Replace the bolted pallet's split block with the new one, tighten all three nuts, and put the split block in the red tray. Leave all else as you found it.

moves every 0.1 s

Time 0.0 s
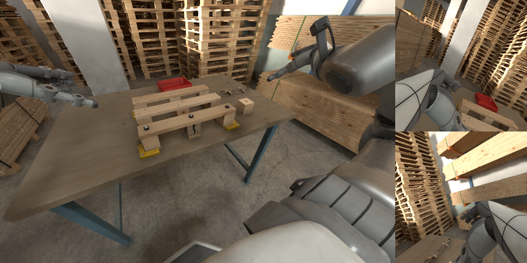C541 R568528364467552578578468554104t509490633i525612635m507613635r489613631e633563314 L436528321551546573577513438104t509510633i525388635m506387635r489387631e356543243 E470541

R500499498 L500499498
R500497498 L500498498
R500493499e500494500 L499493499e500495500
R499487499e500488500 L499487499e500489499
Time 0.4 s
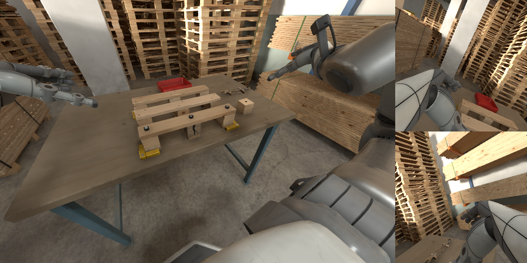C541 R568528364467553578578468554104t509490633i525612635m507613635r489613631e633564314 L436528321551546573577513438104t509510633i525388635m506387635r489387631e356544243 E470541

R499481498e500482500 L500482498e500483499
R500477498e500477500 L500477498e500479500
R500472498e500473501 L500472499e501476501
R500471499e500472501 L499471499e500475501
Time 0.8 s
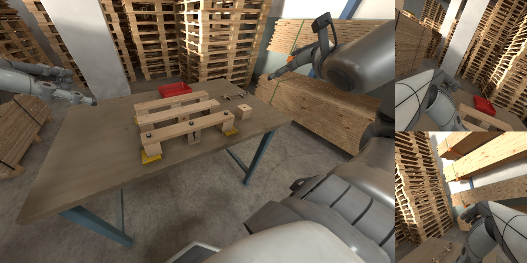C541 R568527364467553578578468554104t509490633i525612635m507613635r489613631e633563314 L436526321551546573577513438104t509510633i525388635m506387635r489387631e356544243 E470541

R500473499e500474501 L499474498e500476500
R499477498e500477500 L500478498e500479499
R499479498e500480500 L500480498e500481500
R500478498e500479500 L500479499e500480500
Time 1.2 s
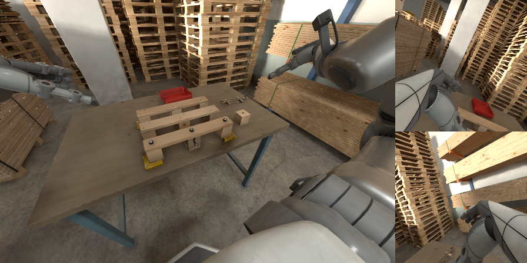C541 R568526364467553578578468554104t509490633i525612635m507613635r489613631e633562315 L436526321551546573577513438104t509510633i525388635m506387635r489387631e356543243 E470541

R500479499e500480500 L499479499e500481499
R500481498e500482500 L499481498e500483500
R499479498e500479500 L500479498e500482500
R499478498e500479500 L500479498e500481500
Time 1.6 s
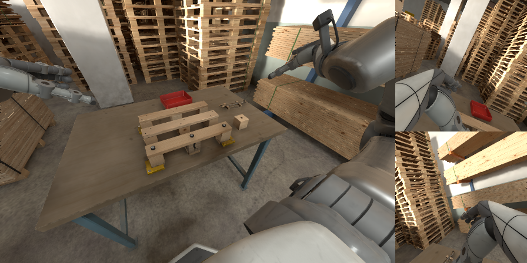C541 R568526364467553578578468554104t509490633i525612635m507613635r489613631e633562315 L436526321551546573577513438104t509510633i525388635m506387635r489387631e356543243 E470541

R500477499e500478500 L500478498e500479500
R500478499e500479500 L500478498e499480500
R500478498e500478500 L500478499e499479500
R499478498e500478500 L499478499e500480499
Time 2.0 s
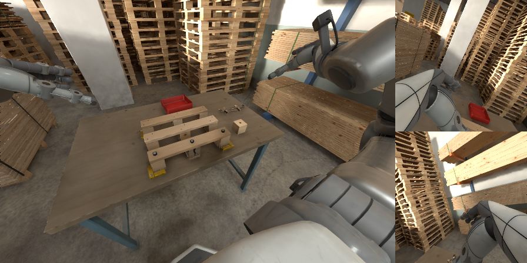C541 R568526364467553578578468554104t509490633i525612635m507613635r489613631e633563314 L436526321551546573577513438104t509510633i525388635m506387635r489387631e356543243 E470541

R499477498e500478500 L499478498e500480499
R499479498e500480500 L499479498e499481499
R500483498e500484498 L500483498e499483499
R500488498 L500489498e500489500
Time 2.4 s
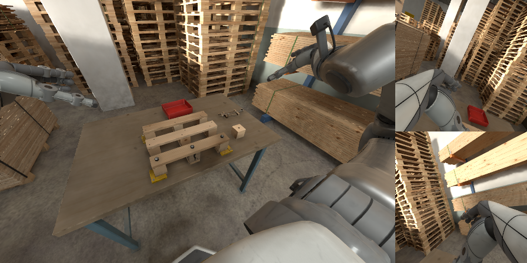C541 R568528364467552578578468554104t509490633i525612635m507613635r489613631e633564314 L436528320551546573577513438104t509510633i525388635m506387635r489387631e356545243 E470541

Le500497500
hold
hold
hold
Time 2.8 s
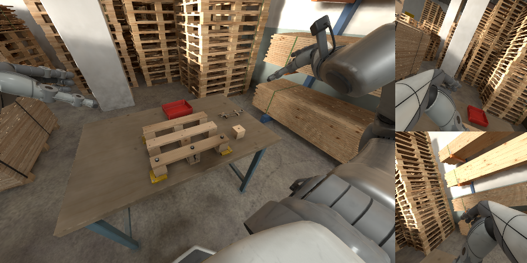C541 R568528364467553578578468554104t509490633i525612635m507613635r489613631e633563314 L436528320551546573577513438104t509510633i525388635m506387635r489387631e356544243 E470541

L500498498
B500499500
B499493499
R500499499 B497481496
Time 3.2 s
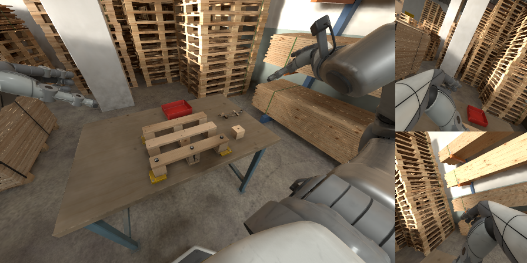C541 R569527364467553578578468554104t509490633i525612635m507613635r489613631e633563314 L436528321551545573577513438104t509510633i525388635m506387635r489387631e357543243 E470541

B494467493
B492455491
B490446489
B489440487
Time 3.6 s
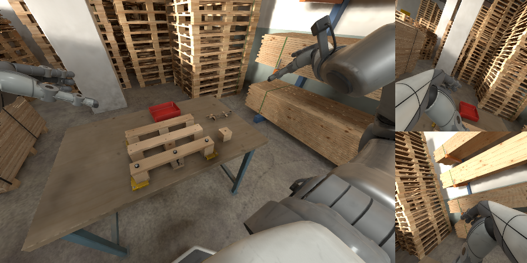C541 R569528364467553578578468554104t509490633i525612635m507613635r489613631e629563313 L437528320551546573577513438104t509510633i525388635m506387635r489387631e354543241 E470541

B489438487
B490441488
B491447489
B492456491
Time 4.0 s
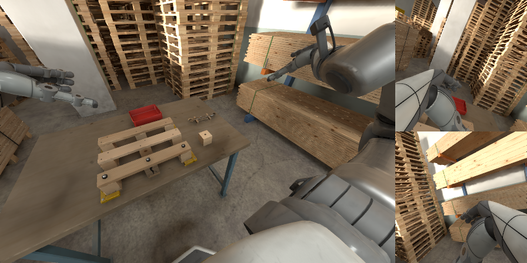C541 R568528364467553578578469554104t509490633i525612635m507613635r489613631e629563313 L436527320551546573577514438104t509510633i525388635m506387635r489387631e353543241 E470541

B494467493
B497481496
hold
hold
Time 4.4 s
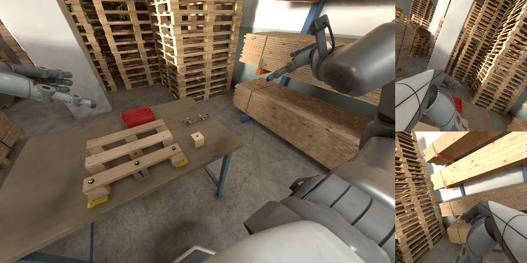C541 R567528364466553578578469555104t509490633i525612635m507613635r489613631e631562314 L435527320550546573577514438104t509510633i525388635m506387635r489387631e354544241 E470541

hold
hold
hold
hold
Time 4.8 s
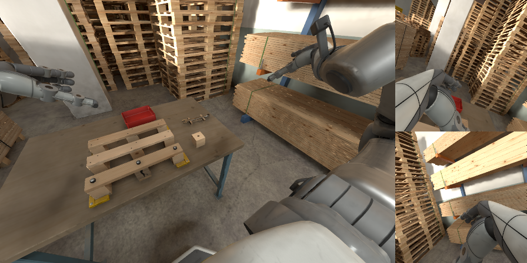C541 R568528364467553578578468554104t509490633i525612635m507613635r489613631e632563314 L436527320551546573577513438104t509510633i525388635m506387635r489387631e356543243 E470541

hold
hold
E501500
E517502
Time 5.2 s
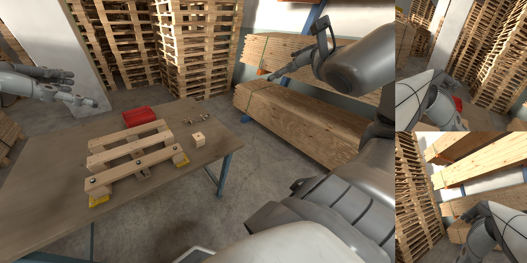C541 R569528364467553578578468554104t509490633i525612635m507613635r489613631e633563314 L437528321551546573577513438104t509510633i525388635m506387635r489387631e357543243 E470541

E545505
E578509
E600512
E601512
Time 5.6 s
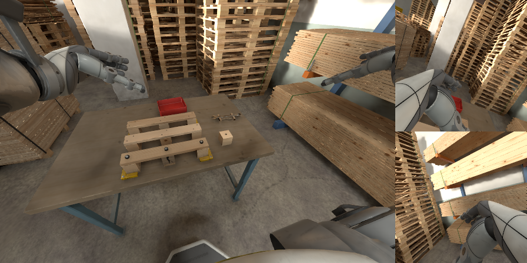C543 R599527344487553584589468534104t509490633i525612635m507613635r489613631e649563280 L460527334567546558560513421104t509510633i525388635m506387635r489387631e364543279 E484543

E580510
hold
hold
hold
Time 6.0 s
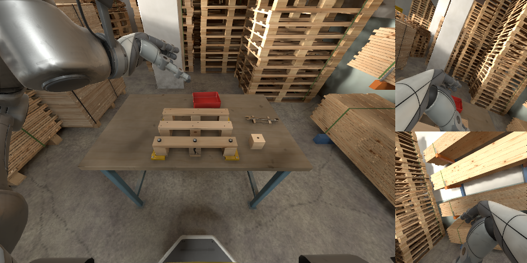C545 R626527314510553584594468508104t509490633i525612635m507613635r489613631e657562239 L489526342580546538536513408104t509510633i525388635m506387635r489387631e381542314 E499545

hold
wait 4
Li498500500m499513501r500507501
Li495500500m498546486r499535497
Li493500500m499558464r500565471
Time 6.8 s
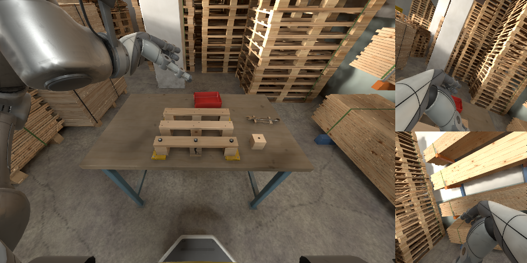C545 R626527313511553584595468508104t509490633i525612635m507613635r489613631e657562238 L490526342581546538535513407102t509510633i524387635m506395636r489391632e382542315 E500545

Li494500500m501547451r500558448
Li496500500m502521463r503531446
Lm501506483
Lm501502492
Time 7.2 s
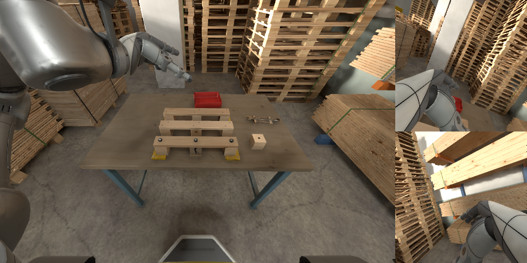C545 R626527313511553584594468508104t509490633i525612635m507613635r489613631e657562238 L490526342581546538535513407074t509510633i517388634m507452585r489456575e382542315 E500545

Lm500501495r500500497
Rm500499500 Lm500500496
Ri498500500m499487501r500493501
Ri495500500m498454486r499465497
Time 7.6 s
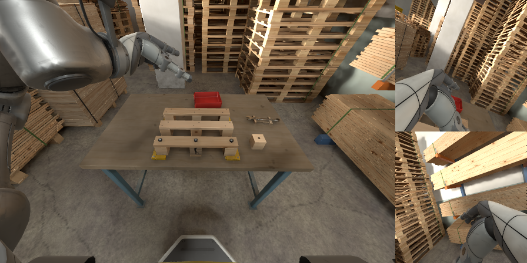C545 R626527313511553584594468508104t509490633i524612635m506610636r489612632e657562238 L490526342581546538535513407073t509510633i516390635m507453580r489456572e382542315 E500545

Ri493500499m499443464r500435471
Ri494500499m501453451r500442448
Rm502479463r503469446
Rm501494483r501495471
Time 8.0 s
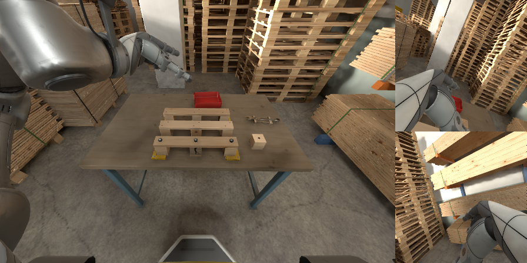C545 R626527313511553584595468508074t509490633i517612634m506549589r489544584e657562238 L490526342581546538535513407073t509510633i516390635m507453580r489456572e382542315 E500545

Ri499500500m501498492r501499492
Rm500499495r500500496
hold
hold
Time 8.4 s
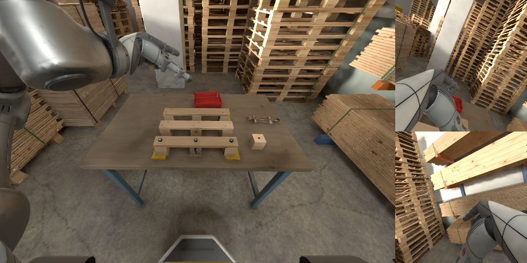C545 R626527313511553584594468508073t509490633i516612634m507547581r489544572e657562238 L490526342581546538535513407073t509510633i516390635m507453580r489456572e382542315 E500545

R499500499
R497502502499498499500
R495506508497496498500e499505506
R491511515494494497500e500506511
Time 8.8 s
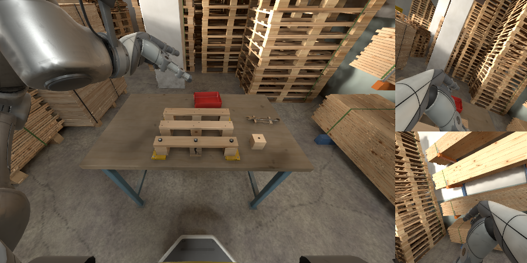C545 R626528315509554584594467511073t509490633i516612634m507547581r489544572e656563238 L490526342581546538535513407073t509510633i516390635m507453580r489456572e382542315 E500545

R487517521492491496500e498508515
R482522526490488494500e497511518
R477526530489485493500e496514522
R471529533488483492500e495515527
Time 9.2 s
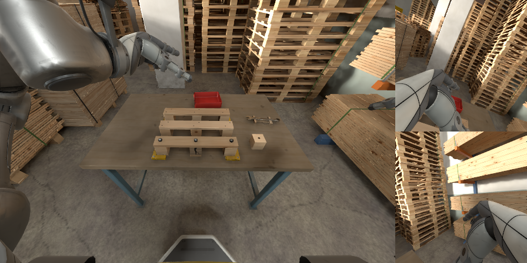C545 R619538325501565576588463530073t509490633i516612634m507547581r489544572e655567246 L490526342581546538536513408073t509510633i516390635m507453580r489456572e382542315 E500545

R464532535488480490500e494516529
R457535536488477489500e491516532
R451537535488475488500e489517536
R446537533489474487500e487513538
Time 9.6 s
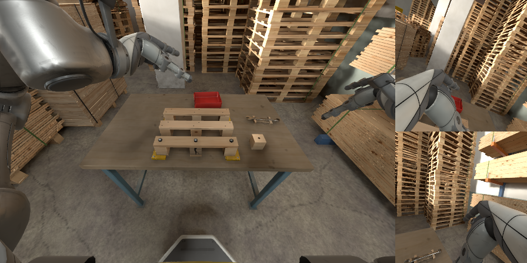C545 R602553340492578562568459561073t509490633i516612634m507547581r489544572e652573259 L490526342581546538536513408073t509510633i516390635m507453580r489456572e382542315 E500545

R441536529490473486500e488512538
R439535523491472485500e486510537
R439533518493472485500e485509536
R441531513494473486500
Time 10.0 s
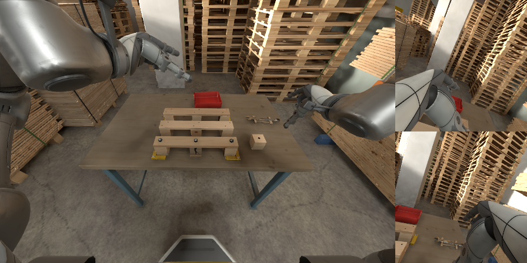C545 R578569350490588547531458585073t509490633i516612634m507547581r489544572e647576274 L490526342581546538536513408073t509510633i516390635m507453580r489456572e382542315 E500545

R445529508495475487500
R451526504497478488500e487502526
R458522501498480490500e488500521
R466517499498484492500e490500518
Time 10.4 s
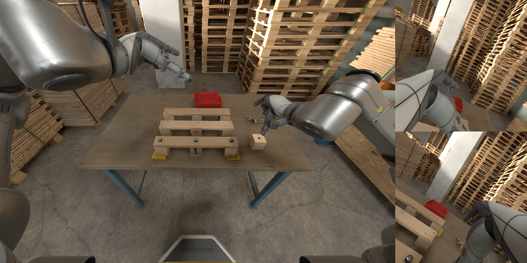C545 R558580352493592539495461592073t509490633i516612634m507547581r489544572e641576286 L490526342581546538536513408073t509510633i516390635m507453580r489456572e382542315 E500545

R475513498499488494500e492501513
R483508498500492496500e494500509
R492504498500495498500
R497500498
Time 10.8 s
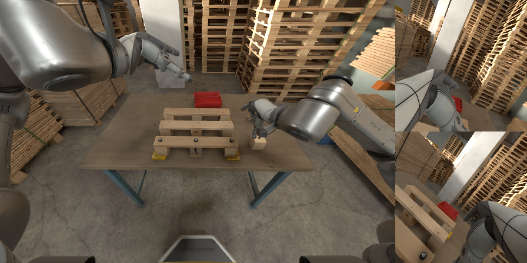C545 R551584352494593537482462591073t509490633i516612634m507547581r489544572e639576290 L490526342581546538536513407073t509510633i516390635m507453580r489456572e382542315 E500545

hold
hold
hold
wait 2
R500499498
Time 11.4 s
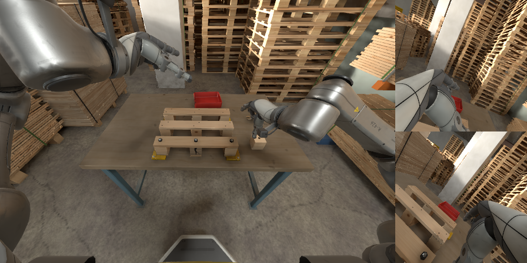C545 R551584352494593537481462591073t509490633i516612634m507547581r489544572e639576290 L490526342581546538535513407073t509510633i516390635m507453580r489456572e382542315 E500545

hold
hold
hold
R499498499t501504501i500493502 L494513502501502507500t501496501i500502501
Rt501507501i500490502 L488527507502503515500t501493501i500505501
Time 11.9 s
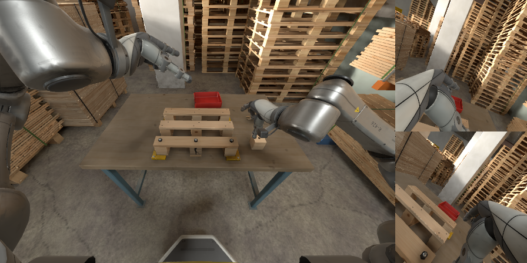C545 R551584351494593537481462591072t509491633i516611634m507547581r489544572e639576290 L489528342579548537534515407072t509509633i516390635m507453580r489456572e381543314 E500545

Rt502510501i500488501 L481540510503505521500t502490500i500508500
Rt502510500i500489500 L476547511504506525500t502490500i500510500
Rt502509500i500490497 L470553511504506528500t502490500i500510500
Rt502509497i500490494 L466555510504506530500t502490497i500510497
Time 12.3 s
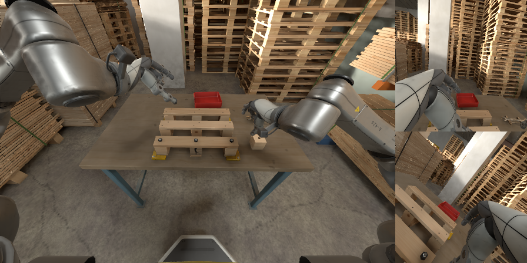C545 R551584351494593537481462591051t511503634i516595635m507547581r489544572e639576290 L480548347562571535519529406053t511497634i516402636m507453580r489456572e371546304 E500545

Rt502510494i500490491 L463556509504506531500t503489493i500510493
Rt503510491i500496494 L461554508504507531500t503490490i500510490
Rt503510490i500496494 L462549506504506529500t502490491i500510491
Rt502510493i500495496 L463544504504506527500t502490495i500510495
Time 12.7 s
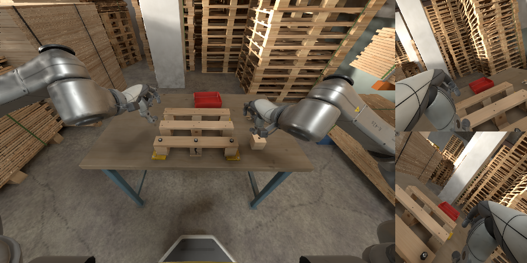C545 R551584351494593537481462591033t514516625i516586626m507547581r489544572e639576290 L463572351530589535496538407032t514483624i517416626m507453580r489456572e361547292 E500545

Rt502509497i501492497 L468536502503505523500t502491498i501510498
R500499498t501507499i501490499 L474528501502504519500i501506499
Rt501504500i501495500 L485515500501502511500i501506500
Rt500503500i500495500 L495505499t500497500
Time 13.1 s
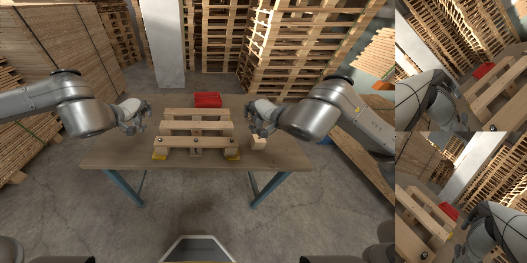C545 R551584351494593537481462591019t516525622i517575623m507547580r489544572e639576290 L451584352508593537480537409019t516475622i518426624m507453580r489456572e358546285 E500545

Rt500504500i500497500 L499499499500500501500t501496500
Rt500498500i501494499m500500499 Lt499501500i500504499r500500499
Rt500507498i502487496m500500497r500500497 Lt500496498i501508497m500500497r500500497
Rt500502500i500499500m500501500r500499500 Lt500498500i500499500m500501500r500500499
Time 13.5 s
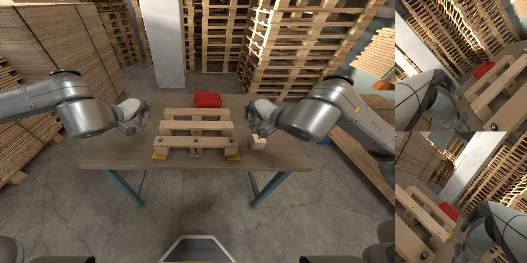C545 R551584351494593537481462591016t516527622i518571623m507547580r489544572e639576290 L451584352507593537480537409015t516473622i518429623m507453580r489456571e358546285 E500545

Rt500506499i500498499m500501500r500500499 Li499497501m500500501r500500501
Rt500499501i499506502m500500502r500500501 L501499498
Rm500500501 Li500499500
Rr500500501
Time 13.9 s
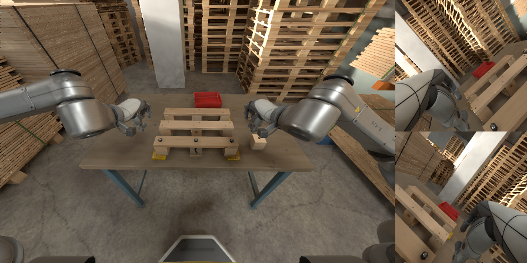C545 R551584351494593537481462591012t516530622i518570623m507547580r489544571e639576290 L451584352507593537480537409014t516470622i518428624m507453580r489456572e358546285 E500545

hold
hold
R496510502494511502500 L503510502495490499500
R491522505489521503500 L506521506490480498500
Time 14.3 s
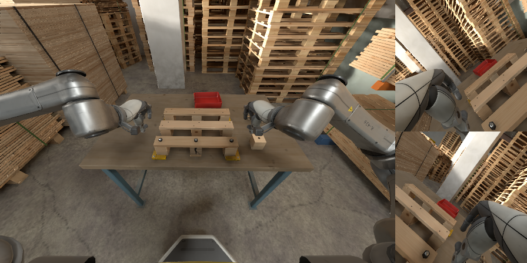C545 R550587352495594533490467594013t516530622i518571623m507547580r489544571e637577293 L451587353505594533488533406013t516470622i518428623m507453580r489456572e359548289 E500545

R488528508486525503500e462508544 L507528509487475498500
R488527508486526502500e465496542 L507527508486475498500
R489525505487526502500e468489537 L507526505486475498500
R489525504487526502500e469489533 L507526505487475498500e534515534
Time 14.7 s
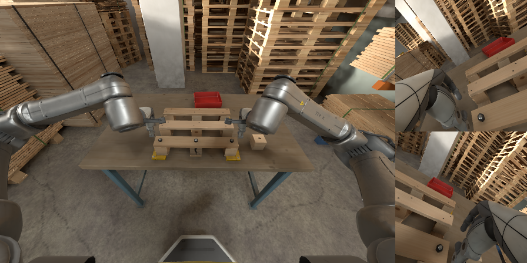C545 R545599354500599514526486595013t516530622i518571623m507547580r489544571e623577308 L454599354500599514523514404013t516470622i518428623m507453580r489456572e372558305 E500545

R489526505487525502500e472483530 L507527506487475499500e532505531
R491525506487523502500e477476526 L506525507488477499500e529497526
R495516504492515501500e486481516 L504516504492485499500e518496516
R498505500497506501500
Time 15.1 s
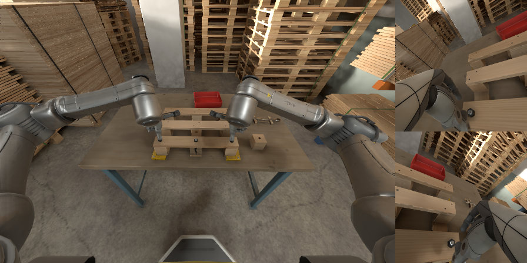C545 R542607355500600500551500586013t516530622i518571623m507547580r489544571e614570318 L456607356500600500548500412013t516470622i518428623m507453580r489456572e383558314 E500545

hold
hold
R500499499500500500500
hold
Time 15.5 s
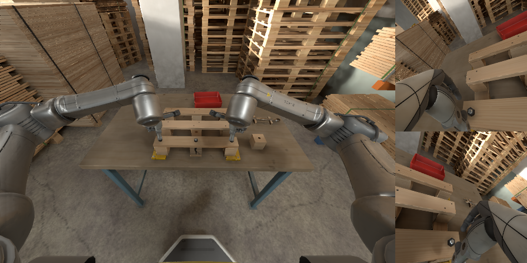C545 R542607355499600500552500586013t516530622i518571623m507547580r489544571e613569319 L456607356500600501548500412013t516470622i518428623m507453580r489456572e383558315 E500545

L500500501
L499500500
hold
L500499499
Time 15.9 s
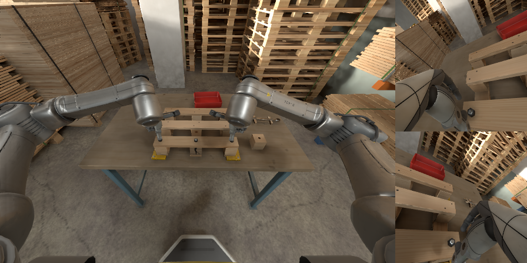C545 R542607355499600500552500586013t516530622i518571623m507547580r489544571e613569318 L456607357500600500548500412013t516470622i518428623m507453580r489456572e383558315 E500545

hold
hold
R501509499500499500500e503497499 L500509499500499500500e502499500
R501518499500497500500e505493498 L500518498e504498501
R501523499500497500500e505493498 L500522498500498501500e503503502
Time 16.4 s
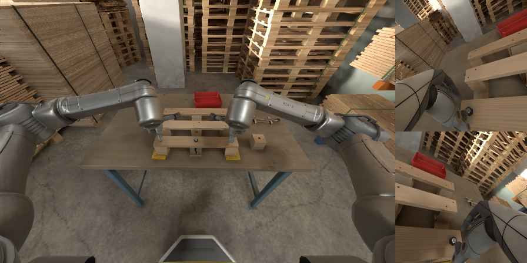C545 R542610355500600500551500586013t516530622i518571623m507547580r489544571e615568318 L456610357500600500549500413013t516470622i518428623m507453580r489456572e383557315 E500545

R501522499500497500500e504495498 L500521499
R500517499e501494500 L500517499500499500500
R500511499e500494501 L500512498
R500505498
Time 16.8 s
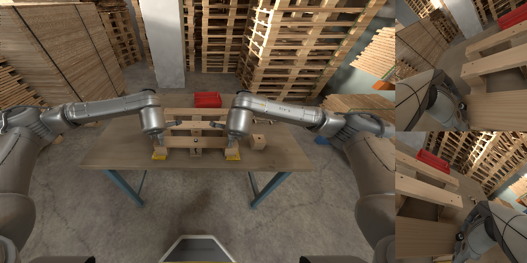C545 R542618355500600500548500588013t516530622i518571622m507547580r489544571e616565318 L455618357500600501550501414013t516470622i518428623m507453580r489456572e384560315 E500545

R500504498500500500500i500501501 L500504498
hold
Rt500501500i500500501 Lt500501500i499500501
R500503499t500504500i500497500m500500497r500500498 L500503499t500502501i499500502
R500500499t500507499i500494499r500500497 L500500499
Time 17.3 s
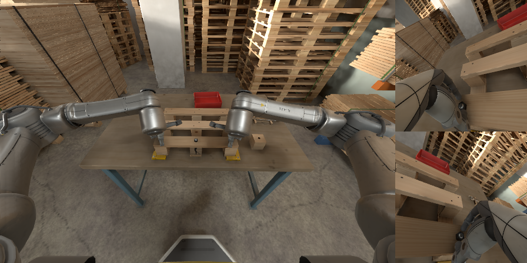C545 R542618356500600501548499588012t517531621i518572622m507547580r489544571e616565318 L455618357500600501550501414013t516470622i518429623m507453580r489456572e384561316 E500545

R500498499t500507498i501493498m500500496r500500497e499493502 L501497498t500500501
R500497498t500508498i501493498m500500497r500500497e499492502 Lt501495500i500503501
Rt500507499i501494499m500500497r500500497 L500498498i501505500
Rt500506499m500500497r500500497 Lt501494500i501506500
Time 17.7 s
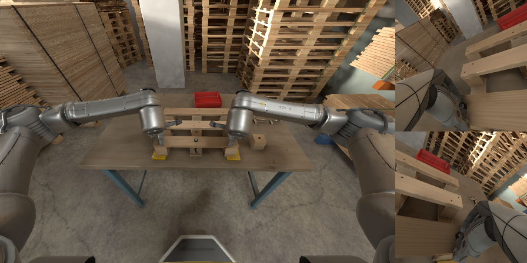C545 R542618355500600500548500588003t518537621i519566621m507547575r489544567e616563318 L456617356500600500550500414009t517467622i518430624m507453580r489456572e384560315 E500545

R500498499t500506499i501494499m500500497r500500497 Lt500499500i501506500
Rt500507498i501493498m500500497r500501497 Lt500501500i500506500
Rt500507498i501492497m500500497r500501497 Li501506500
Rt500508498m500500497r500501497 Lt500499499i500501499
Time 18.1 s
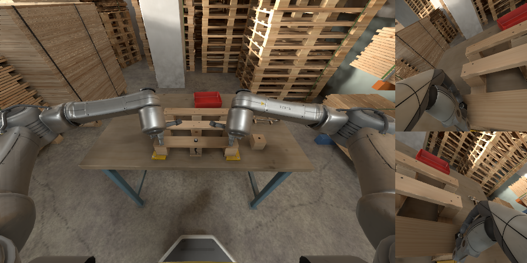C545 R542617355500600500548500588002t518537621i519565622m507547571r489545563e616563318 L456617356500600500550500414006t517467622i519437625m507453580r489456572e384560315 E500545

Rt500508498m500501497r500501498 Lt501495499i501504498m500500499r500500499
Rt500508497r500501498 Lt501491498i501507496m500500497r500500497
R500500499500497500500t500509497r500502499 L501499499500497500500t501489497i502510495m500500496
R500500500500481500500 L501500499500481500500t501490497r500500497e517491514
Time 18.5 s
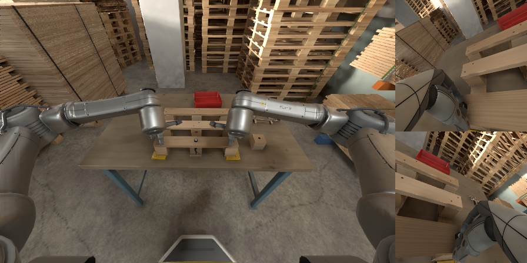C545 R542617355500600500547500589003t518537622i519565622m507548568r489546560e616562318 L456617356500600500552500414004t517465622i519438624m507453578r489456569e384560315 E500545

R500500500500464500500 L501500499500463500500t501490497m500500497r500500497e532480525
R501500500500455500500t500508497m500501499 L502500499500454500500t501491497m500500497r500500497e541473528
R501501500500453500500t500509497 L502500499500452501500t501491497m500500497r500500497e540474525
R500501500500453501500 L501500499500452501500t501492498i501510496m500500497r500500497e537476521
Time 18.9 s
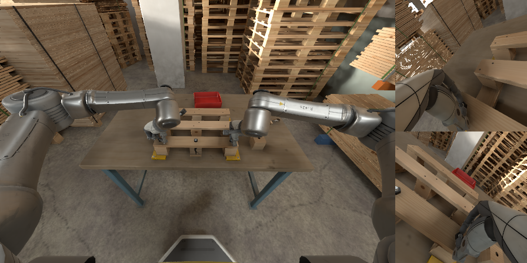C545 R542617356501600500491500600003t518537622i519565622m507549567r489547560e628556309 L456617356500600500590500456003t517464622i520437624m507453574r489456566e397551325 E500545

R499501499500456501500t500507498i501494498 L501500499500454501500t500494499i500508497
R499501500500472501500t500502499i500498499 L501499499500470500500t500498500i500503499m500500501r500500501e521488509
R499501500500488501500t500499500i500500501 L500500499499488500500t500501500i501500500
Ri500501500 Lt500502500
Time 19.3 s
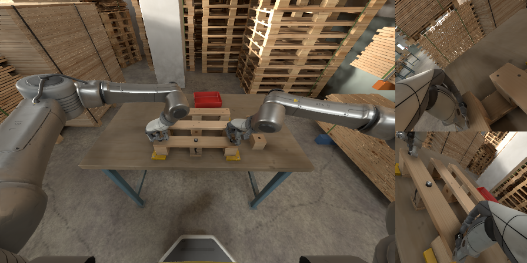C545 R542617356500600500451500587004t517536622i519564622m507549567r489547560e634553302 L456617356500600500600500498003t517464622i519436624m507453573r489456565e405545329 E500545

Rt500499500i500502500 Li501500499
Rt500499500i500502500 Lt500502500i500499499
Rt499497500i499504500 Lt499503500i499497499
Rt499495500i499505500 Lt499506500i498493500m500500502r500500502
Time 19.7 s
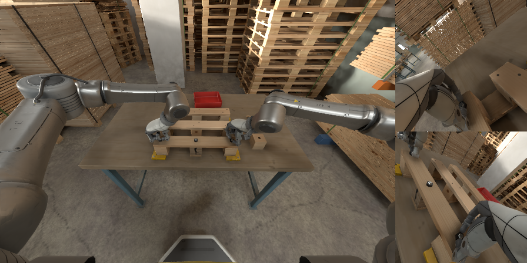C545 R542617356500600500451500587007t517535622i519567622m507549567r489547560e635553302 L456617356500600499600500498007t517466622i520434624m507453574r489456566e406545329 E500545

Ri499503500 Lt499504500i498492500m500500504r500500504
Ri500501501m500499505r500498504 Li499496500m500500505
R499499498500504500500i500501501m500498508r500499505 L499500499501503500500r500500503e500496500
R499499498500523499500i500501501m500499509r500499506 L499500500501523500500m500500502e499470498
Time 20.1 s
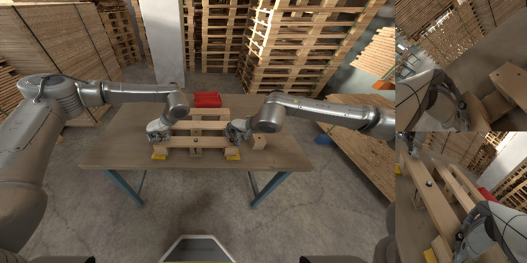C545 R542618356500600500452500588012t516531622i518571623m507548572r489545564e634553302 L456618356500600500600500497014t516470622i518427624m507453579r489456570e405544329 E500545

R499499498500545500500m500499507r500499506 L499499500500544500500m500500501e492455493
R499498498500557500500m500500505 L498498499499556500500m500500501r500500501
R499498498501559499500t500499500i499501501r500498504 L498498499499558500500
R498499498500559498500r500499502e449507542 L497499500500558499500e458488475
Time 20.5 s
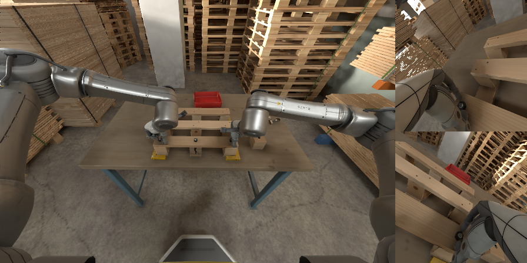C545 R542617355498600499521501598013t516530622i518571623m507547579r489544570e623559313 L456617356499600499574500432014t516470622i518428623m507453580r489456571e399530324 E500545

R498499498500559498500e445487542 L498499500500558499500
R498499498500560498500e444473539 L499499500500559499500
R499499498500559498500e449472531 L500499500500558499500
R500499498499555498500e456474523 L500499500500555499500
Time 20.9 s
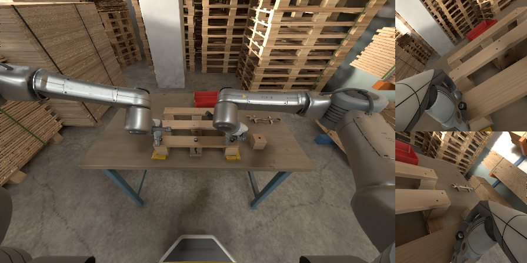C545 R542618355498600500587501550013t516530622i518571623m507547579r489543571e603552327 L456618356498600499499499400014t516470622i518428623m507453580r489456571e382525311 E500545

R501499499499551498500m500500501r500500501 L500499500500551498500
R501500499499538499500t500503500i500496500e475482510 L500499501500536498500t500497500i500503500e487497484
R501499499499519500500t501504500i501495500 L500498502501517498500t501496501i500504501
R501499500500505500500 Li500505500
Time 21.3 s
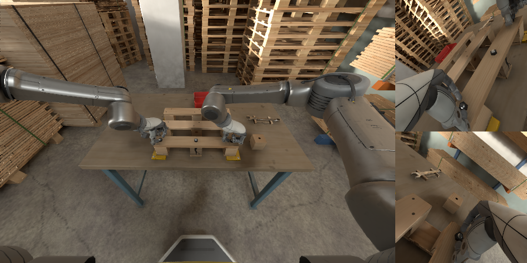C545 R542618354500600500600500500011t516531622i518570624m507547580r489543572e593544332 L456617357499600500450499414012t516469622i518429623m507453580r489456571e376522304 E500545

Rt501504500i501495500 Lt501496500i501505500
R501499499t500504500i500495500 Lt501494500i501505500
Rt500504500i500495500 Lt500499500i500505500
Rt500499500i500499499 Li500505500
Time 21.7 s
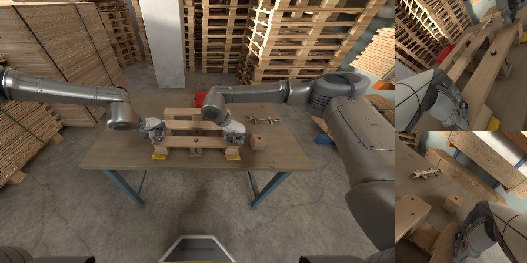C545 R542617355500600500600500499004t517535622i518565625m507547580r489543572e593544332 L456617357500600500449500414005t517466623i519436624m507453580r489456571e375522304 E500545

Rt500503499i501496498m500500499r500500499 Lt501497499i500501499
Rt500507498i501492496m500500496r500500497 Lt501493498i501504498m500500499r500500499
Rt501509497i502490495 Lt501489496i501507496m500500496r500500497
Rt501508498m500500496r500500497 Lt501487496i501509496
Rt501509498i502490496m500500497r500500497 Lt501489496m500500496r500500497
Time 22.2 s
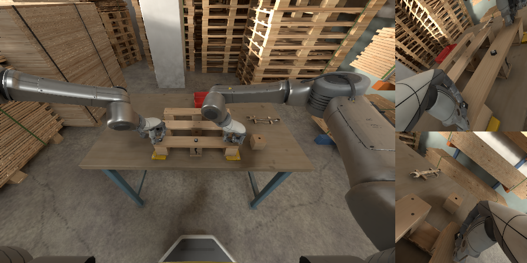C545 R542617355500600500600500499003t517536622i519564623m507547576r489544569e593544332 L456617357500600500449500414003t517464622i519437623m507453577r489456569e375522304 E500545

R500500499500486500500t500509497m500500497r500500497e498482500 L501500498499487500500t501491498i501506498m500500497r500500497e500512504
R501500500500465500500t500508497m500500497r500500497e500461497 L501500498499465500500t500494499i500503499m500500497r500500497
R502499500500449500500t500508497m500500497r500501497 L501500498500449500500t500494499m500500497r500500497
R502499500500443500500t500508498m500500497r500501497e520471487 L501499499501442501500
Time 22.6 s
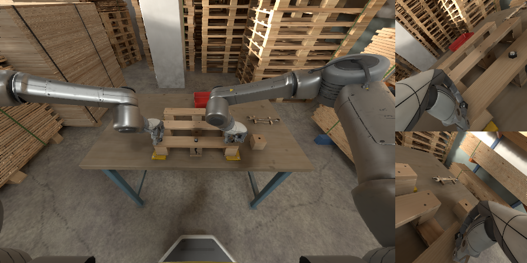C545 R543618355500600500592500539003t517537622i519564624m507547572r489544565e595533330 L456617357501600499487499401003t517464622i519436624m507453573r489456565e378527308 E500545

R502500500500441500500t500508498m500500497r500501497e532484482 L502500499501440502500
R501500500500441500500t500508498m500500497r500501497 L502500499501441502500t500494498i501504498m500500501r500499500
R500500500500441501500t500508497m500501498 L502500499501441502500t500494498r500499501e547514534
R499500500500442501500t500508497m500501498r500501498 L502500499500441501500t500494498
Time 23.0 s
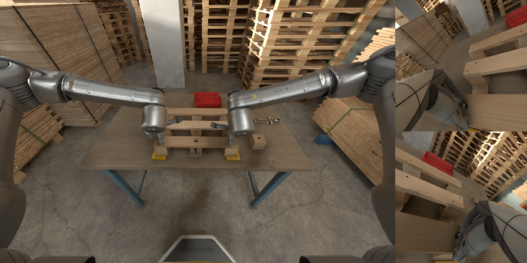C545 R542618356501600500532500595003t517537622i519565624m507547569r489545561e610526321 L455617356501600500565499424003t517464622i519437623m507453573r489455565e394532322 E500545

R499500499500441501500t500508497m500501499r500501499 L502500499500441502500t500494498e546502524
R499501499499441501500t500508498 L502501499500441502500t500495499e548490520
R499500499500454501500t500504499i501495498 L501500499500453502500t500498500i500502500e536488513
R499499499501476501500t500499500i500499500r500499501 L500500500500475501500t500501501i500501500
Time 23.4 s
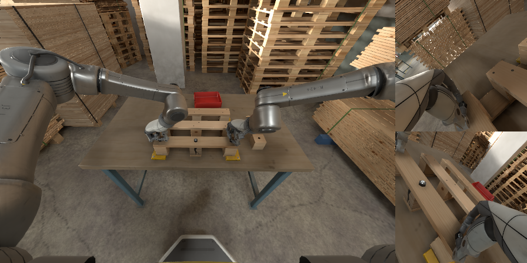C545 R542617356501600500456501590003t517537622i519565624m507548568r489546560e622521309 L456617356500600500600500492003t517463622i519435624m507453573r489455565e409530329 E500545

Ri500501500 Lt500502500
Rt500499500 Lt500502500i500500499
R499500498t500499500 Lt500502500
Rt500498500i500500499 Lt500502500i500499500
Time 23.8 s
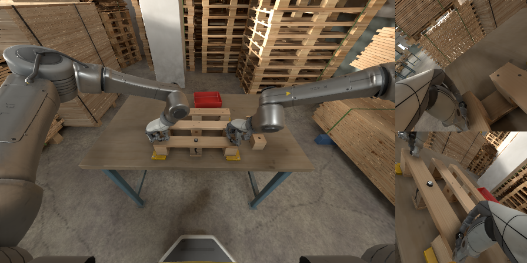C545 R542617356501600500451500587006t517536622i519567624m507548568r489545561e624520308 L456617356499600500600501498006t517466622i519435623m507453573r489455565e411530330 E500545

Rt499495500i499504499m500499501 Lt499505500i499495500
Ri499506499m500499506r500499505 Li499493500m500500503r500501503
Rm500498508r500499506 Li499493500m500500505r500501504
Rt500498500i500502500m500500509r500498507 Li500497500m500500505r500501505
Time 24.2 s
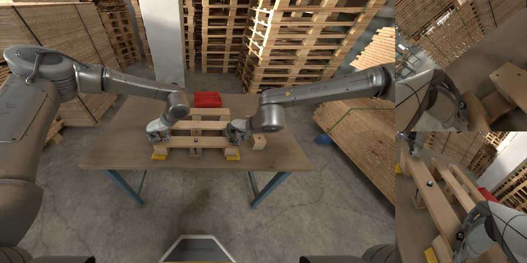C545 R542617355500600500451500587012t517531622i518572623m507547573r489544565e624520308 L456617356499600500600501498013t516470622i518428623m507453576r489456568e411530330 E500545

R500500499499513500500t500499501m500500506r500499505 L499499499500512499500m500500504
R500500498500535500500m500501504r500500504 L499499499500534499500i500501500
R499499498501552500500i500499501e475514527 L498499499500552500500r500500501
R498498498501558500500 L498499500500558500500
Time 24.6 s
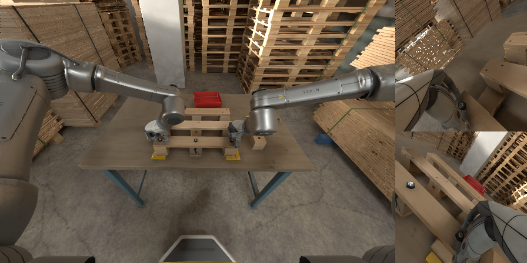C545 R542618355500600499480501598013t516530622i518572623m507547579r489543570e619524313 L456617356500600500595500468014t516470622i518427623m507453580r489456571e406526327 E500545

R498499499500559499500r500500501 L498499500500558500500e467481480
R499500498500559498500 L498499501500558499500
R499500498500559498500 L499499500500558499500e459487471
R499500497500559498500e457518525 L500499500500559499500
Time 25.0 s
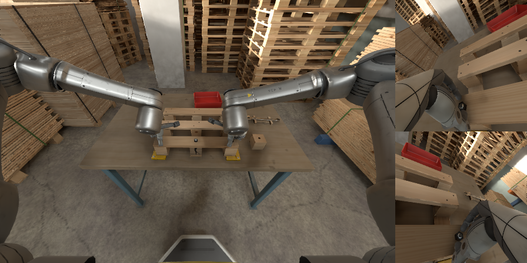C545 R543617355499600500567501574013t516530622i518571624m507547580r489544571e603530326 L456618357499600499530499405014t516470622i518428623m507453580r489456571e392519317 E500545

R499500497500558498500e457504520 L501498499500558499500
R499500498500556499500i500501500e458494515 L500499499500555499500
R499499499500547499500e469489509 L500499500500546498500
R500499500500527499500 L500498501501526498500
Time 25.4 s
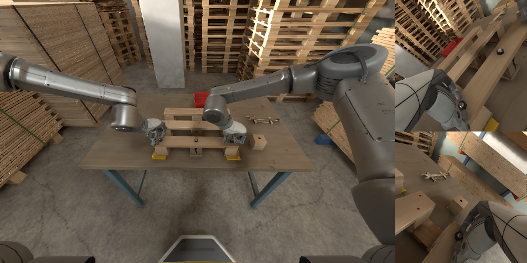C545 R542618354500600500600500506013t516530622i518572624m507547580r489544571e589529332 L456618356498600499455499411014t516470622i518428623m507453580r489456571e382514307 E500545

Li500500501
hold
hold
L501499499
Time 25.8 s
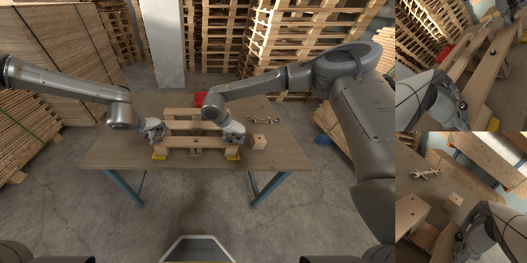C545 R542617355500600500600500499013t516530622i518572624m507547580r489544571e587529332 L456617357499600500449500414014t516470622i518428624m507453580r489456571e381513306 E500545

hold
R501500499 L502499498
hold
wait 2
Rt501503500i500497500 Lt500497500i500503500
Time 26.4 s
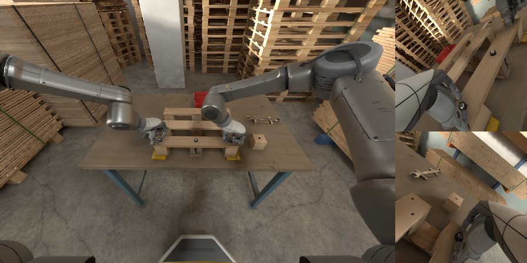C545 R542618354500600500600500499013t516530622i518572624m507547580r489544571e587529332 L456617357500600500449500414014t516470622i518428624m507453580r489456571e381513306 E500545

Rt501505500i500495500 Lt501495500i501505500
Rt501505500 Li501505500
Rt501505500i501495500 Lt501495500i501505500
Rt500501500i501495500 Lt500500501i500505500
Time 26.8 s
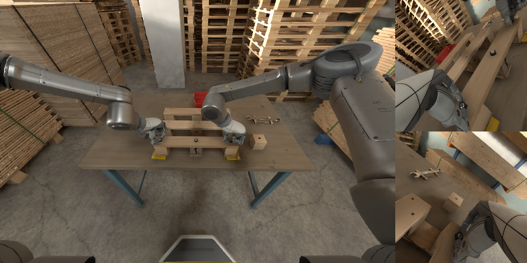C545 R542618354500600500600500499006t517535623i519566624m507547580r489544571e587529332 L456617357500600500449500414006t517466622i519434624m507453580r489456571e382513306 E500545

Ri501495500 Lt500501500i500505500
Rt500502499i500499499 Li500503500
Rt501507498i501496498m500500499r500500499 Lt501495498i501503498
Rt501511496i501493496m500500496r500500497 Lt501491498i501507496m500500497r500500497
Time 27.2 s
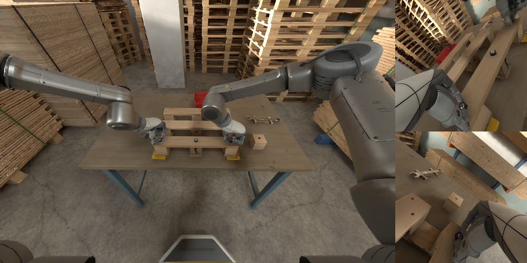C545 R542618354500600500600500499005t517535622i519565624m507547579r489544571e587529332 L456617357500600500449500414005t517466622i519436624m507453580r489456571e381513306 E500545

Rt501512496i501491496 Lt501488497i502509495
R502499499500492501500t501511497m500500497r500500497 L501499498499492500500t501490497m500500496r500500497
R502499500500472501500t501510497m500500497r500500497 L501500498499472500500t501490497m500500497r500500497
R503499500500453501500t501510497m500500497r500500497e513481492 L501500498500453500500t501492497m500500497r500500497e513517519
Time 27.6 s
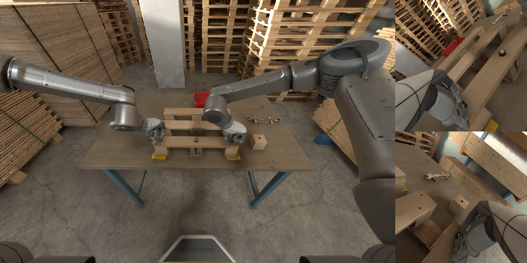C545 R542618354500600500599500515003t517536622i519564623m507548575r489544567e589527331 L456617356500600499464499407003t517464622i519437623m507453575r489456568e382515307 E500545

R502499500500444500500t501510497m500500497r500500497 L501499498501444500500t501492498m500500497r500500497
R502499500500442500500t501510497m500500497r500501497 L502500498501441501500t500491498i501510496m500500497r500499497e539513535
R502499500500442501500 L502500498500441501500
R501499500500442501500t501510497m500500497r500501497 L502500498500441501500t500491498m500500497r500499497
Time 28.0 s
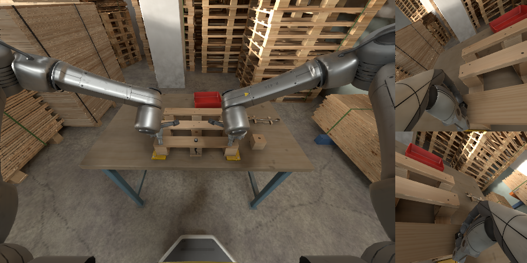C545 R543618355500600499547501588003t517537622i519565623m507548571r489545563e599519325 L456617356502600499552499414003t517464622i519437624m507453572r489455564e394520319 E500545

R500499500501442501500e542488472 L502501498500441502500t500493498i501508497m500500497r500499497e543518528
R500499500501442501500t501510497m500501497r500501498 L502501498500441502500
R499499500500442501500t501509497r500501498 L502501498500441501500t500493498m500499499r500499499
R499499500500449501500t500506498i501494497m500500499r500501499e518486479 L502502498500448501500t500496499i501505498
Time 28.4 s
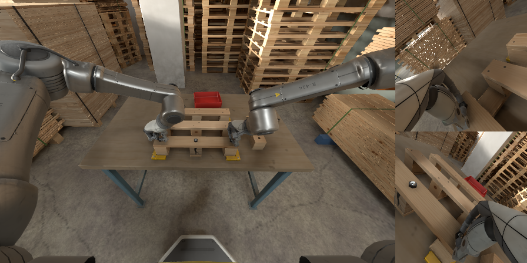C545 R542618356501600499467501594003t518537622i518565624m507548568r489546561e615514313 L456617356501600500598500481002t517463622i519436624m507453569r489454561e407528328 E500545

R499499500500470501500t500501500i500498500m500499501r500500501 L501502499499469501500t500499500i500502499m500500501r500500501
R499499499500490501500t500499500i500499500r500499501 L500502499499489500500t500501500i500500499
R499499499500499501500t500499500i500501500r500499501 Lt500502500
Rt500499500 Li500499500
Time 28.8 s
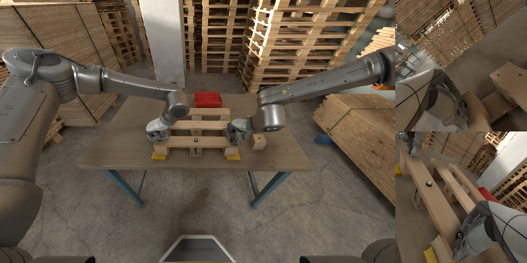C545 R543617356500600500451500587005t517536622i518567624m507547569r489545562e617510310 L456617356500600499600500498004t517464622i518435624m507453570r489454562e410531329 E500545

R499500499t500499500i500501500 Lt500502500
Rt500496500i500503500 Lt499504500i499497500
Rt499494500i499505500m500500505r500499504 Lt499507500i499493499m500501504r500501503
Rt499495500i499506500m500500506r500499506 L500499499t499505500i499493499m500500506r500501506
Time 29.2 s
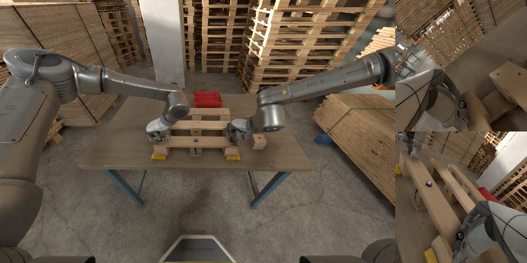C545 R542617356499600500452500587011t516531622i518571624m507547571r489544564e617511310 L456617355500600499600500498012t516469622i518429623m507454572r489455563e410531329 E500545

Ri499505500m500500507r500499506 Li500496500m500500507r500501506
R500499499500507500500m499500506r500499505 L500499499501507500500i500500501m499500506r500501506
R500500498500528499500m499500505r500500504 L499499499501527500500i500501500
R500500497500547499500i500499500e482517522 L498499499500547500500i500501500m500500503e485481491
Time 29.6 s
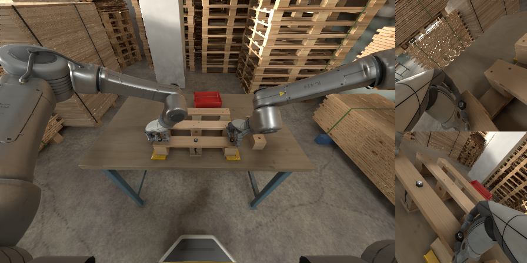C545 R542617355499600499475501597015t516530622i517574623m506547579r489543570e617513311 L456617356500600500596500474014t516471622i518427624m506454579r489456570e409530329 E500545

R499499497500557500500 L498499499500557499500r500500501
R498499498500559500500e458513533 L498499500500559499500
R498500498500559499500i500498500m500500501 L498499500500558499500
R499499499500559498500 L499499501501558499500e460487472
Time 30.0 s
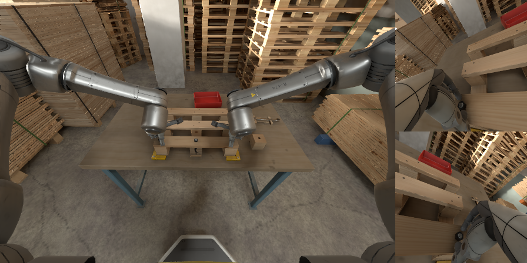C545 R543617355498600500554501584014t516529622i517573624m506547580r489544571e603519323 L456618356500600499545499411014t516471622i518428624m507453580r489456571e397522321 E500545

R499499498499559498500 L500499500501559499500
R499500497499558498500 L500499499500558499500
R499500497499556499500e472521515 L500499499500555499500e469490471
R499500498500551499500t500502500i500498500 L500499500500550499500t500499500i500501500
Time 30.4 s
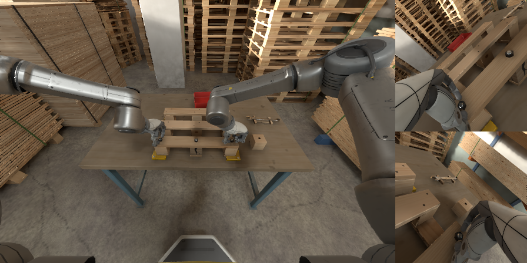C545 R542617355499600500598501519014t516529622i518572624m506547580r489544571e591527331 L456618356499600499467499406014t516471622i518428623m507453580r489456571e383517309 E500545

R500500499500533499500t501505500i501495500 L500498501501533498500t501496500i501505500
R501500499500514500500
Rt501505500i501495500 Lt501496500i501505500
R501499499500500500500t501505500i500495500 Lt500496500i500505500
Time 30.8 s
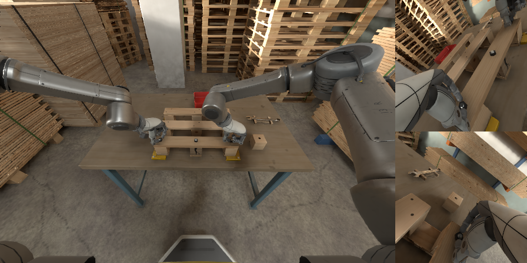C545 R542617354499600500600501498007t517534623i519567624m506547580r489544571e588530332 L456617356500600500449500414007t517467622i519433624m507453580r489456571e380514305 E500545

Rt500501500i500495500 Lt501496500i500505500
Ri500495500 L501500499500500500500t500496500i500505500
Rt500503499i500498499 Lt500499500i500502499
Rt501508498i501495497m500500498r500500498 Lt500496499i501505497m500500498r500500498
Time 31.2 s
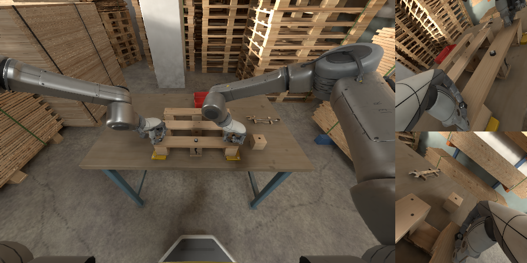C545 R542617355500600500600500498005t517534623i518565625m506547580r489544571e588530332 L456617357500600500449500414005t517465622i518436624m507453580r489456571e380514305 E500545

Rt501512496i501492495m500500496r500500497 Lt501492497i502508495m500500496r500500497
R501500499500497500500t501512496i502491495r500500497 L501500499500498500500t501491497i502509496r500500497
R501499499500480500500t501511496i502491496m500500497r500500497 L501500498499480501500t500491497m500500496r500500497
R502499500500459500500t501511497m500500497r500500497 L501500497499459501500t500491498m500500497r500500497
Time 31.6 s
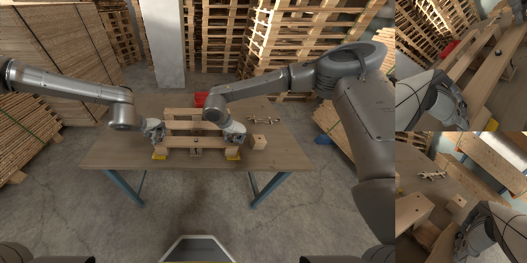C545 R542618355500600500599500517003t517536622i519564623m507547576r489544567e588529332 L456618356500600498465499406003t517464621i519436623m507453575r489456567e380516306 E500545

R502499500500447501500t501510497m500500497r500500497 L501499498501446500500t500491498m500500497r500500497
R502499500500443501500t501510497m500500497r500501497 L501499498501442500500t500492498i501509496m500500497r500500497
R502499500501442500500t501510497m500500497r500501497e532481481 L502500498501441501500e544513537
R501499500501441500500 L502500498500441502500t500492497m500500497r500499497
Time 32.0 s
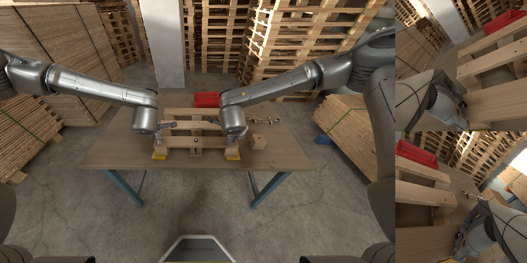C545 R543618355500600500555500584003t517537622i519565624m507547572r489545563e598521326 L456617356501600500544499410003t517464622i519436623m507453572r489456564e390522317 E500545

R500500500500442500500t501510497m500500497r500501497 L502500498500441502500
R500499500500442501500e543489469 L502500498500440501500t500492497m500500497r500499498
R499499500500442501500 L502501498500441501500
R499500499500443501500t501508497i501492496m500501499r500501499e526486474 L502501498499442501500t500493498i501507497m500499499r500499499e533513516
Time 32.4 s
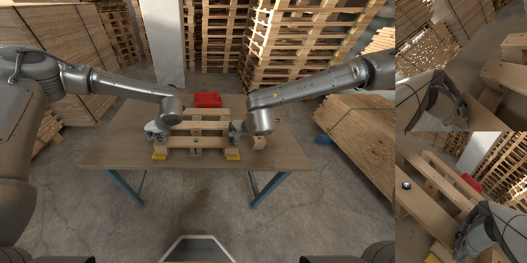C545 R542618356501600499475501597003t517537622i519565624m507547569r489546561e614515314 L456617356501600500596499473003t518463621i519436623m507453569r489455561e405529327 E500545

R499500499500460501500t500503499i500496499 L502501498499460501500t500497500i501503499
R499499499t500499500i500499500m500500501r500500501 L501500499500482501500t500501501i500501500m500500501r500500501e514499505
R498499498500497501500i501500500r500499501 Lt500502500i500501499r500501501
Rt500499500i501500500 Lt500502500i500500499
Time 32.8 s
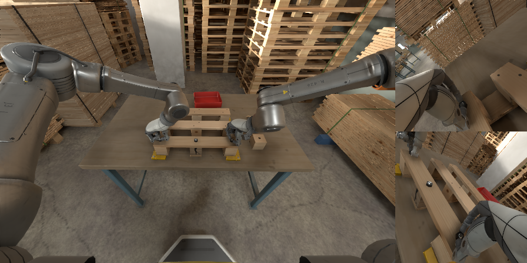C545 R542617356500600500451500587005t517536622i519567624m507547570r489546561e618512310 L456617355500600500600500498004t517464621i518435624m507453570r489455562e411529329 E500545

Rt500499500i500500499 Lt500502500
R500500499t500497500i500501499 Lt500503500i500498500
Rt499495500i499505499m500500502r500499502 Lt499505500i499494500m500500503r500500502
Rt499495500i499505500m500499506r500499505 Li499493500m500500506r500501505
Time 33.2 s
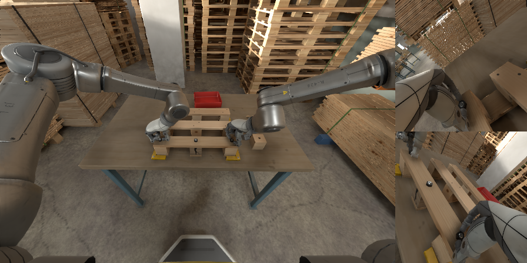C545 R542617355500600500451500587010t517532622i518570623m507547571r489545562e618512310 L456617355500600500600500498010t517468621i518430623m507453571r489455563e411529329 E500545

Ri499504500m500500507r500498507 Lt499503501i499495500m500500507r500501506
R500499499500501500500i500501500m500500507r500499506 L500499499500501500500i500499500m500500506r500501506
R500500499500519500500r500499505 L499500499500518500500m499500504r500500504
R500500498500541500500i500499500r500500503e489516517 L498500500500541499500m499500503r500500503
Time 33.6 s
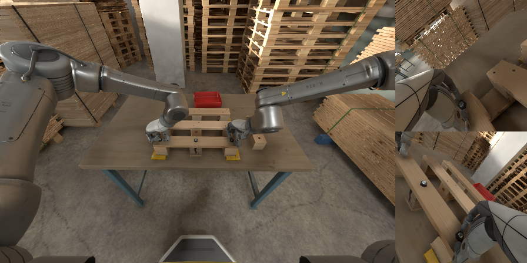C545 R542618355499600499467500595013t516530622i518572623m507547579r489543570e618513310 L456618355500600500598500481014t516470622i518428623m507453579r489456570e410529329 E500545

R499499498500555500500m500500501 L498499499500555499500
R498498498500559499500e459514534 L498498499500558500500
R498499498500559498500 L498499500501559500500
R498499498500559498500 L499499501501559499500
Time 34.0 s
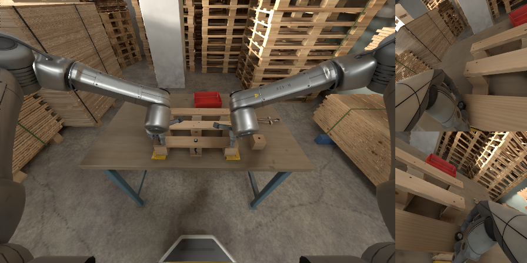C545 R543618355498600499547501588013t516530622i518572623m507547580r489543571e606519322 L456618356500600499552500415014t516470622i518428623m506453580r489456571e400521323 E500545

R499500497500559499500e457517526 L499499500500559499500e457487469
R499500497500559499500 L499499499500558499500
R499499498499558499500 L500498499500557499500
R499500498499555499500e476521513 L500499499500555499500e478486476
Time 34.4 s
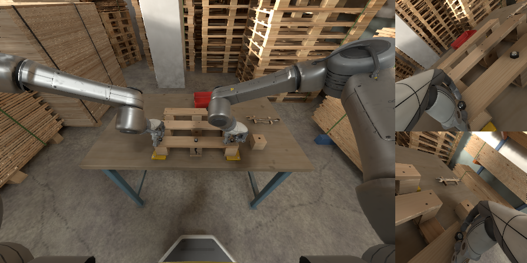C545 R542617355498600500597502525013t516530622i518572623m507547580r489543571e592527330 L456618356499600499473498404014t516470622i518428623m506453580r489456571e384517310 E500545

R499499499499541499500e483511508 L500498500501540498500
R501500499499520499500 L500498501501519498500
hold
hold
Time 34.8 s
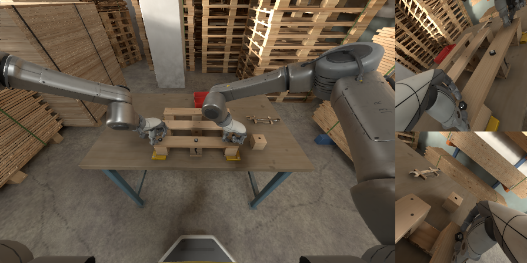C545 R542617354499600499600500498013t516530622i518572623m507547580r489543571e588529332 L456617356500600500448500414014t516470622i518427623m506453580r489456571e382512306 E500545

hold
Rt500504500i500496500 L501499499t501496500i500503500
Rt501505500 Lt501495500i500504500
Rt501505500i501495500 Lt501495500i500504500
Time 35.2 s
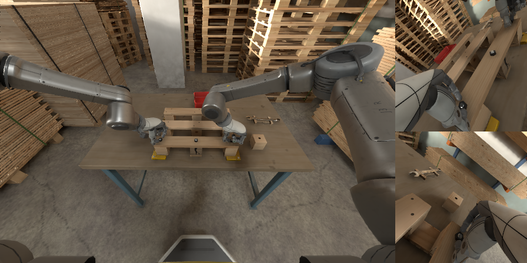C545 R542617354500600499600500498009t517532622i518569624m507547580r489543571e588529332 L456617356500600500449500414010t517467622i518429623m506453580r489456571e382512306 E500545

Rt501505500i501495500 Lt501495500i501505500
Rt500500499i501495500 Lt500499500
Rt500499500i500495500 Li500505500
Rt500502499i500499499 Li500505500
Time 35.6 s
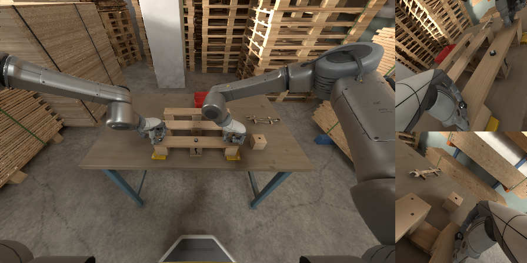C545 R542617355500600499600500498006t517533622i519565624m507547580r489543571e588529332 L456617357500600500449500414006t517466623i519434624m506454580r489456571e382512306 E500545

Rt501507499i501496498m500500499r500500499 Li500505500
Rt501511497i501493496m500500497r500500497 Lt500498499i500501499
Rt501512497i501492496 Lt501493498i501504498m500499499r500500499
Rt501511497i501491496m500500496r500500497 Lt501490497i501507496m500500497r500500497
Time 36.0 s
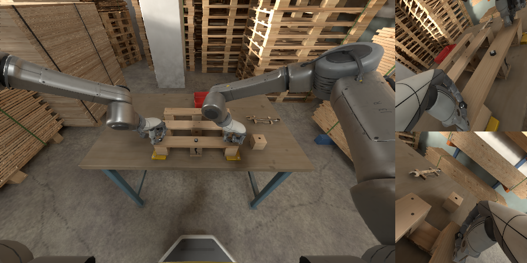C545 R542617354500600499600500498003t517536622i519564623m507547577r489543568e588529332 L456617356500600500449500414004t517465622i519436624m506453579r489456571e382512306 E500545

R501499499t501510497m500500497r500500497 Lt501489497i502509496m500500496
R501499499501487500500t501510497m500500497r500500497 L501500498499487500500t501490497r500500497
R502499499501466500500t501510497m500500497r500500497 L501500498499466500500t501490497m500500497r500500497
R502499500501451500500 L501500498500451500500t501490497i501509496m500500497r500500497e515518521
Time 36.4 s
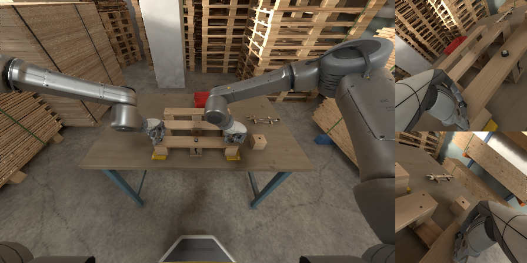C545 R542617355500600500596500529003t517536622i519564623m507547573r489543565e589527331 L456617356501600498476499403003t517464622i520436623m506453575r489456566e382515307 E500545

R502499500501444500500t501509497m500500497r500501497 L501499498501444500500t501491497m500500497r500500497
R502499500500442500500t501509497m500500497r500501497e527480484 L502499498501441501500t501491497m500500497r500499497e541512535
R501499500500442500500t501509497m500500497 L502500498500440502500t501491497m501500497r500499497
R500500500500442500500t501509497m500501498r500501498 L502500498500440502500
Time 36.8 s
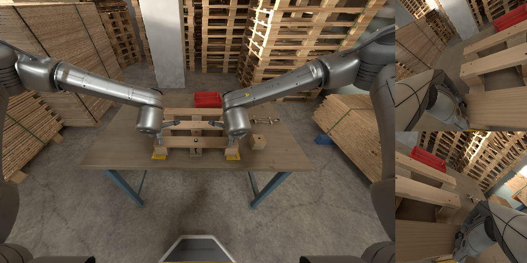C545 R542618355500600500544500590003t517536622i519565623m507547569r489544562e600519325 L456617356502600500556499417003t517464622i519436623m507453571r489455563e394521319 E500545

R500499500500442500500t501509497e542488471 L502500498500441502500t501491497m500499497r500499498
R499499500500441500500t500509497m500502499r500502499 L502500498499441501500e536520522
R498500499500441501500t500509498 L502500498499441501500
R498499499500452501500t500505499i501495498m500500499 L502500498499451501500t500495499i501505498
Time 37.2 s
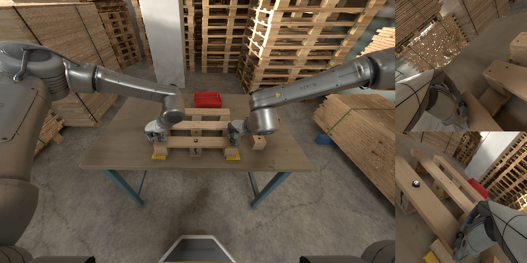C545 R542618356501600500463500593004t517537622i518565623m507549568r489546560e615514313 L456617356501600500599499484003t518463622i519435624m507452568r489455561e408528328 E500545

R499499499500474501500t500501500i500499500m500499501r500499500 L501500498500473501500t499500500i500501500m500501501r500500501
Rt500499500i500499500 Lt500501500i500501500
Rt500499500i500501500 Lt500502500i500500499
Rt500499499 Li500500499
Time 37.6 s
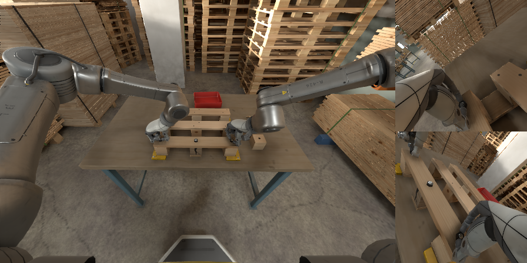C545 R542618356500600500451500587006t517535622i518567624m507548569r489545560e617511310 L456617355501600500600499499005t517465622i519434624m507453569r489455562e410531329 E500545

Rt500499499i500501499 Lt500502500i500499499
Rt499496499i499504499 Lt499505500i499496500
Rt499495500i499505499m500499505r500499505 Li499494500m500500505r500502504
Rt499496501i499504500m500499507r500498507 Li499494500m500500507r500501506
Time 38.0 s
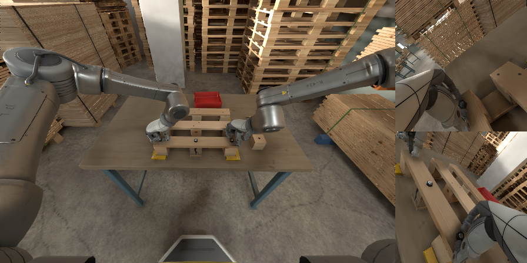C545 R542618356500600500451500587011t517532621i518570623m507547570r489545561e617512310 L456618355500600500600500499011t517468622i518430623m507453570r489455563e410531329 E500545

Rm500499508r500498507 Lt500502500i500498500m500500507r500501506
R499500499500510500500m500500506r500499506 L499500500500510500500m500500506r500500505
R500500498500532500500r500500504e490514513 L499500500500532500500
R500499498500551500500m500501502 L498499499500550500500i500501500r500500502
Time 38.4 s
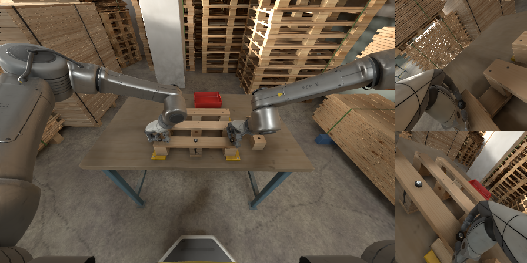C545 R542618355500600499478500597013t516530622i518572623m507547579r489543570e616514312 L456618355500600500595499470014t516470622i518428623m507454579r489456570e409529328 E500545

R499498498501558500500i500500501e464516531 L497498499500557499500m500499501
R498499498501559499500m500500501r500500501 L498498500501558499500
R498499498501559499500 L498499500501559499500e463484475
R499499498500559499500e456516527 L499499500501559500500
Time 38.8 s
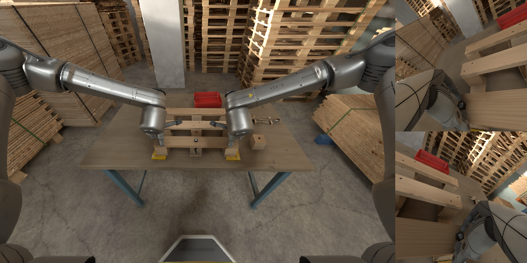C545 R542617355499600500557500582013t516530622i518572624m507547580r489543571e602520324 L456618356500600499541499409014t516470622i518428623m507453580r489456571e396522321 E500545

R499500498500559499500 L500499500501558499500
R499500498500558499500 L500499500501557499500e460491467
R499499498500556499500 L500499499500555499500
R500500498499548499500t500503500i500497500 L500498500500548499500t500498500i500502500
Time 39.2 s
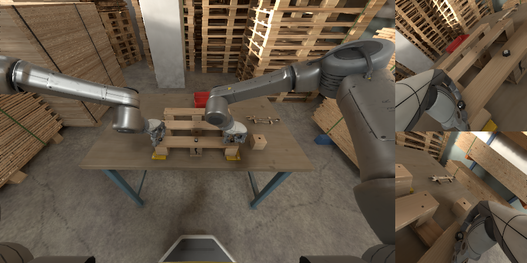C545 R542617355500600501599500515013t516530622i518572624m507547580r489543571e590527331 L456618356499600499463499407014t516470622i518428623m507453580r489456571e382517308 E500545

R500500499499528499500t501505500i501495500 L500498501500528498500t501496500i501504500
R501500499t501505500i501495500
R501499499500501500500t501505500i501495500 Lt501496500i501504500
Rt501505500i500495500 L501499499t501496500i500504500
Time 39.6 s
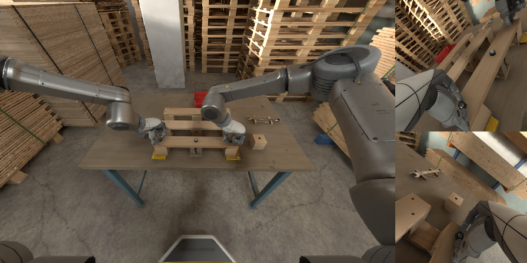C545 R542617354500600500600500499005t517535623i519566624m507547580r489543571e588531332 L456617356500600500449500414007t517466622i519433623m507453580r489456571e380514305 E500545

Rt500500499i500495500 Lt501496500i500504500
Rt500503499i500497498 Lt500501500i500504500
Rt500507497i501494496m500500497r500500497 Lt500499500i500501500
Rt501511497i502491495 Lt500495498i500503498m500500499r500500499
Rt501510497m500500496r500500497 Lt501491498i501506497m500500496r500500497
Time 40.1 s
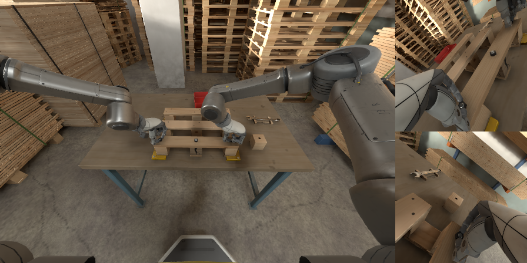C545 R542618355500600500600500499003t517536622i519565623m507547577r489543569e588531332 L456617356501600499449500414005t517465622i519435623m507453579r489456570e380514305 E500545

R501499499500494500500t501510497m500500497r500500497 L500499498500494500500t501489497i501508496
R501499499500475500500t500509497i501491496m500500497r500500497 L501500498500475500500t501490497m500500497r500500497e505510509
R502499500500456500500t500509497m500500497r500500497 L501500498500456501500t501491497i502509496m500500497r500500497
R502499500500446501500t500509497m500500497r500501497 L501499498501446501500t501491497m500500497r500500497
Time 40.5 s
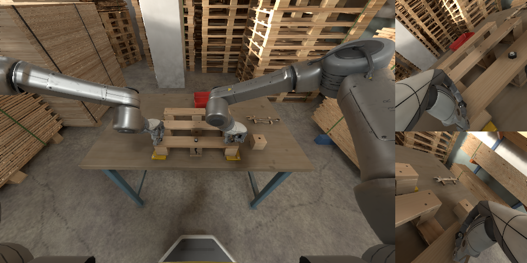C545 R542618355500600500591500541003t517537622i518565623m507547573r489543565e590527331 L456617356501600499489499401003t517463622i519435623m507453574r489456566e382517308 E500545

R502499500500443501500t501509497m500500497r500501497e526479485 L501499498501442501500t500491498m500500497r500500497e537513534
R501499500500442500500t501509497m500500497r500501497 L502499498500441501500t500491498m500500497r500499497
R500499500500442500500t501509497m500500497r500501497 L502499498500441501500t501491497m500500497r500499497
R500499500500442500500t500509497m500501497 L502500498499441501500e545517529
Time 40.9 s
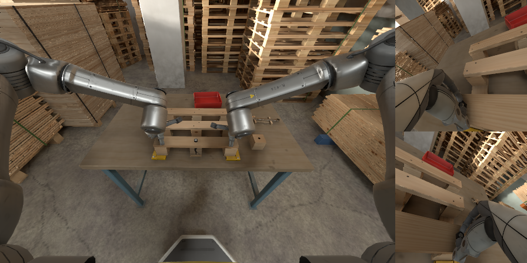C545 R542618355501600500532500595003t517537622i518565623m507547570r489545561e603519323 L456617356502600500566499425003t517463622i519435623m507453571r489455562e396523321 E500545

R500499500500442501500t500509497r500501499e544489468 L501500498499441502500t501491497m500499497r500499498
R499499499500442501500t500509497m500502499r500502499 L502500498499441502500
R498499499500445501500t500507498i501493497m500501500r500501499e522485476 L502500498499445501500t500494498i500507497e526518515
R498499499500464501500t500502499i500497499m500499500r500499500 L501500498499464500500t500498499i500502499m500501501
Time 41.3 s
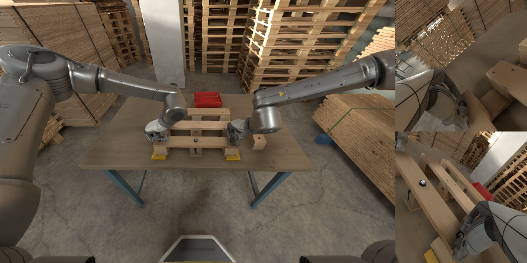C545 R542618356501600500455500589004t517537622i518565623m507549568r489546560e617513311 L456617355501600500600499494004t517463622i519435623m507452568r489454561e408530328 E500545

Rt500499500i500500501 Lt500501500i501500500m500501502r500501501
Ri500501500m500499500 Li501500500
Rt500499500 Lt500501500
Ri500501499 Lt500501500i500499500
Rt500497500i500502499 Lt499503500i499497500
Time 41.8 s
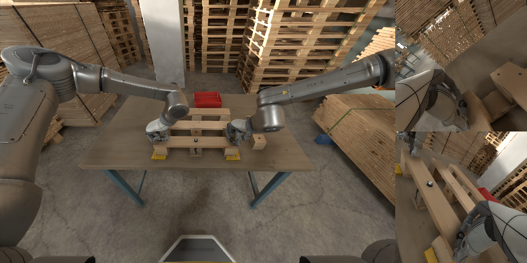C545 R542617355500600500451500587006t517535622i518568624m507547568r489545561e618512310 L456617355501600499600499499006t517465622i519433624m507453570r489455562e410530329 E500545

Rt499495500i499505499m500500504r500499503 Lt499505500i499495499m500500503r500501503
Ri499504500m500500506r500499506 Li498495499m500501506r500501506
Rm500499508r500499506 Li499497500m500500507r500501506
R500499499500504500500m500500507r500499506 L499499499501503500500m500500506r500500506
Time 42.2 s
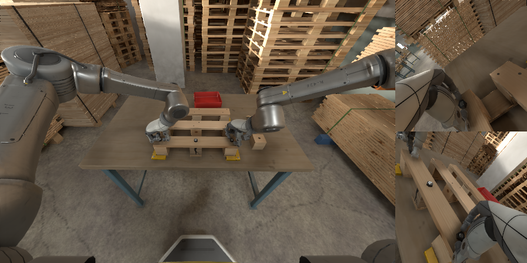C545 R542617355500600500451500587013t516530622i518572623m507547574r489544566e618512310 L456617355501600499600499498013t516469622i518428623m507453576r489456567e410530329 E500545

R500500498500523500500m500500506r500500505 L499499500501523500500t500501500m500500504
R500500498500544500500e486517519 L499499500500544500500i500501500
R499499498501556500500 L498499499500556500500r500500501
R498499498501559499500i500500501r500500501e458514534 L498499499501558500500e472479483
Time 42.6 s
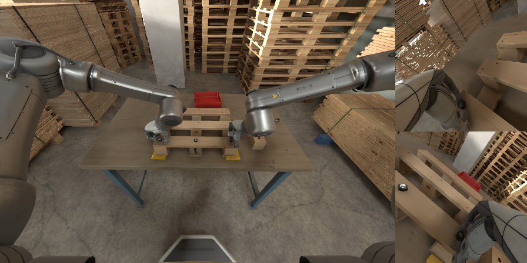C545 R542618355499600500500500600013t516530622i518572623m507547580r489544571e613517316 L456617356501600499586499449013t516470622i518428623m507453579r489456571e405525326 E500545

R498499498500559499500 L498499500501559499500
R499499498500559499500 L499499500501559499500
R499499498500559499500 L499499500501558499500
R499499498500559498500e462520521 L500498500501558499500m500499501e460489467
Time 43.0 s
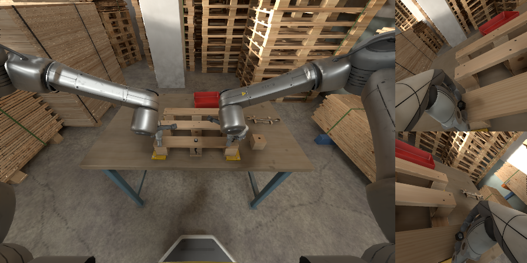C545 R542617355498600501574501567013t516530622i518572624m507547580r489544571e597524327 L456618356500600499520499402013t516470622i518428623m507453579r489456571e390519315 E500545

R499500498499557499500 L500498500500556499500
R499500498500554499500e476517512 L501499499500553499500
R500500498500537499500 L501498501501536498500
R500500499500516499500 L500498501501516498500i500500501
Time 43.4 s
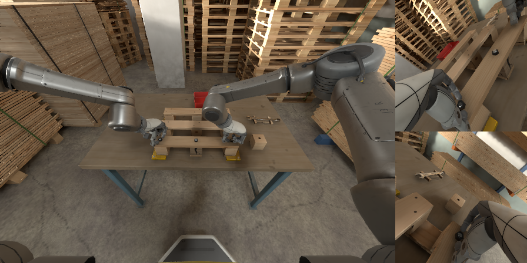C545 R542617355500600501600500501013t516530622i518572624m507547580r489544571e588530332 L456618356499600500451500413014t516470622i518428623m507453580r489456571e382513306 E500545

L501498500
hold
Ri500498499 L501499499i500501500
Rt501504501i501495500 Lt501496501i501505500
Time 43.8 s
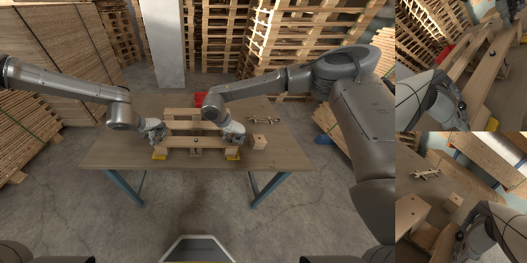C545 R542618355501600501600499499013t516530622i518572624m507547580r489544571e587530332 L456617356500600500449500414014t516470622i518428624m507453580r489456571e381513306 E500545

Rt501504500
Rt501505500i501495500 Lt501495500i501505500
Rt501505500i500495500 Lt501494500i500505500
Rt501505500i500495500 Lt501494500i500505500
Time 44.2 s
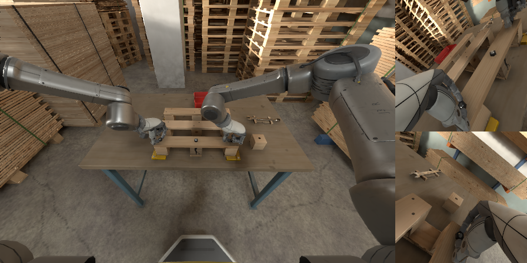C545 R542618355501600501600499499005t517535622i519566624m507547580r489544571e587530332 L456617356501600500449500414006t517466623i519434624m507453580r489456571e381513306 E500545

Rt500501499i500499499 Lt500499500i500503500
Rt500504498i501495497m500500499r500500499 Lt500496498i500504498m500500499
Rt501508497i502492496m500500496r500500497 Lt500492497i501507496m500500496r500500497
Rt501509497i502490496 Lt501489496i502510495
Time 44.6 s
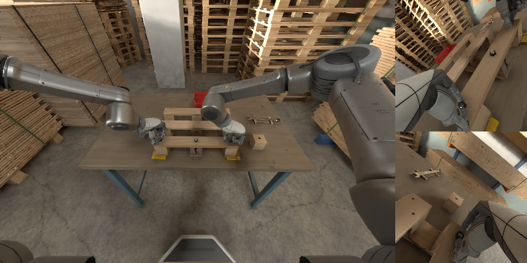C545 R542618354501600500600499499003t517536622i519565623m507547577r489544569e587530332 L456617356501600500449500414004t517465623i519436624m507453578r489456569e381513305 E500545

R501498499500499501500t500509497m500500496r500500497 L501499499500499500500t501489496m500500497r500500497
R501499499500483501500t500509497m500500497r500500497 L501500498499483500500t501489496m500500497r500500497
R502499499500463501500t500509497m500500497r500500497e508484494 L500499498499463500500t501489497m500500497r500500497e507515513
R502498500500449500500t500509497m500500497r500500497 L500498498500448501500t501489497m500500497r500500497
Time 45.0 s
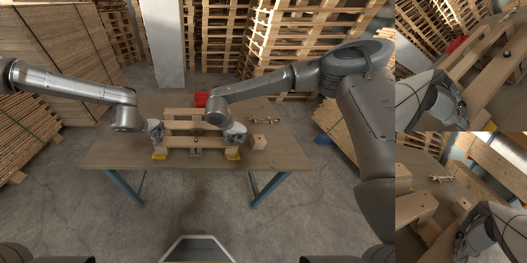C545 R542618355499600500595501533003t517536622i519565623m507547573r489544566e590527331 L456618356502600498480499402003t517464622i519436624m507452574r489456566e381516307 E500545

R502499500500444500500 L501498498501443501500t501490497m500500497r500499497
R502499500500442500500t500509497m500500497r500501497 L501499498501441501500t501490496m500500497r500499497e544513536
R501498500500442500500 L501499499500441502500t501490496m500500497r500499497
R500499500500442501500t500509497m500500497r500501497 L501499499499441502500t501490496m500500497
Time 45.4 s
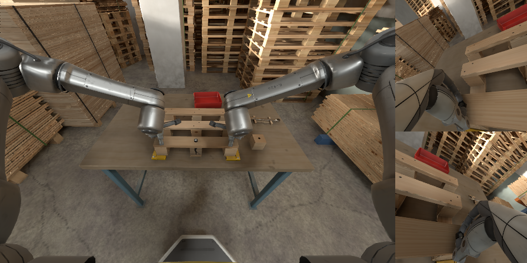C545 R542618355500600500540500592003t517536622i519565624m507547570r489545562e601520324 L456618356502600500559499419004t517464622i519436624m507452570r489455562e395521320 E500545

R500499500500442501500e543488469 L501499498499441501500t501490497m500499497r500499498
R499499500500441501500t500509497m500501498r500501498 L501499498500440501500t501490497
R498499499500442501500t500508497 L501499498499441501500t500490497r499499499e530521517
R499498499500457501500t500504499i500496498 L501499499499456501500t500495498i500505498
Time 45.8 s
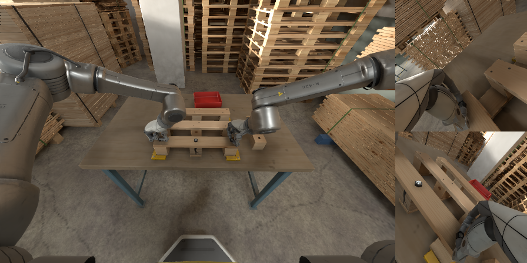C545 R542618356500600500460501592004t517537622i519565624m507548568r489546560e616514312 L456617355501600500599499489004t517464622i519435624m507451568r489454560e407529328 E500545

R499498499501479501500t500499500i500499500m500499501r500499501 L501499499499478501500t500501500i500501500m500501501r500501501
Ri500501500 Li501500500
Rt500499500 Lt500501500i501500500
Lt500501500i500499500
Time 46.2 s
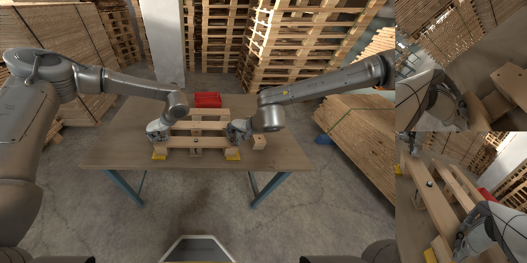C545 R542617356500600500451500587006t517535622i519567624m507547569r489545561e618512310 L456617355501600499600499499006t517465622i519434624m507452569r489455561e410531329 E500545

Rt500498500i500501500 Lt500502499
Rt499495500i500505499m500500501r500500501 Lt499505500i499495499m500500501r500500501
Ri499506499m500500506r500499505 Li498494499m500501506r500501505
Ri499504500m500500507r500499506 Li499494499m500501507r500501506
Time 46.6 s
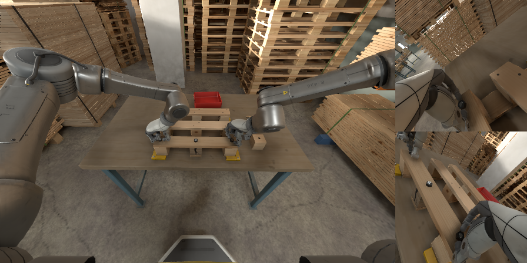C545 R542618356500600500451500587012t516531622i518572623m507546572r489544564e618512310 L456617355501600499600499499013t516470622i518428624m507453572r489456564e410531329 E500545

Ri499501500m500500507r500499506 Li500498500m500500507r500501506
R499500498499514500500m499500505r500500505 L499499499501515500500i500501500m500499505r500500505
R499500498499537500500i500499500m499500504r500500504e489514515 L498499499501537500500m499500504
R499499498500553500500 L498499499501553500500r500500502
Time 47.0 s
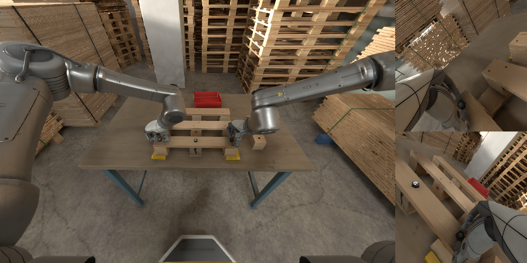C545 R542618355499600499472501596013t516530622i518572623m506546579r489543570e617515312 L456617356501600500597499476014t516470622i518428624m507453579r489456570e408529328 E500545

R499498498501558499500 L497499500500558500500r500500501
R499499498500559499500m500501501e454514534 L498499500500558499500
R498499498500560499500 L499499500501558499500
R498499498500559498500 L499499500501558499500e458486470
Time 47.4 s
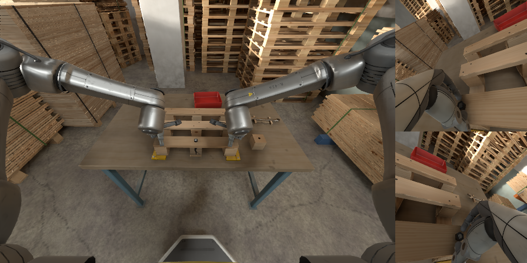C545 R542617355498600500561502579013t516530622i518572624m506547580r489543571e602520324 L456618356500600499538499408013t516470622i518428624m506454580r489456571e395522320 E500545

R499500497500559498500 L499499500501558499500
R499500497500558499500 L500498500500557499500
R499500498499556499500 L500499499500556499500e474488473
R499499499499544499500t500503500i500497500 L500498500501544498500t500496500i500503500
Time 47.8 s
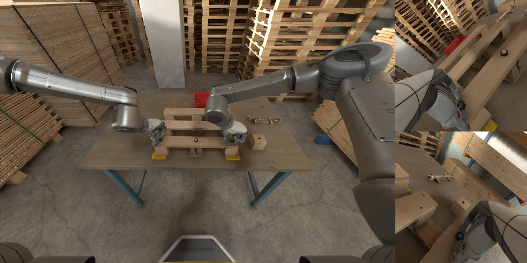C545 R542617355499600500599501511013t516530622i518572624m506547580r489543571e591529331 L456618356499600499460499408013t516470622i518428624m506454580r489456571e382517308 E500545

R500500499499524499500t501504500i501495500 L500498501501523498500t501495500i501505500
Rt501504500 Lt501494500
Rt501504500i501495500 Lt501494500i501505500m500499501
R501499498t501504500i500495500 Lt500499499i500505500
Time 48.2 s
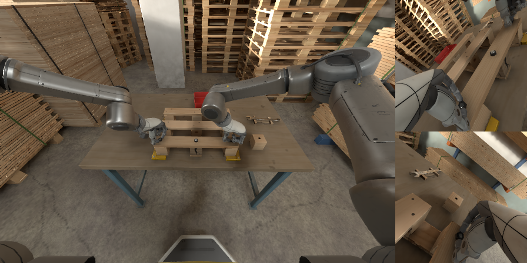C545 R542617355500600500600500498007t517534622i519567624m506547580r489543571e588532332 L456617356500600500449500414006t517466623i519433624m506454580r489456571e380514305 E500545

Rt501504500i500495500 Lt500500499i500505500
Rt500501500i500499499 Lt501498499i500501499
Rt500504498i501495497m500500498r500500499 L501499499500500500500t501493499i501503498m500500499
Rt500508497i501492496m500500496r500500497 Lt501489497i501506496m500500496r500500497
Rt500510497i501491496 Lt501487496i501509496
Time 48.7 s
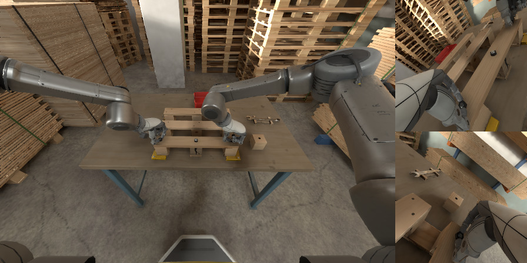C545 R542617355500600499600500499004t517536622i519565623m506547578r489543570e588531332 L456617356501600500449500414004t517464623i519435623m506453579r489456570e380514305 E500545

R501499499500490500500t500509497i501491496m500500497r500500497 L501499498500490500500t501489496m500500497r500500497
R502499499500469501500t501509497m500500497r500500497e507485495 L501499498499469501500t501489497m500500497r500500497
R502499499501451501500t501509497m500500497r500500497 L501499499500451501500t501489497m500500497r500500497
R502499500501444500500t500509497m500500497r500500497 L502498499501444501500t501490497m500500497r500500497
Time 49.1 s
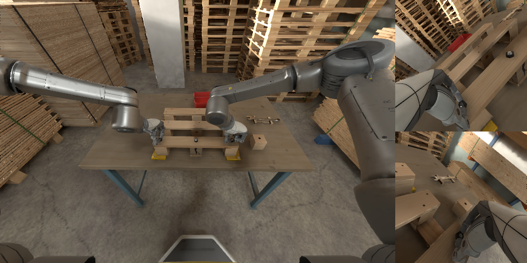C545 R542617355499600499596501527003t517536622i519565623m507547575r489543566e592526330 L456618356501600498475499403003t517464622i519436623m507453575r489456567e382518309 E500545

R502499500501442500500t500509497m500500497r500501497 L502499499501441501500t501489496m500500497r500499497
R501499500500442500500t500509497m500500497r500501497 L502499499500441501500t501489496m500500497r500499497
R501499500500442501500t500509498m500500497r500501497 L502499499500441501500t501489496m500500497r500499497
R500499500500442501500t500508498m500501497r500501498e543487470 L502499498500441501500t501489496m500500497e543517528
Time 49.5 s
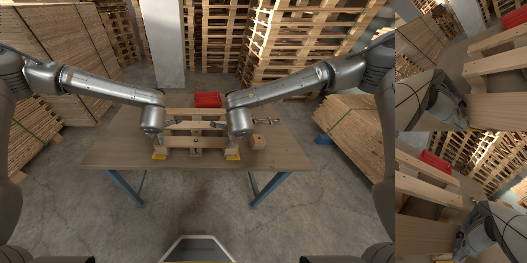C545 R542618355500600499536501593003t517537621i519565623m507547570r489544562e605520322 L456617356502600500562499422003t517464622i519436623m507453571r489455562e396525322 E500545

R500499500500442501500t500508497 L501499498499441501500t501489496m500499498r500499498
R499500499500442501500t500508497m500501498r500501499 L501499499499441501500t501489496m500499498e533518518
R499499499500450501500t500505499i501494498m500500499 L501500499499449501500t500494498i501505498m500499500e529507513
R499499499501471502500t500500501i500499500m500500501r500499500 L501499499499471501500t500499500i500501500m500501501r500501501
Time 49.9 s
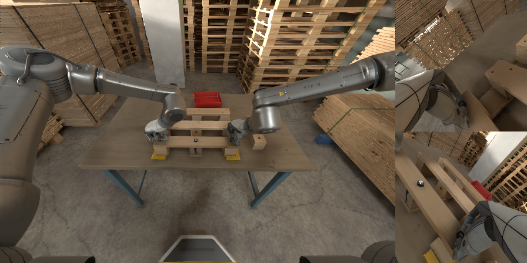C545 R542617355501600500458501591004t518537621i518566623m507548568r489546561e618514310 L456617355501600500600499490004t517463622i518435623m507452568r489454560e409530329 E500545

Rt500499501i500499500m500499501r500499501 Lt500501500i500500499
Rt500499500i500500499 Lt500501500i500500499
Rt500499499i500500499 L500500499500500500500t500501500
Rt500498499i500500499 Lt500501500i500499500
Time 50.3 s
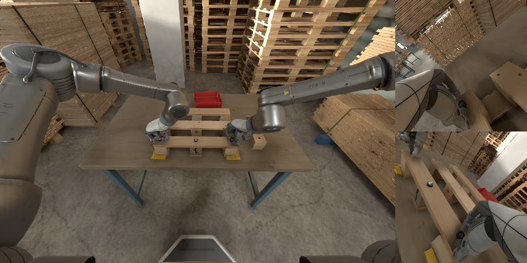C545 R542617355499600500450500587006t517535622i518567623m507547569r489545562e619513309 L456617355501600500600499499006t517465623i518433623m507453569r489455562e411530329 E500545

Rt499496500i499503500 Lt499504500i499496500
Rt499495500i499505500m500500505r500499504 Lt499506500i499494500m500500504r500501504
Ri499505500m500500506r500499506 Lm500500507r500501506
Rt500498500i500502500m500499508r500499506 L499499499i500498500m500500507r500501506
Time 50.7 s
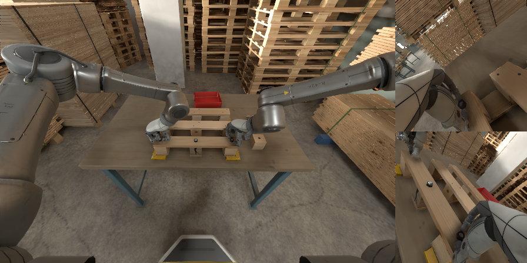C545 R542617355499600500451500587012t516531622i518572623m507547573r489544565e619514309 L456617355501600500600499499013t516470623i518428623m507453573r489456565e411530329 E500545

R499499499499509499500m500500506r500500505 L499499499500508500500m500500506r500500505
R500499498499530499500m500500505r500500504e490512513 L498499499500530500500i500501500m500500504r500500504
R500499498500549500500 L498499500501549500500
R499498498501558500500e466515531 L498499500501557500500
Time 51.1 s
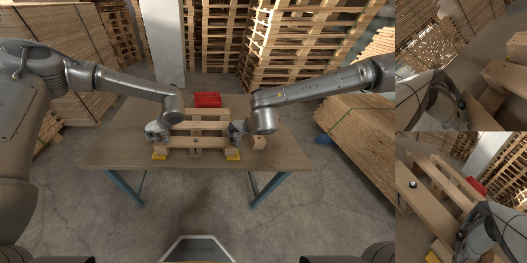C545 R542618355499600499486501599013t516530622i518572623m507547579r489544571e616517313 L456617356501600500593499462014t516471623i518428623m507453579r489457571e407526327 E500545

R498499498501559499500 L498499499501558500500
R498499499500559498500 L498499500500558499500
R498499498500559498500e454516529 L499499500500558499500e458486471
R498499498500559498500 L500499500501559499500
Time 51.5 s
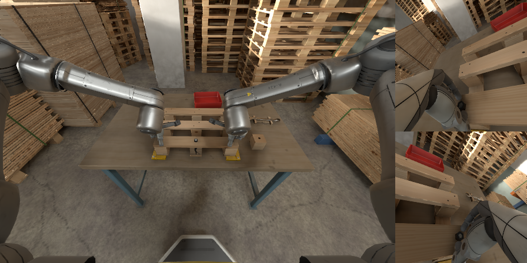C545 R543617355498600500564501576013t516530622i518572623m507547580r489544571e600523326 L456618356500600499534499406014t516471623i518428623m507453579r489456571e393519318 E500545

R499500498500558499500 L500498499501558499500
R499500498499556499500e473520515 L500499499500556499500e470489472
R500500498499549499500e476507510 L500499500500549499500
R500500499499530499500 L501497501501530498500t500499500
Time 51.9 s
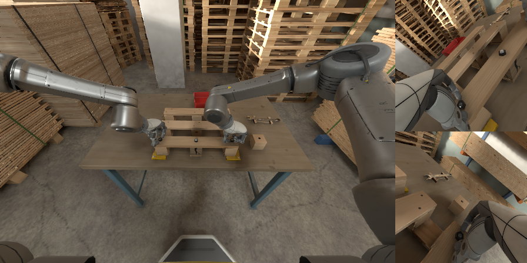C545 R542617354499600500600501509013t516530622i518572623m507547580r489544571e589529332 L456618356499600499458499409014t516471623i518428623m507453579r489456571e382514307 E500545

hold
hold
R501499498
Rt500501500i500498500 Lt500497499i500502500
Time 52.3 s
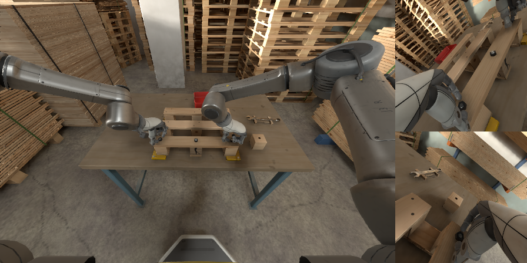C545 R542617354500600499600500499013t516530622i518572623m507547580r489544571e587529332 L456617356500600500449500414013t516470623i518428623m507453579r489456571e381513306 E500545

Rt500504500i500496500 Lt501494500i501504501
Ri500496500 Li501504500
Rt500504500i500495500 Lt501495500i501505500
Rt501504500i501495500 Lt500500499i500505500
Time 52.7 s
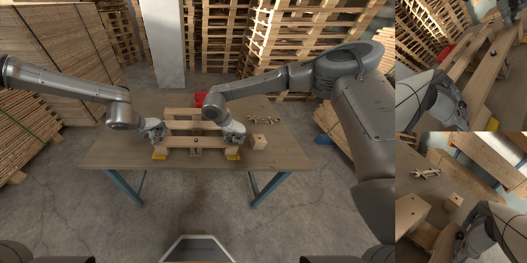C545 R542617354500600499600500499008t517534622i518568624m507547580r489544571e587529332 L456617356501600500449500414007t517466623i519432624m507453579r489456571e381513305 E500545

Ri501495500 Lt500501500i500505500
Rt500499500i501495500 Li500505500
Rt500502500i500498499 Lt500496499i500503498
Rt501507498i501494497m500500498r500500498 Lt501491497i501506496m500500498r500500498
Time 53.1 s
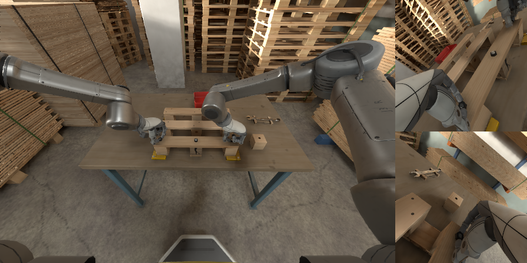C545 R542617354500600499600500499005t517534622i519565624m507547580r489544571e587528332 L456617357501600500449500414005t517466622i519436624m507453579r489456571e381513306 E500545

Rt501513496i501490494m500500496r500500497 Lt501486495i502510494m500500496r500500497
R500499499501495500500t501513496i502489495r500500497 L500500498500496500500t501486496i502511495r500500497
R501499500501477500500t501513496i502488495m500500497r500500497 L501500498499477500500t501487496m500500497r500500497
R502499500501458500500t501512496m500500497r500500497 L500499498500458501500t501488496m500500497r500500497e511515517
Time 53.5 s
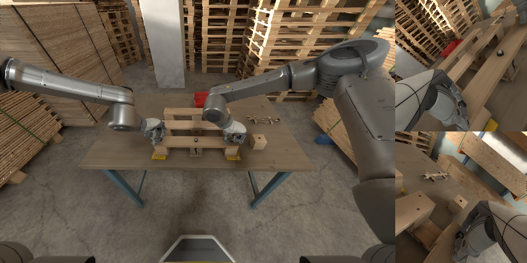C545 R542617355500600500598500521003t517537622i519564623m507547575r489544567e588527331 L456617356501600499468499405003t517464622i519436623m507453575r489456567e381515306 E500545

R502499500501447500500t501512496m500500497r500500497 L500499498501447501500t501488496m500500497r500500497
R502499500500444500500t501512496m500500497r500500497e524479485 L501499499501443501500t501489496m500500497r500499497e537512534
R501499501500443500500t501512496m500500497r500501497 L501500499500441501500t501489496m500500497r500499497
R501499501500442500500t501512496m500500497r500501497 L501500498500440501500t501489496m500500497r500499497
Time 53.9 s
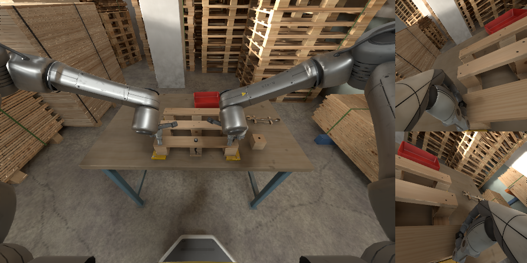C545 R542617355500600500553500585003t517537622i519564623m507547571r489544563e597519326 L456617356502600500547499411003t517464622i519436623m507453571r489455563e392520318 E500545

R500499500500442500500t501512496m500500497e543487473 L501500498500441501500t501488496m500500497r500499497
R499499500500442500500t501512496m500501497r500501498 L501500498499441501500t501488496m500499498
R499499499500442501500t501512496e537488470 L501500498499441501500t501488496m500499498r500499499e534520519
R499500499500444501500t501509497i502490496 L501500499499444501500t501491497i502509496m500499499
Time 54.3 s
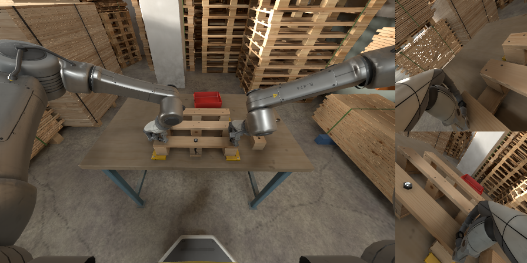C545 R542617356501600500473500596003t517537622i518565624m507548568r489545561e613514314 L456617356501600501597499475003t517464622i519436623m507452568r489454561e406527327 E500545

R498499499500462501500t500503499i501496498m500500501 L501500499499462501500t500496499i501504499m500501500
Rt500499500i500499500m500499501r500499501 L500500499499484501500t500501500i499500500m500501501r500501500
R498499498500497501500i500501500 Li499500500
Rt500499500 Lt500501500i500499500
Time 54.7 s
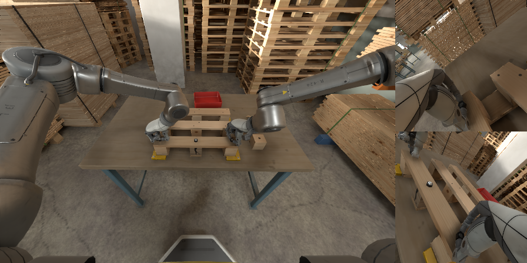C545 R542617356500600501450499587005t517535622i518567624m507547569r489544562e617510310 L456617355500600500600500498006t517466622i518435624m507453569r489455561e410531329 E500545

Rt500499500 Lt500501500
Rt500497500i500502499 Lt500502500i500498500
Rt499495500i499505499m500500503r500500502 Lt499505500i499494499m500500503r500500503
Ri499506499m500500507r500499506 Li499493499m500500507r500501506
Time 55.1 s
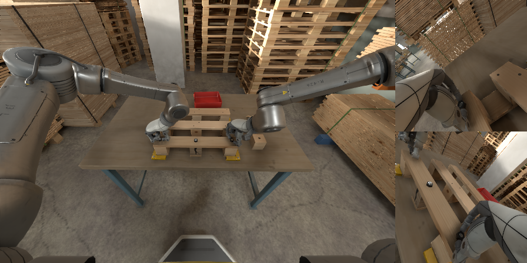C545 R542617356500600501451499587009t517533622i518569623m507547569r489544562e617510310 L456617355500600500600500498009t517468622i518432623m507453570r489455561e410531329 E500545

Ri499504500r500499506 Lt499502500i499496500r500500507
R500500499500503500500i500501500m500500507r500499506 L500499499500502500500m500500507r500501506
R500500499500521500500m500500505r500500504e496510508 L499499499500520499500m500500505r500501505
R500500498500543500500i500499500 L498500499501543499500
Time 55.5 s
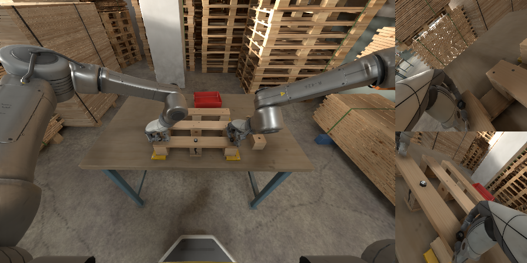C545 R542618356499600500461500592013t516530622i518573623m507547578r489543570e616512311 L456618356501600499599499488013t516470622i518428623m507454578r489456569e409530329 E500545

R499498498500556500500e472517528 L498499499501556500500r500500502
R498498498500559500500r500500501 L498499500501558500500
R498499498500559499500 L498499500500558500500
R499500498500559499500e453516530 L498499500500559499500e459485472
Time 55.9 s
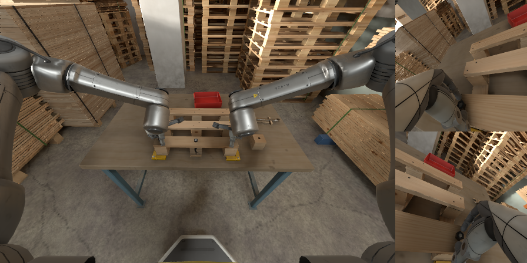C545 R543618355498600500549501587013t516530622i518572623m507547580r489543571e604518322 L456618356500600499551499414013t516470622i518428623m507453580r489457571e398523322 E500545

R499499498500559498500 L499499500501558499500
R499499498500559499500 L500499500501558499500
R499500497500557499500 L500499500500557499500e467490469
R499500498499554499500 L500499499500554499500
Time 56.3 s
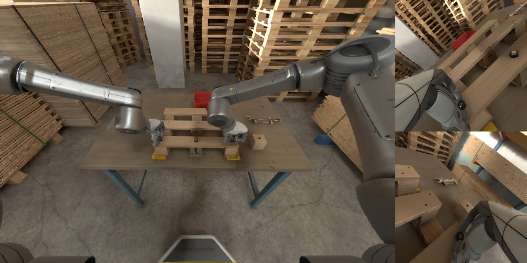C545 R542617355499600501597500524013t516530622i518572623m507547580r489543571e591526330 L456618356499600499471499404013t516470622i518428623m507453580r489457571e383517309 E500545

R500500498499539499500t500504500i500496500 L501498500501538498500t500496500i500504500
R500500499500518500500 L501498501501517498500
Rt501504500i501495500 Lt501495500i501505500
R501499499t501504500i501495500 Lt501495500i501504500
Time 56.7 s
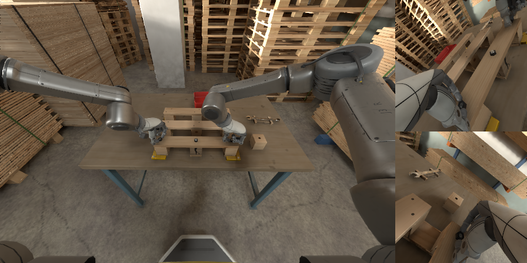C545 R542617354500600501600500499007t517534622i518568623m507547580r489543571e588530332 L456617356500600500449500414007t517466622i518432623m507453580r489457571e380514305 E500545

R501499499500500500500t501504500 Lt500500501i500504500
Rt500499500i500495500 Lt500501500i500505500
Rt500501499i500499499 Lt500498499i500501499
Rt501506498i501494497m500500499r500500498 Lt501492498i501505498m500500499r500500498
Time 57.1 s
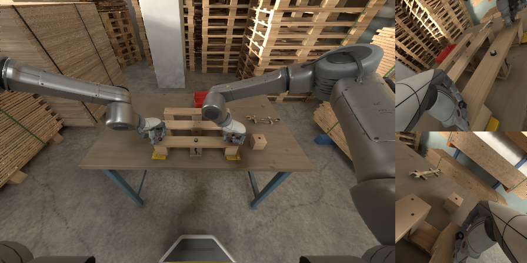C545 R542617354500600501600500499006t517534622i519565623m507547580r489543571e588530332 L456617357501600500449500414006t517466622i519435623m507453580r489457571e380514305 E500545

R500499499t501512496i502491495m500500496r500500497 Lt501487496i502509495m500500497r500500497
R500499499500499500500t501513496i502489495r500500497 Lt501486496i502511495m500500496r500500497
R501499499500487500500t501512496m500500497r500500497 L501500498499487500500t501488496r500500497
R502499500500469500500t501512496i502489495m500500497r500500497 L501500498499467500500t501487496i502511495m500500497r500500497e507512512
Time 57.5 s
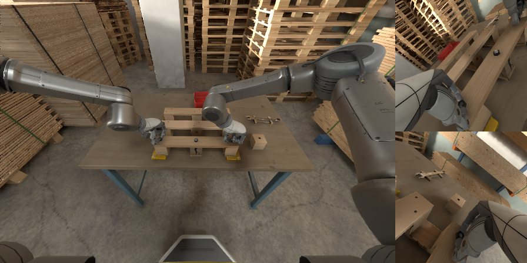C545 R542617354500600500599500511003t517536622i519564623m507547576r489543567e588529332 L456618356501600499460499408003t517463622i519436623m507453576r489456567e380515305 E500545

R502499500500457500500t501512496m500500497r500500497e510483493 L501499498500454500500t501488496m500500497r500500497
R502499500500454500500t501511496m500500497r500500497 L501499499501450501500t501488496m500500497r500500497
R502499500500454500500t501511496m500500497r500501497 L501499499500450501500t501488496m500500497r500499497
R501499500500454500500t501511496m500500497r500501497 L502499499500451501500t501488496m500500497r500499497
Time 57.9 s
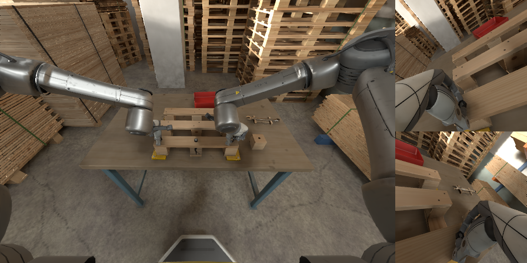C545 R543618355500600500572500570003t517537621i519564623m507547572r489544563e594522328 L455618356502600499528499404003t517464622i519436623m507453572r489456563e388520315 E500545

R501499500500454500500t501511497m500500497r500501497 L502499499500451502500t501487495m500500497r500499497e541510530
R500499500500455501500t501511497m500501497r500501498 L501499499500450502500t501487495m500499497r500499498
R500499500500455501500t501511497e533489477 L501499499500450501500t501487495
R500499500500455500500t501511496m500501499r499502499 L501500499499451501500t501487495r500498499
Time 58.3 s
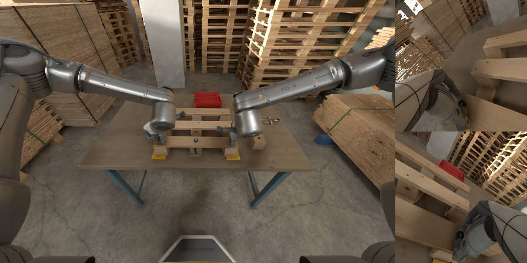C545 R542617356500600500514500599003t517537622i519564623m507548568r489545561e607517320 L455617356501600500584499445003t517463622i519436623m507452569r489455561e401525325 E500545

R499498499501467500500t501511496m500501499 L501500499499464501500t501487495m500499499
R499499499501484501500t501511496 Lt501487496
R499498499t501511496 L500498499500496500500t501488496
R499495498t501511496 L499495499
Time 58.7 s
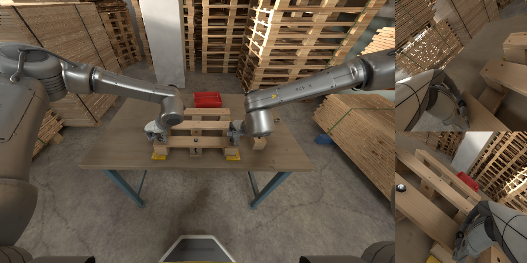C545 R542617356500600501492499600004t517537621i519564623m507549567r488547560e614516315 L456617355501600500594499466004t517463622i519436623m507452568r489453560e406529327 E500545

R499492499t501511497 L500492499
R499490499t501511497 L500490499
R499488499t501511497 L500489499
R500487498t501511496 L499488499
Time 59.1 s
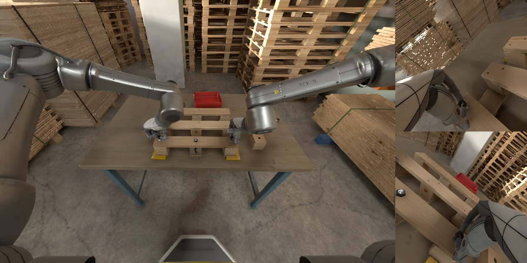C545 R542613355499600501492499600004t517537622i519564623m507549567r488547560e614513313 L456613356501600500594499466004t517463622i519436623m507452568r489453560e406526327 E500545

R500490499t501511496 L499490499
Rt501511496
Rt501511496
Rt501511496
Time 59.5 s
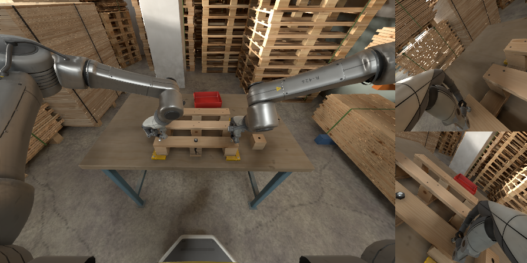C545 R542611355499600501492499600004t517537622i519564623m507549567r488547560e615512312 L456611356501600500594499466004t517463622i519436623m507452568r489453560e405525326 E500545

Rt501511496
Rt501511497
hold
L499499498
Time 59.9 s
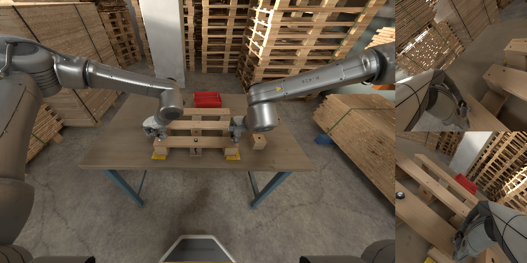C545 R542611355499600501492499600004t517537622i519564623m507549567r488547560e615512312 L456611356501600500594499466004t517463622i519436623m507452568r489453560e405525326 E500545

Rt501511496
L499499499
R499499498
hold
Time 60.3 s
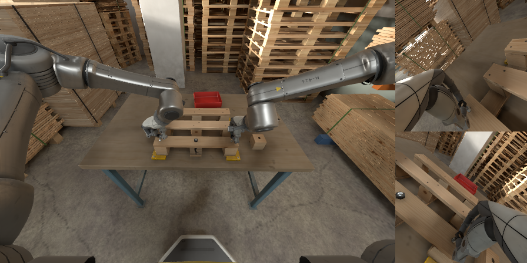C545 R542611355499600501492499600004t517537622i519564623m507549567r488547560e615512312 L455611355501600500594499466004t517463622i519436623m507452568r489453560e405525326 E500545

R498499505500498500500 L501499504
R492500526499491500500 L507500520500501500500
R487501545499484499500e485501512 L512500536500502500500
R485502555499480500500e481503515 L514501544500502500500
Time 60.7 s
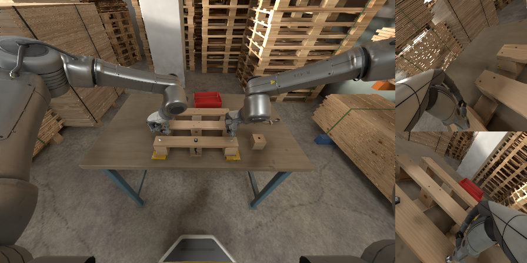C545 R539612365500600499481501598004t517537622i519564623m507549567r488547560e612512315 L458612364500600499594499465004t517463622i519436623m507452568r489453560e409526328 E500545

R484502554500480500500 L514501545501502500500
R486503546501483501500 L514500543501502500500
R490506534501488501500 L513500539502503500500
R495511518501493501500 L510504528
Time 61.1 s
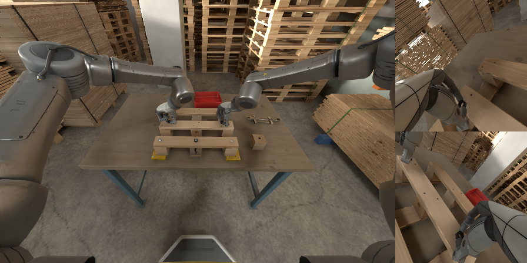C545 R534615385501600499457502590004t517537622i519564623m507549567r488547560e605516320 L464612383500600499592500462004t517463622i519436623m507452568r489453560e418529331 E500545

R499514505 L506509516
R499509499 L502513506
Rt501507498i501493497 L500512501501500500500t501492497i501507497
Rt500502500i500498500 L499507499t500498499i500502499
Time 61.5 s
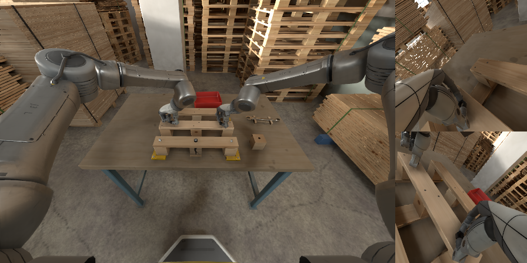C545 R533618386500600499456501590004t517536622i519564623m507549567r488547560e604519322 L465617386500600500592500462004t517463622i519435623m507452568r489453560e422533333 E500545

Rt500499500i500501500 Lt500501500i500499500
hold
R500500499t500500499i500501500 Lt500501500
Rt500500499i500501500 Lt500501500i500499500
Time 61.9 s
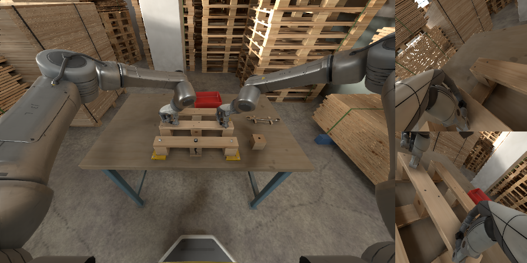C545 R533618386500600499456501590006t517534622i519566623m507549567r488547560e604519322 L465618386500600500592500462007t517466622i519434623m507452568r489453560e422533333 E500545

Rt499497499i499504500 Lt500503500i500497500
Rt499495500i499507500m500499505r500498504 Lt499506500i499494500m500501505r500502504
Rt499495501i498508501m500498508r500499506 Lt499504500m500501506r500501506
Rt499498501m500499509r501499506 Li499497500m500500506r500501506
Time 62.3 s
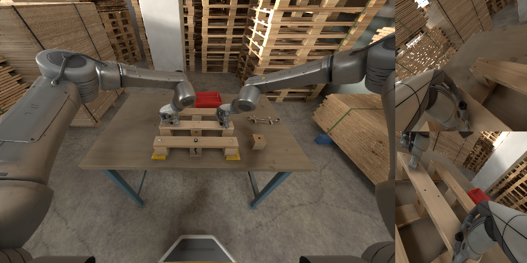C545 R534618386500600499456501590013t516530622i518571622m507547572r489545564e605520322 L465618386500600500592500462013t516470622i519429623m507453572r489455564e422533333 E500545

R499497499i498505502m500500507r501499506 L500497498m500500507r500501506
R499491499m500500505r500499505 L500491499m500500506r500502505
R499484499i499502501r500499504 L500483499
R500475498i500498500r500499502 L499475499m500500502r500501502
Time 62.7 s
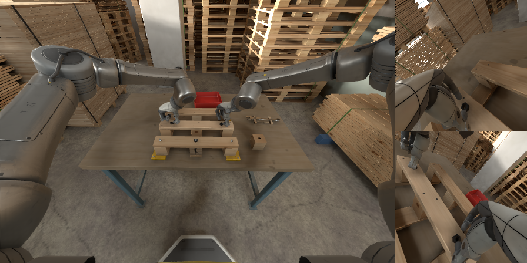C545 R533614386500600499456501590015t516530622i517575624m507547580r489544571e605518321 L465613386500600500592500461014t516470622i518428623m507453579r489457571e421531332 E500545

R500473498i501497499e501488495 L499473498
R500482498e500492497 L499482498
Re498500501
Ri500499500
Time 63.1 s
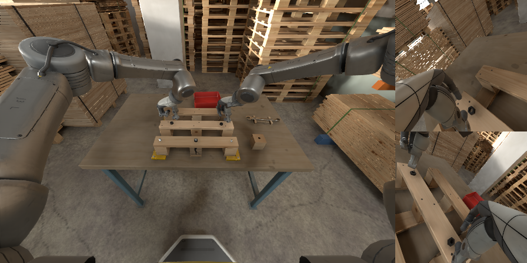C545 R534608386500600499456501590014t516530622i518573623m507547580r489543571e606514319 L465607386500600500592500462014t516470622i518428623m507453580r489457571e420527332 E500545

hold
hold
hold
hold
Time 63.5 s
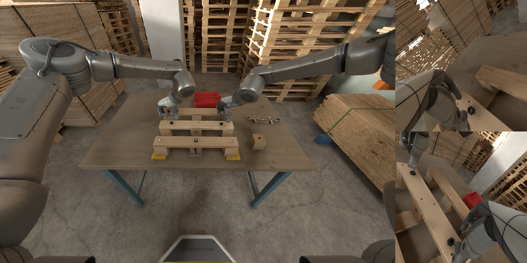C545 R534608386500600499456501590013t516530622i518572624m507547580r489543571e606514319 L465607386500600500592500462014t516470622i518428623m507453580r489457571e420527332 E500545

R499499498
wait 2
R493499493500515500500e487496506 L489496495502504501500
R487498488500529500500e474489510 L478494491504508502500
R482496486501537499500 L469491488505510502500
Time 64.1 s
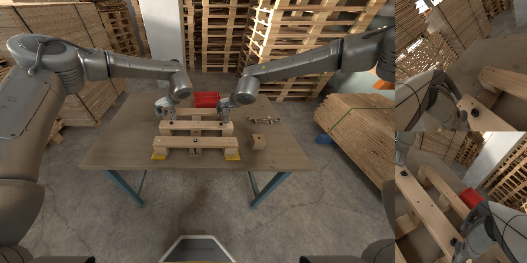C545 R531608383499600499474501597013t516530622i518572624m507547580r489543571e601511320 L460607384498600503590503457014t516470622i518428623m507453580r489457571e415525330 E500545

R479497484501544499500 L464490486506512502500
R478498483501550499500 L462489485507514503500
R478498482501552499500 L460490484507514503500
R479498481501553498500e437504517 L460490484506514503500e459485472
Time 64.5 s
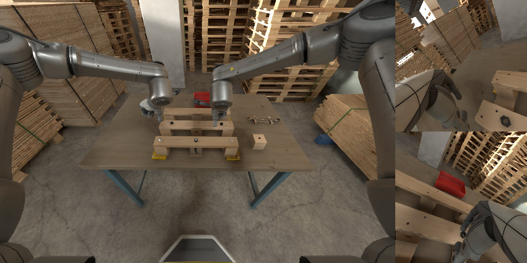C545 R523607377499600500539501592013t516530622i518572624m507547580r489543571e582509327 L446603379496599513580511441014t516470622i518428623m507453580r489457571e399518321 E500545

R478498480500553499500e438509515 L460489484506514503500e459486469
R478499480500553499500 L461488484507514503500e458488465
R478500480500553499500 L461489483507514503500
R479501480500553499500 L461489483507514503500
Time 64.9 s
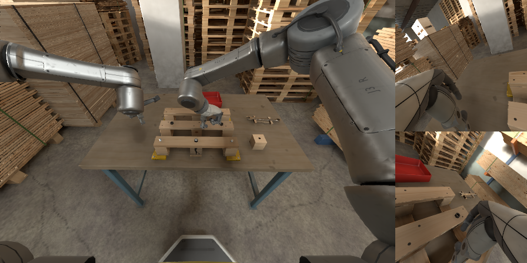C545 R515607369499600501592500540013t516530622i518572624m507547580r489543571e560514332 L429599373496597523566520427014t516470622i518428623m507453580r489457571e382513306 E500545

R479501481499552500500 L461489484507514503500
R479502480499553500500 L461489484507514503500
R479502480500553500500 L461489484507514503500
R480502480500553500500 L461489484508514503500
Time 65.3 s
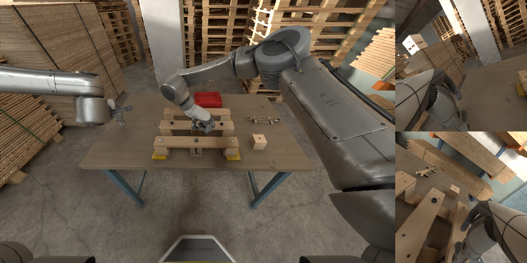C545 R506607362500600501594500467013t516530622i518572624m507547580r489543571e550525335 L413594367498594534549530418014t516470622i518428623m507453580r489457571e365513283 E500545

R480501481500552501500 L461489484508514503500
R482501483500548501500e502520503 L464490485507513503500
R490501489499530501500 L478493490
R497500495499512501500
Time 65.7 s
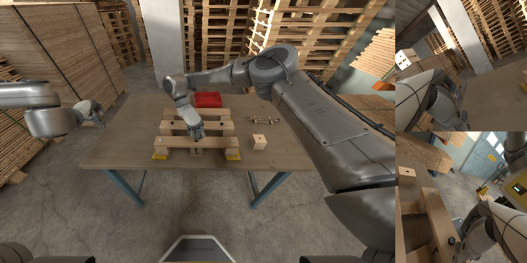C545 R499608356501600501558500418013t516530622i518572624m507547580r489543571e550532336 L399591363501591542533540414014t516470622i518428623m507453580r489457571e355516261 E500545

L501499500500500500500
R502500500
R501499499500500500500
hold
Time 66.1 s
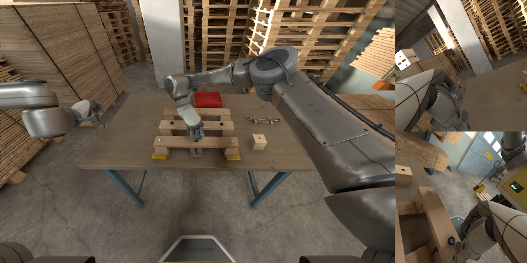C545 R498608356500600500556500417013t516530622i518572624m507547580r489543571e550532336 L399591362501591542533540414014t516470622i518428623m507453580r489457571e355516260 E500545

hold
R502500499 L502498499
R503500500 L503498499
hold
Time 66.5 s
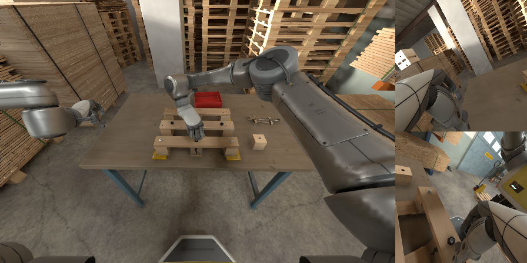C545 R499608356500600500556500417013t516530622i518572624m507547580r489543571e550532336 L399591362501591542533540414014t516470622i518428623m507453580r489457571e355516260 E500545

hold
hold
R501508498500502500500
R502517498500505500500
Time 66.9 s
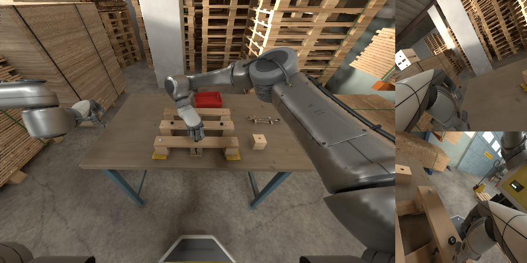C545 R499610356500600500554500416013t516530622i518572624m507547580r489543571e550533336 L399591362501591542533540414014t516470622i518428623m507453580r489457571e355516261 E500545

R503522498500506500500
R503520498500506500500
R501513498500504501500
hold
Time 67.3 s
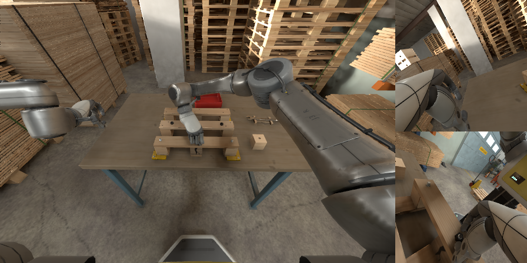C545 R499618355500600500548500412013t516530622i518572624m507547580r489543571e551539337 L399591362501591542533539414014t516470622i518428623m507453580r489457571e355516260 E500545

hold
hold
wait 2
R502499499
R502499500
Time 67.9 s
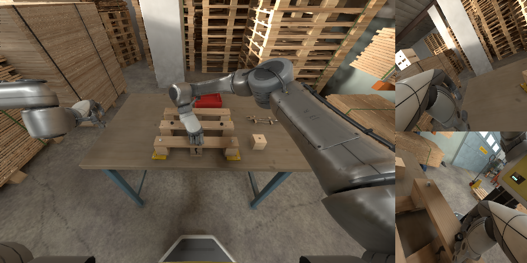C545 R499617355500600500548500412013t516530622i518572624m507547580r489543571e552539337 L399591362501591542533539414014t516470622i518428623m507453580r489457571e355516260 E500545

hold
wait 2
Rt500503500i500497500
Rt501505500i501495500
hold
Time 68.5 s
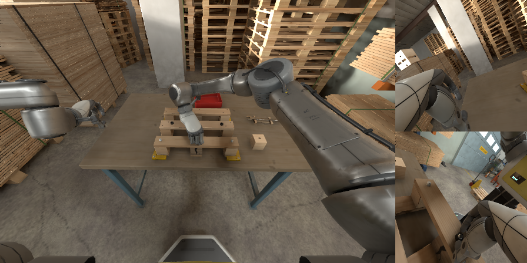C545 R499617356500600500548500412008t517533622i518569624m507547580r489543571e551539337 L399591362501591542533539414014t516470622i518428623m507453580r489457571e355516260 E500545

Rt501505500i501495500
Rt501505500i500495500
Rt500501500i500495500
Rt500502499i500499499
Rt501505498i501496497m500500499r500500499
Rt501510497i501492496m500500496r500500497
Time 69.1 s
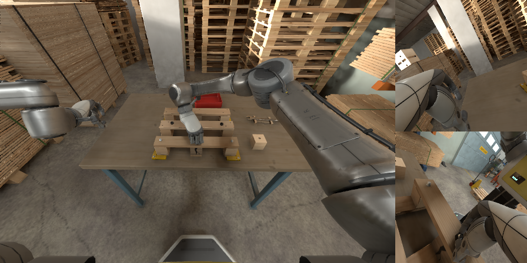C545 R499617356500600500548500412004t517535622i519565623m507547580r489543571e551539337 L399591362501591542533540414014t516470622i518428623m507453580r489457571e355516260 E500545

Rt501511497i501491496
R501499498500488500500t500510497m500500496r500500497
R502500498500467500500t501510497m500500497r500500497
R502500498501452499500t501510497m500500497r500500497
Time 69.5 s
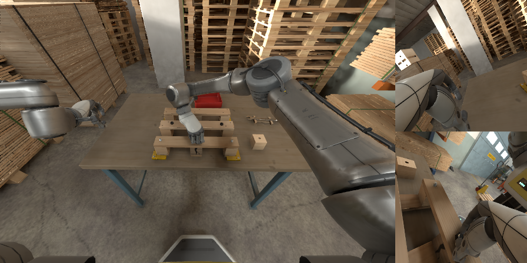C545 R499617355499600500565500424003t517536622i519564623m507547575r489543567e549537336 L399591362501591542533539414014t516470622i518428623m507453580r489457571e355516260 E500545

R502500498501446499500t501510497m500500497r500500497
R503499498500445499500t501510497m500500497r500501497
R503499499499445499500t500509497m500500497r500501497e492473494
R503500499500445499500t500510497m500500497r500501497
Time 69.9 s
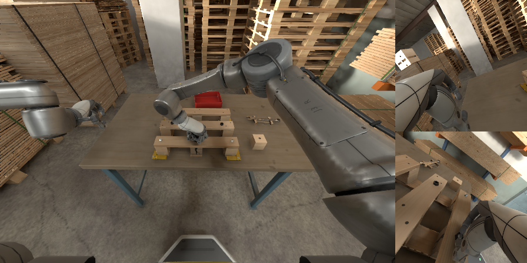C545 R500617355500600500600500492003t517536622i519564623m507547571r489544563e544527335 L400591362501591542533539414014t516470622i518428623m507453580r489457571e355516261 E500545

R503500499500445500500t500510497m500501497
R503500500500445500500t500510497r500501498
R502500500500446500500t500510497m500501499
R502500500500446500500t500510497r500502499
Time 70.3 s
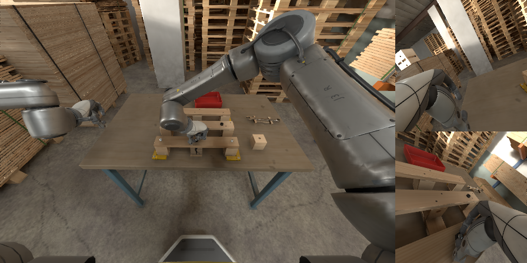C545 R500617356500600500582500557003t517536622i519564623m507548568r489545561e549516333 L400591363501591542533540414014t516470622i518428623m507453580r489457571e355516261 E500545

R502500500500445500500t500510496
R502500500500445500500t500510496
R501500500500446500500t500510497e538486495
R501500500500446501500t500510497
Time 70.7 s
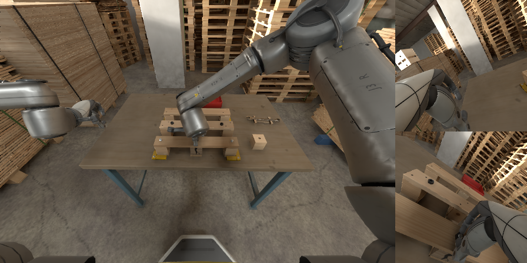C545 R500617356501600500508500600003t517537622i519564623m507548568r489547560e562509331 L399591363501591542533540414014t516470622i518428623m507453580r489457571e355516261 E500545

R501500500499446501500t500510497
R501500499499457501500t500505499i501496499e529494494
R501500499500478501500t500499500i500499500
R500500499500494501500i500500499
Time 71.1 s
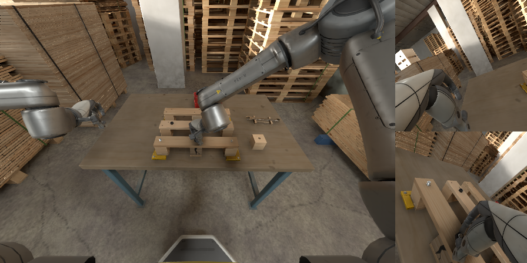C545 R500617356501600501451500587004t517537622i519565623m507548568r489547560e573506328 L399591363501591542533539414014t516470622i518428623m507453580r489457571e355516261 E500545

Ri500500499
Rt500499500i500501500
Rt500499500i500501500
Rt499495500i499505500m500500501
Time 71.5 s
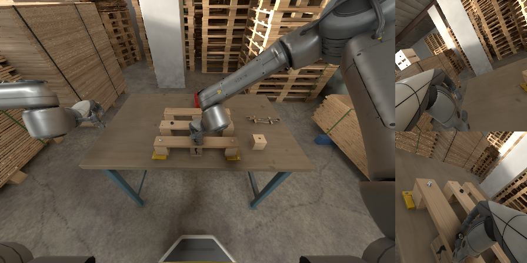C545 R500618356500600500451500587006t517535622i518567623m507548568r489547560e574506328 L399591362501591542533539414014t516470622i518428623m507453580r489457571e355516261 E500545

Rt499495500i499506500m500499506r500498505
Rr500497507
Ri500501501m500500507r500498508
R501499499500513500500m499500506r500499506
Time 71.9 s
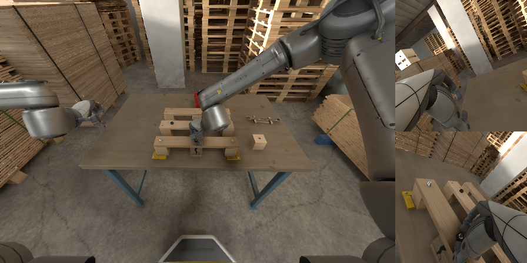C545 R500618356500600500451500587013t516530622i518572623m507547574r489544567e574506328 L399591362501591542533539414014t516470622i518428623m507453580r489457571e355516261 E500545

R502500499500535500500m499500506
R501500498500552500500r500500502e463510508
R501500497501558500500m500500502r500500501
R500499497501559499500
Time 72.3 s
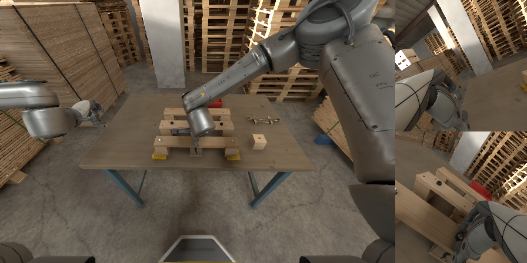C545 R500617356499600500501500600013t516530622i518571624m506547580r489544570e562510331 L399591363501591542533540414014t516470622i518428623m507453580r489457571e355516261 E500545

R501500498500559499500i499501500
R501500498500559499500
R501500498500559499500
R500499497500559499500
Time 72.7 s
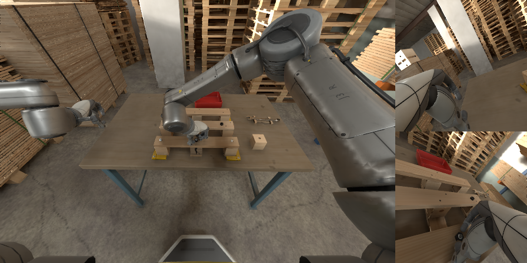C545 R500617356500600500581500558013t516530622i518572624m507547580r489544571e549518333 L399591363501591542533540414014t516470622i518428623m507453580r489457571e355516261 E500545

R499500497500559500500e480527504
R499500498500558500500
R500500499500559500500i500499500
R500500499500558500500
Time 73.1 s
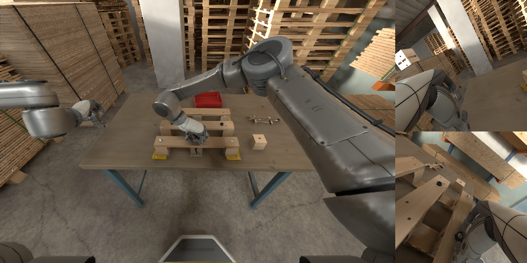C545 R500618355500600500597500478014t516530622i518572624m507547580r489544571e544529335 L400591362501591542533539414014t516470622i518428623m507453580r489457571e355516261 E500545

R500500499500558500500
R500499499500559500500
R501499500500559501500
R501500500501558501500
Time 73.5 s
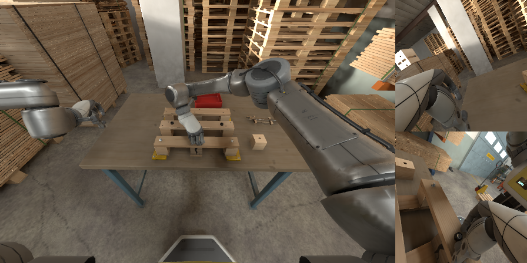C545 R499617355501600500549500413013t516530622i518572624m507547580r489544571e551540337 L399591362501591542533539414014t516470622i518428623m507453580r489457571e355516260 E500545

R501500500501558501500
R501500500500559501500e548509500
R501500501500559502500
R502499500500547502500i500501500
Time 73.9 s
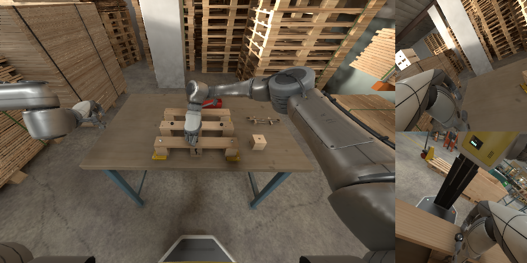C545 R499619356501600500468501405013t516530622i518571624m507547580r489544571e570544337 L399592362501591542533540414014t516470622i518428623m507453580r489457571e355516261 E500545

R502499499500525501500
R500499499500507501500
hold
hold
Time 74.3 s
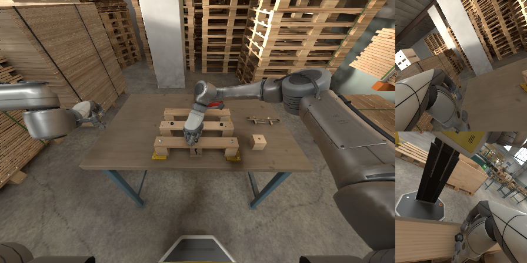C545 R499618356501600500449500414014t516530622i518572624m507547580r489544571e576544336 L399592362501591542533539414014t516470622i518428623m507453580r489457571e355516261 E500545

hold
hold
R502500499
R502500499
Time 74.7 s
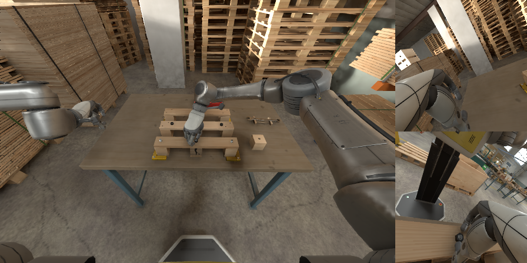C545 R499619356500600500449500414014t516530622i518572624m507547580r489544571e576544336 L399592362501591542533540414014t516470622i518428623m507453580r489457571e355516261 E500545

hold
Ri500499500
hold
Rt500502500i500498500
Rt501505500i500495500
hold
Rt501505500i501495500
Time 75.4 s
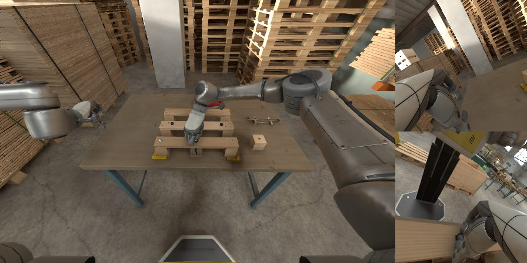C545 R499618356500600500449500414008t517533622i518569624m507547580r489544571e577544336 L399592362501591542533540414014t516470622i518428623m507453580r489457571e355516261 E500545

Rt500501500i501495500
Rt500499500i501495500
Ri500494500
Rt500500499i500494499
Ri501493499
Rt500501500i501493499
hold
Rt500501500i501493499
Rt500500499i501492499
hold
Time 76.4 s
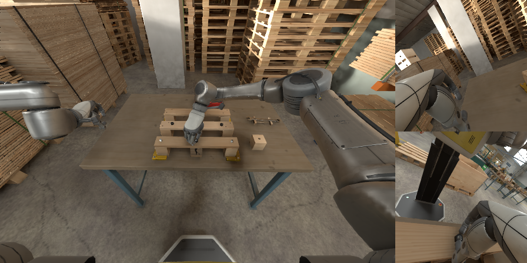C545 R499618356500600500449500414008t517532622i518565626m507547580r489544571e577544337 L399592363501591542533540414014t516470622i518428623m507453580r489457571e355516261 E500545

Ri501491498
Ri501495497
Rt500503500i501492496m500500499
Rt500505499i501493496m500500497r500500498
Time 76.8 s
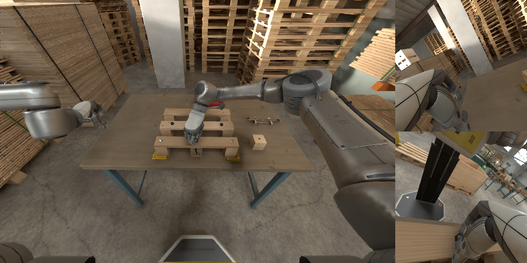C545 R499618356500600500449500414006t517532622i519562624m507547580r489544571e577544336 L399592363501591542533539414014t516470622i518428623m507453580r489457571e355516261 E500545

R502500499501496500500t500506499i501492496r500500497
R502500499501477500500t500505499i502491496m500500496r500500497
R502500499500455500500t500506499i502490496m500500497r500500497
R502500499500443500500t500506498i502490495m500500497r500500497
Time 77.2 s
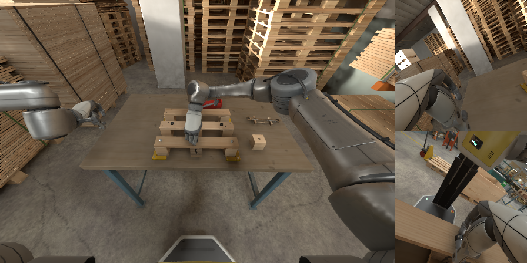C545 R499618356499600500488500401004t517534622i519562624m507547575r489544567e568545338 L399591362501591542533540414014t516470622i518428623m507453580r489457571e355516261 E500545

R502500499500441499500t500507498i502489495m500500497r500500497
R502500499501441499500t500507498m500500497r500501497
R502500499501441499500t500507498m500500497r500501497e459482496
R502500499500441499500t500507498m500500497r500501497 Le501501501
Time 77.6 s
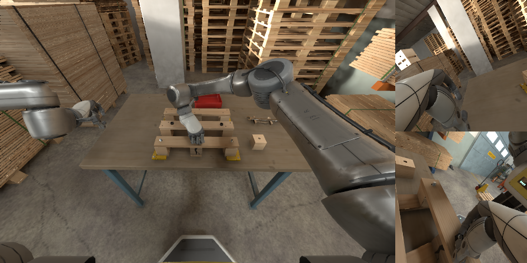C545 R499617355499600501566501425004t517534621i520561624m507547571r489545563e551538337 L399590363501591542533540414014t516470622i518428623m507453580r489457571e355515261 E500545

R502500499500441498500
R502500500500441499500t500508498m500501498r500501498
R501500499501441499500
R501500499501441499500
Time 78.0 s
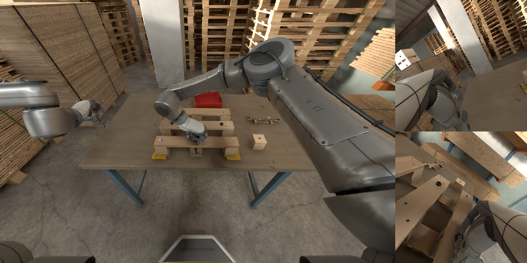C545 R500618355499600501600501498004t517534621i520561624m507548569r489546561e545528335 L399591363501591542533539414014t516470622i518428623m507453580r489457571e355515261 E500545

R501500499500441499500t500507498m500501499r500501499
R501500500500441499500
R500500499500440500500
R500500499500441500500
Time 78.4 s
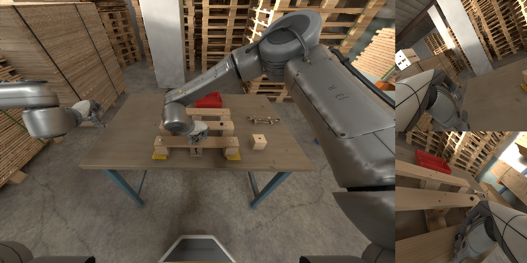C545 R501618356500600500568500573005t517534621i520561624m507549568r489547560e550517333 L399591363501591542533539414014t516470622i518428623m507453580r489457571e355515261 E500545

R500500499500441500500e530479495
R500500498500441500500
R500500498500441500500
R500500498500441500500e544490493
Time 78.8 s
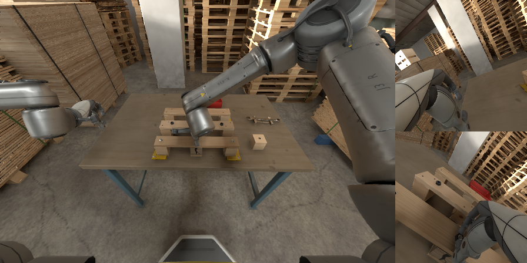C545 R500618357501600500492500600005t517534621i520561624m507549568r489547560e565510331 L399591362501591542533539414014t516470622i518428623m507453580r489457571e355515261 E500545

R501500497500444501500t501506499i501492496
R501500497500463501500t500502500i500497499
Rt500499500i501500500
Ri501500500
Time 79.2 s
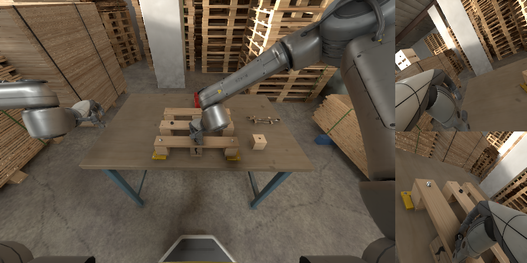C545 R500617357500600501451500587006t517533621i520563625m507549568r489547560e575507329 L399591362501591542533539414014t516470622i518428623m507453580r489457571e355515261 E500545

Rt500498500i500500499
Ri499500500
Rt499497500i499502500
Rt499495500i499506499m500499503r500499503
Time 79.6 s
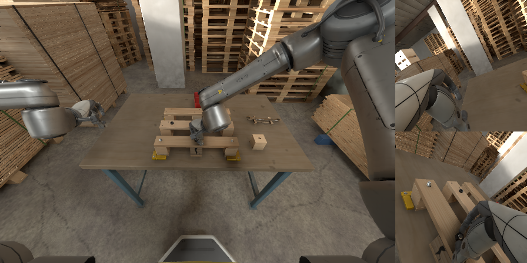C545 R500617357500600500451500587010t517531621i519565624m507549568r489547560e576507329 L399591362501591542533540414014t516470622i518428623m507453580r489457571e355515261 E500545

Ri498510499m500499506r500499505
Rt499498501i498509499m500500506r500499506
R501499499500503500500t500500501i499507500m500500507r500499506
R501499498500523500500t500501501i499503500m500499506r500499505e485505504
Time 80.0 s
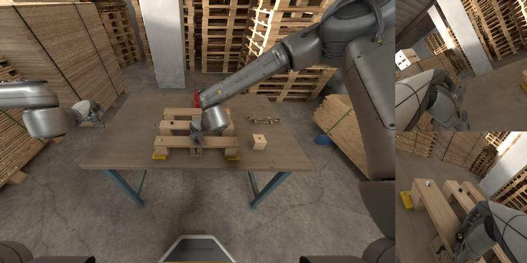C545 R500618357500600500456500590017t516528622i517575623m507548576r489545567e575508329 L399591362501591542533539414014t516470622i518428623m507453580r489457571e355515261 E500545

R501499498500544500500t500502500i500498500m500499505r500498505
R500499498500556500500i500496501
R500499498501559500500e452513508
R501500498501559499500i500498500
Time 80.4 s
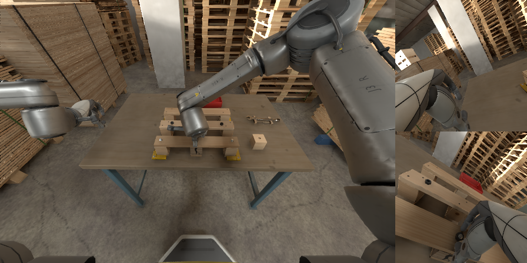C545 R500617356499600500532500595014t516529622i518572624m507547580r489543571e562512332 L399591363501591542533540414014t516470622i518428623m507453580r489457571e355515261 E500545

R501500497500559499500
R500500497500559500500
R500499498500559500500
R500500498500559500500
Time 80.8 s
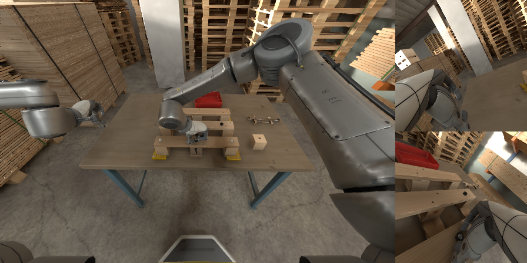C545 R500617356499600501592500540013t516530622i518572623m507547580r489543571e549520334 L399591362501591542533539414014t516470622i518428623m507453580r489457571e355515261 E500545

R500500498500559500500
R499500498500559500500
R499499499500558500500
R500499499500558500500
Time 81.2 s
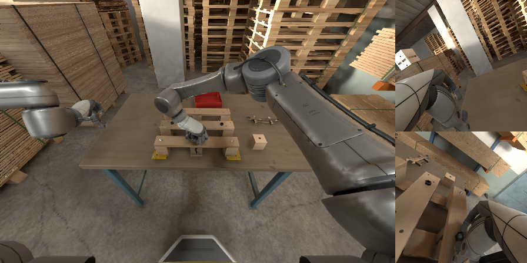C545 R500617355500600501591500458013t516530622i518572623m507547580r489543571e546532336 L399591362501591542533539414014t516470622i518428623m507453580r489457571e355515261 E500545

R500500499500558501500e512525504
R500500500500559501500
R501500500500559501500
R501500500500559501500
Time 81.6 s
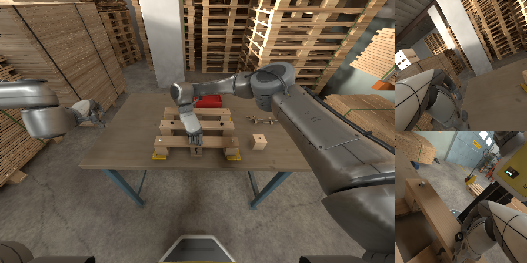C545 R499617355501600501530500404013t516530622i518572623m507547580r489543571e554541337 L399590362501591542533540414014t516470622i518428623m507453580r489457571e355515260 E500545

R501500500500558502500
R501499501500558502500
R502499501500555502500
R502499500500536501500e534500496
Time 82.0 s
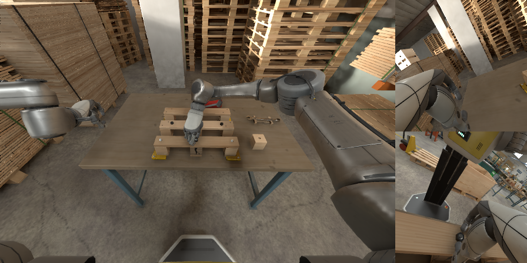C545 R499617356501600500454500411013t516530622i518572623m507547580r489543571e573545337 L399590362501591542533540414014t516470622i518428623m507453580r489457571e355515260 E500545

R501499499
hold
R500500499500500501500
Rt500501500i500499500
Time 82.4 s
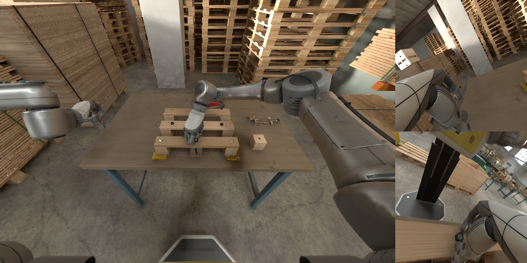C545 R499618356500600500449500414013t516530622i518572623m507547580r489543571e577545336 L399591362501591542533539414014t516470622i518428623m507453580r489457571e355516261 E500545

Rt501505500i501495500
hold
Rt501505500i501495500
Rt501505500i500495500
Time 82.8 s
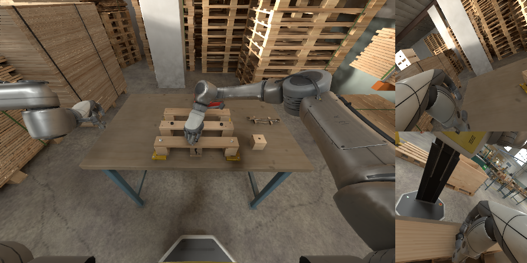C545 R499618356500600500449500414006t517534622i519567624m507547580r489543571e577545336 L399591362501591542533540414014t516470622i518428623m507453580r489457571e355515261 E500545

Rt500499500i500495500
Rt500499500i500495500
Rt500504499i500498499
Rt501509498i501496497m500500498r500501498
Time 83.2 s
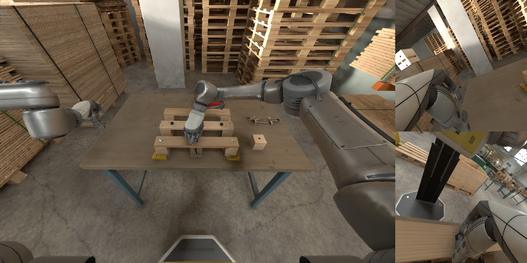C545 R499618356500600500449500414005t517534622i519564624m507547580r489543571e577545336 L399591362501591542533540414014t516470622i518428623m507453580r489457571e355515261 E500545

Rt501512496i501492495m500500496r500500497
R501499498501496500500t501511497r500500497
R501499498501477501500t501510497m500500497r500500497
R501499497501455501500t501510497m500500497r500500497
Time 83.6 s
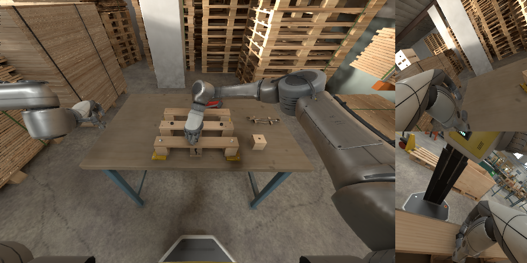C545 R499618356499600501468500405003t517536622i519564623m507547575r489544567e574545337 L399591362501591542533540414014t516470622i518428623m507453580r489457571e355516261 E500545

R500499497500444500500t501510497m500500497r500500497
R501499497500441499500t501510497m500500497r500500497
R502499497501441499500t501510497m500500497r500501497
R502499498501441499500
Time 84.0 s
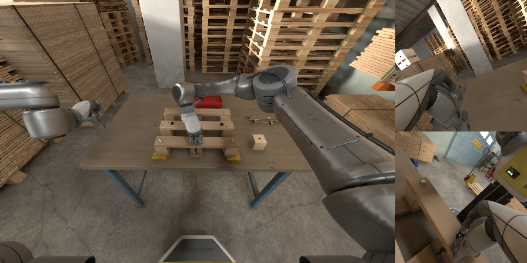C545 R499618355498600500548501413003t517536622i519564623m507547571r489544563e556543337 L399591362501591542533539414014t516470622i518428623m507453580r489457571e355515261 E500545

R502499498501441498500t501510497m500500497r500501497
R502499498501441498500e473476495
R502499498501441499500
R503499499501441499500t501510497m500501498r500502499
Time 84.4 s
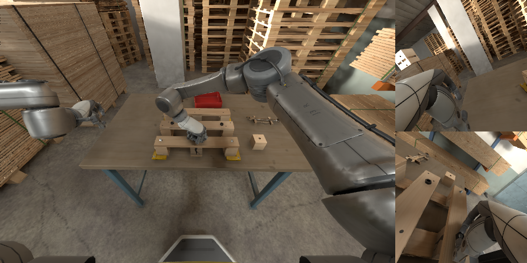C545 R500618355499600500597501477003t517536622i519564623m507547569r489545561e546533336 L399591362501591542533539414014t516470622i518428623m507453580r489457571e356515261 E500545

R503499499501441499500
R503499500501441499500t501510497m500501499
R503499500501441500500t501510497
R502499500501441500500t501510497e518473495
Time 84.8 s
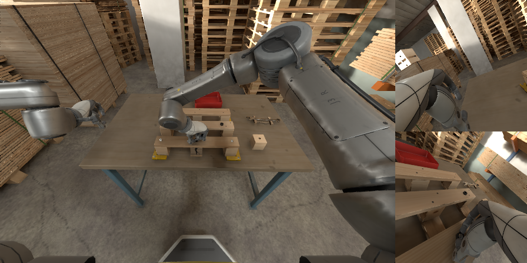C545 R500618356499600500582501557004t517536622i519564623m507548568r489547560e549522334 L400591363501591542533540414014t516470622i518428623m507453580r489457571e356515261 E500545

R502499500501441500500t500510497
R502499500501441500500t500510497
R502499501500441500500t500510497
R501499501500441500500t500510497e543487493
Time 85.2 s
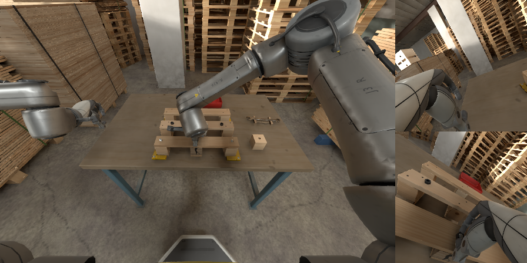C545 R500618356499600500523500597004t517536622i519564623m507548568r489547560e562513332 L399591363501591542533540414014t516470622i518428623m507453580r489457571e355515261 E500545

R501499500501441500500t500510497
R501499500501445501500t500508498i501494498
R501499500500465501500t500502499i500498499
R501499500500486501500t500499500i500499500
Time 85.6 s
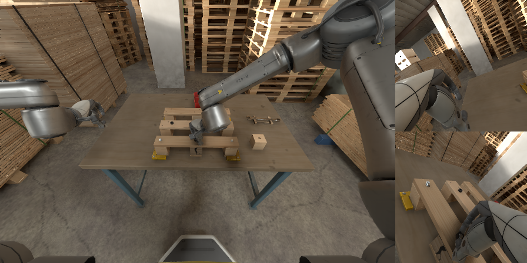C545 R500617357500600500452499588005t517536622i519565623m507548568r489547560e576508329 L399590363501591542533540414014t516470622i518428623m507453580r489457571e355515261 E500545

R501500499500497501500t500499500i500500499
Rt500499500i500501500
Rt500499500
Rt500497500i500503500
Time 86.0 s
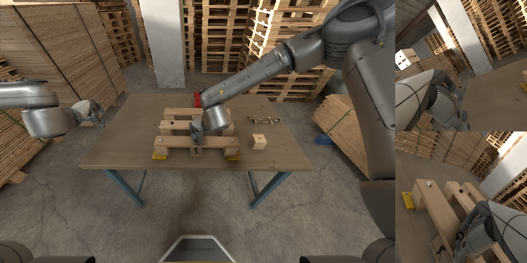C545 R500618357499600500451499587007t517534622i518566623m507548568r489547560e577509329 L399591362501591542533539414014t516470622i518428623m507453580r489457571e355515261 E500545

R501499499t499495500i499506500m500499504r500499503
Rt499496500i499506500m500498507r500499506
Ri499503500m500498508r500499506
R501499499500504500500m500500507r500499506
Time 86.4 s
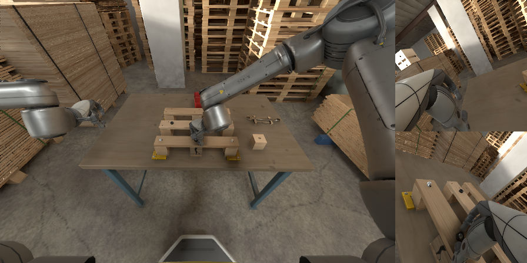C545 R500617357499600500451499587013t516529622i518572623m507546575r489545566e577509329 L399590362501591542533540414014t516470622i518428623m507453580r489457571e355515261 E500545

R501499499500523500500m500501505r500498505e484504505
R501500498500545500500m500501504r500498504
R500500498500556500500e457512510
R500500498500559500500
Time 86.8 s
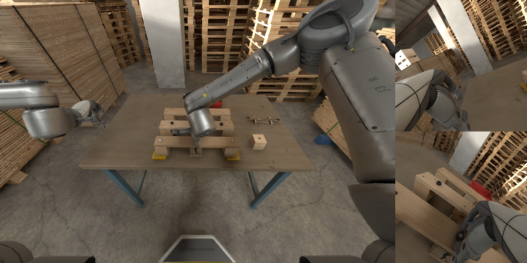C545 R500618357498600500511500599014t516529622i518572623m507547580r489543571e567512331 L399591362501591542533539414014t516470622i518428623m507453580r489457571e355515261 E500545

R500499498500559499500i500500501
R501499497500559499500
R501499497500559499500e463521504
R500500497500559500500
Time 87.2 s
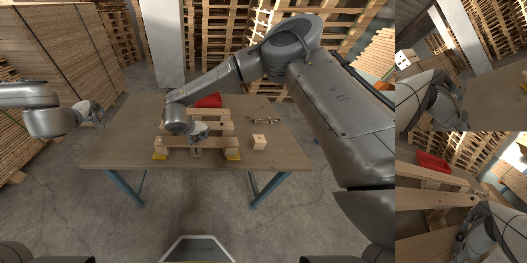C545 R500617356499600501582500558014t516529622i518572624m507547580r489543571e552519334 L399591362501591542533540414014t516470622i518428623m507453580r489457571e355515261 E500545

R499500498499559500500
R499500498499558500500
R500500498499559500500
R500500498500559500500
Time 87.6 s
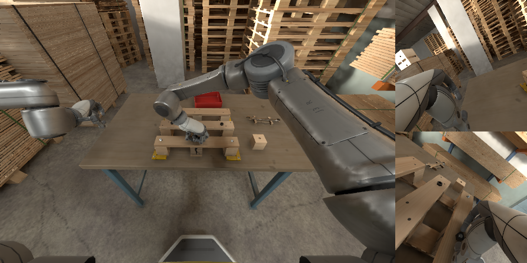C545 R500617355499600501598501478014t516529622i518571624m507547580r489543571e546530335 L399591362501591542533540414014t516470622i518428623m507453580r489457571e356515261 E500545

R500500499500559501500
R499500499500559501500
R500500500499558501500
R501500500499559501500
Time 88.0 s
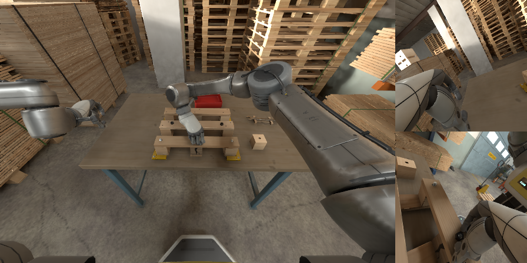C545 R499617356500600501549501413014t516529622i518571624m507547580r489543571e551541337 L399591362501591542533540414014t516470622i518428623m507453580r489457571e355515261 E500545

R501500500499559501500e537516503
R501500500500559501500
R501500500500559501500
R501499500500555502500
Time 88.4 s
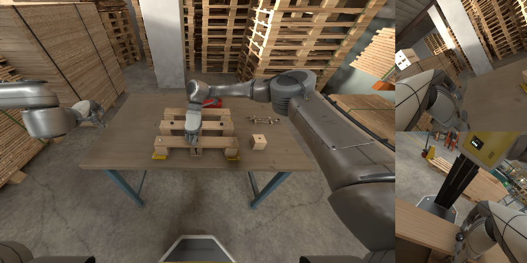C545 R499618356501600501469501405013t516529622i518571623m507547580r489543571e568545337 L399591362501591542533539414014t516470622i518428623m507453580r489457571e355515261 E500545

R501499500499536502500i499502500
R501499500499515502500
Ri500501500
hold
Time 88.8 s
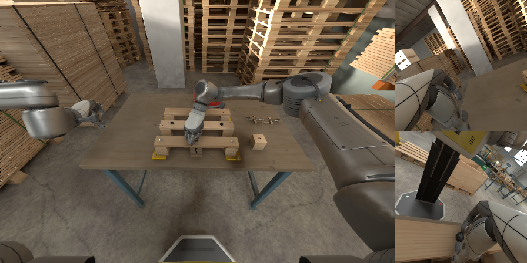C545 R499618356499600500449500414014t516529622i518573624m507547580r489543571e578546336 L399591362501591542533539414014t516470622i518428623m507453580r489457571e355515260 E500545

Ri500499500
hold
Rt500503500i500497500
Rt501505500i501495500
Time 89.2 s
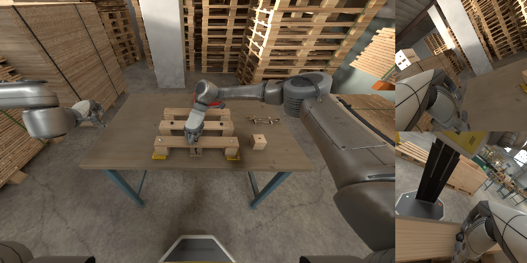C545 R499618356499600500449500414013t516530622i518572624m507547580r489543571e578546336 L399591362501591542533540414014t516470622i518428623m507453580r489457571e355515261 E500545

hold
Rt501505500i501495500
Rt501505500i500495500
Rt500499500i500495500
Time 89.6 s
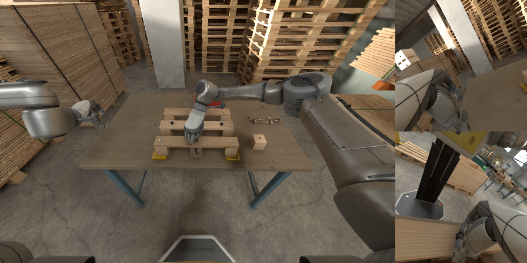C545 R499618356499600500449499414005t517535623i519565624m507547580r489543571e578546336 L399591362501591542533539414014t516470622i518428623m507453580r489457571e355515261 E500545

Rt500501500i500499500
Rt501505498i501496498m500500499r500500499
Rt501510497i501493496m500500496r500500497
Rt501511496i502491495
R501499498501488500500t501510497m500500496r500500497
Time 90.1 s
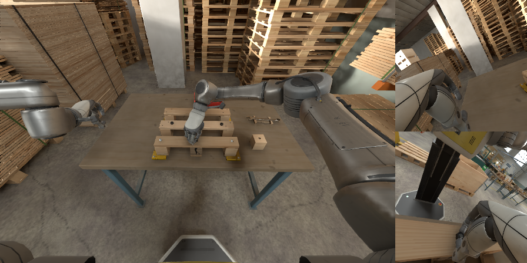C545 R499618356499600500450500413003t517536622i519564623m507547577r489543568e578546336 L399591362501591542533539414014t516470622i518428623m507453580r489457571e355515260 E500545

R501499498501466499500t501510497m500500497r500500497
R501499498501449499500t501510497m500500497r500500497
R501499497500442499500t501509497m500500497r500500497
R502499497500441499500t501509497m500500497r500501497
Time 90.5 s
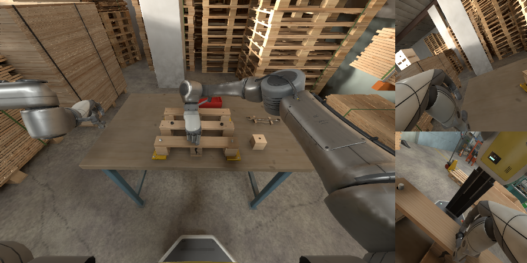C545 R499618356498600500519500402003t517536622i519564623m507547573r489543565e562545338 L399591362501591542533539414014t516470622i518428623m507453580r489457571e355515260 E500545

R502499497501441498500
R503499498501441498500t501510497i501492497m500500497r500501497e464479496
R503499498501441499500
R503499498501441499500
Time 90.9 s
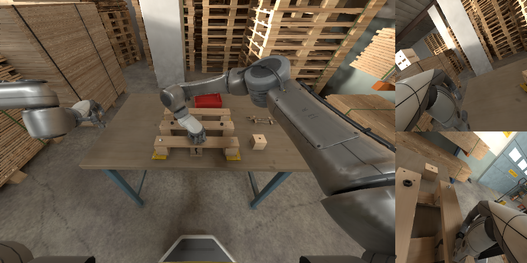C545 R500618355499600500586501448003t517536622i519564623m507547569r489545561e549537337 L400591362501591542533539414014t516470622i518428623m507453580r489457571e356515261 E500545

R503499499501441499500t501510497m500501498r500502499
R503499499500441499500
R503499500500442499500
R503499500501442499500
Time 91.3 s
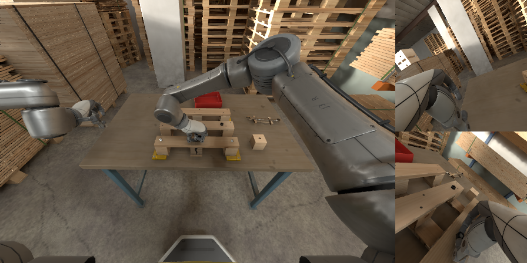C545 R500618356500600500596500530004t517536622i519564623m507548568r489546561e547527335 L400591362501591542533540414014t516470622i518428623m507453580r489457571e356515261 E500545

R503499500501442500500
R503499500500442500500e522474495
R503499501500442500500
R502499501500442500500
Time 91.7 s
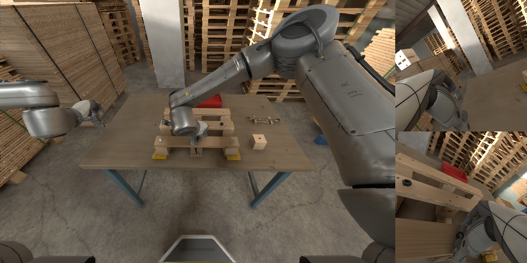C545 R500618356500600500542500591004t517536622i519564623m507548568r489546561e556516333 L400591363501591542533540414014t516470622i518428623m507453580r489457571e356515261 E500545

R502500500500442500500
R501500500500442501500e545489493
R501499500500442501500
R501499500500455501500t500505499i500495498
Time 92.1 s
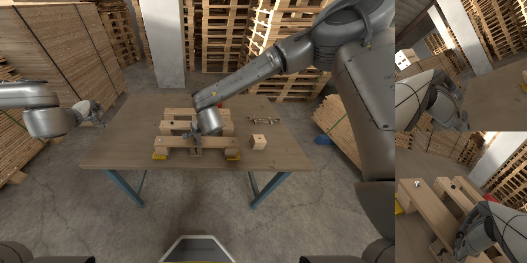C545 R500618356501600501470500595004t517537622i519565623m507548568r489546561e573510330 L399591363501591542533540414014t516470622i518428623m507453580r489457571e355515261 E500545

R502499499500477501500t500499500i500499500
Ri500499500
R501500500t500499500i501500500
Rt500499500
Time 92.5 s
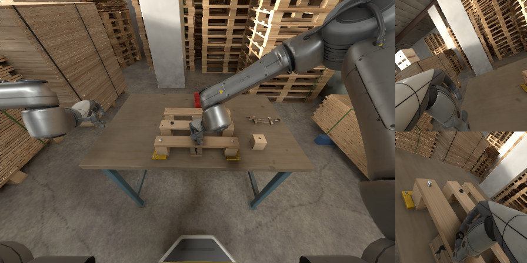C545 R500618357500600501451499587006t517535622i519566624m507548568r489546561e578509329 L399591362501591542533539414014t516470622i518428623m507453580r489457571e355515261 E500545

Rt500498500i500501499
Rt499495500i499505499m500500501
Rt499495500i499506499m500499506r500498505
Ri499505500r500499506
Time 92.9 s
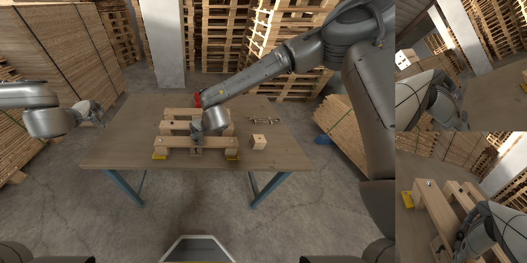C545 R500618357500600501452499587013t516530622i518571623m507547571r489545563e578509329 L399591362501591542533540414014t516470622i518428623m507453580r489457571e355515261 E500545

Rt500499500i499502500m500500506r500499506
R501499498500512500500i500500501m499500506r500499506
R501499498500535500500m499500506e477507507
R501500498500552501500r500499503
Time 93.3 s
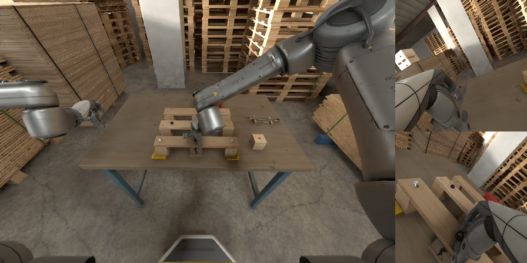C545 R500618356500600500481500598014t516530622i518572624m506547579r489544570e574511330 L399591362501591542533540414014t516470622i518428623m507453580r489457571e355515261 E500545

R500499498501558500500m500500502e454512509
R500500498500559499500i499500500
R500500497500559499500r500500501
R501500497500559500500
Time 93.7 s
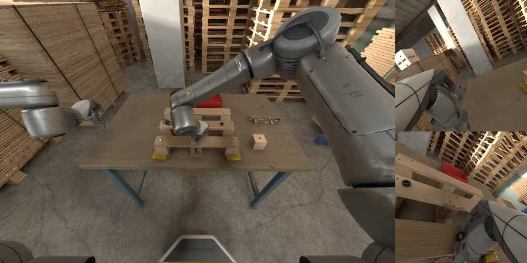C545 R501617356499600500560500580013t516530622i518572624m507547580r489544571e558516333 L399590363501591542533540414014t516470622i518428623m507453580r489457571e355515261 E500545

R501500497500559500500
R500500498500559500500
R499500498500559499500e478529504
R499500498499559500500
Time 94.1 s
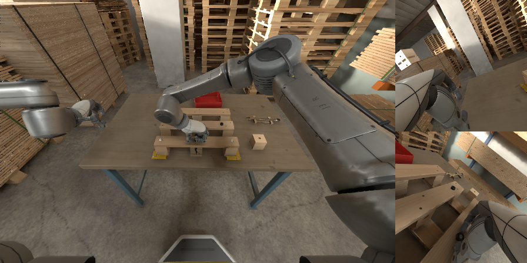C545 R500618356500600501600500509013t516530622i518572624m507547580r489544571e548527335 L399591362501591542533540414014t516470622i518428623m507453580r489457571e355516261 E500545

R500500498500559500500
R500500499500559500500
R500500499500559501500
R500500499500558501500
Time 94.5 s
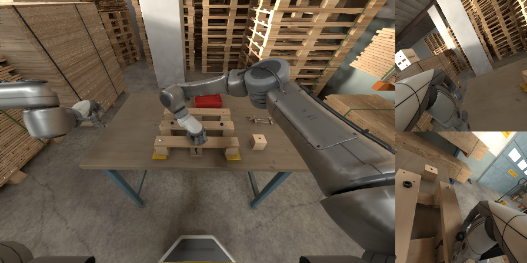C545 R500618355500600501580501440013t516530622i518572624m507547580r489544571e548539337 L400591362501591542533539414014t516470622i518428623m507453580r489457571e355515261 E500545

R501500499500558501500e524522503
R500500500500559501500
R500500500500559502500
R501500500500559502500i500499500
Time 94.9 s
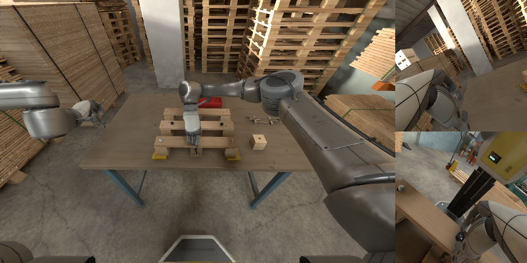C545 R499618356501600501509501400013t516530622i518572623m507547580r489544571e561546338 L399591362501591542533539414014t516470622i518428623m507453580r489457571e355515261 E500545

R502500500500559502500e552506496 Le501501503
R501499500500546502500
R501499500499525502500
hold
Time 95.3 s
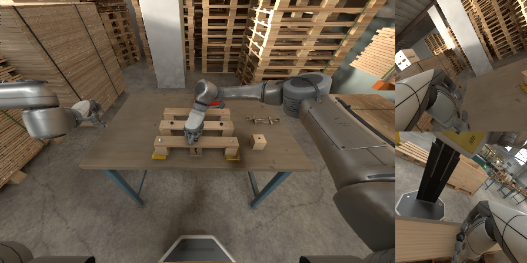C545 R499618356500600500448500414013t516530622i518571624m507547580r489544571e577547336 L399591362501591542533540414014t516470622i518428623m507453580r489457571e355515261 E500545

Ri500501500
hold
hold
Rt500501500i500498500
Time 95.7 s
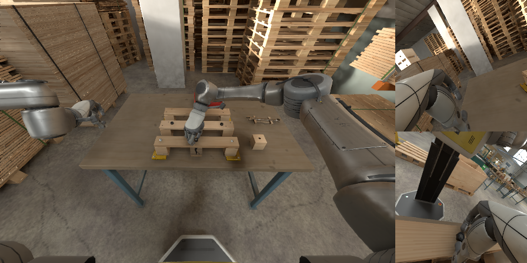C545 R499618356499600500448500414013t516530622i518572624m507547580r489544571e578547336 L399591362501591542533539414014t516470622i518428623m507453580r489457571e355515261 E500545

Rt501504500i501495500
hold
Rt500504500i500495500
Rt501504500i500495500
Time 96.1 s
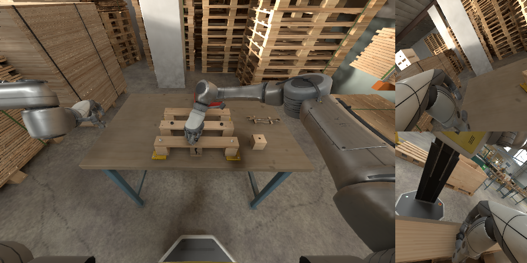C545 R499618356499600500448500414007t517534622i518567624m507547580r489544571e578547336 L399591362501591542533539414014t516470622i518428623m507453580r489457571e355515261 E500545

Rt501504500i500495500
Rt500499500i501495500
Rt500503499i500497498
Rt501509497i502492496m500500498r500500497
Rt501515495i502488493m500500496
R501499499501496500500t501515495i502487494r500500497
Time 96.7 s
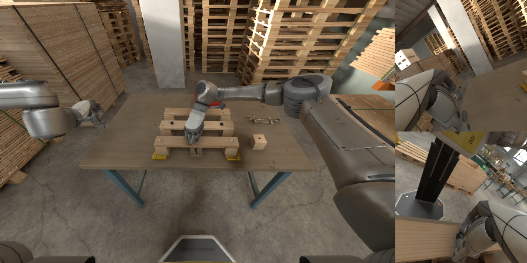C545 R499618356499600500448500414003t517536622i519564623m507547578r489544569e578547336 L399591362501591542533539414014t516470622i518428623m507453580r489457571e355515261 E500545

R501499498501477499500t501514495m500500497r500500497
R501499497501456499500t501514496i503487494m500500497r500500497
R501499497500444499500t501513496m500500497r500500497
R501499497500441499500t501514496m500500497r500500497
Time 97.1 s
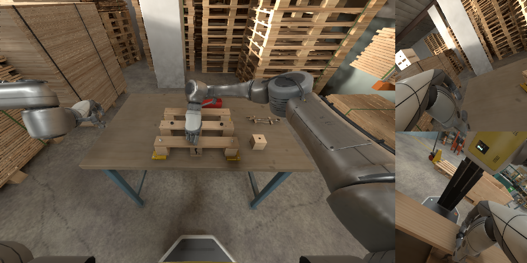C545 R499618356499600501497501400003t517536622i520564623m507547574r489544566e565546337 L399591362501591542533539414014t516470622i518428623m507453580r489457571e355515260 E500545

R502499497500441498500t501514495i501487494m500500497r500501497
R503499497501442498500t501514495m500500497r500501497
R503499498501442499500t501514495m500500497r500501497
R503499498500441499500t501514495m500501497
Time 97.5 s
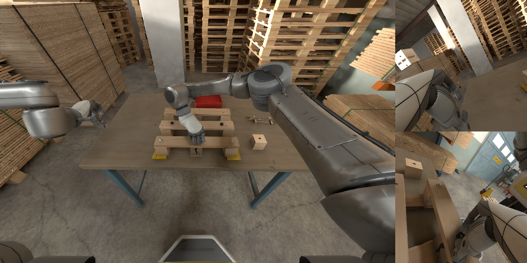C545 R500618355499600501572501431003t517536622i519563623m507547570r489545562e550540337 L399591362501591542533539414014t516470622i518428623m507453580r489457571e355515261 E500545

R503499498500441498500t501514495r500501498
R503499498500442498500t501514495r499502499e490471495
R503499499501442499500t501514495
R503499499500441500500t501514495
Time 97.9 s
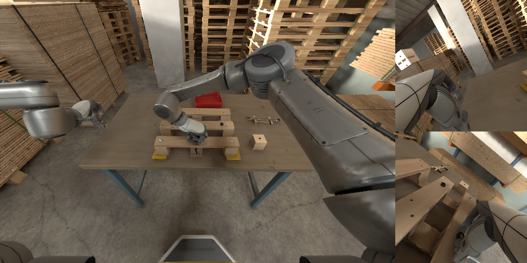C545 R500618355500600501600500506004t517536622i519563623m507548568r489547560e547529335 L400591362501591542533539414014t516470622i518428623m507453580r489457571e356515261 E500545

R503499499500441500500t501514495i502488494
R503499499500441499500t501514495
R503499499500441499500t501514495
R503499499500441500500t501514495
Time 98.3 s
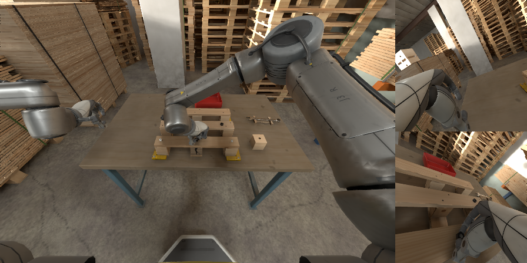C545 R501618356501600500562499578004t517536621i519563623m507548568r488547560e555518334 L400591362501591542533539414014t516470622i518428623m507453580r489457571e356515261 E500545

R502499499500441501500t501514495
R502499499500442501500t501514495e543485493
R502499499500442500500t501514495
R502499499500445500500t501514496
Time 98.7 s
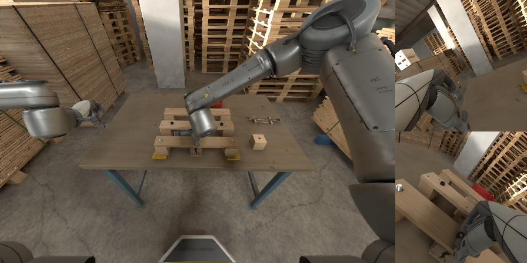C545 R500618356501600501484500599003t517536621i519564623m507548568r488547560e571512331 L399591363501591542533540414014t516470622i518428623m507453580r489457571e355515261 E500545

R502499499500464501500t501514496
Rt501513496
R502497499t501513496
R502494499t501513496
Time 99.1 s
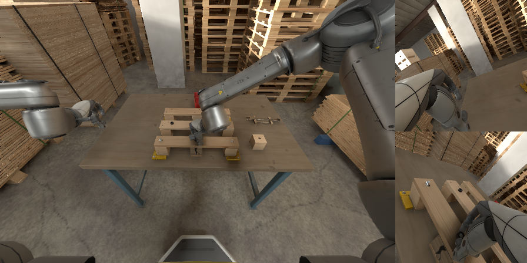C545 R500618356501600501454499589003t517537622i519564623m507548568r488547560e578510329 L399591362501591542533539414014t516470622i518428623m507453580r489457571e355515261 E500545

R502491498t501513496
R502490498t501513495
R502488499t501513495
R501488499t501514495
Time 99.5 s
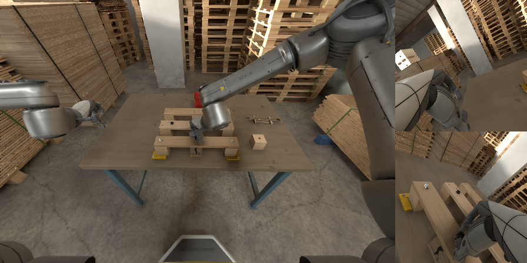C545 R500614356500600501454499589003t517537622i519564623m507548568r488547560e579508328 L399591362501591542533540414014t516470622i518428623m507453580r489457571e355515261 E500545

R500491499t501513495
Rt501513496
Rt501513496
Rt501513496
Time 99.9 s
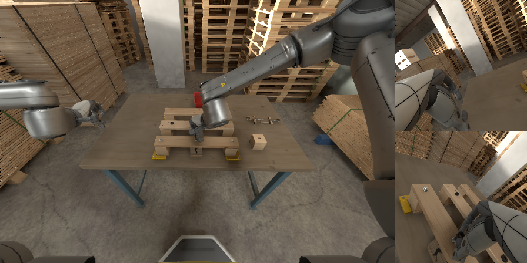C545 R500612356500600501454499589003t517537622i519564623m507548568r488547560e579506327 L399591363501591542533539414014t516470622i518428623m507453580r489457571e355515261 E500545

Rt501514495
Rt501514495
Rt501514495
Rt501513495
R500500499t501513495
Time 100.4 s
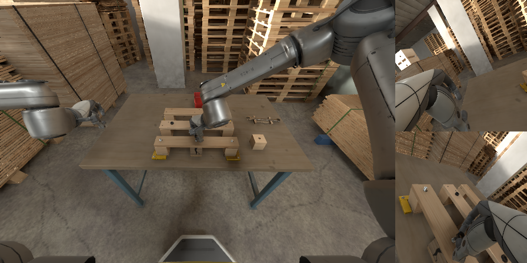C545 R500612356500600501454499589003t517537622i519564623m507548568r488547560e579506327 L399591362501591542533539414014t516470622i518428623m507453580r489457571e355515261 E500545

Rt501513495
Rt501513495
Rt501513496
R506499508t501513496
R515499524t501513496e507500498
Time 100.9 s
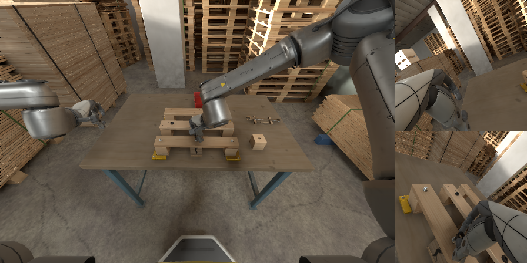C545 R501612358500600501454499589003t517537622i519564623m507548568r488547560e580506327 L399591363501591542533540414014t516470622i518428623m507453580r489457571e355515261 E500545

R522500538t501514495e511500497
R525500543500501500500t501514495
R525500542t501514495
R524499542500501500500t501513495
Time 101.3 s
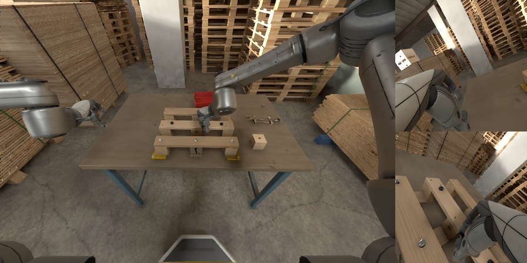C545 R510612374501600500455500589003t517537622i519564623m507548568r488547560e584507326 L399591362501591542533540414014t516470622i518428623m507453580r489457571e355515261 E500545

R521501536500501501500t501513495
R516506526t501513495
R509510514t501513496
R504513505t501513496
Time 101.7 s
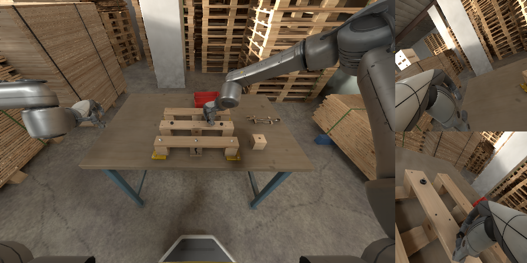C545 R516614386500600500455500589003t517537621i519564623m507548568r488547560e587512327 L399591362501591542533540414014t516470622i518428623m507453580r489457571e355515260 E500545

R501511500t500507498i501493497
R501506498t500500499i500499500
R501501498i500501500
Rt500499500
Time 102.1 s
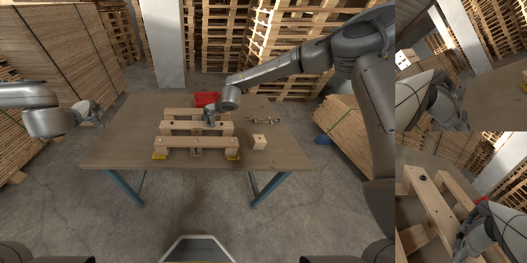C545 R516617387500600500455500589005t517535622i518565624m507548568r488547560e587514328 L399591362501591542533540414014t516470622i518428623m507453580r489457571e355515260 E500545

Ri500501500
Rt500499500i500501500
Rt499496500i499505500m500500501
Rt499494500i499507500m500499506r500498505
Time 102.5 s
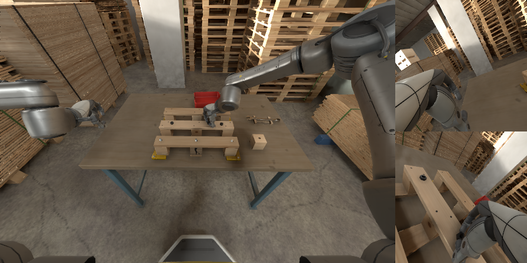C545 R516618387500600500455500589008t517533622i518567623m507548568r488547560e587514328 L399591362501591542533539414014t516470622i518428623m507453580r489457571e355515261 E500545

Rt499495500i499507500r500499505
Rt500499500i499506500m500500507r500499506
R501496499m500500506r501499506
R501489499m500500506
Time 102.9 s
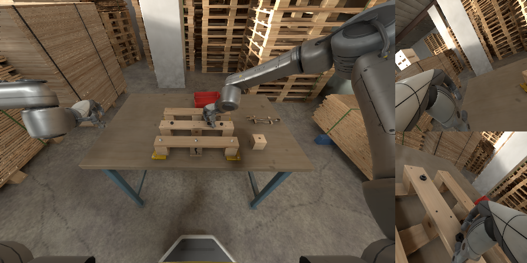C545 R516617387500600500455500589015t516529622i517575623m507547576r489545567e587514328 L399591362501591542533539414014t516470622i518428623m507453580r489457571e355515260 E500545

R500481499i500498500r501498504
R500474498i500497500r500499502
R501476498
R501486498i500498500
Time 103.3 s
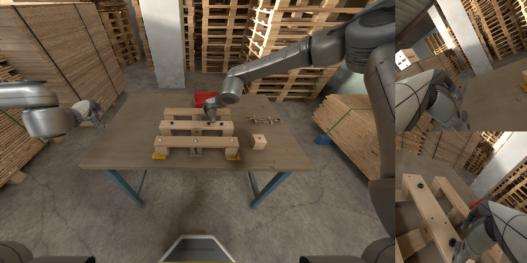C545 R516608387500600500455500590014t516530622i518573623m507547580r489543571e589509326 L399591362501591542533540414014t516470622i518428623m507453580r489457571e355515261 E500545

hold
hold
hold
Lt500501501i499499502m500500501
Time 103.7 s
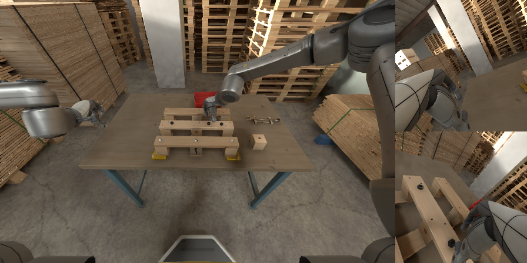C545 R516608387500600500455500589013t516530622i518572623m507547580r489543571e589509326 L399591362501591542533539414014t516470622i518428623m507453580r489457571e355515260 E500545

Lt498507507i500490509m499499513r500501505
Lt495521512i502475513m498491534r499498528
Lt494533510i505466509m499455551r498477552
Lt495530504i506475503m500439541r497438553
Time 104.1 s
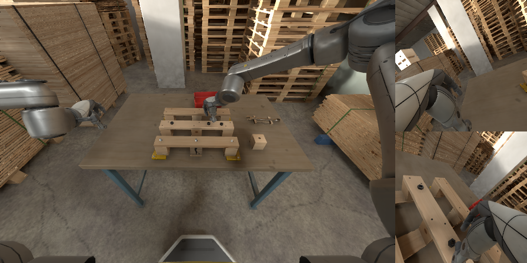C545 R516608387500600500455500589013t516530622i518572623m507547580r489543571e589509326 L399591362501591542533540414051t512490634i519402637m505442616r488455601e355515261 E500545

Lt497519499i505488499m501453519r499438532
Lt499509498i503495499m501475502r501454507
Lm501489500r502480498
hold
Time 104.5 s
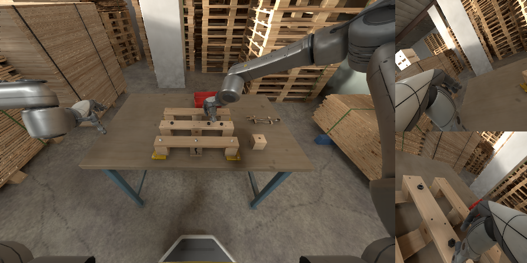C545 R516608387500600500455500589013t516530622i518572623m507547580r489543571e589509326 L399591362501591542533539414103t509509633i524390636m506391635r488390632e355515261 E500545

Lm500496500
Rt499497504i500504504m500500505r500500501
Rt497486510i498517511m499502520r500498514
Rt494472512i504531512m498523544r498511542
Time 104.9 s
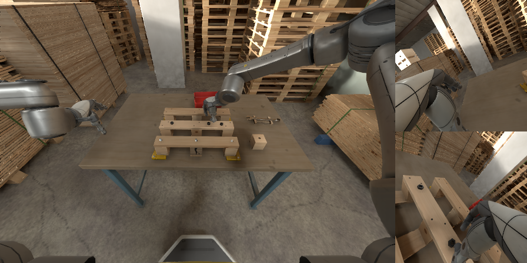C545 R516608387500600500455500589020t515526626i517578629m507546587r489542574e589509326 L399591362501591542533539414104t509510633i525390636m506387635r489387631e355515261 E500545

Rt494467507i506533506m497557548r497542557
Rt496474502i504520501m500555533r498568543
Rt498486499i505509499m502538511r500559518
Rt499494499m502519501r502527501
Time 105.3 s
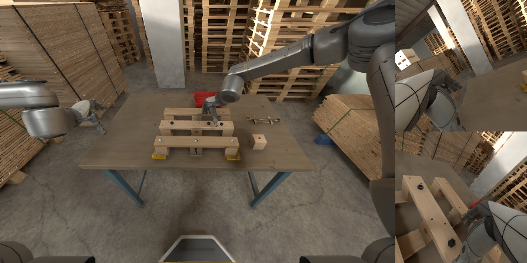C545 R516608387500600500455500589099t509492634i522611635m505603636r487603633e589509326 L399591362501591542533539414104t509510633i525390636m506387635r489387631e355515261 E500545

Rr502511499
R503499498500502500500t500501500i501500500m500503499r501501499 L505499499500501500500t501496501i500499500m500502500r500502500
R511497494502511502500t500502501 L522501498497503501500i500501500m500501500r500505500
R519495489503522504500t500509502i500496501m500495500r500498500e496481493 L541503496494505502500t500493501m500502500r500506500
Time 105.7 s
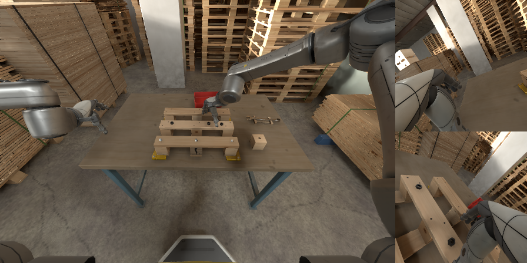C545 R518607386499600501461499592102t509492633i525610636m506610635r489610631e589507325 L402591362501591541531538413102t509507634i525390636m506388635r489389631e356515263 E500545

R523494487504527506500t500502500i500500499m500499500r500499500e501484492 L552504495492506502500t500499500i501500500r500501500
R524494487504528506500t500503500m500499500r500498500e507492494 L554504495492506502500t500498500i500502500m500505500r500502500
R524494487504528506500t499508502i500501500m500498501e509498495 L554504496492506501500i500504500m500505500r500502500
R524493487504529506500t500498500i500504499m500498500r500498500e508499496 L553504496492507501500t501497500m500505500r500504500
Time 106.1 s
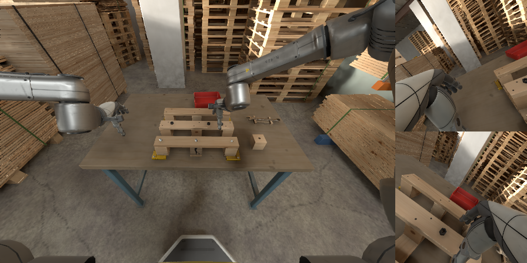C545 R526605381491599508499492600094t510496634i525605637m506608635r489608631e592503322 L424593360502595530523529407095t510504634i525393636m506392635r489393631e363511280 E500545

R523494486504529506500t500498499i500503498e505500498 L553505496492507502500t500499500m500501500r500503500
R522494486504528505500m500498499r500498500 L553504496492507502500t500496500i500501500m500501500r500503500
R523495486504528505500t500500499i500499499m500499500 L553505496492506501500t500500499m500501500r500501500e538492543
R523495486504528505500t500502500i500499500m500498500r500498500 L553505496492506501500t501497500i500504500m500505500r500503500
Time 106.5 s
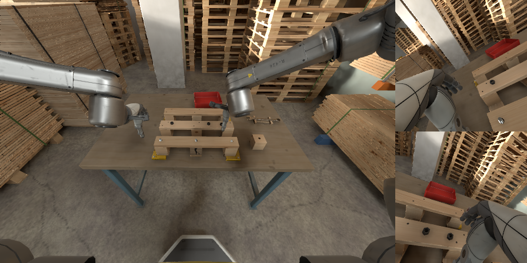C545 R536603376488598518539488591095t510495634i525607635m506605635r489606631e595502320 L445596359502598519514518403090t510500634i525395636m506394635r489396631e377508298 E500545

R523494486504528506500t500511501i500494501m500495500 L553504496492507501500t500499500i500501500m500501500
R522494486504528506500t500502500i500497500m500498500r500498500 L553504495492507501500t500493501i500503500m500502500r500504500
R522495486504529505500t500502500i500498500 L552505495492507501500t500499500i500500499m500501500r500501500
R522495486503529505500t500506500i500496500m500497500r500498500e498502502 L551506496493506501500t500497500i500504500m500505500r500503500e544500530
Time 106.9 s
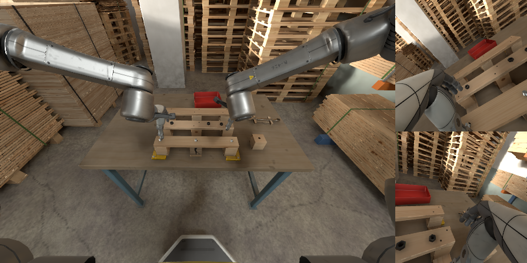C545 R545601372489595529573488568086t510500634i525603636m506603635r489604631e595503320 L467598357501600507504507400083t511497634i525398636m506397635r489399631e393507312 E500545

R521495486503528506500t500500499i500499500m500499500e500502501 L549507497494505501500t500501500i501500500m500501500r500502500
R521494487504528506500t500502500i500498500m500498500r500498500e502503501 L546508497496504501500t500494500i500504501m500502500r500503500
R522494486504528506500t500497499r500498500e502506501 L542511497498502500500t500499500i500503500m500502500
R522494486503529506500t500499500m500499500r500498500e505505500 L540512497t500499500i500501500m500501500r500502500
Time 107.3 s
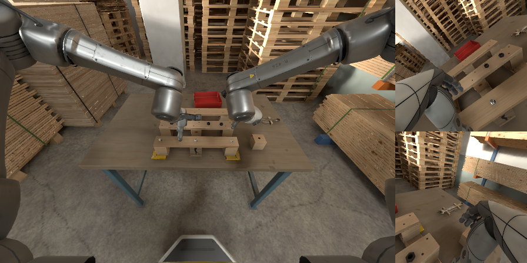C545 R553599367493592537594493534082t511503634i525601636m506601635r489602631e597503319 L486602356499600500499500400077t511494634i525402636m506400635r489402631e411508323 E500545

R521495486503529506500t500501500r500498500 L538513498t500493500i500504500m500504500
R519495488503527505500t500501500i500499500 L535512498t500499500i500501500m500503500
R512497492502517503500 L522508498t500498500i500502500m500502500
Lt500503500
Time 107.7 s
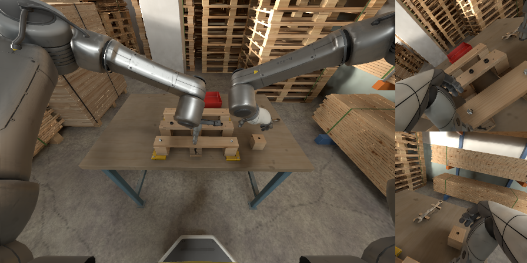C545 R561597363500591542600500499081t511503634i524600636m506600635r489600631e599505319 L500607355499600500499500400072t512492634i525404636m506404635r489403631e424512329 E500545

Rt500499500 L499499499
hold
hold
R500499499
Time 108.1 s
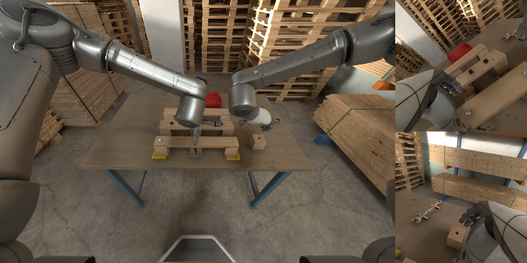C545 R561597363501591542600500498081t511502634i524600636m506600635r489600631e600505319 L500607356500600500499500400074t511494634i525404636m506404635r489403631e425512329 E500545

L499500500
L498500500
hold
hold
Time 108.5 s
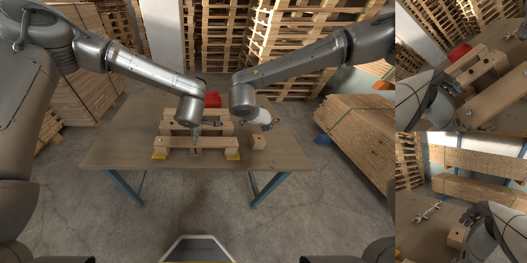C545 R561597363501591542600500499081t511502634i524600636m506600635r489600631e599505319 L499608356500600500499500400074t511494634i525404636m506404635r489403631e424512329 E500545

R499499499
hold
L500505499t500502500i500499500r500501500
L500516499t500496500i500502500m500502500
L499525499t500501500i500500499m500501500r500502500
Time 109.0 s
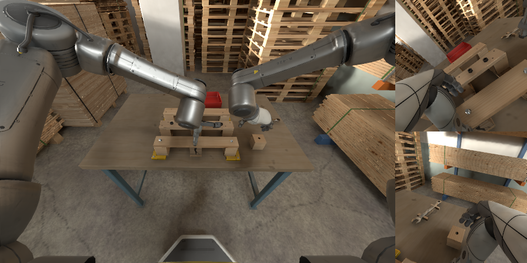C545 R561597363501591542600500499081t511502634i524600636m506600635r489600631e599505319 L500611356500600500499500400074t511494634i525404636m506404635r489404631e425514330 E500545

L499527500i500499500
L499521500t500491500i500505500m500504500
L500510499t500501499i500502500m500501500
Lt500501500i500501500
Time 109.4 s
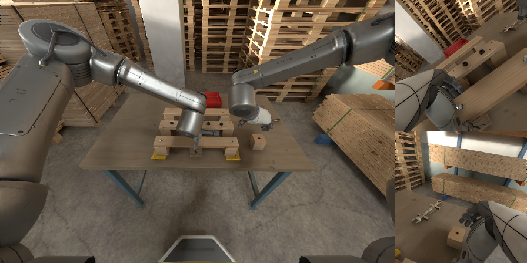C545 R561597363501591542600500499081t511502634i524600636m506600635r489600631e599505319 L500619356500600500499500400065t512489634i525408635m506407635r489405631e427521332 E500545

Lt500503500i500499500m500499500
Lt501496500i500504500m500504500r500504500
Lt501497500m500505500r500505500
Lt501497500i500505500m500505500r500505500
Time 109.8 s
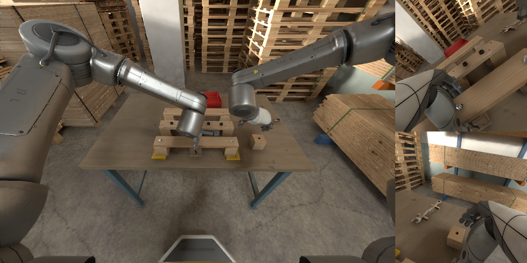C545 R561597363501591542600500499081t511502634i524600636m506600635r489600631e599505319 L500619356500600500499500400064t512490634i525410635m506409635r489408631e427520332 E500545

Lt501496500i500505500m500505500r500505500
Li500505500m500505500r500505500
Lt501496500i500505500m500505500r500505500
Lt501496500i500501500m500505500r500505500
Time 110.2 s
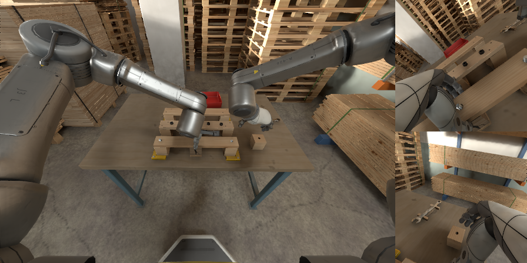C545 R561597363501591542600500499081t511502634i524600636m506600635r489600631e599505319 L500619356500600500499500400056t512487634i525415635m506414635r489414631e427520332 E500545

Lt500494500i500503500m500501500r500505500
Lt501479497i499510499m500504499r500503500
Lt503466493i499518497m500508498r500504499
L499498499t503463491i499519496m500510497r500505499
L499495499t503463490i498522495m500512497
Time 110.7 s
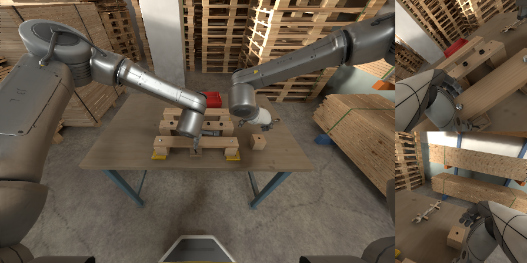C545 R561597363501591542600500499081t511502634i524600636m506600635r489600631e599505319 L499619356500600500499500400052t513484634i525416635m506416635r489416631e427520332 E500545

L500488499t503463490m500513497
L500479499t503463490
L498473499t503463490m500512497
L495472499t503463490
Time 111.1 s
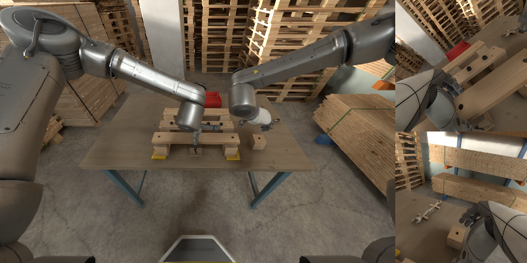C545 R561597363501591542600500499081t511502634i524600636m506600635r489600631e599505319 L499611356500600500499500400052t513484634i525416635m506416635r489416631e425516330 E500545

L485478499t503463490
L470486500t503463490
L457492500t503463490e460491484
L451494500499500500500t503463490
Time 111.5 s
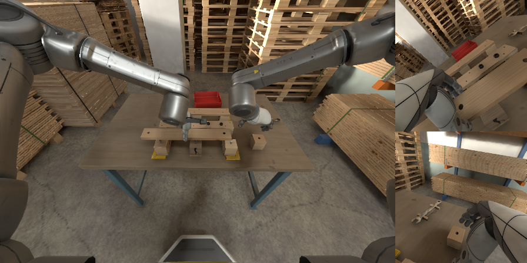C545 R561597363501591542600500499081t511502634i524600636m506600635r489600631e599505319 L486605356500600500498500400052t513484634i524416635m506416635r489416631e413510325 E500545

R488500498 L450495500t503463490
R469503496 L450495500t503463490
R454506495 L450496500t503463490
R448508494 L450496501t503463490
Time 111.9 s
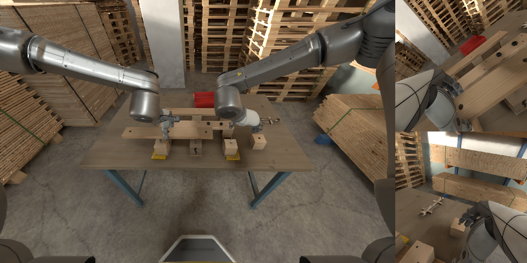C545 R548599362501591542600500498081t511502634i524600636m506600635r489600631e591506324 L466604357500600500498500400052t513484634i524416635m506416635r489416631e394509314 E500545

R448508494e452510519 L450495501t503463490e461498469
R449508494e451510516 L451494500t502463490e463498467
R451507493 L452494499t502463490e464500465
R451507493 L451495499t502463490e466503464
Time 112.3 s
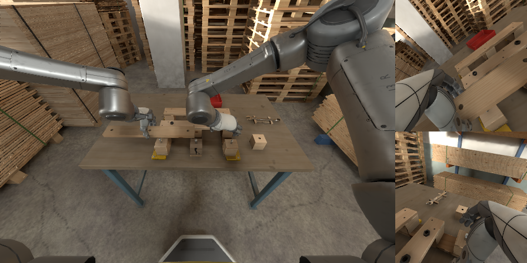C545 R527602359501591542600499498081t511502634i524600636m506600635r489600631e571510330 L445602357500600500498500400052t513484634i524416635m506416635r489416631e378508300 E500545

R451507494 L451495500t502463490e469503464
R450508495 L452494501t502463490e472504464
R451508495 L452495501t502463490e476505465
R452507494 L452495500t502463490e478506465
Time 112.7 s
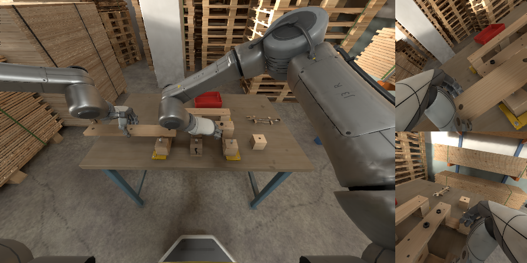C545 R507606357502591542600499498081t511502634i524600636m506600635r489600631e552516333 L425601357500600499498499400052t513484634i524416635m506416635r489416631e366510284 E500545

R462505495 L463495499t502463490
R482502496 L482496499t502463490
Lt502463490
R504499500 Lt502463490
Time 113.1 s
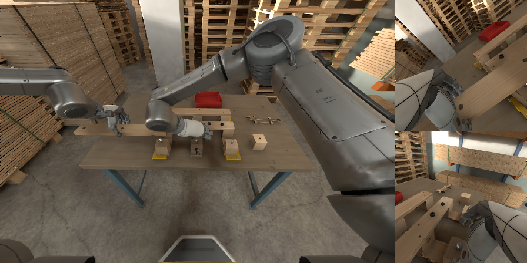C545 R499607356501591542600500498081t511502634i524600636m506600635r489600631e543519332 L418600358500600500498500400052t513484634i524416635m506416635r489416631e362511277 E500545

Lt502463490
R500499499 Lt502463490
L499499498t502463490
Lt502463490
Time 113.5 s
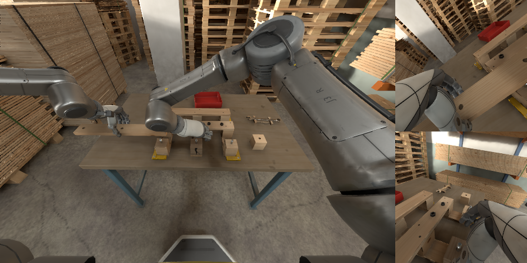C545 R499607357501591542600500499081t511502634i524600636m506600635r489600631e543519332 L418600358500600500498500400052t513484634i524416635m506416635r489416631e362512276 E500545

R501499499 Lt502463490
Lt502463490i499521495
Lt501463490
Lt501463490
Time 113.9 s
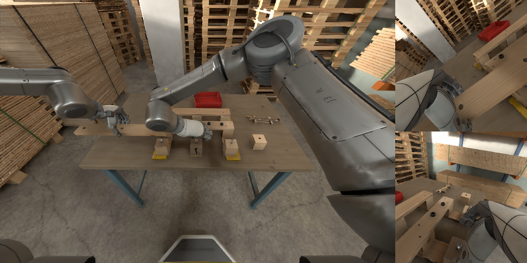C545 R499607357501591542600500499081t511502634i524600636m506600635r489600631e543519332 L418600358500600500498500400052t513484634i525417635m506416635r489416631e362512276 E500545

R501501499t500501500m500498500r500499500 Lt501463490i499521496
R501511498t500503500m500499500 Lt501463490
R502523498t500509500i500497500m500498500r500497500 Lt501463490
R502529498t500502500i500498500m500498500r500498500 Lt501463490
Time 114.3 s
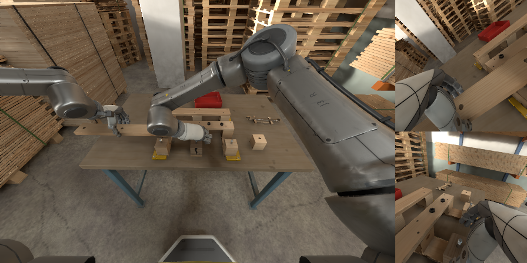C545 R499614356501591542600500498075t511507634i524598636m506598635r489598631e542523333 L418600358500600500498500400052t513484634i526417635m507416635r489416631e362512276 E500545

R502530499t500503500r500497500 Lt501463490
R502530498t500509500i500495500m500495500 Lt501463490
R502527498t500499500i500498500m500498500 Lt501463490
R501516498 Lt501463490
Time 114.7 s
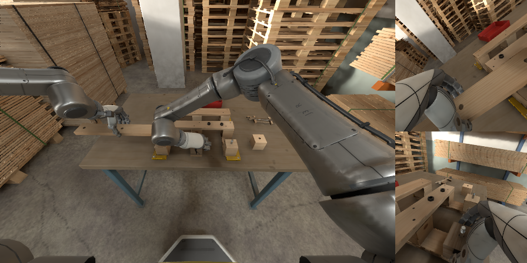C545 R499625356501591542600500498068t512510634i524595636m506595635r489596631e540531334 L418600358500600500498500400052t513484634i526417635m507416635r489416631e362511276 E500545

R501506498 Lt501463490
Lt501463490
Rt500501500m500498500r500498500 Lt501463490
Rt501504500i500497500m500495500r500495500 Lt502463490
Rr500495500 Lt502463490
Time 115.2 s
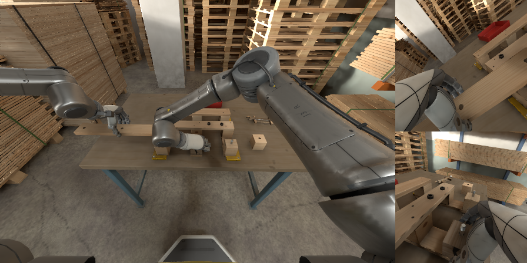C545 R499626356501591542600500499070t512508634i524595636m506593635r489594631e539533334 L418600358500600500498500400052t513484634i526417635m507416635r489416631e362512276 E500545

Rt501504500i500496500m500495500r500495500 Lt502463490
Rt501504500i500496500m500495500r500495500 Lt502463490
Rt501504500i500496500m500495500r500495500 Lt502463490
Rt501504500i500496500m500495500r500495500 Lt502463490
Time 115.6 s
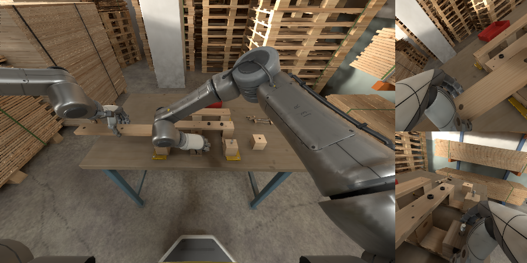C545 R499626356501591542600500498059t512513634i524590636m506587635r489588631e539532334 L418600358500600500498500400052t513484634i526417635m507416635r489416631e362512276 E500545

Rt501504500i500496500m501495500r500495500 Lt502463490
Rt501504500i500496500m501500500r500495500 Lt502463490
Rt500499500i500495500r500501500 Lt502463490
Ri500495500r500501500 Lt502463490
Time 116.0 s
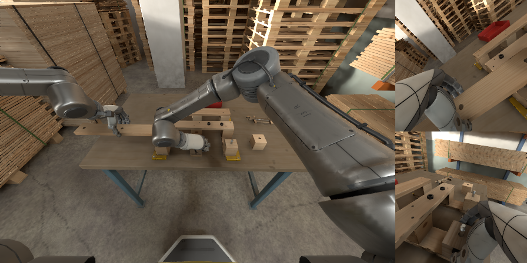C545 R499626356501591542600500499056t513514634i524586636m507586636r489585631e539532334 L418600358500600500498500400052t513484634i526417635m507416635r489416631e362512276 E500545

Rt501510499i500495499m500496499r500499500 Lt502463490
Rt502522497i500489498m499493499r500497500 Lt502463490
Rt502531494i499484497m499490498r500496500 Lt502463490
R501498499t502529494r500496499 Lt502463490
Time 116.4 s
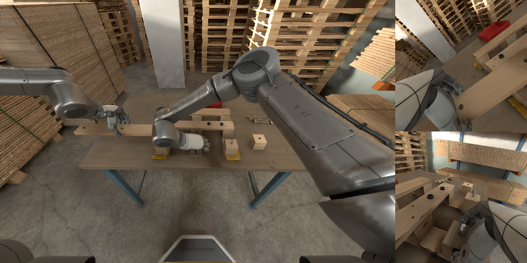C545 R499626356501591542600500499053t513516634i525585635m506585635r489585631e539532334 L418600358500600500498500400052t513484634i526417635m507416635r489416631e362511276 E500545

R501495499t502529494i499482497m500489498r500495499 Lt502463490
R501489499t502529494 Lt502463490
R501478499t502529494 Lt502463490i497521495
R501468499t502530494 Lt502463490
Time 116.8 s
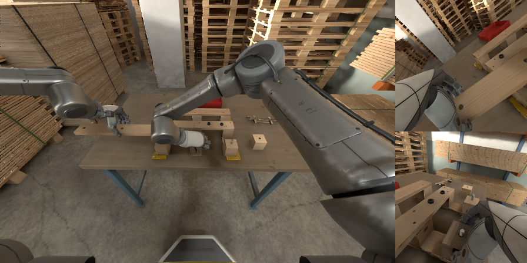C545 R499620356501591542600500499052t513516634i525584635m507585635r489585631e540529334 L418600357500600499498499400052t513484634i525416635m506416635r489416631e362511276 E500545

R500462499t502530494 Lt502463490
R501461498t502530494 Lt502463490
R501462499t502530494 Lt502463490
R501465499t502530494 Lt502463490
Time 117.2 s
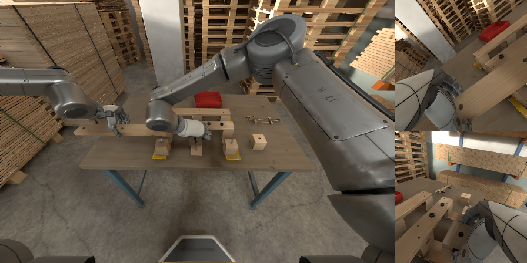C545 R499605356501591542600500499052t513516634i525584635m507584635r489585631e543519332 L418600358500600500498500400052t513484634i524416635m506416635r489416631e362512276 E500545

R501477499t502530494 Lt502463490
Rt502530494m500490498 Lt502463490
Rt502530494 Lt501463490
Rt502530494 Lt501463490
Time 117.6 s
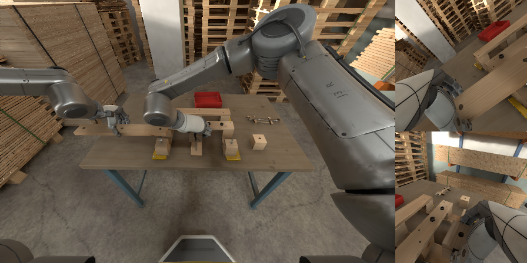C545 R499601356501591542600500499052t513516634i525584635m507584635r489585631e545515331 L418600358500600499498499400052t513484634i524416635m506416635r489416631e362511276 E500545

Rt502530493 Lt501463490
Rt502530493 Lt501463490
R502499499t502530494 Lt501463490
R503499499t502530494 Lt501463490
Rt502530494 Lt501463490
Rt502530493 Lt501463490
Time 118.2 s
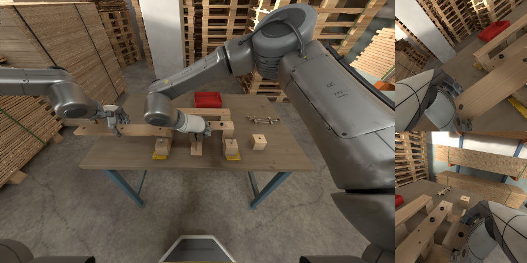C545 R500601356501591542600500499052t513516634i525584635m507584635r489585631e545515331 L418600358500600500498500400052t513484634i524416635m506416635r489416631e362512276 E500545

Rt502530493 Lt501463490
Rt502530493 Lt501463490
R504499509t501530494 Lt501463490
R509498528t501530494 Lt501463490
R513498542t501530494 Lt501463490
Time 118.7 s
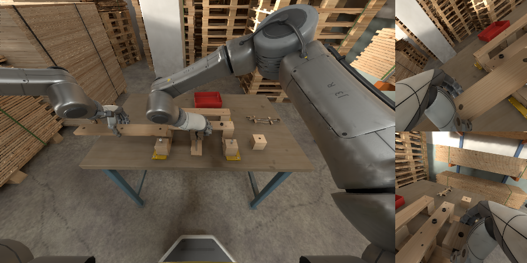C545 R501601359501591542600500499052t513516634i525584635m507584635r489585631e547516332 L418600358500600500498500400052t513484634i524416635m506416635r489416631e362512277 E500545

R514498547t501530493 Lt501463490
R514498547t501530493 Lt501463490
R514497547t501530493i498484497 Lt501463490
R513497547t501530494 Lt501463490
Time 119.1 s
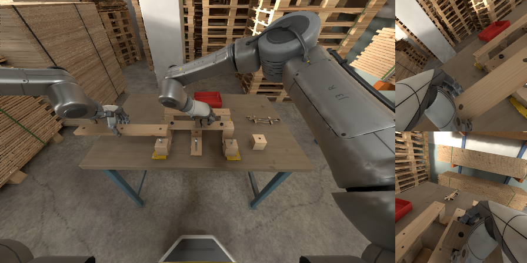C545 R506601379501591541600500498052t513516634i525584635m507584635r489585631e550518333 L418600357500600500498500400052t513484634i524416635m506416635r489416631e362511276 E500545

R514497547t501530494 Lt501463490
R514497547t501530494 Lt501463490
R514497547t501530493 Lt500463490
R513498545t501530493 Lt500463490
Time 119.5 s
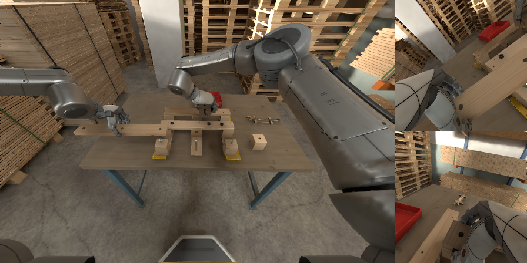C545 R512600401501591541600500498052t513516634i524584635m507584635r489585631e549523334 L418600357500600500498500400052t513484634i524416635m506416635r489416631e362511276 E500545

R513499543t501530493 Lt500463490
R511504534t501530494 Lt500463490
R506511519t501530494 Lt500463490
R502515507t501530494 Lt500463490
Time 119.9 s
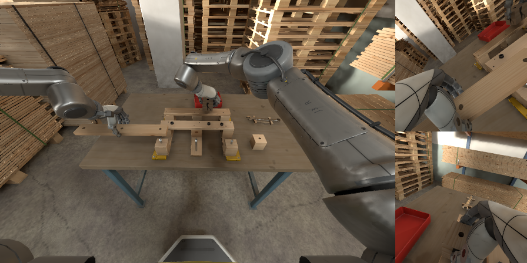C545 R516602415501591541600500498052t513516634i524584635m507584635r489585631e545531335 L418600357500600500498500400052t513484634i524416635m506416635r489416631e362511276 E500545

R501513501t501530493 Lt500463490
R501508499t500515498i500492499m500495499r500498500 Lt500463490
R501504498t500501500i500500501m500499500r500500501 Lt500463490
Rt500499500i500501500m500501500r500501500 Lt500463490i499521496
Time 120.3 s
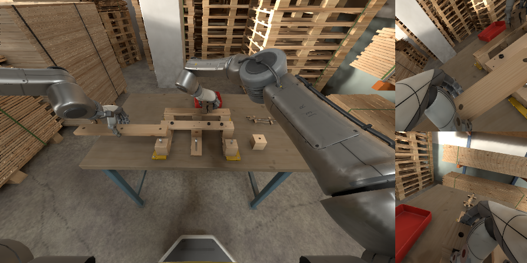C545 R516607416501591542600500498054t513515634i525585636m507585635r489585631e544534335 L418600357500600500498500400052t513484634i524416635m506416635r489416631e362511276 E500545

Lt500463490
Rt500500499i500501500m500501500r500501499 Lt500463490
Rt500499500i500501500m500501500r500502500 Lt500463490
Rt499496500i500505500m500505500r500505500 Lt500463490
Rt499493500i500508500m500508500r500508500 Lt500463490
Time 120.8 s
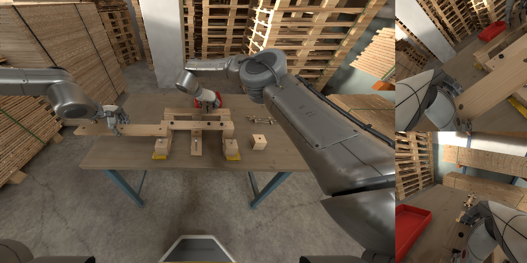C545 R516607416501591542600500499059t512512634i525587636m507587636r489588631e544534335 L418600357500600500498500400052t513484634i525416635m506416635r489416631e362511276 E500545

Rt499492500i500510500m500510500r500510500 Lt500463490
Rr500508500 Lt500463490
Lt500463490
Lt500463490
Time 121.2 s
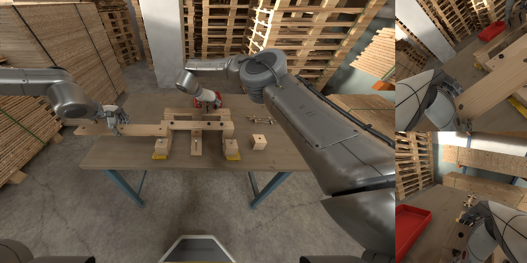C545 R516607416501591542600500499076t511504634i525597636m507597636r489598631e544534335 L418600357500600500498500400052t513484634i525416635m506416635r489416631e362511276 E500545

R501489499 Lt500463490
R501472499 Lt500463490
R506463495i500501500m499501500 Lt500463490
R513466489 Lt500463490
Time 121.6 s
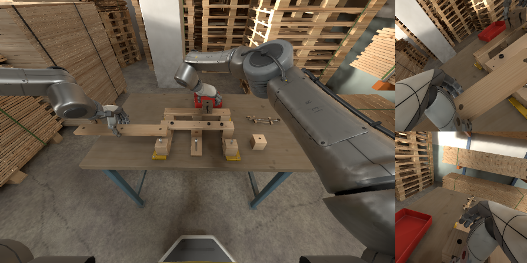C545 R516598416501591542600500499077t511504634i525597636m507597636r489598631e546528335 L418600357500600499498499400052t513484634i525416635m506416635r489416631e362511276 E500545

R525480481i500501500m500501500r500501500 Lt500463490
R538495472m500501500 Lt500463490
R548506465t500499500i500502500m500502500r500502500 Lt500463490
R552509462r500501500 Lt500463490
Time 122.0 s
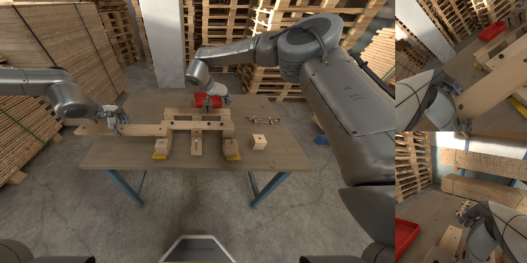C545 R530594406500590543600500499079t511504634i525598636m506599636r489599631e564518333 L418600357500600499498499400052t513484634i525416635m506416635r489416631e362511276 E500545

R552509461t500498500m500502500r500502500 Lt500463490
R551509461499501500500r500501500 Lt500463490
R551510462t500498500i500501500r500501500 Lt500463490r501506499
R551510462m500501500r500501500e543491483 Lt499463490
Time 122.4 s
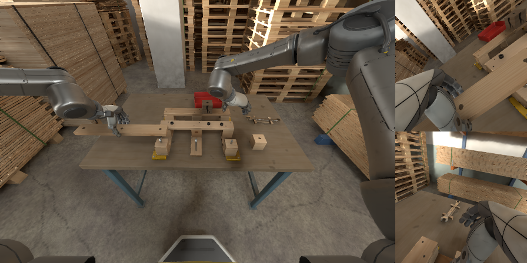C545 R547597392500590543600500499082t511502634i525600636m506600636r489601631e586512328 L417600357500600499498499400052t513484634i525416635m506416635r489416631e361512276 E500545

R550511463i500502500 Lt499463490
R548513464t500499500m500501500r500501500 Lt499463490
R543517468499501500500 Lt500463490
R537521472 Lt500463490
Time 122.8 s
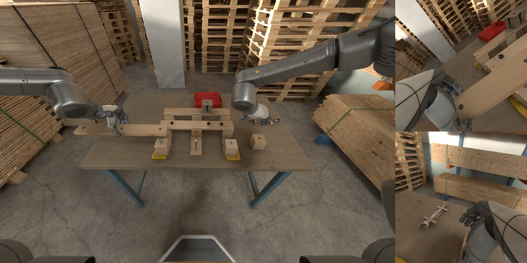C545 R569603377500590543600501498085t510501634i525602636m506601636r489602631e602510320 L417600358500600500498500400052t513484634i525416635m506416635r490416631e361512276 E500545

R533523475499502500500 Lt500463490
R531525477 Lt500463490
R523520482500502499500 Lt500463490
R512510490 Lt500463490
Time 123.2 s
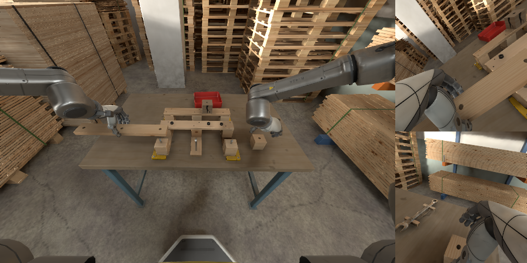C545 R581613368501590543600500496085t510500634i525602636m506601636r489602631e611514317 L417600358500600500498499400052t513484634i525416635m506416635r490416631e361512276 E500545

Lt500463490
Lt500463490
Lt500463490
Lt500463490
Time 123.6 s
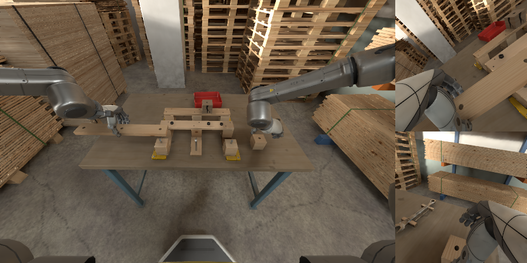C545 R582614367502590543600500496085t510500634i525602636m506601636r489602631e611515317 L417600358500600500498500400052t513484634i525416635m507416635r490416631e361512276 E500545

R501501499t500502500m500499500r500498500 Lt500463490
R501510499i500501500m500500499 Lt500463490
R500520499500499501500t500507501i500498500m500498500r500497500 Lt500463490
R500525500500498501500t500502500i500500499m500499500 Lt500463490
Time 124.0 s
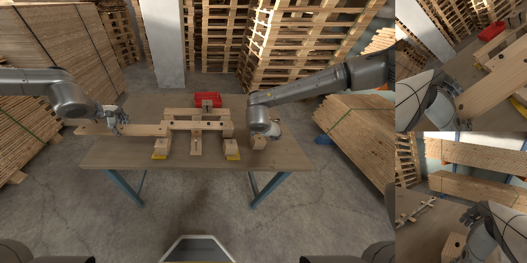C545 R582619368501590543600500497080t511504634i525601636m506600635r489599631e611517318 L417600358500600500498500400052t513484634i525416635m507416635r490416631e361512276 E500545

R500525500t501503500i500497499m500496500r500497500 Lt500463490
R500525500500499500500i500496500m500496500r500497500e491517511 Lt500463490r499505499
R500524499500499500500t500503500i500497500m500499500e491515510 Lt500463490
R500515499t500511500i500493501m500497500 Lt500463490
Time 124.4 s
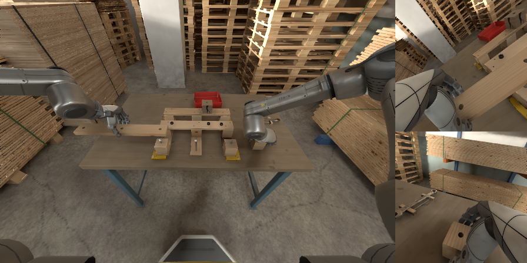C545 R582630368500591542600500498074t511507634i525597635m506597635r489596631e608524322 L417600358500600500498500400052t513484634i525416635m506416635r489416631e361511276 E500545

R501505499500499500500t500502500i500499500m500499500 Lt500463490
Rt500498500i500499500 Lt500463490
Rt500499500i500500499m500499500r500498500 Lt500463490
Rt501503500i500496500m500495500r500495500 Lt500463490
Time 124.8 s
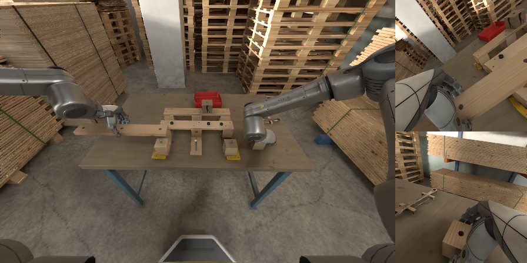C545 R582630368500591542600500499070t512509634i525595635m506595635r489595631e608524322 L417600358500600500498500400052t513484634i525416635m506416635r489416631e361512276 E500545

Ri500495500r500495500 Lt500463490
Rt501504500i500494500m500495500r500495500 Lt500463490
Rt501504500i500495500m500495500r500495500 Lt500463490
Ri500495500m500495500r500495500 Lt500463490
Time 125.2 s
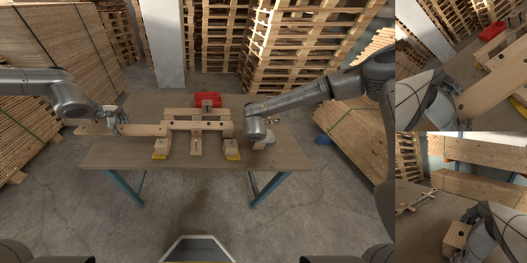C545 R582630368500591542600500499058t513514634i525588635m506589635r489589631e608524322 L417600358500600500498500400052t513484634i525416635m506416635r489416631e361512276 E500545

Rt501503500i500495500m500495500r500495500 Lt500463490
Rt500499500i500499500m500495500r500495500 Lt500463490
Rt500504500i500498500m500499500r500495500 Lt500463490
Rt501516498i500493499m500497499r500499500 Lt500463490
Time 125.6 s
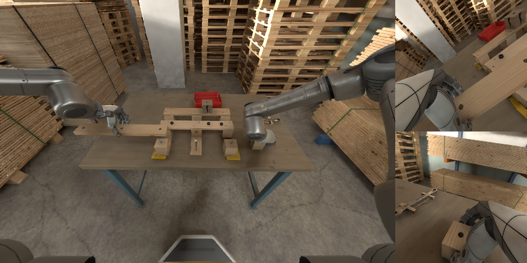C545 R582630368500591542600500499056t512514634i525586635m506585635r489584631e608524322 L417600358500600500498500400052t513484634i525416635m506416635r489416631e361512276 E500545

Rt502528495i499486498m500495499r500498500 Lt500463490
Rt502530494i499485498m500493499r500497499 Lt500463490
Rt502530493i499483497m500491498 Lt500463490
R501495499t502530493i499482497m500490498 Lt500463490
R501489499t502530494 Lt500463490
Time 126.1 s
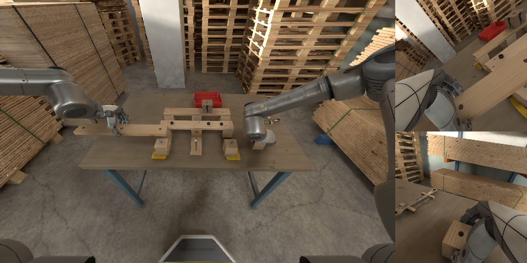C545 R582630368500591542600500499052t513517634i525585635m506585635r489586631e608524322 L417600358500600500498500400052t513484634i525416635m506416635r489416631e361512276 E500545

R501475499t502529494 Lt500463490
R500463499t502530493 Lt500463490
R500455499t502530493r500496500 Lt500463490
R500454499t502530493i498483497 Lt500463490r501505499
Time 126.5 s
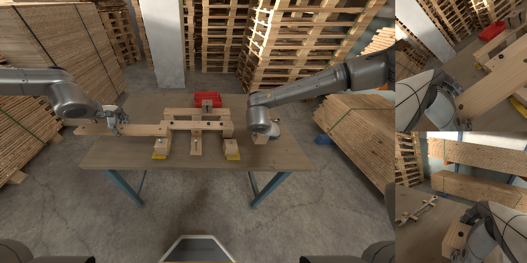C545 R582616368500591542600500499052t513516634i525585635m506585635r489585631e611516317 L417600358500600499498499400052t513484634i525416635m506416635r489416631e361512276 E500545

R498457499t502530493 Lt500463490
R492462498t502530493 Lt500463490
R480472497t502530493e487483501 Lt500463490
R466482495t502530493 Lt500463490
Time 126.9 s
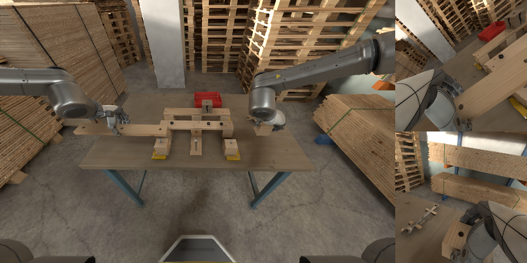C545 R577601367500591542600501499052t513516634i525585635m506585635r489585631e611507313 L417600358500600500498500400052t513484634i525416635m507416635r490416631e361512276 E500545

R453492493t502530493 Lt500463490
R446497492t502530493 Lt500463490
R444500491t502530493 Lt500463490
R444500491t502530493 Lt500463490
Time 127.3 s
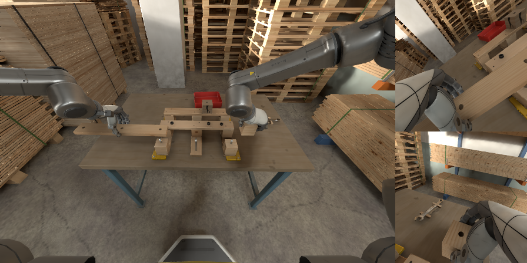C545 R557599364500591542600500499052t513516634i525585635m506585635r489585631e595506322 L417600358500600499499499400052t513484634i525416635m507416635r490416631e361512276 E500545

R444500490t502530493e450505520 Lt500463490
R444500491t502530493e449505517 Lt500463490
R444500491t502530493e449506514 Lt500463490
R445500491t502530493 Lt500463490r499505500
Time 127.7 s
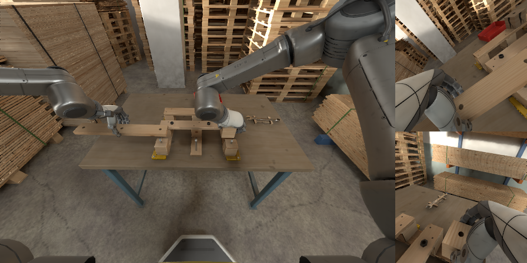C545 R533599361501591542600500499052t513516634i525585635m506585635r489585631e574508329 L417600358500600500499500400052t513484634i525416635m507416635r490416631e362512276 E500545

R447500491500500501500t502530493 Lt500463490
R451501492t502530493 Lt500463490
R458502493t502530493 Lt500463490r500506499
R463503494t502530493 Lt500463490
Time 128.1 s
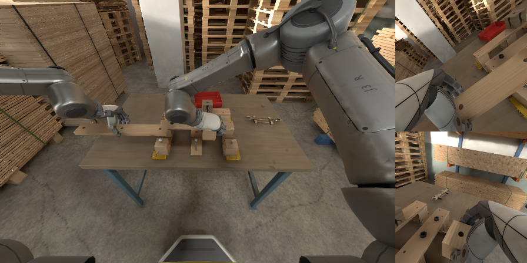C545 R512600358501591542600500498052t513516634i525585635m506585635r489585631e556512331 L418600358500600500499500400052t513484634i525416635m506416635r489416631e362511276 E500545

R465503494t502530493 Lt500463490
R469503494t502530493 Lt500463490
R481501496t502530493 Lt500463490
Rt501530493 Lt500463490
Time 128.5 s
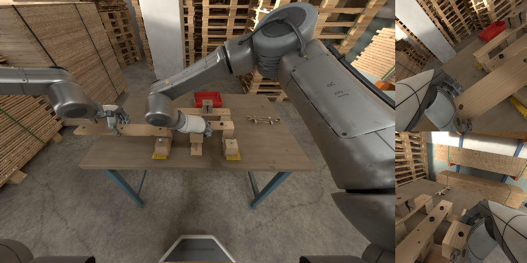C545 R500602356501591542600500498052t513516634i525585635m506585635r489585631e545515331 L418600358500600500499500400052t513484634i525416635m506416635r489416631e362511276 E500545

R501499499t501530493i499483497 L502498499t500463490
R502499498t501530493 Lt500463490
Rt501530493 Lt500463490
R501501499t501530493 Lt500463490
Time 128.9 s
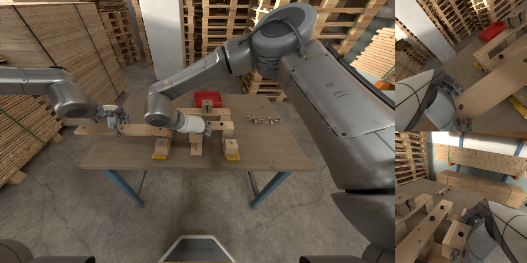C545 R499602356500591542600501499052t513516634i525585635m506585635r489585631e544515331 L418600358500600500498500400052t513484634i525416635m506416635r489416631e362511276 E500545

R501504499t501530493 Lt500463490
R502506499t501530493 Lt500463490
R502506498t501530493 Lt500463490
R501506498t501530493 Lt500463490
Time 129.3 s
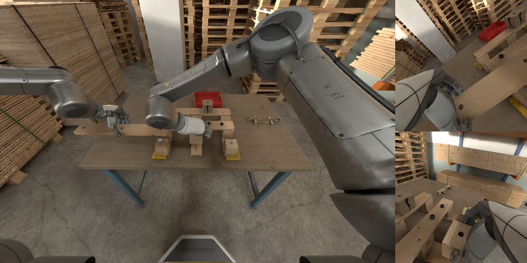C545 R500604356500591542600501499052t513516634i525585635m506585635r489585631e544516332 L418600358500600499499500400052t513484634i525416635m506416635r489416631e362511276 E500545

R501505499t501530493 Lt500463490
R501503499t501530493 Lt500463490
Rt501530493 Lt500463490
Rt501530493 Lt500463490
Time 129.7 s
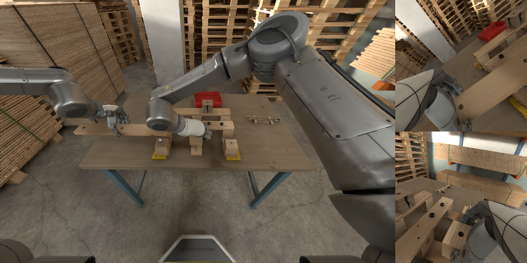C545 R500606356500591542600501499052t513516634i525585635m506585635r489585631e544518332 L418600358500600500498500400052t513484634i525416635m506416635r489416631e362511276 E500545

Rt501530493 Lt500463490
R501501499t502533492i499481497m500490498r500495499 Lt500463490
R501511499t502536490i499479496m500489497 Lt500463490
R501522499t502536490 Lt500463490
R501529499t502537490i498479496 Lt500463490
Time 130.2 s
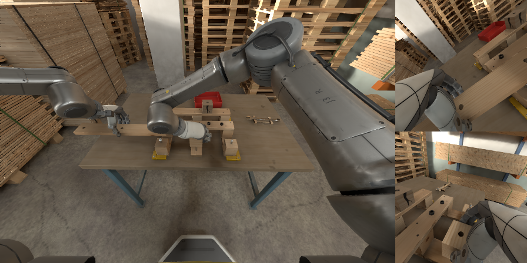C545 R500611356500591542600500499052t513517634i525585635m507585635r489585631e543521333 L418600358500600500498500400052t513484634i525416635m506416635r489416631e362511276 E500545

R501529499t502536490 Lt500463490
R501528498t502536490 Lt500463490
R501525498t502536490 Lt500463490
R500518498t502536490 Lt500463490
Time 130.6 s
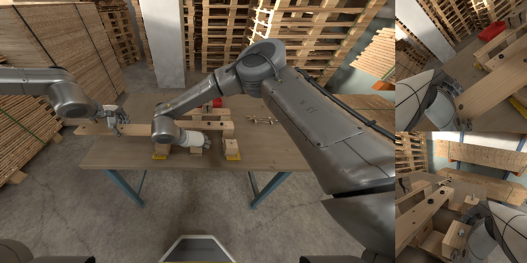C545 R500623356500591542600500499052t513517634i525585635m507585635r489585631e540530334 L418600358500600500498500400052t513484634i525416635m506416635r489416631e362511276 E500545

R501511499t501528494i499484497m500491498r500496500 Lt500463490
Rt500510499i500495500m500497500r500499500 Lt500463490
R501501499t500499500i500501500m500501500r500501500 Lt500463490
Lt500463490
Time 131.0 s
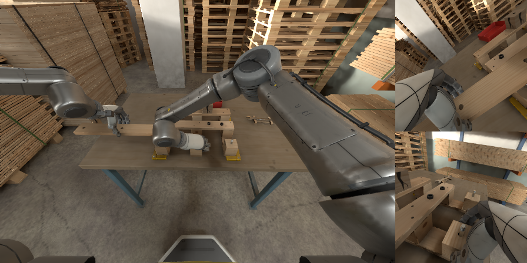C545 R500626356500591542600500499054t513515634i525585635m507586636r489586631e540532334 L418600358500600500498500400052t513484634i525416635m506416635r489416631e362511276 E500545

Ri500501500m500501500r500501500 Lt500463490
Rt500500499i500501500m500501500r500501500 Lt500463490
Rt500498500i500503500m500503500r500503500 Lt500463490
Rt499493500i500507500m500507500r500506500 Lt500463490
Rt499491500i500509500m500509500r500509500 Lt500463490
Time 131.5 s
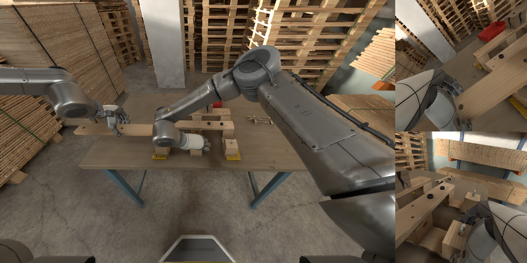C545 R499626356500591542600500499065t512510634i525591635m507591635r489591631e540532334 L418600358500600499498499400052t513484634i525416635m506416635r489416631e362511276 E500545

Rt499491500i500510500m500510500r500511500 Lt500463490
Rt499495500i500505500m500506500r500507500 Lt500463490
Rt500498500m500502500r500502500 Lt500463490
R501496499m500499500 Lt500463490
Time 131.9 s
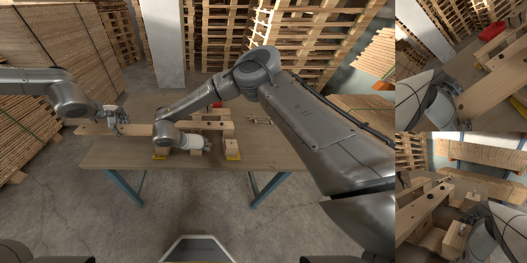C545 R499626356500591542600500499079t511504634i525598636m507599635r489599631e540532334 L418600358500600500498500400052t513484634i525416635m506416635r489416631e362511276 E500545

R501481499t500501500 Lt500463490
R501465499 Lt500463490
R502456499500501500500 Lt500463490
R504457499500499499500t500501500i500499500m500499500r500499500 Lt500463490
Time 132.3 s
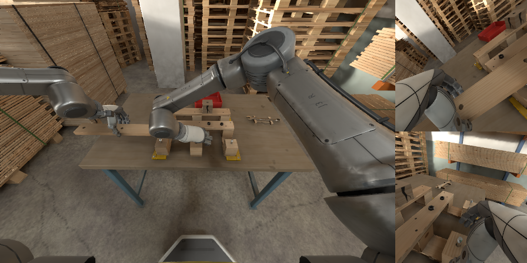C545 R500612356500591542600500498077t511504634i525598635m507598635r489598631e542524333 L418600358500600500498500400052t513484634i525416635m506416635r489416631e362511276 E500545

R517469504499491496500t500504500i499498500 Lt500463490
R531482509498481493500t500509500i499496500m500498499r500498500 Lt500463490
R540490512498477492500t500501500i500498500m500498500 Lt500463490
R542491512498476491500t500504500i500497500m500498500r500498500 Lt500463490
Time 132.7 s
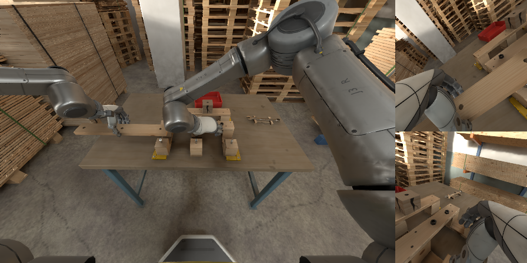C545 R512605360498592540597492524070t512509634i525595635m507596635r489597631e553513332 L418600358500600499498499400052t513484634i525416635m506416635r489416631e362511276 E500545

R541490512497476491500t500498500i500499500r500498500 Lt500463490
R540490511497476491500i500499500m500498500e536477490 L504499498t500463490
R540490511498477491500t500499500i500499500r500498500 L521500498t500463490
R540490512498476491500t500501500 L541501498t500463490
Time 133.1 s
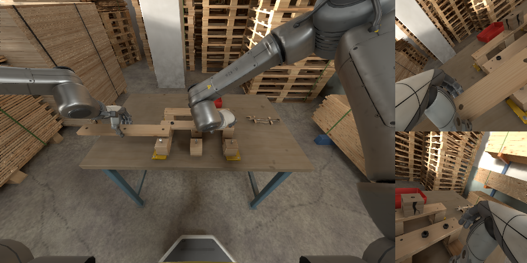C545 R528602365497594535580481556069t512509634i525594635m507594635r489594631e569504328 L423601358500600500499500400052t513484634i525416635m506416635r489416631e363511279 E500545

R541490512498476491500t500503500r500498500 L553501498t500463490
R542490512498476491500t500508500i500496500m500498500r500497500 L556501498t500463490e531493543
R541490511498477491500t500501500i500498500m500497500 L554501497t500463490e534494542
R539490511498477491500t500505500i500497500r500498500 L552501496t500463490e536496541
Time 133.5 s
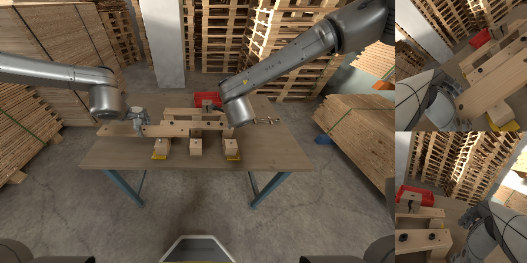C545 R544598370498595531553475581062t512513634i525591635m507591635r489591631e587496319 L444602357500600500499500400052t513484634i525416635m506416635r489416631e374508295 E500545

R539489511498476491500t500498500i500499500m500498500 L552502496501501500500t500463490e538499540
R539489511497476492500t500500501r500498500 L553502497t500463490e541500539
R540490511497476492500t500499500i500499500m500498500e551501467 L553502498t500463490e544501537
R538491511498478492500e551510468 L553501497t500463490e546502534
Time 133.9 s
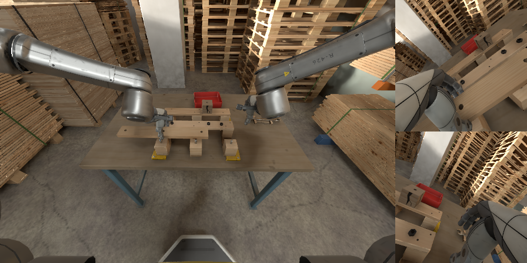C545 R560594376500596526519474595060t512513634i525590635m507590635r489590631e607493306 L466603357500600500498500400052t513484634i525416635m506416635r489416631e390508311 E500545

R526494506499486495500i500499500e534510479 L553502497t500463490e547503531
R510497501500495498500 L550502497t500463490
L544503498t500463490
L537505498t500463490
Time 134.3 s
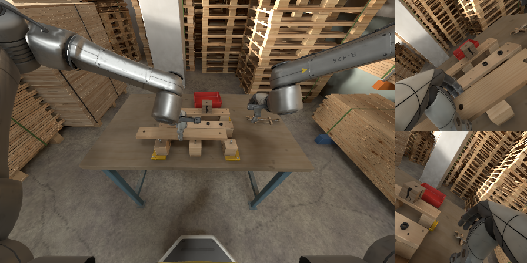C545 R564593377500597526510474596060t512513634i525589635m507589635r489590631e616495301 L486605356499600500498500400052t513484634i525416635m506416635r489416631e409509323 E500545

L532507498t500463490
L528508497t500463490
L525508498t500463490
R499499499 L522507498t500463490
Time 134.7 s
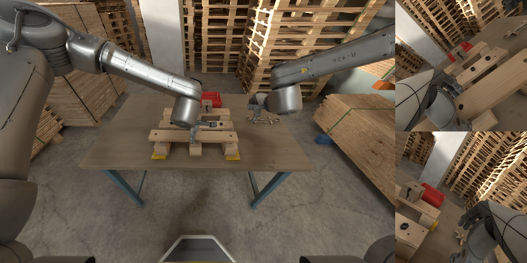C545 R564593377500597526511474596060t512513634i525589635m507589635r489590631e616495301 L498609356499600500498500400052t513484634i525416635m506416635r489416631e421513328 E500545

L513504499t500463490
Lt500463490
Lt500463490
Lt500463490
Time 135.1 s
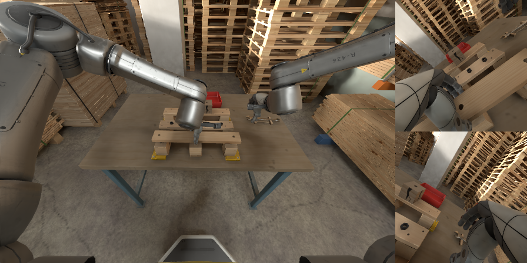C545 R564593377500597526511474596060t512513634i525589635m507589635r489590631e616495301 L500610356500600500498500400052t513484634i525416635m506416635r489416631e425514329 E500545

Lt500463490
Lt500463490
R499499499 Lt500463490
R497499499 Lt500463490
Lt500463490
Lt500463490
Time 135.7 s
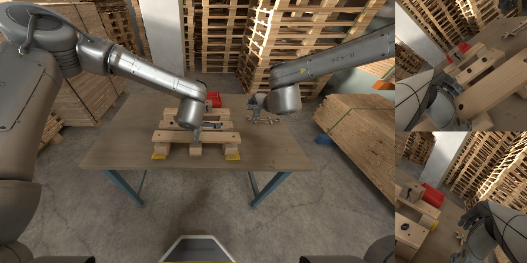C545 R564593377500597526511474596060t512513634i525589635m507589635r489590631e615495301 L500610356500600500498500400052t513484634i525416635m506416635r489416631e425514329 E500545

Lt500463490
Lt500463490
Rt500499500i500501500m500499500 Lt500463490
Rt499494501i498507501m499489497r499493498 Lt500463490
Rt498486501i495514501m499468478r499471487 Lt500463490
Rt497481499i494520499m500462458r499458466 Lt500463490
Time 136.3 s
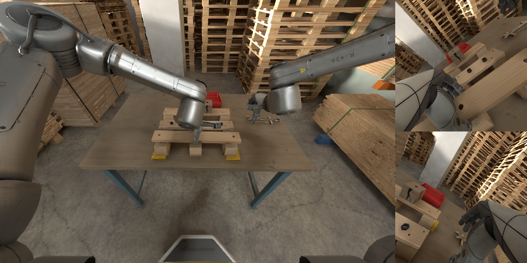C545 R564593377500597526511474596063t511507635i523597637m506574630r488579628e615495301 L500610356500600500498500400052t513484634i525416635m506416635r489416631e425514329 E500545

Rt498483498i494514498m501473453r501463451 Lt500463490
Ri498509498m501490468r501483455 Lt500463490
Ri498503499m501498486 Lt500463490
Rm500499495 Lt500463490
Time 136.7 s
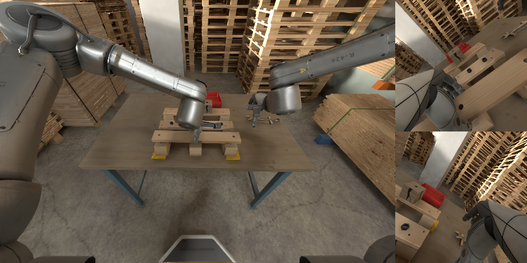C545 R564593377500597526511474596074t509490633i518612634m507548582r489543574e615495301 L500610356500600500498500400052t513484634i525416635m506416635r489416631e425514329 E500545

Rr500500497 Lt500463490r501506499
Rt501506501i499497501 L498500499500499500500t500463490
Rt502510501i500493501 L497502499t500463490
Rt502512501i500490501 L496505500500499499500t500463490
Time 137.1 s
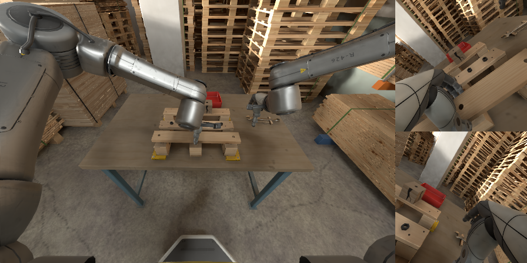C545 R564593377500597526511474596066t510495634i516609635m507547580r489543571e615495301 L499610356500600500499500400052t513484634i525416635m507416635r490416631e425514330 E500545

Rt502511500i500490500 L497506500t500463490r500505499
Rt502510498i500491500 L499507499t500463490
Rt502510494i500490497 L500507498t500463490
Rt503510491i500489493 L499505499t500463490
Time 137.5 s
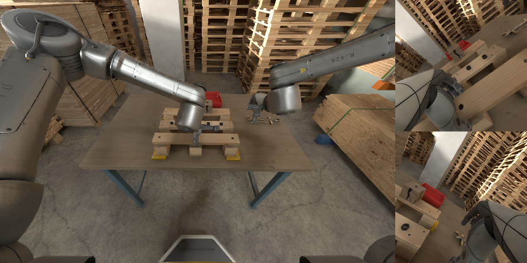C545 R564593377500597526511474596048t512508633i516597635m507547580r489543571e616495301 L499613356500600500499500400052t513484634i525416635m507416635r490416631e425517330 E500545

Rt503510490i500489490 L499501499t500463490
Rt502510493i500491491 Lt500463490
Rt502509497i501491495 Lt500463490
Rt501507499i501490498 Lt500463490
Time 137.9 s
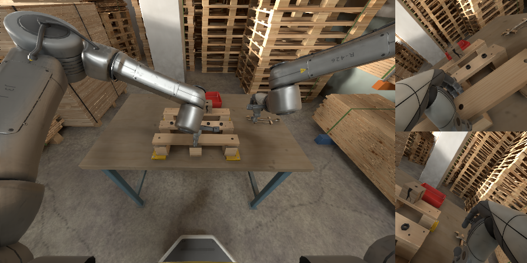C545 R564593377500597526511474596026t515522622i517581624m507547580r489543571e615495301 L499614356500600500499500400052t513484634i525416635m507416635r490416631e425517330 E500545

Ri501493500 Lt500463490
Ri500495500 Lt500463490
Rt500502500i500497500 Lt500463490
Rt500501501i500499500 L499501499t500463490
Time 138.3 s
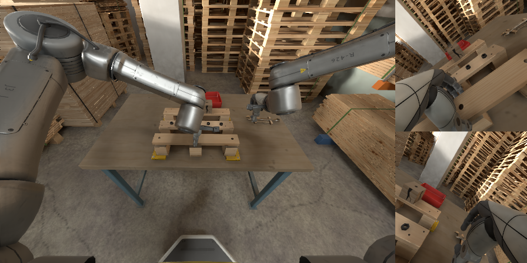C545 R564593377500597526511474596018t516526622i517574624m507547580r489543571e615495301 L499614356500600500499500400052t513484634i525416635m507416635r490416631e425517330 E500545

Rt500501499i501493498m500500499r500500499 L499505499t500463490
Rt500501500i500499500m500501500r501500500 L499509499t500463490e505504502
Rt500502500i500499500 L499511499t500463490e506507503
Rt501507499i501496499m500500499r500500499 L499509499t499479496i499512498m499507499r500503500
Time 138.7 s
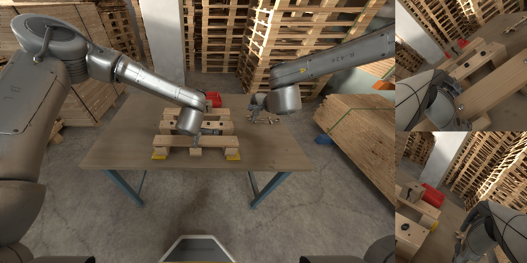C545 R564593377500597526511474596015t516528622i518571624m507547580r490543571e615495301 L499618356500600500499500400052t513484634i525416635m507416635r490416631e426519331 E500545

Rt500501500i500501500m500500501r500500501 Lt500498500i500501500m500501500r500501500
R499499499t500501500 Lt500501500i500499500m500499500r500499500
Rt500498501i499503501m500500501r500500501
Lt500499500i500499500m500499500r500498500
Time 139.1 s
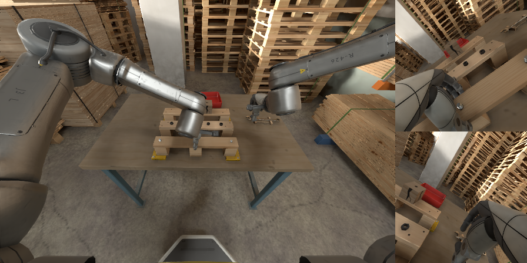C545 R564594377500597526511474596014t516529622i518572624m507547580r489543572e615495301 L499619356500600500499500400057t512487634i525415636m506414635r490414631e426520332 E500545

Lt500499500i500499500m500499500
Lt500503500i500495500m500495500r500495500
Lt499506500i500492500m500492500r500492500
Lt499508499i500491500m500491500r499490500
Lt499505500i499495500m500495500r499494500
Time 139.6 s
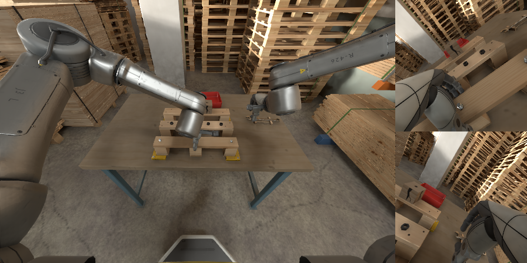C545 R564594377500597526511474596014t516529622i518572624m507547580r489543572e615495301 L499619356500600500499500400072t511494634i525406636m506406635r489405631e426520332 E500545

Lt500501500r499498500
hold
L499493499
L499478499t500499500
L496467499501499500500
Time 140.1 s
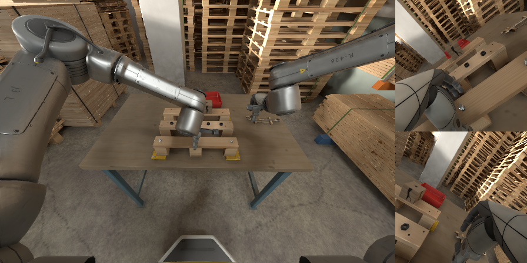C545 R564594377500597526511474596014t516529622i518572624m507547580r489543572e615495301 L499616356501600500499500400072t511494634i525405636m506405635r489404631e425518331 E500545

L490466499
L477473499503498500500
L460481501505496499500
L446488502506495499500
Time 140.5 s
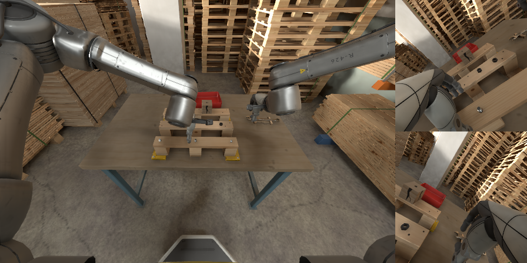C545 R564594377500597526511474596014t516529622i518572624m507547580r489543572e615495301 L490604356501600505502505400072t511493634i525405636m506405635r489404631e415510325 E500545

L440491502507494499500
R492500500499498500500 L440491501507494499500e450494473
R478505503497493499500 L441491501507494499500e452496470
R466509507496489499500 L441491502507494499500e452498467
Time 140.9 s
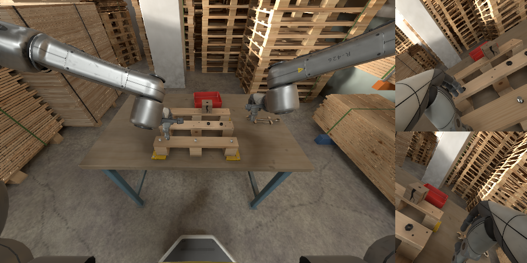C545 R560594378500597524507476597014t516529622i518572624m507547580r489543572e613495303 L466600358502599515511514402072t511493634i525405636m506405635r489404631e395507314 E500545

R461511508495487499500 L441492503507494499500e452500464
R461511508495488499500 L441492502507494499500e455503461
R462511507495488499500 L442491501507494499500e456504457
R462510507495487499500 L441491501507494499500e460506455
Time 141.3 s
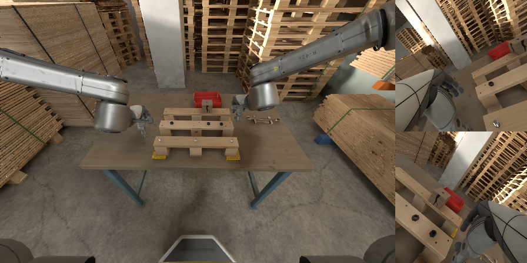C545 R544599381498599517489483598014t516529622i518572624m507547580r489543572e602495312 L442597359503597525519524405072t511493634i525405636m506405635r489404631e376508297 E500545

R462510507495487499500 L442491501507494499500e463507453
R463511507496488499500e470507519 L442491502508494499500e467509452
R463511507496488499500e478516519 L442491502508494499500e471510452
R463511507495488499500e485523519 L443492502507494499500
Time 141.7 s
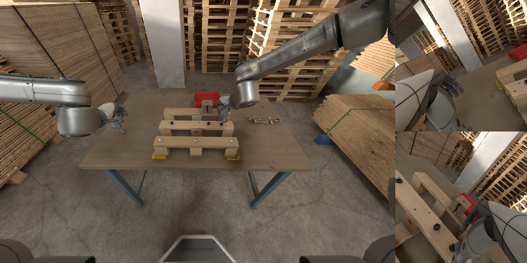C545 R528604384498600509471491595014t516529622i518572624m507547580r489543572e590497320 L417594361502594535527533410072t511493634i525405636m506405635r489404631e361511276 E500545

R463511508495487499500e484523518 L444491502507494499500
R470509506496489500500e483519515 L453492501506495500500
R484504503 L475495500
L494497499
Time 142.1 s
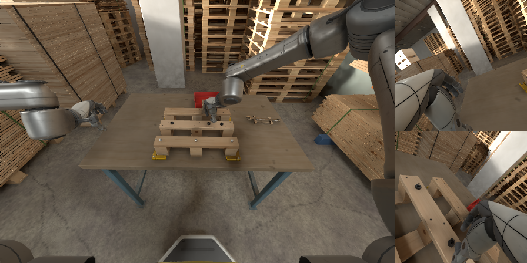C545 R516608387499600503458497591014t516529622i518572624m507547580r489543572e584503325 L399591362501591542533539414072t511493634i525405636m506405635r489404631e356515260 E500545

hold
hold
hold
hold
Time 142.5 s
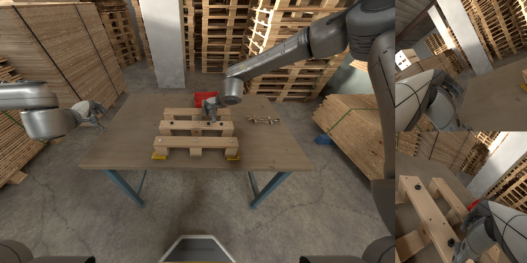C545 R516608387498600504458496591014t516529622i518572624m507547580r489543572e584504325 L399591362500591542533540414072t511493634i525405636m506405635r489404631e355515260 E500545

R501499498 L501499499
hold
hold
hold
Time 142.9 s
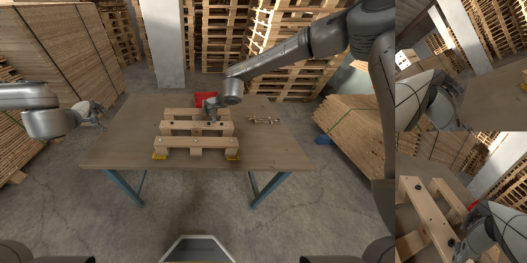C545 R516608386498600504458496591014t516529622i518572624m507547580r489543572e584504325 L399591362500591542533540414072t511493634i525405636m506405635r489404631e355515261 E500545

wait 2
Lt500501500i500498500m500505499r500501500
Lt499506501i497492501m499520491r499515498
Lt498512500i494486500m499542469r499542479
Lt498514499i493487499m500541452r500548457
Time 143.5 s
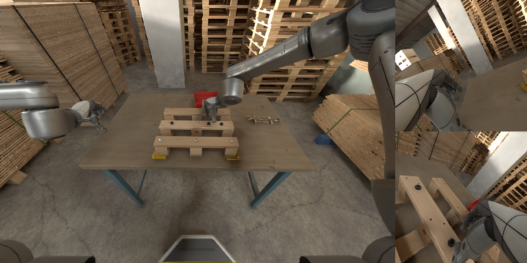C545 R516608386498600504458496591014t516529622i518572624m507547580r489543572e584504325 L399591362500591542533540414071t510499635i522396636m505428624r488423627e355515261 E500545

Lt499511499i495492498r501534447
Lr502512462
Lm501502492
Lm501500494r500500494
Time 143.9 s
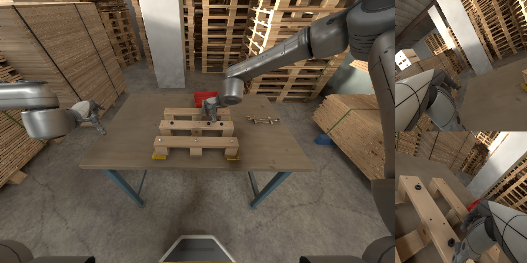C545 R516608386498600504458496591014t516529622i518572624m507547580r489543572e584504325 L399591362500591542533540414073t509510633i517389635m506454585r489457573e355515261 E500545

R501500498 Lt500497501i499501501
R501508498500498500500 Lt501493501i499505501m500499498
R500518498500497500500 Lt502490501i500508501
R501521499500497500500 Lt502490500i500509501
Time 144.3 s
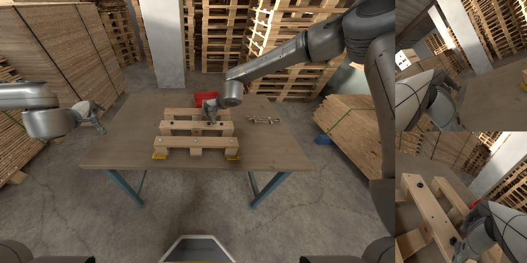C545 R516612386499600503456496590014t516529622i518572624m507547580r489543572e584506326 L399591362500591542533540414064t510503634i516394635m507453580r489457571e355515261 E500545

R501517499500498500500 Lt501491500i500510500
R501512499 Lt502491498i500510498
R501509498 Lt502490494i500510495
R501505498 Lt502490491i500510492
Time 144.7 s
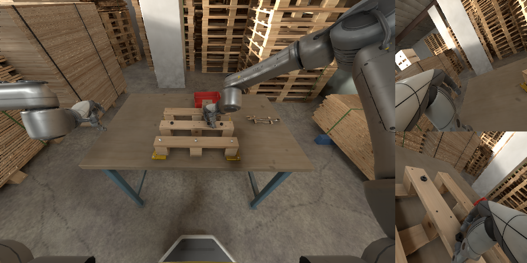C545 R516618386499600503454497589014t516529622i518572624m507547580r489543572e583510328 L399591362500591542533540414044t512491632i516408634m507453580r489457571e355515260 E500545

Lt503490490i500509490
Lt502491493i500509492
Rt500501500i500498500 Lt502490496i501509496
Rt501505500i501495500 Lt501493499i501510499
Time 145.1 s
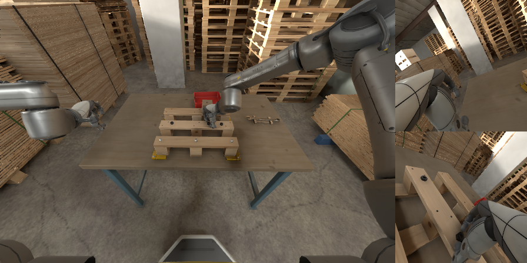C545 R516618386498600503454496589014t516530622i518572624m507547580r489543572e583510328 L399591362500591542533540414028t515480623i516418624m507453580r489457571e355515261 E500545

Li501505500
Ri501495500 Lt500498500i500505500
Rt500504500i500495500 Lt500497500i500503500
Rt501504500 Lt499502500
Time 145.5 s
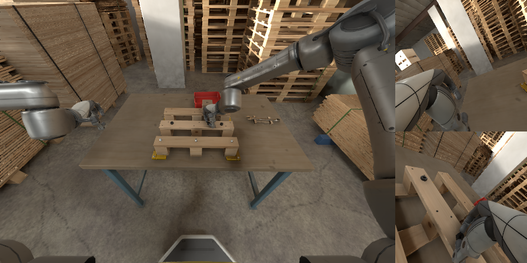C545 R516618387498600503454496589007t517534622i519567623m507547580r489543572e583510328 L399591362500591542533540414019t516474622i517426623m507453580r489457571e355515261 E500545

Ri500496500 Lt500500499i501505499m500500499r500500499
Rt500501499i500498499r500500499 Lt500499500i500501500m500501500r501500500
Rt500504499i501495498m500500497r500500497 Lt500499500m500500501
Rt500506498i501493497 Lt500497500i500502500m500500499r500499500
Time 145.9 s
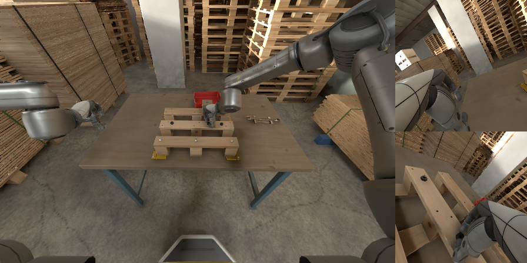C545 R516618387498600503454496589004t517536622i518566623m507547579r489543570e583510328 L399591362500591542533540414016t516473622i518429623m507453580r490457571e355515261 E500545

Rt500506498m500500496r500500497 Lt500499500i500499500m500499500
R501498498t500507498m500500497r500500497
R501495499t500507499m500500497r500500497 Lt500498500m500500501r500500501
R501487499t500507499i501494498m500500497r500500497
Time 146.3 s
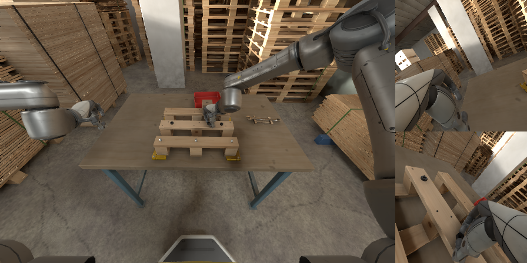C545 R516617386499600503455497589003t517536622i519565623m507547575r489543566e583510328 L399591362500591542533540414015t516472622i518428623m507453580r489456571e355515261 E500545

R500482497t500507498i501493498m500500497r500500497
R496483490e498487495
R491488481t500508497i501492497m500500497r500501497e494488496
R486494472e492490498
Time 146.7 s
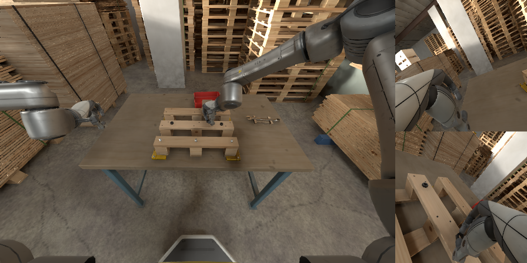C545 R515612384498600503455496589003t517536622i519565624m507547572r490543564e583504326 L399591362500591542533540414014t516471622i518428623m507453580r489456572e355515260 E500545

R482497466t500508498m500500497e493493499
R481499463500501500500t500508498m500501498r500501499e492497501
R481500462t500508498m500501498e491499502
R481499462t500508497m500501499r500501499e489499502
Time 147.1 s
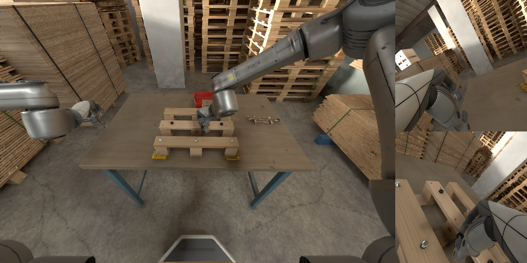C545 R507611369498600504455496589003t517536623i519564623m507548569r489545561e580503325 L399591362500591542533540414014t516471622i518428623m507453580r489456572e355515261 E500545

R481500463t500508497m500501499r499502499e487500503
R485503471499501500500t500508497e487502504
R490507481t500508497
R496507490t500508497
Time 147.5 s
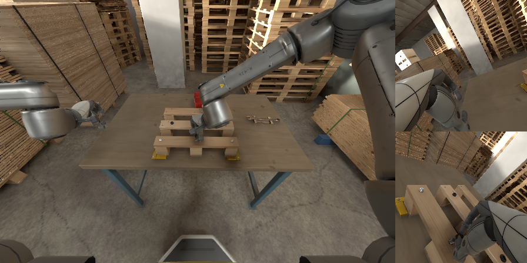C545 R500612357498600503456497590003t517537623i519564623m507549568r489547560e576503327 L399591362500591542533540414014t516471622i518428623m507453580r489456572e356515261 E500545

Rt500508497
Rt500508497
Rt500508497
Rt500508497
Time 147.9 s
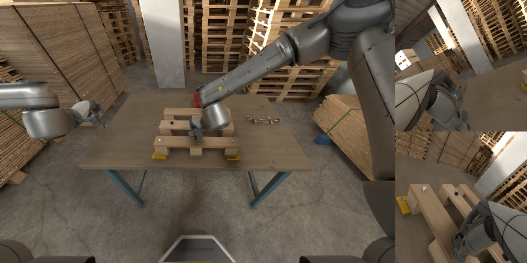C545 R500613356498600503456497590003t517537623i519564623m507549568r488547560e575504327 L399591362500591542533540414014t516471622i518428623m507453580r489456572e355515261 E500545

Rt500508497
Rt500508497
Rt500508497
R502499500t500508497
Rt500508497
R501499499t500508497
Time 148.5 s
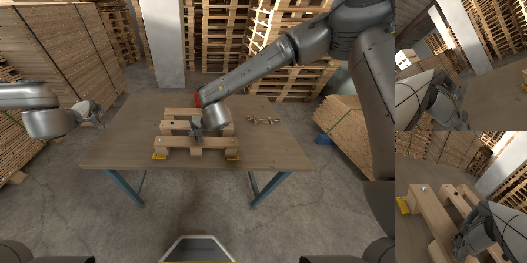C545 R500613357498600503456497590003t517537623i519564623m507549568r488547560e576504327 L399591362500591542533540414014t516471622i518428623m507453580r489456572e355515261 E500545

Rt500508497
R501501498t500508497
R501504498t500508497
R502506498t500508497
R501505499t500508497
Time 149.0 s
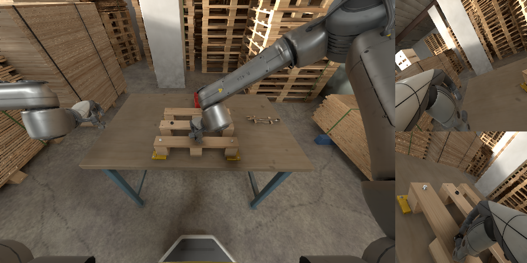C545 R500615356498600503456497590003t517537623i519564623m507549568r488547560e576505328 L399591362500591542533540414014t516471622i518428623m507453580r489456572e355515261 E500545

R501505500t500508497
R501505499t500508497
R502505499t500508497i501494498
R502506499i501493498
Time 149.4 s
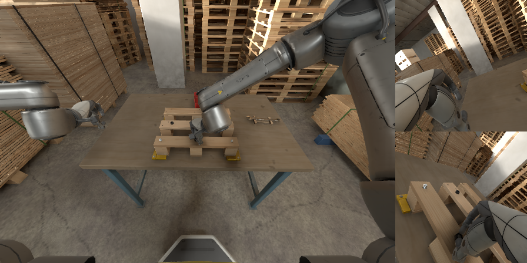C545 R500616357498600503456496590003t517537622i519564623m507549568r488547560e575506329 L399591362500591542533540414014t516471622i518428623m507453580r489456572e355515261 E500545

R502507499
hold
R502507498499510500500
R502507498497532499500e476510508
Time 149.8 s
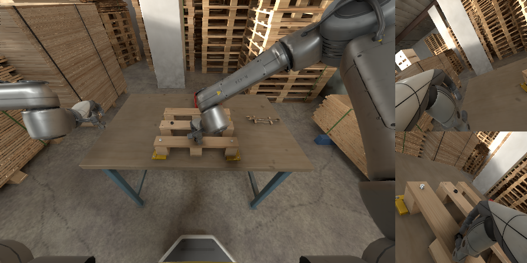C545 R500616357498600503466497594004t517536622i519563622m507549568r488547560e575507329 L399591362500591542533540414014t516471622i518428623m507453580r489456572e355515262 E500545

R502506498497550499500e460513510 L501499500
R501506498498557499500e453516510
R501506497499558500500e455520509
R502506497499558500500e457522507
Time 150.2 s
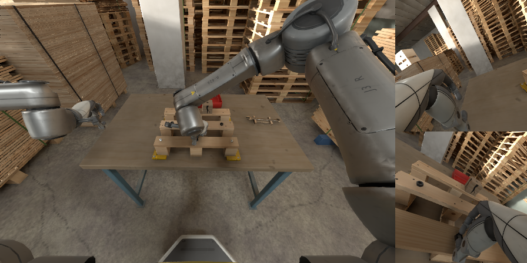C545 R500616357499600501543500590004t517536622i519563622m507549568r488547560e559512332 L399591362500591542533540414014t516471622i518428623m507453580r489456572e356515262 E500545

R501506497500558499500e464527507
R501506497500558499500e469529506
R501506497500558500500
R500505498500559500500
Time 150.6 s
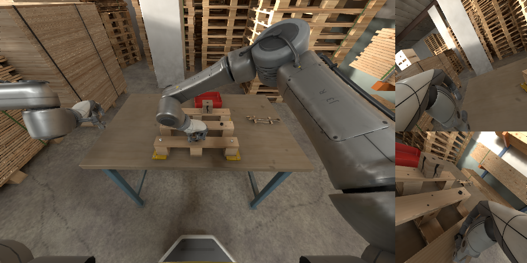C545 R500616356500600501596500530004t517536622i519563622m507549568r488547560e548521334 L399591362500591542533540414014t516471622i518428623m507453580r489456572e356515262 E500545

R500505498500559500500
R500505498500558501500
R500505499500558501500
R500505499500558501500
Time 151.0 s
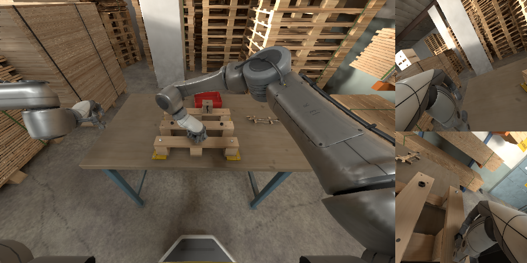C545 R500616356500600501586500450004t517536622i519563623m507549568r488547560e546533336 L399591362500591542533540414014t516471622i518428623m507453580r489456572e356515261 E500545

R500505499500558501500
R500505499500559501500
R501505499499548501500
R501505499499526500500
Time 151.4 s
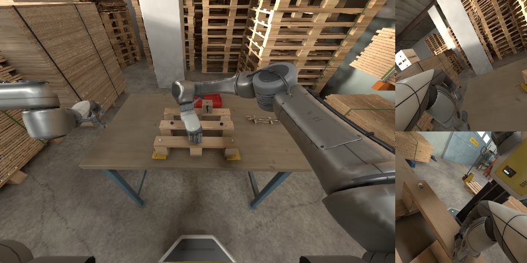C545 R499616356500600500531500405004t517536622i519563623m507549568r488547560e555542338 L399591362500591542533540414014t516471622i518428623m507453580r489456572e355515261 E500545

hold
R501505499500502500500
hold
hold
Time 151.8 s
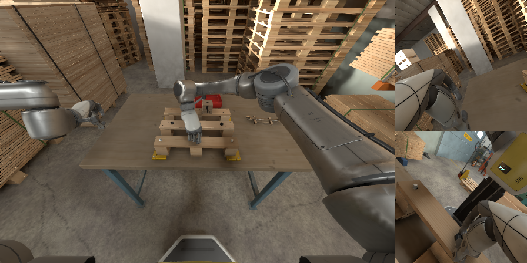C545 R499616356500600501528500404004t517536622i519563623m507549568r488547560e556542338 L399591362500591542533540414014t516471622i518428623m507453580r489456572e356515261 E500545

R501505499500522501500e513506500
R501505499500545501500
R502505500500557501500t501506499i501496499m500500501
R502505500500555501500t500504499i500497499r500499501
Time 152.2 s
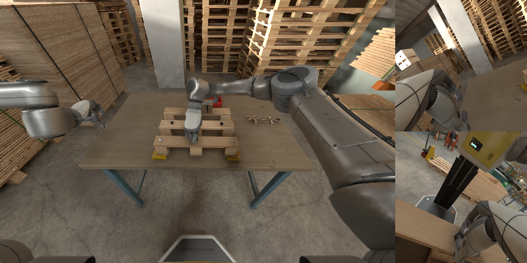C545 R499616356500600501469501405004t517536621i519563623m507549568r488547560e568543337 L399590362500591542533540414014t516471622i518428623m507453580r489456572e355515261 E500545

R502504499499536501500t500502500i500499500r500500501
R502504498499515501500t500499500i499500500m500500499r500501500
Ri500501500m500500499r500501499
Rt500499500
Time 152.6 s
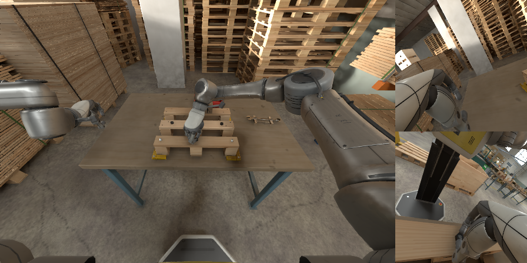C545 R499616356500600500449500414006t517534621i519564623m507549568r488547561e577544336 L399590362500591542533540414014t516471622i518428623m507453580r489456572e355515261 E500545

Ri500501500
Rt500498500i500503500
R501499499t499496500i499505500
Rt499496500
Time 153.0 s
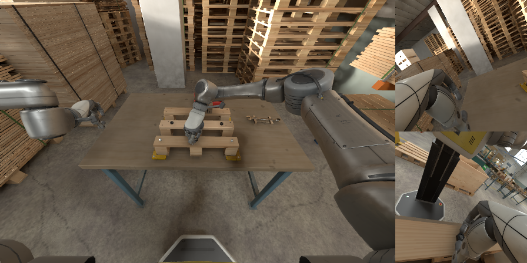C545 R499617356500600500449500414011t516531621i518568623m507549568r488547560e577544336 L399590362500591542533540414014t516471622i518428623m507453580r489456572e355515260 E500545

Ri499504500m500499503r500498503
R501500499500496500500t500500501i500502501m500499506r500499505
R501500498500477500500i500502501m500499506r500499506
R501499498500455500500m500500507r500499506
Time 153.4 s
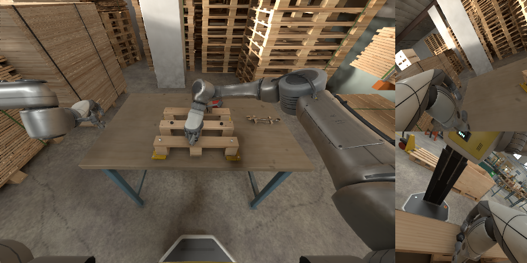C545 R499617356499600500468500405013t516530622i518571623m507548573r489546566e574544337 L399590362500591542533540414014t516471622i518428623m507453580r489456572e355515260 E500545

R500499498501444499500m500500506r501499505
R500499498501441499500r501498504
R501499498501441499500m500499503e451488499
R503499498500441498500
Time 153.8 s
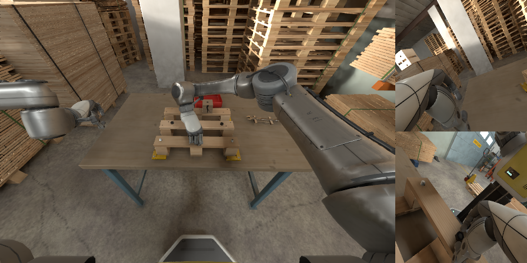C545 R499617355499600500549501413013t516530622i518571624m507547579r490544570e555542337 L399591362500591542533540414014t516471622i518428623m507453580r489456572e356515260 E500545

R503499498501441498500
R502499498501441499500
R503499499501441499500
R503499499500441499500e490473495
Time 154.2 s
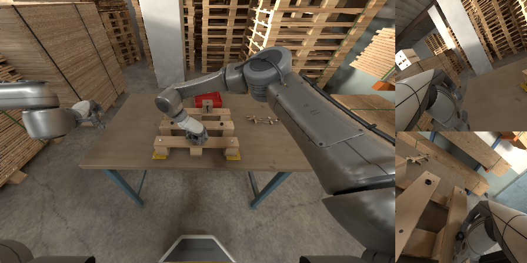C545 R500618355499600500595501468013t516530622i518571623m507547580r490544570e546533336 L399591362500591542533540414014t516471622i518428623m507453580r489456572e356515261 E500545

R502499500500441499500r500500501
R502499500501441499500i499501500
R502499500501442500500
R502499500500443500500
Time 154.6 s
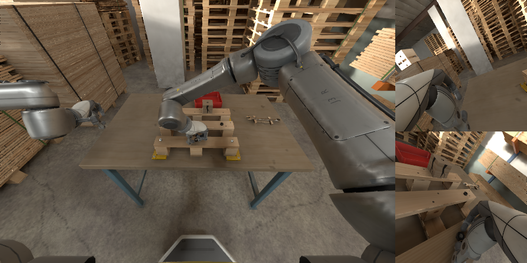C545 R500618356500600500581500558013t516530622i518572623m507547580r490544571e549521334 L399591362500591542533540414014t516471622i518428623m507453580r489456572e356515261 E500545

R502499500500442499500
R501499500500442500500e531479495
R501499499500442500500
R501499499500442500500
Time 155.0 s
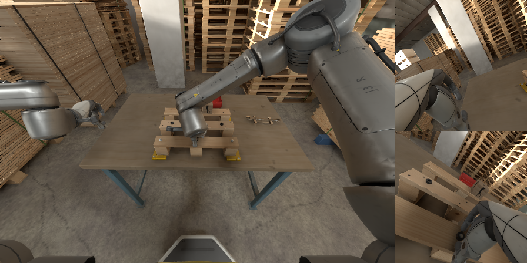C545 R500618356501600500511500599013t516530622i518572623m507547580r490544571e561512332 L399591362501591542533540414014t516471622i518428623m507453580r489456572e356515261 E500545

R501499500500442501500e545489492
R502499500500447501500
R502499500500466501500
R501499500500487501500
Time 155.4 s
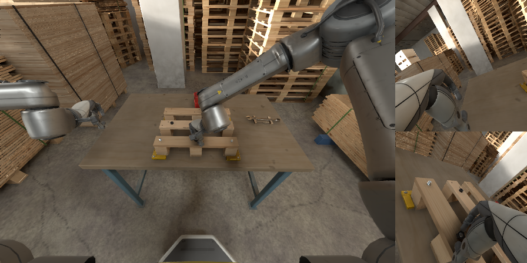C545 R500617356501600501451499587013t516530622i518572623m507547580r490544571e575508329 L399591362500591542533540414014t516471622i518428623m507453580r489456572e355515261 E500545

hold
hold
Rt500502500i500499500
Rt501505500i501495500
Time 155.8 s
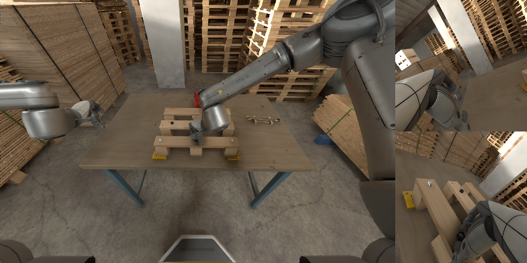C545 R500617356500600501451499587012t516531622i518572623m507547580r490544571e576508329 L399591362500591542533540414014t516471622i518428623m507453580r489456572e355515261 E500545

Rt501505500
Rt501505500i501495500
Rt501505500i500495500
Rt501505500i500495500
R501499499t500502499i500499499
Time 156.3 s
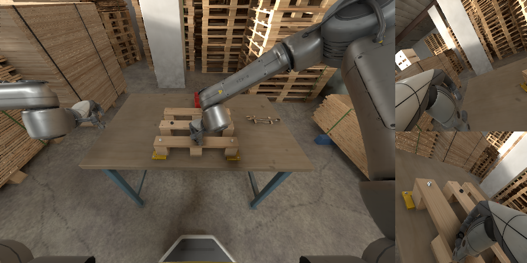C545 R500617356500600501451499587004t517536623i518566624m507547580r490544571e576508329 L399591362500591542533540414014t516471622i518428623m507453580r489456572e355515261 E500545

Rt501505498i501496498m500500499r500500498
Rt501509496i502492495m500500496r500500497
Rt501510497i502491496r500500497
R501499499500504500500t501510496m500500496r500500497
R501499499499523500500t501510497i501491497m500500497r500500497
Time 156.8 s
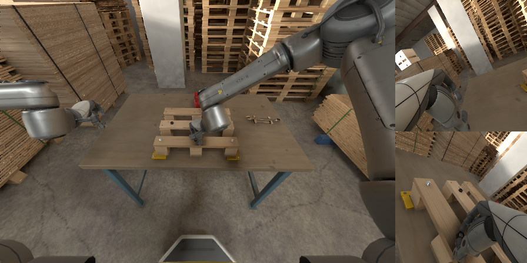C545 R500617356500600500456500590002t518537622i519565623m507547575r490544567e576508329 L399591362500591542533540414014t516471622i518428623m507453580r489456572e355515261 E500545

R501499499499544501500t501510497m500500497r500500497e472510508
R501499499500556500500t501510497m500500497r500500497
R501499498500559499500
R501499498500559499500t501510496m500500497r500501497
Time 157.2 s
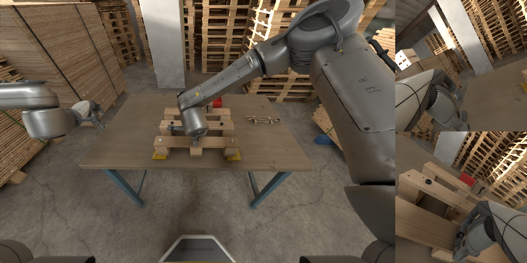C545 R500617356499600499532501595003t517537622i519565623m507547572r490544564e563512332 L399591362500591542533540414014t516471622i518428623m507453580r489456572e356515261 E500545

R501499498500559499500e459520506
R501499498500559499500
R501499498500560499500t501510496m500501498r500501498
R501499499500559499500t501510496
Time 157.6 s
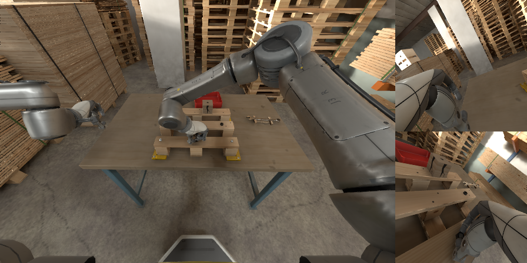C545 R500618355499600500592501539003t517537622i519565623m507547569r489545561e549521334 L399591362500591542533540414014t516471622i518428623m507453580r489456572e356515261 E500545

R501499499499559499500t501510496r499501499
R501499499499559500500t501510496m500501499r499501499
R500499499500558500500t501511496e496529504
R500499499500558500500t501510496
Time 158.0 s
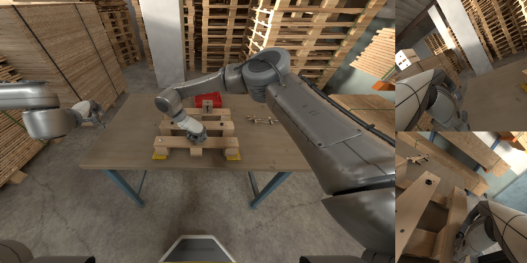C545 R499618355500600500591500458003t517537622i519565623m507548568r489546560e546533336 L400591362500591542533540414014t516471622i518428623m507453580r489456572e356515261 E500545

R500499499500559500500t501511496
R501499499500559501500t501510497
R501499499500558501500t501510497
R501499499500558501500t500510497
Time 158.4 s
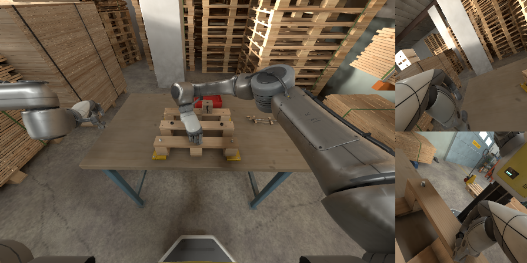C545 R499618355500600500539500408004t517537622i519565623m507548568r489546560e554543337 L399591362500591542533540414014t516471622i518428623m507453580r489456572e356515260 E500545

R501499499500559500500t501511496e543510500
R501499499500559501500t501510496
R501499500500555501500t501508497i501494497
R501498499500536502500t500503499i500498499
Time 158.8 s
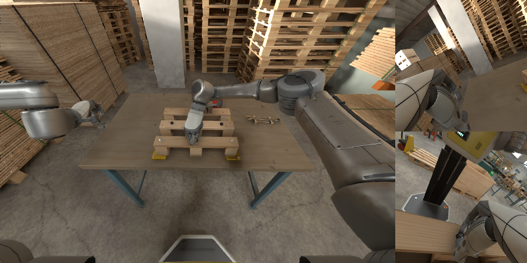C545 R499618356501600499453500412004t517536622i519565623m507548568r489546560e573545337 L399591362500591542533540414014t516471622i518428623m507453580r489456572e355515260 E500545

Rt500499500i500501500
R500499499500502501500
Rt500499500i500501500
Ri500501500
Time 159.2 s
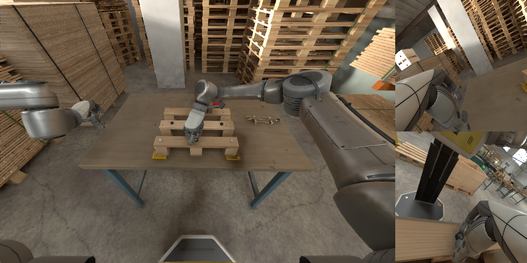C545 R499617356500600499448499415007t517534623i519566623m507548568r489546560e577545336 L399591362500591542533540414014t516471622i518428623m507453580r489456572e355515260 E500545

Rt500498500i500503500
Rt499495500i499505500m500499504r500499503
R501499498m500499506r500499506
Ri499503500m500500506
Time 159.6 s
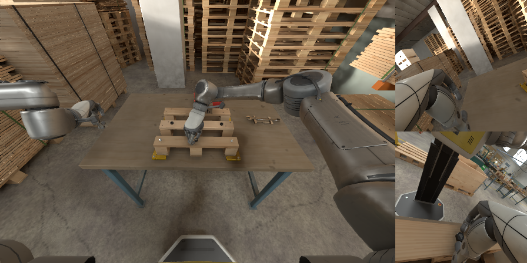C545 R499617356500600499448499414013t516530623i518571623m507547572r489545564e577545336 L399591362500591542533540414014t516471622i518428623m507453580r489456572e355515261 E500545

R501499499500496500500m500500507r501499506
R501499499501477500500t500500499m500500506r501499505
R501500498501456501500m500499505r500498505
R500499498500444500500r500499503
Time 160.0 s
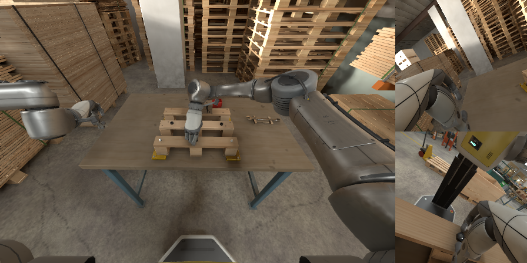C545 R499618356498600500487499401013t516529622i518571623m507547579r489543571e569545337 L399591362500591542533540414014t516471622i518428623m507453580r489456572e355515261 E500545

R500499498500441499500
R501499498501441499500
R502499498501441500500
R503499498501441500500e468478496
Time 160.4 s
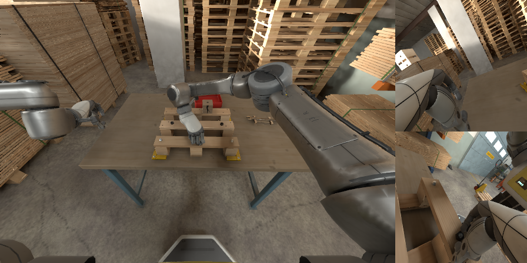C545 R499618356498600499564501423013t516529622i518571623m507547580r489543571e552541337 L399591362500591542533540414014t516471622i518428623m507453580r489456572e356515261 E500545

R503499498501441499500
R503499499501440499500
R502499500501441499500
R502499500501441500500i500501501
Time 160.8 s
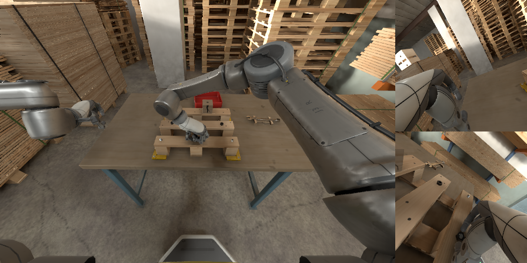C545 R500617356499600499600501498013t516529622i518571623m507547580r489543571e546530335 L399591362500591542533540414014t516471622i518428623m507453580r489456572e356515261 E500545

R502499500501442500500
R503499500501442500500
R502499500500442500500
R501499500500442500500e524475495
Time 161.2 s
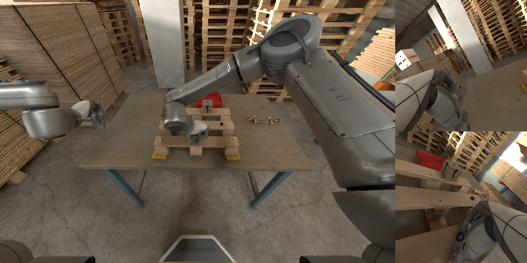C545 R500617356500600499568501573014t516529622i518572624m507547580r489543571e552519334 L399591362500591542533540414014t516471622i518428623m507453580r489456572e356515261 E500545

R501499500500443501500
R501499499500442501500
R501499499500442501500
R501500500500442501500e545492493
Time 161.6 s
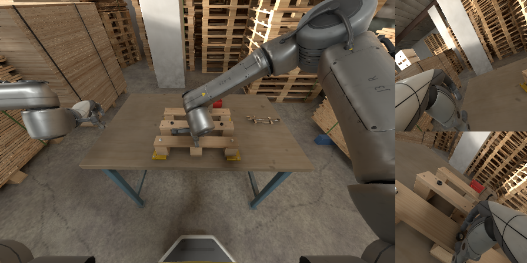C545 R500617356500600499501501600014t516529622i518572624m507547580r489543571e567512332 L399591362500591542533540414014t516471622i518428623m507453580r489456572e356515261 E500545

R501500500500446501500
R501499500501466502500
R501499500500487502500
hold
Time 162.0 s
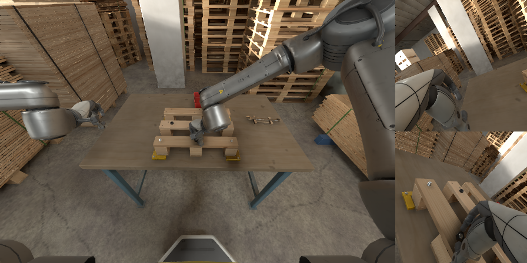C545 R500618356500600500451500587014t516529622i518572624m507547580r489543571e577510329 L399591362500591542533540414014t516471622i518428623m507453580r489456572e355515261 E500545

hold
Rt500501501i500498500
Rt501504501i501494500
hold
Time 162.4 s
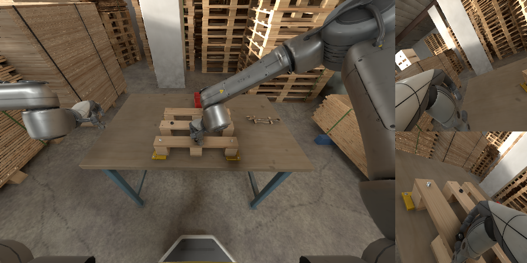C545 R500618357499600499452500588012t516531622i518570624m507547580r489543571e578510329 L399591362500591542533540414014t516471622i518428623m507453580r489456572e355515261 E500545

Rt501505500i501494500
Rt501506500i500494500
Rt501506500i500494500
Rt500502499i500498499
Rt500506497i501495496m500500499r500500498
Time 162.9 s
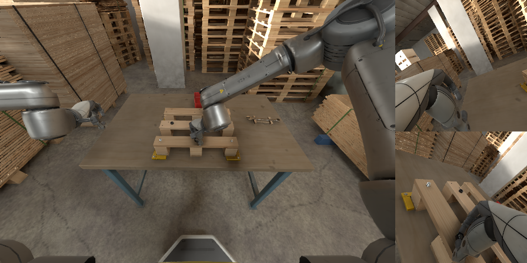C545 R500617357499600499452500588004t517535623i518565625m507547580r489543571e578510329 L399591362500591542533540414014t516471622i518428623m507453580r489456572e355515261 E500545

Rt501509496i502491495m500500496r500500497
Rt501510496i502490495r500500497
R501499499500504500500t501510497m500500496r500500497
R501499498500523499500t500510497m500500497r500500497e483505505
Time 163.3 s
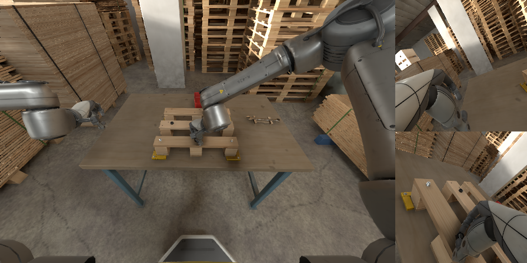C545 R500618357499600499452500588003t517536622i519564623m507547576r489543568e578510329 L399591362500591542533540414014t516471622i518428623m507453580r489456572e355515261 E500545

R501499498500544499500t500510497m500500497r500500497
R501499498501556499500t500509497m500500497r500500497e455510509
R501499498501559499500t500509497m500500497r500501497
R500499498501559499500t500509497m500500497r500501497
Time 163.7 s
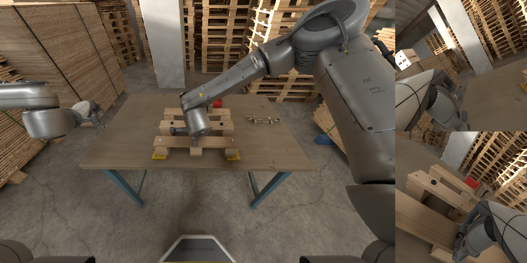C545 R500618356499600499522501598003t517536622i519564623m507547572r489544564e563513332 L399591362500591542533540414014t516471622i518428623m507453580r489456572e356515261 E500545

R500499498500559499500t500510497m500500497r500501497
R501499498500559499500t500510497m500501498r500501498
R500499498500559499500t500510497m500501498e470525504
R500499498500559499500t500510496m500501499r500502499
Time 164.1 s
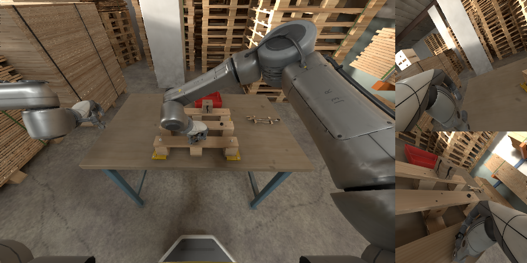C545 R500618356499600500587501549004t517536622i519564623m507548569r489545561e550522334 L399591362500591542533540414014t516471622i518428623m507453580r489456572e356515261 E500545

R500499498500560500500t500510496m500501499
R500499499500559500500t500510497
R500499499500559500500t500510497
R500499499500558500500t500509497
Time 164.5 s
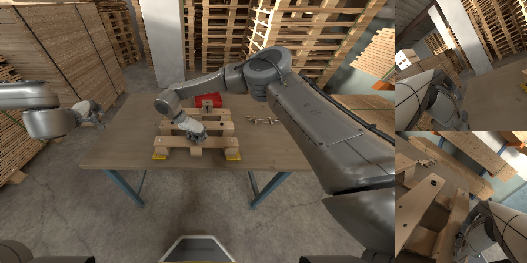C545 R500618355500600500594500467004t517536622i519564623m507549568r489547560e546534336 L399591362500591542533540414014t516471622i518428623m507453580r489456572e356515261 E500545

R500499499500558500500t500509497
R500499499500558501500t500510497
R500499500500558501500t500510497e528518503
R500499500500558501500t500510496
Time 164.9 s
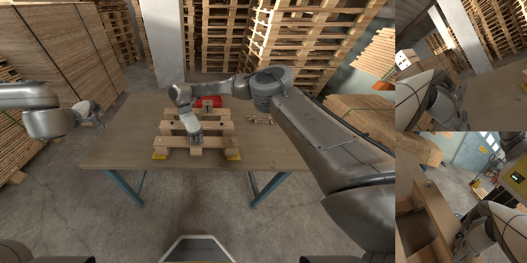C545 R499618355500600500538500408004t517536622i519564623m507549568r489547560e554543337 L399591362500591542533540414014t516471622i518428623m507453580r489456572e356515260 E500545

R501499500500558501500t500510496
R501499500500559501500t500510496
R501498500500555501500t500507498i501493498
R501498499500535501500t500503499i500498499
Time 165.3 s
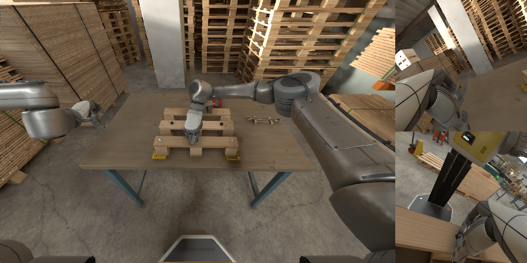C545 R499618356501600500459500409004t517536622i519564623m507549568r489547560e574547337 L399591362500591542533540414014t516471622i518428623m507453580r489456572e355515260 E500545

R501498499500514501500t500499500i500501500
hold
Rt500499500
Ri500501500
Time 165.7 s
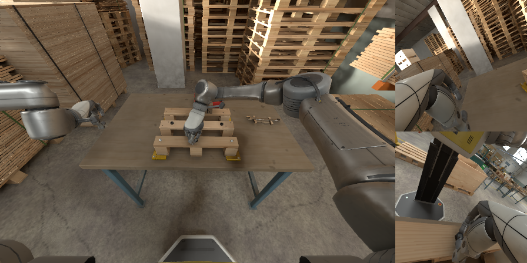C545 R499617356500600499448500415007t517534622i519566624m507549568r489547560e578547336 L399591362500591542533540414014t516471622i518428623m507453580r489456572e356515261 E500545

Rt500497500i500503500
Rt499495500i499507500m500499504r500499503
Ri499505500m500499506r500499506
Rt500498500m500500506r500499506
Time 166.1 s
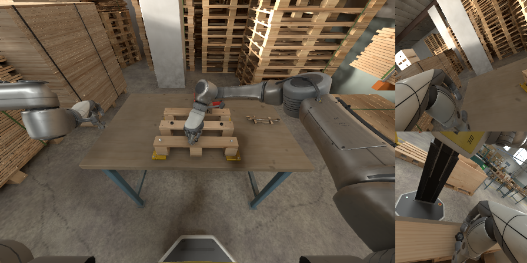C545 R499617356500600500448500415013t516530622i518571624m507548571r489546563e578547336 L399591362500591542533540414014t516471622i518428623m507453580r489456572e355515261 E500545

R501500498500496500500m499500507r500499506
R501500498500477500500m499500506r500498505
R501499498500455500500m500499505r500498504
R500499498500443500500m500500502
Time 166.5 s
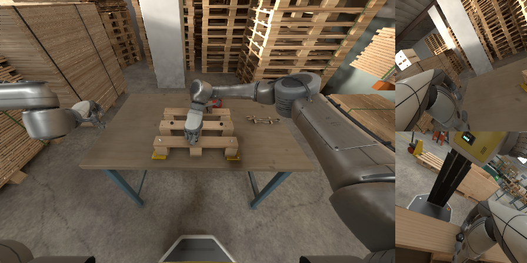C545 R499618356500600500477500403014t516530622i518572624m506547579r489544570e569547337 L399591362500591542533540414014t516471622i518428623m507453580r489456572e355515261 E500545

R500499498500441500500m500500501
R501499498501441500500m500500501
R503499498501441499500e460481497
R503499498501441499500
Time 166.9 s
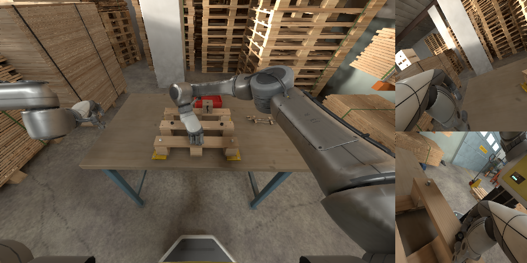C545 R499618356499600500557501418013t516530622i518572623m507547580r489543571e552542337 L399591362500591542533540414014t516471622i518428623m507453580r489456572e356515261 E500545

R502499498500441499500
R502499499500441499500
R502499499501441499500
R503499500501441500500
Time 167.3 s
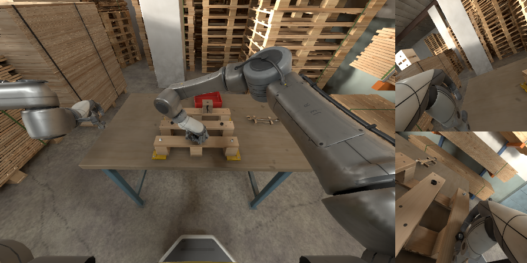C545 R500617355500600500599500487013t516530622i518572623m507547580r489543571e546531336 L399591362500591542533540414014t516471622i518428623m507453580r489456572e356515261 E500545

R503499500500442500500
R502499500500442500500
R501499500500442500500e516472495
R501499499500442500500
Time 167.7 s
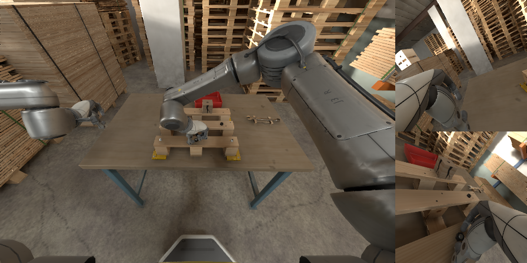C545 R500617356500600499575501566013t516530622i518572623m507547580r489543571e552520334 L399591362500591542533540414014t516471622i518428623m507453580r489456572e356515261 E500545

R502499499500443500500
R501499500500443501500
R501499500500442501500
R501499500500442501500
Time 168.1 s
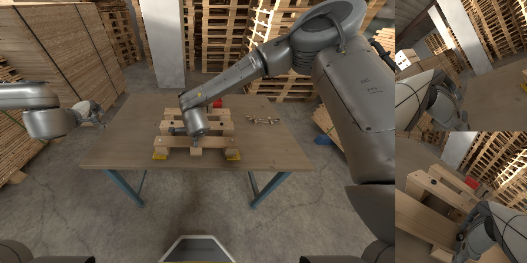C545 R500618356501600499502500600013t516530622i518572624m507547580r489543571e567512332 L399591362501591542533540414014t516471622i518428623m507453580r489456572e356515261 E500545

R501499500500446501500e541494492
R502499500500466501500
R501499500500487502500
hold
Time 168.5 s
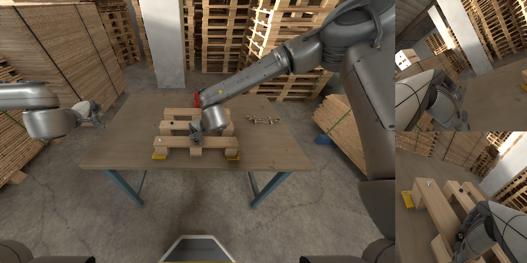C545 R500618356501600500452500588013t516530622i518572624m507547580r489543571e578510329 L399591362500591542533540414014t516471622i518428623m507453580r489456572e355515261 E500545

hold
Rt500502500i500498500
Rt501505500i501495500
R502499499500500500500t501505500
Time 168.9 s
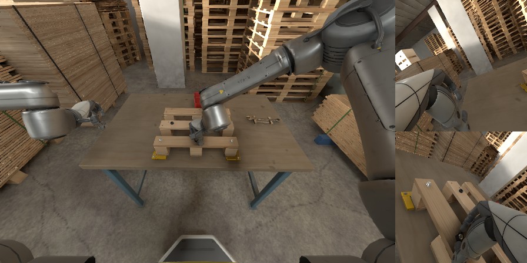C545 R500618357500600500452500588011t516531622i518570624m507547580r489543571e578511329 L399591362500591542533540414014t516471622i518428623m507453580r489456572e355515261 E500545

Rt501505500i501495500
Rt501505500i500495500
Rt501505500i500495500
Rt500502499i500498499
Rt501505498i501495497m500500498r500500499
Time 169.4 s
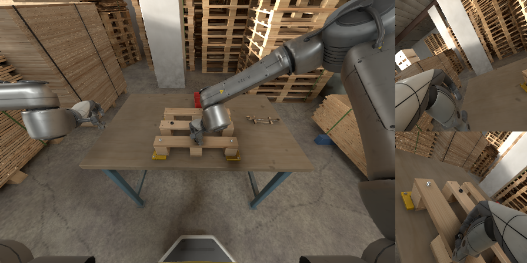C545 R500618357500600500452500588004t517536622i519565624m507547580r489543571e579511329 L399591362500591542533540414014t516471622i518428623m507453580r489456572e355515261 E500545

Rt501509496i502492495m500500496r500500497
Rt501510496i502491495
R500499499500504500500t501510497i501491496m500500497r500500497
R500499499500523500500t501510497m500500497r500500497e483505505
R501499498500545500500t501510497m500500497r500500497
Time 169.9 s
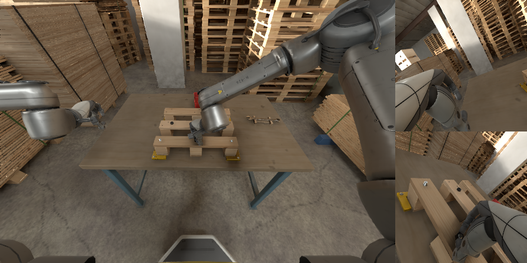C545 R500618357500600499463500593003t517536622i519564623m507547575r489543567e576511330 L399591362500591542533540414014t516471622i518428623m507453580r489456572e355515261 E500545

R501499498500556500500t501510497m500500497r500500497e456510509
R501499498500559499500t501510497m500500497r500501497
R501499498500559499500t501510497m500500497r500501497
R501500498500559499500t501510497m500500497r500501497
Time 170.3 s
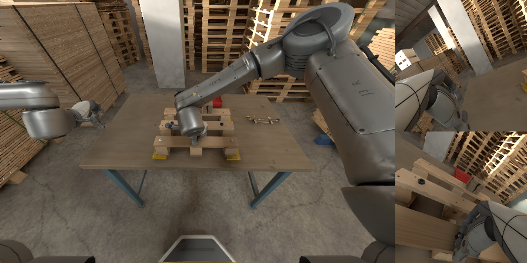C545 R500618356499600499542501591003t517536622i519564623m507547571r489544563e560516333 L399591362500591542533540414014t516471622i518428623m507453580r489456572e356515261 E500545

R501499498500559499500t501510497m500501497r500501498
R500499498500559499500t501510497
R500499498500559499500t501510497r500502499
R500499499500559499500t500510497m500501499
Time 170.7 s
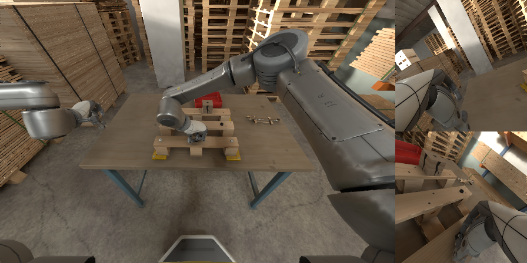C545 R500617355499600500596501530003t517536622i519564623m507548568r489545561e549526335 L399591362500591542533540414014t516471622i518428623m507453580r489456572e356515261 E500545

R500500499500559499500t500510497e487525502
R500500499500559499500t500510496e490519501
R500499499500559500500t500510496
R500499499500559500500t500510497
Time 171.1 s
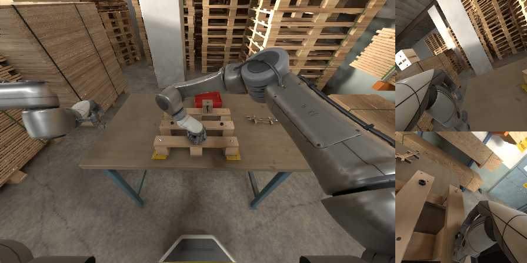C545 R500617355500600500586500449004t517537622i519564623m507549568r489547560e546535336 L399591362500591542533540414014t516471622i518428623m507453580r489456572e356515261 E500545

R501499500500559500500t500510497
R501499500500559500500t500510497e526520504
R501499500500558501500t500510497 Le501500503
R501500499500558501500t500510497
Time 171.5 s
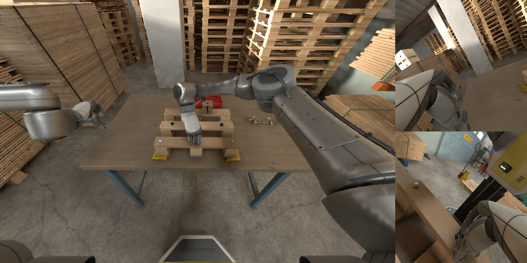C545 R499618356501600500519500402003t517537622i519564623m507549568r489547560e558543337 L400592362501591542533540414014t516471622i518428623m507453580r489456572e356515261 E500545

R501500499500559501500t500509497
R501500500500555501500t500507498i501494498
R501500499500535502500t500503499i500498499
R501500499500514502500t500499500i500501500
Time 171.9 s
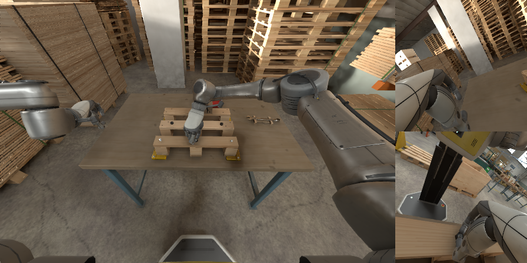C545 R499617356501600500450500413004t517536622i519564623m507549568r489547560e576545336 L399591362500591542533540414014t516471622i518428623m507453580r489456572e355515261 E500545

R501500499500503501500
Rt500499500i500501500
Ri500501500
Rt500497500i500503500
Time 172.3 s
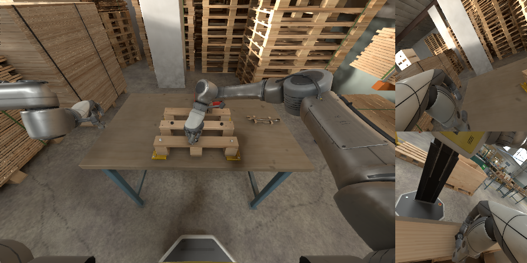C545 R499617356500600500448500415007t517534622i519566623m507549568r489547560e577545336 L399591362500591542533540414014t516471622i518428623m507453580r489456572e356515261 E500545

Rt499494500i499506500m500499504r500499503
Rm500498507r500499506
Rt499497500m500498508r500499506
R500499498500496500500m500499507r500499506
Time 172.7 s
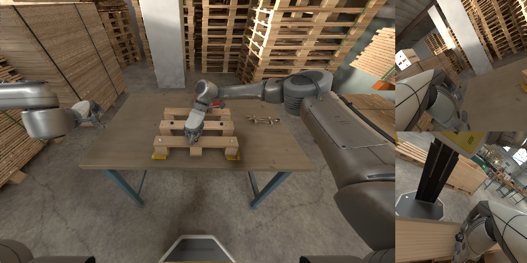C545 R499617356500600500448500415014t516529622i518572623m507547574r489545566e577545336 L399591362500591542533540414014t516471622i518428623m507453580r489456572e355514261 E500545

R501499498500476500500m500500505r500498505
R501499498500455500500m500501504r500498504
R500499498500444500500
R500499498501442500500
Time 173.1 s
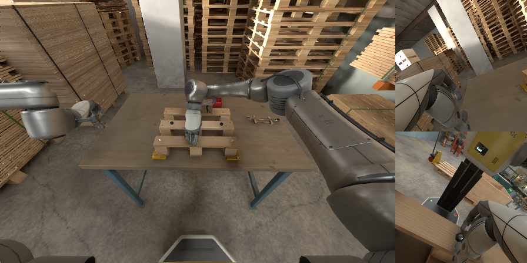C545 R499617356499600499498499400014t516529622i518572623m507547580r489543571e563545337 L399591362500591542533540414014t516471622i518428623m507453580r489456572e355514260 E500545

R501499498501441500500
R503499498501441499500
R503499498501441499500
R503499499501441499500e475474495
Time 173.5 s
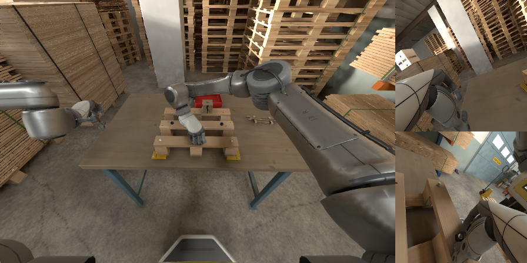C545 R499618355499600500572501431014t516529622i518572623m507547580r489543571e549539337 L399591362500591542533540414014t516471622i518428623m507453580r489456572e356514261 E500545

R502499500500440499500i500500501
R502499500500441499500
R502499499501441500500
R503499500501442500500
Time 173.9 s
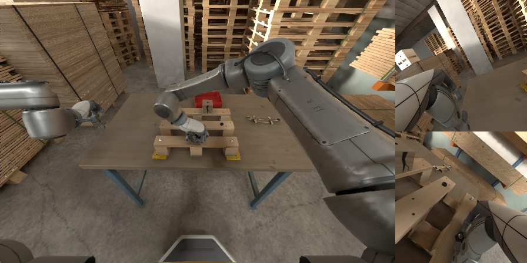C545 R500618356499600499600501509014t516529622i518572623m507547580r489543571e546527335 L399591362500591542533540414014t516471622i518428623m507453580r489456572e356514261 E500545

R503499500501442500500
R502499500500442500500
R501499500500442500500
R501499500500443500500
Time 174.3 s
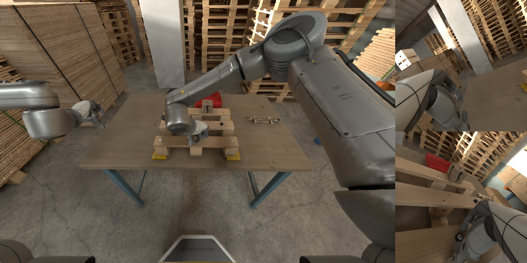C545 R500617356500600499560500580014t516529622i518572624m507547580r489543571e554517333 L399591362500591542533540414014t516471622i518428623m507453580r489456572e356514261 E500545

R501499500500443501500e539484495
R501499500500442501500
R501500500500442501500
R501500500500446501500e540494492
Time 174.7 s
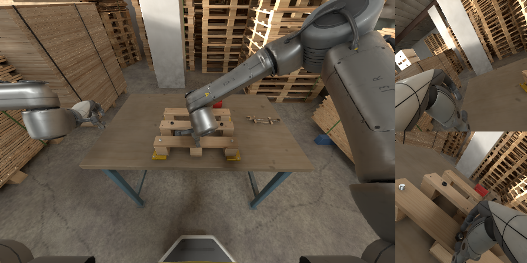C545 R500618356501600500481500598014t516529622i518572624m507547580r489543571e571511331 L399591362500591542533540414014t516471622i518428623m507453580r489456572e356515261 E500545

R501499500500465501500
hold
hold
R501500500499501501500
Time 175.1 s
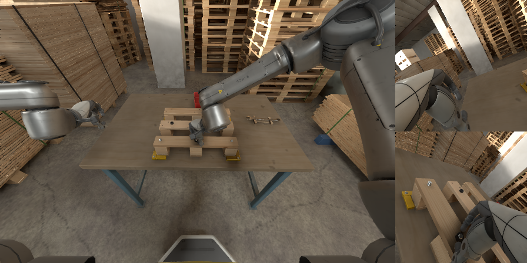C545 R500617357501600500451500587014t516529622i518572624m507547580r489543571e577509329 L399591362500591542533540414014t516471622i518428623m507453580r489456572e355515261 E500545

hold
hold
Ri500500499
hold
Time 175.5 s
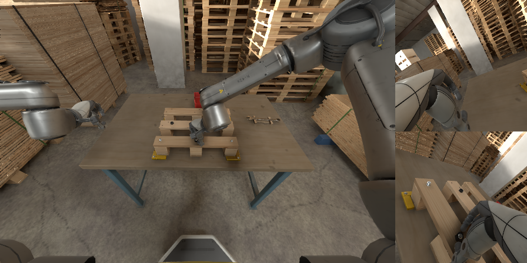C545 R500618357500600499452500588014t516529622i518572623m507547580r489543571e578510329 L399591362500591542533540414014t516471622i518428623m507453580r489456572e355515261 E500545

Rt500503500i500496500
Rt501505500
Ri501496500
R501499498t501505500i501495500
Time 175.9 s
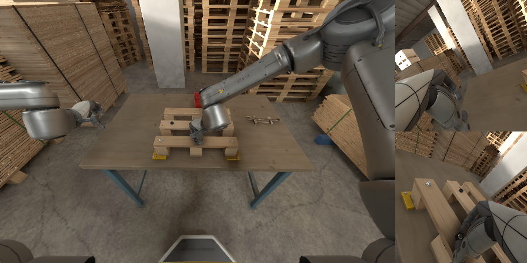C545 R500618357500600499452500588008t517534622i518568624m507547580r489543571e578510329 L399591362500591542533540414014t516471622i518428623m507453580r489456572e355515261 E500545

Rt501505500i501495500
R501499499t501505500i500495500
Rt500502499i500498499
Rt501507497i501494496m500500498r500501498
Rt501511495i502489494m500500496r500500497
Rt501512496r500500497
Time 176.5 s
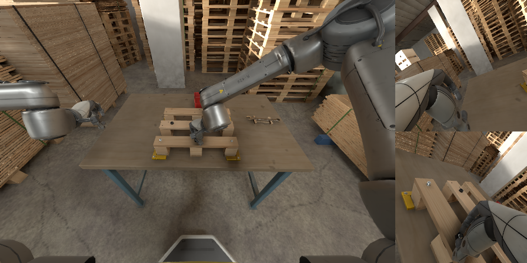C545 R500618357500600499452501588003t517536622i519565623m507548578r489544569e578510329 L399591362500591542533540414014t516471622i518428623m507453580r489456572e355515261 E500545

R501499499500512500500t501512496i502489495m500500497r500500497
R501499498501533500500t501512496m500500497r500500497e478508507
R501500498501549500500t501512496m500500497r500500497
R500500498501556499500t501511496m500500497r500500497e455511509
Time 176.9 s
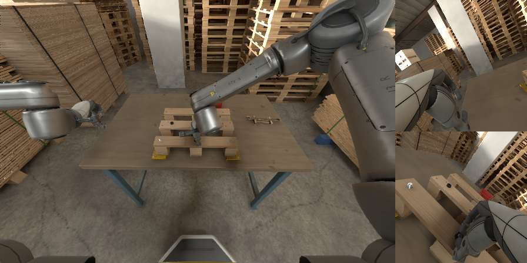C545 R500618356499600500489500599002t517537622i519564623m507548574r489544565e570512331 L399591362500591542533540414014t516471622i518428623m507453580r489456572e355515261 E500545

R500500498500556499500t501511496m500500497r500501497
R500500498500556499500t501512496m500500497r500501497
R501500498500556499500t501511496m500500497
R501500498501557499500t501512496m500500497r500501498
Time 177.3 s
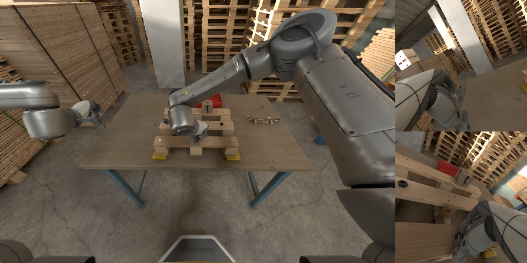C545 R500617356499600499556501583002t517537622i519564623m507548571r489544562e555518334 L399591362500591542533540414014t516471622i518428623m507453580r489456572e356514261 E500545

R500500498501557499500t501512496m500501498
R500500498500557500500t501512496m500501498r500501499e479527504
R500500498500556500500t501512496r499501499
R500500498500556500500t501511496
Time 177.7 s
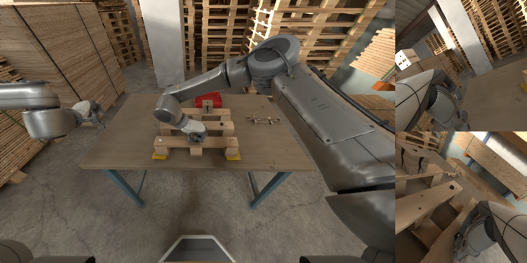C545 R500617355500600500600500507003t517537622i519564623m507549568r489546560e547528335 L399591362500591542533540414014t516471622i518428623m507453580r489456572e356514261 E500545

R500501499500556500500t501512496
R500501499500556501500t501512496
R501501499500544500500t500506498i500495498
R501501499500523500500t500500499i500500501
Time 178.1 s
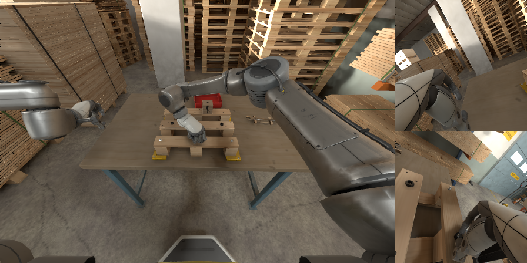C545 R499617355500600500579500438003t517537622i519563623m507549567r488546560e548539337 L399591362500591542533540414014t516471622i518428623m507453580r489456572e356514261 E500545

Rt500499500i500501500
Ri500502500
Rt500499500i500502500
Ri500502500
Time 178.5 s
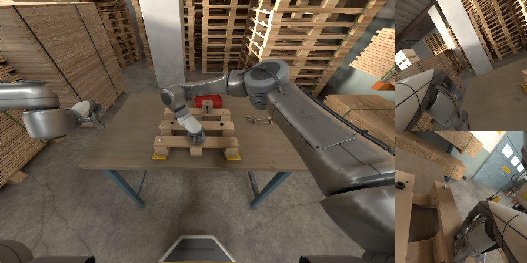C545 R499617355500600500575500433005t517535622i519565622m507549567r488546560e548540337 L399591362500591542533540414014t516471622i518428623m507453580r489456572e356515261 E500545

Rt499495500i499506500m500500501r500500501
Rt499494500i499507501m500499506r501498505
Ri499505501r501497507
Rt500498500m500500506r501497507
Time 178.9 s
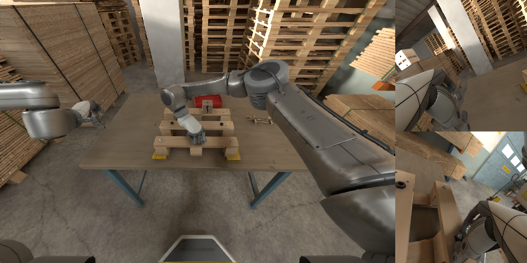C545 R499618355500600500575500434014t516530622i518572623m507548572r489544564e548540337 L399591362500591542533540414014t516471622i518428623m507453580r489456572e356515261 E500545

Rm500500506r500499506
Rm500500506r500500504
Rm500499505
hold
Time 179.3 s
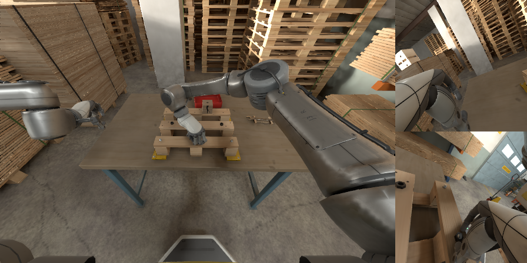C545 R499618355500600500575500434014t516529622i518572623m507547578r489543570e548540337 L399591362500591542533540414014t516471622i518428623m507453580r489456572e356515261 E500545

Rr500500501
R502493499 L509500502499498499500
R502483499e498488499 L523504507497494499500
R505478503500493500500e495476497 L534507512495491499500
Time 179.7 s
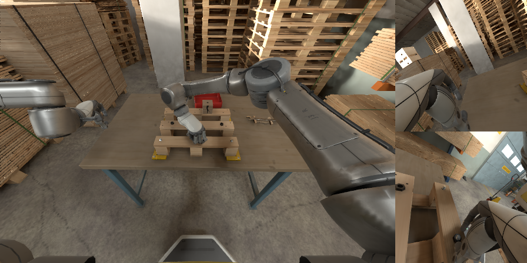C545 R500615355500600500575500434014t516529622i518572623m507547580r489543571e549537337 L403592363500591541537538415014t516471622i518428623m507453580r489456572e358513267 E500545

R511483508500479500500e494473496 L539508513494489499500
R517489512500466500500e499475496 L538508513494489498500
R520494514501457499500e505477496 L537507512494489498500
R522496516501453499500e511476496 L537507512494490498500
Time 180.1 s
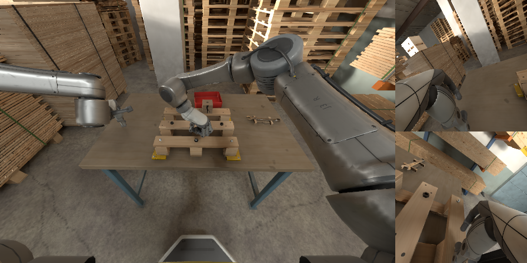C545 R504610359500600500593500463014t516529622i518572623m507547580r489543571e550526335 L416595368497594533549530418014t516471622i518428623m507453580r489456572e370511290 E500545

R523497517501451499500 L537507513494490499500
R523498518501451499500 L537508513494490499500
R523498518501451499500 L538508513494490498500
R522498518501452499500e540486495 L537507513494490498500
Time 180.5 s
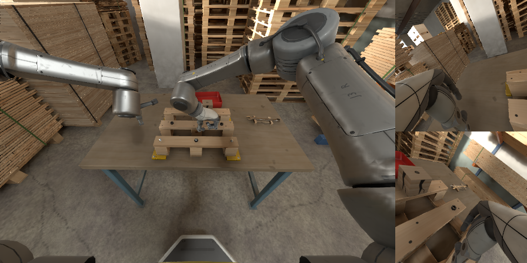C545 R514609368501600502592499539014t516529622i518572623m507547580r489543571e559516333 L433599374495597523563521425014t516471622i518428623m507453580r489456572e385512308 E500545

R522497517501452500500 L537507513494489498500
R523498517501452500500 L536508513494489498500
R523498517501451500500 L537508513494490498500
R523498517501451500500 L536508513494490498500
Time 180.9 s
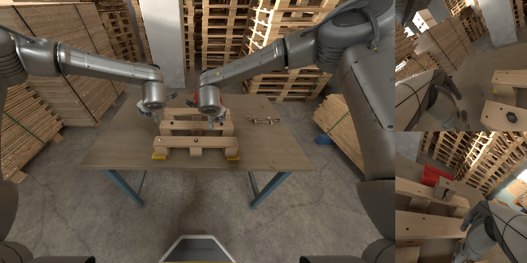C545 R522609375500600502554498584014t516529622i518572623m507547580r489543571e580511329 L445603379495599515573513433014t516471622i518428623m507453580r489456572e400516321 E500545

R523498517501452500500e557500481 L536508513494490498500
R523498517501454500500e551503481 L534508512495490498500
R520498515500457501500e543506483 L531507511495491498500
R518498513500462501500 L527505510496493499500
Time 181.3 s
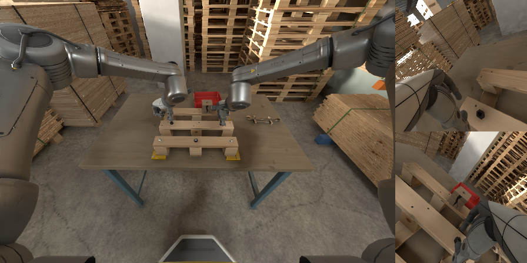C545 R531609382500600502481498598014t516529622i518572623m507547580r489543571e600511321 L461607385497600504583505445014t516471622i518428623m507453580r489456572e415522329 E500545

R511498509501477501500 L516503506498496499500
L505501501
hold
R498499499500500501500
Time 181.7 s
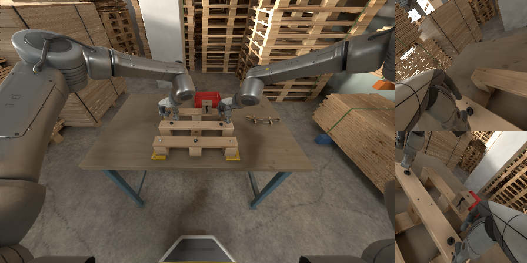C545 R534608385499600503462497592014t516529622i518572623m507547580r489543571e605512319 L465608386497600502585504448014t516471622i518428623m507453580r489456572e420524331 E500545

L499499499500500500500
hold
R500502499 L500501499
R499509498500498500500 L499509499500498500500
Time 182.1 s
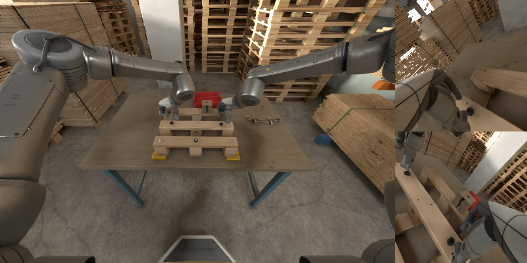C545 R534609385498600503461497592014t516529622i518572623m507547580r489543571e605513319 L465608386497600502585504448014t516471622i518428623m507453580r489456572e420524331 E500545

R498518498501496500500 L498518500500497500500
R498520499501496500500 L499520500500497500500
R498517500 L499517500500498500500
R499511499500499500500 L499512499
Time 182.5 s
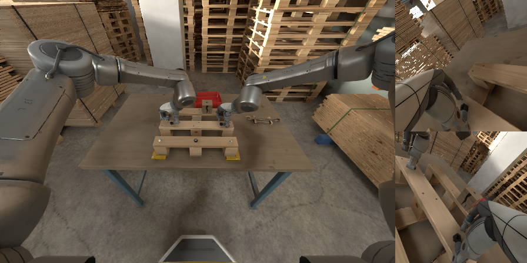C545 R533616385498600503457496590014t516529622i518572623m507547580r489543571e605517321 L465616387497600501587503452014t516471622i518428623m507453580r489456572e422529332 E500545

R499508498 L499508498
L500504498500500500500
hold
hold
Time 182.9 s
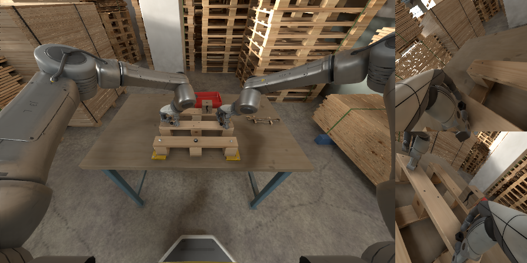C545 R533618386498600503457496590014t516529621i518572623m507547580r489543571e605519322 L465618387497600501588503452014t516470622i518428623m507453580r489456572e423531333 E500545

Rt500503500i500497499m500500499r500500499 Lt500499500i500501500
Rt500506499i501494498m500500496r500500497 Lt500496500i500504500
Rt500507499i501493498 L499500499
R500501499t500506499i501494498m500500496r500500497 Lt500496500i500504500
Rt500505499i501495499m500500497r500500497 Lt501496500i501504500
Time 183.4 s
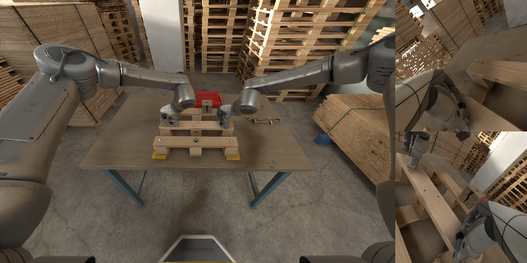C545 R533618385498600503457496590005t517535621i519566621m507547576r489543568e605519322 L465618387497600501588503452008t517467622i518432623m507453580r489456572e422531333 E500545

Rt500505499m500500497r500500497 Lt501496501i501504501
Rt500505500m500500497r500500497 Li500504501
Rt500505500i500496499m500500497r500501497 Lt499500500i500501500
R499500499t500505499i500495499m500500497r500501497 L500501499t500497499i500503498m500500499r500500498
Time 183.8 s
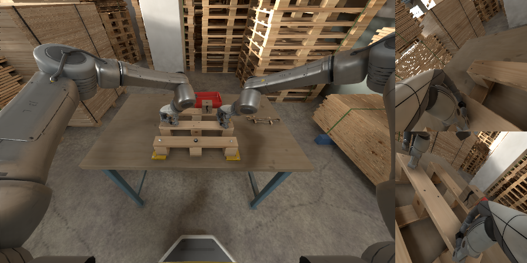C545 R534618386498600503457496590004t517536621i519565622m507547572r489543564e605519322 L465618387497600502588504452005t517464623i518434624m507453580r489456572e423531333 E500545

Rt500505499m500500497r500501497 Lt500494497i501506496m500500496r500500497
R499500499t500505499m500501497 L500500499t500493498i501507497r500500497
R499497499 L500497499t500493498m500500496r500500497
R499494499t500506499i501494498m500501499r500501499 L499493499t500493498m500500497r500500497
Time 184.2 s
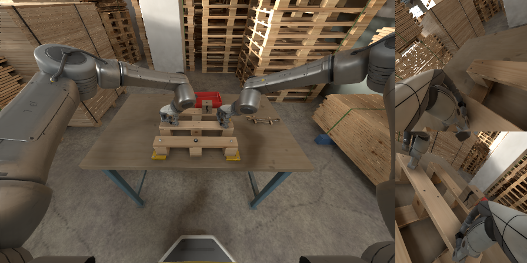C545 R533618385498600503457496590004t517536621i519565622m507548568r489544562e605519322 L465618387497600501588503452003t517463622i519435623m507453576r489456568e423531333 E500545

R500487498 L499486499t500493498i501507498m500500497r500500497
R500481496 L499481497t500493498m500500497r500500497
R502483489t500506498m500501499r499502499 L497482489500499500500
R505488480e508490491 L494488480500498500500t500493498m500500497r500499497
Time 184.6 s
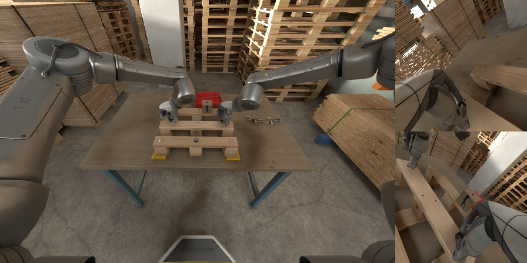C545 R534612384498600503457496590004t517536622i519565622m507548568r489546561e607515319 L465612385497600501588503452003t517463622i519435623m507453573r489456565e421527332 E500545

R507494471e511492489 L491495471500497500500
R509497465e515494487 L489498465500496500500t500493498m500500497r500499497e487492495
R510499462e516497487 L488499462500496500500
R510500462 L488498462499496500500t500493498m500499498r500499498
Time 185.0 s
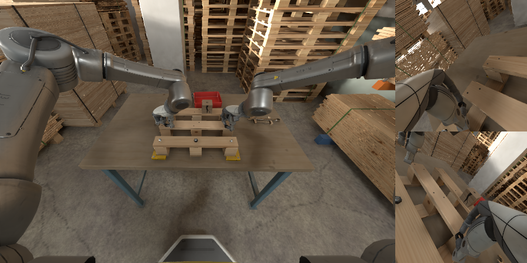C545 R538611371498600504457496590004t517536622i519565622m507549567r488547560e613512313 L461611372497600502590504456003t517463622i519435623m507453569r489455561e415522329 E500545

R509500462499499500500 L488499461499496500500
R509501464 L489500463499496500500t500493498m500499499r500499499
R507504472 L491504471t500493498
R504507481 L494508481499498501500t500493497
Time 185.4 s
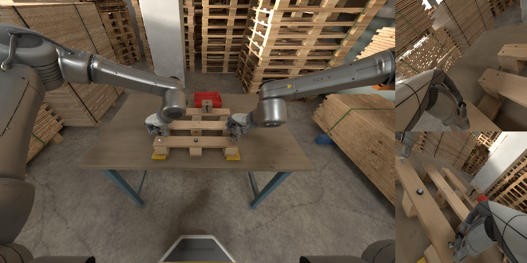C545 R541611359498600504456496590004t517536622i519565622m507549567r488547560e621512308 L457610359497600502592503460004t517463622i519435623m507452568r489454560e409521327 E500545

R502506491 L497507491t500493497
Lt500493498
Lt500493498
hold
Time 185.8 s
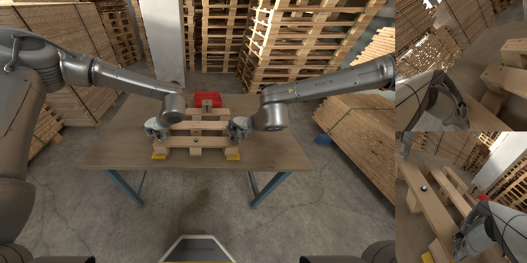C545 R542613355498600503456496590004t517536621i519565622m507549567r488547560e622514307 L456613356496600501592504461004t517464622i519435623m507452568r489454560e409522327 E500545

Lt500493498
Rt500506498 Lt500493498
R498499499t500506498 L499500499t500493498
Rt500506498i501493498 L498500499t500493497
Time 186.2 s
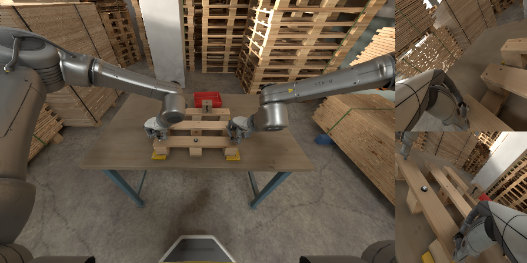C545 R542613356498600503456497590004t517536621i519565622m507549567r488547560e622513307 L456613356496600501592504461004t517463622i519435623m507452568r489454560e409522327 E500545

R498499498t500506498 Lt500493497
Rt500506498 Lt500493498
Rt500507498 Lt500493498
Rt500507498 Lt500493498
R500501500t500507498 L500501499t500493498
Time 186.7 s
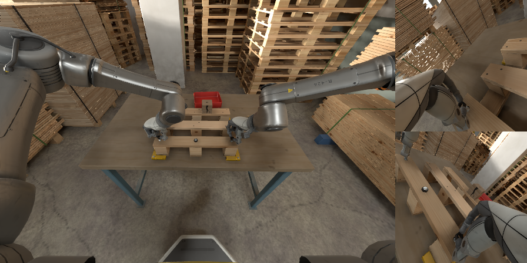C545 R542613355498600503456497590004t517536622i519564623m507549567r488547560e621513307 L456613356496600501592504461004t517464622i519435623m507452568r489454560e409522327 E500545

R500504501t500507498 L500504499t500493498
R500505501t500507498 L500505499t500493498
R500505501t500507498 L500505499t500493498
R500504500t500507498 L500504499t500493497
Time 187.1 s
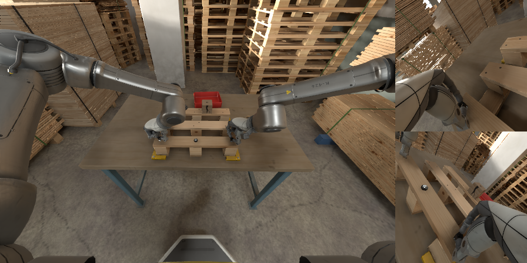C545 R542615356498600503456497590004t517536622i519564623m507549567r488547560e621515308 L456615356496600501592504462004t517463622i519435623m507452568r489454560e410524328 E500545

R500504499t500507498 L500504499t500493497
R499504498t500507498 L499504499t500493498
R499504499t500507498 L499504498t500493498
R499503499t500508498 L499503499t500493498
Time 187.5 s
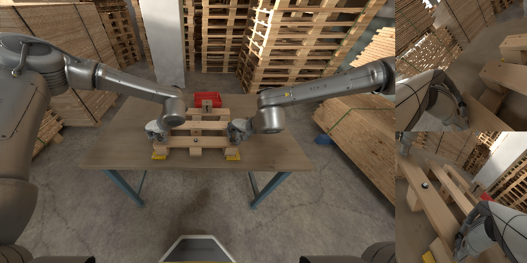C545 R542617356498600503456496590004t517536622i519564623m507549567r488547560e621516309 L456617356496600501592504462004t517464622i519435623m507452568r489454560e410525328 E500545

Rt500508498 Lt500493498
R499502499499512499500t500508498 L499501499500510499500t500493498
R499502499497534499500t500508498e482509519 L499501500499528497500t500493498
R499502498497550499500t500508498 L498500500499543496500t500493498
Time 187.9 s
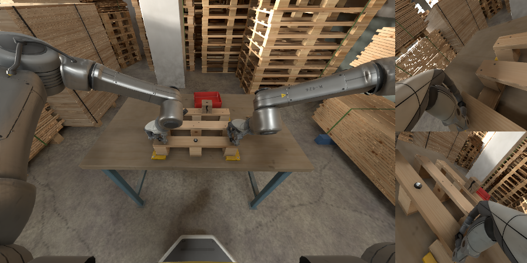C545 R542617356499600501475499597004t517536622i519564622m507549567r488547560e618518312 L456617356498600501584502447004t517463622i518435623m507452568r489454560e406524327 E500545

R499501498499557499500t500508498 L497500500499548498500t500493498
R499501498500558499500t500508498e454514535 L498500500500548499500t500493498e466488478
R499502498500558499500t500509498 L499500501500548500500t500493498
R499502498500557499500t500508498 L499500501500548500500t500492498
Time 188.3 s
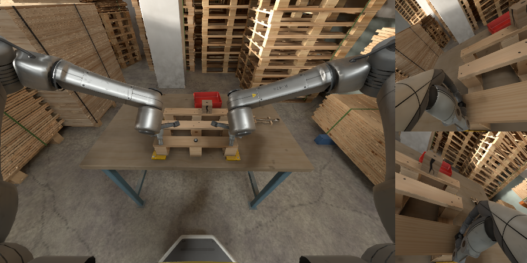C545 R542617356499600501553500585004t517535622i519563622m507549567r488547560e603523325 L456617357500600500532500405004t517464622i519436623m507452568r489454560e393519318 E500545

R498502498500557499500t500508497 L499501501500548499500t500492498e467493473
R499502499499558499500t500508497e467520518 L499500501500548499500t500492498i501505498
R499502499499558499500t500509497e468511514 L499501501500549499500t500492498
R499501499499545499500t500504499i500497499 L499500501501538499500t500496499i501503499
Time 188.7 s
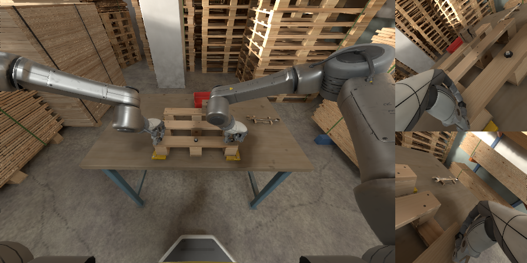C545 R542617355499600501598501519004t517536622i519564622m507549567r488547560e590529332 L456617357499600499464499407004t517464622i519436623m507452568r489454560e383514308 E500545

R499501500500523499500t500500501i500500501 L499499502501519499500t500501500i500501500
Ri500500499 L500500501501506499500i499500500
R500501499500501500500t500499500i500500499 Li499499500
Rt500499499i500501499 Lt500500499i500498500
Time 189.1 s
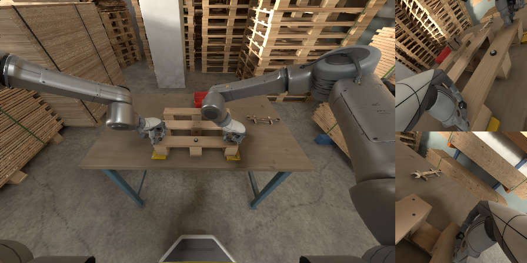C545 R542617355500600501600500499006t517535623i519565623m507549567r488547560e587531332 L456617357500600501449501414007t517467622i519436623m507452568r489454560e382512306 E500545

Rt500498499i500501500 Li500498500
R501499499t499495500i499504500m500500501 Lt499504500i499495500m500500501r500500501
Ri499505501m500499506r500498505 Lt499505500i499495500m500501506r500502505
Ri499505501r501497507 Li499495500r500501506
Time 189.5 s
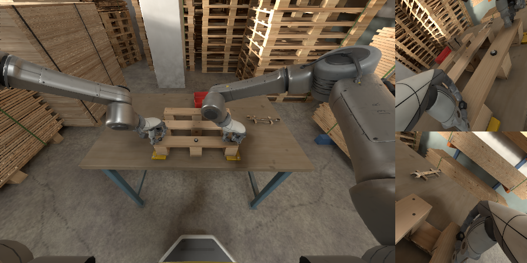C545 R542617355500600500600500499012t516531622i518569623m507549569r488547561e588531332 L456617357500600501449501414012t516470622i518431623m507452570r489454562e382512306 E500545

Rm500500506r501499506 L501499499t500501500m500500506r500501506
R501499499500488500500i500501500m500500506r500499506 L501499498499488500500m500500506r500501506
R501499499500467500500m500499506r500499505 L500500498499467500500m500500506r500501505e504514511
R501499499500451500500 L500499498500450500500
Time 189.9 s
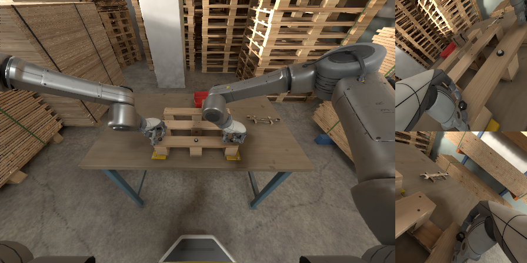C545 R542618355500600500598500520014t516529622i518572623m507548577r489544569e589529331 L456618356501600499467499406014t516471622i518428623m507453578r489456570e382515307 E500545

R502499499500444500500m499499503e522477487 L501498498501443501500
R502499500500442500500 L502499498501441501500
R502499500500442500500 L502499498500441501500e547512535
R501499500500442500500 L502499498500441501500
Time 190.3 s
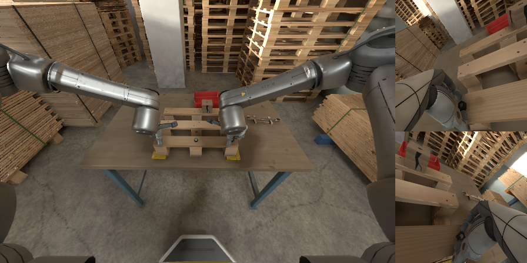C545 R542618356501600500553500585014t516529622i518572623m506547580r489544571e600520325 L456617356502600500547499412014t516471622i518428623m507453580r489456571e395520319 E500545

R501499500500442501500 L502499498500441502500
R501499499500441501500e542489468 L501500498499441502500
R500499499500441501500i500500501 L501500498499441501500
R500499500500452501500 L501500498499451501500
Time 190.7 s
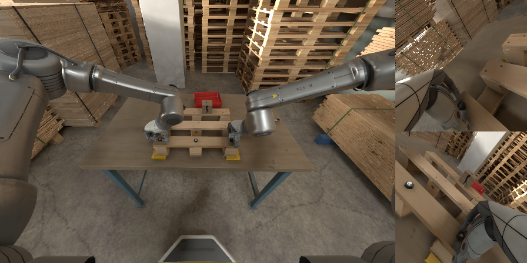C545 R542618356502600500472500596013t516529622i518572623m506547580r489544571e615515313 L456617356501600501597499476014t516471622i518428623m507453580r489456571e408528328 E500545

R500499501500475502500 L500500498499474501500
L499500499500492500500
hold
R499499499500500500500i499500500
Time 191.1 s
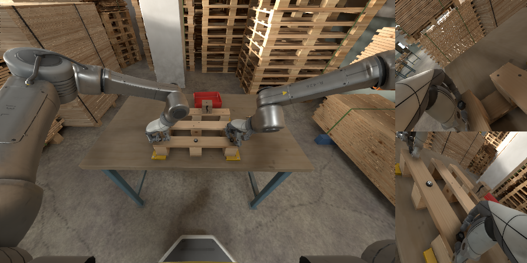C545 R542618356500600500451500587013t516529622i518572624m506547580r489544571e618513310 L456618356500600500600500499014t516471622i518428623m507453580r489456571e410531329 E500545

hold
hold
Rt500503500i500496500 Lt500497500i500502500
Rt501505500i501495500 Lt501496501i501504501
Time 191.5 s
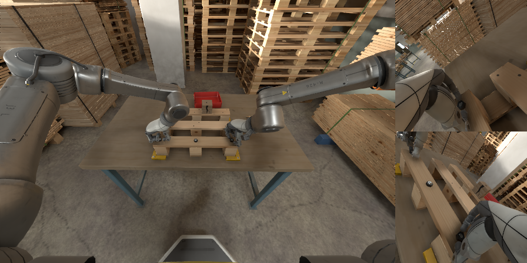C545 R542618356500600500451500587012t516531622i518571624m506546580r489544571e618513310 L456618356500600500600500499013t516470622i518429623m507453580r489456571e410531329 E500545

Ri501495500 Lt501496500
R500500499t501505500i501494500 Lt501495500i501504500
Rt501505500i501495500 Lt501495500i500505500
Rt500500501i500495500 Lt501495500i500505500
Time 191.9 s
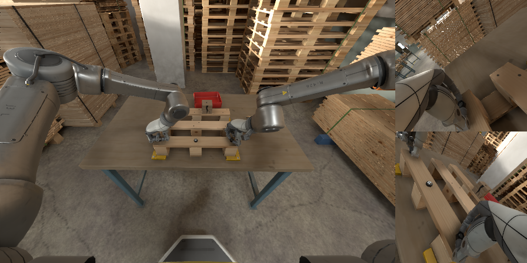C545 R542618356500600500451500587004t517535623i519566624m506546580r489544571e618513310 L456618356500600500600500499005t517464622i519434624m507453580r489456571e410531330 E500545

Rt500501499i500498499 Lt500499500i499500500
Rt500505498i500495497m500501498r500500499 Lt500497499i500503498
Rt501509497i501492496m501500496r500500497 Lt500493497i501507496m500500497r500500497
Rt501510497i502491496 Lt501490496i502510495
R499499498500511500500t501510497m500500497r500500497 L499499499500511500500t501491497i502509496m500500496r500500497
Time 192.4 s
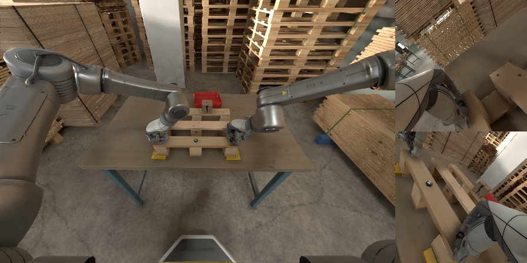C545 R542618356500600500451500587003t517536622i519564623m507547577r489544569e618513310 L456618356500600500600500499004t517464622i518435623m507453578r489456569e410531329 E500545

R500499498499533500500t501510497m500500497r500500497e492512512 L499499500500532500500t501491497m500500497r500500497
R500499498500551500500t501509497i501491496m500500497r500500497 L498499500500550500500t500491497m500500497r500500497e485481490
R499499498501558500500t501509497m500500497r500500497 L497499500500557500500t500491497m500500497r500500497
R498499498501559499500t501509497m500500497r500501497e455513534 L498499501500559500500t500491497m500500497r500499497
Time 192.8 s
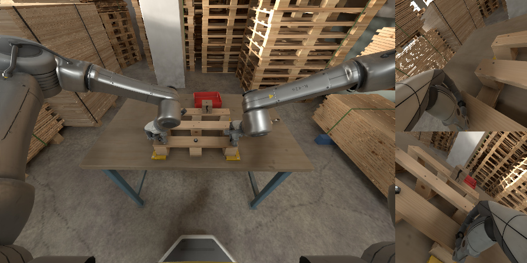C545 R542618356499600500509501600003t517536622i519564623m507547573r489544565e611518318 L456618356500600500581500442003t517463622i519435623m507453574r489456565e404525326 E500545

R499499499500559499500 L498499501500559500500t500490497m500500497r500499497
R499499499500559499500t501509497m500500497r500501497 L498499501501558499500t501490497m500500497r500499497e457487470
R499499499500559499500 L499499502500558499500t501490497m500500497
R499499499500558499500 L500499502500557499500t501490497i501507497m500499497r500499498
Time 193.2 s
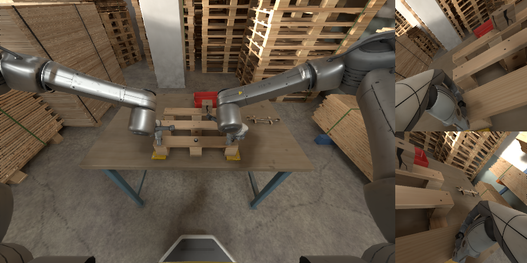C545 R543618355499600500573501568003t517536622i519564623m507547570r489545562e595524328 L456618356499600500522500402004t517464622i519436623m507452570r489455562e389518315 E500545

R499499499499557499500t501510497m500501498r500501499 L500499501500556499500e471488472
R499499499499549499500t501507498i501495498m500501499e478512510 L499499502500548498500t500493498i500505498
R500499499500528499500t500501499i500499499m500500501r500500501 L500498502500527498500t500499500i500501500m500501501r500500501
R500499499500510500500t500499500i500501500m500499501r500499501 L500498502501509498500t500501500i500499500r500501501
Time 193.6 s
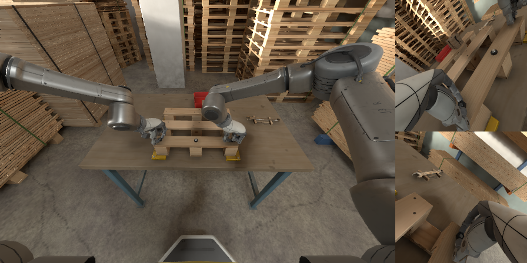C545 R542618355500600500600500500004t517535622i519564624m507548569r489546561e587530332 L456618357499600500449499414005t517465622i519436623m507452568r489454560e382513306 E500545

hold
Rt500499500 Lt500500499i500499500
Rt500499500i500501500 Lt500500499i500499500
Rt499496500i499504500 Lt500503500i500496500
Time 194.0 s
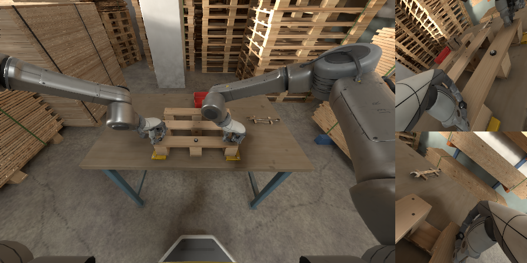C545 R542618355500600500600500499006t517534622i519566624m507547569r489545562e587530332 L456618357500600500448500414007t517467622i519435623m507453569r489455561e381513306 E500545

Rt499495500i499507500m500500504r500499503 Lt499504500i499495500m500500504r500501504
Rt500497500i499507500m500500507r500499506 Lt499505500i499495500m500500507r500501506
R501499499i499503500m500500507r500499506 Lt500502500r500501506
R501499499500494500500i499501500m500500506r500500506 L500500498499494501500m499500506r500501506
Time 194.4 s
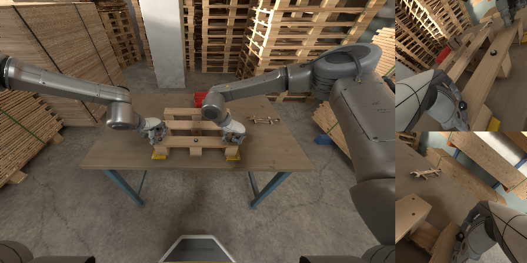C545 R542618355500600500600500499013t516530622i518572623m507546574r489544566e587530332 L456618357500600500449500414014t516471622i518429623m507453574r489456566e381513306 E500545

R501499499500475500500m500500504r500500504 L500500497499475501500m499500504
R502499500501456500500i500499500 L501499497500456500500m500500503r500500503
R502499500501446500500m500501502 L501498498501445500500i500500501m500500502e525516527
R502499500500443500500 L502498499501442501500
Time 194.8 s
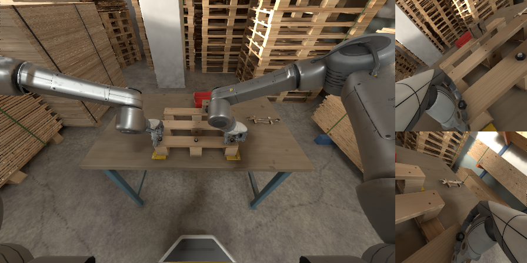C545 R542618355500600500587500549013t516530622i518572623m507547579r489544571e592524330 L456618357501600499498499400014t516471622i518428623m507453579r489457571e385519311 E500545

R502499500500442500500e533481481 L502499499501441502500
R502499500500442501500 L502500498500441502500
R501499499500442501500 L501500497500441502500
R500499499500442501500e543489469 L501499497500441501500e539518523
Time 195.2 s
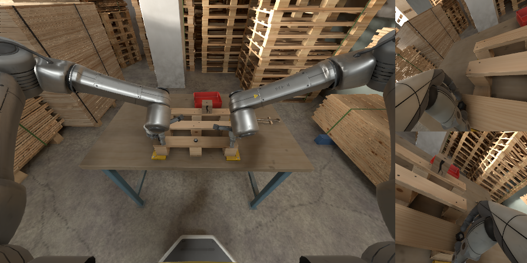C545 R542618356501600499522500598013t516530622i518572623m507547580r489544571e607518320 L455618356501600500573499432014t516471622i518428624m507453580r489456571e400525324 E500545

R500499500500442501500 L502499498500441501500
R500500500500445501500t500502500i500499500 L501500498499445501500t500499500i500502500e529518515
R500499500500465502500t501505500i501496500 L501500499499464501500t501496500i501505500
R499499500500487502500
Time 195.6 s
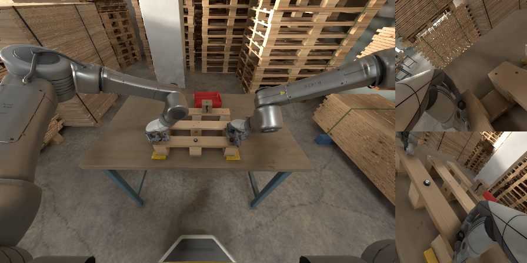C545 R542618356501600500453500588011t517532622i518570623m507547580r489544571e617512311 L456618356500600500600500497012t516470622i518430624m507453580r489456571e410530329 E500545

Rt501505500i501496501 Lt501496500i501505500
Rt501505500i500496500 Lt501496500i500505500
Rt501505500i500496500 L499499498t501496501i500505500
R500499500500500500500t500501500i500499500 Lt501496500i500500499
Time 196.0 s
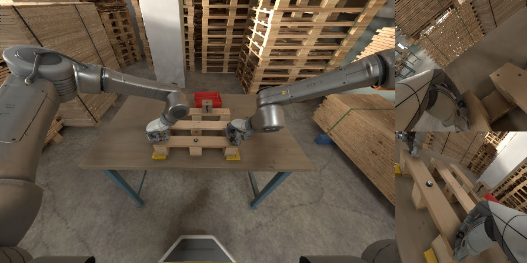C545 R542618356500600500451500587004t517536623i519567624m507547580r489544571e618512310 L456618356500600500600500499005t517465622i519434625m507453580r489456571e411530330 E500545

Rt500504498i500496498m500500499r500500499 Lt500499499i500503498
Rt501508497i501493497m500500496r500500497 Lt500496498i501507497m500500498r500500498
Rt501510496i502491495 Lt500492497i501511496m500500496r500500497
R500499499500504500500t501510496i502491496m500500497r500500497 L500499499500503500500t501491497i502511495r500500497
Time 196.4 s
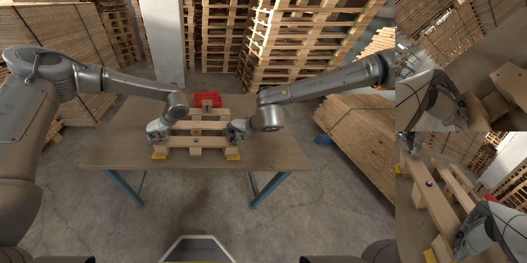C545 R542618356500600500451500587003t517537622i519565623m507547577r489544569e617512310 L456618356500600500600500498004t517464622i519436624m507453578r489456570e411530329 E500545

R500500498500523500500t501510497m500500497r500500497 L500499499500523500500t501491497m500500497r500500497
R500499498500544500500t501510497m500500497r500500497e484515519 L499499500500544500500t501491498i502510496m500500497r500500497e488482492
R500499498500556500500t501510497m500500497r500500497 L499499500500556500500t500491498m500500497r500500497
R499499498501559499500t501510497m500500497r500501497 L499499500501559500500t500491497m500500497r500500497
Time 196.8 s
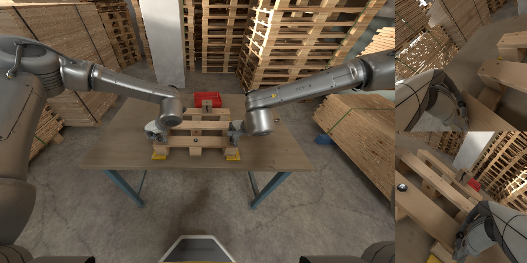C545 R542618356499600499501501600003t517537622i519565623m507547574r489544565e612517316 L455618356500600499586500449003t517464622i519436624m507453574r489456566e406525327 E500545

R499499499500559498500e453514533 L499499500500559499500t500491497m500500497r500499497
R499499499500560498500t501510497m500500497r500501497 L499499500500558499500t500491497m500500497r500499497
R499499499500560499500 L499499501500558499500e458488469
R500499498500558499500t501511496i501492497m500500497r500501498 L500499501500558499500t500491497m500499497r500499498
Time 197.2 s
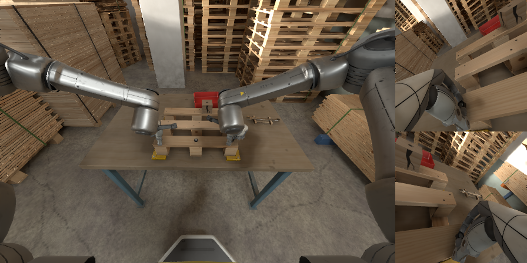C545 R542618355499600500575501566003t517536622i519565623m507547570r489545562e596523328 L456618357499600499519499402004t517464622i519437624m507453570r489455562e391518316 E500545

R500499499500557499500 L500499500500556499500
R500499499499554499500t501509497i501493498m500501498r500501499 L500499500500553499500t500492498i501507497e482485478
R500499499499537499500t500504499i500497499m500500501 L500499501500536498500t500497499i500503499m500500501
Rt500499500i500500499r500499501 L500498501501515498500t500501500i500501500m500501502r500501501
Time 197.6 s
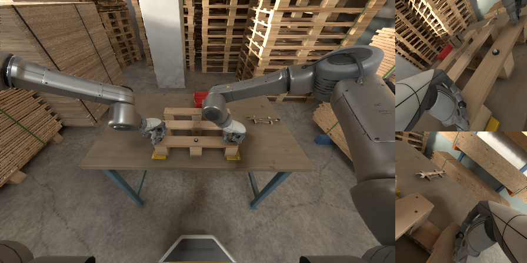C545 R542618355500600500600500502004t517536623i519565624m507548568r489546560e588531332 L456618357499600500451499413004t517465622i519436624m507452568r489455561e382513306 E500545

R501499499500503500500i500501499r500499501 Li500499500
Rt500499500 Lt500501500
Ri500501500 Li500499500
Rt500498500i500502500 Lt500502500i500498500
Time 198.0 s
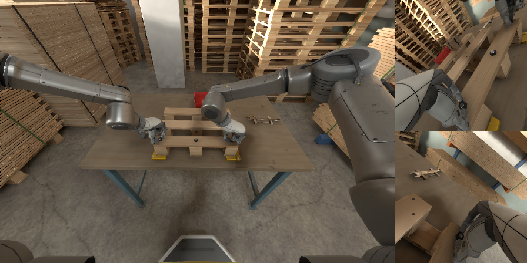C545 R542618355500600500600500499006t517534623i519566623m507548570r489545561e588531332 L456617357500600500448500414007t517467622i519435624m507453570r489456562e382512306 E500545

Rt499494499i499506500m500500502r500499502 Lt499506500i499493500m500500502r500500502
Rt499495499m500499506r500499506 Lm500500506r500501505
Ri499503501m500500507r500499506 Lt499503500m500500507r500501506
R501499499500499500500m500500507r500499506 L501500498500499500500t500499500m500500506r500501506
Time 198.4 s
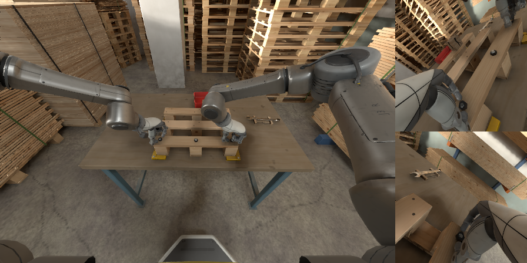C545 R542618355500600500600500499014t516529622i518572623m507547573r489544565e588531332 L456617357500600500449500414015t516472622i518429624m507453574r489456565e382512306 E500545

R501499499500483500500m500500505r500500504e502491498 L501500498499483501500m500500504r500500504
R501500499500463500500t500501501r500500503 L500500498499463501500m500500503r500500503
R502499499500449500500r500500502 L500499498500448500500
R502499500500444501500t500501500 L501499498501443500500e532514531
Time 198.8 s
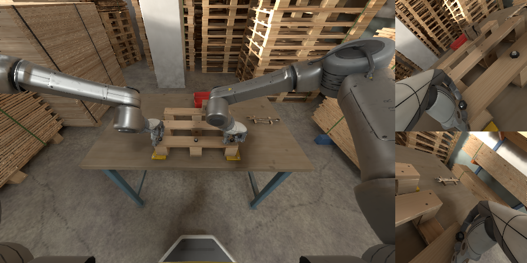C545 R542618355500600499591500542013t516530623i518571624m507547580r489543570e591526330 L455618357501600499490499401014t516470622i518428624m507453580r489457571e384517310 E500545

R502500500500443501500 L502499498501441501500
R502500500500442501500e536484478 L502499499501441502500
R501499500500442501500 L502500498500441502500
R500499500500442501500i500501500 L502500498500441502500
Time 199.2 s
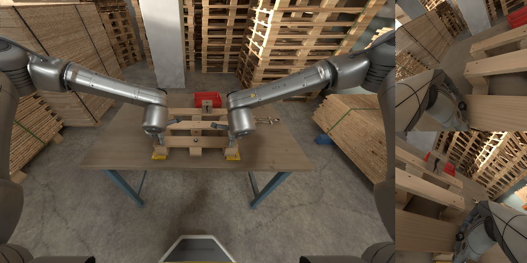C545 R542618356500600499530501595013t516530622i518571624m507547580r489543571e605519322 L455618357501600500567499426014t516470622i518428624m507453580r489457571e399523323 E500545

R500500499500442501500e540490469 L502500497499441501500e535520521
R500500499500442501500 L501499498499441501500
R500499500500456502500 L500499498500456501500
R500499501500479502500 L500500499500478501500
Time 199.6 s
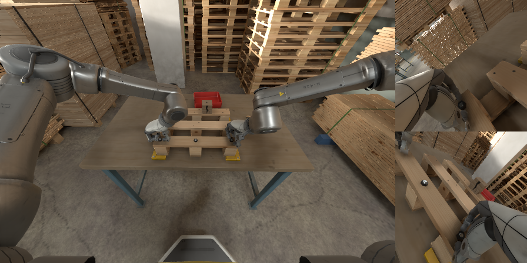C545 R542618356501600500455501589013t516530622i518572623m507547580r489543571e618514311 L456618356500600500600500493014t516470622i518428624m507453580r489457571e409530329 E500545

Ri499501501
hold
Li500501500
Rt500504500i500497500 Lt500496500i500504500
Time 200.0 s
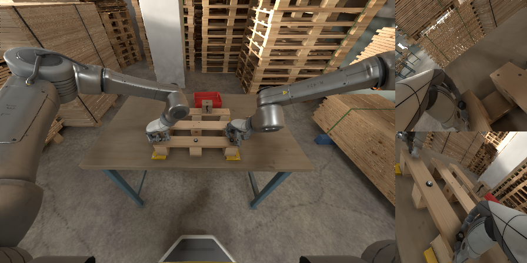C545 R542618356500600500451500587013t516530622i518572624m507547580r489543571e619513310 L456618356500600500600500499014t516470622i518428624m507453580r489457571e411531330 E500545

R500500499500500500500t501505500i501495500 Lt501495500i501505500
Ri501495500 Lt501495500i501506500
Rt501505500i501495500 Lt501495500i501506500
Rt501505500i501495500 Lt501495500i500506500
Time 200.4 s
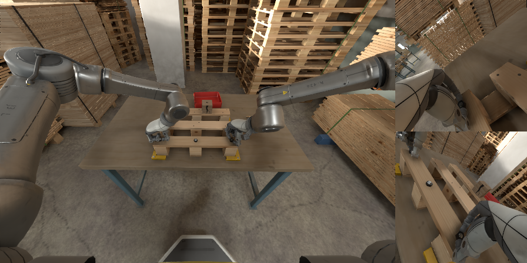C545 R542618356500600500451500587006t517535622i519567624m507547580r489543571e619513310 L456618356500600500600500498006t517465622i519434624m507453580r489457571e411531330 E500545

Rt500501500i499500500 Lt500498500i499500499
Rt500503499i500497499 Lt500497499i500504498m500500499
R499500499t501506498i501493497m500500497r500500497 Lt501493497i502508496m500500497r500500497
Rt501509497i502490496 Lt501490496i502511495m500500496
Rt501509497m500500496r500500497 Lt501491497r500500497
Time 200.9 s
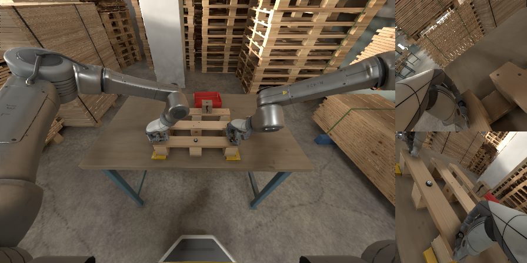C545 R542618356500600500451500587003t517537622i519565623m507547577r489543568e619513310 L456618356500600500600500498003t517463622i519435624m507453577r489457568e410531330 E500545

R500500498500514500500t501510497i502491496m500500497r500500497 L499499499500514500500t501490497m500500497r500500497
R500499498500537500500t500510497i501491496m500500497r500500497e488514515 L499499499500537500500t501491497m500500497r500500497
R500499498501553500500t501510497m500500497r500500497 L498498499500553500500t501491497i502510496m500500497r500500497
R499499498501559500500t501509497m500500497r500501497e463513532 L497498500500558499500t501491497m500500497r500499497
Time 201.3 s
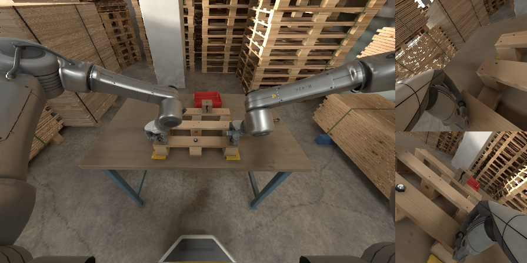C545 R542618356499600499503501600003t517537622i519565623m507547573r489543565e615517315 L456618356500600500585500447003t517463622i519435624m507453573r489457565e406526327 E500545

R499499498500560499500 L498499501500558499500t501491497m500500497r500499497
R499499498500560498500t501510497m500500497r500501497 L498498501500559499500t500490497m500500497r500499497e460484473
R499499498500559498500t501510497m500500497 L499498500501558500500t500490497m500500497
R499498499500559499500t501510497r500501498 L499498500501558499500t500490497m500499498r500499498
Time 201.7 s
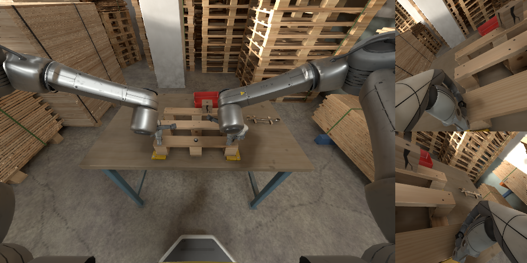C545 R542617355499600500576501564003t517537622i519565623m507547570r489545562e598523327 L456618356499600499518500402003t517464622i519436624m507453569r489455562e391520317 E500545

R499499499500557499500t501510496m500501498 L500498501500556499500t501490496m500499498e463490468
R499499499500554499500t501510496r500502499e476519513 L499499500500554499500t500490496m500499499r500498499
R500499498499545499500t500506498i501495498r500501500e480510509 L500498500500544498500t500494498i500505498r500499500
R500498499499525499500t500501500i500499500m500499501r500499500 L500498501501524498500t500499500i500501500m500500501r500501501
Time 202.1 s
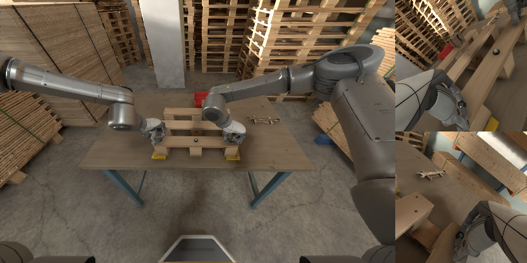C545 R542618355499600500600501501004t517536622i519565623m507548568r489546561e589530332 L456618356499600499451499413004t517464622i519436624m507452568r489454561e381515306 E500545

R501498499500508500500t500499500i500501500 Lt500501500i501500500m500501501
Rt500499500 L500498500500501499500i500499500
Rt500499500i500501499 Lt500501500
Rt500499500 Li500499500
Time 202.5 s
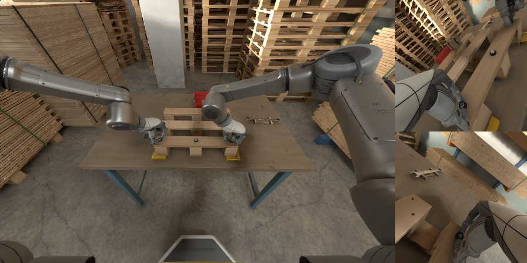C545 R542618355499600500600501498006t517534623i518567623m507547569r489545561e588530332 L456618357500600500448500414007t517466622i519434624m507453569r489455561e380514305 E500545

Rt499496500i499504500 Lt500504500i500496500
Rt499495499i499505500m500500505r500499504 Lt499506500i499494500m500500504r500501504
Rm500500507r500499506 Lm500500507r500501506
Rt500498500m500500507r500500507 Lt500502500r500501506
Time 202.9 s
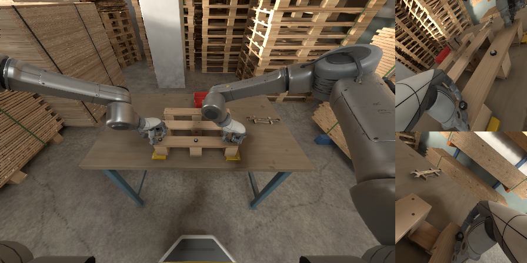C545 R542618355499600500600501499013t516530622i518572623m507546575r489544565e588530332 L456618357500600500449500414015t516472622i518429624m507453574r489456566e380514305 E500545

R501499499500492500500m499500506r500500506 L500500498500492500500t500499500m500500506r500500506
R501500499500472500500r500500504 L500500497499471501500m500500504
R501499500501453500500m500501503r500499503 L500499498500453501500m500500503
R502499499501444500500 L501499498501444501500m500500502r500500501
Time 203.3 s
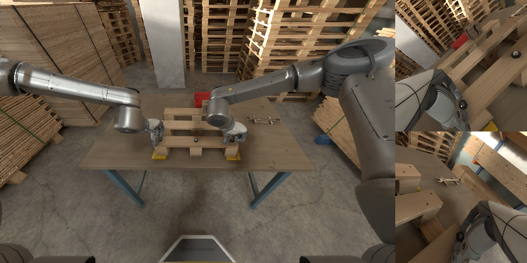C545 R542618355500600500590500543014t516529622i518572623m507547580r489543571e591527331 L455618357501600499492499400014t516470622i518428624m507453579r489456571e382518308 E500545

R502499500500442500500r500500501 L502499498501441501500
R502500500500442500500e535482479 L502499498500441501500e545513536
R501499500500442501500 L502499498500441502500
R501499499500442501500 L502499498500441502500
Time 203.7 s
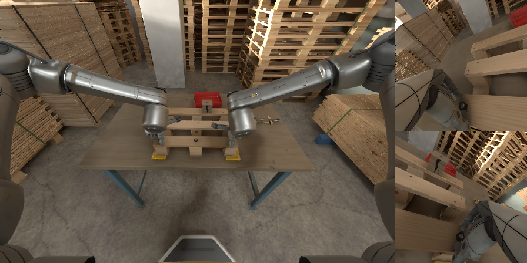C545 R542618355500600499529501596014t516529622i518572623m507547580r489543571e603519323 L455617356501600500569499427014t516470622i518428624m507453580r489457571e396524321 E500545

R501499499501442501500i500500501e543489468 L502499498500441502500
R500499500500441501500 L501500498499441501500e534520519
R499499500500448501500t500503500i500499501 L501500498499448501500t500497500i500503500e530510514
R499499500500469502500t501505500i501496501 L500500498500469501500t501495500i501506500
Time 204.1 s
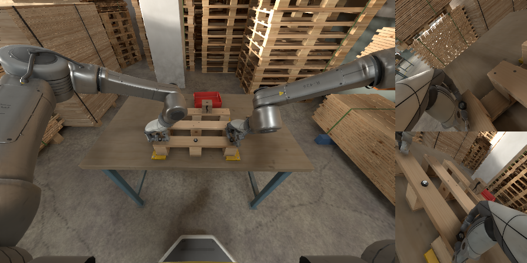C545 R542618356501600500454500589012t516531622i518571624m507547580r489543571e616513312 L456617356500600500600500495012t516469622i518430624m507453580r489457571e409530329 E500545

R500499500t501505500i501495500 L500500499500489501500t501495500
Rt501505500i501495500 Lt501495500i501506500
Rt501505500i500495500 Lt501495500i500506500
Rt501505500i500498500 Lt500499500i500501500
Rt500502499i500498499 Lt500496498i500504497m500500499
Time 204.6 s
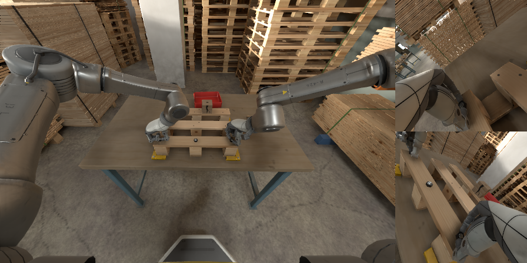C545 R542617356499600500451500587004t517536623i518567624m507547580r489543571e618512310 L456617356500600500600500499005t517465623i518435625m507453580r489457571e411530330 E500545

Rt501505498i501495497m500500498r500500498 Lt501492497i502508496m500500497r500500497
Rt501508497i502491496m500500496r500500497 Lt501490496i502510495m500500496
Rt501510497i502490496r500500497 Lt501490497r500500497
R499499498500507500500t500510497m500500497r500500497 L499498499500507500500t500490497m500500497r500500497
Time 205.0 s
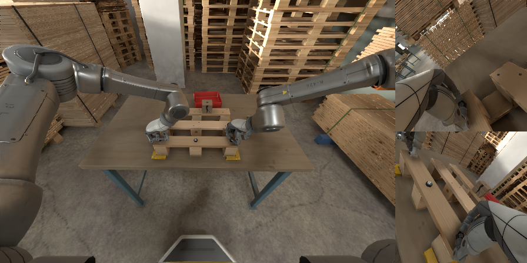C545 R542618356499600500452500587003t517537622i519565623m507547577r489544569e618512310 L456618356500600500600500498003t517464622i519436624m507453576r489456568e411530329 E500545

R499499498500528500500t501510496m500500497r500500497 L499499499500527499500t500490497m500500497r500500497
R500499498500547499500t501510497m500500497r500500497e483518521 L498499500500547499500t501490497m500500497r500500497e485481490
R499499498501557499500t501509497m500500497r500500497 L498498500500557499500t501491497m500500497r500499497
R499499498501559499500t501509497m500500497r500501497e457513534 L498498500501559500500t501490497m500500497r500499497
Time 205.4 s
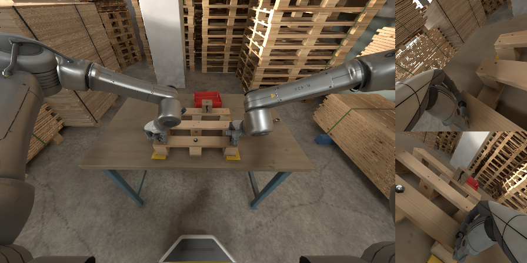C545 R542618356499600499505501600003t517537622i519565623m507547573r489544565e612518317 L455617356500600499584499445003t517464622i519436623m507453573r489456564e405524326 E500545

R499499499500559499500 L498499501501558500500t501490497m500500497r500499497
R499499498500559499500t501510497m500500497r500501497 L499499501500558499500t501490497m500500497
R499499498500560499500 L500498501500558499500t501490497m500499498r500499498e457489468
R499499498499559498500t501510496m500501497r500501498 L500498500500557499500t501490497m500499498
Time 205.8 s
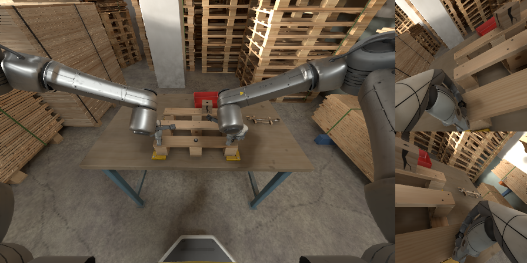C545 R542618355498600500571501571003t517537622i519565624m507547570r489545562e596524328 L456618356499600499525499403003t517464622i519436623m507453569r489455562e389518315 E500545

R500499498499556499500e472520515 L500499500500556499500t501490496m500499499r500498499e470488471
R500499498499551499500t501508497i501493497e479513510 L500499500500551498500t500492497i501507497r500499500
R501499498500532499500t500502499i500498499m500500501 L500498500501532498500t500498499i500502499r500500501
R501499499500513499500t500500501i500501500m500499501r500499501 Lt500501500i500501500m500501501
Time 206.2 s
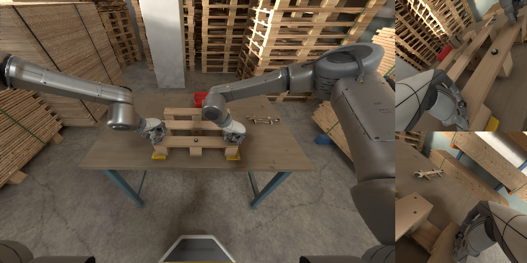C545 R542618355500600500600500500004t517537622i520565624m507548568r489546561e588530332 L456618356499600500450499414004t517464622i519435623m507452568r489454561e382512306 E500545

R501498499500502500500t500499500 L500498500t500501500i500499500r500501500
Ri500501500 Lt500501500
Rt500499500i500501500 Lt500501500
Rt500498500i500503500 Lt500503500i500498499
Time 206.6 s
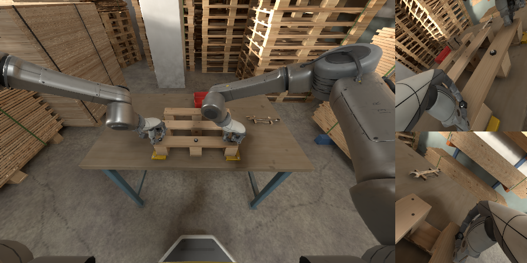C545 R542617355500600500600500498006t517535623i519567624m507548569r489545562e587530332 L455617357500600500449500414006t517466622i519434624m507453569r489455561e382512306 E500545

Rt499494500i499506500m500500504r500500503 Lt499505500i499494499m500500503r500501503
Ri499505500m500500506r500499506 Li499494500m500500507r500501506
Ri499502500m500500507r500499506 Lr500502507
R501500498500496500500t500499500i499500500m500500506r500499506 L501499499500497500500i500499501m500500507r500501506
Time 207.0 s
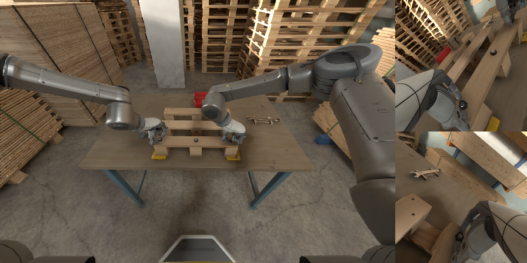C545 R542617355500600500600500498014t516530623i519572624m507547574r489544566e587530332 L455617357500600500449500414013t516470622i518428623m507453574r489456565e382512306 E500545

R501500499500479500500m500500505 L501500498499479500500r500501505
R501499500500460500500r500500503 L501500497499459500500m499500504r500500503
R502499500501448501500e517479490 L501499498501447501500e522516525
R502499499501443501500 L501499499501443501500m500500501
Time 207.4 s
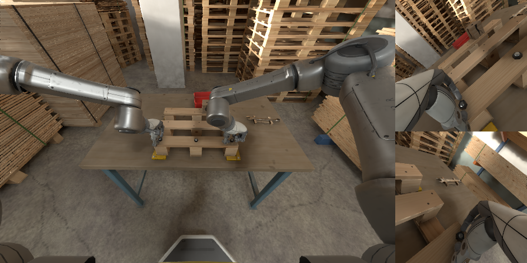C545 R542618355500600500589500545014t516529623i518572624m507547579r489543571e592524330 L455618356501600499494499400014t516471622i518428624m506453580r489457571e385517310 E500545

R502499499500442500500 L502499499501441501500e545511536
R502499500500442500500 L502499498500441501500
R501499501501442501500 L502499498500441502500
R501499500501441501500e544489469 L501499497499441502500
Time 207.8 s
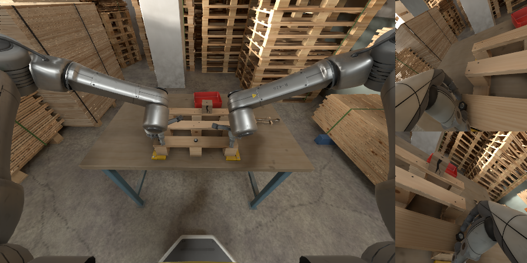C545 R542618355500600499537501593014t516529623i518572624m507547580r489543571e606518321 L455618356502600500562499422014t516471622i518428624m507453580r489457571e400523323 E500545

R500499499500441501500 L501499497499441502500
R500500499500443501500 L501500498500442501500
R500499500500461502500 L501501498500459501500
R500499501500483502500 L500500499
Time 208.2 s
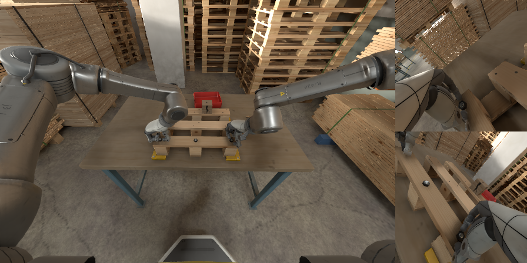C545 R542618355500600500454500589014t516529623i518572623m507547580r489543571e617513311 L456618356500600500600500496014t516471622i518428624m507453580r489457571e409531329 E500545

hold
R499499499 L499499499500500500500
Rt500502500i500499500 Lt500499500i500501500
Rt501505500i501495500 Lt500496500i500505500
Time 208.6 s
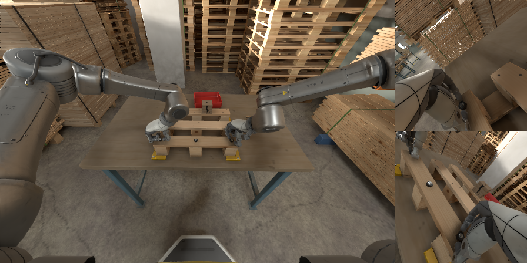C545 R542618356499600500451500587014t516530623i518572624m507547580r489543571e618512310 L456618356500600500600500499014t516471622i518428624m507453580r489457571e410531330 E500545

Rt501506500 Lt501495500
Rt501506500i501495500 Lt501495500i501506500
Rt501506500i500495500 Lt501495500i501506500
Rt501506500i500499500 Lt501495500i501506500
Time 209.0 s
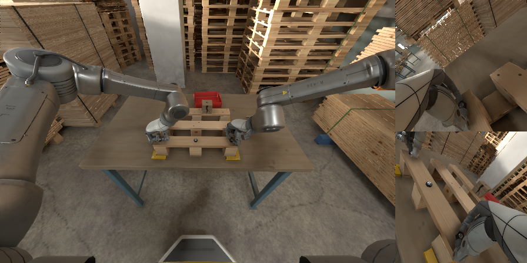C545 R542618356499600500451500587005t517536623i519567624m507547580r489543571e618512310 L456618356500600500600500499006t517465622i519434624m507453580r489457571e410531329 E500545

Rt500503498i500497498 Lt500499500i500502499
Rt500507497i501493497m500500498r500500497 Lt500496498i500505497m500500499r500500499
Rt501510496i502489495m500500496 Lt500492497i501508495m500500496r500500497
Rt501509497i502490496r500500497 Lt501491497i502510495
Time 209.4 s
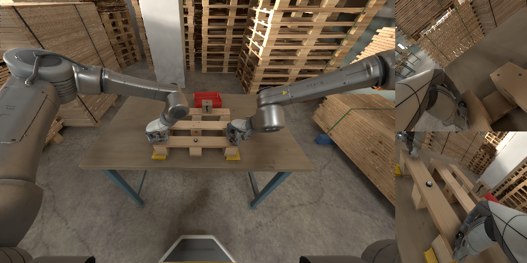C545 R542618356499600500451500587003t517537622i519565623m507547577r489543569e618512310 L456618356500600500600500499004t517464622i519436623m507453578r489457569e410531329 E500545

R499499498501502500500t501510497m500500497r500500497 L500499498500501500500t501491497m500500496r500500497
R499499498500519499500t501510496m500500497r500500497e494507508 L499499499500519500500t501491497m500500497r500500497
R500499498500541499500t500510496m500500497r500500497 L498499500500541500500t501491497m500500497r500500497e488482492
R499499498500555499500t500510497m500500497r500501497 L498498500500555499500t501491498m500500497r500500497
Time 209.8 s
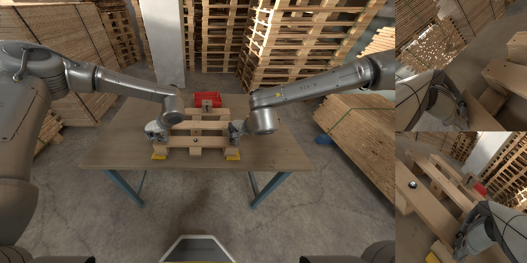C545 R542618355499600499487500599003t518537622i519566623m507547573r489543565e616515313 L455617356500600500592500462003t517464622i519436623m507453574r489457565e408528328 E500545

R499498498501559499500t500510497m500500497r500501497e461514533 L498498500500558500500t500491497m500500497r500499497
R499499498501559499500t500510497m500500497r500501497 L498499501500558500500
R499499498501559499500t500510497m500500497r500501497 L499499501501558499500t501491497m500500497r500499497
R499499498500559499500t501510496i501491496m500501497e458517525 L499499501501558499500e457488469
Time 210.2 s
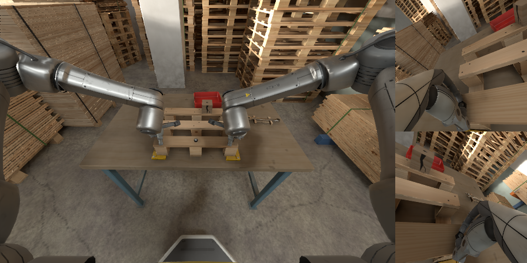C545 R542618355499600500565501576003t517537623i519565624m507547569r489545561e601521325 L456618356500600499533499406004t517464622i519436623m507453570r489455562e395521319 E500545

R499499498499559499500t501510496r500501499 L499499501500558499500t501490497m500499498r500499498
R499498499499557499500t500510496r500502499 L500498501500555499500
R500499498500554499500t501510497 L500499500500553499500e478488476
R500498498500541499500t500505498i501495498r499500500e482510508 L500498501500540498500t500495499i500504499
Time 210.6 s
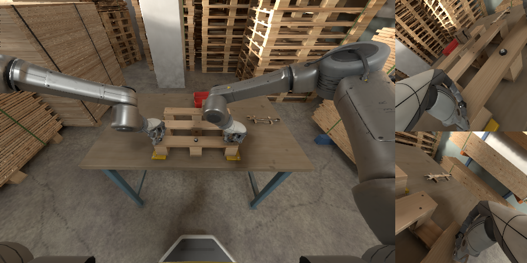C545 R542617355500600501600500508003t517537622i518565624m507548568r489547560e589529331 L456618356498600499457499410004t517464622i519436623m507452569r489455561e382516307 E500545

R501498498500521499500t500499500i500499500r500499501 L500497501501520498500t500501500i500501500m500501500
Ri500501500 L500498501i500500499
Lt500501500i500499500
R501499499t500500499i500501500 Li500499500
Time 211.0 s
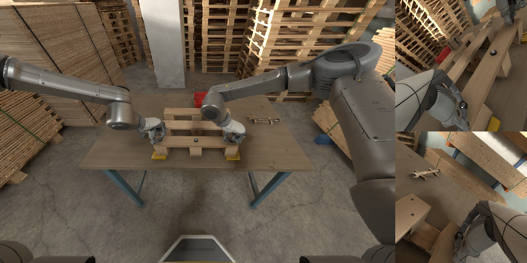C545 R542617355500600500600500498006t517535623i518567624m507548568r489546561e587529332 L456617357500600500449500414006t517466622i519435623m507453569r489455561e381514306 E500545

Rt500499500i500501500 Lt500501500i500498500
Rt499495500i499505500m500500501r500499500 Lt499505500i499494500m500500501r500501501
Rt499493500i499505499m500499506r500498505 Lt499506500i499494500m500500506r500502505
Rt499495500m500498508r500499506 Lt499504500m500500507r500502507
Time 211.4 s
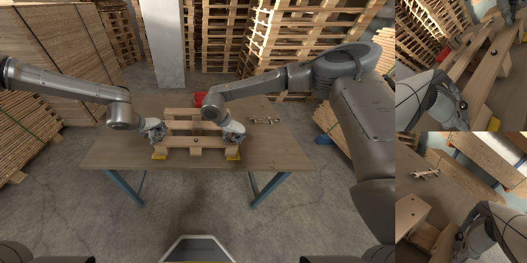C545 R542617355500600500600500498012t517531622i518571624m507548570r489545562e587529332 L456618357500600500449500414012t516470622i518430623m507453570r489456562e381514305 E500545

Rt500498500i500501500m500498508r500499506 Lt500501500m500500507r500501506
R501500499500488501500m499500506r500499505 L501500498499488500500t500499500m500500506r500500505
R501500499500467501500m499501504r500499504 L500500497499467500500r500500504
R502499500500450500500r500500503 L500499497500450501500
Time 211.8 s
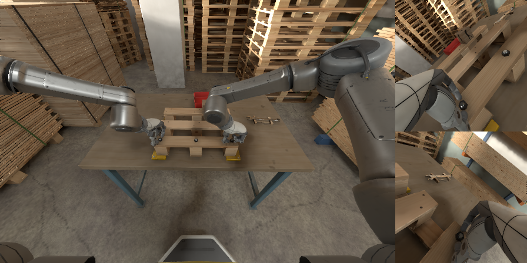C545 R542618355499600500596500528014t516529622i518572624m506547579r489543570e589527331 L455618357501600498476499403014t516471622i518429623m507453579r489457570e381516307 E500545

R502498500500444500500m500500502 L501498498501443501500
R502499500500442500500e529479483 L502498499501441501500
R501499500501441500500 L502499499500441502500
R501499500501441500500 L502499498500441502500
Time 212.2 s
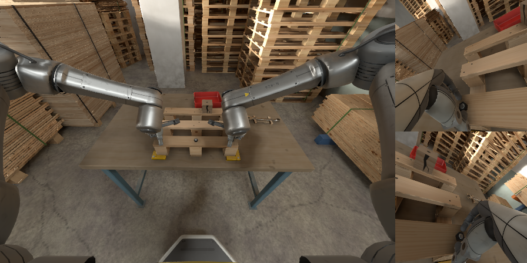C545 R542617355500600500544500590014t516529622i518572624m507547580r489544571e599519325 L455617357501600499556499417014t516471622i518429623m507453579r489457571e393523319 E500545

R501499500500442501500 L502499497500441502500e543517528
R500499499500442501500 L502500497500441502500
R500499499500442501500e532486471 L502500498500441501500e533518518
R500499500500452501500t500503500i500497500 L501500498499452501500t500497500i500503500
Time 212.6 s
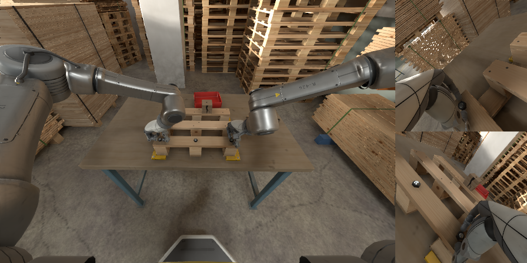C545 R542618356501600500464500593014t516529622i518572624m507547580r489544571e615513313 L455617356501600500599499485014t516471622i518429623m507453580r489457571e407530328 E500545

R499498500500474502500t501505500i501495500 L500499499499474501500t501495500i501505500
R499498500t501505500 Lt501495500
R499499499500500501500t501505500i501495500 L499499499500499500500t501495500i501505500
Rt501505500i500495500 L499499498t501495500i500505500
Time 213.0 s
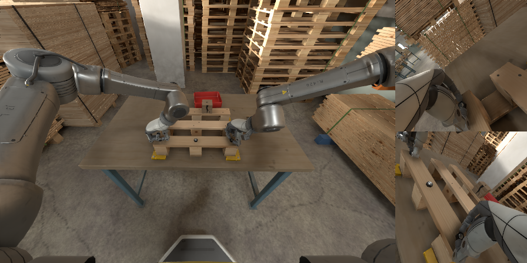C545 R542617356500600500451500587005t517535622i519567624m507547580r489544571e617511310 L456617356500600499600500499005t517465622i519434624m507453580r489457571e410532329 E500545

Rt501505500i500495500 Lt500498500i500505500
Rt500502499i500498499 Lt500498499i500501499
Rt500505498i501495497m500500498r500500499 Lt500494498i501505497m500500499r500499498
Rt501509496i502491495m500500496r500500497 Lt501490497i502508496m500500496r500500497
Rt501510497i502490496 Lt501490497i502509496r500500497
R500499499500510500500t500510497m500500497r500500497 L499499499500510500500t501490497m500500496r500500497
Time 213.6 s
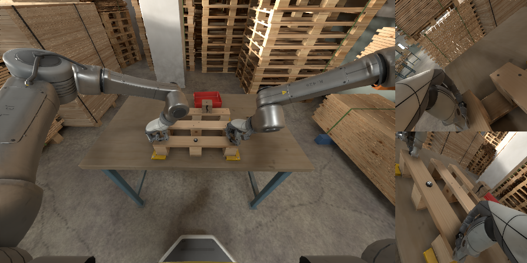C545 R542617356500600500452500588003t517537622i519566623m507547577r489544569e617511310 L456617356500600499600500499003t517464622i519436623m507453577r489456569e410532329 E500545

R500499498500532500500t501509497m500500497r500500497 L499500499501532500500t501490497i501509496m500500497r500500497e493486495
R500499498500551500500t501509497m500500497r500500497 L498500500501550500500t501490497m500500497r500500497
R499499498500558499500t501509497m500500497r500500497e463514532 L498499500500557500500t501490497m500500497r500500497
R499499498500559499500t501509497m500500497r500501497 L498499500500559500500
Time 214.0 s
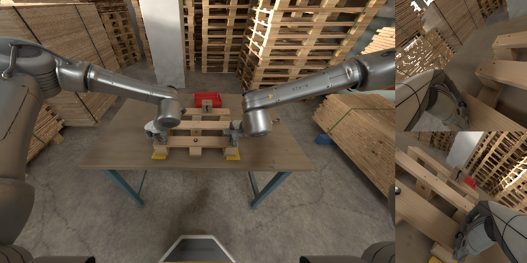C545 R542617355499600499510501600002t518538622i519566624m507547573r489544565e610517318 L455617356500600500582500442003t517464622i519436623m507453573r489456565e404525326 E500545

R499499499501559499500t501509497m500500497r500501497 L498500501500559499500t501490496m500500497r500499497
R499499498500559499500 L498500501500558499500t501490497m500500497e457487470
R499500498500559499500t501509497m500501497r500501498 L499499501500558499500t501490497m500499497r500499498
R500500498499557499500e467519518 L499499501501557499500t501489497r500499498
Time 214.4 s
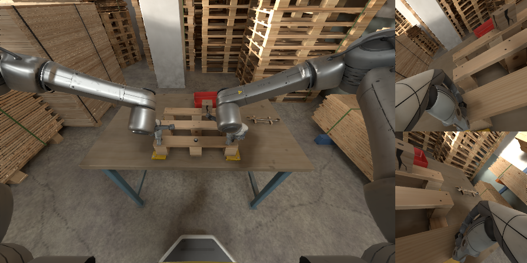C545 R542617355498600501581501559002t518538622i519565624m507547570r489545562e595523328 L456617357499600499512499401003t517464622i519437623m507453569r489455562e388519314 E500545

R500500498499554499500 L499500500500555499500t501489497m500498499
R500500498499548499500t500506498i500494497r500501499 L500499500500548499500t501493498i501505498m500499500e486486482
R500500499500529499500t500502499i500498499r500500501 L500499501501528498500t500498499i500502499m500501500r500500501
Rt500499500i500501500m500500501 L500499502501510498500t500501500i500501500r500501501
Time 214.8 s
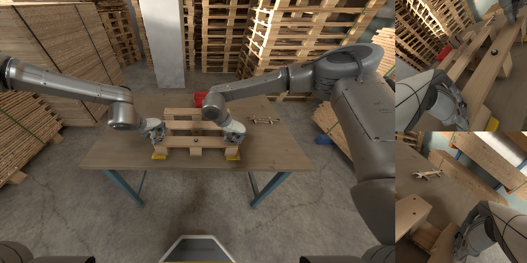C545 R542617355500600500600500501002t518538622i519565623m507548568r489546561e588530332 L456618356499600499452499412004t517464622i519436623m507451568r489455560e381514306 E500545

R501500498500501500500r500499501 L499499501t500501500i500499500
Rt500499500i500501500 Lt500501500
Rt500499500i500501500 Lt500501500i500499500
Rt500497500i500504500 Lt499503500i499497500
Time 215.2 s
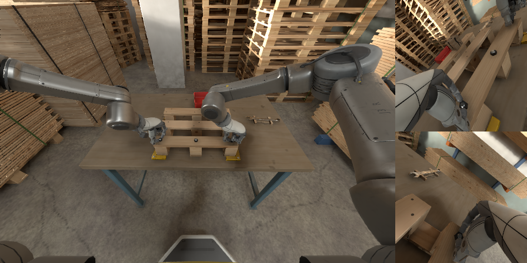C545 R542617355500600500600500498005t517536622i519567624m507548569r489545562e588530332 L456618357500600500449500414006t517466622i519435623m507453568r489456561e380514305 E500545

Rt499493500i499507500m500499504r500499503 Lt499506500i499494500m500500504r500500503
Ri499505500m500500506r500499506 Lt499505500m500500506r500501506
Rt499496500i499502500m500500507r500499506 Lt500502500m500501508r500501506
R500500499500495500500m500500506r500499506 L501499498500495500500m499500507r500501506
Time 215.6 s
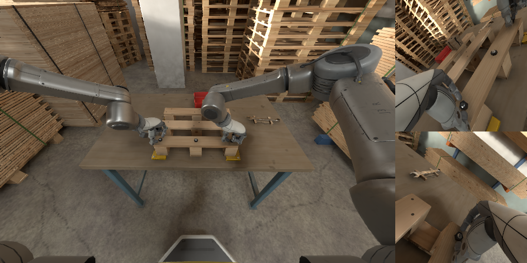C545 R542617354500600500600500498014t516529622i518573624m507547575r489544567e587530332 L455618357500600500449500414014t516471622i518429623m507453574r489457567e380514305 E500545

R501500500500476500500m500500505 L501500497499476501500m499500506r500500504
R502499500500456500500 L501500497500456501500r500500503
R502498499500445500500r500500501 L501498498501445501500
R502498499500442500500 L502498499501441501500m500499501
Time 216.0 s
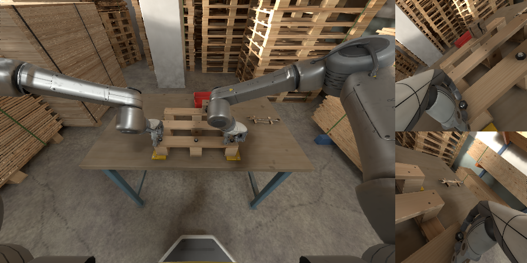C545 R542617355500600500588500548014t516529622i518572624m507547580r489543571e592525330 L455618357501600499498499400014t516471622i518428623m506454580r489457571e384520311 E500545

R502499500500442501500e534481480 L502499499501441501500e544513536
R501500501500442501500 L502500498500441502500
R501499500501442501500 L502499497500441502500
R501499500501442501500e545489468 L502499497500441502500
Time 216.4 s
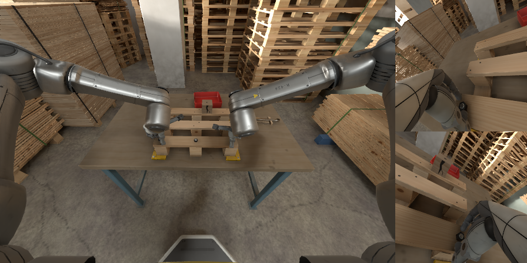C545 R542618355500600500523500597014t516529622i518572624m507547580r489543571e607518320 L455617356501600500574499432014t516471622i518428623m506453580r489457571e400526324 E500545

R500499499500442501500 L501500498499441501500
R500499499500445501500 L501500498499445501500e531512515
R500498500500465501500 L501500498499465501500e523500509
R500498501500486502500i499500500 L501499499500486501500
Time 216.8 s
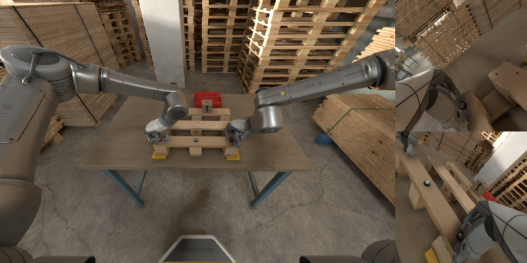C545 R542618355501600500453500588014t516529622i518572624m507547580r489543571e617512310 L456617356500600500600500497014t516471622i518428623m506453580r489457571e410530329 E500545

hold
R499499499
R499500499500501500500t500501500i500498500 L499499499t500498500i500501500
R500500499t501504500i501495500 Lt501495500i501504501
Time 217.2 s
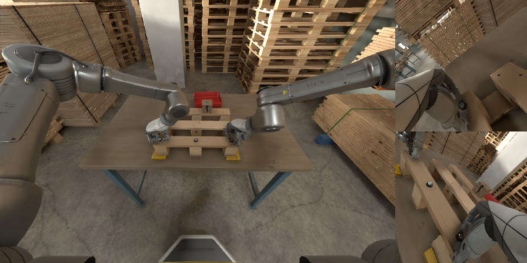C545 R542617356500600500451500587014t516529622i518572623m507547580r489543571e618512310 L456617356500600500600500499014t516471622i518428623m506453580r489457571e411530330 E500545

Lt501495500
Rt501504500i501495500 Lt501495500i501505500
Rt500504500i500495500 Lt501495500i500506500
R499499499t501504501i499500500 Lt501495500i500506500
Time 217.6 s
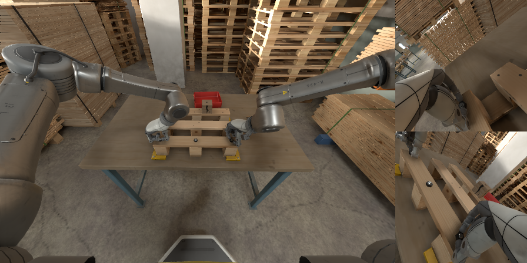C545 R542617356500600500452500587007t517534622i519567624m507547580r489543571e618512310 L456617356500600500600500499006t517465622i519434624m506453580r489457571e411530329 E500545

Rt501504501i500501500 Lt500500499i500505500
Rt500501500 Lt500496499i500503498m500500499
Rt500502499i501495499 Lt500493497i501507495m500500497r500499497
Rt500506498i501491497m500500496r500500497 Lt501489496i502510494m500500496r500500497
R499499499500504500500t500506498 L500499499500504500500t501490497r500500497
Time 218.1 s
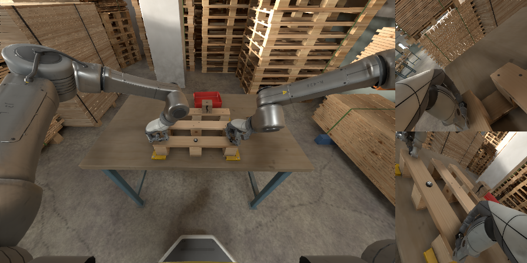C545 R542617356500600500452500588004t517536622i519566624m507547579r489543570e618512310 L456617356500600500600500499003t517464622i519436623m507453577r489456569e411530329 E500545

R500500498500523500500t500507498i501492497r500500497 L499499500500523500500t501490497i502509496m500500497r500500497
R500500498500544500500t500507498m500500497r500500497e483517520 L498499500501545499500t501490497m500500497r500500497
R500499498501556500500t500508498i501492497m500500497r500500497 L498499500501556499500t500490497m500500497r500500497
R499499498501559499500t501508497i502491496m500500497r500500497 L498500501501558500500t501490497m500500497r500499497
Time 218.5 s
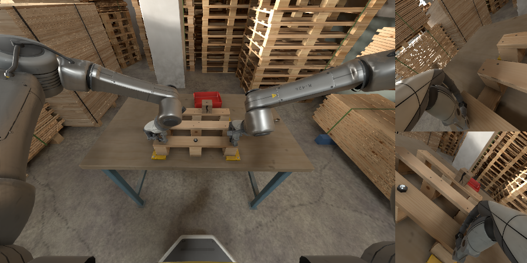C545 R542617356499600500501500600003t517537622i518565624m507547574r489543566e613517316 L455617356501600500586499449003t517464622i519436623m507453574r489456565e405524326 E500545

R499500498500560499500t501509497i502490496m500500497r500501497e454514533 L498500501500558500500e466483478
R500500498500560499500t501509497m500500497r500501497 L498499501500559500500t501490497i501508497m500500497r500499497
R499500498500559499500t500509497m500500497r500501497 L499499501500559500500
R499500498499558499500t500509497m500500497r500501498 L499499501501558499500t501489497m500500497r500499498e460490467
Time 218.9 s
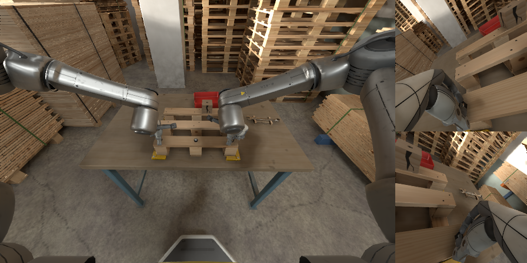C545 R542617355498600501575501566002t518537622i519564624m507548571r489544562e597523328 L456617357499600499519499402003t517464622i519437623m507453570r489455562e390518316 E500545

R500501498499556499500 L499500501500555499500t501490496m500499498
R500501498499553499500t500508497i501491496m500501498r500501499e476518512 L500500501500552499500t501491497i501507497
R500501498500537499500t500504499i500496498m500501500 L500499502500536499500t500496499i500504499
R500500499500517499500t500500501i500501500m500500501r500499500 L499498502501516498500t500501501i500501500m500501501r500501500
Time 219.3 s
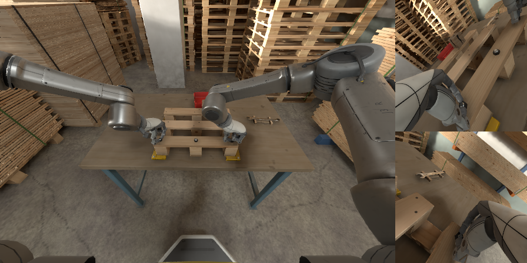C545 R542617355500600500600500502003t518537622i519565624m507548568r489545561e588530332 L456618357499600500451499413004t517464622i519436624m507452568r489454561e383512306 E500545

R501500498500504500500t500499500r500499501e496500501 Lt500501500i500499500
Rt500499500 L500500500t500501500
Rt500499500i500501500 Lt500501500
Rt500498500i500502500 Lt500502500i500498500
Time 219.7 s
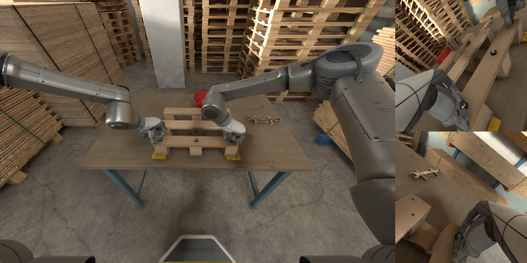C545 R542617355500600501600500498005t517536622i519566624m507548569r489544562e587529332 L455617357500600500449500414006t517466622i519435624m507453569r489455561e382512306 E500545

Rt499494500i499506500m500499502r500500501 Lt499506500i499493500m500500502r500500502
Rt499493500i499506499m500499506r500499505 L501499499500500500500t499507500m500500506r500501506
Rt499496500i499504499m500499507r500499506 Lt499504500m500500507
Rm500500507r500499506 Lt500500499m500500507r500501506
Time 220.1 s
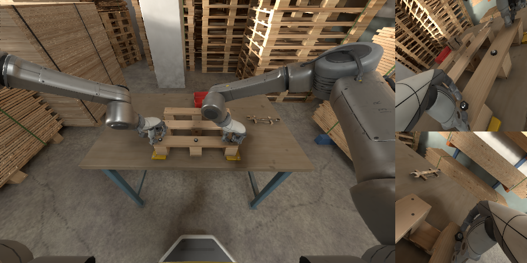C545 R542617355500600500600500498014t516529622i518572623m507547575r489543566e587529332 L455617357500600500449500414015t516472622i518428624m507453575r489456566e382512306 E500545

R501499499500485500500m500500505r500500505 L500500498499485500500t500498500m500500505r500500505
R501499500500464500500 L500500498499464500500r500500504
R501499500500450500500 L500499498500449500500m500500502e517517522
R502499500500444500500 L501498498501443501500
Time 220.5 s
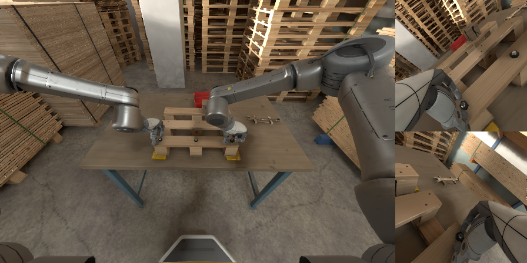C545 R542617355500600500592500540014t516529622i518572623m507546579r489543571e591525330 L455617357501600499488499401013t516470622i518428624m507453579r489456571e384517309 E500545

R503499500500443500500 L502499498501442501500
R502499500500442500500m500501501e536483479 L502500498501441502500
R501499500500441501500 L502499498500441502500
R500499499500441501500e544487470 L502499497500441502500e543516527
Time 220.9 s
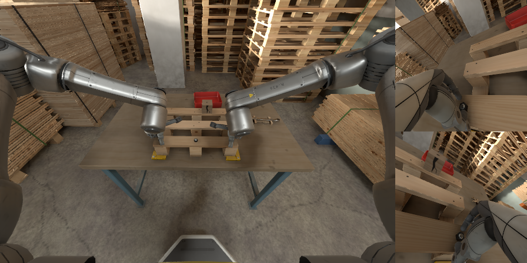C545 R542618355501600499533501595014t516529622i518572623m507547580r489543571e604518322 L455617357501600500565499424013t516470622i518428624m507453580r489456571e399523322 E500545

R501499499501442501500 L502500497499441501500
R500499499500442501500i500499501e531486472 L501500498499441501500
R500499500500454501500t500503500i500498501 L501500498500453501500t501496500i500504500
R499498501501476502500t501504500i500496501 L500500499500476501500t501495500i500505500
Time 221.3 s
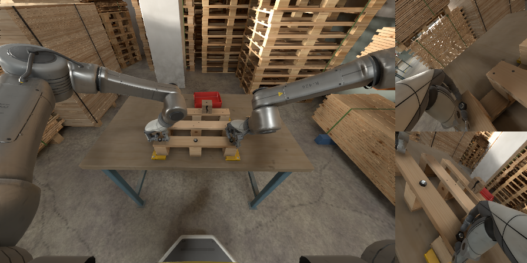C545 R542618355501600500457501590013t516530622i518571623m507547580r489543571e616512311 L455618356500600500600500492012t516470622i518429624m507453580r489456571e409530329 E500545

Rt501504500i501496500 Lt501495500
Rt501504500i501495500 Lt501495500i501505500
Rt501504500i501495500 L499498498500500500500t500499500i501505500
Rt501504500i500495500 Li501505500
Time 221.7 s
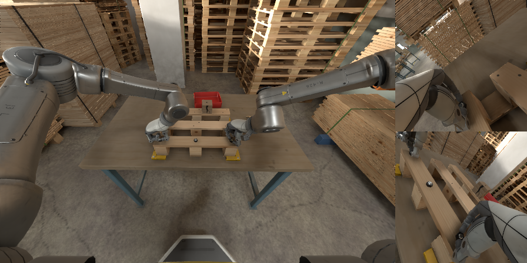C545 R542618356500600501451499587006t517535622i519567624m507547580r489543571e618512310 L456618356500600500600500498005t517465623i519434624m507453580r489456571e410531329 E500545

Rt501504501i499500500 Lt500498499i500501499
Rt500501500i500497499 Lt501494498i500503498m500500499
Rt500505498i501494497m500500498r500500498 L500500499t501490497i501507496m500500497r500500497
R500500499t501508496i502490495m500500496r500500497 Lt501488496i501509496m500500496
R500500498499513500500t501509496i502490495r500500497 L499500499500513500500t501489497r500500497
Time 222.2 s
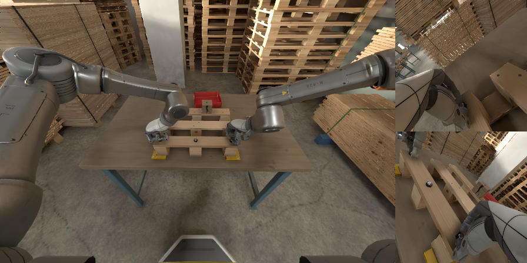C545 R542618356500600500452499588003t517537622i519565623m507547578r489544569e618512310 L456618356500600500600500498003t517464622i519436623m507453577r489456569e410531329 E500545

R500500498499535500500t501509497i502490496m500500497r500500497e490513514 L498500500500535500500t501490497m500500497r500500497
R500499498500551500500t500508498m500500497r500500497 L498500500500551500500t501490497m500500497r500500497
R499499498501558499500t500508498m500500497r500500497 L497500500500558500500t501490497m500500497r500500497
R499500498501560499500t500508498m500500497r500500497e455514534 L497500500500559500500t501489496m500500497r500499497
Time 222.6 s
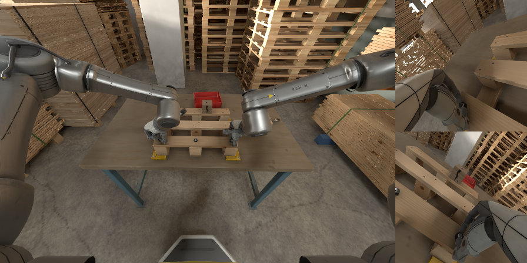C545 R542617356499600499511501599002t518538621i519565623m507547574r489544565e610518318 L455618357500600500580500440003t517464622i519437623m507453574r489456565e403525326 E500545

R499500498500560499500t500508498m500500497r500501497 L498500501500559499500t501489496m500500497r500499497e461483474
R499500498500559499500t500508498m500500497r500501497 L498500501500558499500t501489496m500500497r500499497
R499501498500559499500t500506498i500493497m500500497 L499499501501559499500
R499501498500558499500t500505498i500494497m500501497r500501499 L499499501501558500500t501489496i501507497m500499498r500499498e462491467
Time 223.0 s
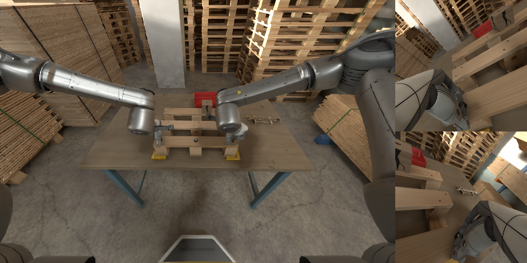C545 R542617355499600501582501558002t518537622i519564623m507548571r489545562e594524329 L456618357500600499509499400003t517464622i519437623m507453570r489455562e387519314 E500545

R499501498499555499500 L499500500500555499500t501489496m500499498
R500501498499546499500t500503499i501497499m500500501e480513509 L499500500500546499500t501493498i501505498m500499499e488485483
R500501498500527500500t500501500i500499500 L499499501501526498500t500499500i500502500m500501501r500500501
R500501499500510500500t500500501i500501500r500499500 L499499501501509499500t500501500i500501500r500501501
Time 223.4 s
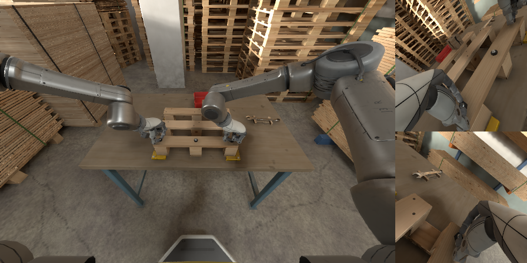C545 R542617355500600500600500499003t517537622i519564623m507548570r489545562e587529332 L456617357500600500449500414004t517464622i519437623m507452569r489454561e381513306 E500545

Rt500499500i500501500 Lt500501500i500499500
Ri500502500 Lt500502500
Rt500498500 Li500498499
Rt499496500i499504500 Lt499504500i499496500
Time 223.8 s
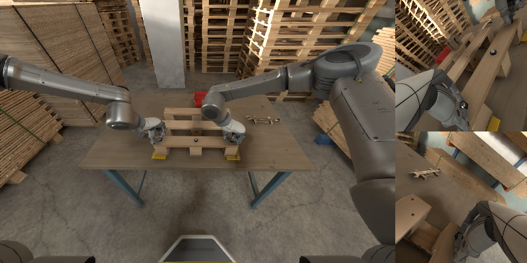C545 R542617355500600500600500498005t517536622i519566623m507548571r489544562e587529332 L455617357500600500448500414006t517466622i519435623m507453570r489455562e381513306 E500545

Rt499493500i499507500m500499503r500499504 Lt499505500i499492500m500500504r500501504
Rt499495500m500499506r500499506 Li499494501m500500507r500501506
Ri499503501m500500507r500499506 Lt500502500m500500507r500501506
R501499499500494500500m500500506r500500505 L501499498500494500500m500499506r500500505
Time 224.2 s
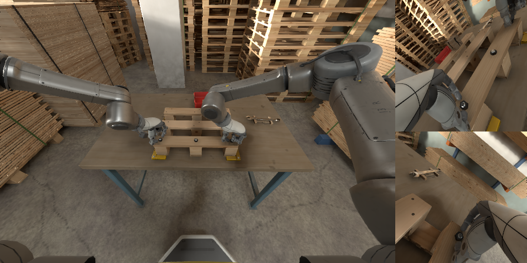C545 R542617355500600500600500498014t516530622i518573623m507547576r489543567e587529332 L455617357500600500448500414014t516471622i518428623m507454576r489456567e381513305 E500545

R501499499500476500500r500500504 L500500498499476500500r500500504
R502499499500458500500i500499500 L500499498500458500500
R502499499501447500500m500500501 L501498499501447501500m500500501e524515527
R502499500501444500500 L502498499501443501500
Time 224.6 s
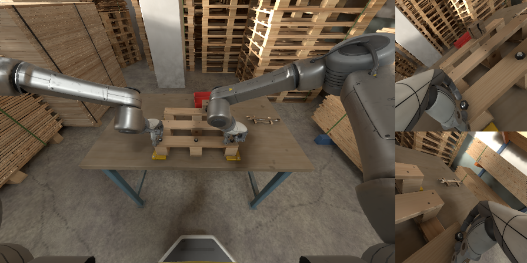C545 R542618355500600500588500547013t516530622i518572624m507547579r489543571e592524330 L455618357501600499496499400014t516471622i518428623m507453579r489456571e384519311 E500545

R502499500500443500500e531480481 L503499499501442501500e545511537
R502499500500442500500 L502500498500441501500
R501499500500441501500 L501499497500441502500
R500499500500442501500e545488469 L502499497499441502500
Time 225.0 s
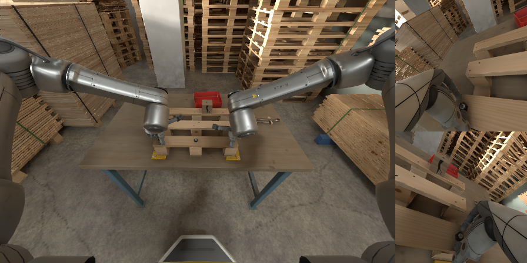C545 R542618355501600500525500597013t516530622i518572624m507547580r489543571e606517321 L455617357501600500571499430014t516471622i518428623m507453580r489456571e399524323 E500545

R500499500500442501500 L502499498499441501500
R500500499500444501500e525485475 L501500498499444501500e528517515
R500499500500463501500 L501500498500462501500
R499499500500485502500 L500500499500484501500
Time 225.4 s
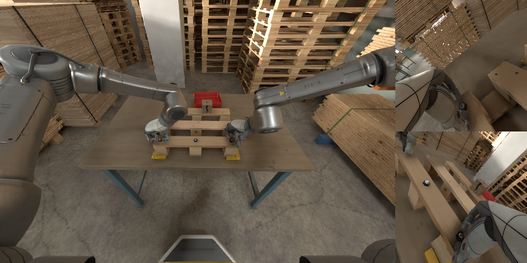C545 R542618355501600500457500590013t516530622i518572623m507547580r489543571e616511311 L455617356500600500600500492014t516471622i518428623m507453580r489456571e410530329 E500545

R499499500
L499499499
Ri500499500 Lt500499500i500501500
Rt501504501i501495500 Lt501496500i501505500
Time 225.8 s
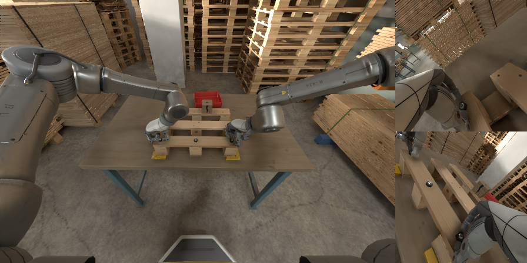C545 R542618356500600500452500588013t516530622i518572624m507547580r489543571e617511310 L456617356500600500600500498014t516471622i518428623m507453580r489456571e410531329 E500545

hold
Rt501504500i501495500 Lt501495500i501505500
Rt501505500i500495500 Lt501496500i500505500
Rt501505500i500499500 Lt501496500i500505500
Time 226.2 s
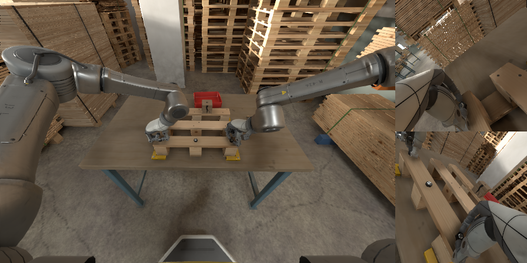C545 R542618356500600500452500588006t517534622i519567624m507547580r489543571e617511310 L456617356500600500600500498006t517466622i519434624m507453580r489456571e410531329 E500545

Rt501505500 Lt500501500i500505500
Rt500502499i500497498 Lt500498499i500502499
Rt500506498i501491497m500500498r500500498 Lt500493498i501506497m500500498r500500498
Rt501510496i502486494m500500496r500500497 Lt501488496i502510494m500500496r500500497
R499499499500501500500t501512496i503486494r500500497 L500499499500502500500t501488496i502511494r500500497
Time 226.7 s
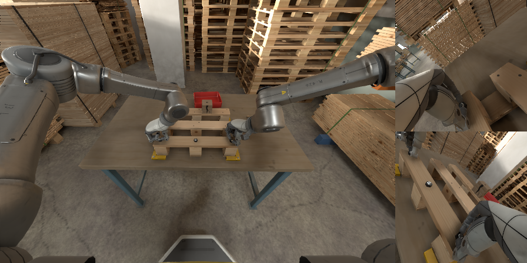C545 R542618356499600500452500588002t517537622i519565624m507547577r489543569e617511310 L456617356500600500600500498003t517464622i519437623m507453577r489456569e410531329 E500545

R500499498500512500500t501512495m500500497r500500497 L499499499500517500500t501488496i502511495m500500497r500500497
R500500498500524500500t501512496m500500497r500500497 L499499499500536500500t501487496m500500497r500500497e492486494
R500500498500531500500t501512496m500500497r500500497 L499499500500547500500t501487496m500500497r500500497
R500499498500533499500t501512496m500500497r500500497 L498499500500548500500t501487496m500500497r500500497
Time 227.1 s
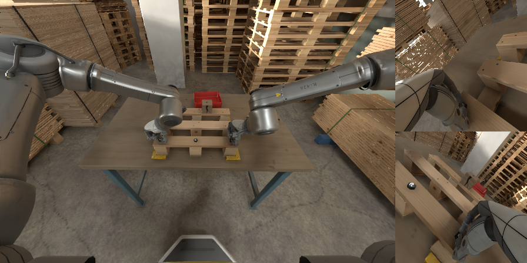C545 R542617356499600499483500599002t518538622i520565624m507547573r489543565e616514313 L455617356500600500586500450003t517464622i519437623m507453573r489456565e407526327 E500545

R500500498500534499500t501512496m500500497r500501497 L498500500500548499500t501488496m500500497r500499497
R499500498501532499500t501509497i501489495 L498500500500546499500t501490497i502509496
R500500499501522499500t500503499i500496499m500500501r500500501 L499500499500531500500t500496499i500503499m500500501r500500501e480491487
R500500499t500499500i500501500 L499500499501513500500t500500499i500499500
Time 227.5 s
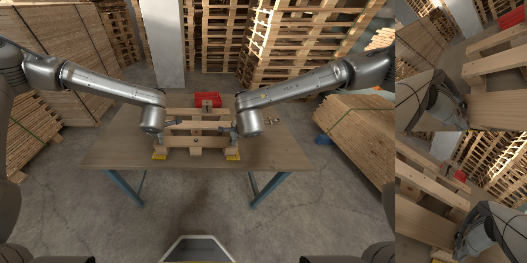C545 R543617356500600500520500598002t517537622i519565624m507547572r489544564e609518319 L456617357500600500549500413004t517465622i519437623m507453572r489456564e397521321 E500545

R500500499500502500500 Lt500501500
Rt500499500i500501500 L500500500500500500500i500499500
R500500499t500499500i500501500 Lt500501500i500499500
Rt500497500i500503500 Lt500503500i500497500
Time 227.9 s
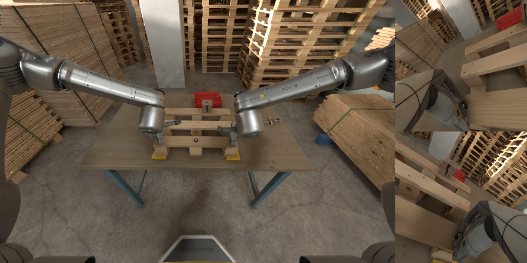C545 R542617355500600500521500598005t517536622i520567624m507547573r489544565e608518320 L455617357500600500548500412006t517466622i519436623m507453573r489456565e396520320 E500545

Rt499493500i499506500m500500502r500500502 Lt499506500i499493500m500500502r500500502
Rt499493500i499506500m500500505r500500504 Lt499507500m500500505r500501504
Rt499496500i498503500m500500505r500500505 Lt499503500m500500506r500501505
Rm500500504r500500504 Lt500499500r500500504
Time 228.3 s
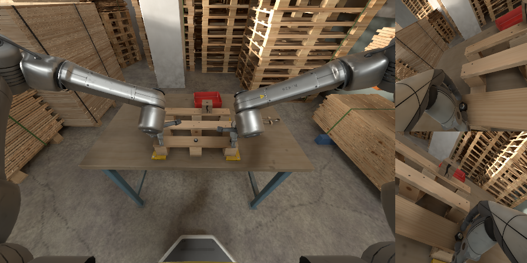C545 R542618355500600500521500598014t516529622i518573624m507547578r489543569e608518320 L455617357500600500549500413015t516472622i518429623m507453578r490457569e396520320 E500545

Rm499500503r500500503 Lt500498500i500499500m499500503r500500503
hold
hold
L500499498500494500500
L500500498500489500500t500498500i500501500
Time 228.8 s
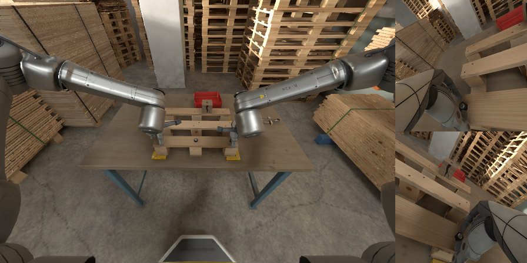C545 R542617355500600500521500598014t516530622i518572624m506547580r489543571e608518320 L455617357500600500551500414014t516471622i518428623m506453580r490457571e397520320 E500545

Lt501495500i500504500
L500500500500497500500
L499499499t501495500i500504500
Lt500498500i500505500
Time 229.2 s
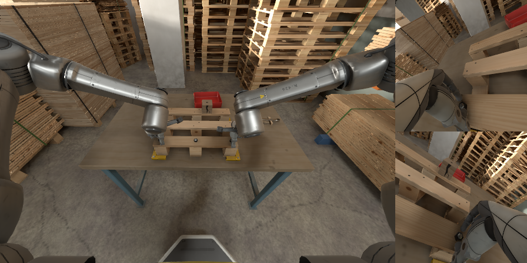C545 R542618355500600500521500598014t516530622i518572624m506547580r489543571e608518320 L455618356500600500557500418008t517466622i518431624m506453580r490457571e398521321 E500545

Lt500501500
Lt500501500i501505500
Li501505500
Li501505500
L500499499t500499500i500501500
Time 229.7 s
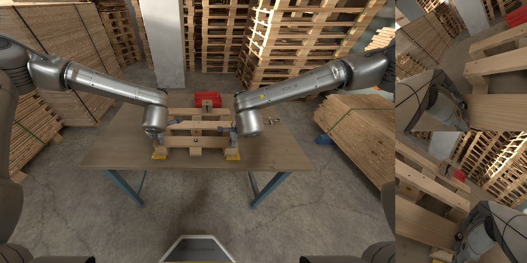C545 R542618355500600500521500598014t516530622i518572624m506547580r489543571e608518320 L455617356500600500557500418006t517467622i519437624m506453580r490457571e398521321 E500545

Lt500494498i500505497m500500499r500499499
Lt501489497i501509495m500500497r500500497
L500499499500503500500t501487496i502512494m500500496
L500499500500522500500t501488496r500500497
L500500500500543500500t501487496m500500497r500500497
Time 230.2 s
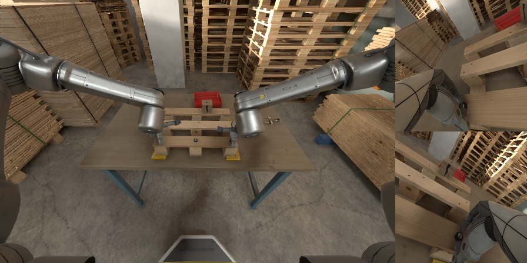C545 R542618355500600500521500598014t516530622i518572624m506547580r489543571e608518320 L455617357500600499540500408004t517466622i519438623m507453576r490457568e395520320 E500545

L499500500500554499500t501486495i502511495m500500497r500500497e461491470
L499500500501553499500t501490497i502508497r500500498
L500501500501535499500t500497499i500504498m500500501r500500501
Lt500501500i500501499m500500502r500500502
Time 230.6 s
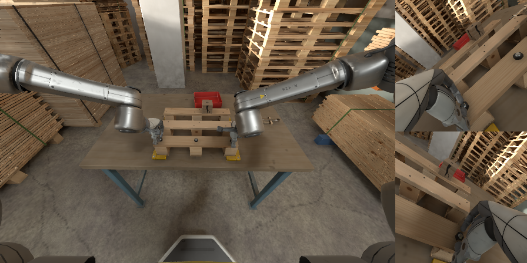C545 R543617356500600500521500598014t516530622i518572624m506547580r489543571e609518320 L456617357500600500482500402003t517465622i519438623m507453574r490457566e383517309 E500545

Lt500502500i500500499
Li500499500
Lt500502500i500498500m500500501
Lt499504500i499496500
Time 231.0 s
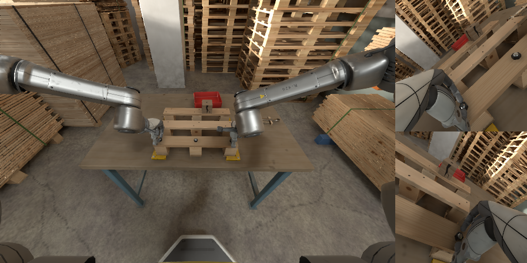C545 R542617355500600500521500598014t516530622i518572624m506547580r489543571e608518320 L455617357500600500481500402007t517468622i519437623m507453576r490457567e382517309 E500545

Lt499507500i499491500m500500502r500500501
Lt499504500i498491501m500500502r500500503
Lt500501500i499495501m500500502
Lt500498500m500500502r500500503
Lm500500502
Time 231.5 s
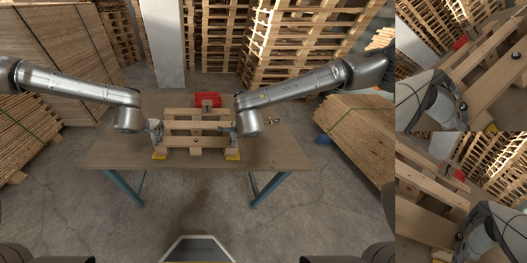C545 R542617355500600500521500598014t516530622i518572624m506547580r489543571e608518320 L455617357500600500482500402015t516472622i518428624m507453578r490457570e382517309 E500545

hold
hold
R500494499 L500493499500501500500m500499501
R500488499e500491497 L500486499
R500482499e500487495 L500477499
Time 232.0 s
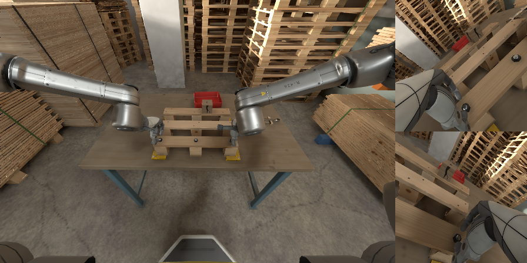C545 R542615355500600500521500598014t516530622i518572624m506547580r489543571e608516319 L455615357500600500481500402014t516471622i518428624m507453580r489457571e382515307 E500545

R500478498 L503471500
R501475499 L514470508501499500500
R503475499 L527473517e523486513
R511480499502500500500 L538476525501499500500e534488522
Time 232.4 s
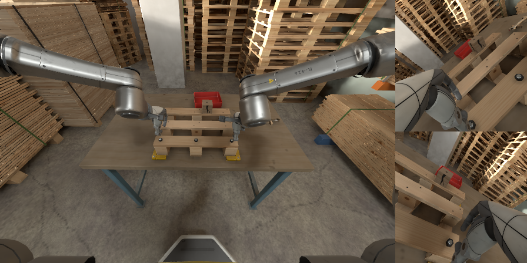C545 R543605356500600501521499598014t516530622i518572624m506547580r489543571e611510315 L463603362501600501482501402014t516471622i518428624m507453580r489457571e386509308 E500545

R522486499504499499500 L543476530502498500500e539490524
R533492498506499499500 L547477532e543494525
R540496498507498499500 L549479532503498500500
R542497498508498498500 L550483533503498499500
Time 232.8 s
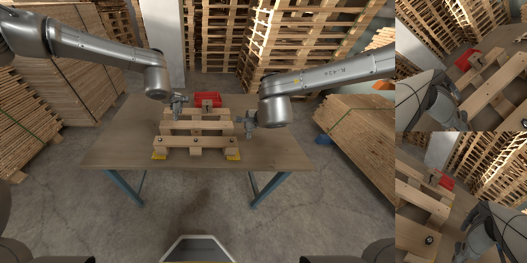C545 R557602356501600509518491598014t516530622i518572624m506547580r489543571e621508305 L482594376500600503484503401014t516471622i518428624m507453580r489457571e402505318 E500545

R543498497508499498500 L550488533503498499500
R542498498508499498500e531505466 L547494532503499499500
R541498498509498498500e529505464 L544498531503499499500
R541497498509498498500e527507462 L539500527503499499500
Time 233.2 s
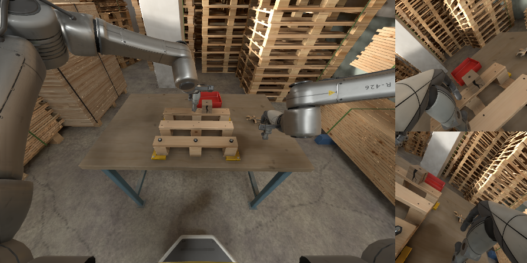C545 R574601356503598522516478596014t516530622i518572624m506547580r489543571e634510290 L501592390501600505486505401014t516471622i518428624m507453580r489457571e421508326 E500545

R538497497508499498500e525508463 L532502522503498500500
R524498498e514506478 L518502513
R508499498e504502494
hold
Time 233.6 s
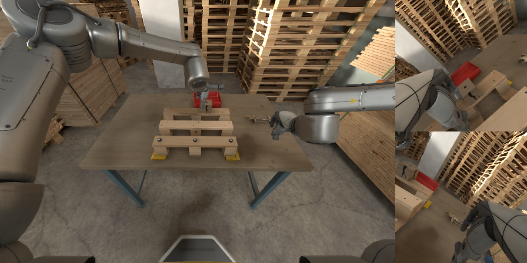C545 R583601356504596527515473595014t516530622i518572624m506547580r489543571e640513280 L507592395500600507488507401014t516471622i518428624m507453580r489457571e430511330 E500545

hold
hold
hold
R501499499 L501499498
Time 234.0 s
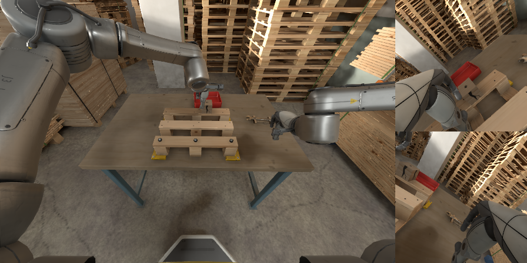C545 R583601356504596527515473595014t516530622i518572624m506547580r489543571e641513280 L508592395500600508488508401014t516471622i518428624m507453580r489457571e431511330 E500545

hold
hold
hold
Lt500501501i500499502m500500501
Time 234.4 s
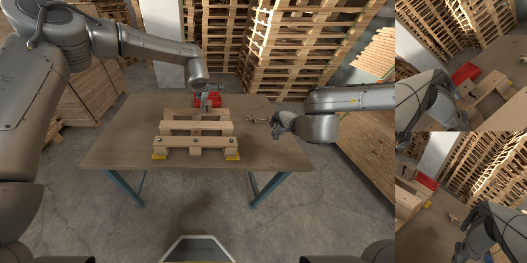C545 R583601356504596527515473595014t516530622i518572624m506547580r489543571e641513280 L508593395500600508488508401014t516471622i518428624m507453580r489457571e431511330 E500545

Lt498507507i499490508m499499511
Lt496521512i502476512m498487536
Lt494533510i506467509m499456551
Lt495530504i505474503m499440541
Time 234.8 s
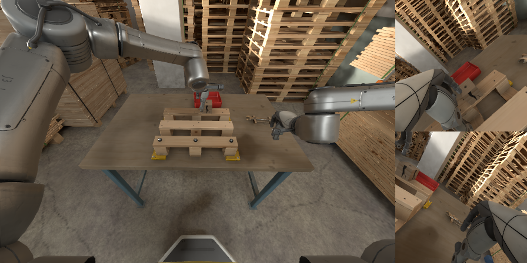C545 R583601356504596527515473595014t516530622i518572624m506547580r489543571e641513280 L508593395500600508488508401068t511496635i521397636m505428627r489457571e431511330 E500545

Li506485499m502454518
Lt499508499i504494499m502474503
Lt499504499m501489500
hold
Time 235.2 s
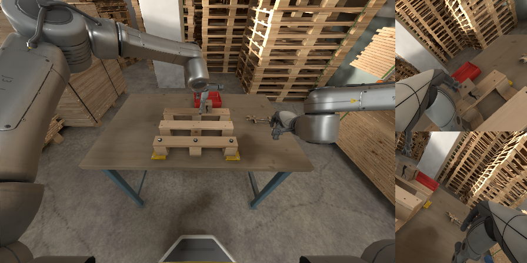C545 R583601356504596527515473595014t516530622i518572624m506547580r489543571e641513280 L508593395500600508488508401104t509509633i525389635m507389636r489457571e431511330 E500545

hold
Lm500499500 B501495500
B503488500
B505478500
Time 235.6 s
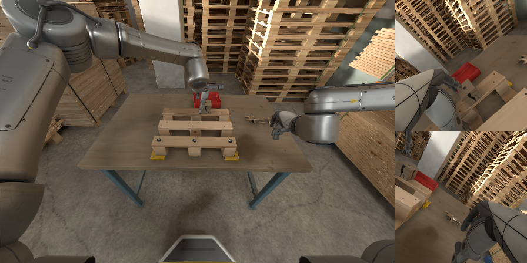C545 R584600356505596527515473595014t516530622i518572624m506547580r489543571e641513280 L508592395501600508488508401104t509510633i526389635m506387636r489457571e431511330 E500545

B507469499
B509460499
B510453499
B511447499
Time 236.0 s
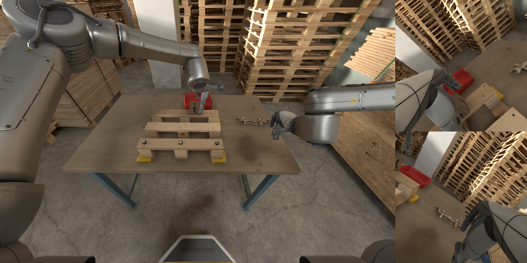C545 R583601356504596527515473595014t516530622i518572624m506547580r489543571e638513279 L508593395501600508488508401104t509510633i526389635m506387636r489457571e429511329 E500545

R500499499 B513442499
B514438499
B515435498
B515432498
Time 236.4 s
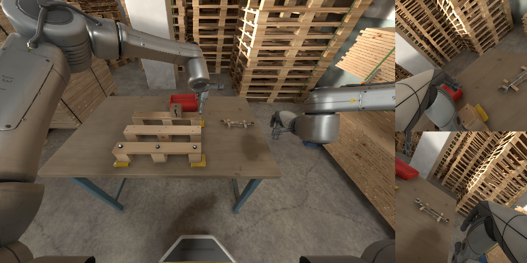C545 R583601356504596527515473595014t516530622i518572624m506547580r489543571e638513279 L508593395501600508488508401104t509510633i526389635m506387636r489457571e428511329 E500545

B515432499
B514433499
B514436499
B513440498
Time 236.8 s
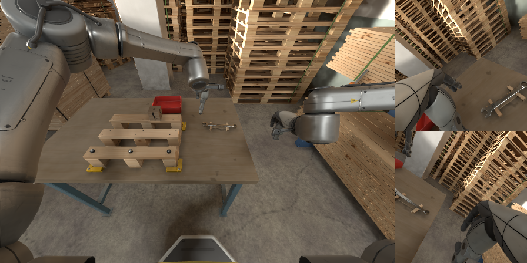C545 R583601356504596527515473595014t516530622i518572624m506547580r489543571e637513279 L508592395500600508488508401104t509510633i526389635m506387636r489457571e427511329 E500545

B512445499
B511451499
R498498498501500500500 B510458499
B508465499
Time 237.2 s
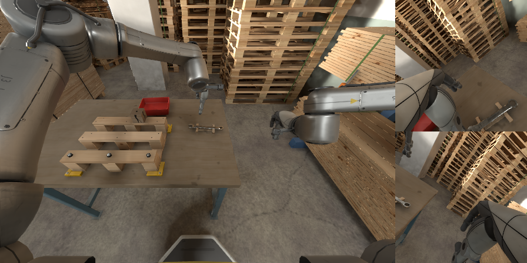C545 R583601356504596527515472595014t516530622i518572624m506547580r489543571e638512279 L507593395500600508488508401104t509510633i526389635m506387636r489457571e428511329 E500545

B506474500
B504483500
hold
R497498499
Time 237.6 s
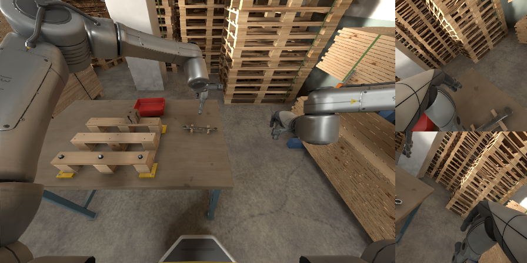C545 R582601356504596527515472595014t516530622i518572624m506547580r489543571e640513280 L507593395500600508488508401104t509510633i526389635m506387636r489457571e430511329 E500545

hold
hold
hold
hold
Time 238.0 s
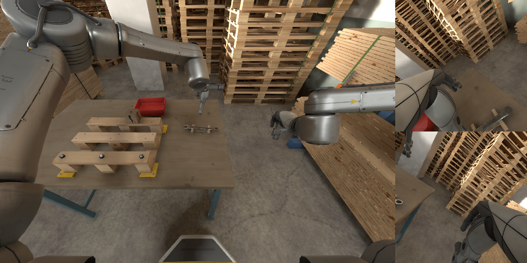C545 R583601356504596527515472595014t516530622i518572624m506547580r489543571e641513280 L508593395500600508488508401104t509510633i526389635m506387636r489457571e431511330 E500545

hold
hold
hold
R499499499 L496516500t501495501i500501500m500503500
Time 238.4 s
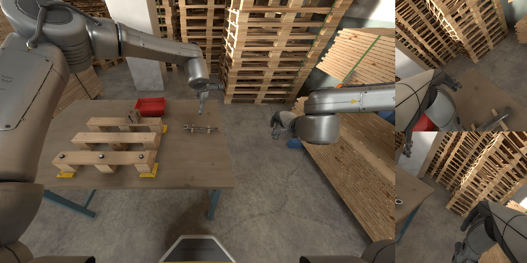C545 R583601356504596527515472595014t516530622i518572624m506547580r489543571e641513280 L508593395501600508488508401104t509510633i526389635m506387636r489457571e431511330 E500545

L495534501500499500500t501491501i500505500m500507500
L493544502t502489501i500508500m500510500
L493542502t502489500i500506499m500511500
L493541501501499499500t502490500m500510500
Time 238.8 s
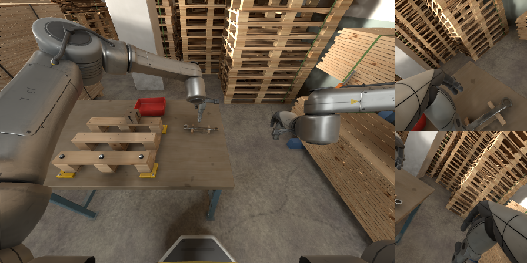C545 R583601356504596527515472595014t516530622i518572624m506547580r489543571e641513279 L506608396500600507489507401084t511498634i525399637m506397636r489457571e432520332 E500545

L493542501t502491500i500504499m500511500
L493542502500499500500t502491500i500506500m500511500
L493539502500499500500t502490500i500509500m500511500
L495524500t502491500i500510500m500511500
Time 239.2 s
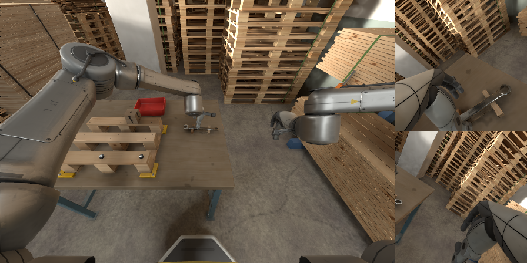C545 R583601356504596527515472595014t516530622i518572624m506547580r489543571e641513279 L503628397501600507490507401059t513485634i525408636m506413636r489457571e433531335 E500545

L497508499t502491500i500510500m500511500
Lt501491500i500510500m500511500
Lt501491500i500510500m500505500
Lt500498500i500511500m500505500
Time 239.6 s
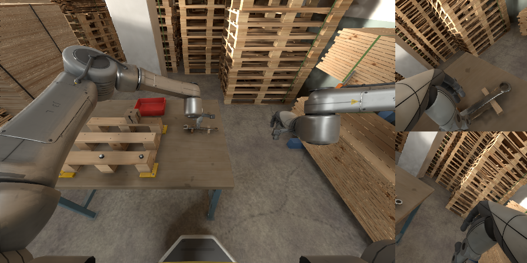C545 R583601356504596527515472595014t516530622i518572624m506547580r489543571e641513279 L503628397501600508490508401036t514475634i525420636m506424636r489457571e433532335 E500545

Lt500497500i500506500
L499499500t500500499i500502500
L498499500t501492499i500503499m500504499r500500499
Lt500499500i500502500m501500500r499500500
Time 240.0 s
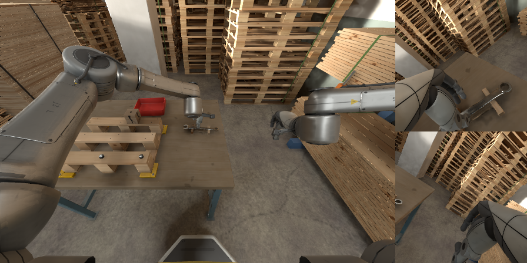C545 R583601356504596527515472595014t516530622i518572624m506547580r489543571e641513279 L502628397501600508490508401028t515471633i525426635m506428635r489457571e433532335 E500545

Lt500498500i500504499m500502499
Lt500502501i501500500m500498500r500500501
Li500499500
hold
L499499498500502500500
L499499498500503500500
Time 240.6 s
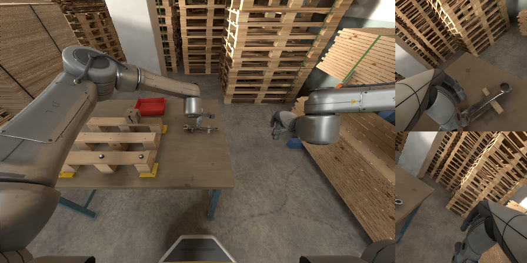C545 R583601356504596527515472595014t516530622i518572624m506547580r489543571e641513279 L502628397501600508489508401030t515472634i525426635m507426635r489457572e433532335 E500545

hold
hold
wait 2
L499499498500499500500
hold
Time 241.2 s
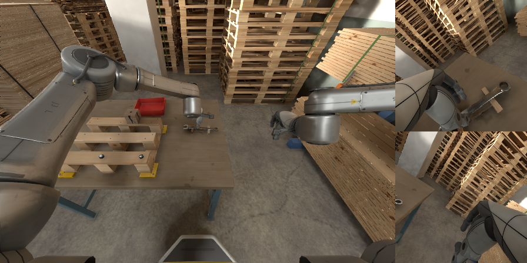C545 R583601356504596527515472595014t516530622i518572624m506547580r489543571e641513279 L502628397501600508488508401030t515472634i525426635m507426635r489457572e433532335 E500545

L499499499
hold
hold
L500499499501500499500
L501499499
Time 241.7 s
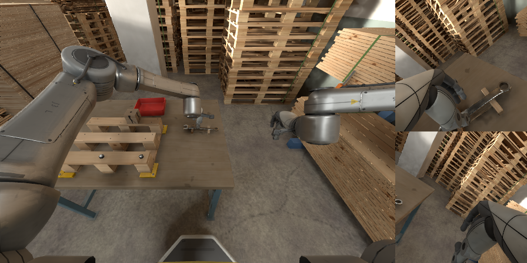C545 R583601356504596527515472595014t516530622i518572624m506547580r489543571e641513279 L503628397501600508489508401030t515472634i525426635m507426635r489457572e433532335 E500545

hold
L500499499500499500500
hold
hold
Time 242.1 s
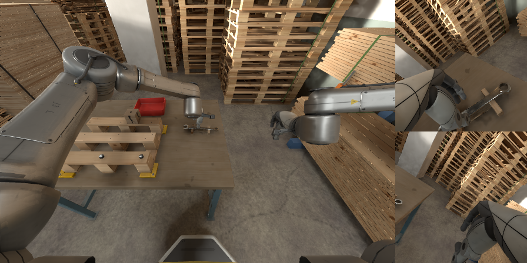C545 R583601356504596527515472595014t516530622i518572624m506547580r489543571e641513279 L503628397501600508489508401030t515472634i525426635m507426635r489457572e433532335 E500545

L499510498t500499500i500501500m500501500
L499519498500499500500
L499520498
L499513499500499500500
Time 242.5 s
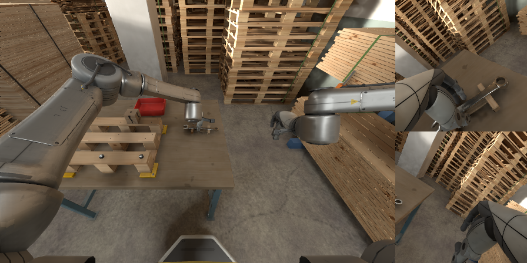C545 R583601356504596527515472595014t516530622i518572624m506547580r489543571e641513279 L503635397501600508490508401028t515471634i525427635m506427635r489457572e434536336 E500545

hold
hold
hold
Lt501496500i500503500m500503500
Lt501494500i500505500m500504500
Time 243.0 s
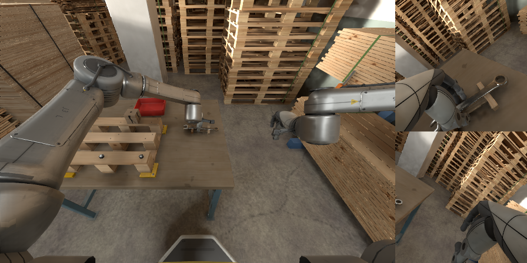C545 R583601356504596527515472595014t516530622i518572624m506547580r489543571e641513279 L503636397501600508491508401027t515471634i525428635m506428635r489457572e435538336 E500545

Li500505500m500505500
Lt501495500i500505500m500505500
Lt501495500i500505500m500505500
Lt501495500i500505500m500502500
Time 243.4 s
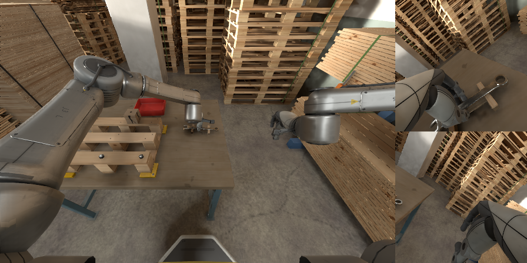C545 R583601356504596527515472595014t516530622i518572624m506547580r489543571e641513279 L503636397501600508491508401016t516465635i525433636m507433636r489457572e435538336 E500545

Lt500497499i500502499m500501499r500500499
Lt501492497i499503498m500503498r500500497
Lt501490496i499504498m500505498
Lt501490497r500500497
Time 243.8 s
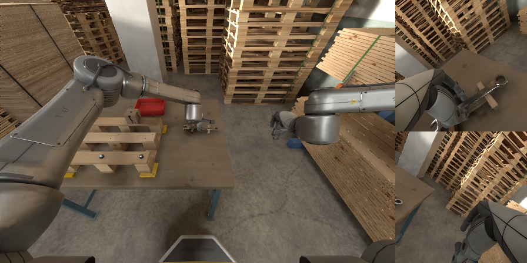C545 R583601356504596527515472595014t516530622i518572624m506547580r489543571e641513279 L503636397501600508491508401014t516464634i525434635m507433635r489457570e435538336 E500545

Lt501490497i500506498r500500497
Lt501491497r500500497
Lt501491497r500500497
Lt501490497i499505499r500499497
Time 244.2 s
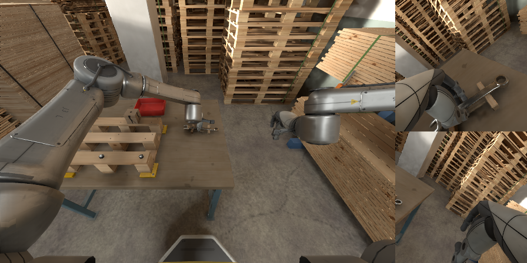C545 R583601356504596527515472595014t516530622i518572624m506547580r489543571e641513279 L503636397501600508491508401014t516464634i526434635m507433635r489457566e435538336 E500545

hold
Lt501490497r500499497
hold
L499498499
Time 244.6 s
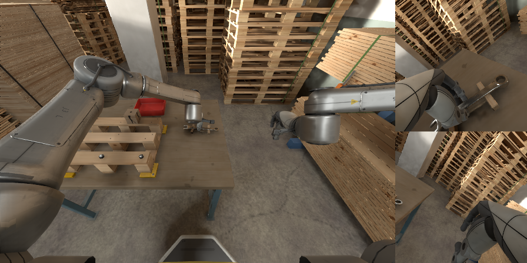C545 R583601356504596527515472595014t516530622i518572624m506547580r489543571e641513279 L503636397501600508491508401014t516464634i526434635m507434635r489456563e435538336 E500545

L499495499t501490497r500499498
L499489499
L500482498
L499474497
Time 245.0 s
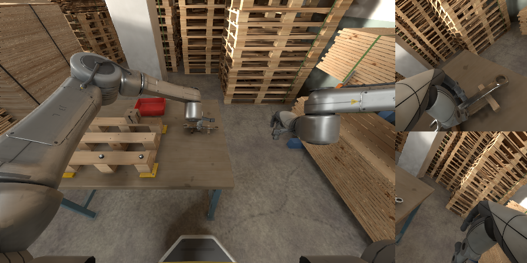C545 R583601356504596527515472595014t516530622i518572624m506547580r489543571e641513279 L503632397501600508491508401014t516464634i526434635m507433635r489455560e434535335 E500545

L499466496
L499459495
L499455493e495471494
L499453492
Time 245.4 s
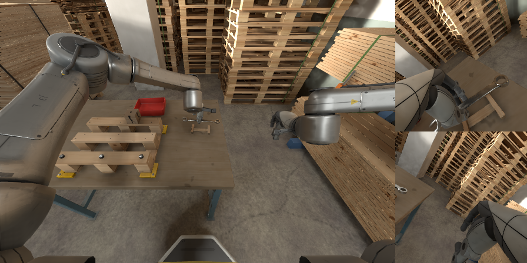C545 R583601356504596527515472595014t516530622i518572624m506547580r489543571e641513279 L503617395501600508491508401014t516464634i526434635m507433635r489454560e431524333 E500545

L499453492
L499453492
L499452493
L499463494
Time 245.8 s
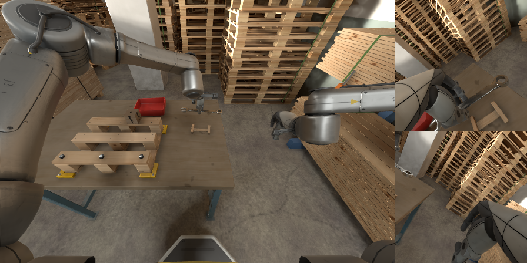C545 R583601356504596527515472595014t516530622i518572624m506547580r489543571e641513279 L503598392501600508491508401014t516464634i526434635m507433635r489454560e427512329 E500545

L499481496
hold
hold
hold
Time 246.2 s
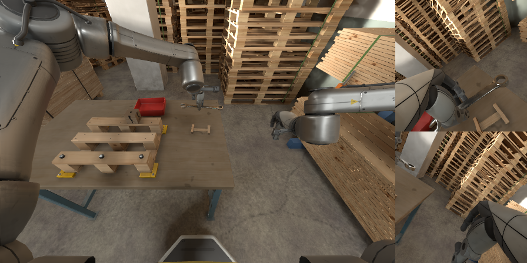C545 R583601356504596527515472595014t516530622i518572624m506547580r489543571e641513279 L503593392501600508491508401014t516464634i526434635m507433635r489454560e427510328 E500545

hold
hold
L499499498
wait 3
B499503500
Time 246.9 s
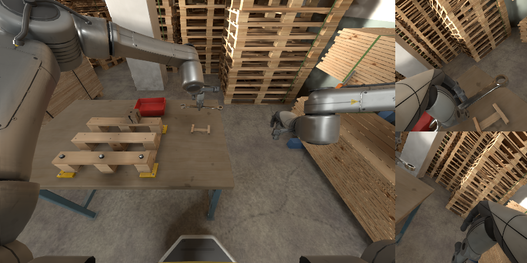C545 R583601356504596527515472595014t516530622i518572624m506547580r489543571e641513279 L503593392501600508491508401014t516464634i526434635m507433635r489454560e427510328 E500545

B496512499
B491524499
B486537499
L494497497 B482548499
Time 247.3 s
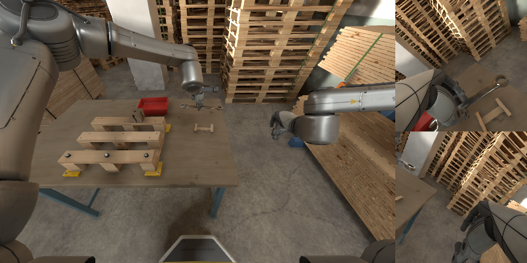C545 R582601356504596527515473595014t516530622i518572624m506547580r489543571e637513278 L502594391500600508491508401014t516464634i526434635m507433635r489454560e422510326 E500545

B480555498
B478560498
B478561498
B479559499
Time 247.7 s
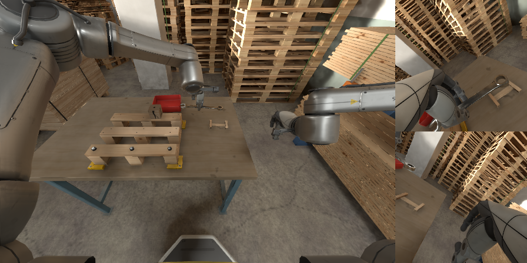C545 R583601356504596527515472595014t516530622i518572624m506547580r489543571e641513280 L503593392501600508491508401014t516464634i526434635m507433635r489454560e427510328 E500545

B480553499
B483545499
B487535499
B492523499
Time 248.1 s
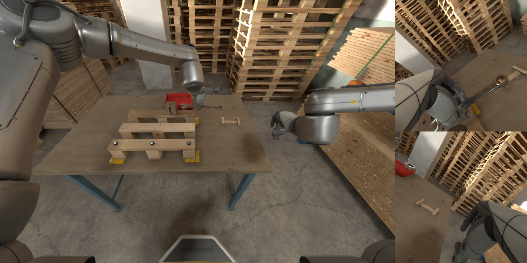C545 R584600356504596527515472595014t516530622i518572624m506547580r489543571e642513280 L503593392501600508491508401014t516464634i526434635m507433635r489454560e428510329 E500545

B496510500
hold
hold
hold
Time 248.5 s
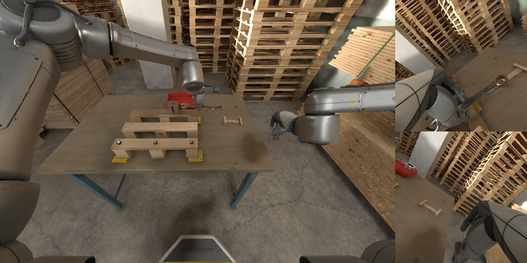C545 R583601356504596527515473595014t516530622i518572624m506547580r489543571e641513279 L503594392501600508491508401014t516464634i526434635m507433635r489454560e426510328 E500545

hold
L496498498500500500500
hold
hold
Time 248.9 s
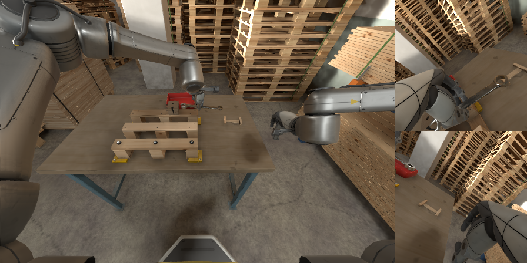C545 R583601356504596527515472595014t516530622i518572624m506547580r489543571e641513280 L503593392501600508491508401014t516464634i526434635m507433635r489454560e427510328 E500545

Lt501491498i499506498m500505498r500499500
hold
L499498498
L499498497500496500500
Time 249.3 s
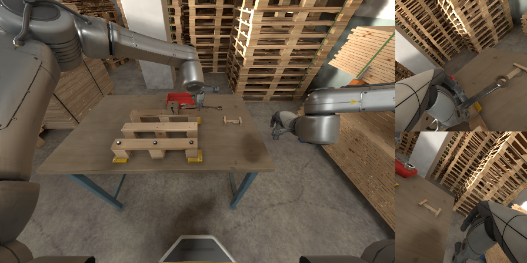C545 R583601356504596527515472595014t516530622i518572624m506547580r489543571e641513279 L503593392501600508491508401014t516464634i526435635m507434635r489454560e427510328 E500545

L501497494500488500500
L503496491500482501500
L504495489500478501500
L504495489500476502500
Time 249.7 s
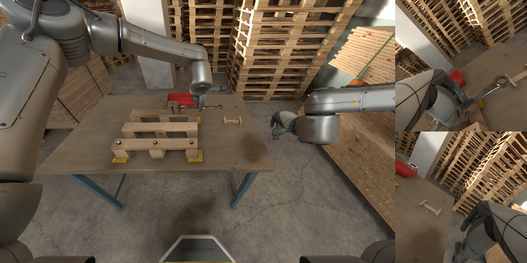C545 R583601356504596527515472595014t516530622i518572624m506547580r489543571e641513279 L504593389498600507513507401014t516464634i526435635m507434635r489454560e434508329 E500545

L504496488500475502500
L505497487500473502500
L504497487499471502500
L505497487499470501500
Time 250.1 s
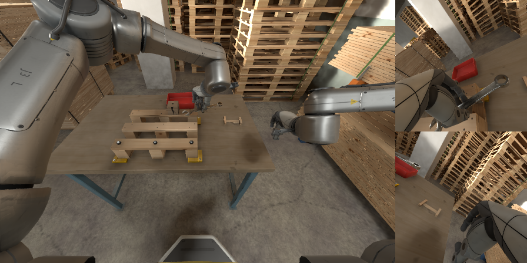C545 R583601356504596527515472595014t516530622i518572624m506547580r489543571e641513280 L506592384494600505549508413014t516464634i526435635m507434635r489454560e447507329 E500545

L505498486499469501500
L505499486499468502500
L504499486499467502500
L505500485499467501500
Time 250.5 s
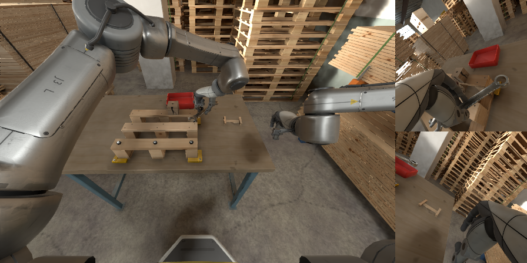C545 R583601356504596527515472595014t516530622i518572624m506547580r489543571e641513280 L508591379491600501582508443014t516464634i526435635m507434635r489454560e460512329 E500545

L505501485498466501500
L504502485498466501500
L504503485498465501500e527519496
L504504485498465500500e528515495
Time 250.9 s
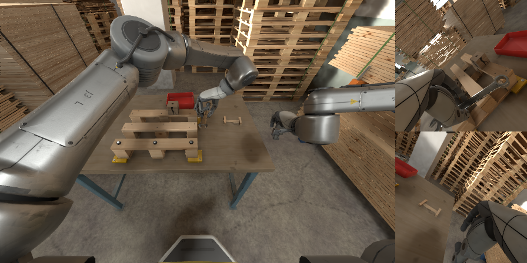C545 R583601356504596527515472595014t516530622i518572624m506547580r489543571e641513280 L510592373491599494599508489014t516464634i526435635m507434635r489454560e471520329 E500545

L505503485498465500500e523518496
L504504485498466499500e515521500
L503506485498466499500e511518500
L502507485498466499500e505515501
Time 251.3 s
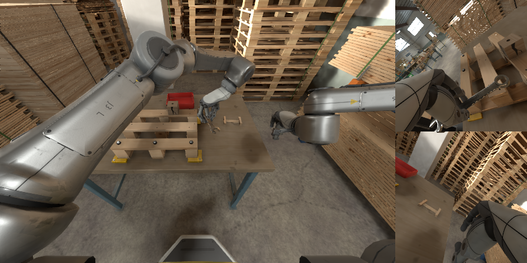C545 R583601356504596527515472595014t516530622i518572624m506547580r489543571e641513280 L513595367497599488592508538014t516464634i526435635m507434635r489454560e477525328 E500545

L503507485499467499500e499515504
L503507485499467499500
L502508485499468498500
L501509485498469498500
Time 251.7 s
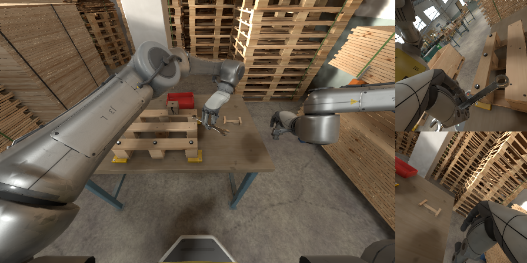C545 R583601356504596527515472595014t516530622i518572624m506547580r489543571e641513280 L515597362502599487569508572014t516464634i526435635m507434635r489454560e472529331 E500545

L501509486498470498500
L502509486499470498500
L502509486500472498500t503490497i499505499
L502509486500474497500
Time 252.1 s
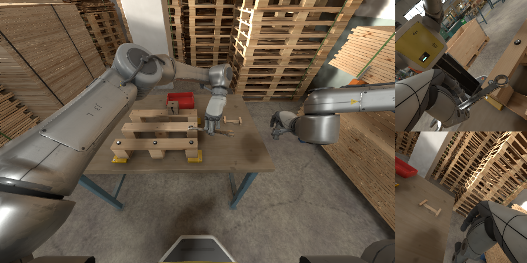C545 R583601356504596527515472595014t516530622i518572624m506547580r489543571e641513279 L517602356510599489529508595014t516464634i526435635m507434635r489454560e460531334 E500545

L502509487499475497500e471499504
L502508489499477498500e474501503
L501508490500479498500e474500502
L501506491500484498500
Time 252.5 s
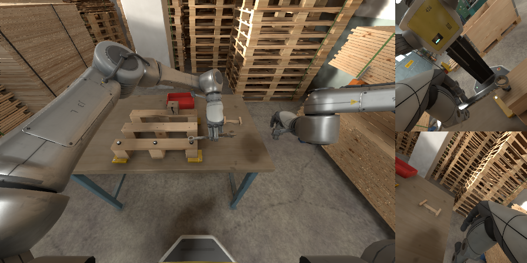C545 R583601356504596527515472595014t516530622i518572624m506547580r489543571e641513280 L519606352515599493496508600014t516464634i526435636m507434635r489454560e449530335 E500545

hold
hold
hold
L497499503500501499500
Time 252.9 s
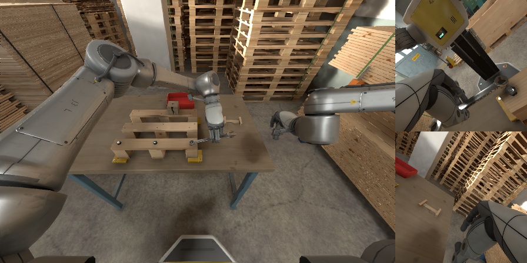C545 R583601356504596527515472595014t516530622i518572624m506547580r489543571e641513280 L519607351517598494489508599014t516464634i526435636m507434635r489454560e446530335 E500545

L495499507501502498500
L494500507501502496500
L495502505501501494500
L496502502501500495500
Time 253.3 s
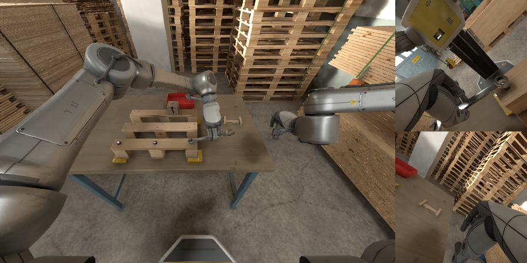C545 R583601356504596527515472595014t516530622i518572624m506547580r489543571e641513280 L518608354521597494492508599014t516464634i526435636m507434635r489454560e444532336 E500545

L497500500500500496500
L498499499500500497500
hold
hold
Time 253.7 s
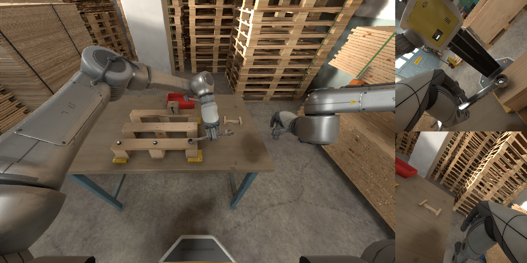C545 R583601356504596527515472595014t516530622i518572624m506547580r489543571e641513279 L517608355525597494492508599014t516464634i526435636m507434635r489454560e442533336 E500545

L499498498500501498500
L499497498501501497500t503490498i499505498
L498498498501501497500t503490498
L498498498500500497500t503490497
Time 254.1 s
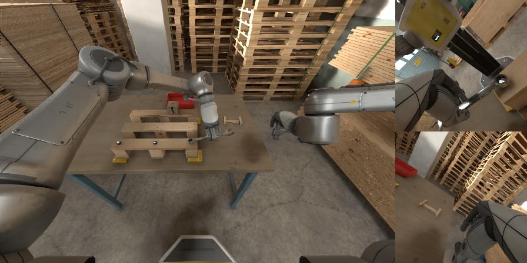C545 R583601356504596527515472595014t516530622i518572624m506547580r489543571e641513280 L517608354528596495493507599014t516464635i525435635m507434635r489454560e440533336 E500545

L499499499t503490497
L499499500500500499500t503490497
L500500500t503490498
L500500500500500501500t503490498
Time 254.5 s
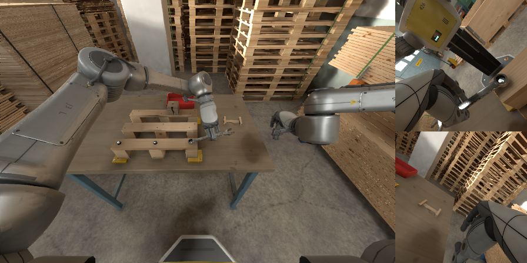C545 R583601356504596527515472595014t516530622i518572624m506547580r489543571e641513279 L517608355530595494493508599014t516464634i525435635m507434635r489454560e440533336 E500545

Lt503490497
L500499499500499501500t503490497
L501500498500500502500t503490497
L502501497500502502500t503490497
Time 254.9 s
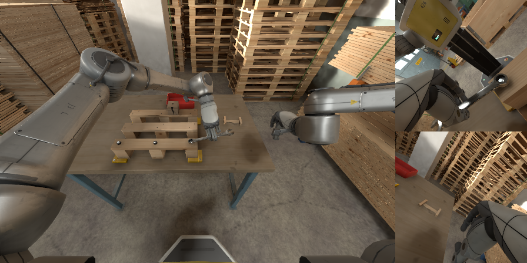C545 R583601356504596527515472595014t516530622i518572624m506547580r489543571e641513279 L518608355528596494493508599014t516464634i525434635m507434635r489454560e441534336 E500545

L502501496500503502500t503490497m499505498
L502501497500502502500t503490497
L502501499500500503500t503490498
L503502500500499504500t503490498
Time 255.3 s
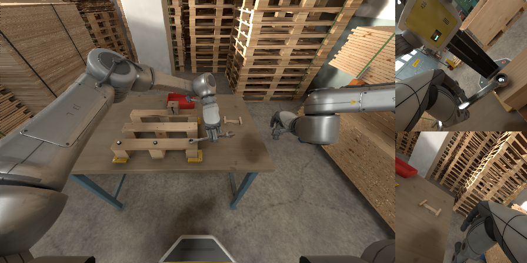C545 R583601356504596527515472595014t516530622i518572624m506547580r489543571e641513279 L518610354524597493495508600014t516464634i525435635m506434635r489454560e445534336 E500545

L502501500501498503500t503490497
L501499499501499501500t503490497
Lt503490497
Lt503490497
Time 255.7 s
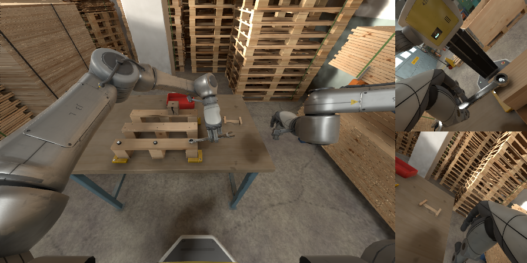C545 R583601356504596527515472595014t516530622i518572624m506547580r489543571e641513279 L519610354522597494493508599014t516464635i525434635m506434635r489454560e446534336 E500545

L501499499500500500500t503490497
L502503499500500504500t503490497
L504507499500500508500t503490497
L504509499499499509500t503490497
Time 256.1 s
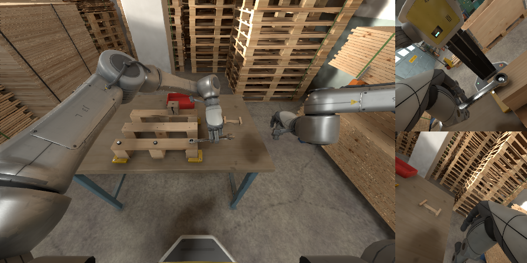C545 R584601356504596527515472595014t516530622i518572624m506547580r489543571e641513279 L519613355514599493493508599014t516464634i525434635m506434635r489454560e450535336 E500545

L503509500499499509500t503490497
L502508500500499508500t503490498
L501506499500500506500t503490498
L500502497500502503500t503490498
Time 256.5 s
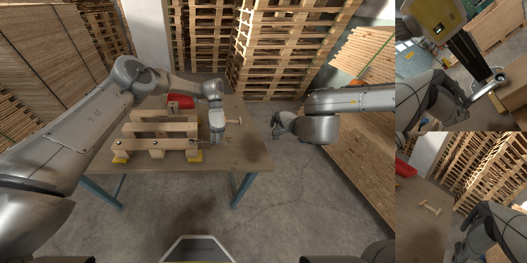C545 R583601356504596527515472595014t516530622i518572624m506547580r489543571e641513279 L519616355504600492491508599014t516464635i525434635m506434635r489454560e456538335 E500545

L499500495500503500500t503490497
L498498496501503497500
L498496497501501496500
L497495499500499495500
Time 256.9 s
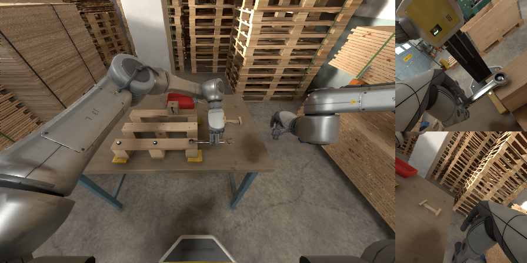C545 R583601356504596527515472595014t516530622i518572624m506547580r489543571e641513280 L519615354508599493494508600014t516464635i525434635m506434635r489454560e455537335 E500545

L497495501500497495500
L499497502500497497500
L500499501500498499500
hold
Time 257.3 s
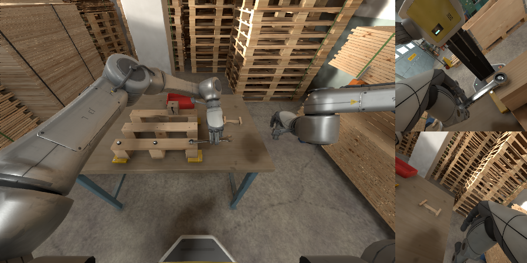C545 R583601356504596527515472595014t516530622i518572624m506547580r489543571e641513280 L519615355511599493491508599014t516464635i525434635m506434635r489454560e452537336 E500545

L501501499500500501500
L502502498500502503500
L502503496500503504500
hold
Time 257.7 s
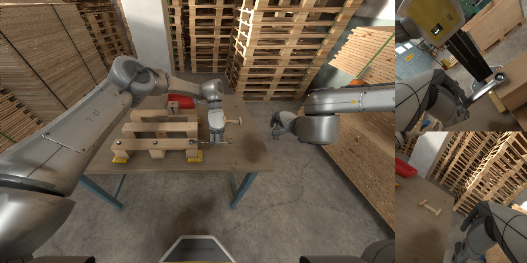C545 R583601356504596527515472595014t516530622i518572624m506547580r489543571e641513279 L519616354507599492493508599014t516464634i525434635m506434635r489454560e455538335 E500545

L500499498
L499499499
L499499500500499499500
hold
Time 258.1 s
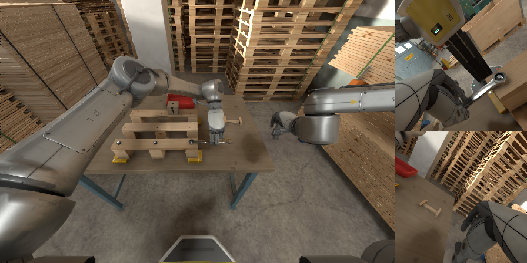C545 R583601356504596527515472595014t516530622i518572624m506547580r489543571e641513280 L519617355508599492493508599014t516464634i525434635m506434635r489454560e455538336 E500545

L499498499500499500500
hold
L500498499
L500499499t502492498i499504499m500504498
Lt501497500i500501500m500501500
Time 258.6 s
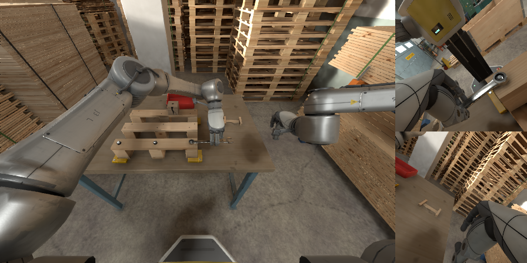C545 R583601356504596527515472595014t516530622i518572624m506547580r489543571e641513280 L519616355507599492492508599014t516464635i525434635m506434635r489454560e455538335 E500545

Lt500501500i500499500m500499500
hold
Lt500501500i500499500m500499500
Lt500503500i500498500m500498500r500501502
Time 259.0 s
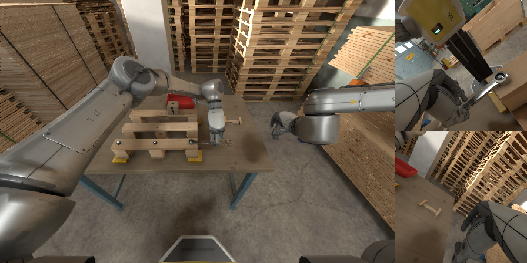C545 R583601356504596527515472595014t516530622i518572624m506547580r489543571e641513280 L519616355507599492492508599016t516465635i525433635m506432635r489454560e455538336 E500545

Lt499505500i500495500m500495500r500501505
Li500496500m500497500r500503507
Lr500502507
Lr500501505
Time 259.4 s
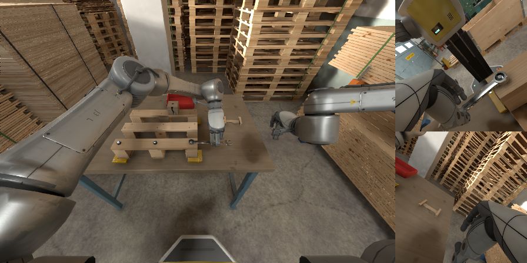C545 R583601356504596527515472595014t516530622i518572624m506547580r489543571e641513280 L519616355507599492492508599025t515470635i525429635m506429635r489457568e455538335 E500545

L500499499r500500504
L507500500500502504500t500501500i500499500m500499500
L515501500501504508500
L524505496504505506500
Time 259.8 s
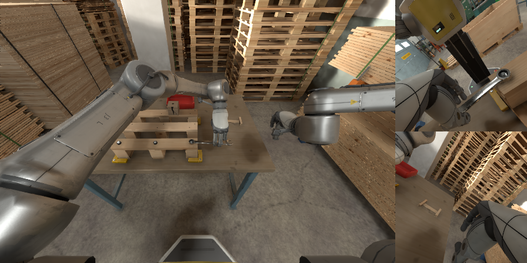C545 R583601356504596527515472595014t516530622i518572624m506547580r489543571e641513280 L524617355500600493495507600026t515470635i525428635m507428635r489456571e462540334 E500545

L526509492508505502500t500499500i500501500m500501500
L519512488507508499500m500501500
L511511484503511499500t500498500i500502500m500502500
L503506480501515499500
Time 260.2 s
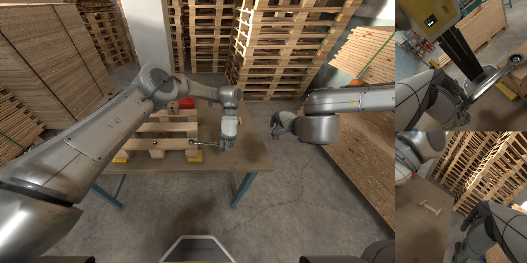C545 R583601356504596527515472595014t516530622i518572624m506547580r489543571e641513280 L531622350500600500508500600025t515470635i525429635m506430635r489456571e471541332 E500545

L498502476500518500500t500498499e511491496
L494499474500519500500t500498499
L492499473500519500500t501497499
L490498474500520500500
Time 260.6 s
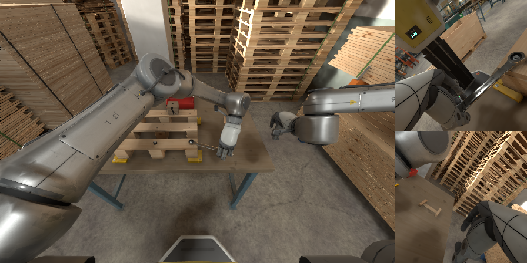C545 R583601356504596527515472595014t516530622i518572624m506547580r489543571e641513280 L529622340500600500535500594024t515470634i525430635m506430635r489456571e472535331 E500545

L488499475500520500500
L487499476500520500500
L485499477499519500500t501496500
L484498478499519501500
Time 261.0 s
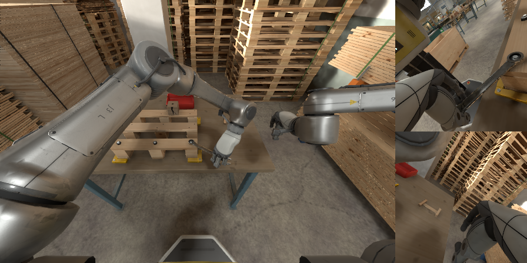C545 R583601356504596527515472595014t516530622i518572624m506547580r489543571e640513280 L524622331501600500560500580025t515471635i525430635m506430635r489456571e472529330 E500545

L482499478500520501500
L481499480500520500500t501494499
L479499481500520500500
L478499483500519501500
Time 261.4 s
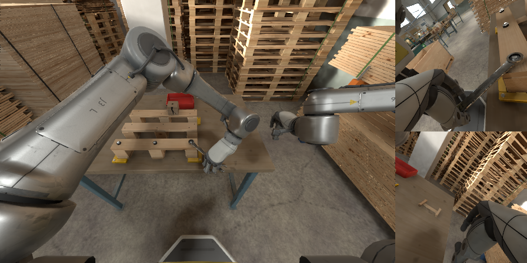C545 R583601356504596527515472595014t516530622i518572624m506547580r489543571e640513280 L516622324501600500580499559024t515470635i525430635m506430635r489456571e471523330 E500545

L477499484500519501500t501494499e499486496
L476499486500519500500t501493498
L474499487500520500500
L473499489500520500500t502492498
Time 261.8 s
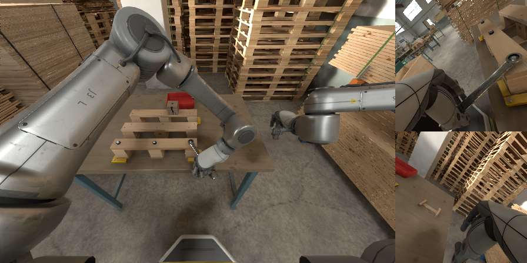C545 R583601356504596527515472595014t516530622i518572624m506547580r489543571e640513280 L507622319501600500594499535026t515472634i525430635m506430635r489456571e470516328 E500545

L473499491500520501500t502491498
L472499493500520501500t502490498
L471499495500519501500t502489498
L470500497500519500500t502488498
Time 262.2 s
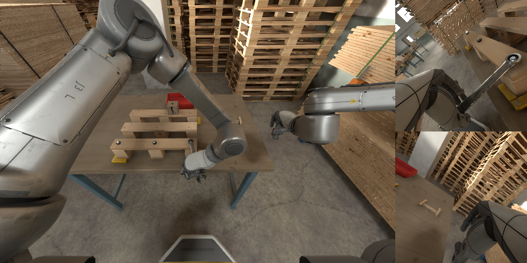C545 R583601356504596527515472595014t516530622i518572624m506547580r489543571e640513280 L497622316500600500600500507026t515472634i525430635m506430635r489456571e467511327 E500545

L470500499500520500500t502487498
L470500501500520500500e490487498
L470500503500519500500t503485498
L470500505501519500500
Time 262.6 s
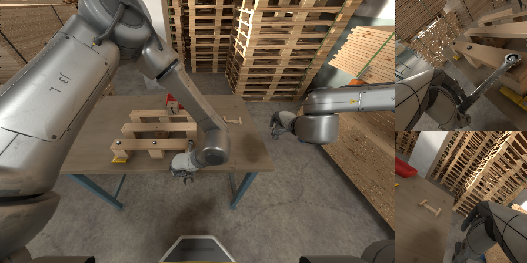C545 R583601356504596527515472595014t516530622i518572624m506547580r489543571e640513280 L486622317501600499598499479027t515473635i525430635m506430635r489456571e463507327 E500545

L470500507501520500500t503483498
L470500510501520501500t503482497
L470500512500519501500t503481497
L471500514500519500500t504480496
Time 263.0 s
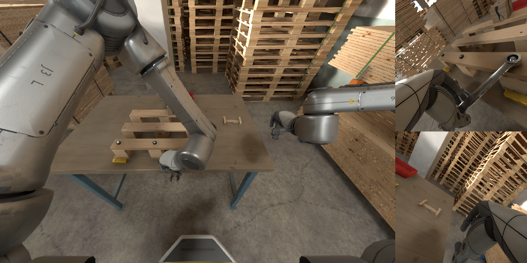C545 R583601356504596527515472595014t516530622i518572624m506547580r489543571e640513281 L476622320500600499588500452027t515473635i525430635m506430635r489456571e457502326 E500545

L474500515500518500500t504479496
L481501511501512500500t504478495
Lt504477495
Lt504477494
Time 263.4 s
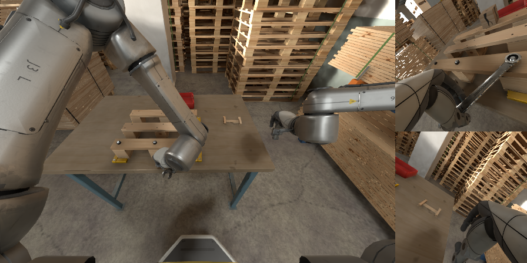C545 R583601357504596527515472595014t516530622i518572624m506547580r489543571e640513281 L472622323500600500580500439025t515471635i525430635m506430635r489456571e453500326 E500545

hold
L494500504t504478494
L491500507500503499500t504478495
L487500509500506499500t504479495e491495498
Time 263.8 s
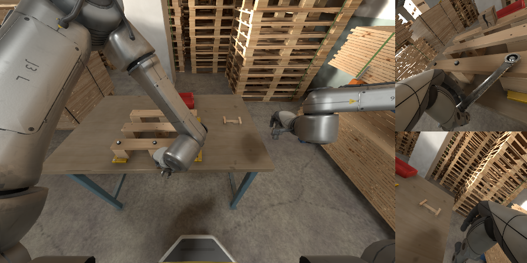C545 R583601357504596527515472595014t516530622i518572624m506547580r489543571e640513281 L471622324500600500578500437023t515469634i525430635m506430635r489456571e452500326 E500545

L486500511500507500500
L486500511500507500500t504478494
hold
hold
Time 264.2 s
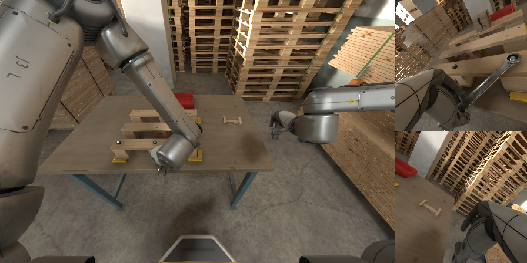C545 R583601357504596527515472595014t516530622i518572624m506547580r489543571e640513281 L469622326500600499572500431023t515469634i525430635m506430635r489456571e450498325 E500545

hold
L491500507501503499500
L489500510501506499500
L487500512500507499500
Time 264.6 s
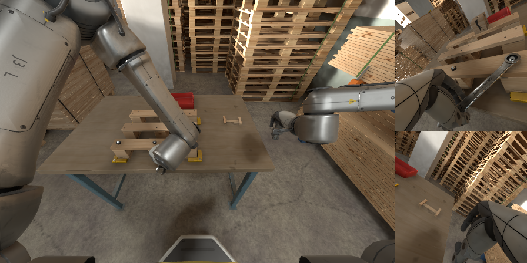C545 R583601357504596527515472595014t516530622i518572624m506547580r489543571e640513281 L467622327500600500568500426023t515469634i525430635m506430635r489456571e449498325 E500545

L488500511500506500500
L490500509t504478495
L492500507500501500500
L492501506500500499500t505475494
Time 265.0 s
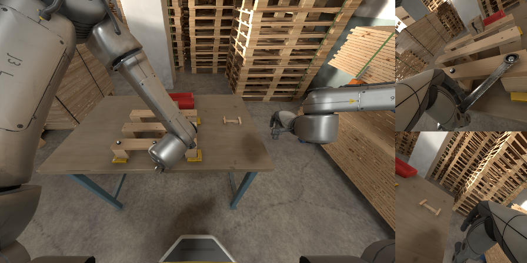C545 R583601357504596527515472595014t516530622i518572624m506547580r489543571e640513281 L466622329499600500564501423027t515473635i525430635m506430635r489456571e447497325 E500545

hold
Lt505473493
L492500506t505472493
L491500508500502499500
L489500510500504499500t505472493
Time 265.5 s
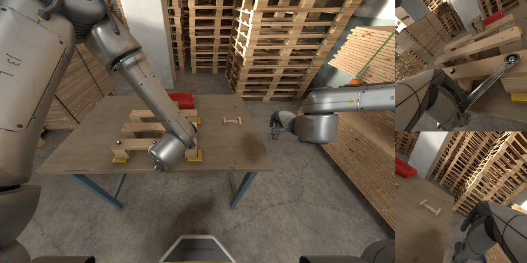C545 R583601357504596527515472595014t516530622i518572624m506547580r489543571e640513281 L465622329499600500563500422024t515470634i525430635m506430635r489456571e446497325 E500545

L489500511500505499500t505474493
L490500511500505499500
hold
hold
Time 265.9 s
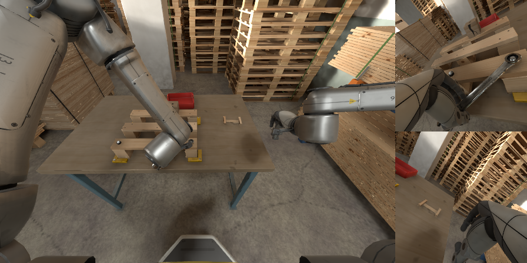C545 R583601357504596527515472595014t516530622i518572624m506547580r489543571e640513281 L464622331500600500558500418022t515468634i525430635m506430635r489456571e444496324 E500545

Lt504476494
Lt504477494
L494500507
L492500509500502499500
L491500512500505499500t504477494
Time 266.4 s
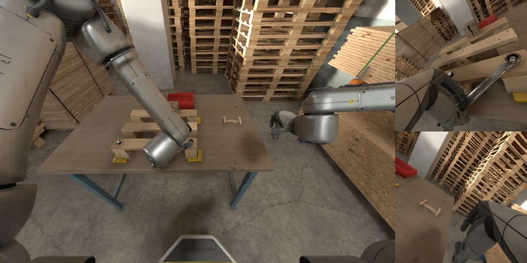C545 R583601357504596527515472595014t516530622i518572624m506547580r489543571e640513281 L464622331500600500556500417022t515468635i525430635m506430635r489456571e443496324 E500545

L490500513500506500500t504478494
L490500513500506500500e481500500
L492500511
Lt504477494
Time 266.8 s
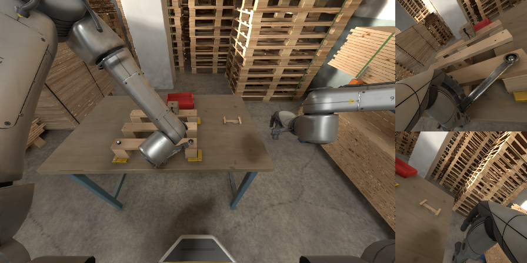C545 R583601357504596527515472595014t516530622i518572624m506547580r489543571e640513281 L462622334499600500549500413025t515472635i525430635m506430635r489456571e439496325 E500545

L493500508
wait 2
L492500510500501499500t505474494e486500499
L491500512500503499500e479502500
L490500513500505499500t505473493e476503500
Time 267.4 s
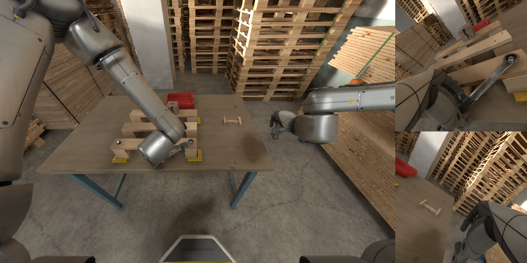C545 R583601357504596527515472595014t516530622i518572624m506547580r489543571e640513282 L462622335499600500547500412029t514475635i525430635m506430635r489456571e436497325 E500545

L489500513500504499500t506470493e477502499
L489501512
L490501511500501499500t506466492
hold
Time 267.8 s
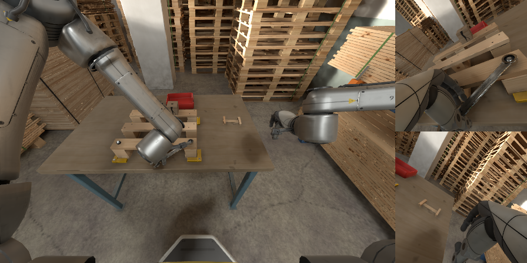C545 R583601357504596528515472595014t516530622i518572624m506547580r489543571e639513282 L461622336499600500544501410033t514479635i525430635m506430635r489456571e432498325 E500545

hold
hold
L493501504499496498500t502484497i500502499m500502499
L495501498499492498500t502482496i499506499m500506498r500500498
L498501495499490498500t503474493i499510497m500510496r500500497
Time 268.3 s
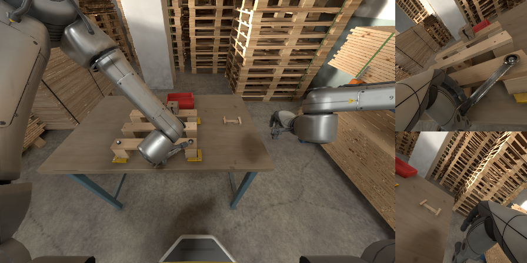C545 R583601357504596527515472595014t516530622i518572624m506547580r489543571e640513282 L462622335499600500549501413029t514478635i525432635m506432634r489456571e434499325 E500545

L501500492500490499500t503469490i498512496m500511495r500500497
L504499490500490499500t502474492i499508497m500507497r500500497
L507499491500490499500t501482495i500502499m500502499r500500497
L512498496500489499500t499495500i501496502m500496502r500500499
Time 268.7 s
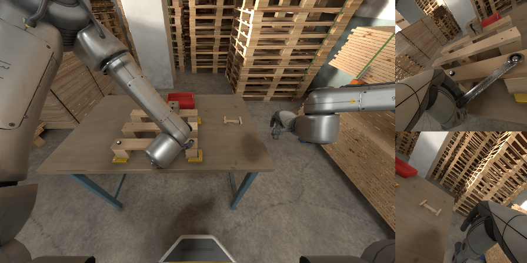C545 R583601356504596527515472595014t516530622i518572624m506547580r489543571e641513280 L465622330500600500561500420000t518456629i524443631m507442630r489456567e439500326 E500545

L519497501499489499500t497508504i501490503m500490504r500500503
L522495508499492500500t497516505i501487503m500486504r500500505
L521493512501495500500t497516504i501489502m500489503
L515492510507498498500t498512502
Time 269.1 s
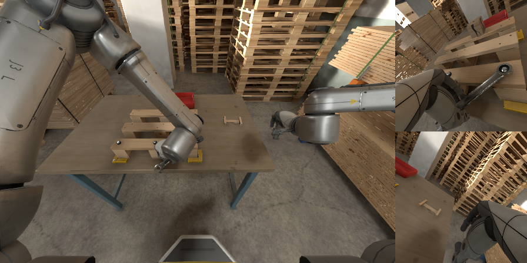C545 R583601356504596527515472595014t516530622i518572624m506547580r489543571e641513280 L472621332500600500569500428019t516466633i525431635m507431634r489456570e444501326 E500545

L509493506513499497500t499504501e520497498
L504495502511500498500t500499500
hold
hold
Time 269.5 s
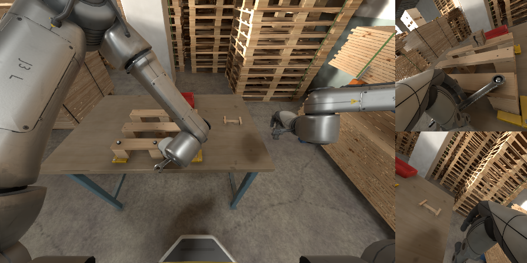C545 R583601356504596527515472595014t516530622i518572624m506547580r489543571e641513280 L476618335502599513570508429028t515472634i526428635m507427635r489456571e450500326 E500545

hold
hold
hold
L499499498500499500500t500499500i500501500m500501500
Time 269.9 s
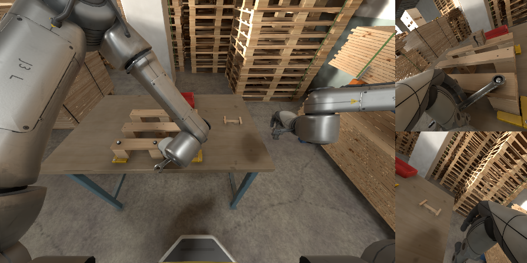C545 R583601356504596527515472595014t516530622i518572624m506547580r489543571e641513280 L476618335502599513570508429028t515471634i526428635m507427635r489456571e450500325 E500545

L498499497t500498500
L498499498500499500500t501495500i500504500m500505500
Lt501495500i500504500
Lt501495500i500504500m500505500
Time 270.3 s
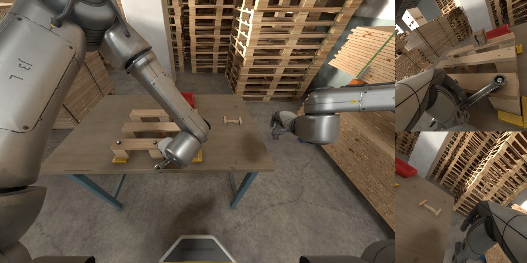C545 R583601356504596527515472595014t516530622i518572624m506547580r489543571e641513280 L475618335502599513571508430019t516466634i526431635m507431635r489456571e450500325 E500545

Lt501495500i500504500m501500500
Lt501496500i500505500m500499500
Lt501496500i500499500
Lt500497499i499502499m500503499
Lt500493497i499504498m500506498r500500498
Lt501491497i499507498m500507498r500500497
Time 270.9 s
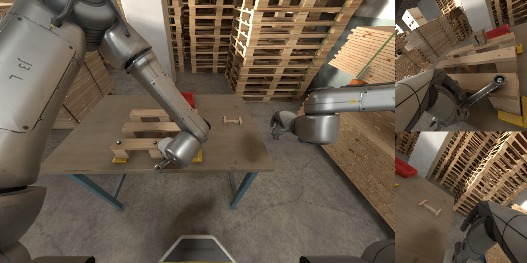C545 R583601356504596527515472595014t516530622i518572624m506547580r489543571e641513280 L475618335502599513571508430014t516463634i525432635m507432635r489456570e450500325 E500545

Lt501491497r500500497
Lt500492498r500500497
Lt500491498m499504499r500500497
Lt500491498r500500497
Lt500491497i499505499m500504498r500500497
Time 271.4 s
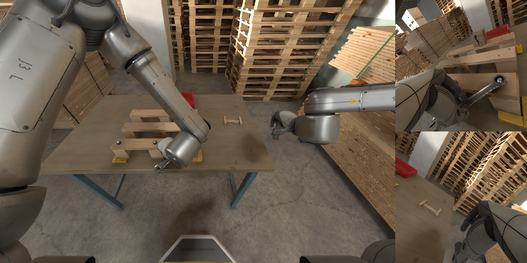C545 R583601356504596527515472595014t516530622i518572624m506547580r489543571e641513280 L475618335502599513571508430014t516463634i526433635m506432636r489456566e450500325 E500545

Lt500491497r500499497
Lt500492497r500499497
Lt500492497r500499497
L499497499498501501500t500492497r500499498
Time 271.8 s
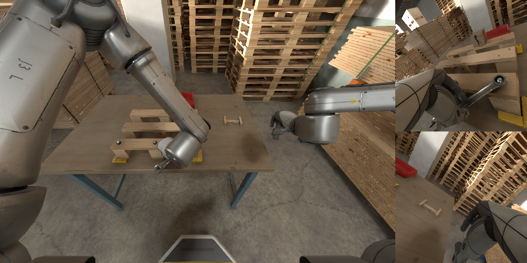C545 R583601356504596527515472595014t516530622i518572624m506547580r489543571e641513280 L475618335502599513571508430014t516463634i525433636m507432635r489455562e450500325 E500545

L499494500497502503500t500492497
L498494501498502502500t500491498r500498499
L498495500500501500500t500491498
L499496499501500499500t500491498
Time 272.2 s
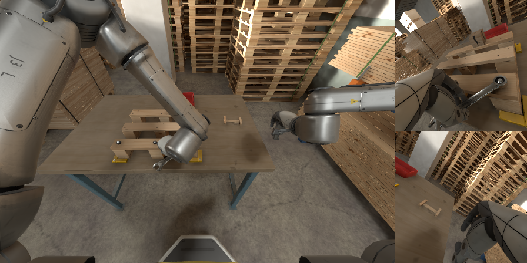C545 R583601356504596527515472595014t516530622i518572624m506547580r489543571e641513280 L475617335500599510569508428014t516463634i525433635m507433635r489453560e449498325 E500545

L499497498502499498500t500491497
L499497497t500491497
L499498497501499499500t500491497
L499498499t500491497
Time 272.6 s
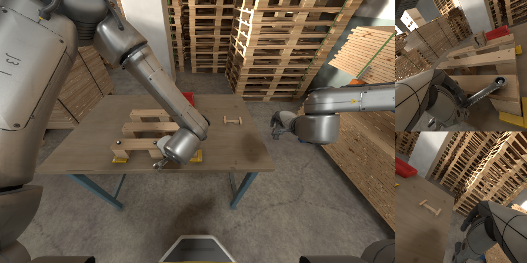C545 R583601356504596527515472595014t516530622i518572624m506547580r489543571e641513280 L475616334501599512570508429014t516463634i525433636m507433635r489453560e449498324 E500545

L498498500500501500500t500491497
L499497501t500491497
L500497500t500491497
L500497499500500501500t500491498
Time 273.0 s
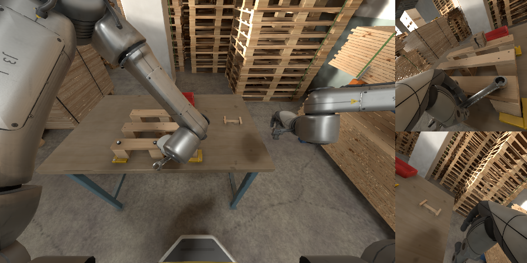C545 R583601356504596527515472595014t516530622i518572624m506547580r489543571e641513280 L475615335501599512569508428014t516463634i525433636m507433635r489453560e448497324 E500545

L499497498499499501500t500491498
Lt500491498m499504499
Lt500491497
Lt500491497
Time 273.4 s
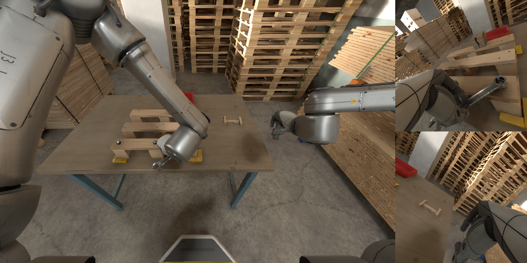C545 R583601356504596527515472595014t516530622i518572624m506547580r489543571e641513280 L475615335500599511570507429014t516463634i525433635m507433635r489453560e448497324 E500545

Lt500491497
L499498499t500491497
L499494499500500501500t500491497
L499489499499500502500t499491497
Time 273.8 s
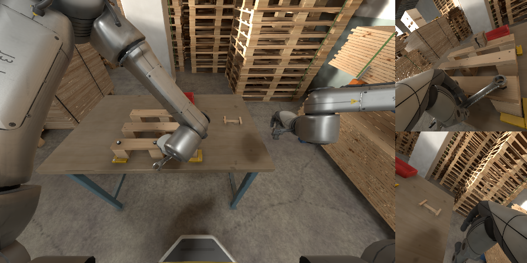C545 R583601356504596527515472595014t516530622i518572624m506547580r489543571e641513280 L475614335500599511570508429014t516463634i525433635m506433635r489453560e448496323 E500545

L500483499497500503500t499491498
L500481500496499503500t499491498
L500486502497492502500t499491498
L500492503498485501500t499491497
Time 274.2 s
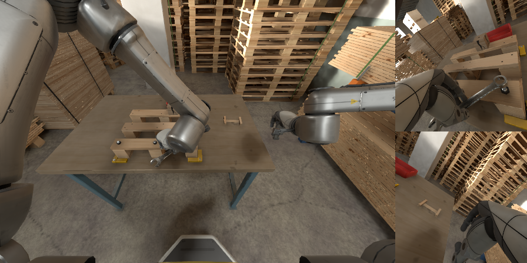C545 R583601356504596527515472595014t516530622i518572624m506547580r489543571e641513280 L475608335496600506573508432014t516463634i525433635m506433635r489453560e446492321 E500545

L500496504499479501500t499491497e505505504
L500496505499476501500t499491497e505507505
L500495506499474501500t499491497e503510506
L500496506498472501500t499491497e500512507
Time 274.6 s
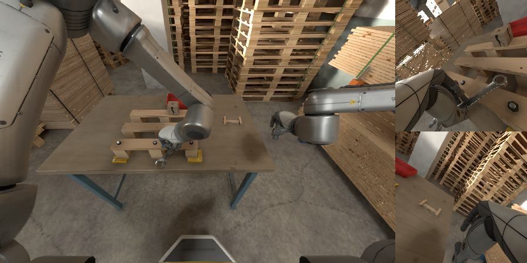C545 R583601356504596527515472595014t516530622i518572624m506547580r489543571e641513280 L475606337493600503591508459014t516463634i525433635m506433635r489453560e447495323 E500545

L500496507498471500500t499491497
L500496507498470500500t499491497i500505498m500503499
L499497507498468500500t499491497
L499497508497467500500t499491498
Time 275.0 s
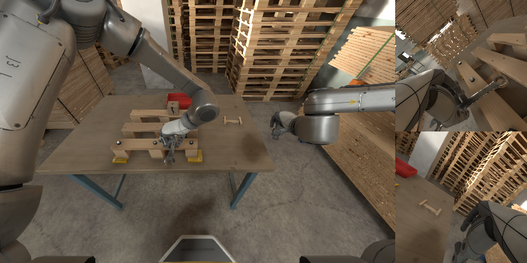C545 R583601356504596527515472595014t516530622i518572624m506547580r489543571e641513280 L476605340492600496600508501014t516463634i526434635m506433635r489453560e446500326 E500545

L499498508497466499500t499491498
L499498508498466499500t499491498
L498499507498466499500t499491497i499504499e490516507
L498499507498466499500t499491497
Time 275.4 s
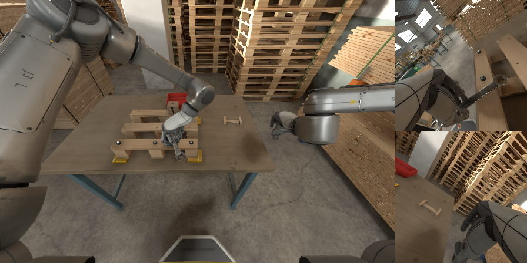C545 R583601356504596527515472595014t516530622i518572624m506547580r489543571e641513280 L476605343497599489587508548014t516463634i526434635m506433635r489453560e441507329 E500545

L499499507499467498500t499491497
L499500507499467498500t498491497
L498501507499468498500t498491497
L498502506499469498500t498491497
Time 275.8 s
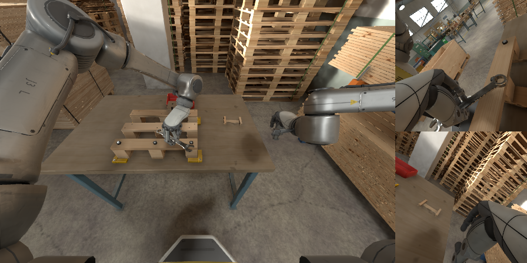C545 R583601356504596527515472595014t516530622i518572624m506547580r489543571e641513280 L476605346503599488560508580014t516463634i526433635m506432635r489453560e433513330 E500545

L498502506499470497500t498492498
L499502505499471497500t498492498e479510500
L499502505500473497500t498492498
L499502504500475498500t498491497m500504498
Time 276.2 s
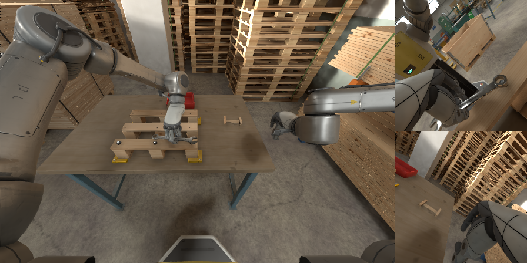C545 R583601356504596527515472595014t516530622i518572624m506547580r489543571e641513279 L477606350512599490517508598014t516463634i526433635m506433635r489453560e424516330 E500545

L498502503500478498500t498490497i499505499
L499501502500481498500t498490497
L499500501500488498500t498491497m500504499
Lt498491497
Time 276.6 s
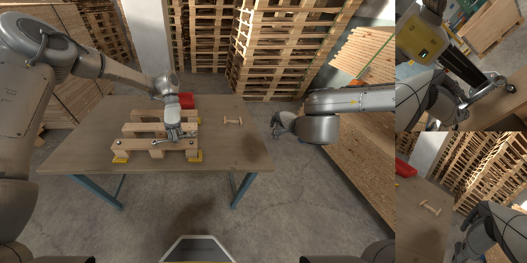C545 R584601356504596527515472595014t516530622i518572624m506547580r489543571e641513279 L477607351516598493490508599014t516463634i525433636m507433635r489453560e417518329 E500545

L499499499t498491497
Lt498491497
L498499499501500500500t498491497
L495498504t498491497
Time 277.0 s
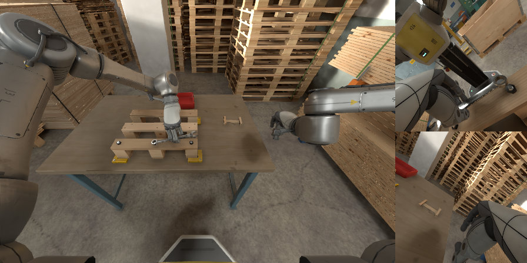C545 R584601356504596527515472595014t516530622i518572624m506547580r489543571e641513279 L477607351517598494490508599014t516463634i525433635m507433635r489453560e416518329 E500545

L492498508501500499500t498491497
L493500508501500496500t498491497
L495502505501500494500t498491497
L496502502501500495500t498491497
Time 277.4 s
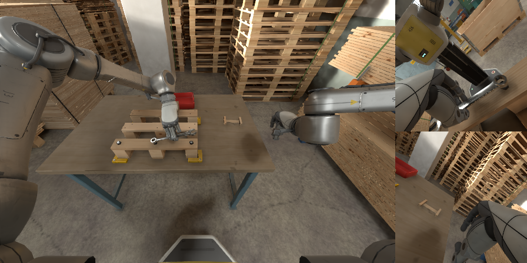C545 R584601356504596527515472595014t516530622i518572624m506547580r489543571e641513279 L475608355521598495490507599014t516463634i525433635m507433635r489453560e414520328 E500545

L497501501500500496500t498491497
L498500500500500497500t498491497
Lt498491497
L499499498t498491497
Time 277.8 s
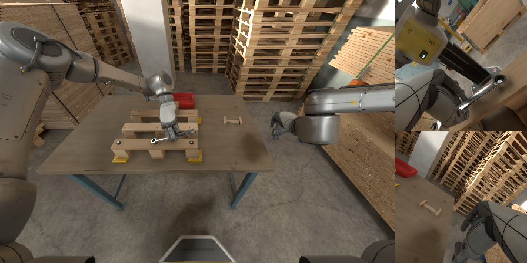C545 R584601356504596527515472595014t516530622i518572624m506547580r489543571e641513279 L474608355525597495490508599014t516463634i525433635m507433635r489453560e412522328 E500545

Lt498491498
Lt498491498
Lt498491497
L499499499500500499500t498490497
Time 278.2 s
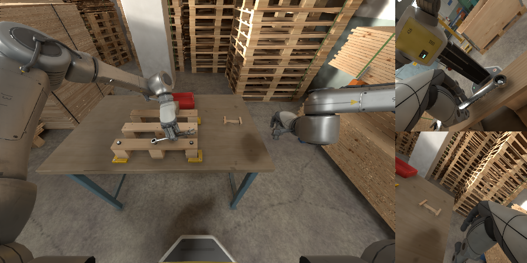C545 R584601356504596527515472595014t516530622i518572624m506547580r489543571e641513279 L474608355525597495490508599014t516463634i525434635m507433635r489453560e412521328 E500545

Lt498491497
L499498498500501499500t497491497
L499498497501501498500t497491497i500505498
L499498498501500498500t497491497
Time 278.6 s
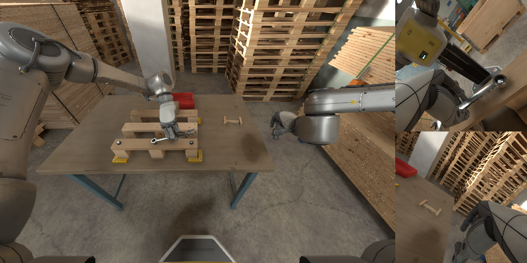C545 R584601356504596527515472595014t516530622i518572624m506547580r489543571e641513279 L474608355527596495491507599014t516463634i526434635m507433635r489453560e411522328 E500545

Lt497491497
L499499500t497491498
L499500500t497491498
L500500500t497490498
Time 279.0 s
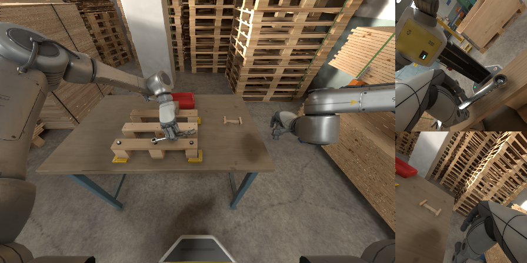C545 R584601356504596527515472595014t516530622i518572624m506547580r489543571e641513279 L474608355528596496491507599014t516464634i526434635m507433635r489453560e411522328 E500545

L500500500500499501500t498490497i499504499
L500500500t498490497
L501501498500500502500t498490497
L502501496500502502500t497491497
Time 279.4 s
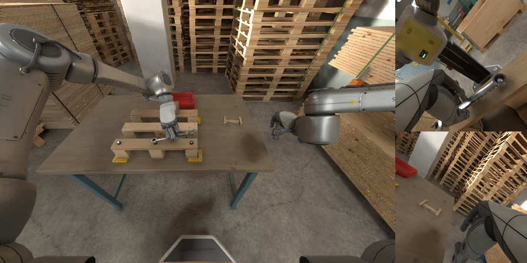C545 R584601356504596527515472595014t516530622i518572624m506547580r489543571e641513279 L475609355526596496490507599014t516463634i526434635m507433636r489453560e412522328 E500545

L502501496500503502500t497491497
L502501497500503502500t497491497
L501502499500500504500t497491497e513500504
L501502501500498504500t497491497e513500504
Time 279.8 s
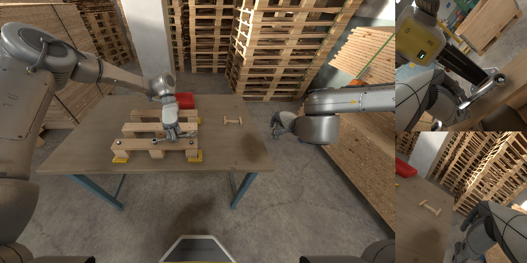C545 R584601356504596527515472595014t516530622i518572624m506547580r489543571e641513279 L475610354523597494493507600014t516463634i526434635m507433636r489453560e415522329 E500545

L501501501500498503500t497491497
Lt497491497
Lt497491497
Lt497491497
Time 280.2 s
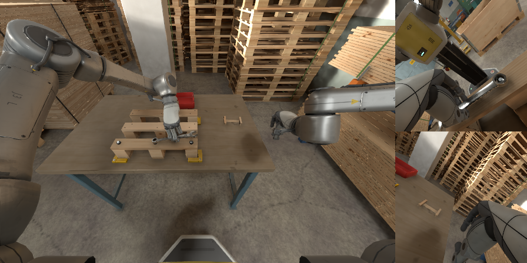C545 R584601356504596527515472595014t516530622i518572624m506547580r489543571e641513279 L476610355520598495491507599014t516463634i526434635m507433636r489453560e417521330 E500545

L498498498500500499500t497491497
L496494498500499496500t497491497
L493490498501499494500t497491497
L493492498501499493500t497491497
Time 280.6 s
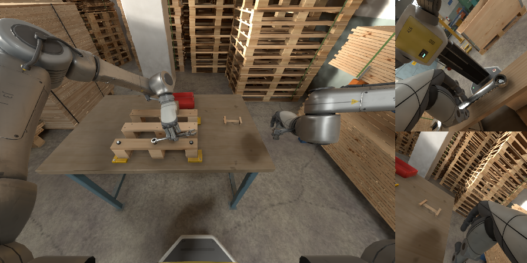C545 R583601356504596527515472595014t516530622i518572624m506547580r489543571e641513279 L474608355525597496490507599014t516463634i526434635m507433636r489453560e413520328 E500545

L495496498501500493500t497491497
L497500498500500495500t497491497
L499500499500500497500t497491498
Lt497491498
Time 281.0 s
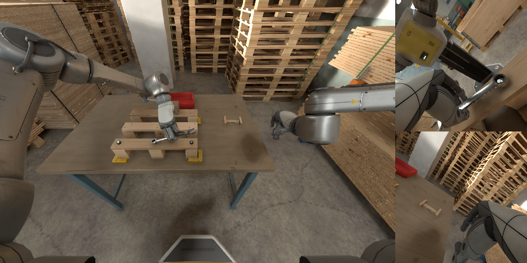C545 R584601356504596527515472595014t516530622i518572624m506547580r489543571e641513279 L474608355531595496490507599014t516463634i526434635m507433636r489453560e409521327 E500545

L500499499500500499500t497491498
L499499500t497491497
L499499501500500500500t497491497
L500500500500499501500t497491497
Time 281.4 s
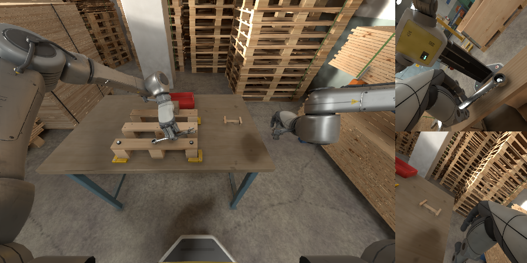C545 R584601356504596527515472595014t516530622i518572624m506547580r489543571e641513279 L474608355531595496490508599014t516463634i526433635m507433636r489453560e409522327 E500545

L501500499t497491497
L501501498500500502500t497491497
L502501497500502502500t497491497
L502501496500503502500t497491497
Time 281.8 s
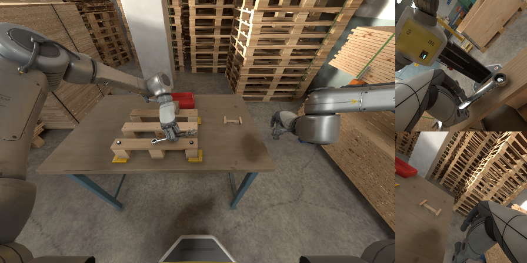C545 R584601356504596527515472595014t516530622i518572624m506547580r489543571e641513279 L475609355529596496490508599014t516463634i526434635m507433636r489453560e411522328 E500545

L502501497500503503500t497491498
L503501499500500504500t497491498
L503502501500498504500t497491497
Lt497491497
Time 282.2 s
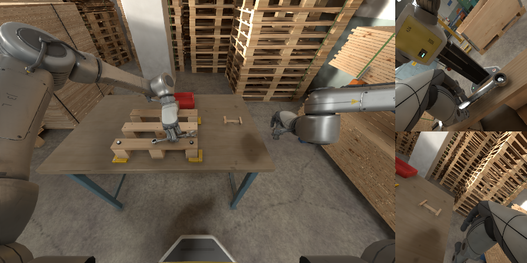C545 R584601356504596527515472595014t516530622i518572624m506547580r489543571e641513279 L476610355524597495491507599014t516463634i526433635m507433636r489453560e414522329 E500545

L501500500500499501500t497491497
Lt497491497
Lt497491497
Lt497491497
Lt497491498m500505498
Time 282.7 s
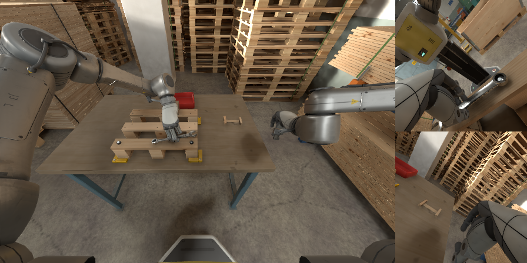C545 R584601356504596527515472595014t516530622i518572624m506547580r489543571e642513279 L476610355523597495490508599014t516463634i526433635m507433636r489453560e414522329 E500545

L502502499500500503500t497491498
L503505500500499505500t497491497
L502504500t497491497
L500500501500499500500t497491497
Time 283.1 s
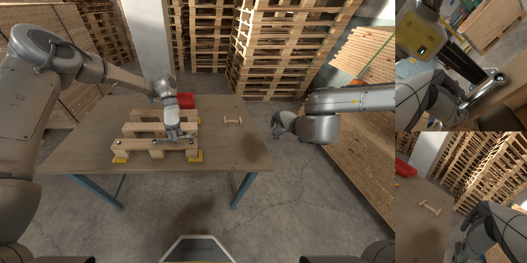C545 R584601356504596527515472595014t516530622i518572624m506547580r489543571e641513279 L476612355519598495489507599014t516463634i526434635m507433636r489453560e417522330 E500545

Lt497491497
L499499499500500498500t497491497
L499499497501502498500t497491497
L499499496501503498500t497491497
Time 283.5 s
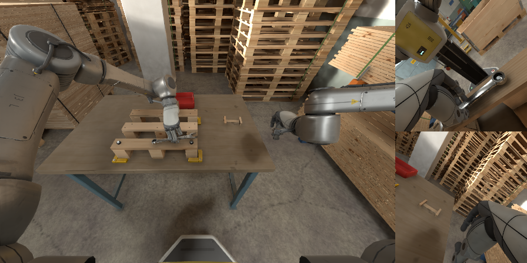C545 R584601356504596527515472595014t516530622i518572624m506547580r489543571e641513279 L476612355521598495490507599014t516463634i526434635m507433636r489453560e416523330 E500545

Lt497491497
L498499498500501499500t497491498
L498499499500499499500t497491498
L498499499500499499500t498491497
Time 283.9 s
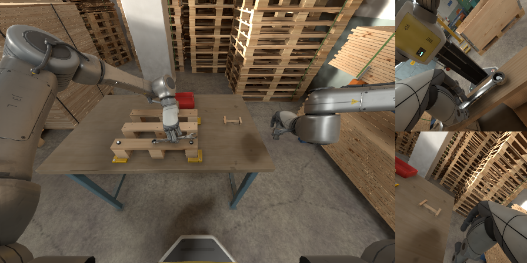C545 R584601356504596527515472595014t516530622i518572624m506547580r489543571e641513279 L475612355522597495490507599014t516464635i526434635m507433636r489453560e415523329 E500545

L499499494500505499500t498491497
L500499488500513499500t498491497
L500499485500518500500t498491497
L499499484500519501500t498491497e516495503
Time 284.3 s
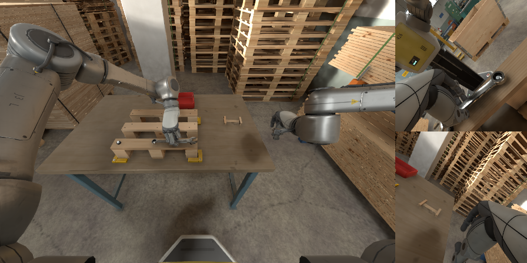C545 R584601356504596527515472595014t516530622i518572624m506547580r489543571e641513279 L476612350521597491509507599014t516464634i526434635m507433635r489453560e417522330 E500545

L499502484501519505500t498490497e522493504
L499506483502518508500t498490497m499504498e527493505
L497505483502518507500t498490497
L495501484501518503500t498490497
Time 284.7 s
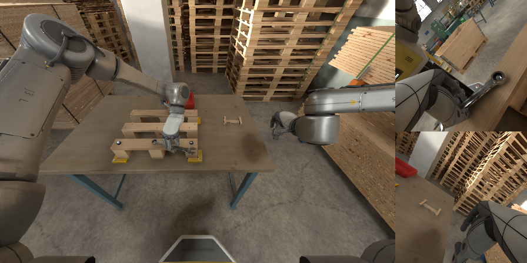C545 R583601356504596527515472595014t516530622i518572624m506547580r489543571e641513279 L474615344510599489534507594014t516464634i526434635m506434635r489453560e425519331 E500545

L493499484500518501500t498490497
L492498486499516500500t498490497m500503499
L495498494499507500500t498490497
L499499501500498500500t498489497
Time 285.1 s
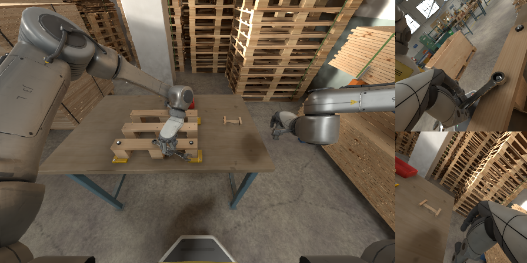C545 R583601356504596527515472595014t516530622i518572624m506547580r489543571e641513280 L472614340508599487549507587014t516464634i526434635m507434635r489453560e427517331 E500545

L501500503500494500500t498489497
L501499502t498490497
L500499500t498490497
L500499498500500499500t498490497m500504498
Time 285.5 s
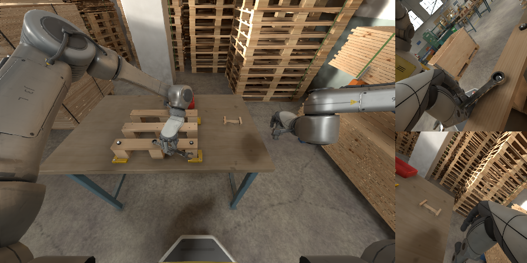C545 R583601356504596527515472595014t516530622i518572624m506547580r489543571e641513280 L473615341509599487545508589014t516464634i526434635m507433635r489453560e427518331 E500545

L499499497500502499500t498490497
L498499497500503499500t498490497
L498499497500502499500t498490497
Lt498490497
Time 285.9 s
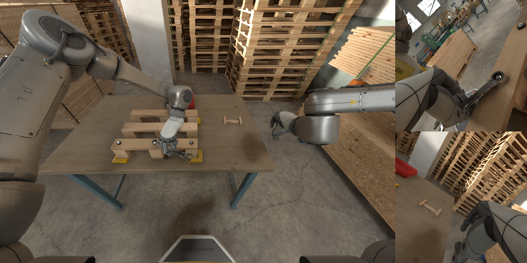C545 R583601356504596527515472595014t516530622i518572624m506547580r489543571e641513280 L473615340510599487547507588014t516464634i526434635m507433635r489453560e426517331 E500545

L499499500499499499500t498490497
L499498501t498490497
L499499501500499500500t498490497
L499499499t498490497
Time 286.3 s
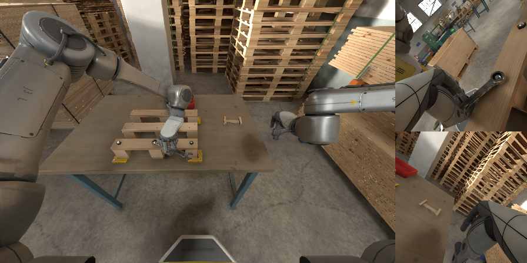C545 R583601356504596527515472595014t516530622i518572624m506547580r489543571e641513280 L473615341510598486546508588014t516464634i526434635m507433635r489453560e426518331 E500545

L499499499t498490497
Lt498490497
Lt498490497
Lt498490497
L499499498t498490497
L499500497500501499500t498490497
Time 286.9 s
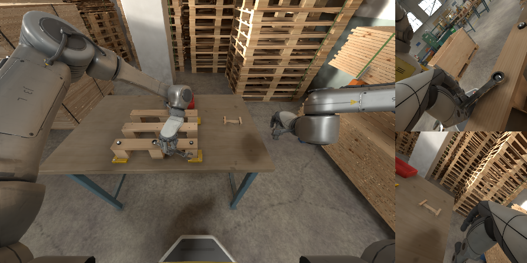C545 R583601356504596527515472595014t516530622i518572624m506547580r489543571e641513280 L473615341510598486546508588014t516464634i526434635m507433635r489453560e426518331 E500545

L498500497500502499500t498490497
L499499497499503499500t497490497
L499498497499502499500t498490497
L498499498t498490497
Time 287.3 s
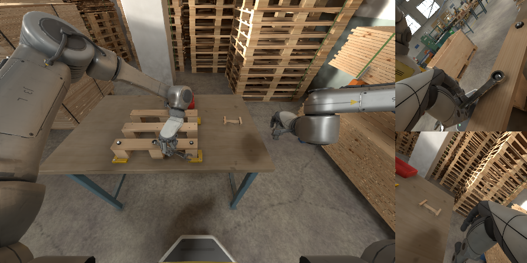C545 R583601356504596527515472595014t516530622i518572624m506547580r489543571e641513279 L473615340511598485549508587014t516464634i526434635m507433635r489453560e426518331 E500545

L498499499500500499500t498490497
Lt498490497
L498499500500499499500t498490497
L498499501500498499500t497490497
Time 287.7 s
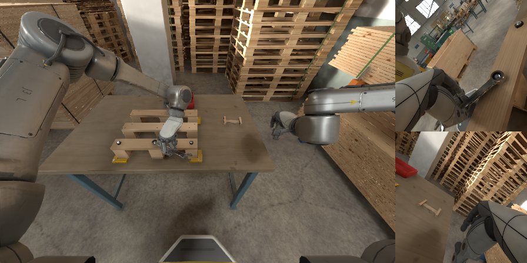C545 R583601356504596527515472595014t516530622i518572624m506547580r489543571e641513280 L473615340512598485549507587014t516464634i526434635m507433635r489453560e425518331 E500545

L498499501500498499500t497490497
L499499501500498500500t497490497
L500499500t497490497
Lt497490497
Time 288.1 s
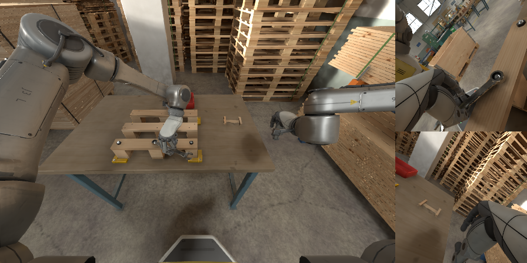C545 R583601356504596527515472595014t516530622i518572624m506547580r489543571e641513280 L473615341513598485546507588014t516464634i526434635m507433635r489453560e424519331 E500545

L499499499500500499500t497490497
Lt497490497
Lt497490497
Lt497490497
Lt497490497
L500500499500499500500t497490497
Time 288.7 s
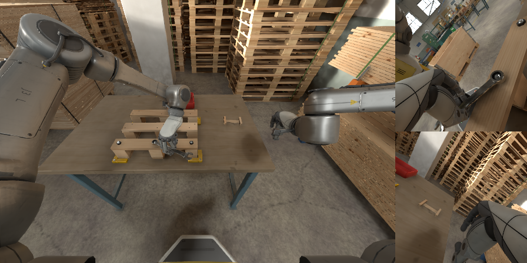C545 R583601356504596527515472595014t516530622i518572624m506547580r489543571e641513280 L473615341514598485546507588014t516464634i526434635m507433635r489453560e424519331 E500545

L500500500499498499500t497490497
L500499500499498499500t497490497
L501499500500498499500t497490497
L501499500500498499500t497490497
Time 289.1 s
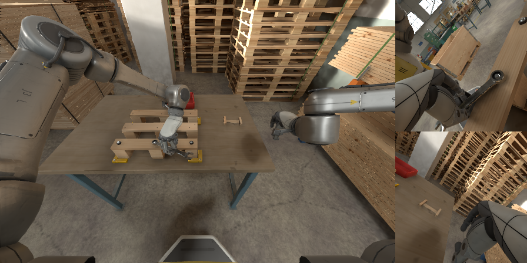C545 R584601356504596527515472595014t516530622i518572624m506547580r489543571e641513280 L474615341515598485544507590014t516463634i526434635m507433635r489453560e424520331 E500545

L499499500t497491498
L498499500500500499500t497491498
L498499500500501499500t497491498
L498499499500501499500t497491497
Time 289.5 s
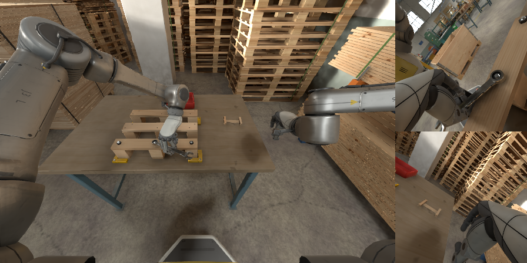C545 R584601356504596527515472595014t516530622i518572624m506547580r489543571e641513280 L473615342516597484544507590014t516463634i526433635m507433635r489453560e423520331 E500545

L497499499500501499500t497491497
L497499498500502499500t497491497
Lt497491497
L499499498500501500500t497491497
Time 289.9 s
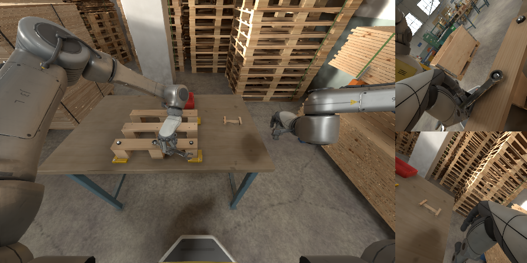C545 R583601356504596527515472595014t516530622i518572624m506547580r489543571e641513280 L473615341517597484546507589014t516463634i526433635m507433635r489453560e422520331 E500545

L499499498t497490497
Lt497490497
Lt497490497
Lt497490497
Lt497490497
Lt497490497
Lt499495498i500502499m500502499
Lt500499500i500501500m500501500
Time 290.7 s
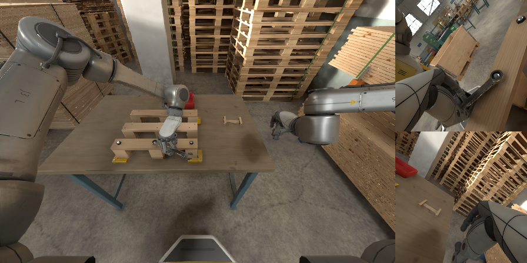C545 R583601356504596527515472595014t516530622i518572624m506547580r489543571e641513280 L473615341517597484546507589015t516464634i526433635m507433635r489453560e422520331 E500545

Lt500501500i500499500m500499500
Li500499500
Lt500501500i500499500m500498500
L500500499t499505500i500496500m500496500r500502504
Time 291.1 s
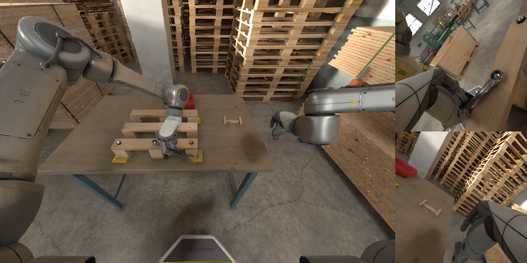C545 R583601356504596527515472595014t516530622i518572624m506547580r489543571e641513280 L473615341517597484546507589017t516465634i526432635m507431635r489453560e422520331 E500545

Lt499505500r500503507
Lm500498500r500503507
Lt499505500r500501505
Lt499505500
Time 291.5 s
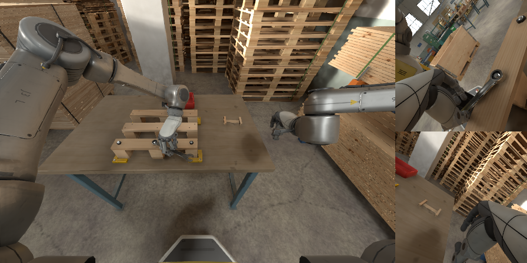C545 R583601356504596527515472595014t516530622i518572624m506547580r489543571e641513280 L473615341517597484546507589022t516467634i526429635m507429635r489456568e423520331 E500545

L504499497503501506500t499507500i500499500m500499500r500500502
L513499492509502518500t499507501r500500502
L520503487512503519500t499507501e545492504
L523509481511504508500t499505501r500500502e527498502
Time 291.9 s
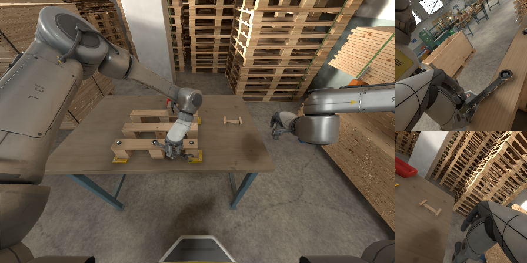C545 R583601356504596527515472595014t516530622i518572624m506547580r489543571e641513280 L478616338497600495547506588030t515474634i526428635m507428635r489456570e434516332 E500545

L516513479507507499500t500501500e511504502
L506517480503510497500t501493499i499502500m500502499r500501500
L496515480501513498500t501485497i499505499m500506498r500500497
L489508479500516500500t503474493i498510497m499511496
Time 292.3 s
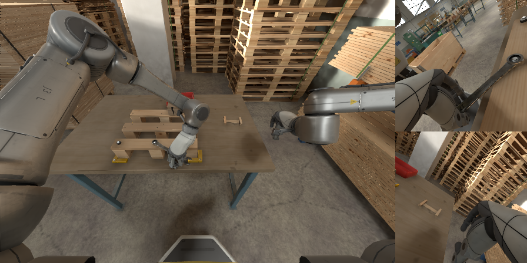C545 R583601356504596527515472595014t516530622i518572624m506547580r489543571e641513280 L481622330500600500561500580020t516468633i525431635m507432634r489457569e438518332 E500545

L485501479500519500500t503471490i498513496m499512495r500500497
L482498480500520500500t501481493i499508497m499507497r500500497
L479498481500519500500t497515505i502493503m501492504r500500503
L477499483500519500500t496522507
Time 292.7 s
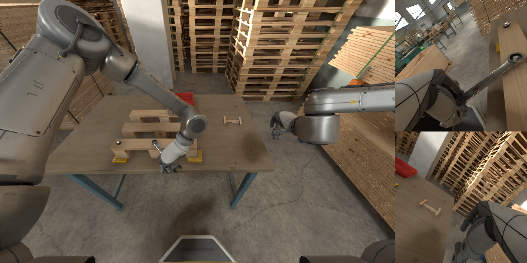C545 R583601356504596527515472595014t516530622i518572624m506547580r489543571e641513280 L473622323500600500580500560010t517461632i525436634m506435633r489457569e437514331 E500545

L476499485499519500500t496522506
L476499486499520500500t498511502e499490496
L476499487500520501500t500502500i500499500
L475499488500520501500t501496500
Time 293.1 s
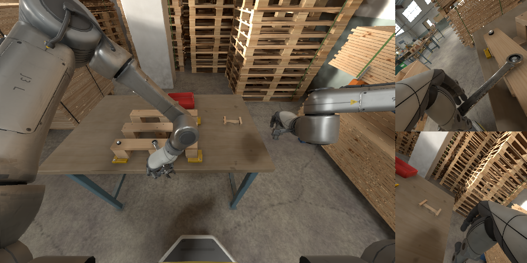C545 R583601356504596527515472595014t516530622i518572624m506547580r489543571e641513280 L464622318500600500594500535035t513481636i526431635m507430635r489456571e436509329 E500545

L474500489500520500500t501492499
L473500491500520500500t502489499
L472500493500519501500t502487499
L471500495500520501500t502486498
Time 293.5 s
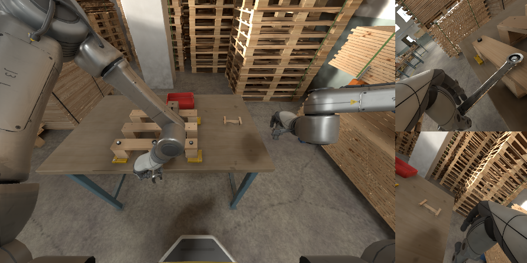C545 R583601356504596527515472595014t516530622i518572624m506547580r489543571e641513280 L454622315500600499600500507032t514478635i526431635m507430635r489456571e432505327 E500545

L471500497500520501500t503485498e485496496
L470500499500520500500t503484498e475501496
L470500502501520500500t503484498e473501495
L470500504501520500500t503484497e467503494
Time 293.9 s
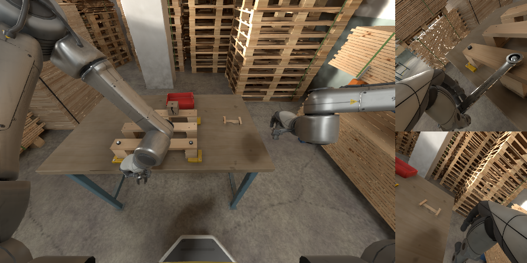C545 R583601356504596527515472595014t516530622i518572624m506547580r489543571e640513280 L443622316500600499598500478027t514474635i526430635m507430635r489456571e424504326 E500545

L471500506501519501500t503483497e464504492
L471500508500519500500t503483497e457506488
L471500510500520500500t503483497e456504484
L471500512501520500500t503482497e453504481
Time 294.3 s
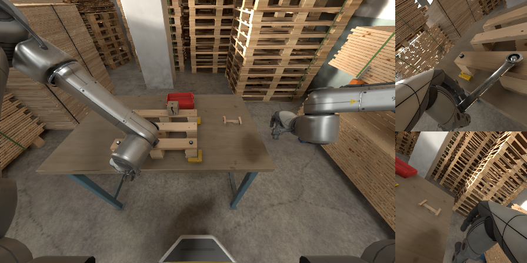C545 R583601356504596527515472595014t516530622i518572624m506547580r489543571e640513280 L435622319500600499589499455026t515473635i526430635m507430635r489456571e408506321 E500545

L477500511501515500500t503481496e460505482
L485500507501508500500e476504489
L492500503t504481496
Lt504480496
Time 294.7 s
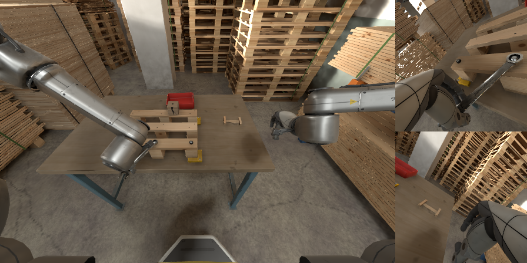C545 R583601356504596527515472595014t516530622i518572624m506547580r489543571e641513280 L430622322499600500582500443024t515471635i526430635m507430635r489456571e398507317 E500545

hold
L492500503500502499500t504480495
L488500507500506499500e484499489
L484500510500508500500e473502484
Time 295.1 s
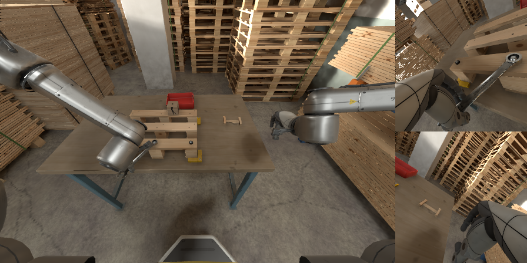C545 R583601356504596527515472595014t516530622i518572624m506547580r489543571e640513281 L428622323499600500578500438023t515469634i526430635m507430635r489456571e396507316 E500545

L483500511500509500500e467506480
L486500510500508499500e471505481
Le483502488
hold
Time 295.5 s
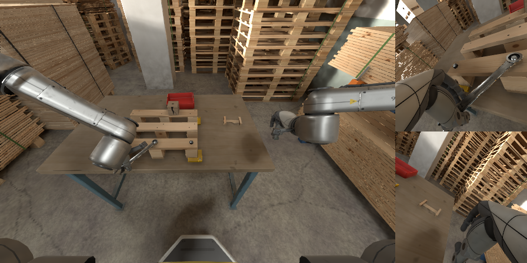C545 R583601357504596527515472595014t516530622i518572624m506547580r489543571e641513281 L426622325499600500572500431022t515469634i526430635m507430635r489456571e388509311 E500545

Lt504481495
L494500503
L492500505500501499500
L489500508500505500500e485501488
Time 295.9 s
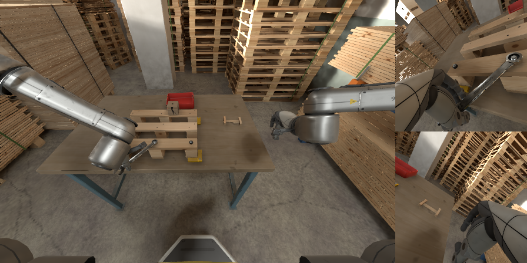C545 R583601357504596527515472595014t516530622i518572624m506547580r489543571e640513281 L425622325499600500571500430022t515468634i526430635m507430635r489456571e387509310 E500545

L487500510500507500500e480502484
L486500511500508499500t503482496e477503480
L488499510500506499500e481501483
L490499508
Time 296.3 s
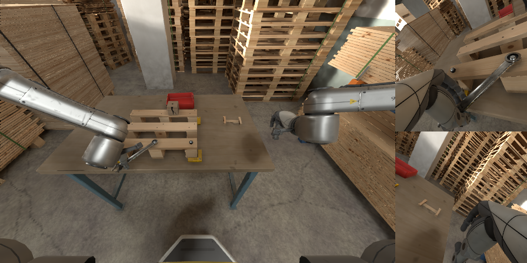C545 R583601357504596527515472595014t516530622i518572624m506547580r489543571e640513281 L423622328499600500564500423025t515471635i526430635m507430635r489456571e380510305 E500545

Lt504478495
L492501505500500499500
Lt505476494
Lt505475494
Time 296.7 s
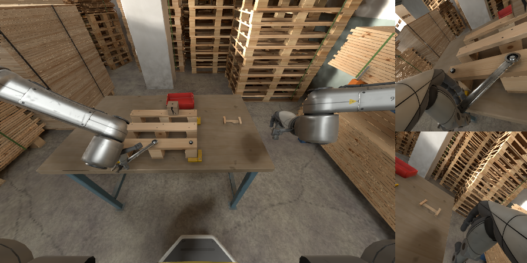C545 R583601357504596527515472595014t516530622i518572624m506547580r489543571e640513281 L423622328499600500563501423026t515472635i526430635m507430635r489456571e380510305 E500545

L491500506500501499500t505474494
L489500508500503499500e487501487
L488500510500505499500e482503483
L486501512499506499500t505472493e481504481
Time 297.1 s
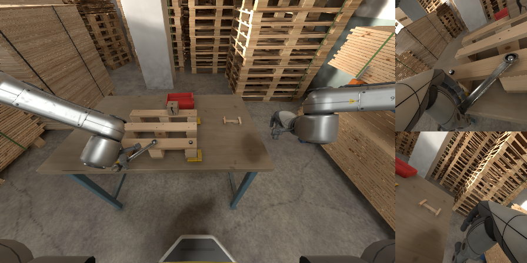C545 R583601357504596527515472595014t516530622i518572624m506547580r489543571e640513281 L422622329499600500559501420030t514476635i526430635m507430635r489456571e377511303 E500545

L485500512499505499500e484502482
Lt506467492
Lt507464492
hold
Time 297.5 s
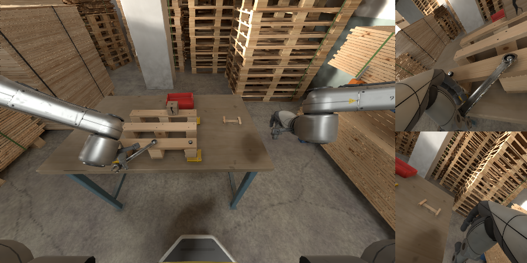C545 R583601357504596527515472595014t516530622i518572624m506547580r489543571e639513282 L421622330498600500557501418034t513480635i526430635m507430635r489456571e374512301 E500545

hold
L491501502500496499500t504475496
L494501496500492499500t502483497i499504499m499504499r500500499
L498501493499490498500t502476494i498509497m499509496r500500497
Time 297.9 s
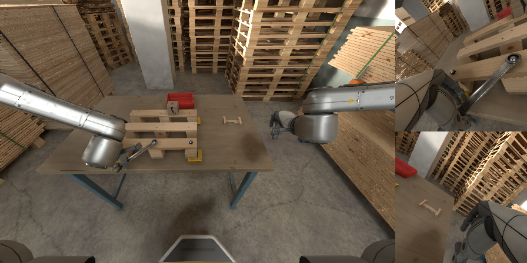C545 R583601357504596527515472595014t516530622i518572624m506547580r489543571e640513281 L422622328498600501564502423028t514477635i525433635m507432635r489456571e377513303 E500545

L501501491499490498500t503468490i498514495m499514494
L505500489499490498500t502474492i499510497m500509496r500500497
L508499490499489499500t501482495i500504499m500503499r500500497
L512498496499489499500t499495499i500496502m500496502r500500499
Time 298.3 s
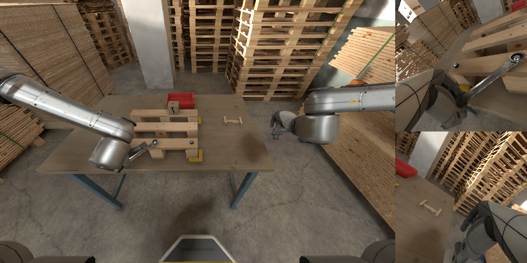C545 R584601356504596527515472595014t516530622i518572624m506547580r489543571e641513280 L426622324499600500573501432000t518456629i524444631m506443630r489456567e382515308 E500545

L518497504500489499500t497508503i501489503m500489504r500500503
L520495511500492500500t497515504i501486503m501486504r500500505
L519493515501496500500t497515504i501488502m501489503
L514492513507498500500t498511503
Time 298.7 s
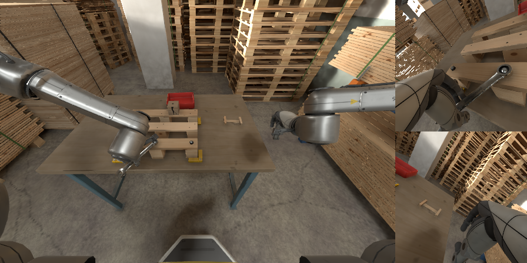C545 R584601356504596527515472595014t516530622i518572624m506547580r489543571e641513280 L434620329499600502581501441026t515470634i525428635m507428635r489456571e389516314 E500545

L508492508513499500500t499504502e516499511
L504495503510500499500t500500501
Lt500498499
L499500499501500500500
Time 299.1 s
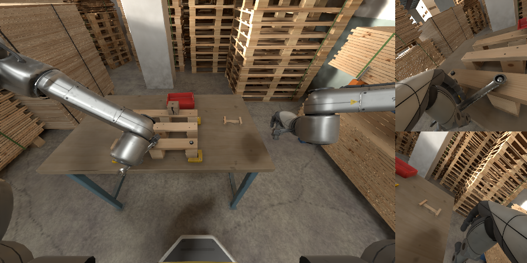C545 R584601356504596527515472595014t516530622i518572624m506547580r489543571e641513280 L436619331500599513581507442028t515471634i525427635m507428635r489456571e393516317 E500545

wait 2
Lt500499500m500501500
Lt500498500
Lt500494499i500502500m500503499r500500498
Lt500499500m500502500r500501500
L500500499t500497500i500504500m500504500r500500501
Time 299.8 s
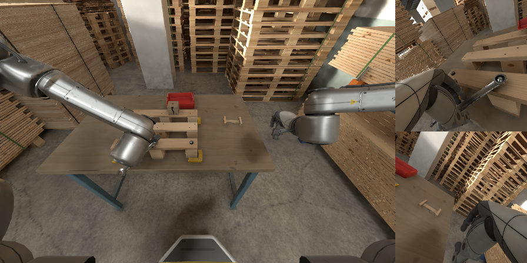C545 R584601356504596527515472595014t516530622i518572624m506547580r489543571e641513280 L436619331499599513581508442023t516468633i525428635m507430635r489456570e394516318 E500545

Lt500499501i500504500m500504501r500500501
Lt500498500i500504500m500504500
Lt500497500i500504500m500499500
Lt501496500i500499500
Li500499500
Lt500497501
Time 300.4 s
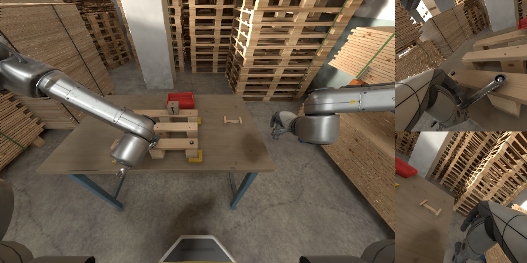C545 R584601356504596527515472595014t516530622i518572624m506547580r489543571e641513280 L436619331499599513581508442017t516464634i525431635m507430636r489457571e394516318 E500545

Lt501496500
Lt500499500m500501500
Lt500496498i500503499m499503499r500500499
Lt501492497i500505499m499506498r500500497
Lt501491497
Lt500491497i499505499r500500497
Lt500491498r500500497
Lt500491498r500500497
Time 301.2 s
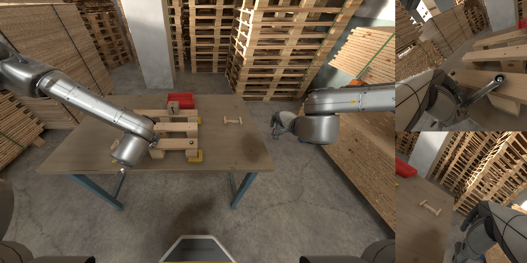C545 R584601356504596527515472595014t516530622i518572624m506547580r489543571e641513280 L436619331499599513581508442014t516462634i525432635m506432635r489456567e394516318 E500545

Lt500491498r500500497
Lt500491497r500499497
Lt500491497r500499497
L499499499500501500500t500491497r500499497
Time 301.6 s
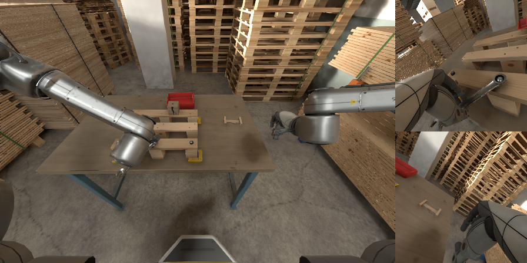C545 R584601356504596527515472595014t516530622i518572624m506547580r489543571e641513280 L436619331500599513581508441014t517462634i525432635m506432635r489455563e394516318 E500545

L498497500498502502500t500492497
L498494501496502503500t500492497r500499498
L498494501497502502500t500491497
L499496500t500491497r500498499
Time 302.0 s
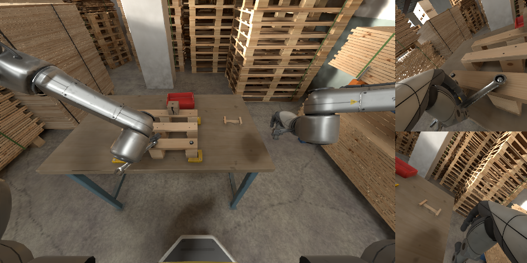C545 R584601356504596527515472595014t516530622i518572624m506547580r489543571e641513280 L435617332497600509579508439014t516462634i525432635m506432635r489455561e394514317 E500545

L499497499501500499500t500491498
L500497498502499498500t500491498
L500497497502499498500t500491498
L500498497501499499500t500491497
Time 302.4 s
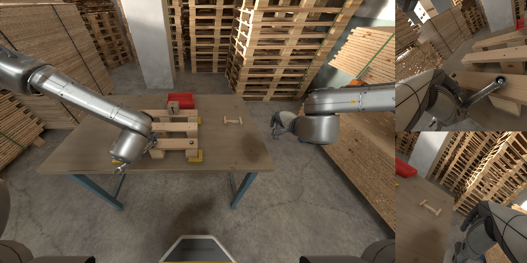C545 R584601356504596527515472595014t516530622i518572624m506547580r489543571e641513280 L436616331499599511579508440014t516462634i525432635m506432635r489453560e393513316 E500545

L499498499t499491497
L499497500500501500500t499491497
L499497500t499491497
L500497500500500501500t499491497m500503499
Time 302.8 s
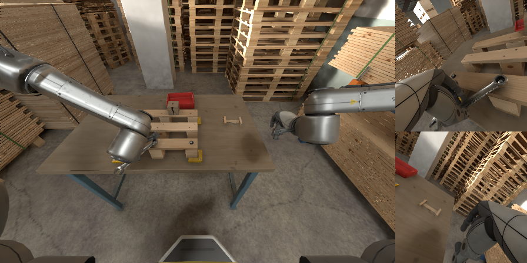C545 R584601356504596527515472595014t516530622i518572624m506547580r489543571e641513280 L435616331499599511579508439014t516462634i525432635m506432635r489453560e392513315 E500545

L500497499t499491497
Lt499491497
Lt499491497
Lt499491498
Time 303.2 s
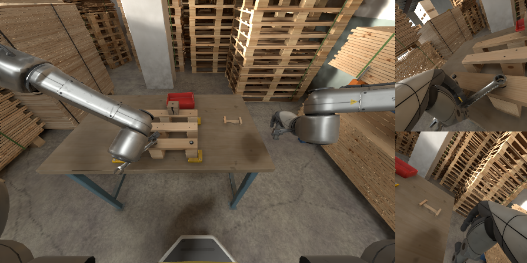C545 R584601356504596527515472595014t516530622i518572624m506547580r489543571e641513280 L436615331498599511579508440014t516462634i525432635m506432635r489453560e393513316 E500545

Lt499491498
Lt499491497
L499498499499500500500t499491497
L500494499498500501500t499491497
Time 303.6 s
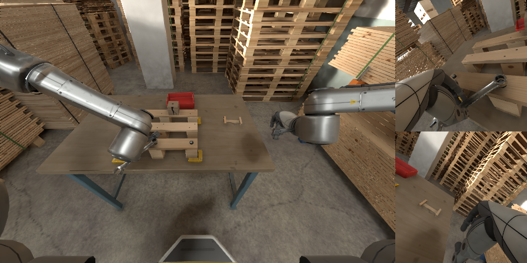C545 R584601356504596527515472595014t516530622i518572624m506547580r489543571e641513280 L435615331498599510579508439014t516462634i525432635m506432635r489453560e393512315 E500545

L500488499498500501500t499491497
L500483499497500502500t498491497
L500482500497498503500t498491497
L499486501497492503500t498491497
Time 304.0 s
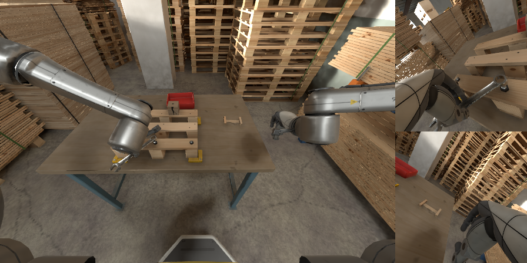C545 R584601356504596527515472595014t516530622i518572624m506547580r489543571e641513280 L436609332494600506580508441014t516462634i525432635m506432635r489453560e393508313 E500545

L498491502498484502500t498491497
L498494502498478501500t498491497
L497495503498475501500t498491497e509503507
L497495503497473501500t498491497e507503506
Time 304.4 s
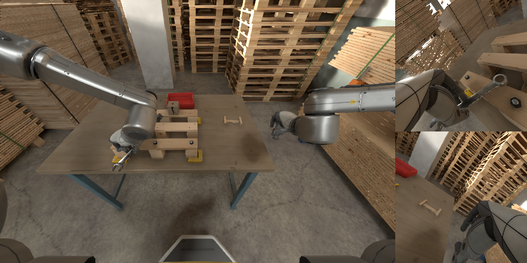C545 R584601356504596527515472595014t516530622i518572624m506547580r489543571e641513280 L434606333492600500595508469014t516462634i525432635m506432635r489453560e396508315 E500545

L496495504497471501500t498491497e505507506
L496495504497469500500t498491498e502509505
L496496504497468500500t498491498e499508504
L495498504497467500500t498491497
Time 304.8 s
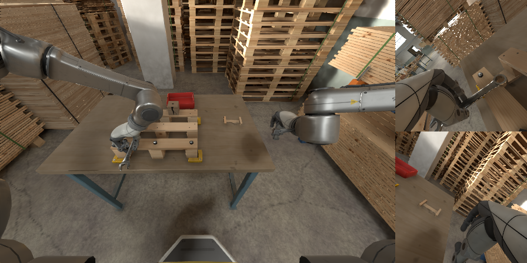C545 R584601356504596527515472595014t516530622i518572624m506547580r489543571e641513280 L433605334493599492599508513014t516462634i525432635m506432635r489453560e396511317 E500545

L495499504497467499500t498491497
L495500504497468499500t498491497
L494500503498468498500t498491497
L494501503498469498500t497491497
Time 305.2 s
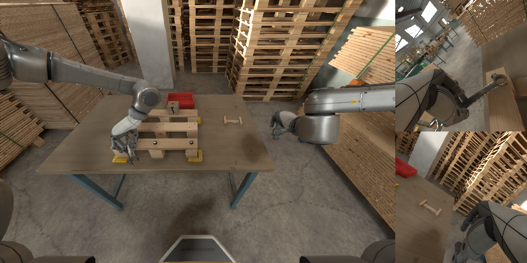C545 R584601356504596527515472595014t516530622i518572624m506547580r489543571e641513279 L431605336500599486582508556014t516462634i525432635m506432635r489453560e393516317 E500545

L495502503498470498500t497491497
L495503503498472498500t497491497e490511497
L495503502499474498500t497491497e490509496
L496503501499476498500t497491497e489509495
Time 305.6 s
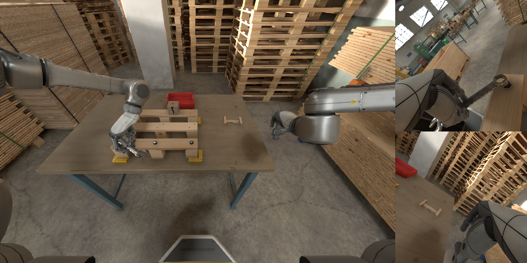C545 R584601356504596527515472595014t516530622i518572624m506547580r489543571e641513279 L430606337508599485554508584014t516462634i525432635m506432635r489453560e388520315 E500545

L497503501499480498500t497491497e491509496
L498502501500488498500t497491497
L499500500500496499500t497491497
Lt497491497
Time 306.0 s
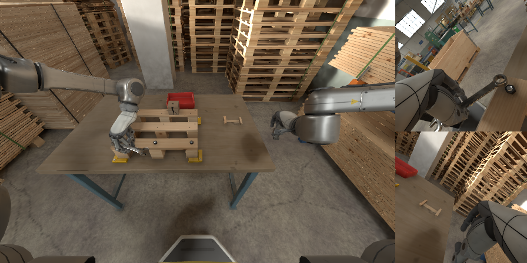C545 R584601356504596527515472595014t516530622i518572624m506547580r489543571e642513279 L430607338512598486541508591014t516462634i525432635m506432635r489453560e385522314 E500545

Lt497491497
Lt497491497
Lt497491497
L500499502t497491497
L501498508t496491497
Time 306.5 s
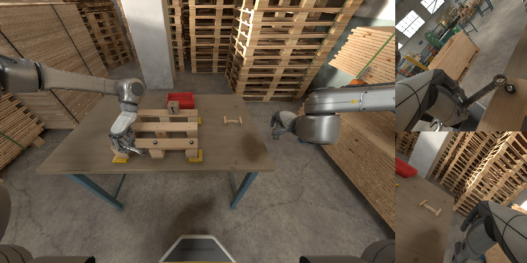C545 R584601356504596527515472595014t516530622i518572624m506547580r489543571e642513279 L430607338512598486541508591014t516462634i525432635m506432635r489453560e386522314 E500545

L501499510499499498500t496491497
L500501508499499496500t496491497
L499502505498500495500t496491497
L499501502499500496500t496491497
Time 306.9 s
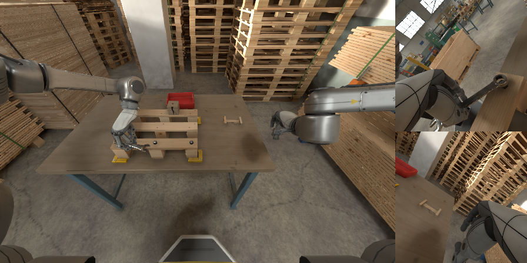C545 R584601356504596527515472595014t516530622i518572624m506547580r489543571e641513279 L430608342516597484541508591014t516462634i525432635m506432635r489453560e386524315 E500545

L499500500499500497500t496491497
L499499500500500498500t496491497
Lt496491497
L500499499500500499500t496491497
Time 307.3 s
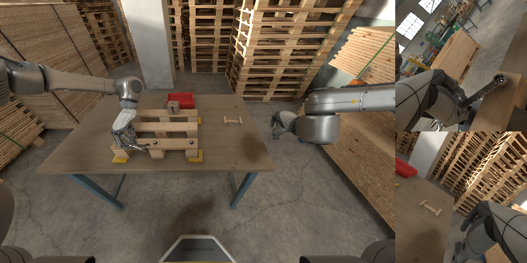C545 R584601356504596527515472595014t516530622i518572624m506547580r489543571e641513279 L430608343519597483541507591014t516462634i525432635m507432635r489453560e386525315 E500545

Lt496491497
Lt496491497
Lt496491497
Lt496491497
L500499498t496491497
Lt496491497
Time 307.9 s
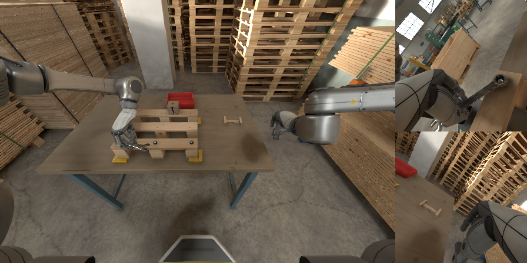C545 R584601356504596527515472595014t516530622i518572624m506547580r489543571e641513279 L430608342520596483541507591014t516462634i525432635m507432635r489453560e386525315 E500545

L499499498t496491497
L499499498499500499500t496491497
L500499499t496491497
Lt496491497
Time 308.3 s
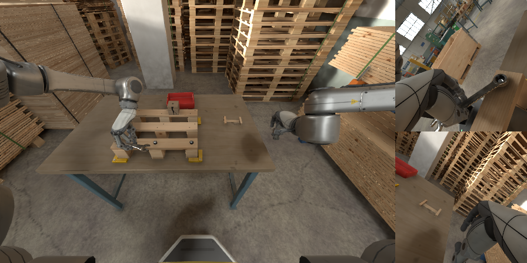C545 R584601356504596527515472595014t516530622i518572624m506547580r489543571e642513279 L430608342521596482542508591014t516462634i525432635m507432635r489453560e386526315 E500545

L501499500t496491497
L501500500501500501500t496491497
L501500499501499501500t496492497
L501500498501499501500t496492497
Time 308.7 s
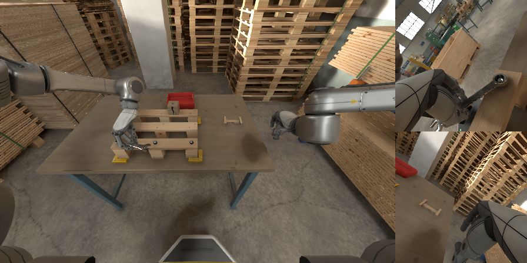C545 R584601356504596527515472595014t516530622i518572624m506547580r489543571e641513279 L431608343520597483541508591014t516462634i525432635m507432635r489453560e386526315 E500545

L501501496501501502500t496491497
L501501495501503502500t496491498
L501501496501503502500t496491498
L502501497501502502500t496491497i499505498
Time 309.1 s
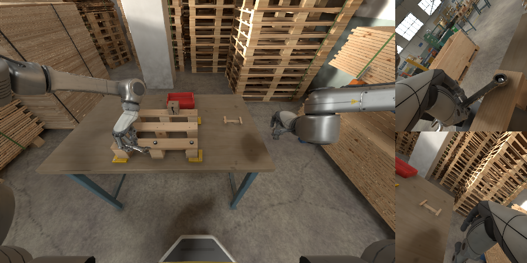C545 R584601356504596527515472595014t516530622i518572624m506547580r489543571e642513279 L431609341517597484543507590014t516462634i525432635m507432635r489453560e387525315 E500545

L503502498502499504500t496491497
L504502499t496491497
L503500499501499502500t496491497
Lt496491497
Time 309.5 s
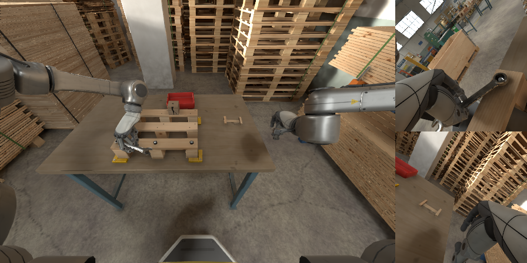C545 R584601356504596527515472595014t516530622i518572624m506547580r489543571e642513279 L432611341513598486542508590014t516462634i525432635m507432635r489453560e388525316 E500545

Lt496491497
Lt496491497
L502500499501499501500t496491497
L503504499502499504500t496491497
L504507499503498506500t496491497
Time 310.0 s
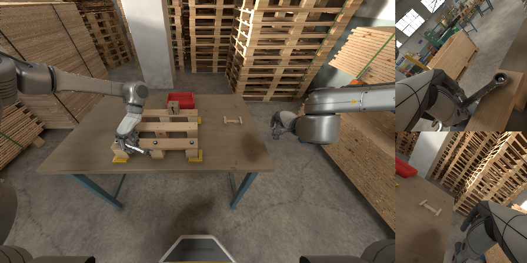C545 R584601356504596527515472595014t516530622i518572624m506547580r489543571e642513279 L432612342510599487541508591014t516462634i525432635m507432635r489453560e389525317 E500545

L504508500503498507500t496491497
L503505500502499506500t496491497
L501502499t496491497
L500499498501501500500t496491497i500505499
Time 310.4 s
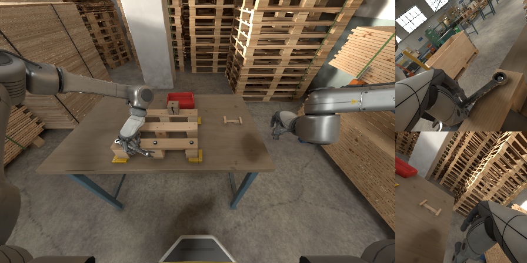C545 R584601356504596527515472595014t516530622i518572624m506547580r489543571e641513279 L432614342503599490539508592014t516462634i525432635m507432635r489453560e391526319 E500545

L498499497500503498500t496491497
L498499497t496491497
L498499497499502499500t496491497
L499499499500500499500t496491497m500504499
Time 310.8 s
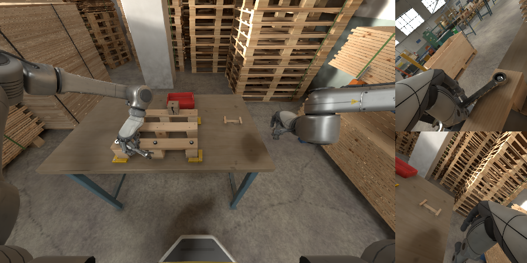C545 R584601356504596527515472595014t516530622i518572624m506547580r489543571e641513279 L432614341505599489542508590014t516462634i526432635m507432635r489453560e390526318 E500545

L500499501500498499500t496491497
L499499498500501499500t496491497
L496499491500510500500t496491497e503495501
L496499491500510500500t496491497
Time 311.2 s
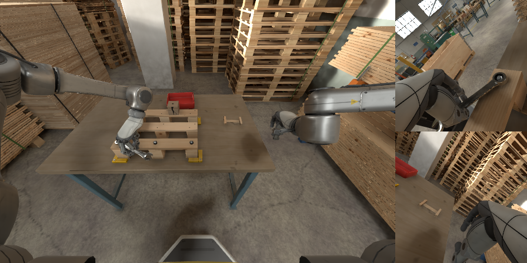C545 R584601356504596527515472595014t516530622i518572624m506547580r489543571e642513279 L431615340505599489548507587014t516462634i526433635m507432636r489453560e390525318 E500545

L499498498500502500500t496491497
L501499503499495500500t496491497
L502499503499495499500t496491497
Lt496491497m500504498
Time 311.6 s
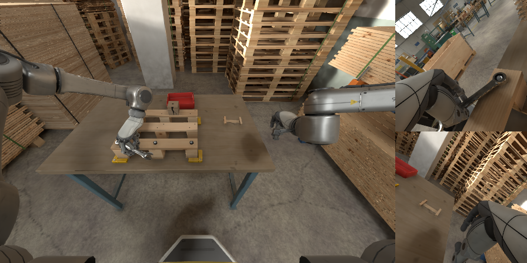C545 R584601356504596527515472595014t516530622i518572624m506547580r489543571e641513279 L431615341506599488545508589014t516462634i526433635m507432636r489453560e390526318 E500545

Lt496491497
L500499497500501499500t496491497
L500499496500503499500t496491497
Lt496491497
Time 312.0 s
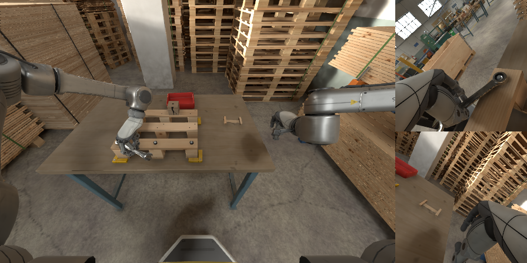C545 R584601356504596527515472595014t516530622i518572624m506547580r489543571e642513280 L431615340507599488547508588014t516462634i526433635m507432635r489453560e390526318 E500545

L500498498t496491497
L500498499t496491497
L500499500500499499500t496491497
Lt496491497
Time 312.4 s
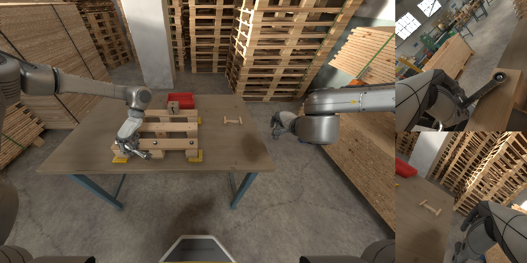C545 R584601356504596527515472595014t516530622i518572624m506547580r489543571e641513280 L431615340507599488546507588014t516462634i526433635m507432635r489453560e390526318 E500545

L500499500t496491497
Lt496491497
Lt496491497
Lt496491497
Lt498496498i499502499m500502499
Lt500500501i500501500m500501500
Lt500501500i500499500m500499500
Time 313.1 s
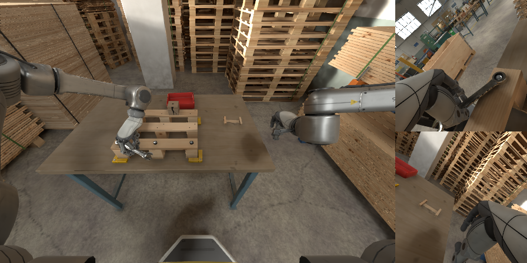C545 R584601356504596527515472595014t516530622i518572624m506547580r489543571e641513280 L431615340508599488546507588015t516463634i525432635m507432635r489453560e390526318 E500545

hold
Lt500501499i500498500m500498500
Lt499506500i500496500m500496500r500502505
Li500497500m500498500
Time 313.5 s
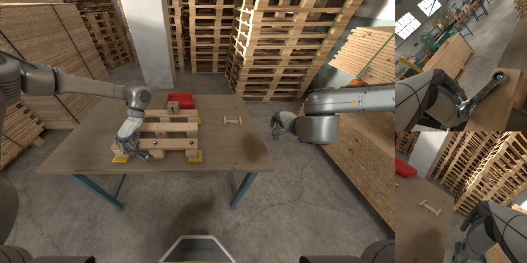C545 R584601356504596527515472595014t516530622i518572624m506547580r489543571e641513280 L431615340508599488546507588019t516465634i526430635m507430635r489454561e390526318 E500545

Li500499500r500501506
L504500497502500504500t500503500i500499500m500499500r500501506
L512499493505501510500r500501505
L519502488508503510500r500501504
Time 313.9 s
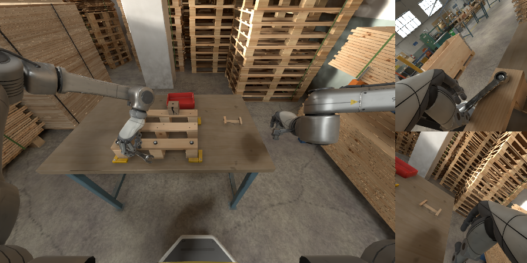C545 R584601356504596527515472595014t516530622i518572624m506547580r489543571e642513280 L433615340501600491546507588026t515470634i526428635m507428635r489456569e393524319 E500545

L521508482508504502500
L516513480506506497500t500499500m500501500
L507518479503509497500t500494499i500502500m500503499r500500499
L498515480501513498500t500498500m500503500r500501500
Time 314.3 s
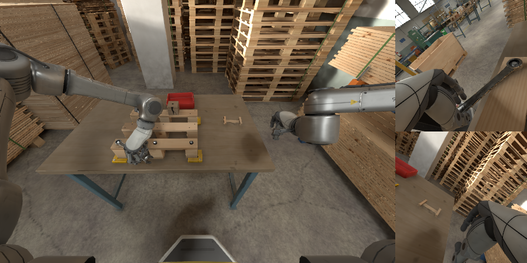C545 R584601356504596527515472595014t516530622i518572624m506547580r489543571e641513280 L439619334500600500552501585026t515471634i526428635m507428635r489456571e394525321 E500545

L490508480500516499500t500496500m500502500
L484501480500518500500t500491498i499504499m500504499r500500498e496493495
L482499480500519500500t501485495i499506498m499506497r500500497
L481499482500519500500t500502500i500500501m500499500r500500501
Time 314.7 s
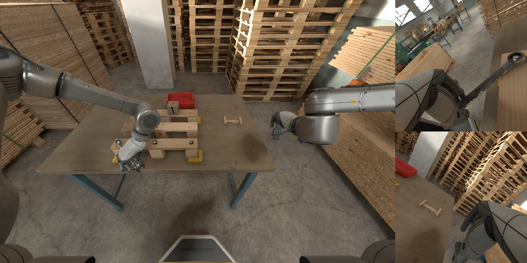C545 R584601356504596527515472595014t516530622i518572624m506547580r489543571e641513279 L434622325501600500573499568012t517462633i525433634m507434634r489457569e392522318 E500545

L479499484499519500500t499508502
L478499485499519501500t498511503i501497501
L477499486500519501500t499505502
L477499487500519500500
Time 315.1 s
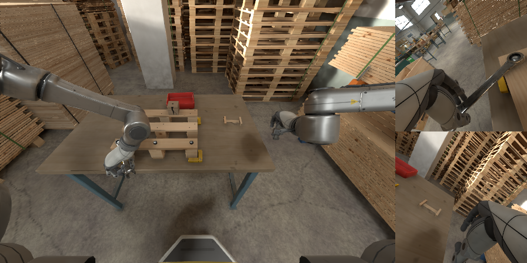C545 R584601356504596527515472595014t516530622i518572624m506547580r489543571e641513279 L426622319500600500589500546026t515473635i526431635m507430635r489457571e387520314 E500545

L476499489500519500500t500498500
L475500490500519500500t501495499e486492485
L474500492500519501500t501493498
L474500494500519501500t501492498
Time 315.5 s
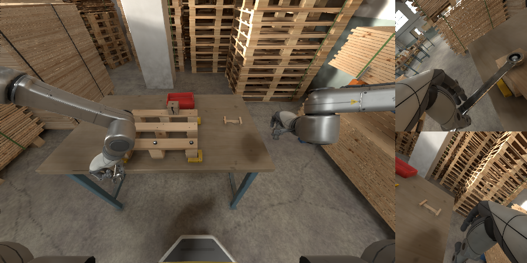C545 R584601356504596527515472595014t516530622i518572624m506547580r489543571e641513280 L416622316501600500598499520029t514475635i526431635m507430635r489457571e380516307 E500545

L473500496500520501500t502491498
L473500497500520500500t502490498
L473499499501519500500t502490498e474501469
L472500502501519500500t502490499e472503465
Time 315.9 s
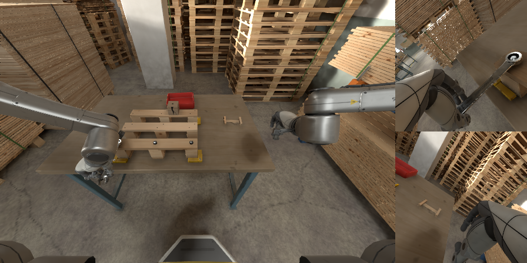C545 R583601356504596527515472595014t516530622i518572624m506547580r489543571e641513280 L406622315501600499600499491026t515473634i526431635m507430635r489457571e371515297 E500545

L471500504501519501500t502489499e472503462
L472500505500519500500e473504458
L472500507500519500500t502487498e475505456
L472500510501519500500t502487498
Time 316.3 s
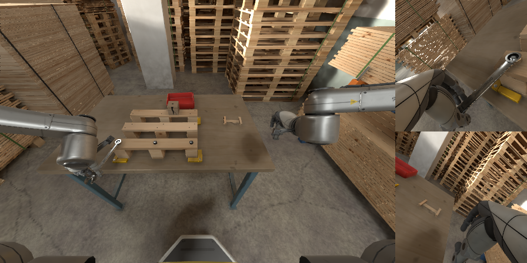C545 R583601356504596527515472595014t516530622i518572624m506547580r489543571e641513280 L396622317501600499593499464026t515472635i526431635m507430635r489457572e360516280 E500545

L473500512501519500500t503486497
L474500514501519500500t503485497e483506458
L474500515501519500500t503484497e485508459
L474500517501519500500
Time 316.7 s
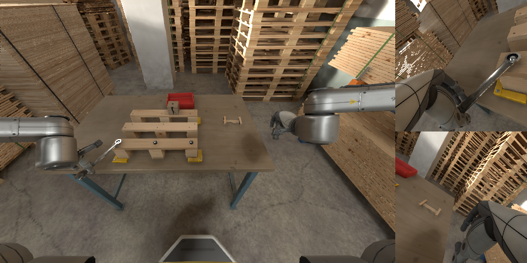C545 R583601357504596527515472595014t516530622i518572624m506547580r489543571e641513281 L387622322500600499580500440025t515472635i526431635m507430635r489457572e354518264 E500545

L476500519501519499500t503483497
L477500521501519499500
L478500523501519499500t503482496
L479500524501519500500t504480496
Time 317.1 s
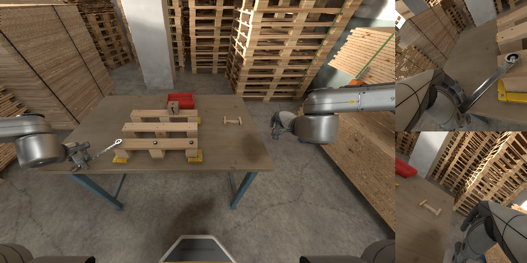C545 R583601357504596527515472595014t516530622i518572624m506547580r489543571e641513281 L380622329500600499560499420026t515473635i526431635m507430635r489457572e352520254 E500545

L481500525501519499500
L485500522501515499500t504479495
L490500514501508499500
Lt504478495
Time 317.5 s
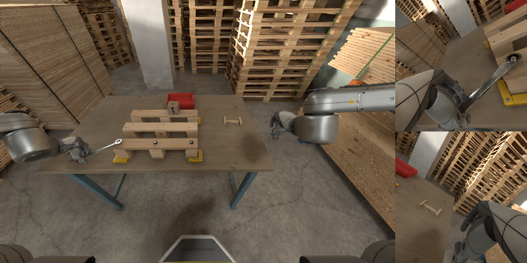C545 R584601357504596527515472595014t516530622i518572624m506547580r489543571e641513281 L376622336500600500543500410025t515472635i526431635m507430635r489457572e351520252 E500545

Lt504478495
Lt504478495
L495500507500501500500t504477495
L493500510500504500500
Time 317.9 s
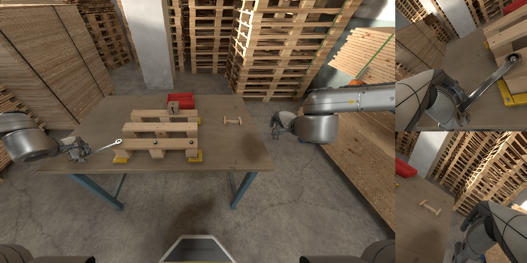C545 R584601357504596527515472595014t516530622i518572624m506547580r489543571e641513281 L375622336500600500541500409023t515470634i526431635m507430635r489457572e351520252 E500545

L492500513500507499500t504477494
L492500515500508499500
L493500514500506499500t504477494
hold
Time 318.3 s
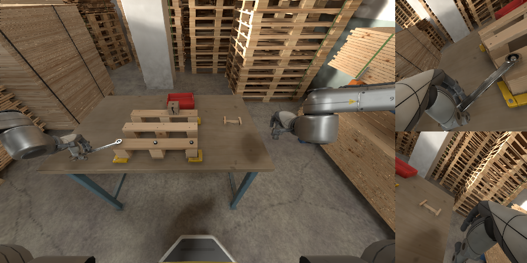C545 R584601357504596527515472595014t516530622i518572624m506547580r489543571e641513281 L374622340500600500532500405022t515469634i526431635m507430635r489457572e351520253 E500545

hold
Lt504477494
hold
L496500508499502500500
L495500512499505500500
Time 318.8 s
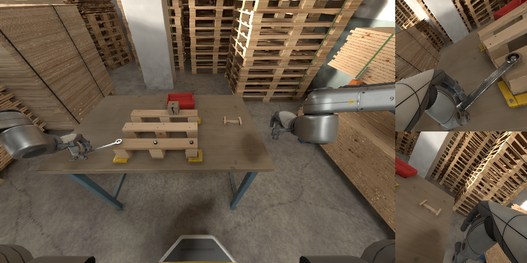C545 R584601357504596527515472595014t516530622i518572624m506547580r489543571e641513282 L374622340500600500530500405022t515469634i526431635m507430635r489457572e351520253 E500545

L494500515500507499500
L494500516500507499500
L495499514500506499500
hold
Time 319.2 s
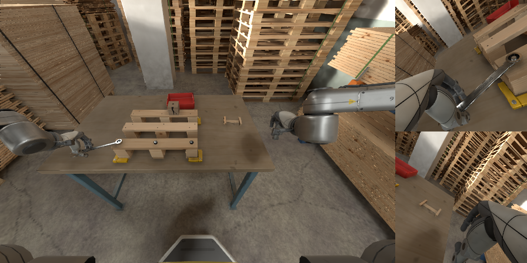C545 R584601357504596527515472595014t516530622i518572624m506547580r489543571e641513282 L373622344500600500522500402022t515469634i526431635m507430635r489457572e352520255 E500545

hold
L497500506500500500500
hold
hold
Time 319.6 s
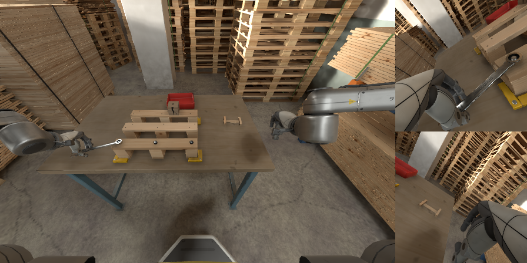C545 R584601357504596527515472595014t516530622i518572624m506547580r489543571e641513282 L372622344500600500521500402022t515469634i526431635m507430635r489457572e351520255 E500545

L497500510500503499500t504478494
L496500514500506499500
L496500516499508499500e500504508
L496499516500507499500
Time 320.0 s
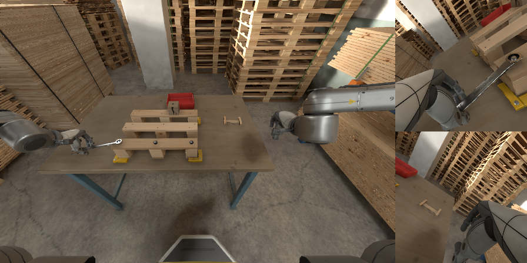C545 R584601357504596527515472595014t516530622i518572624m506547580r489543571e641513282 L372622347500600499513499401022t515468634i526431635m507430635r489457572e352521256 E500545

L497499512500505499500
L498499509
L498500507500500500500
hold
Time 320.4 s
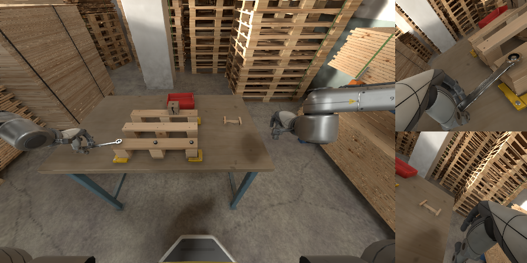C545 R584601357504596527515472595014t516530622i518572624m506547580r489543571e641513282 L372622348499600500511500401022t515468634i526431635m507430635r489457572e352521257 E500545

L498499507
L498499507500501499500
L498499510500503499500
L498499514500506499500
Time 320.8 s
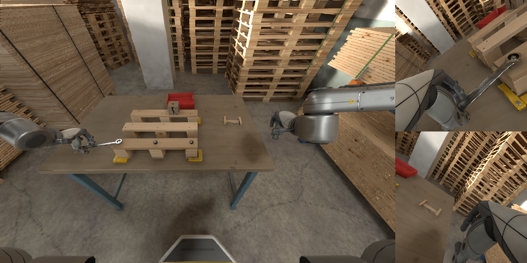C545 R584601357504596527515472595014t516530622i518572624m506547580r489543571e641513282 L372622349500600500508500400022t515469634i526431635m507430635r489457572e352522257 E500545

L498499516500507499500
L497499517500507499500
L497499516t505474494
Lt505471493
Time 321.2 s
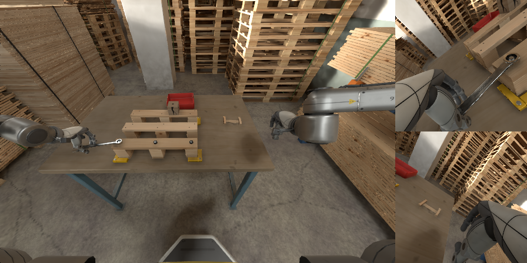C544 R583601357504596528515472595014t516530622i518572624m506547580r489543571e640513282 L371622351500600500501500400031t514477635i526431635m507430635r489457572e351522260 E500545

Lt506468493
hold
L496500511499502499500
L497501509499501499500t503483497m500501500
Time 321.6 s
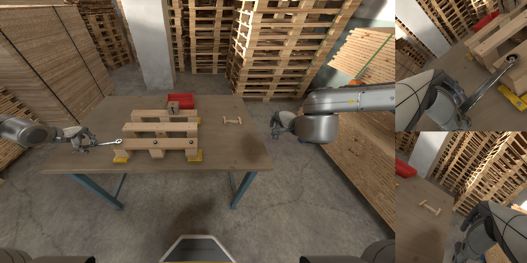C544 R583601357504596528515472595014t516530622i518572624m506547580r489543571e640513282 L371622351500600500501500400031t514478635i526431635m507430635r489457572e351522260 E500545

L497501502499495499500t502484496i499504499m500504499r500499498
L498501494499490499500t502478495i499507498m499507498r500500497
L499501488499488499500t503470492i498510497m499510496r500500497
L503500485499488499500t500497500i501493501m500493501r500500499
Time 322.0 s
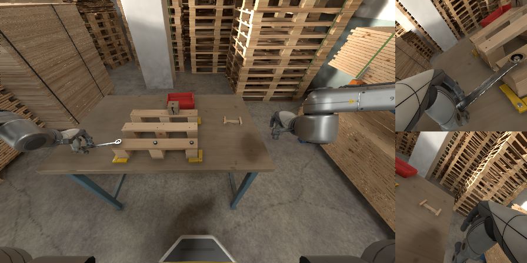C545 R584601357504596527515473595014t516530622i518572624m506547580r489543571e641513281 L372623346500600501515500401008t516463632i524439633m506439632r489457569e352521255 E500545

L512497487499488500500i501490502r500500503
L520495492499489500500t498511503r500500503
L525492498500493500500t499507502
L525491502501496499500t500502501
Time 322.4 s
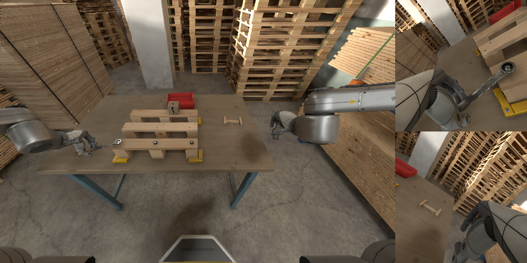C545 R584601356504596527515472595014t516530622i518572624m506547580r489543571e641513280 L380621344500600501528500404030t515473635i526428635m507427635r489457571e352521255 E500545

L519492502506498495500t500499500
L511493501510499492500
L505496499508500494500
L502498498
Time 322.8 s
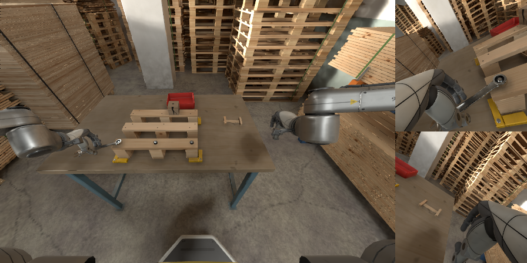C545 R584601356504596527515472595014t516530622i518572624m506547580r489543571e642513280 L384619345508599510529508405028t515472635i526428635m507427635r489457571e352521253 E500545

hold
hold
hold
L500499499
L501499499
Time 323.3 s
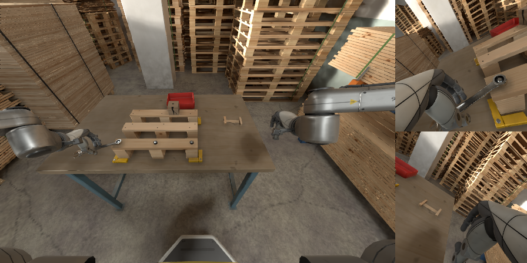C545 R584601356504596527515472595014t516530622i518572624m506547580r489543571e642513280 L384619345508599510529508405028t515472634i526428635m507427635r489457571e352521253 E500545

hold
hold
hold
L500499498t500498499
L499499497500499500500t501494499i500502500m500501500r500500499
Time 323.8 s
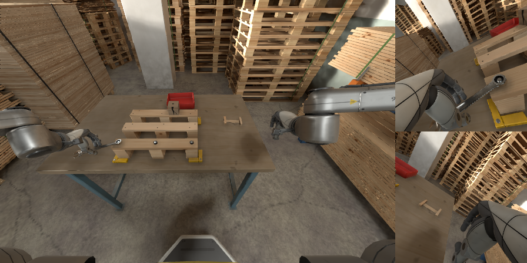C545 R584601356504596527515472595014t516530622i518572624m506547580r489543571e642513280 L384619344508599510529508405027t515471634i526428635m507427635r489457571e352521253 E500545

Lt500498500i500501500r499500500
Lt500497500i500504500m500504500r500500501
Lt500497500i500504500m500504500r500500501
Li500504500m500504500
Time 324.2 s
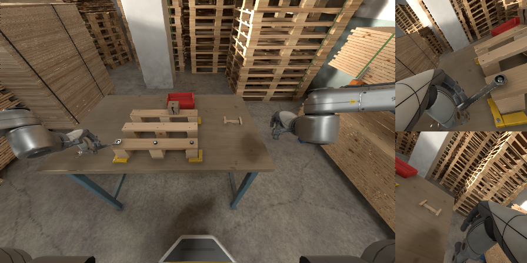C545 R584601356504596527515472595014t516530622i518572624m506547580r489543571e642513280 L384619344508599510530508405019t516467634i526432635m507431635r489457572e352521253 E500545

L500499499t500497500i500505500m500504500
Lt500497500i499500500m500504500
Li500499500m500499500
Lt500501500i500502500m500501500
Lt500497499i500505499m500503499r500500499
Lt500492498i499507498m500506498r500500497
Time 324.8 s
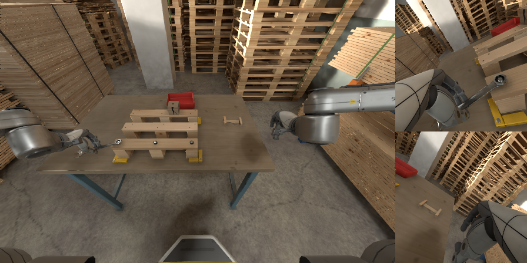C545 R584601356504596527515472595014t516530622i518572624m506547580r489543571e642513280 L384619344508599510530508405015t516464634i526433636m507433636r489457571e352521253 E500545

Lt501491498
Lt500492497i499506498r500500497
Lt500492497r500500497
Lt500492497m499505498r500500497
Lt500492498r500500497
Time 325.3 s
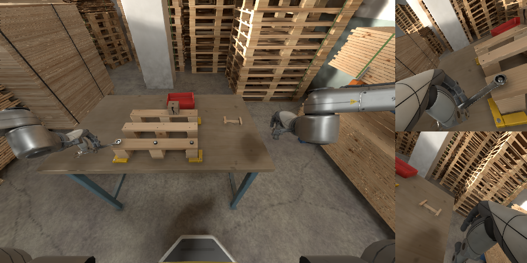C545 R584601356504596527515472595014t516530622i518572624m506547580r489543571e642513280 L384619344508599510530508405014t516463633i526434635m507433635r489457566e352521253 E500545

Lt500492498r500499497
Lt500492498r500499497
Lt500492498r500499497
Lt500492498r500499497
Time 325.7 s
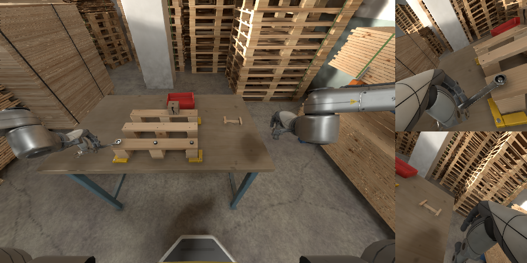C545 R584601356504596527515472595014t516530622i518572624m506547580r489543571e642513280 L384619344508599510530508405014t516464634i526434635m506433635r489455563e352521253 E500545

L501496500499501504500t500492498
L501493501498502507500t500492498r500499498
L501492501499502505500t500492498r500498499
L501494500500502501500t500491498i499505499
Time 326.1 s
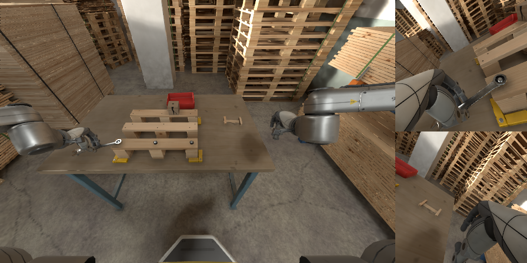C545 R584601356504596527515472595014t516530622i518572624m506547580r489543571e642513280 L384617345502600509527508404014t516464634i526434635m506434635r489453560e352520254 E500545

L500496499500500498500t500491497m500504499
L499497498501499498500t500491497
L499497498501498498500t500491497
L500497497t500491497
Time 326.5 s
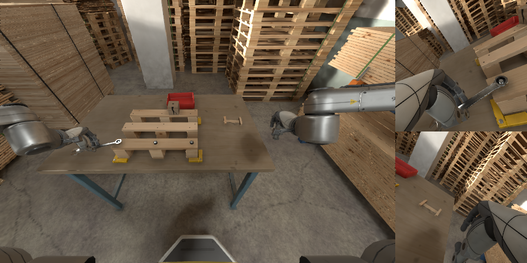C545 R584601356504596527515472595014t516530622i518572624m506547580r489543571e642513280 L384616345504599509528508404014t516464634i525434636m507434635r489453560e352520252 E500545

L500497499500500500500t500491497
L500497500500502500500t500491497
L501497500500501500500t500491497
L501497499500500501500t499491497
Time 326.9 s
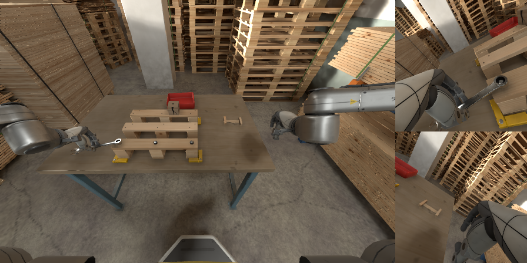C545 R584601356504596527515472595014t516530622i518572624m506547580r489543571e642513280 L384615345505599509528508404014t516464634i525434636m507434635r489453560e352520252 E500545

L501497499t499491498
L501497499t499491498
Lt499491498
Lt499491497
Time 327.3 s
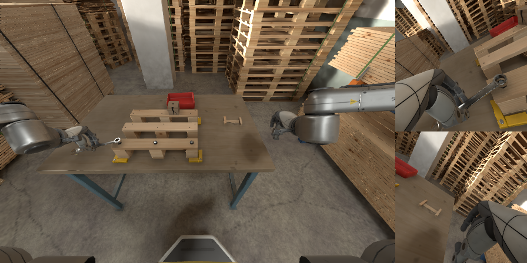C545 R584601356504596527515472595014t516530622i518572624m506547580r489543571e642513280 L384615345504600509528508404014t516464634i525434636m507434635r489453560e352520252 E500545

L500498499500499500500t499491497
Lt499491497
Lt499491497
L501498499t499491497
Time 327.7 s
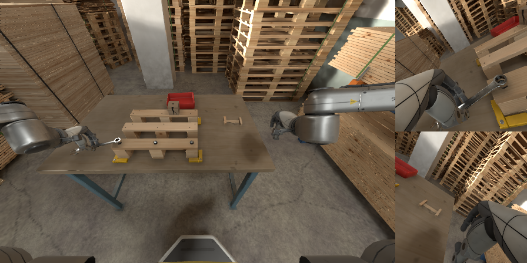C545 R584601356504596527515472595014t516530622i518572624m506547580r489543571e642513280 L384615345504600509529508404014t516464634i525434636m507434635r489453560e352520252 E500545

L501494499500500502500t499491497
L501488499499500503500t499491497
L501483499499500504500t499491497
L504480500499501504500t499491497
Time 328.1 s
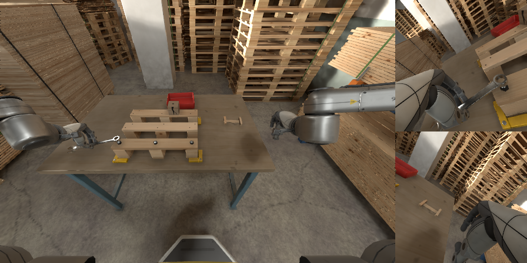C545 R584601356504596527515472595014t516530622i518572624m506547580r489543571e642513280 L384610345499600508528508404014t516464633i525434636m507434635r489453560e352520251 E500545

L515480504499502503500t499491498
L527480510t499491498
L537481515500503500500t499491498e508490530
L542480518500504500500t499491497
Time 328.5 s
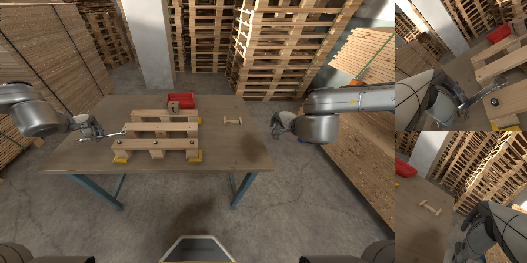C545 R584601356504596527515472595014t516530622i518572624m506547580r489543571e642513280 L395603350498600507524508403014t516464634i525434636m507434635r489453560e353517257 E500545

L545479518500504500500t499491497
L548479518500504500500t498491497
L551480520500504500500t498491497
L553481522501505500500t498491497e526485548
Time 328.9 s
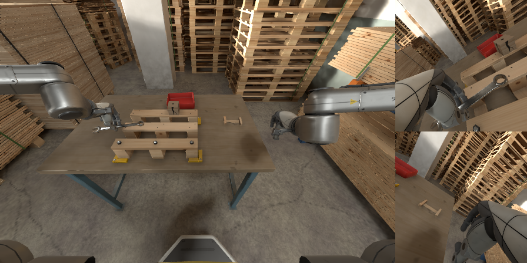C545 R584601356504596527515472595014t516530622i518572624m506547580r489543571e642513280 L415595358498600507519507402014t516464634i525434636m507434635r489453560e359513273 E500545

L554482522501505500500t498491497
L555483523500505500500t498491497
L557486523500505499500t498491497
L558488523501505499500t498491498
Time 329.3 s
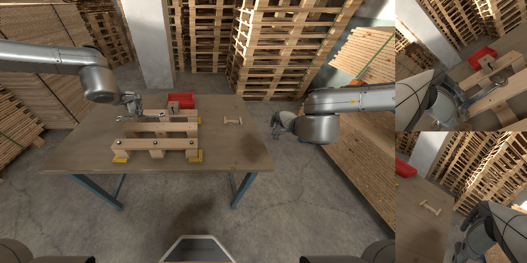C545 R584601356504596527515472595014t516530622i518572624m506547580r489543571e641513280 L438589368499600507512507401014t516464633i525434636m507434635r489453560e372507292 E500545

L558491523501505500500t498491498e542493544
L558493523500505500500t498491498e545494542
L557495523500505499500t498491497e545498538
L556497523501505499500t498491497e545502535
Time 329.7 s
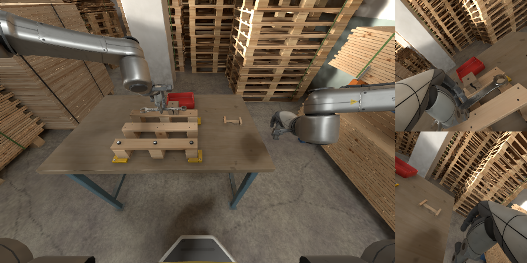C545 R584601356504596527515472595014t516530622i518572624m506547580r489543571e641513280 L462586378499600507505507400014t516464634i525434636m507434635r489453560e389505309 E500545

L554500522501505499500t498491497e545505532
L552502522501505499500t498491497
L549504521501505499500t498491497
L547505520501504500500t498491497
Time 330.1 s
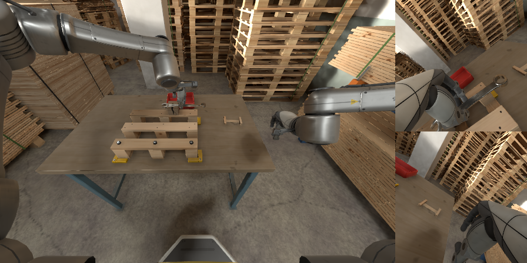C545 R584601356504596527515472595014t516530622i518572624m506547580r489543571e641513279 L484588388500600507498507400014t516464634i525434636m507434635r489453560e407507321 E500545

L544506518501504500500t498491497
L540507517501504499500t497491497
L536507516501503499500t497491497
L530507514501502499500t497491498
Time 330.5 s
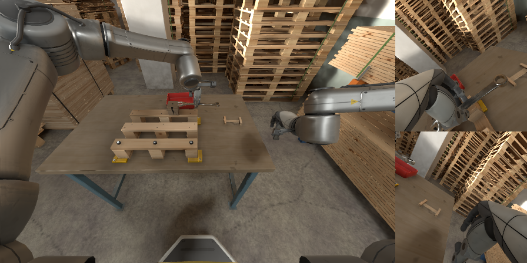C545 R583601356504596527515472595014t516530622i518572624m506547580r489543571e641513279 L501591395500600507493507400014t516464634i525434636m507434635r489453560e423512328 E500545

L518504508501502499500t497491498
Lt497491497
Lt497491497
Lt497491497
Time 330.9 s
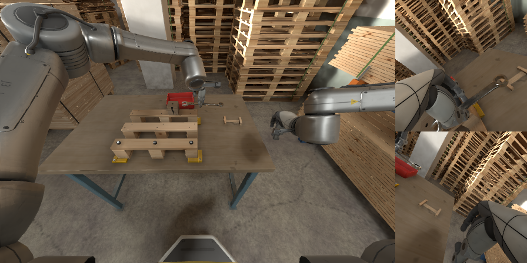C545 R583601356504596527515472595014t516530622i518572624m506547580r489543571e641513279 L504592397501600507492507401014t516464634i525434636m507434635r489453560e427514330 E500545

L498499499501500500500t497491497
Lt497491497
Lt497491497 B501497500
Lt497491497 B504488500
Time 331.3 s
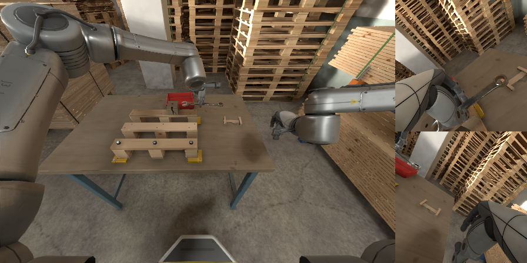C545 R584601356504596527515472595014t516530622i518572624m506547580r489543571e641513279 L504592397501600508492508401014t516464634i525434636m507434635r489453560e427514330 E500545

Lt497491497 B509475500
Lt497491498i500504499 B514462500
Lt497491498 B517452500
Lt497491497 B520444499
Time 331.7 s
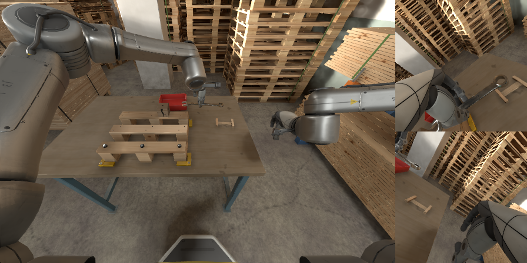C545 R584601356504596527515472595014t516530622i518572624m506547580r489543571e639513279 L505592397501600508492508401014t516464634i526434636m507434635r489453560e425515329 E500545

Lt497491497 B521440499
Lt497491497 B521440500
Lt497491497 B520443500
Lt496491497 B518449499
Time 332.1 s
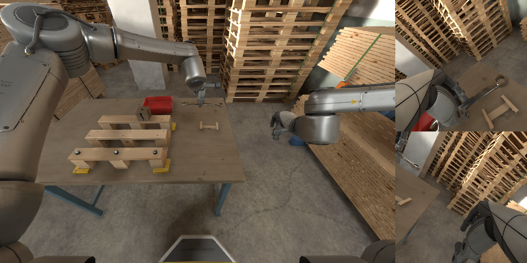C545 R583601356504596527515472595014t516530622i518572624m506547580r489543571e641513279 L504592397501600508492508401014t516464634i526434636m507434635r489453560e427514330 E500545

Lt496491497 B515459499
Lt496492497 B511470500
Lt496491497 B506483500
Lt496491497
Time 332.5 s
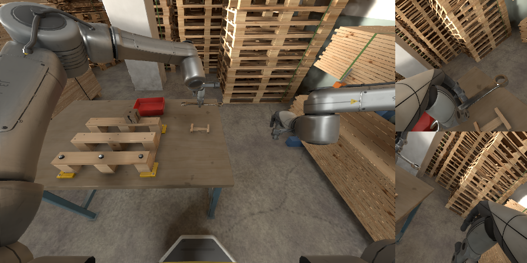C545 R582601356504596527515473595014t516530622i518572624m506547580r489543571e639512279 L503592396501600508492508401014t516464633i526434636m507434635r489453560e425514329 E500545

Lt496491497
Lt496491497
Lt496491497
Lt496492498
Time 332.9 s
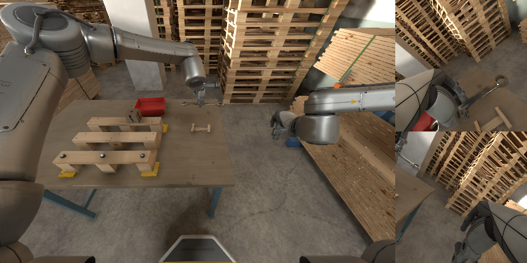C545 R584601356504596527515472595014t516530622i518572624m506547580r489543571e641513280 L504592397501600508492508401014t516464633i526434636m507434635r489453560e427514330 E500545

Lt496492498
Lt496492498
Lt496491497
Lt496491497i499505498
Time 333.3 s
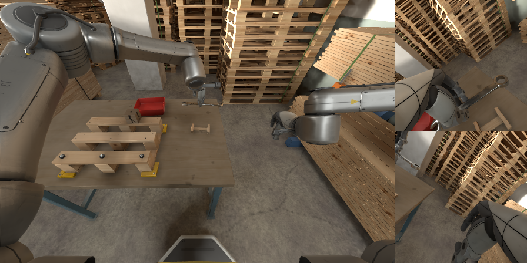C545 R583601356504596527515472595014t516530622i518572624m506547580r489543571e641513279 L504592397501600508492508401014t516464634i526434636m507434635r489453560e427514330 E500545

Lt496491497
L499502499t496491497
L499520500t496490497i499504499
L498539502t496490497
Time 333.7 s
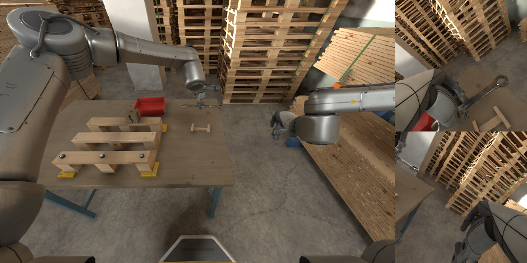C545 R583601356504596527515472595014t516530622i518572624m506547580r489543571e641513280 L504598397501600508492508401014t516465634i526435635m507434635r489453560e427516331 E500545

L497550503t496490497
L497551503500499501500t496491498
L497551502t496491497
L497549502t496491497
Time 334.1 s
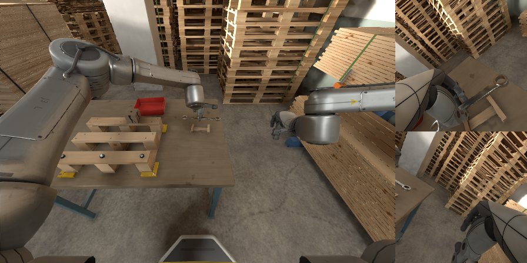C545 R583601356504596527515472595014t516530622i518572624m506547580r489543571e641513279 L503619399500600507493507401014t516464634i526434636m507434635r489453560e431528334 E500545

L497541501501500500500t496491497
L498533499t496491497
L499523499t496491497
L500518499t496491497
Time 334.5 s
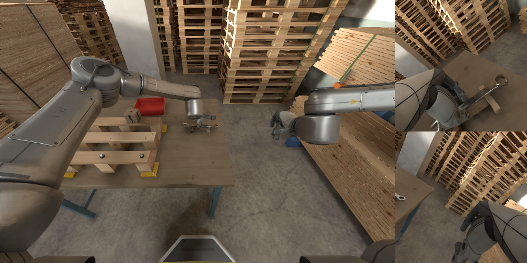C545 R583601356504596527515472595014t516530622i518572624m506547580r489543571e641513279 L503633399499600508493508401014t516464634i526434636m507434635r489453560e434538336 E500545

L499512499t496491497
L499508499t497493498i500504499m500503499
Lt499498500i500501500m500501500
Lt500501500i500499500m500499500
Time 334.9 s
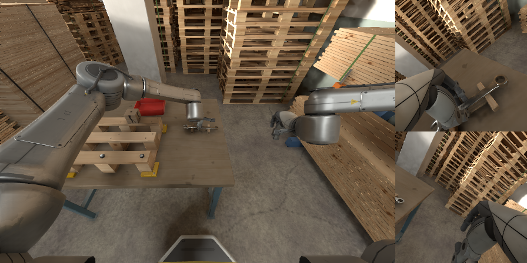C545 R583601356504596527515472595014t516530622i518572624m506547580r489543571e641513280 L503636399500600508493508401015t516465634i526434636m507434636r489453560e434541336 E500545

hold
Lt500501500i500499500m500499500
L499500498i500499500m500499500
Lt500503500i500497500m500497500
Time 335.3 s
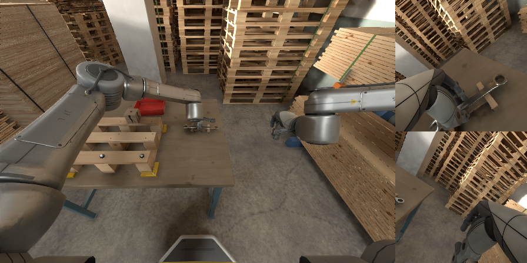C545 R583601356504596527515472595014t516530622i518572624m506547580r489543571e641513279 L503636399499600508493508401018t516467634i526433636m507432636r489453560e434541336 E500545

Lt499507500i500492500m500493500r500502503
Lt499506500r500503507
Lr500503507
Lr500501507
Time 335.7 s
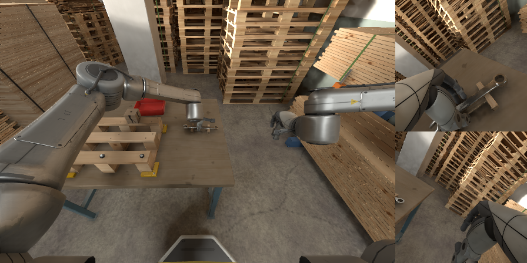C545 R583601356504596527515472595014t516530622i518572624m506547580r489543571e641513279 L503636399499600508493508401031t515473634i526425636m507426636r489456567e434541336 E500545

hold
L499498499r500500503
L499491499
L499480499
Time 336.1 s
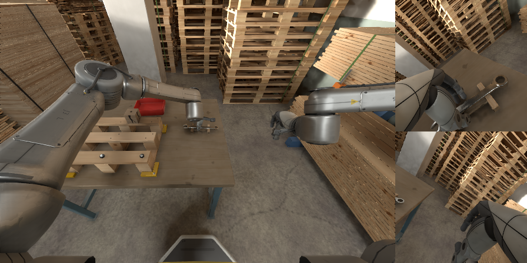C545 R583601356504596527515472595014t516530622i518572624m506547580r489543571e641513279 L503634399499600508493508401031t515473634i526425636m507426636r489456571e434540336 E500545

L499463499
L499448499
L499442498
L498443498t500501501m500499500
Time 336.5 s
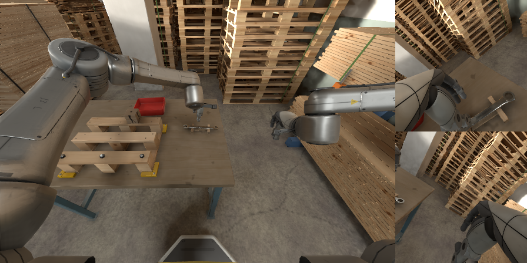C545 R583601356504596527515472595014t516530622i518572624m506547580r489543571e641513279 L503614399499600508493508401032t515473634i526425636m507426636r489456571e431528334 E500545

L497450495500498499500
L495459491500495499500t500502500i500499500m500498500
L491472486501489497500t500502500i500498500m500497500
L489482482503485496500t500500499i500500499m500500499
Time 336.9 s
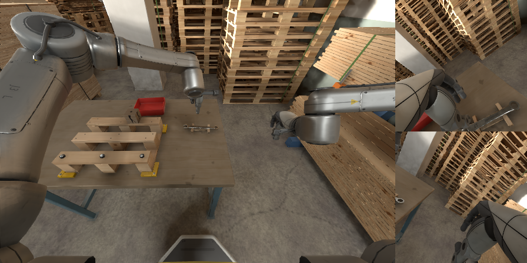C545 R583601356504596527515472595014t516530622i518572624m506547580r489543571e641513279 L500599395502599510504510401035t514475634i526424636m507423636r489456571e427518331 E500545

L487490479503483496500t500503500i500497500m500498500
L487494477503482496500t500501500i500499500m500499500e501488496
L486495476503481495500t499504500i500495500m500496500
L486496476503481495500t500501500i500499500m500499500
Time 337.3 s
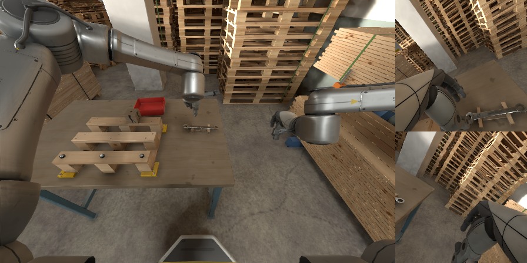C545 R583601356504596527515472595014t516530622i518572624m506547580r489543571e641513279 L495596386506599516530514405040t514477634i526421635m507421635r489456571e426512329 E500545

L486497476502482496500t499504500i500496500m500496500
L486497476502482496500t500501500i500499500m500499500
L487496476503481496500t499504500i500496500m500496500
L487497475503481496500t500501500i500499500m500499500
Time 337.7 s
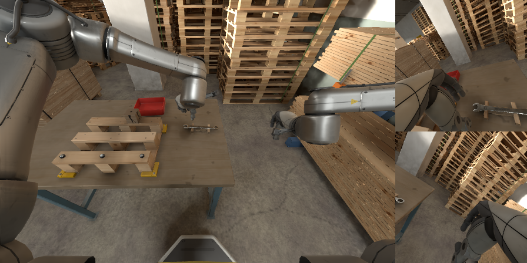C545 R583601356504596527515472595014t516530622i518572624m506547580r489543571e641513279 L491594377507597522554515417046t514480634i526418635m507418635r489456571e425509328 E500545

L487497475503482496500t499504500i500496500m500496500
L487497476503482495500t500501500i500499500m500499500
L486496477502481495500t499504500i500496500m500496500
L487497476502481496500t500501500i500499500m500499500
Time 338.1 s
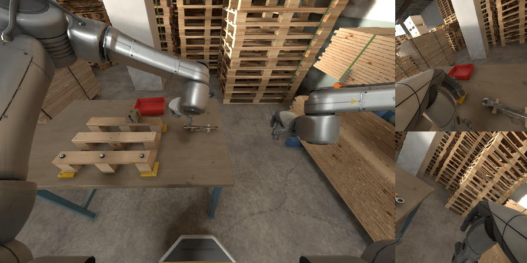C545 R583601356504596527515472595014t516530622i518572624m506547580r489543571e641513280 L485593368508596528574513434052t513483634i526415635m507415635r489456571e425508328 E500545

L487497476502482496500t499504500i500496500m500496500
L487497476503482496500t500501500i500499500m500499500
L487496476503482495500t499504500i500496500m500496500e503499500
L487497476503481495500t500501500i500499500m500499500e506494499
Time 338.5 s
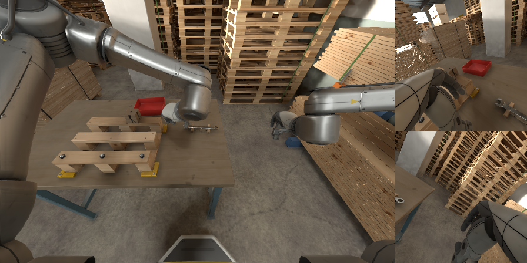C545 R583601356504596527515472595014t516530622i518572624m506547580r489543571e641513280 L481591359507594533588510453056t513485634i526413635m507413635r489456571e426508327 E500545

L487497476502481496500t499504500i500496500m500496500e508489497
L487497475502481496500t500501500i500499500m500499500e509488496
L488496476503482495500t499505500i500496500m500496500e505491496
L487496476503482495500t500502500i500499500m500499500e503491496
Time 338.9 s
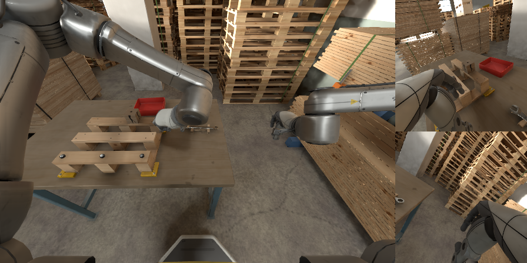C545 R583601356504596527515472595014t516530622i518572624m506547580r489543571e641513280 L475590349503592540598505481064t512489634i526409635m507409635r489456571e428503326 E500545

L487497476502481495500t499505500i500496500m500496500e502494497
L488497478502482496500t499506500i500493500m500493500e502493497
L492498486501489498500t499509499i500490500m500490500e502496498
Le501498500
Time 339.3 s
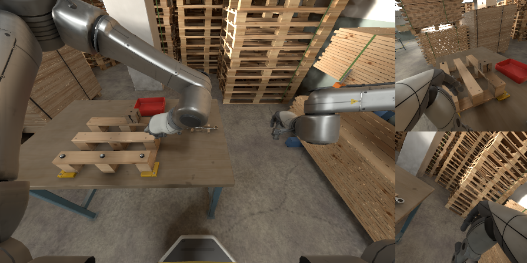C545 R583601356504596527515472595014t516530622i518572624m506547580r489543571e641513280 L471588342500590543600500500077t511495634i526402636m507402635r489456571e429499324 E500545

L499501498
hold
hold
L499499499 B504504500
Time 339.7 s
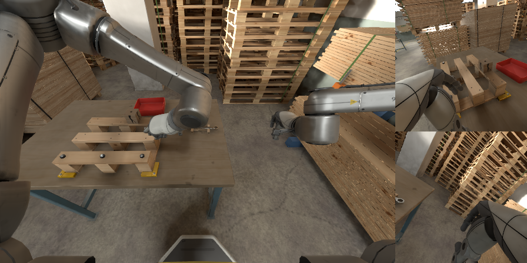C545 R583601356504596527515472595014t516530622i518572624m506547580r489543571e641513280 L471589342499591542600501501084t511499633i526398636m507398635r489456571e429500324 E500545

B511512500
B520521499
B527529499
B534536500
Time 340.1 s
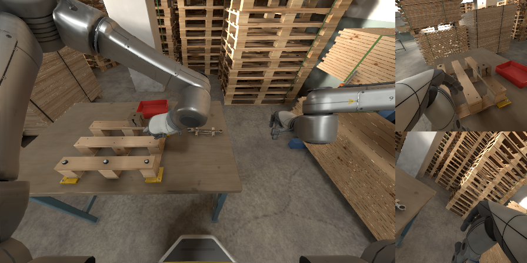C545 R583601357504596528515472595014t516530622i518572624m506547580r489543571e640513282 L471589343499591542600501501084t511499633i526398636m507398635r489456571e427500325 E500545

B540542500
B544547499
B546549499
B547551499
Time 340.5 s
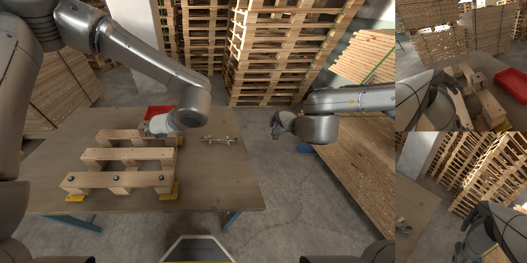C545 R583601356504596527515472595014t516530622i518572624m506547580r489543571e643513278 L471589342499591542600501501084t511499633i526398636m507398635r489456571e431500322 E500545

B547550499
B544548499
B541544500
B536539500
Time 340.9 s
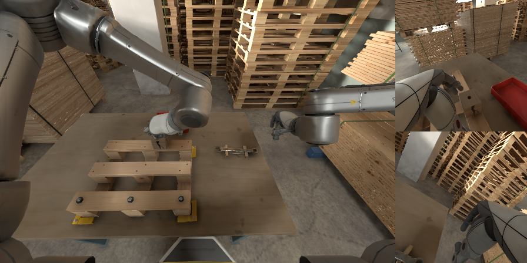C545 R584601356504596527515472595014t516530622i518572624m506547580r489543571e644513277 L472589342499591542600500501084t511499633i526398636m507398635r489456571e432500322 E500545

B531532499
B523524499
B515516500
hold
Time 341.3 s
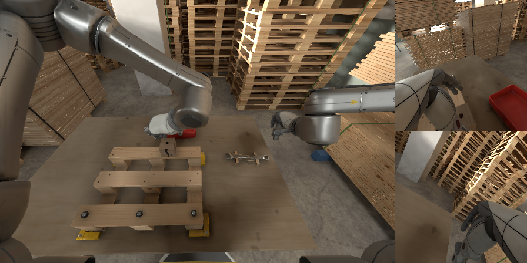C545 R584601355504596527515473595014t516530622i518572624m506547580r489543571e642513278 L472589341500591542600500500085t511499633i526398635m507398635r489456571e430499323 E500545

hold
hold
hold
hold
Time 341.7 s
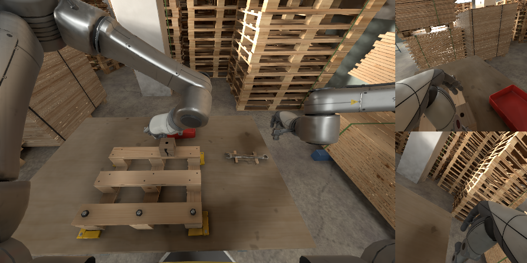C545 R583601356504596527515472595014t516530622i518572624m506547580r489543571e641513280 L471589342499591542600501501085t511499633i526398636m507398635r489456571e429500325 E500545

hold
hold
hold
hold
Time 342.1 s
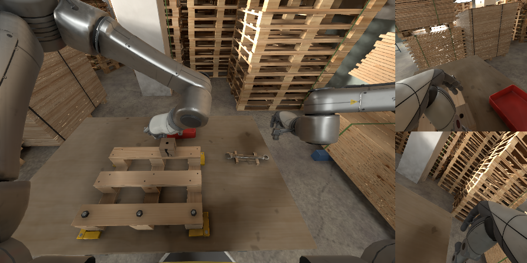C545 R583601356504596527515472595014t516530622i518572624m506547580r489543571e641513280 L471589342499591542600501501085t511499633i526398636m507398635r489456571e429500324 E500545

hold
hold
L497512498t500498501
L495524496t500497501i500501500m500502500
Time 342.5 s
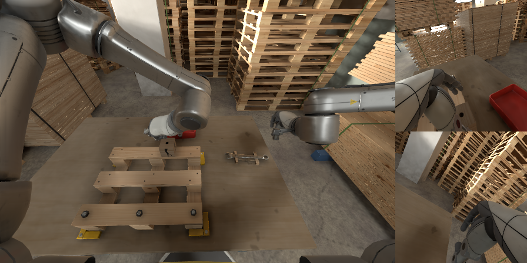C545 R583601356504596527515472595014t516530622i518572624m506547580r489543571e641513280 L471592342499591542600501501084t511498634i526398635m507398635r489456571e429501325 E500545

L495530496i499500500m500501500
L495529496t500492500i499503500m500503500r500500499
L495529495t500501500i500501500m500501500r500500501
L495527495500499499500t500499500i500504500m500504500
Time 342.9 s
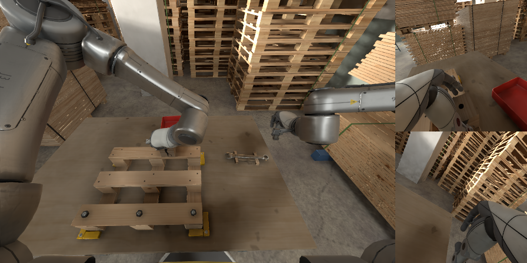C545 R583601356504596527515472595014t516530622i518572624m506547580r489543571e641513280 L469605340499591542600501501078t511494634i525400635m507401635r489456571e431509329 E500545

L497517497t500496500r500500501
L498506498t501483499i500508500m500508499r500500497
Lt500501500i500502500m500502500r500501500
Lt500499500i500503500m500504500
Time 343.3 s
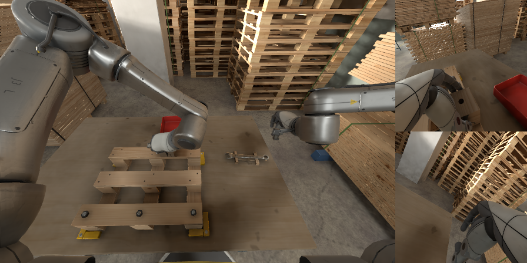C545 R583601356504596527515472595014t516530622i518572624m506547580r489543571e641513280 L469608340499591542600500501066t512488634i525406636m507406635r489457570e432513330 E500545

Lt500491499i500509500m500509500r500500499
Lt500498499i500503500m500503500r500499500
Lt500499500i500504500m500504500
Lt500497500i500502500m500502500
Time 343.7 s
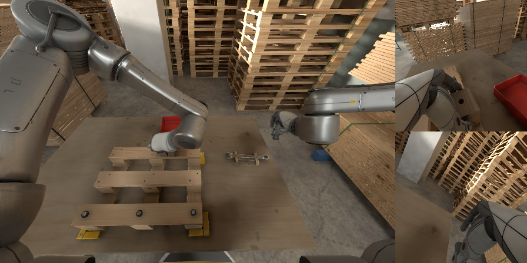C545 R583601356504596527515472595014t516530622i518572624m506547580r489543571e641513280 L469608340500591542600500501058t513486634i525411636m507411635r489456571e432513330 E500545

Lt501484498i500508499m500508499r500500498
Lt502474495i499512499m500512498r500500497
Lt502472494i499514498m500514497r500500497
L499498499t502471493i499516498m499516496r500500497
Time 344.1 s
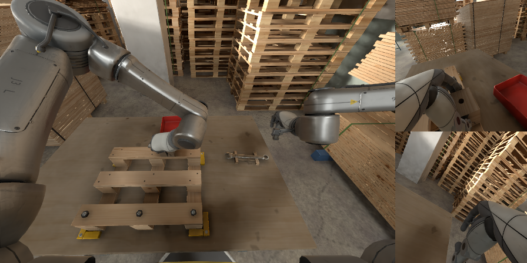C545 R583601356504596527515472595014t516530622i518572624m506547580r489543571e641513280 L469608340500591542600500501053t513482634i526413635m507413635r489456568e432513330 E500545

L499495499t502472494r500500497
L499490499t502472493r500500497
L500481500t502471493r500499497
L500475503500501500500t502471493r500499497
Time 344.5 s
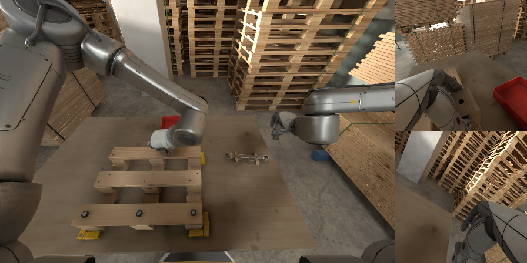C545 R583601356504596527515472595014t516530622i518572624m506547580r489543571e641513280 L469602340500591542600500501052t513482634i526414635m507414635r489456564e430510329 E500545

L500479517500502500500t502471493r500499497
L500489534500504500500t502471493r500499497e492492495
L500497547501506500500t502471493
L501500553501507500500t502471493r500499499
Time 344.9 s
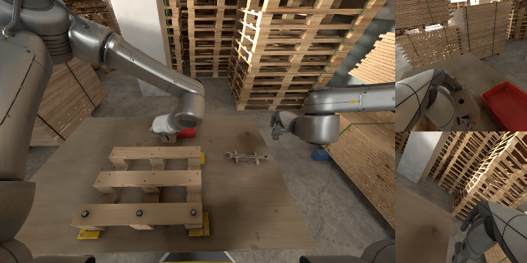C545 R583601356504596527515472595014t516530622i518572624m506547580r489543571e641513280 L470598355502591542600500495052t513482634i526414635m507414635r489454561e427506327 E500545

L501502555501507500500t502471493
L501503555501507500500t502471493
L501505552501507500500t502471493
L501509549501507499500t502471493
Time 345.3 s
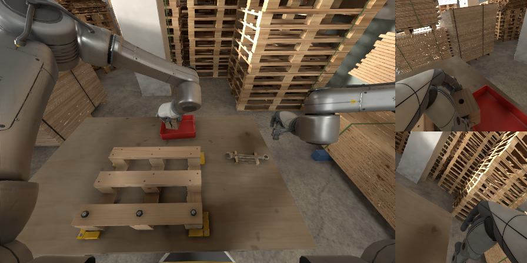C545 R583601356504596527515472595014t516530622i518572624m506547580r489543571e641513280 L470601378506591541599500485052t513482634i526414635m507414635r489454561e426510328 E500545

L501514544t502471493
L501519540t502471493
L501523536501501500500t502471493
L501524531t502471493
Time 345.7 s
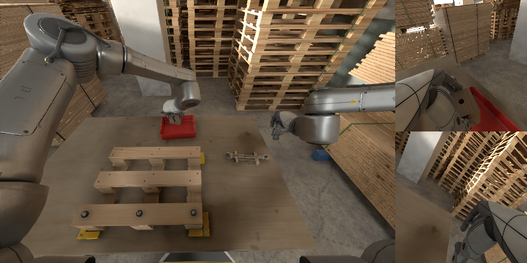C545 R583601356504596527515472595014t516530622i518572624m506547580r489543571e641513279 L471609394507591541598500483052t513482634i526414635m507414635r489454561e429518332 E500545

L500516518t501471493
L499506506t501471493
L499500499t501471493
Lt501471493
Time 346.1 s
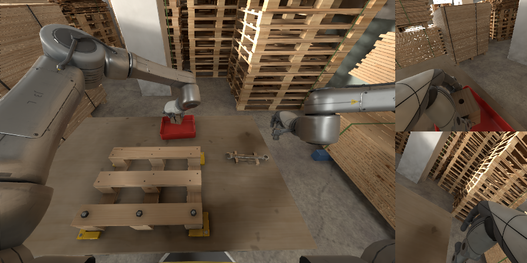C545 R583601356504596527515472595014t516530622i518572624m506547580r489543571e641513279 L471612398507591541598500482052t513482634i526414635m507414635r489454561e431523333 E500545

L499501499t501471493
L499512499t501471493
L499523499501499500500t501471493
L499528499t501471493
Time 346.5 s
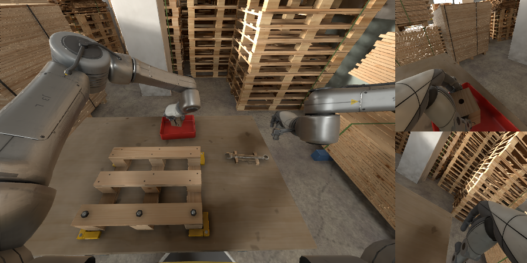C545 R583601356504596527515472595014t516530622i518572624m506547580r489543571e641513279 L471618398507590542599500483052t513482634i526414635m507414635r489454561e432526334 E500545

L499528499t501471493
L500523499t501471493
L499519498t501471493
L499513498t501471493
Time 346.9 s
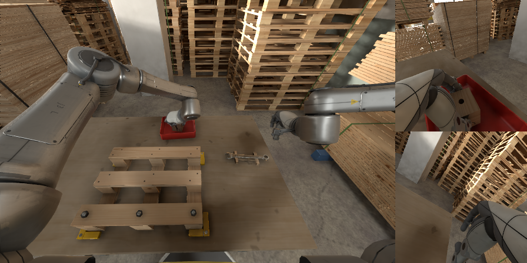C545 R583601356504596527515472595014t516530622i518572624m506547580r489543571e641513279 L471628398507590542599500483052t513482634i526414635m507414635r489454561e434533335 E500545

L499509499t501478496i499511499m500511498e505506501
L499504499t500492499i500504500m500504499
Lt500501500i500499500m500499500
hold
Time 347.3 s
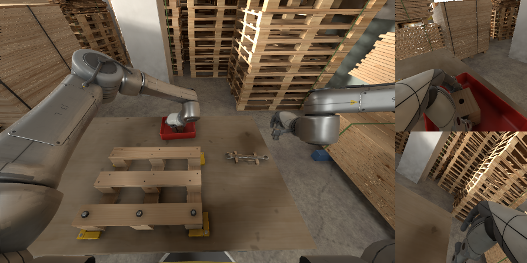C545 R583601356504596527515472595014t516530622i518572624m506547580r489543571e641513280 L471630398507590542599500483056t513484634i526412635m507412635r489454561e435534336 E500545

Lt500501500i500499500
Lm500499500
Lt500502500i500497500m500497500
Lt499508500i500494500m500493500r500501503
Lt498511500i500491500m500491500r500501506
Lt499508500i500494500m500494500r500501506
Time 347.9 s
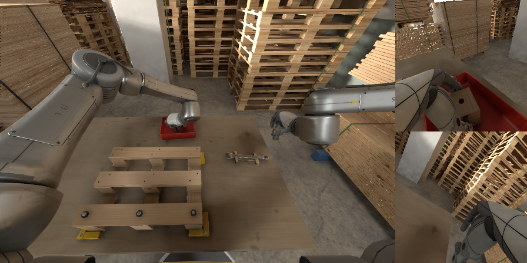C545 R583601356504596527515472595014t516530622i518572624m506547580r489543571e641513280 L471630398507590542599500483069t512491634i526406636m507405635r489455563e435534336 E500545

Lt500503500i500498500m500498500r500501506
Lm500501500r500501505
Lr500501504
hold
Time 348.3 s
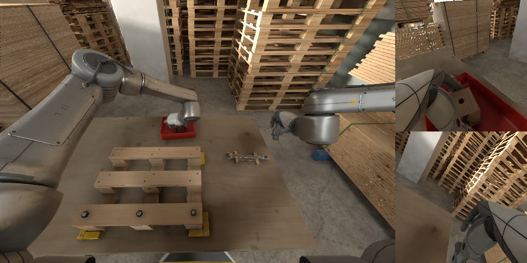C545 R583601356504596527515472595014t516530622i518572624m506547580r489543571e641513280 L471630398507590542599500483074t511494634i526404636m507404635r489456571e436534336 E500545

hold
hold
hold
L498499499
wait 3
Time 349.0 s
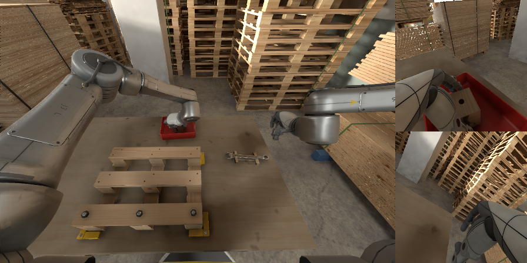C545 R583601356504596527515472595014t516530622i518572624m506547580r489543571e641513280 L471630398507590542599500483074t511494634i526404636m507404635r489456571e435534336 E500545

L499490499
L499480499
L499465499
L499454499
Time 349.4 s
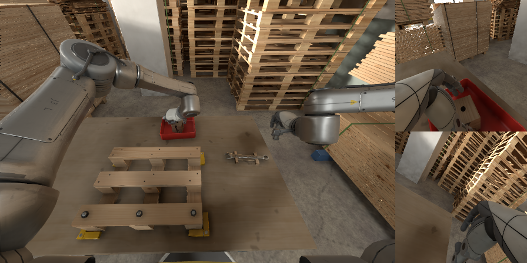C545 R583601356504596527515472595014t516530622i518572624m506547580r489543571e641513279 L471620398507590542599500483074t511494634i526404636m507404635r489456571e434529335 E500545

L499447499
L497447498
L492452495
L486459492
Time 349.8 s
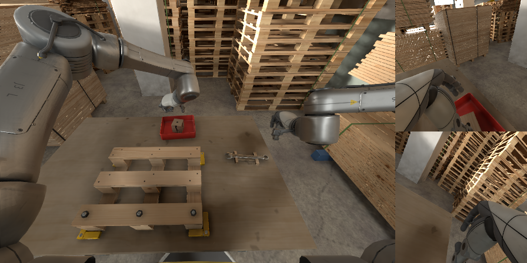C545 R583601356504596527515472595014t516530622i518572624m506547580r489543571e641513280 L469600397507590542599500483074t511494634i526404636m507404635r489456571e429516331 E500545

L477468488500497500500
L468476484500493500500
L460485479499491500500
L455491476499491500500
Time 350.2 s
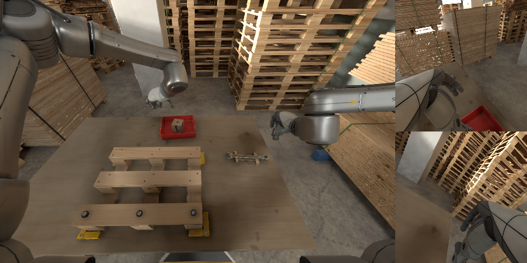C545 R583601356504596527515472595014t516530622i518572624m506547580r489543571e641513280 L456591390503590543600500492074t511494634i526404636m507404635r489456571e418508325 E500545

L452494475500492500500
L450495475500491500500e466492482
L450496474499491500500e467493481
L451495474499491500500
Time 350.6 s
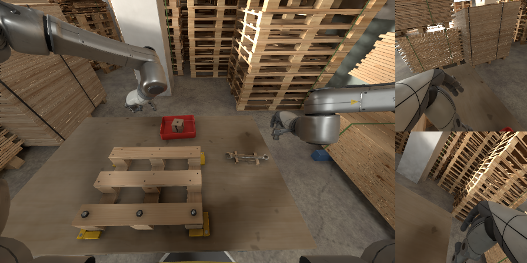C545 R584601356504596527515472595014t516530622i518572624m506547580r489543571e641513279 L436589380499590543600499504074t511494634i526404636m507404635r489456571e403504317 E500545

L451495474500491500500
L450495475500491500500
L451495475499491501500
L454495476499492501500
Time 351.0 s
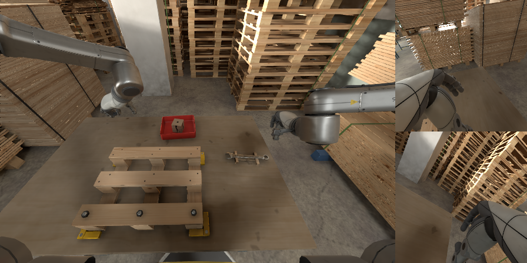C545 R584601356504596527515472595014t516530622i518572624m506547580r489543571e641513280 L418587371494590543599499515074t511494634i526404636m507404635r489456571e388502307 E500545

L471497484
L489499493500498500500
hold
hold
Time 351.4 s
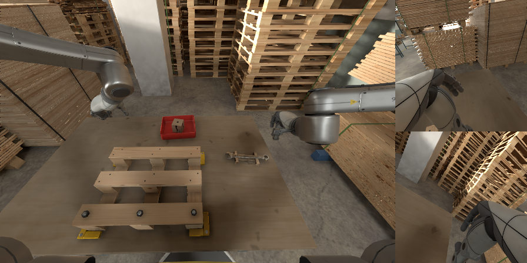C545 R584601356504596527515472595014t516530622i518572624m506547580r489543571e641513280 L411586367492590542598499519074t511494634i526404636m507404635r489456571e383502302 E500545

hold
hold
hold
hold
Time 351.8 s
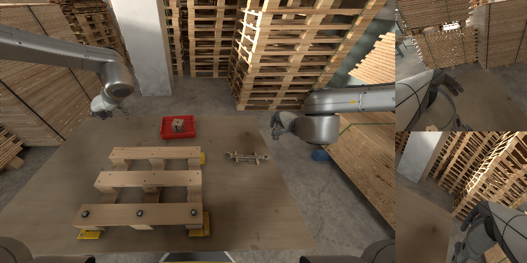C545 R584601356504596527515472595014t516530622i518572624m506547580r489543571e641513280 L411586367492590542598500519074t511494634i526404636m507404635r489456571e383502302 E500545

hold
hold
hold
hold
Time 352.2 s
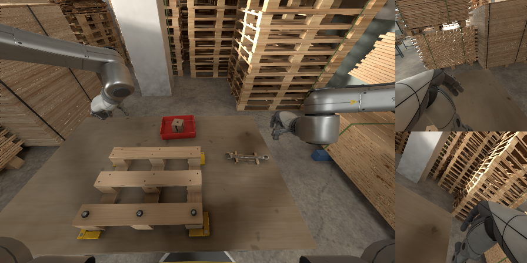C545 R584601356504596527515472595014t516530622i518572624m506547580r489543571e641513280 L411586367492590542598500519074t511494634i526404636m507404635r489456571e383502302 E500545

hold
hold
hold
hold
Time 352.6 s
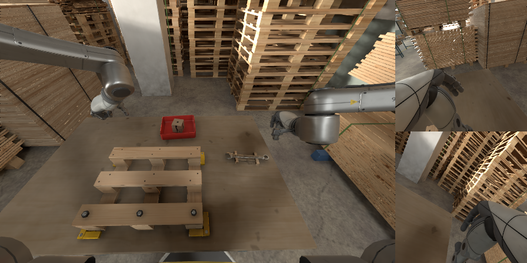C545 R584601356504596527515472595014t516530622i518572624m506547580r489543571e641513280 L411586367492590542598500519074t511494634i526404636m507404635r489456571e383502302 E500545

done
